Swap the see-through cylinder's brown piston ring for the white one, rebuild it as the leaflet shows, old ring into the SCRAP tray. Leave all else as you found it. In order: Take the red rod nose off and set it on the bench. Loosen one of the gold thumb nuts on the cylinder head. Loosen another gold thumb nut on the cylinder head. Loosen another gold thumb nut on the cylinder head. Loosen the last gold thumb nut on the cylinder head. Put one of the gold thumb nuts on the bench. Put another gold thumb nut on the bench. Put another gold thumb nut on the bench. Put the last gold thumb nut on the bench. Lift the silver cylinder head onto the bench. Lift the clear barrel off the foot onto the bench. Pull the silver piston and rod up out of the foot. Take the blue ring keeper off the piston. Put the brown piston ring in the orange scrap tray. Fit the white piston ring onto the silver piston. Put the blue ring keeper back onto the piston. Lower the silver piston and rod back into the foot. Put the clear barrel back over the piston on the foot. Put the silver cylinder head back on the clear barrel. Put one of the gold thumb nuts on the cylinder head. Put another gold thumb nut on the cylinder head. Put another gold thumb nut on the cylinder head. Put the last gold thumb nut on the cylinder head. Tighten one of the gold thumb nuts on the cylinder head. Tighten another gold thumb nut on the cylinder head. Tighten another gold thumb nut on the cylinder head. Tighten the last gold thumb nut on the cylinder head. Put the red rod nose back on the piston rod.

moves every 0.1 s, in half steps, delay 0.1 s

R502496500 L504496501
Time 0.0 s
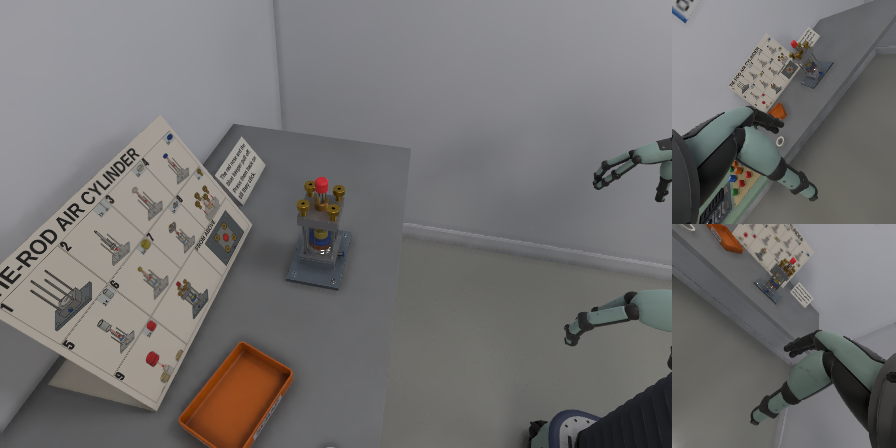C545 R635603382500600500406500535080t513490603i518589604m503590605e692620358 L580589298500600500594500465081t513510603i518411604m503410605e625594240

B502499501
R504498501 B508498502
B517496503
B526494505
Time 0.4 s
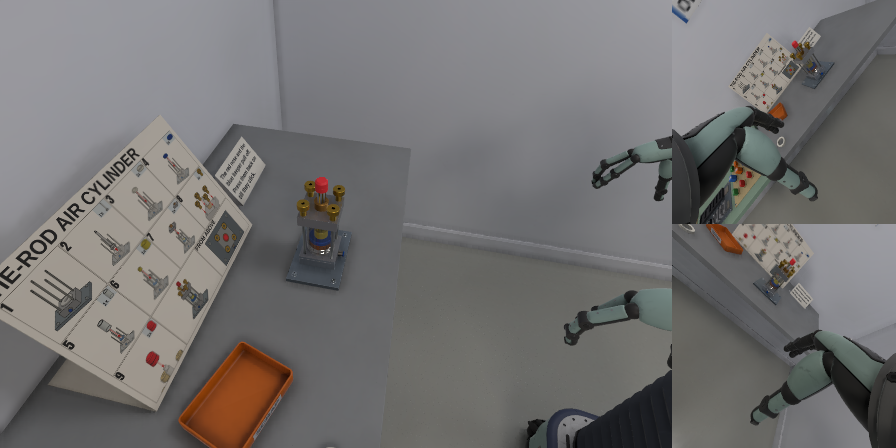C545 R634603382500600500406500535080t513490603i518589604m503590605e691620359 L579588299500600500594500465081t513510603i518411604m503410605e624594241

L492502507 B533491507
B540489509
B547488510
B553487511
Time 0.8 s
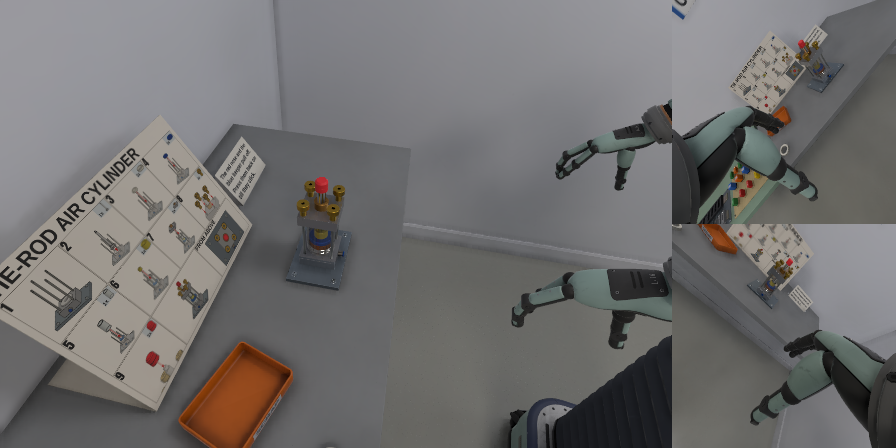C545 R618603390500600500405500532080t513490603i518589604m503590605e678620367 L565589305500600500595500468081t513510603i518411604m503410605e614594248

B557486513
B561485514
B564485514
B566484514
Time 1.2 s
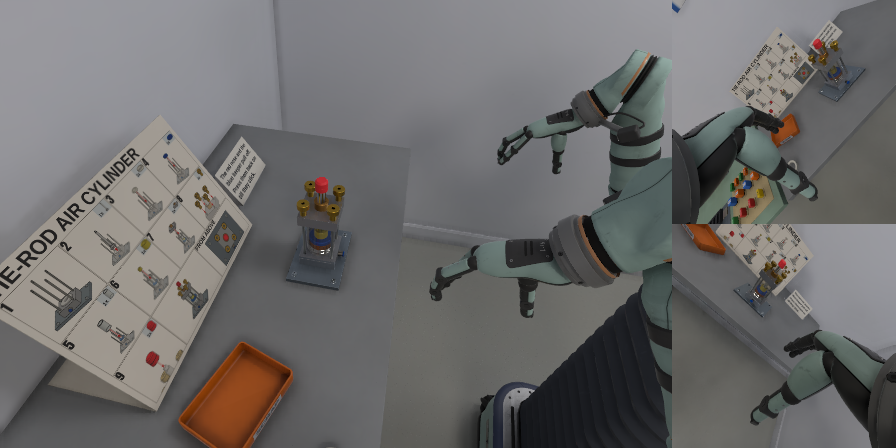C545 R592603401500600500404500529080t513490603i518589604m503590605e654620380 L543589314500600500596500471081t513510603i518411604m503410605e595594258

B565484514
B565484514
B563484513
B560485513
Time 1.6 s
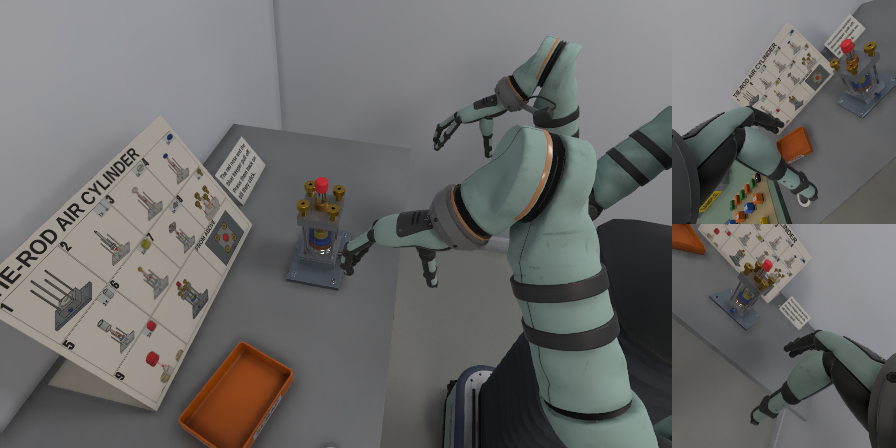C545 R560603413500600500403500524080t513490603i518589604m503590605e619620396 L514589324500600500597500476081t513510603i518411604m503410605e566594271

R504496499 B556486512
B551487511
B545489510
B538491508
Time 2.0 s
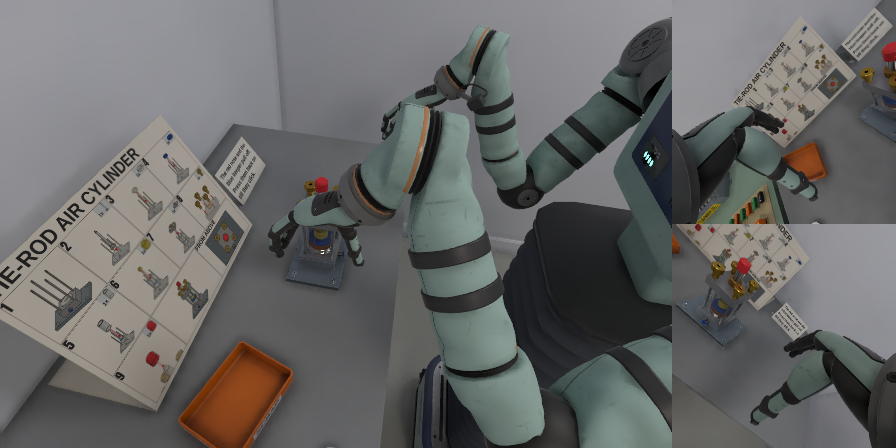C545 R536604421500600500402500521080t513490603i518589604m503590605e597620405 L494589330500600500598500479081t513510603i518411604m503410605e548594279

B531492506
B523494505
B514496503
B506499501
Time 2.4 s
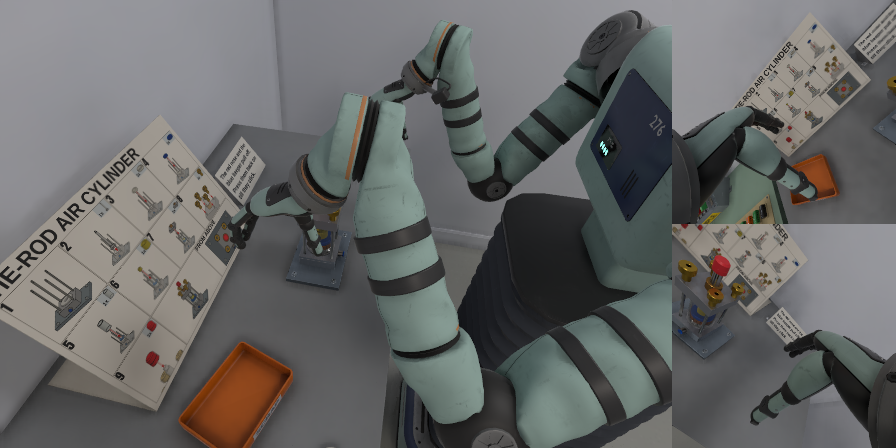C545 R526604424501600500402501519080t513490603i518589604m503590605e586620409 L484589333500600500598500481081t513510603i518411604m503410605e539594282

hold
hold
hold
hold
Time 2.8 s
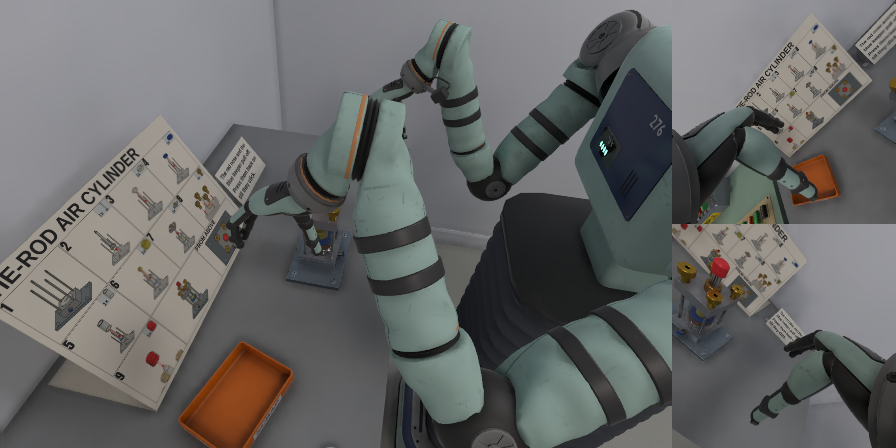C545 R526603423500600500402500519080t513490603i518589604m503590605e586620409 L485589332500600500598500481081t513510603i518411604m503410605e539594282

hold
hold
hold
hold
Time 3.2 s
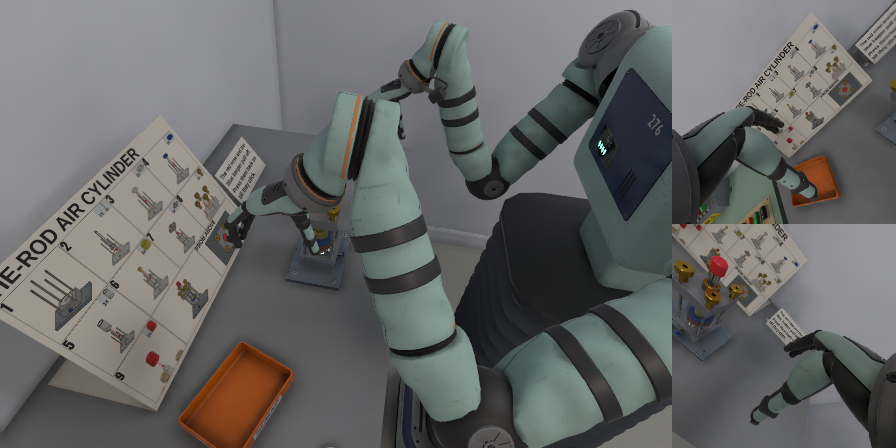C545 R526603424500600500402500519080t513490603i518589604m503590605e586620409 L484589332500600500598500481081t513510603i518411604m503410605e539594282

hold
hold
R502508502e500510512 L502506502e495488474
R502524502e496526507 L502524502e487476446
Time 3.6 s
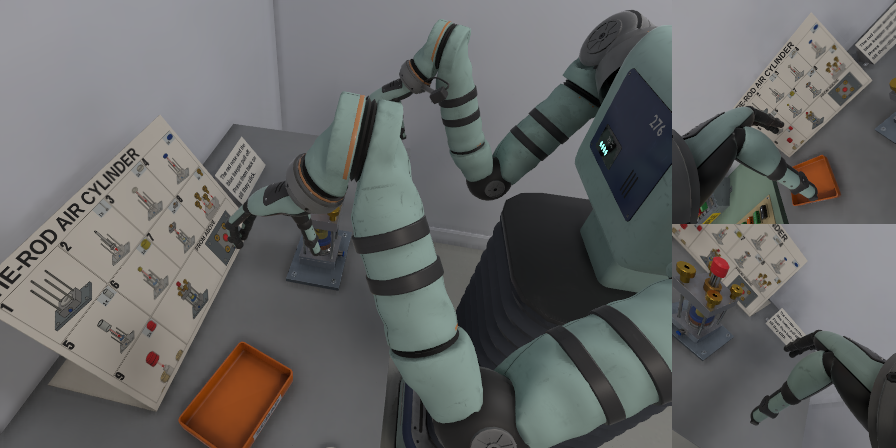C545 R526603423500600500402500519080t513490603i518589604m503590605e586620409 L485589332500600500598500481081t513510603i518411604m503410605e539594282

R500538500e493540492 L500540500e484478437
R498554500498500498500e497550493 L500548498e488482442
R496564499499500496500e504554509 L500548498e489486453
R498558502499500496500e502550509 L502540500e489492465
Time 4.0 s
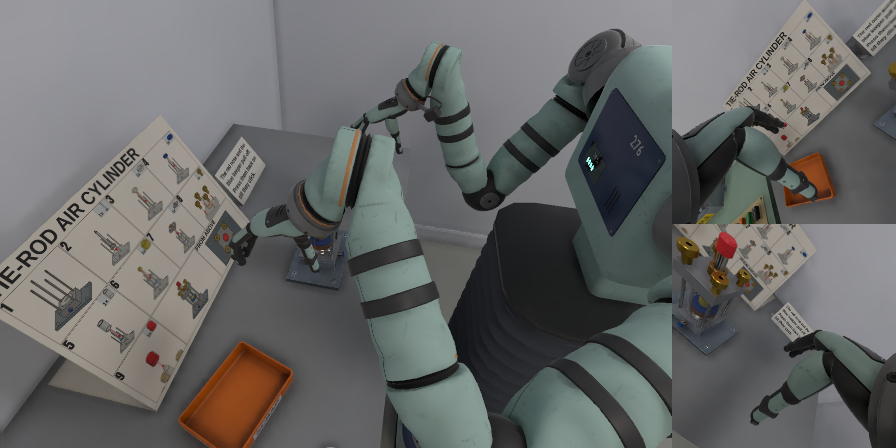C545 R525616424502600500402502519080t513490603i518589604m503590605e586632411 L484601332500600500598500481081t513510603i518411604m503410605e536589268

R500552502499500496500e498546502 L504532501e489492473
R500550502e496546499 L506528501e489488473
R500540502500500498500e485540483 L504520501e488482477
Re482520478 L504504499e491474484
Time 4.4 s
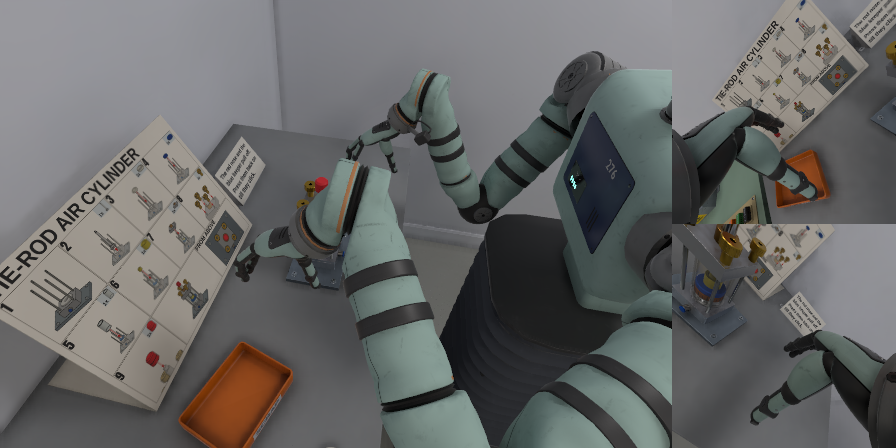C545 R525628424505600499402505519080t513490603i518589604m503590605e585642409 L485608332500600500598500481081t513510603i518411604m503410605e534587262

R502500500 Le498478491
R504496501500500500500
R506498501
hold
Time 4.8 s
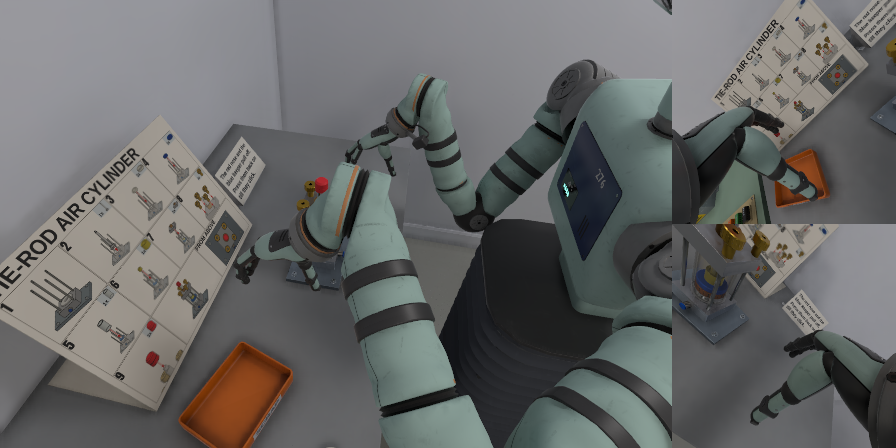C545 R524628424505600499402505519080t513490603i518589604m503590605e584642407 L485608332500600500598500481081t513510603i518411604m503410605e534584260

hold
hold
Li501500500
Li502500500m501500500
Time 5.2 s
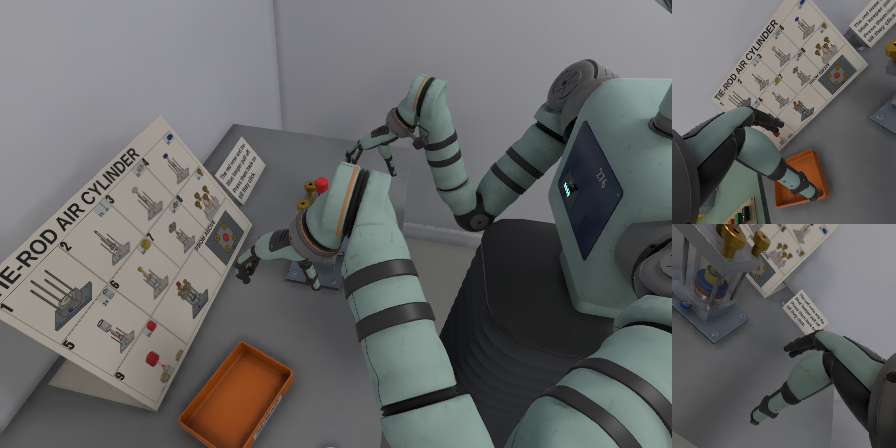C545 R524628424505600499402505519080t513490603i518589604m503590605e584642407 L485608332500600500598500481081t513510603i519411604m504410605e534584260

Lm502500500
hold
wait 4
Rt512507502i500505498m500502500
Rt538530498i502515492m500512498
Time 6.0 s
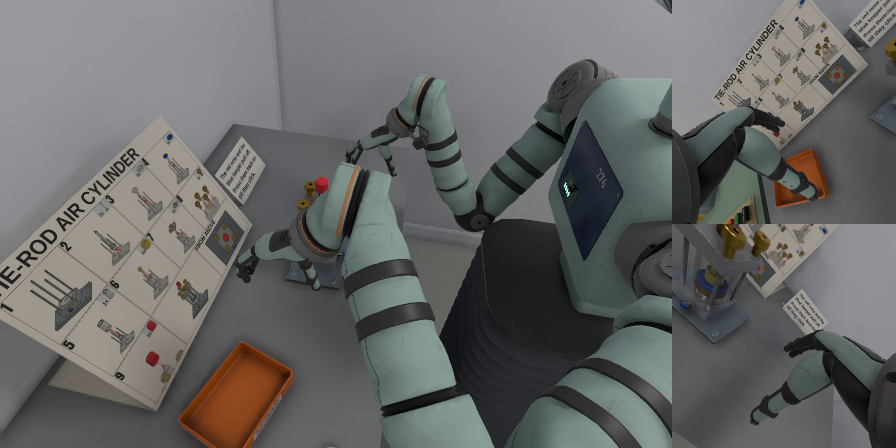C545 R524628424505600499402505519080t513490603i518589604m503590605e584642407 L485608332500600500598500481081t513510603i520411604m505410605e534584260

Rt550556484i503522487m500526491
Rt536574467i504525481m500532484
Rt503572461i503518485m500526484
Rt487548471i502510490m500513490
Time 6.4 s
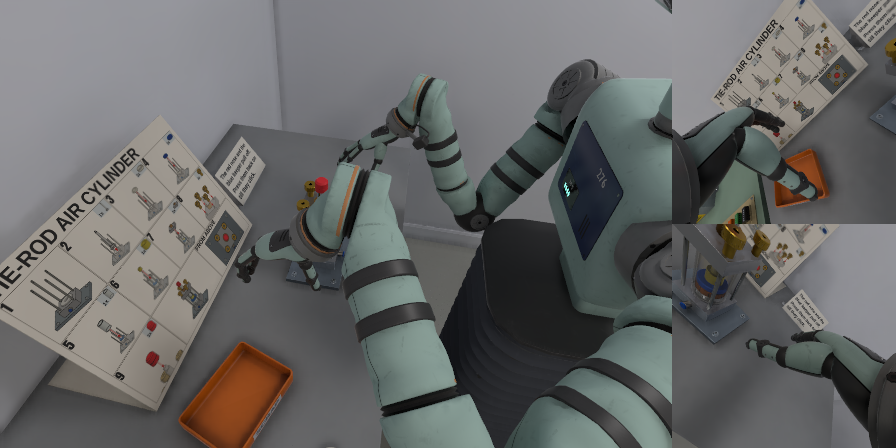C545 R524628424505600499402505519052t567550584i521612591m503619595e584642407 L485608332500600500598500481081t513510603i520411604m505410605e534584260

Rt483524486m500506494
Rt489508497
Rt493504499i500503496 L503496505t500498501i500505501m500502500
R502496502498500500500 L506494520500504500500t500493501i500510501m500508500
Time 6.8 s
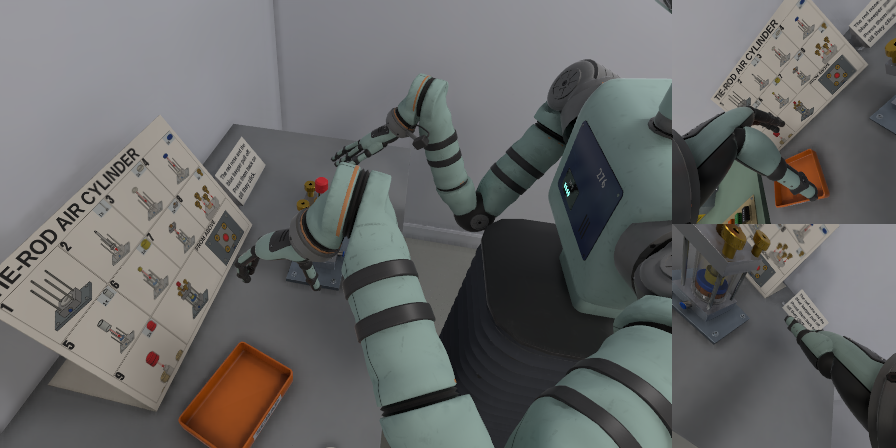C545 R524628424505600499402505519024t550586563i522616586m503628586e584642407 L485608332500600500598500481081t513510603i520412605m505411605e534584261

L511490535500508500500t500488501i500513501m500512500
Ri501504495 L508490528500506500500t500488501i500505500m500512500
Rt501500500 L505494513i500504500m500505500
Rt501500500 L504496503t500498500i500499500m501500500
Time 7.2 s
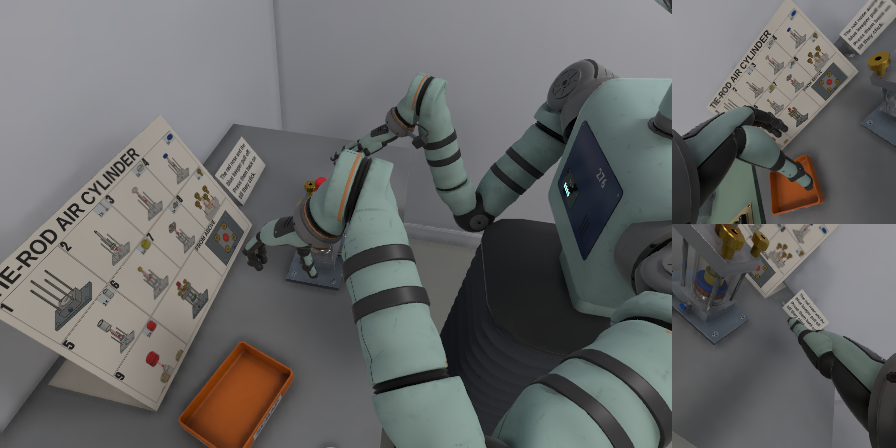C545 R524628424506600498402506519023t547587562i522617585m503628586e584642407 L486607337500600500597500477063t513498606i520423605m505423605e532583264

Lt500496500i500507500m500505500
Rt499500500 Lt500504499i500501500m500502500
Lt500501499i500502500
Rt499500500
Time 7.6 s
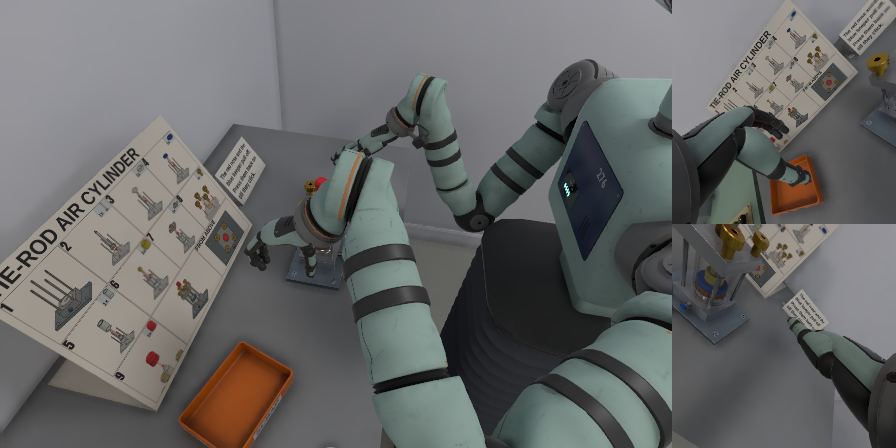C545 R524628424506600499402506519023t547587562i522618584m503628586e584642407 L486607337500600500597500477060t513498605i520426606m506425605e532583264

R504496503 L504494503t500499499
Ri500502497 Lt500488500i500506500m500507499
R504496501 Lt501469496i499516499m499516497
Lt500501500i500499500m500499500
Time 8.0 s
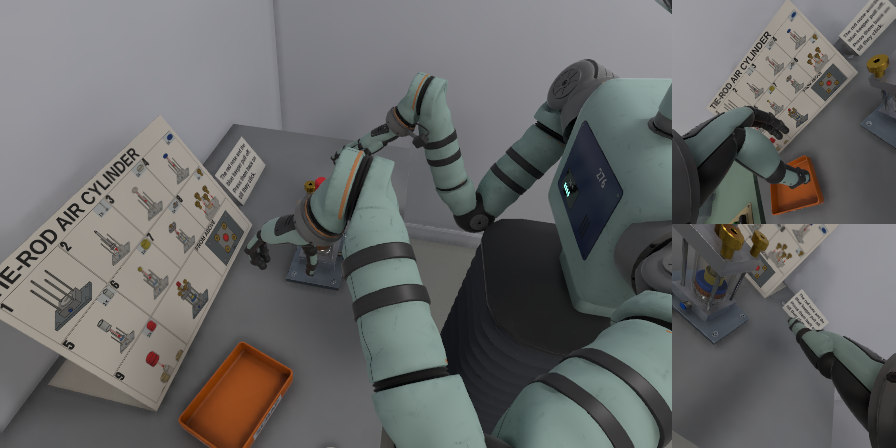C545 R525628424506600499402506519023t547587562i522618584m503628586e584642406 L486607338500600500597500477051t513492605i520429606m505429605e531583264

Lt500509500
Li501490500
hold
hold
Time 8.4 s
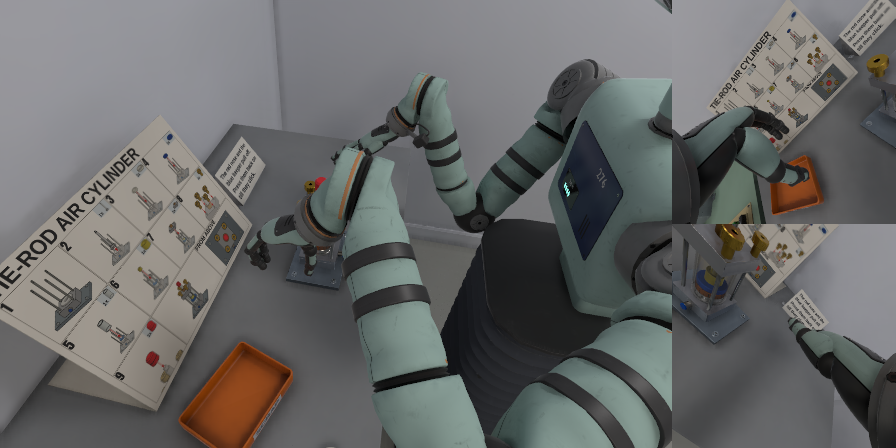C545 R525628424506600499402506519023t547587562i522618584m503628586e584642406 L486607338500600500597500477055t513494605i520426606m505426605e532583264

R500496500498500502500
R495492497497504505500
R487488495494506509500
R477482493489510514500
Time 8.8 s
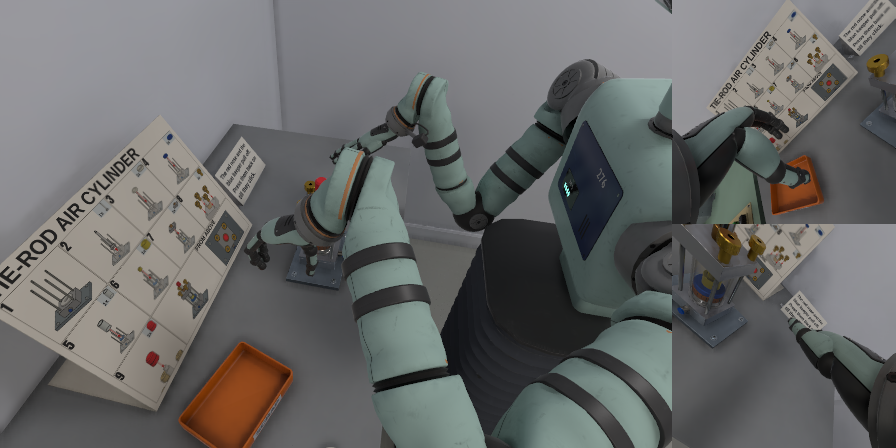C545 R523627423502600496402503521023t547587562i522618584m503628586e583642408 L486607337500600500597500477058t513496605i520425605m505425605e532583264

R468478489486512519500
R462474486481514523500e499502561
R457468483478514528500e499500571
R451464480473514531500e500498580
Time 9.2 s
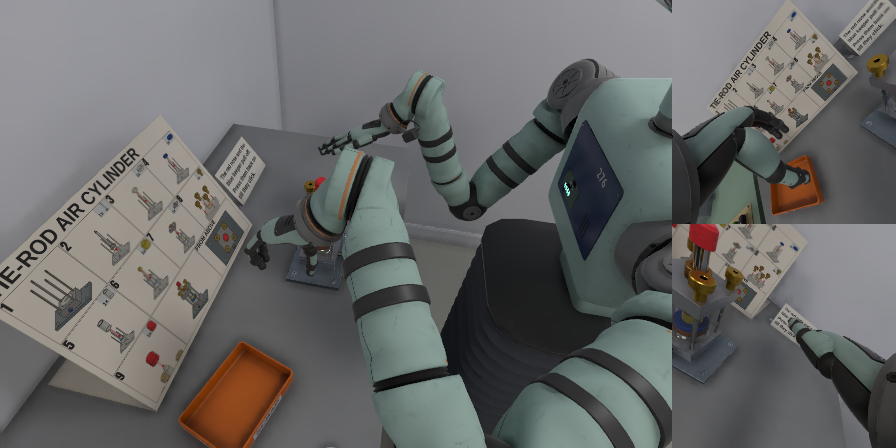C545 R513621419485597484406490532024t547587562i522618584m503628586e582642420 L486607338500600500597500477058t513496605i520425605m505425605e532583264

R449464479470514535500e500494588
R447460479468510538500e505488595
R450458477464506537500i500499500e508480600
R454458478462502537500e511470602
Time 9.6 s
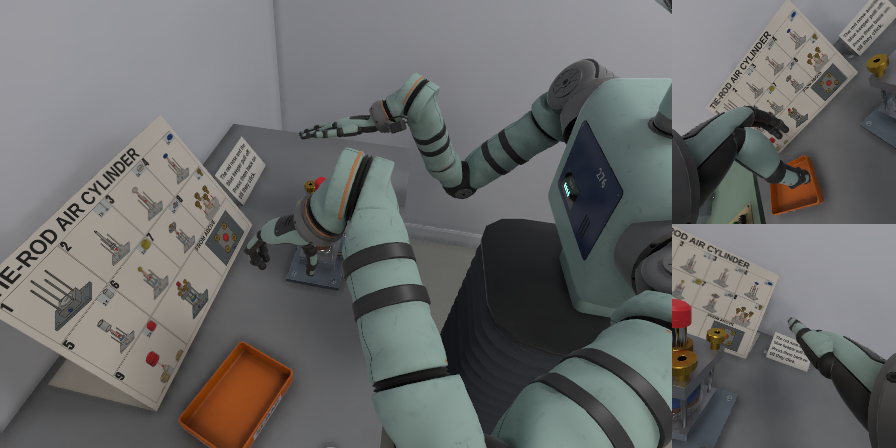C545 R502614414462587467412478542024t547587562i522618584m503628586e582641434 L486607338500600500597500477058t513496605i520425605m505425605e532583264

R461462480459498538500e517464604
R471466482458492536500i500504495e521458603
R481472486459486530500e524450599
R489478492460482526500e527440596
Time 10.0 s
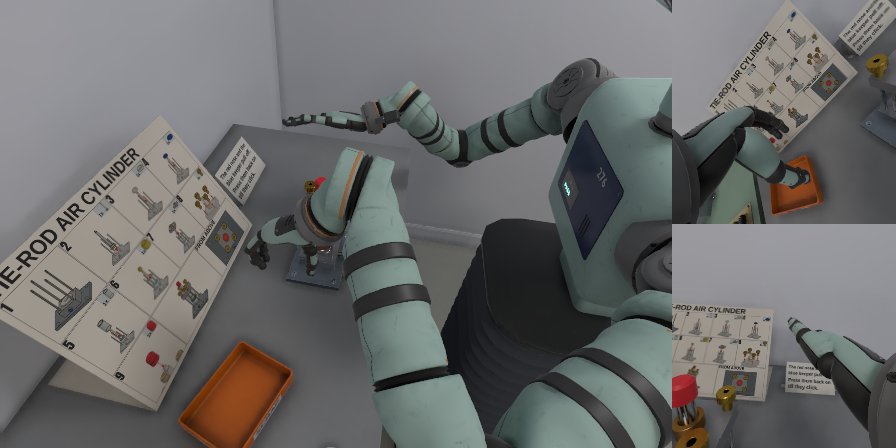C545 R492606409444558441418469548023t547587562i522617586m503628586e585630461 L486607338500600500597500477058t513496605i520425605m505425605e532583264

R502484498459476522500i501503496e530434590
R515490505460472514500e534430581
R526494514461470508500e534426572
R532498521465470503500e536424565
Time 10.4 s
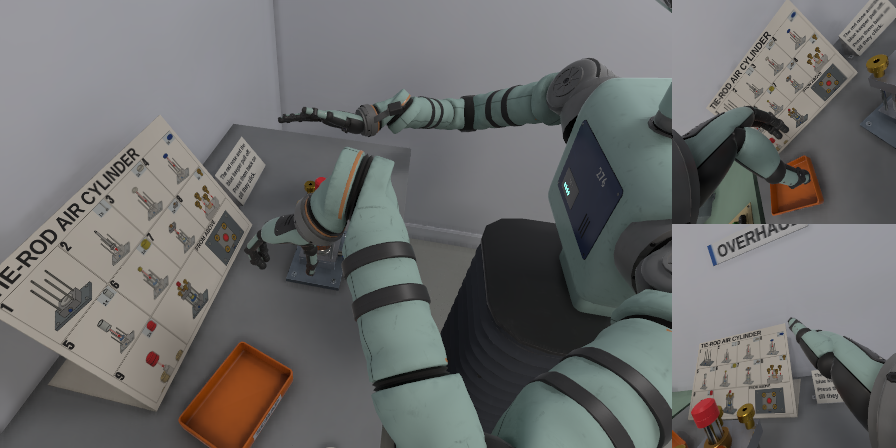C545 R494603408450534421414471542023t547587562i522618585m503628586e591619475 L486607338500600500597500477058t513496605i520425605m505425605e532583264

R539500527468470495500e536426554
R544500532471470492500e532426543
R546500536474472488500
R545500538476474487500
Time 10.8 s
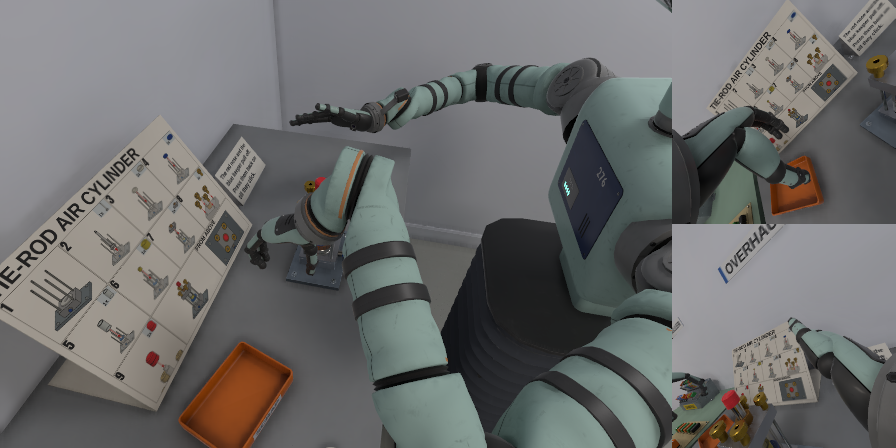C545 R503603414469515406406483528023t547587562i522618585m503628586e599603487 L486607338500600500597500477058t513496605i520425605m505425605e532583264

R543496538478478487500
R538494532482482486500
R531494527486484487500
R526494520489488492500e513474507
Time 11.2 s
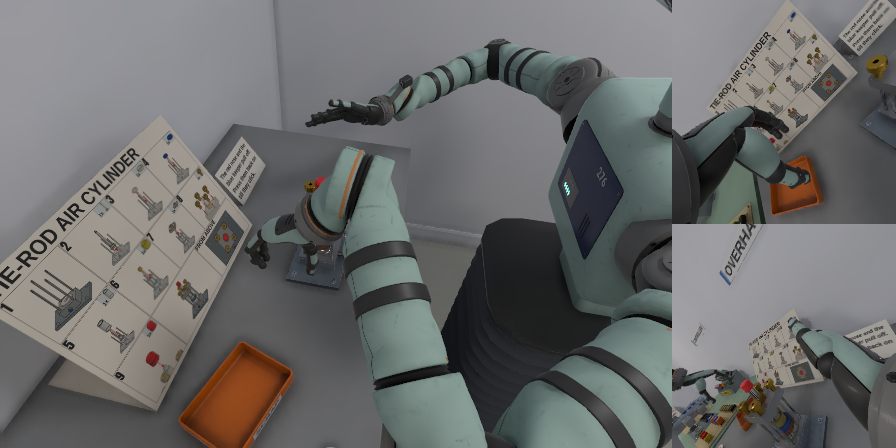C545 R512602423486502401401497514023t547587562i522618585m503628586e606588493 L486607338500600500597500477058t513496605i520425605m505425605e532583264

R518496512495494495500e511488504
R509496506498496498500e500496500
R504496501e498500500
R502498498500500500500e496500499
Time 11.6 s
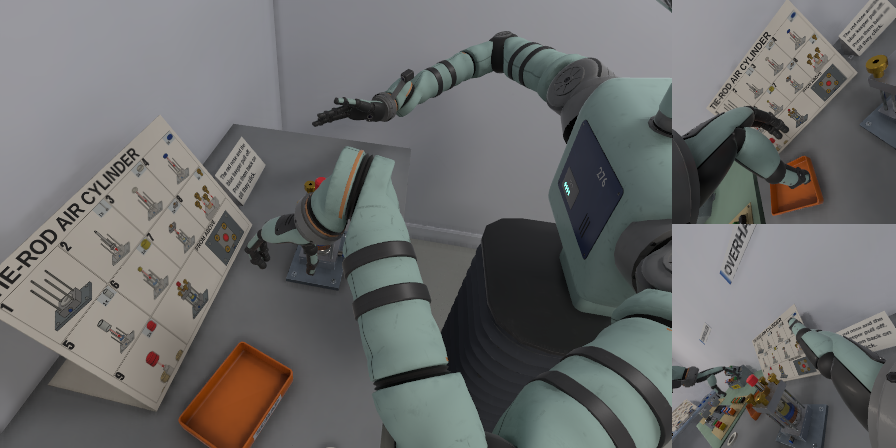C545 R514601425490500401401500510023t547587562i522618584m503628586e608587493 L486607338500600500597500477058t513496605i520425605m505425605e532583264

hold
R502496498
R496498497
R473506492498502500500
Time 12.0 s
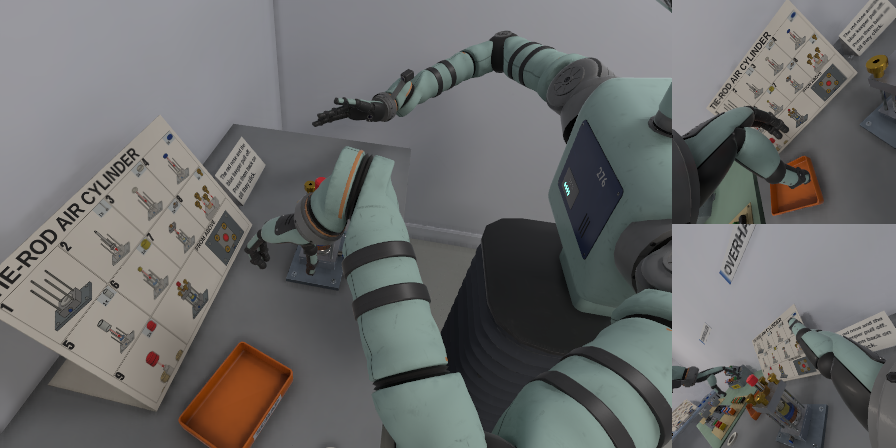C545 R514602424489500401401500511024t547587562i522618584m503628586e607587493 L486607338500600500597500477058t513496605i520425605m505425605e532583264

R436518483496502499500i500502497e435528480
R411528465e405530468
R410528451502500500500e402522461
R436518456504500501500e427510468
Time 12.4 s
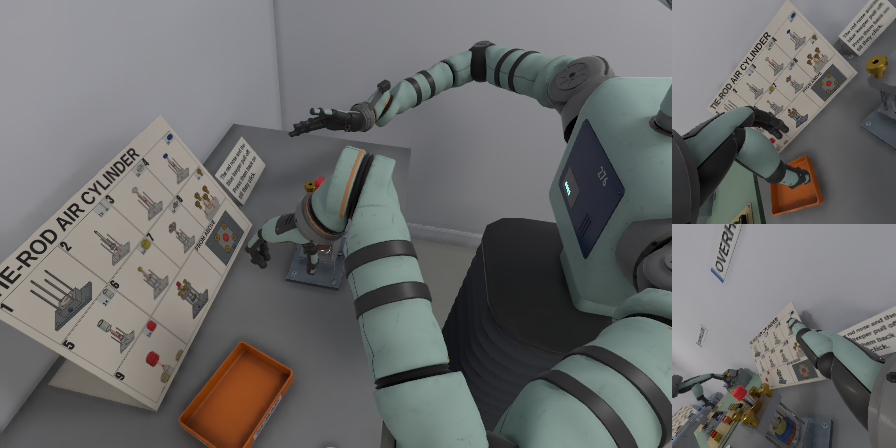C545 R500607419489498401401500511023t547587562i522618584m503628586e595591489 L486607338500600500597500477058t513496605i520425605m505425605e532583264

R472504476e465502482
Re491502494
hold
hold
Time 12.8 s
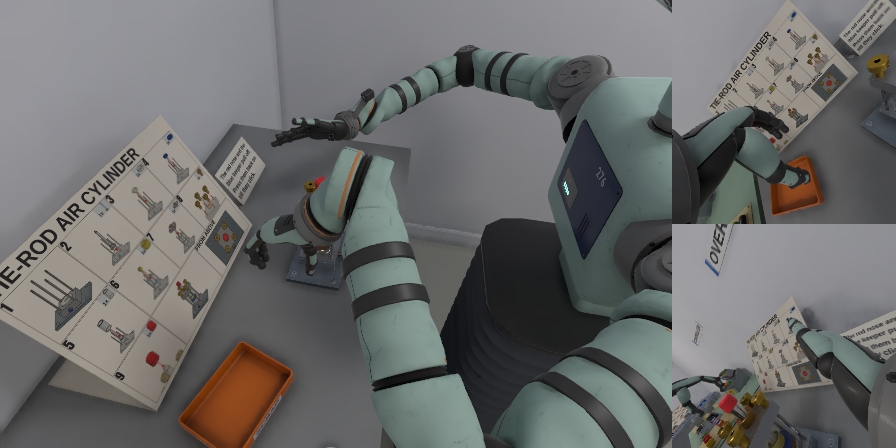C545 R494608415489499401401500511023t547587562i522618584m503628586e586593485 L486607338500600500597500477058t513496605i520425605m505425605e532583264

hold
hold
R500498498
R501496496
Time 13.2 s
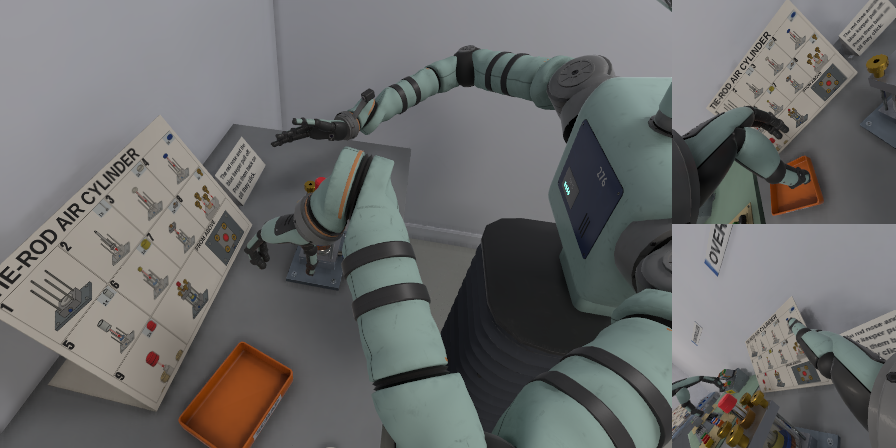C545 R493609415489499401401500511023t547587562i522618584m503628586e586593485 L486607338501600500597500477058t513496605i520425605m505425605e532583264

hold
hold
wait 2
R502494500
R507486508495502503500
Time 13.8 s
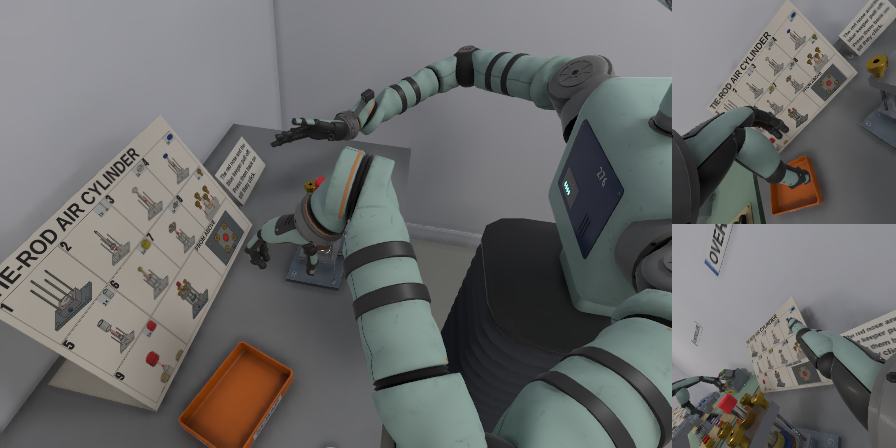C545 R493609415489499401401500511024t547587562i522618584m503628586e585593485 L486607338500600500597500477058t513496605i520425605m505425605e532583264

R509472516488504508500i500499500e513508505
R509460526485510513500e517510506
R496452530492518517500e515510505
R475458523509526514500i500504495e506508501
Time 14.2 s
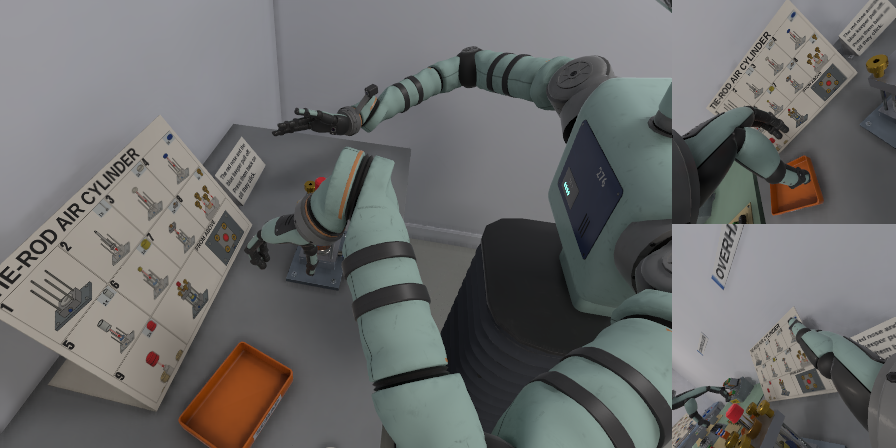C545 R494603418485492401401495515023t547587562i522616586m503628586e589594486 L486607338500600500597500477058t513496605i520425605m505425605e532583264

R461472510525530505500e493506494
R459482502537530498500e485502493
R464490499545526491500e482504490
R474496497552520486500e480502490
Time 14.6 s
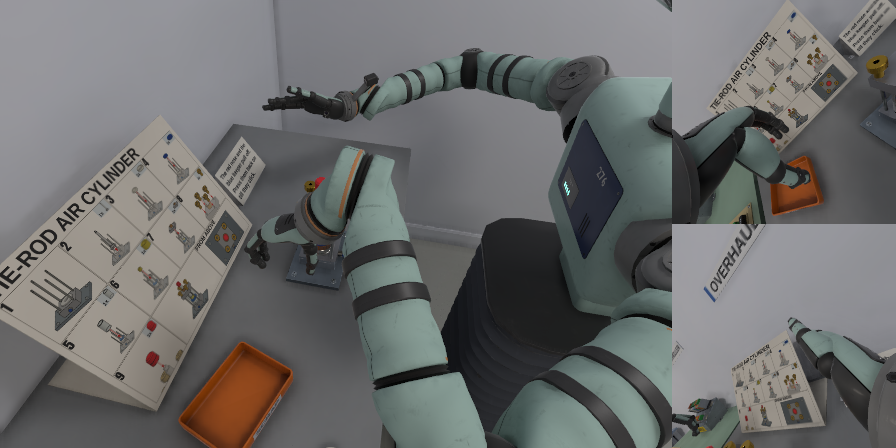C545 R486597422466507406407486533023t547587562i522618585m503628586e588594486 L486607338500600500597500477058t513496605i520425605m505425605e532583264

R486494497555514483500e478496489
R500498498557506479500e478496489
R517500497562496478500e478496489
R529500498564488479500e478496489
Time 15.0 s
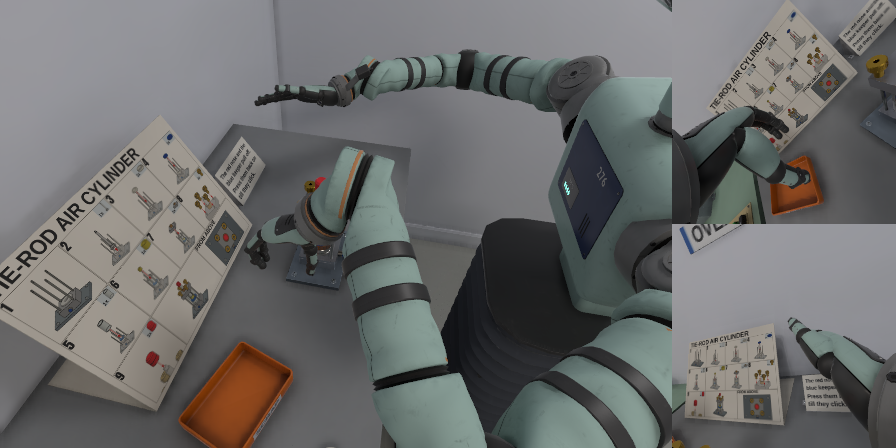C545 R482599422460547421408483536023t547587562i522618585m503628586e584594484 L486607338500600500597500477058t513496605i520425605m505425605e532583264

R540498502564482479500e476494489
R547496508562478478500e478494489
R553490511559472482500e478494487
R554488517557470483500e480494488
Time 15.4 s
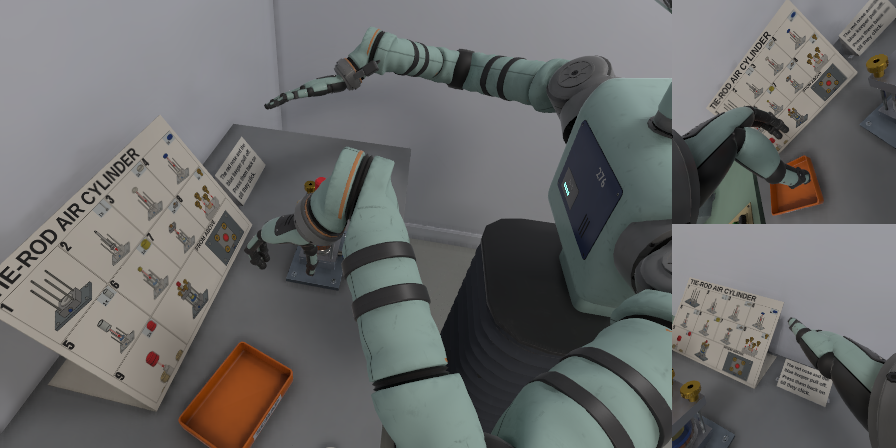C545 R490600424479583448402485516023t547587562i522618584m503628586e580593482 L486607338500600500597500477058t513496605i520425605m505425605e532583264

R549486518554470487500e480494490
R543484521547470489500e482494490
R536484522539474490500e484496490
R529484518532480492500e486496491
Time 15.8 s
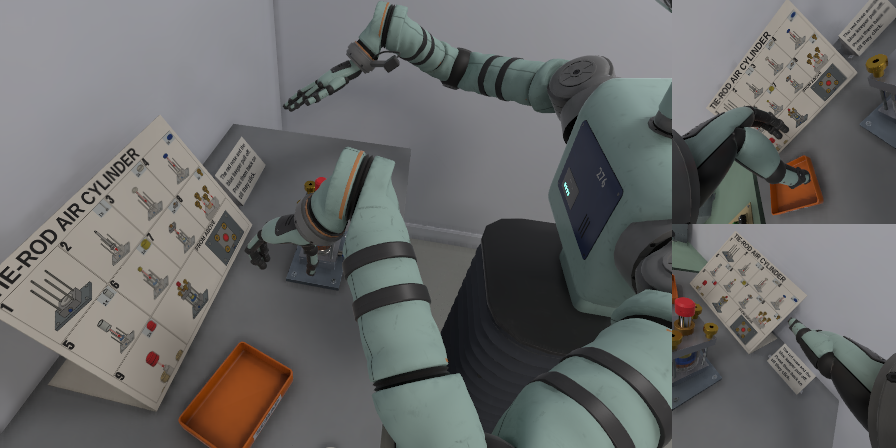C545 R501598429495598481401493489024t547587562i522618584m503628586e577592480 L486607338500600500597500477058t513496605i520425605m505425605e532583264

R522488513524484495500e489496494
R512490509515490497500e493496496
Ri501500500
hold
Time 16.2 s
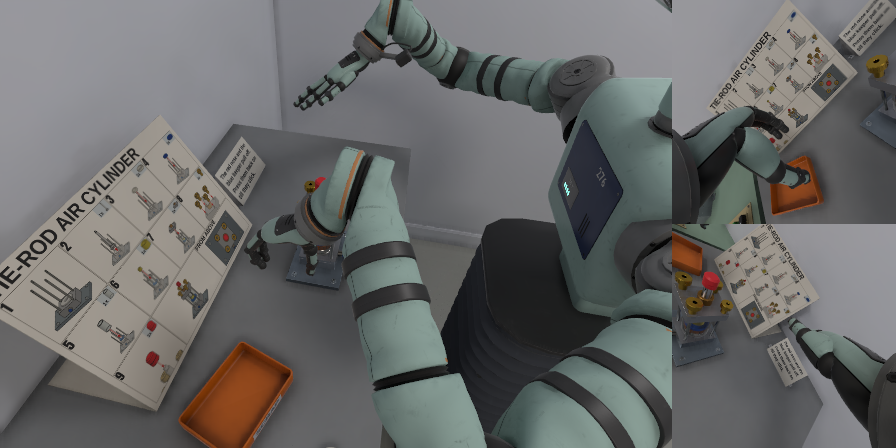C545 R506596433500600499403500476024t547587562i522618584m503628586e576592479 L486607338500600500597500477058t513496605i520425605m505425605e532583264

hold
Ri500500499
hold
R504496499
Ri500504495
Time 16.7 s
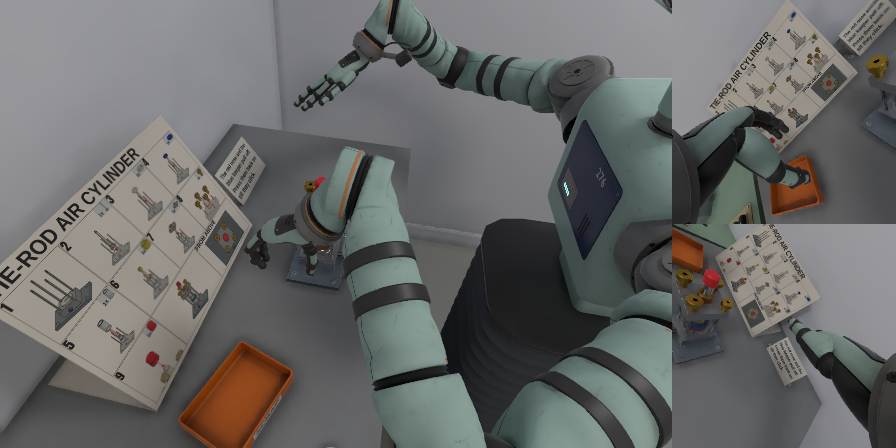C545 R506596433500600500403500476023t547587562i522616586m503628586e575591479 L486607338500600500597500477058t513496605i520425605m505425605e532583264

hold
R504498501
hold
L502496500500502500500
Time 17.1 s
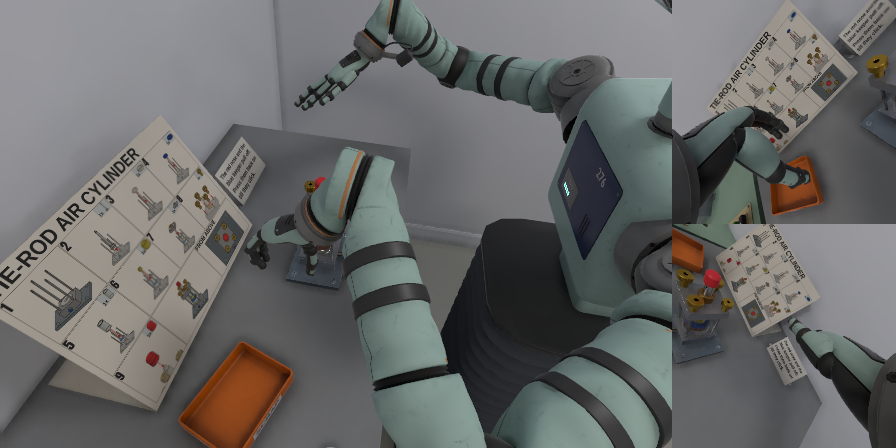C545 R506596433500600500403500476023t547587562i522618585m503628586e576591480 L486607338500600500597500477058t513496605i520425605m505425605e532583264

R499500496488502500500 L507492518500506500500
R493504492474506499500 L512488541500510500500
R488510487456508497500 L520484572500518502500
R485516485439510498500e512566482 L525480597500524502500
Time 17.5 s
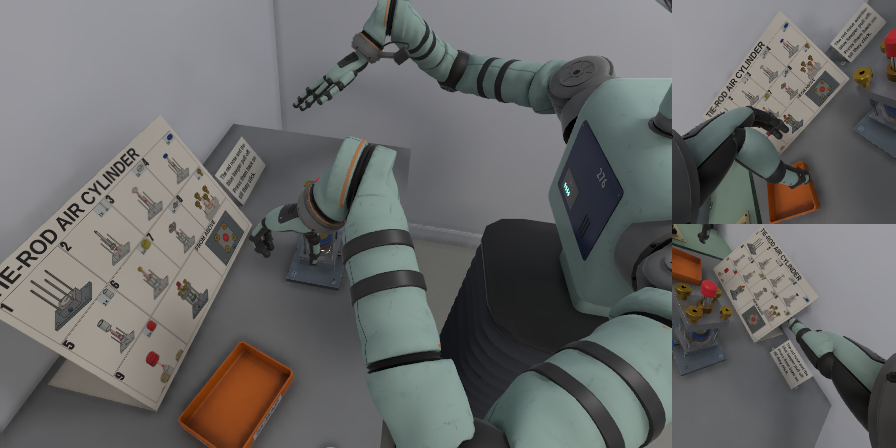C545 R505597431501599486402498479023t547587562i522618585m503628586e576594479 L487605344500600500596500471058t513496605i520425605m505425605e530583267

R483520482431512498500e517582475 L526476610500526500500
R484522480427514495500e519584469 L527474614500528500500
R485524476427514495500e518586461 L528474608502528500500
R483524474427512497500e520588451 L528476600502526500500
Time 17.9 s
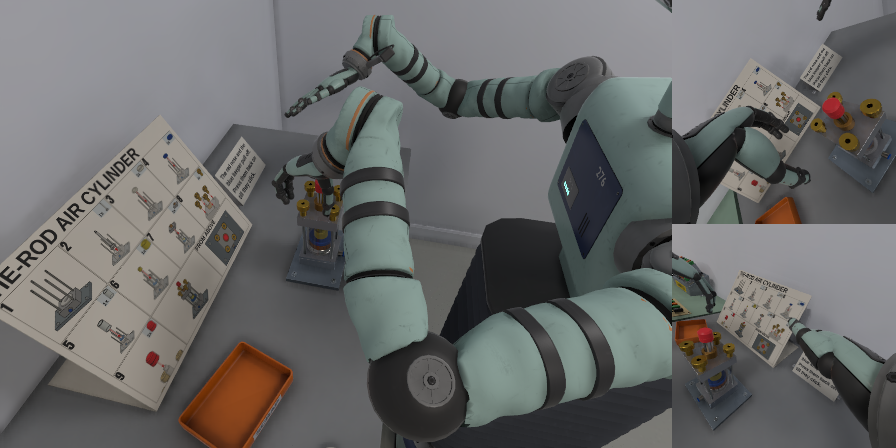C545 R501601426501579438401494490023t547587562i522618585m503628586e580609475 L493601368500600499588499452058t513496605i520425605m505425605e523581285

R483524472427512497500e521588439 L522482578502520500500
R483526472427514495500 L516486552502514500500
R484524470429514495500 L507492524502508502500
R486522470435512497500 L503496505
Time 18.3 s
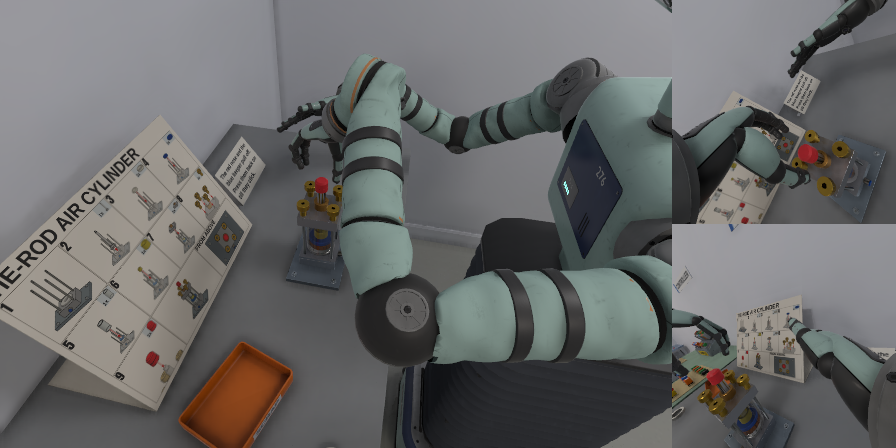C545 R496606419495535406400496503024t547587562i522618584m503628586e585628463 L496598384500600499581499441058t513496605i520425605m505425605e520579300

R489518475449510498500
R493512482464506499500
R498506491480504498500
Ri500499500
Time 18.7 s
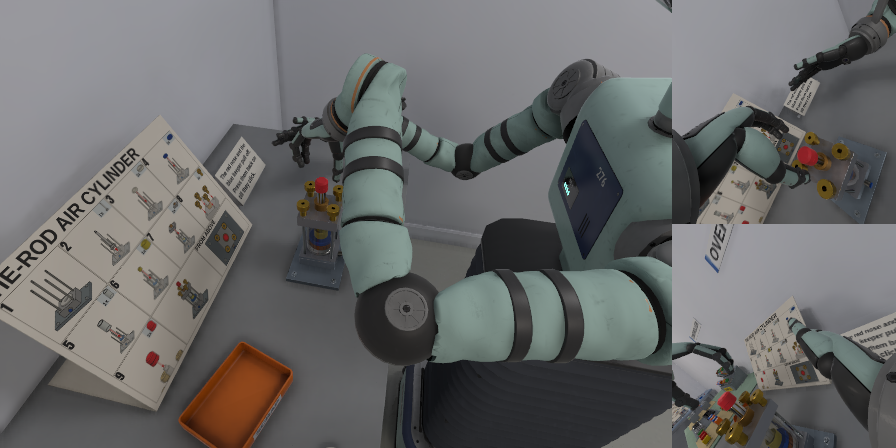C545 R493609415489500401401500511024t547587562i522618584m503628586e589639449 L496598384499600500580500440058t513496605i520425605m505425605e520580300

R502496498
hold
Ri501504495
hold
hold
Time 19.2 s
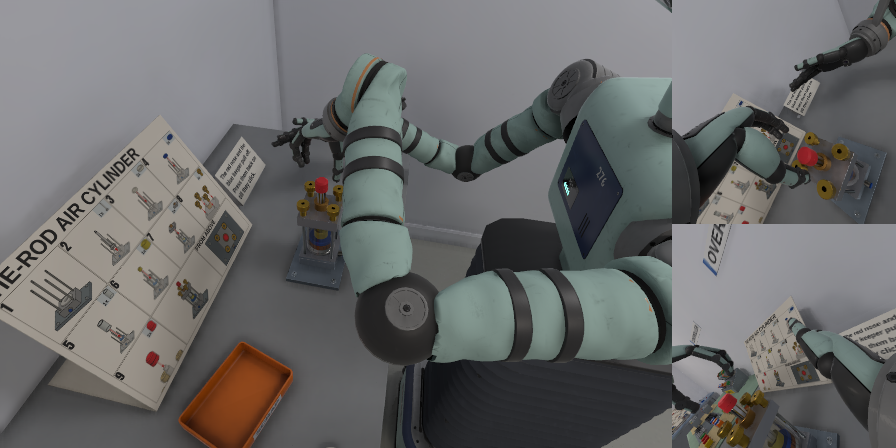C545 R494609415489500401401501511022t547587562i522616587m503628586e589639449 L496598384499600500580500441058t513496605i520425605m505425605e520580300

R501496496 L503496496
hold
hold
R502496498 L500510498t500499500i500501500m500502500
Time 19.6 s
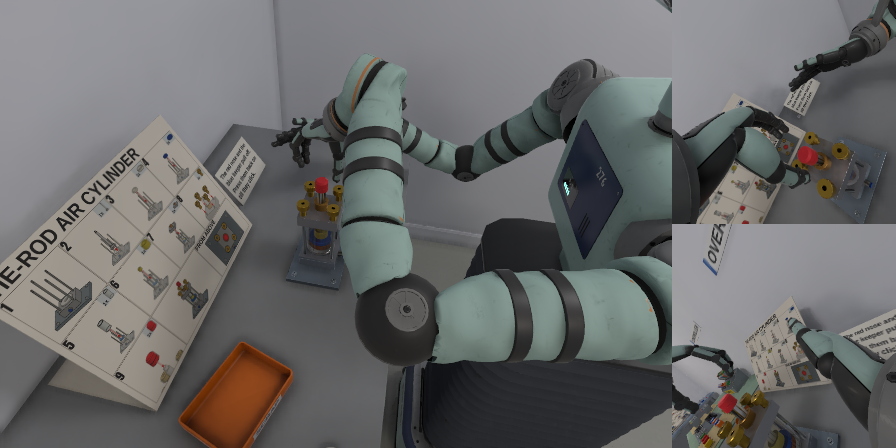C545 R493608415489500401401501511023t547587562i523618585m503628586e589639449 L496598384499600500580500441058t513496605i520425605m505425605e520580300

L500524500502498498500t500493500i500507500m500507500
L500528500t500488500i500512500m500512500
L502528500i500512500m500512500
L502524500t500489500i500512500m500512500
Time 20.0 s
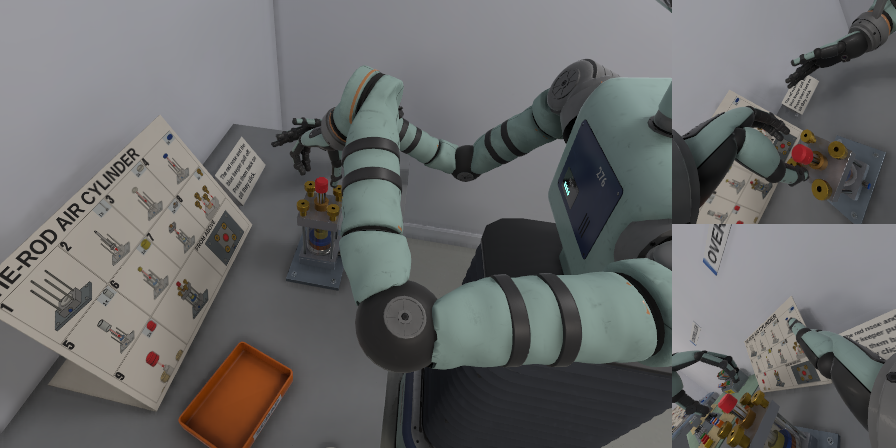C545 R493608415489500401401501511023t547587562i523618585m503628586e589639449 L496603384500600501581500441042t513488605i520434606m505434605e521584300

L502518498t500490500i500512500m500512500
Lt500490500i500512500m500511500
Lt500502500i500506500m500505500
L500498498t500498499i500501499m500500499
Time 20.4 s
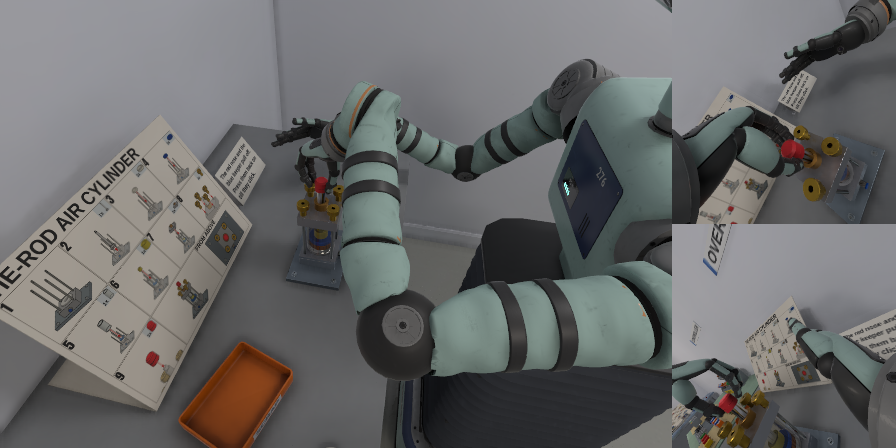C545 R493608415489500401401501511023t547587562i523618584m503628586e589639449 L496607384500600501581500441020t513480605i520447606m505448605e521586299

Ri500502497 Lt501489497i499504498m500502498
Lt502478494i498508497m499507497
Lt502474491i498511496m499510496
hold
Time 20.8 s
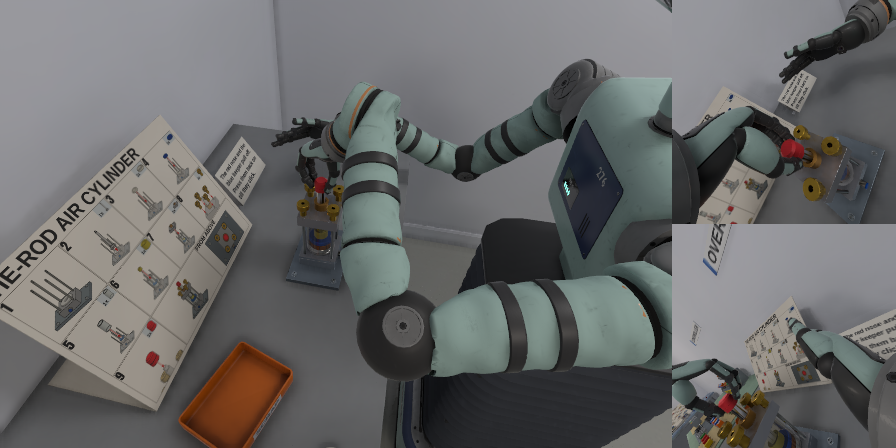C545 R493608415489500401401501511023t547587562i522618584m503628586e589639449 L496607384500600501581500441017t513479604i520448605m505450604e521586299

Li498513496
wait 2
Lt503476491m500507497
L500494500
L500480500
L500464500e498484510
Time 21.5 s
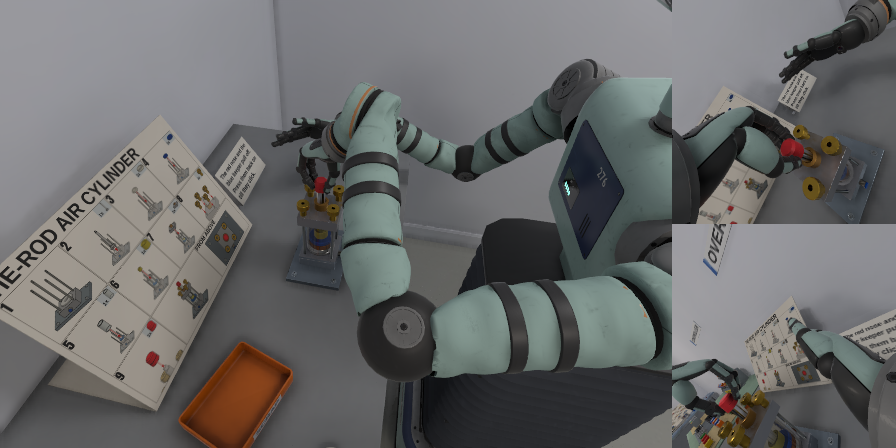C545 R493608415489500401401501511023t547587562i522618585m503628586e589639449 L496607384500600501581500441016t512478604i520448605m505451604e521586299

L502456500e496480509
L502456500
L500458498
L502460498
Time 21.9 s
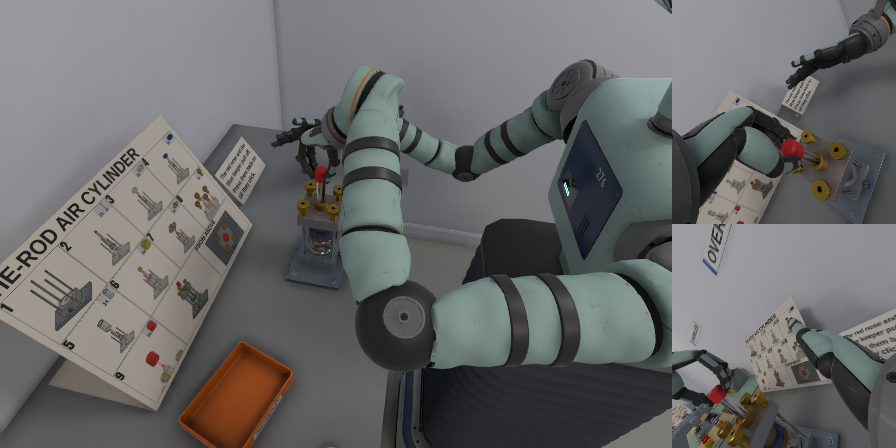C545 R493609415489500401401501511023t547587562i522618584m503628586e589639449 L496600384500600501581500441015t512477604i520448606m505451604e520582300

L502466500
L502472498t502484495i498511496m500505498
hold
L502492498
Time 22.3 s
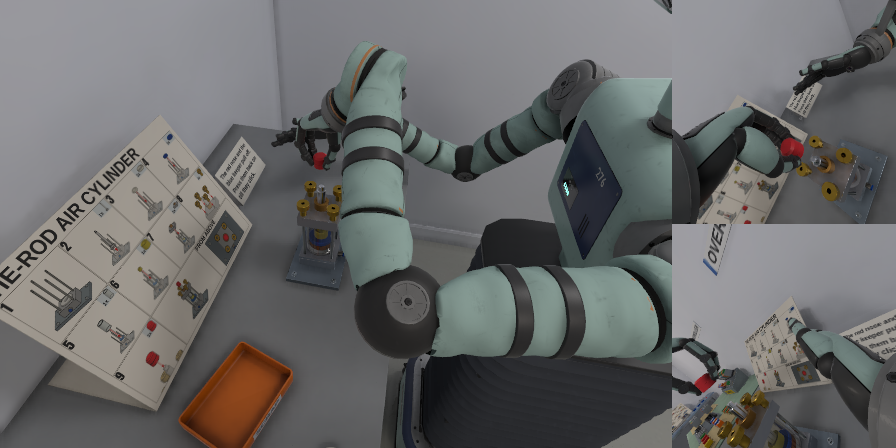C545 R493608415489500401401501511024t547587562i522618584m503628586e589639449 L496593384500600501581500441015t512477604i520447606m505451604e520577301

Ri500499500
hold
L503498495
Ri500504495 L503498476
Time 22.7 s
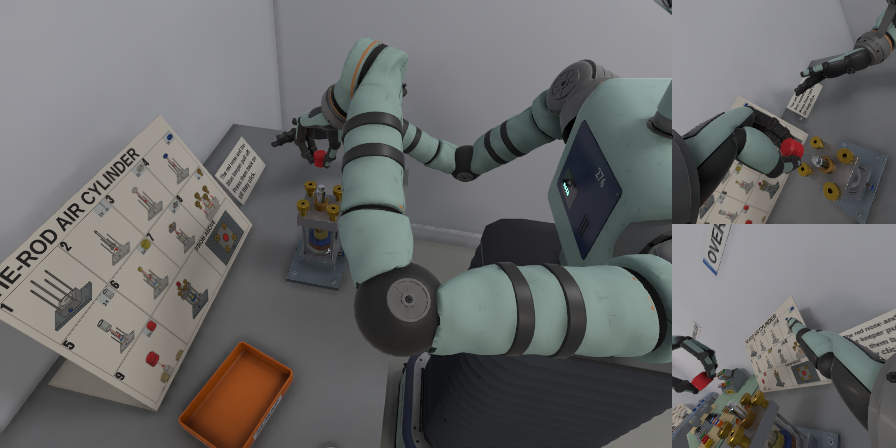C545 R493608415489500401401501511022t547587562i522616587m503628586e589639449 L496593384500600501581500441015t512477604i520447606m505451604e520577301

L504500454
L505516429
L503538415t502483495e516542424
L503564419t502481494i498513495m500507497e524560425
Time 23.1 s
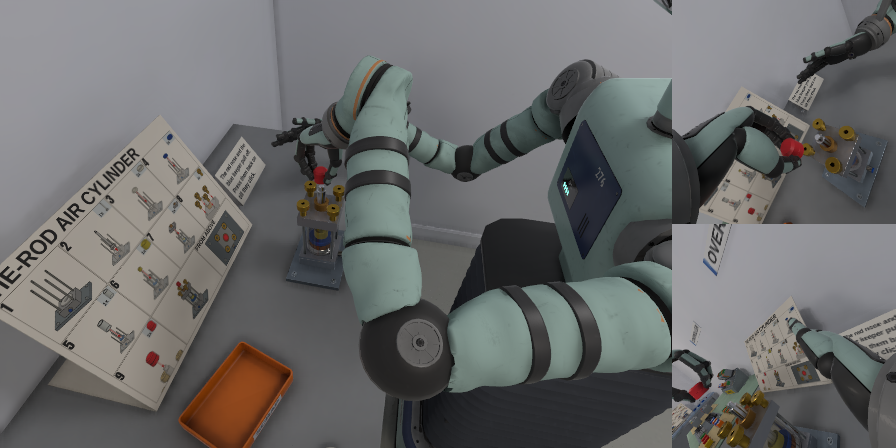C545 R493608415489500401401501511023t547587562i522618585m503628586e589639449 L497596373500600501581501441015t512477604i520447606m505451604e521579292

L505586429t503478493i498514495m500508496e530568433
L505594438t502480494i498513496m500507497e537570438
L504594440498500500500t502484496i498510497m500505498e543568440
L505594438i498511496e549564441
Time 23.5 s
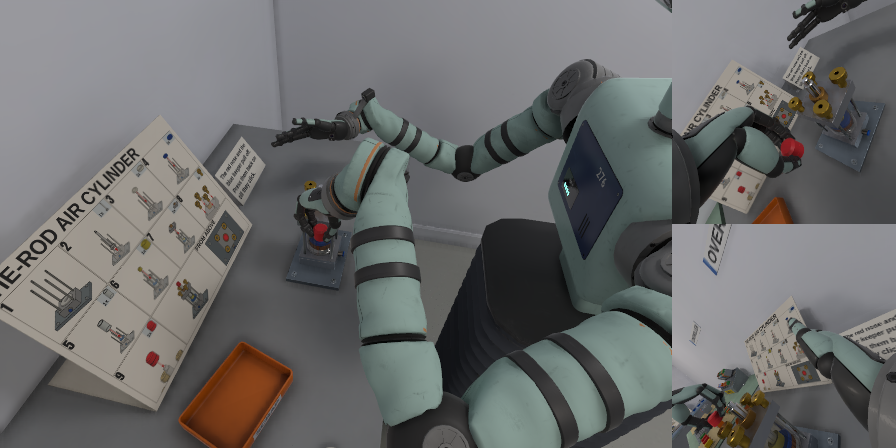C545 R493608415489500401401501511023t547587562i522618585m503628586e589639449 L497615358500600501581501441015t512477604i520447606m505451604e527593276

L505594438e553560444
L503594437498500500500e558554447
L503592437t503482494m500505497e559546451
L504584444t503480493i498512496m500506497
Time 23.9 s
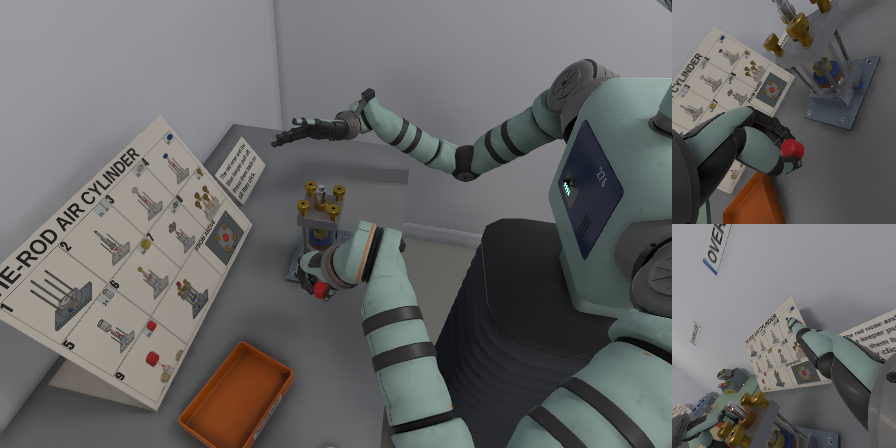C545 R493608415489500401401501511023t547587562i522618585m503628586e589639449 L497636344500600500581500441016t512478605i520448605m505451604e539606263

L504576452t503477492i497513495m500507496
L503556468t503480494i497512496m500507497
L504540482t502485495i498511496m500505497
L504530493
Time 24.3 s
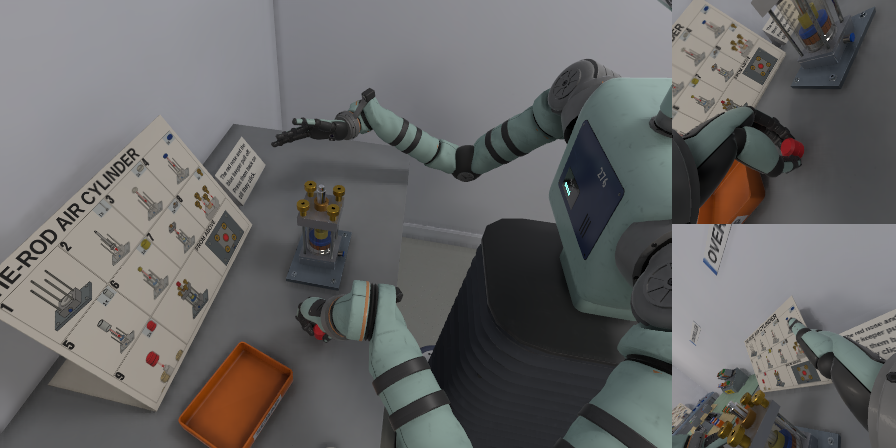C545 R493608414489500401401501511024t547587562i522618584m503628586e589639449 L498653334500600500581500441015t512477604i520447606m505451604e551613255

L502522498t502484495
L502512500m499505498
Ri500499500 Lt503481495
Lt503479494i497511496m499506498
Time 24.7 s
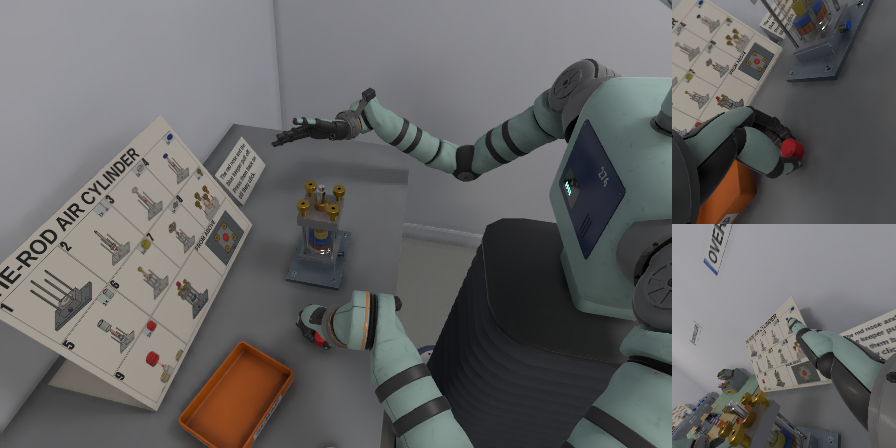C545 R494608415489500401401501511023t547587562i522618585m503628586e589639449 L498655334500600500581500441015t512478604i521448605m505451603e552615255

Lt504477492i497512495m500507497
Ri501504495 Lt503482495i498510497m500506498
Lt501494499i500503499m500502499
Lt500501500i501500500m500499500
Lt500502500i500499500m500498500
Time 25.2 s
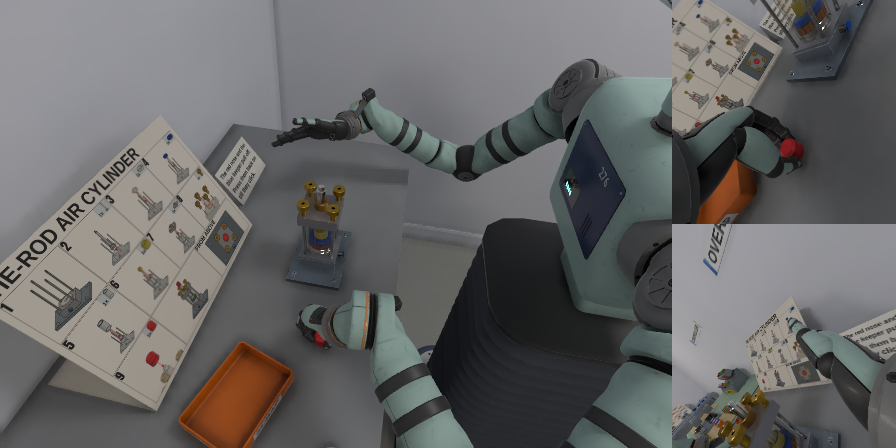C545 R494608415489500401401501511023t547587562i522617586m503628586e589639449 L498655334500600500581500441015t512478604i520448605m505451603e552615255

Lt500502500i500498500m500498500
Lt500503500i500497500m500497500
Lt500506500i500491500m500492500
Lt501512500i500485500m500486501
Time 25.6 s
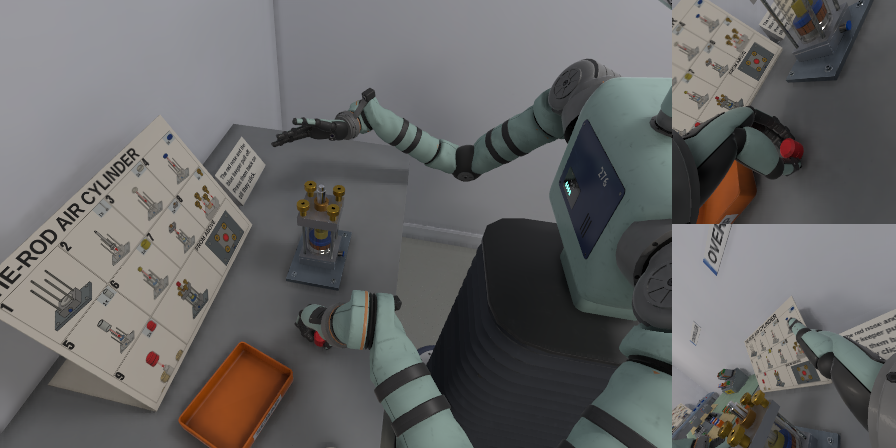C545 R493608415489500401401501511023t547587562i522618585m503628586e589639449 L498655335500600500581500441019t512479604i521447605m505449603e552615255

Lt501514501i500484501m500488502
Lt501515501i499485501
L502502498t501512500i499488500m501497501
L502484498
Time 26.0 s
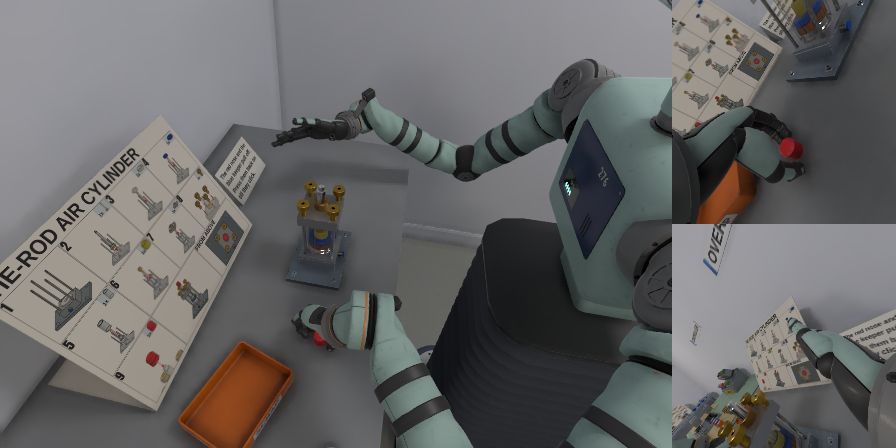C545 R494608415489500401401501511023t547587562i522618585m503628586e589639449 L498655334500600500581500441040t512488604i520435605m505436605e552615255

L500460502502500498500t501504500m501498501
L496434511518498492500t500495500i500504500m500499500
L492424519536494483500t500492501i501507501
L488428526550490476500i501507501
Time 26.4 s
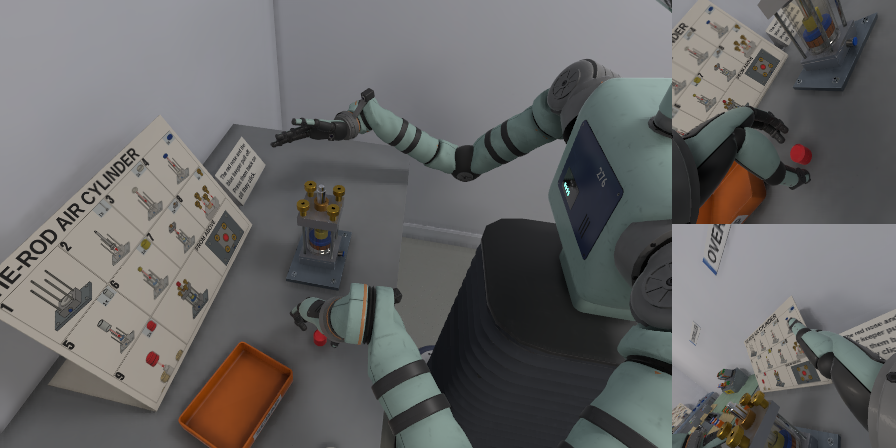C545 R493608414489500401401501511023t547587562i522618584m503628586e589639449 L497647336503600506581501442052t513495604i519427605m506434605e550611254

L485436532559488471500e501510504
L483440533564488468500i500502500e506524511
Ri499500500 L482444535564488468500
L484444536564486468500
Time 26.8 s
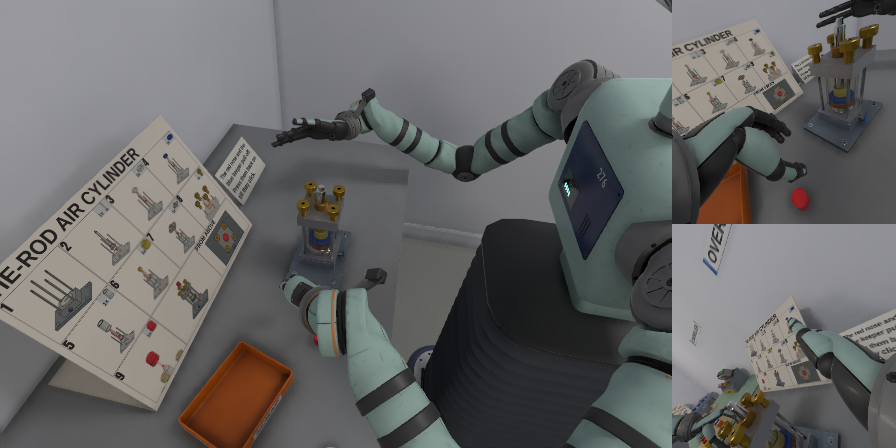C545 R493608414489500401401501511024t547587562i523618584m503628586e589639449 L494633343521586546586506450041t513488605i520434606m505434605e550611254

L486444536564486468500
Ri500500499 L486446538566488469500
L486448538565488471500
L488452538561486472500
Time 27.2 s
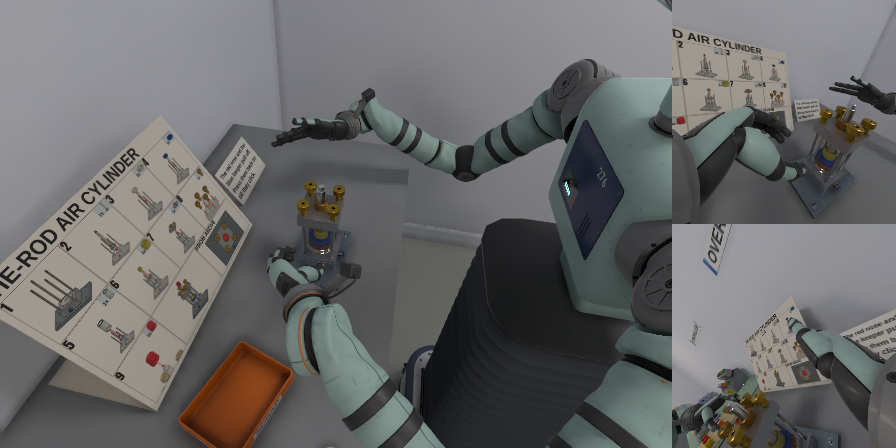C545 R493608414489500401401501511023t547587562i521616586m503628586e589639449 L490618353531542585593506463041t513488605i520434605m505434605e552622262

Ri501503496 L493456535555488473500
Ri501505494 L494466527541492480500
L496478518527494487500
L500488510514496493500
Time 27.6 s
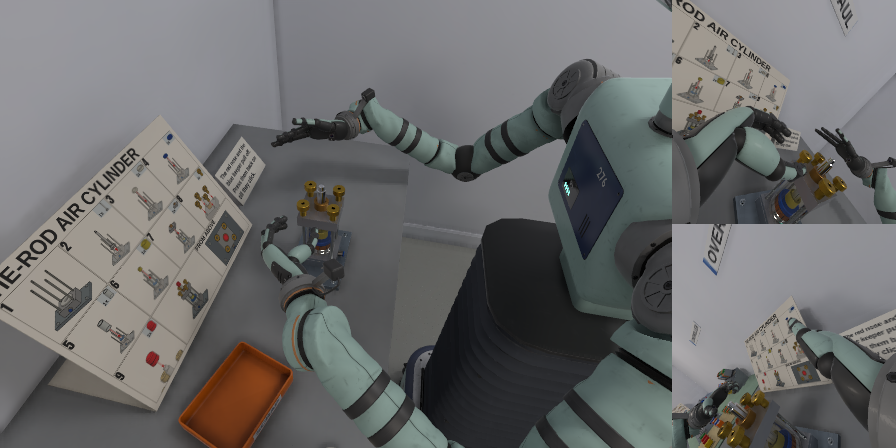C545 R493608415489500401401501511023t547587562i522617586m503628586e589639449 L488609360529507595596501471041t513488605i520434605m505434605e554629268

hold
L504496501
hold
hold
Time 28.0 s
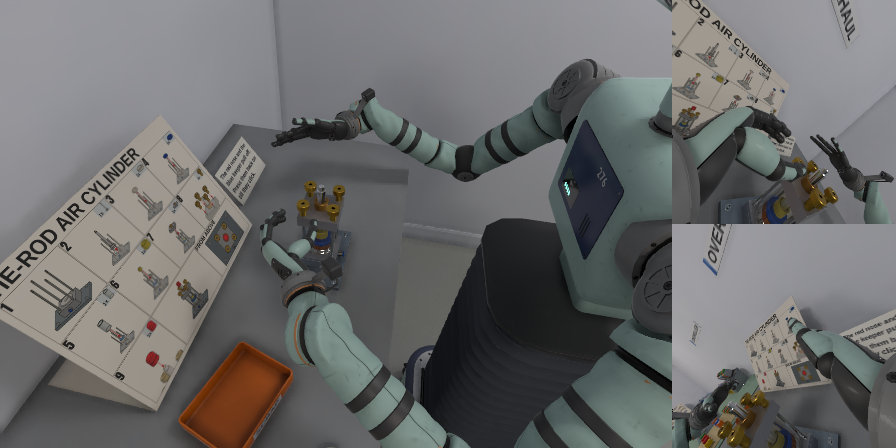C545 R493608415489500401401501511024t547587562i522618584m503628586e589639449 L488608361527500596596500473041t513488605i520434605m505434605e555630270

Lt511494500i500491500m500496501
Lt534477494i501473496m500483502
Lt544458481i502457486m499463498
Lt533445467i502459480m499448485
Lt502443461i501475484m498460484
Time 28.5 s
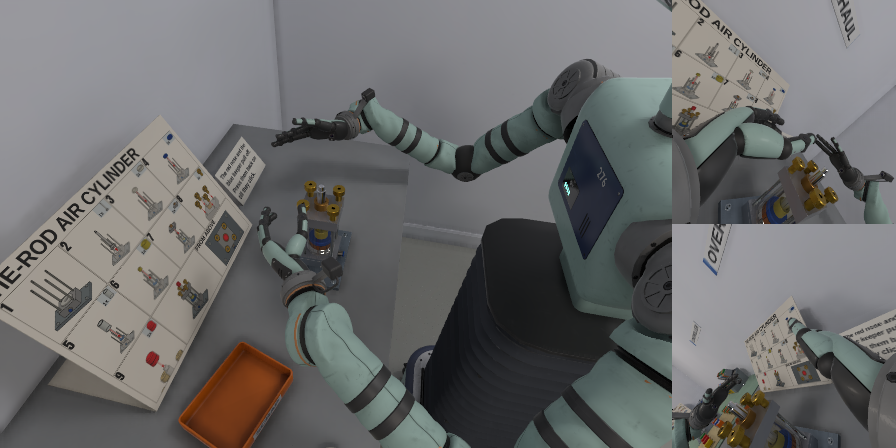C545 R493608415489500401401501511024t547587562i522618584m503628586e589639449 L488608361527500596596500473044t552461596i522401599m505408607e555630270

Li500488489
Lt487479484i500493493m499491492
Lt495494495i500495495m500493493
Lt497498500e503510515
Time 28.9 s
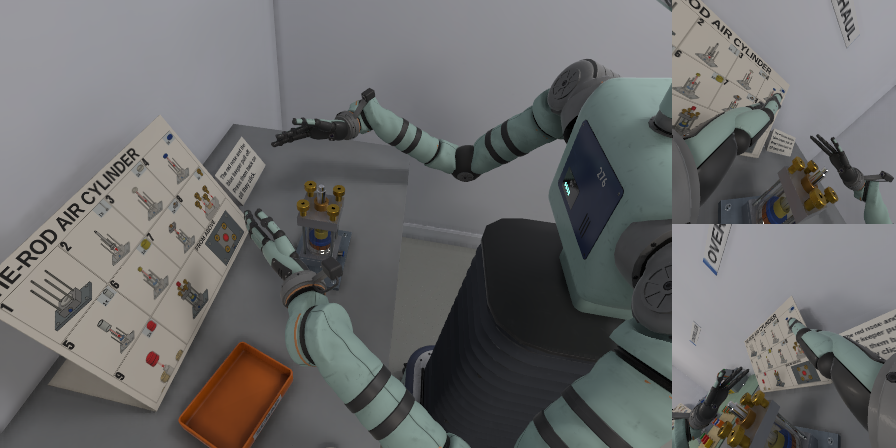C545 R493608415489500401401501511024t547587562i522618584m503628586e589639449 L488608361527500596596500473022t549414562i522382584m504376590e555630270

Ri500500499 Lt498499501e511528535
Lt498500501e517540557
Ri500500499 Lt499500500e518542569
Ri501503496 Le519538575
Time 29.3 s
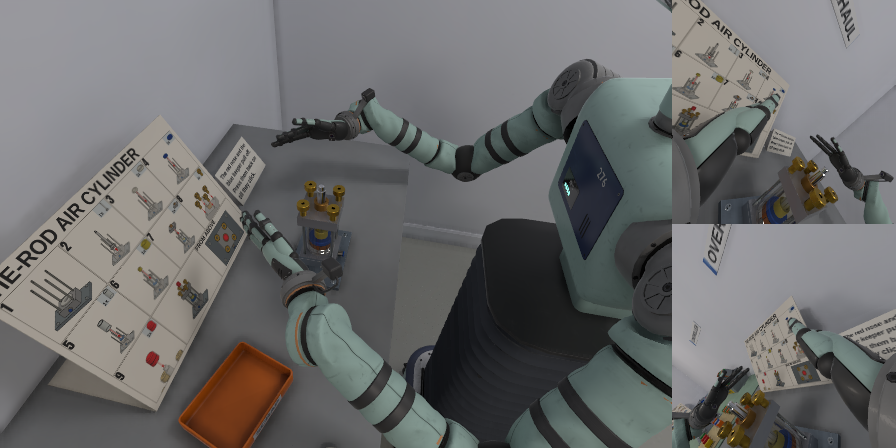C545 R493608414489500401401501511023t547587562i522617586m503628586e589639449 L488608361528500596596500472024t546413563i522380582m504372586e557635277

Le516532581
Le511520564
Ri500503496
hold
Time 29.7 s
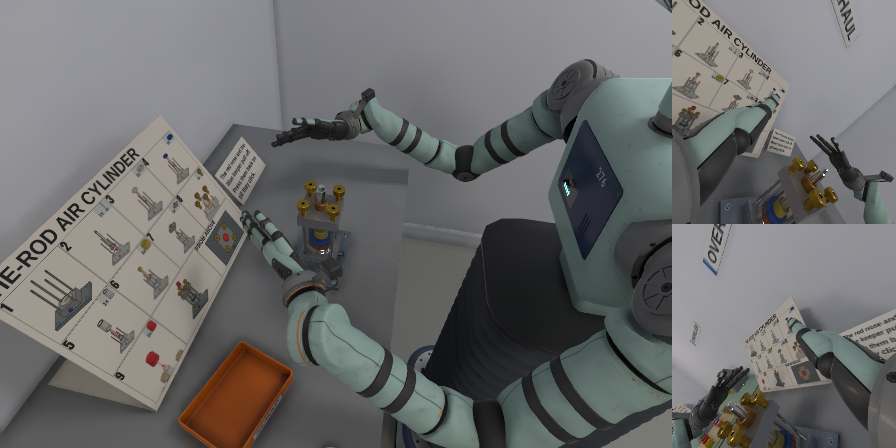C545 R493608415489500401401501511023t547587562i522618585m503628586e589639449 L488608361528500596596500472025t546413562i522380582m504372586e561642292

hold
R513500484 L507500516
R525504468500500502500e515516479 L511504537
R537506452e525524468 L516508559e500502520
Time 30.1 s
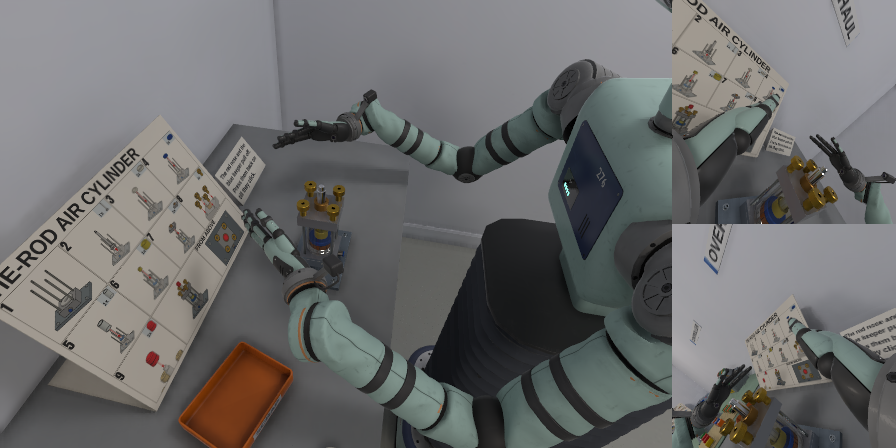C545 R495609412489500401401501511023t547587562i522618585m503628586e590640448 L488608364528500596596500472025t546413562i522380582m504372586e561643293

R544508438e532526466 L519510574502502502500e495498513
R546510434e534526466 L519512575e490496508
R541510439e531522468 L518512569e489494506
R532506456e522514474 L514510552e494496511
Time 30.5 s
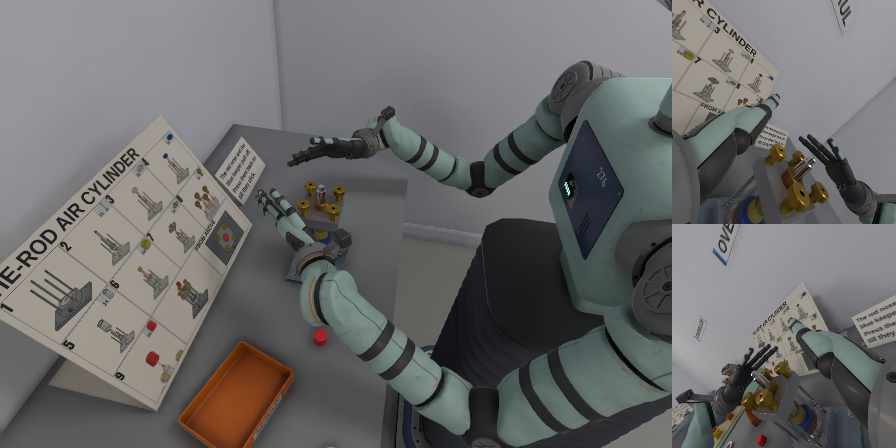C545 R504611400488500401401500512023t547587562i522618585m503628586e597646441 L492611379529500596596501471025t546413562i522380582m504372586e560643297

R522502472500498502500 L510504533
R512502484 L507500518
hold
hold
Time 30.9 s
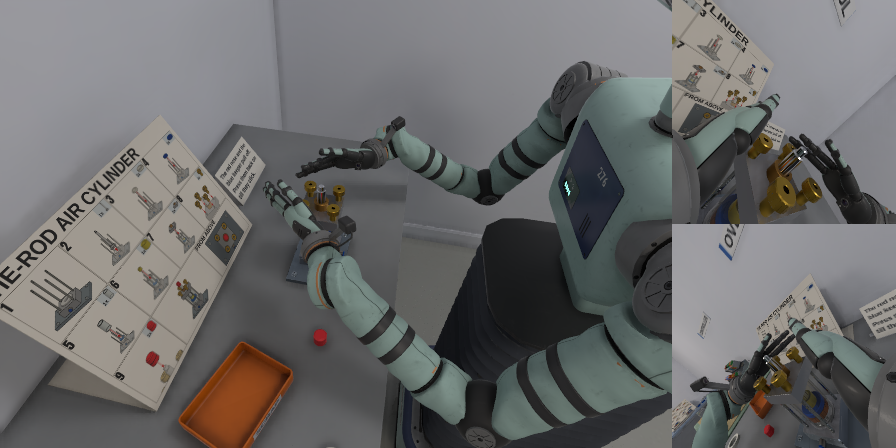C545 R508613394489499401401499511023t547587562i522618585m503628586e601648437 L493613386528500596596501472025t546413562i522380582m504372586e560642299

R502496500
hold
hold
hold
R502498500
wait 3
R510496490502500498500e503498513 L513496505500498498500e498500489
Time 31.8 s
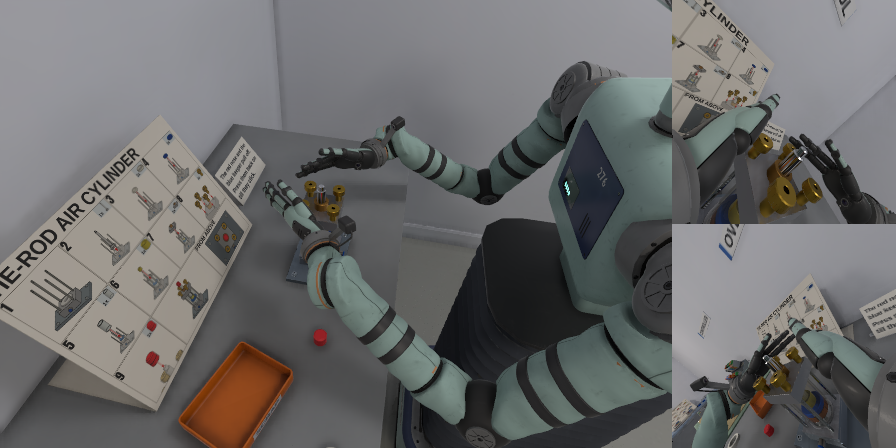C545 R508613394489499401401499511024t547587562i522618584m503628586e601648437 L493613386528500596596501472025t546413562i522380582m504372586e560642299

R519494477i500500499e510498519 L524496513e499500484
R528496463e516504501 L531496517e506504493
R528496455e516508483 L536498516e514508503
R503496458i500503496e492500490 L542498496e524512493
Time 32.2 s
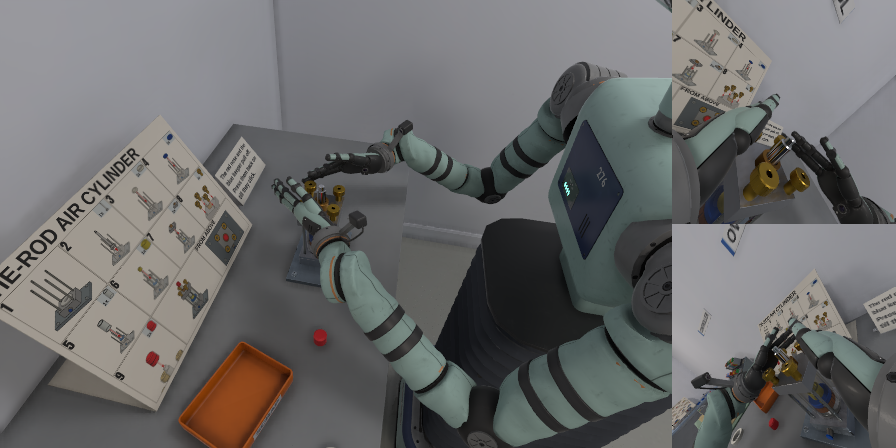C545 R512613388489501401401500511025t547587562i522617586m503633580e604649437 L498613388527500596596500473025t546413562i522380582m504371585e561643297

R475496462e467490503 L553496482e534516483
R467494464m500493510e453486500 L554496475
R467494464m500491512e449484500 L553494470
R465494462m500490513e446480503 L550494466m499506508
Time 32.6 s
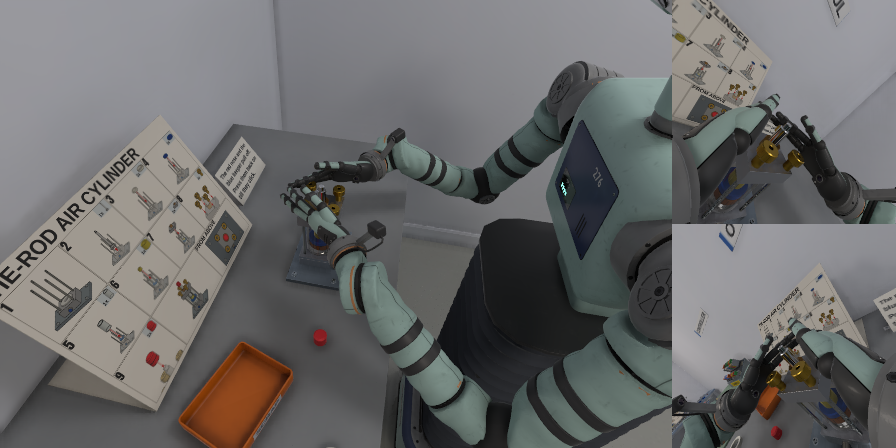C545 R505613383487501401401500513027t547587562i522618585m504636576e599647437 L505613383527500596596500473027t546413562i522380582m504366578e567645292

R461494461m500490513e447480499 L539496461m499508511
R465494482m500490512e456480503 L506496460m499511515
R478494508m500492509 L474496468m499511515
R512496529m500495505 L456496503m500509511
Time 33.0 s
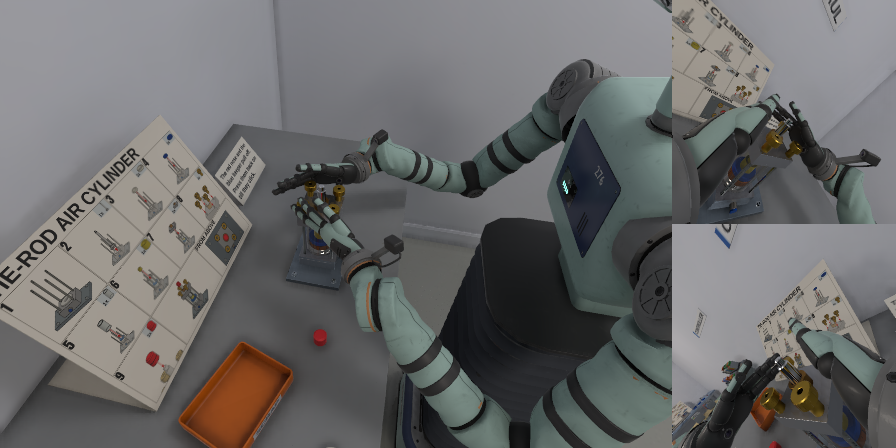C545 R497612381488501401401500512022t547587562i522618585m504626588e591644439 L508613375527500596596500473026t546413562i522380582m503369583e572646285

R546498544m500501500 L452498545m500502503
R563498550m500504496 L455498568m501498497
R567498543m500504495 L465496570
R556498506m500501498 L497496553m500500499
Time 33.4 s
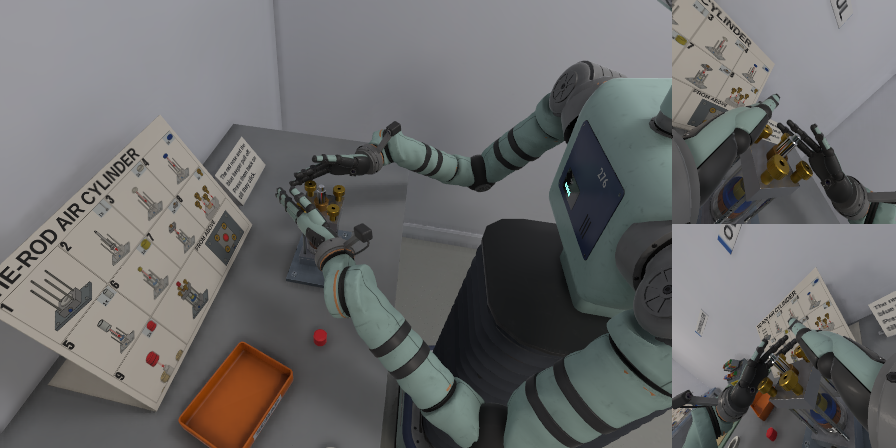C545 R506612389489501401401500511022t547587562i522618585m504627589e598644446 L498613384528499596596500472024t546413562i522380582m503373589e562643291

R535496469m500499500e520514482 L529496528m500501500
R503494458m500502497e488508471 L542496496m500497496
R478494459m500498502 L553496480m500497496
R472492457 L559494471e541518480
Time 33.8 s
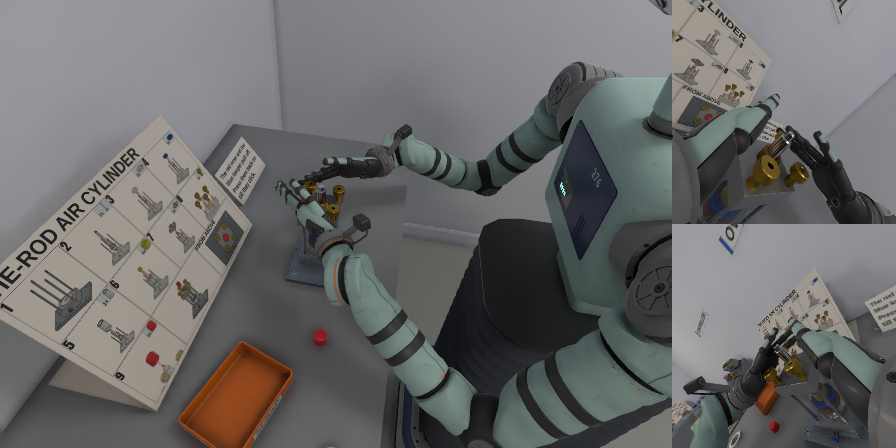C545 R508613386487501401401500513026t547587562i522618585m504633580e603647444 L500613386528500596596500472025t546413562i522380582m504371585e562643295

R470492459m499495506 L558494467m499503502e539516478
R466492458m499494508 L554494466m499505505e534510474
R464492458m500493508 L542494464m499507508e527504471
R470494479m500492508 L511494466m500508510e501494474
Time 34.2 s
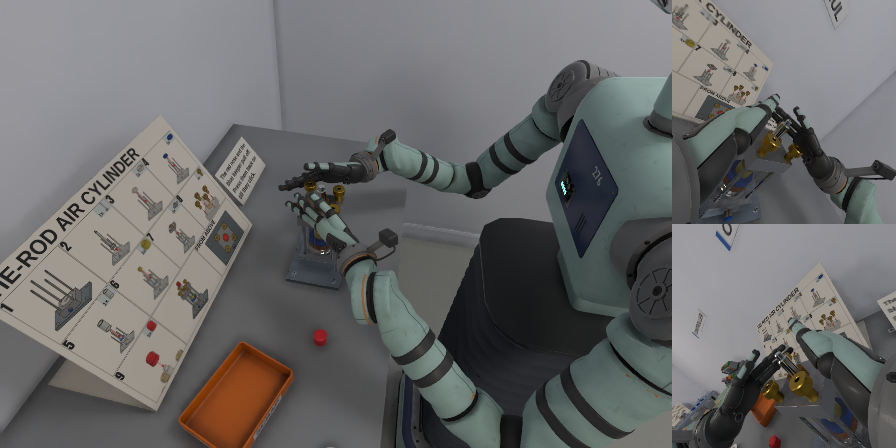C545 R500613382487501401401500513026t547587562i522618584m503633580e595645440 L508613378526501597597500474028t546413562i522380582m504364576e570646288

R483494505m500493506 L479496473m500509511e477486485
R513494527m500494504 L460496508m500507507e458486514
R544498544m501501499 L454498545m500503502e450486545
R561500550 L455498568e453488558
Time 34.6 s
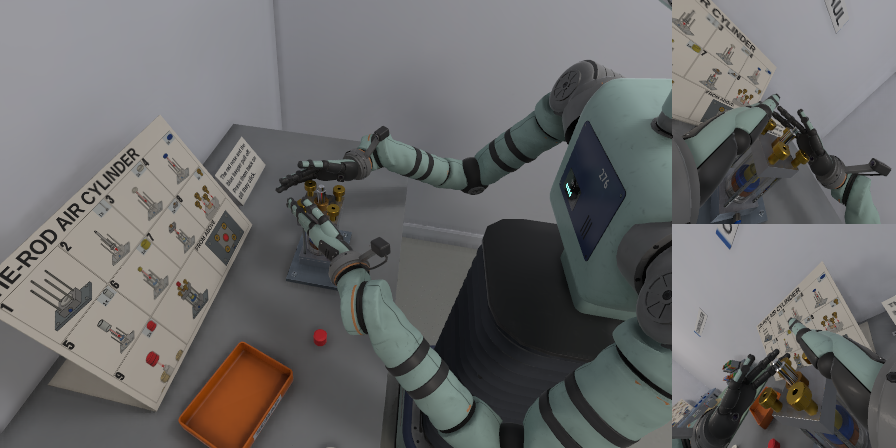C545 R500612384489501401401500511021t547587562i522618584m503624589e591643441 L503612376528499596596500472023t546413562i522380582m503375591e568644286

R565498542 L465498568m500496495e461488557
R556496506m500502499 L497498553m500495494e487498542
R537496469i501500500m500502498 L527496528e512508523
R503496458 L542496496m500496495e525512499
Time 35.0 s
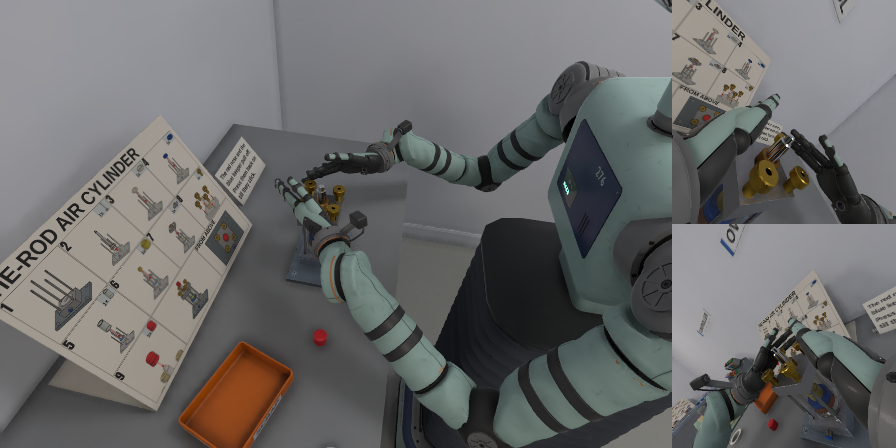C545 R511613388489501401401500511025t547587562i522618584m504632582e604646446 L498613388527500596596500473024t546413562i522380582m503373588e561643296

R477494463i500500499 L551494480e532514482
R470492467m499494508 L557494473m500503502e536516475
R468492467i500500499m499493510 L555494471500500500500m500503503e534514472
R465494464i500504495m499492510 L554494468m500505505
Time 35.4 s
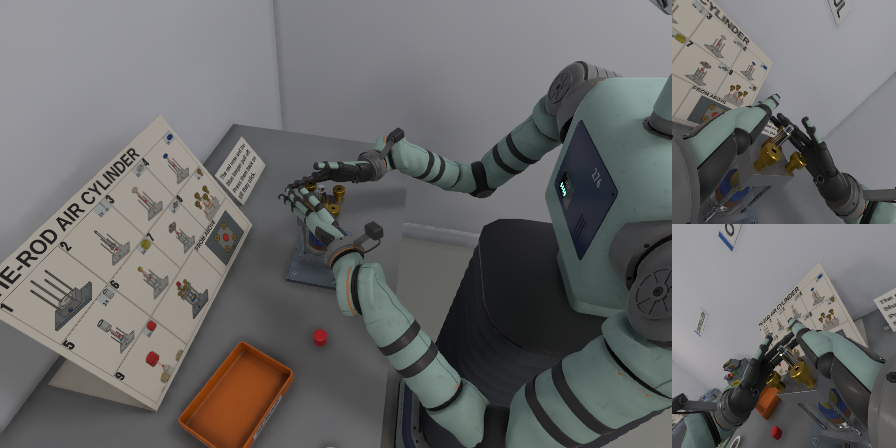C545 R503613382487501401401500513025t547587562i522616586m504634578e597646441 L505613381527500596596500473028t546413562i522380582m504366579e568646290

R462494466m500491511 L544494466m500506507
R467494483m500491511 L513494468m500508510
R480494508m500493508 L479496475m500510511
R512496531 L460496508
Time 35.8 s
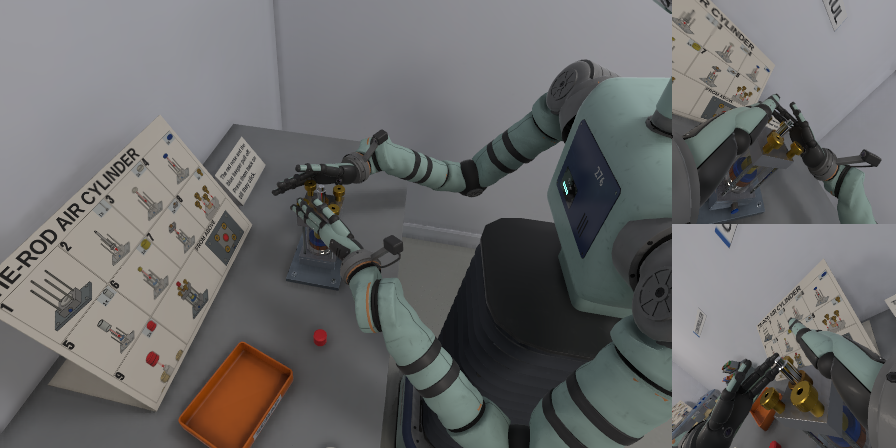C545 R497613381489501401401500511023t547587562i522618584m503627588e591644439 L508613375527500596596500473026t546413562i522380582m503369584e571646285

R544498546m500501500 L454498544m500502501
R564498548i501500500m500504496e557510532 L455498566m500498498
R568496539e560510525 L465498570m500499500
R554496503e543510507 L497496553m500499499
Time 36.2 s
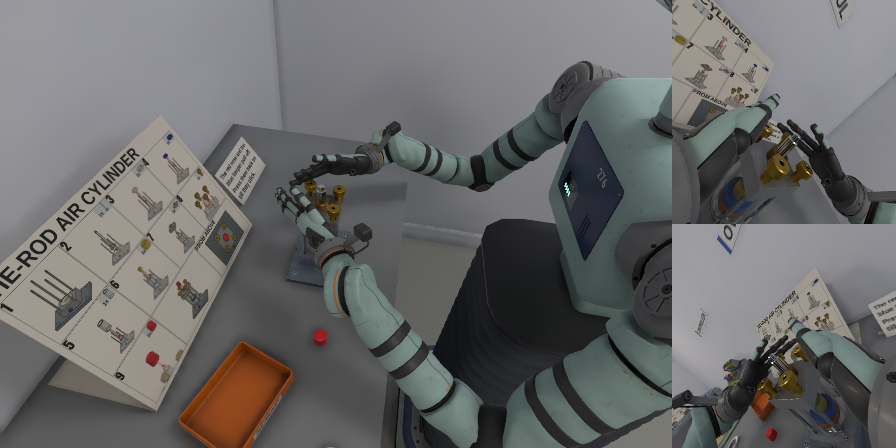C545 R508612390489501401401500511022t547587562i522618585m503627589e601645447 L497613386528500596596500472024t546413562i522380582m503372587e560642294

R535496470i500500499m500499500e521510486 L529494528m500499499
R503496458m500502497 L540496496
R478496459 L549496480
R470494459i500504495m500496505 L553496470m500501501e537518477
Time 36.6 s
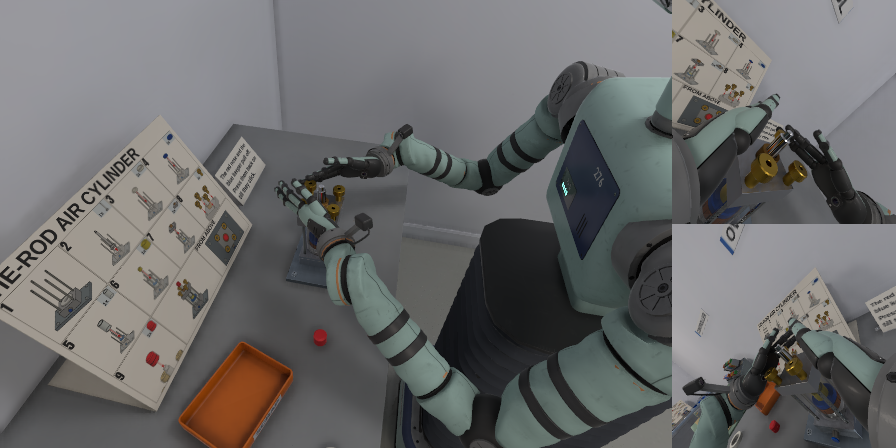C545 R509613386487501401401500513025t547587562i522616587m504634579e603646444 L500613387527500596596500473026t546413562i522380582m504369582e562643295

R466492458m499494507 L552494466m500504506
R462494455m500493508 L549494463m500506508
R462494457m500493508 L537494459
R470494479m500492508 L508496461m500509513
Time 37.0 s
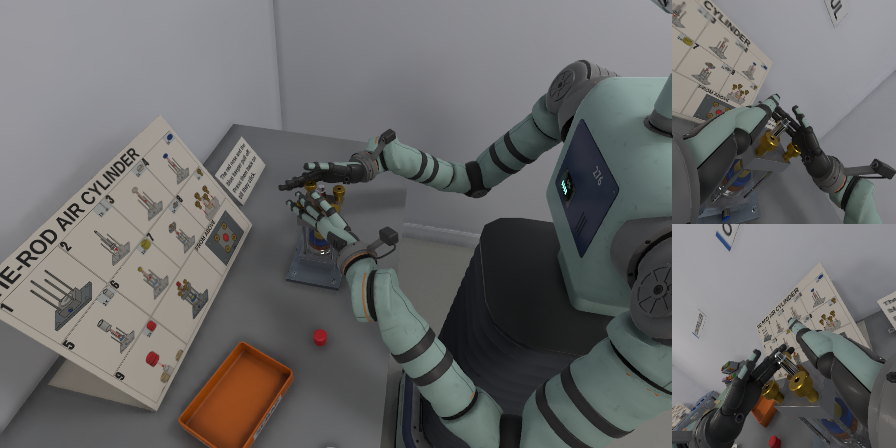C545 R500613382487500401401500513025t547587562i522618585m504633581e594645440 L508613379527501596596500473028t546413562i522380582m504364575e570646288

R480494506m500493507 L476496468m500510513
R509494537m500496502 L453496498m500508510
R535498558m500501498e535502538 L440498534m500502502
R554500562m500504497e552506535 L443498560m500498497
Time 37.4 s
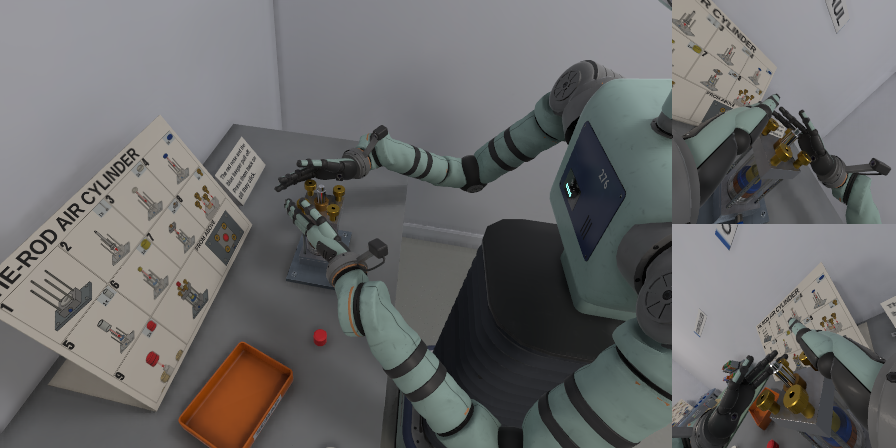C545 R499612385489501401401500511021t547587562i522618585m504624589e591643443 L502613375528499596596500472023t546413562i522380582m504374590e567644284

R559498551m500504497 L456498564m500497496
R541496527 L479496541
L496496511
hold
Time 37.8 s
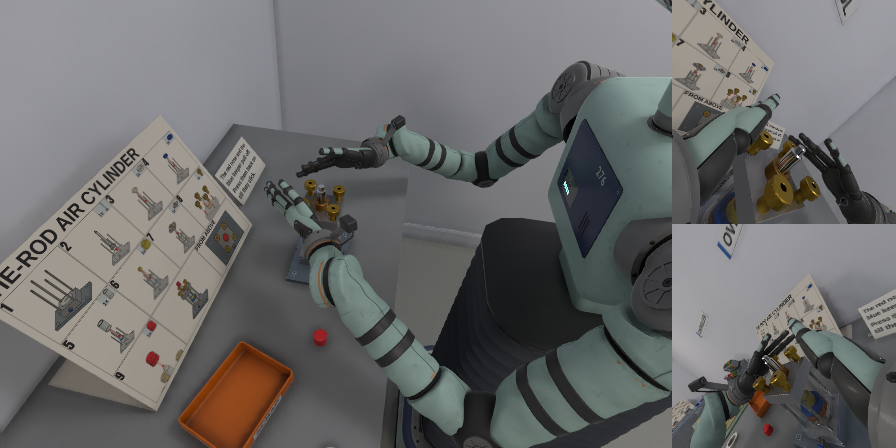C545 R508612395489500401401500511024t547587562i522618585m504629586e601644449 L494613386528500596596500472025t546413562i522380582m504372586e558641294

hold
hold
hold
hold
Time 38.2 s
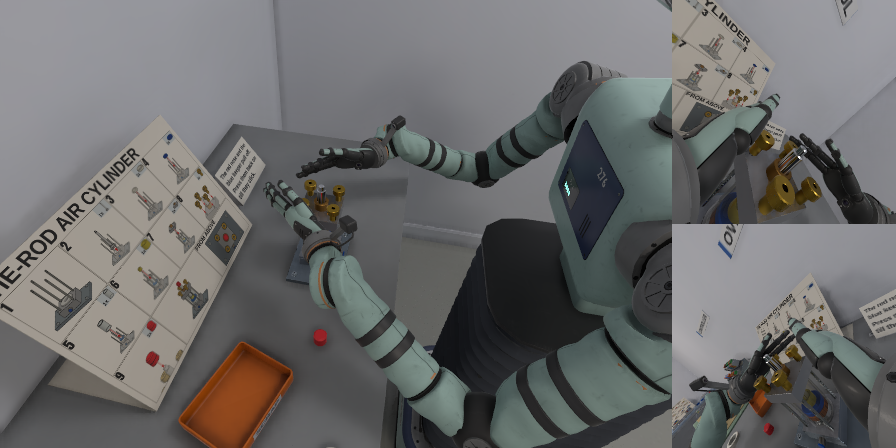C545 R508612394489501401401500511024t547587562i522618584m504629586e601644449 L494613386528500596596500472025t546413562i522380582m504372586e558641294

R502496500 L502496500
L502496500
R502498500
Ri500499500
hold
L507496504
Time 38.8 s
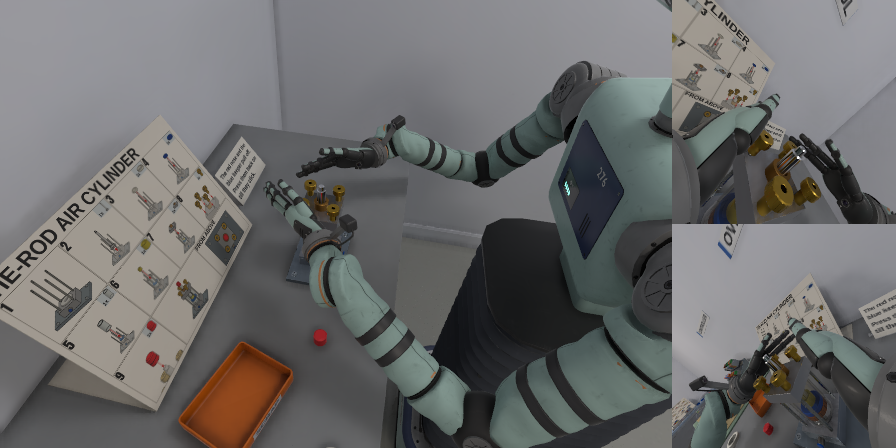C545 R508613394489501401401500511024t547587562i522618585m504629586e601644450 L494613386528500596596500472025t546413562i522380582m504372586e557641294

Ri500504495 L517496508
L526498514
L531498519e517512518
R506496493 L532496511
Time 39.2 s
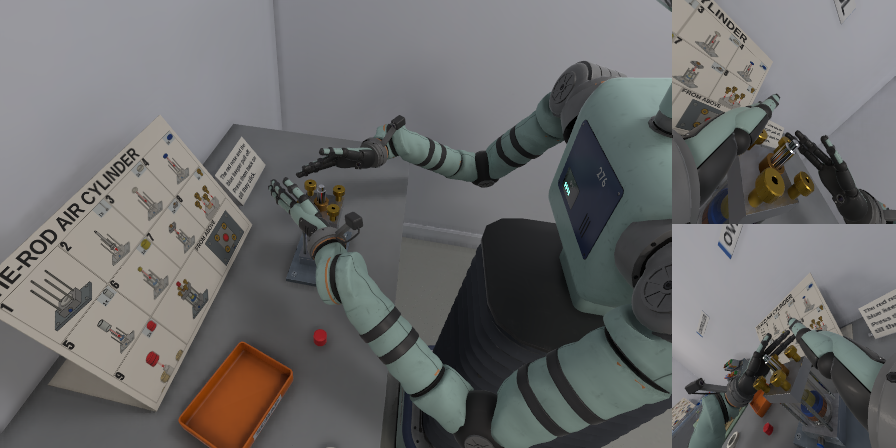C545 R508613394489501401401500511023t547587562i522617586m504629586e601644450 L497613388528500596596500472025t546413562i522380582m504372586e559642295

R512496484 L537496498
R524496474 L543496491
R536494467 L544494487m499501502
R523494466 L526494485m499504505
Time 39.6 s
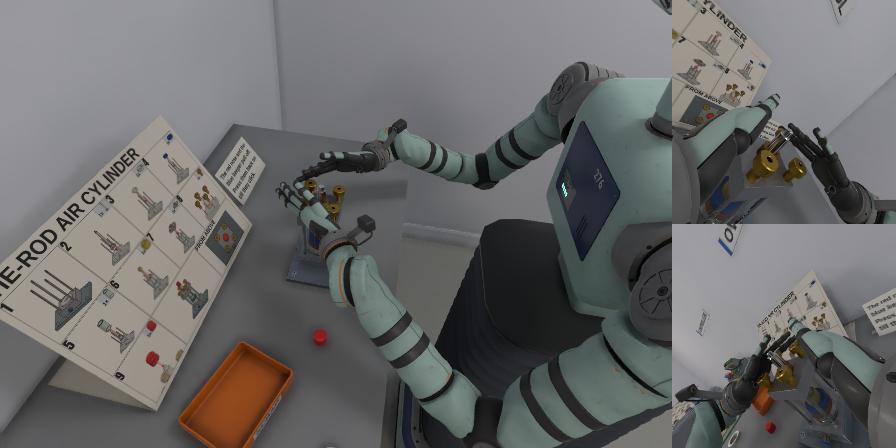C545 R509613390489501401401500511024t547587562i522618585m504629586e603645448 L501613386527500596596500473026t546413562i522380582m504369582e563644294

R494496470 L493496482
R473496472m501497504 L481484486m500506509
R463496470m501496506 L486464489
R462498466m501495507 L504446493m501500500
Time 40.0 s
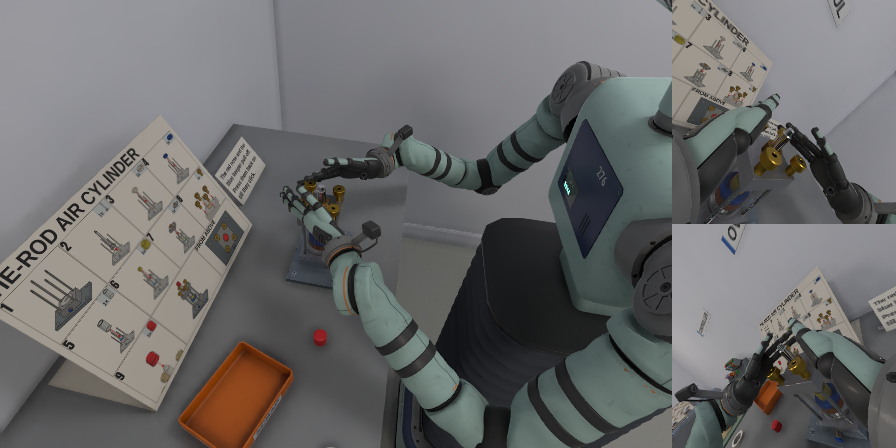C545 R509612385488500401401500512026t547587562i522618585m503634578e601646444 L502612383528500596596500472025t546413562i522380582m503372586e563643290

R462496466m500494508e458494475 L529430498500504500500
R466496479m500492510e462490484 L558436506500510500500
R471496502m499492510e471486504 L590466511502514500500e516508503
R481494525m499493508 L608490512502518500500m500499499e536520501
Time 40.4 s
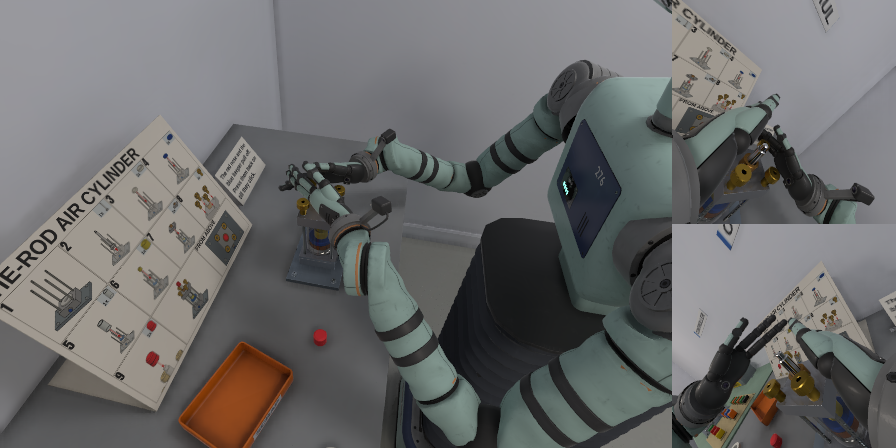C545 R500613382488500401401500512025t547587562i522618584m504631582e593644440 L507599383531501595595499469025t546413562i522380582m504372586e559641289

R492490537 L611500515502518500500e541522500
R499488553m500501499 L591522515500516500500e544520495
R501484574m500503497 L559556512500512500500
R501482582i501500500 L529568506
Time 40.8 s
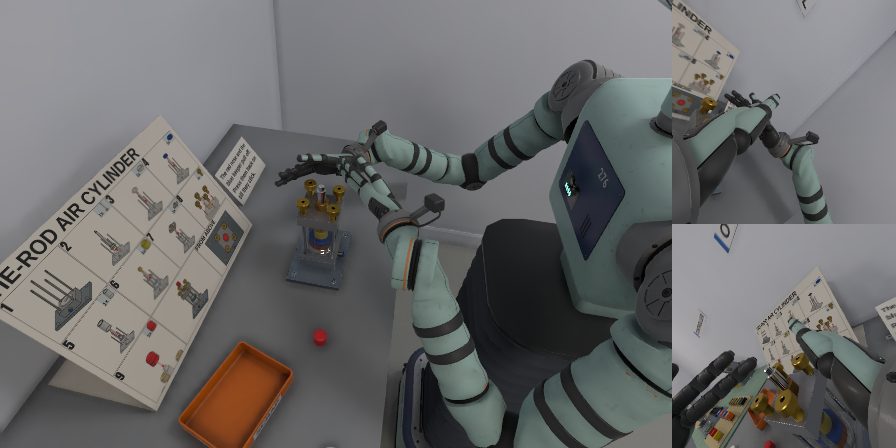C545 R498611391489501401401500511022t547587562i522618584m503626589e592641448 L531602386542500591591500458025t546413562i522380582m504371585e571647288

R502482578m500502498 L512554500
R503484564 L504530499
R503486546i500500499 L500512498
R503492525
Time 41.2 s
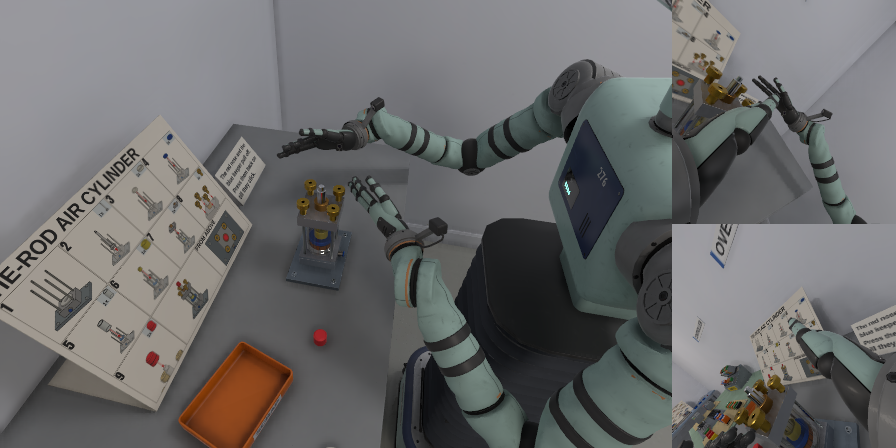C545 R498608407489501401401500511023t547587562i523617585m503629586e593637456 L533612387544499590590500456025t546413562i522380582m504371585e576648286

hold
R502496500i500504495
hold
hold
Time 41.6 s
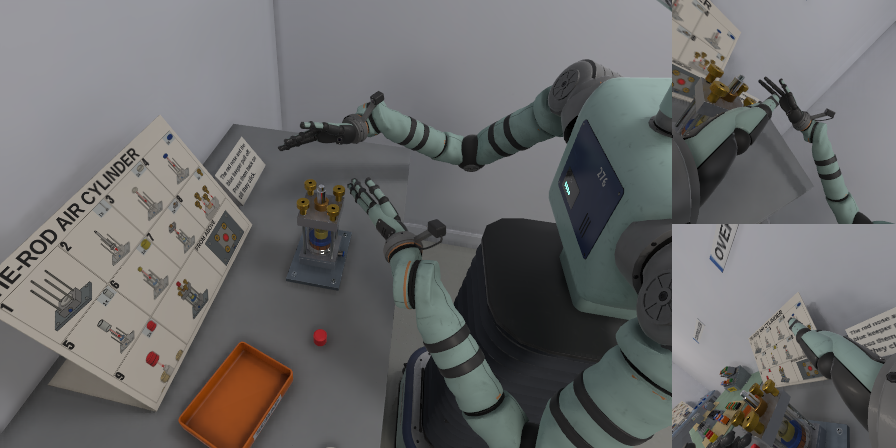C545 R498607410489500401401500511023t547587562i522617586m503629586e593637457 L533613387544500590590500456025t546413562i522380582m504371585e576648286

hold
hold
R501498494
hold
hold
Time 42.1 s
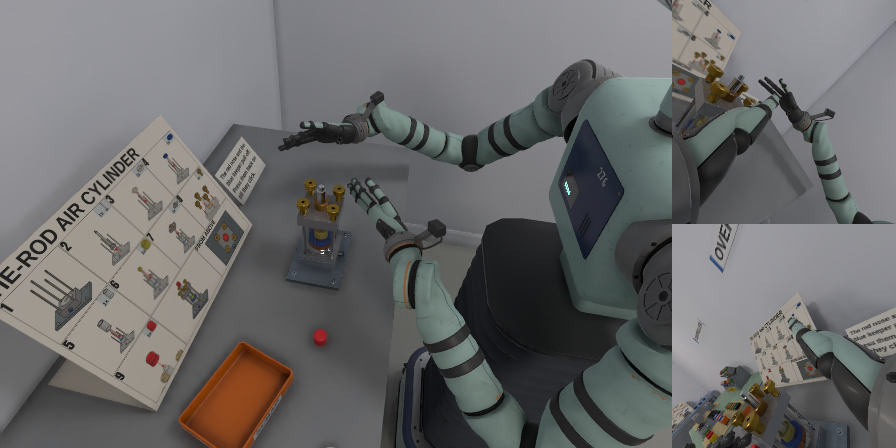C545 R498608409489501401401500511024t547587562i522618585m503629586e593637457 L533613387544500590590500456025t546413562i522380582m504371585e576648286

R502496498
hold
L499498496
L479498485
L457496479
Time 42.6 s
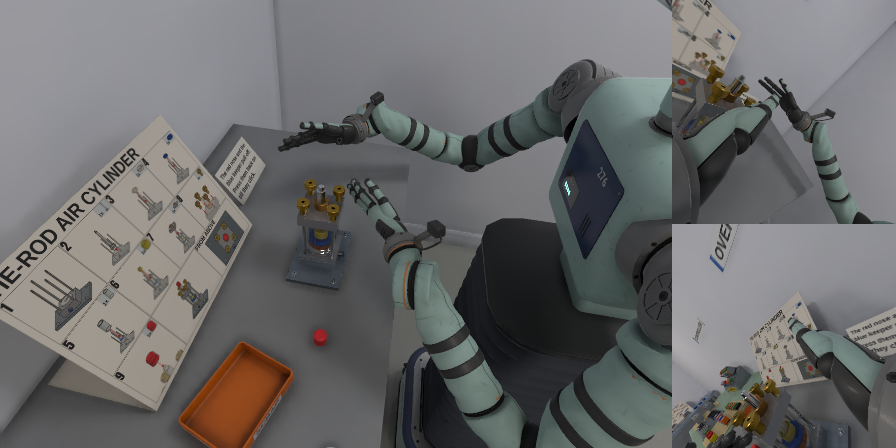C545 R498608409489500401401500511024t547587562i522618585m503629586e593637457 L532613386544500590590500456025t546413562i522380582m504371585e576648286

L459496502
L465498530500500502500
L470498547m501487487
L467500552m502483484e477498552
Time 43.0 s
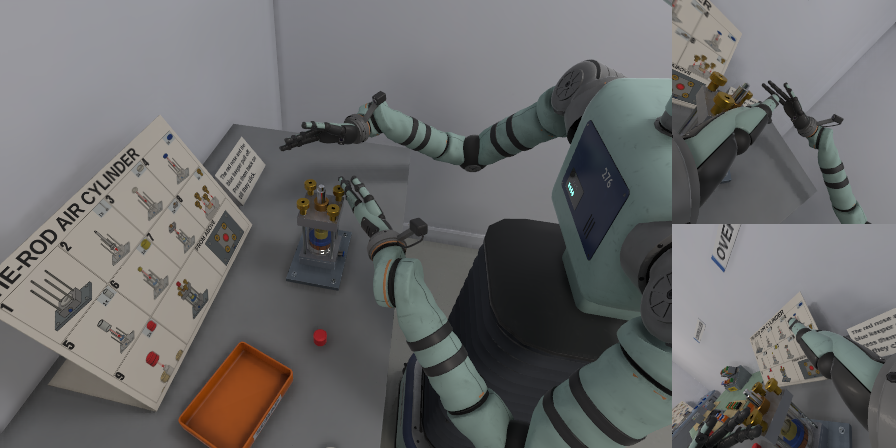C545 R499607409489501401401499511024t547587562i522618584m503629586e593637457 L526612389545500589589500455017t546413562i522380582m502386600e569645286

L463500551m502481481
L463500548m502482479
L487500532m502485482
L514500511m501490486e502502502
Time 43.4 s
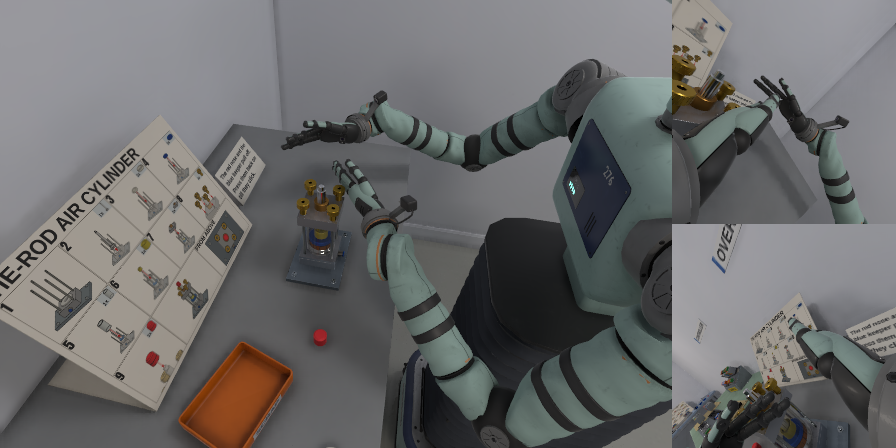C545 R499607410489500401401499511024t547587562i522618584m503629586e593637456 L524612401544500590590500456025t547413562i522380582m504372587e566645298

Ri500499500 L532500476e506500462
L542496443m499501502e517502436
L546492428m499504505
Ri500504495 L533494429m499504506
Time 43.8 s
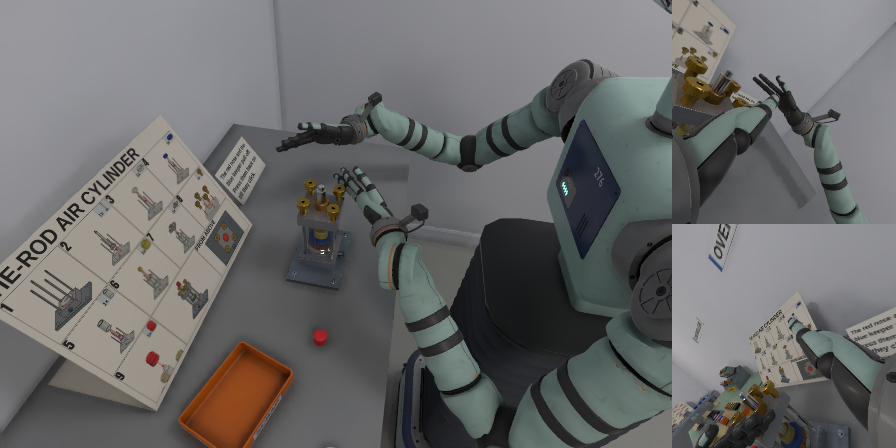C545 R497607409489501401401500511022t547587562i522616587m503629586e593637457 L530613391544500590590500456027t546413562i522380582m504368582e570646288

L497496448m500503504
L465498472m500502502
L460498506
L469498532m500494493
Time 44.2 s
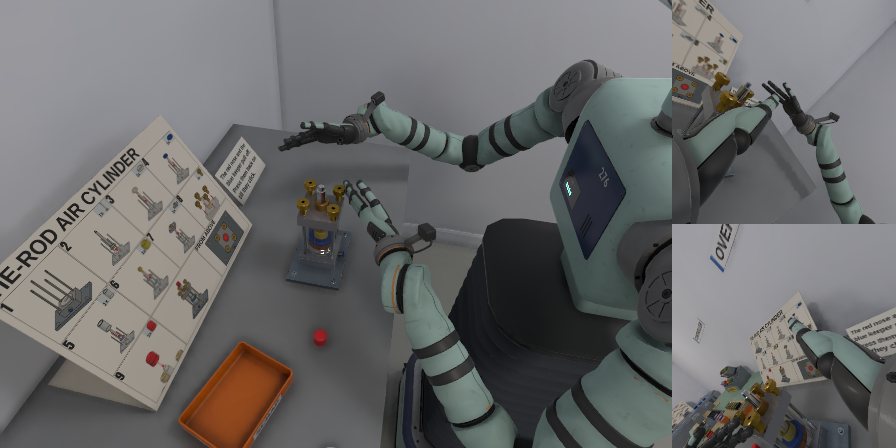C545 R498607409489501401401500511024t547587562i522618585m503629586e593637457 L528613385545500589589500455020t546413562i522380582m504380595e569644280

L472498547m499488488
L469498551m500483484
L465500550m500483483
L495502487500502500500m501483481
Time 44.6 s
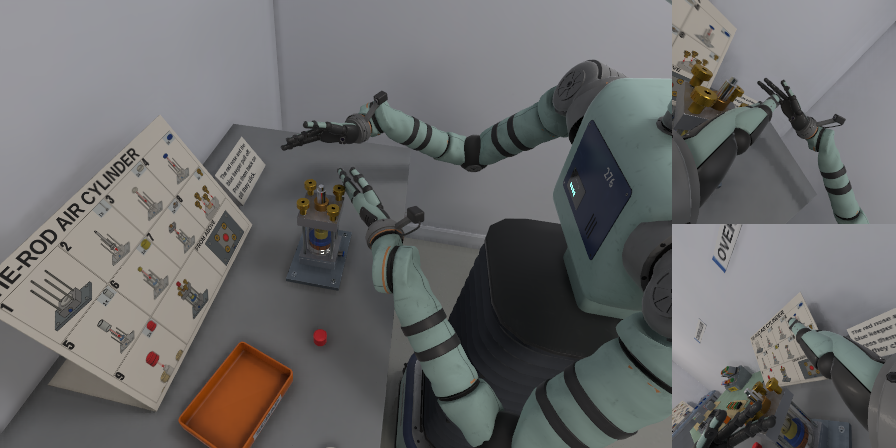C545 R499607409489500401401499511024t547587562i522618585m503629586e593637457 L525612397545500590590500455022t547413562i522380582m503377593e563643291

Lm501488484
L497498475500500500500m500490486
Lm499490486
Lm499490485
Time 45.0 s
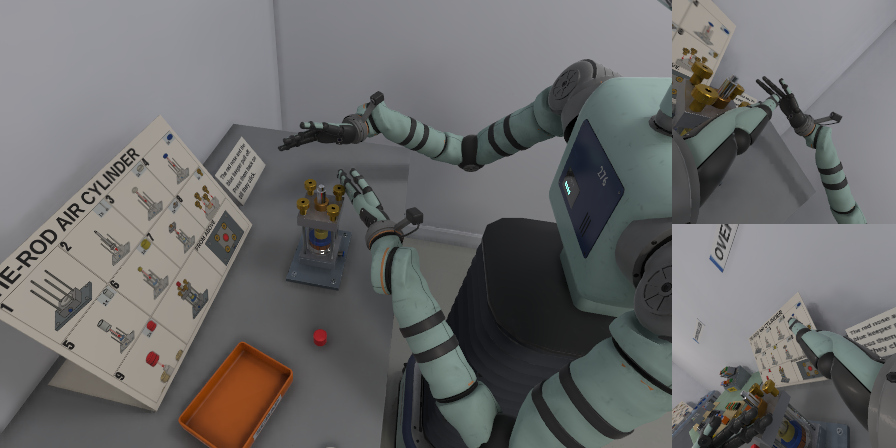C545 R498607409489500401401500511024t547587562i522618585m503629586e593637457 L526613393546500589589499454023t546413562i522380582m504374590e564643287

Lm500490485
Lm500490485
L505498497m500490484
L522498505m501490484
L531498509m501493487
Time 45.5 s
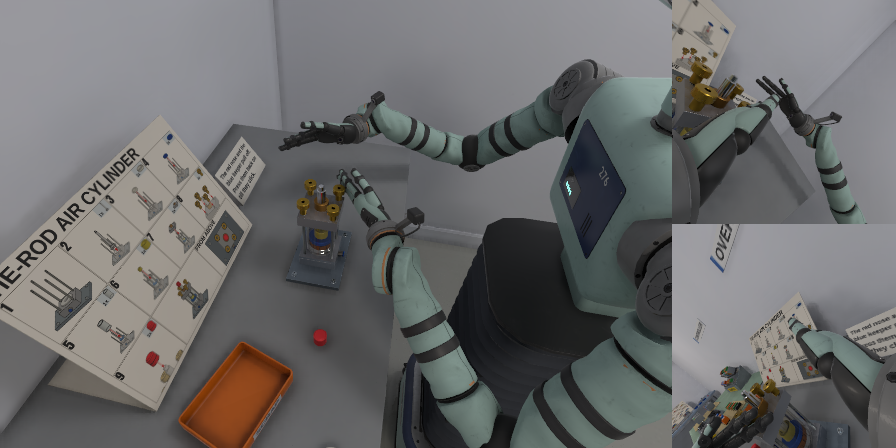C545 R498607409489500401401500511024t547587562i522618584m503629586e593637457 L527613393546500589589499454025t546413562i522380582m503370585e565644287

L536496512m500499496
Ri501500500 L527496508m500504505
L514496503m500505507
Lm500504505
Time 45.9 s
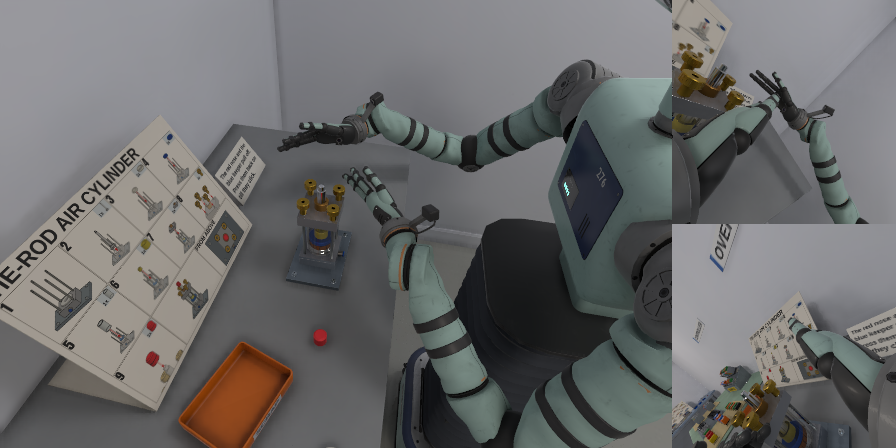C545 R498607409489501401401500511024t547587562i522618584m503629586e593637457 L533613395545500589589500455027t546413562i522380582m504367581e570646290

Ri500500499
Lm500501500
L502498482m500500499
Ri500504495 L501498464m500500499
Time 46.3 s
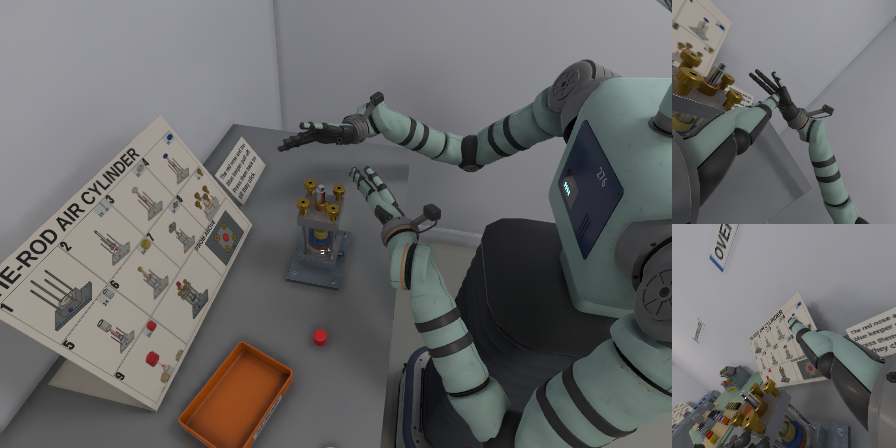C545 R497608409489500401401500511023t547587562i522616587m503629586e593637457 L533613395545500589589500455024t546413562i522380582m504374589e570646290

L501496457m500497496
L500496461502498500500e510496469
L501496476e510500484
L502498490e501498494
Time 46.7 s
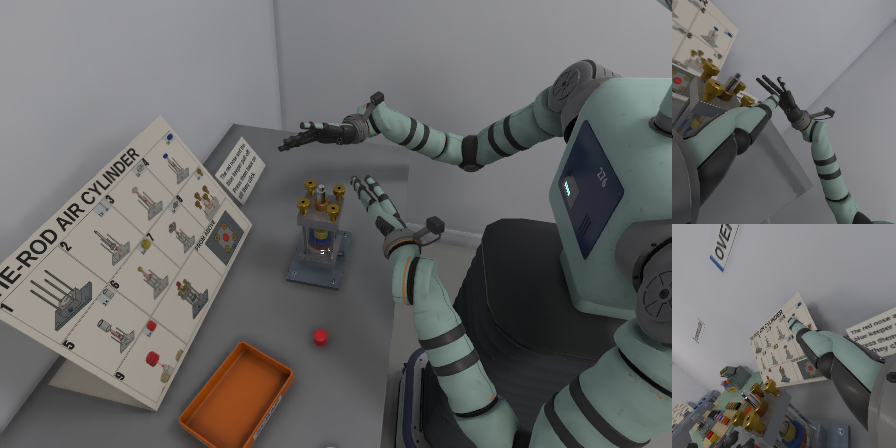C545 R498607409489501401401500511023t547587562i522618585m503629586e593637457 L533613387544500590590500456023t546413562i522380582m504375590e572645282

Lm500497496e498498500
hold
L500496500
L482496490
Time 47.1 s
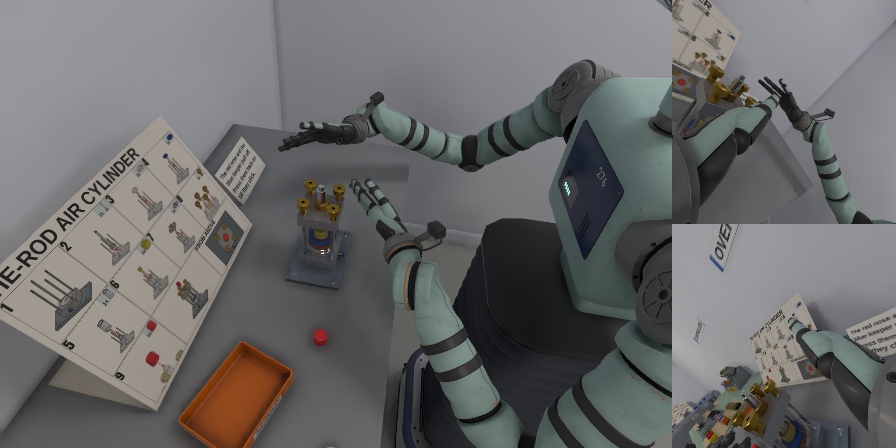C545 R498608409489500401401500511024t547587562i522618585m503629586e593637457 L533613386544500590590500456023t546413562i522380582m504374589e572645281

L459498481
L457498499
L468498528m500494493
L471498543m500489488
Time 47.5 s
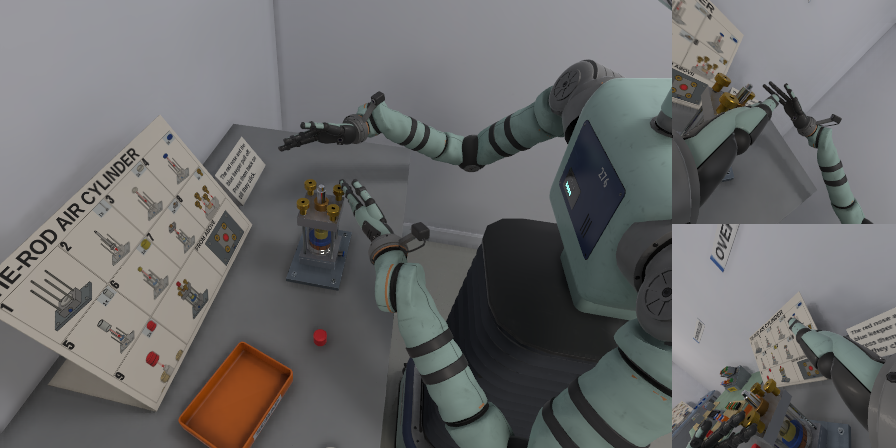C545 R498607409489501401401500511024t547587562i522618585m503629586e593637457 L526613387545499589589500455019t546413562i522380582m503383598e565642282

L469498549m500487485
L469500549m500485483
L468500546m501483480e480498549
L484500538m501484480e494502540
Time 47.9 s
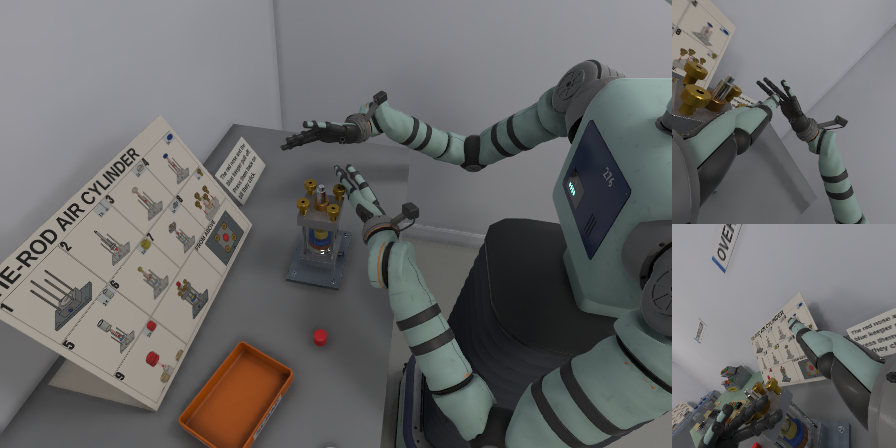C545 R499607409489500401401499511024t547587562i522618584m503629586e593637457 L524612399544499590590500456021t547413562i522380582m503378594e562643293

L508500522m501487482e508506522
L528500485m500493488e521508488
L542496447m500499497e530508453
L546492428m500503503e530504435
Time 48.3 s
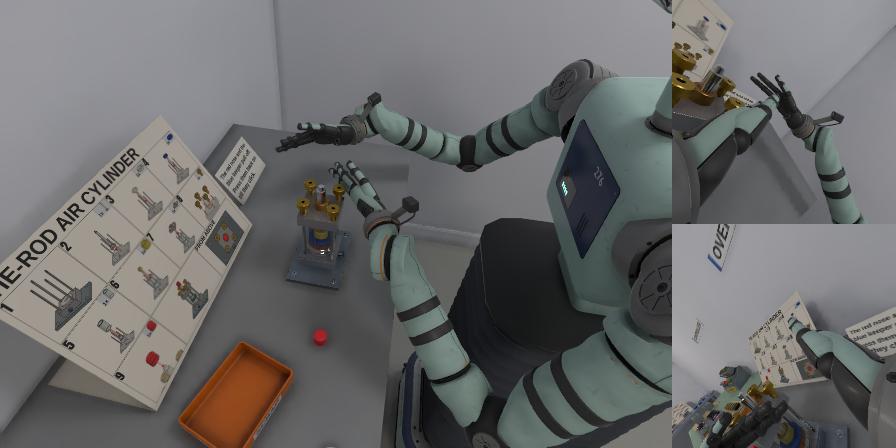C545 R496608409489500401401500511024t547587562i522618584m503629586e593637457 L527613397543500590590500457027t546413562i522380582m504368581e567645291

L540494427e527496430
Ri500499500 L506498444m500501501e504486444
L468498467m499500500e477478464
L459498500500502500500m499500500e467484499
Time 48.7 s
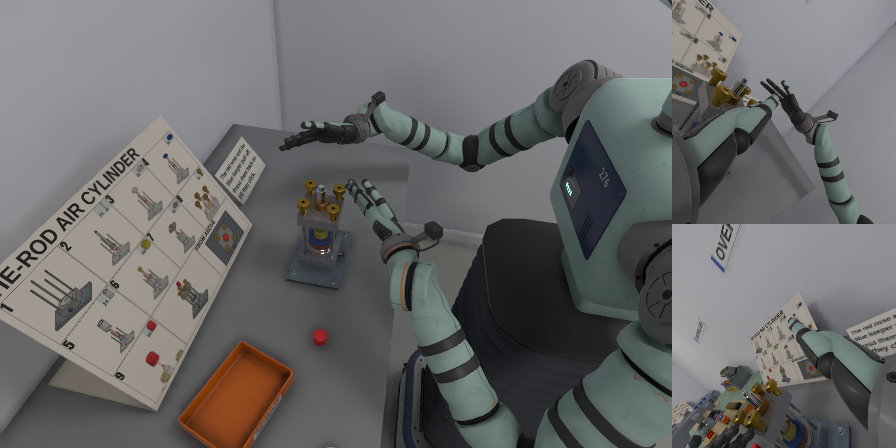C545 R498607409489501401401500511023t547587562i522616586m503629586e593637457 L529613385544500590590500456022t546413562i522380582m504376592e569643279

Ri500504495 L467498530
L473498543
L472498547m500489488
L471500549m500487487
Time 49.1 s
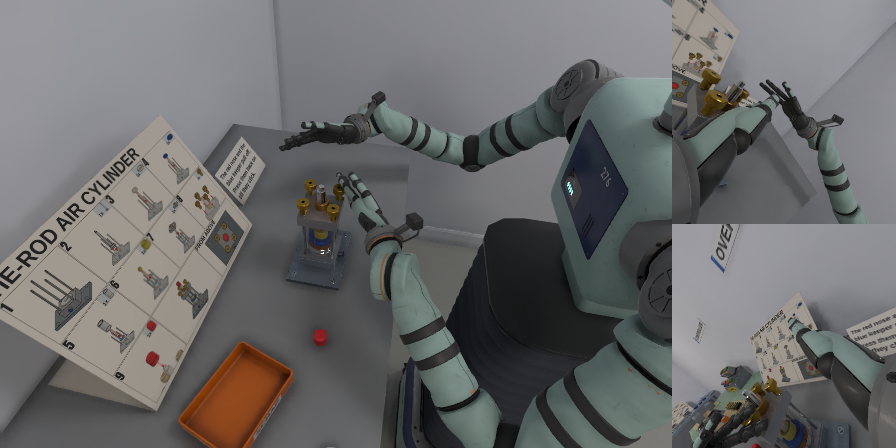C545 R498607409489500401401500511023t547587562i522617585m503629586e593637456 L525612392545500589589500455019t546413562i522380582m503383598e564642285

L471500549m501486484
L486500538m500486484
L508500520m500489486
L528500485m500492487
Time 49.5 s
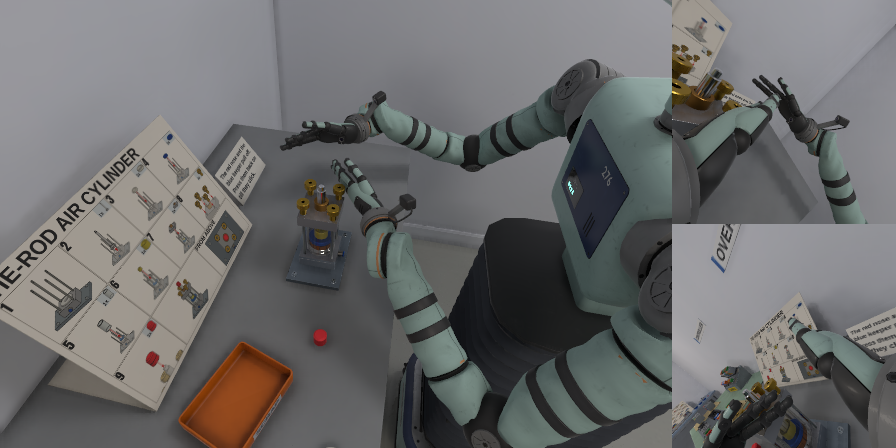C545 R498608409489500401401500511024t547587562i522618585m503629586e593637456 L524613402543500590590500457025t546413562i522380582m504371586e563643295

L539496449m500497495
L546492428m500501500
L542494427m500502502e534502434
L526496452
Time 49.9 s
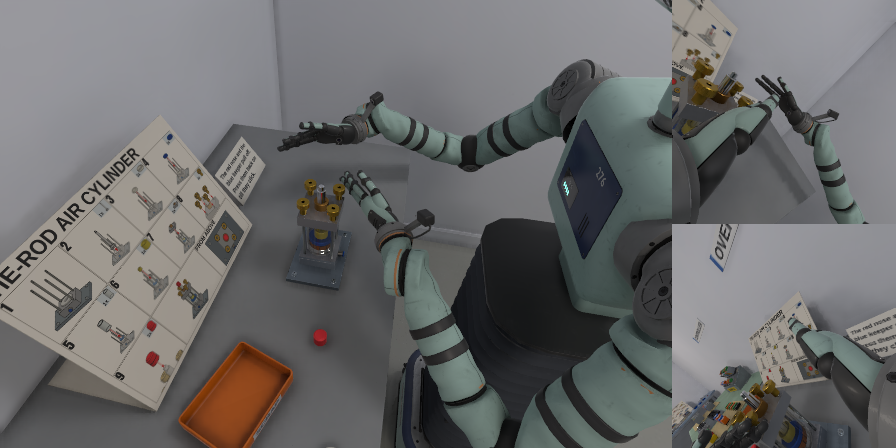C545 R498607409489501401401500511024t547587562i522618585m503629586e593637457 L531613390544500590590500456025t546413562i522380582m504371586e568645286

L510498484m500500499
Lm500500499
Lm500500499
Lm500500499
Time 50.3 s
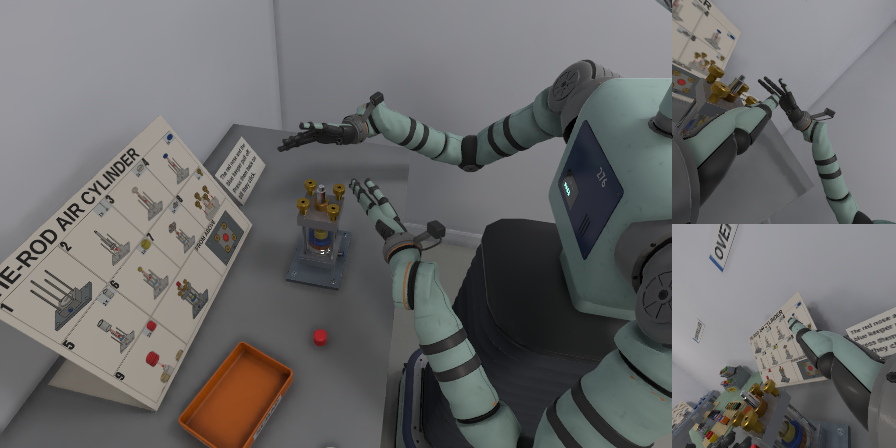C545 R497608409489500401401500511024t547587562i522618584m503629586e593637457 L533613387544500590590500456023t546413562i522380582m504374589e571645281

L505496497m500499499
L493496492m500496495
L470496486m500496495
Ri501500500 L459498489
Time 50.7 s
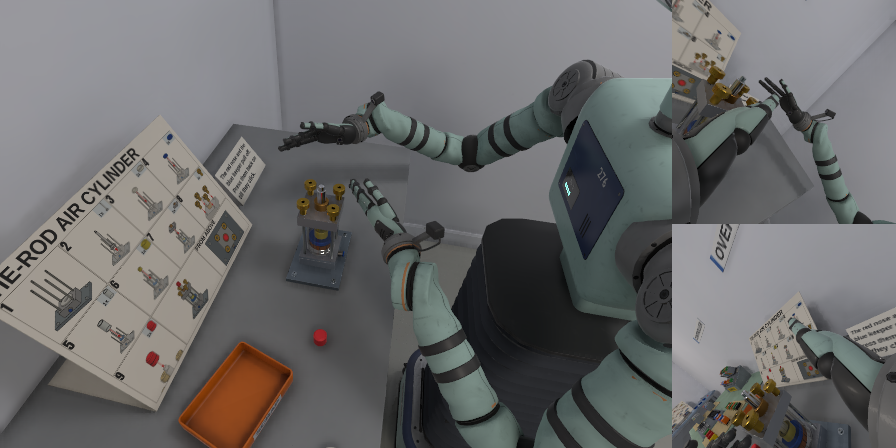C545 R498607409489501401401500511024t547587562i522618584m503629586e593637457 L531613386544500590590500456023t546413562i522380582m504374589e571644280

L467498510
L476498528m500493492
Ri500500499 L476498536m500489488
L486500536m500488486
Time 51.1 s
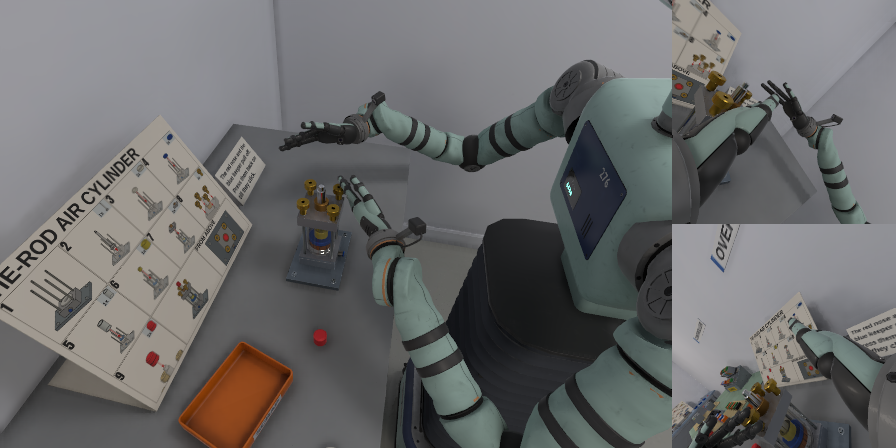C545 R498607409489501401401500511023t547587562i523617585m503629586e593637457 L526612389545499589589500455019t546413562i522380582m504382597e565642282

L510500529m500486484
Ri500504495 L528498512m500487483
L534496483m500492489
R505488497 L533492448m500499498
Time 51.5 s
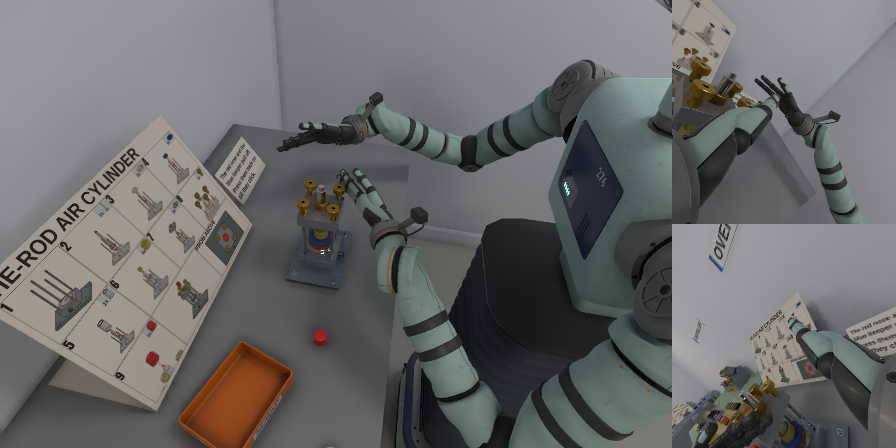C545 R497608409489500401401500511023t547587562i522617586m503629586e593637457 L528613394544500590590500456026t547413562i522380582m504370584e565644287

R507468495 L533488413e538492424
R508450491 L515488397500496500500m500502503e539482410
R514434482500498500500 L476488401500490500500
R525438466500496500500 L437490409502486500500
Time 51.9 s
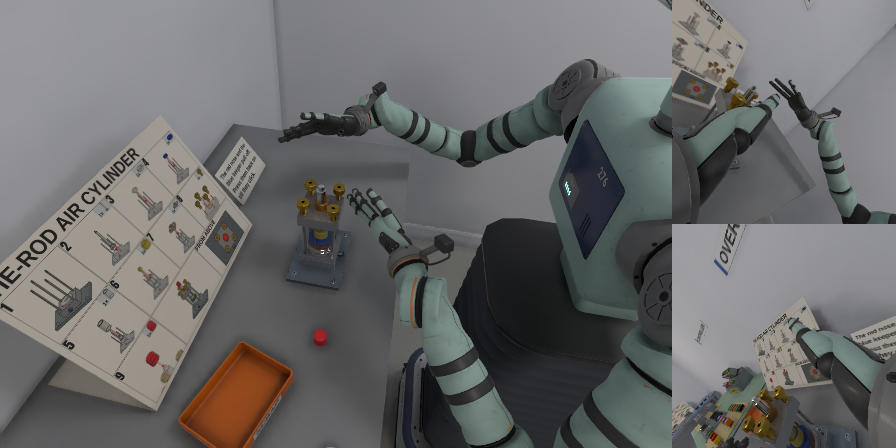C545 R499600408489501401401500511024t547587562i522618585m503629586e592635459 L532611375541500591591500459025t546413562i522380582m504370584e573642273

R544466444500492500500 L418490415502484500500
R561494425500490500500 L409490428500484500500e486474470
R566504418498490502500 L402488451500486500500e467484499
R566506418498488502500e517530469 L394488478500490500500e446488523
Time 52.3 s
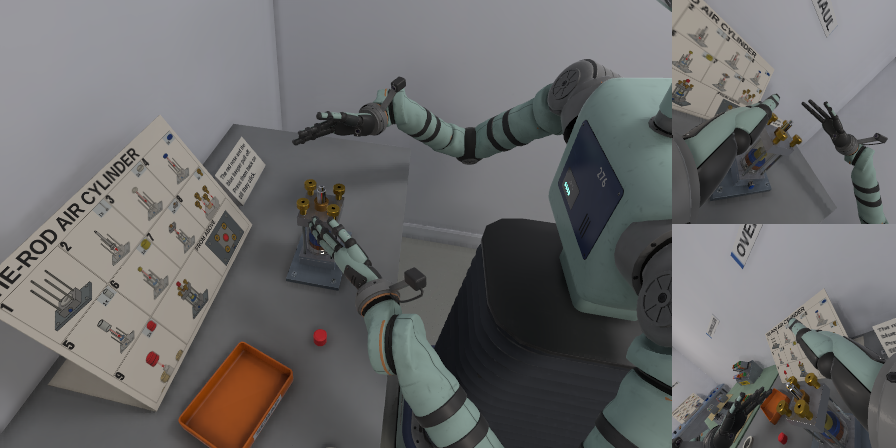C545 R509595395495501400400500505024t547587562i522618585m503629586e592634461 L513610359531500595595500469025t546413562i522380582m504372586e572635261

R566506418500488500500e515528466 L394490507
R564510419500488500500e516528462 L407492524
R563518421500488500500e521530459 L434492523500498500500
R557532434500490500500 L462494515
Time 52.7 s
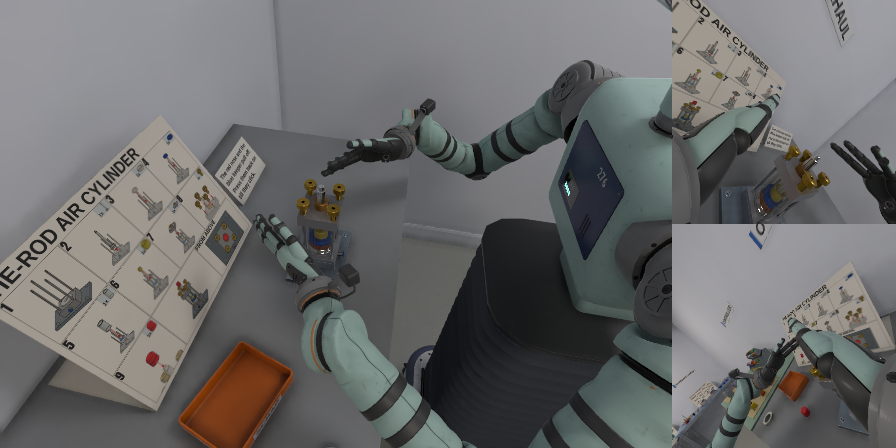C545 R523598377503500400400500497024t547587562i522618584m503629586e596640453 L492608360529500596596500471025t546413562i522380582m504372586e559633268

R537552461 L485496505
R518562483
R505552495500498500500
R502534500
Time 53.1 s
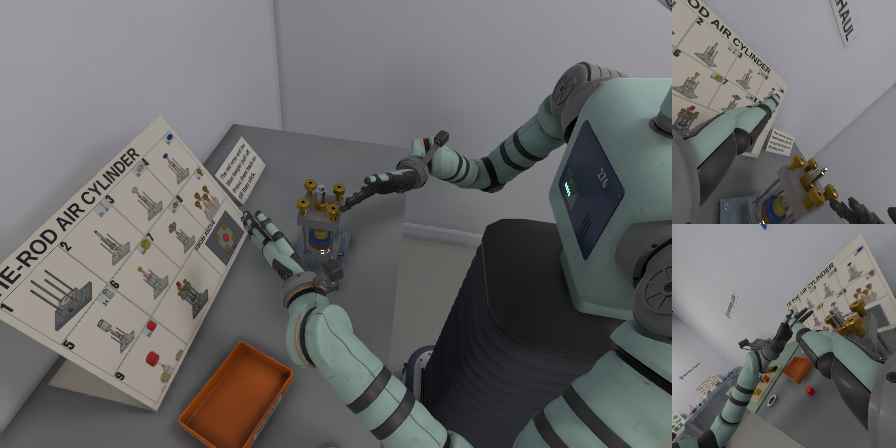C545 R530610369506500400400500494024t547587562i522618584m503629586e606646447 L488608361528500596596500472025t546413562i522380582m504372586e555632272

hold
R502502500
Ri500499500
hold
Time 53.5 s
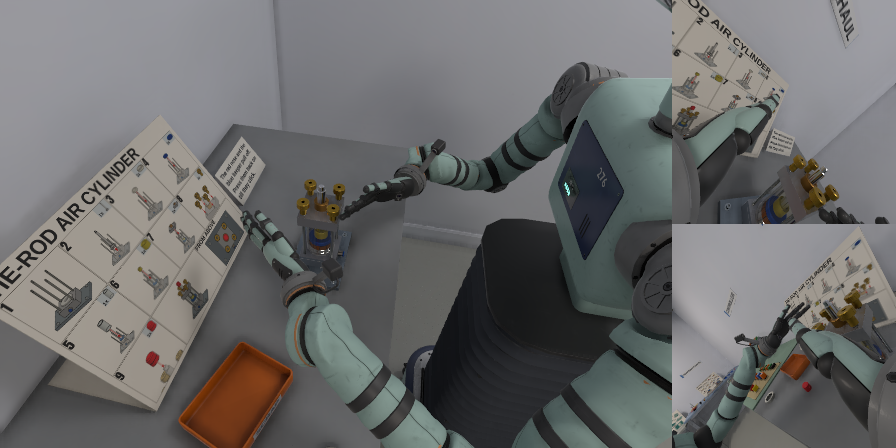C545 R529612369507500400400500493024t547587562i522618584m503629586e607646447 L488608361528500596596500472025t546413562i522380582m504372586e555632272

hold
Ri501504495
R502498502
hold
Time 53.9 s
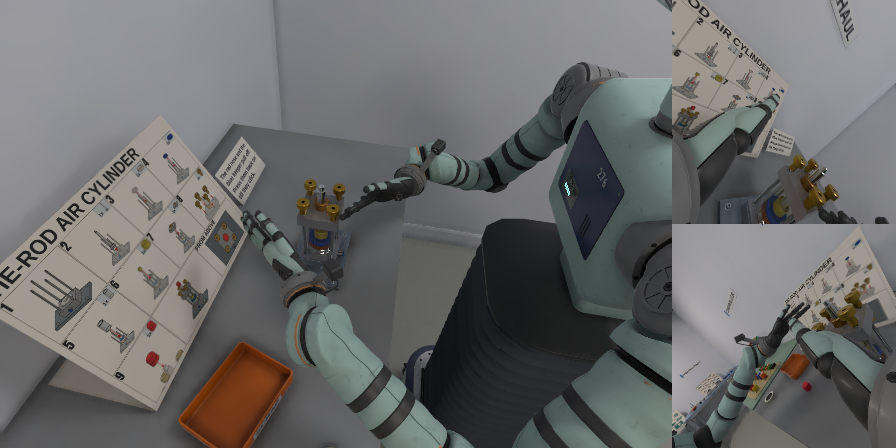C545 R529612369507500400400500493023t547587562i522617586m503629586e607646447 L488608361528500596596500472025t546413562i522380582m504372586e555632272

Ri500503496
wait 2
R479496475
R455496450e447504452
R444496443e440500445
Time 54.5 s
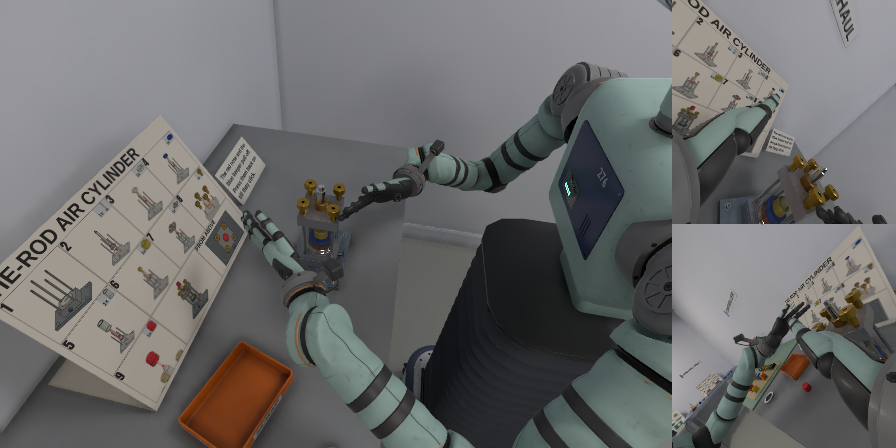C545 R528612367507500400400500493024t547587562i522618585m503629586e605646446 L488608361528500596596500472025t546413562i522380582m504372586e555632272

R443496451e442494455
R452496486e456488485
R467496522e475486513
R495496542e502492529
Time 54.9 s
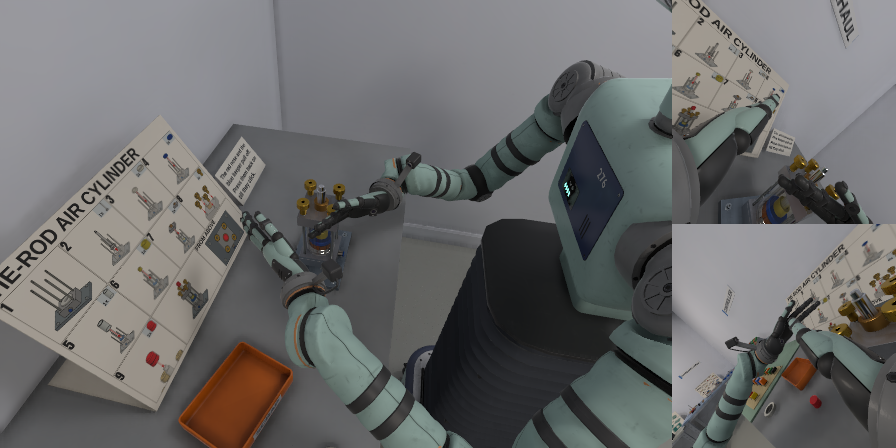C545 R515612358507500400400500493024t547587562i522618585m503629586e593645438 L488608361528500596596500472025t546413562i522380582m504372586e555632272

R512496560e520496541
R522498570m501501498e531496545
R524498572m502506493e536496544
R527498567m502510489
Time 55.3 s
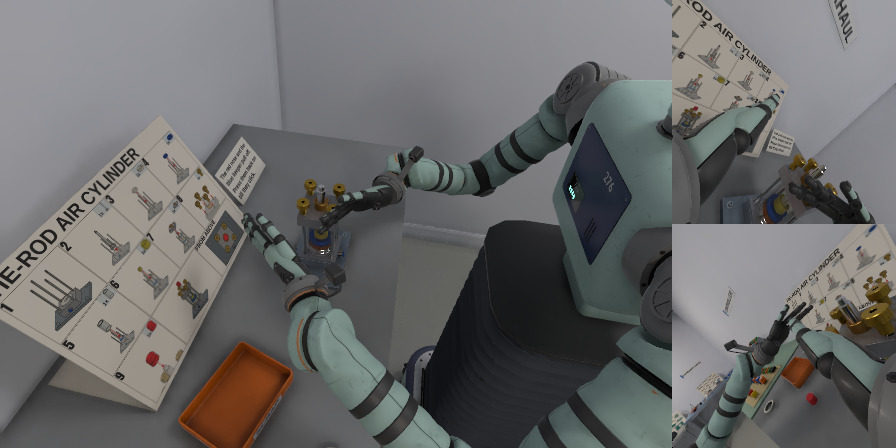C545 R520612363508499400400501492019t547587562i522618585m503620595e597645443 L489608359528499596596500472025t546413562i522380582m504372586e555632272

R529500555m502515484
R533498517m501516483
R529498479m500517482
R502498453m500511487
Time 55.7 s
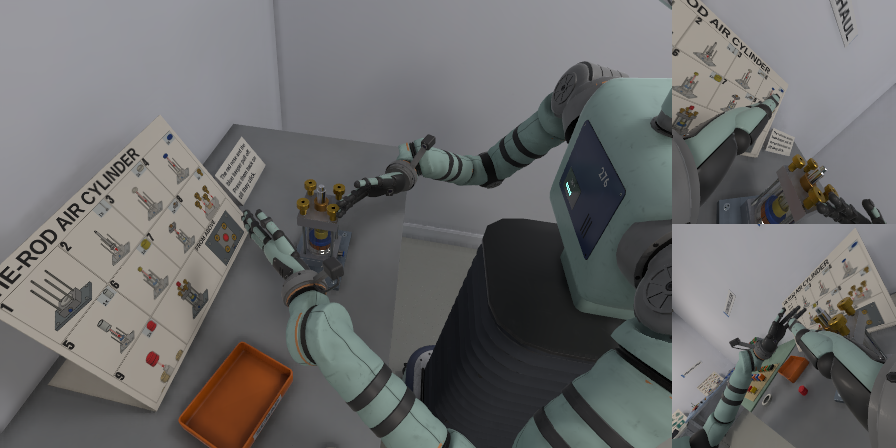C545 R527612371508500400400500492022t547587562i522618584m505626589e606645448 L488608361528500596596500472025t546413562i522380582m504372586e555632272

R469496444m499507491
R448496444m499501499e444502445
R445496452i500502497m499496505
R454496486m500494507
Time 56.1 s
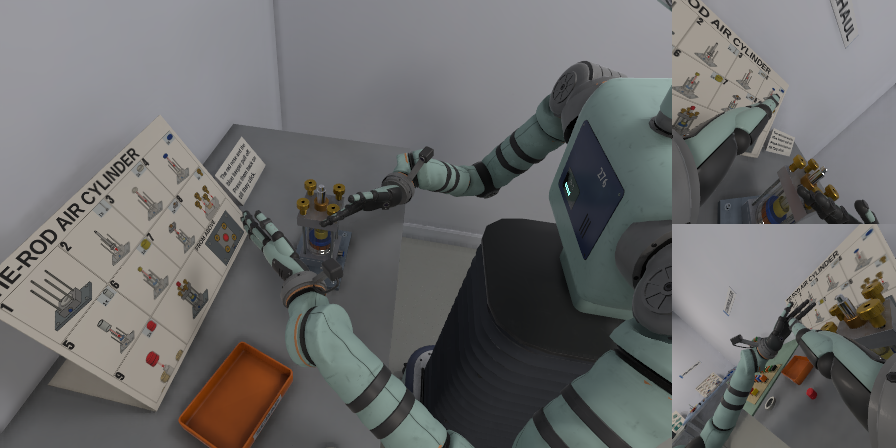C545 R520612360507500400400500493026t547587562i522618584m504634579e595646438 L488608361528500596596500472025t546413562i522380582m504372586e555632272

R469496522m500496505
R496496540
R512498558m500500501
R523498566m501502498
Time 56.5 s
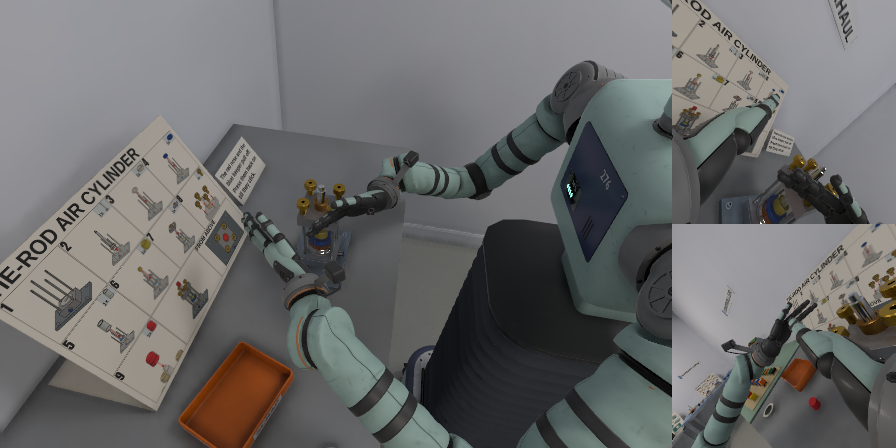C545 R516612359508500400400500492023t547587562i522618584m503627588e593645439 L489607359528499596596501472025t546413562i522380582m504372586e555632271

R526498569m501503497
R530498563m501507492
R532500552
R536500516m501513486e538508504
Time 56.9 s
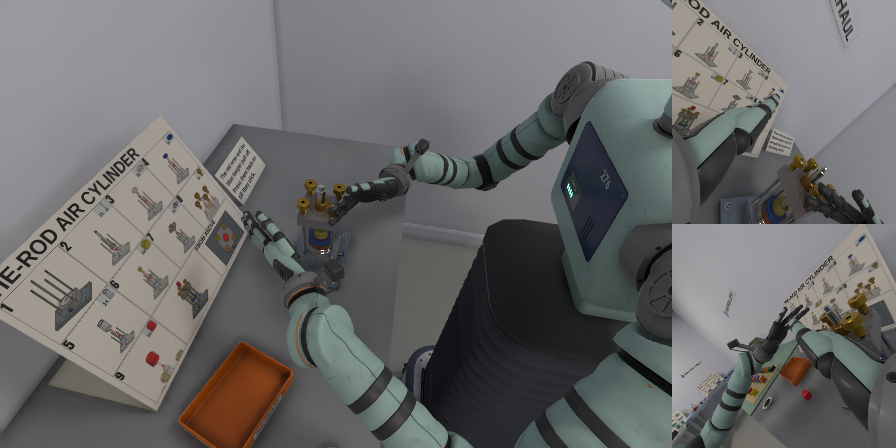C545 R523612369508499400400500492018t547587562i522618584m504618597e601644448 L488608361528500596596500472025t546413562i522380582m504372586e555632272

R531498480m500513486
R501496455m500508490
R469496444m499503496
R448496444m499499501
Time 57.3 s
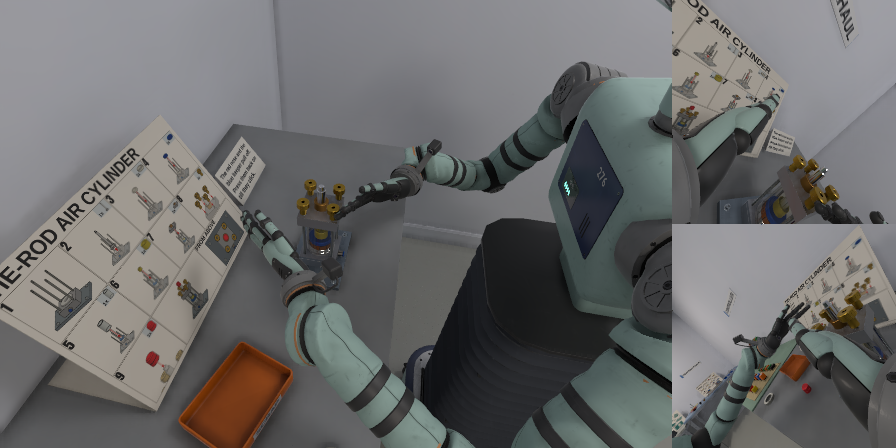C545 R527612367507500400400500493024t547587562i522618584m504630584e604646445 L488608361528500596596500472025t546413562i522380582m504372586e555632272

R444498454m499498503
R453498488m500498503
R469496522e478488508
R498496540
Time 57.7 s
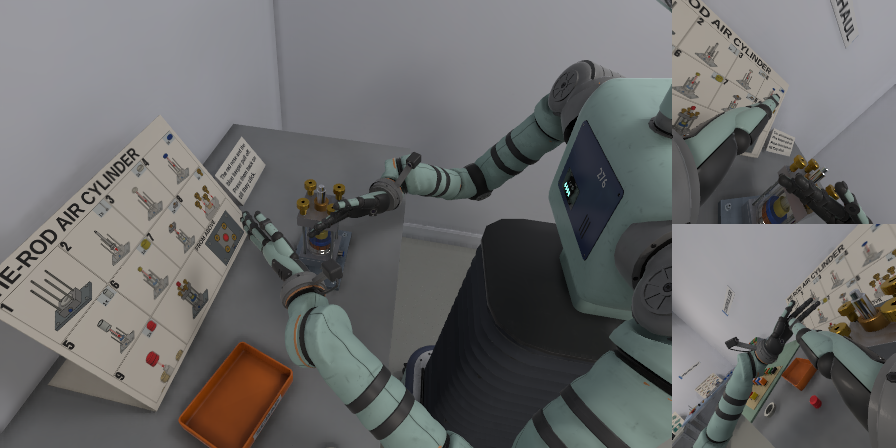C545 R515612358508500400400500492024t547587562i522618584m504629586e593645438 L488608361528500596596500472025t546413562i522380582m504372586e555632272

R513496556
R523498566i500499500m501502498
R526498569m501503496
R529498565m501507493
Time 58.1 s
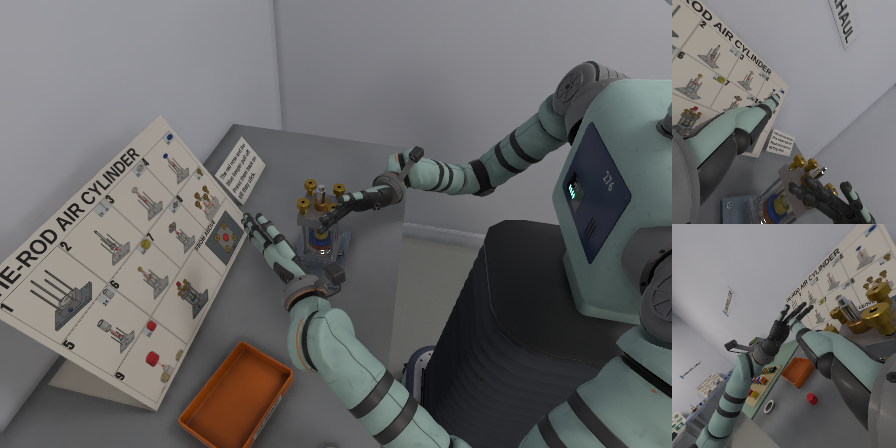C545 R520612363508499400400501492020t547587562i522618585m503621594e597645443 L489608360528499596596500472025t546413562i522380582m504372586e555632272

R532498554i501504495m501510489
R533500517m501513486 L500498502
R531500480m501513486
R501496455m500509490e492516460
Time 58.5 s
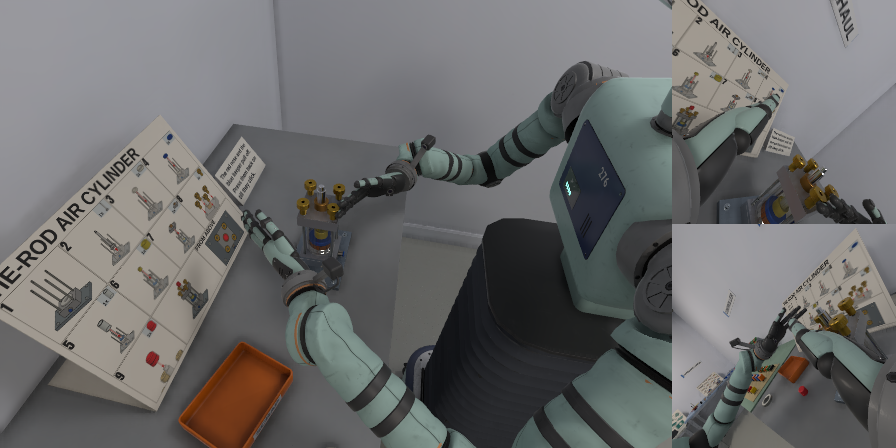C545 R527612371507500400400500493021t547587562i522617585m505625589e606645448 L488608361528500596596500472025t546413562i522380582m504372586e555632272

R469496444m499504495e458510446
R450496445m499499501e443500449
R444498454m499498503e443494458
R451498488
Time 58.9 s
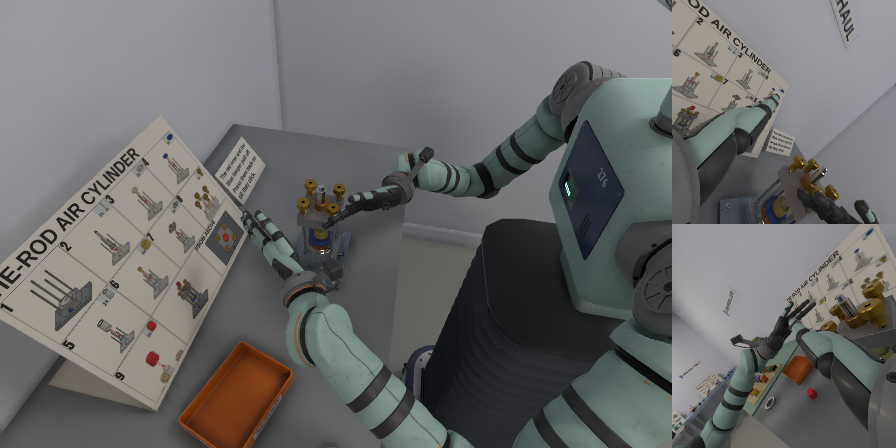C545 R521612361507500400400500493025t547587562i522618585m504631582e598646440 L488608361528500596596500472025t546413562i522380582m504372586e555632272

R469496522
R498496540
R514496558
R523498566m501501498
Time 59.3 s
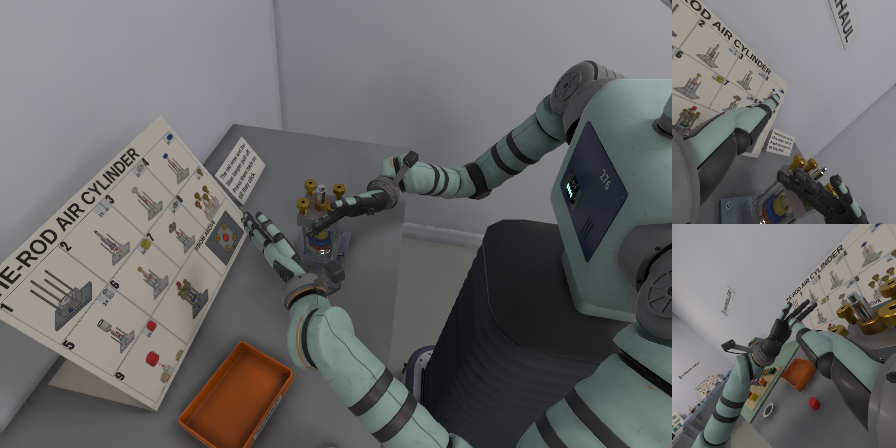C545 R517612360508499400400500492022t547587562i522618585m502626589e595645441 L489607359528499596596501472025t546413562i522380582m504372586e555632272

R526498569m502503496
R529498565
R532500554m502511489
R533500517m502514487e536508505
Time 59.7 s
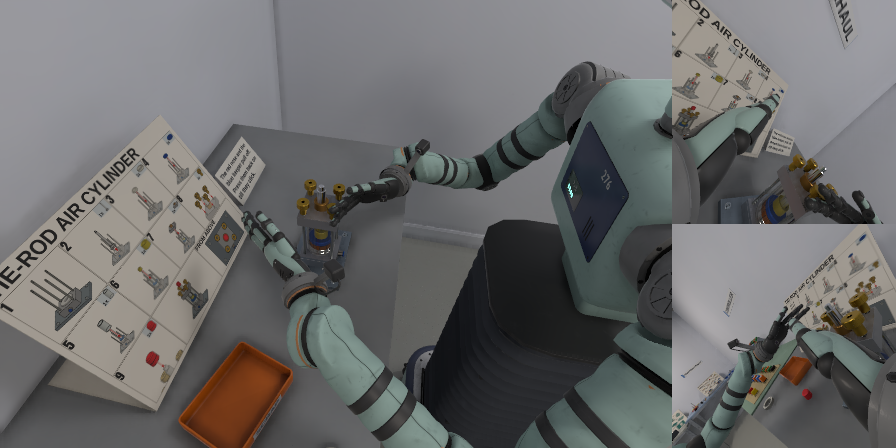C545 R523612369508499400400500492017t547587562i522618584m503616598e601644448 L488608361528500596596500472025t546413562i522380582m504372586e555632272

R534498485m501513487e526514481
R524496481m500510489
R512496490i499500500m499503495
Rm499499500
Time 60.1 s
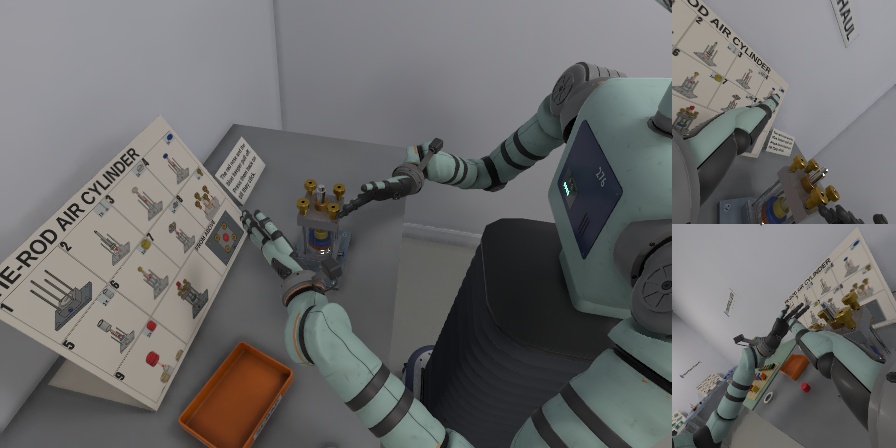C545 R529612369507500400400500493025t547587562i522618584m505631583e607646447 L488608361528500596596500472025t546413562i522380582m504372586e555632272

Rm499497503
Ri500500499
Lt509506504i500504504m500501502
Lt519527517i499513512m501510509
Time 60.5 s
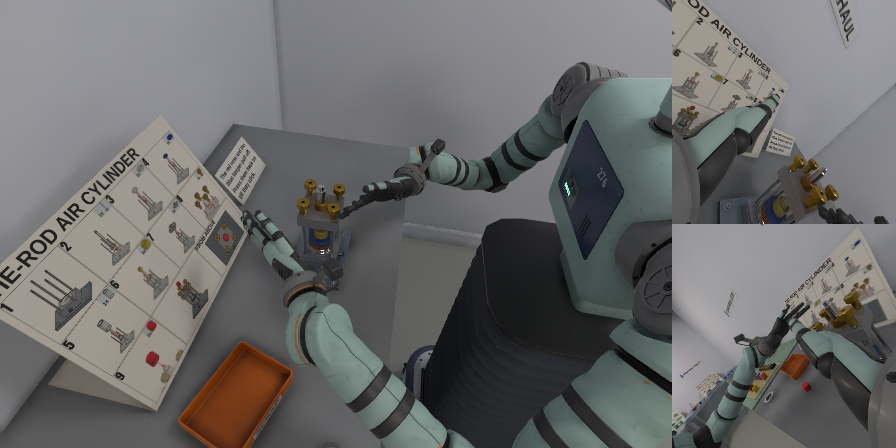C545 R529612369507500400400500493023t547587562i521617586m504629585e607646447 L488608361528500596596500472025t546413562i522380582m504372586e555632272

Ri501503496 Lt512553532i498522518m501525516
Ri501505494 Lt484573538i498522516m501531516
Lt452575526i499515510m501528510
Li499512506
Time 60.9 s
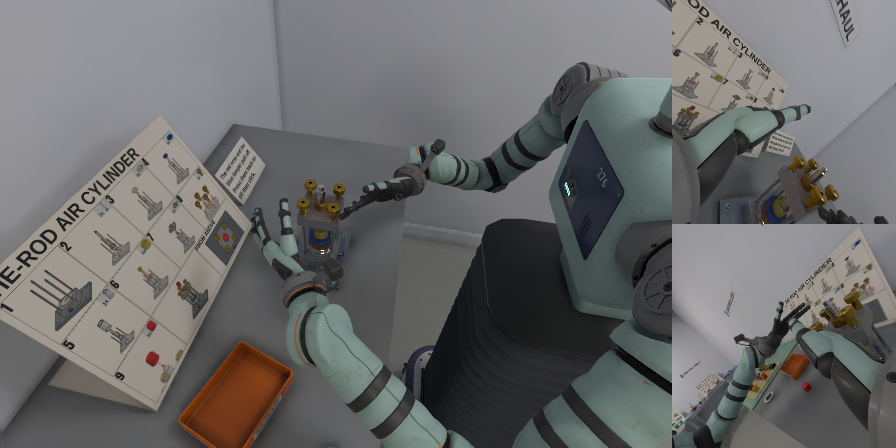C545 R529612369507500400400500493023t547587562i522617586m504629585e607646447 L488608361528500596596500472049t561458592i521399598m505393601e555632272

Lt469529499
Lt489512497i500505502
L502496500500502502500t495498500i500504502m500504500
L501494504496508511500t497490501i500509501m500509500
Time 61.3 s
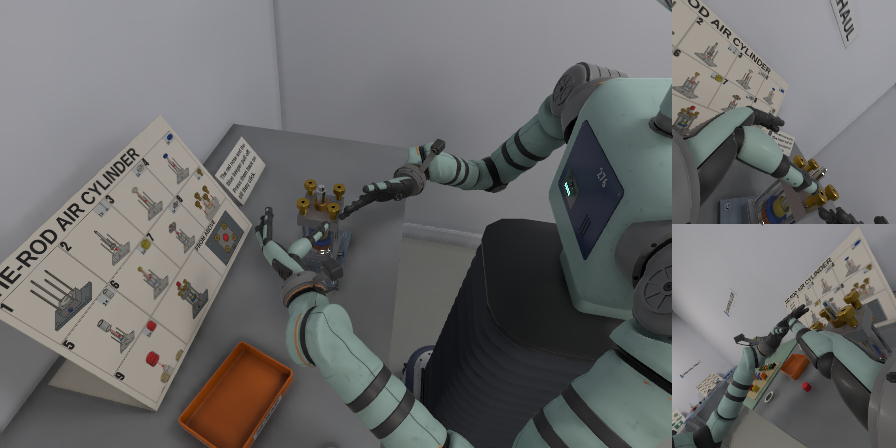C545 R529612369507500400400500493024t547587562i522618584m504629585e607646447 L488608361528500596596500472081t515510603i520411604m505410605e555632272

L500494510490516520500t498484501i500514501m500512500
L499492516483526531500t499487500m500512500
L500490518479532541500t500489500i500510500m500512500
L500488520476536544500t500489500i500511500m500512500
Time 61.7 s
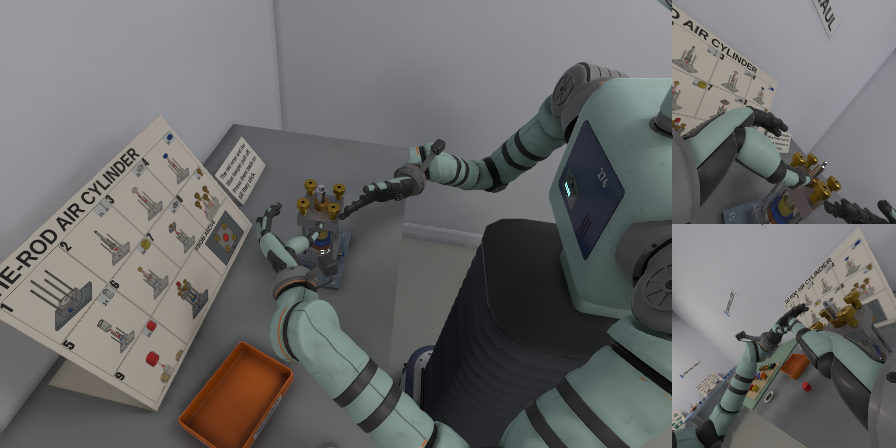C545 R529612369507500400400500493024t547587562i522618584m504629585e607646447 L488608363539512591591512460061t513495605i520424605m505421605e550629275

L500488520476538546500t500493500i500511500m500512500
L502488521476536546500t500495500i500509500m500507500
L502488521476536546500t500496500m500505500
L501488523476536546500t500499500i500501500m500501500
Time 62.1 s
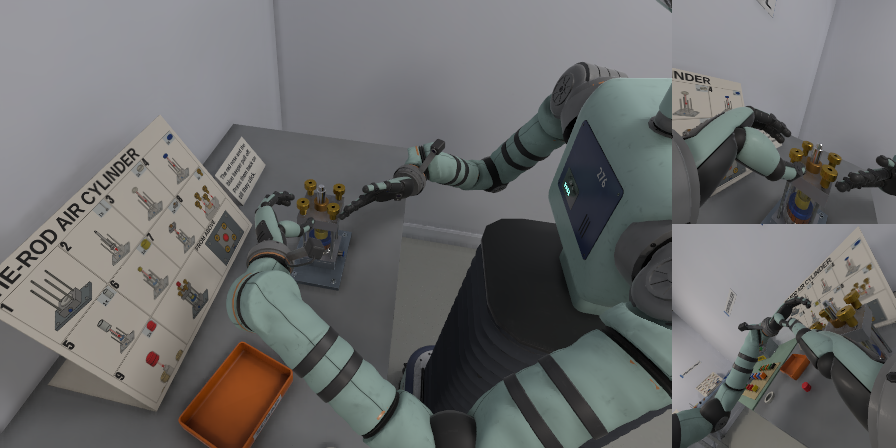C545 R529612369507500400400500493024t547587562i522618584m504629585e607646447 L488607367553546571565532431038t513486605i520436606m505435605e536617284

R499496496i500499500 L503488523474536546500t501491499i500505499m500505499
R477496475 L503488523474536546500t500499500i500502500m500501500
R453498460 L504488521476538546500t500490498i500506499m500506499
R450496485i501504495 L504490521476538546500t499502500i500498500m500500501
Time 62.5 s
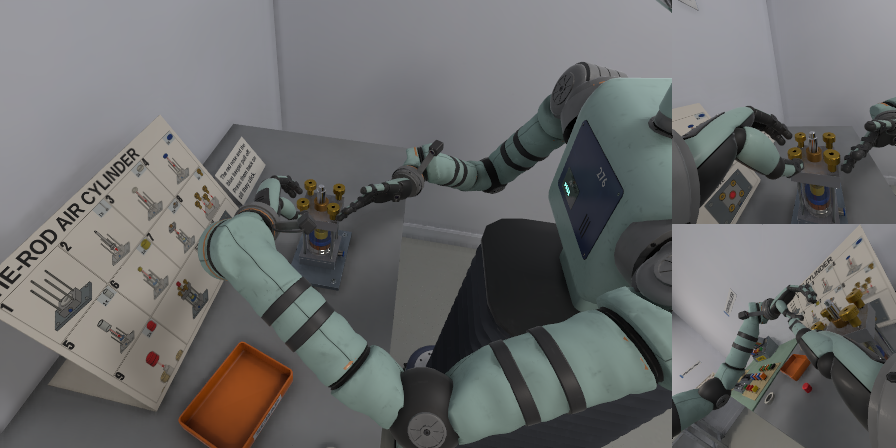C545 R526612366507500400400500493022t547587562i522616587m504629585e601646443 L488606372548575545530534411029t513481604i520440605m505438605e527605292

R463496521 L506490522476536546500i500498500m500499500
R487496540m500503497 L507490524476536546500t500505501
R508498549m501507493 L504492529476536546500m500499500
R517498555m502509491 L502494531475536544500
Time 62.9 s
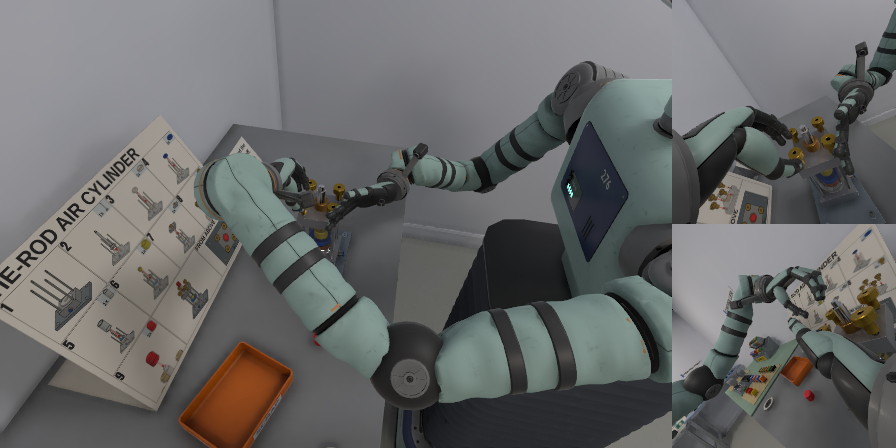C545 R521612365508500400400500492019t547587562i522618585m502619595e598644446 L489605374530593522498524403031t512482604i520439605m505438605e523597299

R524498544m502511489e535500520 L504498529477534542500
R530498512m501514486e533508499 L506512520483524531500
R536498485m501514485e530514486 L507526508490514518500
R539494492m500510488 L504532499496506509500
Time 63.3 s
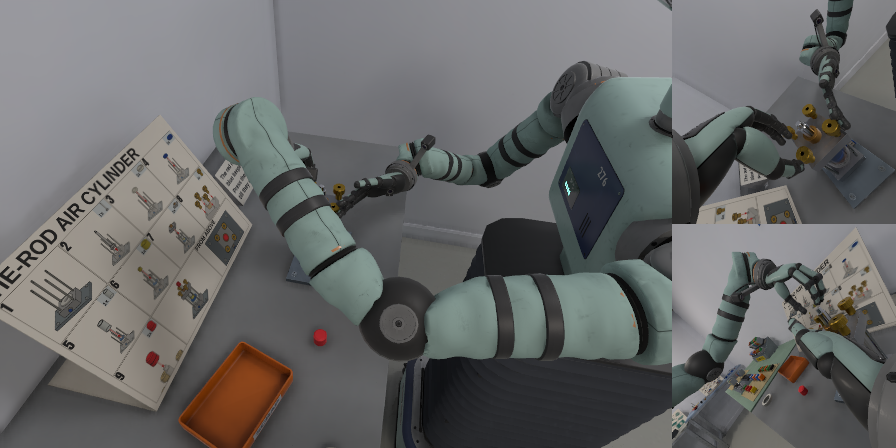C545 R527612372508499400400500492021t547587562i522618585m504623592e605645449 L488607379504600502470503405032t513483605i520439605m505438605e522590307

R537490518m500504495 L503530496
R525488554500504502500m499499502 L504518499
R509488582500508502500m499497504 L504504501500502500500
R487488593500512500500e523476548 L504498501500500500500
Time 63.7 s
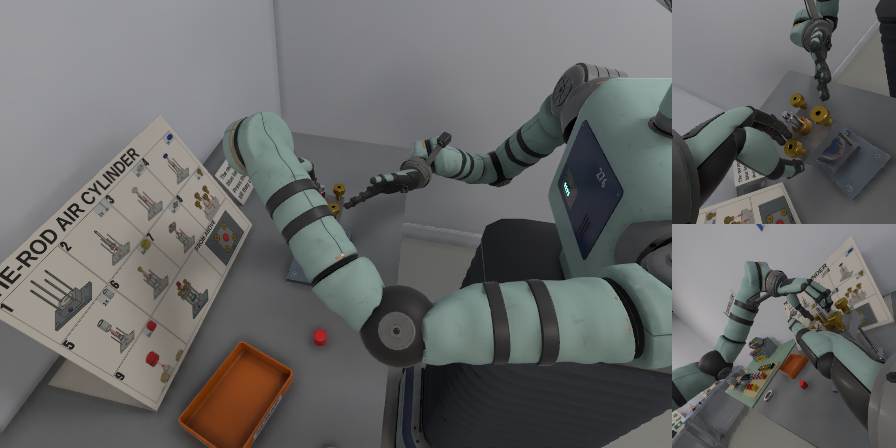C545 R533611376505500400400500495025t547587562i522618584m504632581e612644453 L488613379500600500467500405032t513483605i520439605m505438605e522594307

R466488595500514500500m500498502e509478537
R452490592500516500500e498480530 L500498498
R443490588500514500500i500502497e485482523
R428490569500510500500
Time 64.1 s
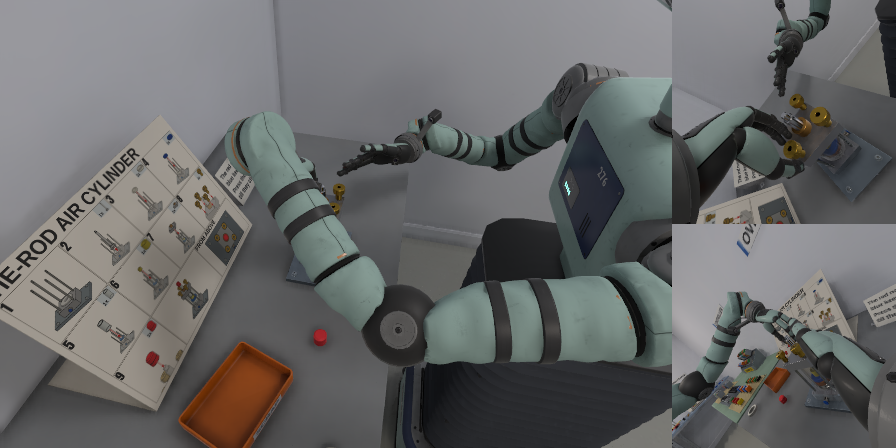C545 R527609397495500400400500505024t547587562i522618584m504628586e616639463 L489613379500600500467500405032t513483605i520439605m505438605e523594307

R414490547500508500500
R409490526
R414492511
R434492501
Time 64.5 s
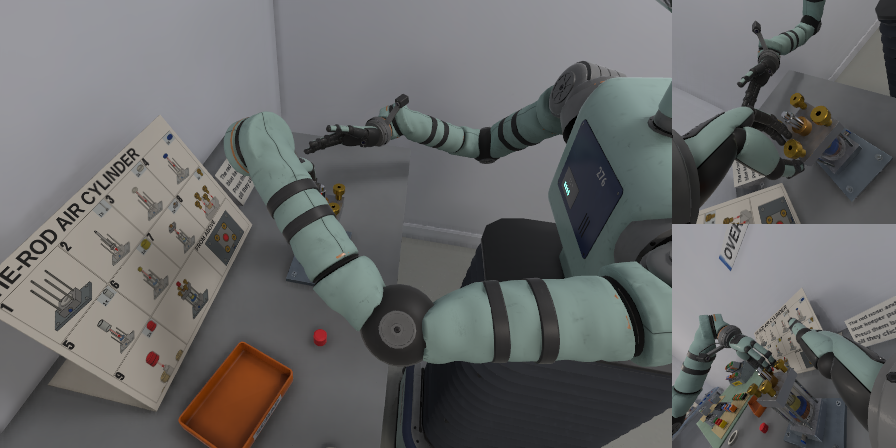C545 R506608409490500400400500510024t547587562i522618584m504629585e599635464 L488613379500600500467500405032t513483605i520439605m505438605e523594307

R459494500
R480496498
hold
hold
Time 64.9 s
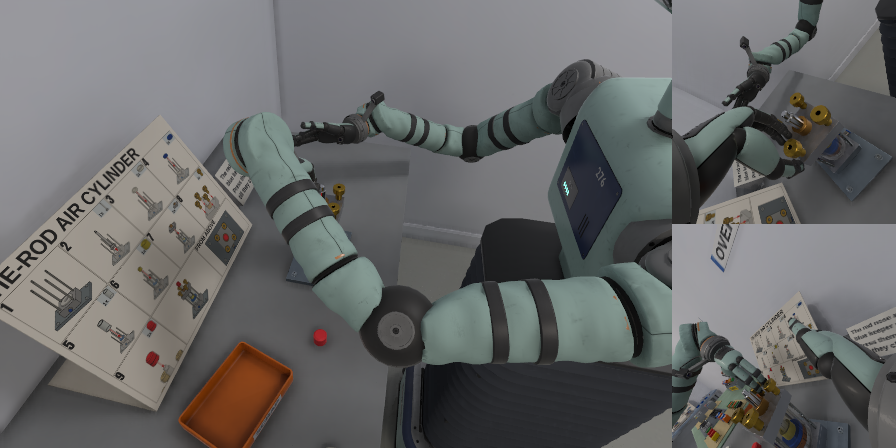C545 R498607409490500400400500510024t547587562i522618584m504629585e594633462 L488613379500600500467500405032t513483605i520439605m505438605e523594307

hold
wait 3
R503496496
hold
hold
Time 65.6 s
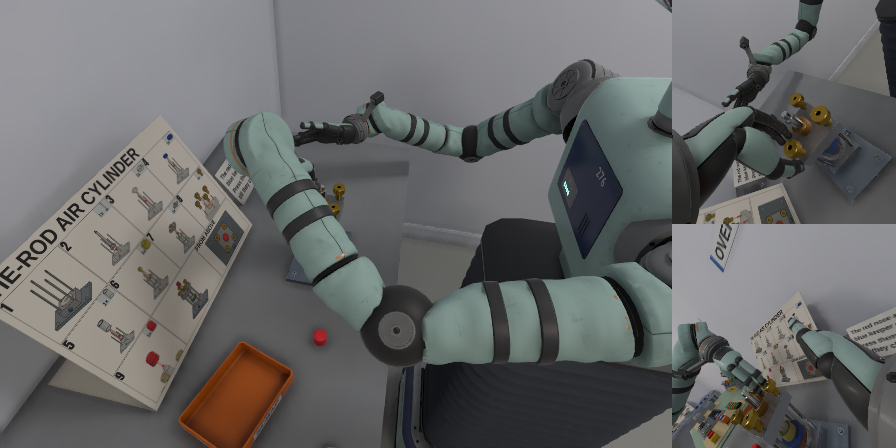C545 R498607409490500401401500510024t547587562i522618584m504629585e594633462 L488613379500600500467500405032t513483605i520439605m505438605e523594307

hold
Rt509494504i500498502m500498502
Rt519473517i499489510m501489509
Rt512447533i498478517m501475517
Rt484427538i498479514m501470516
Rt452425527i499483510m501472511
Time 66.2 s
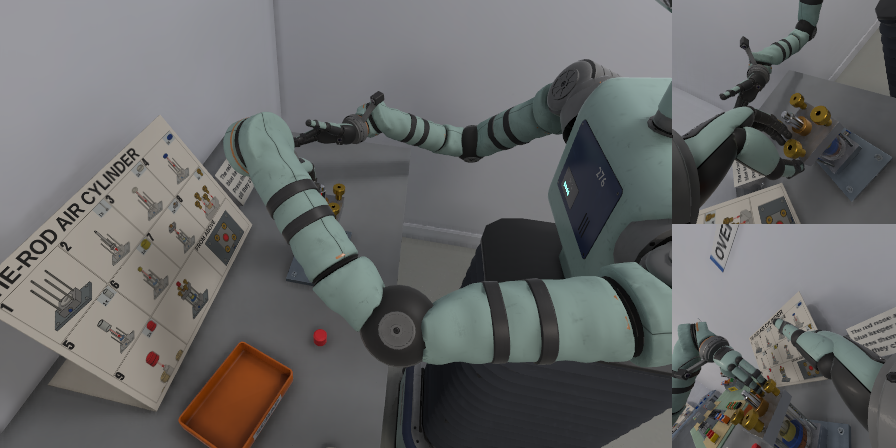C545 R498607409490500401401500510034t563565577i521607595m504618595e594633462 L488613379500600500467500405032t513483605i520439605m505438605e523594307

Rm501483504
Rt469471500
hold
Rt494496498
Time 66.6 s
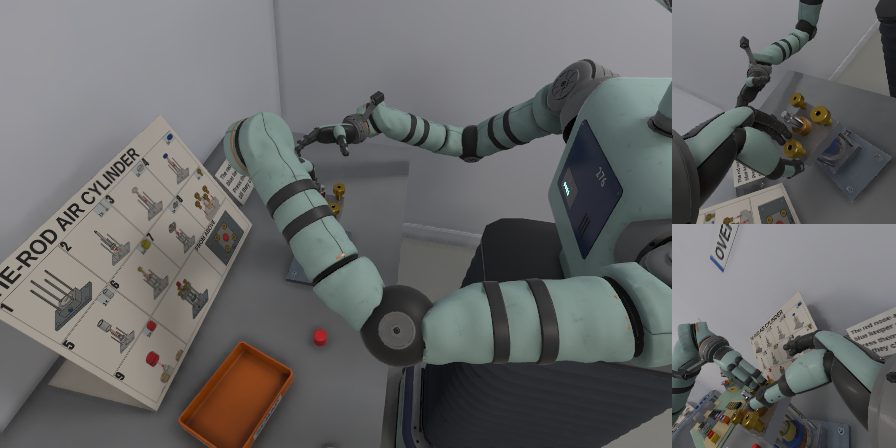C545 R498607409490500401401500510080t517492604i520589604m506590605e594633462 L488613379500600500467500405032t513483605i520439605m505438605e523594307

R504496503506502499500t497507500i500490501m500494500 L505496497t500494500i500505500m500506500
R510494512515506495500t498513501i500485501m500488500 L507496495500502500500i500511500m500511500
R518490522529508488500i500485501m500487500e507456553 L507496495t500494500i500510500m500505500
R524488534544510483500t500508501i500487500m500487500e508432571 Lt500495500i500505500m500506500
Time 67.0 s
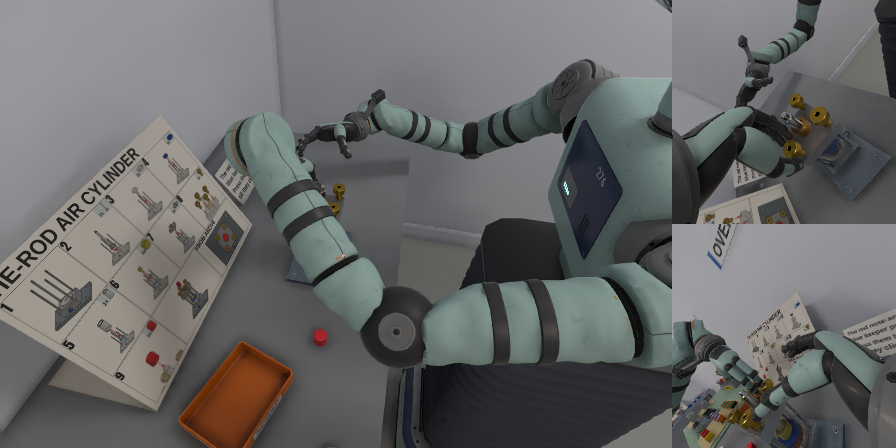C545 R498607411488506401401501512075t513495604i520580605m506585605e595631466 L489613379500600500467500406024t513479605i520443605m505443605e523594306

R526486540553512480500t500505499i500487500m500488500 Lt500498500i500500499m500501500
R528486541557514479500t500503498i500489500m500488500 Lt501494499i499504499m500504499
R530486543562514478500t500507499i500495500m500489500 L501498496500474502500t501488496i499507498m500505497
R528486543562514478500t500511500i500497500m500495500 L501498496500432502500
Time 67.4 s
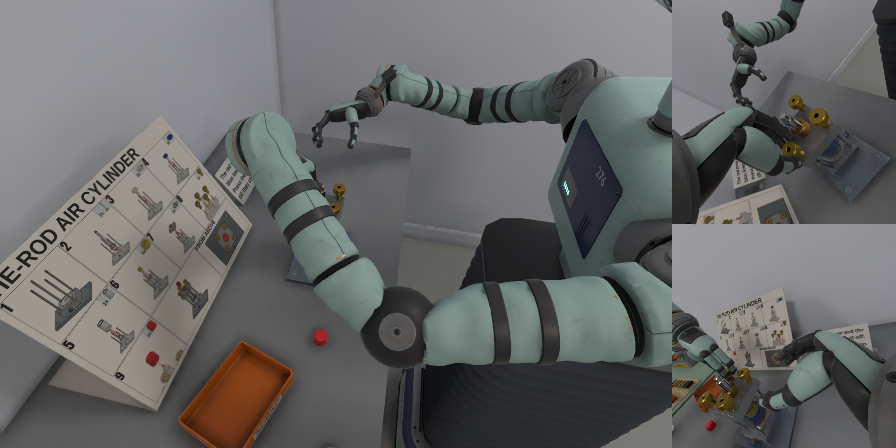C545 R504607421482549415404509525047t513506605i520563605m506567605e597607485 L489613379500600499469500405018t513477605i520447605m505447606e523595304

R528486541560516478500t500502500i500499500m499500500 L501496496502404500500m500505498e508526451
R528486541560516478500t500504500i500496500m500498500 L503496496502394500500t502487496i499507498m499506498
R526488540562514476500t500501500i500499500 L503496496502392500500t502486496i499508498m499507498e503500476
R526490540562514476500t500505500 L502496498502392500500t503486496m499508497
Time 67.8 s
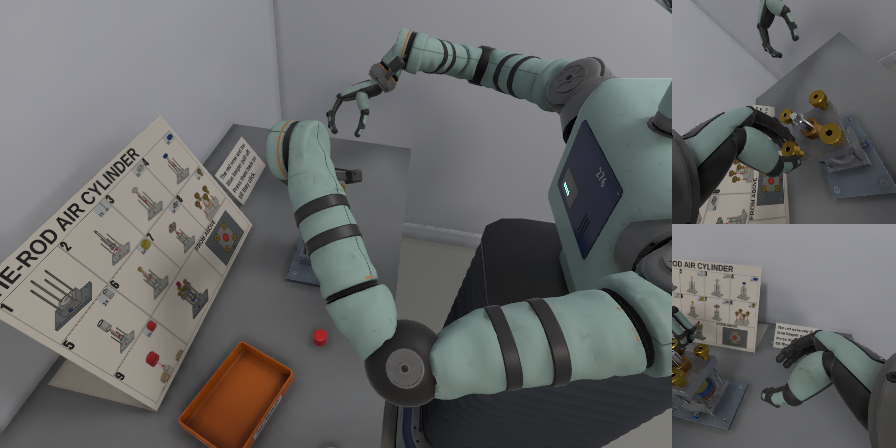C545 R510606430484581443409509539039t513511605i520561605m505564605e595591489 L489613379500600499530499405016t512476604i520447605m506447605e524598296

R525490536558514477500t500502500m500499500 L502496498500392500500i498508497
R524492534554514479500t501508499i500497499m500497499 L502496498500392500500
R519492526544510483500t500502500i500501500m500500501 L502496498500394502500
R513494517531506488500t500505500i500499500m500498500 L504496499498394502500
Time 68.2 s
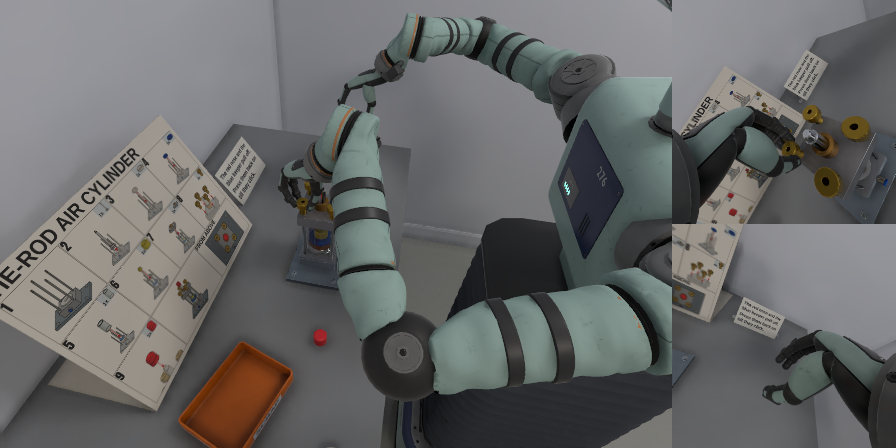C545 R515605441494599484415503553032t513515604i520560605m505561605e588576489 L489613379501600500590499457016t512476604i520448605m505448605e522593298

R509496508518504492500t500499500i500502500m500501500 L502494498498416502500e494458560
Rt500499500i500501500m500501500 L502490498498460502500
L502490498
Lt501488496i499507498m500505498
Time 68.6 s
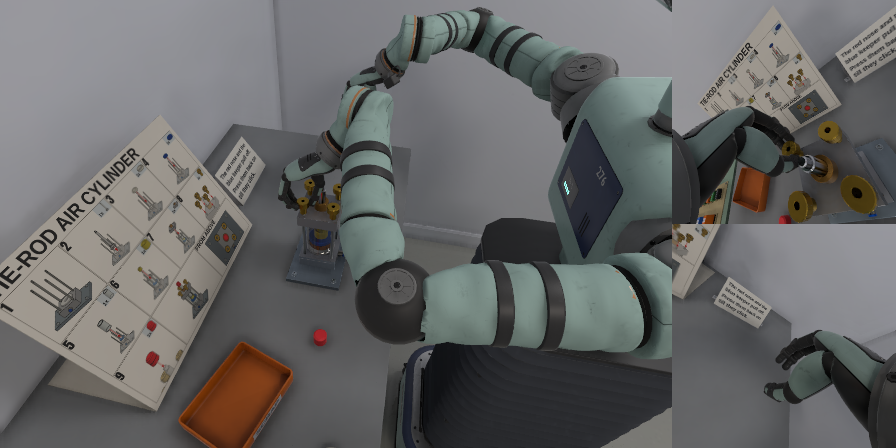C545 R517605445500600500417500556030t513518604i520561605m505561605e585572487 L489613379500600500599500513016t513476604i520447605m505448605e521584308

L503496496500500500500t501490497i499506498m500504498
hold
hold
hold
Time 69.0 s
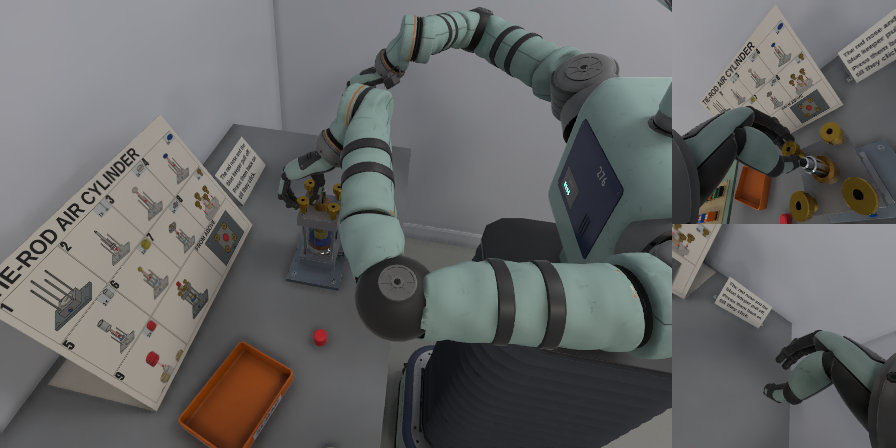C545 R517605444500600500417500556031t513517604i520561605m506562605e585572487 L489612379500600500599500514016t513476604i520447605m505448605e521584309

hold
L503496495
hold
L503496496
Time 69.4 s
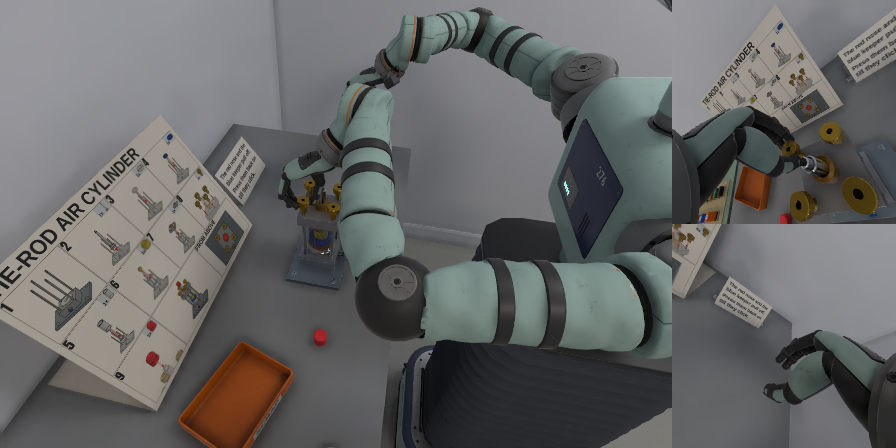C545 R517605444500600500417500556031t513517604i520561605m506562605e585572487 L489612379500600500599500513016t513476604i520447605m505448605e521584309

hold
hold
R492496478 L502474498t500490498
R481496453e452512476 L506458493500504500500
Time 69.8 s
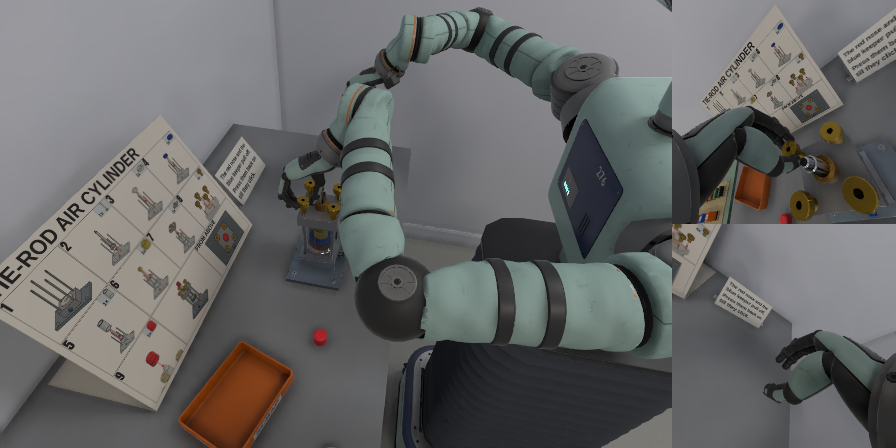C545 R516605443500600500417500556031t513517604i520561605m506562605e583572486 L489610379500600500599500513016t513477604i520447605m505448605e520582309

R468496428 L514466464500522500500
R458496407 L522492435500542500500
R455494394 L523534427500546500500t501488497
R453494392e417498419 L524572434500542500500t501487496i499507498e532600417
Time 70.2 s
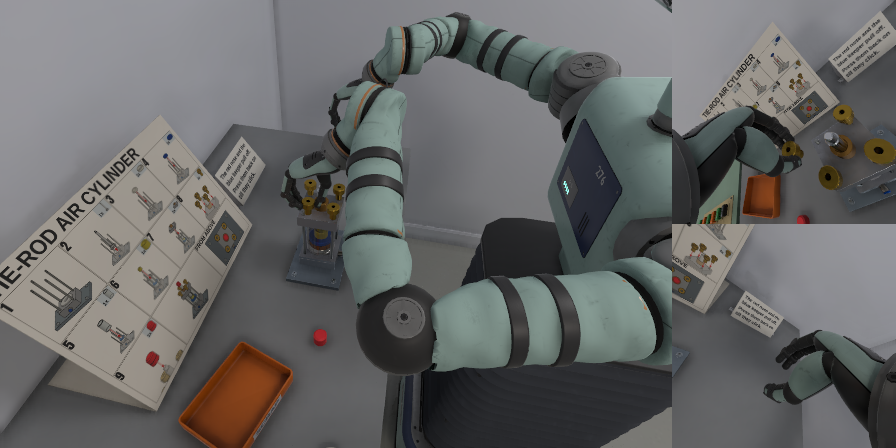C545 R507605425501600500417501556031t513517604i520561605m506562605e566572474 L493610368500600500599500489016t512477604i520448605m505448605e522588294

R453496394e424502415 L522590441500540498500t501485495m500505498
R454496398e431500408 L521592447500538498500i499508498m500506498
R457496403e442500406 L521592449500536500500
R462500410e454506415 L521590449500536500500
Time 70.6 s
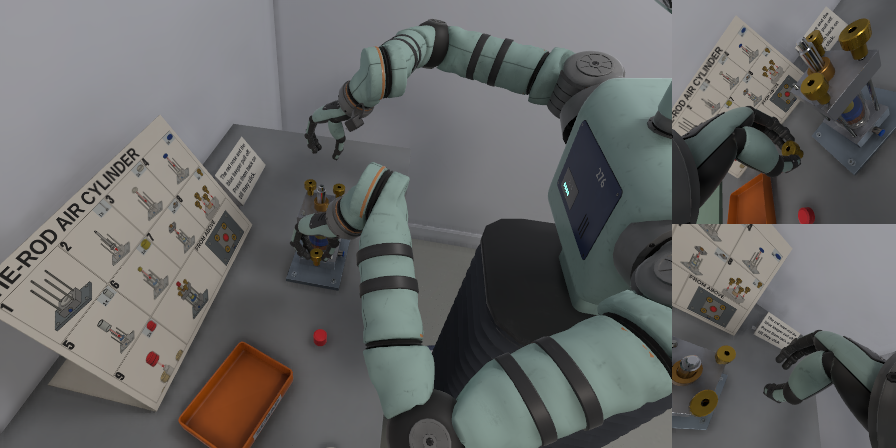C545 R496604402501600500417501556031t513517604i520561605m506562605e551571454 L497631356500600500592500460016t512475604i520447605m505447605e533608277

R473512435e470518437 L520582451500534500500
R485528464 L517570459500528500500
R494536489 L513550476500518500500
R502534500 L508536491500510500500
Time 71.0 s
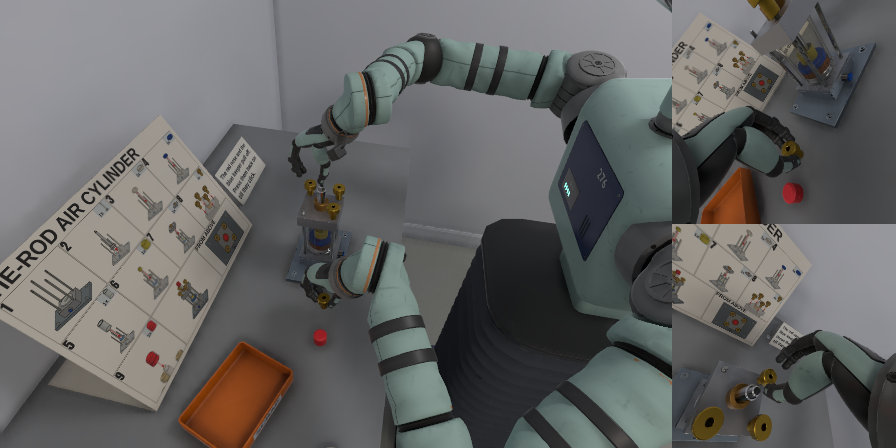C545 R492609392501600500417500556031t513517604i520561605m506562605e547573445 L500645348500600500582500443016t512476604i520447605m505447605e542615266

R503518505 L504528499t501491498i499506498m500505498
L502522500
R504498501 L502512498
Lt502490497
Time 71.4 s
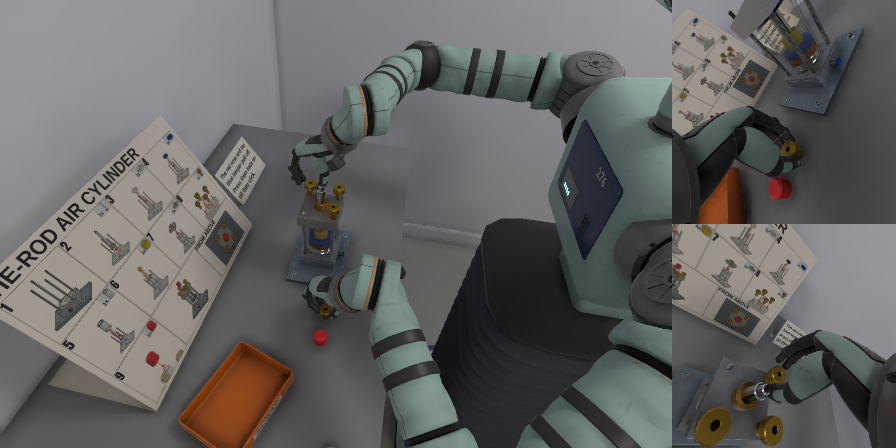C545 R492613392500600500417500556031t513517604i520561605m506562605e547577445 L500651347500600500581500441016t512476604i520448605m505448605e546618264

R502498500 Lt502488496i499507498
L502500500498500500500t502487496m500506498
Lt502485496i498509498
hold
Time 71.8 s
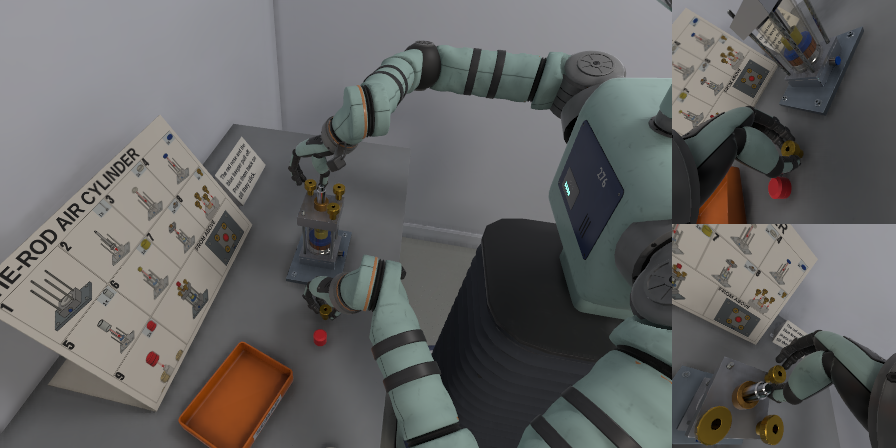C545 R492613392500600500417500556031t513517604i520561605m506562605e547577445 L501651347500600500581500441016t512476604i520448606m505448605e546618264

Li498509497
hold
hold
R504496503
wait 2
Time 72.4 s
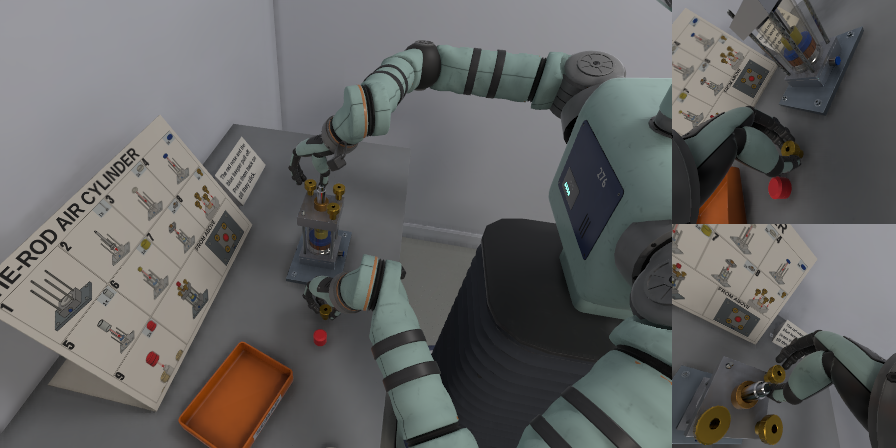C545 R492613393500600500417500556031t513517604i520561605m506562605e547577445 L501651347500600500581500441016t512476604i520448605m505448605e546618264

R502498500
hold
Rt500505500i500495500m500494500 Lt501492498i499504499m500503499
R502498500t500511500i500490500m500489500 Lt499500500i500501500m500501500
R500500500t500504499i500499500m500498499 L502502500t500501500i500499500m500499500
Rt499500500i500499500m500499500 Lt500502500i500498500m500498500
Rt500499500i500496500m500499500 Lt500502500i500498500m500497500
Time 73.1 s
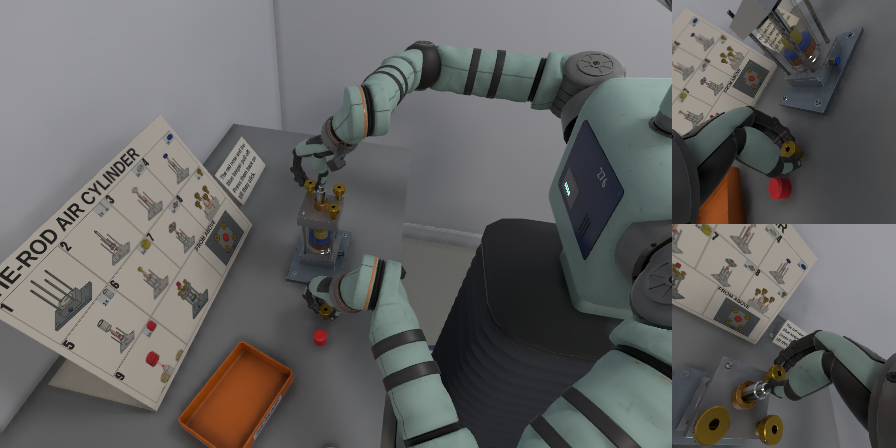C545 R492613393500600500417500556019t513523604i520555605m506555605e547577445 L500652347500600500581500441018t512478604i520447606m505447605e546618264

Rt500504500i500497500m500497500 Lt500502500i500497500m500497500
R504496501500480500500t501511498i499495499m500494498 L502484500t501505500i500493500m500493500
R504496501500442500500t502517495i499494498m499492497 L504466501t501504500
R504496501500416502500i499493498 L501446496500508500500
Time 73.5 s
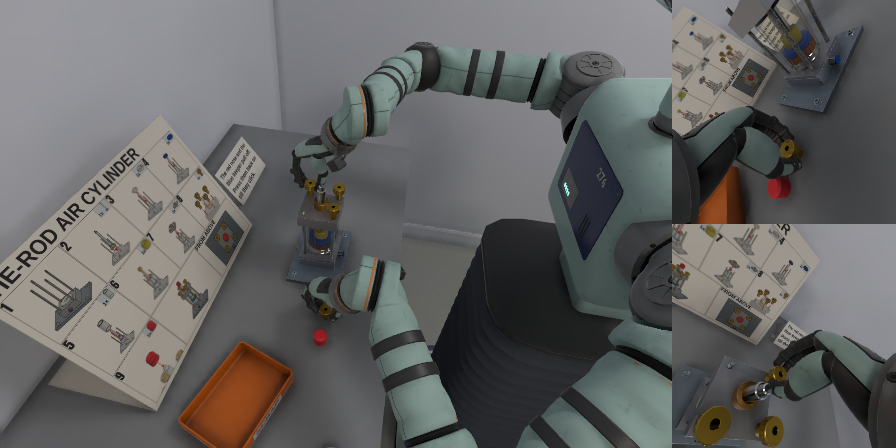C545 R492613392501600500411501545017t513524604i520553605m506554605e549581449 L501650347500600500581500441027t512481604i520442605m505441605e545616264

R504496503500408502500i499493498m500491497 L499430487500524500500
R502496502500406500500t500514496i499493498 L495428476500540500500
R502496500500406500500 L491432465500556500500
R502496500500406502500t498514496e519536516 L488436459500564500500
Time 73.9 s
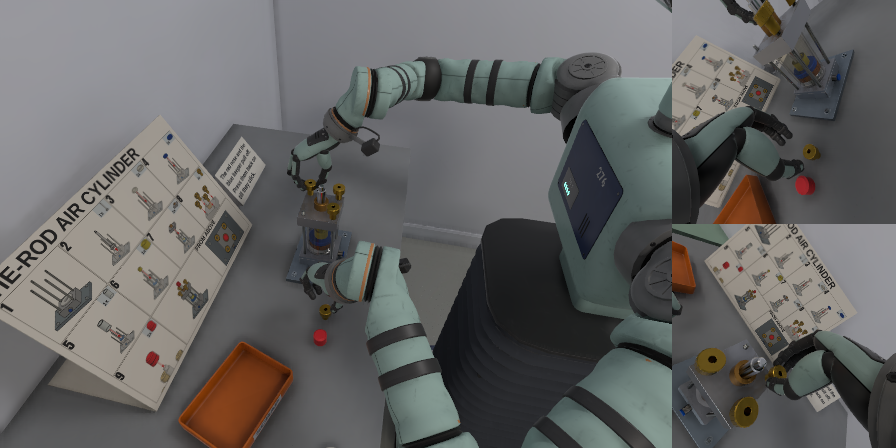C545 R492613392501600500401501486015t515525604i520553605m505553605e554589456 L500638344500600500569500428032t512483604i520439605m505439605e543608260

R502498500498406500500 L489436457500566498500
R502498502498406500500 L488436459500568498500e489464494
R502496502498408500500 L488436461500568500500e484472507
R500498502500408500500 L488436461500568500500
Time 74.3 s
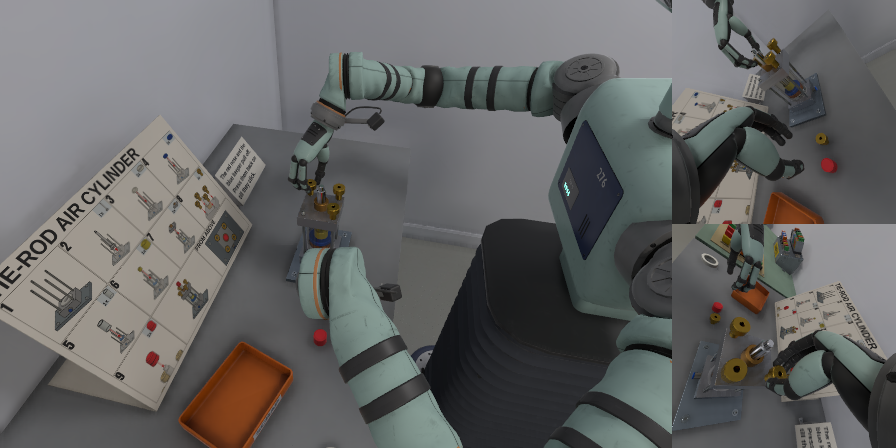C545 R492613392500600500441500419015t514525604i520552605m506553605e555594456 L497623334500600500521500402032t512483604i520439605m505439605e542596255

R500498500500406500500 L488438459500568498500
R502494500500426500500 L488440461500564498500
R500492500500464500500t497515495 L489444465500558500500
R502492500 L492454472498548500500
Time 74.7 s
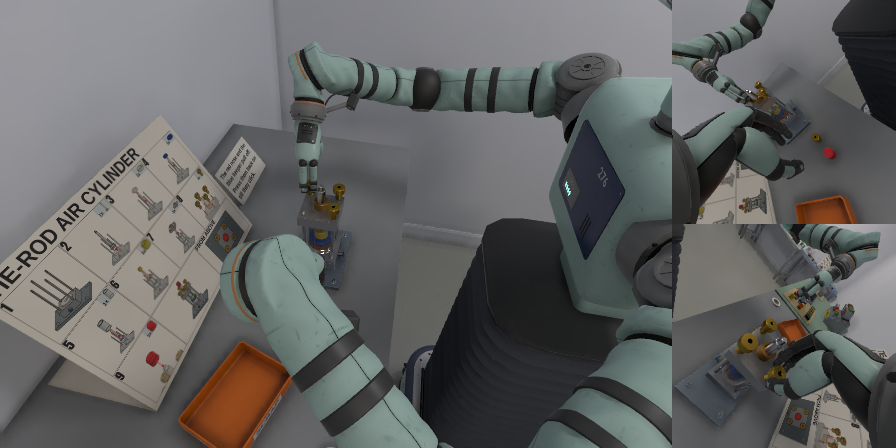C545 R492613393500600500492500400015t514524604i520552605m506553605e551592450 L494612326500600501477501403032t512483604i520439605m505439605e538589257

R502492500 L496468481498534500500
L498480489498520500500
hold
L502496498500502500500
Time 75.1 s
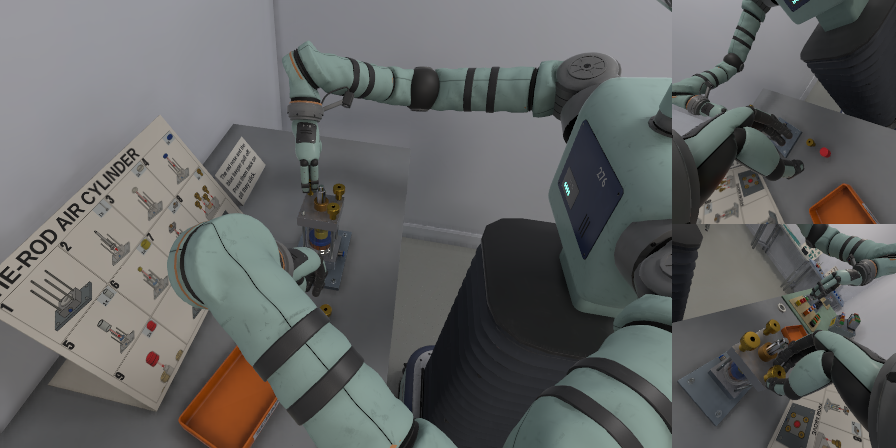C545 R492613393500600500497500400015t514525604i521552605m506553605e551591449 L493604321500600500452500412032t512483604i520439605m505439605e534583260

hold
hold
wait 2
Rt496515495 L502500502
hold
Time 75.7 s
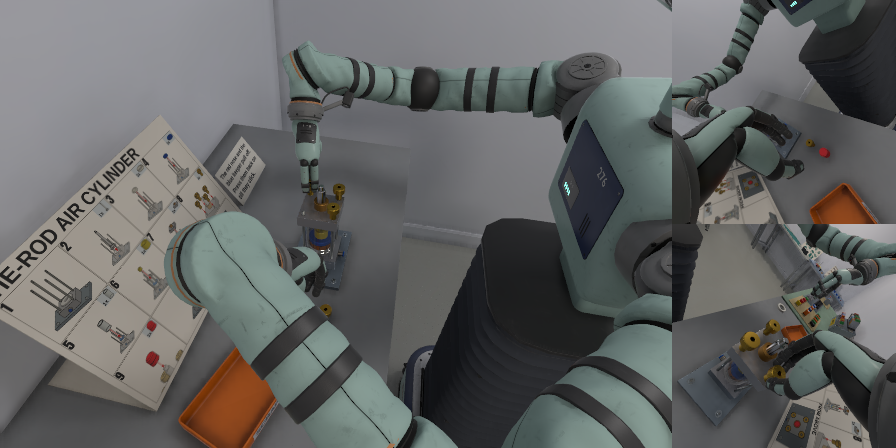C545 R492613393500600500497500400015t514525604i521552605m506553605e551591449 L493604321500600501451500413032t512483604i520439605m505439605e534583260

hold
hold
R500496500t498508498i499497499m500496498
R500498500t501500500i500500501m500499500
Rt500499500i500501500m500501500
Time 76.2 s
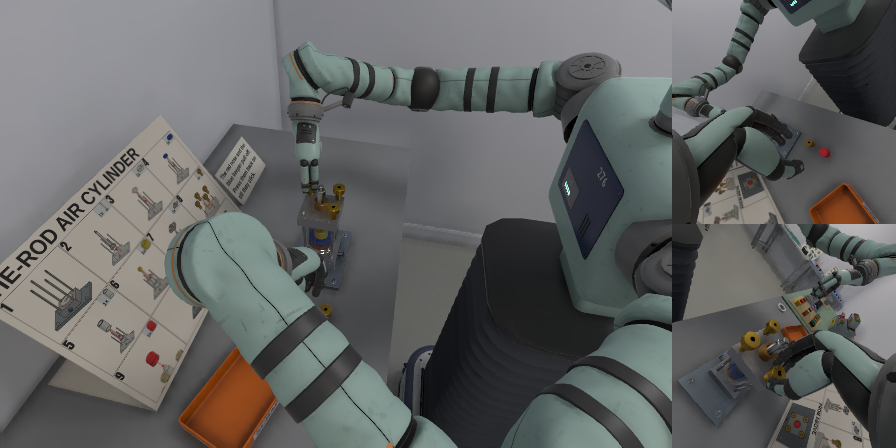C545 R492613393500600500497500400016t514524604i521553605m506553605e551591449 L493605321500600501451500413032t512483604i520439605m505439605e534583261

R502498500500508498500t500498500i500501500m500502500
R502498500500540498500t499498500i500502500m500502500e513518517
R502498500500574500500t499498500i500503500m500503500
R504496501500590500500t499497500i500504500m500504500
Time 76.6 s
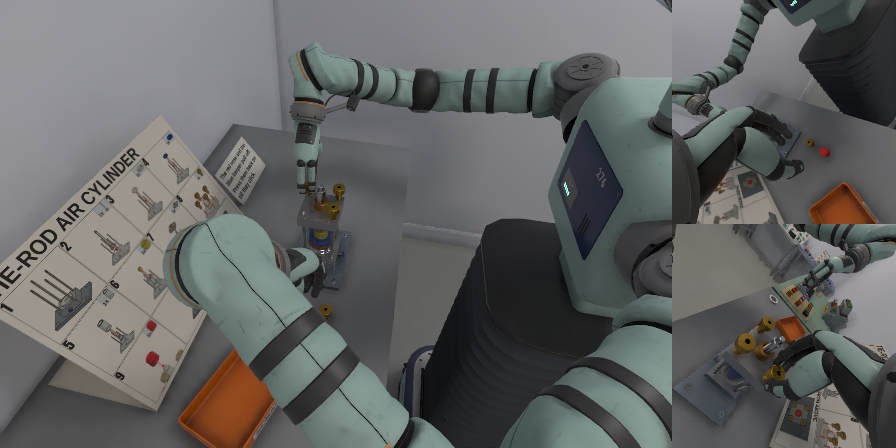C545 R491613392500600500468500405022t514521605i521555606m506556606e553594453 L492605321500600501451501413032t512483604i520439605m505439605e534583260

R506496501500592502500m500503500
R506496501500592502500m500502500e512494523
R504496501498594500500t499500500
R500496500498594500500i499501500
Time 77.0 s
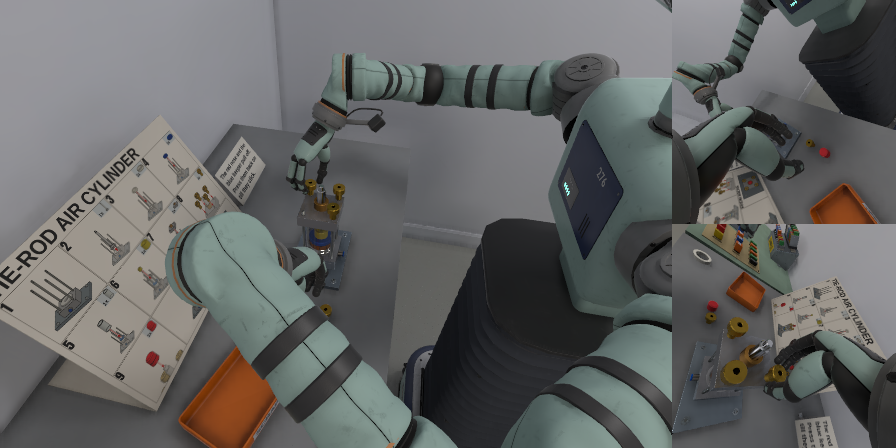C545 R492613393500600500414500449027t514519605i521558606m506559606e556592459 L493605321500600501451500413032t512483604i520439605m505439605e534583260

R500498498500592500500
R502496498500592500500e472470466
R504496501500594500500
R504496501500594500500
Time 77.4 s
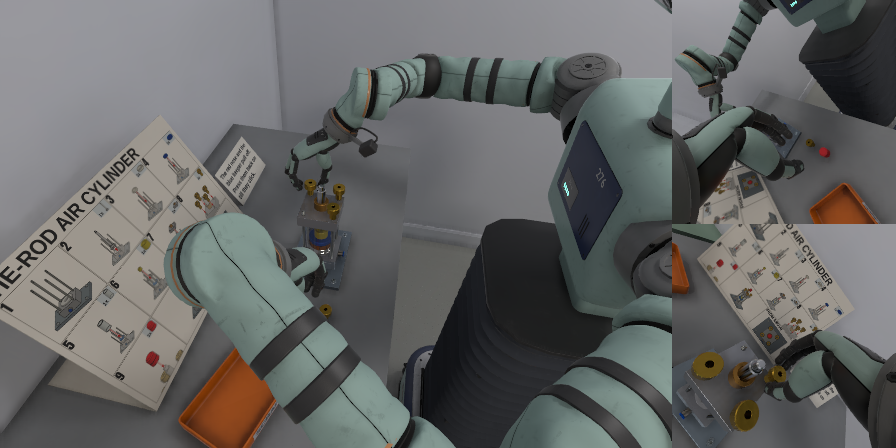C545 R492613392500600500400501508027t513519605i520559606m506559606e553586455 L493605321500600501451500413032t512483604i520439605m505439605e534583260

R502496500502588500500
R502496500502554500500
hold
hold
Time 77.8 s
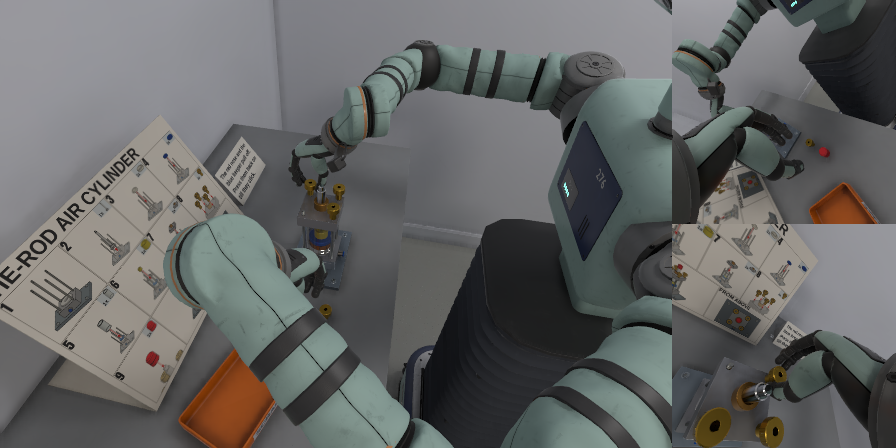C545 R491613392499600500417500556027t513519605i520559606m506559606e547577446 L493605321500600501451501413032t512483604i520439605m505439605e534583260

R504496503500500500500
L504496503
Rt500504500i500497500m499496500
Rt500506500i500494500m499494500
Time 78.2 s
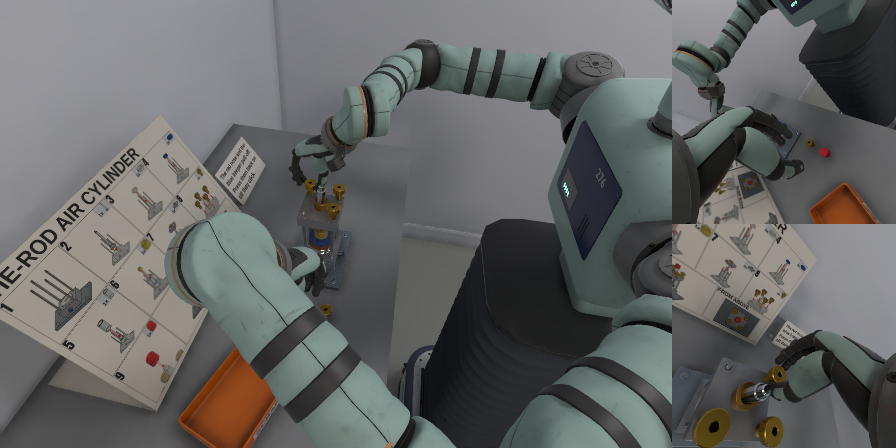C545 R492613392500600500417500556027t513519605i520559606m506559606e547576445 L493605321500600501451500413032t512483604i520439605m505439605e534583260

R504498501m500494500
Rt500503500i500494500m500495500
R504498503500494500500t500506498i500498499m500497498
R504498501500462500500t501512496i499496498m500495497
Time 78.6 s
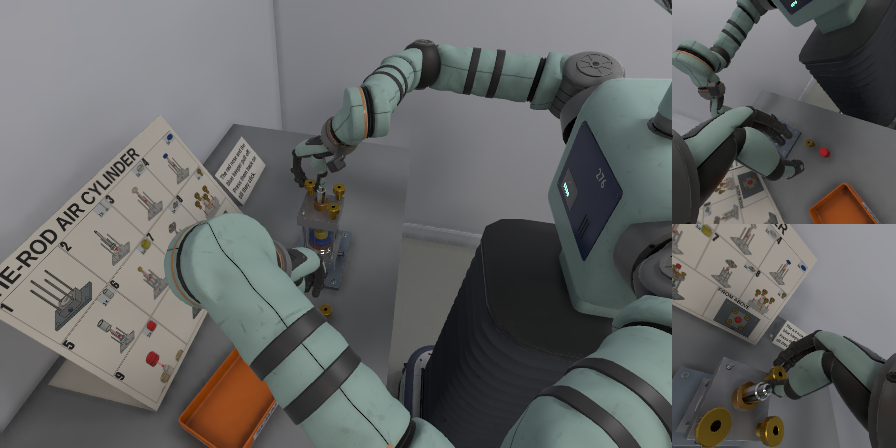C545 R492613392500600500417499555018t513523605i520553606m505554606e547576445 L493605321500600501451501413032t512483604i520439605m505439605e534583260

R504498501500426500500t501517494i499494497m499493496
R504496503500410500500t501515495
R504496503500406500500i499494498m500491497
R502496502498406500500
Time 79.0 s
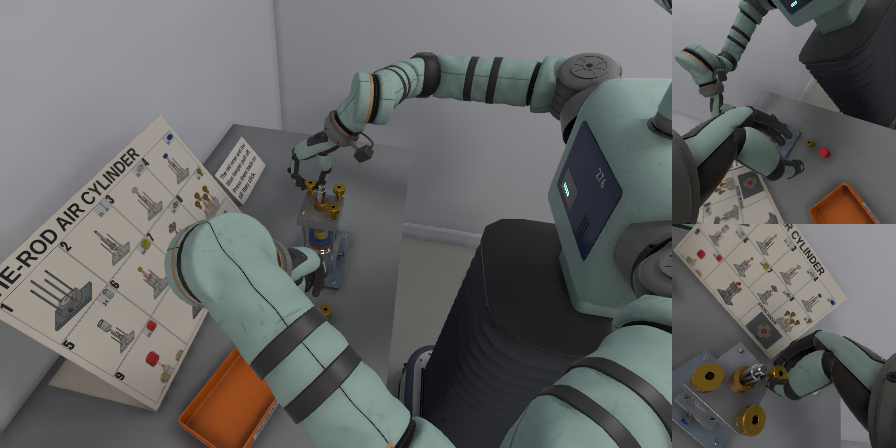C545 R492613392500600501400500504015t514525604i520553605m504554605e551585453 L493605321500600501451500413032t512483604i520439605m505439605e534583260

R502496502498408500500t499514496
R502498502498408500500
R502498502498406500500e505526495
R502498502498406500500
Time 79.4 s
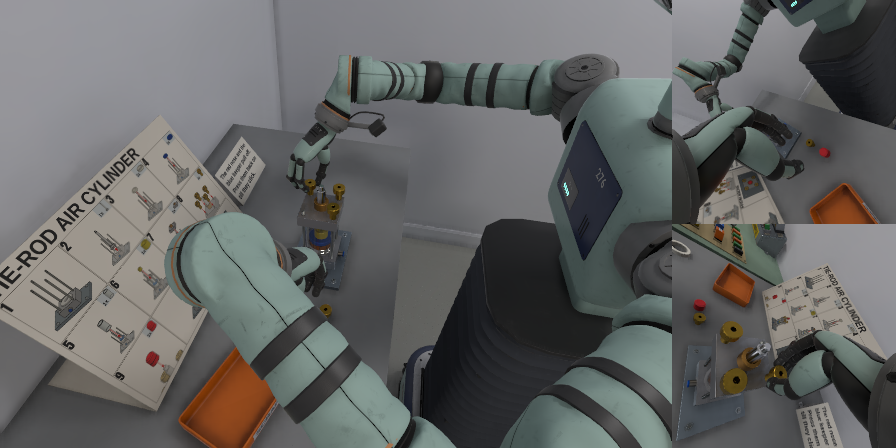C545 R492613392500600501422501438015t514525604i520553605m505554605e556592459 L493605321500600501451500413032t512483604i520439605m505439605e534583260

R502498500498406500500
R500498500498408500500
R500496500500414500500
R502494498500444500500
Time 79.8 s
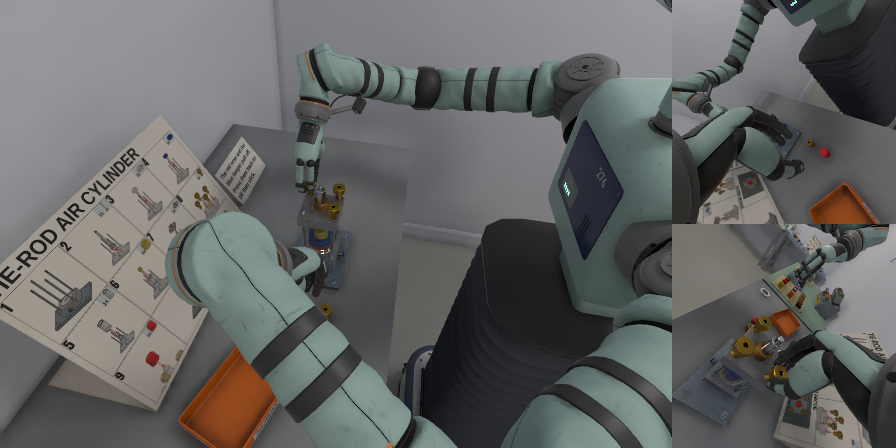C545 R492613393500600500480500402015t514525604i520553605m505554605e553593453 L493605321500600501451500413032t512483604i520439605m505439605e534583261

R502492498
hold
hold
hold
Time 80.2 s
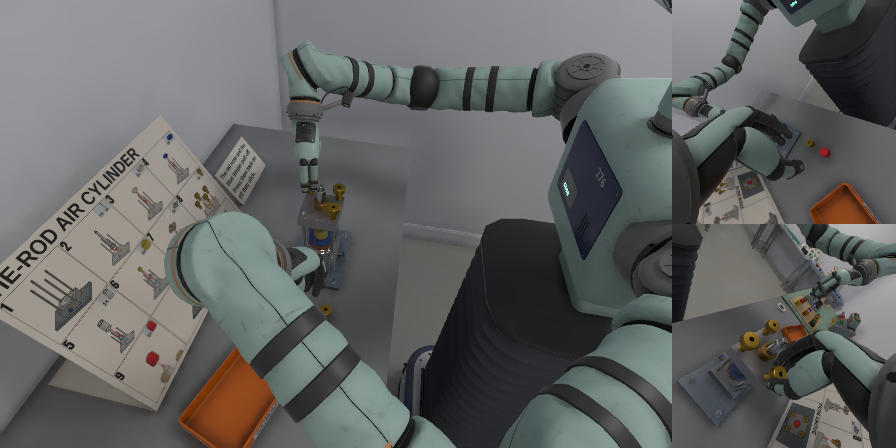C545 R492613393500600500496500400015t514525604i520553605m506554605e551591449 L493605321500600501451500413032t512483604i520439605m505439605e534583260

hold
R504472501 L508498522
R505452503500504500500 L513496548
R519460518500528500500 L517496575
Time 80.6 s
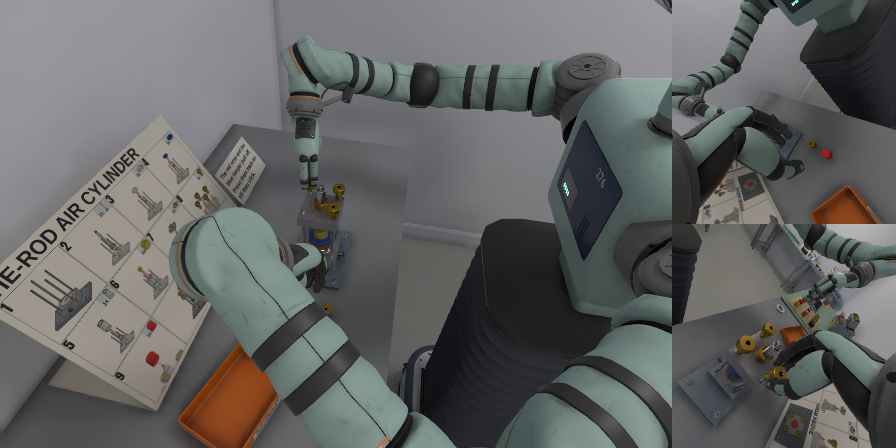C545 R492609392500600500496500400015t514525604i520552605m506554605e550589449 L493605324500600501451500413032t512483604i520439605m505439605e533583261

R535484536500552500500e539518565 L520496598
R543522548498564502500t499515495 L524496611
R545558548498570500500 L525494614500500500500
R544582544498570500500 L525496614
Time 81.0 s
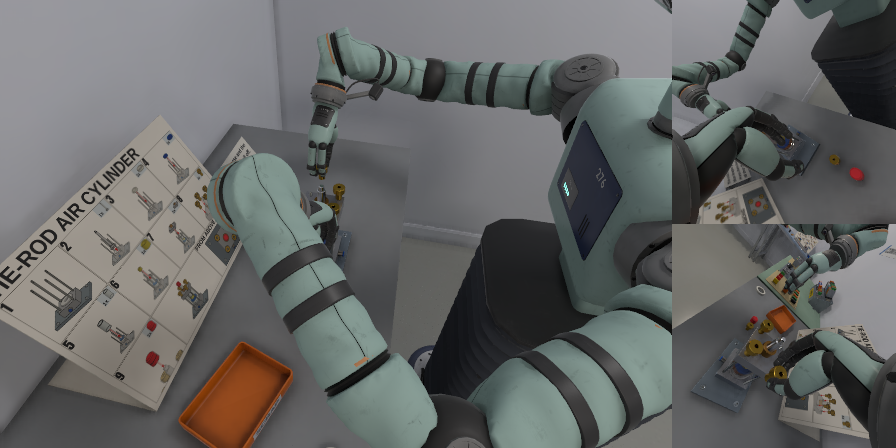C545 R499610400499600500457500410015t513525604i520552605m506554605e558592462 L497605346500600500451500413032t512483604i520439605m505439605e527585272

R542594542500566500500 L525496614
R542598542500566498500e572560536 L523496613e481508592
R540596541500566498500 L524496609
R537590538500562500500 L523496607
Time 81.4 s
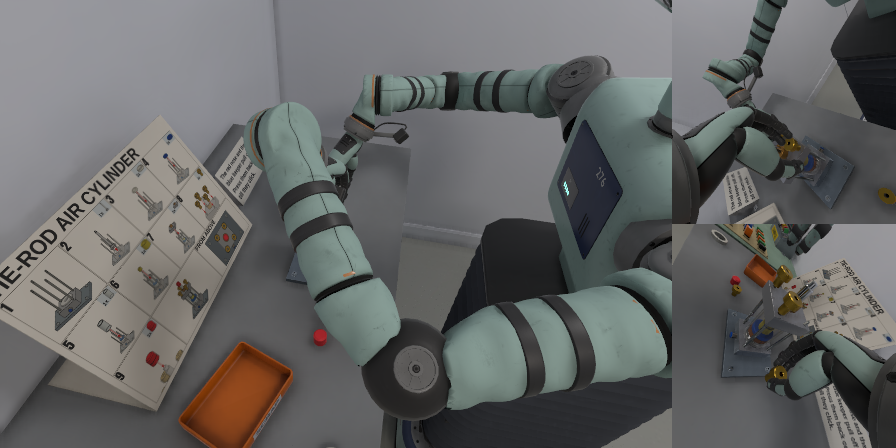C545 R509634411500600500415500448015t513525604i520552605m506554606e578606475 L503604374501600500451500413032t512483604i520439605m505439605e521585295

R534580532500554500500 L520500598
R524560521500536500500 L516514569
R514542511502520500500 L511530535
R506532501 L504536511
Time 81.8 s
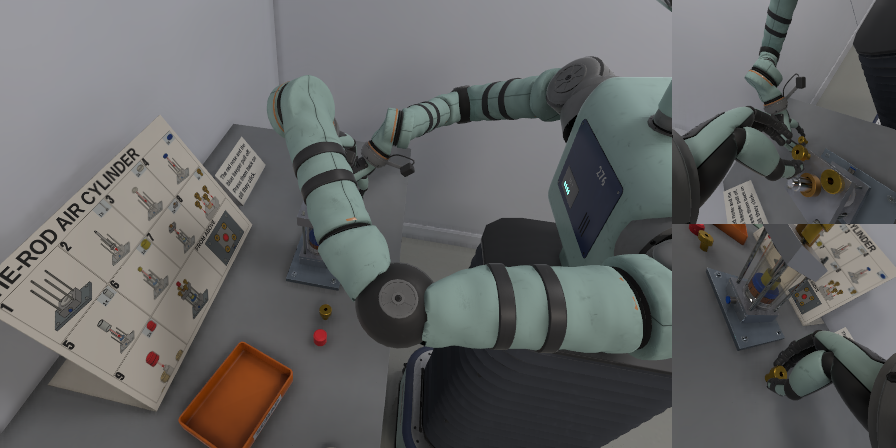C545 R514648416500600499403500475015t513525604i520552605m506554606e587615476 L506608390500600499451500413032t512483604i520439605m505439605e521587308

R503524496 L502532500
R500512498 L501518496
L502504498
hold
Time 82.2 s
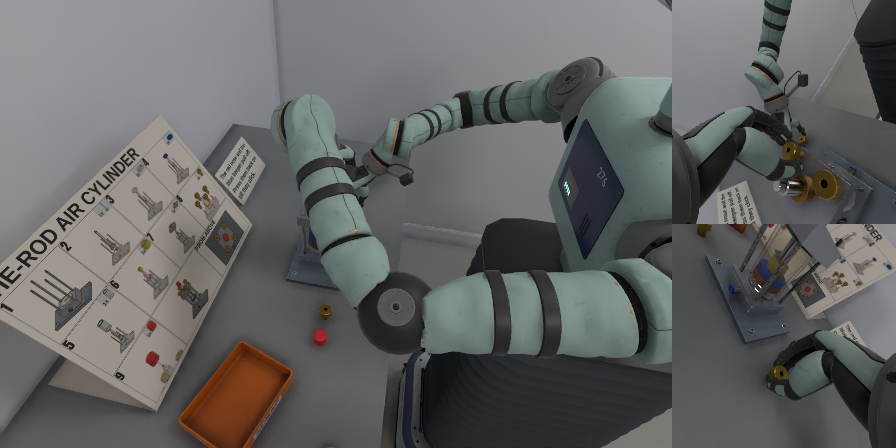C545 R514651416500600500403500475015t513525604i520552604m506554605e588616475 L506613390500600500451500413032t512483604i520439605m505439605e522590308

hold
hold
Ri500495499m499491496
R502502500 L501496496
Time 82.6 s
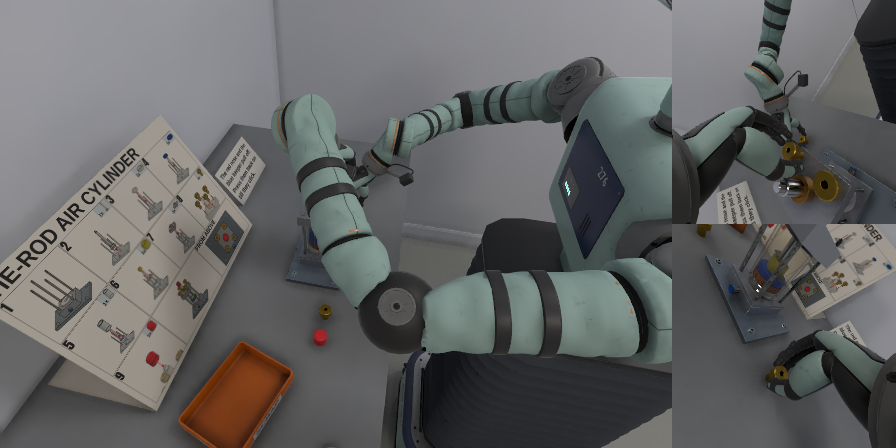C545 R514651416500600500403500475015t513525604i520552604m505554605e588616475 L506613390500600500451500413032t512483604i520439605m505439605e522590308

hold
hold
hold
R502502500500502500500t500508498i499498499m500496498 L500498500t500494500i500506500m500505500
Rt500499500i499500500m500499500 L498498500t500489500m500511500
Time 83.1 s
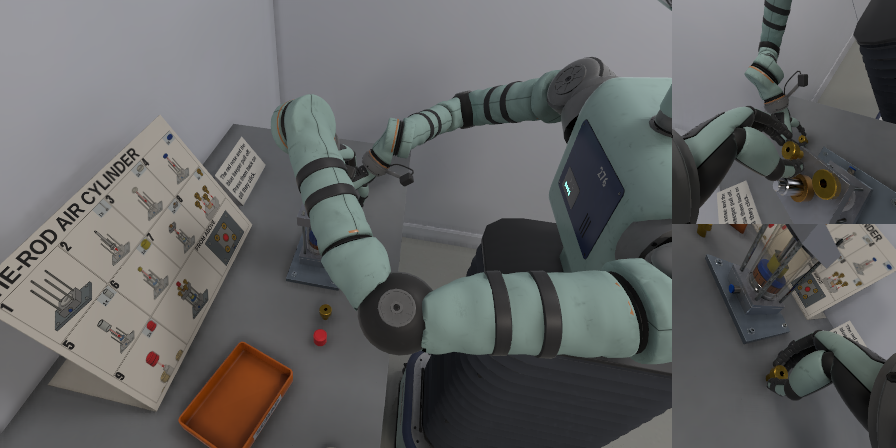C545 R514652416500600500403500476015t513525604i521552605m505554605e588616475 L506613390500600500451500413032t512483604i520439605m505439605e522590308

R500502500i500501500m500501500 Li500506500
Rt500498500i500502500m500501500 Lt500496500i500506500m500505500
Rt500498500i501502500m500502500 Li499502499m500501499
R502494498t500498500i500503500m500503500 L502498498500492502500t501492498i499504499m500503498
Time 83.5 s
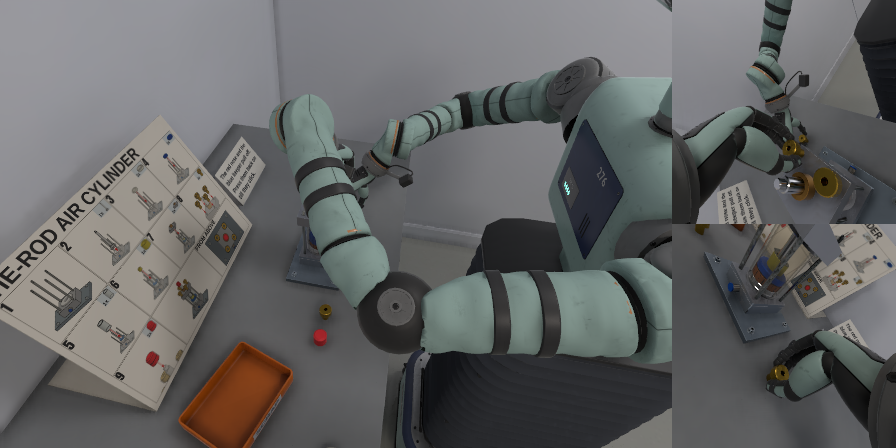C545 R514652416500600500403500476019t513522604i520554605m505555605e588617475 L505613390500600500451500413018t513476605i521445606m505446606e522590308

R502474498t500495500i500506500m500506500 L502498498500456502500t501485495i499506498m500506497
R502452500i499506500 L502498498500416500500t501489497i499504499m500504498
R503430515500508500500 L503498496500398500500t501489497i499504499e500500451
R506412532500520500500m501502500 L502498498500396500500t502488496i499505498m500504498
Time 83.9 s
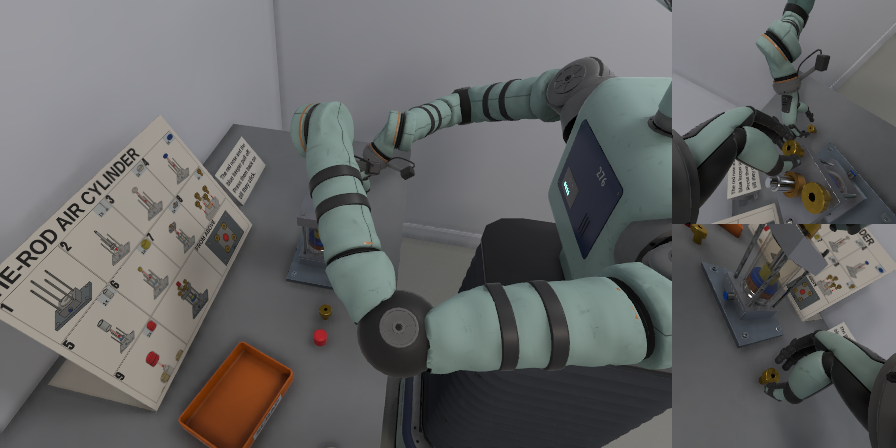C545 R514645417500600500403500477029t513518604i520560605m505561605e587614476 L505613390500600499493499400016t512475604i520446605m505447605e522590302

R508406551500530500500 L502498500502396500500t502487496i499507498m500506498
R507406563500536500500 L502498500502394500500t503486495e494468509
R508408567500538498500i500501500 L502496500500394500500
R508408569500538498500 L502496500500394500500
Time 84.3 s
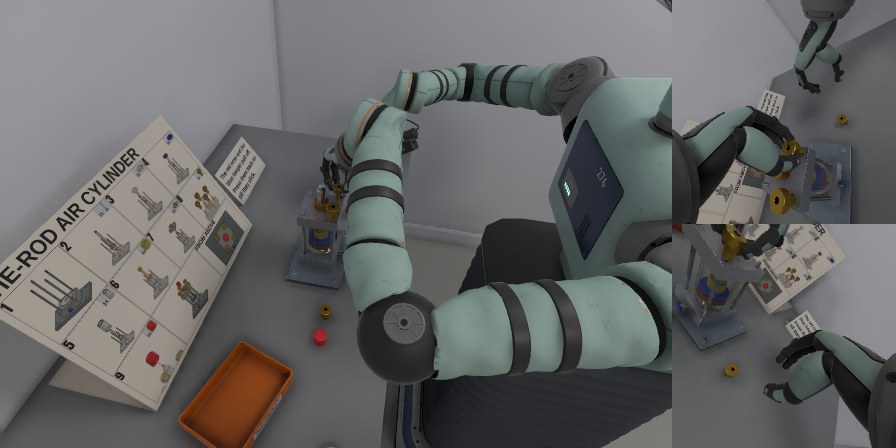C545 R515626428499600500400499500031t513517604i520561605m506562605e586602483 L505613390501600499566499425015t512475604i520446605m505447605e521585298

R507414563500536500500 L502498500500394500500
R507422555500534500500 L502496500500402502500
R506440542502526498500 L500492500500438502500
R504460527502516498500e501474504 L500490500
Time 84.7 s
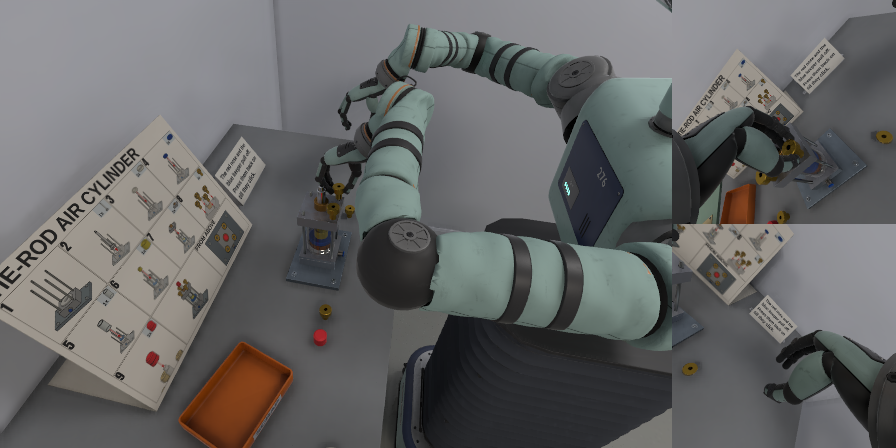C545 R517607443500600500404500528032t513517604i520562605m506562605e589583488 L506613390500600501600500491016t512475604i520446605m505447605e520570312

R502478511 L500492498498496500500
R500492500500502500500
hold
hold
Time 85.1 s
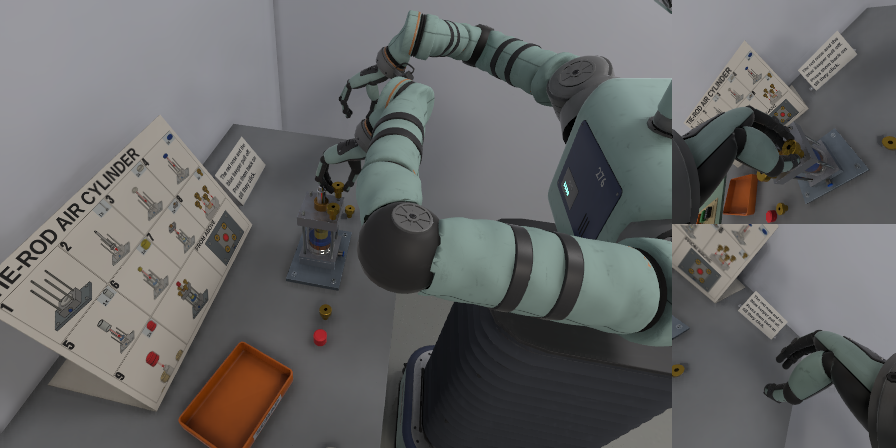C545 R517605444500600500405500531032t513517604i520562605m506562605e589582489 L505612390501600500600499493016t513475604i520446605m505447605e520569313

Lt502489497i499506498m500504498
Lt502492498i499505499m500503499
hold
R501498494
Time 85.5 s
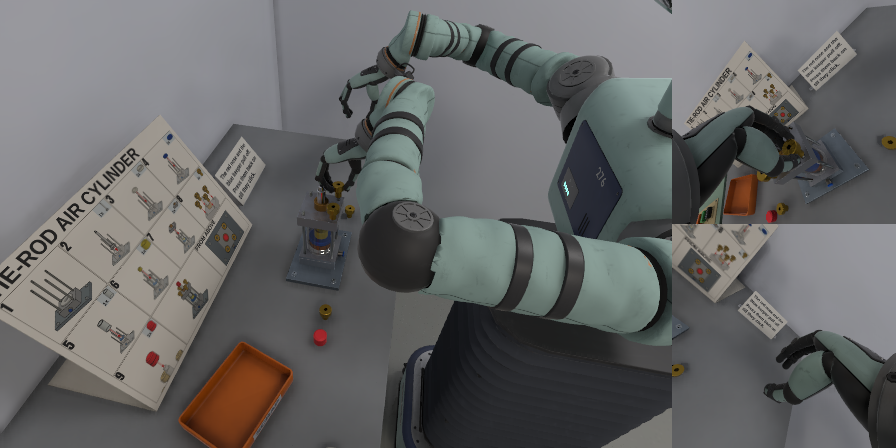C545 R517605444500600500405500531032t513517604i520562605m506562605e589582489 L505612390500600500600500493016t513475604i520445605m505447605e520568313

Li499505498
R503496496
hold
hold
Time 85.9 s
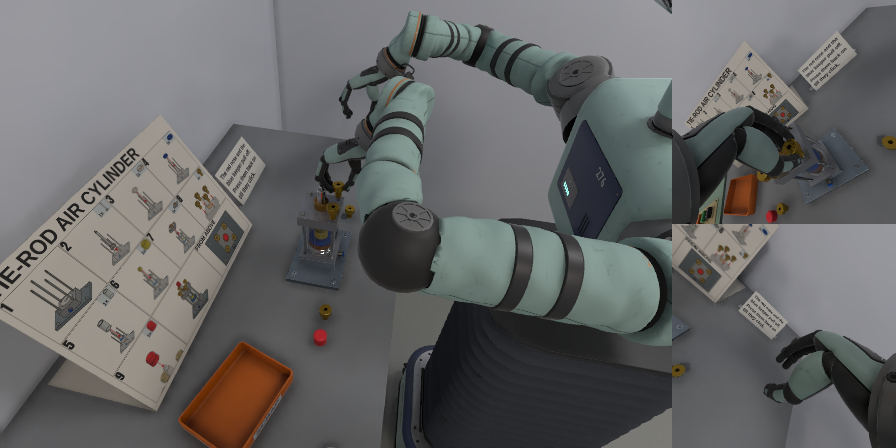C545 R517605444500600500405500531032t513517604i520562605m506562605e589582489 L505612390500600500600500493016t513475604i520445605m505447605e520568313

L500476498
R501494494 L506458493500502500500
R498482479 L530462474500508500500
R494472458 L555474450500514500500e498486453
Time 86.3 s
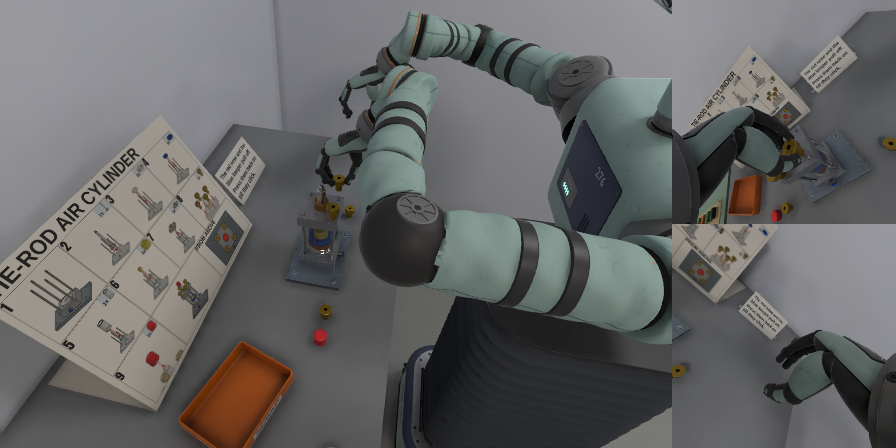C545 R517605443500600500405500531032t513517604i520562605m506562605e589581489 L506607389500600499600500491016t513475604i520445605m505447605e521565313

R487472426 L563500432500522500500t500490498
R482478400 L557528422500526500500t500489497i499506499m500504499
R479486385e409484438 L534556425500526498500t501487496i499507498m500505498
R476492383e409486428 L510576433498526498500t501487496i498508498
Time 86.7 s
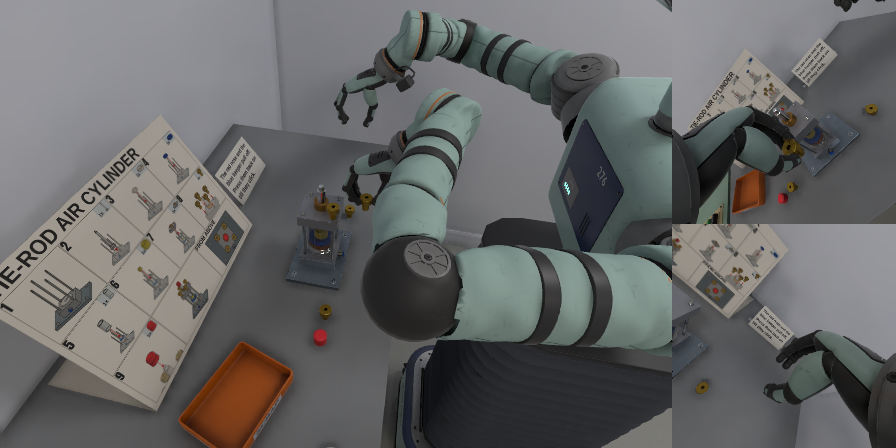C545 R513600426500600500405500531032t513517604i520562605m506562605e576577482 L518610375499600500597501475016t513474604i521445605m505447605e520566299

R476496383e415484419 L497586436498526498500t502485495i498509497m500507497
R479498383e424482415 L495588438498526498500
R482496382e432484406 L495588438500526500500
R481498384e439490401 L494586440500526500500
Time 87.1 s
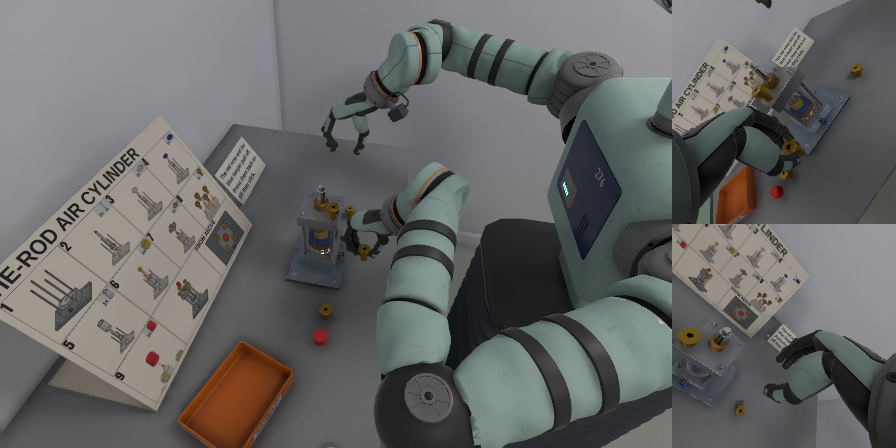C545 R508600401500600501405500531032t513517604i520562605m506562605e557572464 L517629361501600499590499456015t513474604i520445605m505447605e524586280

R482508390e451500404 L495576446500522500500
R483524405e463516415 L495566456500518500500
R489536436e479530443 L497550473500512502500
R496546469e492542472 L500536488500506502500
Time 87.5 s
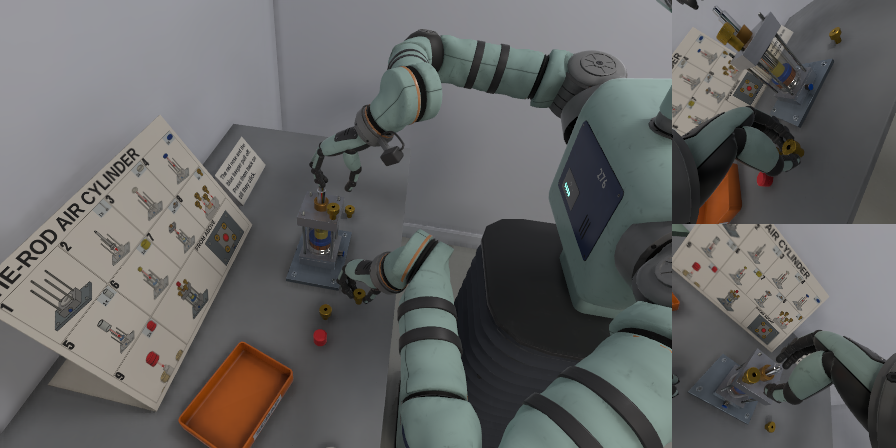C545 R503604378500600501405500531032t513517604i520562605m506562605e546571443 L516646350501600499582499442015t513474604i520445605m505447605e535597263

R500544492 L500526498t501488496i499508498m500506498
R502538502 L504522503t501490498i499507499m500504499
R504520503 L504510503
Lt501489497m500505499
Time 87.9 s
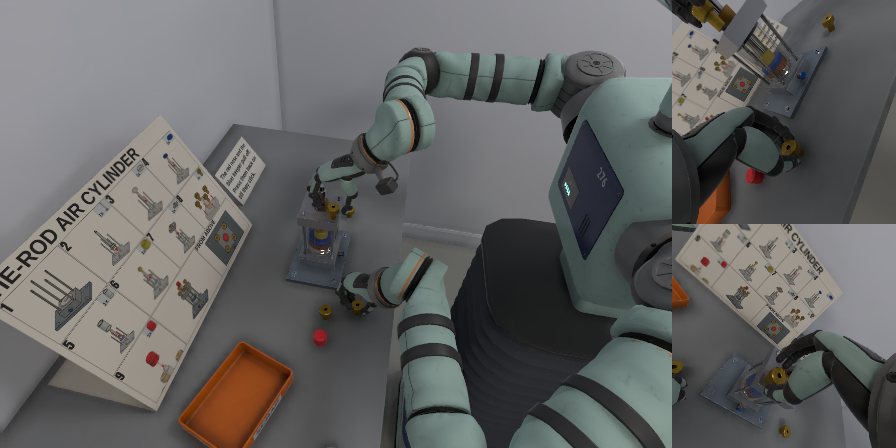C545 R503613376500600500405500531032t513517604i520562605m506562605e545578440 L516651349500600499581500441016t512475604i520446605m505448605e538600261

Lt502486496i499507498m500505498
L502504500500500498500t502485495m500506498
Lt502484495i498508498
hold
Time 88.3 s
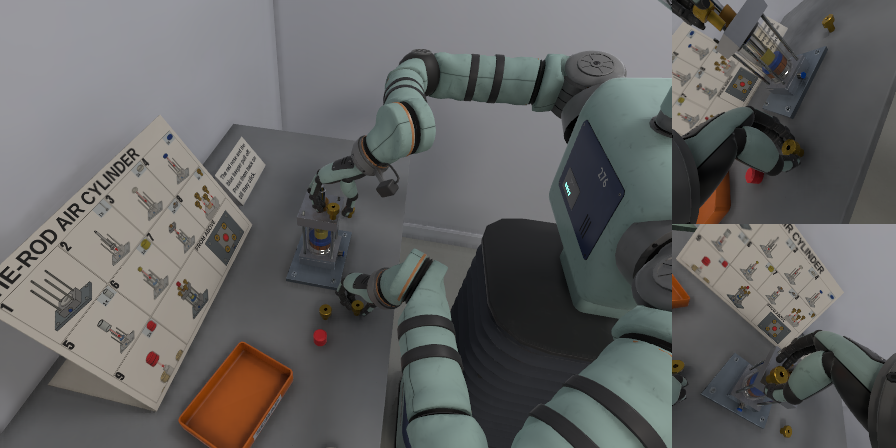C545 R503613375500600500405500531032t513517604i520562605m506562605e545579440 L516651349500600500581500441015t512475604i520446606m505448605e538600261

Li498508497
hold
R501498504
hold
R501496504
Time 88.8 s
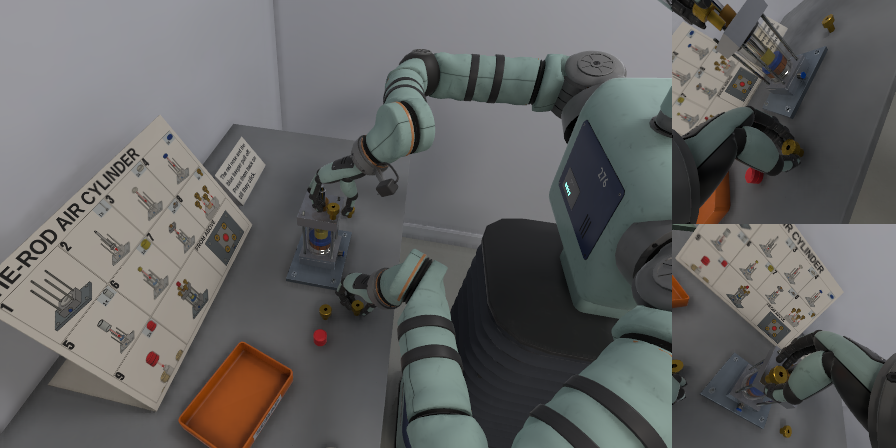C545 R503613376500600500405500531032t513517604i520562605m506562605e545579440 L516651349500600500581500441015t512475604i520446605m505448605e538600261

hold
hold
R504498501t500502500i500499500m500498500 Lt502488496i499507498m500505498
Rt500507500i500494500m500493500 L504502501500500500500t501495499i500502500m500502500
Rt500510500i500489500m500489500 Lt500501500i500499500m500499500
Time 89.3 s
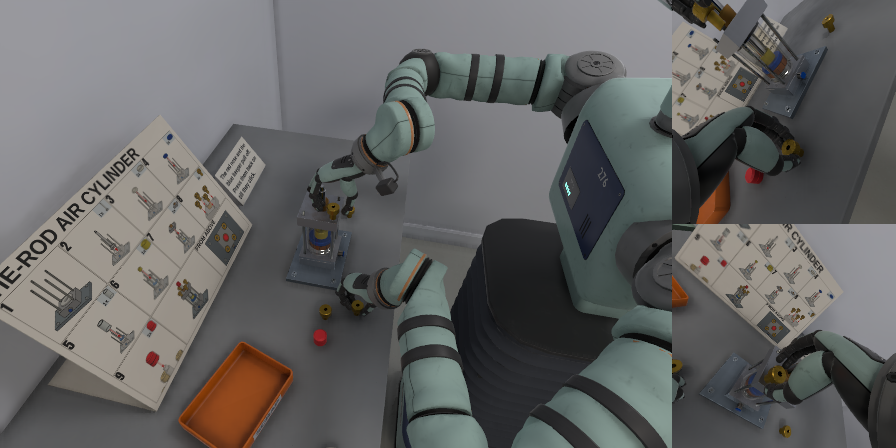C545 R503613376500600500405500531031t513518604i520562605m506562605e545579440 L516651349500600500581500441015t512475604i520446605m505448605e538600261

Rt500502500i500500501m500499500 Lt500501500i500499500
Rt500506499i500499500m500498499 Lt500502500i500498500m500498500
R504496501500494500500t501512497i499498499m499497498 L502496502t500502500i500498500m500498500
R504496501500456500500t501515495i499494498m499494498 L502474502t500505500i500495500m500494500
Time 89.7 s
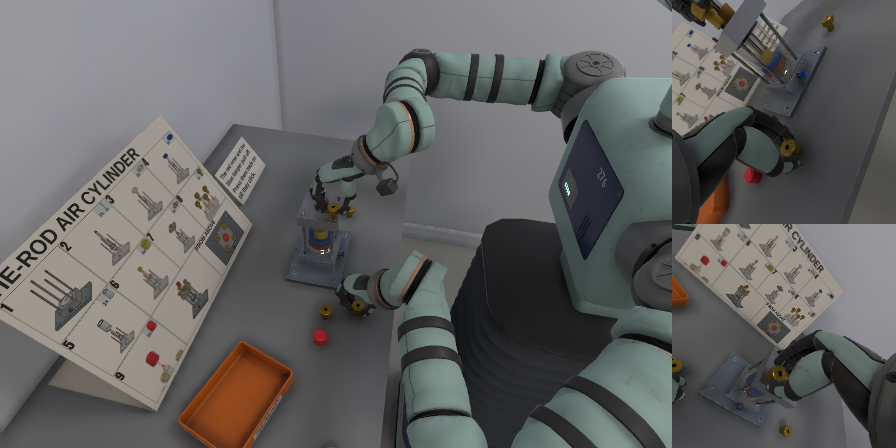C545 R503613376500600500405500530020t513523604i520557605m506556605e546579441 L516652349500600500581500441020t512477604i521444605m505446605e538601261

R502496502500416500500 L500448498t500510500i500490500m500488500
R501496504500400500500t501514496i500494499m500492498 L487426483500492500500t501515500i500485500m500484500
R502496502500396500500e531564537 L470412465500482500500t501518500i500482500m500482500
R502496500498394500500 L457408450500476500500t500519500i499481500m500482500
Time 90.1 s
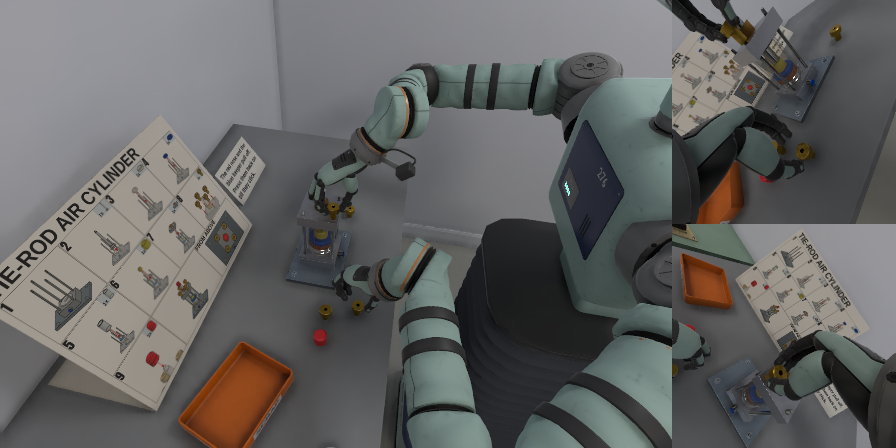C545 R503613376501600501402501480016t514526604i520554605m505554604e550590448 L514642347500600500582500443038t512486604i521434605m505435605e537594259

R500498500498394500500t499514495 L450410438498472500500t500519499i499483499m500482500
R500498500498394502500e504524491 L448410434498470500500m500486500
R500498500498394500500 L448412436500472500500i500495499m500492500
R500498500500394500500e480496459 L449416440500474500500
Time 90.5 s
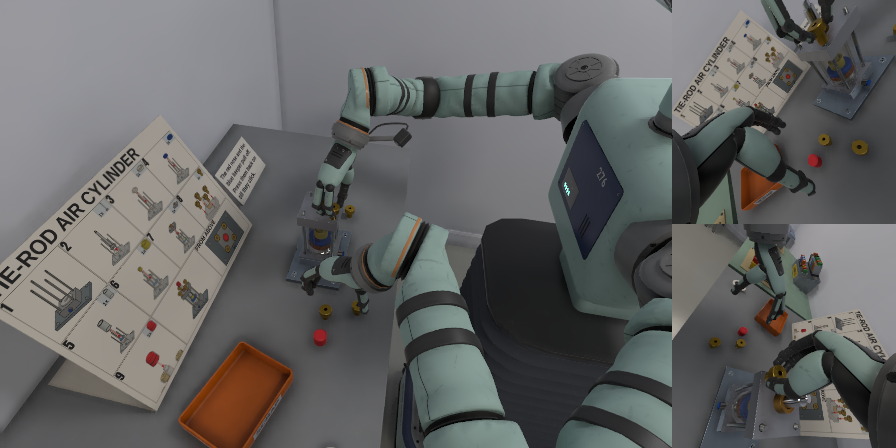C545 R503613376500600501446501416015t514525604i520553605m505554605e553598450 L504623335500600500592500461081t512508604i520412605m505413605e540578252

R500496498500402500500 L455424444498474500500t500501500
R502494498498440500500 L466440458498480500500
R504492501498480500500 L479460473500488502500
R504492501500496500500t498514496m500493497 L492478488500494502500
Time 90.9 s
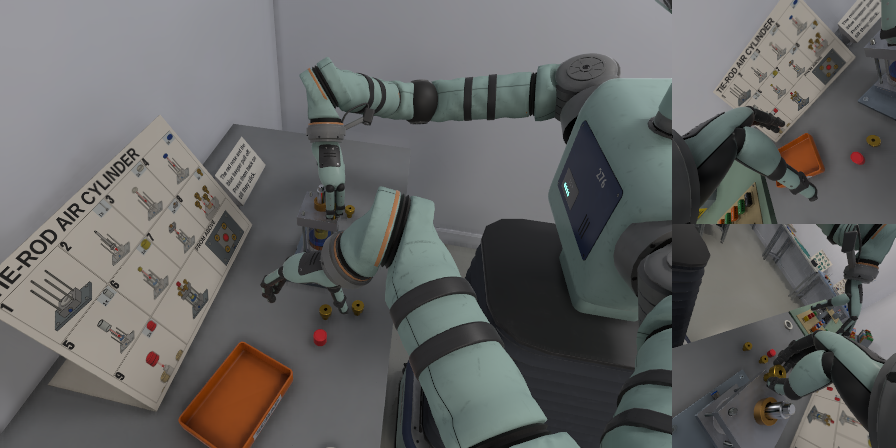C545 R503613376500600500510500400015t514526604i520554605m505554605e549595443 L493606322501600500598499479081t513510603i520411604m505410605e545566248

hold
hold
hold
hold
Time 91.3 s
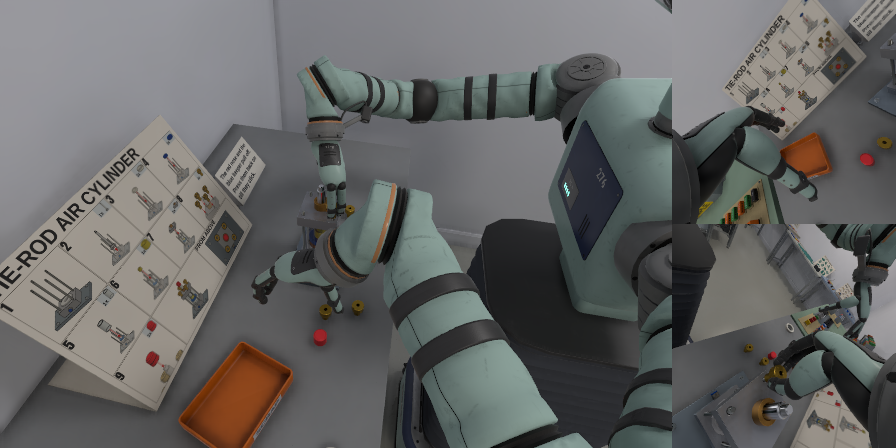C545 R503612376500600500510500401015t512526604i520554605m505555605e549595443 L492605321500600500598500480081t513510603i520411604m505410605e545566248

hold
L504498503
hold
L504498503
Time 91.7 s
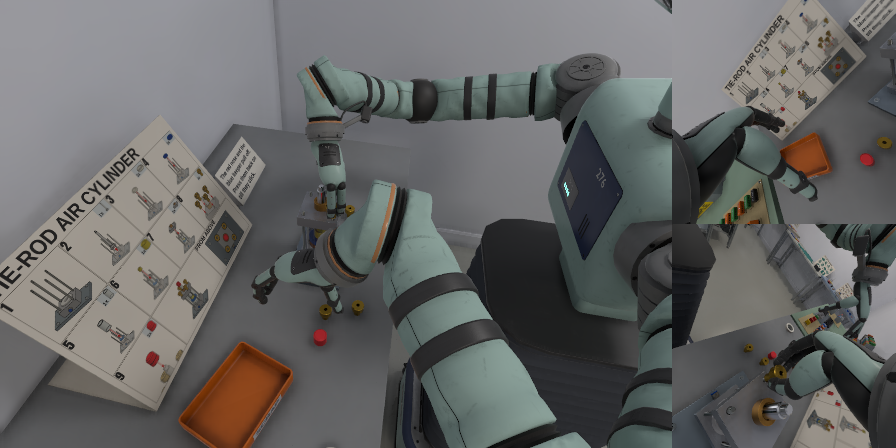C545 R503612376500600500510500401015t512526604i520554605m505555605e549595443 L492605321500600500598500480081t513510603i520411604m505410605e545566248

hold
hold
R504474501 L504498521
R505454503500504500500 L507500546
R519460524500528500500 L509502573
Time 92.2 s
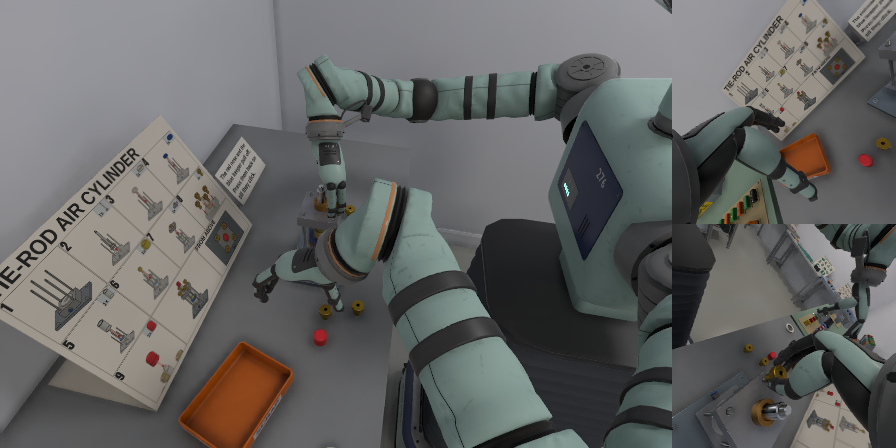C545 R503610376500600500510500401015t512526604i520554605m505555605e549594443 L493605323500600500598500480081t513510603i520411604m505410605e543567249

R533476546500554500500t501513496i498495498m500491496 L509504594
R543492558500566500500e546516583 L512504607
R547504559500570500500e555518581 L514504611
R547526557498572500500e562520576 L512506611
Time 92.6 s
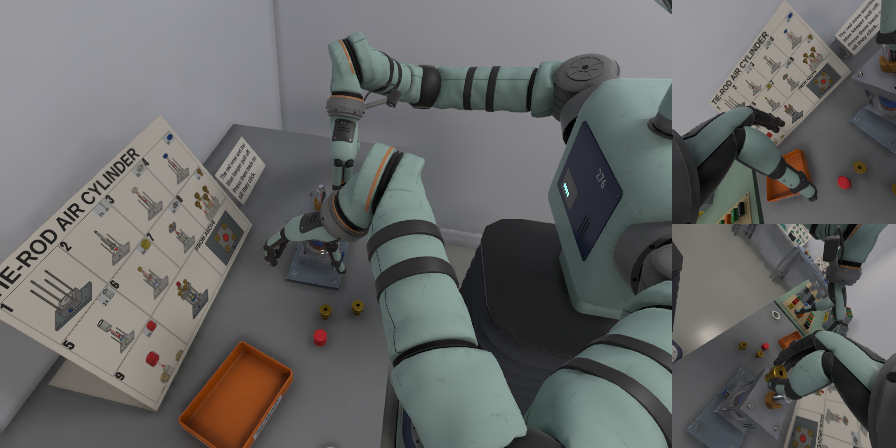C545 R509605384500600501476501403016t512526604i520554605m505555605e555593456 L494607342500600500598500480081t513510603i520411604m505410605e531569264

R546548555498572500500e567526569 L512506609
R542574552500566498500e569540553 L510506606
R537592547500560498500e568552539 L510506606
R534600542500554500500e566558526 L510510598
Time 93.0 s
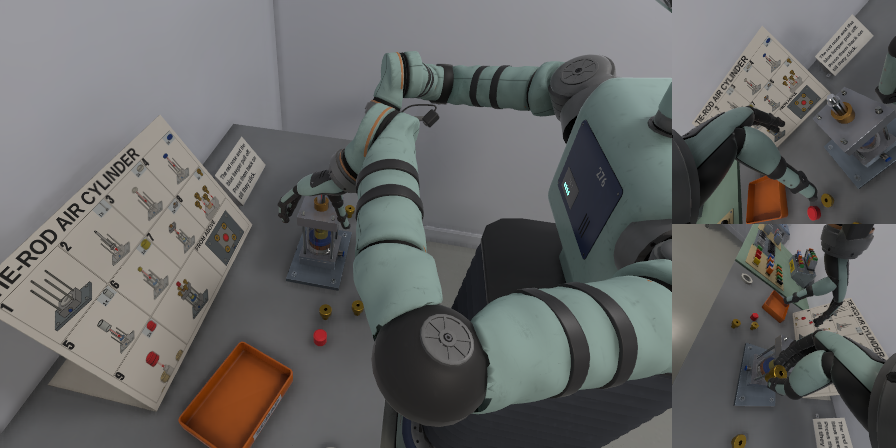C545 R518616396500600500430500429016t513526604i519554605m505555605e569599471 L496609366500600499598499480081t513510603i520411604m505410605e522569287

R533600540500552500500e566562516 L509516584
R531594535500548500500e562560507 L506530550
R529584528502542500500e555554499 L503544517
R519564516502528498500 L502546498
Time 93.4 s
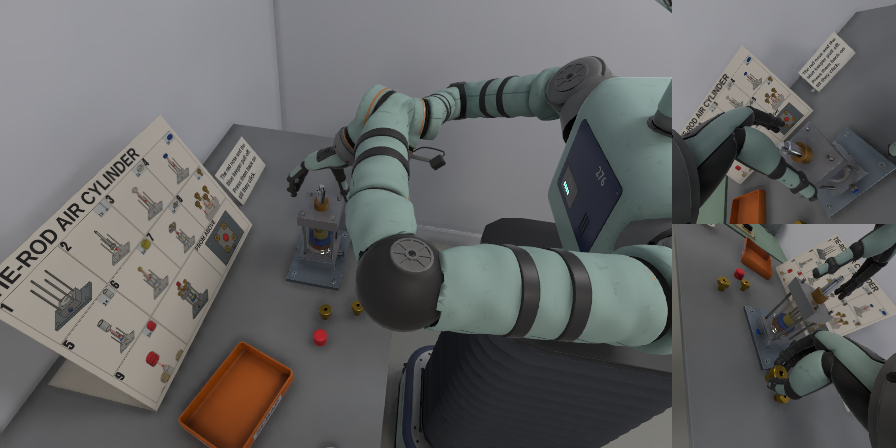C545 R525638406500600499407499462016t513526604i519554605m505555605e584612476 L497613385500600499598500480081t513510603i520411604m505410605e520572305

R509544508502516500500 L501536494
R505534503 L501520496
R504524501
R502512500
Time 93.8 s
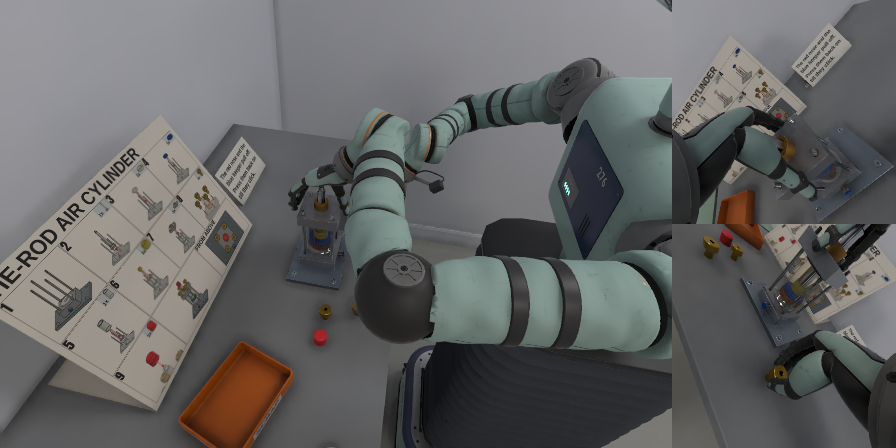C545 R528650408500600500403500476016t513526604i519554605m505555605e592619475 L497622385500600500598500480081t513510603i520411604m505410605e520577305

hold
hold
hold
hold
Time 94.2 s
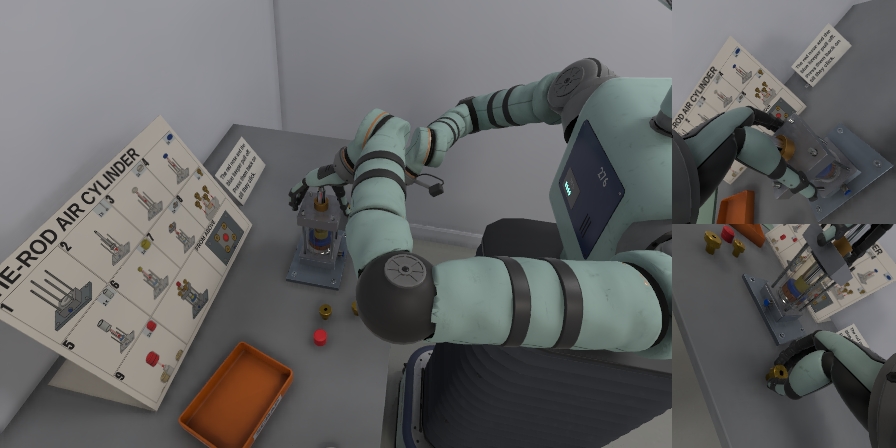C545 R528651408499600500403499476016t513526604i519554605m505554604e592620475 L497622385500600500598500480081t513510603i520411604m505410605e520577305

Rt499513496
L500496498
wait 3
Rt499507498i500498499m500496498 Lt500493501i500505501m500506500
R500502498t501500500i500500501m500499500 Lt500487501i500511501m500511500
Rt500499500i500501500m500501500 Li500512501m500512500
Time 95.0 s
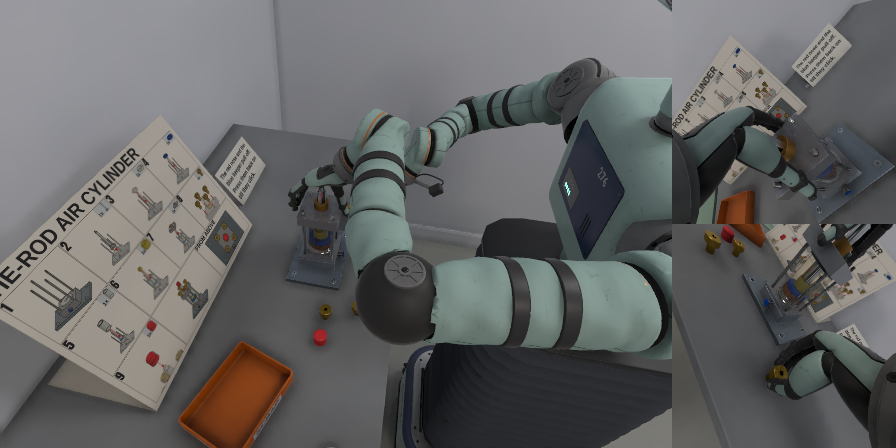C545 R528651408499600500403499476016t513525604i520554604m505555604e592620475 L497621384500600500598500480081t513508604i520414605m505413605e520577305

Rt500499500i500502500m500502500 Lt500501500m500511500
Rt500498500i500502500m500502500 L500498498t501492503i500503501m500502500
R502494498t500498500i500503500m500503500 Lt501481503i499507502m500506500
R502478498t500490500i500509501m500508501 Lt501469503i499510502m500509500
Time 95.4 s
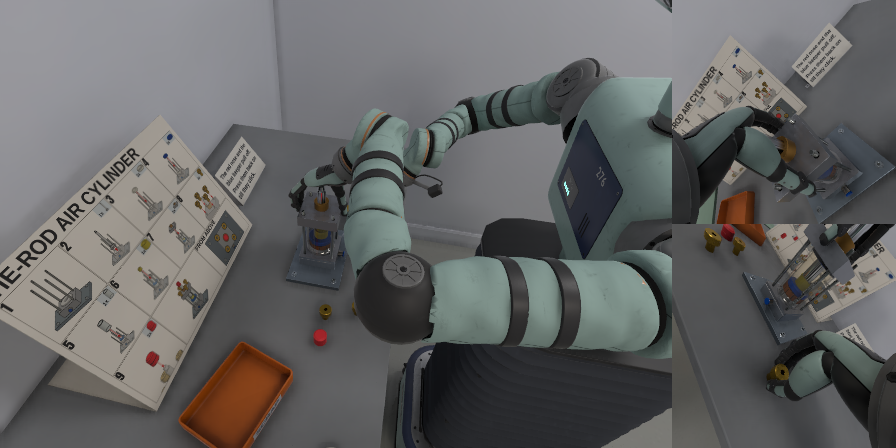C545 R528652409500600500403500476022t513523604i520557605m505557604e592620475 L497621385500600500598500480074t513506605i520419606m505419605e520577305

R502458500t500485500i500515501m500514501 Li499512502
R495438513500506500500t500482500i500519500m500518500 Lt500472501i499515501m500514499
R490424529500512498500t500481500i500519500m500519500 L500496498i499516501
R486420546500516498500t500487500i500511500m500512500 L500488498
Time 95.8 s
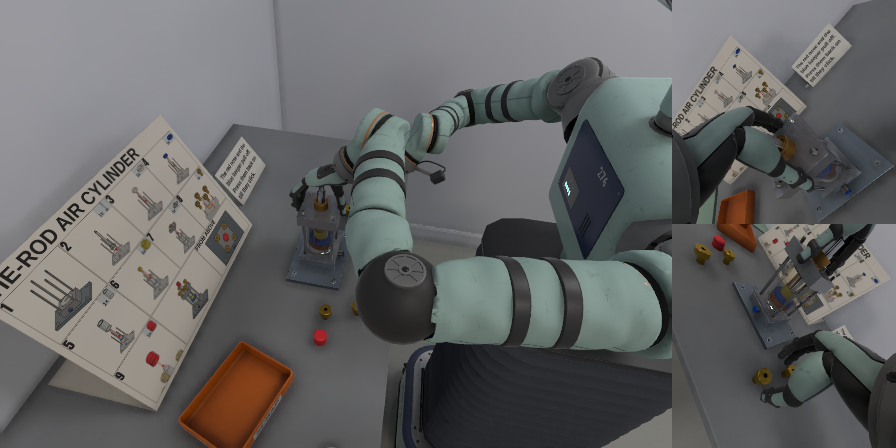C545 R527642411500600500402500479053t513507605i520573606m505572605e590616476 L497621384500600500598500480072t513503605i520419606m506419606e520577305

R483422562500522500500 L500476498
R481422570500524500500 L502466498
R481424570500524500500 L502464498
R481424570500526500500 L502466498
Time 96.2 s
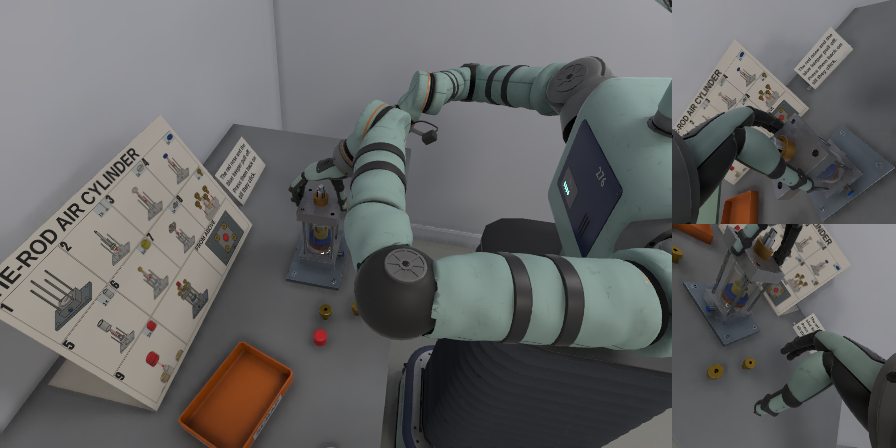C545 R522623427500600499400500497071t513497605i520581606m505581605e589598485 L497616385500600500598500480071t512503605i520420606m506419606e520574305

R482424568502526500500 L503464496
R483430562502522500500 L503456496
R485438552500518500500 L502448498
R490452539500514500500e499476504 L502440498
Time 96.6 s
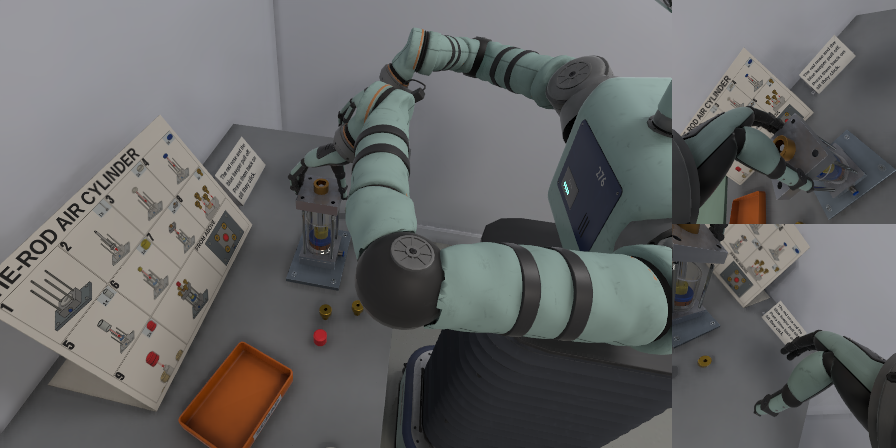C545 R518609441500600499401500514071t513497605i520581606m505581605e591586489 L497608385500600500598500480071t512503605i520419606m506419606e520568305

R495468525502510500500 L503438496
R498484512502506500500 L501448496
L500460498
L502476498
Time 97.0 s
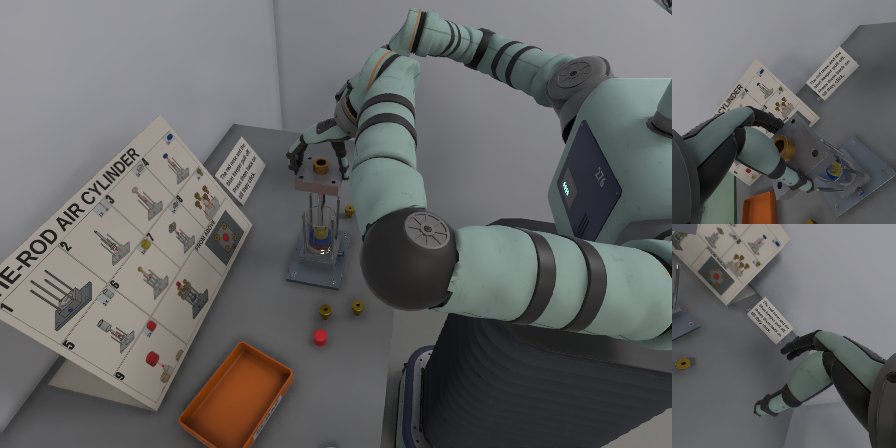C545 R517605445500600500402500519071t513497605i520581606m505581605e591584489 L497598385500600500598500480071t512503605i520419606m506419606e520562305

R503496496
hold
L503496496
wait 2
R503496495
R504496493 L503496495
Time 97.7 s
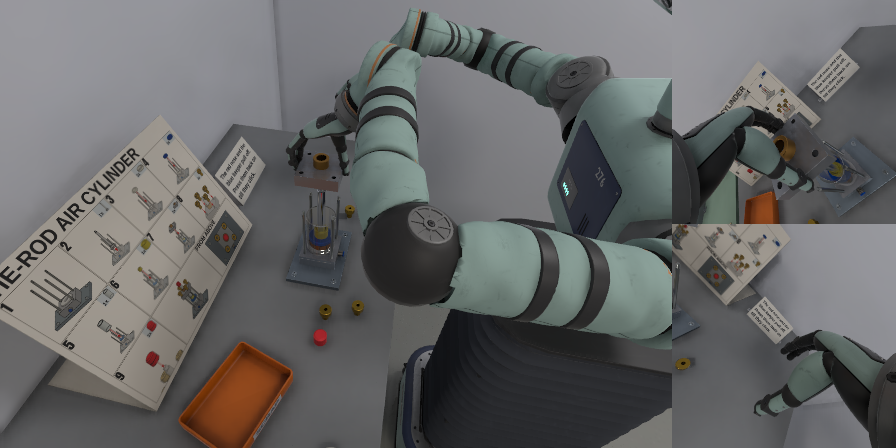C545 R517605445500600500402500519071t513497605i520581606m505581605e591584489 L497597385500600500598500480071t512503605i520419606m506419606e521561305

hold
Lt501474501
hold
hold
R496496479496500501500 L524494493
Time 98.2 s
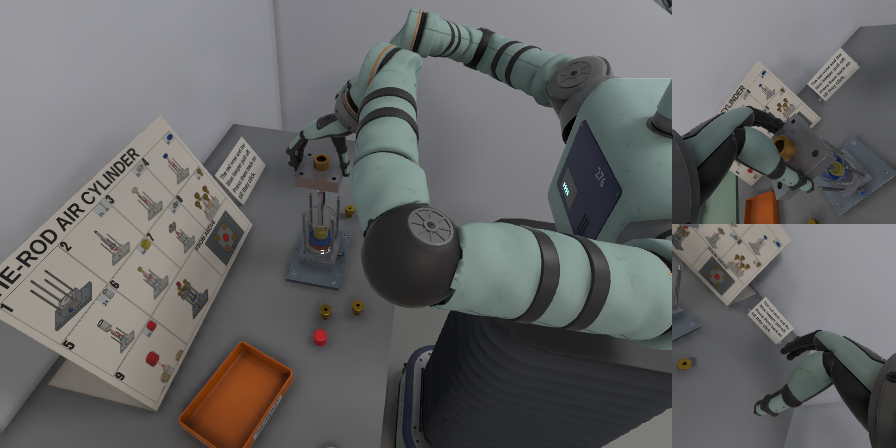C545 R517605444500600500402500519071t513497605i520581606m505581605e591584489 L497597384500600500598500480071t512503605i520420606m506419606e521561305

R489496457491502502500 L550496488
R481496435489502504500 L575502481
R475496415485502505500 L590514478
R473496404481504504500e433524457 L578548480
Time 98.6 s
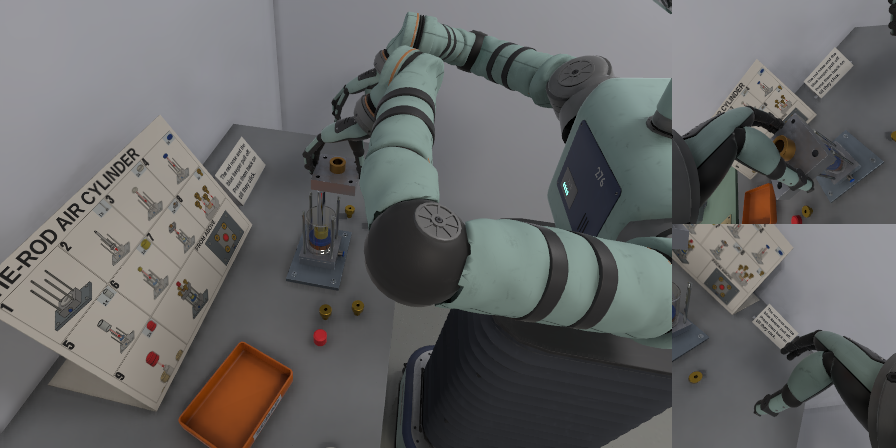C545 R514605436499600494402500520071t513497605i520581606m505581605e585585486 L507598382500600500598500480071t512503605i520420606m506419606e521558303

R471498402478504506500e433528449 L556582485
R468498399480502506500e436524446 L539602490
R468500399480502506500e440524443 L528608494
R470508400478504506500e447532440 L524608493
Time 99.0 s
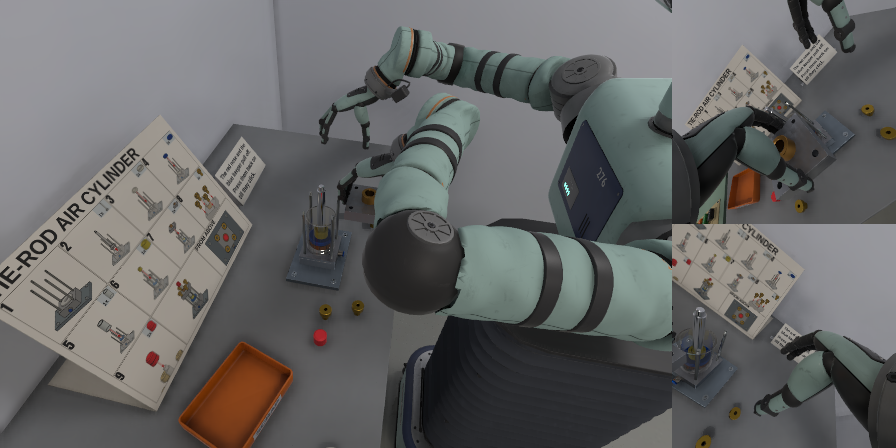C545 R506605411495598478403500523071t513497605i520581606m505581605e567590473 L520618379500600500598500480071t512503605i520420606m506419606e520568304

R473520402480504506500 L524606493
R476534411482502507500 L522598492
R480544422483502505500 L520586494e508576500
R487548446487502503500 L515564495
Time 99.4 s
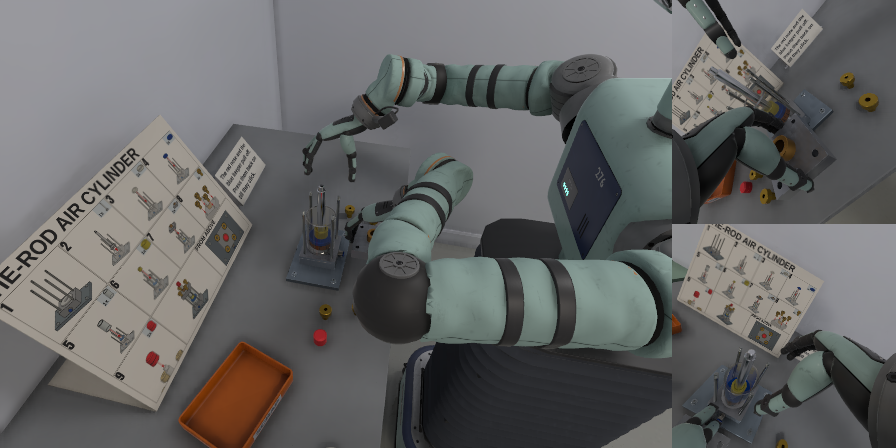C545 R500610393492594467403500525071t513497605i520581606m505581605e560596463 L524639378500600500598500480071t512503605i520419606m506419606e520581306

R492548468 L509542498
R497546485497500504500 L504530499
R501546496 L502522498
R504540501 L502510498
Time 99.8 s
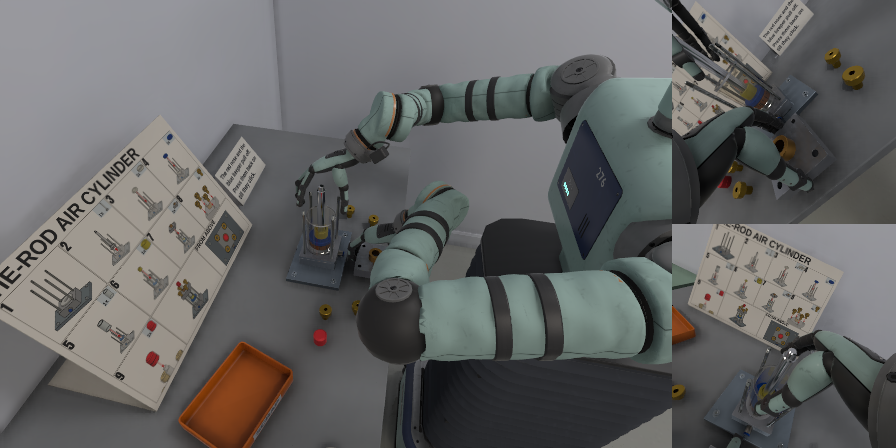C545 R498622384490592461403500526071t513497605i520581606m505581605e561607457 L526652378500600500598500480071t512503605i520420606m506420605e522591305

R504532501
R500518500
hold
Lt501475502i500515501m499514500
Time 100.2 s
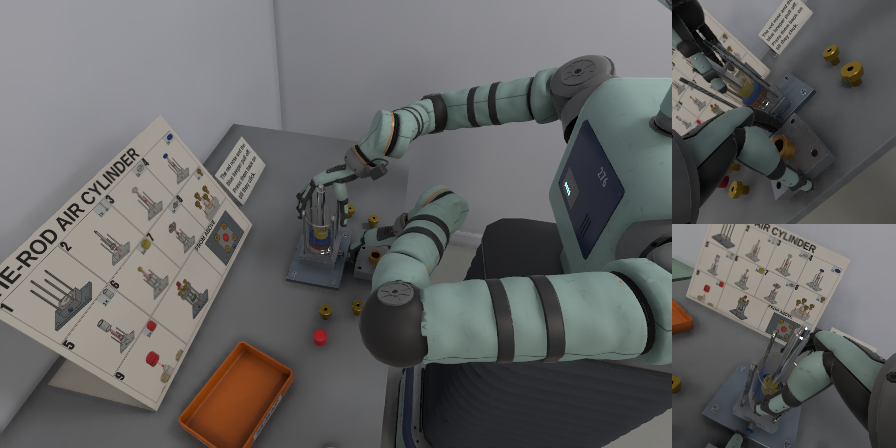C545 R498628384489591461403500526071t513497605i520581606m505581605e563610457 L526652378499600500598501480071t512503605i520419606m506419605e522592305

hold
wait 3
R502498502
hold
hold
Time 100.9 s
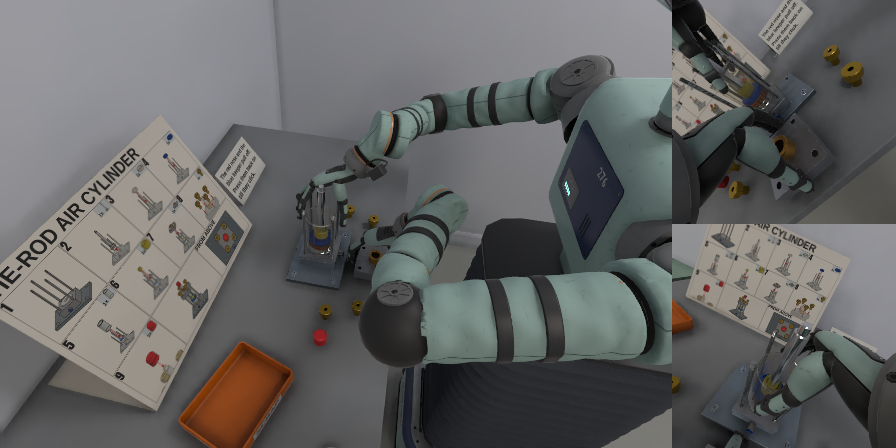C545 R498628385489591461403500526071t513497605i520581606m505581605e563610457 L526652378500600500598500480072t512504605i520420606m505420606e522591305

R500496498
hold
Rt500505500i500497500 L502506498t501487502i500507501m500507500
Rt500511500i500491500 Lt500499500i500500501m500500501
Rt500511500i500490500 Lt500501500i500499500m500499500
Rt500511500i500491499 Lt500501500i500499500m500499500
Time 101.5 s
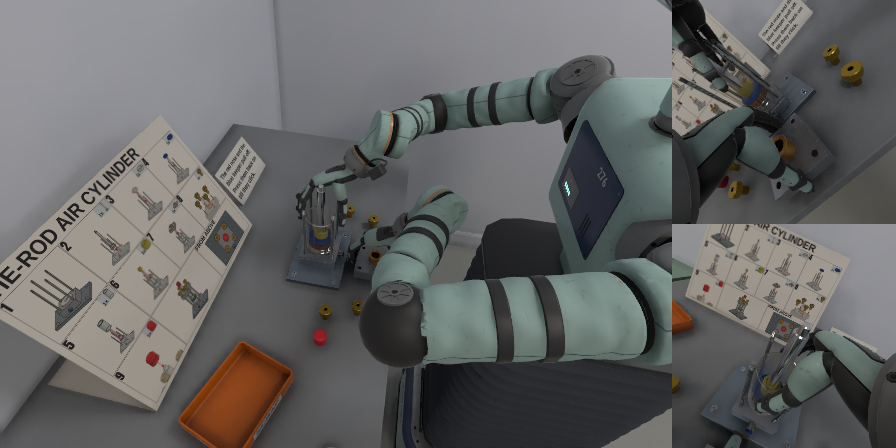C545 R498628385489591461403500526062t513504605i520575606m505581605e563610457 L526652378500600500598500480075t512505605i520418606m505418606e522592305

Rt500505500i500496500 Lt500501500i500499500m500498500
Ri500501500m500497500 Lt500501500m500497500
Rt501511499i500498500m500494500 Lt500501500i500496499m500493500
Rt501516499i499494500m500491500 Lt501502499i499496498
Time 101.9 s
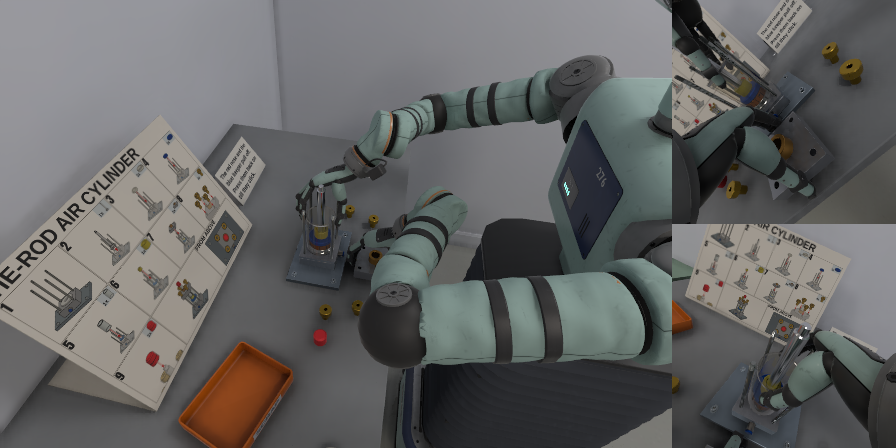C545 R498628385489591461403500526057t513507605i520574606m505580605e563610457 L526653378500600500598500480081t512509604i520414605m505416606e522592305

Rt501514499i499492500m500494500 Li499495498m500496499
Rt501516498i499487499m500493499 Li500497499
R502492498 Li500499500
R502480498t501516498
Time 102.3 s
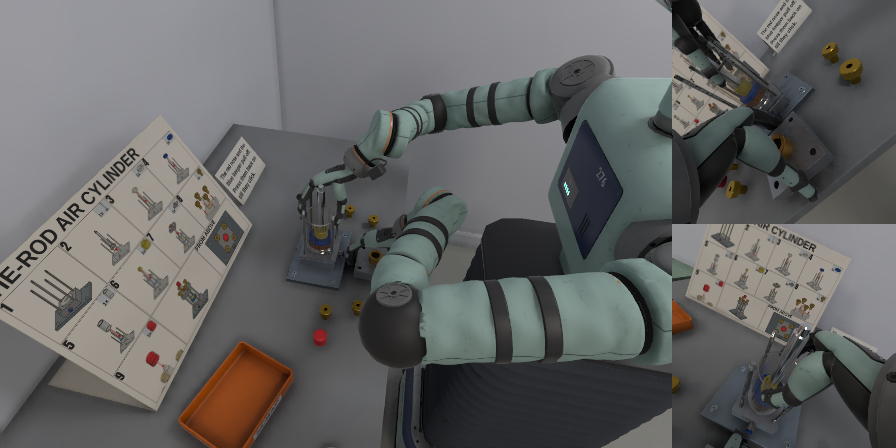C545 R498628385490591461403500526052t513509605i520573605m505575605e562609457 L526653378500600500598500480081t513511603i520410604m505411605e522592305

R502470498t501517498m500495500 L502486500
R502466500 L502466500
R502466500 L499444487500502500500
R502466498 L494428468500508500500
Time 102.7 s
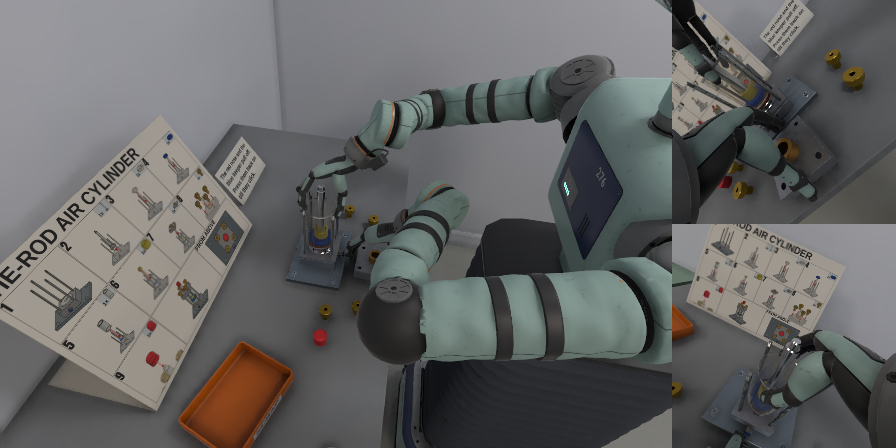C545 R498622385489591461403500526052t512509605i520573605m505575605e561607457 L526648378500600500598500480081t513511603i520410604m505411605e521590305

R502460498 L488420449500516500500
R502450498 L482422429500520500500
R503440496 L478426418498522500500
R503430496 L479428414498524500500
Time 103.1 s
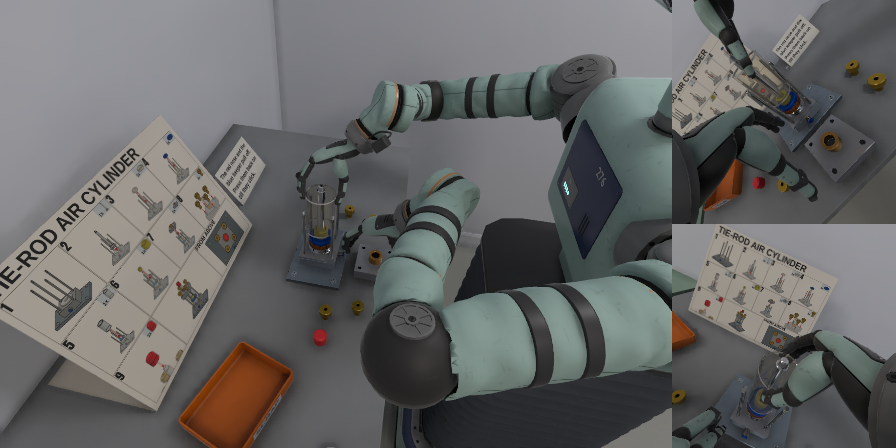C545 R498613385489591461403500526052t512509605i520573605m505575605e559602457 L522632365500600500595500468081t513511603i520410604m505411605e521579290

R502422498 L479428416500526500500
R502420500 L478428418500526500500
R502420500 L476428417498524500500
R504420501 L472432417498524500500
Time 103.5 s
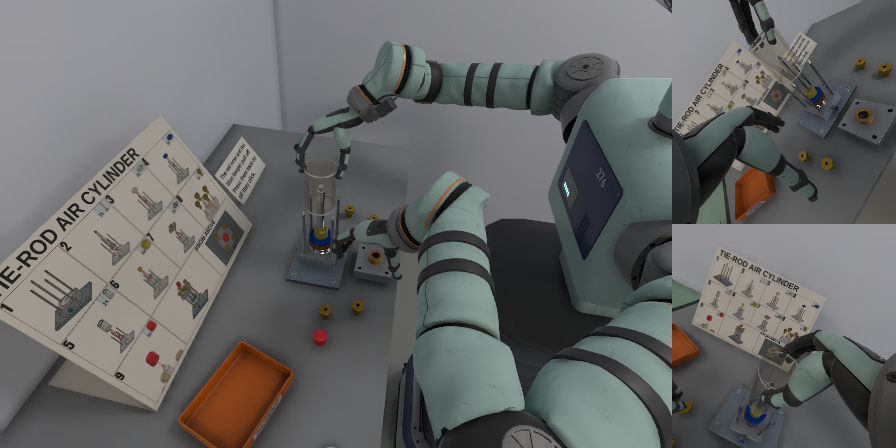C545 R498597384489591461403500526052t512509605i520573605m505575605e554591457 L517617347500600500587500451081t513511603i520410604m505411605e531568264

R504430501e488456491 L460440418500524500500
R502446500 L440454424500524500500
R502466502 L428472434500522500500
L424486445498520500500
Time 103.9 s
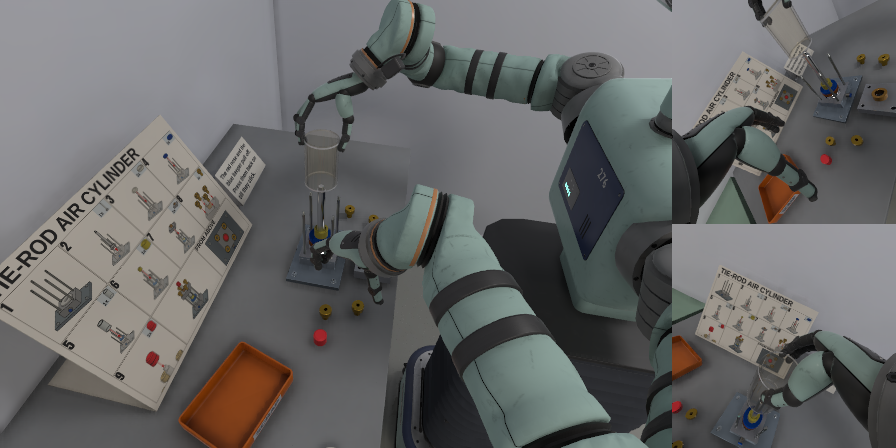C545 R498583384489592461403500526052t512509605i520573605m505575605e552579456 L504605328500600500575500434081t513511603i520410604m505411605e551560244

R502496502 L433494459498516500500
R502496502 L452498474500510502500
L474498486500506502500
hold
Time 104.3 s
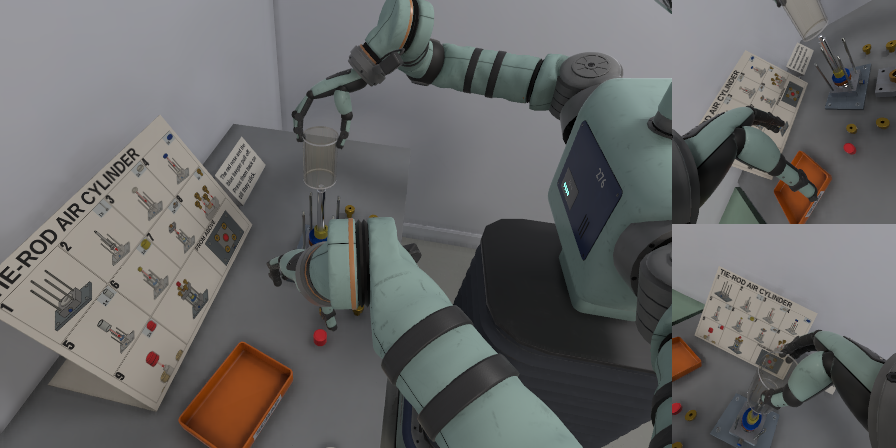C545 R497583384489591461403500526052t512509605i520573605m505575605e552579455 L493605321500600500570500428081t513511603i520410604m505411605e551561243

Rt503517498 L502496500
L504496501
hold
hold
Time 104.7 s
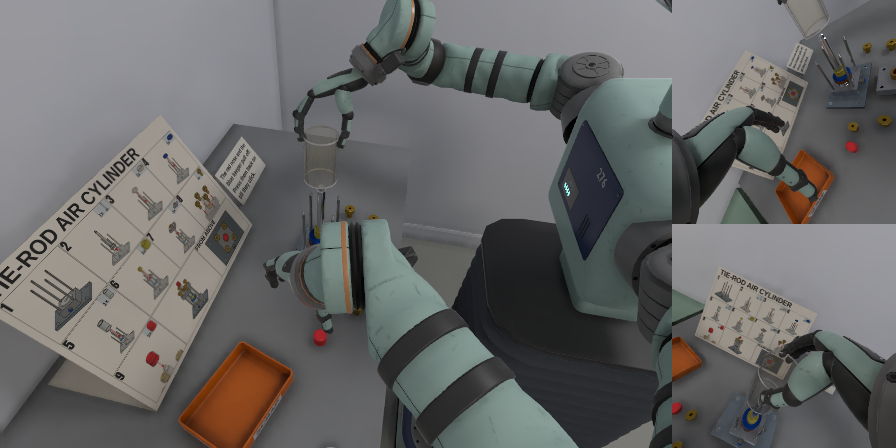C545 R498583384489591461403500526052t513509605i520573605m505574605e552579455 L493605321500600500569500428081t513511603i520410604m505411605e551562244

hold
R504498503 L503496505
L503496507
hold
R504496503
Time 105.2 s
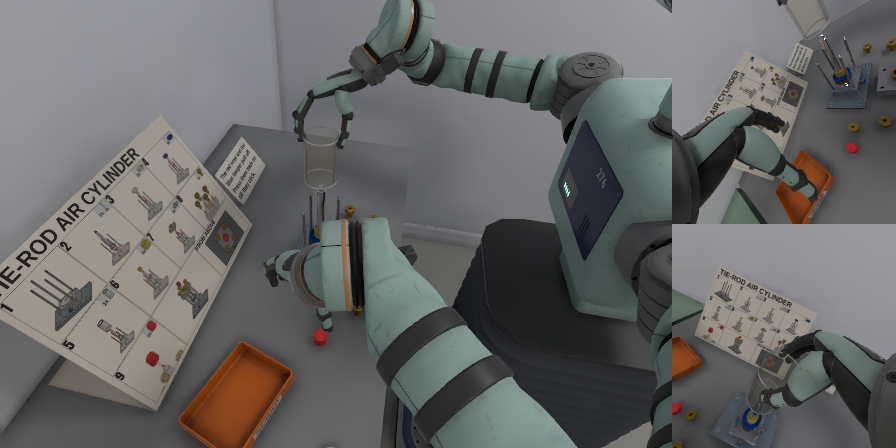C545 R498583385489591461403500526052t513509605i520573605m505574605e552579456 L493605321500600500569500428081t513511603i520410604m505411605e550562244

hold
hold
Le494516501
Re500502500 Le489542502
Le487562501
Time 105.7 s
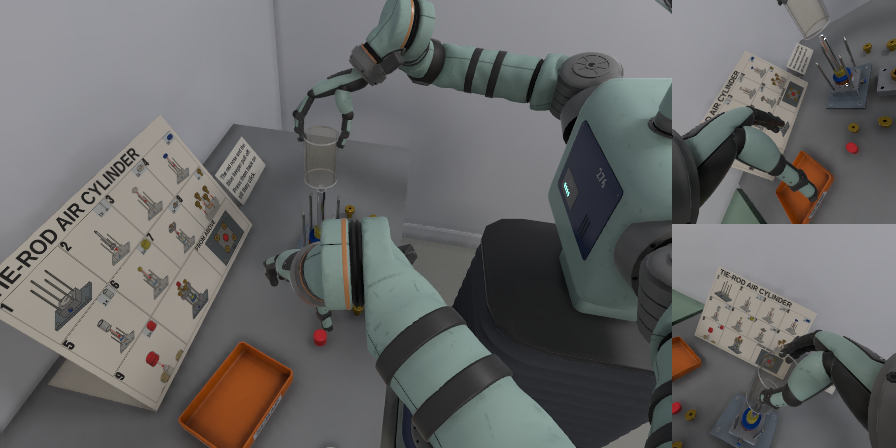C545 R498583385489591461403500526052t513509605i520573605m505574605e552579456 L493605321500600500569500428081t513511603i520410604m505411605e550563244

Le487568505
Rt500517498 L504498503e483574513
Le481580521
Le482588527
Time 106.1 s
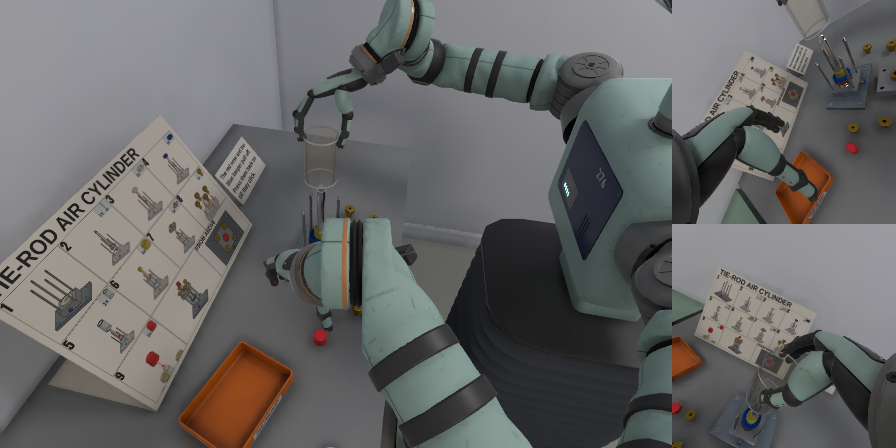C545 R498583385489591461403500526052t513509605i520573605m505574605e552579456 L493605322500600500569500428081t513511603i520410604m505411605e547581246

Le482588535
Le480588545
Le483572543
L502498502
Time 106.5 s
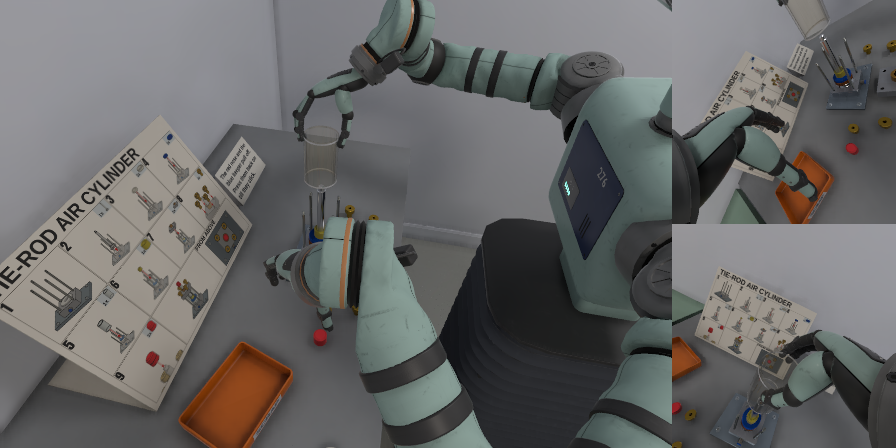C545 R498583385489591461403500526052t512509605i520573605m505574605e552579456 L493605321500600501569500428081t513511603i520410604m505411605e545596251

hold
hold
Lt500502500
Rt503517498 Lt508497502i501497499m500498500
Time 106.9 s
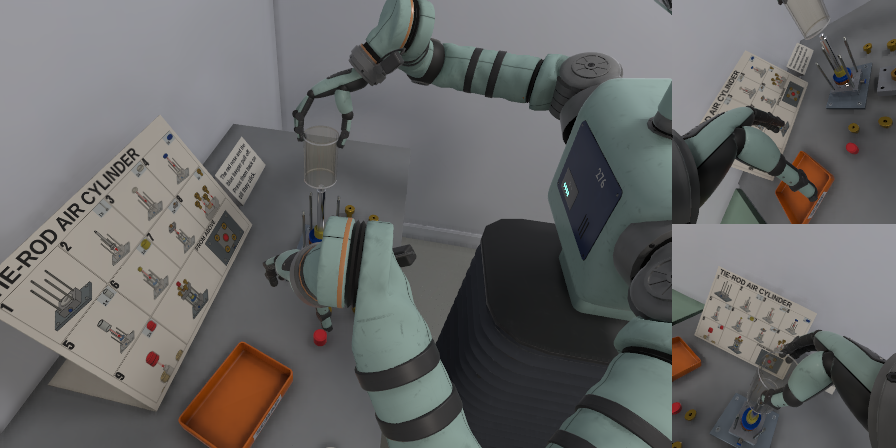C545 R498583385489591461403500526052t512509605i520573605m505574605e552579456 L492605321500600500569500428081t513511603i520410604m505411605e544600254

Lt535473500i501488494m500489498
Lt550446487i502476485m499479495
Lt540426469i502475481m499468485
L504496501t503424460m499473484
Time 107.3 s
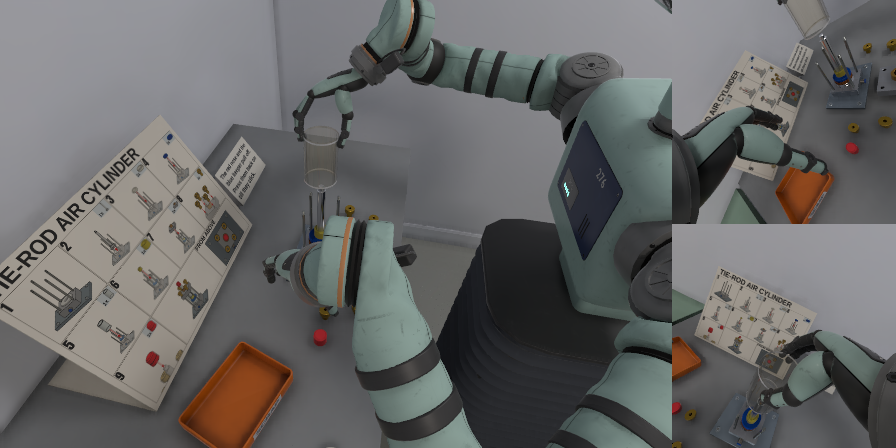C545 R498583385489591461403500526052t513509605i520573605m505574605e552579456 L492605322500600500569500428071t556478599i521395596m505395602e544600254

Lt484447469i501492492m499483487
Lt484475485i500495494m499494494
Lt491493497i500501499m499500500
Lt499500501i499517507m500513509
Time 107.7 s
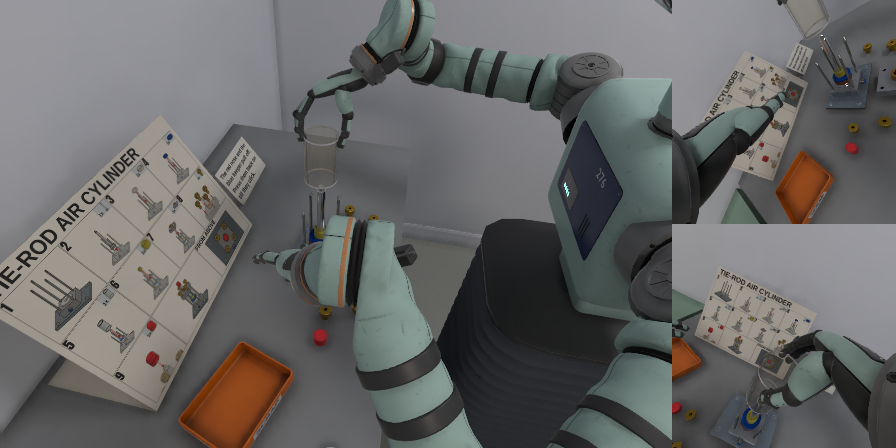C545 R498583385489591461403500526052t513509605i520573605m505574605e552579456 L493605321500600500569500428025t552416564i522384587m504373588e544600254

Lt501503502i498537507m500535513
Lt504504503i498542500m500545508
Li499530492m500542496
Rt501517498 Lt503502501i499514493
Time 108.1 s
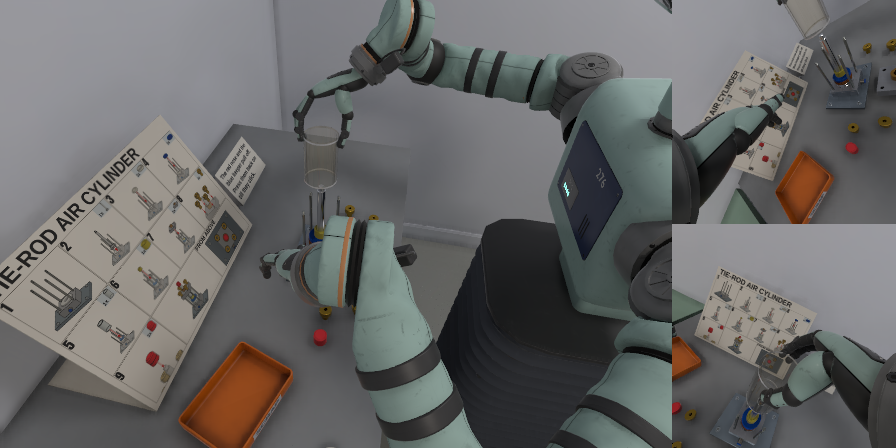C545 R498583385489591461403500526052t513509605i520573605m505574605e552579456 L493605322500600500569500428000t552417566i520418595m504405601e544600254

Lt501501501
hold
R504496503 L504496503t499500500i500505498m500505498
R502496521 L505496517509498496500t499500500i500515491m501516490
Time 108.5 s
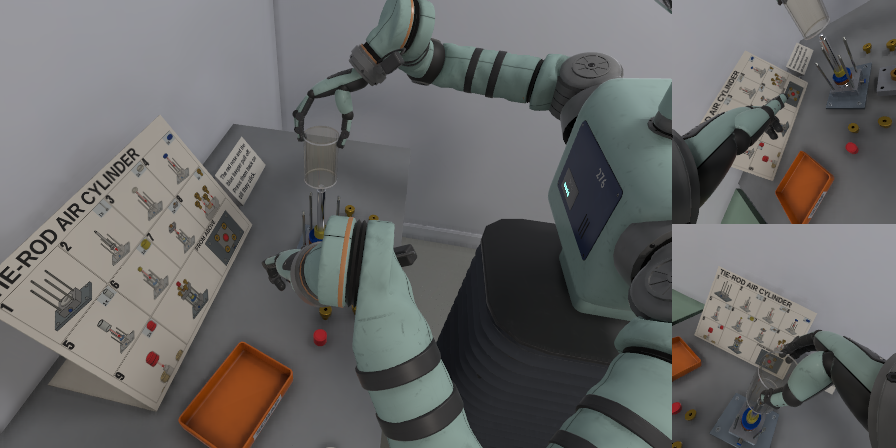C545 R498583385489591461403500526052t513509605i520573605m505574605e552579456 L493605322500600500569500428000t555419567i519432588m504430593e544600254

R499498545 L507494536519494488500i500514491
R495504573 L509492563534490476500i500503498m500503498e485528534
R494514597 L513492586547488469500t499500500i500502498m500503498e486544548
R493544593e545556546 L516492597554486464500t498499500i500503498m500503497e491554553
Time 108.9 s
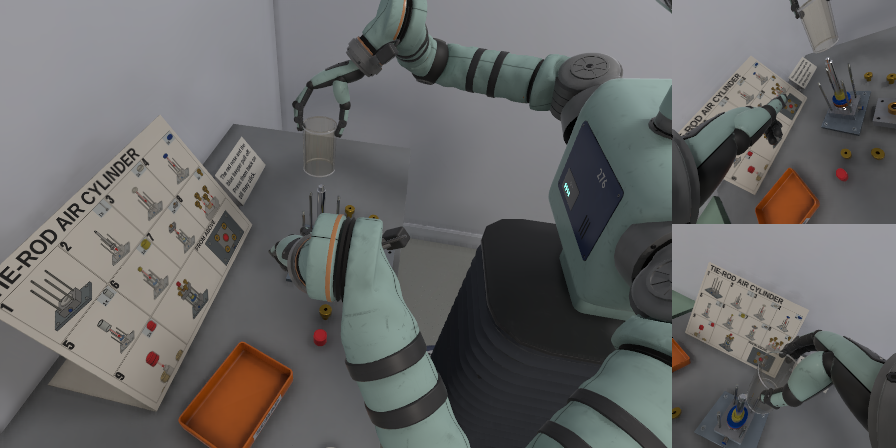C545 R496584396489591461403500526052t513509605i520573605m505574605e556581462 L494604332513597520573504432000t554419567i519444581m504442586e542603258

R495576574e546576534 L518492602557484463500t497499499i500503497m500504497e498564557
R496598556e546582524 L518496602559484463500t497498499i500503497m500504497e505574564
R499604545e548580516 L518496602561484464500t497499499i500503497m500503497e515580573
R499606543e551576511 L519496602561484464500t496498499m500503497e528582583
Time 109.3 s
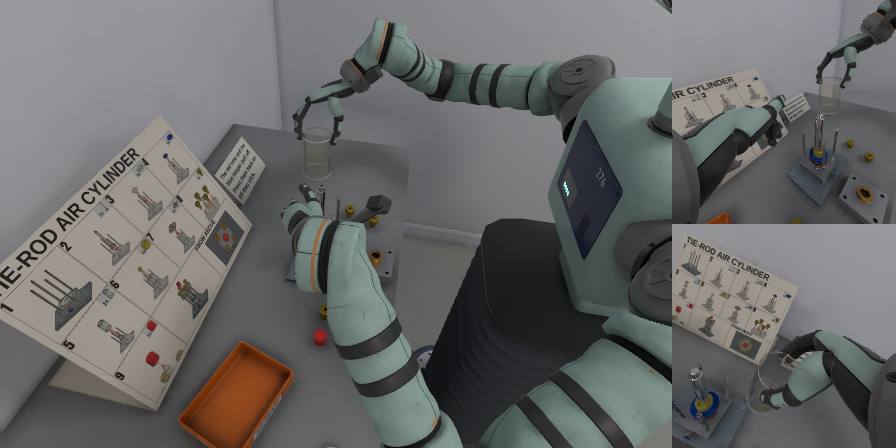C545 R495602412489591461403500526052t513509605i520573605m505574605e566596470 L498603356533573560582509444000t551418566i519448578m504447582e541615270

R499606543e552570505 L519496602559484463500i500502498m500502498e538582592
R500602541 L521498605559484461500t497499500i499502498m500502498e550582602
R499592536 L521500606559484461500m500502498
R499572526 L519504596554484466500i500502498m500502498e562558593
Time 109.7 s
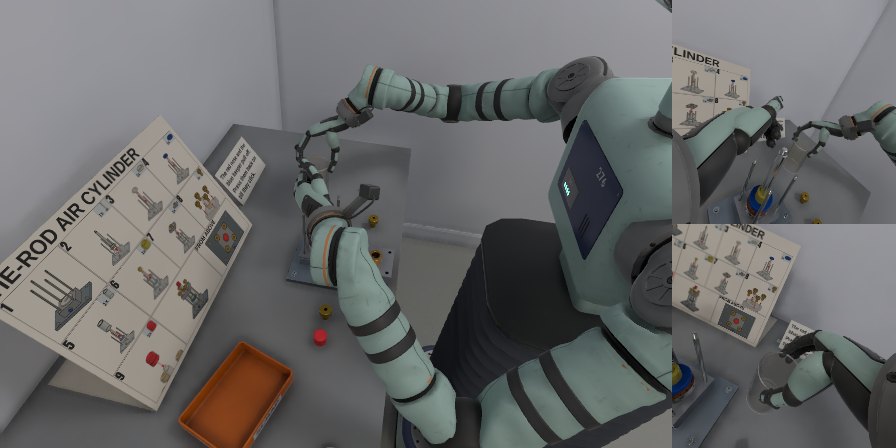C545 R494626421490591461403500526052t513509605i520573605m505574605e578611472 L502601380540529587590505457000t547416566i519451575m504450579e548633289

R501550515 L518512581545486473500i500502498m500502498e554538562
R502534502 L512526550530490484500t506502501i500501498m500501498e533520519
R503526496 L507544518514496493500t507503501i500500499e512508480
R503514496 L502548498t507503501e508504473
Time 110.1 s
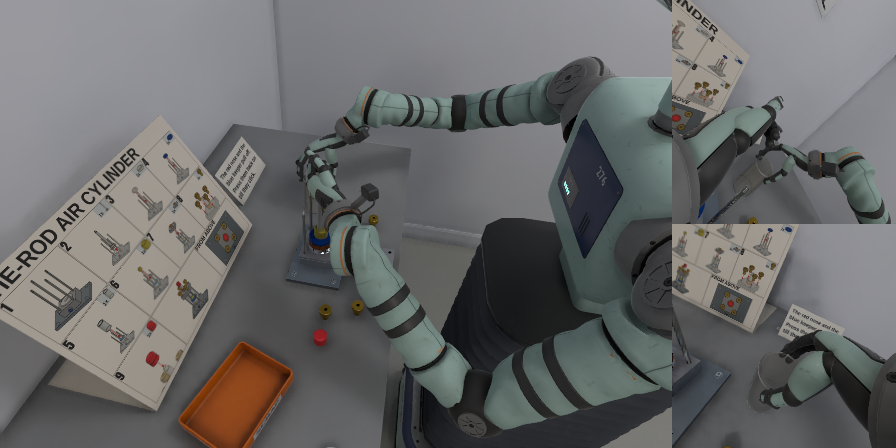C545 R494637424489591461403500526052t513509605i520573605m505574605e583618471 L504606395535496594594500465000t551418567i519452572m504451576e559642300

R500504498t500517498m501496500 L501540496e509506488
L500524498
L500508500
hold
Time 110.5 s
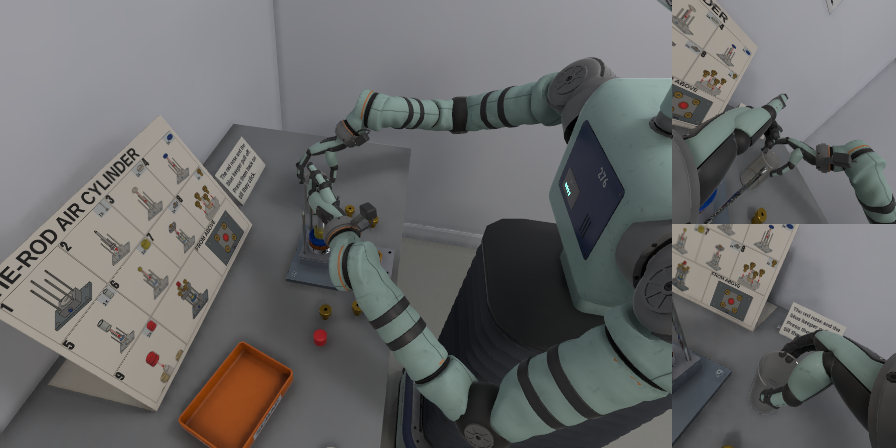C545 R494638424489591461403499526052t513509605i520573605m506575605e584618471 L504612395535496594594500465000t554420567i519452572m504451576e560643299

hold
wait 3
L501496496
Lt499500500
L500498498
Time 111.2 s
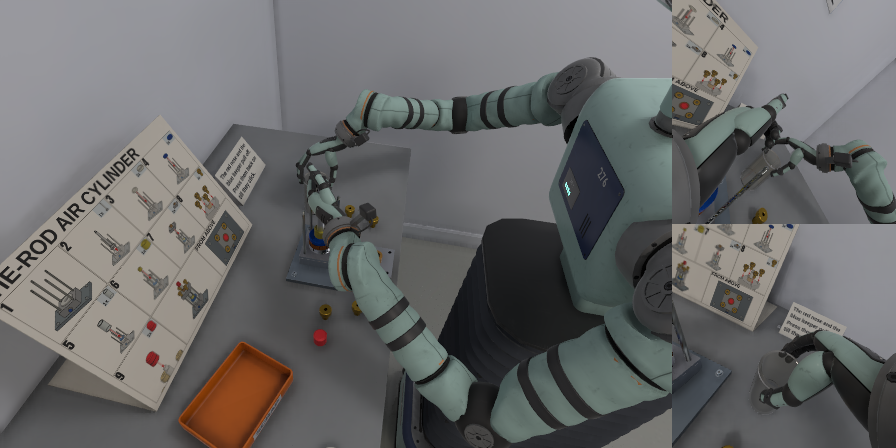C545 R494638424489591461403500526052t513509605i520573605m506575605e583618471 L504612395535496594594500465000t554420567i519452572m504451576e560643299

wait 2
Rt500510499i499493500m500497500 L500498500t501500500i500504492m500504491
Rt500502500i500499500m500499500 L500498502i500505491m500505490
Rt500499500i500501500m500501500 L501496504500498500500i500505491m500505490
Rt500499500i500502500m500502500 L503496505i500504491m500505490
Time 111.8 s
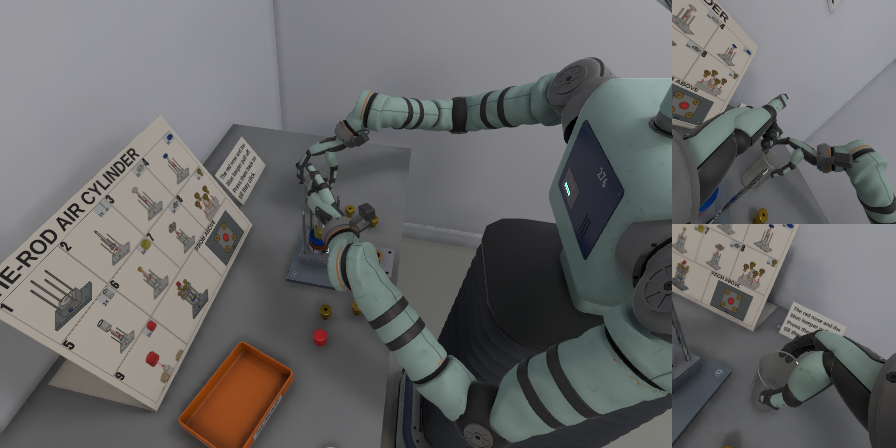C545 R494638424489591461403500526054t513508605i521573605m506575605e583618471 L504612395534496594594500465000t554420567i519456565m504455568e560643299

Rt500499500i500502500m500503500 L503498505i500500499m499500500
R502496498t500498500i500503500m500503500 L503498505i500500499m500500499
Rt500491500i500507500m500507500 Li500500498m500500498
R502492498t500491500 Li500500498m501500497
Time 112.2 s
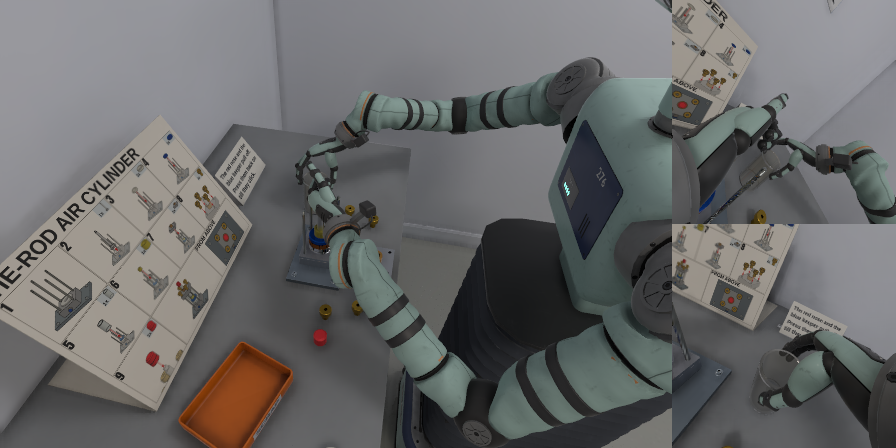C545 R494638424489591461403500526059t513506605i521576605m506578605e584619471 L504612396534496594594500466000t555420567i519458561m504457564e560643300

R502474498m500503500 Li500500498m500500497
R507456497498500500500t499497500 Li500500497m500500497
R531452488496494499500m499499500 Lm500500497
R560458478494488501500 Lm500500497
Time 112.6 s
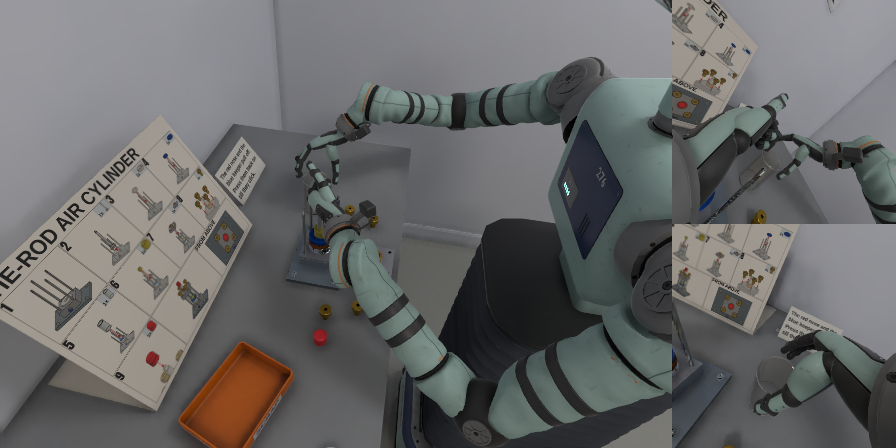C545 R495632424490591460403500525072t513497605i521582605m506582605e583616472 L504612396534496594594500466000t555420567i519458558m504457560e560643300

R586474471490486500500 Li500500497m500500497
R603490466488482500500
R608500463486478499500 Li500500497m500500497
R604504461484476499500e574518516 Li500500497m500500497
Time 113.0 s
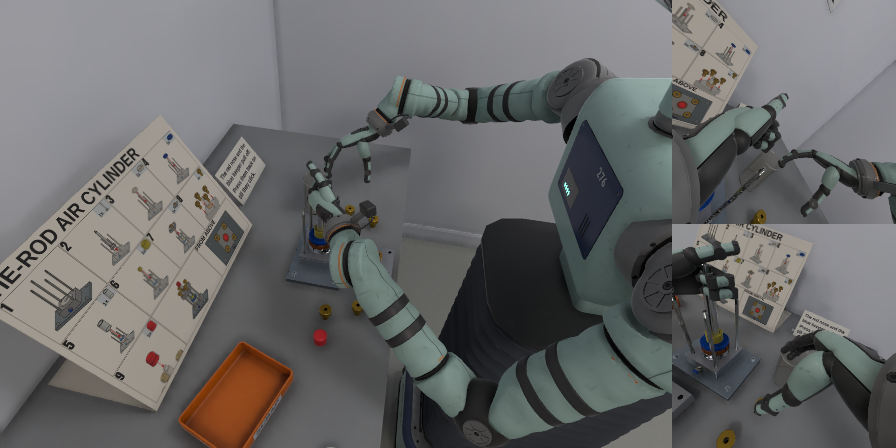C545 R514628417494588453401500514072t513497605i521582605m505582605e592615478 L504612396534496594594500466000t555420567i519459556m504458557e560643300

R595514458480470500500e573526505 Li501500496m500499496
R578524457477466501500e568530498 Lm500499496
R556524465480470500500e548526494 L500496498i500499496m500499496
R534516474484478499500 Li500499497
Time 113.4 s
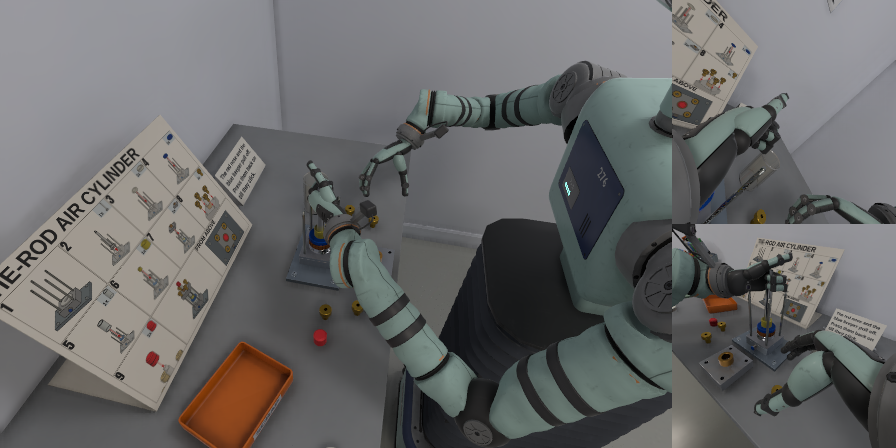C545 R534632408506579439401500490072t513497605i521582605m505582605e610622480 L504612396534496594594499466000t555420567i519459553m504459554e560643300

R517510485 L500494498m500499497
L500490498i500499497m500499496
R503498496498498500500 L502488498i500499496
L503488496m500498496
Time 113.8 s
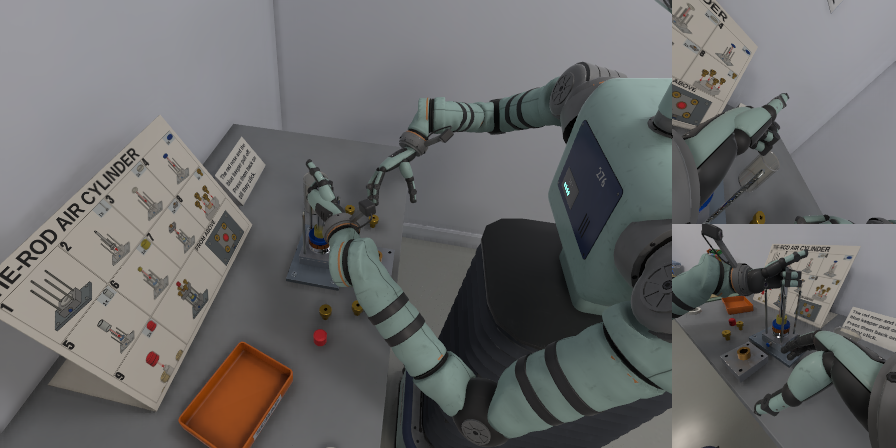C545 R536634406510577437401500485072t513497605i521582605m505582605e612623479 L504611396534496594594499466000t556420567i519460552m504460552e560643300

Li501498495m500498495
Lm500498495
L502496498i501498495m500498495
Lm500497495
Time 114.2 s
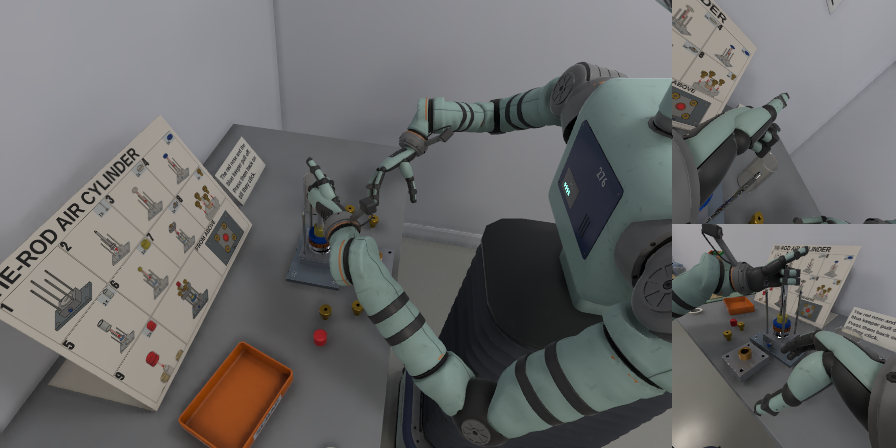C545 R537634406510576436401500484072t512497605i521582605m505582605e612623479 L504610396534496594594499466000t556421567i519461550m504461548e560643300

hold
Li500497497
L503496496
R501496496
L503496496
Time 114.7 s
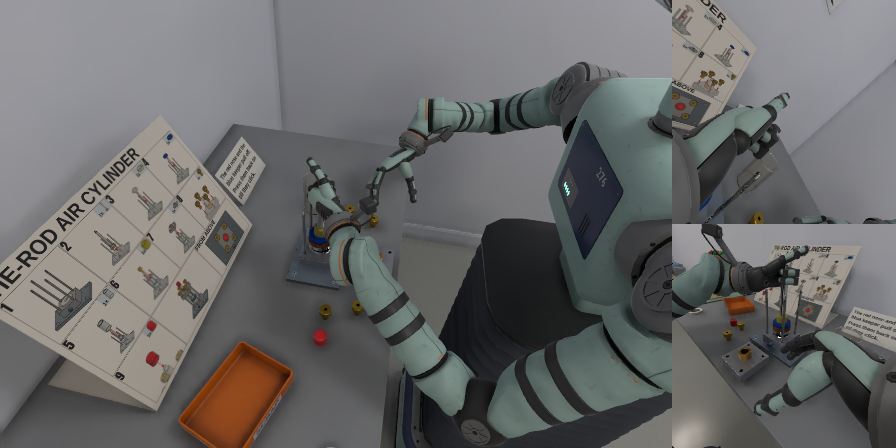C545 R536634406510576436401500484072t512497605i521582605m505582605e612623479 L504610396534496594594499466000t557421567i519462548m504462546e560643300

hold
hold
L502474498
L502452498
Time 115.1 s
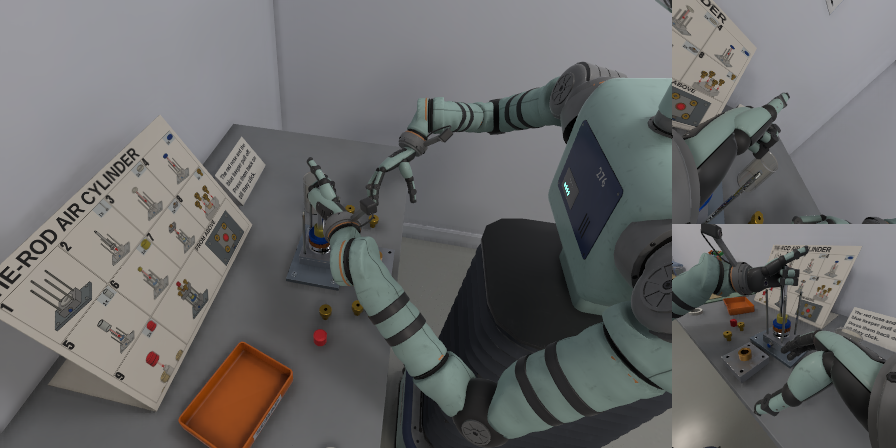C545 R536634406510576436401500484072t513497605i521582605m505582605e612623479 L504610396534496594594499466000t557421567i519462548m504462546e560643300

L502436498498500502500
L502424498
L503418496
L503418496
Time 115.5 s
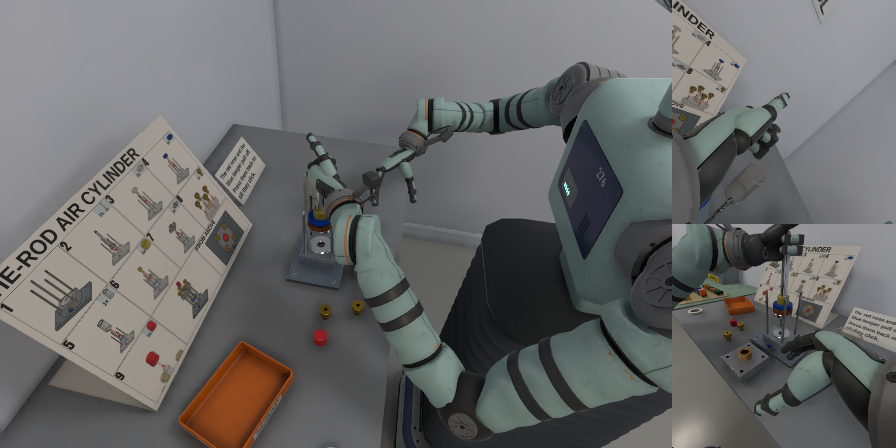C545 R536634406510576436401500484072t512497605i521582605m505582605e612623479 L504594396534497594594499466000t557421567i519462548m504462546e552637301

L502420498e464470517
L507424497
L537444491
L567466483
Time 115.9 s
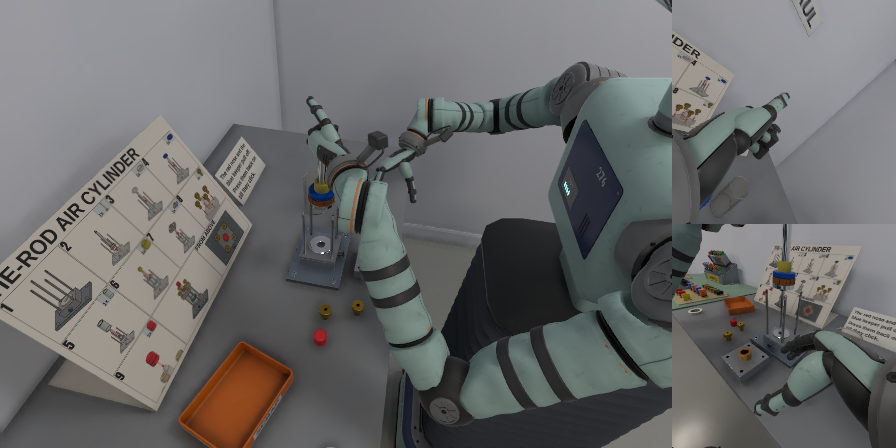C545 R536634406510576436401500484072t512497605i521582605m505582605e612623479 L507579396534497594594499466000t557421567i519462548m504462546e546632303

L586484479
L593494476
L590502478e544532495
L582510480
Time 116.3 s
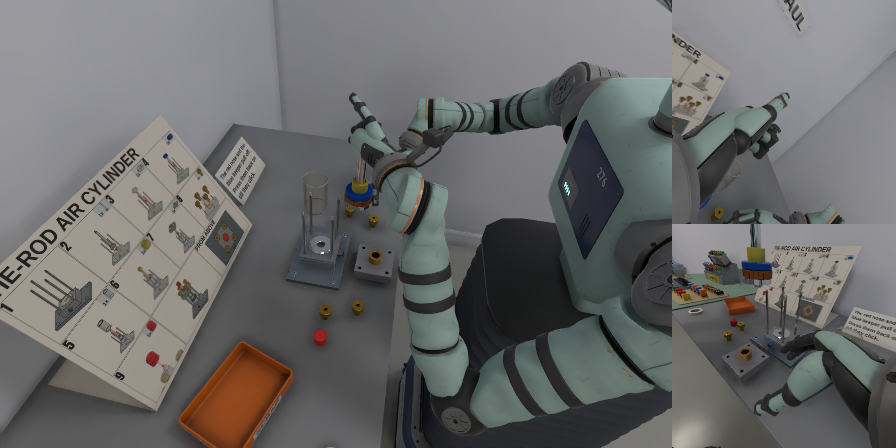C545 R536634405510576436401500484072t512497605i521582605m505582605e612623479 L524577392533497594594499467000t557421567i519462548m504462546e551637302

L553534489
L521560496
L507570497
L503570496500502500500
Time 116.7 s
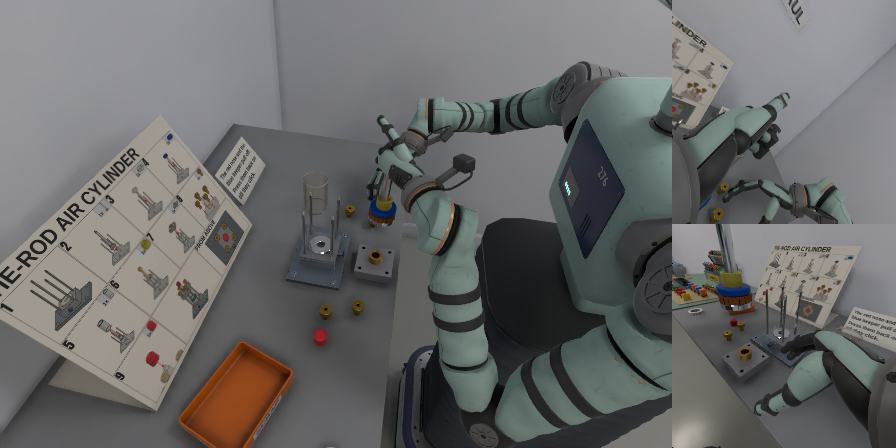C545 R536634406510576436401500484072t512497605i521582605m505582605e612623479 L533587390533496594594500467000t557421567i519462548m504462546e563644299

L502570498
L502568498
L502554498
L502538498
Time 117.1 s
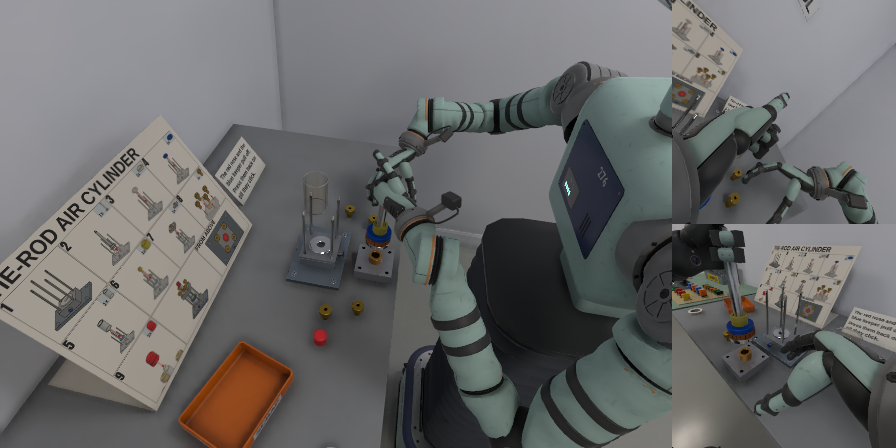C545 R536634405510576436401500484072t512497605i521582605m505582605e612623479 L533603390534496594594499466000t557421567i519462548m504462546e573648292

L500520498
hold
hold
hold
Ri499500500m500499500
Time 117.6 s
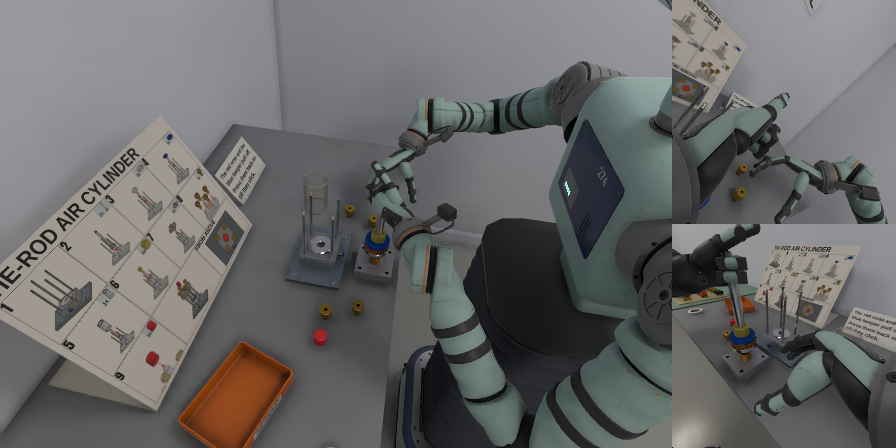C545 R536634406510576436401500484072t512497605i521582605m505582605e612623479 L533607390534496594594499466000t557421567i519462548m504462546e576648289

Rt500498500i497502500m500488498
Rt500495499i495505499m499466485
Rt500493499i494506499m499460470
Rt500494499i495505499m500469461
Rm501486471
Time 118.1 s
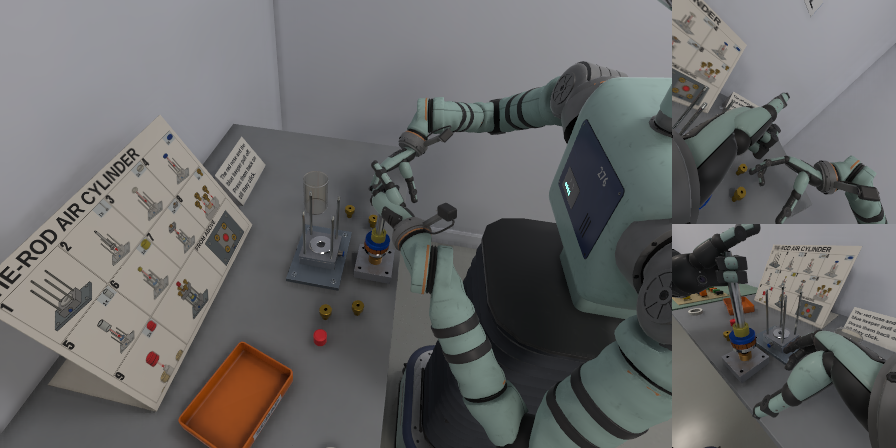C545 R536634406510576436401500484062t512492604i515588604m504544585e612623479 L533607390534496594594499466000t557421567i519462548m504462546e576648290

Rm500496486
Rm501499495
hold
R495500487t501509501i500495501 L503500496e506502501
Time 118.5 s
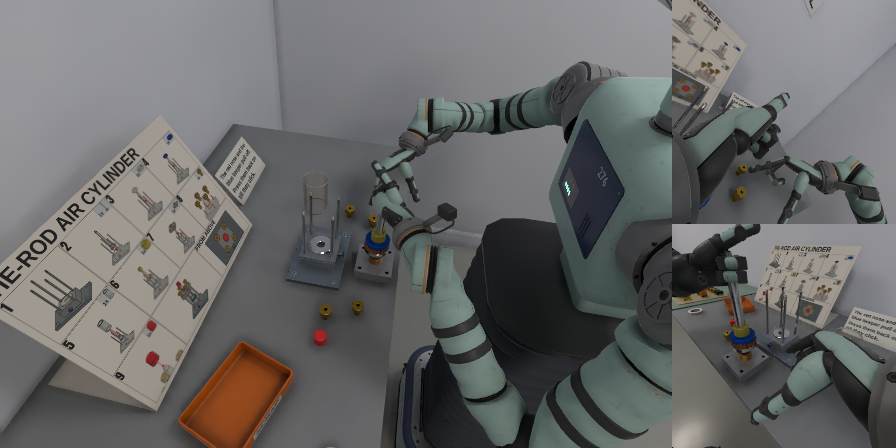C545 R536634406510576436401500484060t512490603i513589604m505537563e612623479 L533607390534496594594499466000t557421567i519462548m504462546e576648290

R482504470502500500500i500489501 L503508495e509504498
R467510450t500508501i500492501 L503514495
R455514433t500505500i500494500 L503514496
R455512433t500514501i500487501m500500499 L502512498
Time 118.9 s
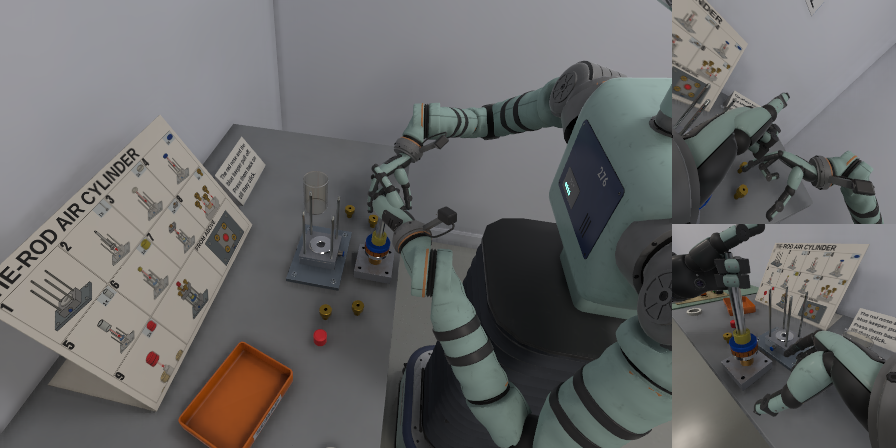C545 R532636400510577437401500484047t513498604i513580605m505536562e605626475 L533609390534496594594499466000t557421567i519462548m504462546e577649289

R468508448t500502500i500498500m499500500 L502510498
R482504470 L502506498
R495498487m500500501
hold
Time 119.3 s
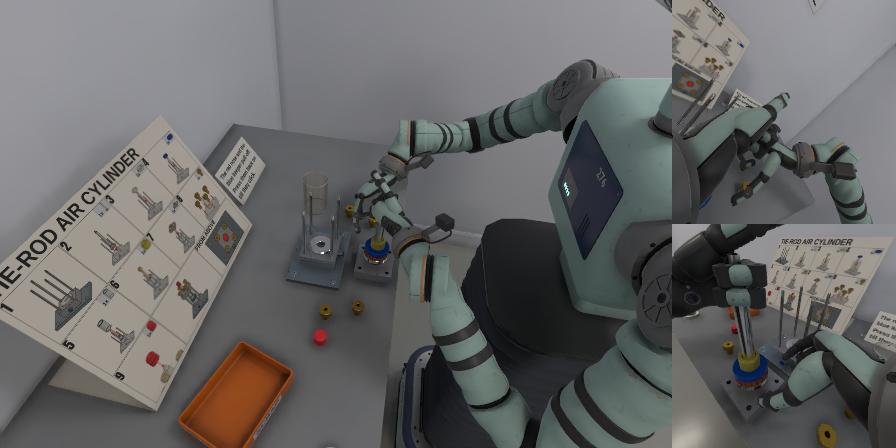C545 R524638389510577437401500484039t513504605i513575605m505536562e595630467 L533611389534496594594499466000t557421567i519462548m504462546e578649288

hold
hold
hold
R503500486
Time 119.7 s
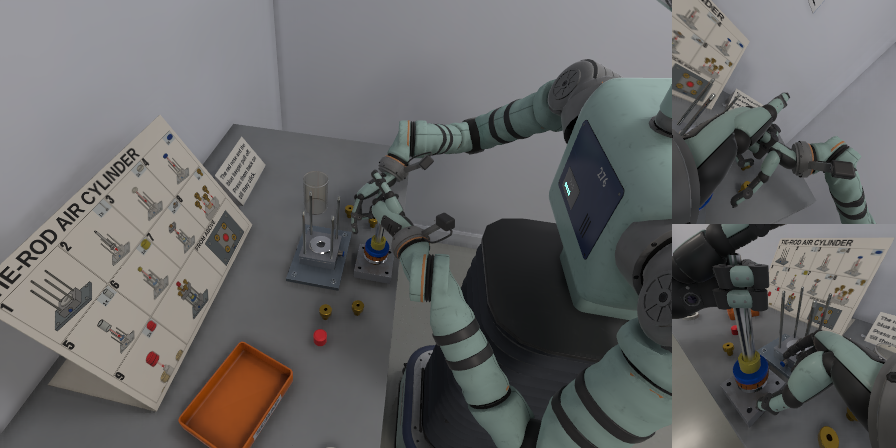C545 R524638388510577437401500484043t513501605i513577605m505536563e595630467 L533612389534497594594499466000t557421567i519462548m504462546e578649288

R506504473 L502498498
R505504466e494520472
R505504464e494520470
R507504469
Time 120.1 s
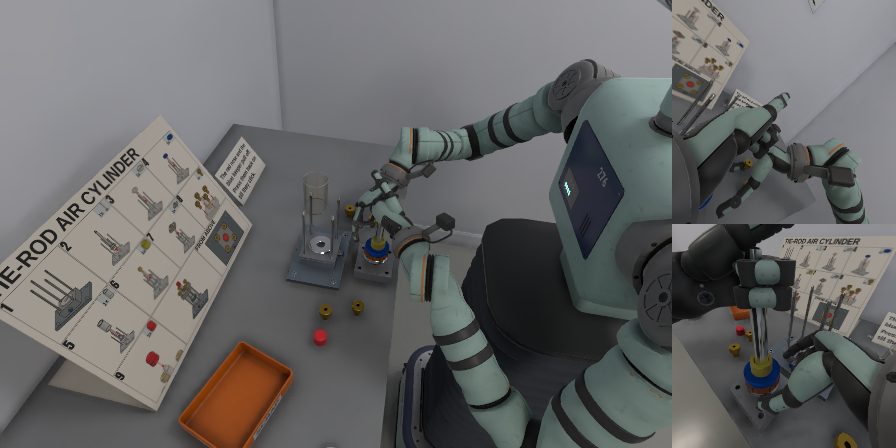C545 R525640382510577437401500484043t513501605i513577605m505536563e593634461 L533612389534497594594499466000t557421567i519462548m504462546e578649288

R505502475
R503498486
R503498495
hold
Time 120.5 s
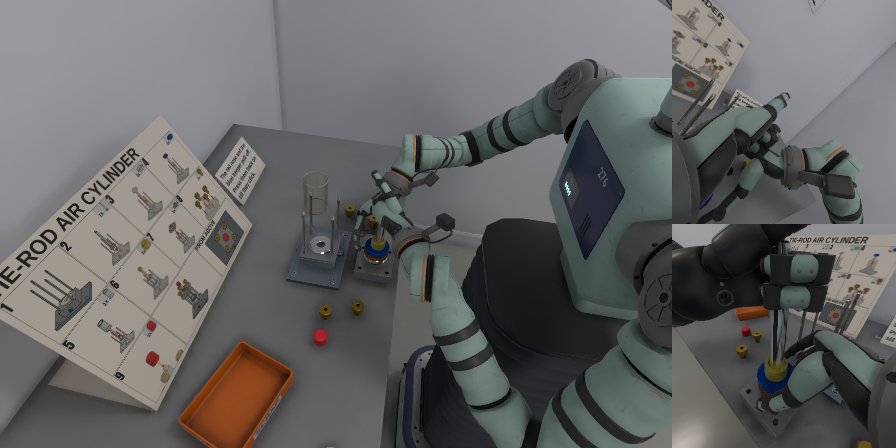C545 R526640378510577437401500484043t513501605i513577605m505536563e592635459 L533612389534497594594499466000t557421567i519462548m504462546e578649288

hold
R502496500t500503500i500496500
R502496500498502502500t500508500i500490500
Rt500512500i500487500
R502496498500500500500t500511500i500487500
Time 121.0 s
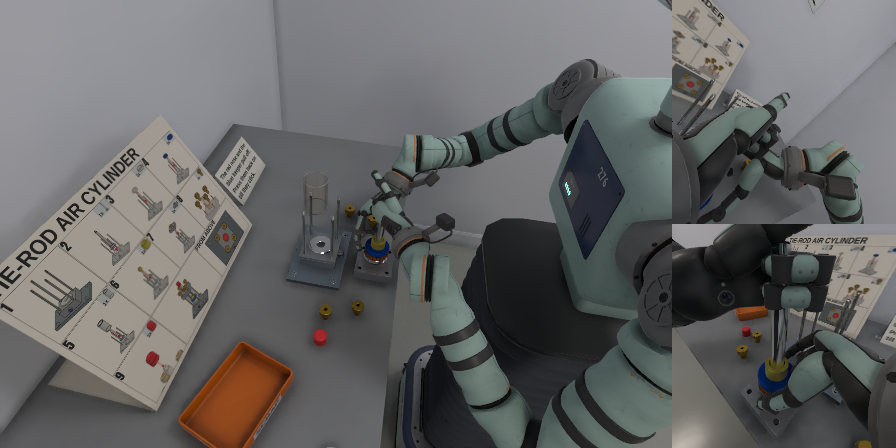C545 R526640378509576436401500485038t513504605i513573605m505536563e593635459 L533612389534497594594499466000t557421567i519462548m504462546e578649288

Rt500509500i500496500
R502498500t500501500i500495500
R502498500t501512499i501485498m500500498
Rt502522496i503475494m500500497
Rt501525495i503472493
Rt502528493i504471491m500500497
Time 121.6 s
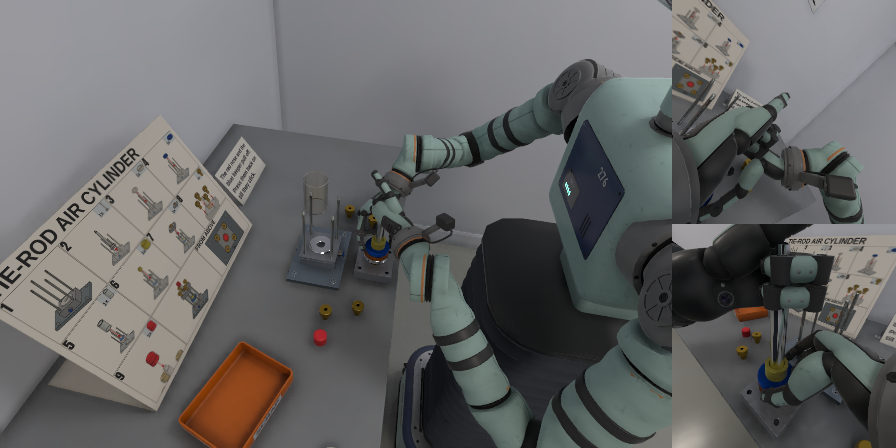C545 R526640378509576436401500485028t513511605i513566605m505536561e593635459 L533612389534497594594499466000t557421567i519462548m504462546e578649288

R502490498m500500497
R502484498i503471492
R502480498m500500497
R502482500
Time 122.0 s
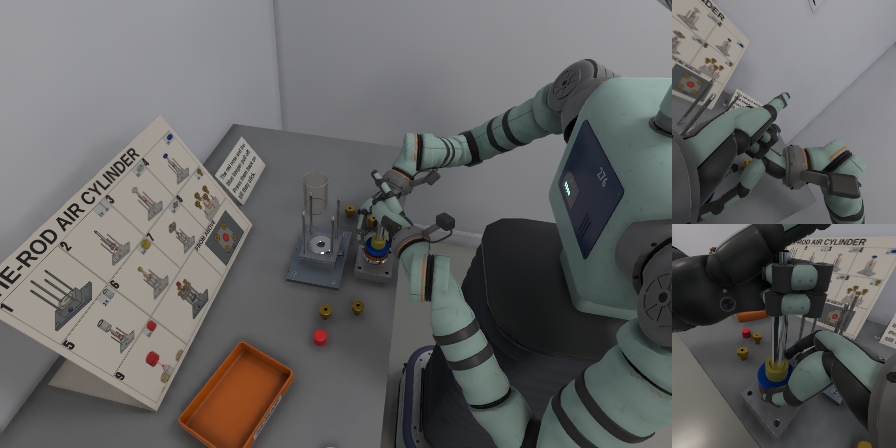C545 R526638378509576436401500485027t512511605i514566605m505537557e592635459 L533612389534497594594499466000t557421567i519462548m504462546e578649288

hold
Rm500500498
hold
hold
Rt504527494m500501498
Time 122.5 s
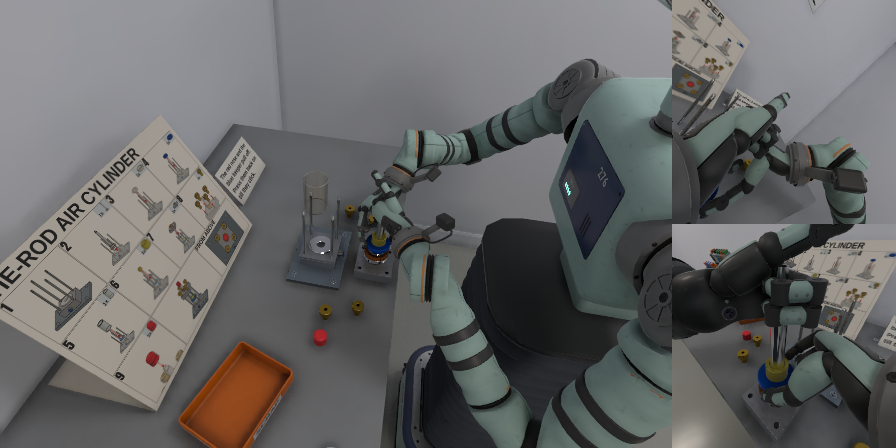C545 R526637378509576436401500485027t512511605i514566605m505537554e591634460 L533612389534497594594499466000t557421567i519462548m504462546e578649288

hold
R502496500
hold
hold
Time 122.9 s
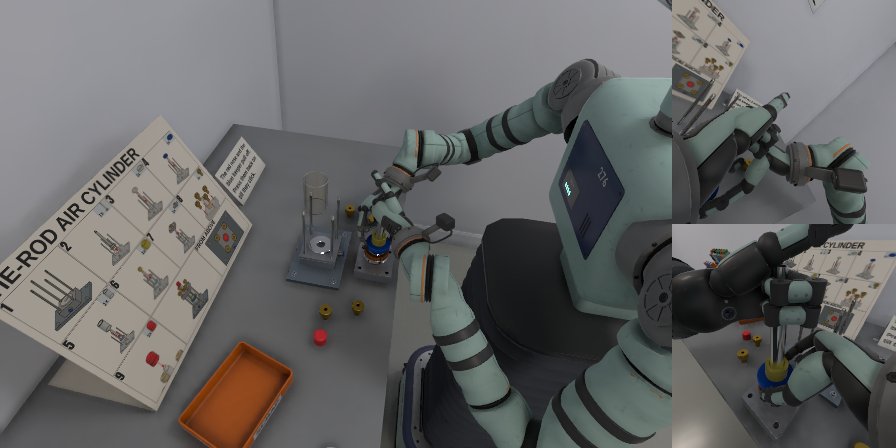C545 R526637378509576436401500485028t514511605i513565605m505538553e591634460 L533612389534497594594499466000t557421567i519462548m504462546e578649288

Li500498496m500497495
L502498498i500499502m500500502
L501498496i500496515m500497520
L501498494502502500500i500490525m500488530
L502498492i500487524m500483531
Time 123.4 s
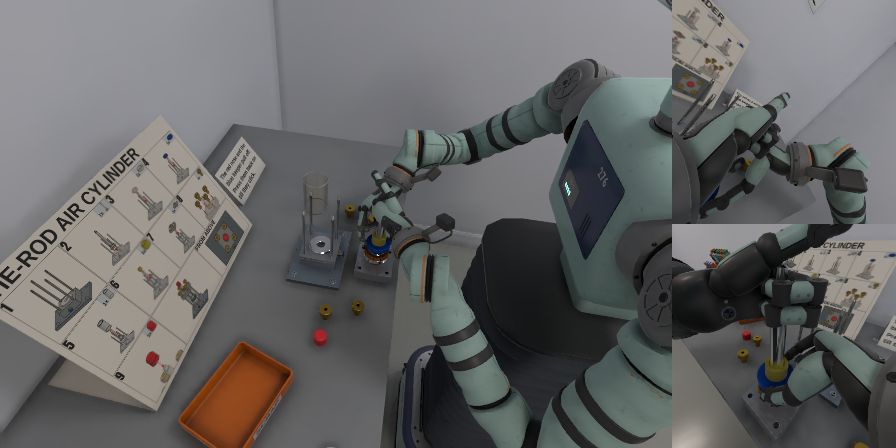C545 R526637378509576436401500485028t514511605i513565605m505538553e591634460 L533612389534497594594499466000t557421567i519462552m504463550e578649287

R500494500 L502498492t498499500i500489516m500487518
R502482500 Li500494506
R502468500 L503494496i500498501
R502454498 L501476496
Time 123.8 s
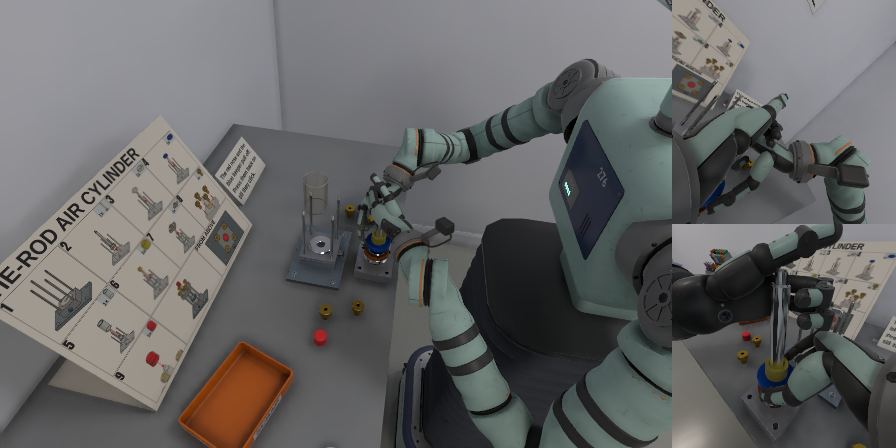C545 R526636379509576436401500485028t514511605i513565605m505538553e590633460 L533612388535496594594500465000t554420567i519450577m504449580e578648285

R502446498 L501456496498500500500
R502436500 L500434490493500503500
R502428500 L497422475484502509500
R502426498 L490436443466508517500
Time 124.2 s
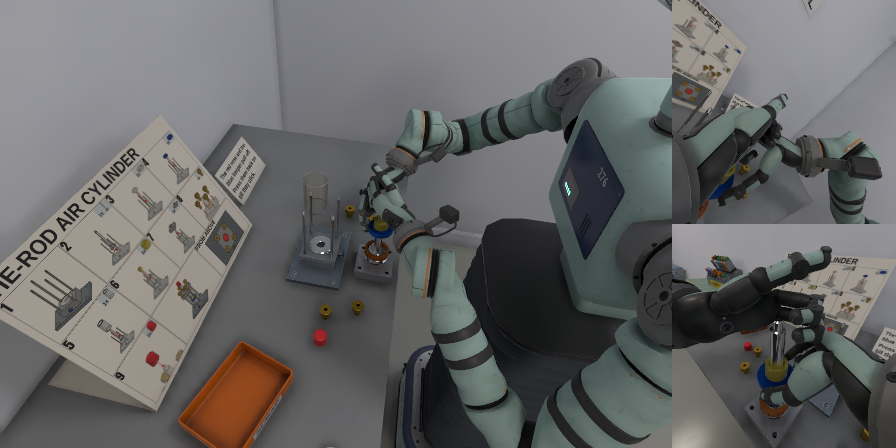C545 R526625379509576436401500485028t514511605i513565605m505538553e584627462 L533603387535499594594500465000t554419567i519449576m504448580e573647287

R500430498t501528493e460460506 L483462415450512524500
R501438496 L483496406447512528500e430394383
R503444496 L485530413450512526500e474414399
R504448501 L492560431457512522500e510450424
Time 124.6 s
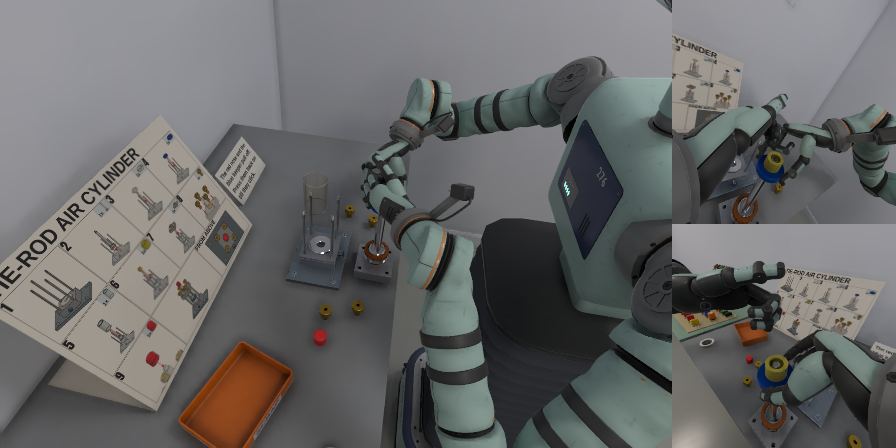C545 R525609378509576436401500485028t514511605i513565605m505538553e574616465 L529598368538539584591502458000t554419567i519449576m504448580e554625263

R502452509 L493580447466510515500e531482449
R494466529500506500500 L493590454470508514500e538498463
R488484549500514500500 L493592456470506514500e537502471
R485494560500518500500 L494586460473506513500e533502478
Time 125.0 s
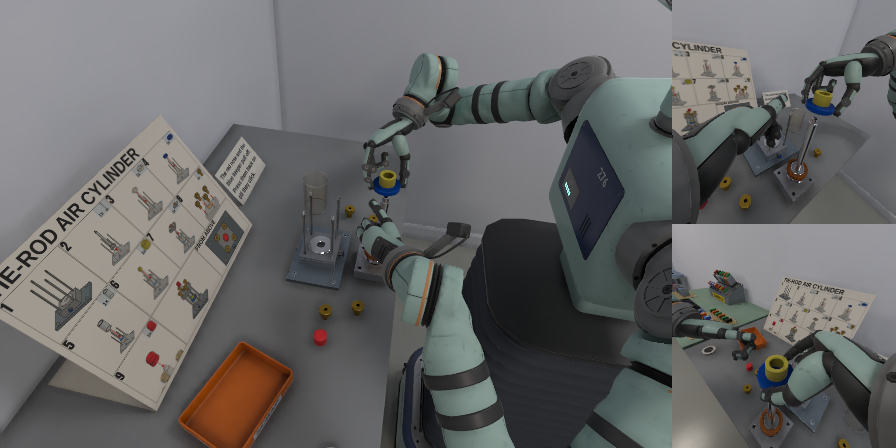C545 R524601383507577436401500488028t513511605i513565605m505538553e573610469 L527617356537563568587502451000t554419567i519449576m504448580e562623254

R485496564500518500500 L497574465475506511500e528502483
R486498567500518500500 L499554473482504508500
R488498569500520500500 L499534484489502506500
R489496571500520500500 L500516492493500503500
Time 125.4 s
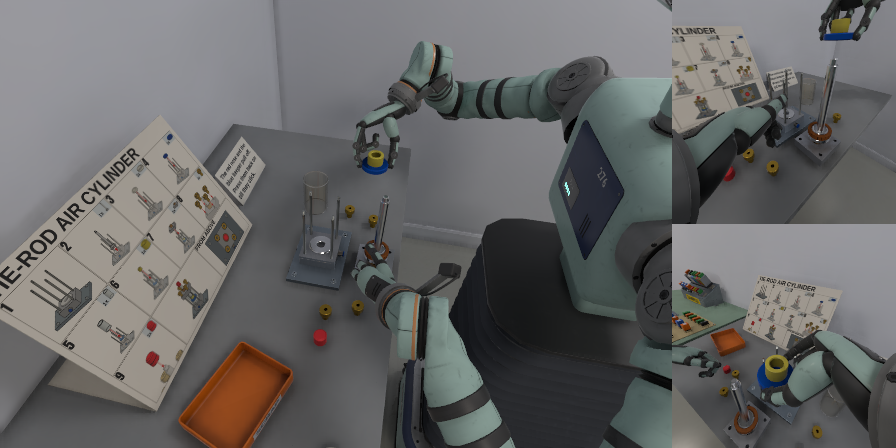C545 R521600395500576435400500501028t513511605i513565605m505538553e579609474 L526631349534574557586500448000t554419567i519449576m504448580e567624251

R491498572500520500500e540498525
R494498566502520500500e537500520
R496498556502518500500
R497498542500512500500
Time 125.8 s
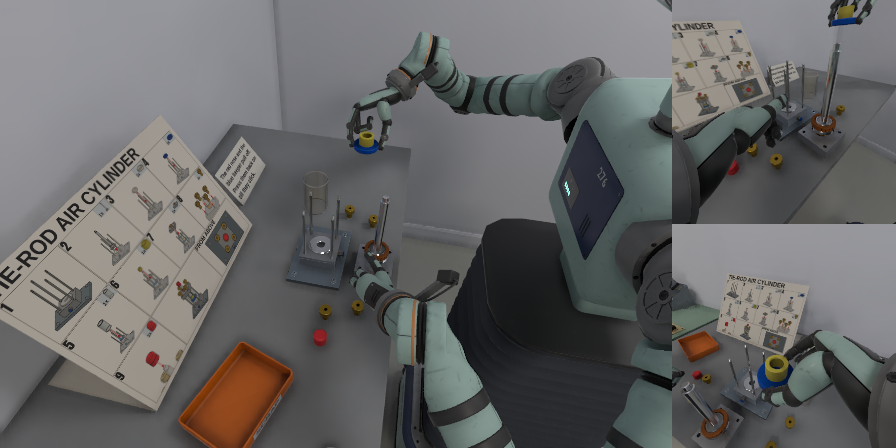C545 R518600412489576437402500517028t513511605i513565605m505538553e590608481 L525634348533576555586500448000t554419567i519449576m504448580e567624251

R500498529500508500500
hold
R502496502
hold
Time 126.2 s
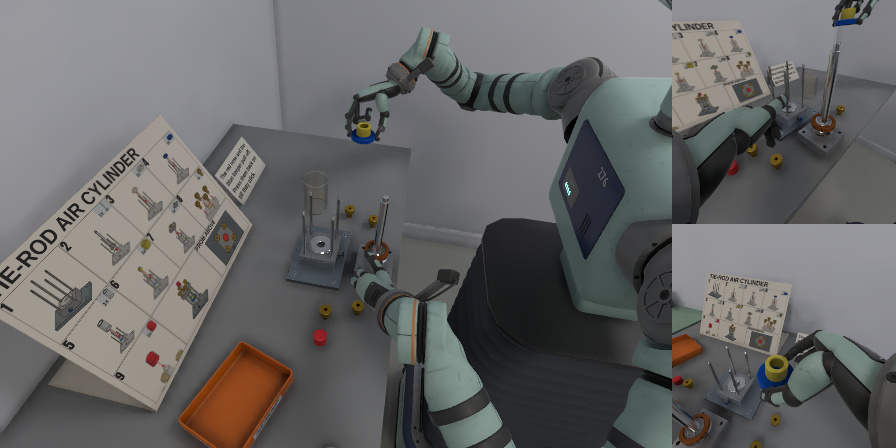C545 R517600417486576437403500522028t513511605i513565605m505538553e592608482 L525634348533576555586500448000t554419567i519449576m504448580e567624251

hold
hold
hold
L502498500
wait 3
L502496500t506508505i499499508m500501499
Lt510532520i498490523m500504496
Lt496558534i496473528m500510491
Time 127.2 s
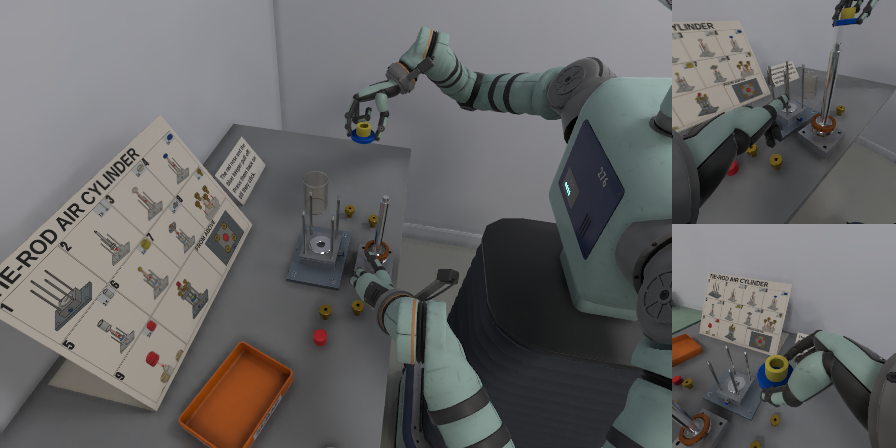C545 R517600417486576437403500522028t513511605i513565605m505538553e592608483 L525634348533576555586500448000t557423570i518449581m504449579e567624251

Lt465575532i495467518m501514487
Lt455563520i496473505m501510489
Lt460541505i498486499m501505492
Lm500502495
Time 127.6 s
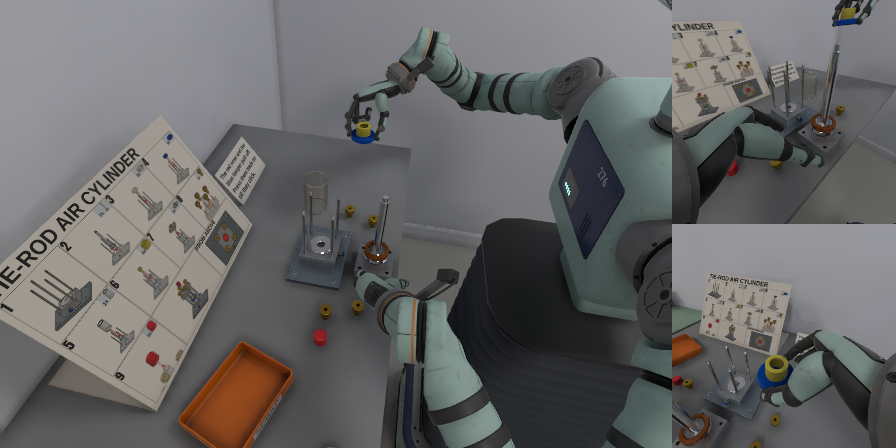C545 R517600417486576437403500522028t513511605i513565605m505538553e592608483 L525634348533576555586500448053t523502606i513412604m505462565e567624251

Lt490508498m500501497
L502500502t496497500i500502501
L496504520t498493500i500507501
L492512539t499494501
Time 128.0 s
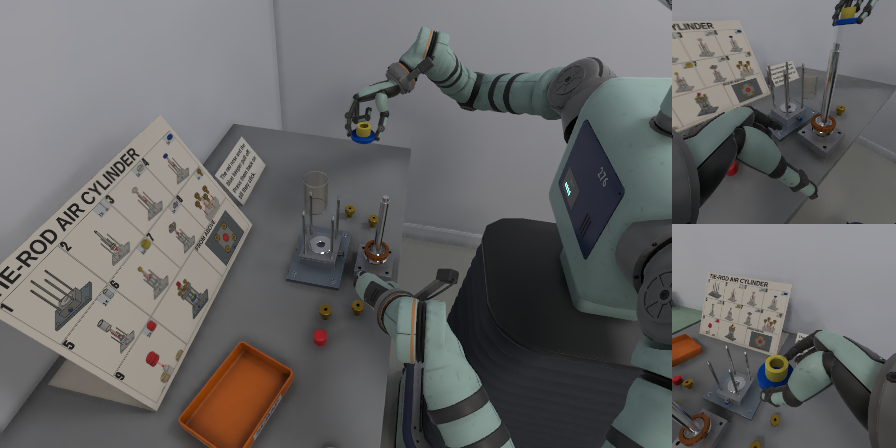C545 R517600417486577437403500522028t513511605i513565605m505538553e592608483 L525634350534576555586500448055t513507604i513414605m505463563e566625253

L485520562500500502500t500487503i500514503m500500498
L482524578t500502500i500501500m500500499
R502498500 L486522575t500500499i500502499m500501500
L497518565i500498498m500500501e483530564
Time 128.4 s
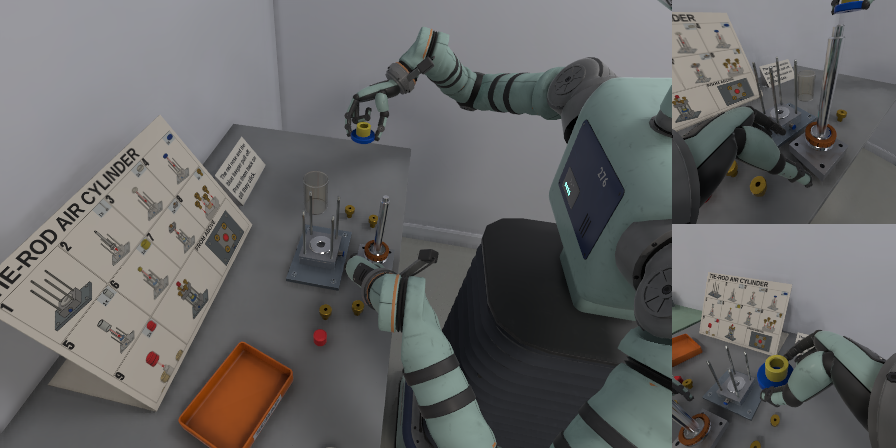C545 R517600417486577437403500522028t513511605i513565605m505538553e592608483 L521640365534577555585500448046t513501606i513422606m505463562e559631266

L512512551t500500499i500500499e493528552
L522506541t500495500i500506500e500522539
L522504533t501476500i501525499m500500498
L519502526t500498500i500499500m501500500
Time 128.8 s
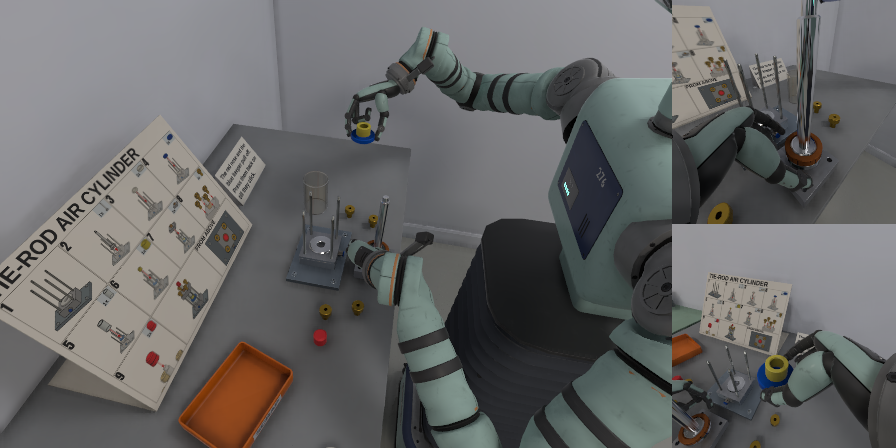C545 R517600417486576437403500522028t513511605i513565605m505538553e592608483 L524642374533577555585500448042t513499605i513425605m505463562e558635274

L511500515m500500501
Lt500510499i500487499m500500501
Lt500505499i500495499
hold
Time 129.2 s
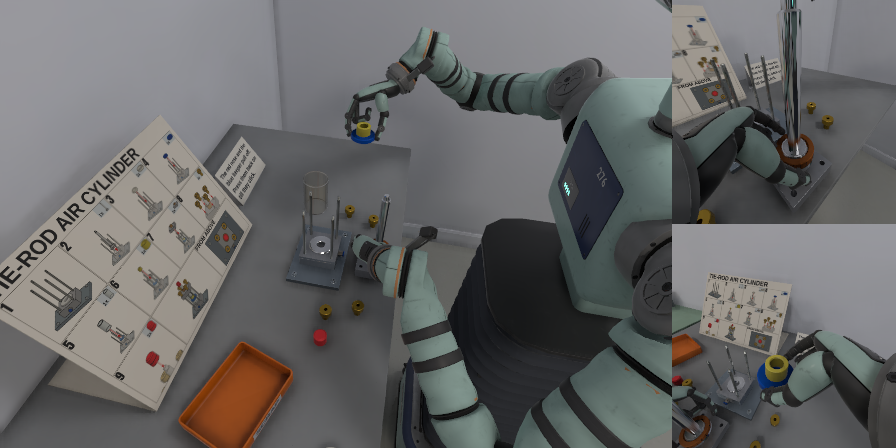C545 R517600417486576437403500522028t513511605i513565605m505538553e592608483 L525643377533577555586500448043t513498605i513422605m505463563e559637277

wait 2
L505498503t500493500i500508500
L507498506t500487500i500514500
L505496503t500487500i500514500
Lt500489500i500512500
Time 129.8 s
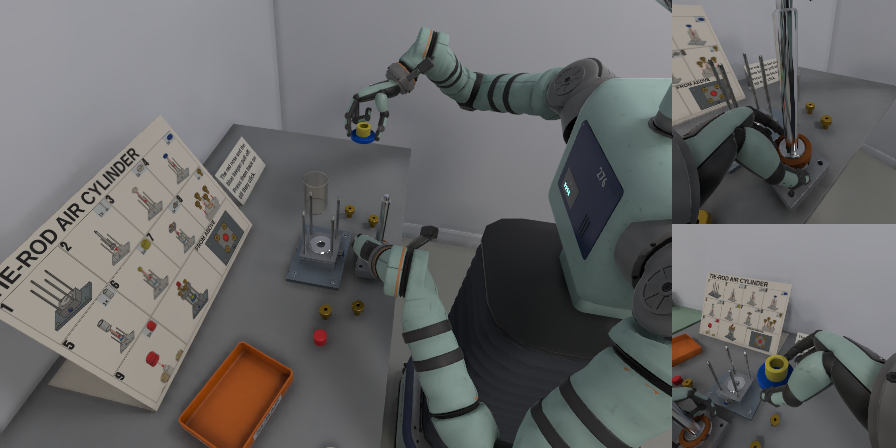C545 R517600417486576437403500522028t513511605i513565605m505538553e592608483 L526643378533577555586500448032t513491604i513431605m505463562e559637278

Lt500499500i500503500
Lt501491499i501510499m500500498
Lt502484498i502517497m500500497
Lt502482498i502519497
Lt501480497i502521496m500500497
Lm500500497
L502490498
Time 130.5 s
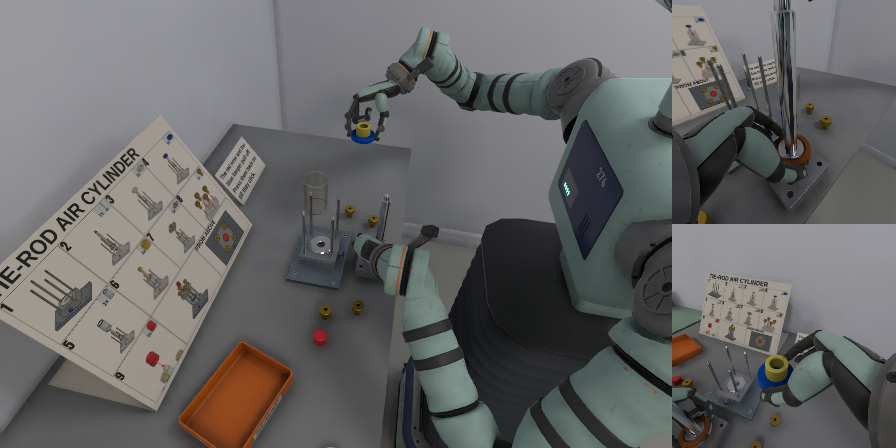C545 R517600417486576437403500522028t513511605i513565605m505538553e592608483 L526643378533577555586500448029t513490604i513434605m505463559e559637278

L502480498m500500497
L502476498
L502474498
L502464498t502480497m500500498
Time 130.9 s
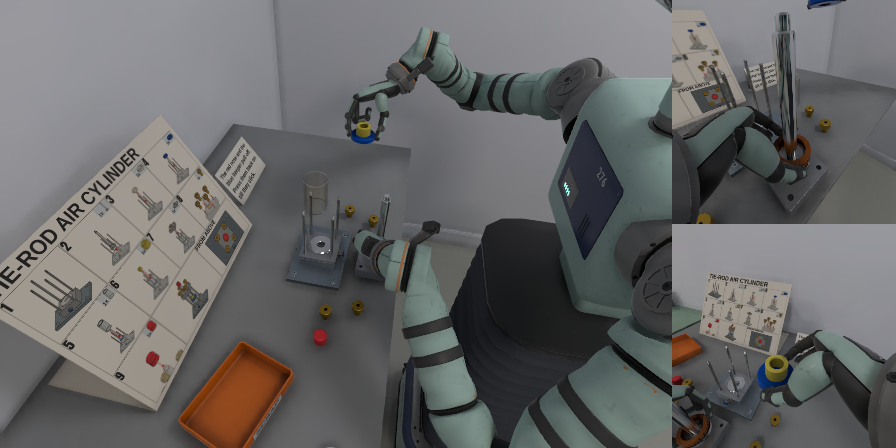C545 R517600417486576437403500522028t513511605i513565605m505538553e592608483 L526640378533577555586500448029t512490604i513434605m505463556e557636278

L502450500
L502434500
L500420498m500499498
L500412498
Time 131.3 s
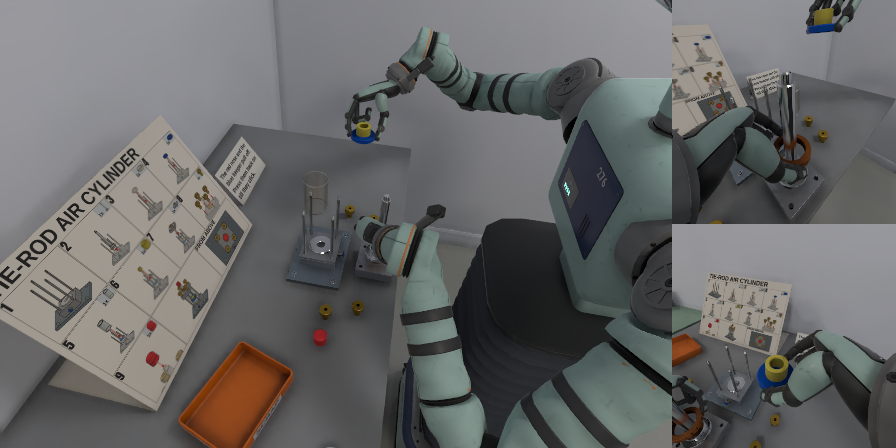C545 R517600417486576437403500522028t513511605i513565605m505538553e592608483 L526628378533577555586500448029t513490604i513434605m505463554e548629278

L502412498e449450512
L502412498e450446512
L499412496e452438506
L483422476500498498500e466440489
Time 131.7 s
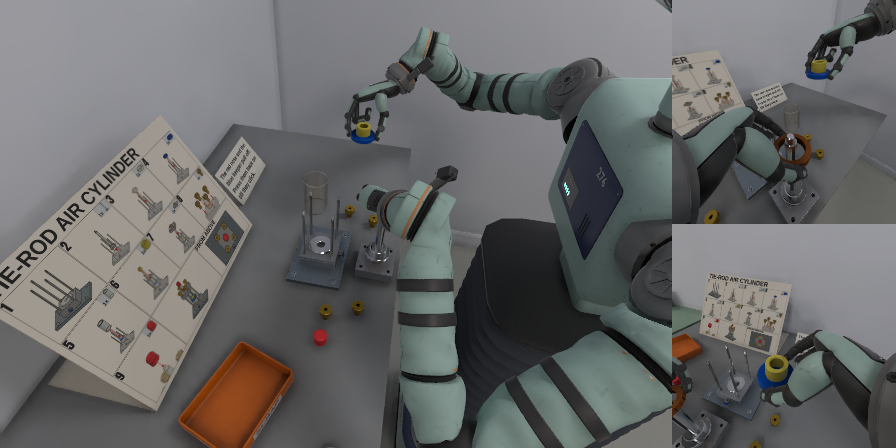C545 R517600417486576437403500522028t513511605i513565605m505538553e592608483 L526611378533577555586500448029t513490605i513434605m505462552e539620280

L465434454500494498500
L450446436502492500500
L438460424500490500500
L433488419500488500500e525496450
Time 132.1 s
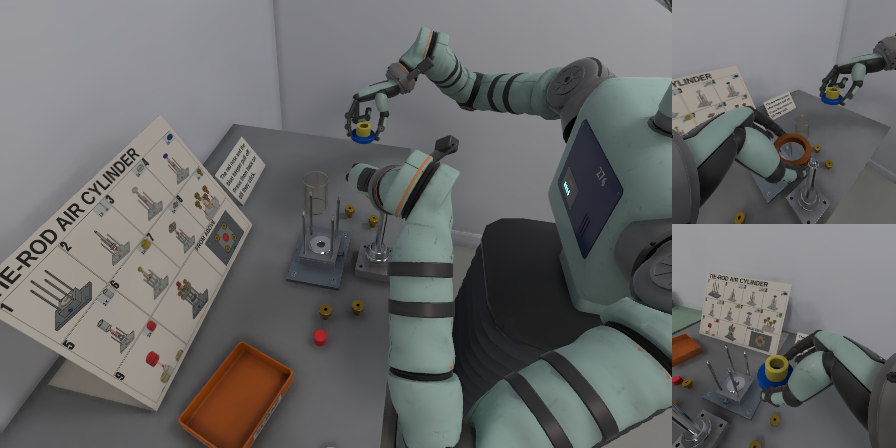C545 R517600418486576437403500522028t513511605i513565605m505538553e592608483 L519597369531576556588500452029t513490605i513434605m505462552e534608274

L435516421500488500500e537522459
L440542426500488500500e544536464
L443560431500490502500e547544473
L444568433500490502500e545546481
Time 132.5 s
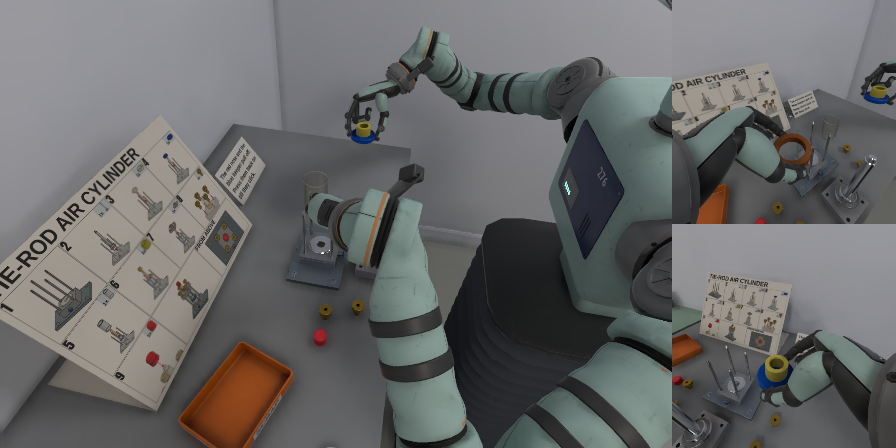C545 R517600417486576437403500522028t513511605i513565605m505538553e592608483 L504599352526576559591500460029t513490605i513434605m505462552e542610263

L444568433498490500500e541542488
L444570433498490500500
L444570433498488502500
L446570434500488502500
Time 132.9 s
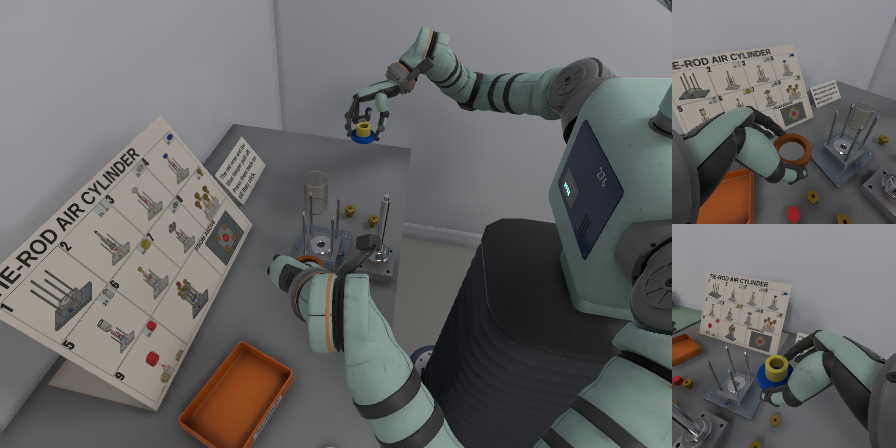C545 R517600417486576437403500522028t513511605i513565605m505538553e592608483 L491614337522576561594500466029t513490605i513434605m505462552e551619260

L446568434500490500500
L446568436498490500500
L446568436498488502500e507522518
L449566440498490502500
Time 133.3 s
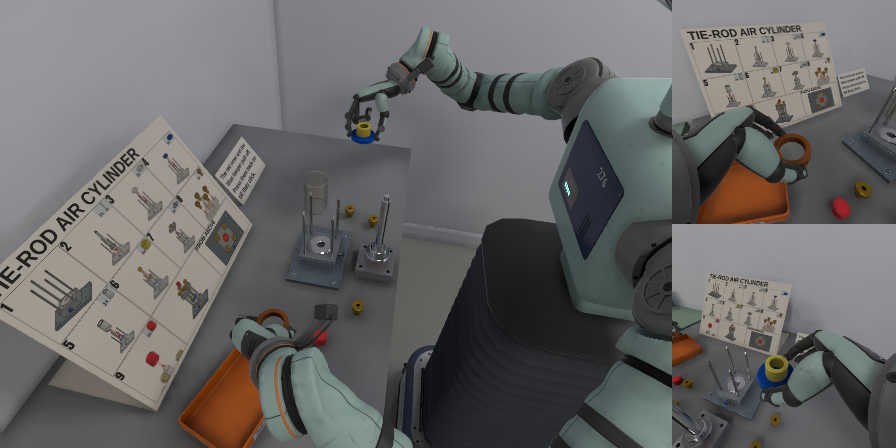C545 R517600417486576437403500522028t513511605i513565605m505538553e592608483 L478629322518576563596500473029t513490605i513434605m505462552e555623260

L456558448498492502500
L467542460498492502500
L481528474
L492514488
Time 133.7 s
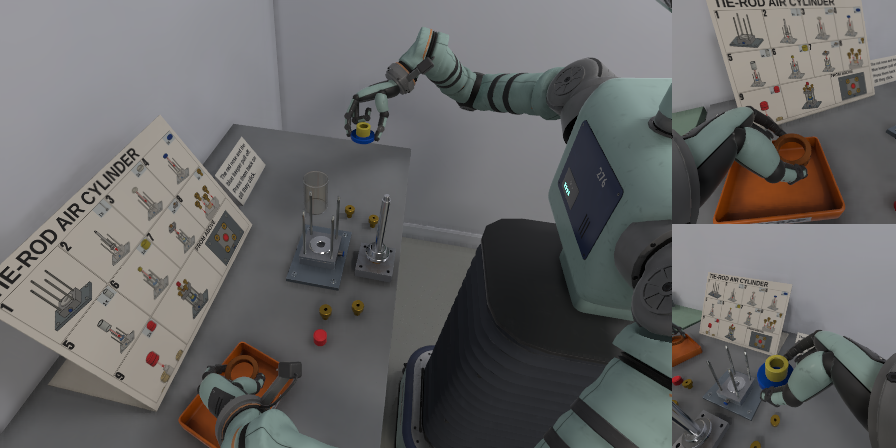C545 R517600417486577437403500522028t513511605i513565605m505538553e592608483 L468641311513576563598500479029t513490605i513434605m505462552e555626263

L498502498500498500500
hold
hold
L503498505498490502500
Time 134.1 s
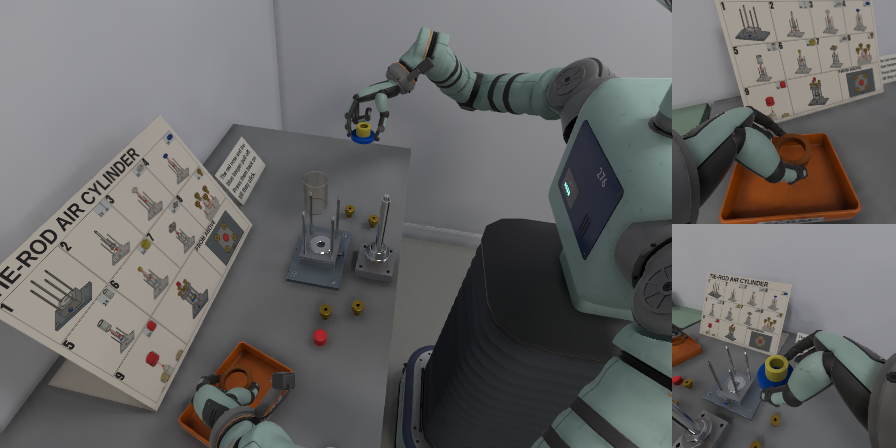C545 R517600417486577437403500522028t513511605i513565605m505538553e592608483 L467643309513576563598500480029t513490605i513434605m505462552e555626264

L505502507498480502500
L505514507500476500500
L502526509500478500500
L503534507500488500500
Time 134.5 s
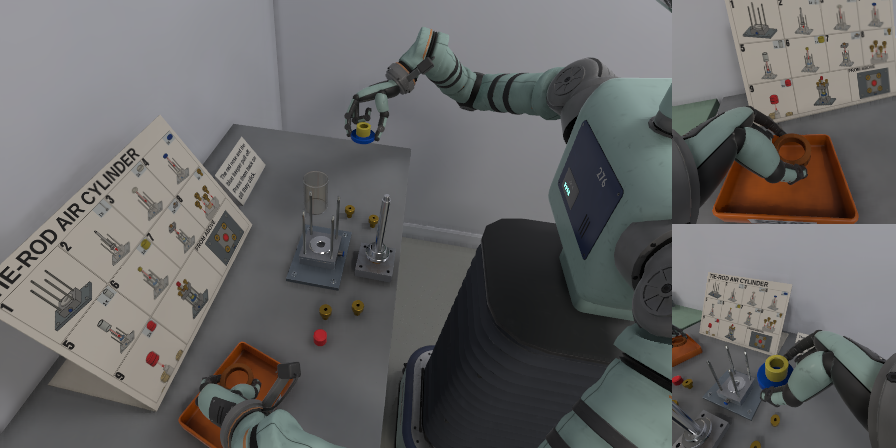C545 R517600417486576437403500522028t513511605i513565605m505538553e592608483 L467645310505577564600500492029t513490605i513434605m505462552e558629263

L504534503
L502530498
L502520498
L502508500
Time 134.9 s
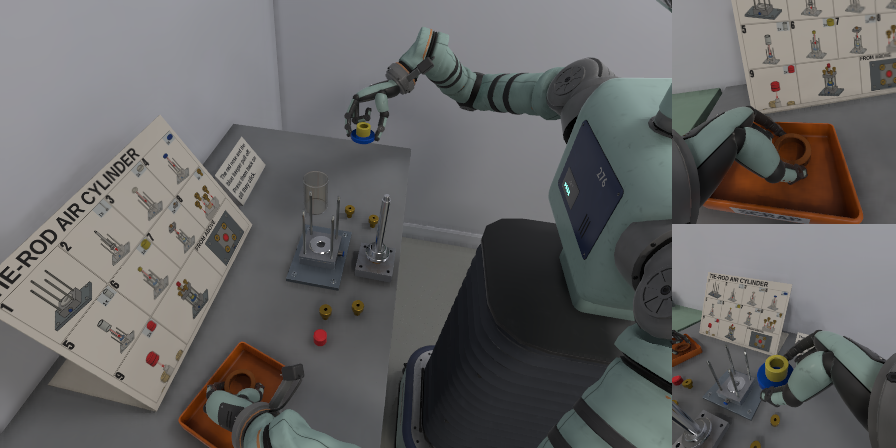C545 R517600417486576437403500522028t513511605i513565605m505538553e592608483 L467653311502577564600500498029t513490605i513434605m505462552e560632266

hold
L502500500
hold
Lt501485498i501515498
Lt500495500i500505500
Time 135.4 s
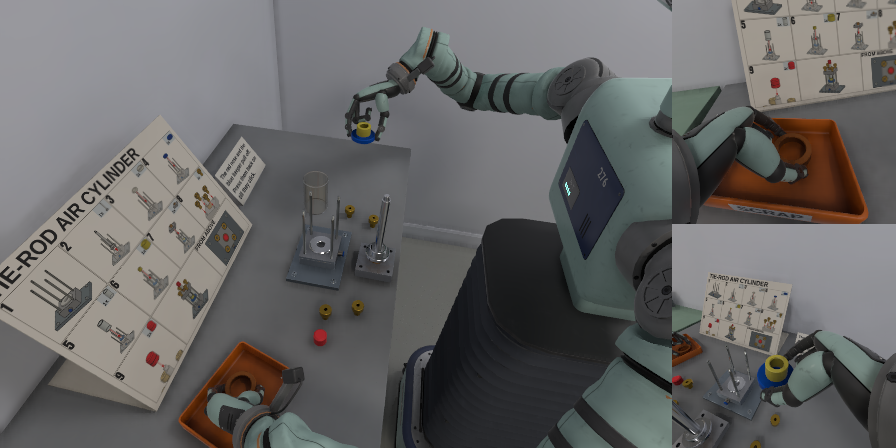C545 R517600417486576437403500522028t513511605i513565605m505538553e592608483 L467654311501577564600500498030t514491605i513434605m505462552e561632266

Lt500501500i500499500
Lt500501500i500499500
L502496500t500501500i500498500
L502478500t500502500i500497500
L505456497t500505500i500493500m500500502
L520446482498508502500t499506500i500492500m500501505e501484476
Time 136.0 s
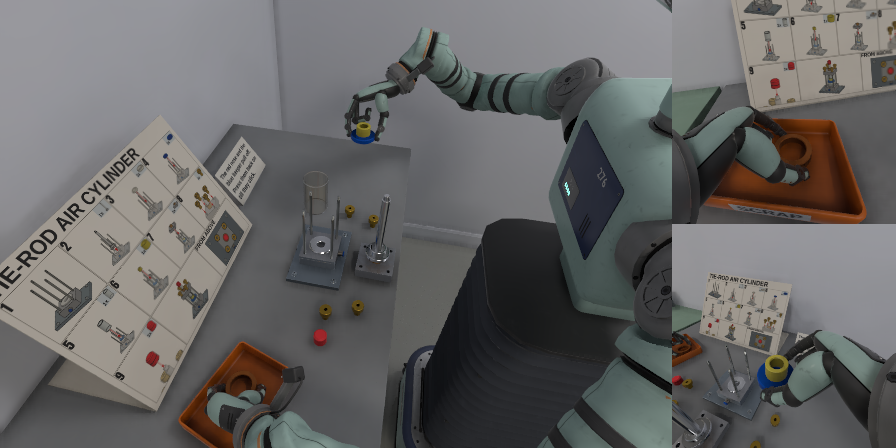C545 R517600417486576437403500522028t513511605i513565605m505538553e592608483 L467651311501577564600500498034t514493605i513431605m505462552e560631264

L540448463493518503500t499503500i500495500e512480462
L561466443491528502500m500500505e527476448
L574486430489534502500i499500500m500500505e540476445
L581494425489538502500m500500505e546478446
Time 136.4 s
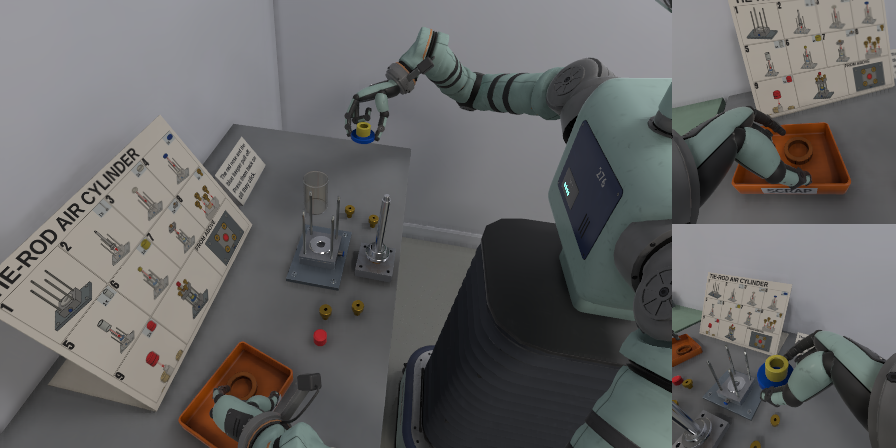C545 R517600417486576437403500522028t513511605i513565605m505538553e592608483 L477643301509580559599501483041t513497605i513425605m505463558e567626254

L581498425489540502500
L576506430489536502500
L566512436491532502500
L551514453494526501500
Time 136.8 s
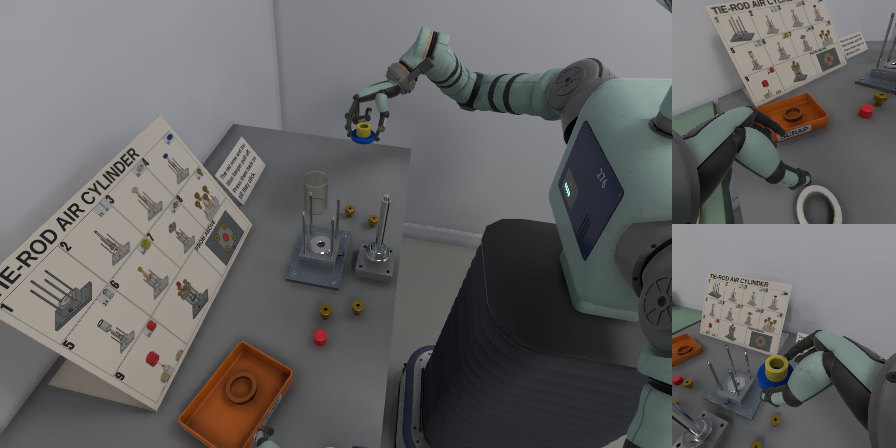C545 R517600417486576437403500522028t513511605i513565605m505538553e592608483 L492644287520585549592501460041t513497605i512425605m505463562e575623246

L535510470494516501500
L519504486496508499500
hold
hold
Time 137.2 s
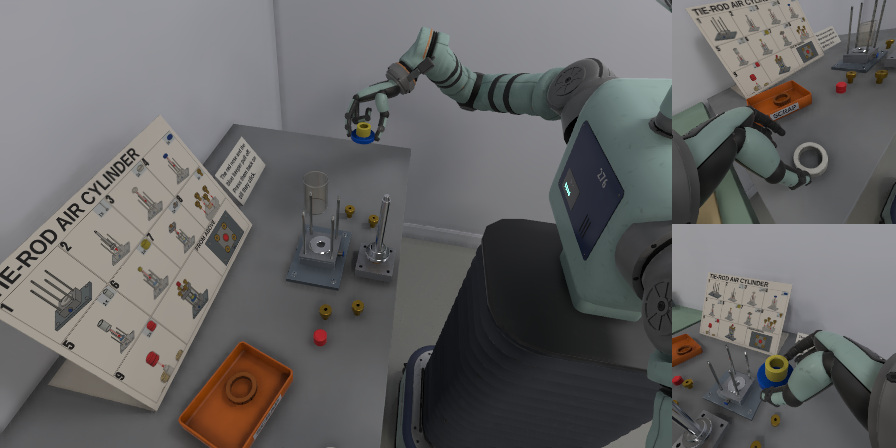C545 R517600417486577437403500522028t513511605i513565605m505538553e592608483 L500647280525587543586500449041t513497605i512425605m505463562e580621243

hold
L508508510
L514520519
L514524521
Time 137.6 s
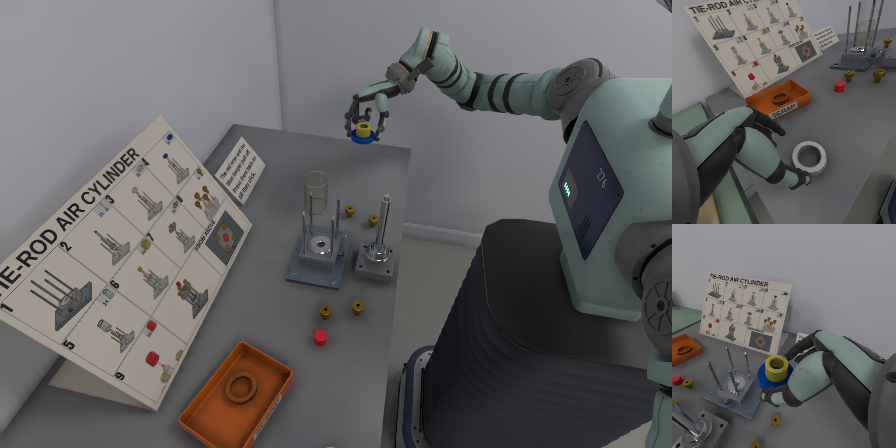C545 R517600417486577437403500522028t513511605i513565605m505538553e592608483 L500648281526587542586500448041t513497605i512425605m505463562e580622243

L512524519502500500500e507524518
L511522517
L508518512
L505510507
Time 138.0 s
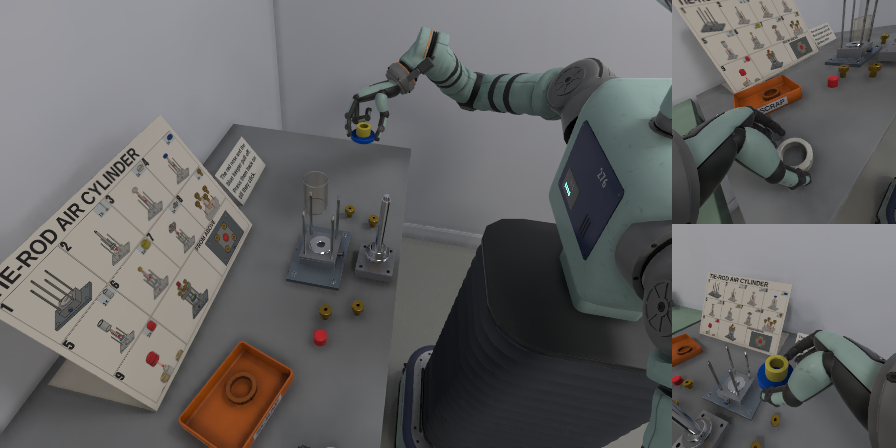C545 R517600417486577437403500522028t513511605i513565605m505538553e592608483 L503653285526587543586500448041t513497605i512425605m505463562e582626246

L504502503
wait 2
Lt499495500i500505500
Lt499490500i500510500
Lt499489500i500511500
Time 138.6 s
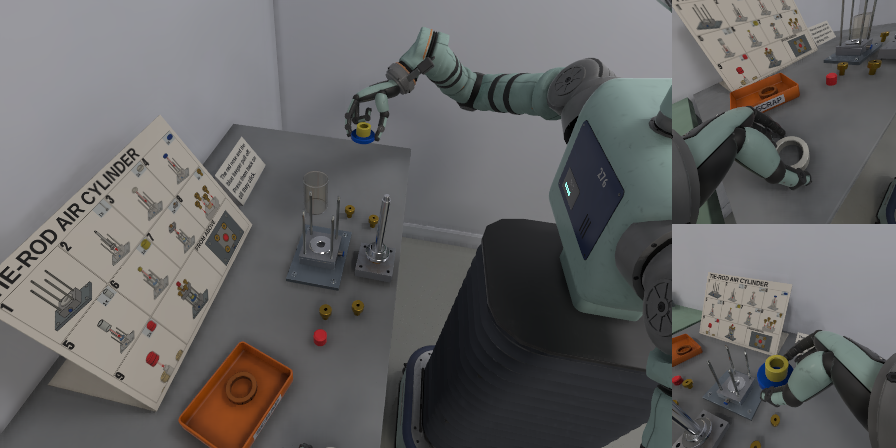C545 R517600417486576437403500522028t513511605i513565605m505538553e592608483 L503655285526587543586500448041t513497605i512425605m505463562e583627247

Lt499490500i500511500
Lt499495500i500501500
Lt499498500i500504500
Lt500493499i501510498m500500497
Lt500488499i502514498
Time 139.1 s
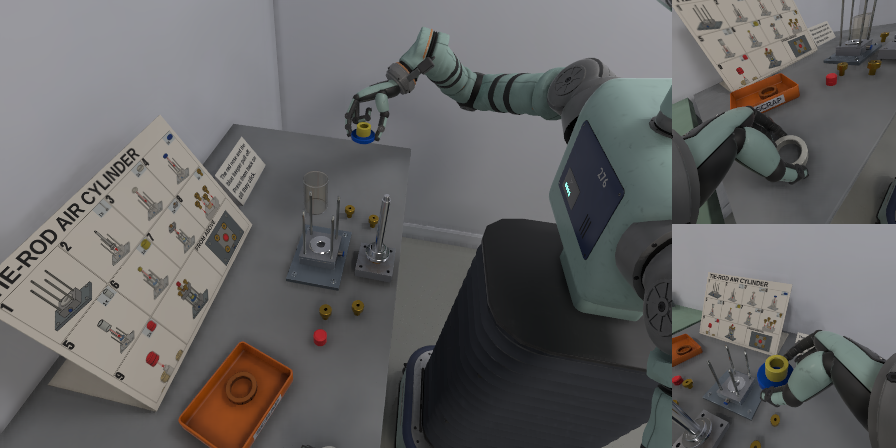C545 R517600417486576437403500522028t513511605i513565605m505538553e592608483 L503655285526587543586500448030t514491605i513433606m505463562e583627247

L502496500
L504488501t499485498i501514498m500500497
L504470503t500485498
L506452511m500500497
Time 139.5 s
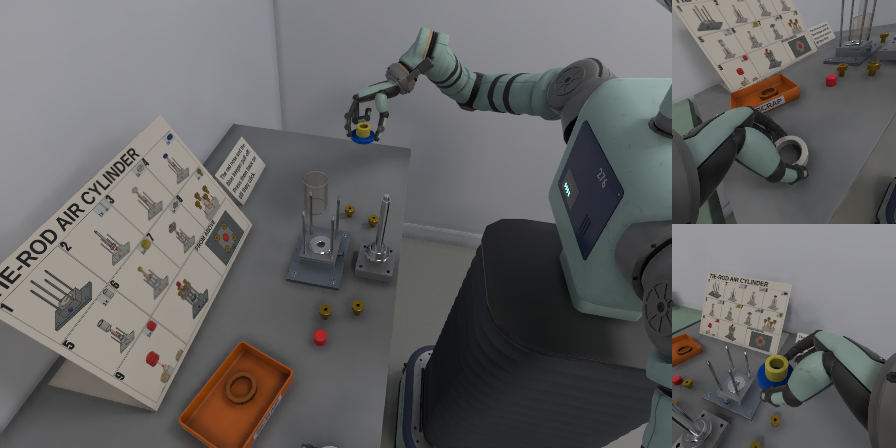C545 R517600417486577437403500522028t513511605i513565605m505538553e592608483 L503653286526587543586500448029t513490605i513434605m505463558e583627246

L514438542
L520428570m500500498e488482491
L523424585e477482495
L524422591m500500498e467476493
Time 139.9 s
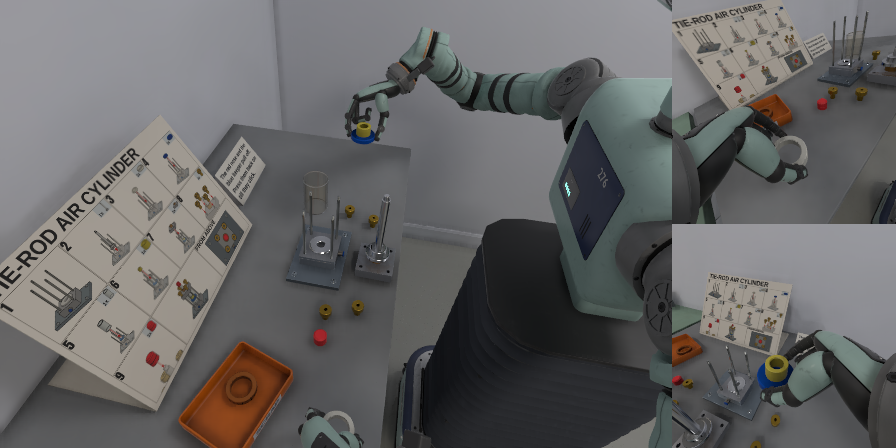C545 R517600417486577437403500522028t513511605i513565605m505538553e592608483 L506640296526587543586500448029t513490605i513434605m505463556e582622243

L524420591e456472495
L524420589e447468501
L524420589t502486498m500499498e440464506
L524420589e430460512
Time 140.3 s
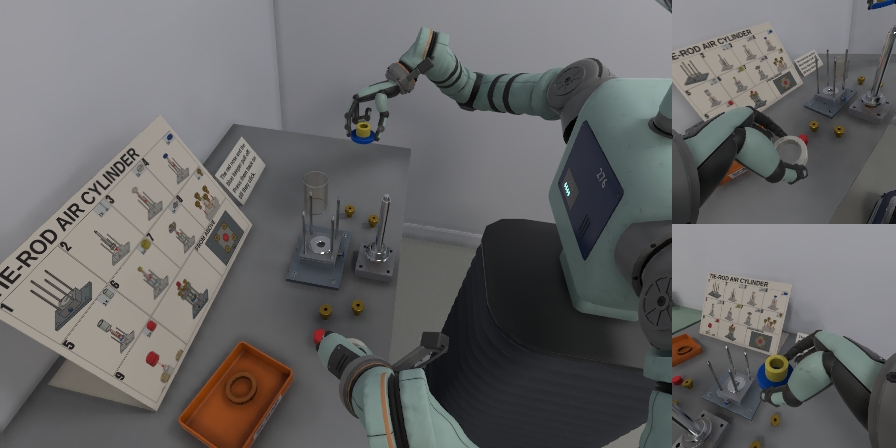C545 R517600417486577437403500522028t513511605i513565605m505538553e592608483 L511623316526587542586500448029t513490605i513434605m505463554e573616242

L524420589e422456520
L524420591e414452529
Rt501528493 L524420591e412448541
L526422591e411446553
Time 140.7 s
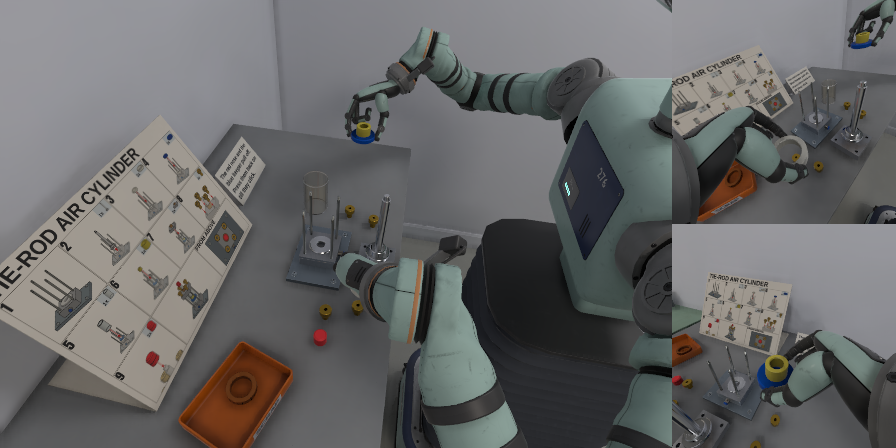C545 R517600417486577437403500522028t513511605i513565605m505538553e592608483 L516607336526587542586500448029t514490604i512434605m505462553e556606246

L527430596e412450567
L528446602e416458580
L528478608e425480593
L530510609e443506598
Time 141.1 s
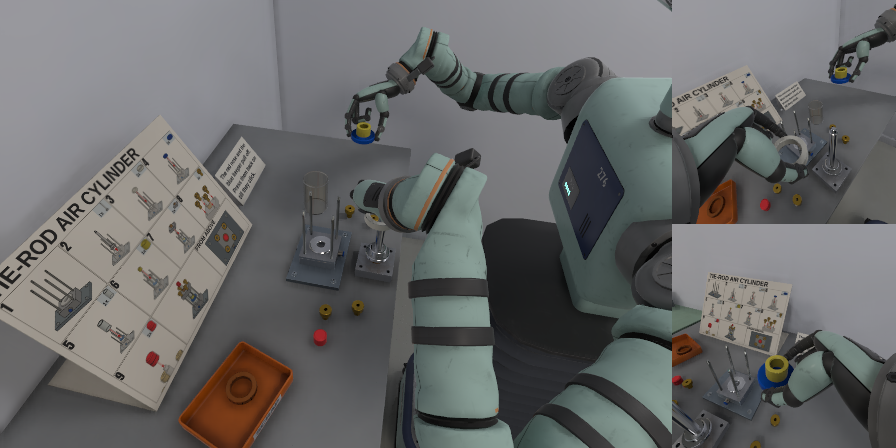C545 R517600417486577437403500522028t512511604i513565605m505538553e592608483 L521595357526587542586500448029t514490604i512434605m505462553e537595259

L528534602e461528596
L525550587e480544584
L516568550e507562546
L508582518e529576510
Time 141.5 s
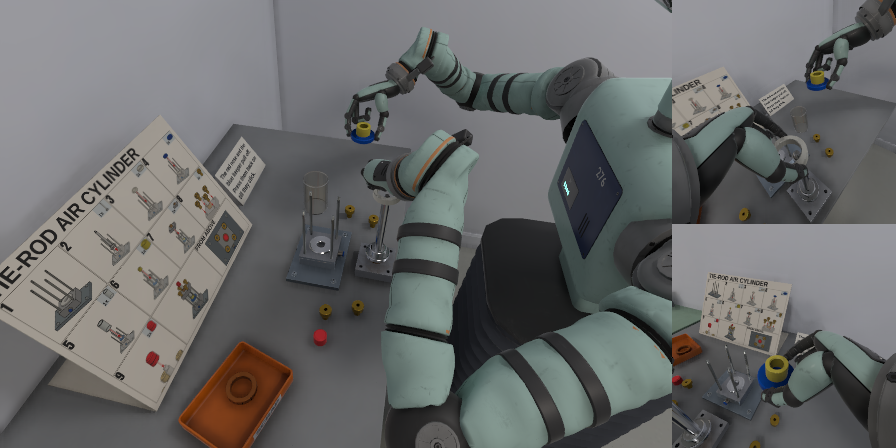C545 R517601418486576437403500522028t512511604i513565605m505538553e592608483 L526607378526587542586500448029t514490604i512434605m505462553e529602280

L504586501e540578494
L501588496
L500588498
L502584498
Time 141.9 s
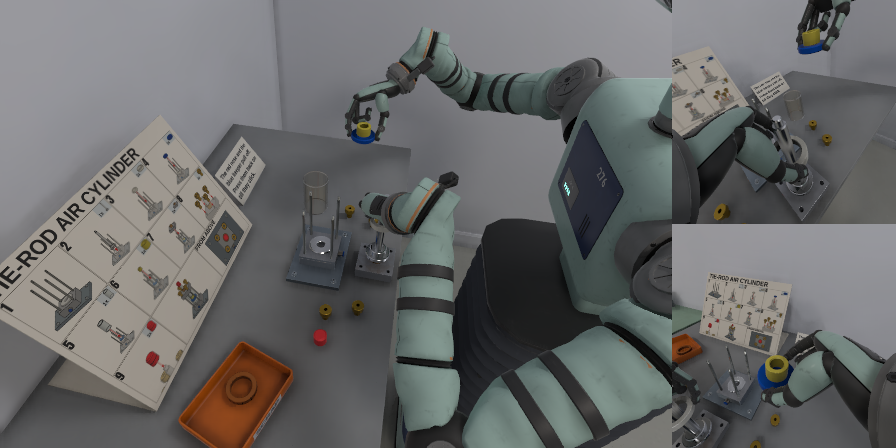C545 R517600417486576437403500522028t512511604i513565605m505538553e592608483 L526624378526587543586500448029t514490604i512434605m505462553e536615279

L502566498t500486499i502515498
L502546498
L502522498
hold
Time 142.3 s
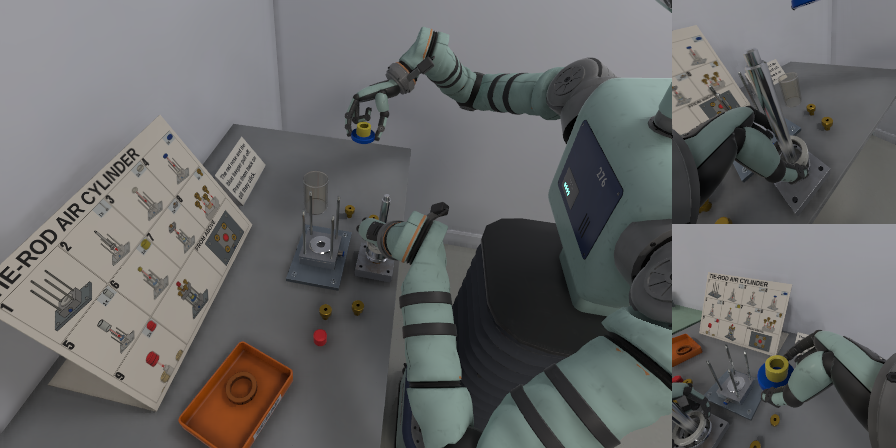C545 R517600417486576437403500522028t512511604i513565605m505538553e592608483 L527637378526587543586500448030t514490605i513435605m505462553e544624277

hold
hold
L500498500498500498500
L500500500495500497500
L502502498
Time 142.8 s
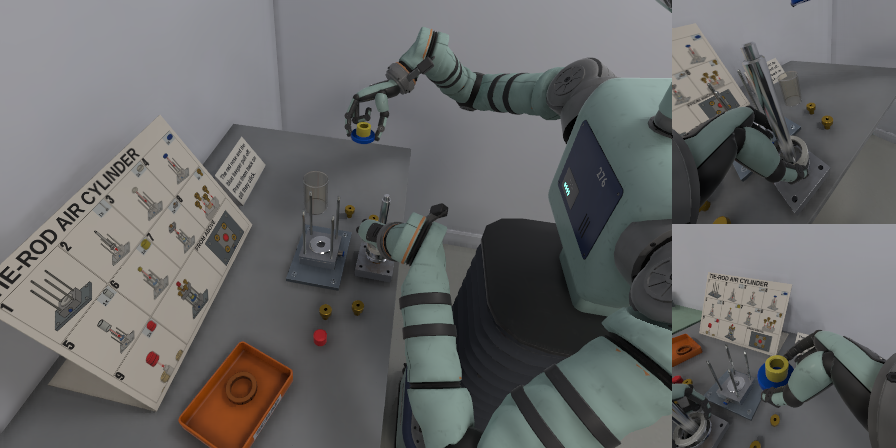C545 R517600417486576437403500522028t512511604i513565605m505538553e592608483 L526638379526587543586499448030t514490605i513435605m505462553e544624277

Rt503528494 L502504498
L500506498
L500506498
L502506498
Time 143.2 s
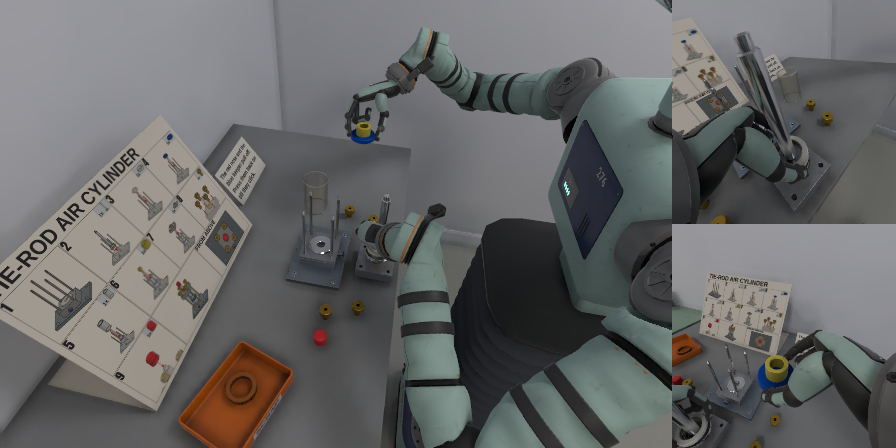C545 R517600417486576437403500522028t513511605i513565605m505538553e592608483 L526639379527587541586498448030t514490605i513435605m505462553e544624278

L502508498
L502506498
L502502498
L502500498
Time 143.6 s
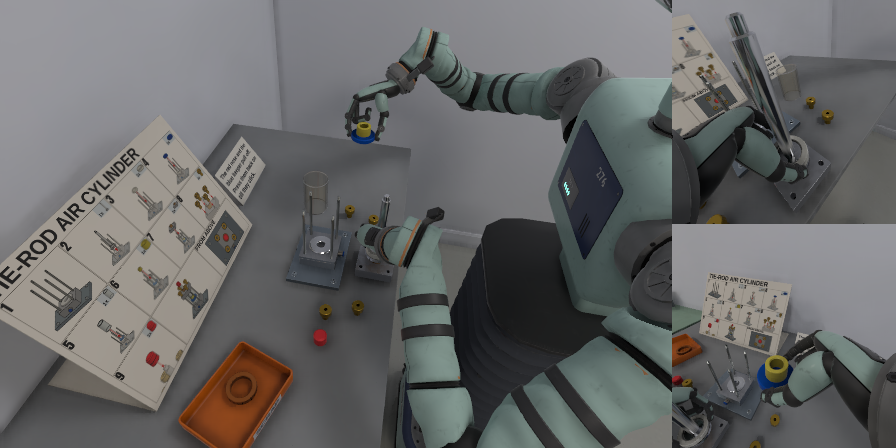C545 R517600417486576437403500522028t513510605i513565605m505538553e592608483 L526641379527587541586498448029t514490605i513434606m505462553e545625278

hold
hold
hold
R504496480500496500500 Lt501493499i500507499
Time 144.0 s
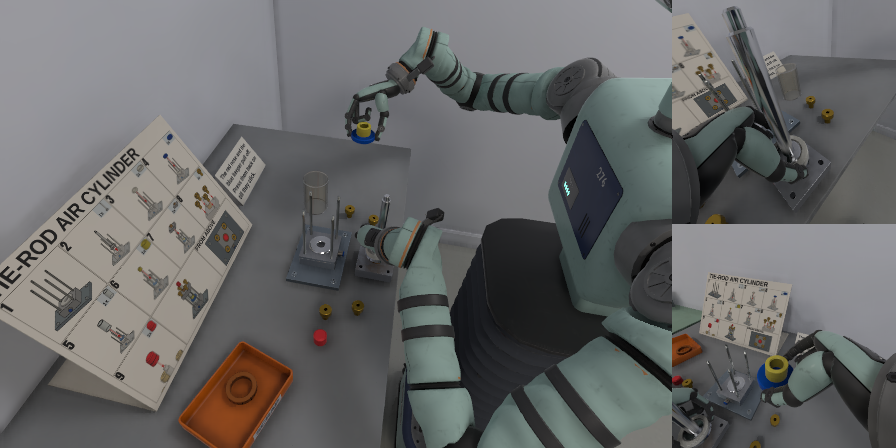C545 R517600417486576437403500522028t513510605i513565605m505538553e592608483 L526642379527587541586498448029t514490605i513434606m505462553e545626278

R509496459500490500500 Lt501500500i500501500
R510496441502484500500 Lt500501500i500499500
R513496427500480500500e459508473 L499496496t500502500i501499500
R516496422500478500500e456512468 L492490482i500498500
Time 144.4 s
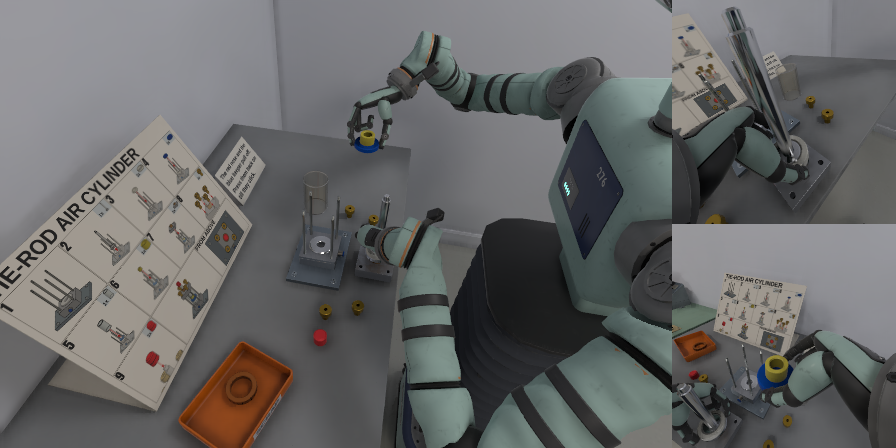C545 R519600408491577437401500514028t513510605i513565605m505538553e588607481 L526642379527587541586498448032t514492605i513433606m505462553e545626278

R519496420500476502500 L481482465502500498500t500503500i500497500
R521496421500476500500 L471470445507500497500t499508500i499490500m500501504
R523496421500478500500 L469458434516498493500i499490500m500502506e518474434
R521496427500480500500 L487444444534494485500t499505500m500502506e540492435
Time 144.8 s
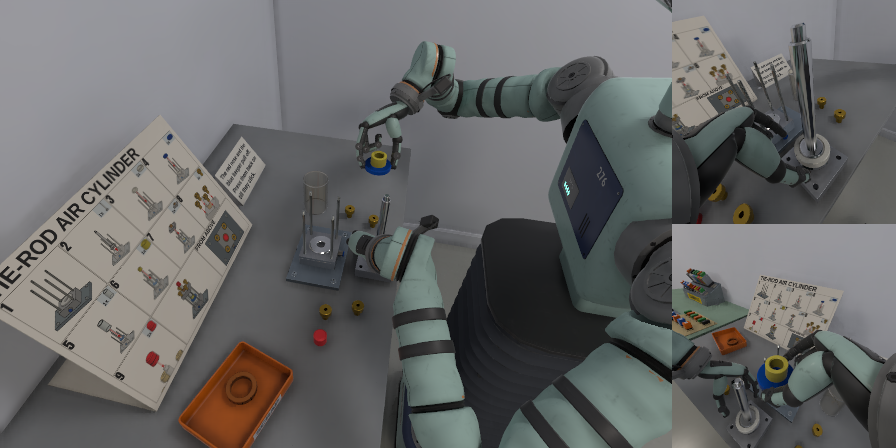C545 R524600388504577436400500494028t513510605i513565605m505538553e575609472 L520636368529584546586498449042t513498605i513424606m505463556e547620267

R519498439500482500500t504529493 L508434461550490476500m500500505
R514506464498488500500 L522432474559488473500m500499504
R509514486 L526434481561488472500
R504510499 L528434485561490472500m500500502
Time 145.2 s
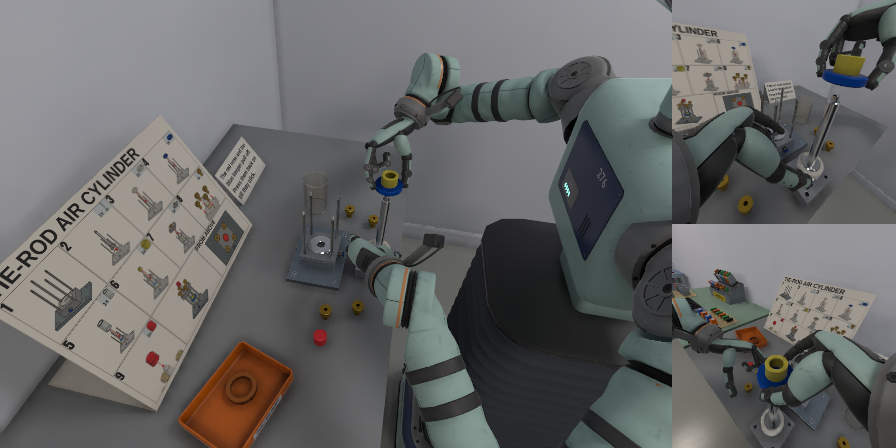C545 R526602379510577437401500485028t514510605i513565605m505538553e571610467 L523622362536557574589501455045t513500605i512421606m505463561e556622257

L528436485561490472500e575544493
L526440485557490473500e573548505
L523448486550490476500
L518460492539492482500
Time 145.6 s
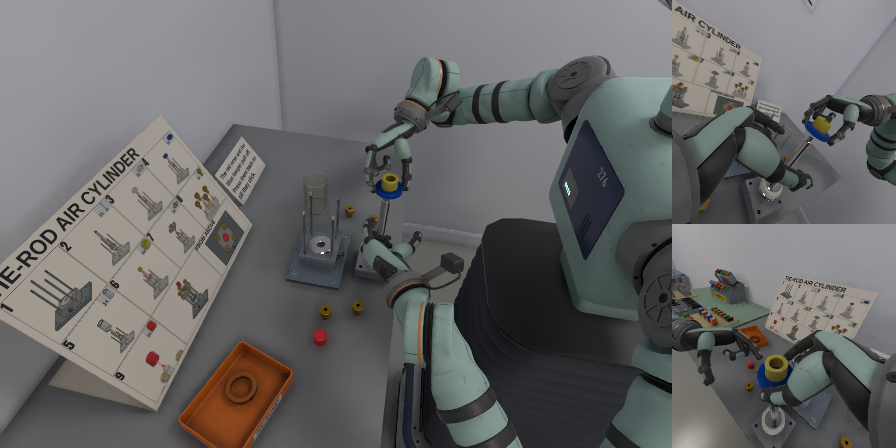C545 R526603379510576436401500485028t515510605i513565605m505538553e572611467 L528608359537514592593501462045t513500605i512421606m505464562e572630255

L511472496527496487500
R502498500t501529493 L506484499513498495500
hold
hold
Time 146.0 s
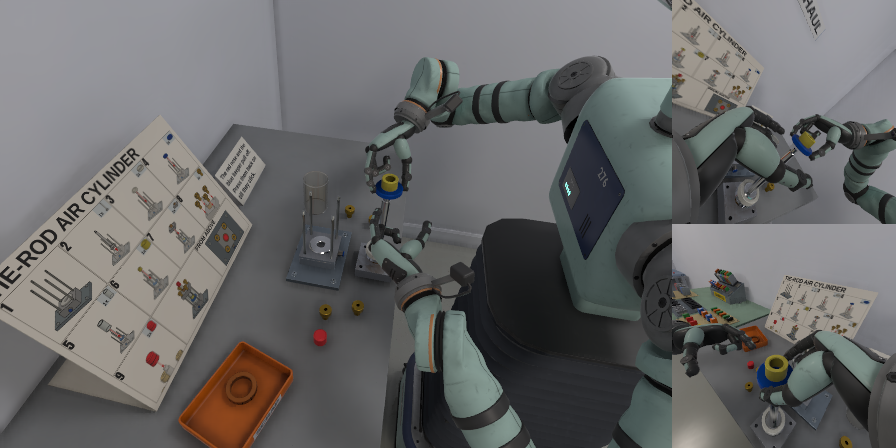C545 R526603379510576436401500485028t514510605i513565605m505538553e572611467 L530603358534497594594500466045t513500605i512421606m505464562e579635257

hold
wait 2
Lt513492501i501494498m500500505
Lt538471495i504478492m499491526
Lt548449481i506468485m497455543
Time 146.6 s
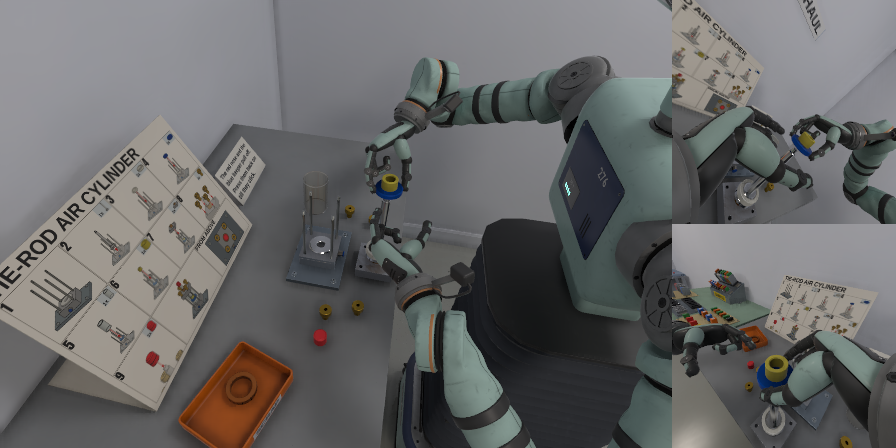C545 R526603379510576436401500485028t514510605i513565605m505538553e572611467 L530603358534496594594500465045t515499605i513420605m505464563e579635257

Lt533434466i507470483m498418525
Lt501436461i506481486m500417497
Lt487458472i504491492
Lt484479487i502495495m501484489
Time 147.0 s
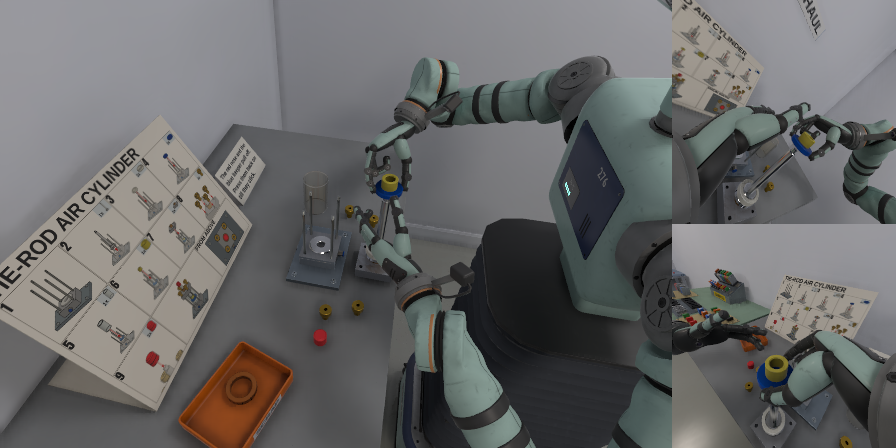C545 R526603379510576436401500485028t514510605i513565605m505538553e572611467 L530603358535496594594500465033t565434575i520386589m503392601e579635257

Lt492494497i501504502m500501501
Lt498500501i499523510m500518511
Lt502503503i498541507m500538511
Lt504505504i498540500m500546502
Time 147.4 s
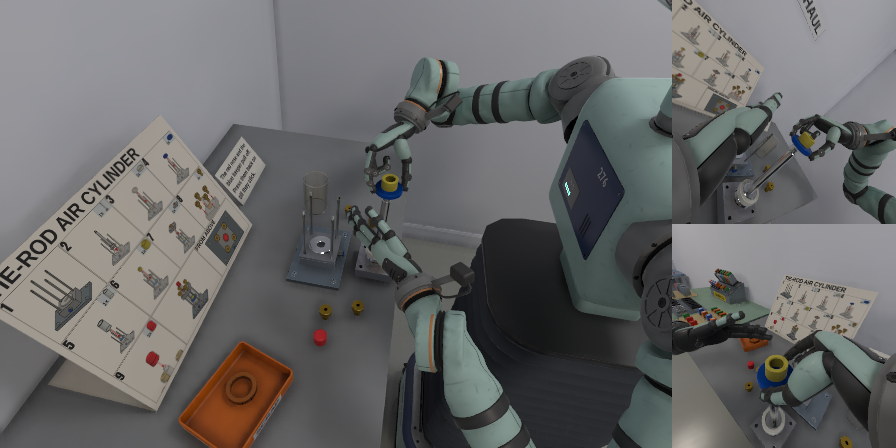C545 R526603379510576436401500485028t514510605i513565605m505538553e572611467 L530603358535496594594500465011t550415564i521397593m504385597e579635257

Lt504504503i499527493m500536494
Rt501528493
hold
Lm500502499
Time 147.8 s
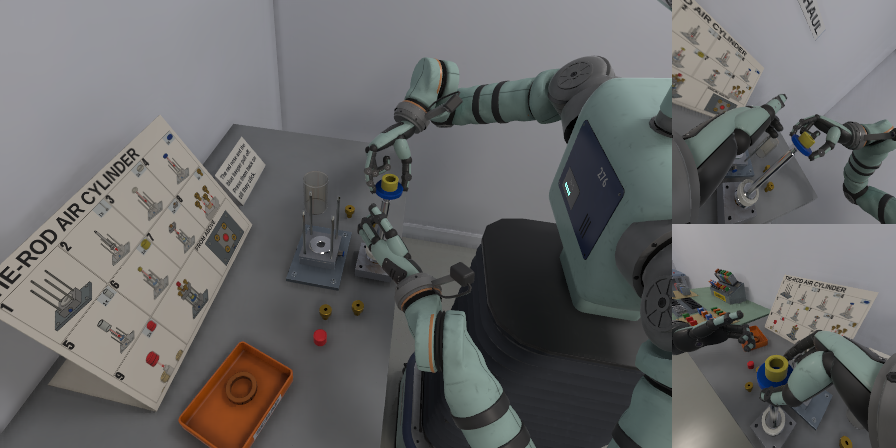C545 R526603379510576436401500485028t514510605i513565605m505538553e572611467 L530603358534496594594500465000t554419567i520432588m504428594e579635257

R502498500502500502500
R502500498504500503500
R503504496507500506500
R501510496e500512492
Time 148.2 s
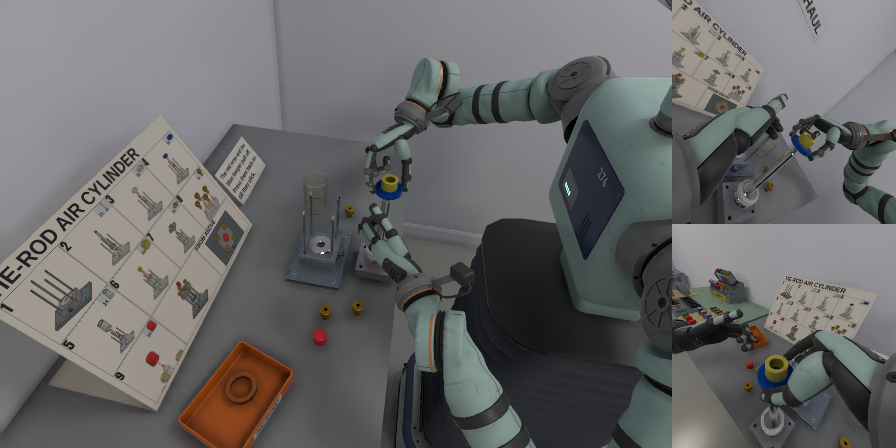C545 R526603379508578438401499485028t513510604i513565605m505538553e572611467 L530603358534496594594500465000t554419567i520432588m504429593e579635257

R502516498e506520491
R502518500502500500500e509518496
R502518500
R502518500
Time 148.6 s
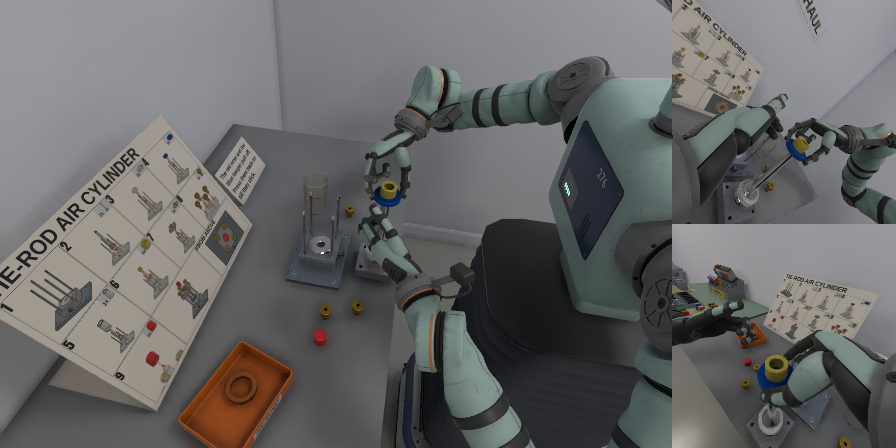C545 R526607379507579439401498485028t513510604i513565605m505538553e573614465 L530603358534496594594500465000t554419567i520432588m504429593e579635257

R502520500
R502520500
R502524500
R504540501
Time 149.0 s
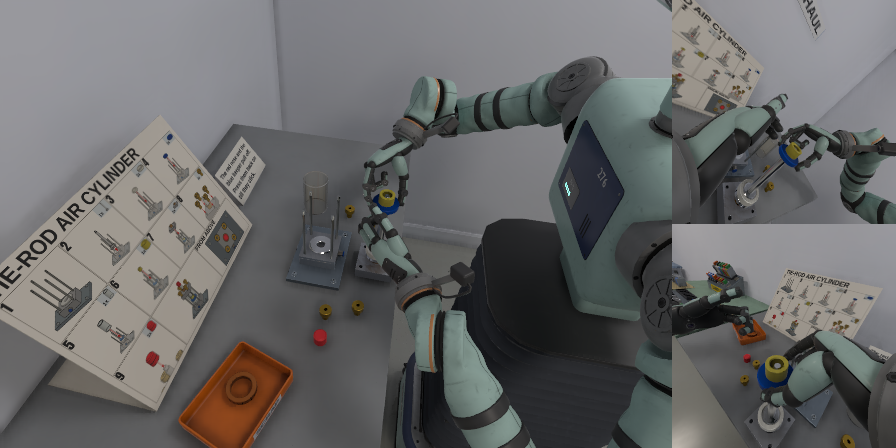C545 R526612379507579440401498485028t513510604i513565605m505538553e575618465 L530603358534496594594500465000t554419567i520432588m504429593e579635257

R502556500
R502570500e546552483
R502576500
R504570501
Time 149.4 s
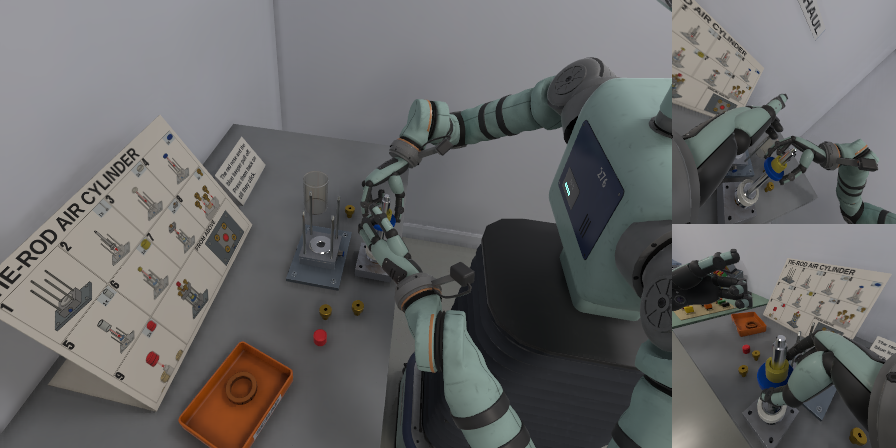C545 R526624379507579440401498485028t513510604i513565605m505538553e583626463 L530603358535496594594500465000t554419567i520432588m504429593e579635257

R504558501
R502540500
R502526498 L502498500502500500500
R502512498
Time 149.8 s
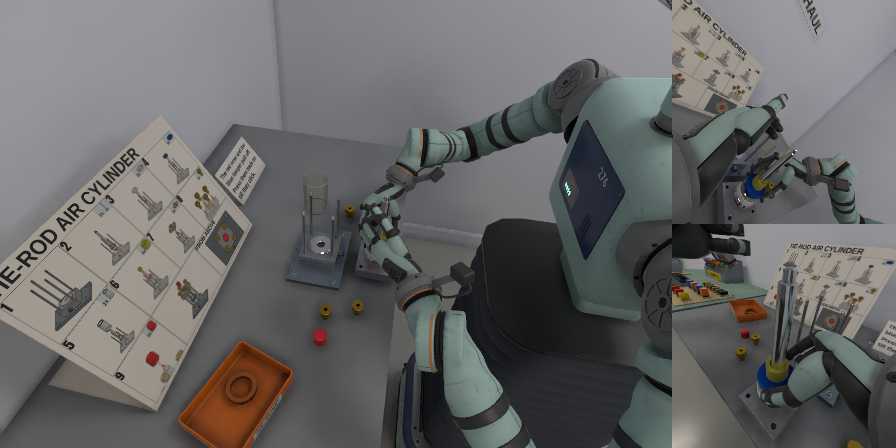C545 R526638379507579440401498485028t513510604i513565605m505538553e591633461 L530603358534496594594500465000t554419567i520432588m504429593e579635257

R502502500 L502498498500500500500
hold
hold
Rt501522496i502479494
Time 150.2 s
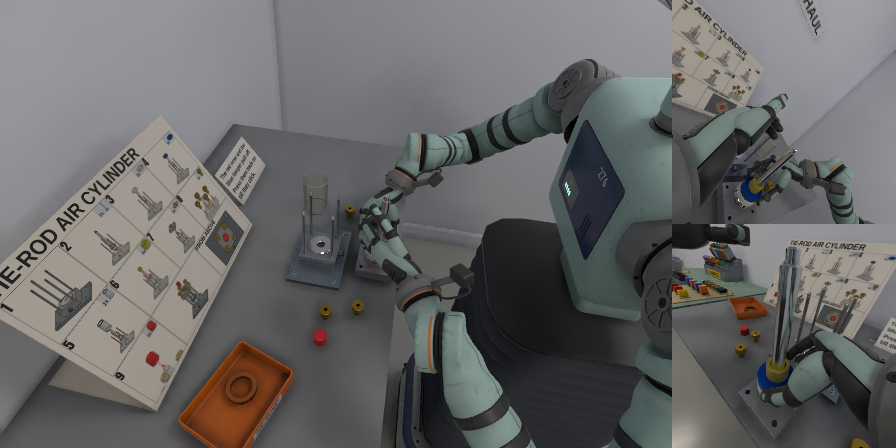C545 R526640379507579440401498485028t513510604i513565605m505538553e592634460 L530603358535496594594500465000t554419567i520432588m504429593e579635257

Rt500507499i500493499
Rt500499500i500501500
Rt500499500i500501500
R502490500498500500500t500498500i500501500
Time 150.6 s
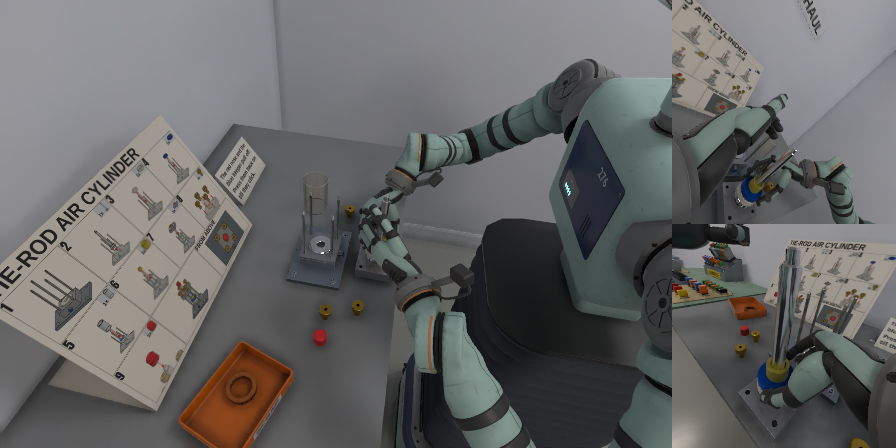C545 R526640379507579440401498485031t513509604i513567605m505538553e592634460 L530603358535496594594500465000t554419567i520432588m504429593e579635257

R502484500495498497500t500498500i500502500
R502482500495498497500t500495500i500505500m500500501
R502484500495500497500t500496500i500506500m500499505
Rt500498500i500504500m500500505
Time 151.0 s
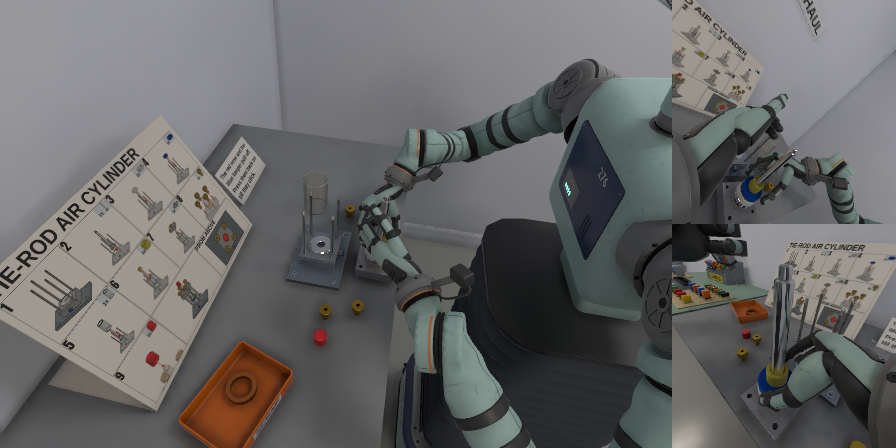C545 R526636379510577437401499484037t513504604i513571605m505537554e591633461 L530603358535496594594500465000t554419567i520432588m504429593e579635257

Rm500500505 L504496501
Rt500501500m500500505
hold
Rt500503500i500497500m500500503
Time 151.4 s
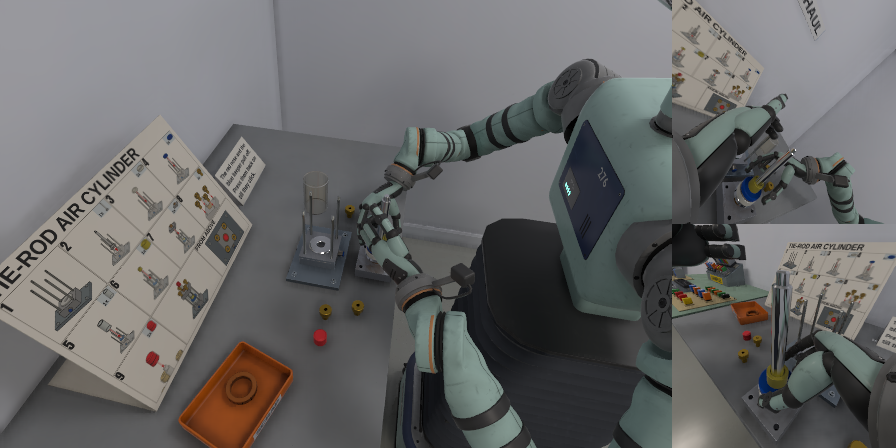C545 R526636379510577436401500485037t513505604i513573605m505537561e591632461 L530603358535496594594500465000t554419567i520432588m504429593e579635257

Rt500509500i500492500m500500502
Rt500512500i500488500
Rt500511500i500488500
Rt500510500i500489500
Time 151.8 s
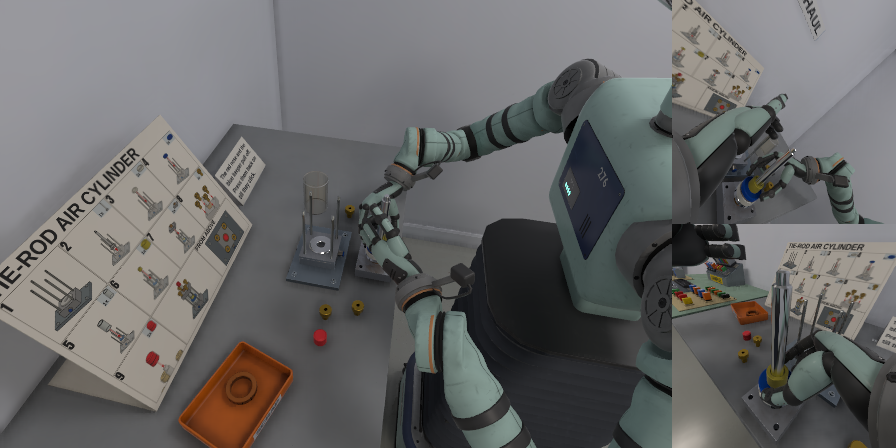C545 R526636379510577436401500485022t513515604i513562605m505537562e591632461 L530603358535496594594500465000t554419567i520432588m504429593e579635257

Rt500509500i500495500
Rt500499500
Rt500503499i501493498m500500499
Rt500509497i501487496m500500497
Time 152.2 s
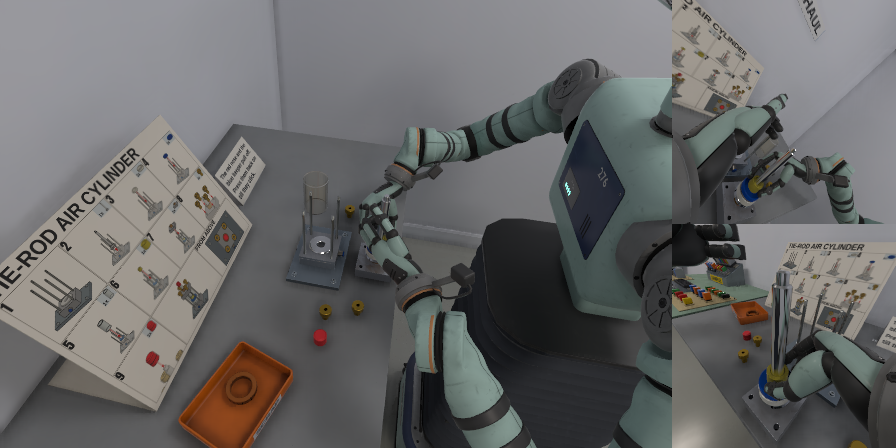C545 R526636379510577436401500485016t513519605i513558606m505537562e591632461 L530603358535496594594500465000t554419567i520432588m504429593e579635257

Rt501515496i502484495
Rm500500497
Rt501515496i502485495m500500497
hold
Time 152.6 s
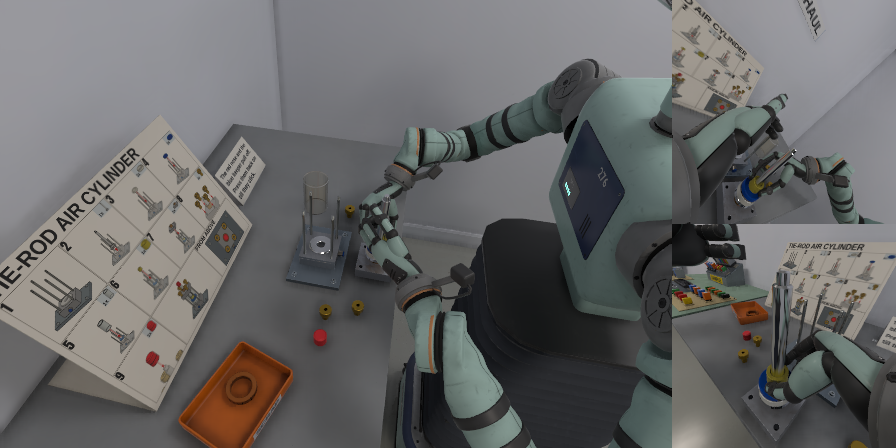C545 R526636379510577436401500485013t513520604i513555605m505537559e591633461 L530603358535496594594500465000t554419567i520432588m504429593e579635257

R502502500m500500497
R502506500
R502510500
R502514500m500500498
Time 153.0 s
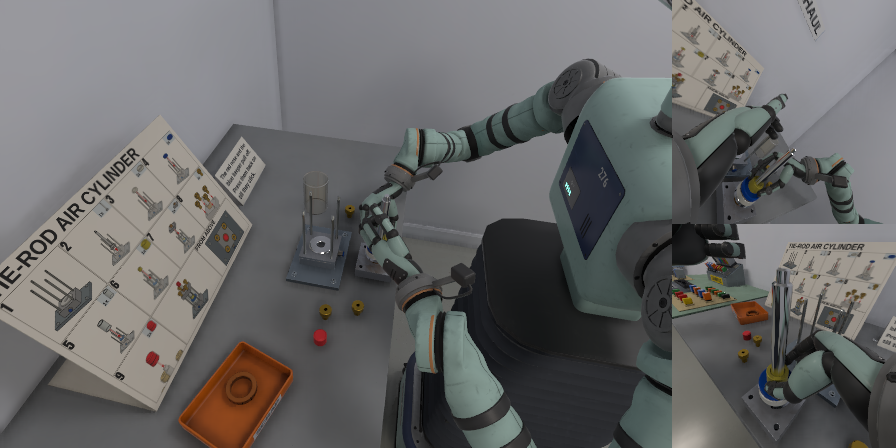C545 R526637379509576436401499484013t514520604i513555605m506537556e591633461 L530603358535496594594500465000t554419567i520432588m504429593e579635257

R502518500
R502522498
Rm500501498
hold
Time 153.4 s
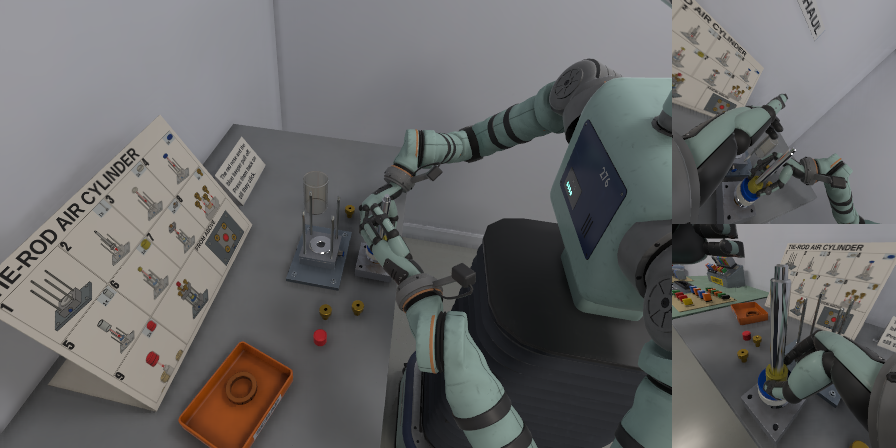C545 R526637379509576436401498484013t516520604i513555604m506537554e592633461 L530603358535496594594500465000t554419567i520432588m504429593e579635257

R502514498
R502506498
R502502498
R504498499
R504498499
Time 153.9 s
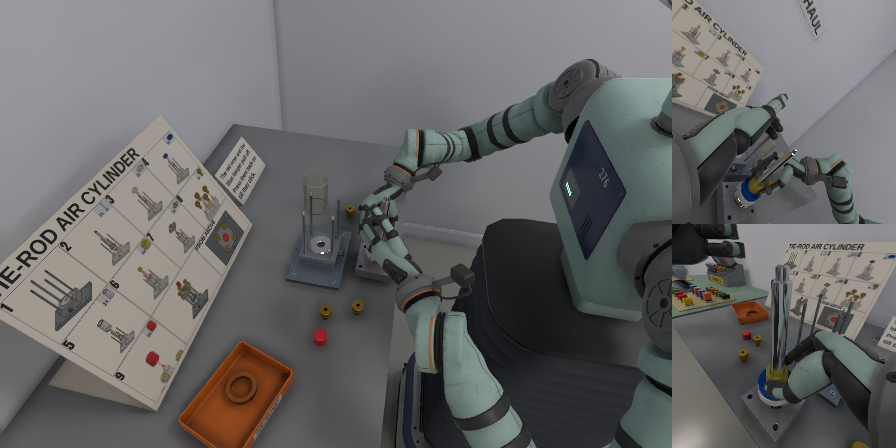C545 R526637379509576436401499484014t515520604i513554604m506538553e591633461 L530603358535496594594500465000t554419567i520432588m504429593e579635257

hold
hold
R502496500t500508498i501492498
Rt501500500i500499500
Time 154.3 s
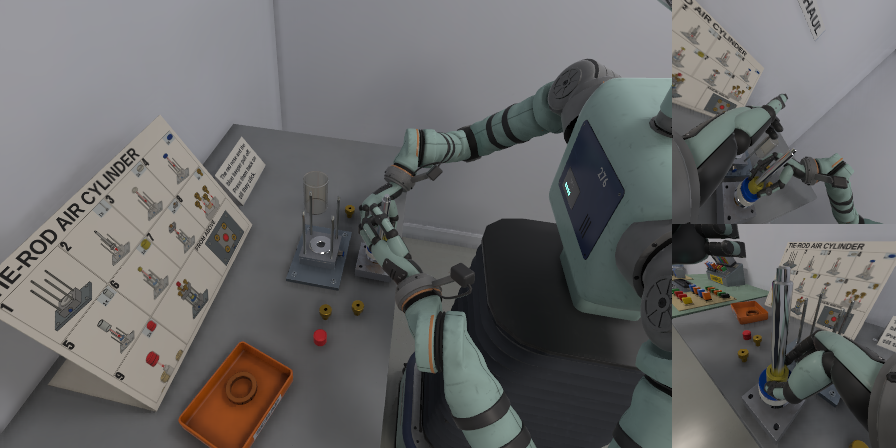C545 R526637379510576436401499485014t514520604i513555604m506538553e591633461 L530603358535496594594500465000t554419567i520432588m504429593e579635257

R502496500t500499500i500501500
Rt500498500i500501500
Rt500498500i500502500
Rt500497500i500502500
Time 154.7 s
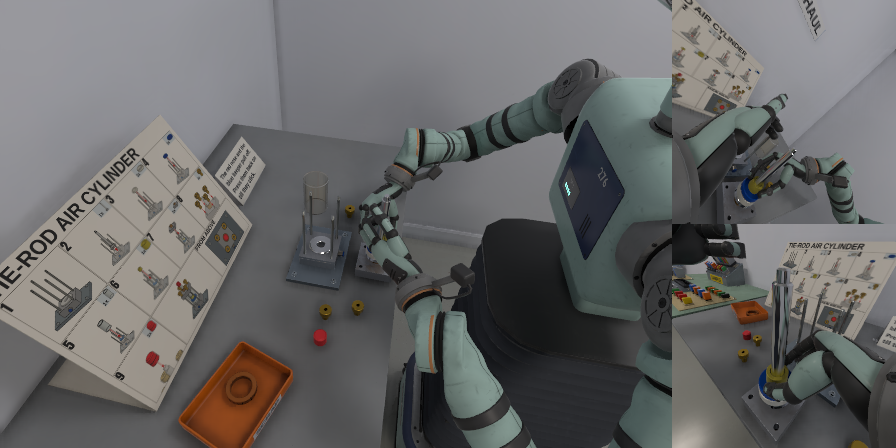C545 R526637379510577436401500485017t514518604i512557605m506538553e591633461 L530603358535496594594500465000t554419567i520432588m504429593e579635257

Rt500492500i500510500m500499504
Rt499487500i500516500m500500505
Rm500500505
Ri500509500m500500505
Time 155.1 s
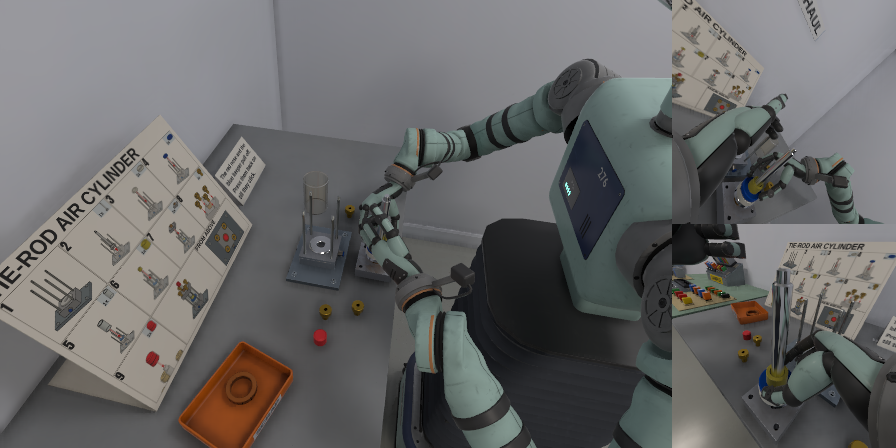C545 R526637379510577436401500485028t514511604i512565605m506537556e591632461 L530603358535496594594500465000t554419567i520432588m504429593e579635257

Rm500499504
Rm500499504
R502504500
R502512500e508510491
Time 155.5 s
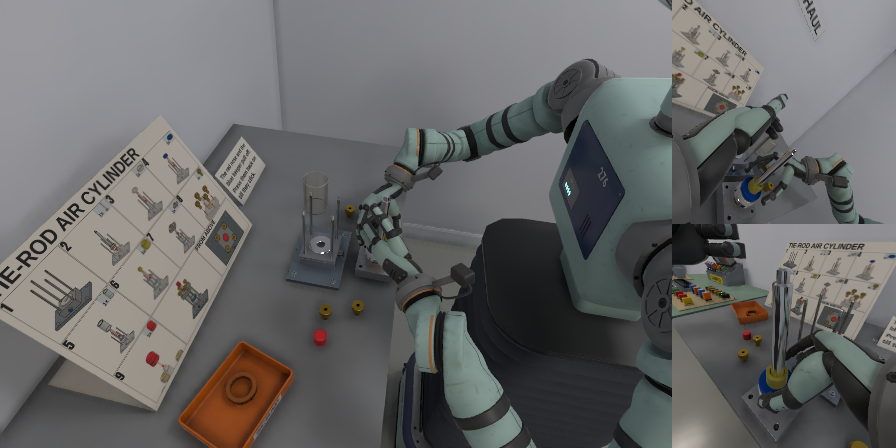C545 R526637379510577436401500485039t513504604i512574605m506537561e591632461 L530603358535496594594500465000t554419567i520432588m504429593e579635257

R502514500
R502510498
hold
hold
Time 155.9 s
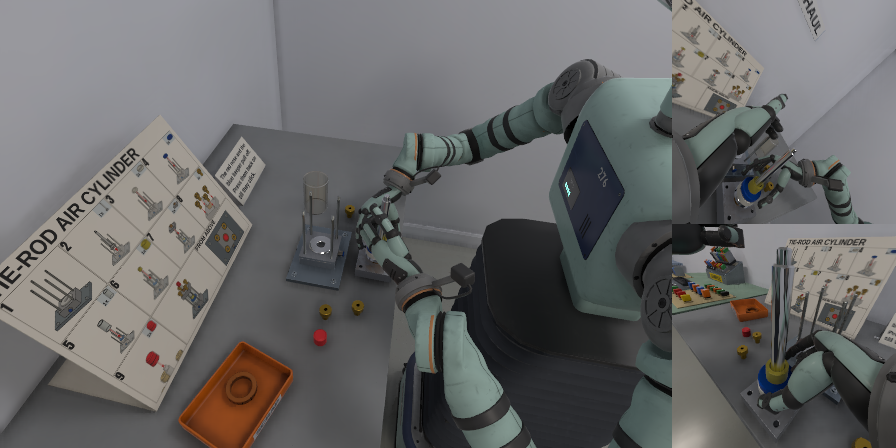C545 R526640379510577436401500485039t513504604i512574605m506536562e593634460 L530603358535496594594500465000t554419567i520432588m504429593e579635257

hold
R504498503t500507500i501493500
R503498505500500498500t500513500i501488500
Rt500513500i500487500
Rt500507500i500496500
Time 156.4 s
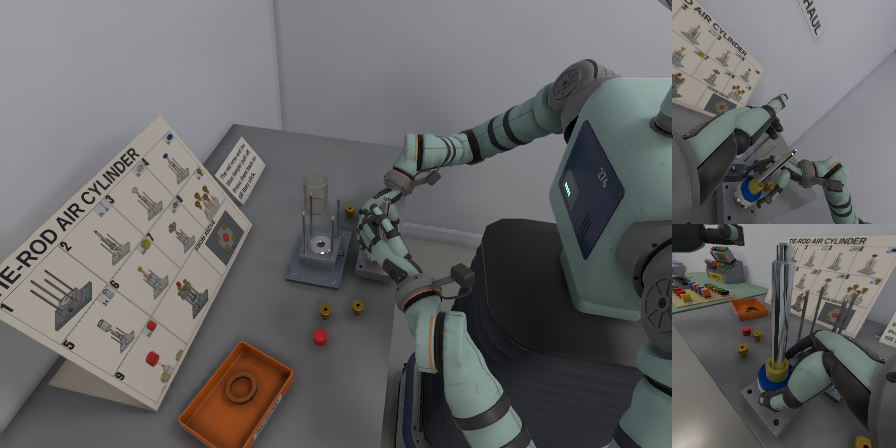C545 R526640379510577436401500485029t513510604i513568605m506536562e593634461 L530603358535496594594500465000t554419567i520432588m504429593e579635257

Rt500503500i500495500
Rt500509499i501490499m500500498
Rt501513499i502486498m500500497
Ri501487498
R504496501t501515498i501485498m500500497
R504494501m500500497
R502492500
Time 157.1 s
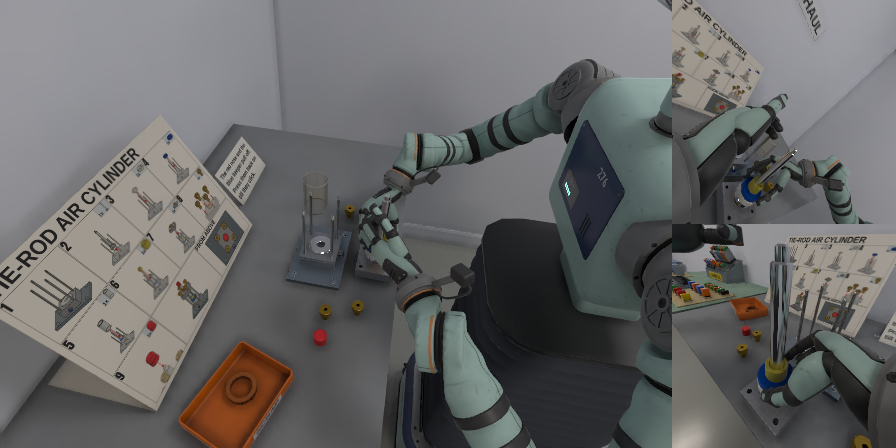C545 R526640379510577437401501485028t513511604i513567605m506536558e593634461 L530603358535496594594500465000t554419567i520432588m504429593e579635257

R502490500m500500497
hold
hold
Rm500500498
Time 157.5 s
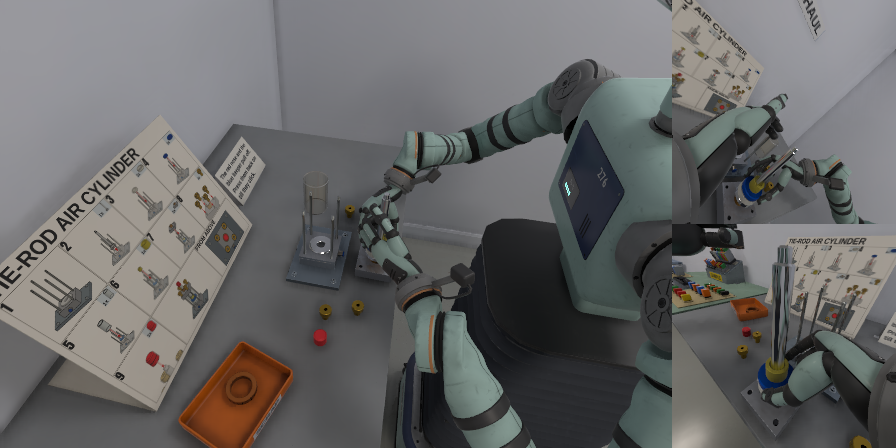C545 R526639379510577437401501484028t512511604i512567605m506537555e593634461 L530603358535496594594500465000t554419567i520432588m504429593e579635257

hold
L501498504i500507497m500507497
R502498500 L504496519i499517489m500518488
R502500500m500501499 L508492539i499509495m500509494
R502502500 L512490562m500503498
L512490580i500502498m500503498e477544589
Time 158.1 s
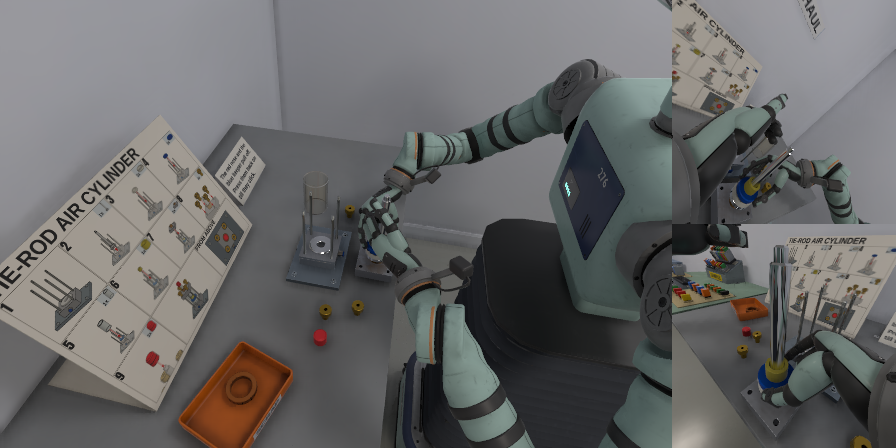C545 R526639379510577437401501485028t512511604i512567605m506537554e593634461 L530602363535495594594500465000t554419567i519445580m504443585e577637260

L512488590i500503498m500503497e481544608
R504498501 L513488593t499500500i500503497m500504497
L513500576i500503497m500503497
L510514551t498499500m500503497
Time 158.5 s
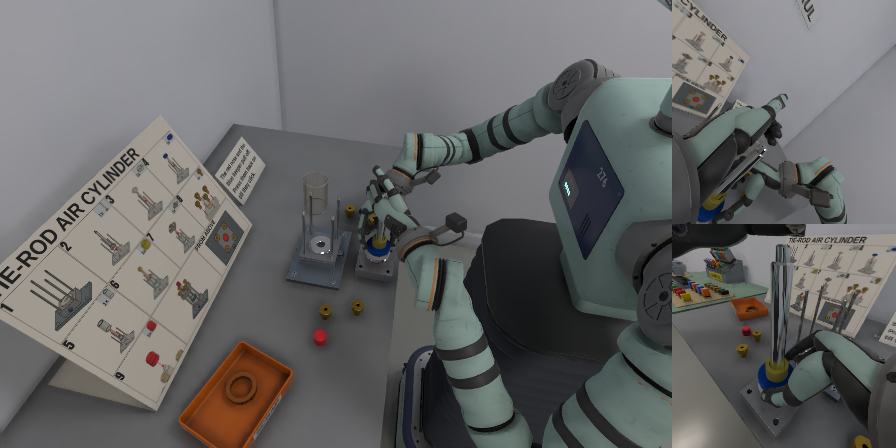C545 R526640379510577436401500485028t513511604i512567605m506537553e593634461 L533601382535495594594500465000t554419567i519446579m504444584e573645282

L505532526t497499499i500502498
L503542507t497498499i500502498m500502498
L502540498m500502498
L502530498t496498499
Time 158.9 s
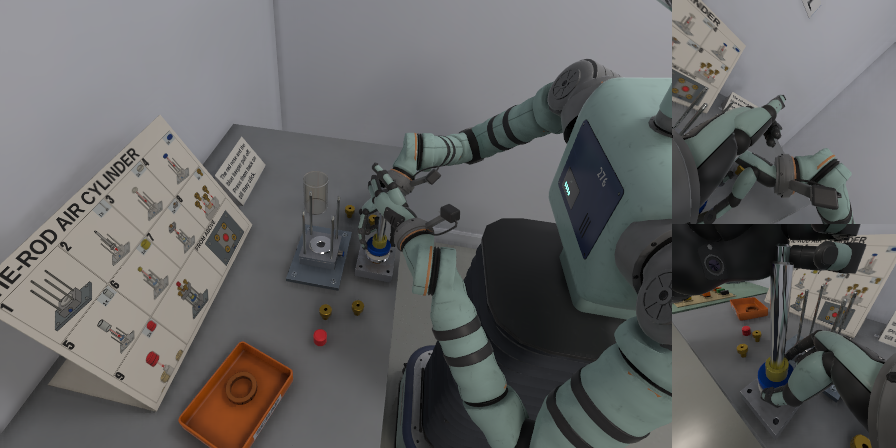C545 R527640379510577436401500485028t513511604i513567605m506537553e593634461 L534607389535496594594500465000t551418566i519449576m504447581e575648287

R502498500 L502516498t497499500i500501498m500502498
Li500501498
Lt498500500i500501498m500502498
L502498500i500501498
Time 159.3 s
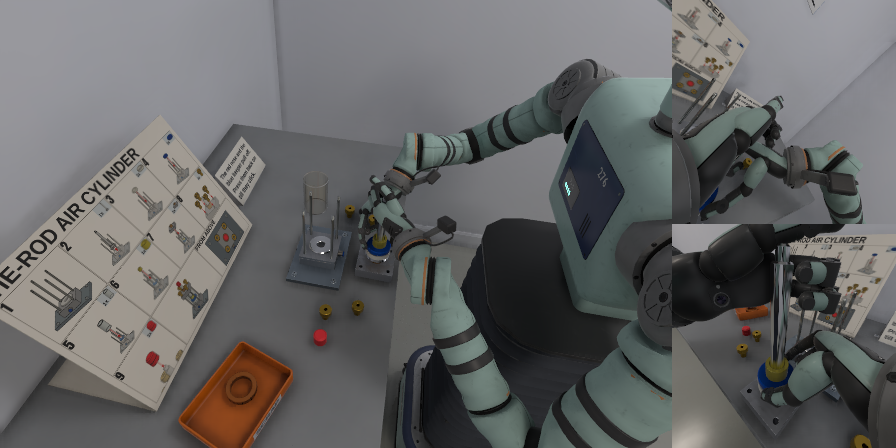C545 R527640379510577436401500485028t513511604i513567605m506537553e593634461 L534612389535496594594500465000t548417566i519450574m504450578e577648285

Rt500510499i501488499 Lt507503501i500503495m500503495
Rt500503500i500496500 L502496502i500505491m500505490
Rt500499500i500501500 L501496504i500506491m500505490
Rt500499500i500501500 Lt502501500i500505491m500505490
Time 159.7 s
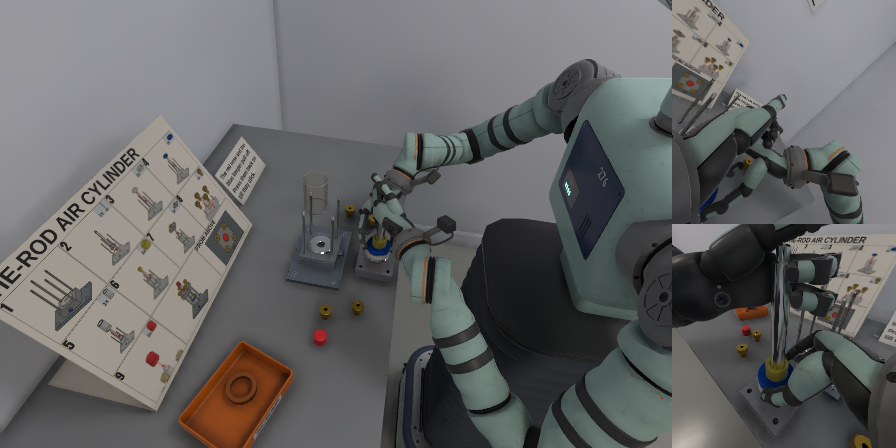C545 R527640379510577436401500485029t513511605i513568606m506537553e593634461 L533612389535496594594500465000t553419567i519454567m504454571e577648285

R502496502t500498500i500502500 L502498502i500504491m500505490
R498490520t500498500i500502500 L501498504i500500499m500500499
R497482542t500494500i500505500m500500501 L501498506i500500499m500500499
R502476568t500491500i500509500m500499505 Li500500498m500500498
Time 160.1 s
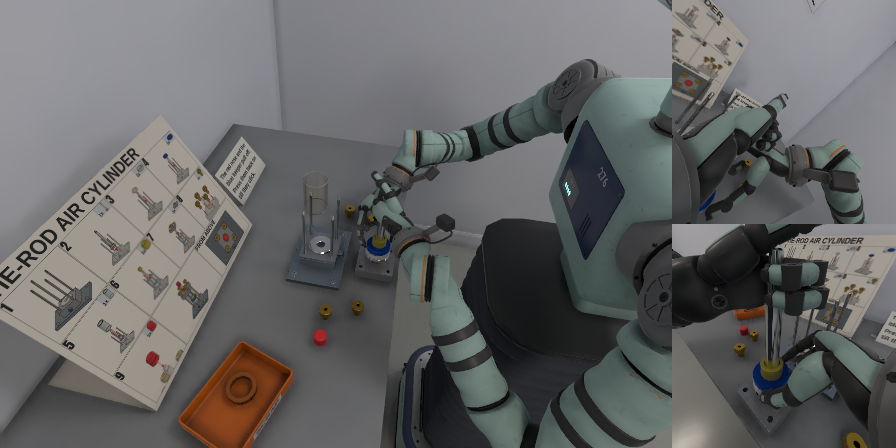C545 R526639383510577437401501485033t513509605i513570606m506537553e593633462 L533612390535496594594500465000t554420567i519458560m504458563e576648286

R513474586m500500505 Li500500498m500500497
R535478585m500500505e561468558 Li500500498m500500497
R555484571m500500505 Li500500497m500500496
R551490549
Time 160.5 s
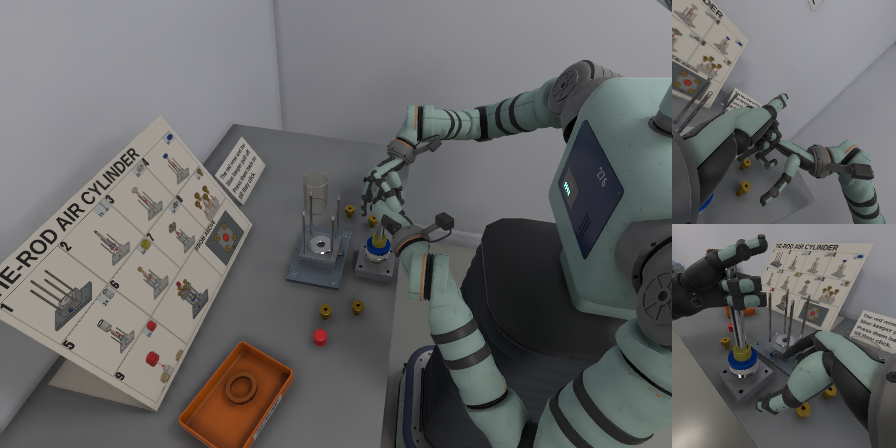C545 R531634400510576436401500485045t513500605i512579606m506537558e602626474 L533612391535496594594500465000t555420567i519458558m504458560e576648286

R535494530m500500503 L502496498i500500497m500500496
R518498514 Li500500497
Lm500500497
Li501500496m500499496
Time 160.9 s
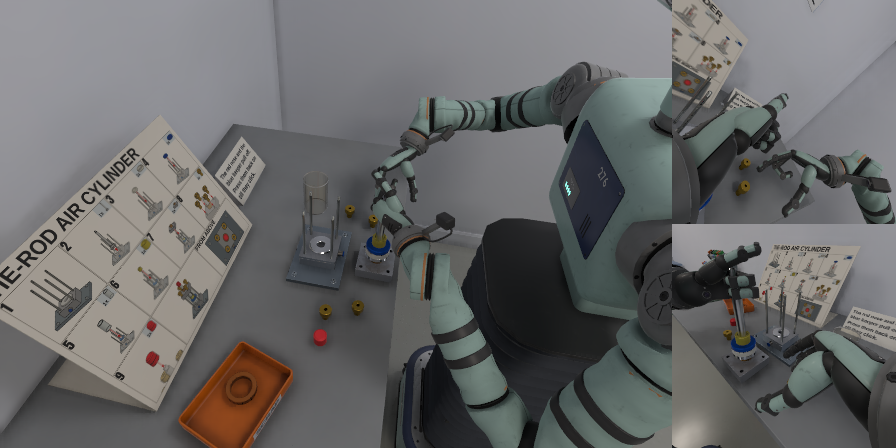C545 R537634406510576436401500485045t513500605i512579606m506537562e613622480 L533612391535496594594500465000t555420567i519459555m504458556e576648287

Lm500499496
Li501499496m500499496
Li500499496m500499496
Lm500499496
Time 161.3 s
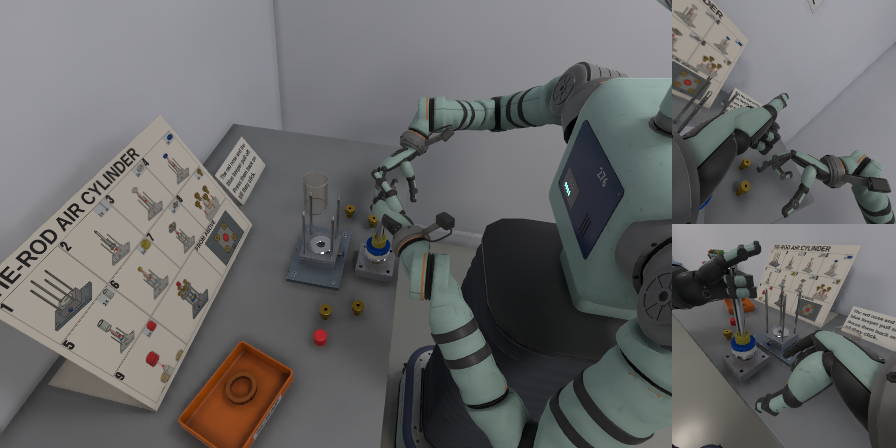C545 R537634406510576436401500485045t513500605i512579606m506537562e613622480 L533612391534496594594500465000t555420567i519460552m504459553e576648287

L502496498i500499496m500499496
L502494498m500499496
L502490498500500500500i500499496m500499496
L500488498i500499497
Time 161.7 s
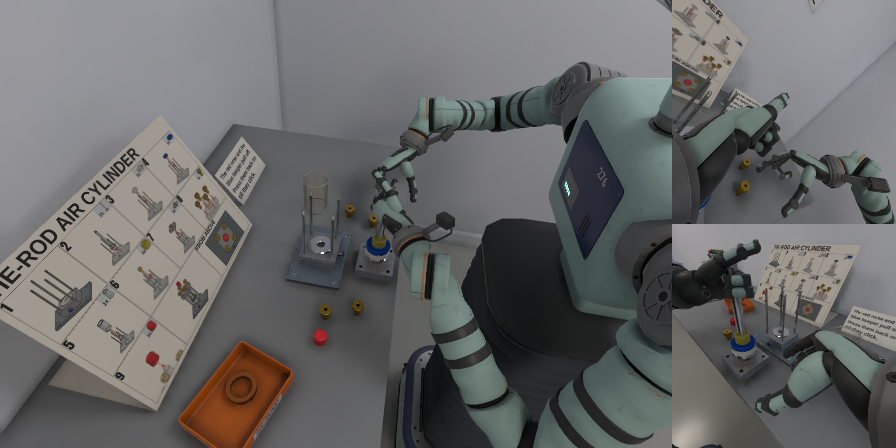C545 R537634406510576436401501485045t513500605i512579606m506537562e613622480 L533611391534496594594499466000t556421567i519461551m504461550e576648287

L502488498500500500500m500498497
L503492496i500498496m500498496
hold
L502496498m500497495
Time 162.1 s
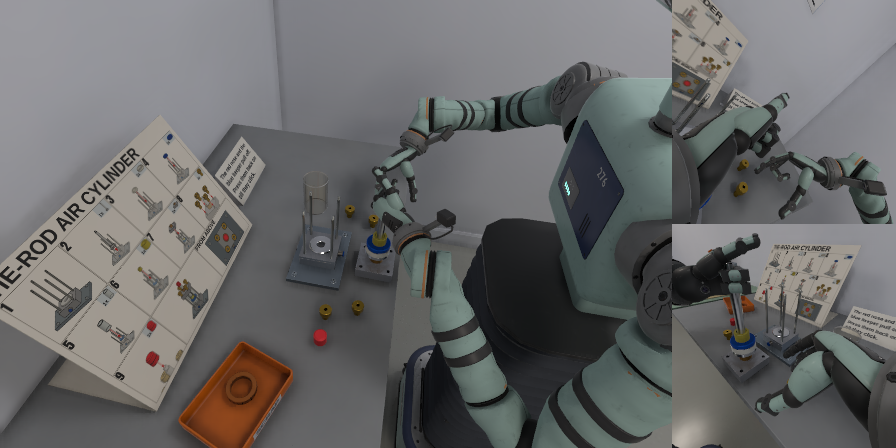C545 R537634406510576436401501485045t513500605i512579606m506537562e613622480 L533610390534495594594499466000t556421567i519461550m504462548e576648287

hold
R498496500502498502500 L502492498i501497497
R483488505505492503500 L502474498
R463478509511484504500 L500454498
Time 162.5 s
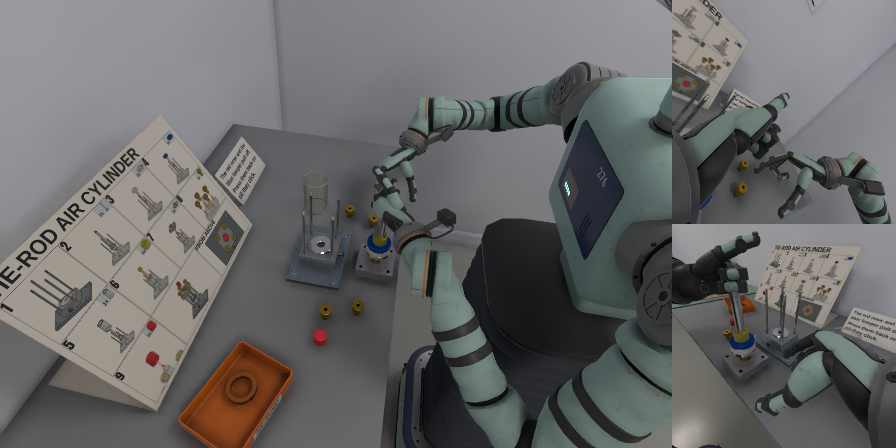C545 R536633407511577437401500483045t513500605i512579606m506537562e612621480 L533609390534495594594499466000t556421567i519462549m504462546e576648288

R444470515517474506500 L500438498
R435466519519470506500e415462498 L500424498
R446468515515476505500 L502418498
R463476509511484504500 L502418498
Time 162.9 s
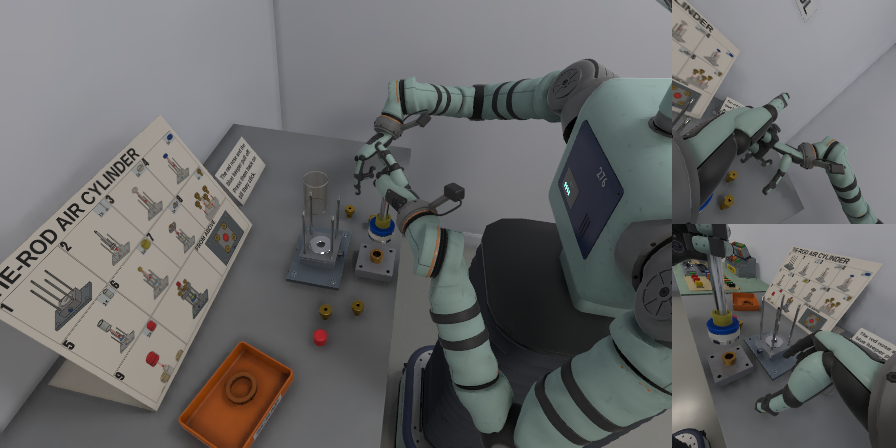C545 R523627411519585451407499463045t513500605i512579606m506537562e594613481 L533593391534495594594499465000t556421567i519462549m504462545e568646295

R483486503507492504500 L504418499
R498494500 L498424500
R504496499500500500500 L468446506
L436472511e452468513
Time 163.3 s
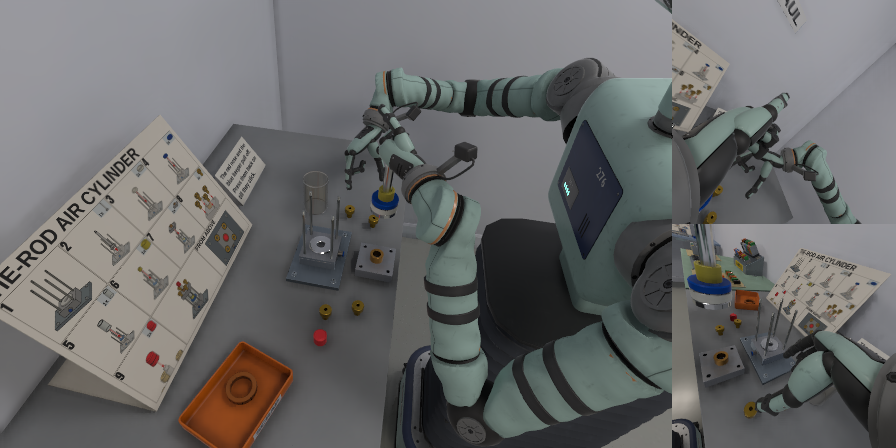C545 R521626412520587454409500459045t513500605i512579606m506537562e591611480 L530578391535496594594499465000t556421567i519462549m504462545e555640301

R500498498 L418488513
L411498516
L411504516
L420512512
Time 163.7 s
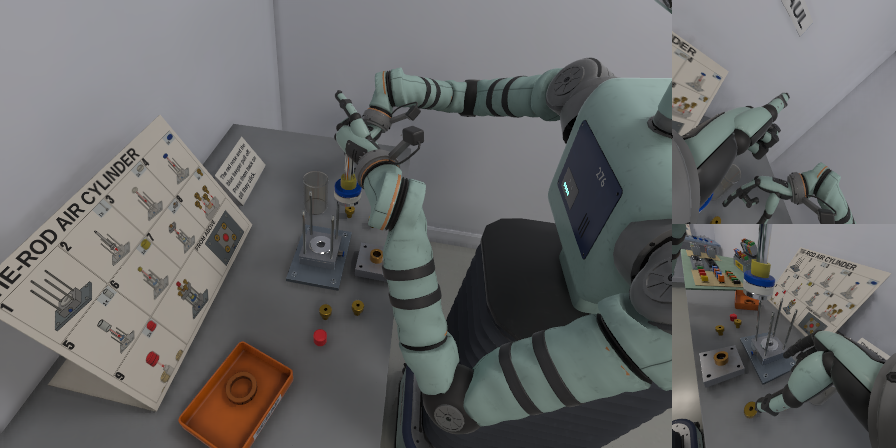C545 R520626412520587454409500459045t513500605i512579606m506537562e591611480 L513578395535495593594499465000t556421567i519462549m504462545e548634302

L452536506
L484560501e527522497
L498570498
L502570498
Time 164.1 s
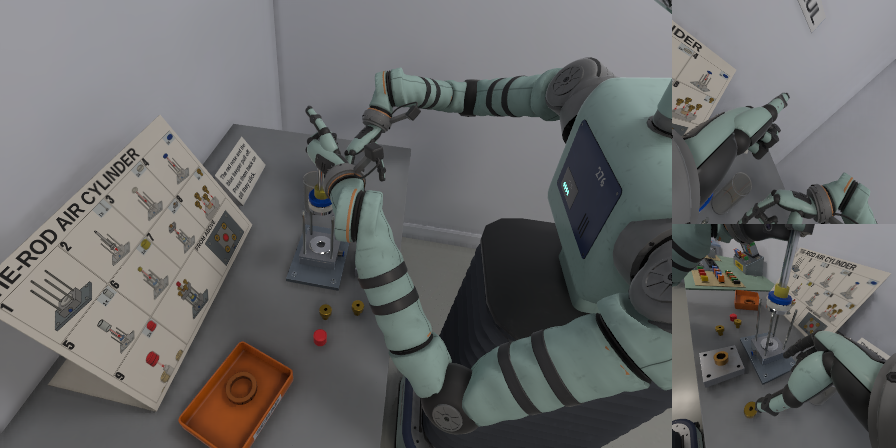C545 R520626412520587454409500459045t513500605i512579606m506537562e591611480 L504587396535495594594499465000t556421567i519462549m504462545e547634301

L502572498
L500568498
L500554498
L502540498
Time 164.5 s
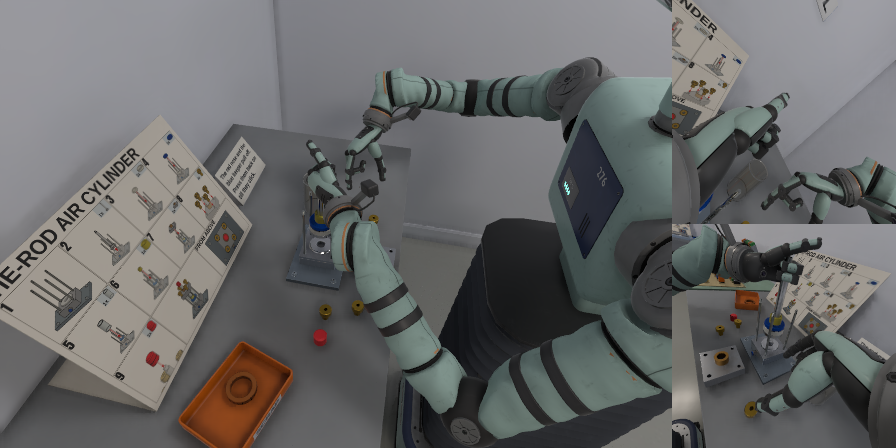C545 R521626412520587454409500459045t513500605i512579606m506537562e591611480 L504603397534495594594499466000t556421567i519462549m504462545e555639299

L503518496498500502500
hold
L502496498
hold
hold
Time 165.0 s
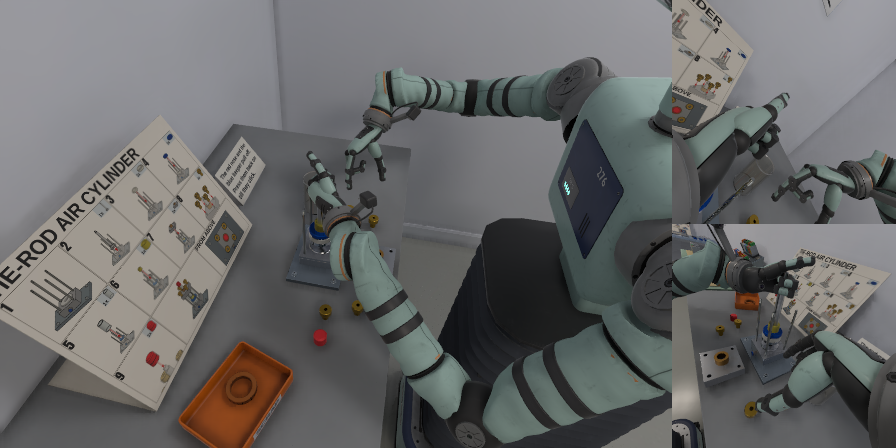C545 R521626412520587454409500459045t513500605i512579606m506537562e591611480 L504607396534496594594499466000t556421567i519462549m504462545e557640298

Rt500499500i501502500m499500504
Rt500496500i503505500m499504519
Rt500492499i506508499m499520535
Rt500491499i506508499m500546538
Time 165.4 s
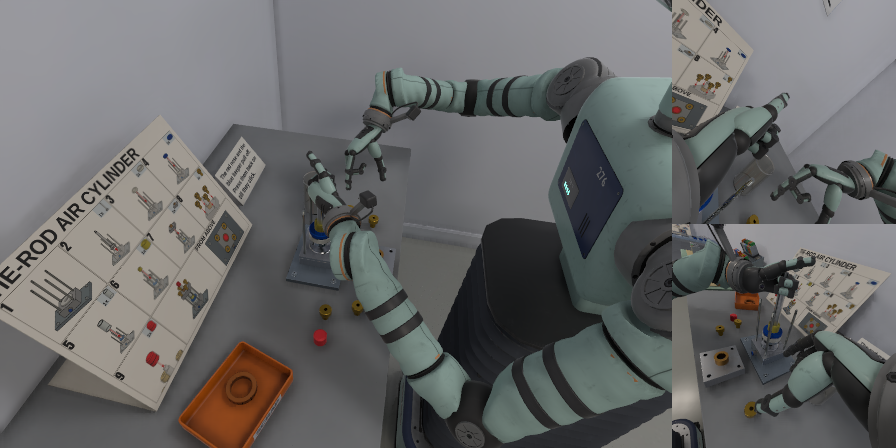C545 R521626412520587454409500459053t513496604i515584606m504540581e591611480 L504607396534496594594499466000t556421567i519462549m504462545e557640298

Rm500545524
Rm502535508
Ri501501500m501516500
hold
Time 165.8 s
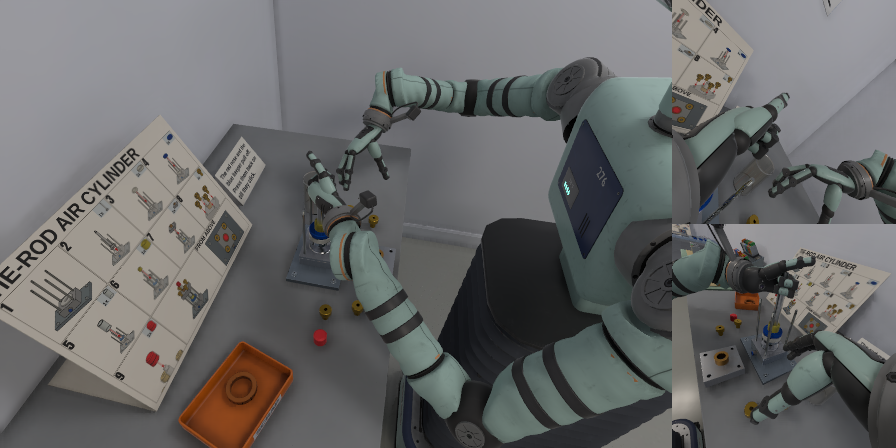C545 R521626412520587454409500459080t513490603i519589604m505585606e591611480 L504607396534496594594499466000t556421567i519462549m504462545e557640298

hold
R500496500500502500500 L502498498
R484498509502514500500 L502506498
R465498521506528501500 L503512496
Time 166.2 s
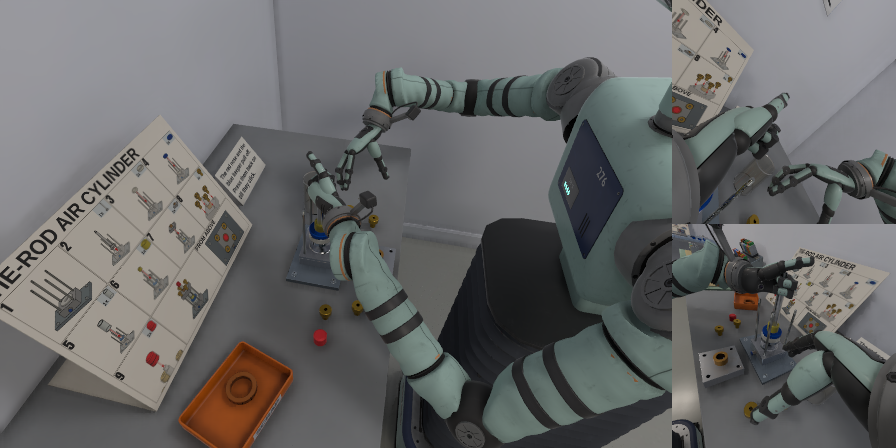C545 R519626413518587454407500464080t513490603i520589604m505589605e591611480 L504608397534496594594499466000t556421567i519462549m504462545e557640298

R444498535508544502500 L503512496
R429498544510558502500e477496491 L502512498
R425498548510562500500e470498486 L502510498
R427498544510558502500 L500508498
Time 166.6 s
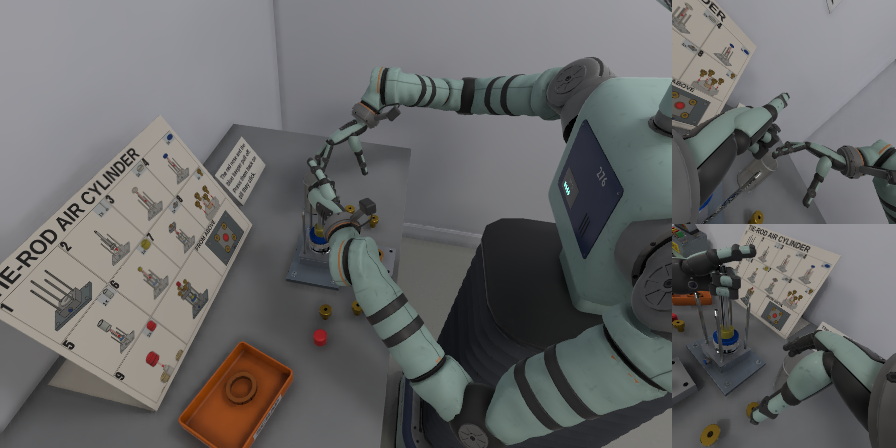C545 R506627421503589455400501496080t513490603i520589604m505589605e589610480 L504611396534496594594499465000t556421567i519462549m504462545e558641297

R444496533508546502500
R465496519506530501500
R484496509504516503500 L502498498
R495498503
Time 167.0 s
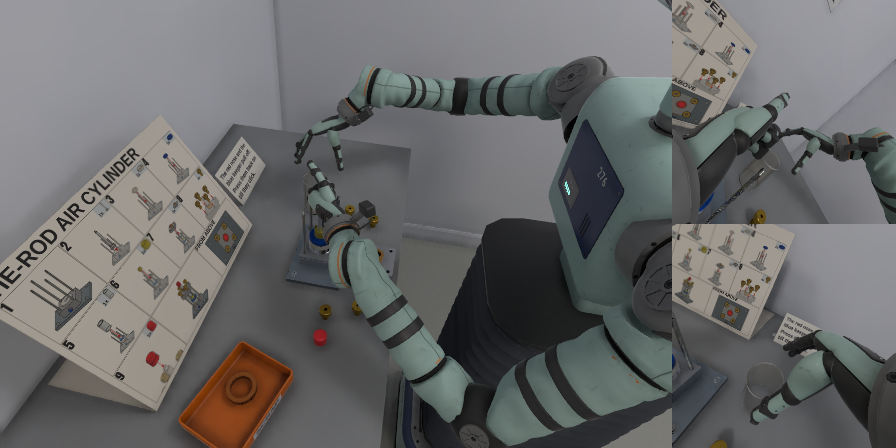C545 R494627427490591460403500525080t513490603i520589604m505589605e582609477 L504612396534496594594499466000t557421567i519462549m504462545e558641297

L502498498
hold
R502498498
R501512494
R500526492502500498500
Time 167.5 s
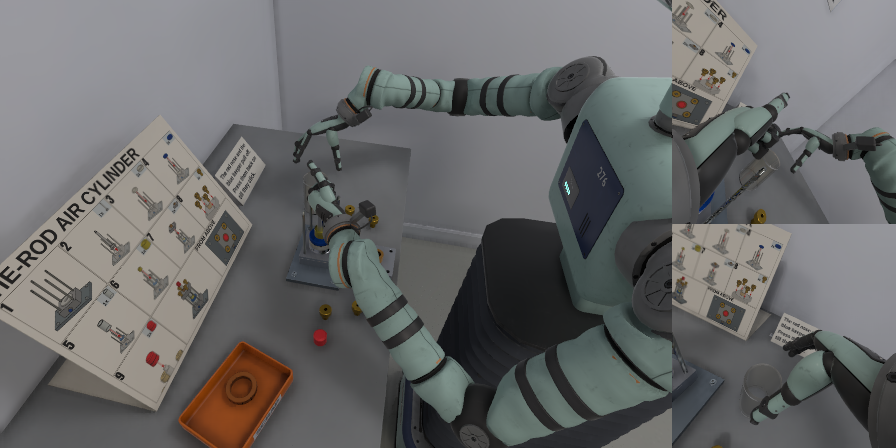C545 R494627428489591461403500526080t513490603i520589604m505589605e582609477 L504612396534496594594499466000t557421567i519462549m504462545e558641297

R500532490
R500530488
R499524487
R498520489
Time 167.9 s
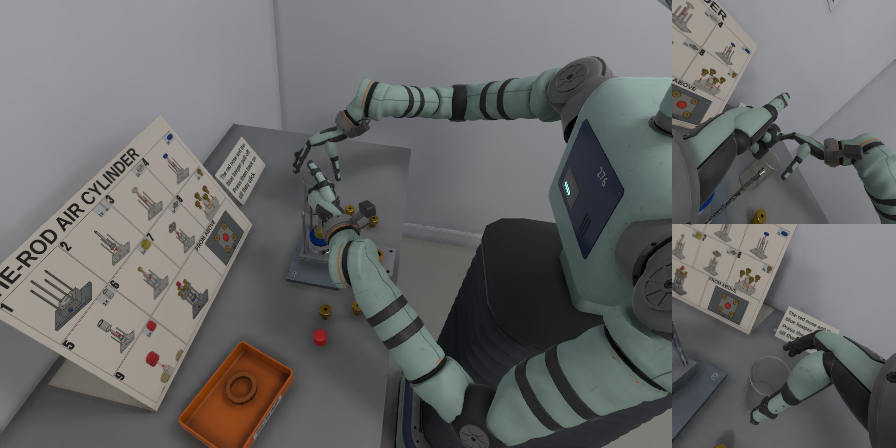C545 R494634426490592461403500526080t513490603i520589604m505589605e583612475 L504612396534497594594499466000t557421567i519462549m504462545e558641297

R501510494
hold
R502498498
hold
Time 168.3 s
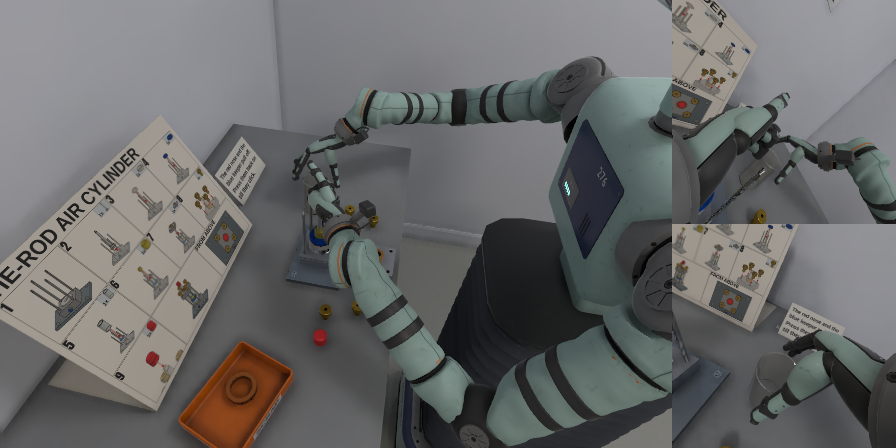C545 R494637425490592461403500526080t513490603i520589604m505589605e583614473 L504612396534497594594499466000t557421567i519462549m504462545e558641297

Rt500507501i500497501m500497500 Li500498495m500497495
R500496498t500512501i500492501m500492500 Li500499502m500500503
Rt500515501i500488501m500488500 L502498498i500496515m500497521
Rt500512500i500489500m500488500 L503498495i500489525m500488534
Rt500512500i500490500m500488500 L503498495i500488521m500485528
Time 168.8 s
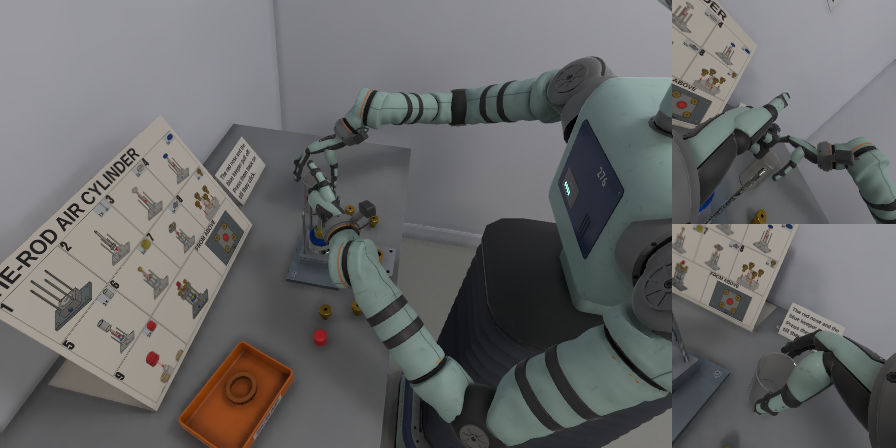C545 R493637424490592461403500526068t513500605i520581606m505582605e583614473 L504612396534497594594500466000t557421567i519462553m504464550e558641297

Rt500507500i500489500m500488500 L503498495t498499500i500490515m500488516
Rt500504500i500493500m500492500 L504496493t498499500i500494506m500493506
Rt500510500i500500499m500499500 L504496493t498499500i500498502
Rt500519498i500499500m500499499 L503494495
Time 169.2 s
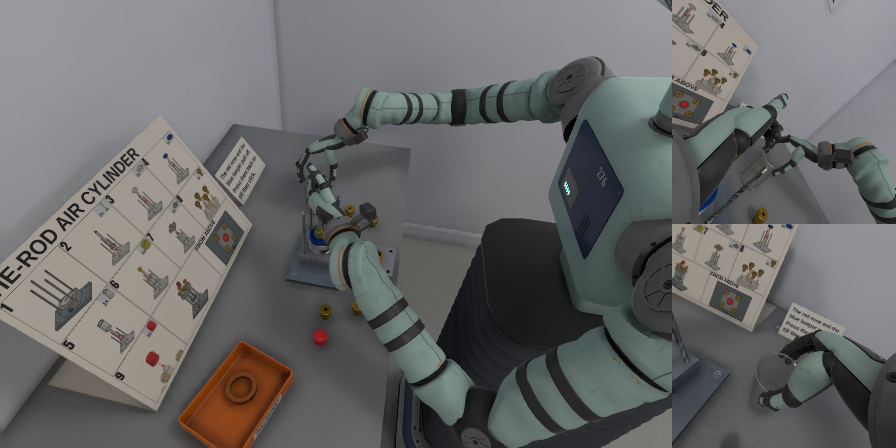C545 R493637424490592461403500526053t513505605i520571606m505571606e583614473 L504612395534496594594499466000t554420567i519450576m504450579e559641296

Rt501524497i499496500m500496499 L503476496e494498507
Rt501520497i499493500m500492498 L501456496t501500500
Rt501517498i499490500m500489499 L500438488493500503500
L498430471484502509500
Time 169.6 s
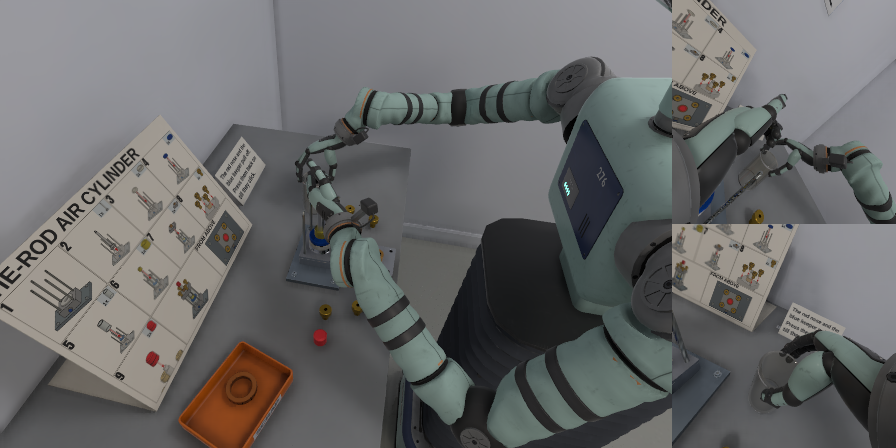C545 R493637424490592461403500526052t513511605i520575605m505575605e583614473 L504608394534496594594499466000t553419567i519450576m504449580e558641296

Rm500490499 L492454439468504518500
L486482409450506524500
L485496395441508529500e452416396
L485498395441508529500
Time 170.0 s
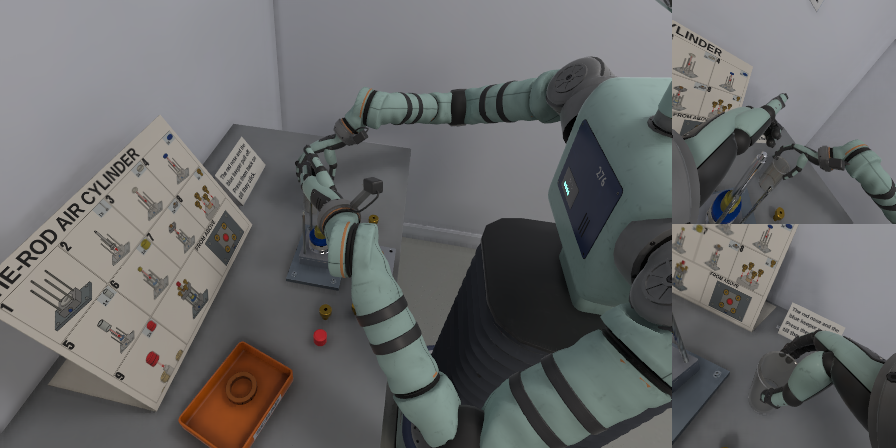C545 R493637425490592461403500526052t513510605i520574605m505574605e583614473 L502600382535523591593502463000t555419567i519450576m504449580e546629283

R502492498 L487498397441508529500
R502486500 L486500399439508530500
R504470501 L486500399439508530500
R502452498 L488500401439508528500e498418449
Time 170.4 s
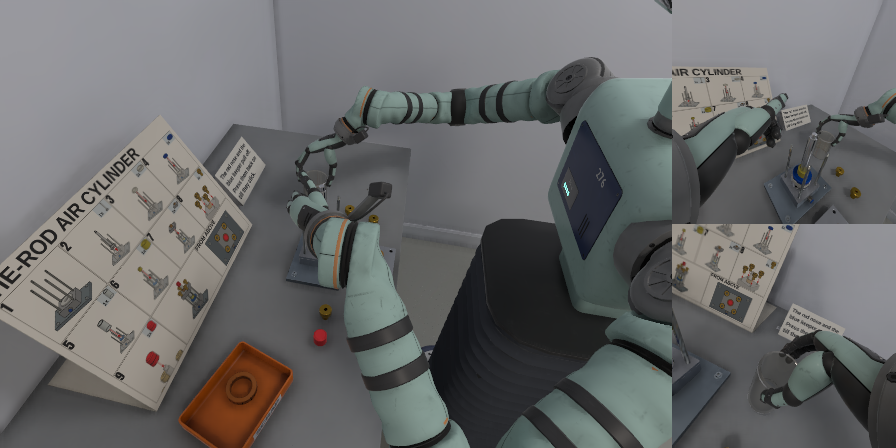C545 R493636424490592461403500526052t513510605i520574605m505574605e582614474 L499602359529567569591504458000t555419567i519450576m504449580e541610263

R504434482 L488502401439508528500e505428456
R505424464 L488504401439508528500e510436461
R507420455 L491504408443506527500
R507418448 L492504421450506524500
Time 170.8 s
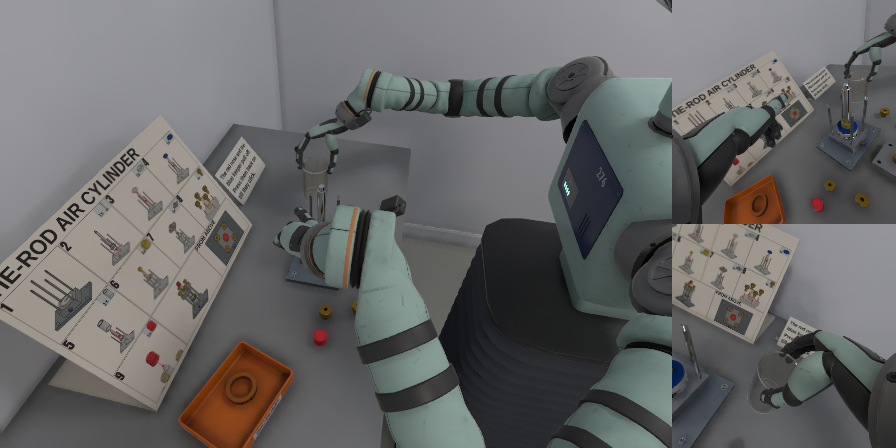C545 R494623421490592461403500526052t513510605i520574605m505574605e578608474 L495603336514594531587503452000t555419567i519450576m504449580e543594252

R507418448 L494504442462504517500
R507418448t502518497i499492500 L496500462475502511500
R507420448 L500500482487502505500
R509420449
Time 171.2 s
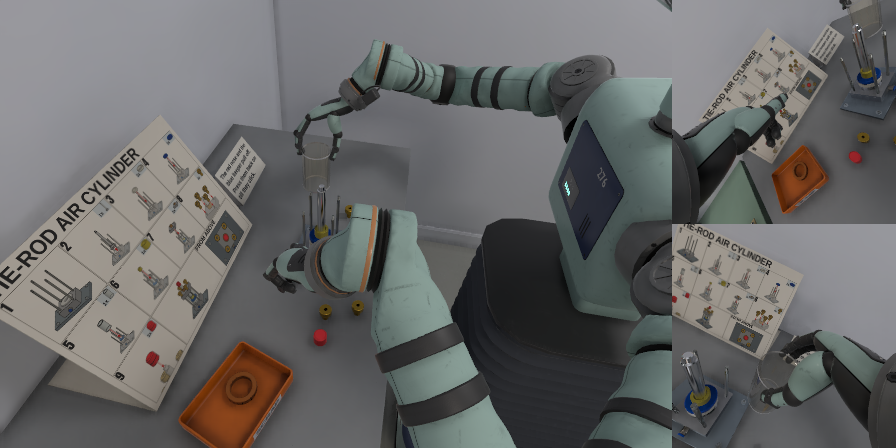C545 R495606409490592462403500526052t513510605i520574605m505574605e568597471 L493605322501600502586501449000t555419567i519450576m504449580e546586247

R509420449
R507422446
R509438438e460456457
R510456433
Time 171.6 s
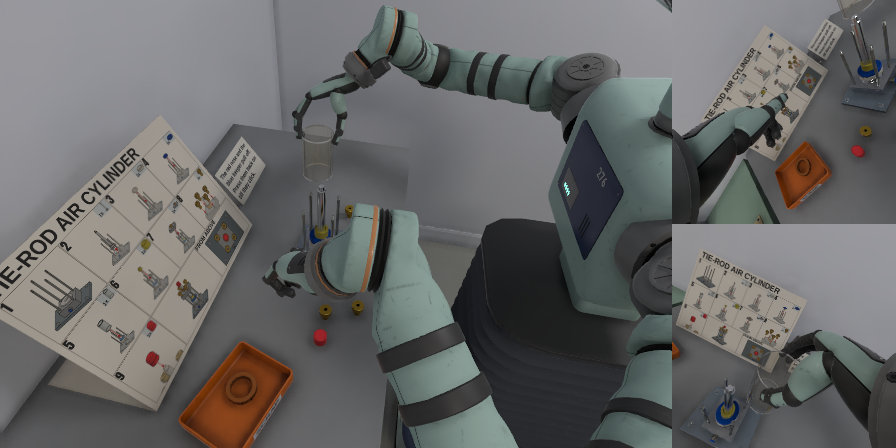C545 R496589398490592462403500526052t513510604i520574605m505574605e558584465 L493605321500600500586500448000t555419567i519450576m504449580e546586247

R508476442 L502496500
R506492460
R506498483
R505496497
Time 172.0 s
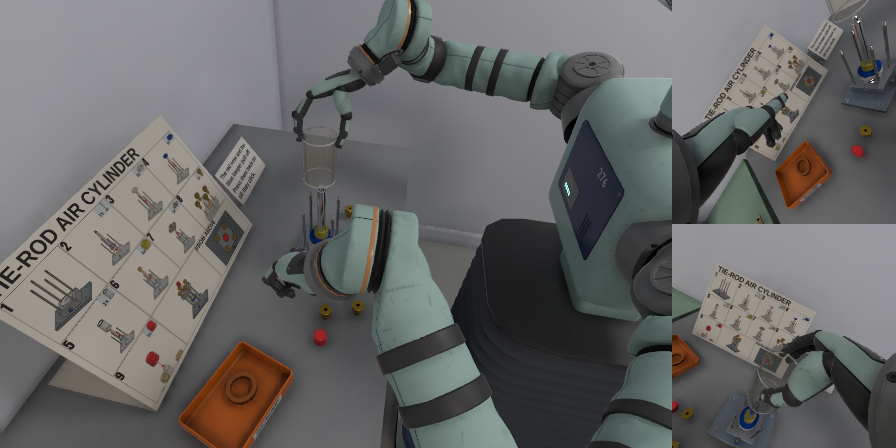C545 R497584385490592462403500526052t514510604i520574605m505574605e552578456 L493605321500600500586500448000t555419567i519450576m504449580e546586247

hold
hold
hold
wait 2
R504496503
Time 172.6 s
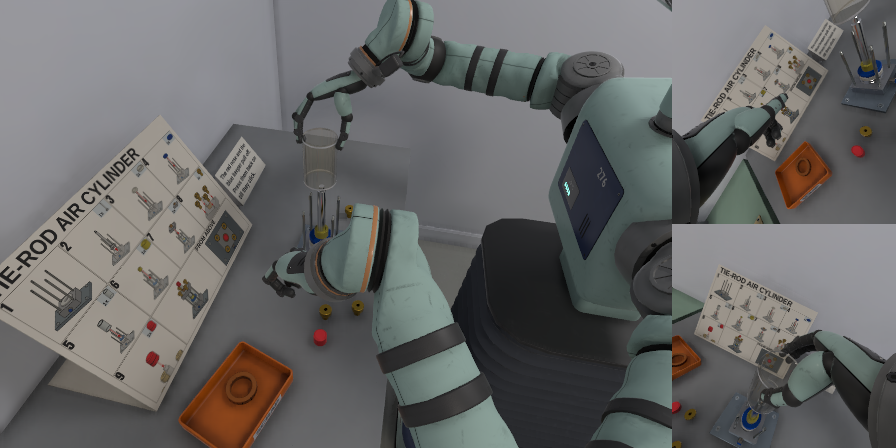C545 R497584384490592462403500526052t514510604i520574605m505574605e552578456 L493605321500600500586500448000t555419567i519450576m504449580e546586247

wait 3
Lt501502501i500500503
Lt509518512i499496516m500498504
Lt505545528i500481528m500487518
Lt483568535i501466524m501472523
Lt453575525i501469512m501469518
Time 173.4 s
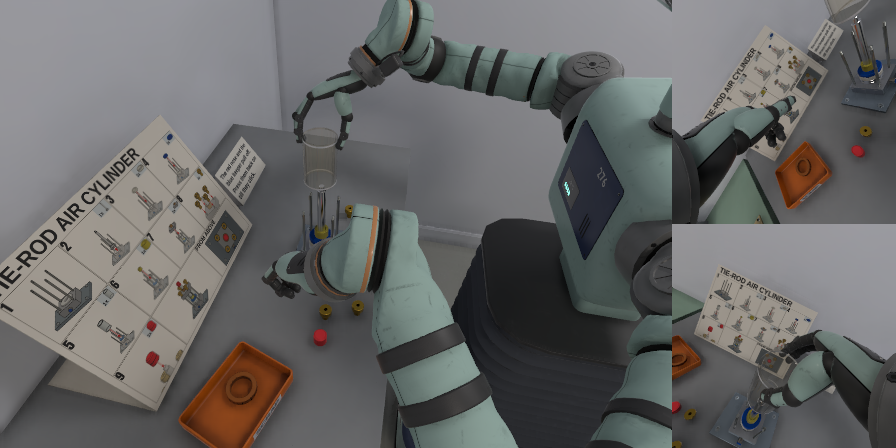C545 R497584385490592462403500526052t514510604i520574605m505574605e552578456 L493605321500600500586500448000t563445585i518439599m504442592e546586247

Lm501474508
Lt469530500i501492499
hold
Lt495504499
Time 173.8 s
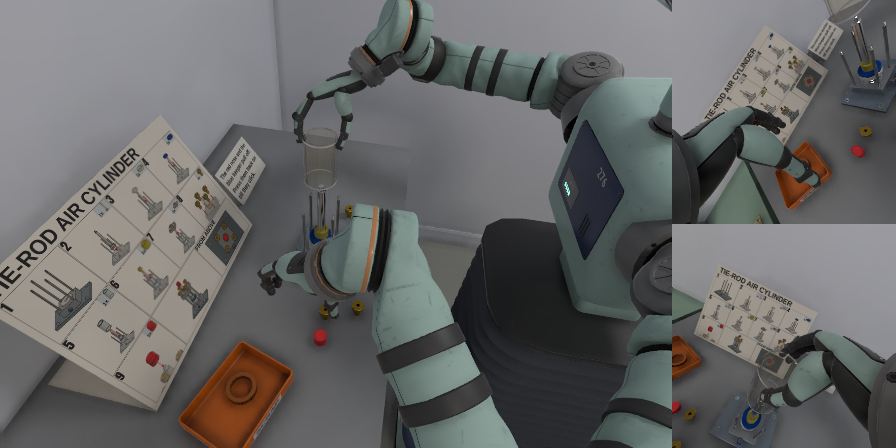C545 R497584385490592462403500526052t513510604i520574605m505574605e552578456 L493605321500600500586500448081t518506604i520413605m505413605e546586247

R505506503 Lm500499500
R507524504t500517498i499491500m501491499
R507544504
R506564501
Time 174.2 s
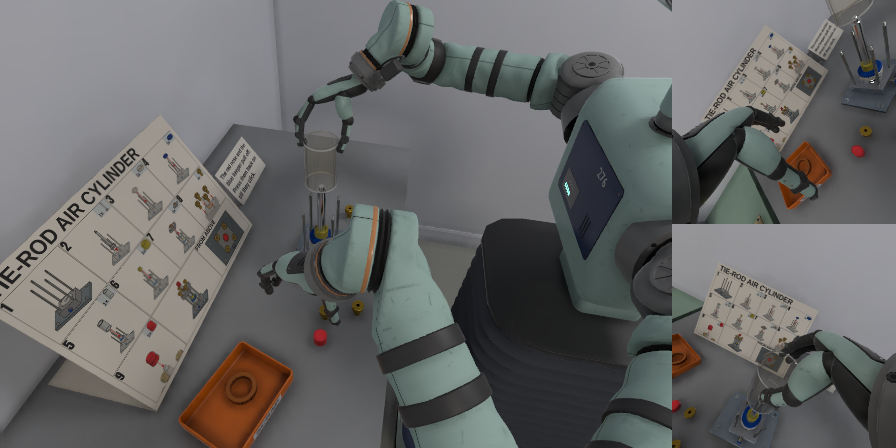C545 R498586385490592462403500526052t513510604i520574605m505574605e553580457 L493605321500600500586500448081t513510603i520411604m505411605e546586247

R504578501e512568500
R502584502
R502584502
R504580501
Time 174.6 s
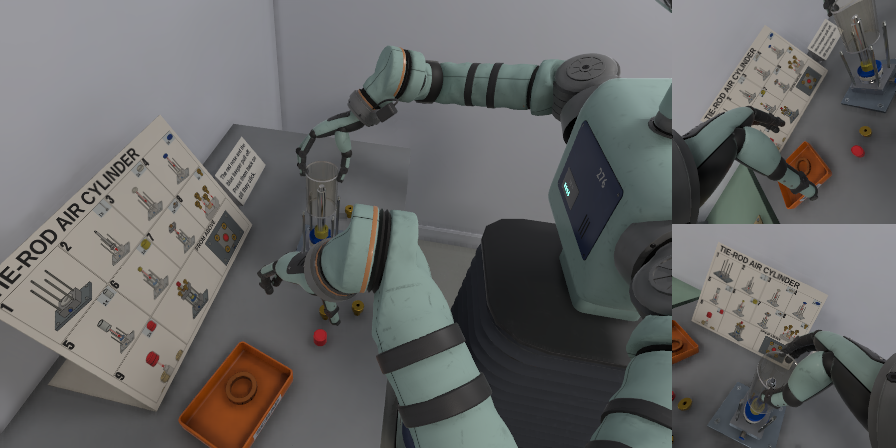C545 R498603385490592462403500526052t513510605i520574605m506574605e556593458 L493605321500600500586500448081t513510603i520411604m505411605e546586247

R504566501
R504546501
R502532500
R502526500
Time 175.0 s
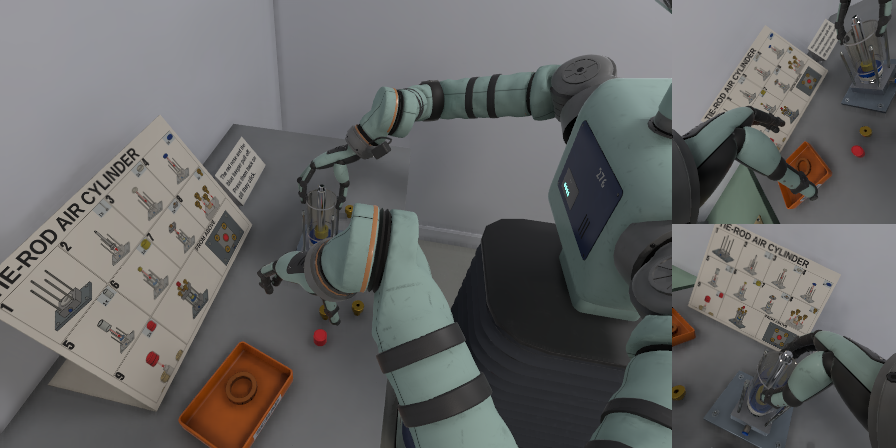C545 R498619385490592462403500526052t513510605i520574605m506574605e560604458 L493605321500600500586500448081t513510603i520411604m505411605e546586247

R504524501
R504524503
R502522502
R502520500
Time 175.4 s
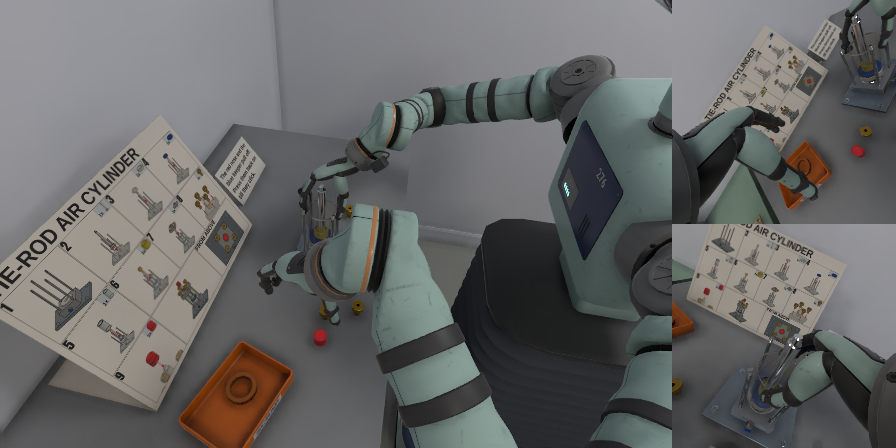C545 R498625385490592462403500526052t513510605i520574605m506574605e561607458 L493605321500600500586500448081t513510603i520411604m505411605e546586247

R502512500t502518497m500491499
R504504501
hold
hold
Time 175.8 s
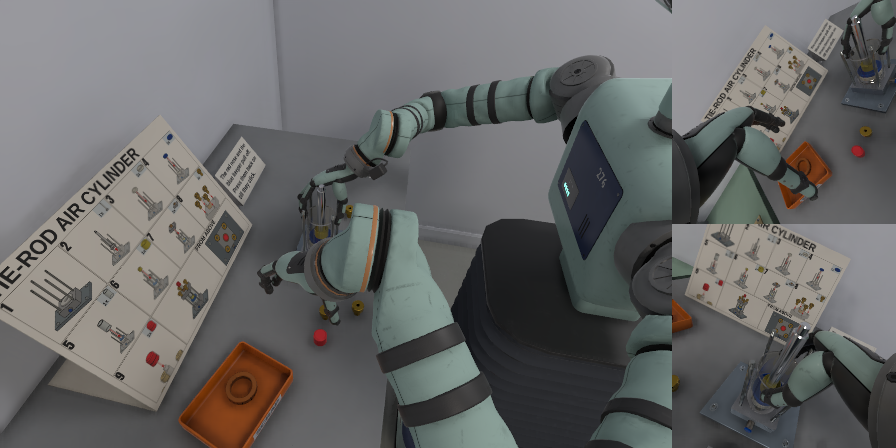C545 R498628385490592462403500526052t513510605i520574605m506575605e562609458 L493605321500600500586500448081t513510603i520411604m505411605e546586247

Rt501509499i499496500m500495499 L513506515500510500500
Rt499500500i500499500m500499500 L522516533500520500500
Rt500499500i500501500m500501500 L532528552500532500500
R504498501t500499500i500502500m500501500 L541538566500540500500e483552533
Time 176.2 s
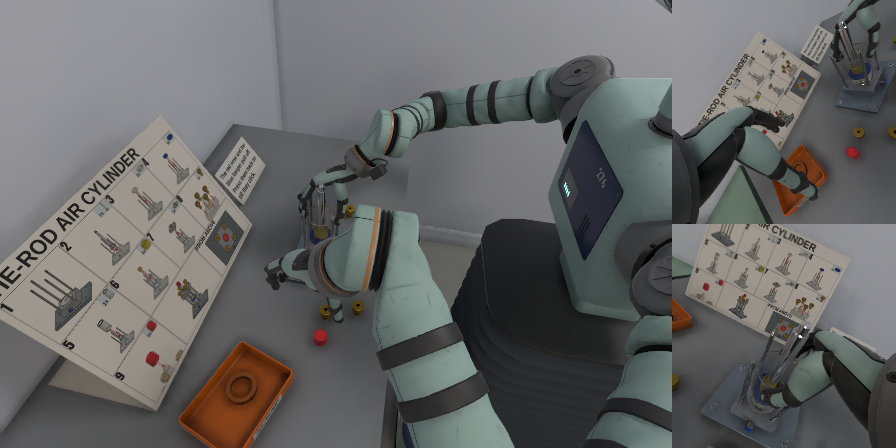C545 R498628385490592462403500526054t513508604i520575605m506576605e562609458 L496608326500600500580500440081t513510603i520411604m505411605e544590250

R504480501t500499500i500502500m500502500 L548544575500546500500
R504458503t500498500i500503500m500502500 L549544580500550500500
R506434511500498500500t500488500i500508500m500508500 L551546580502550500500
R511424525504494501500t500489500i500506500m500506500 L551546580502550500500
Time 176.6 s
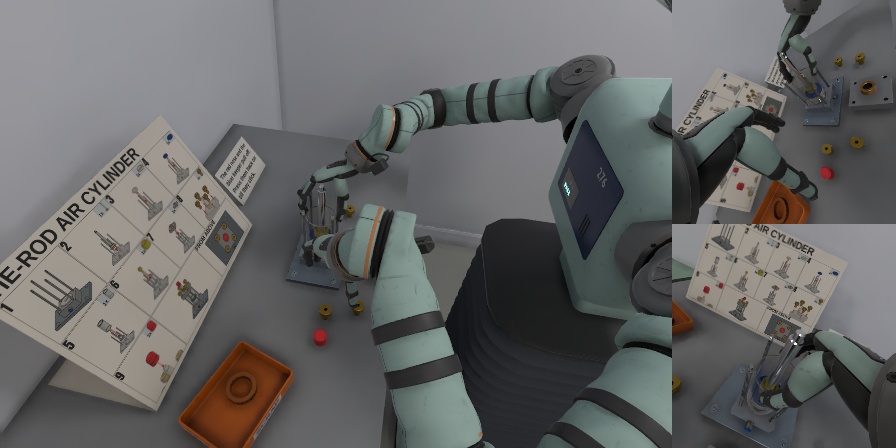C545 R498624385490592462403500526057t513507604i520577605m506577605e561606458 L504617340500600500557499418081t513510603i520411604m505411605e541599257

R519440555512486500500t500492500i500502500m500503500 L551546580500550500500e485556564
R527462585516480499500m500499500 L550546582500550500500
R532474599518476500500 L550546582500550500500
R534476601520476500500 L551546580500550500500
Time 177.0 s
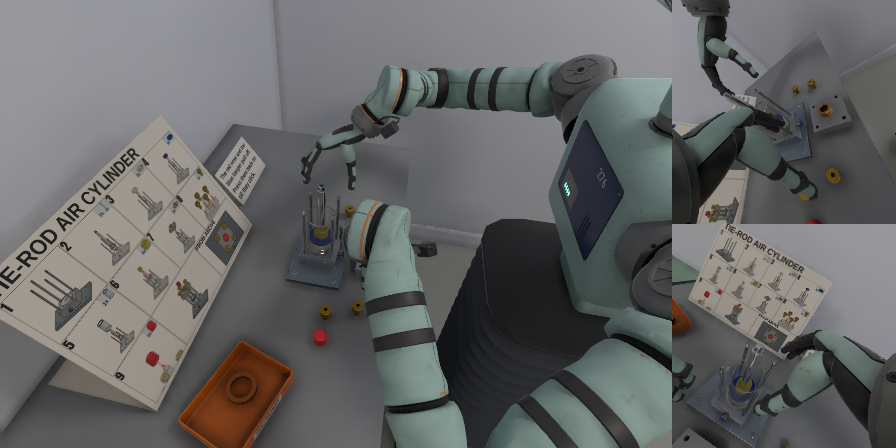C545 R502612396493594468401498517073t513497605i520582605m506583605e564597467 L515628358500600500523500403081t513510603i520411604m505411605e537610270

R534476599521476498500e560476557 L546542573502544500500
R533474597521476498500e563478552 L540536562502540500500
R533478597521476498500e565476548 L531526545500530500500
R533482597521476498500e567476543 L521516529500518500500
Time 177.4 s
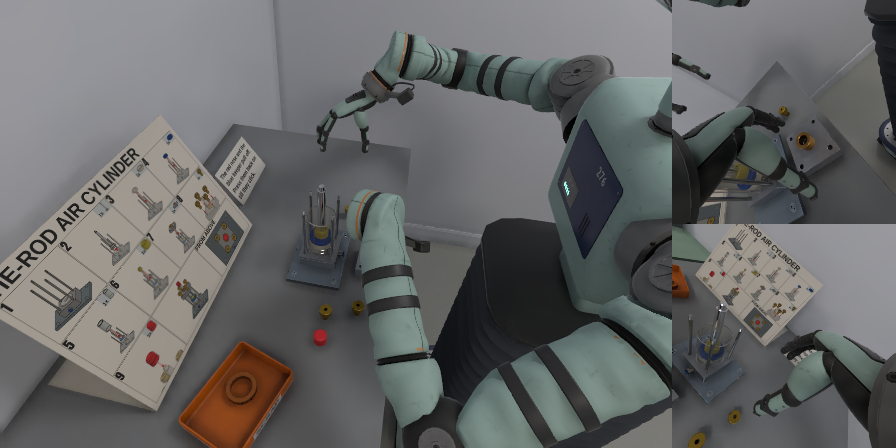C545 R509607419497598481400497498072t513497605i520582605m506582605e578592481 L524638374500600500488500401081t513510603i520411604m505411605e536617285

R532488590521478498500e561482533 L512506513502510500500
R528492579518480500500
R521496557513484499500
R513498537509490498500
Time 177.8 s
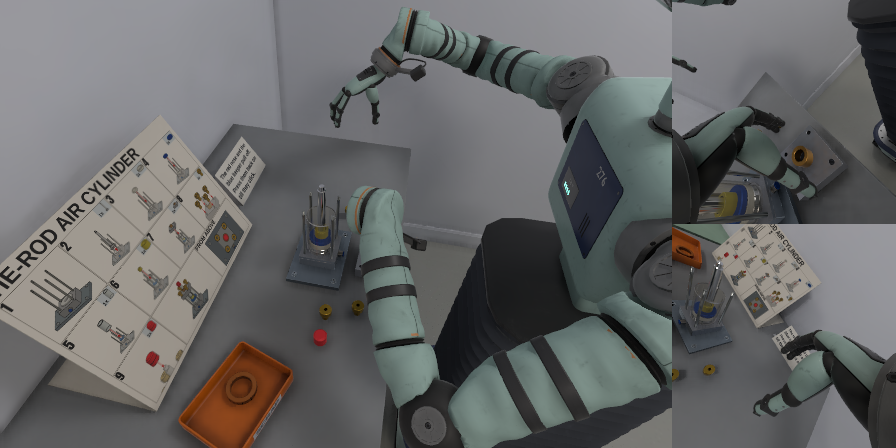C545 R515605439499600495402498481072t513497605i520582605m506582605e593587489 L527641378500600500478500402081t513510603i520411604m505411605e536619289

R507498518506496499500
L500498498
hold
hold
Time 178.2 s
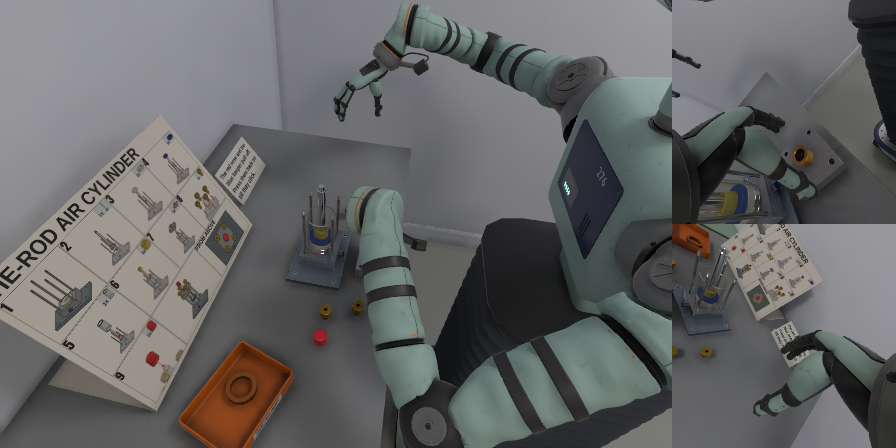C545 R517605445500600499403500476072t513497605i520582605m506582605e596586491 L527641378500600500479500402081t513510603i520411604m505411605e536619289

hold
hold
hold
R501496496 L501496496
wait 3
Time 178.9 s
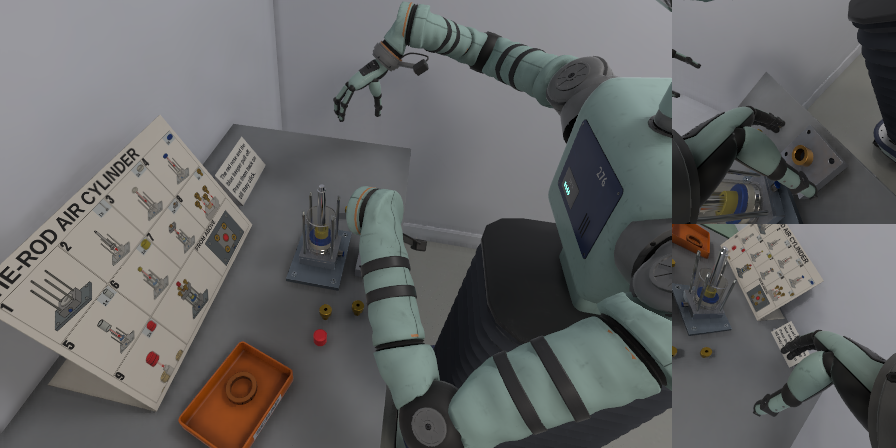C545 R517605444500600500403500476072t513497605i520582605m506582605e596586491 L527640378500600500479500402081t513510603i520411604m505411605e536619289

L500514498
L500532498500498500500
R503498496 L500536498
L500534498
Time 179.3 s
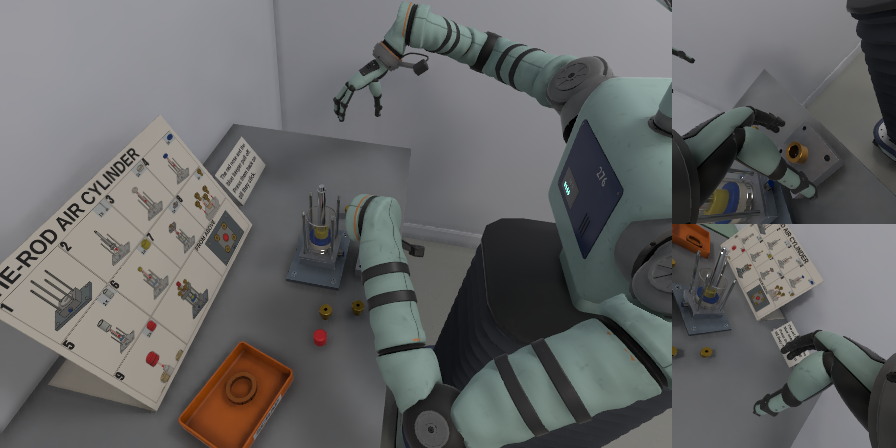C545 R517605444500600500403500476072t513497605i520582605m506582605e596586491 L527645378500600500479500402081t513510603i520411604m505411605e537621288

L502530498e517524506
L502524498
L502512498
hold
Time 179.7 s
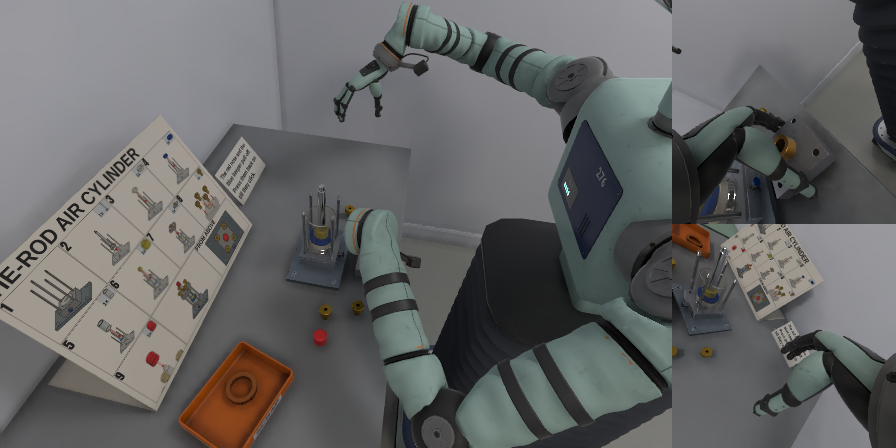C545 R517605444500600500403500476072t513497605i520582605m506582605e596586491 L527652378500600500479500402081t513510603i520411604m505411605e541625289

hold
Lt500498501i500503501m500503500
Lt500492501i500508501m500509500
Lt499488501i500512501m500513500
Lt499489501i500512500m500513500
L500498498t500495502i500500501m500501500
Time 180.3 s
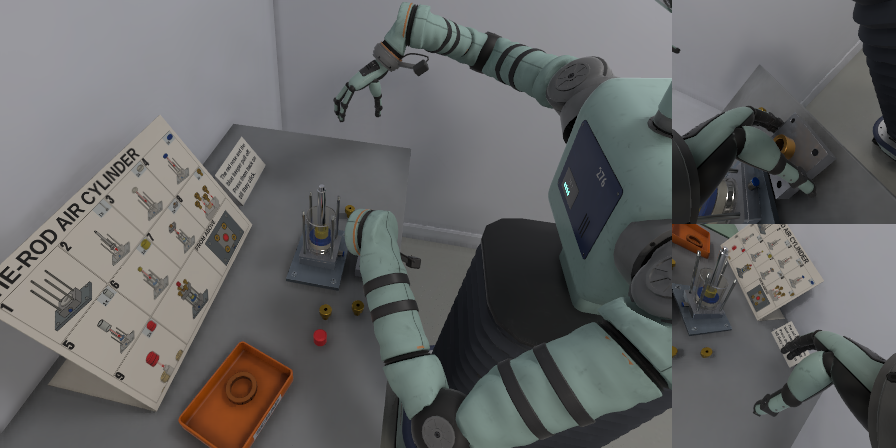C545 R517605444500600500403500476072t513497605i520582605m506582605e596586491 L527652378500600500479500402077t513507603i520418605m505418605e541625289

Lt501484504i499504502m500505501
Lt501474502i499510502m500510500
Lt501472502i499514502m500513500
Li499515501m500514499
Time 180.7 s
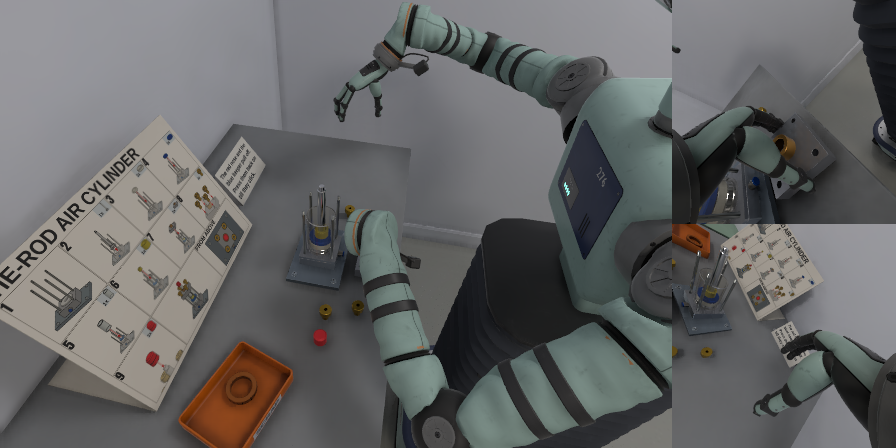C545 R517605444500600500403500476072t513497605i520582605m506582605e596586491 L526652378500600500479500402073t513503605i520418606m505418605e541625289

Lm499515499
L502494498
L502486498t500473501
L500466500
L498446500
L487422501
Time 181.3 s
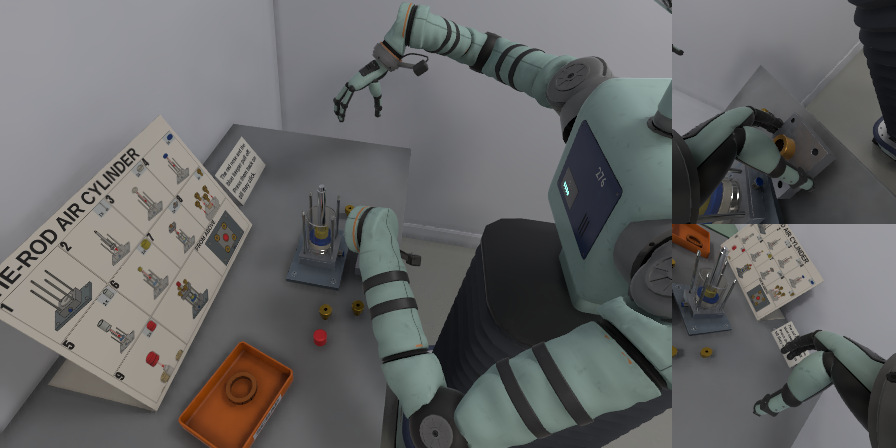C545 R517605444500600500403500476072t513497605i520582605m506582605e596586491 L526649378500600500480500402072t513503605i520419606m505419605e539624289

L477404503
R502496498 L471398504e460438516
L471398504
L473398504
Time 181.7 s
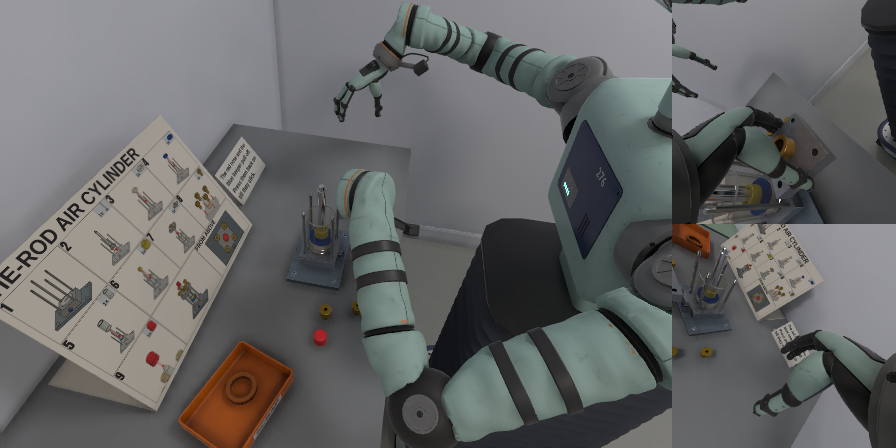C545 R517605444500600500403500476072t513497605i520582605m506582605e596586491 L521628379500600500479500402072t513503605i520419606m505419605e529608292

L473400504
L466400505500498500500
L460406506
L443432510e485454534
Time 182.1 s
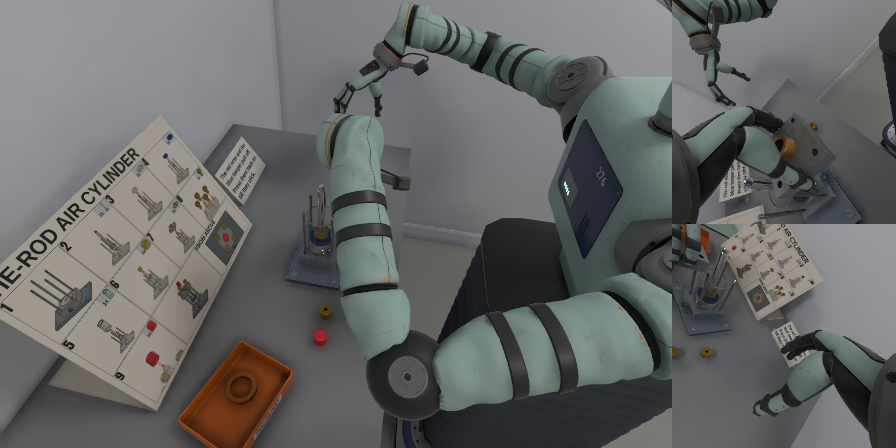C545 R517605444500600500403500476072t513497605i520582605m506582605e596586491 L514609381500600500480500402072t513503605i520419606m505419605e523595294

L428462513
L434482511
L456492507502498502500
L479496502
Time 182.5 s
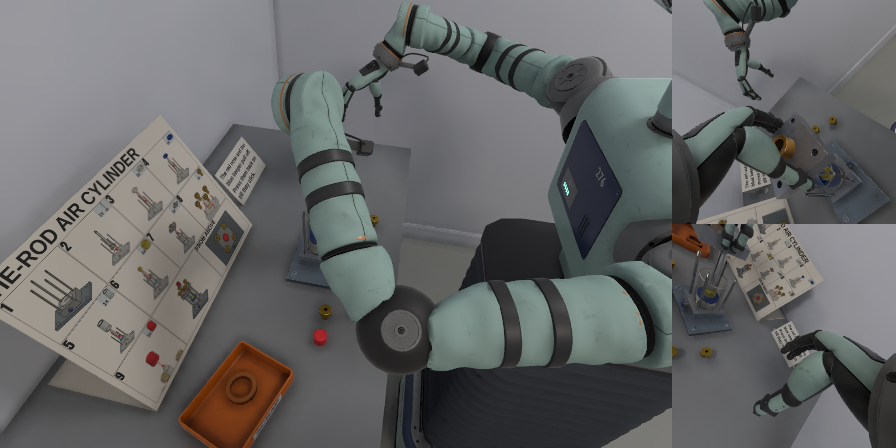C545 R517605444500600500403500476072t513497605i520582605m506582605e596586491 L500600384501600500480500402072t513503605i520419606m505419605e521587302

Lt500475501m500514499
L503496496
hold
R501500496t500502500i500498500m500497500 L502498498
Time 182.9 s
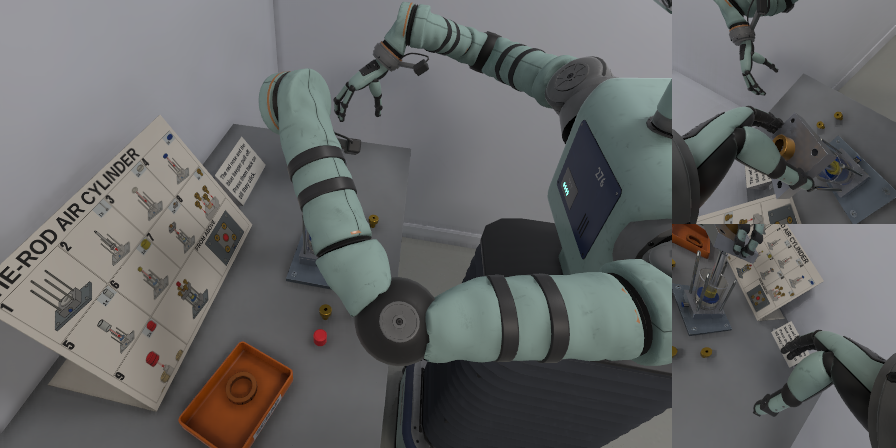C545 R517605444500600500403500476072t513497605i520582605m506582605e596586491 L497600384500600500481500402072t513503605i520419606m505419605e521587303

R505510485t500505500i500495500m500495500 L502504498500500502500
R510524469m500495500 L502512498499500504500
R516540452t499504500i500496500m500496500 L503520496
R521554437i500499500m500498500 L503524496
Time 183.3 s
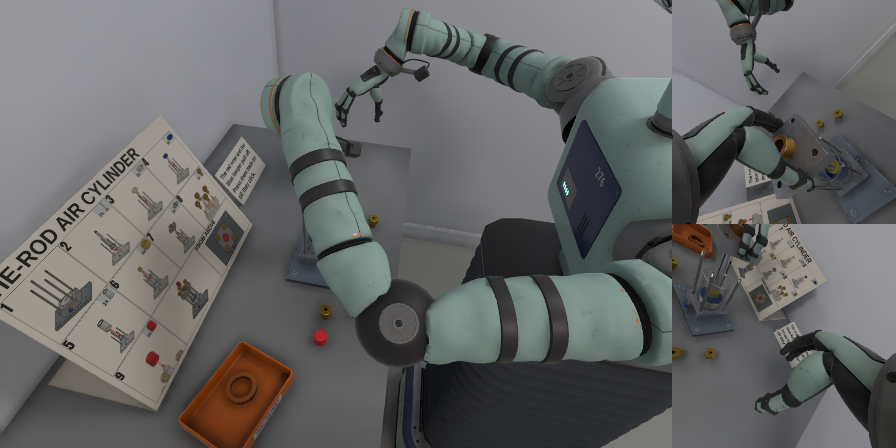C545 R518608441500600500403500476064t513501605i520578605m506578605e596588490 L497602384499600500481499402071t513503605i520419606m505419605e521588303

R523562429t500507500i500496500m500496500 L503530496
R522566425t500501500i500499500m500499500e477558475 L502532498
R524566423t500507500i500496500m500496500e476566468 L502530498
R524566425t500498500i500501500m500501500 L502524498
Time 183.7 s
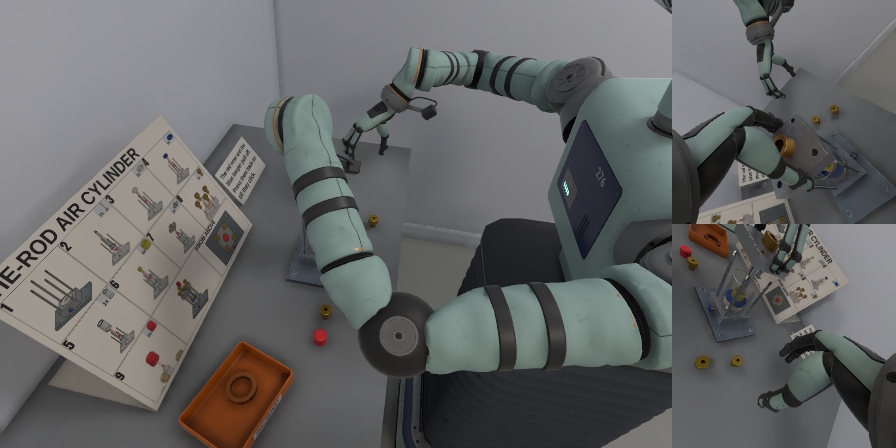C545 R523624425500600500403500476057t513505605i520575605m506574605e591601485 L497610384499600500481499402071t513503605i520419606m505419605e522594302

R523562431i500501500 L503514496
R521552439 L500504498
R516538454 L502500498
R510524469 L505498497500498500500
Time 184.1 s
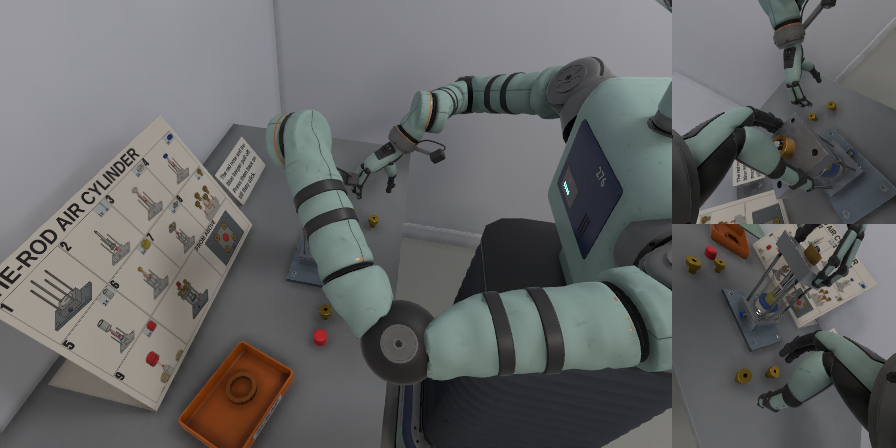C545 R527636412500600500403500476058t513504605i520575605m506575605e588610479 L497614384498600500481499402071t513503605i520419606m505419605e523596302

R505510485 L503498496
L502500498
L502502500
L502502498500502500500
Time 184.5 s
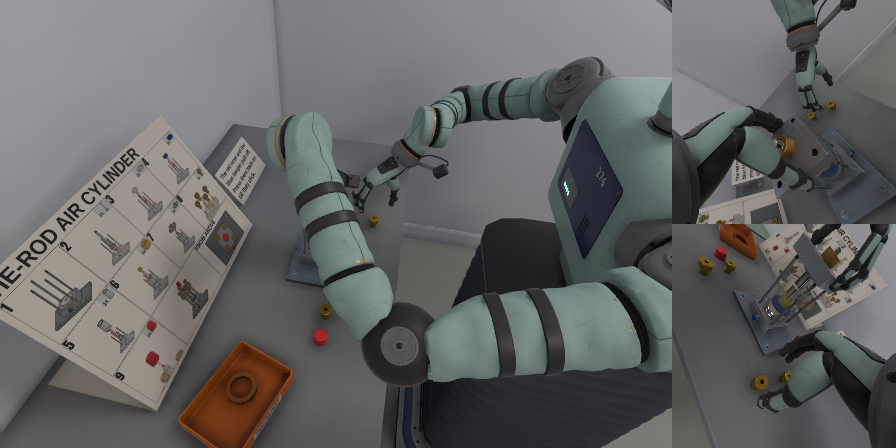C545 R528640408500600500403500476059t513504605i520575605m506575605e587613476 L497615384499600500482499402071t513503605i520419606m505419605e523596302

L502500498
L500498498
L503498496
hold
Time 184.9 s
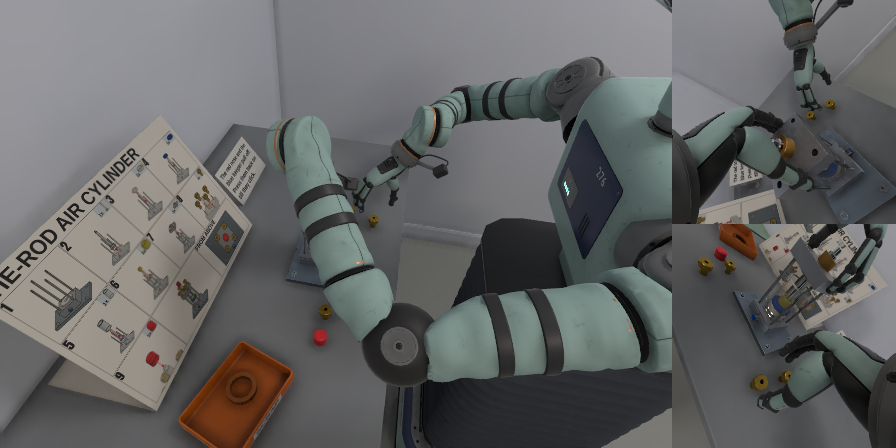C545 R528640408500600500403500476059t513504605i520575605m506575605e587613477 L497616384499600499481499402071t513503605i520419606m505419605e523597302

L502498498
hold
L502498498
L502498498
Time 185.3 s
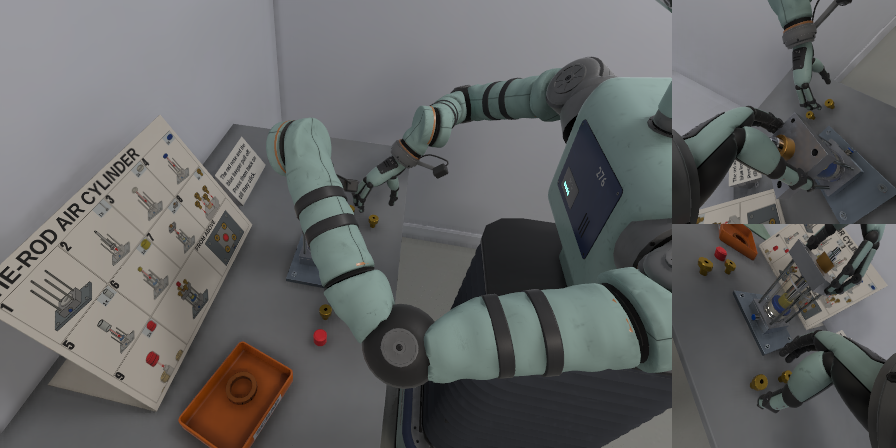C545 R528640408500600500403500476059t513504605i520575605m506575605e587613477 L497617384499600499481499402071t513503605i520419606m505419605e524597302

L502500498
L502502498
hold
hold
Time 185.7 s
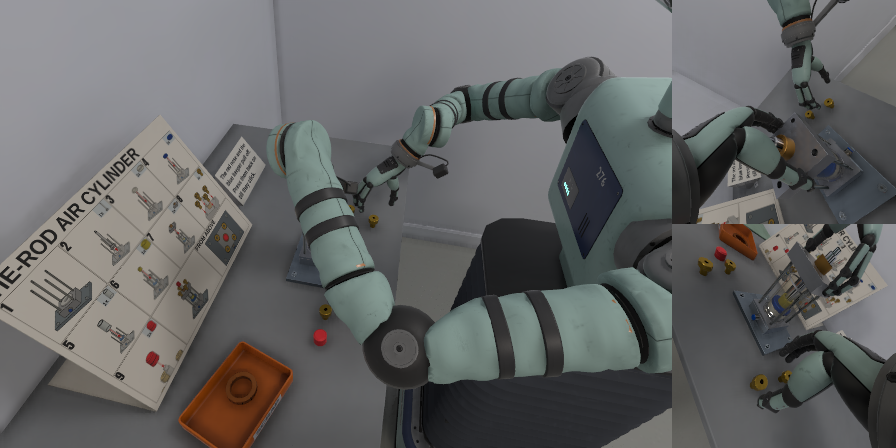C545 R528640408500600500403500476059t513504605i520575605m506575605e587613477 L497618384499600500481499402071t513503605i520419606m505419605e524598302

L503496496
hold
R502500498t500502500i500498500m500497500 L502496498
R502514498t500507500i500492500m500492500 L502502498
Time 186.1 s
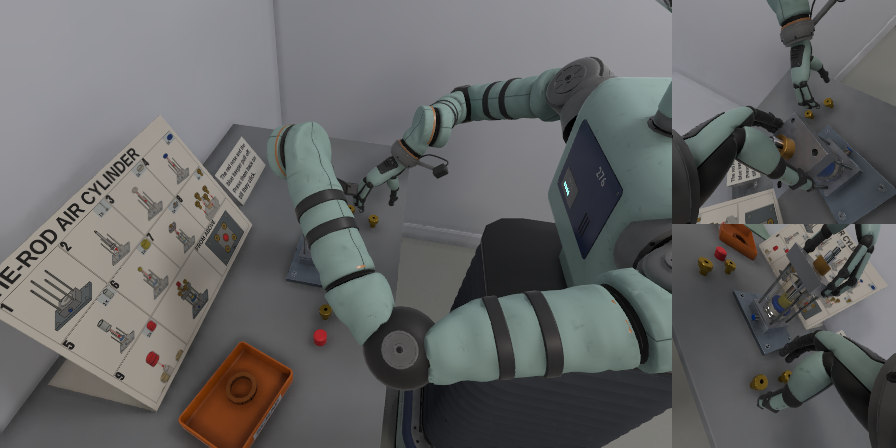C545 R528640408500600500403500476059t513504605i520575605m506575605e587613477 L497618384499600500481499402071t513503605i520419606m505419605e524598302

R502528500t500511500i500488500m500488500 L502508498
R502534500t500511500i500489500m500488500 L502508498
R502534500t500510500i500488500m500488500 L502502498
R502530498t500510500i500487500m500488500 L502500498
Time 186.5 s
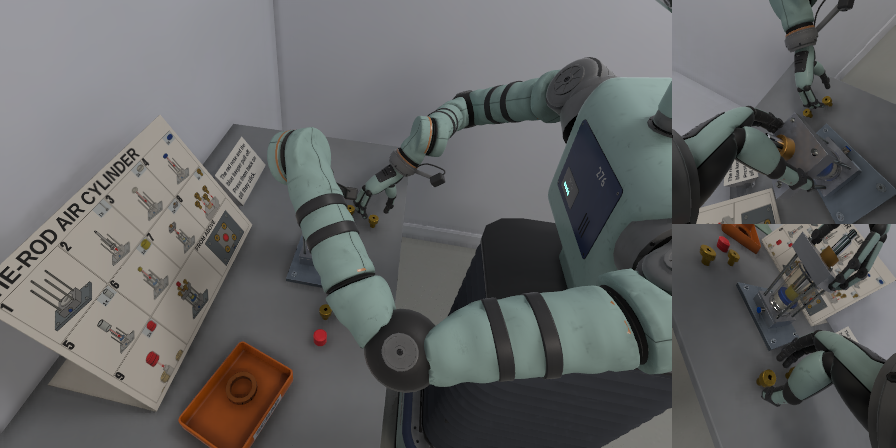C545 R528646409500600500403500476036t513514605i520563606m506562605e589616476 L497621384499600499481499402071t513503605i520419606m505419605e524600302

R502524498t500510500i500489500m500492500 L503500496500498500500
R502512498t500510500m500495500 L502502498
Rt500505500m500497500 L502502498
Rt500503499i499496499m499497499
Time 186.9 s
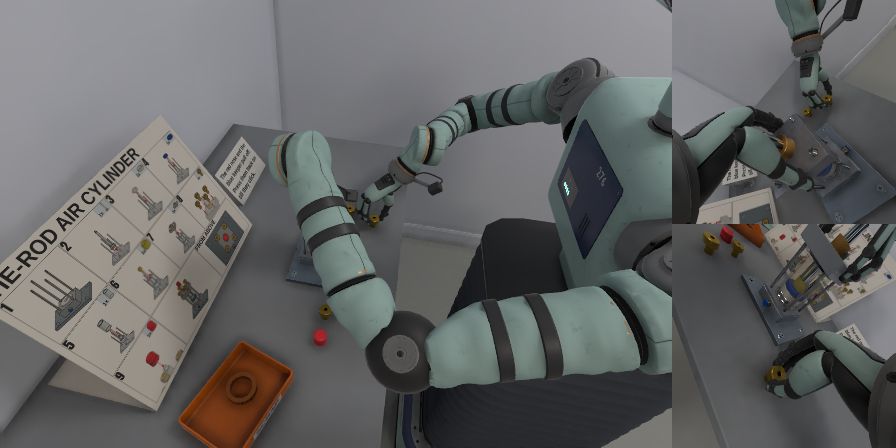C545 R528651409500600500403500476018t513523605i520553606m506554606e592619475 L497622384499600500482499402071t513503605i520419606m505419605e525600302

Rt501508497i499493498m499494498
Rt502515494i498491496m499492496 Lt500476502i500515501
Rt502516495
Rt502517495i498490497m500492497
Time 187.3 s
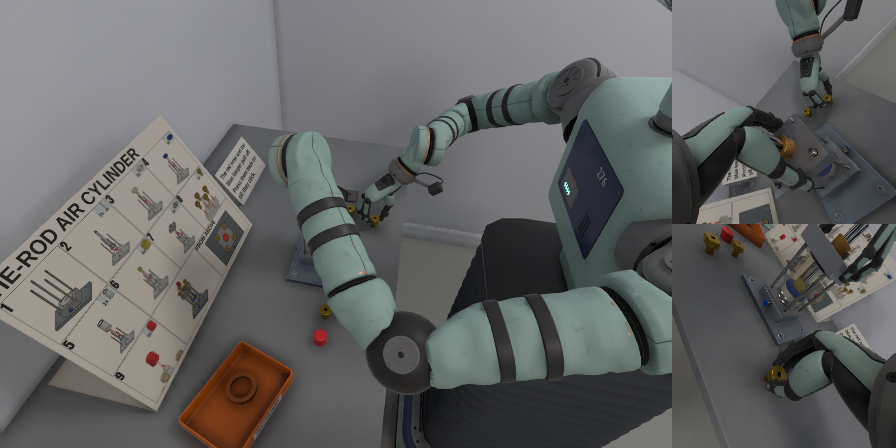C545 R528651409500600500403500476016t513523604i520551605m505552605e592619475 L497622384499600500482500402072t513504605i520419606m505419605e525601302

hold
Rt501517495
hold
hold
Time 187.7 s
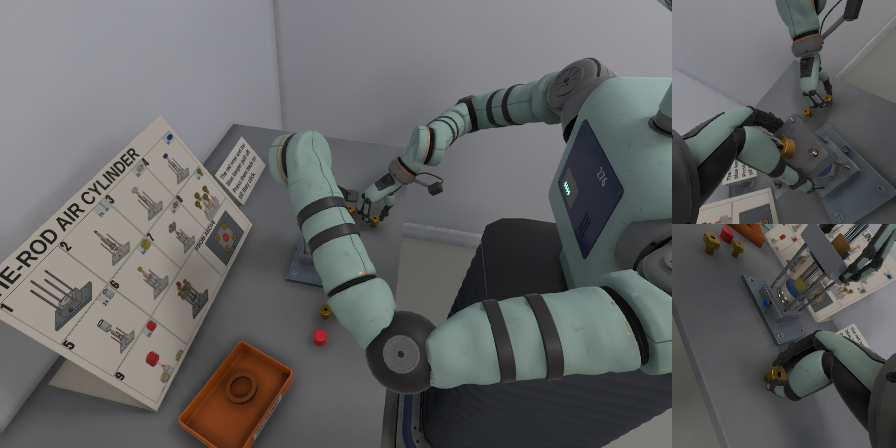C545 R528651409500600500403500476015t513523604i520551606m505552605e592619475 L497622384499600500482499402072t512504605i520419606m505419605e525600302

R500496498
R500492498
R502486498 Lt501475502i499513501m499514500
R502468500
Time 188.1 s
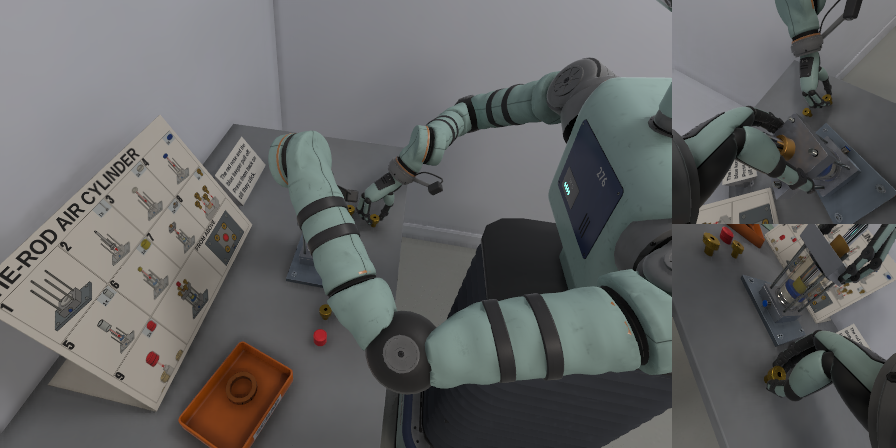C545 R528650409500600500403500476015t512523604i520551606m505552605e591619475 L497622384499600500482499402072t512504605i520419606m505419605e525600302

R499450504500494500500
R494436521500472500500
R489430543500448498500e511432545
R486428558500434498500e517430544
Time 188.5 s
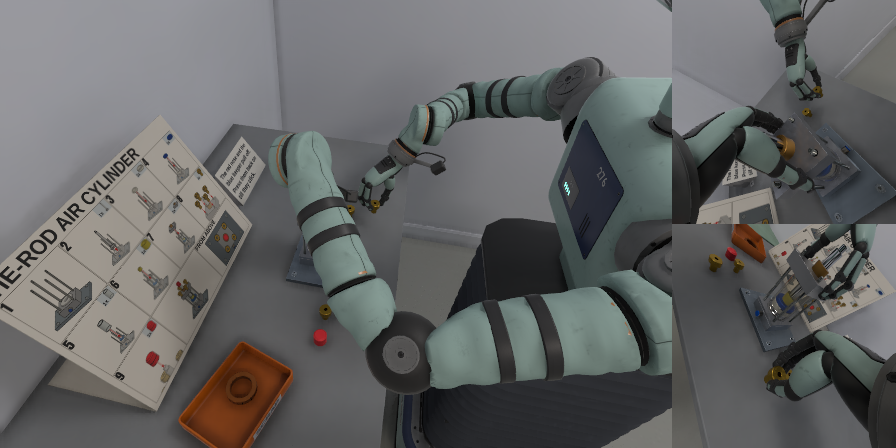C545 R527640412500600500407500462015t512523604i520551606m505552605e590612479 L498622384499600500482500402072t513504605i520419606m505419605e525601302

R483428562500428500500e513436533
R481428563500426500500e500446520
R479428563500426500500e484456509
R481428561498426500500e468464497
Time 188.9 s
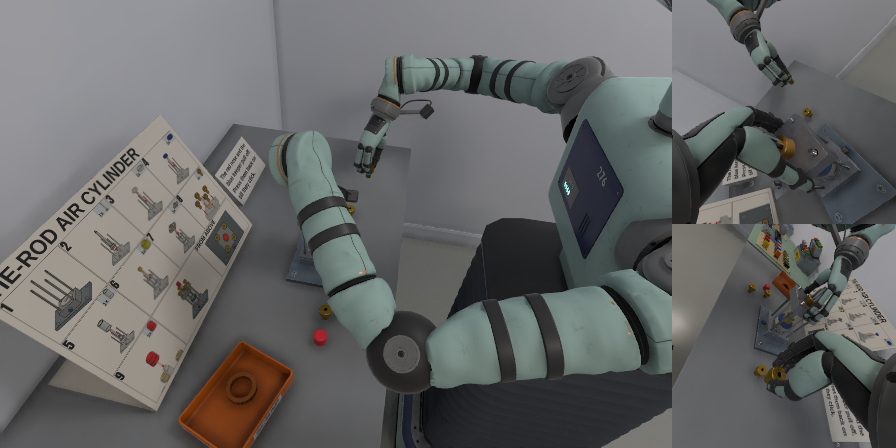C545 R523625426501600501440501420015t512523604i520551606m505552605e592598487 L498622384499600500482499402072t513504605i520419606m505419605e525601302

R481428561498426500500e457460491
R481432559500428500500
R485438552500436500500
R488452538500452500500
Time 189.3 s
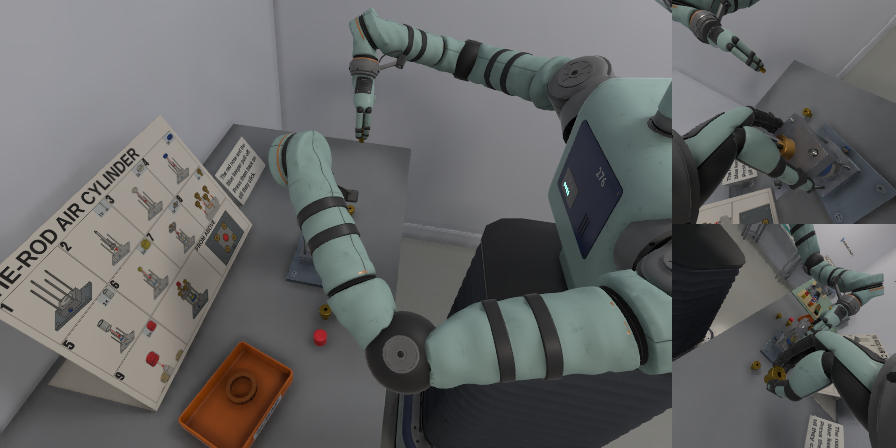C545 R519610439500600499490499401015t512523604i520551606m505552605e585589485 L498622384499600500482499402072t513504605i520419606m505419605e524601302

R493468525502468500500
R498484512502484500500
hold
R502496498
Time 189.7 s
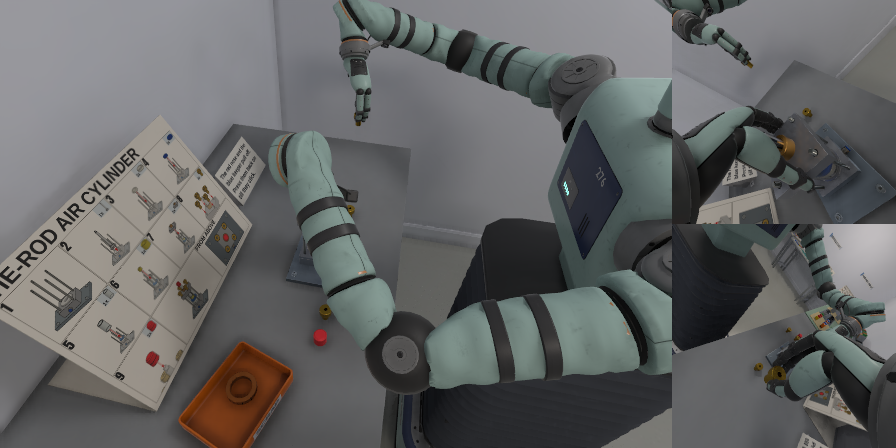C545 R517605444500600499510499401015t512523604i520551606m505552605e579583483 L498622384499600500482499402072t513504605i520419606m505419605e524601302

hold
L502502498t501482502i500511501m500511500
L502502498500502502500t500494501i500504500m500504500
R501498494 L502496498t500501500i500499500m500499500
R497498475 L503478496500500500500i500498500m500498500
R490498449 L506458493500496500500t500501500i500498500m500498500
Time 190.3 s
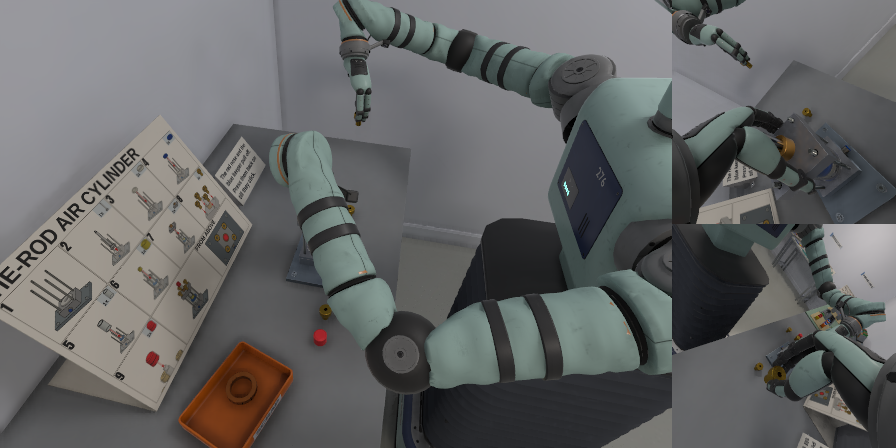C545 R517605444500600500510500400015t512523604i520551606m505552605e579583483 L498622384498600500481499402074t513506605i520419605m505419605e524601302

R486498419 L521446478500484500500t500501500i500498500m500497500
R483500396 L539448459500470500500t500503499i500495499m500493500e500486449
R480498381 L560468439500454498500t500503499i500495499e511498420
R479500377 L575494426500442498500t500503499i500496499e520504402
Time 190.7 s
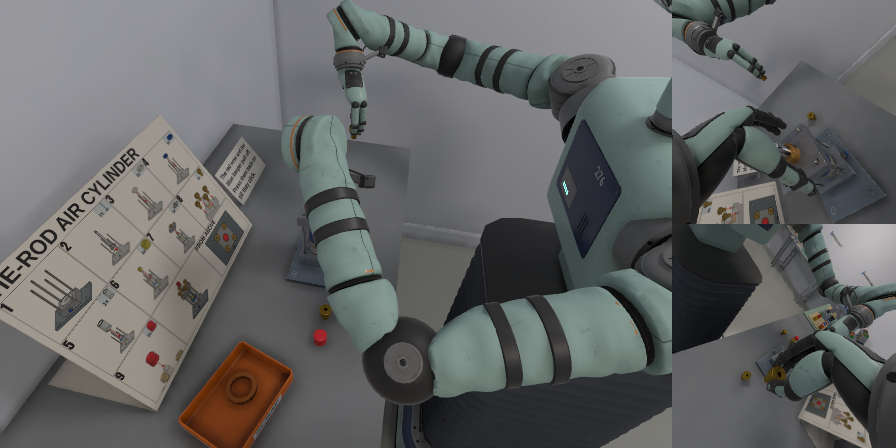C545 R514606428500600500510500400015t512523604i520551606m505552605e571585478 L502612380498600499493499400079t513507604i520415605m505415606e524596295

R478500379 L572520421500436498500e529508400
R478500381 L557542422502432498500m501499500e537516410
R478500381 L533566429500434498500t500501500e542528427
R477500383 L511582439500438498500e544542444
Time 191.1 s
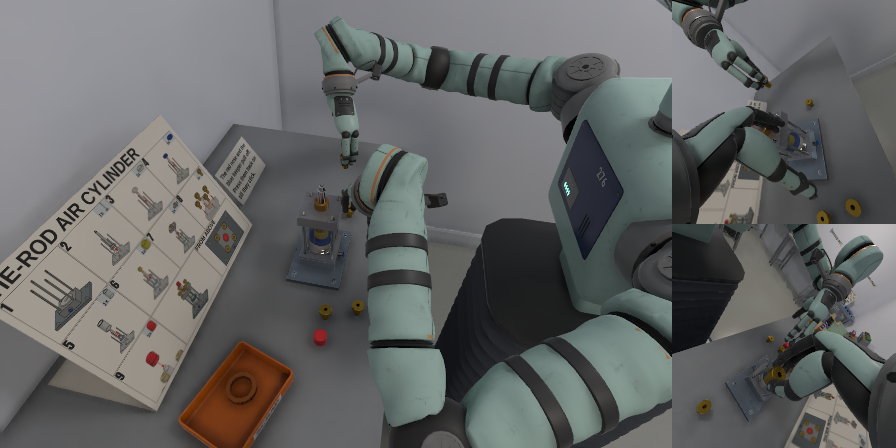C545 R508606399501600500510500401015t512523604i520551606m505552605e556587460 L517618362498600500546501411081t513510603i520411604m505410606e532600270

R479502395t503516495m499491496 L499586447500446498500e545548460
R484502413 L497580456500454498500
R493510445500500502500 L498558469498466500500
R499518475 L498536479498476500500
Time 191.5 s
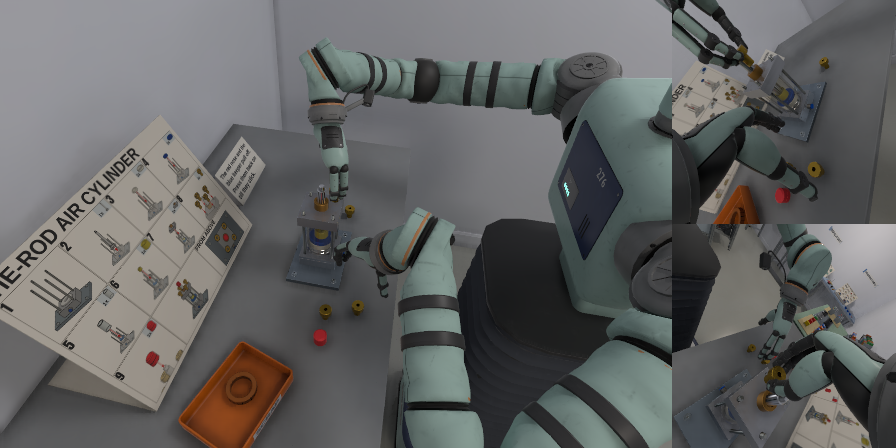C545 R503608377501600500510500401015t513523604i520551606m505551605e548587446 L516636351500600500576500435081t513510603i520411604m506410606e541609263

R501512494 L502518492
R502502502 L502504500
L502498502500500502500
hold
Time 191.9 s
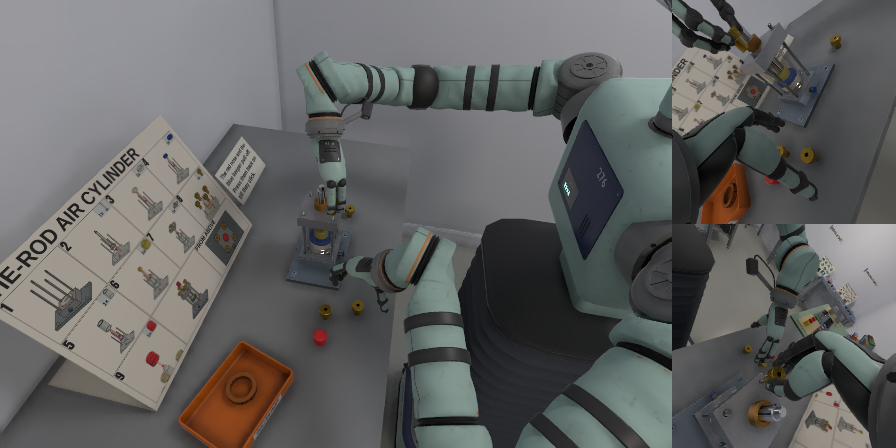C545 R503610376500600500510500401015t514523604i520551606m504551605e548588445 L516640349500600500581500441081t513510603i520411604m506410606e543611263

Rt500517495m501493497
hold
hold
R504498503 L502496502
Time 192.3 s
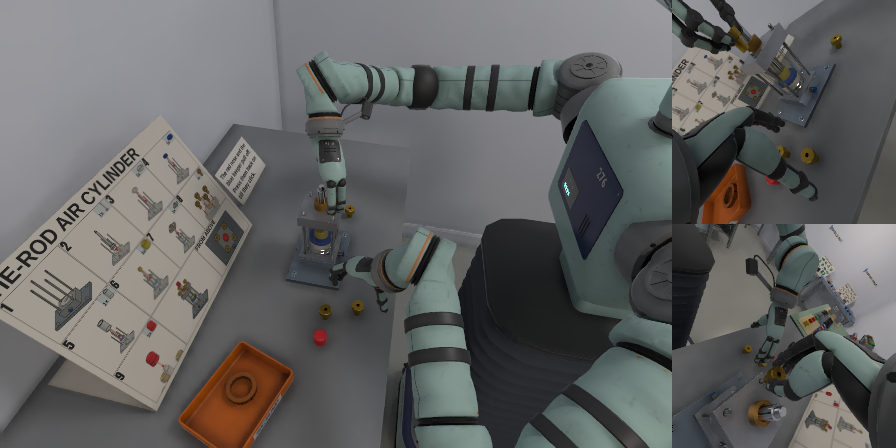C545 R503610376500600500510500401015t513523604i520551606m505551605e548588445 L516640349500600500581500441081t513510603i520411604m506410606e543611263

R503498505 L503496505
hold
hold
hold
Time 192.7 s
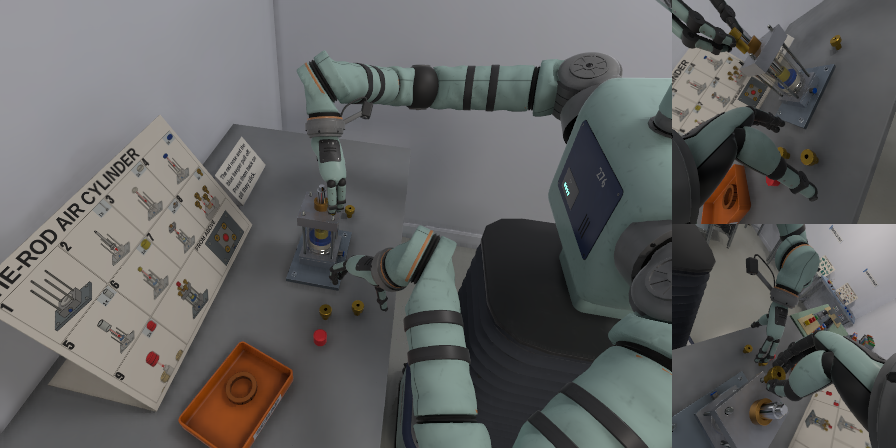C545 R503610376500600500510500401015t513523604i520551606m506552605e549589446 L516640350500600500581500441081t513510603i520411604m506410606e542611263

L502514498t500494501i500508501m500506500
L500530498t500488501i500514501m500511500
L502534500t500487501i500514501m500511500
L504534501i500511500m500511500
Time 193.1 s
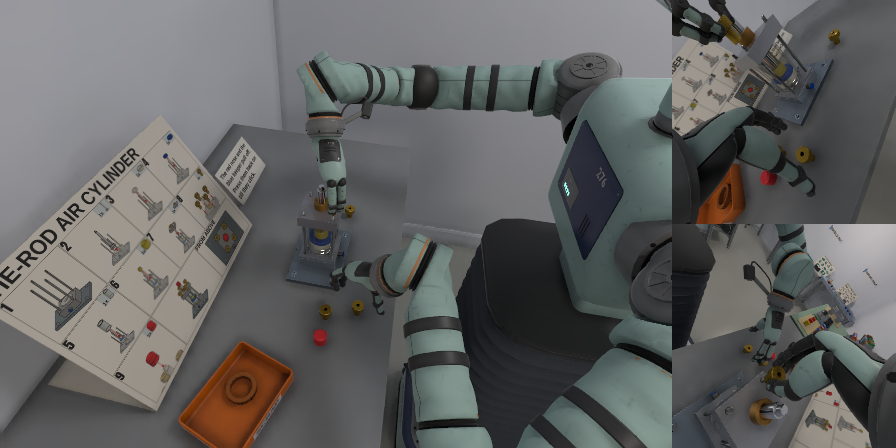C545 R503610376500600500510500401015t513523604i520551606m506552605e549589446 L516644349500600500581500441072t513504604i520422606m506418606e544613263

L504530501t500494499i500511500m500511500
L502522500t500496499i500511500m500512500
L502512500t500492500i500511500m500512500
Lt500490500i500512500m500512500
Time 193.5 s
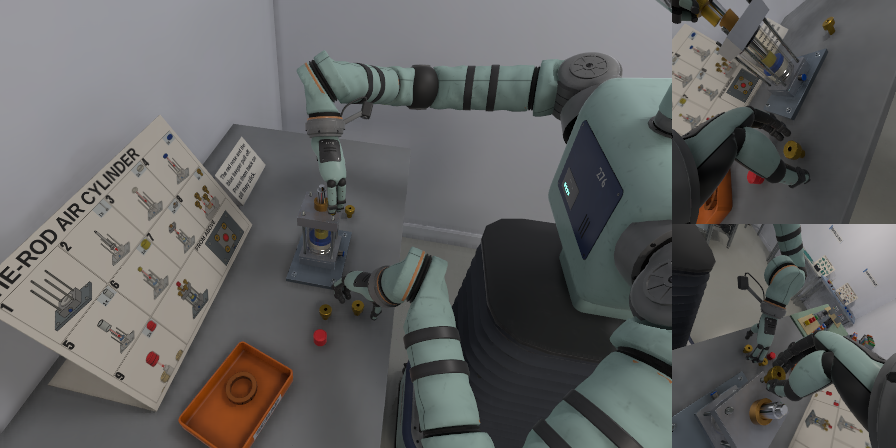C545 R503610376500600500510500401015t513523604i520551606m506552605e549589446 L516651349500600500581500441049t513494605i520435606m506431606e547617263

Lt500491500i500513500m500513500
Lt500491499i500506499m500512499
Lt500489499i500505499m500506499
Lt500489500m500505500
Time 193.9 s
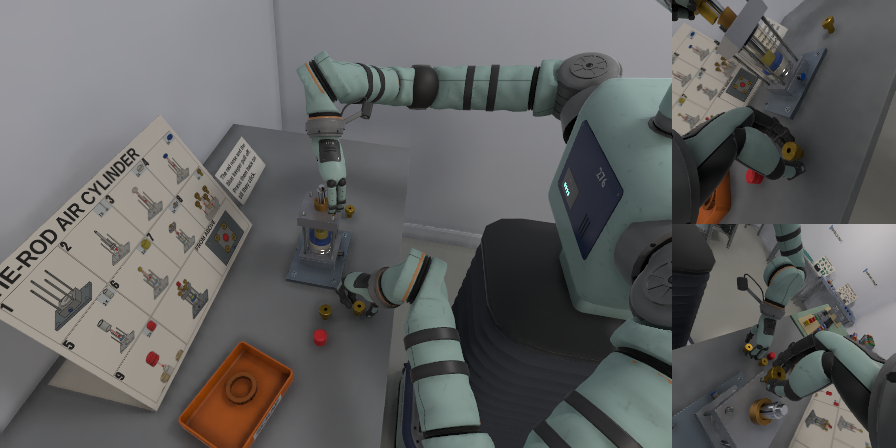C545 R503610376500600500510500401015t513523604i520551606m506552605e549589446 L516651349500600500581500441022t513482604i520447605m506447605e547617263

R504496501 Lt500499500m500501500
Lt501496499i499505499m500504499
Lt501490497i499508498m499507497
Lt501486496i499508498m499507497
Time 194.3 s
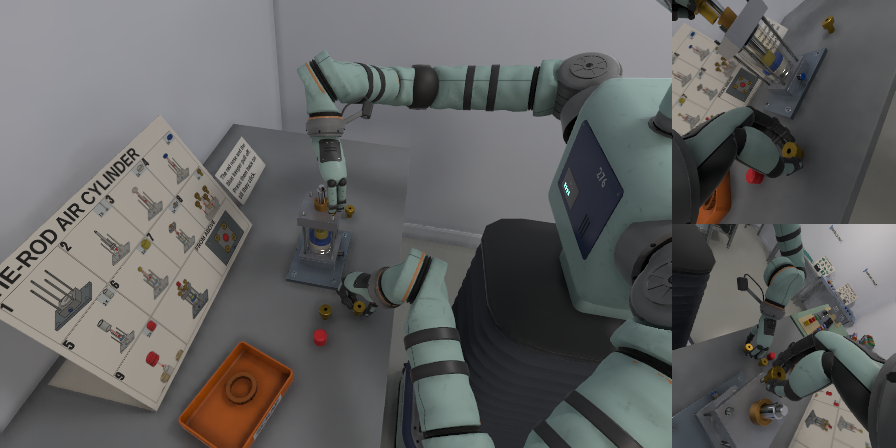C545 R503610376500600500510500401015t513523604i520551606m506552605e549589446 L516651349500600500581500441017t513479604i520449605m506449605e547617262

Lt501484495i499509497m499508497
Li498510497m500508497
hold
hold
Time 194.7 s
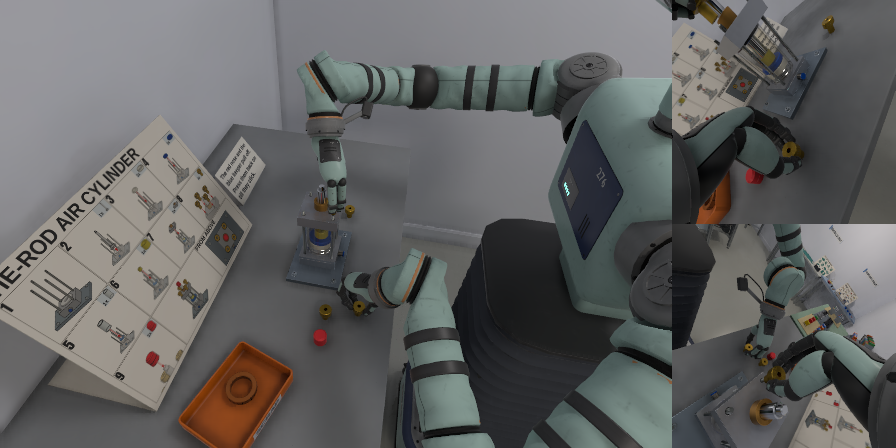C545 R503610376500600500510500401015t513523604i520551606m506552605e549589446 L516651349500600500581500441016t513478604i520450605m505450605e547617262

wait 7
R502498500
R502502498
R505508497
R504510499 L502492500
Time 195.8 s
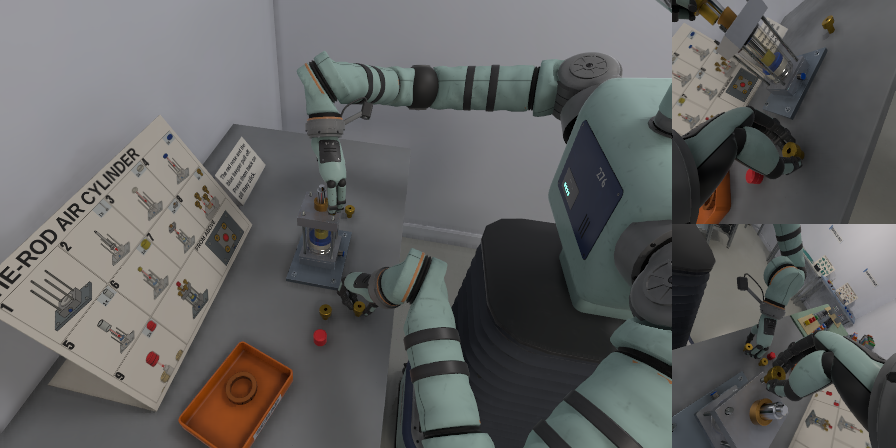C545 R503611376500600500510500401015t513523604i520551606m506552605e549589446 L516651349500600500581500441016t513478604i520450605m505450605e547617262

R504508501500506500500 L502484500
R502504500500544500500 L502468502
R502500500500584500500e522512541 L500450498500498500500
R504496503500602502500 L484430478500486500500
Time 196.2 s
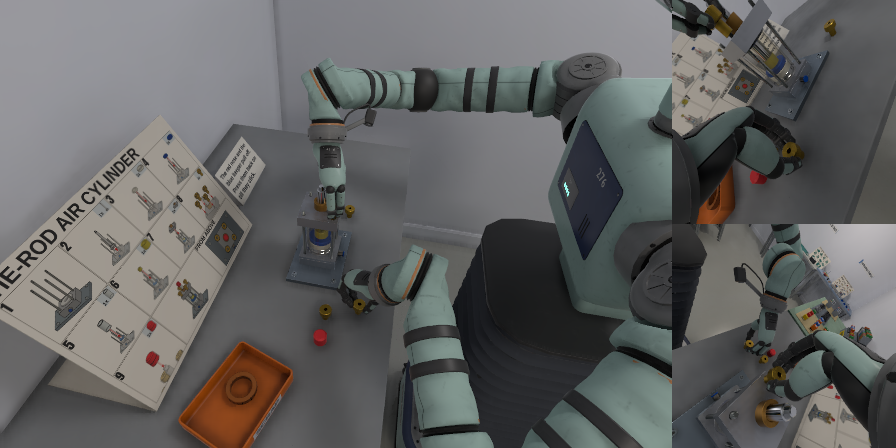C545 R503613376501600501496501400015t512523604i520550606m506552605e550591448 L516648349500600500581500441016t513478604i520450605m505450605e546616263

R502498502500604502500 L466418458500474500500
R502498500498604500500t504516495m499490496e503478515 L456414446500468500500
R502498500498604500500 L451412441500466500500
R502498502500606502500 L448412438498464500500
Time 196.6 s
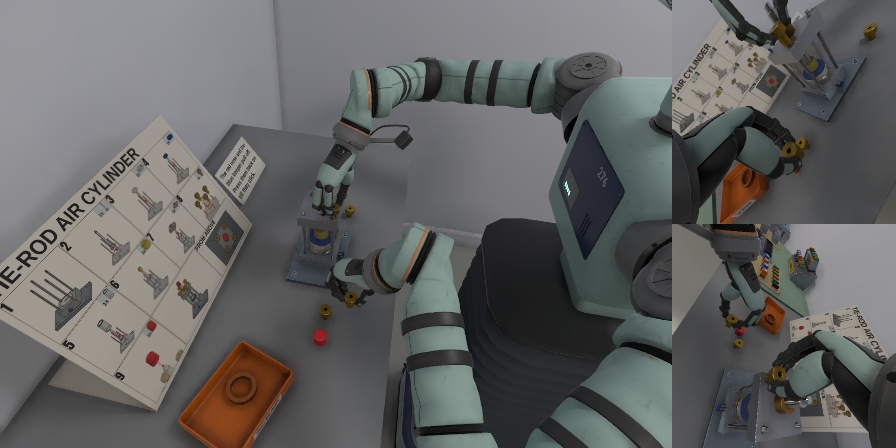C545 R503613376501600500421501439015t510523604i520551606m506553605e552586454 L508629340500600500591500458016t513478604i520450605m505450605e541600257

R504496503500606502500 L450414438498464500500
R504496501500604500500 L455416442500466500500
R504496501502598500500 L458422448500468500500
R504496501502562502500 L469442461500476500500
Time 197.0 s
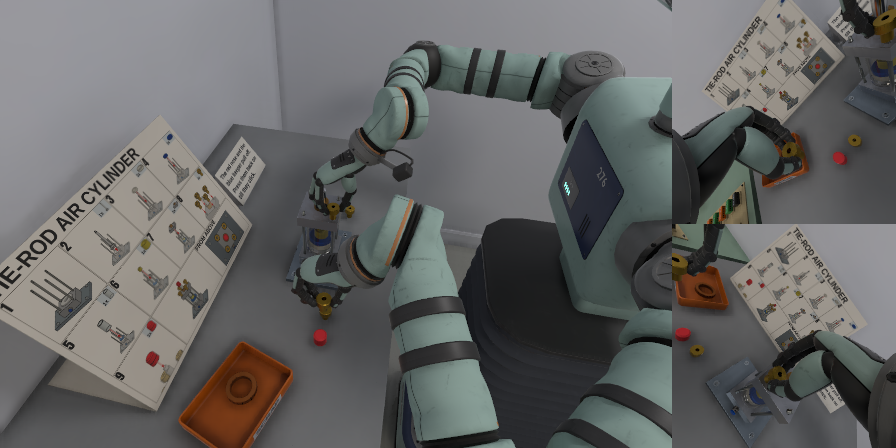C545 R503613376501600499400501504015t511524604i520551606m506552605e548576447 L498614328500600500598500480016t513478604i520450605m505450605e541587253

R504496501502522502500t504516495 L481462476498486502500
L492478490498492502500
hold
hold
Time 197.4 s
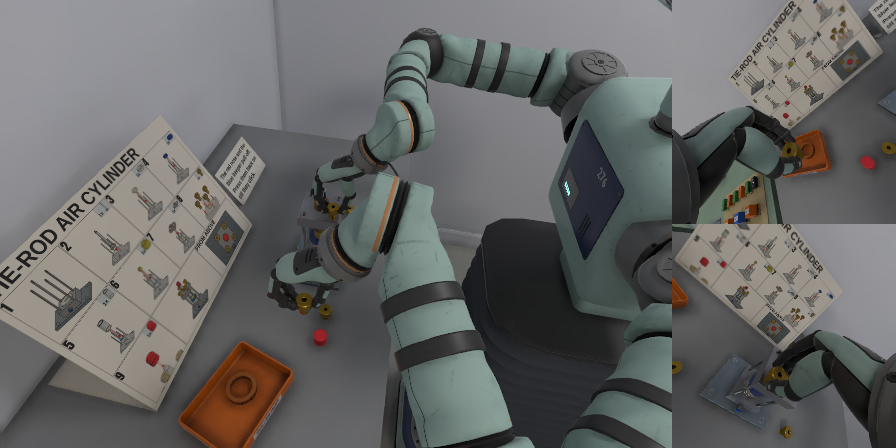C545 R503613376499600499405499531015t512523604i520551606m506552605e546570441 L493605321500600500600500493016t513478604i520450605m505450605e541580252

R504496501
hold
L504496501
Rt502508498i499495498m499495498
Rt499500500i500499500m500499500
Rt500499500i500501500m500501500
Rt500499500i500502500m500502500
R504498501t501498500i500502500m500502500
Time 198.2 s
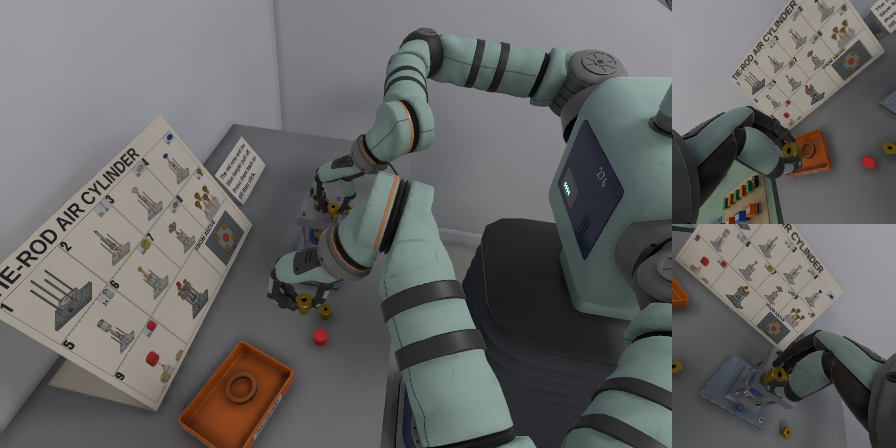C545 R503613376499600500405500531019t512522604i520553606m506554606e546570441 L493605321500600500600500493016t513478604i520450605m505450605e541580251

Rt501497500i500503500m500502500
R504486501t501492500i500510499m500509499
R504468503t500488500i500515499m500514499
R506446511500496498500t500484500i500518500m500517500 L504490511
R510430529500490498500i500513500m500513500e513474533 L507478526
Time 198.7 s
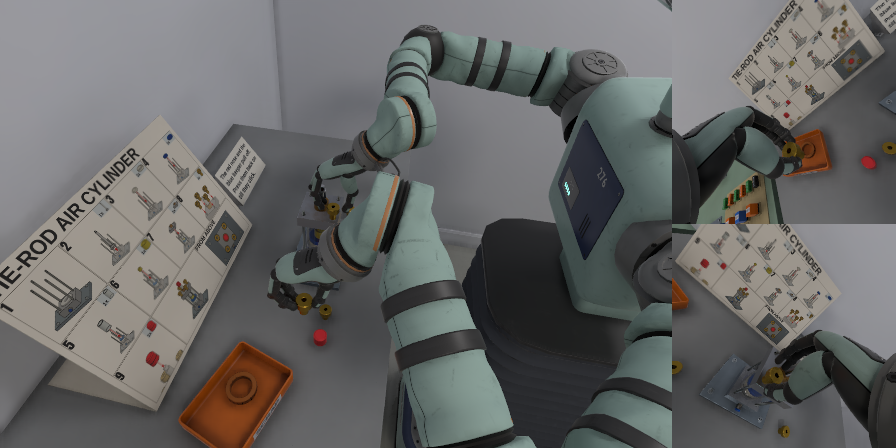C545 R503609376500600500405500530039t512513605i520565605m505565605e546565442 L493605321500600500600500493016t513478604i520450605m505450605e540580252

R518440553500482500500t500493500e524492560 L514472552
R521470574500472500500e536520583 L518474579
R522512578500470500500e541550586 L520482600
R522556572500474500500e544576575 L523490607
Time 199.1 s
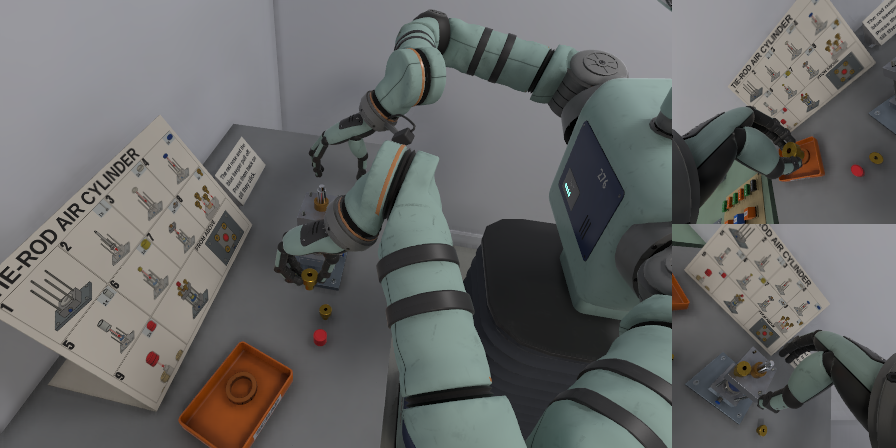C545 R506599386500600500401500517058t512503605i520574605m506575605e551565454 L495601331500600500600500493016t513478604i520450605m505450605e534577260

R518580561500476498500e548586565 L525494607
R519586555500478498500e553584558 L523496607
R519586555500478500500 L525496607
R519584555502478500500 L525496607e478490606
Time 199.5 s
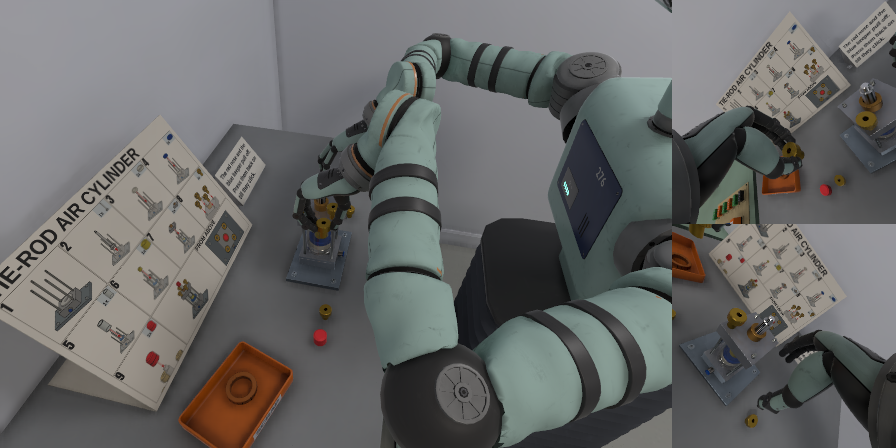C545 R510615400501600500400501498059t512503605i520575605m506575605e562583469 L499600355500600499600500493016t513478604i520450605m505450605e523572281

R519580555502478500500 L525498607e486498605
R518574551500480500500 L525506605e494502605
R514562540500484500500 L522520590e500514590
R509540526500488500500 L514534568
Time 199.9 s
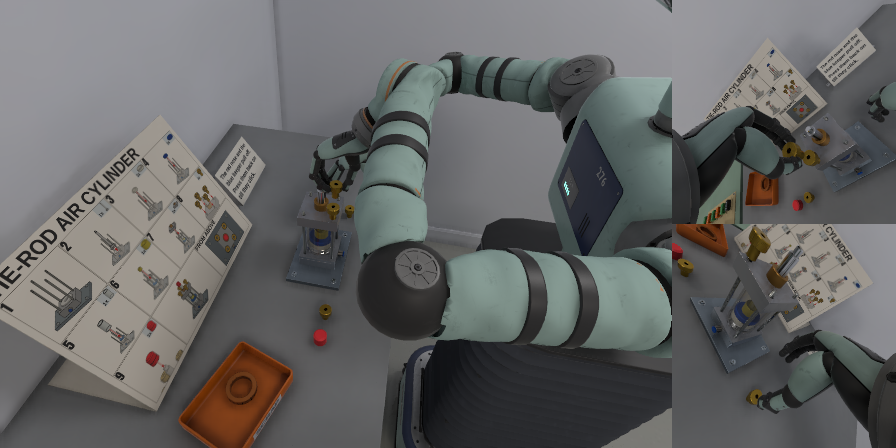C545 R513633412500600500402501482059t512503605i520575605m506575605e576595479 L504601379500600499600499493016t513478604i520450605m505450605e520570304

R506522511 L510540541
R502506500500498500500 L505534515
L502522500
L503508496
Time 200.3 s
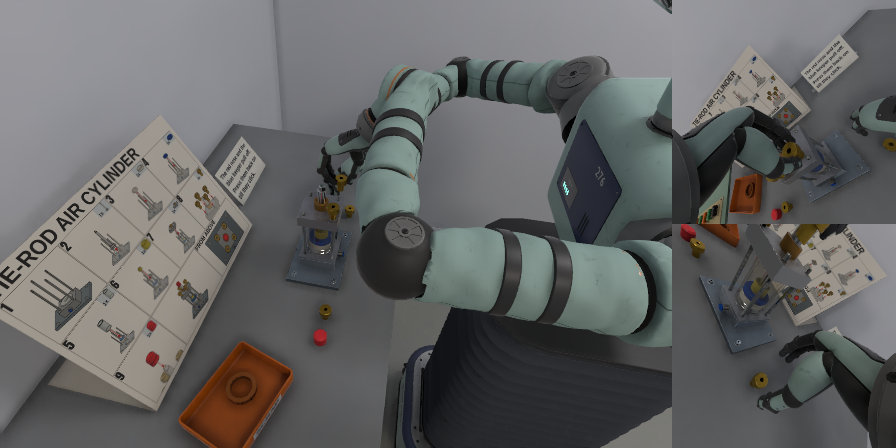C545 R514640416500600500403500476059t512503605i520575605m506575605e581598481 L506609390500600499600500493016t513478604i520450605m505450605e520574315

hold
hold
hold
hold
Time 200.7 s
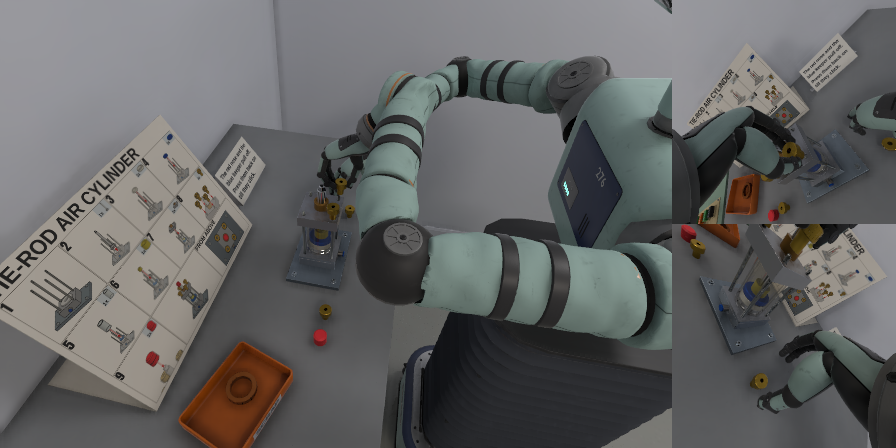C545 R514640416500600500403500476059t512503605i520575605m506575605e582598481 L506610390500600500600500493016t513478604i520450605m505450605e520576315

hold
R501496494 L502496492
hold
hold
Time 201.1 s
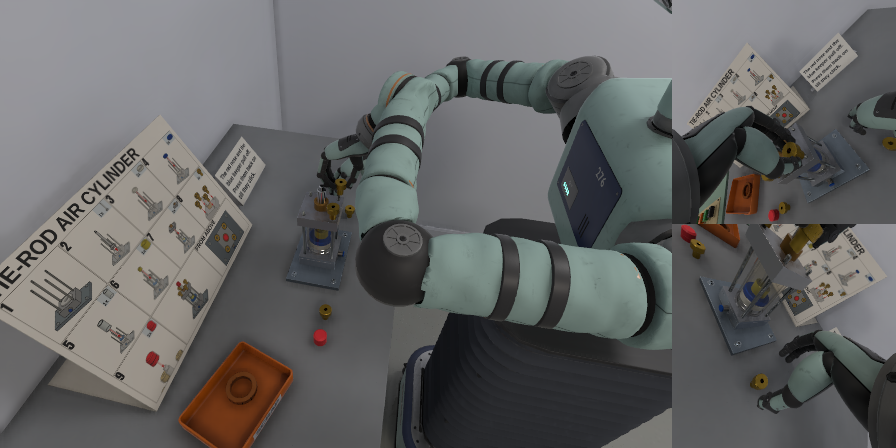C545 R514640416500600500403500476059t512503605i520575605m506575605e581598481 L506610390500600500600500493016t513478604i520450605m505450605e520576314

hold
Re501514494
Re507546485 Lt502485496i498511496
R501496496e514574474
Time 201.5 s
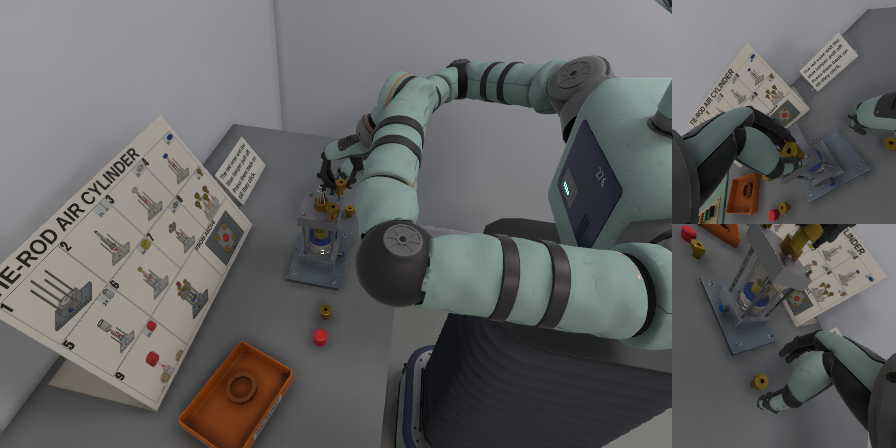C545 R514639416500600500403500476059t512503605i520575605m506575605e581599481 L506610390500600500600500493016t513478604i520450605m505450605e520576314

Re514588462
Re516588452 L501496496
Re516586444
R502498498e511572445
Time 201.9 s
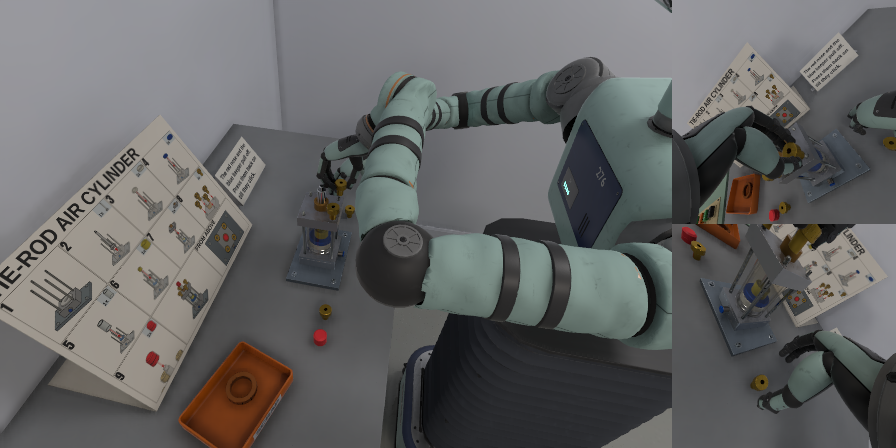C545 R514639416501600500403501476059t512503605i520575605m506575605e585616474 L505610389500600500600500493016t513479604i520450605m505450605e520576314

Re505540466
hold
hold
hold
R502500498i500499500m500499500 L502498498
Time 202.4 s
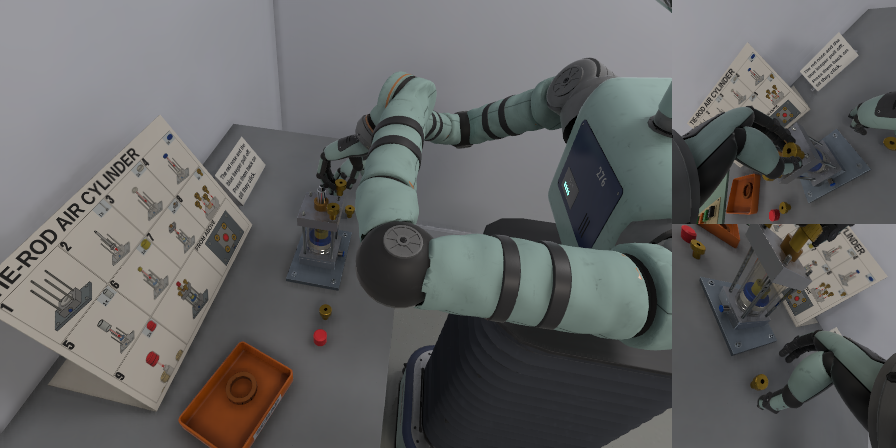C545 R514640416500600500403500476059t512503605i520575605m506575605e587626466 L505610389500600500600500493016t513479604i520451605m505450605e520576314

R500514500t500506500i500494500m500494500 L502504500
R500528500t500511500i500488500m500488500 L500508502
R500532500t500511500i500488500m500488500 L500510500
R502534500t500511500i500488500m500488500 L502508498502508500500
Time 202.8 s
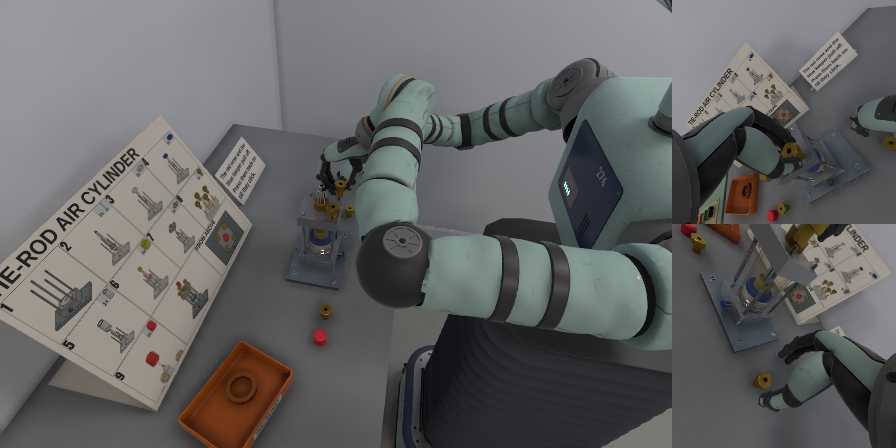C545 R514643416500600500403500476049t512508605i520569605m505570605e588627466 L505612390500600500600500493016t513479604i520451605m505450605e521577314

R502530498t500510500i500488500m500488500 L504504499500546500500
R503522496t500510500i500489500m500489500 L504500499500584500500
R501510496t500511500i500494500m500495500 L505498497502602500500
R502500498500502502500t500501499 L506498499502606500500e512566453
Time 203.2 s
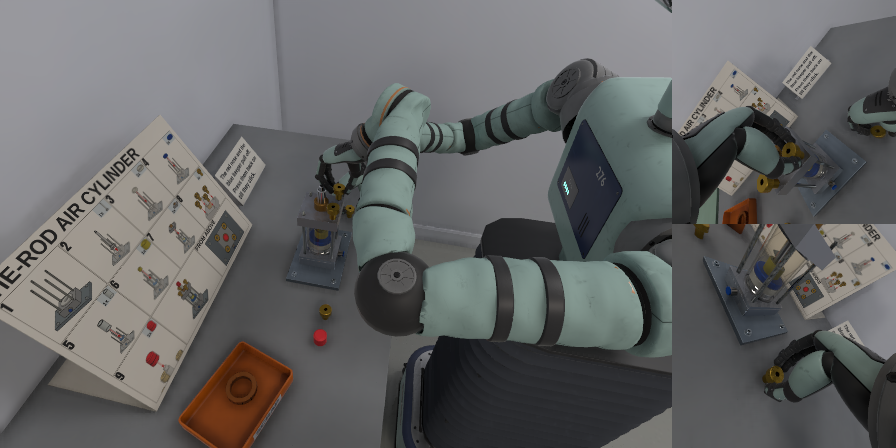C545 R514651416501600500403501476019t512521605i520553606m506554606e592630465 L505613390501600499588499452016t513478604i520450605m505450605e521589305

Rt501505498i499496498m500497498 L506498499500606500500
R502498498500500500500t501511496i498493498m499493497 L507498497500606500500
Rt502515495i498492497m499492496 L507498497502606498500e509526506
R502496498i499493498m500493497 L505496497502608498500
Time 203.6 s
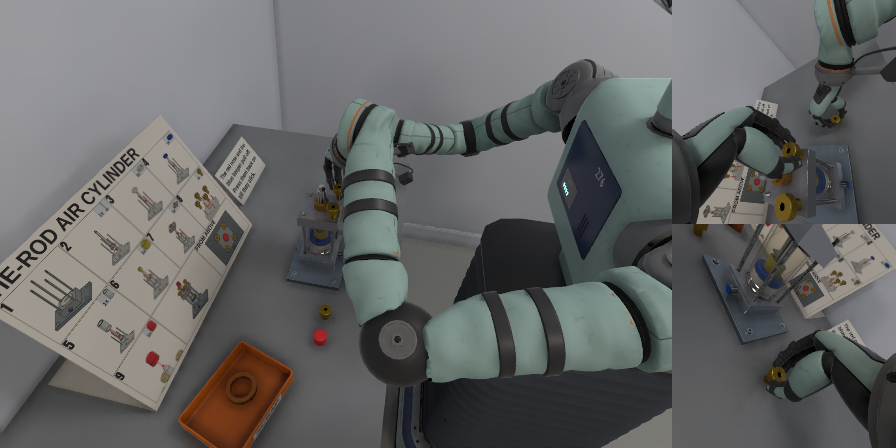C545 R514651416500600500403500477017t512523604i520552605m505553605e592631465 L505613390500600499537499407016t513478604i520450605m505449605e523595301

Rt501515496i499492497m500492497 L505498495502608500500
Rt501514496 L505498495502598500500
L505496497500560498500
Ri499493498 L503496496500522498500
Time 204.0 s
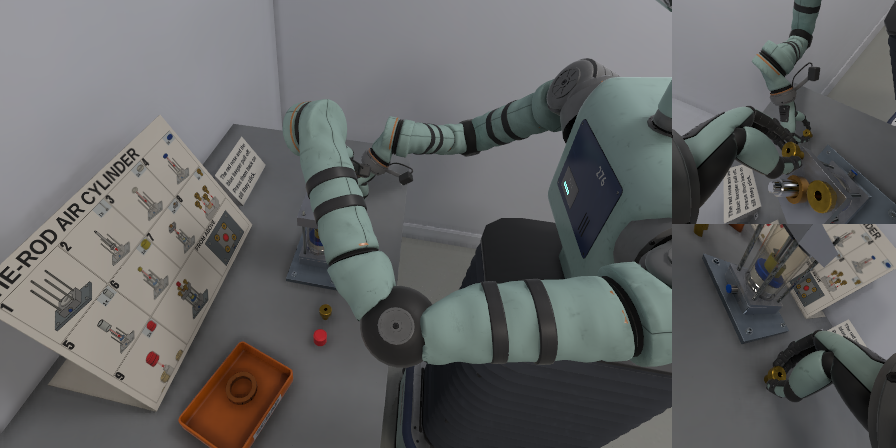C545 R514651417500600500403500476015t513523604i520551605m505552605e592630465 L506613390500600500455500411016t513478604i520450605m505450605e523594310

Lt501486496
hold
R502492498
R502486498
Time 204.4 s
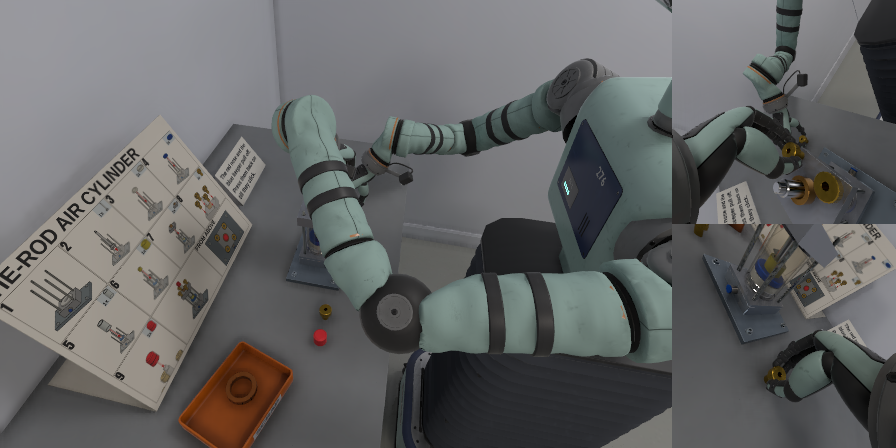C545 R514651416500600500403500476015t513523604i520551605m505552605e592630465 L506613390500600500451500413016t513478604i520450605m505450605e523594310

R503470496
R502452500502496500500
R503438515500476500500
R504430529500456500500e489454541
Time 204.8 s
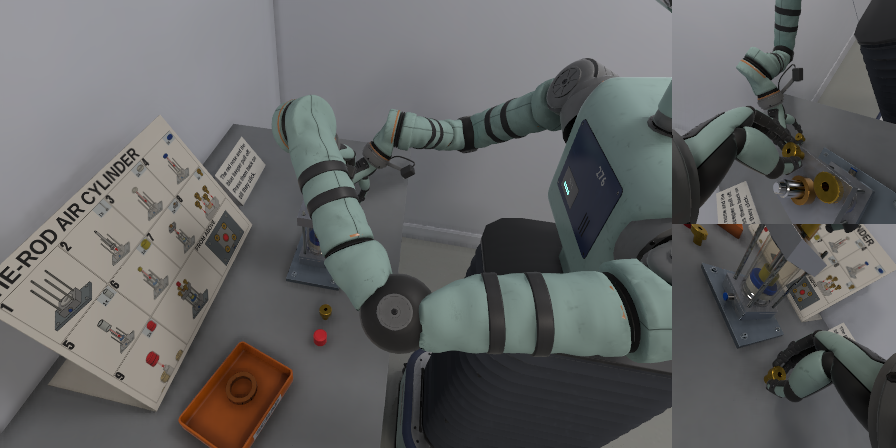C545 R514645417500600500403500475015t513523604i520551605m505552605e590628466 L506613390500600500451500413016t513478604i520450605m505450605e523594310

R506426542500442500500e493448543
R508426549500434500500e492444539
R508426549500432500500e487442532
R506424548500430500500e478440526
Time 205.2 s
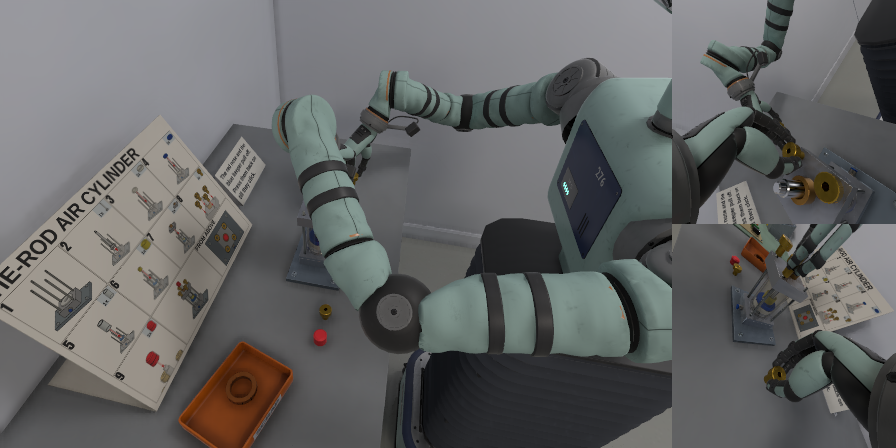C545 R515629427500600500425500434015t513523604i520551605m505552605e588614477 L506613390500600500452500413016t513478604i520450605m505450605e523594310

R506426548500430500500e472438519
R506426548500432498500e467436513
R507432546500436498500
R506438540500442500500
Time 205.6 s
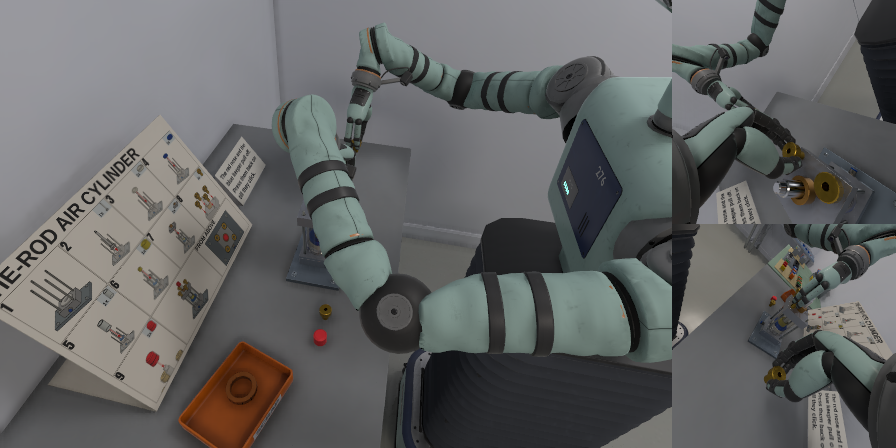C545 R516615437500600500462500408015t513523604i520551605m505552605e584604480 L506613390500600500452500413016t512478604i520450605m505450605e523594310

R506452530500456500500
R505468517500472500500
R503482507500486498500
hold
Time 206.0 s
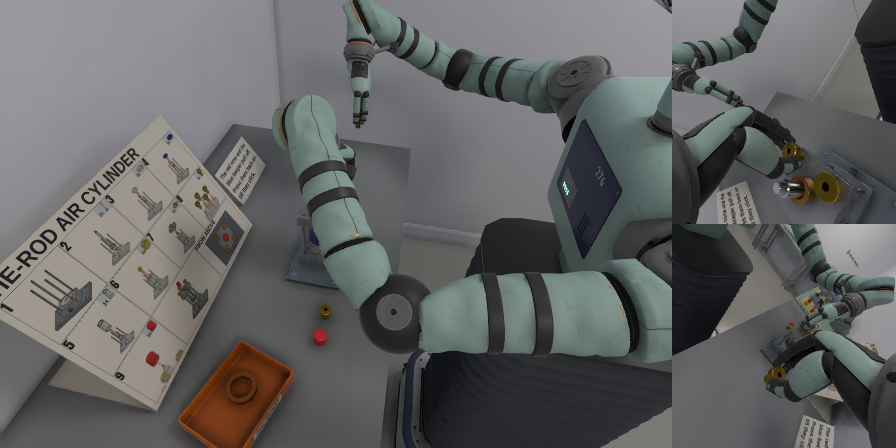C545 R517605444499600499496499400015t513523604i520551605m505552605e579592481 L506613390500600500452500413016t512478604i520450605m505450605e523594310

Rt500514496m500493498
hold
Lt501489498i499509497m500506498
Lt500496499i500503499m500502499
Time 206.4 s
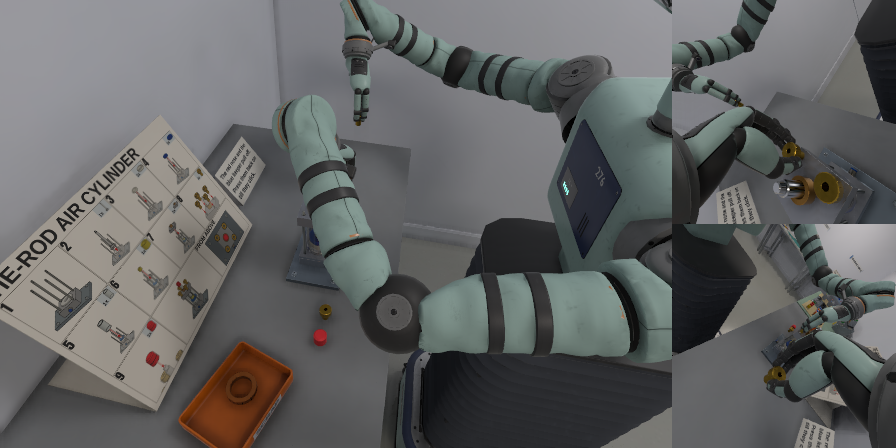C545 R517605444500600500496500400015t512523604i520551605m505552605e579592481 L506613390500600500452500412016t512478604i520450605m505450605e523594310

Lt500501500i500499500m500499500
Lt500501500i499498500m500499500
R501496494 Lt500502500i499498500m500498500
R494498480 Lt500502500i500498500m500498500
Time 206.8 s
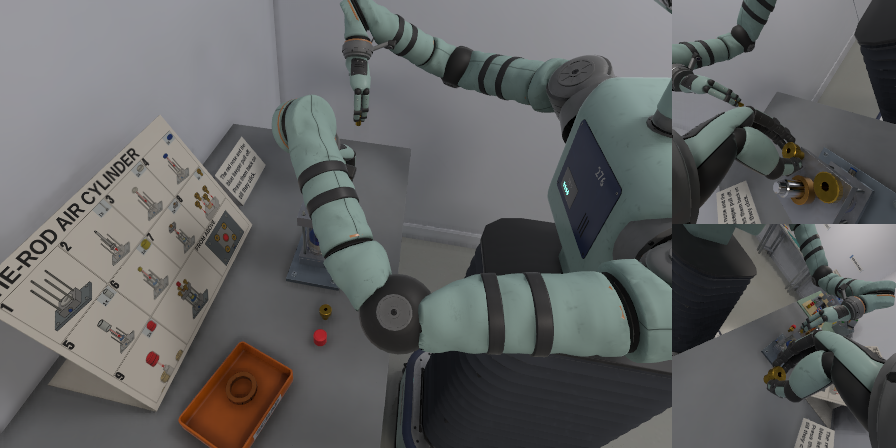C545 R517605444500600500496500400015t512523604i520551605m505552605e579592481 L506613390500600500452500412020t512480604i520448606m506448606e523594310

R485498462 L503494496t500505500i500493500m500493500
R474498439 L503478496t500510500i500487499m500487499
R463500421 L501460494500498500500t500514500i500483499m500483499
R460500410e440514443 L499458475500480502500t501515500i500483500m500484500e494486478
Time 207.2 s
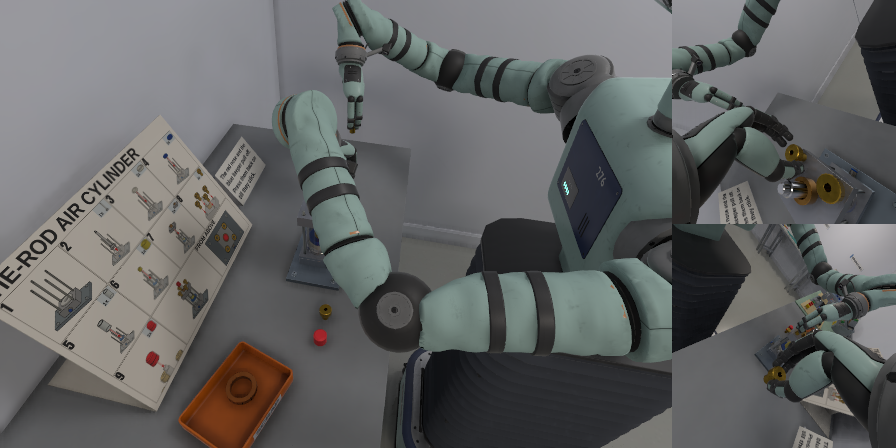C545 R512605434501600500496500400015t512523604i520551605m506552605e574592478 L506610390500600500452500412035t512486604i520439605m506439605e522593310

R458500405 L497466454500460502500t501509500
R457500401 L494480440500446500500t500503500
R457500401 L492490431500436498500
R457500403m499492496 L492496429500434500500t500499500
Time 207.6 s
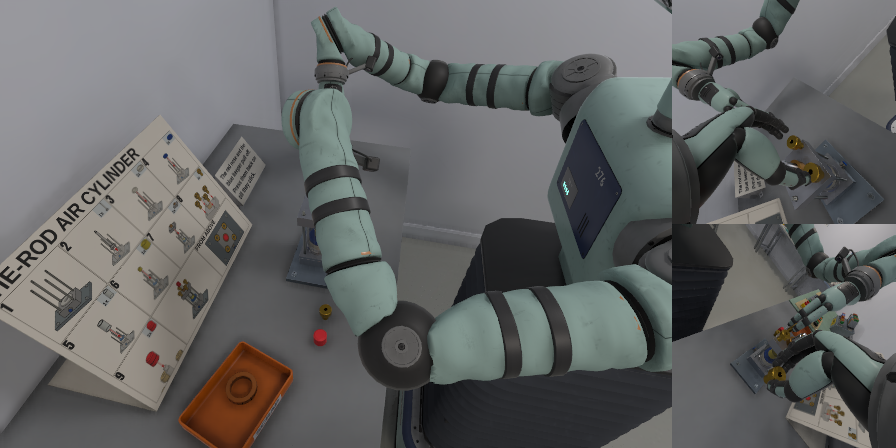C545 R502606414501600500496500400015t512523604i520551605m506552605e561594465 L505605380500600500483499402059t513497604i520425606m506426605e522591299

R458500407 L494500429500434500500e517502418
R465500421 L494506431500434500500e520502424
R472502437 L494518433500434500500e523502429
R485510462 L493542435500436500500e530514435
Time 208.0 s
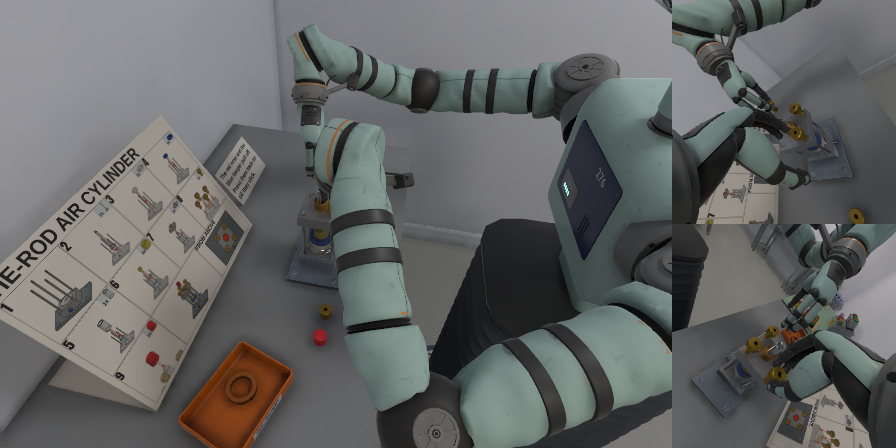C545 R493607396501600500496500400015t512523604i520551605m505552605e551592450 L503606365499600500533500406059t513496604i520425606m506425605e526591280

R497516485 L494566440500442500500e534528444
R502512498 L496584452498452498500e535542458
R502502502500500502500 L498592463498462500500e534554472
L498588469498470500500
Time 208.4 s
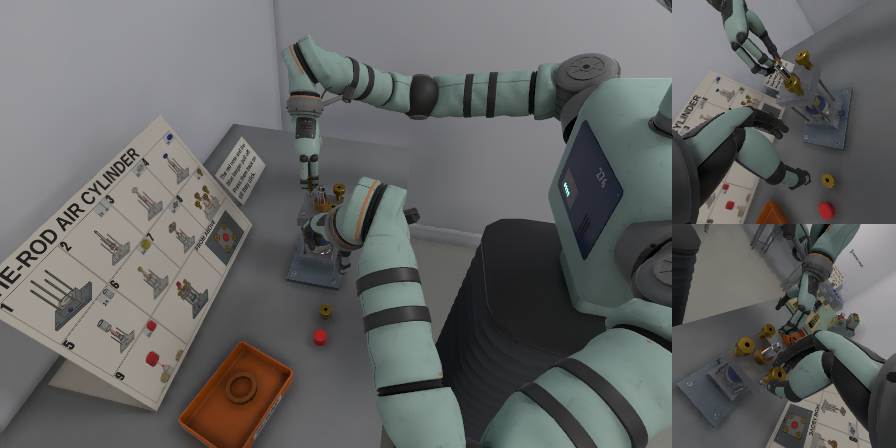C545 R492610392500600500496500400015t512523604i520551605m505552605e550594445 L501622352500600500568500427059t513496604i520425606m506425605e533597267

L499582475500474500500
L500560482500482502500
L502538488500488502500
L503516495
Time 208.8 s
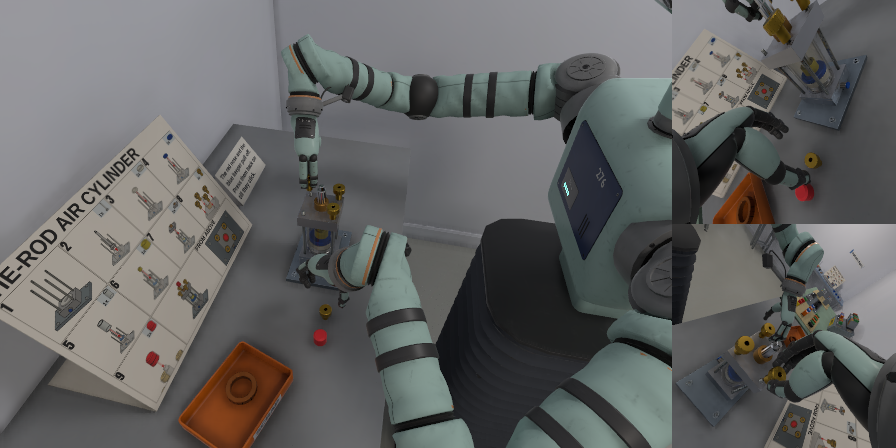C545 R492610392500600500496500400015t512523604i520551605m505552605e550594445 L500639347500600500580500440059t513496604i520425606m506425605e541608263

L502502500
hold
hold
hold
hold
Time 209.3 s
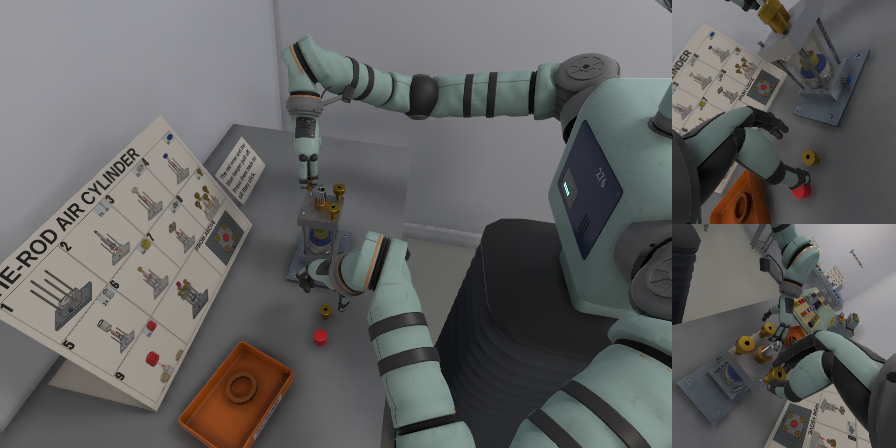C545 R492610392500600500496500400015t512523604i520551605m505552605e550594445 L500640347500600500581500441059t513496604i520425606m506425605e541608263

R506496501 L504496503
R505498503
L504496503
hold
hold
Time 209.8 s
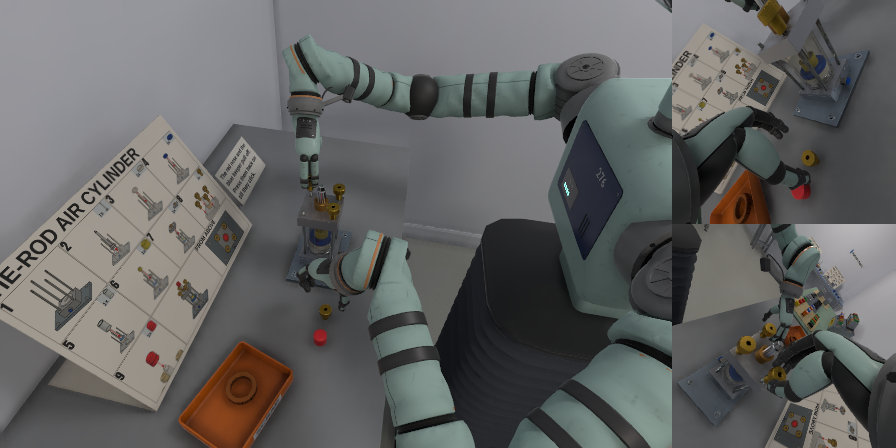C545 R492610393500600500496500400015t512523604i520551605m505552605e550594446 L500640347500600500581500441059t513496604i520425606m506425605e541608263

hold
R504502499498500502500t502514496i498492497 L504514499t500494500i500504500m500505500
R504508499 L504532499t500488500i500509500m500511500
R504508499498500502500 L502536498t500487500i500511500m500512500
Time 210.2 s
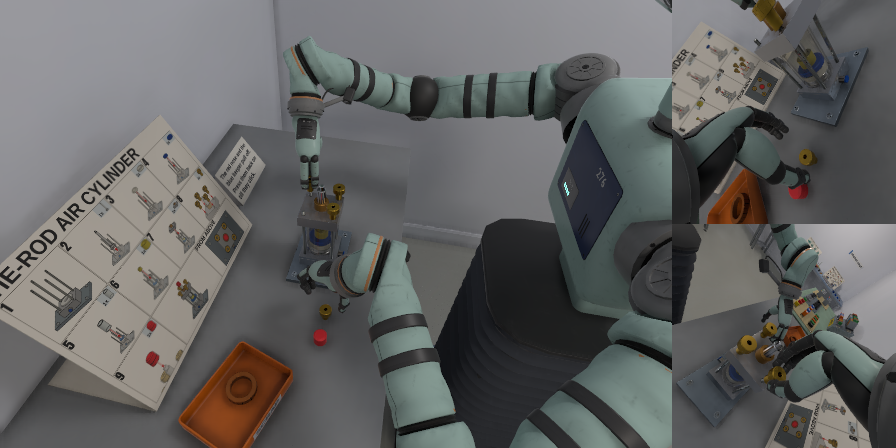C545 R492612392499600499496499400015t512523604i520551605m505552605e551596446 L501643347500600500581500441050t513492604i520428606m506430606e542611263

R502508498498508502500 L502534498t500488500i500511500m500512500
R502504500500548500500e517528516 L502530498t500490500i500512500m500513500
R502500500500590500500 L502524500t500491500i500513500m500512500
R502498500500608500500 Lt500491500i500506500m500506500
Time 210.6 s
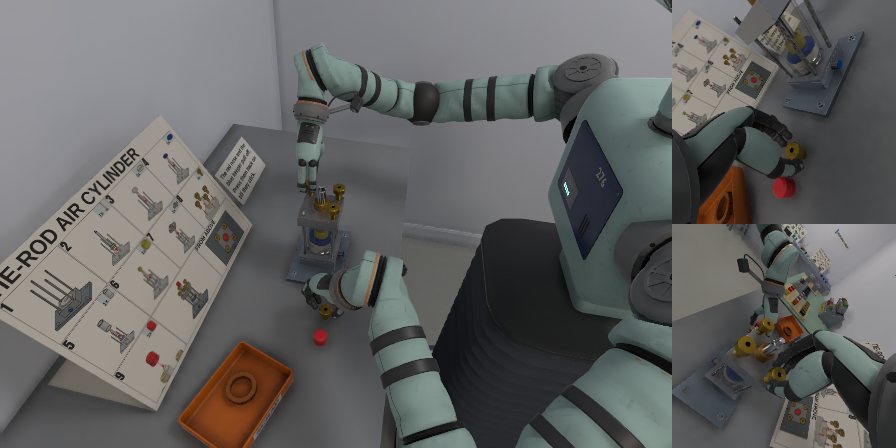C545 R492613392499600499471499404015t513523604i520550605m505551605e553599448 L501650347500600500580500441025t513480605i520441606m506443606e544614263

R502498500500612500500e517510526 L502502500t500497500i500506499m500504499
R502498500500612502500 Lt500498499i500502499
R502498500500612502500 L502498500500498500500t501492497i499505498m499506497
R502498502500612500500e479476475 Lt501486496i499507498m499508497
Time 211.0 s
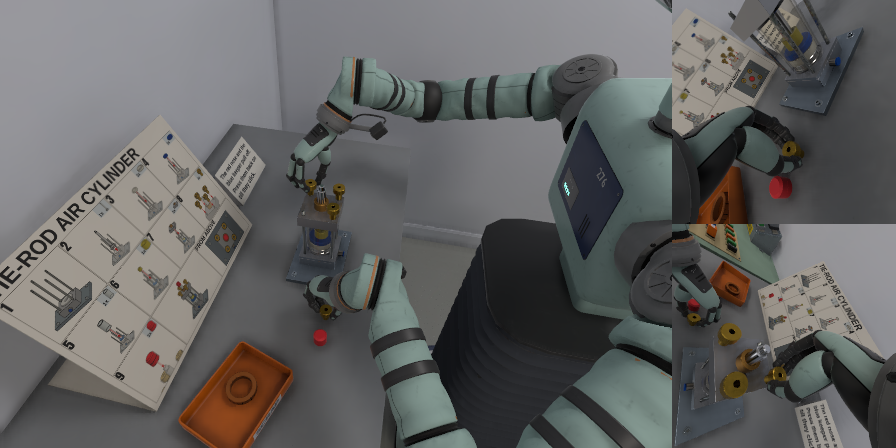C545 R492613392499600501409499458015t512523604i520550605m505552605e556601454 L501651347500600500581500441018t513478605i520447605m506447606e545615263

R502496502500612500500 L502498500500500500500t501487496i499506498
R504498501500612500500 Lt501490497i500504499m500505498
R504496501502604502500e462434449
R502496502504566503500 L504496501
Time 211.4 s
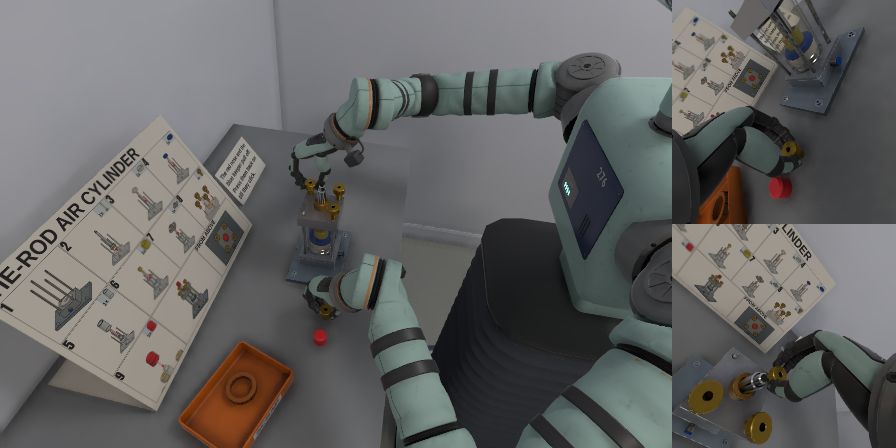C545 R492613392500600500408500539015t512524604i520551605m505552605e550593446 L500651347500600500581500441016t513477604i520447605m505448605e545615263

Li499504499
hold
R504496503
L502494500
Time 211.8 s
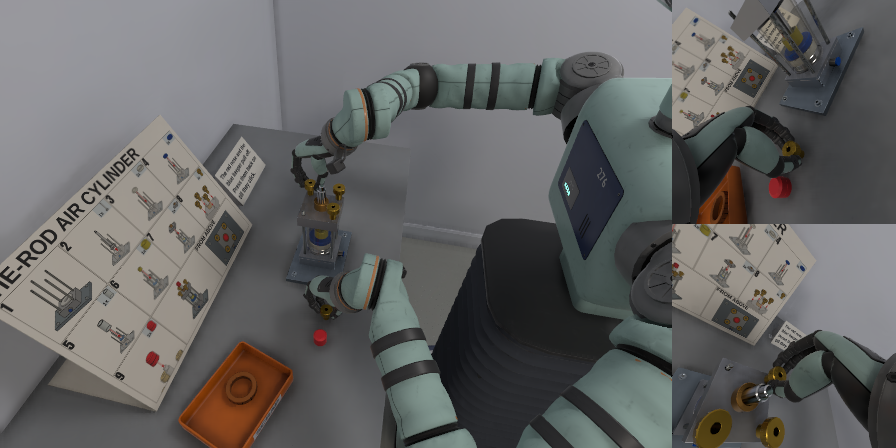C545 R491613392499600502417498556015t512523604i520551605m505552605e547586442 L501651347500600500581500441017t513477604i520447605m505448605e545615263

L502486500
Rt501511497i499493498m501493497 L502470500
L500454498500498500500
L497434485500484500500
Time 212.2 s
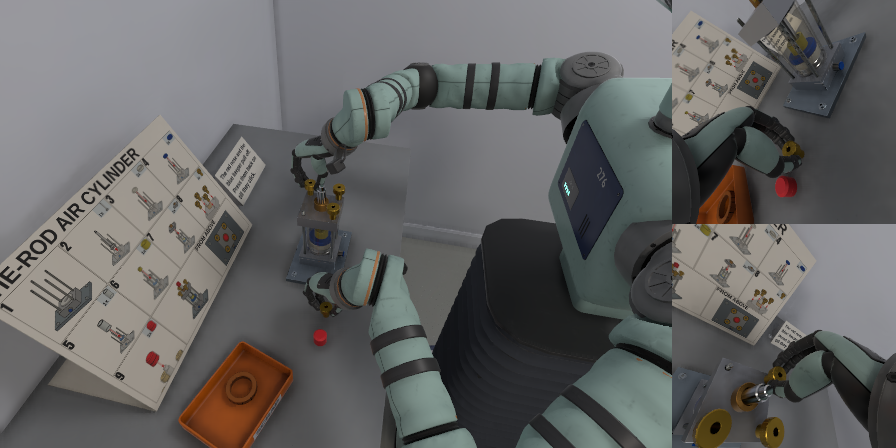C545 R491613393499600502417498556015t512523604i520551605m506552605e547586442 L501646346500600500581500442017t513477604i520447605m505448605e543612263

L491418465500468500500
L487410452500458500500t500490498i499505499m500506498
L485408446500452500500t500488497
L484408441500448500500t500487496i499507498m499507497
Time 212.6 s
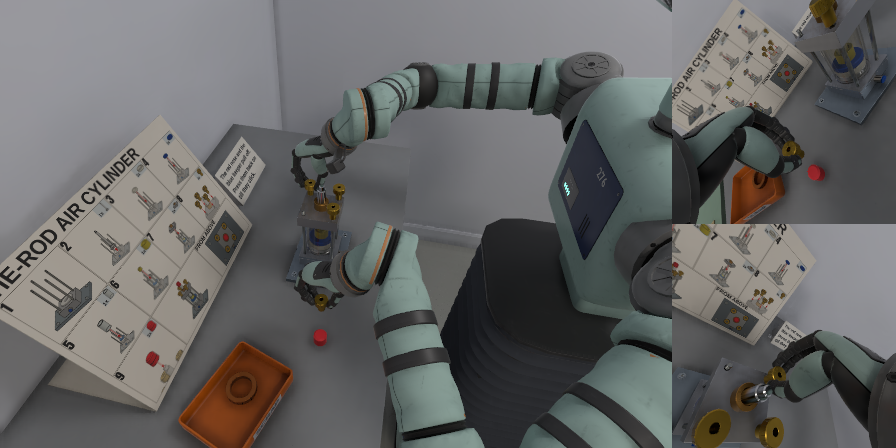C545 R491613393499600502417498556016t512523604i520550605m506552605e547586442 L498630338500600500593500463017t513477604i520447605m506448605e540603260

L482408441498448500500t500486496m499508497
L483414445498450500500t501484495i499508497m499509496
L486422452498456500500m500509497
L491440465498468500500
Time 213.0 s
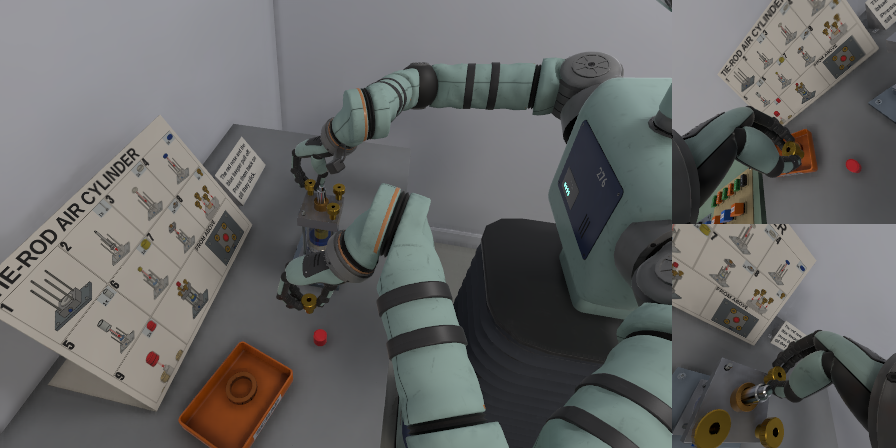C545 R491613393499600502417498556016t512523604i520550605m506552605e547586442 L494612326500600500600500500016t513476604i520448605m505448605e538587256

L494460478500478500500
L500480490t500487496i499506498m500508497
L503492496t500489497i499505499m500507497
hold
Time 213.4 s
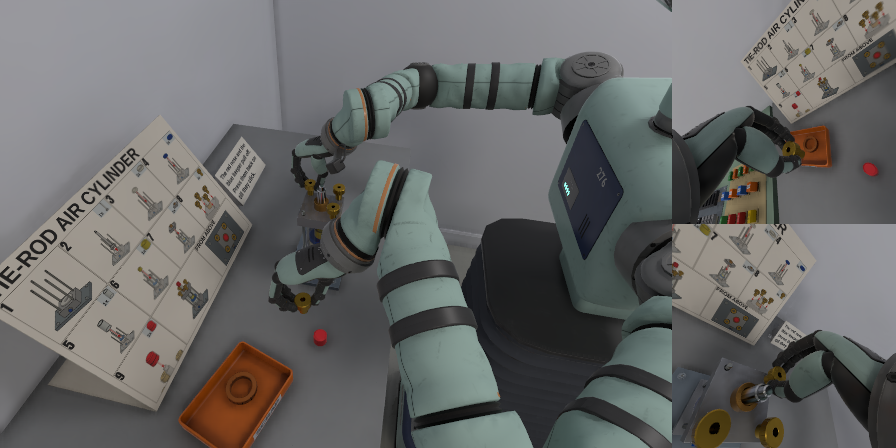C545 R491613393499600502417498556016t512523604i520550605m506552605e547586442 L493605321500600500599500513016t512477604i520448605m506448606e538578254

Rt502513497
Rt501510498i499495498m499495498
Rt500503499i499498499m500498499
R504498499500502500500t500499500i500501500m500501500
Rt500499500i500501500
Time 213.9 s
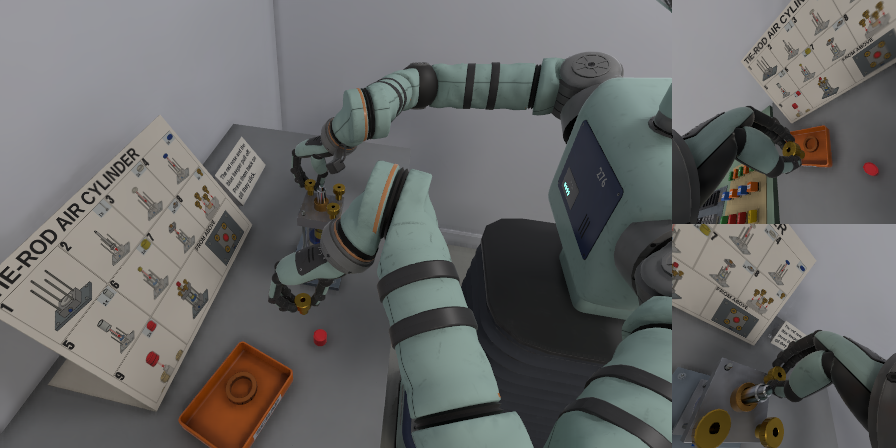C545 R491613393499600502417498556017t512522604i520551605m506553605e547586442 L493605321500600500599500513016t512477604i520448605m506448606e538578254

R504492501t500498500i500502500m500502500 L503496505
R504474501500498500500t500497500i500502500m500502500e497474504 L502496521
R504456503496498501500t500494500i500507500m500507500e498456512 L500498541
R508460512476494507500t500496500i500509500m500507500 L498498567
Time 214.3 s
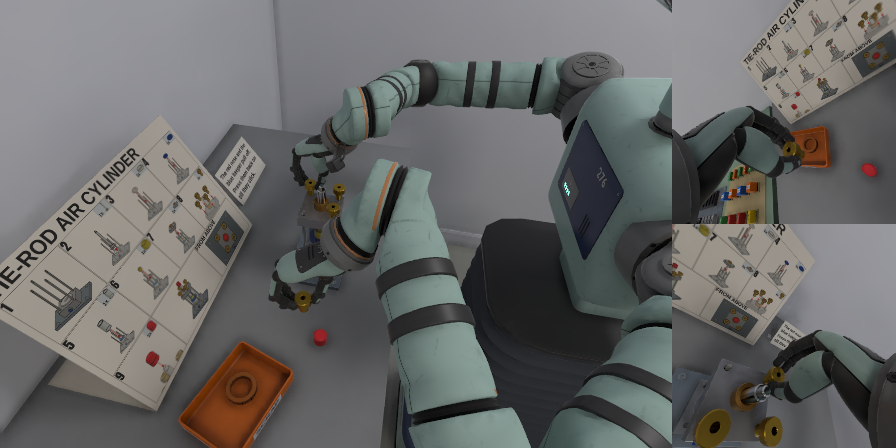C545 R492610392499600502417498556022t512520604i521554605m506555605e547580444 L492605324500600500599500513016t512477604i520448605m506448606e535578258

R513472525456488515500t501498500i500507500 L498500587t501488497m499507497e451506578
R515488536443486521500 L497500602e453504590
R515500538436484523500 L498500606t501486496i499506498m499508497e457502597
R515504534434482523500i499500500 L498498606t501484496i499507498e465500599
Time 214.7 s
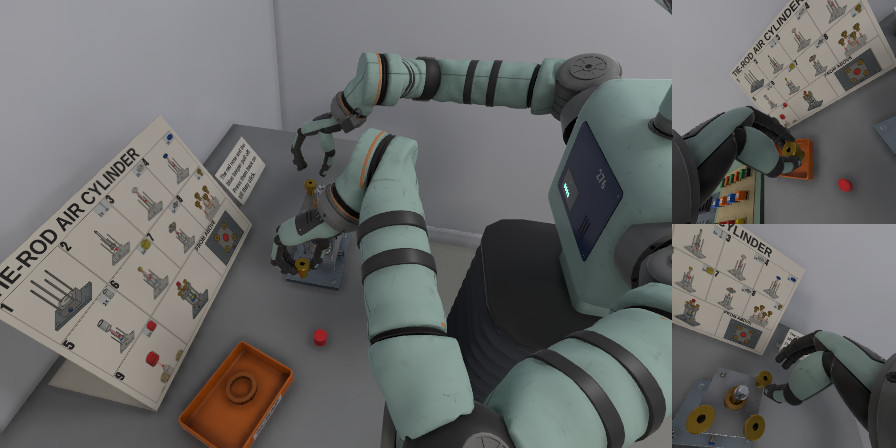C545 R493605395490596473413505550032t513517604i521561605m506562605e554590455 L491606340501600500599499514016t513477604i520448605m506448606e527578272

R516506532434482523500 L499500604t501484495m500509496e472502603
R514506530433484525500 L497500602e481502602
R514510530433484525500 L498502598e487504600
R512510529432482525500 L498500585e494506587
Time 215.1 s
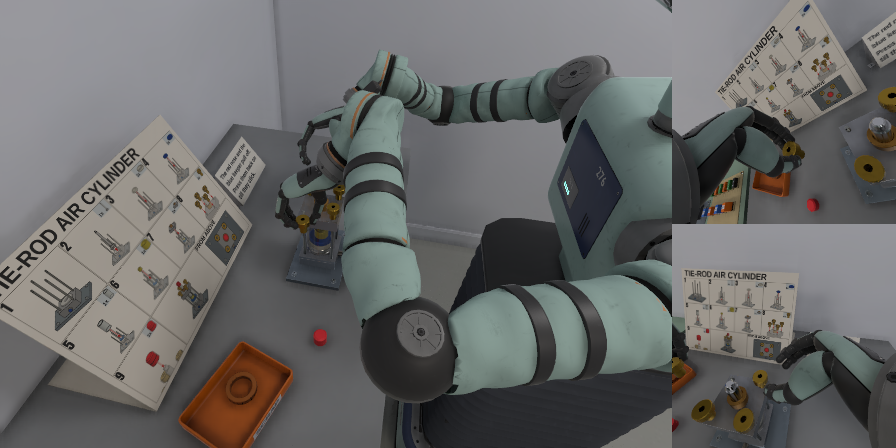C545 R496606401483569430406510533032t513517604i520562605m506562605e573612467 L490607364501600499599499514016t513476604i520448605m506448606e520577294

R510510529432482525500 L498502567e500508569
R511510527436486523500 L498510538e502514539
R510510520443488521500 L502516511e503520515
R505508513456490515500 L503512496t501487496i499506498m499508496
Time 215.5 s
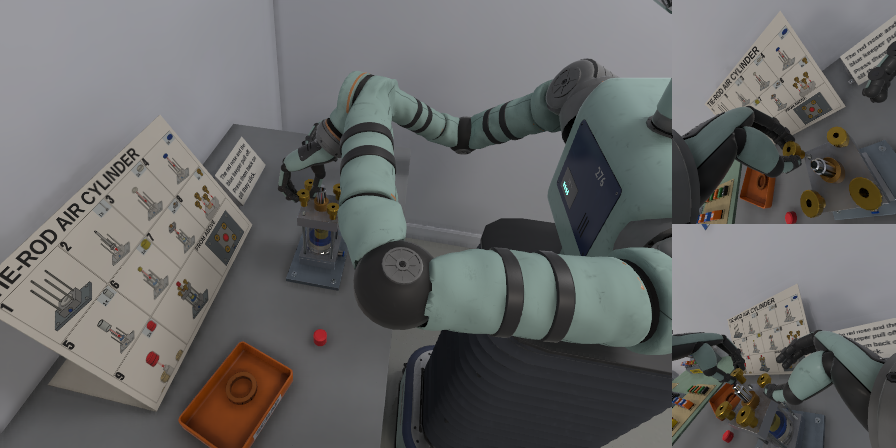C545 R498607407485524404402505516032t513517604i520562605m506562605e590631463 L489608379500600499599500514016t513476604i520448605m506448606e520578308

R505504507471494510500 Lt501489497i499505498m499507497
R504502503485498505500
hold
hold
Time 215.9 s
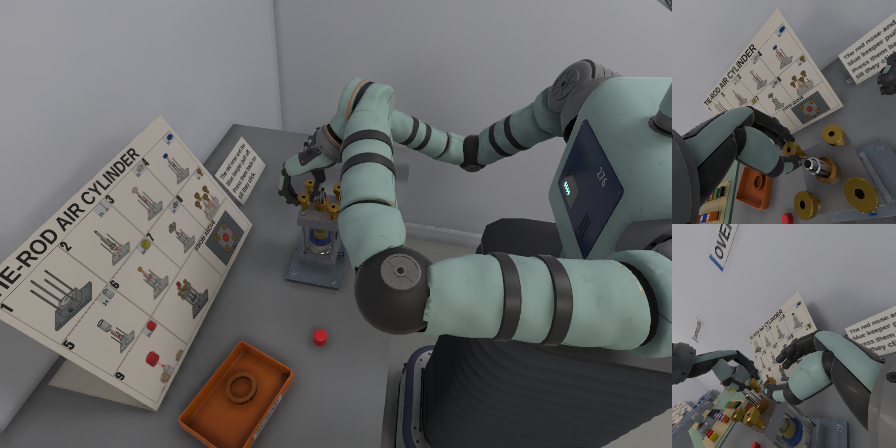C545 R499607409489500401401500511032t513517604i520562605m506562605e594637457 L489610379500600500599500513016t513477604i520448605m506448605e520579308

hold
hold
hold
R501496494 L501496496
R502496492500498500500 L501498494
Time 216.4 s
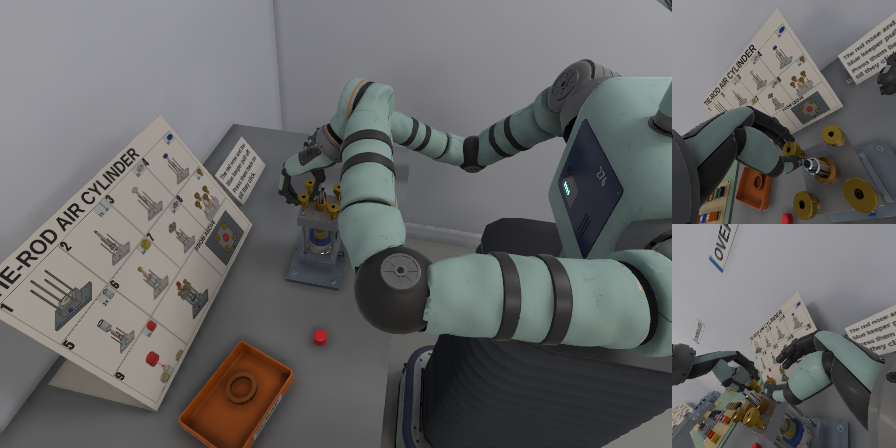C545 R499608409489500401401501511032t513517604i520562605m506562605e594637456 L489610379500600500599500513016t513477604i520448605m506448605e520579308

hold
hold
hold
L502500498
L502506500
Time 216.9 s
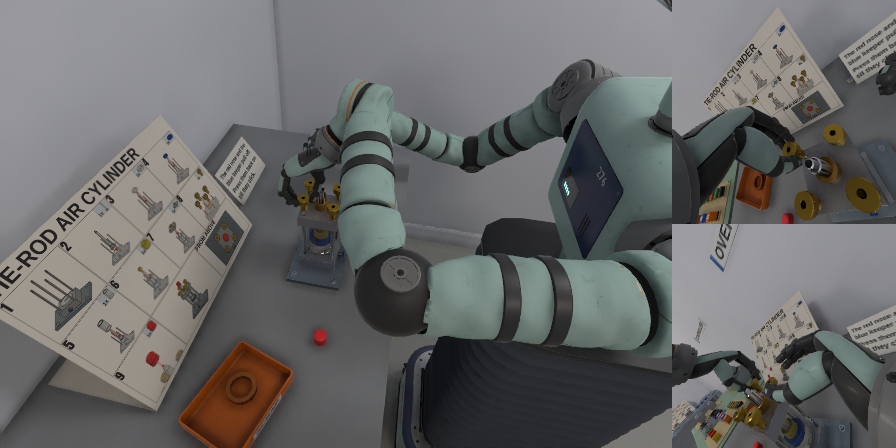C545 R499607409490500401401501510032t513517604i520562605m506562605e594637456 L489611379500600500599500513016t513477604i520448605m506448605e520580308

L500510500
L500508498500506500500
L504504499500544500500
L504498499500586500500
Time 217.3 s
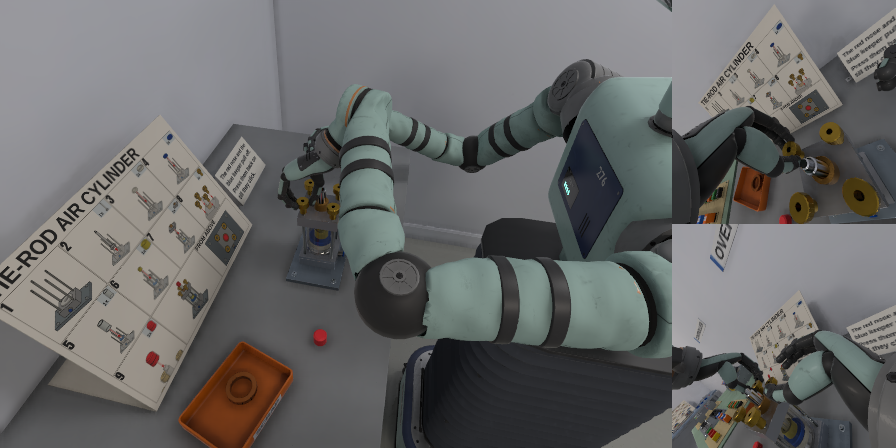C545 R499607409490500401401501510032t513517604i520562605m506562605e594637456 L489613379500600500599500512016t513477604i520448605m506448605e520582308

L504498499500604500500t501488497
L504498499500608500500t501486496i499506499m499508497
L504498499502608500500t501485495i499507498m499509496
L504498499502610500500t500484495i499508498e510532484
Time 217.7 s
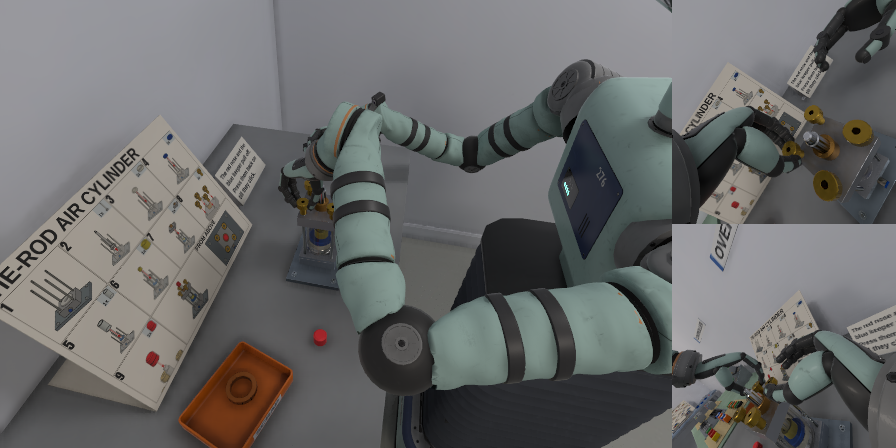C545 R499607408490500401401501510032t513517604i520562605m506562605e594637456 L489613379501600499583499444016t513476604i520447605m505448605e522592297

L502498498502608498500
L502496498500608498500
L502498498500608500500e496496550
L504496499502600500500
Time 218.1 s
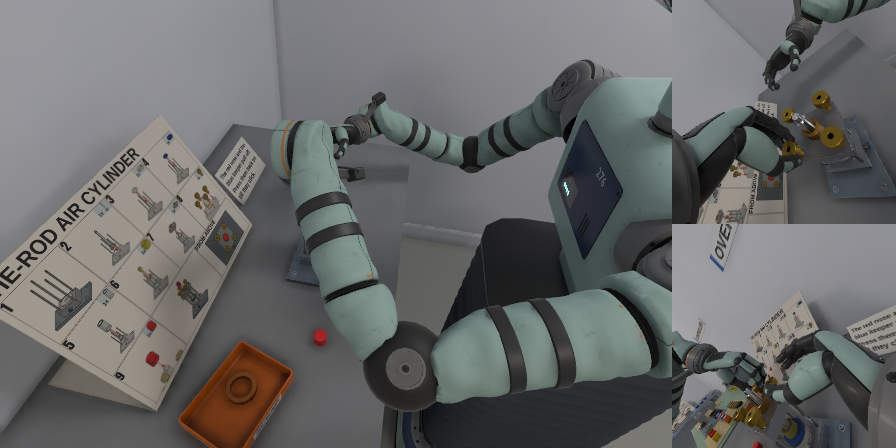C545 R499607409490500401401501510032t513517604i520562605m506562605e594637456 L489613379500600499505499400016t513476604i520447606m505448605e523595300

L504496499502562500500
R502496498
Lt500487496i499506498m500507497
Lt499489497i499505498
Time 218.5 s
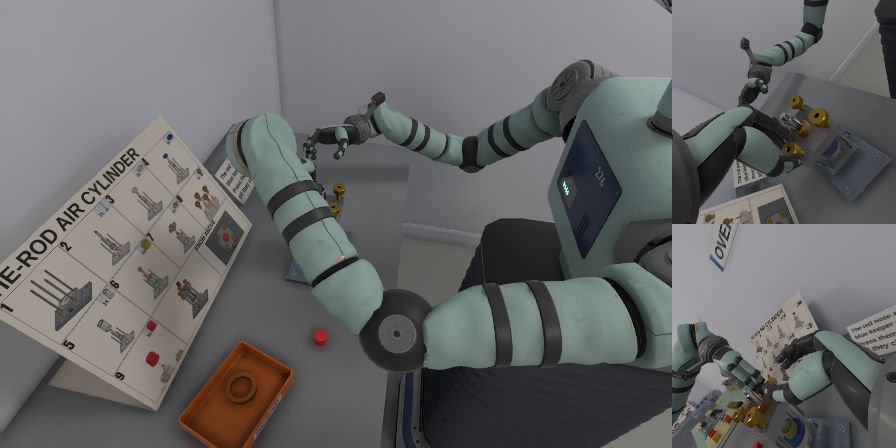C545 R499607409490500401401501510032t513517604i520562605m506562605e594637456 L489613379500600500467500405016t513476604i520448605m505449605e522593305

L502496498500500500500t499492498i500504499m500505498
Lt500497500i500501500m500502500
Lt501500500i500499500m500499500
Lt500501500i500499500m500499500
L503494496i500498500m500498500
L502476498t500502500i500497500m500497500
L503458496500498498500t500505500i500493500m500493500
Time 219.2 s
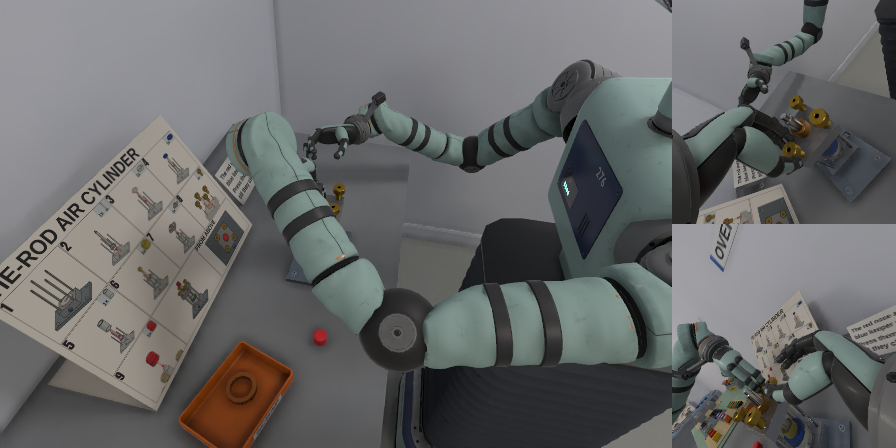C545 R499607409490500401401501510032t513517604i520562605m506562605e594637456 L489613379500600500468500405020t513479605i520446606m505447606e522593305

L500460490508488483500t500506500i500493500m500492500
L497470483517474469500t500503500
L495484476523464458500
L496498473524460452500
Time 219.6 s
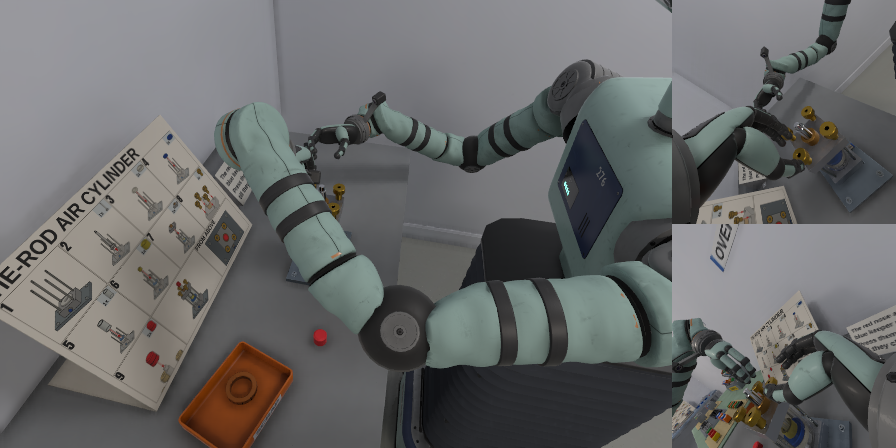C545 R499607409490500401401501510032t513517604i520562605m506562605e594637456 L489605378512599507478509403032t513483605i520439606m505439606e522590302

L496504471527460450500
L497504473527460448500
L499504473527460448500
L501506474527458450500
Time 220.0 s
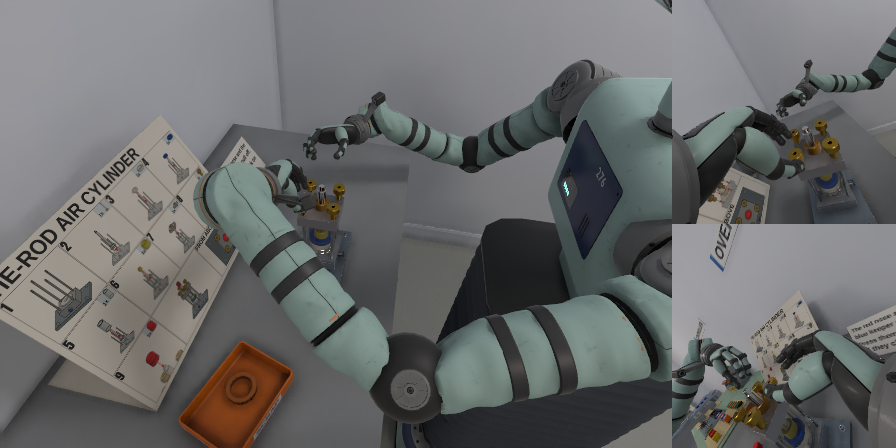C545 R499607409490500401401501510032t513517604i520562605m506562605e594637456 L489605373541585533515530406033t513483605i520438606m505438606e525600293

L501508474527458450500
L501508474527460448500
L501508476527460448500
L503508476525460450500
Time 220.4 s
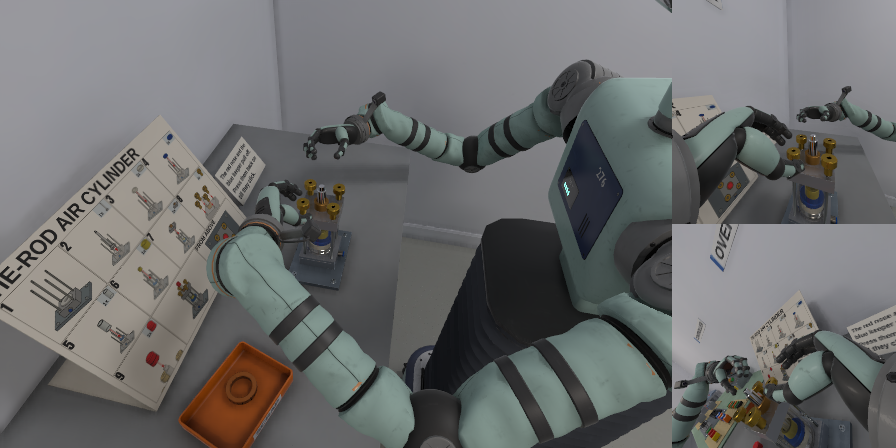C545 R499607409490500401401501510032t513517604i520562605m506562605e594637456 L489606368553557563555534423033t513483605i520438606m505438606e534613282

L505506477525460450500
L507506477527458450500
L506506479526462454500
L506506481523466458500
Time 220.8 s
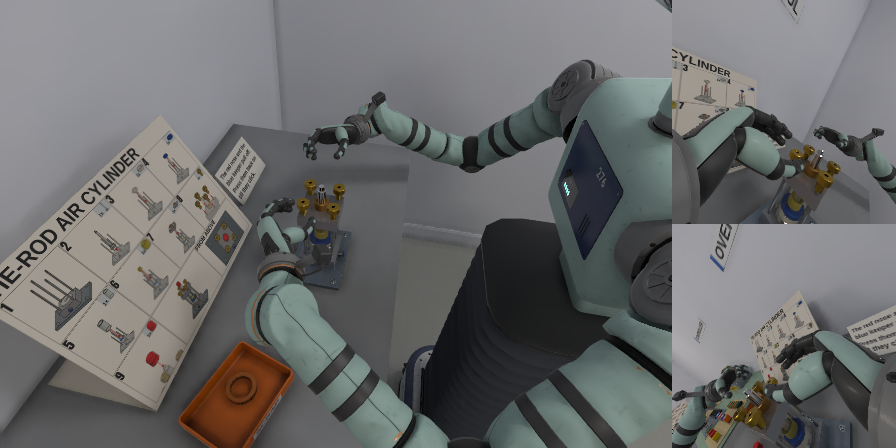C545 R499607409490500401401501510032t513517604i520562605m506562605e594637456 L489607364545523587585518451033t513483605i520438606m505438606e546623273

L505504487517474469500
L506500493512484480500
L505500497506492489500
L502498498
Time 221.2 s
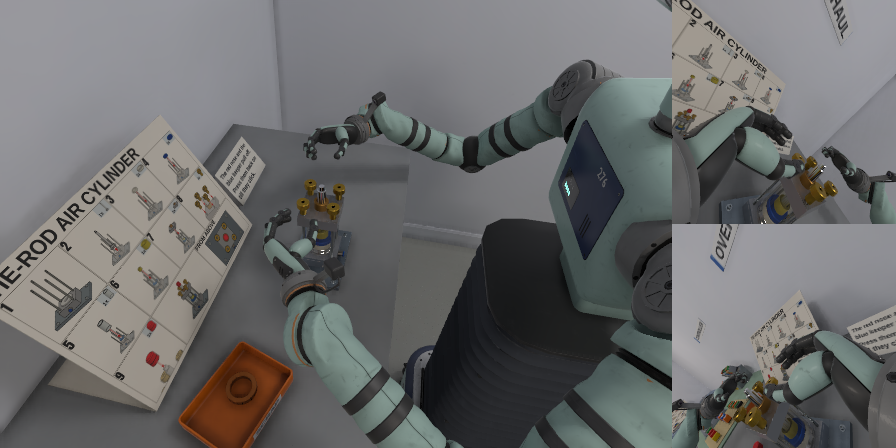C545 R499607408490500401401501510032t513517604i520562605m506562605e594637456 L489607361529501596596501471033t513483605i520438606m505438606e553627267

hold
hold
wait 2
L504498503
L503498505
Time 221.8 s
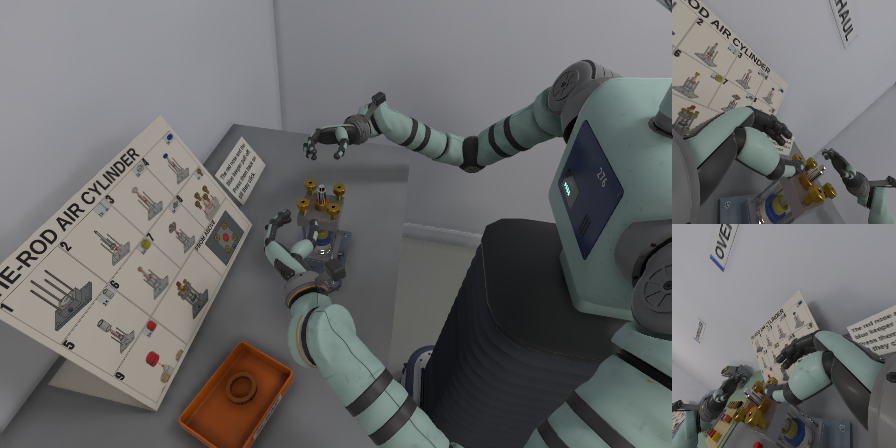C545 R499607408490500401401501510032t513517604i520562605m506562605e594637456 L489607361528500596596500472033t513483605i520438606m505438606e554627266

hold
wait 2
Rt504502501i501504500
Rt523512499i501517500m500511503
Rt540530489i502535494m499532501
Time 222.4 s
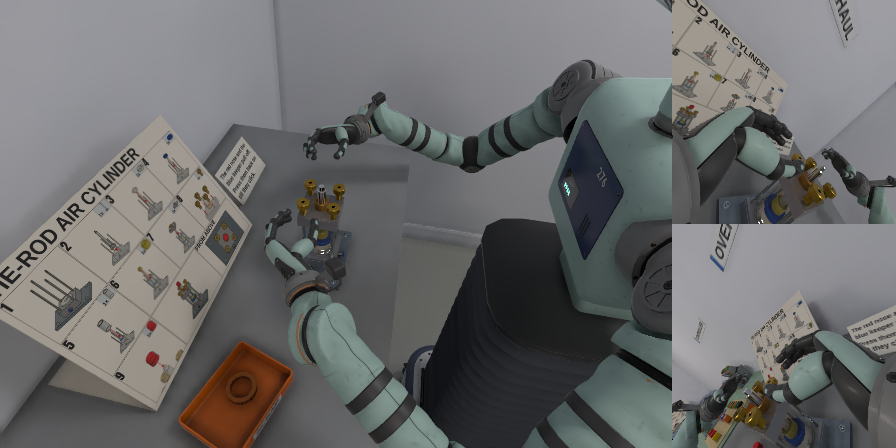C545 R499607408490500401401501510032t515518605i520564605m506562605e594637456 L489608361528500596596500472033t513483605i520438606m505438606e553627267

Rt540546474i502549481m498548493
Rt520554463m498550482
Rt496546466m498532484
Rt487529478i500508493m499516489
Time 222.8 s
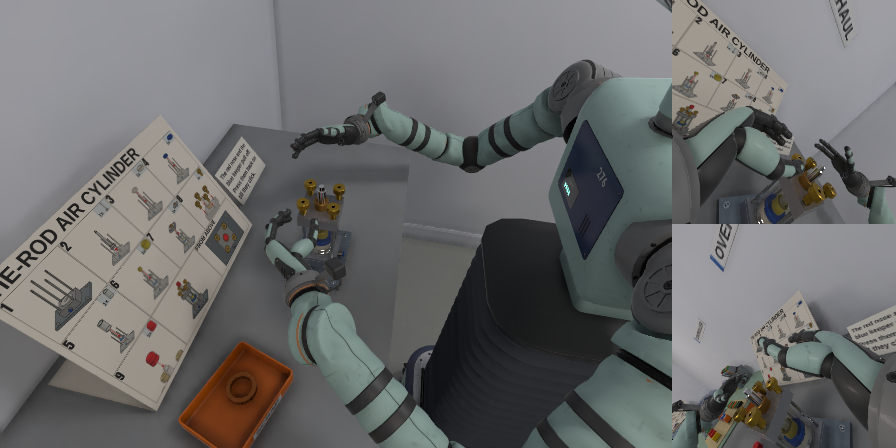C545 R499607408490500401401501510037t560559583i522609592m504608601e594637456 L489608361528500596596500472033t513483605i520438606m505438606e553627267

Rt490512492i500507493m500508493
Rt495505497m500506494
Rt497502499 Lt503498500i500497500m501500500
Rt498501500i500501499 Lt524486498i501481499m501490502
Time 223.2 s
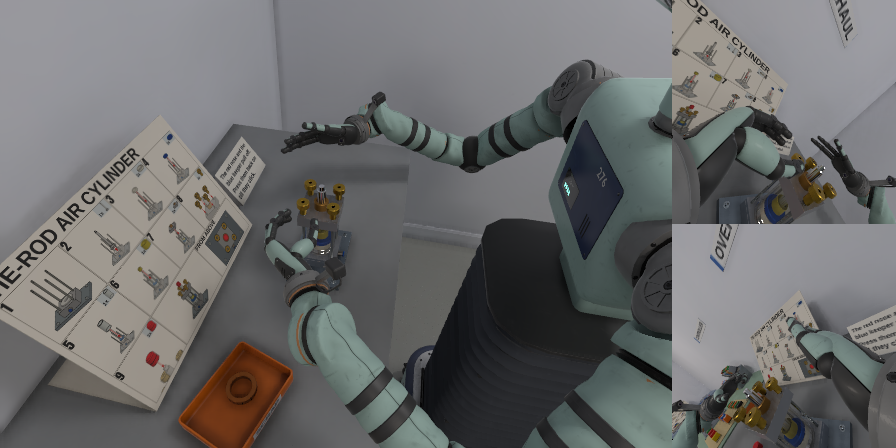C545 R499607408490500401401501510024t549586563i522620582m504626588e594637456 L489608361528500596596500472033t513483605i520438606m505438606e553627267

Rm500501499 Lt541469488i502460491m500472502
Lt540453473i502453482m499446490
Rt501500500 Lt518446463i501464480m498446480
Lt494454466i500481486m498463479
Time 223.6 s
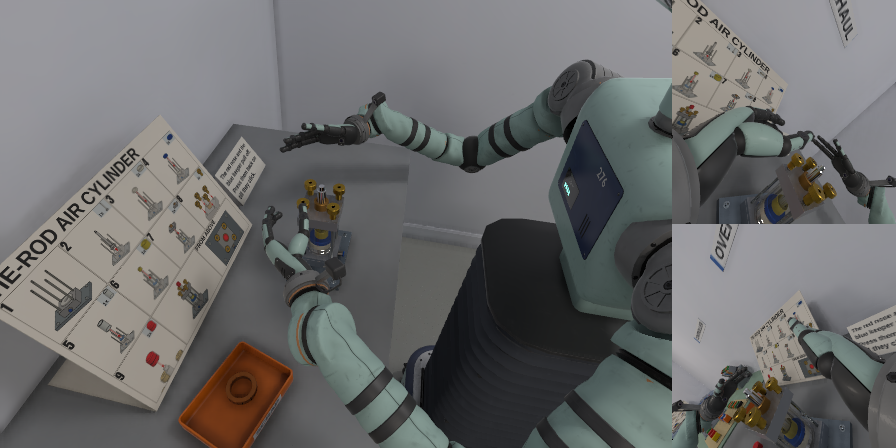C545 R499607408490500401401501510025t547587562i522621581m504629586e594637456 L489608361528500596596500472040t557449589i522396595m505398605e553627267

Ri500500499 Lt489474480i500492493m499485487
Lt493490492i500495495m500494493
Ri500500499 Lt494497499i500496496
Rt499500500i500501500 Le507516518
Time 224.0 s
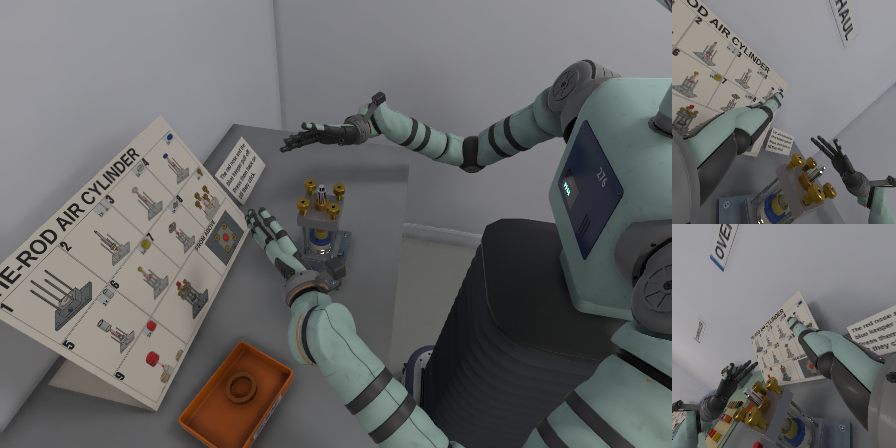C545 R499607408490500401401501510025t548587562i522620581m504629586e594637456 L489608361528500596596500472025t551414562i522382584m504373587e553627267

Le516538542
Ri500500501 L502496500t499499500e520550559
Ri500499501 Le522550570
Ri500500499 Le522544578
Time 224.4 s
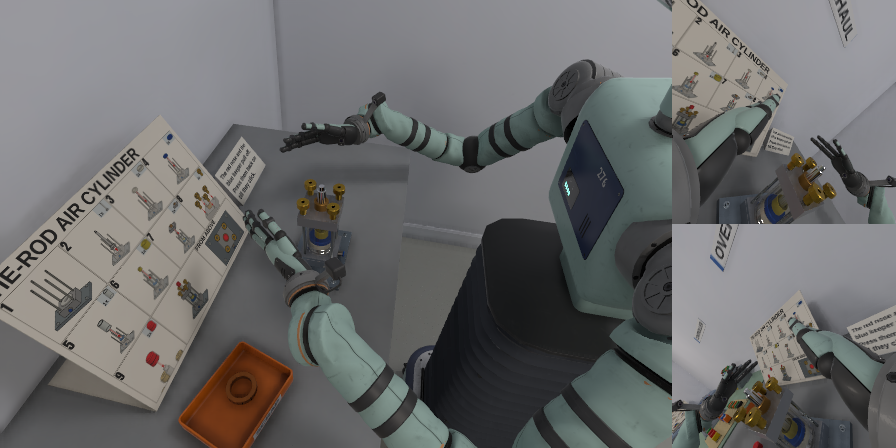C545 R499607408490500401401501510025t547587562i523621581m504629586e594637456 L489607361528500596596500472025t547413563i522380582m504371585e558637278

Ri500500499 Le520538582
Ri500500499 Le514524562
Ri500500501
hold
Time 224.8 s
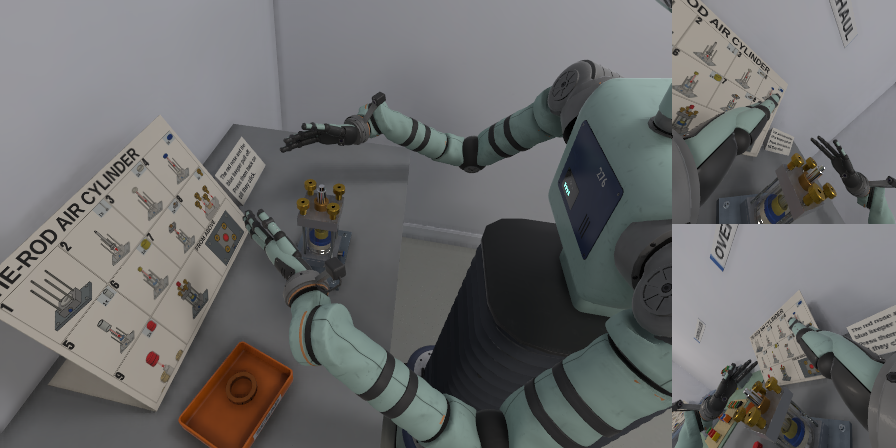C545 R499607409490500401401501510025t547587562i522621581m504629586e594637456 L489608361528500596596500472024t547413563i522380582m504371585e561642289

hold
R500500482i500499500 L520502510
R496504462i500501498 L538508522
R492508441500502502500 L555514532
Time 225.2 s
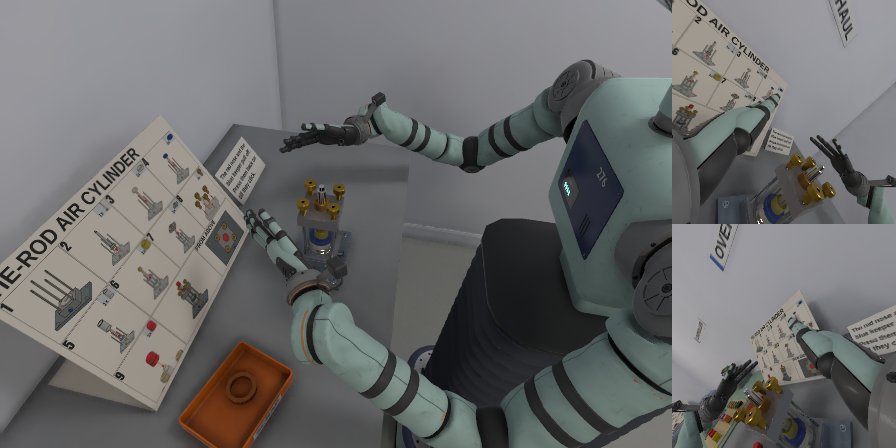C545 R498608407490500401401501510025t547587562i522621582m504629586e594638456 L490608362528500596596500472024t547413563i522380582m504371585e562643290

R489512426i500501499e482516451 L564516538
R487510424e480514449 L553512531e537518510
R488510428i500501498e481510455 L537508520e520508492
R491508445i500502498e487508467 L520504510e506502489
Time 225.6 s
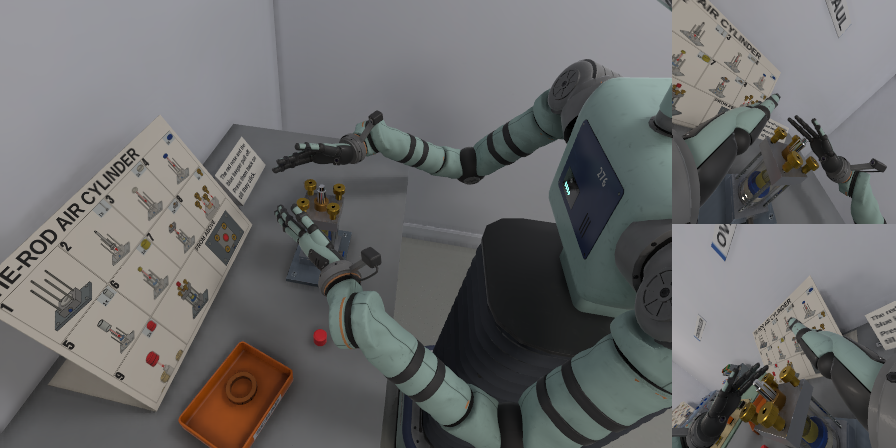C545 R496610393489499401401500511024t547587562i522620582m504629586e590641447 L502612370528500596596500472024t547413563i522380582m504371585e571647293

R495504466 Le499500494
R499502484i500501498
Ri500501498
hold
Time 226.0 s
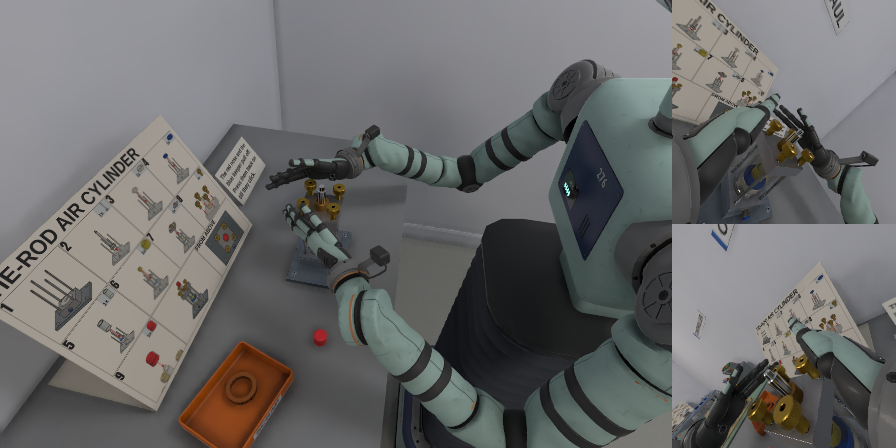C545 R494612384489500401401500511025t547587562i522621582m504629586e588642441 L504612371528500596596500472024t547413563i522380582m504371585e572648291

Ri500501499
Ri500502498
hold
R502496502i500502498
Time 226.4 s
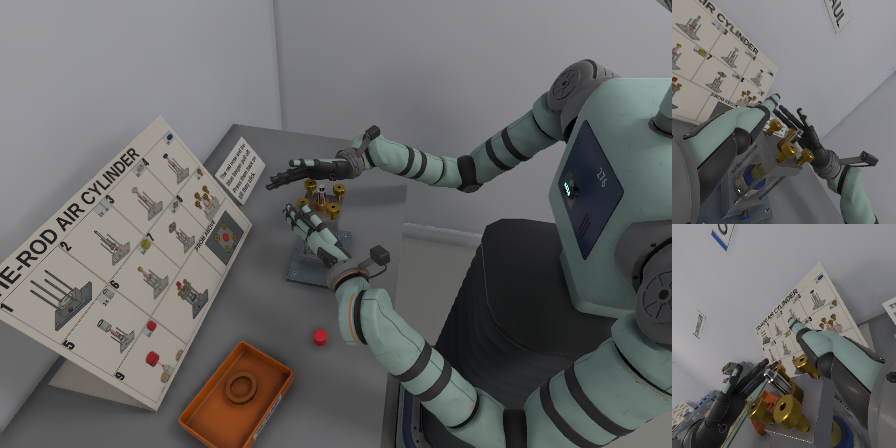C545 R494612384489500401401500511025t547587562i522620582m504629586e588642441 L504612371528500596596500472024t547413563i522380582m504371585e572647291

hold
hold
hold
R508496489 L511498506
R517496479502500502500 L523498515500498500500
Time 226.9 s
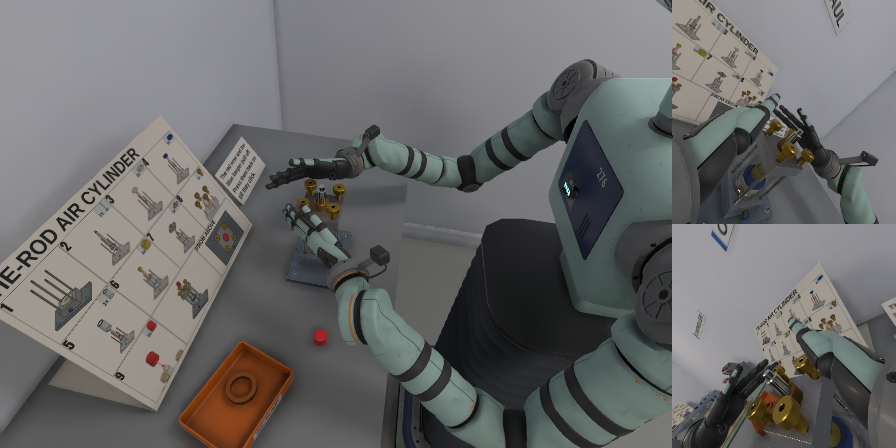C545 R494612384489500401401500511025t547587562i522621581m504629586e588642442 L504612371528500596596500472024t547413563i522380582m504371585e572647291

R522498472 L536498524
R526498473 L539496531e511502496
R537496487 L517496536m500501501e488494498
R554496497 L493496543m500503505e465490509
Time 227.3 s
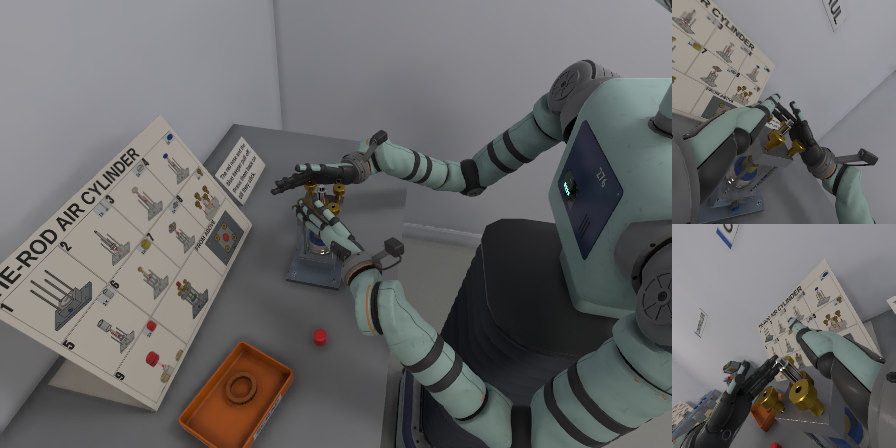C545 R497612380488500401401499512026t547587562i522621581m504630584e591643440 L510613376527500596596500473027t547413563i522380582m504366579e576649292

R560496504m500499502 L482494545m499505508e452484514
R559494510 L482494545m499507510e452484523
R556494514 L482494549m499509513
R549494520498496500500m500493510 L479494551m500510514e452480525
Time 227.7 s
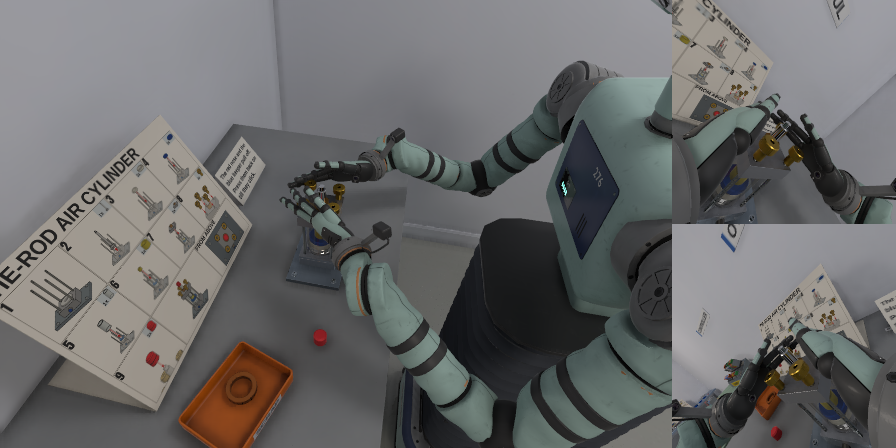C545 R507613384488501401401499512029t547587562i522621581m503636575e600646443 L504613383525500597597500475029t547413563i522380582m503363574e569647294

R522494533 L475494530m500510513e447472497
R490496539m501491513 L479494502m500510512e459476479
R461498512m501492510 L502494472m500509510
R439498477 L526498444
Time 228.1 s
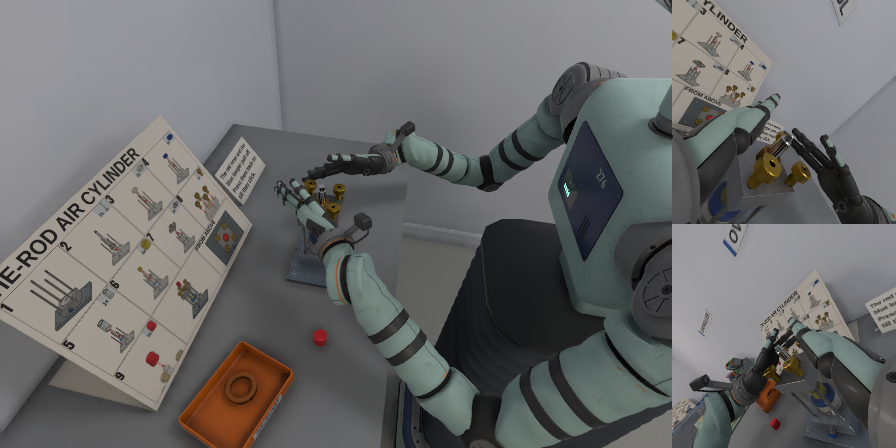C545 R511612390489500401401499511026t547587562i522621581m503631584e604645448 L498613387527500596596500473024t547413563i522380582m503373588e561642294

R434498454m500499500 L541498431m501498498
R441498449m500502498e443492458 L546498436m501495494
R475496452 L549496471
R514496462 L544496513m500496496
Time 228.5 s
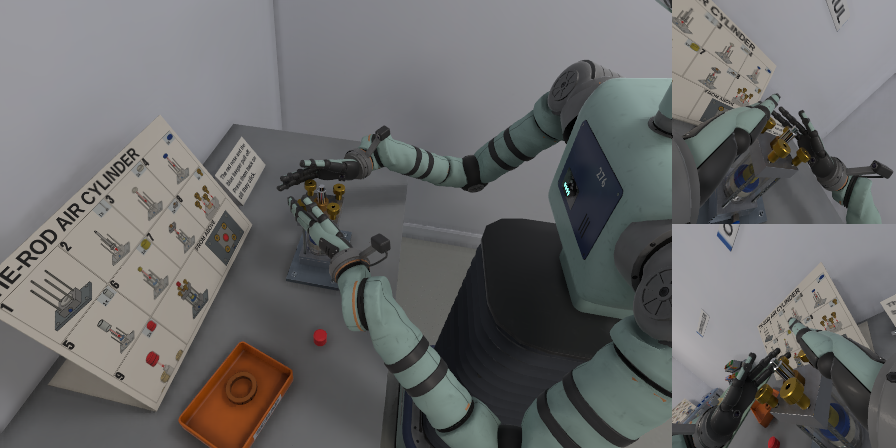C545 R498612383490500400400499510024t547587562i522621581m504627587e591643442 L506613375527500596596500473023t547413563i522380582m504375590e568644283

R539496488 L520496539m500499500
R554494497 L495494544
R559494502 L485492544m499506509
R560494508m499497505 L484492548m499507510e463492548
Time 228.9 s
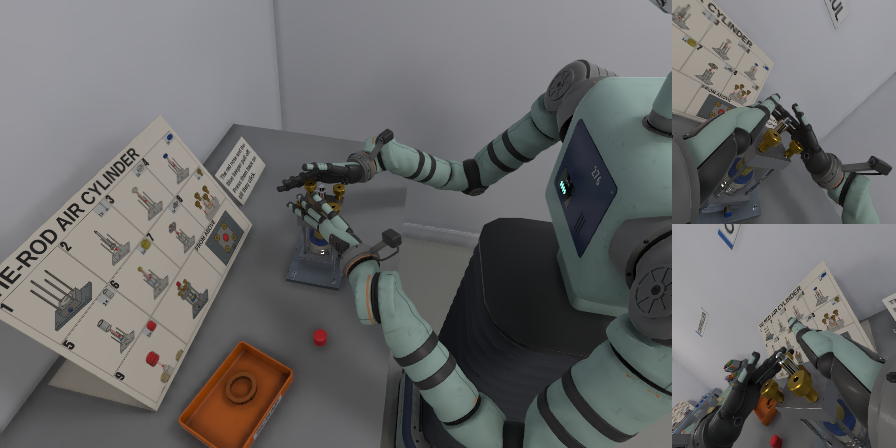C545 R502613382489501401401499511027t547587562i522621581m504634579e594645442 L508613380525500597597500475029t547413562i522380582m504363574e570646286

R560494515 L483494552m499508512e462488547
R553494521m500492511 L481494553m500509513e459484540
R522496531 L479494532m500510513e461482522
R491496535m501489515 L481494504m500511513e469484500
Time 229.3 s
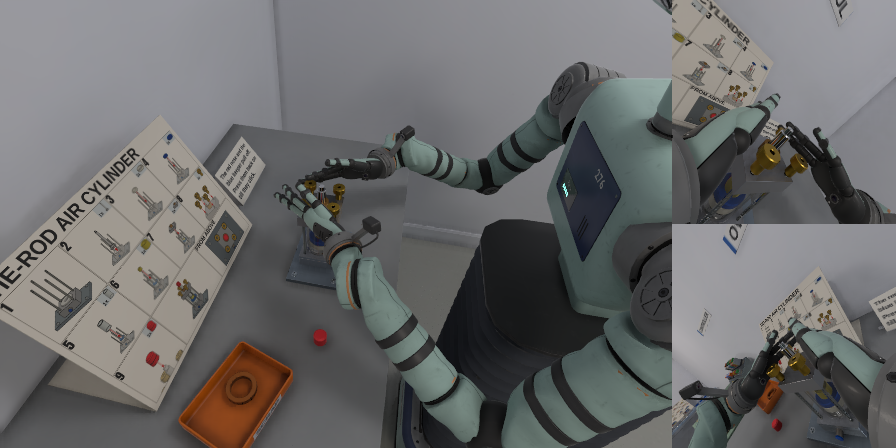C545 R512612386488501401401499512029t547587562i522621581m503637574e604646446 L500613386525500597597500475028t547413562i522380582m503365578e563644294

R461496508m501491511 L502494472m500509509
R440498475 L526496444m500506505
R434498455m500501498 L539498431m500498498
R441496449m500504496e443492458 L546498436m500495495
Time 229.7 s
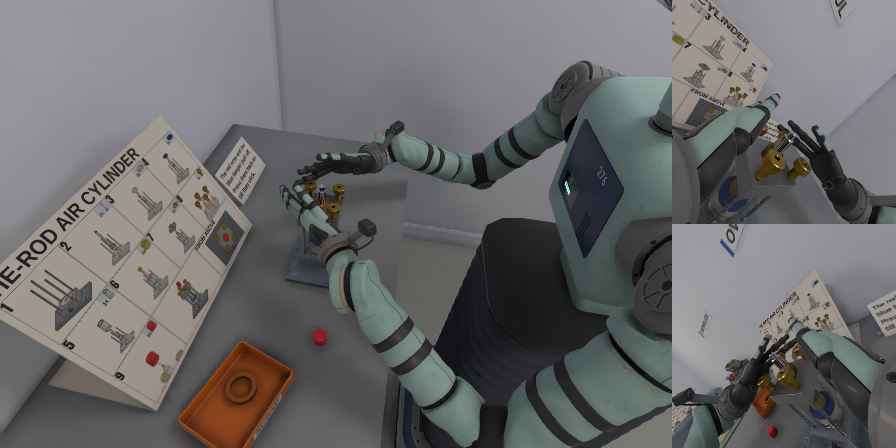C545 R505612388490500401401499510022t547587562i522621581m504623592e597644447 L501612382527500596596500473022t547413562i522380582m503377591e563643289

R477496452m500505494 L548496473
R514496462 L544496513m501497497
R540496484m500502497 L521496537
R558496496m500501498 L495494544m500502503
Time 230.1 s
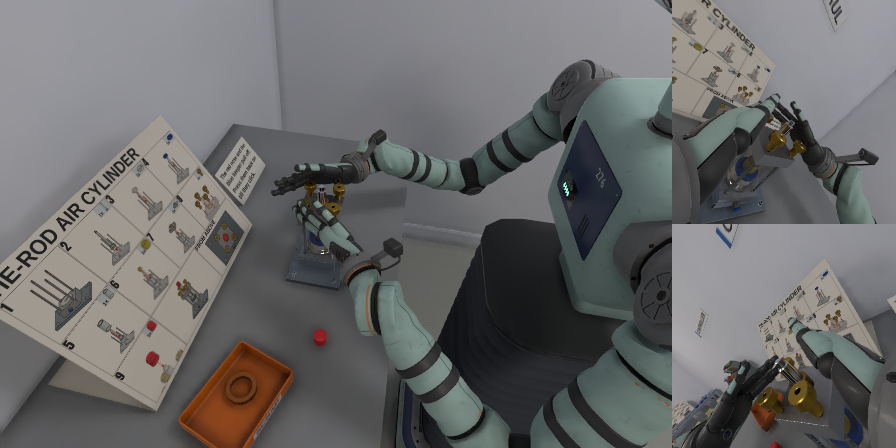C545 R497612381489500401401499511025t547587562i522621581m504628587e590643440 L509613376527500596596500473027t547413563i522380582m504367580e571645283

R565494501m500501499 L487492542m499505507
R564494505m499498502 L485492544m499506509e463492548
R562494509m499496505 L482492547m499508511e462490547
R552494517 L478492548m500509512e461484541
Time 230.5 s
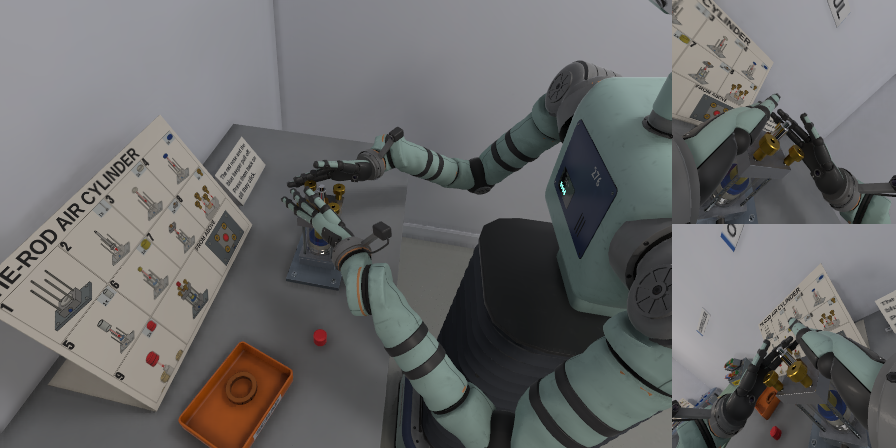C545 R507613384488501401401499512029t547587562i522621581m503636575e600645444 L504613384525500597597500475028t547413563i522380582m503364575e567645290

R523496527m501492511 L475494530m501510514e463482521
R489496534m501491511 L479494502m501509511e470482498
R461496510m501492509 L502494472m501508509
R441498478m501498502 L526496446
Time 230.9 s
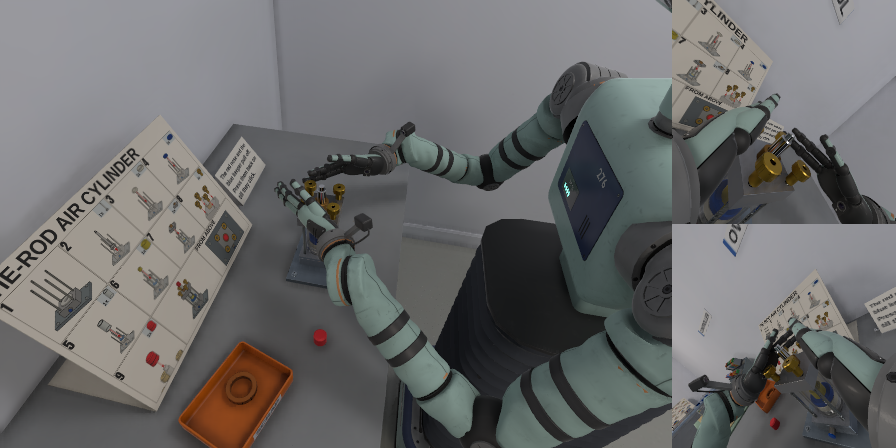C545 R511612390489500401401499511026t547587562i522621581m503630585e603645449 L499613387527500596596500473024t547413563i522380582m503372587e561642294

R434498455m500502497 L539498431m500498498
R441496449m500503496e442494457 L546498436m500495495
R477496452 L548496473
R516496462 L544496513m500497497
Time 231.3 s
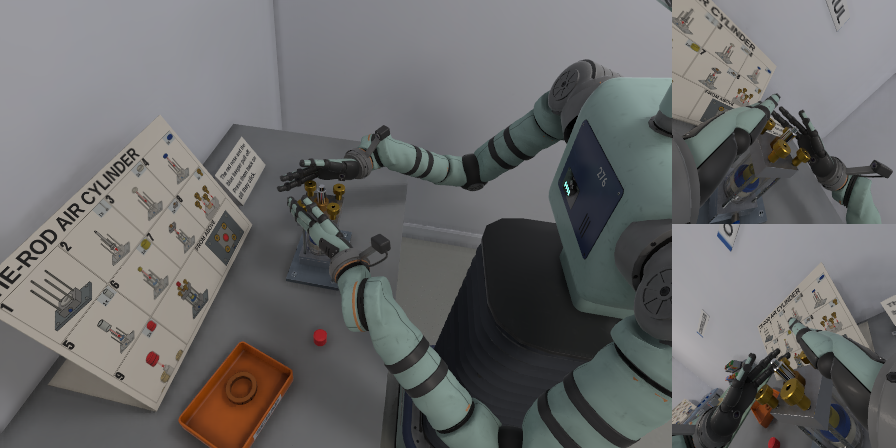C545 R498612383490500400400499510024t547587562i522621581m504626589e590642443 L506613375527500596596500473023t547413562i522380582m504374589e568644282

R540496484 L521496537m500499499
R556496495m500501498 L495494544m500505506
R565496501 L487492544m499507509
R564494505m500498502 L484492546m499507509e463492548
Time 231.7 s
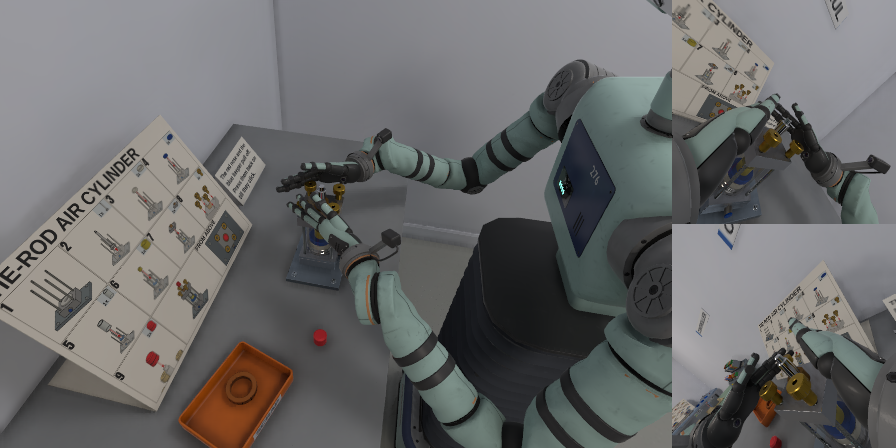C545 R501613383489500401401499511027t547587562i522621581m504632581e594644443 L507613380525500597597500475028t547413563i522380582m504364575e569645286

R562494509 L482494547m500507509e463488548
R554494515m500494508 L480494547m500507510e461484541
R525496528m500493510 L476494528m500508511e461482520
R489496534m501492510 L475494501e468482497
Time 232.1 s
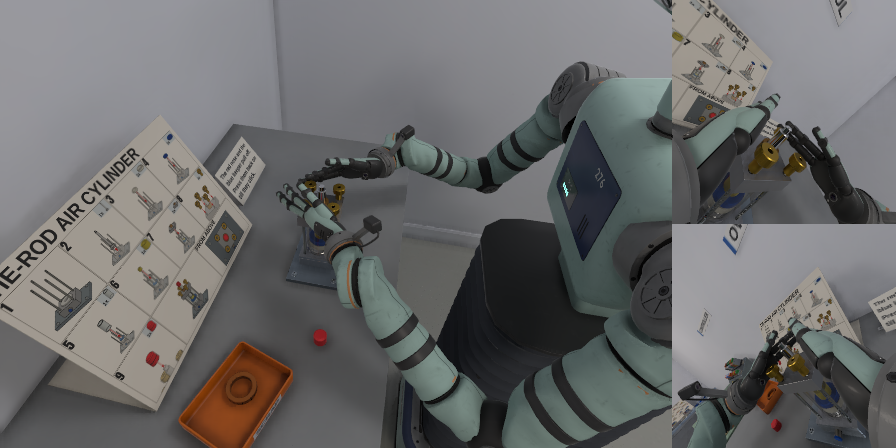C545 R512612386488501401401499512029t547587562i522621581m503636575e604646447 L501613387525500597597500475027t547413563i522380582m503367579e563644294

R454496517m501492508 L492494468m501507508
R430498492m501497502 L512498435m501503504
R427498468m500502498e431488467 L527500422m501499499
R437498458m500502498 L535498430m500496496
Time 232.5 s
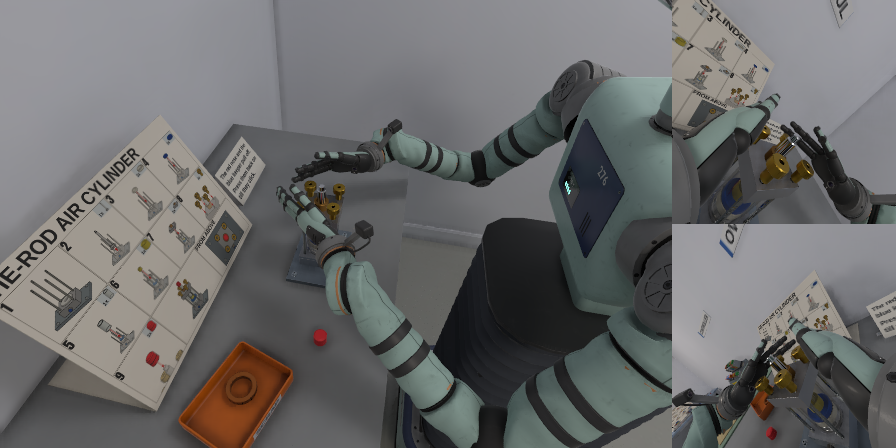C545 R503612390490500401401499510024t547587562i522621581m504626588e596643448 L500613381527500596596500473023t547413562i522380582m504375590e562642288

R465496470m500501499 L527496459
R492496490 L513496488
Rm500499500
Rm500499500
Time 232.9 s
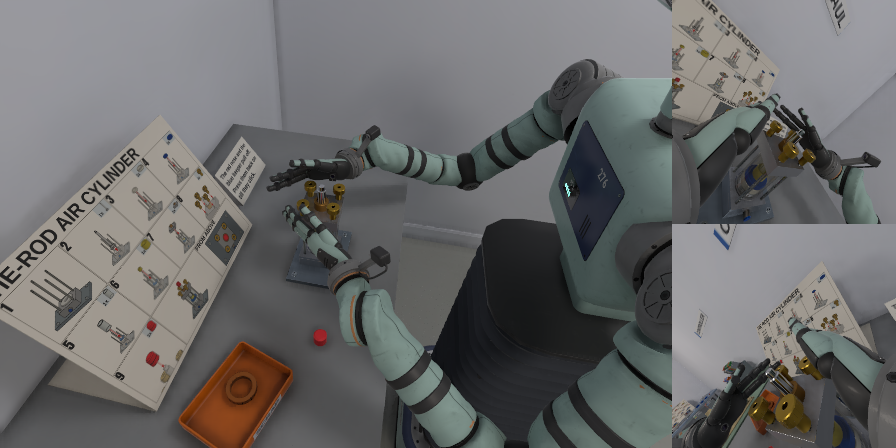C545 R494612384490500401401499510024t547587562i522621581m504626589e588641443 L504613371527500596596500473025t547413562i522380582m504371586e567642279

Rm500503496 L502496500
hold
R506496493 L508496502
R511496486 L516496510
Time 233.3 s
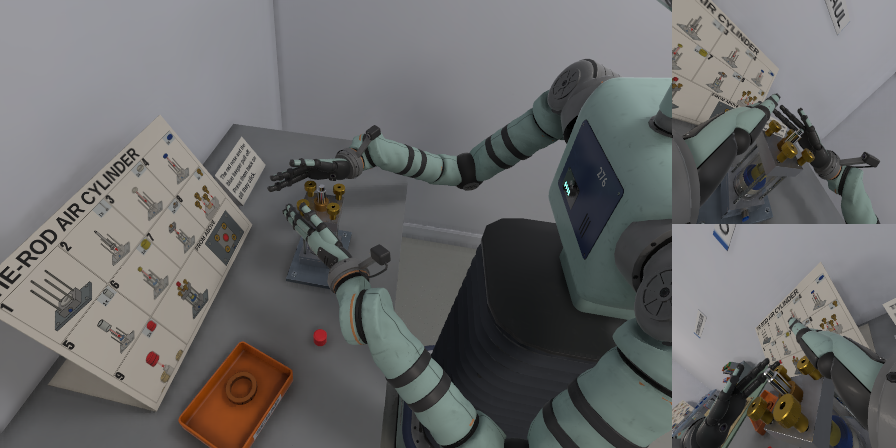C545 R494612384489500401401499511023t547587562i522621581m504625590e588641443 L504613371527500596596500473025t547413562i522380582m504371586e567642279

R517496479 L529496518
R522498474 L542498525
R531498480m500499500 L530498533
R547496491m500502497 L502496541m500502502
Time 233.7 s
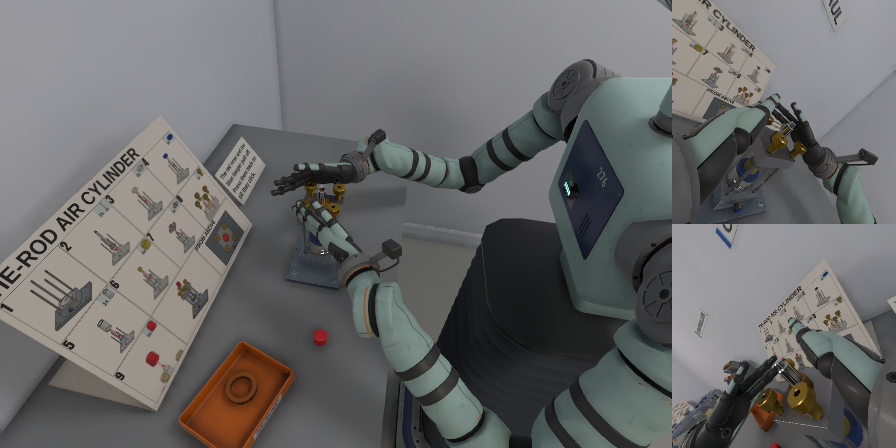C545 R497612381489500401401499511024t547587562i522621581m504627588e590642441 L509613375527500596596500473026t547413562i522380582m504368582e570644281

R562494499 L487494544m499504506e472500545
R567494502 L485494544m499506509
R564494505m499496504 L484492546m498508511
R559494510m499493508 L483492552
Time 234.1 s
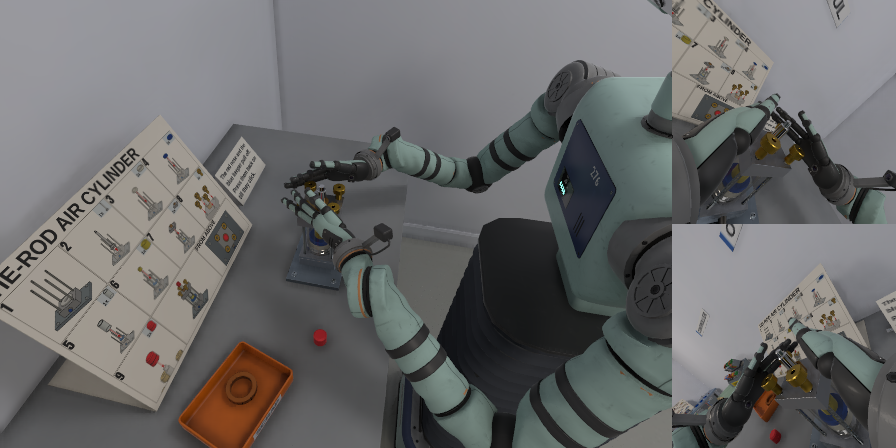C545 R505613384488501401401499512028t547587562i522621581m504635577e598645445 L505613383525500597597500475029t547413562i522380582m504363574e567645289

R539494520m500492510 L479494541m500510514
R509494535m500491512e500492518 L476494515m500512514
R485494544m501490511 L490494488
R472490547m501491508 L515496456m501507507
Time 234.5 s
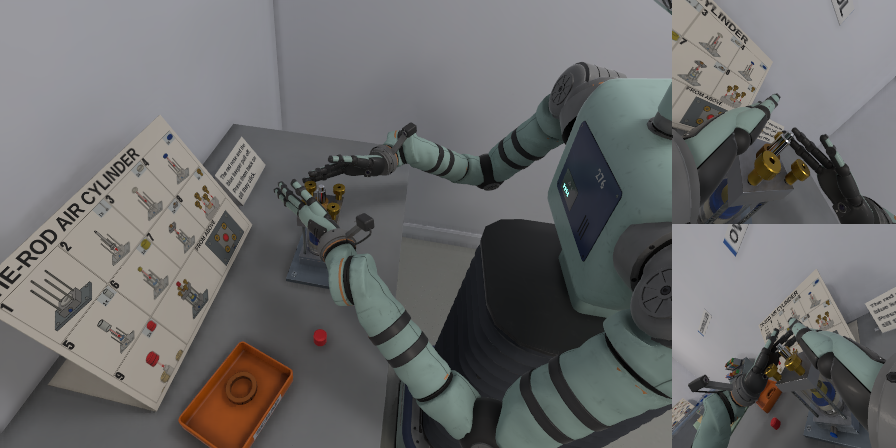C545 R512612389488501401401499512026t547587562i522621581m503631583e604645449 L499613387526500597597500474024t547413562i522380582m503372586e561642293

R462484553m501499500 L534498436m501502502
R454478564m500504497 L543498431m501496496
R456478562m500505496 L546498455m500494494e540510463
R469482551 L548496494m500494494e534514495
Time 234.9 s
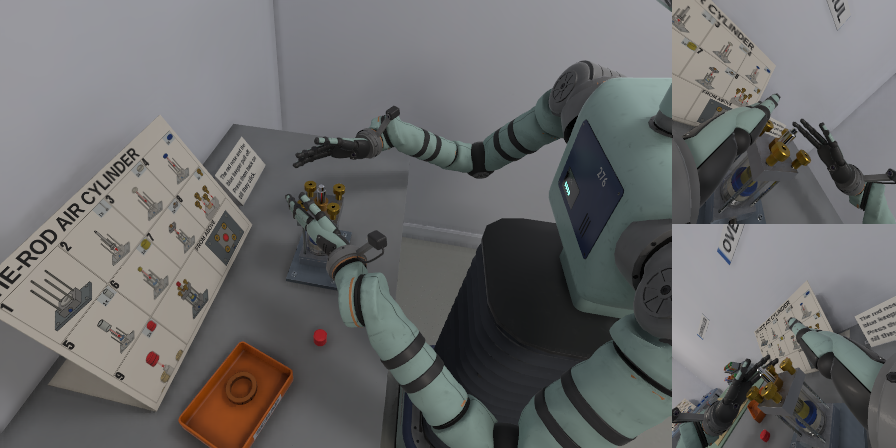C545 R504609402490500401401499510024t547587562i522621581m504627588e598640456 L505613376527500596596500473022t547413562i522380582m504377592e566643283

R483488533 L533496527
Rm500499500 L504496542
L484496548m500504506
Rm500499500 L477496552m500506508
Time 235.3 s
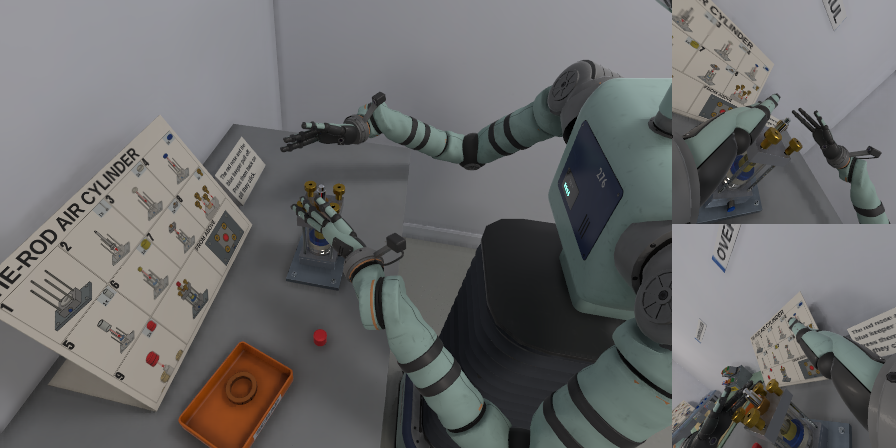C545 R499607409490500401401499510024t547587562i522621581m504627589e594636458 L509613378526500597597500474028t547413562i522380582m504364576e570645285

Rm500503496 L476496556m500507510
Rm500504495 L476496558m500508511
L475496544m500508511
R505496507 L474494519m500509511
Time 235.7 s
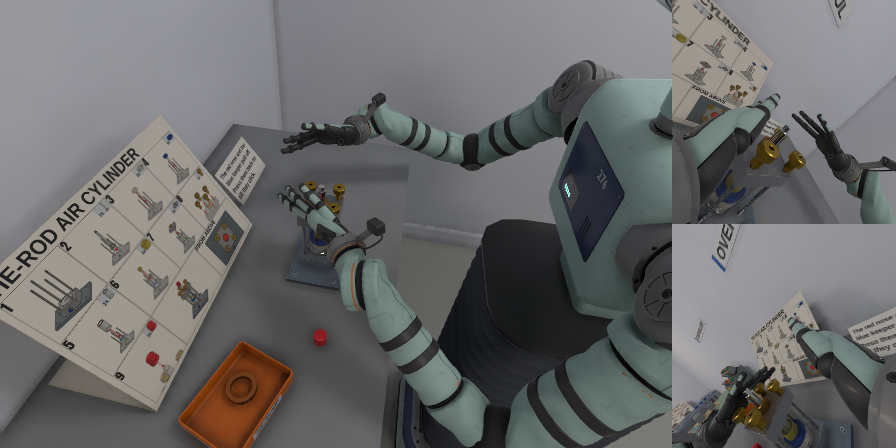C545 R498607408490500401401499510023t547587562i522621581m504625590e594637458 L502613386525500597597500475028t547413562i522380582m504365577e563644293

L479482502m500508509
L490460498m500507508
L511442496500504500500m500500501
L538430496500506500500m500497497e486490499
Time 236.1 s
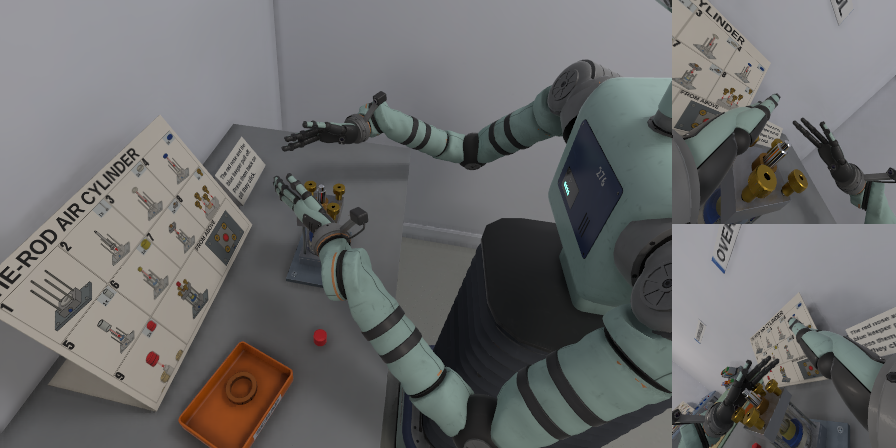C545 R499607410489500401401499511024t547587562i522621581m504626589e594636458 L498608388528500596596500472022t547413562i522380582m504376591e556639293

L567438494500510502500m500496495e503500496
L597468494502514500500e526514485
L615490496502516500500m500498498e539522478
L619500496500518500500e545522479
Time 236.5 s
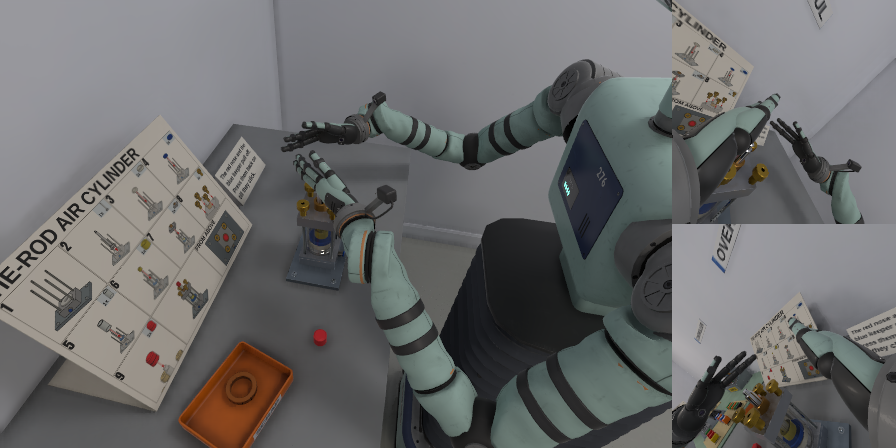C545 R499607409489500401401499511024t547587562i522621581m504626589e594636458 L511598387534500594594500466024t547413562i522380582m504372587e558640291

L601522497500516500500
L568554496500512500500
L537568498
L515556499
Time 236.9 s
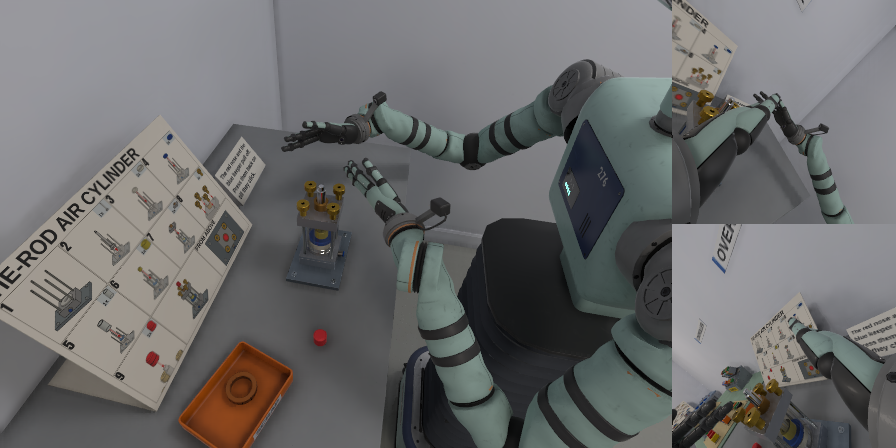C545 R499607409489500401401499511024t547587562i522621581m504626589e594636458 L532604386542500591591500458025t547413562i522380582m504371586e570646286

L504534499
Rm500499500 L502514498
Rm500503496
Rm500503496
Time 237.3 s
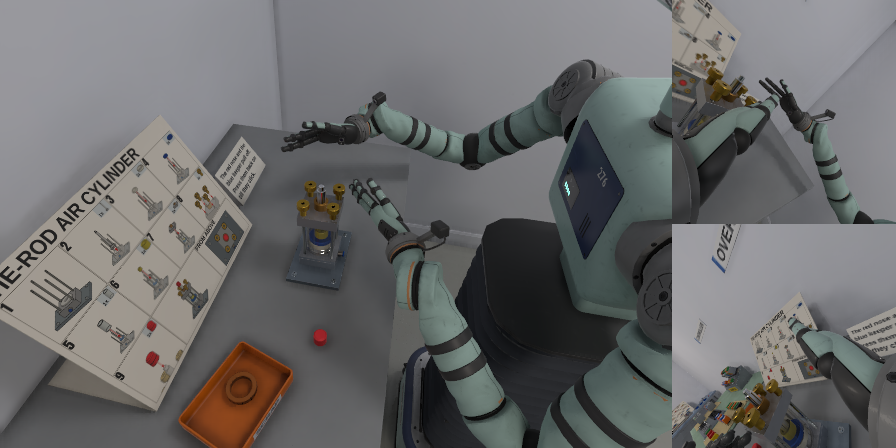C545 R499607409489500401401499511023t547587562i522621581m504625591e594636458 L534613386543500590590500457025t547413562i522380582m504371586e575647284

hold
L495496515
L484496548502502500500
L474496568e465500568
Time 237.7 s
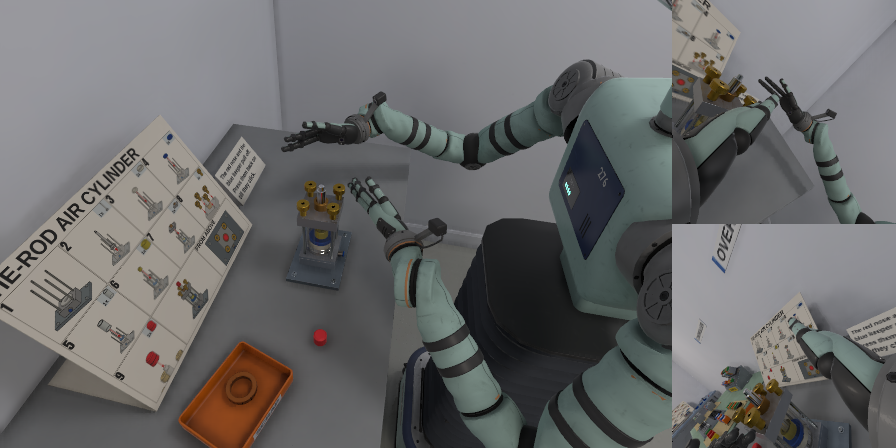C545 R499607409489500401401499511024t547587562i522621581m504626589e594636458 L533613389544500590590500456025t547413562i522380582m504371586e574647285

L468496573e465496570
L465496550e465490550
L461496510e468486514
L470496477e481488484
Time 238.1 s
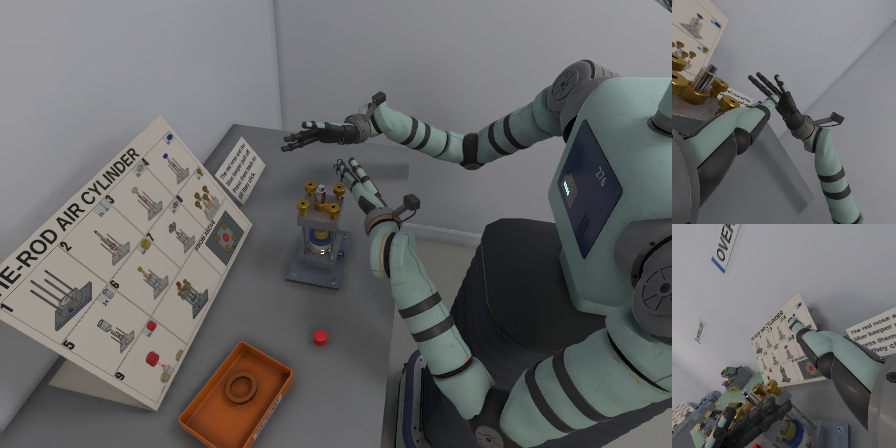C545 R499607410489500401401499511024t547587562i522621581m504626589e594636458 L525613401545499589589500455025t547413562i522380582m504371586e566646298

L493496456e499496465
L499496438m500500499e508498451
L502498431m501499498e515500448
L504498431m501496495e519498449
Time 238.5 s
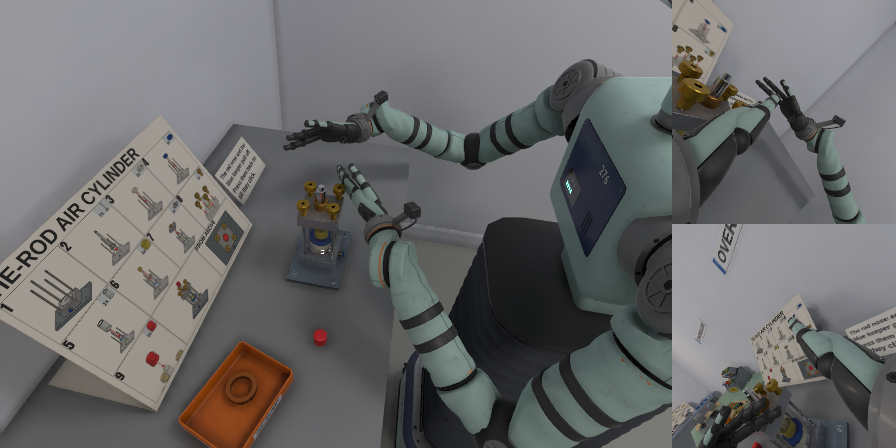C545 R499607410489500401401499511024t547587562i522621581m504626589e594636458 L527612393546499589589500454020t547413562i522380582m502380595e567645290

L508498434m502492491e523498450
Rm500499500 L520498455m502489489e527502467
Rm500503496 L537498489m502488488e532512494
Rm500503496 L531496527m501490489e517514526
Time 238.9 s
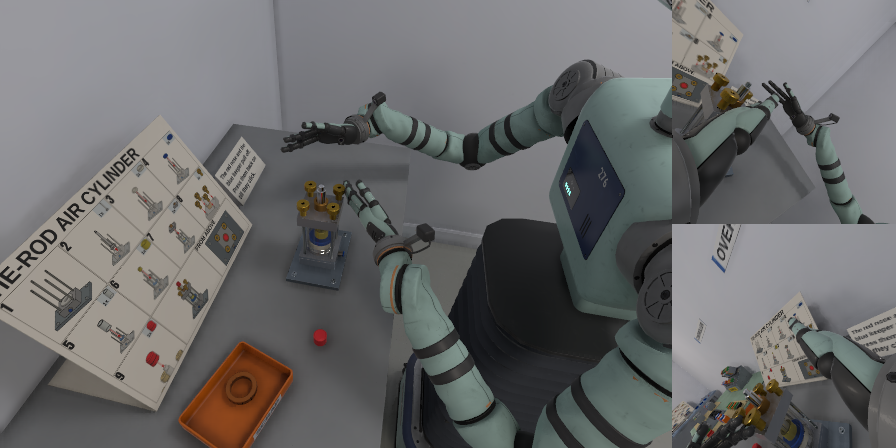C545 R498607409489500401401499511023t547587562i522621581m504625591e594636458 L531613385545499590590500455024t547413562i522380582m504373587e573646283

L505496556m500495495e491508553
L481496570m499500500e472500566
L471496572m499502503e465494568
L463496548e463490548
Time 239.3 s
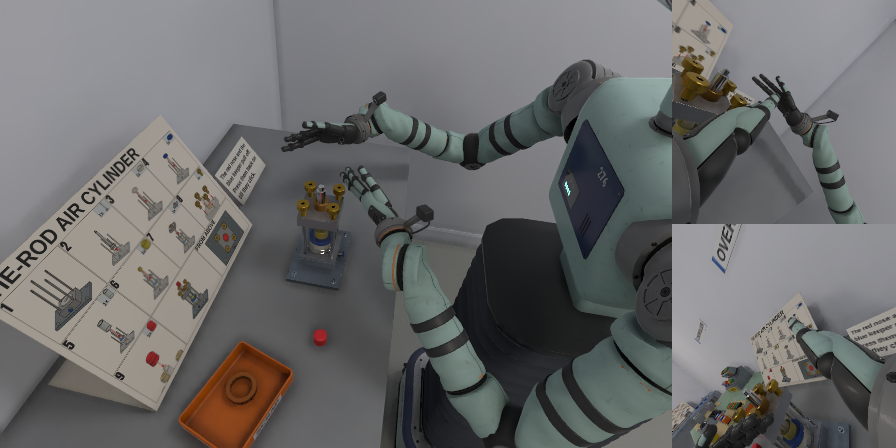C545 R499607409489500401401499511024t547587562i522621581m504626589e594636458 L528612399545499589589500455025t547413562i522380582m504370584e568646296

L459496510e467486513
L470498477e481488484
L493498456e499496465
L499498436m500499499e511500449
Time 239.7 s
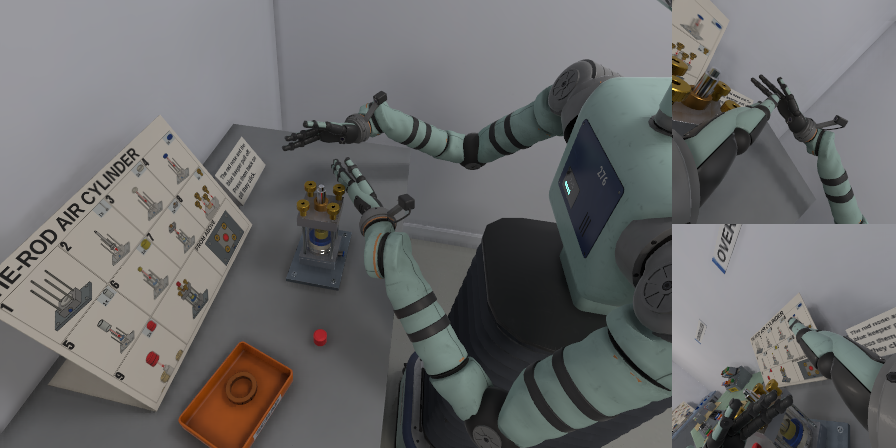C545 R499607410489500401401499511024t547587562i522621581m504626589e594636458 L524612400545499589589500455023t547413562i522380582m503373588e564645297

L503498429m500497496e515500448
L504498431m501493492e519498449
L509498437m501490489e523498450
L519498457m501489487e527502467
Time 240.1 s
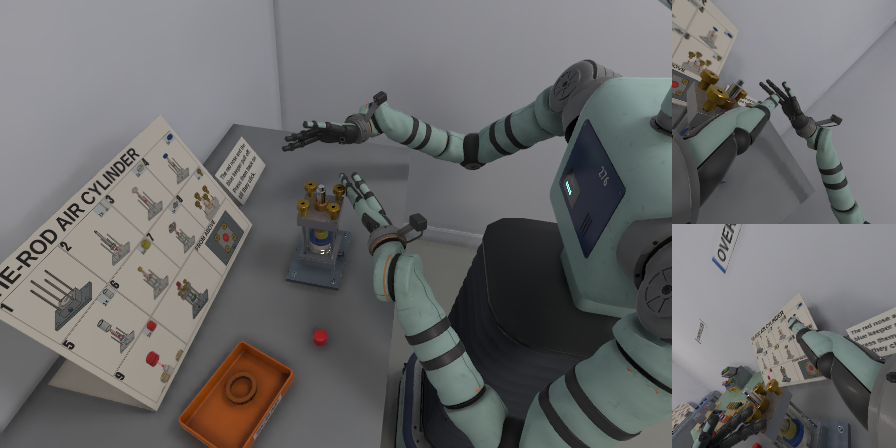C545 R499607409489500401401499511024t547587562i522621581m504626589e594636458 L527612388545499589589500455020t547413562i522380582m503379595e568645287

L535498489m501489486e532510494
Rm500499500 L530498523e519514524
Rm500503496 L505496552m500498497e493510552
Rm500503496 L481496570m500500499e472500566
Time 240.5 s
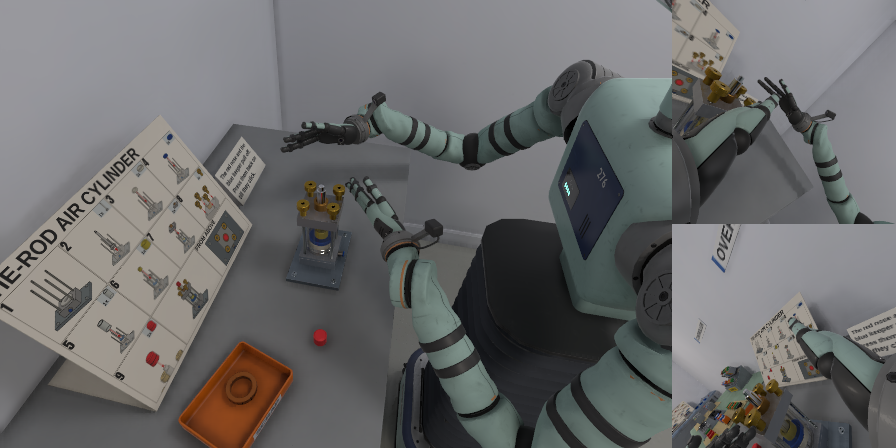C545 R499607409489500401401499511023t547587562i522621581m504625591e594636458 L532613389544499590590500456025t547413562i522380582m504370585e573647285

L470498573m500501500e465494568
L465498550m500501500e465490548
L459496510m500501500e467486513
L470496475m500501500e479488483
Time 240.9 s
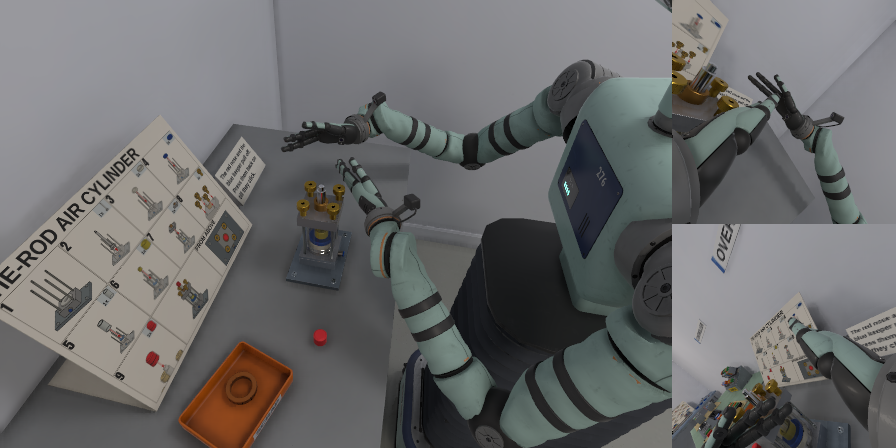C545 R499607410489500401401499511024t547587562i522621581m504626589e594636458 L524612401545500589589500455023t547413562i522380582m504375590e565645297

L495496456m500497496e501496465
L501496439m500494492e510498451
L505498436m500492490e515500448
L509500437m500491489e519500449
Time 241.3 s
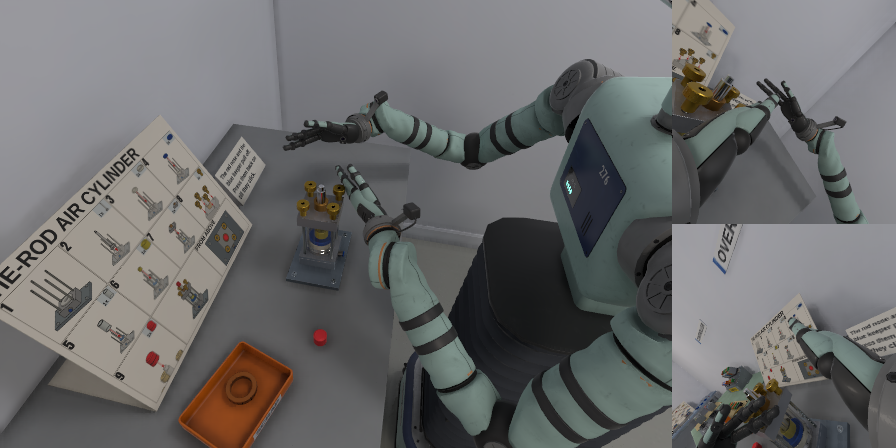C545 R499607410489500401401499511024t547587562i522621581m504626589e594636458 L526612394545499589589500455021t547413562i522380582m503379594e566645292

L513500439m500490487e522498452
L525498458m500490486e527502467
L539496490m500489486e532510494
L530498523m500492487e517514524
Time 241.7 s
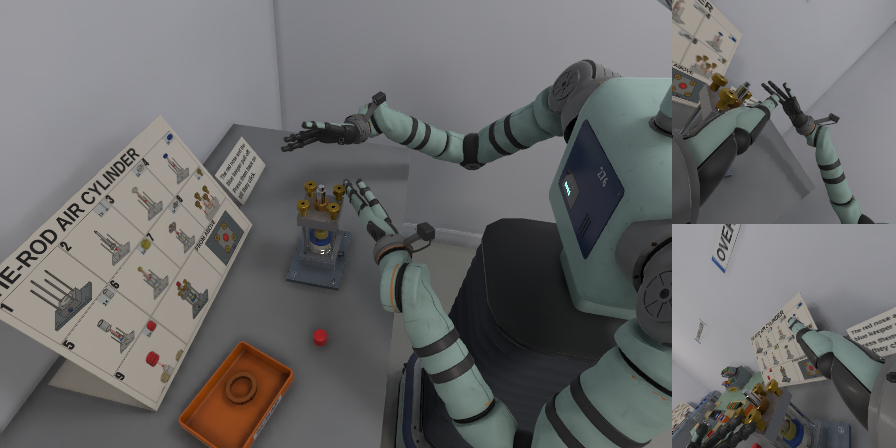C545 R499607409489500401401499511024t547587562i522621581m504626589e594636458 L530612385545500589589500455023t547413562i522380582m504374589e571645283

Rm500499500 L503498552m500497495e491508551
Rm500503496 L481498570m500501502e472502568
Rm500503496 L470496573e465494568
L465496550m500502504e463488548
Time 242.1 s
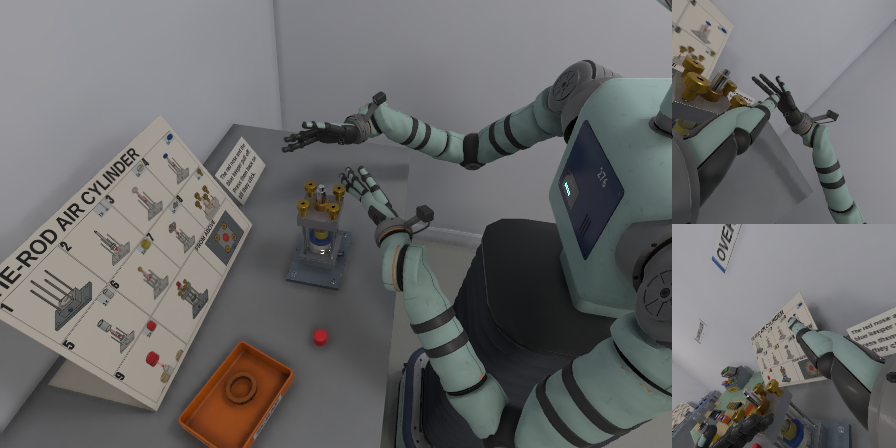C545 R499607409489500401401499511023t547587562i522621581m504626590e594636458 L528612399545499589589500455026t547413562i522380582m504369582e568646296

L459496510m500502504e467484511
L470498475e481490484
L491496453e499496465
L499496436e510498451
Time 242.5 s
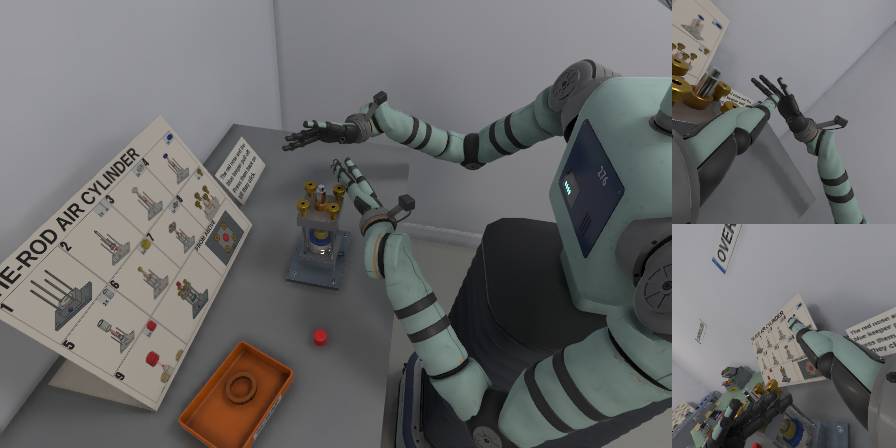C545 R500607410489500401401499511024t547587562i522621581m504626589e594636458 L524612400545499589589500455024t547413562i522380582m503373588e564645297

L502498433m501498497e515498448
L506498434e519498449
L511498437e523500450
L521498457m501490489e525504466
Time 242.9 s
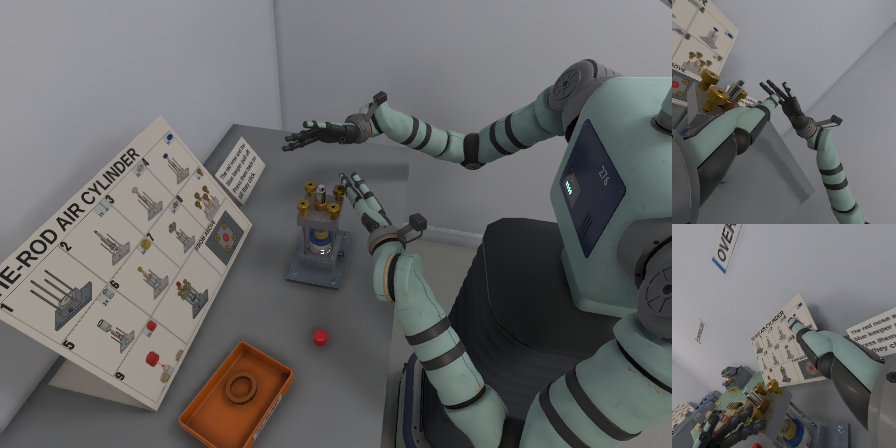C545 R499607409489500401401499511024t547587562i522621581m504626589e594636458 L527612388545499589589500455019t547413562i522380582m503381596e568645287

L535498489m501490489e530512494
L538496506m500493491e527512508
L523496507m500496495e515506507
L510496502m500499500
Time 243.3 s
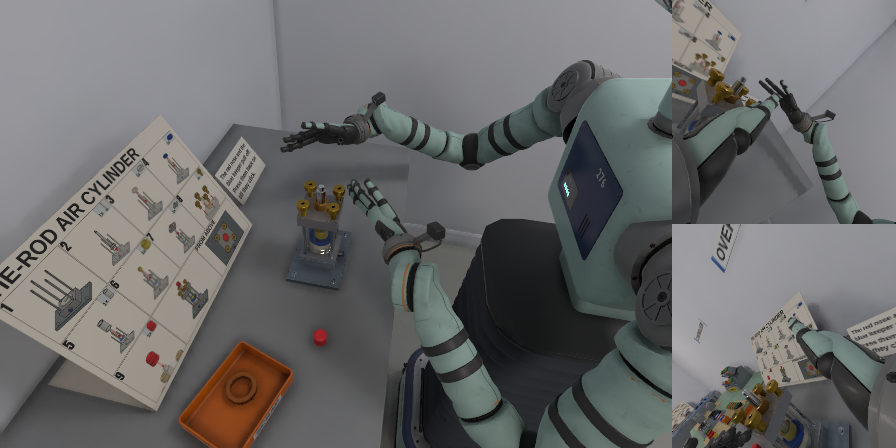C545 R499607409489500401401499511024t547587562i522621581m504626589e594636458 L533612386544500590590500456025t547413562i522380582m504371584e574647284

Rm500499500
Rm500503496
Rm500503496
L501498504
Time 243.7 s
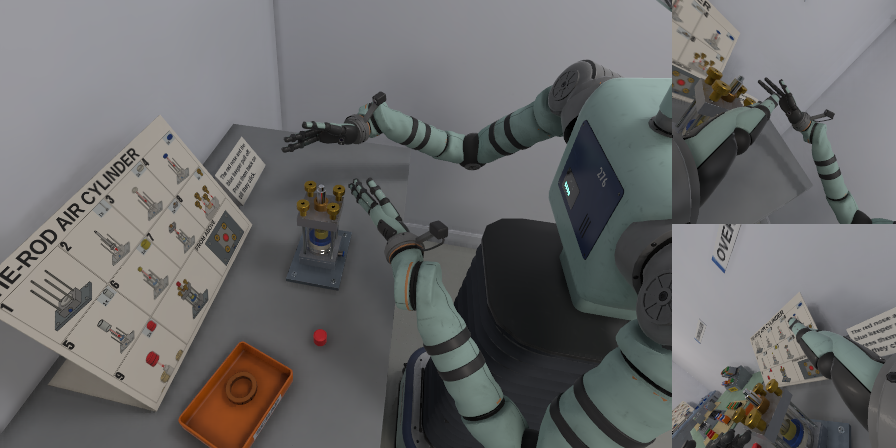C545 R499607409489500401401499511023t547587562i522621581m504625590e594636458 L533612386544500590590500456025t547413562i522380582m504371585e575647284

L491498531
L479498559
L471498572
L466496566
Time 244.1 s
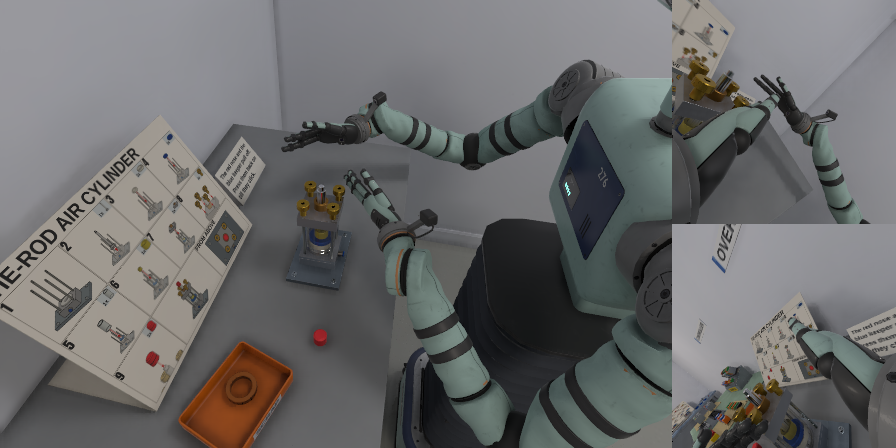C545 R499607409489500401401499511024t547587562i522621581m504626589e594636458 L529612397545499589589500455025t547413562i522380582m504371585e569647293

L461496531
L463496492
L483496466e493494476
L495496446m500499499e510500461
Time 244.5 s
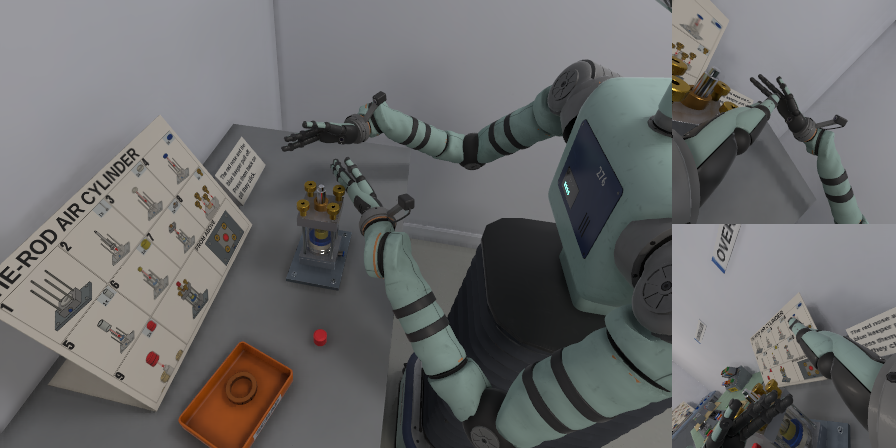C545 R499607410489500401401499511024t547587562i522621581m504626589e594636458 L524612400545499589589500455024t547413562i522380582m504373588e564645295

L500498433m500499498e515500450
L503498429m501495494e517500446
L506498432m501492491e521498449
L512498441m501489488e525500456
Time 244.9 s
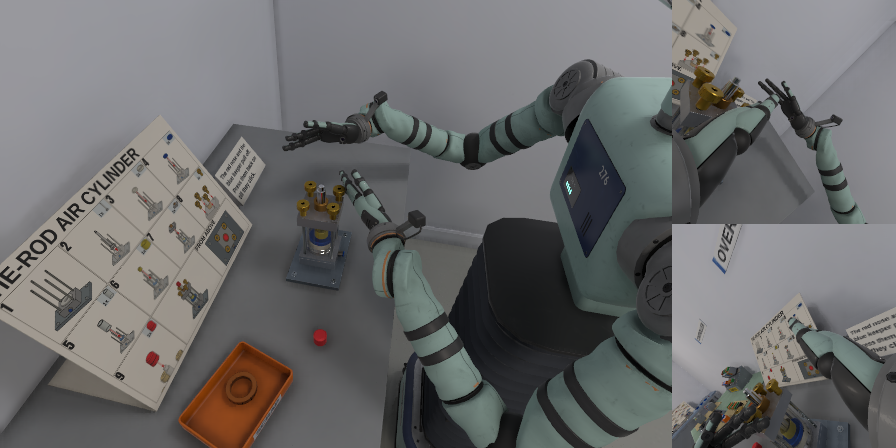C545 R499607410489500401401499511024t547587562i522621581m504626589e594636458 L527612390546499589589500454020t547413562i522380582m503380595e567645288

Rm500499500 L526498473m501488487e529506479
Rm500503496 L535498507m501489487e529514510
Rm500503496 L520498541e506512540
L493498564m500499498e481506561
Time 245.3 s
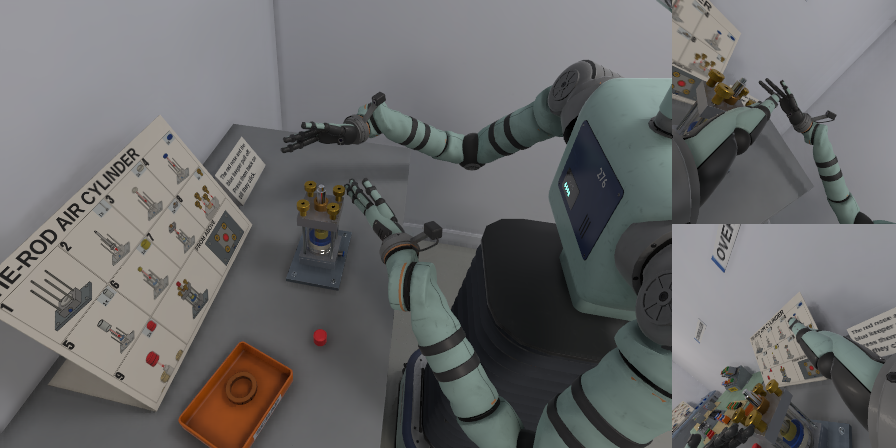C545 R498607409489500401401499511023t547587562i522621581m504625590e594636458 L532612387545499590590500455026t547413562i522380582m504369583e573646283

L473496572m500502503e467498569
L466496564m500503504e465490562
L461496529e467486530
L463498492
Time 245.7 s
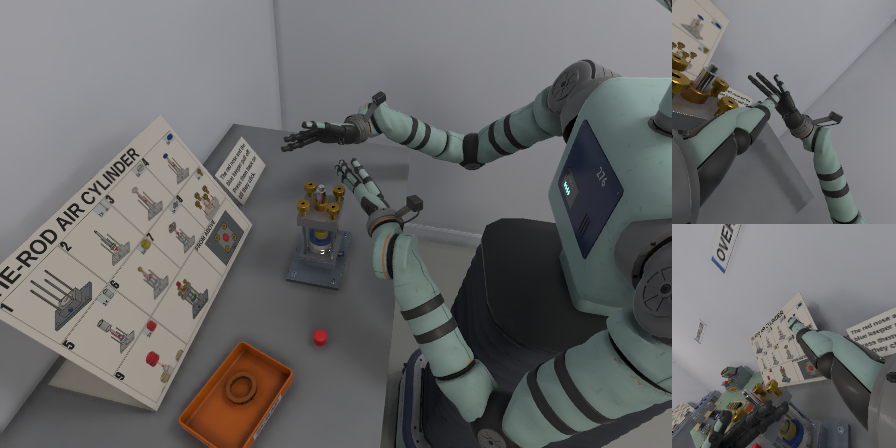C545 R499607409489500401401499511024t547587562i522621581m504626589e594636458 L525612401545499589589500455025t547413562i522380582m504371585e565645297

L483498466
L495498446
L500498433m500497497
L503498427m500496496
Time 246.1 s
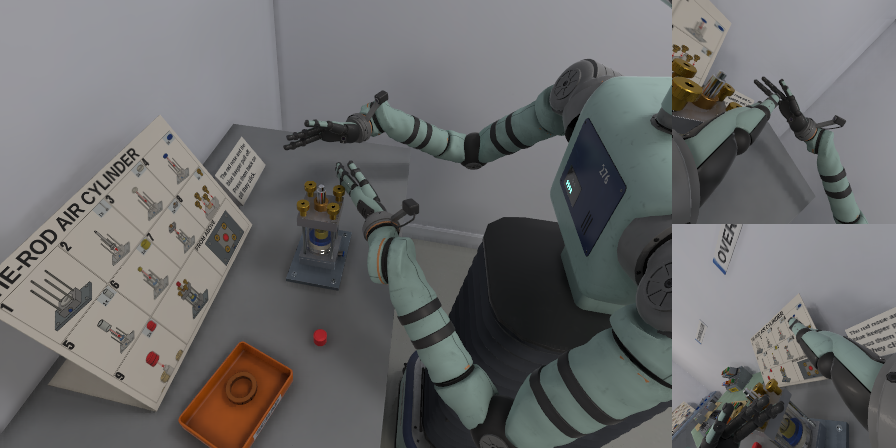C545 R500607410489500401401499511024t547587562i522621581m504626589e594636458 L526612397546499589589500454022t547413562i522380582m504376591e565645293

L507498428
L513498437m500492491
L527498471m500491490e532510482
L541498500m500491490e536516505
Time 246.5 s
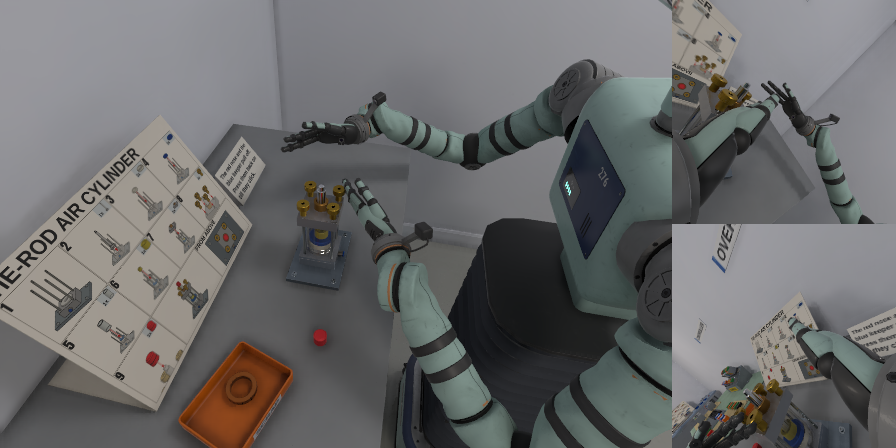C545 R499607409490500401401499510024t547587562i522621581m504626589e594636458 L529612384545499589589500455022t547413562i522380582m504377592e569644282

Rm500499500 L540496494m500494492e532510494
R504492501m500503496 L527492467m500498498e525500470
R502476498m500503496 L503490437500496500500m500501501e515488448
R503458495 L478488420500492500500e509478437
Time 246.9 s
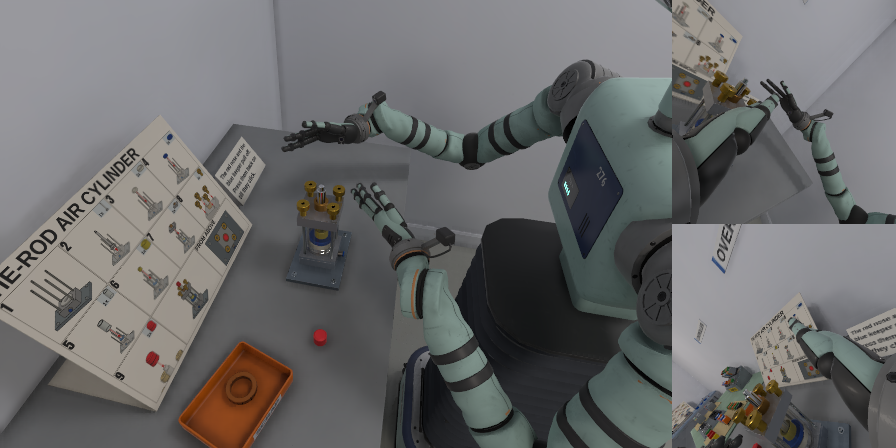C545 R499606409489500401401499511023t547587562i522621581m504625590e594636458 L535612380544500590590500456026t547413562i522380582m504369583e576646280

R512438484 L449488420500490500500m500502502e500474443
R522432472500496500500 L430488424500486500500
R541458449500492500500 L421488430500484500500
R556486428500490500500e511516488 L417490440502486500500
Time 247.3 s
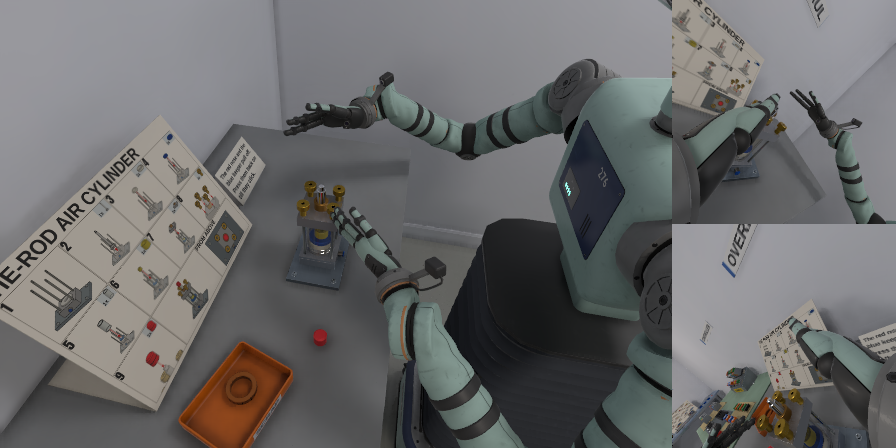C545 R502595405491500400400499509024t547587562i522621581m504626589e592632463 L523610363535500594594500465024t547413562i522380582m504372586e577641267

R564502417500490500500 L408490462502490500500
R567506416500490500500 L400490487500492500500
R567508416498488500500 L404490511
R564510419500488500500 L417492524e439490548
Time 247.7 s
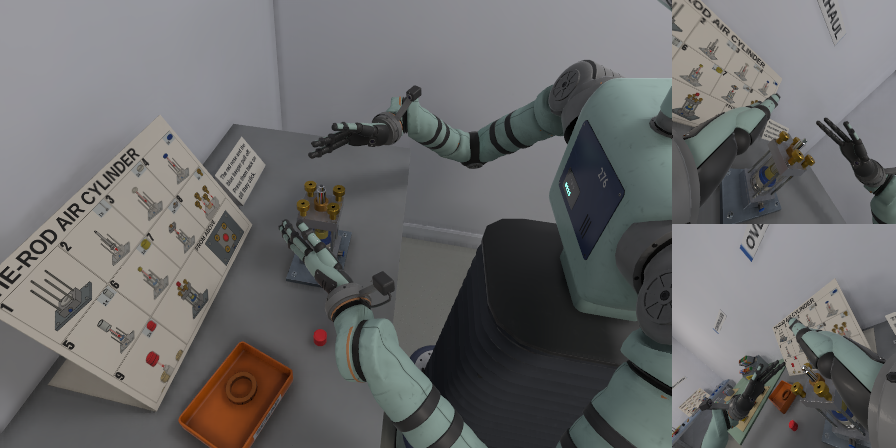C545 R516596387498500400400500502024t547587562i522621581m504626589e595636459 L502608357529500596596500471024t547413562i522380582m504371586e568636266

R563514421500488500500 L438494522e455494542
R560524427500490500500 L462496515
R541546449500494500500 L484496509
R522564474500496500500e543520480
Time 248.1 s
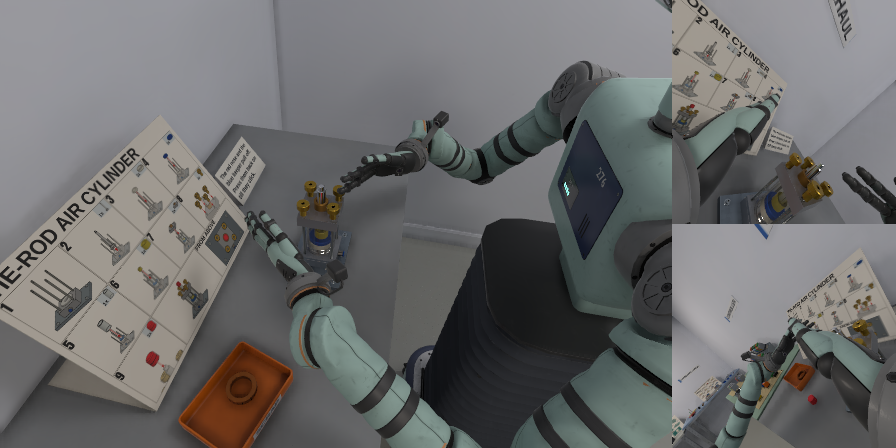C545 R529603370505500400400500495024t547587562i522621581m504626589e602644449 L489607361529500596596500471024t547413562i522380582m504371586e557634274

R510558492e535512491
R504538501m500499500
R502518502m500503496
R500504500m500503496
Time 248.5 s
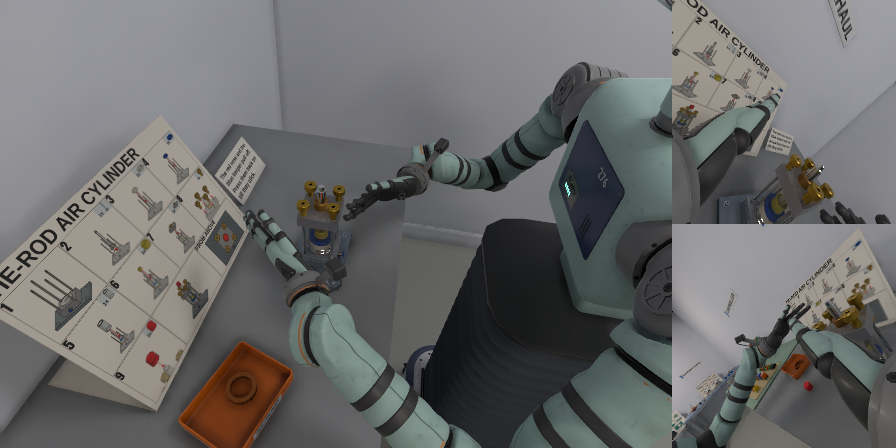C545 R530612369506500400400500494023t547587562i522621581m504625591e607646448 L489607361529500596596500471024t547413562i522380582m504371586e557634274

hold
hold
R486496519
R469496532502498502500 L502496500
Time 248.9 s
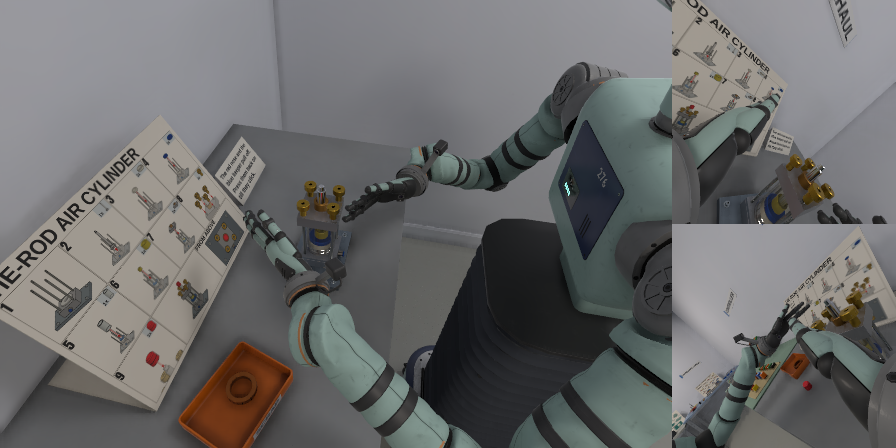C545 R530612369506500400400500494024t547587562i522621581m504626589e607646448 L489607361529500596596500471024t547413562i522380582m504371586e557634274

R461498512
R461498482m500504495
R460498467m500508490
R458498465m500510488
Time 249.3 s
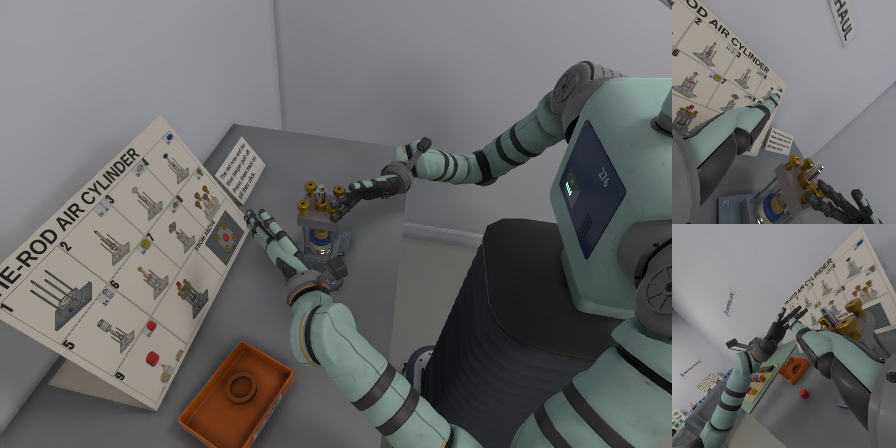C545 R521612368508500400400499492020t547587562i522621581m503620596e598643448 L490607361529500596596500471024t547413562i522380582m504371586e557634274

R458498465500502500500m501512486e462502459
R460498465m501513485
R482498470m501512485
R512498480m501509487
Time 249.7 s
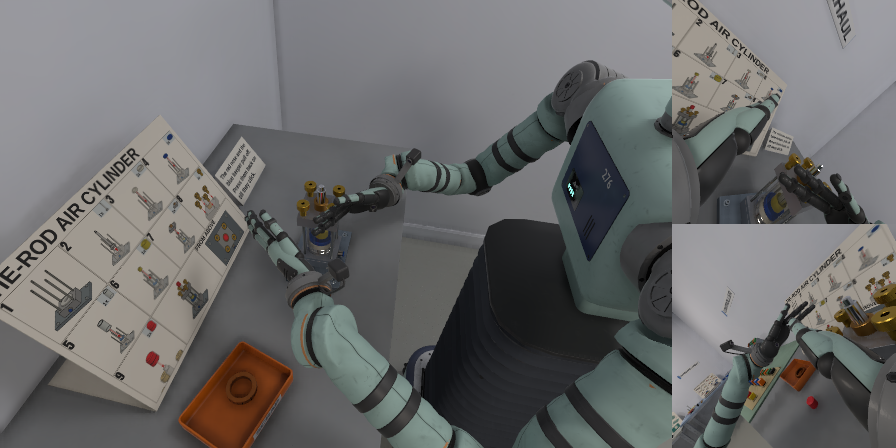C545 R516612359507500400400500493024t547587562i522621581m503626589e593644441 L490607360529500596596500471024t547413562i522380582m504371586e557634274

R542498505m500504492
R562494533m500500499
R567494551m500497503
R556496555
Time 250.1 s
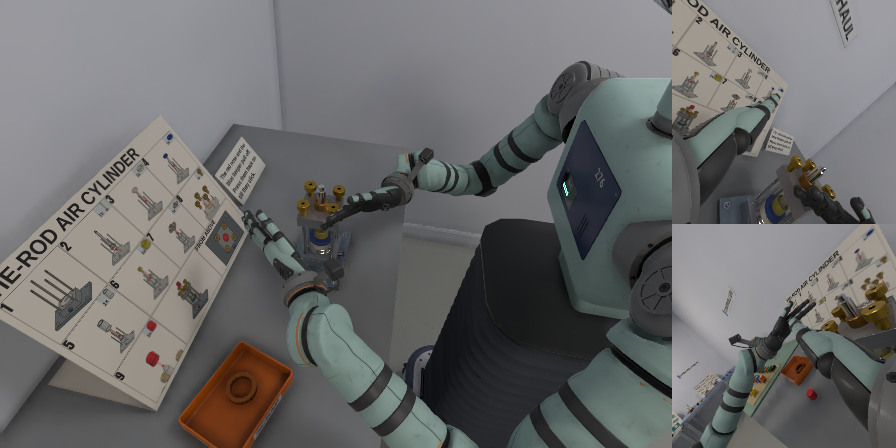C545 R524612363506501400400500494026t547587562i522621581m504631582e599646443 L489607361529500596596500471024t547413562i522380582m504371586e557634274

R518498553e524488544
R479498541e492484529
R461496508
R459496479m500503497
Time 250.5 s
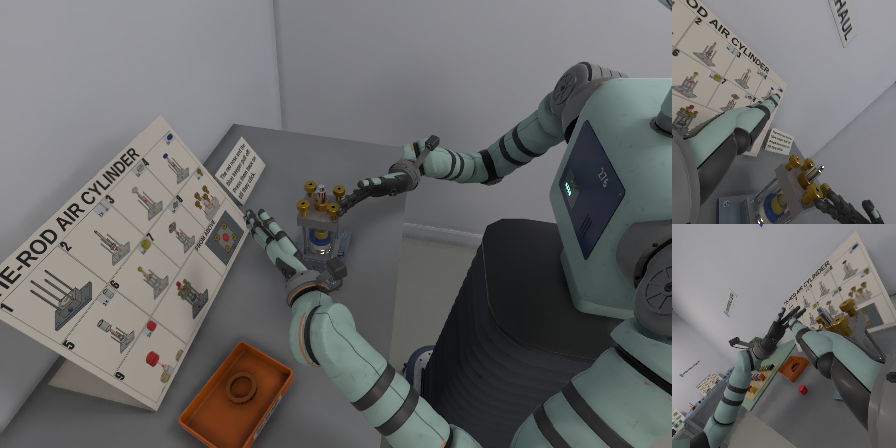C545 R525612372508500400400499492020t547587562i522621581m503619595e603643451 L490607361529500596596500471024t547413562i522380582m504371586e557634274

R456498466m500507493
R452498465m501511490
R452500465m501515486
R454500468m502515485
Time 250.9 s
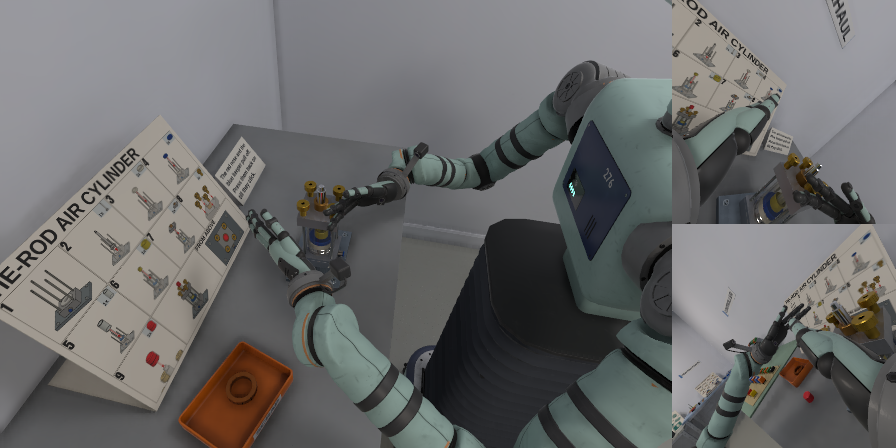C545 R520612364507500400400500493019t547587562i522621581m502617597e597644446 L491607360529500596596501471024t547413562i522380582m504371586e557634274

R479498473m502514485
R512498484m501510488
R543498509m501506491
R562494533m500498502
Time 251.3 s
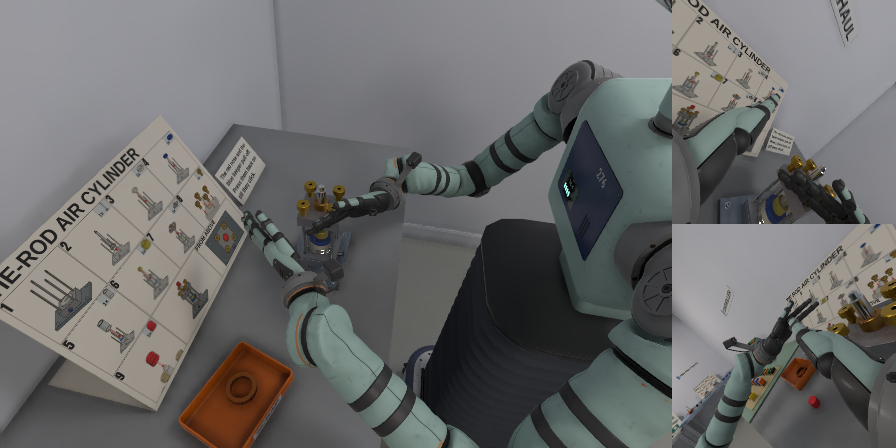C545 R518613358507500400400500493027t547587562i522621581m504633580e593644440 L488608361529500596596500471024t547413562i522380582m504371586e556634274

R567494551m499496505e558504543
R556496555e553496548
R516498548
R478498538m500499500
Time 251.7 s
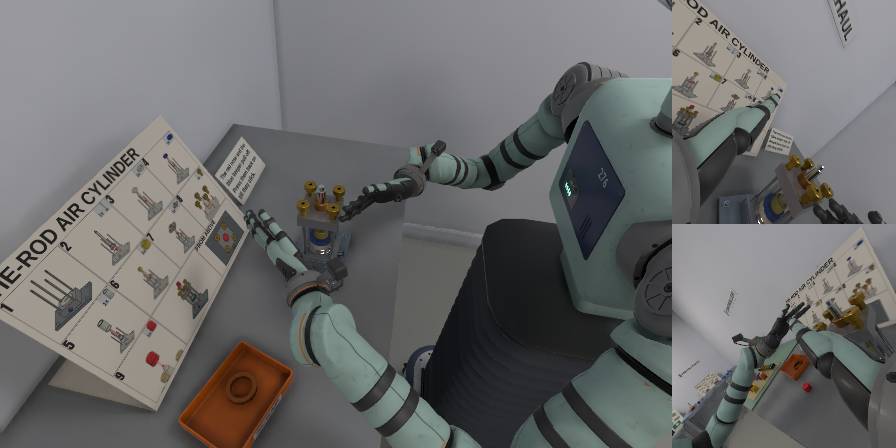C545 R530612369507501400400499493024t547587562i522621581m504627588e605645448 L490607361529500596596500471024t547413562i522380582m504371586e557634274

R461498510m500499500
R461496482m500505494
R460496465m500509489
R459498463m500512486
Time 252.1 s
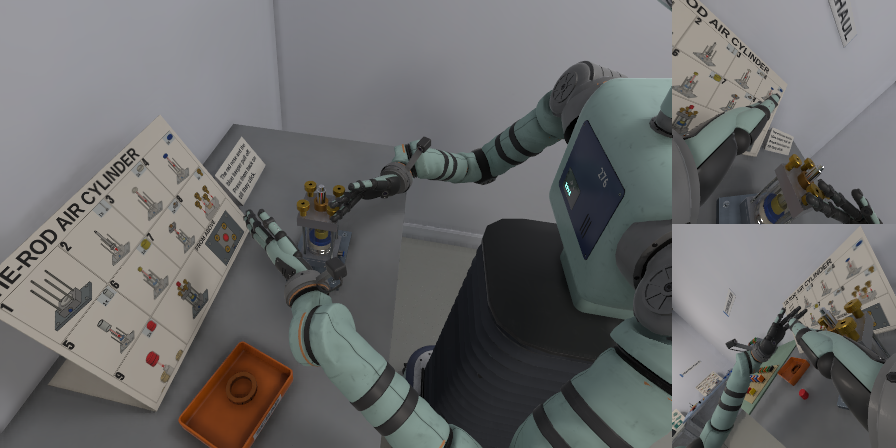C545 R521612368508500400400500492020t547587562i522621581m503619596e598643449 L490607361529500596596500471024t547413562i522380582m504371586e557634274

R459498463m501512485
R460498465m501513484
R484498470m501512485
R512498480m501509487
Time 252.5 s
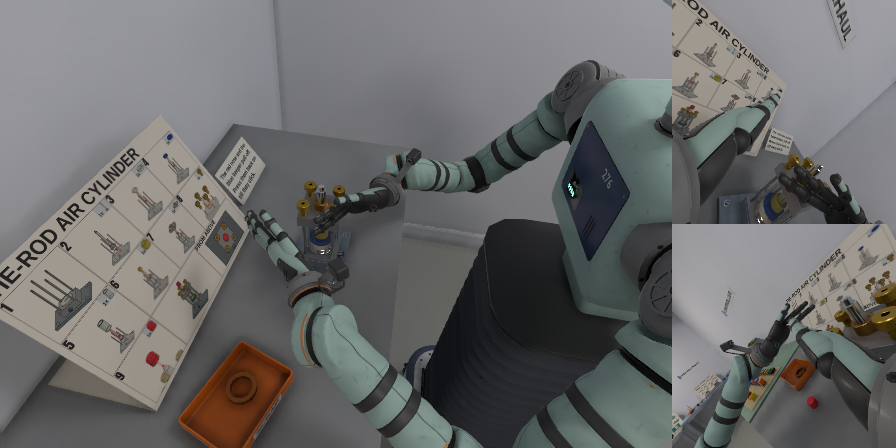C545 R516612359507500400400500493024t547587562i522621581m503627589e592643443 L490607360529500596596500471024t547413562i522380582m504371586e557634274

R542498505m500503495
R562494533m500499500e553510528
R567494551m500498502
R556496555
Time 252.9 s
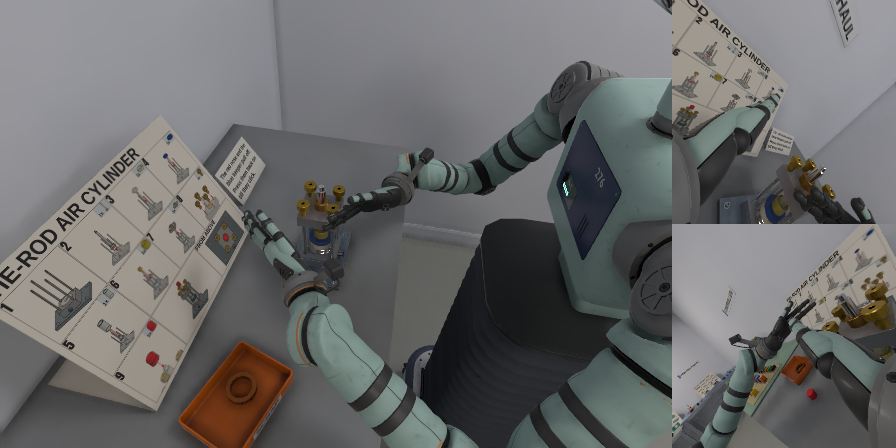C545 R526612365506501400400499494025t547587562i522621581m504628587e602645446 L489607361529500596596500471024t547413562i522380582m504371586e557634274

R518498551m500499500
R477498540m500499500
R461498508m500499500
R461496480m500505494
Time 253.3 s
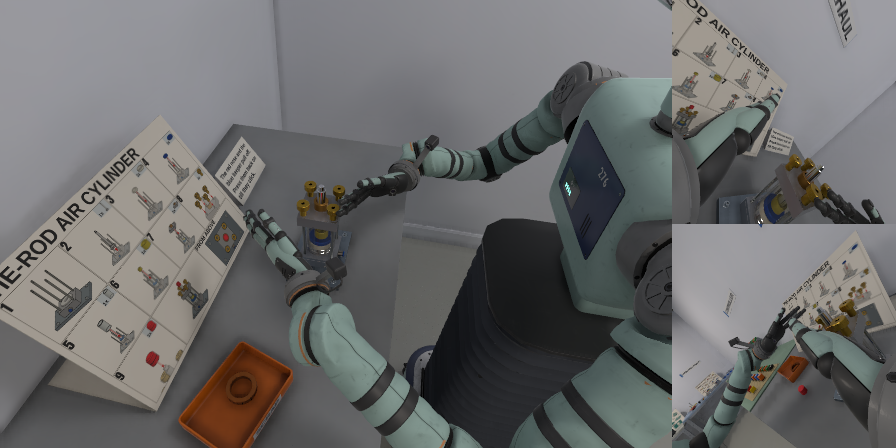C545 R525612372507500400400499493021t547587562i522621581m504621595e602642453 L489607361529500596596500471024t547413562i522380582m504371586e557634274

R462496466m500509489
R461498463m500512486
R459498463m500512485
R460498465m501513484e466502458
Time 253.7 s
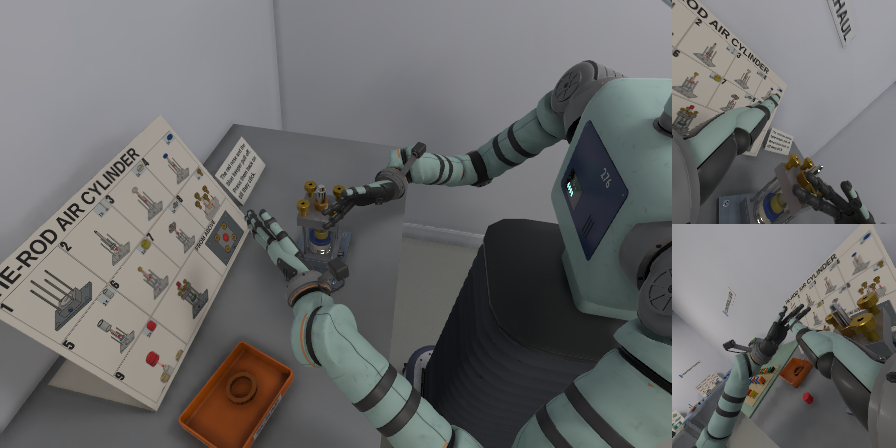C545 R519612364508500400400500492021t547587562i522621581m503620595e596642448 L490607361529500596596500471024t547413562i522380582m504371586e557634274

R484498470m501512485
R513498478m501509487
R542498507m501503495
R560494537m500499500
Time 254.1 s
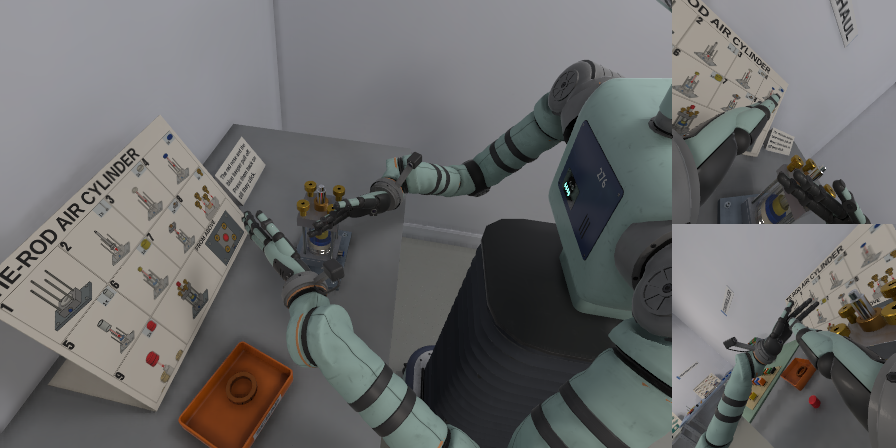C545 R519613359507500400400500493026t547587562i522621581m504631583e595645442 L488608361529500596596500471024t547413562i522380582m504371586e557634274

R567494551m500498502
R561496550
R537498530m500499500
Rm500499500
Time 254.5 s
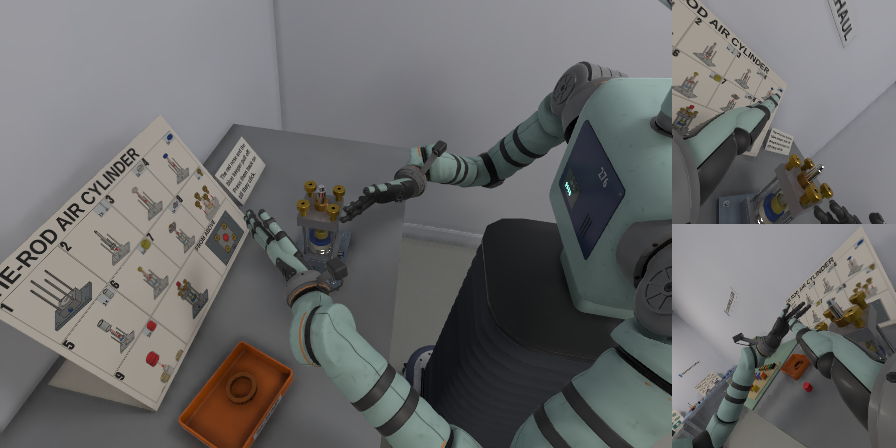C545 R530612368506501400400499494024t547587562i522621581m504627589e605645450 L490607361529500596596500471024t547413562i522380582m504371586e557634274

Rm500503496
Rm500504495
hold
Lt509507504i500503504m500502502
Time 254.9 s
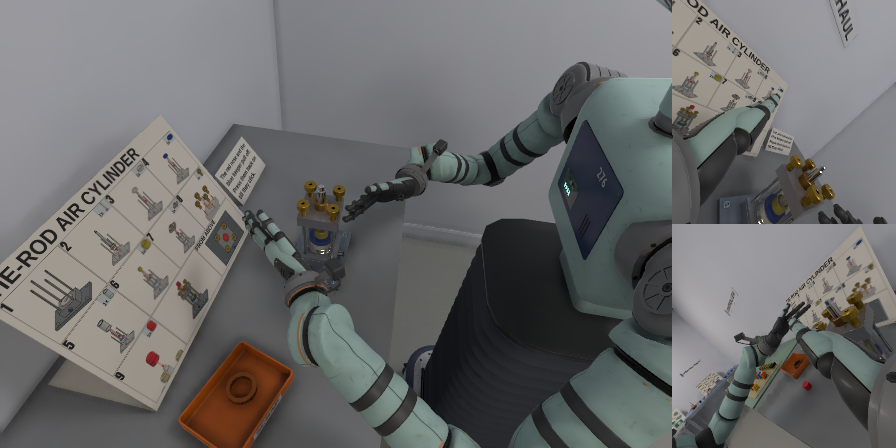C545 R530612369507500400400500493024t547587562i522621581m504626589e606644451 L489607361529500596596500471024t547413562i522380582m504371586e557634274

Rm500499500 Lt519528517i499513512m501511509
Rm500503497 Lt512553532i498524519m501524516
Lt484573538i498525518m501533517
Lt452575526i499516510m501527511
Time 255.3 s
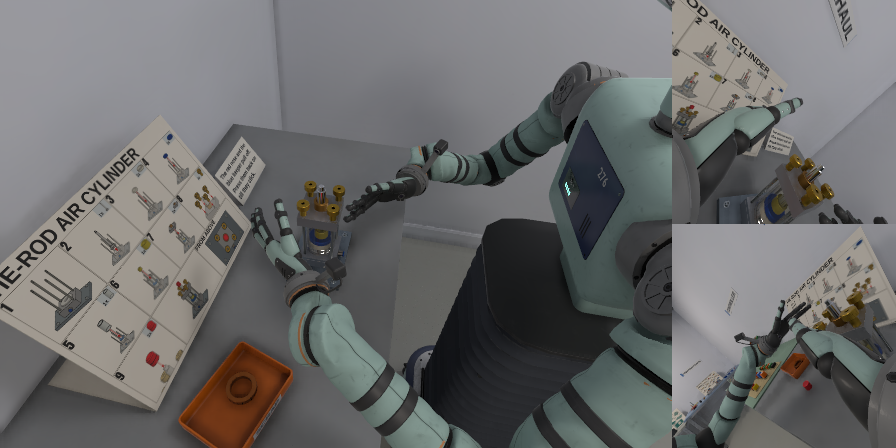C545 R530612369507500400400499493024t547587562i522621581m504627588e606644451 L489607361529500596596500471049t562458592i520400599m505393601e557634274

Rm500500499 Lt453552512i500511506m501517505
Rm500500499 Lt469529500
Lm500503500
R499496504m500499500 L502498498498500502500t495498500i500506502m500504500
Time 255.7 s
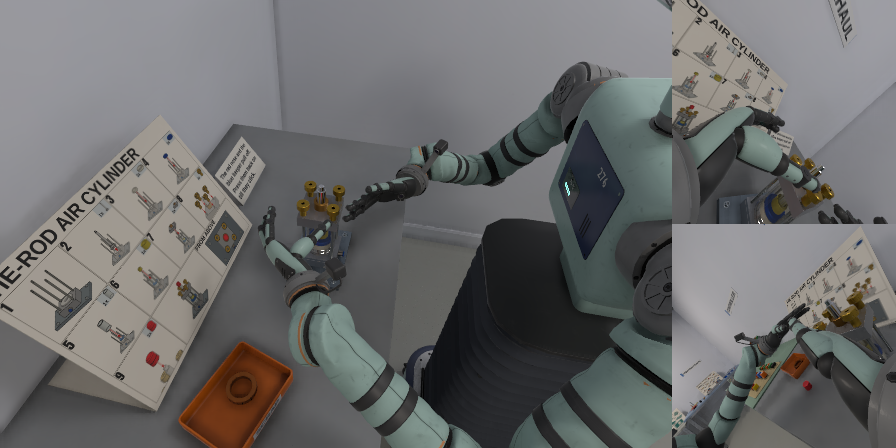C545 R531612369507500400400499493024t547587562i522621581m504626590e606644451 L489607361529500596596500471081t516508604i520411604m505410606e557634274

R484496519m500503496 L504506491486502507500t497492501i500511501m500509500
R469498530 L508516483474504515500i500513501m500512500
R463498509 L510528473459508522500t499495500i500504500m500511500
R461498480 L513538466443512527500t500497500i500503500m500504500
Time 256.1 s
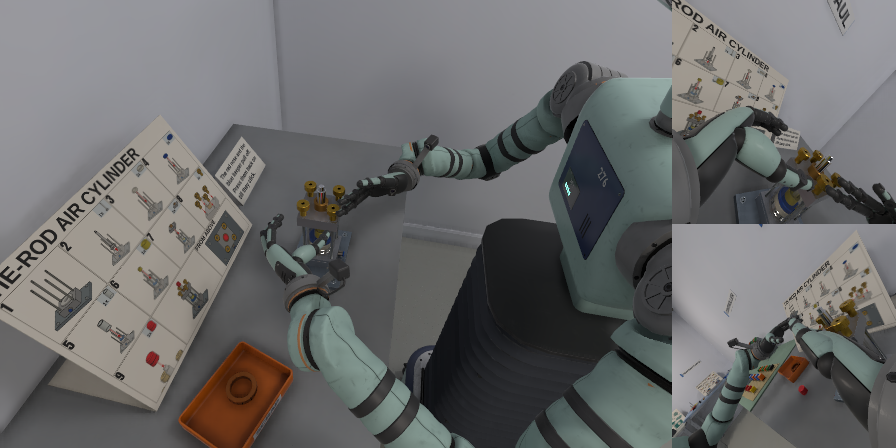C545 R526612372508501400400499492022t547587562i522621581m504622594e604642454 L490611358530516594595503469068t513502605i520423606m505420605e556632271

R460498465m500508490e459506461 L514544462437512530500t500497500m500503500
R459498463m500510488 L512546462434512531500t500498500i500500499m500500499
R458498465m500511487 L514548464434514533500t500496500i499500500m500503500
R462498468m500512485 L513548468434514533500t500499500i500501500m500501500e487458475
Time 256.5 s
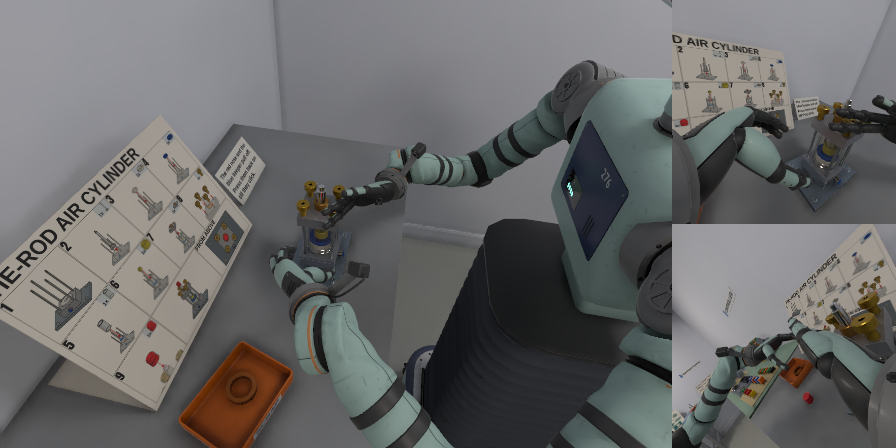C545 R519612364508500400400499492021t547587562i522621581m503620595e596642448 L494623349528563572591508458063t513499605i520423605m505424605e553621260

R484498470m500512485 L512550470432514531500t500498500i500503500m500502500e488464481
R509500475m500509487 L512550470432512531500t500492500i500506500m500505499e486468487
R531498498m500502496 L514546470437512530500t500498500i500501500m500501500e489478492
R546492524m500499500 L520538472443512529500t500501500i500498500m500498500
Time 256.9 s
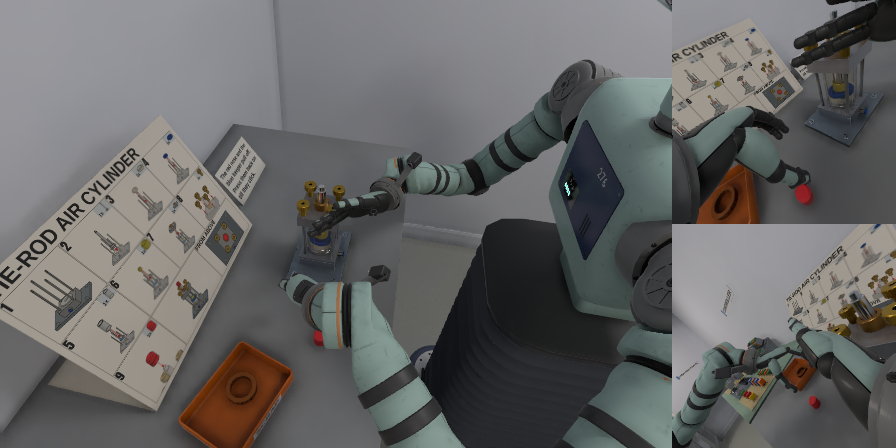C545 R517613358507500400400500493026t547587562i522621581m503631584e593644441 L495636340514595529584505446054t513494605i520427605m505427605e550613255

R565490548 L519528479456508524500i500497500
R574492569m500499500 L513518488472506515500
R564492583498502500500m500499500e575486573 L507508495487504505500
R548492594498504500500m500499500e571476572
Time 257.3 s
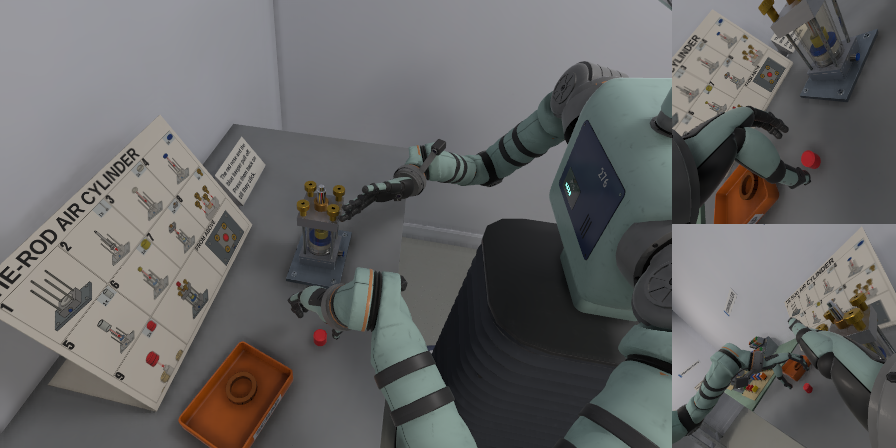C545 R531611370506501400400500494024t547587562i522621581m503626589e604644450 L498642335500600501580501441059t513496605i520425605m505425605e549611255

R510490600500508500500m500503496e549466568 L500498502498500500500
R475488601500512500500e523464554
R456488603500516502500e510470541 L502498500
R449490600500516502500e498478528
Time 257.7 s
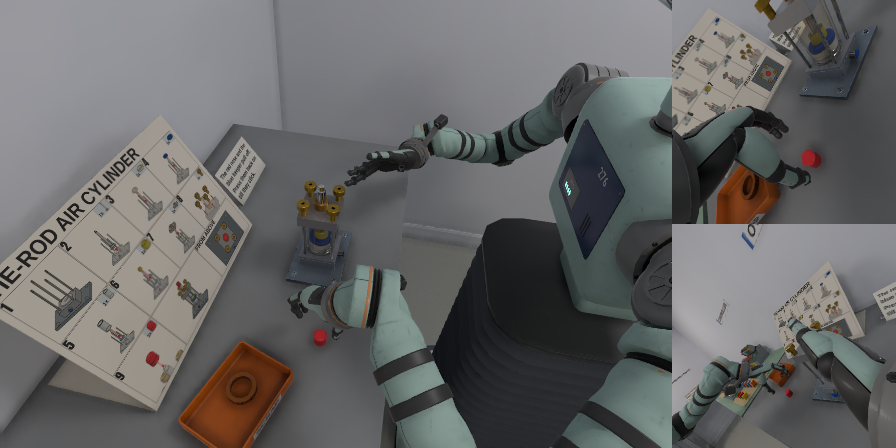C545 R530610392498501400400500502024t547587562i522621581m503626590e615638464 L498642335500600500580500441059t513497605i520425605m505425605e549611256

R430490579498512500500e468486514
R412488557498510500500m500499500e439490499
R405490533m500503497
R407492515
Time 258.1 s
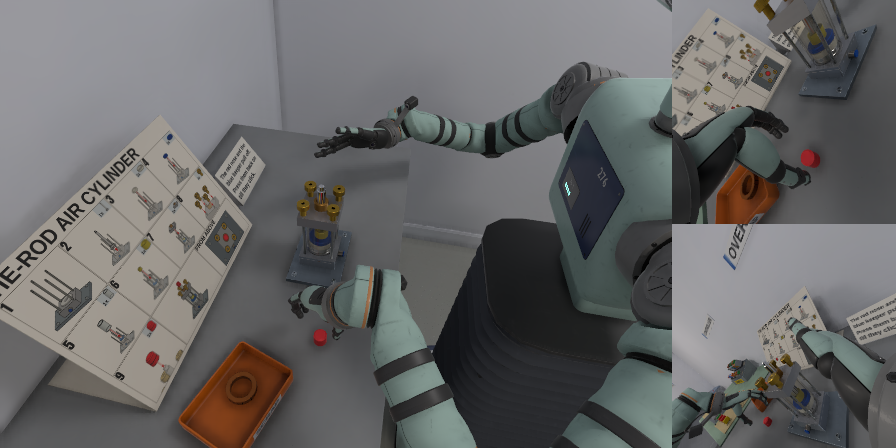C545 R513608408490500400400499510023t547587562i522621581m503625591e609634468 L498642335500600500580500441059t513497605i520425605m505425605e549611256

R429494506
R454494503m500500499
R479496502m500500499
hold
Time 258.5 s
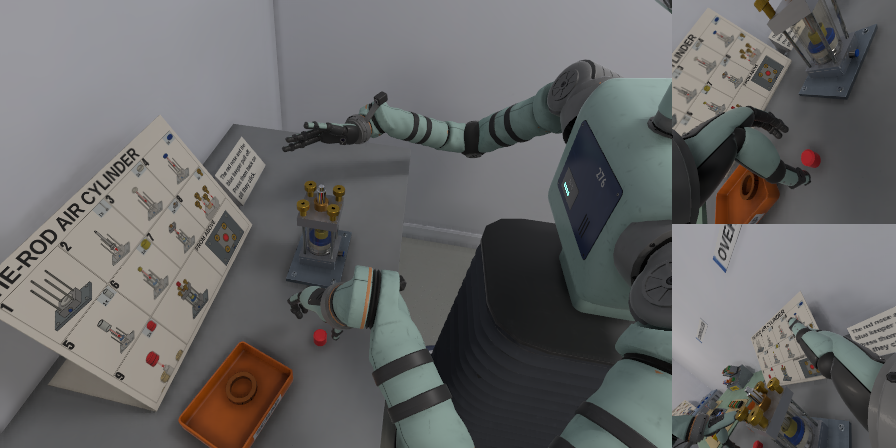C545 R499607409490500400401499510024t547587562i522621581m503626589e595632465 L498642335500600500580500441059t513497605i520425605m505425605e549611255

Rm500499500
Rm500503496
R502496500502500500500 L502500500t500499500i500502500m500503501
R505494507512498502500 L502514498t500493500i500508500m500508501
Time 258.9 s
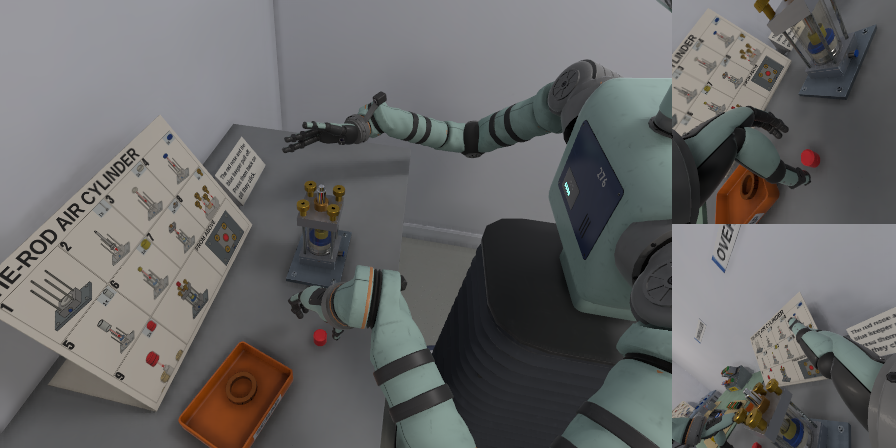C545 R499607409490500401401499510023t547587562i522621581m503625591e595632465 L498642335500600500580500441059t513497605i520425605m505425605e549611255

R510492519524494503500 L505528497t500490500i500512500m500512500
R518490530540490506500 L504534499500498500500t500490500i500512500m500512500
R522488539551486509500 L504534499t500490500i500512500m500513500
R525486546560484508500 L502528498t500490500i500512500m500512500
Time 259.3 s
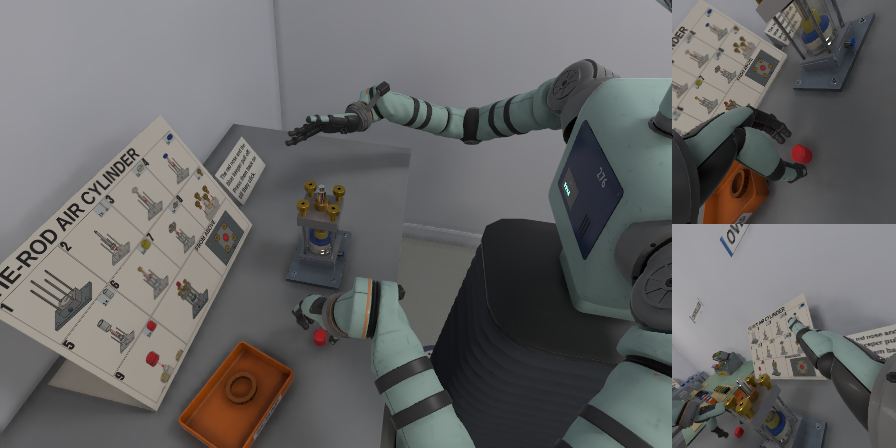C545 R501607414495523403400494504024t547587562i522621581m503626589e595626471 L498649335500600500581500441038t513487605i520437606m505437606e551614256

R525486546563482509500 L502522500t500490500i500512500m500512500
R526486544565482510500m500499500 L502512500t500489500i500506500m500506500
R527486545563484509500m500503496 Lt500498499m500502499
R527488545563484509500m500503496 Lt501492497i499504498m500504497
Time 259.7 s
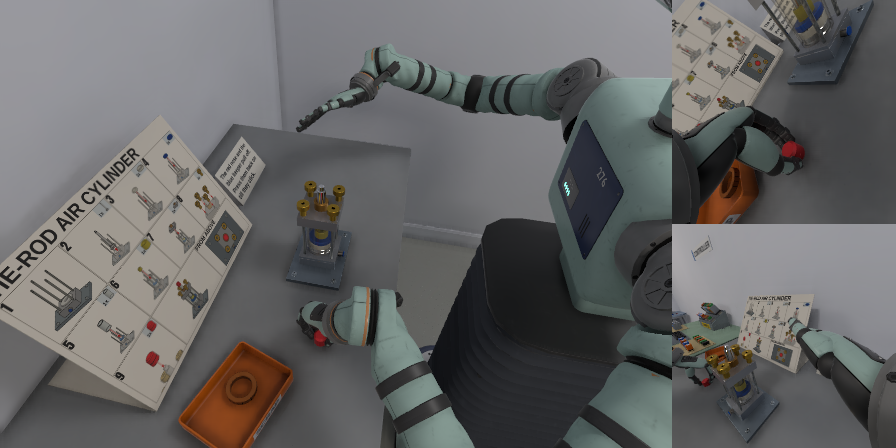C545 R508606426503569428402489485023t547587562i522621581m503624591e594605485 L498653335500600500581500441019t513479605i520447606m505448606e553617256

R526490542563482509500e497440522 Lt501485495i499507497m500507496
R526488540563482509500e499446516 Lt502481494i499509497m499509496
R526490540563484509500 Lm499508497
R527490536560484508500 Li498510497m499509497
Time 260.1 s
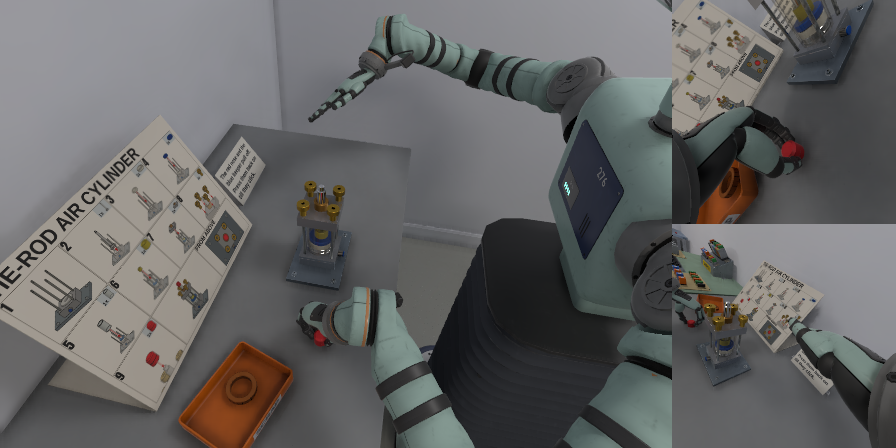C545 R513605436504593463405492470024t547587562i522621581m503626589e595595488 L498653335500600500581500441017t513478604i520448605m505449605e553617256

R524492532552486507500
R517494524538490506500
R511496515524494503500
R507496508512496500500
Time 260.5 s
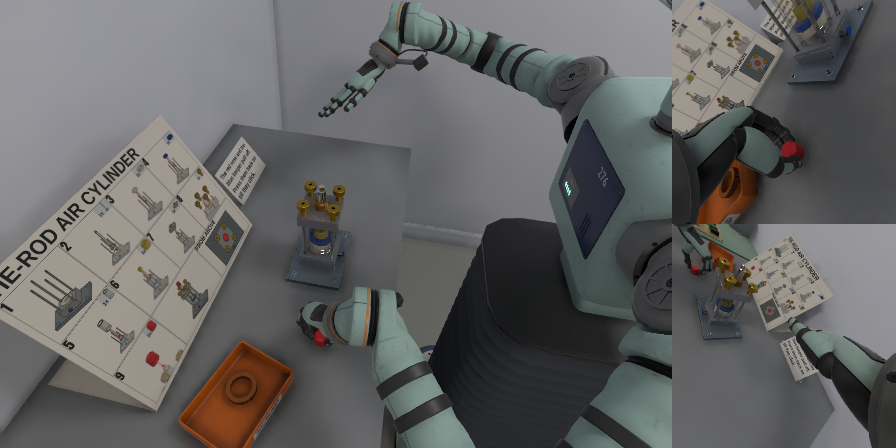C545 R517605444500600497408499460024t547587562i522621581m503626589e596586491 L498653335500600500581500441017t513478604i520448605m505449605e553617256

R504496501504498501500
L502494498
L502486498
L500470498
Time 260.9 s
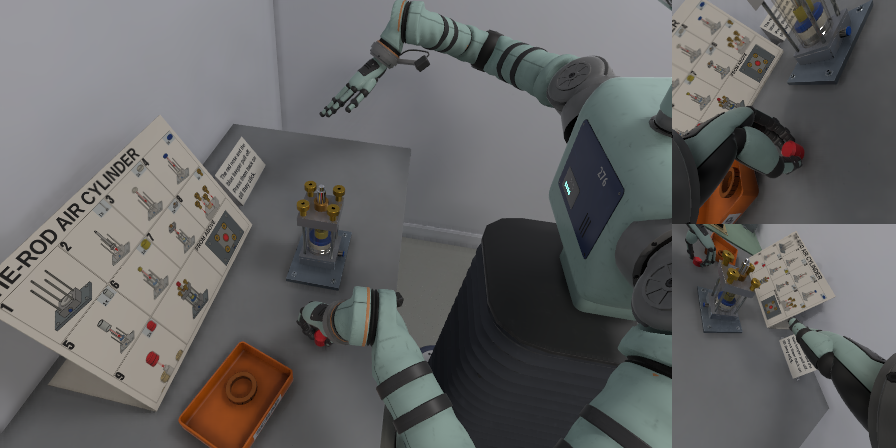C545 R517605444500600500409500459024t547587562i522621581m503626589e597585491 L498652335500600500581500441017t513478604i520448605m505449605e552616256

L502450502
L501430525
L500416547
Rm500499500 L499410563
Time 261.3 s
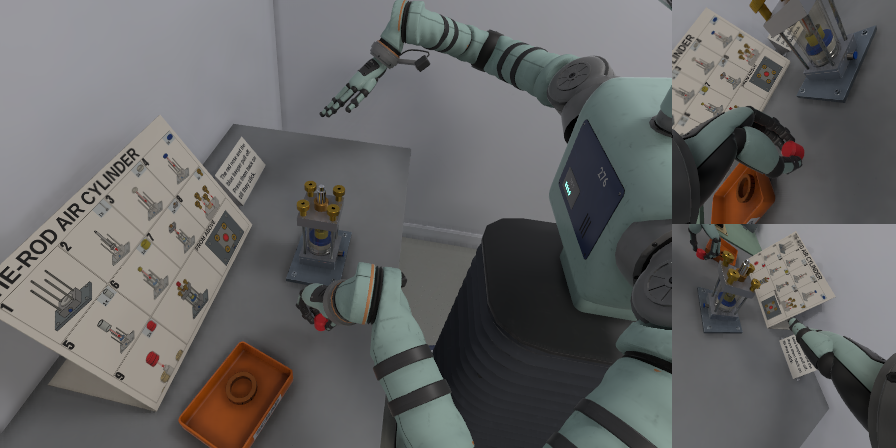C545 R517605444500600500409500459024t547587562i522621581m503626589e597585491 L498641339500600500581500441017t513478604i520448605m505449605e548612257

Rm500503496 L500408569
Rm500503496 L501406572
L501406572
L502406570
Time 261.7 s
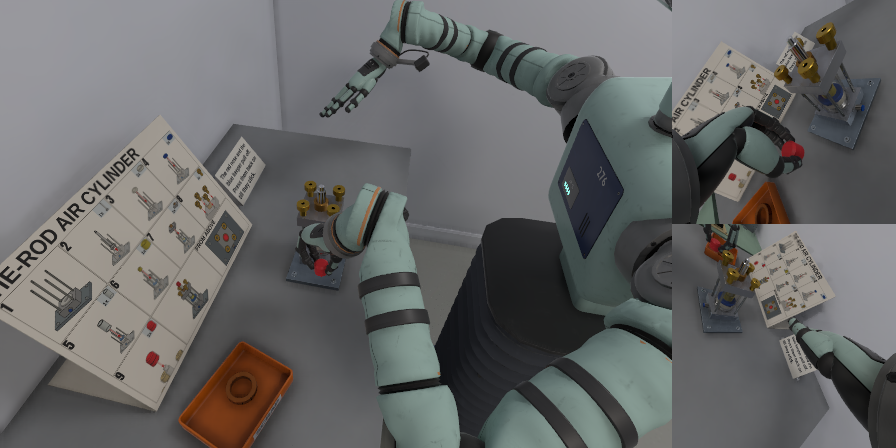C545 R517605444500600500409500459024t547587562i522621581m503626589e597585491 L498619356500600500581500441017t513478604i520448605m505449605e531599273

L502410570e453444576
L501414576e460446582
L501424582e470448586
L501452582
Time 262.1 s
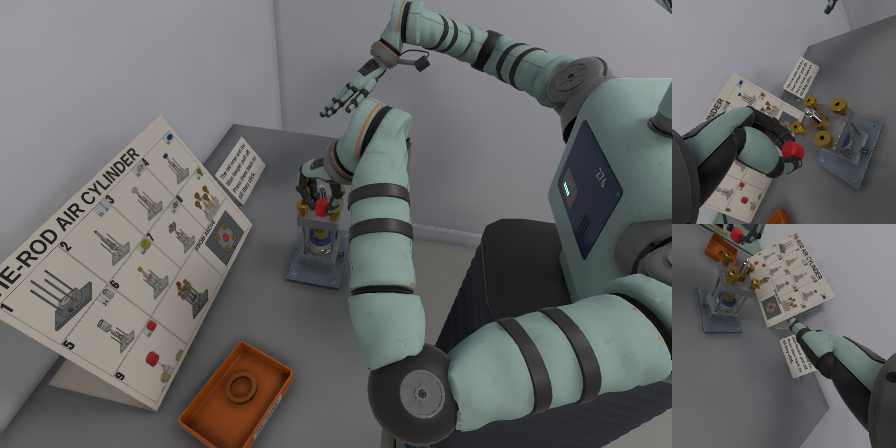C545 R517605444500600500409500459024t547587562i522621581m503626589e597585491 L497603371501600500581499441017t513478604i520448605m505449605e523589286

L501482574
L501506545
L503518517
L502514500t501482495
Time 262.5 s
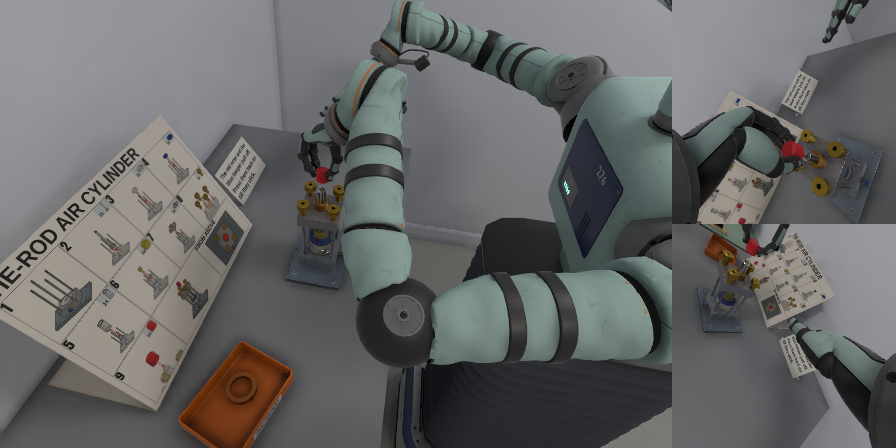C545 R517605445500600500409500459024t547587562i522621581m503626589e597585491 L497600384501600499581499441017t513478604i520448605m505449605e520584301

hold
hold
hold
Rm500499500
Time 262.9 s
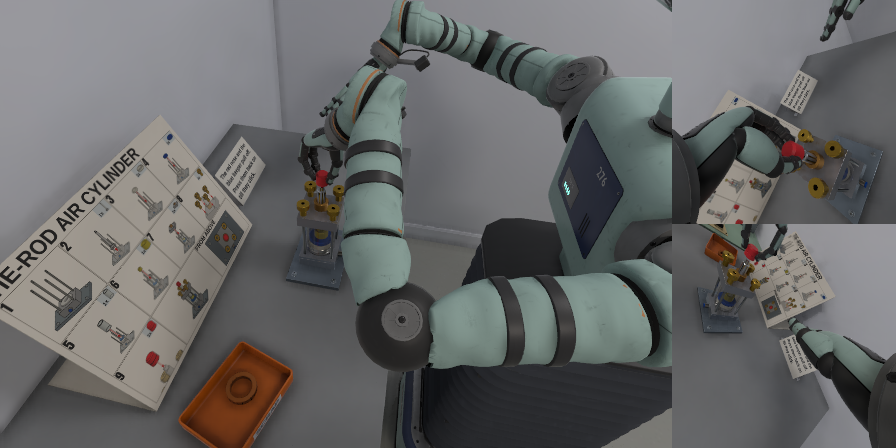C545 R517605444500600500409500459024t547587562i522621581m503626589e597585491 L497602384500600500581500441017t513478604i520448605m505449605e521585301

Rm500503496
Rm500503496 L501498496
L499498494
hold
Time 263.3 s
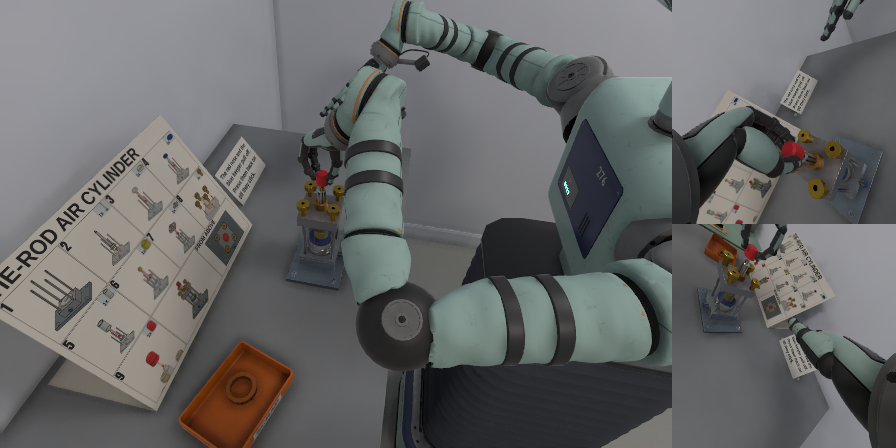C545 R517605444500600500409500459024t547587562i522621581m503626590e597585491 L497602384500600500581500441017t513478604i520448605m505449605e521585301

R503496496
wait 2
L502502498
L502510500
L502512498
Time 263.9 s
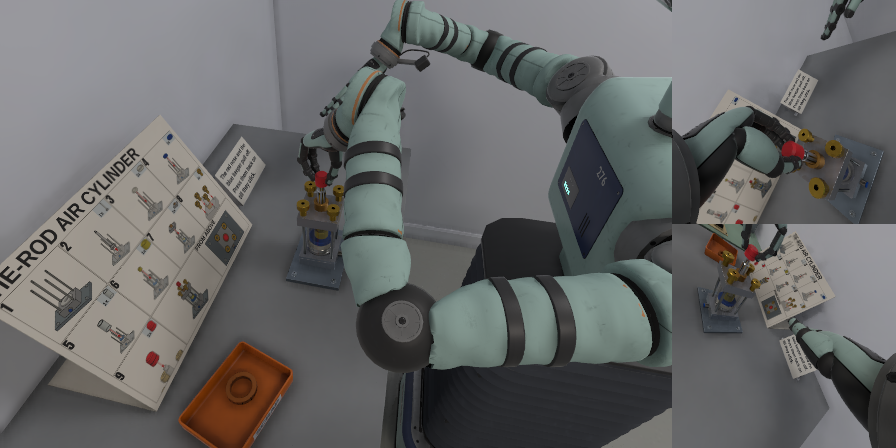C545 R517605444500600500409500459024t547587562i522621581m503626589e597585491 L497602384500600500581500441017t513478604i520448605m505449605e521586301

L502510498
hold
hold
hold
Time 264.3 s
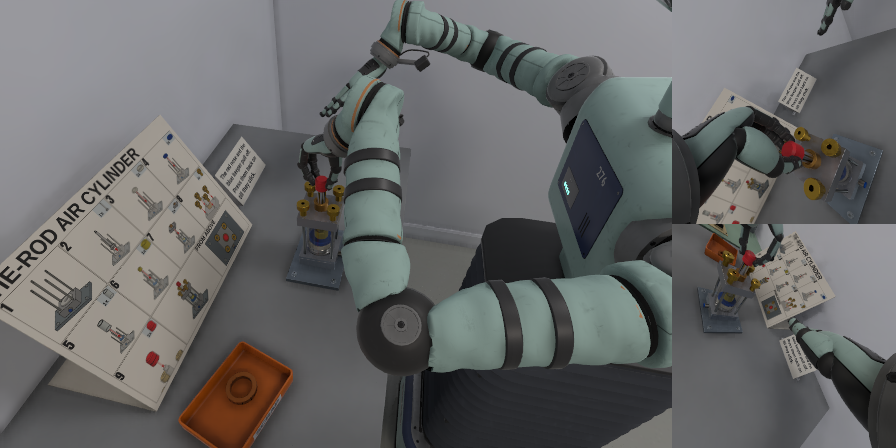C545 R517605444500600500409500459024t547587562i522621581m503626589e597585491 L497605385500600500581500441017t513478604i520448605m505449605e521588301

Lt502473489i498514494m500512494
Rm500499500 L501498496t502469486i497516493m500514493
Rm500503496 L501504496t503467486i497518493m500515493
Rm500503496 L503510496m499516492
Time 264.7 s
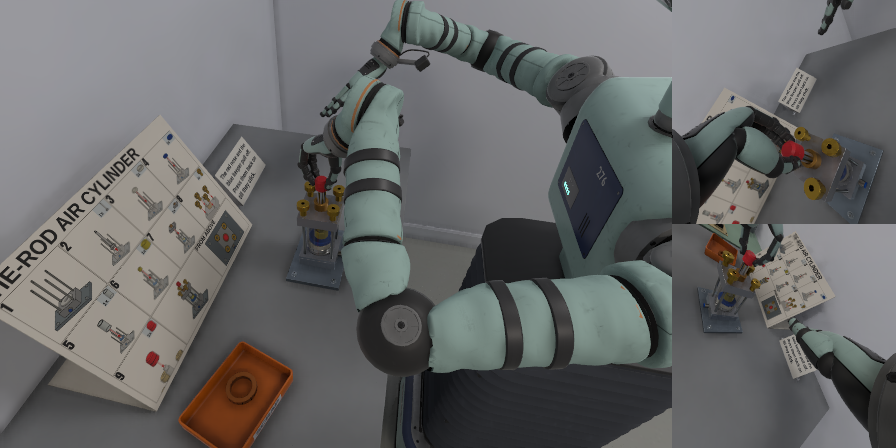C545 R517605444500600500409500459023t547587562i522621581m503625591e597585491 L497605384500600500581500441016t511477604i519449605m506449605e521588301

L502512498
L502516498
L503518496
R498498498 L501514496
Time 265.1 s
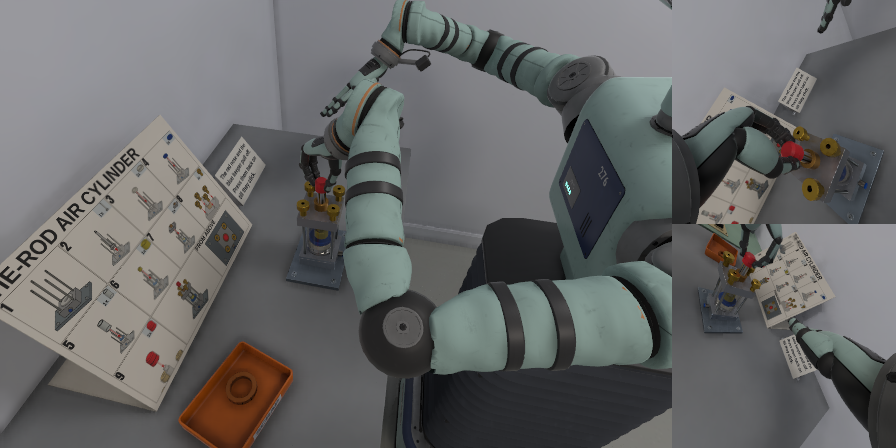C545 R517605444500600500409500459024t547587562i522621581m503626589e597585491 L497606385499600500581501441016t509477604i520450605m508449605e521589301

L501504496
L503494496
L503484496
L503478496
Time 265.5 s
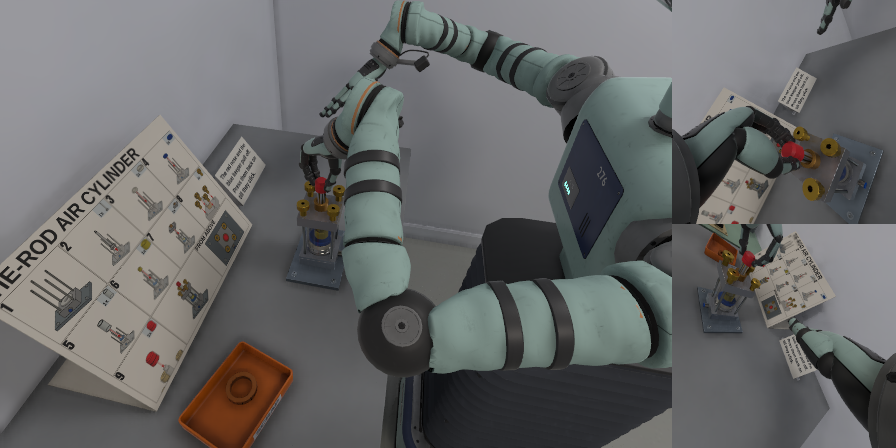C545 R517605444500600500409500459024t547587562i522621581m503626589e596585491 L497605385500600500581500441016t509478604i520450605m508449605e521587301

L503480496t507467485i497516493
L505488497
hold
hold
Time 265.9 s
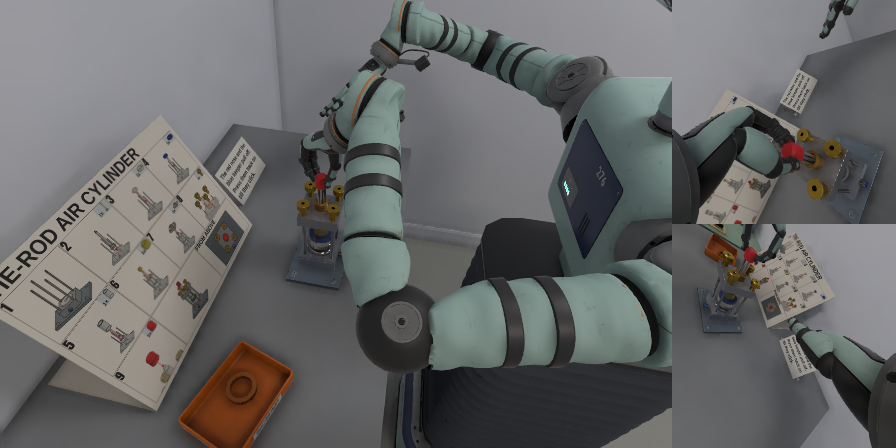C545 R517605444500600500409500459024t547587562i522621581m503626589e597585491 L497603384500600500581500441016t509478604i519450605m508449605e521586301

Rm500499500 L503502496
Rm500503496 L503508496
Rm500503496 L502508498
L502506498
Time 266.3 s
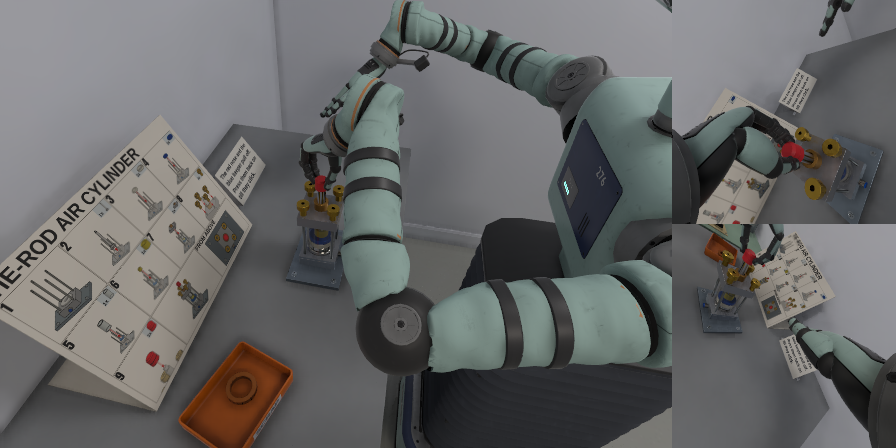C545 R517605444500600500409500459023t547587562i522621581m503626590e597585491 L497605385500600500581500441016t509478604i519450605m508449605e521587301

L503500496
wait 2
L503498496t505474490i499512495m497513494
Lt502491498i500504499m499505499
Lt500501500i500499500m501500500
Li499499500m501499500
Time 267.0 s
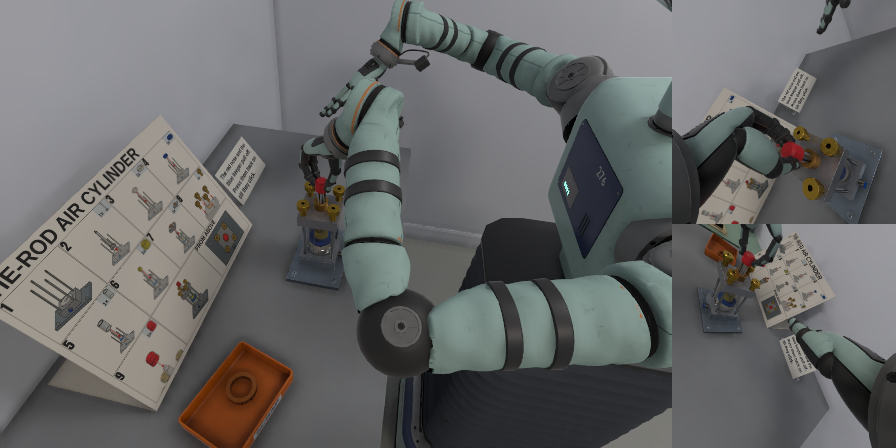C545 R517605444500600500409500459024t547587562i522621581m503626589e597585491 L497606384500600500581500441016t509478604i520449605m507448605e521588301

Lt500502500i499498500m501498500
L502494498t500502500i499498500m500498500
L503476496t501505500i499494500m500493500
L500460488t502508500i500488500m499487499e496484499
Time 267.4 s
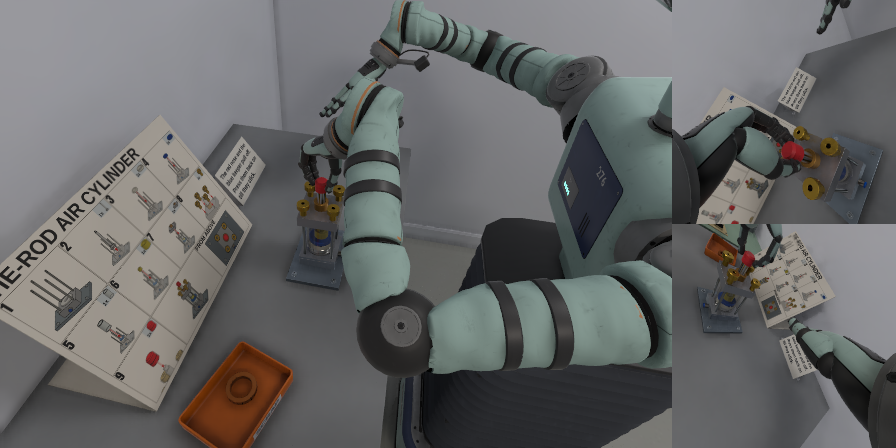C545 R517605444500600500409500459024t547587562i522621581m503626589e597585491 L497605384500600500581500441022t509481604i519446606m508446606e521588301

Rm500499500 L498470453500504500500e501498464
Rm500503496 L496490413500508500500t502504500m498493500e510512424
Rm500503496 L494500392502508500500t502501500i501497500m498499500e520520404
L494506384500508500500e527522399
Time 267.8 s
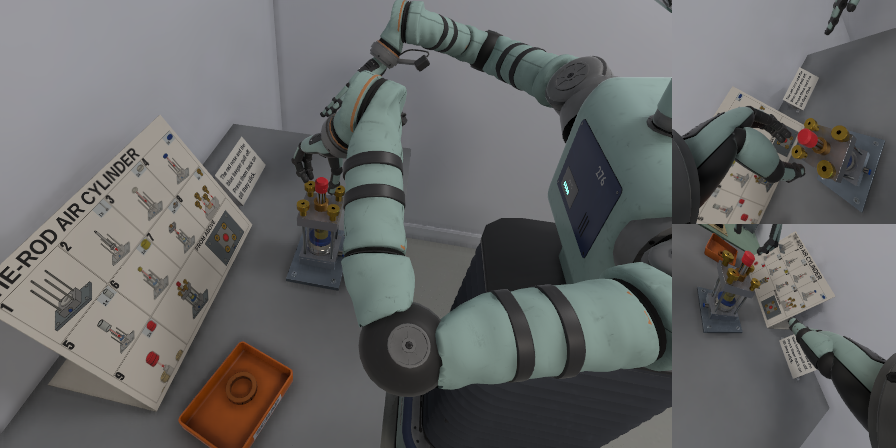C545 R517605445500600500409500459023t547587562i522621581m503625591e596585491 L496600375500600500579500439041t511488604i519435606m507434605e522586292

L494508384500510500500e535520401
L495508387498510500500e542520405
L495506387498510500500e552516409
L495506387498508500500e556514416
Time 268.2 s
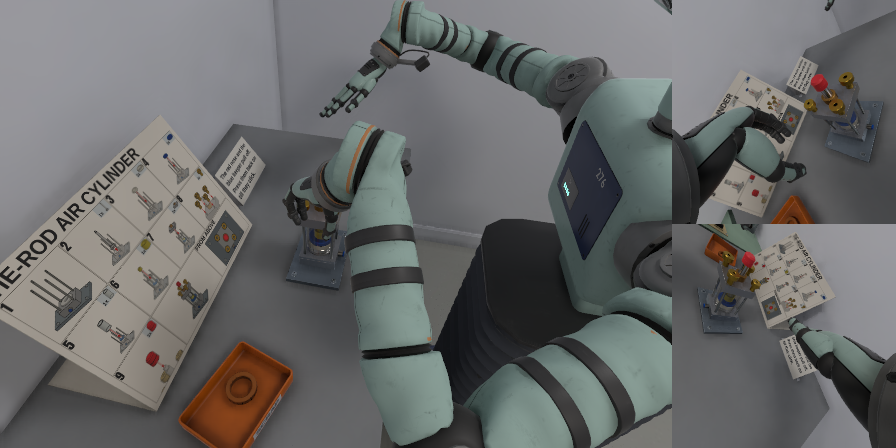C545 R517605444500600500409500459024t547587562i522621581m503626589e596585491 L495602350499600501575501434041t513488604i520434606m505434605e529591270

L494508392498508500500e554512426
L496508403498508500500e550510439
L497504428500506500500
L498500453
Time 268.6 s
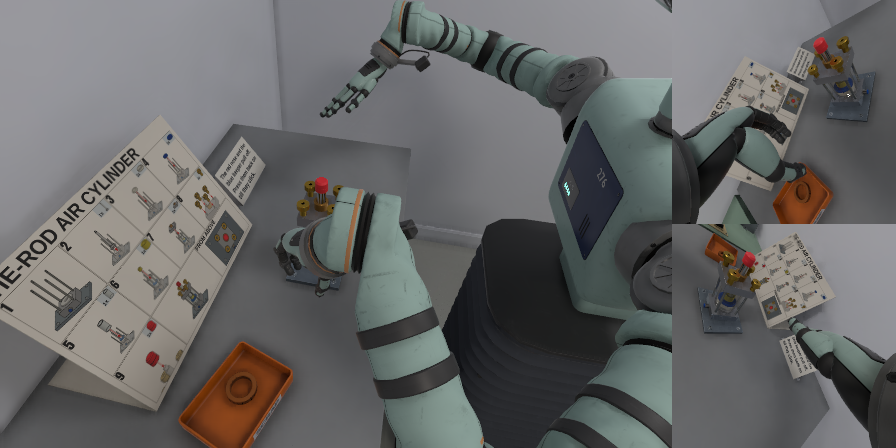C545 R517605444500600500409500459024t547587562i522621581m503626589e596586491 L493604328499600501570501429041t513488604i520434606m505434605e542594253

L499500477
hold
L502498498498500500500
hold
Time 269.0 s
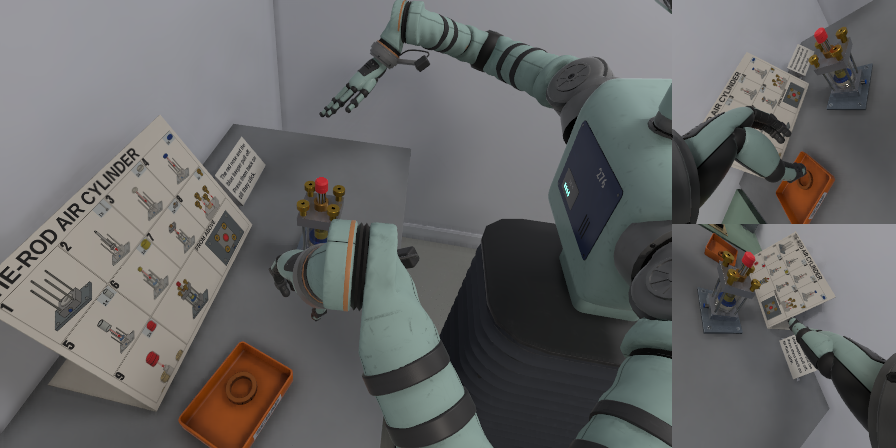C545 R517605444500600500409500459024t547587562i522621581m503626589e596585491 L493605321499600501569501428041t513488604i520434606m505434605e545594250

Rm500499500
Rm500503496
Rm500503496
hold
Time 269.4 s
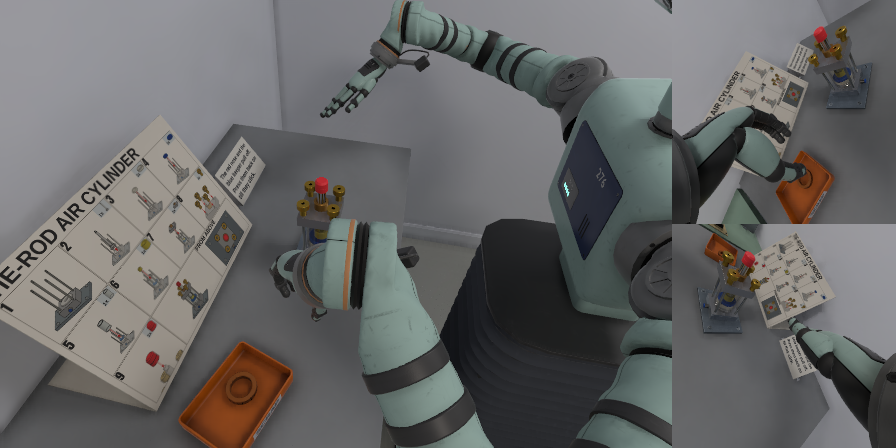C545 R517605444500600500409500459023t547587562i522621581m503625591e596585491 L493605321499600500569501428041t513488604i520434606m505434605e545594250

hold
hold
hold
hold
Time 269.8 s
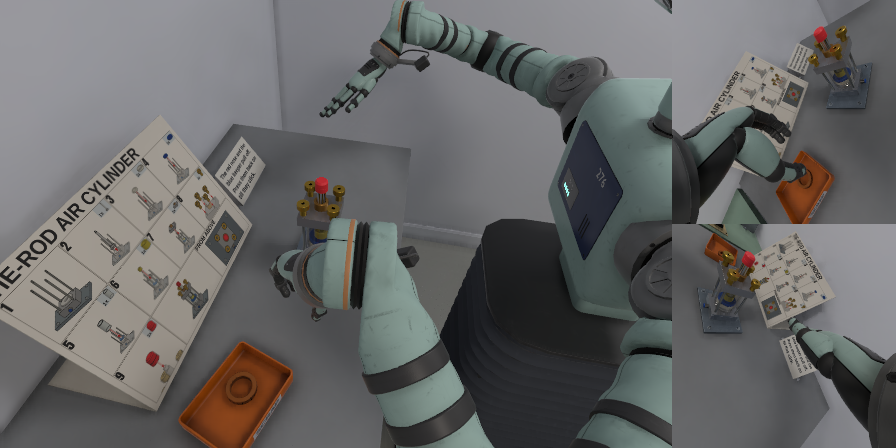C545 R517605444500600500409500459024t547587562i522621581m503626589e596585491 L493605321499600500569501428041t513488604i520434606m505434605e545594250

hold
hold
hold
hold
hold
hold
hold
hold
Rm500499500
Rm500503496
Rm500503496
hold
hold
hold
hold
hold
hold
hold
hold
hold
hold
hold
hold
hold
hold
Rm500499500
Rm500503496
Rm500503496
hold
hold
hold
hold
hold
hold
hold
hold
hold
hold
hold
hold
Rm500499500
Rm500503496
Rm500503496
hold
hold
hold
hold
hold
hold
hold
hold
hold
hold
hold
hold
hold
hold
Rm500499500
Rm500503496
Rm500503496
hold
hold
hold
hold
hold
hold
hold
hold
hold
hold
hold
hold
Rm500499500
Rm500503496
Rm500503496
hold
hold
hold
hold
hold
hold
hold
hold
hold
hold
hold
hold
hold
Rm500499500
Rm500503496
Rm500503496
hold
hold
hold
hold
hold
hold
hold
hold
hold
hold
hold
hold
Rm500499500
Rm500503496
Rm500503496
hold
hold
hold
hold
hold
hold
hold
hold
hold
hold
hold
hold
hold
Rm500499500
Rm500503496
Rm500503496
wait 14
Rm500499500
Rm500503496
Rm500503496
done
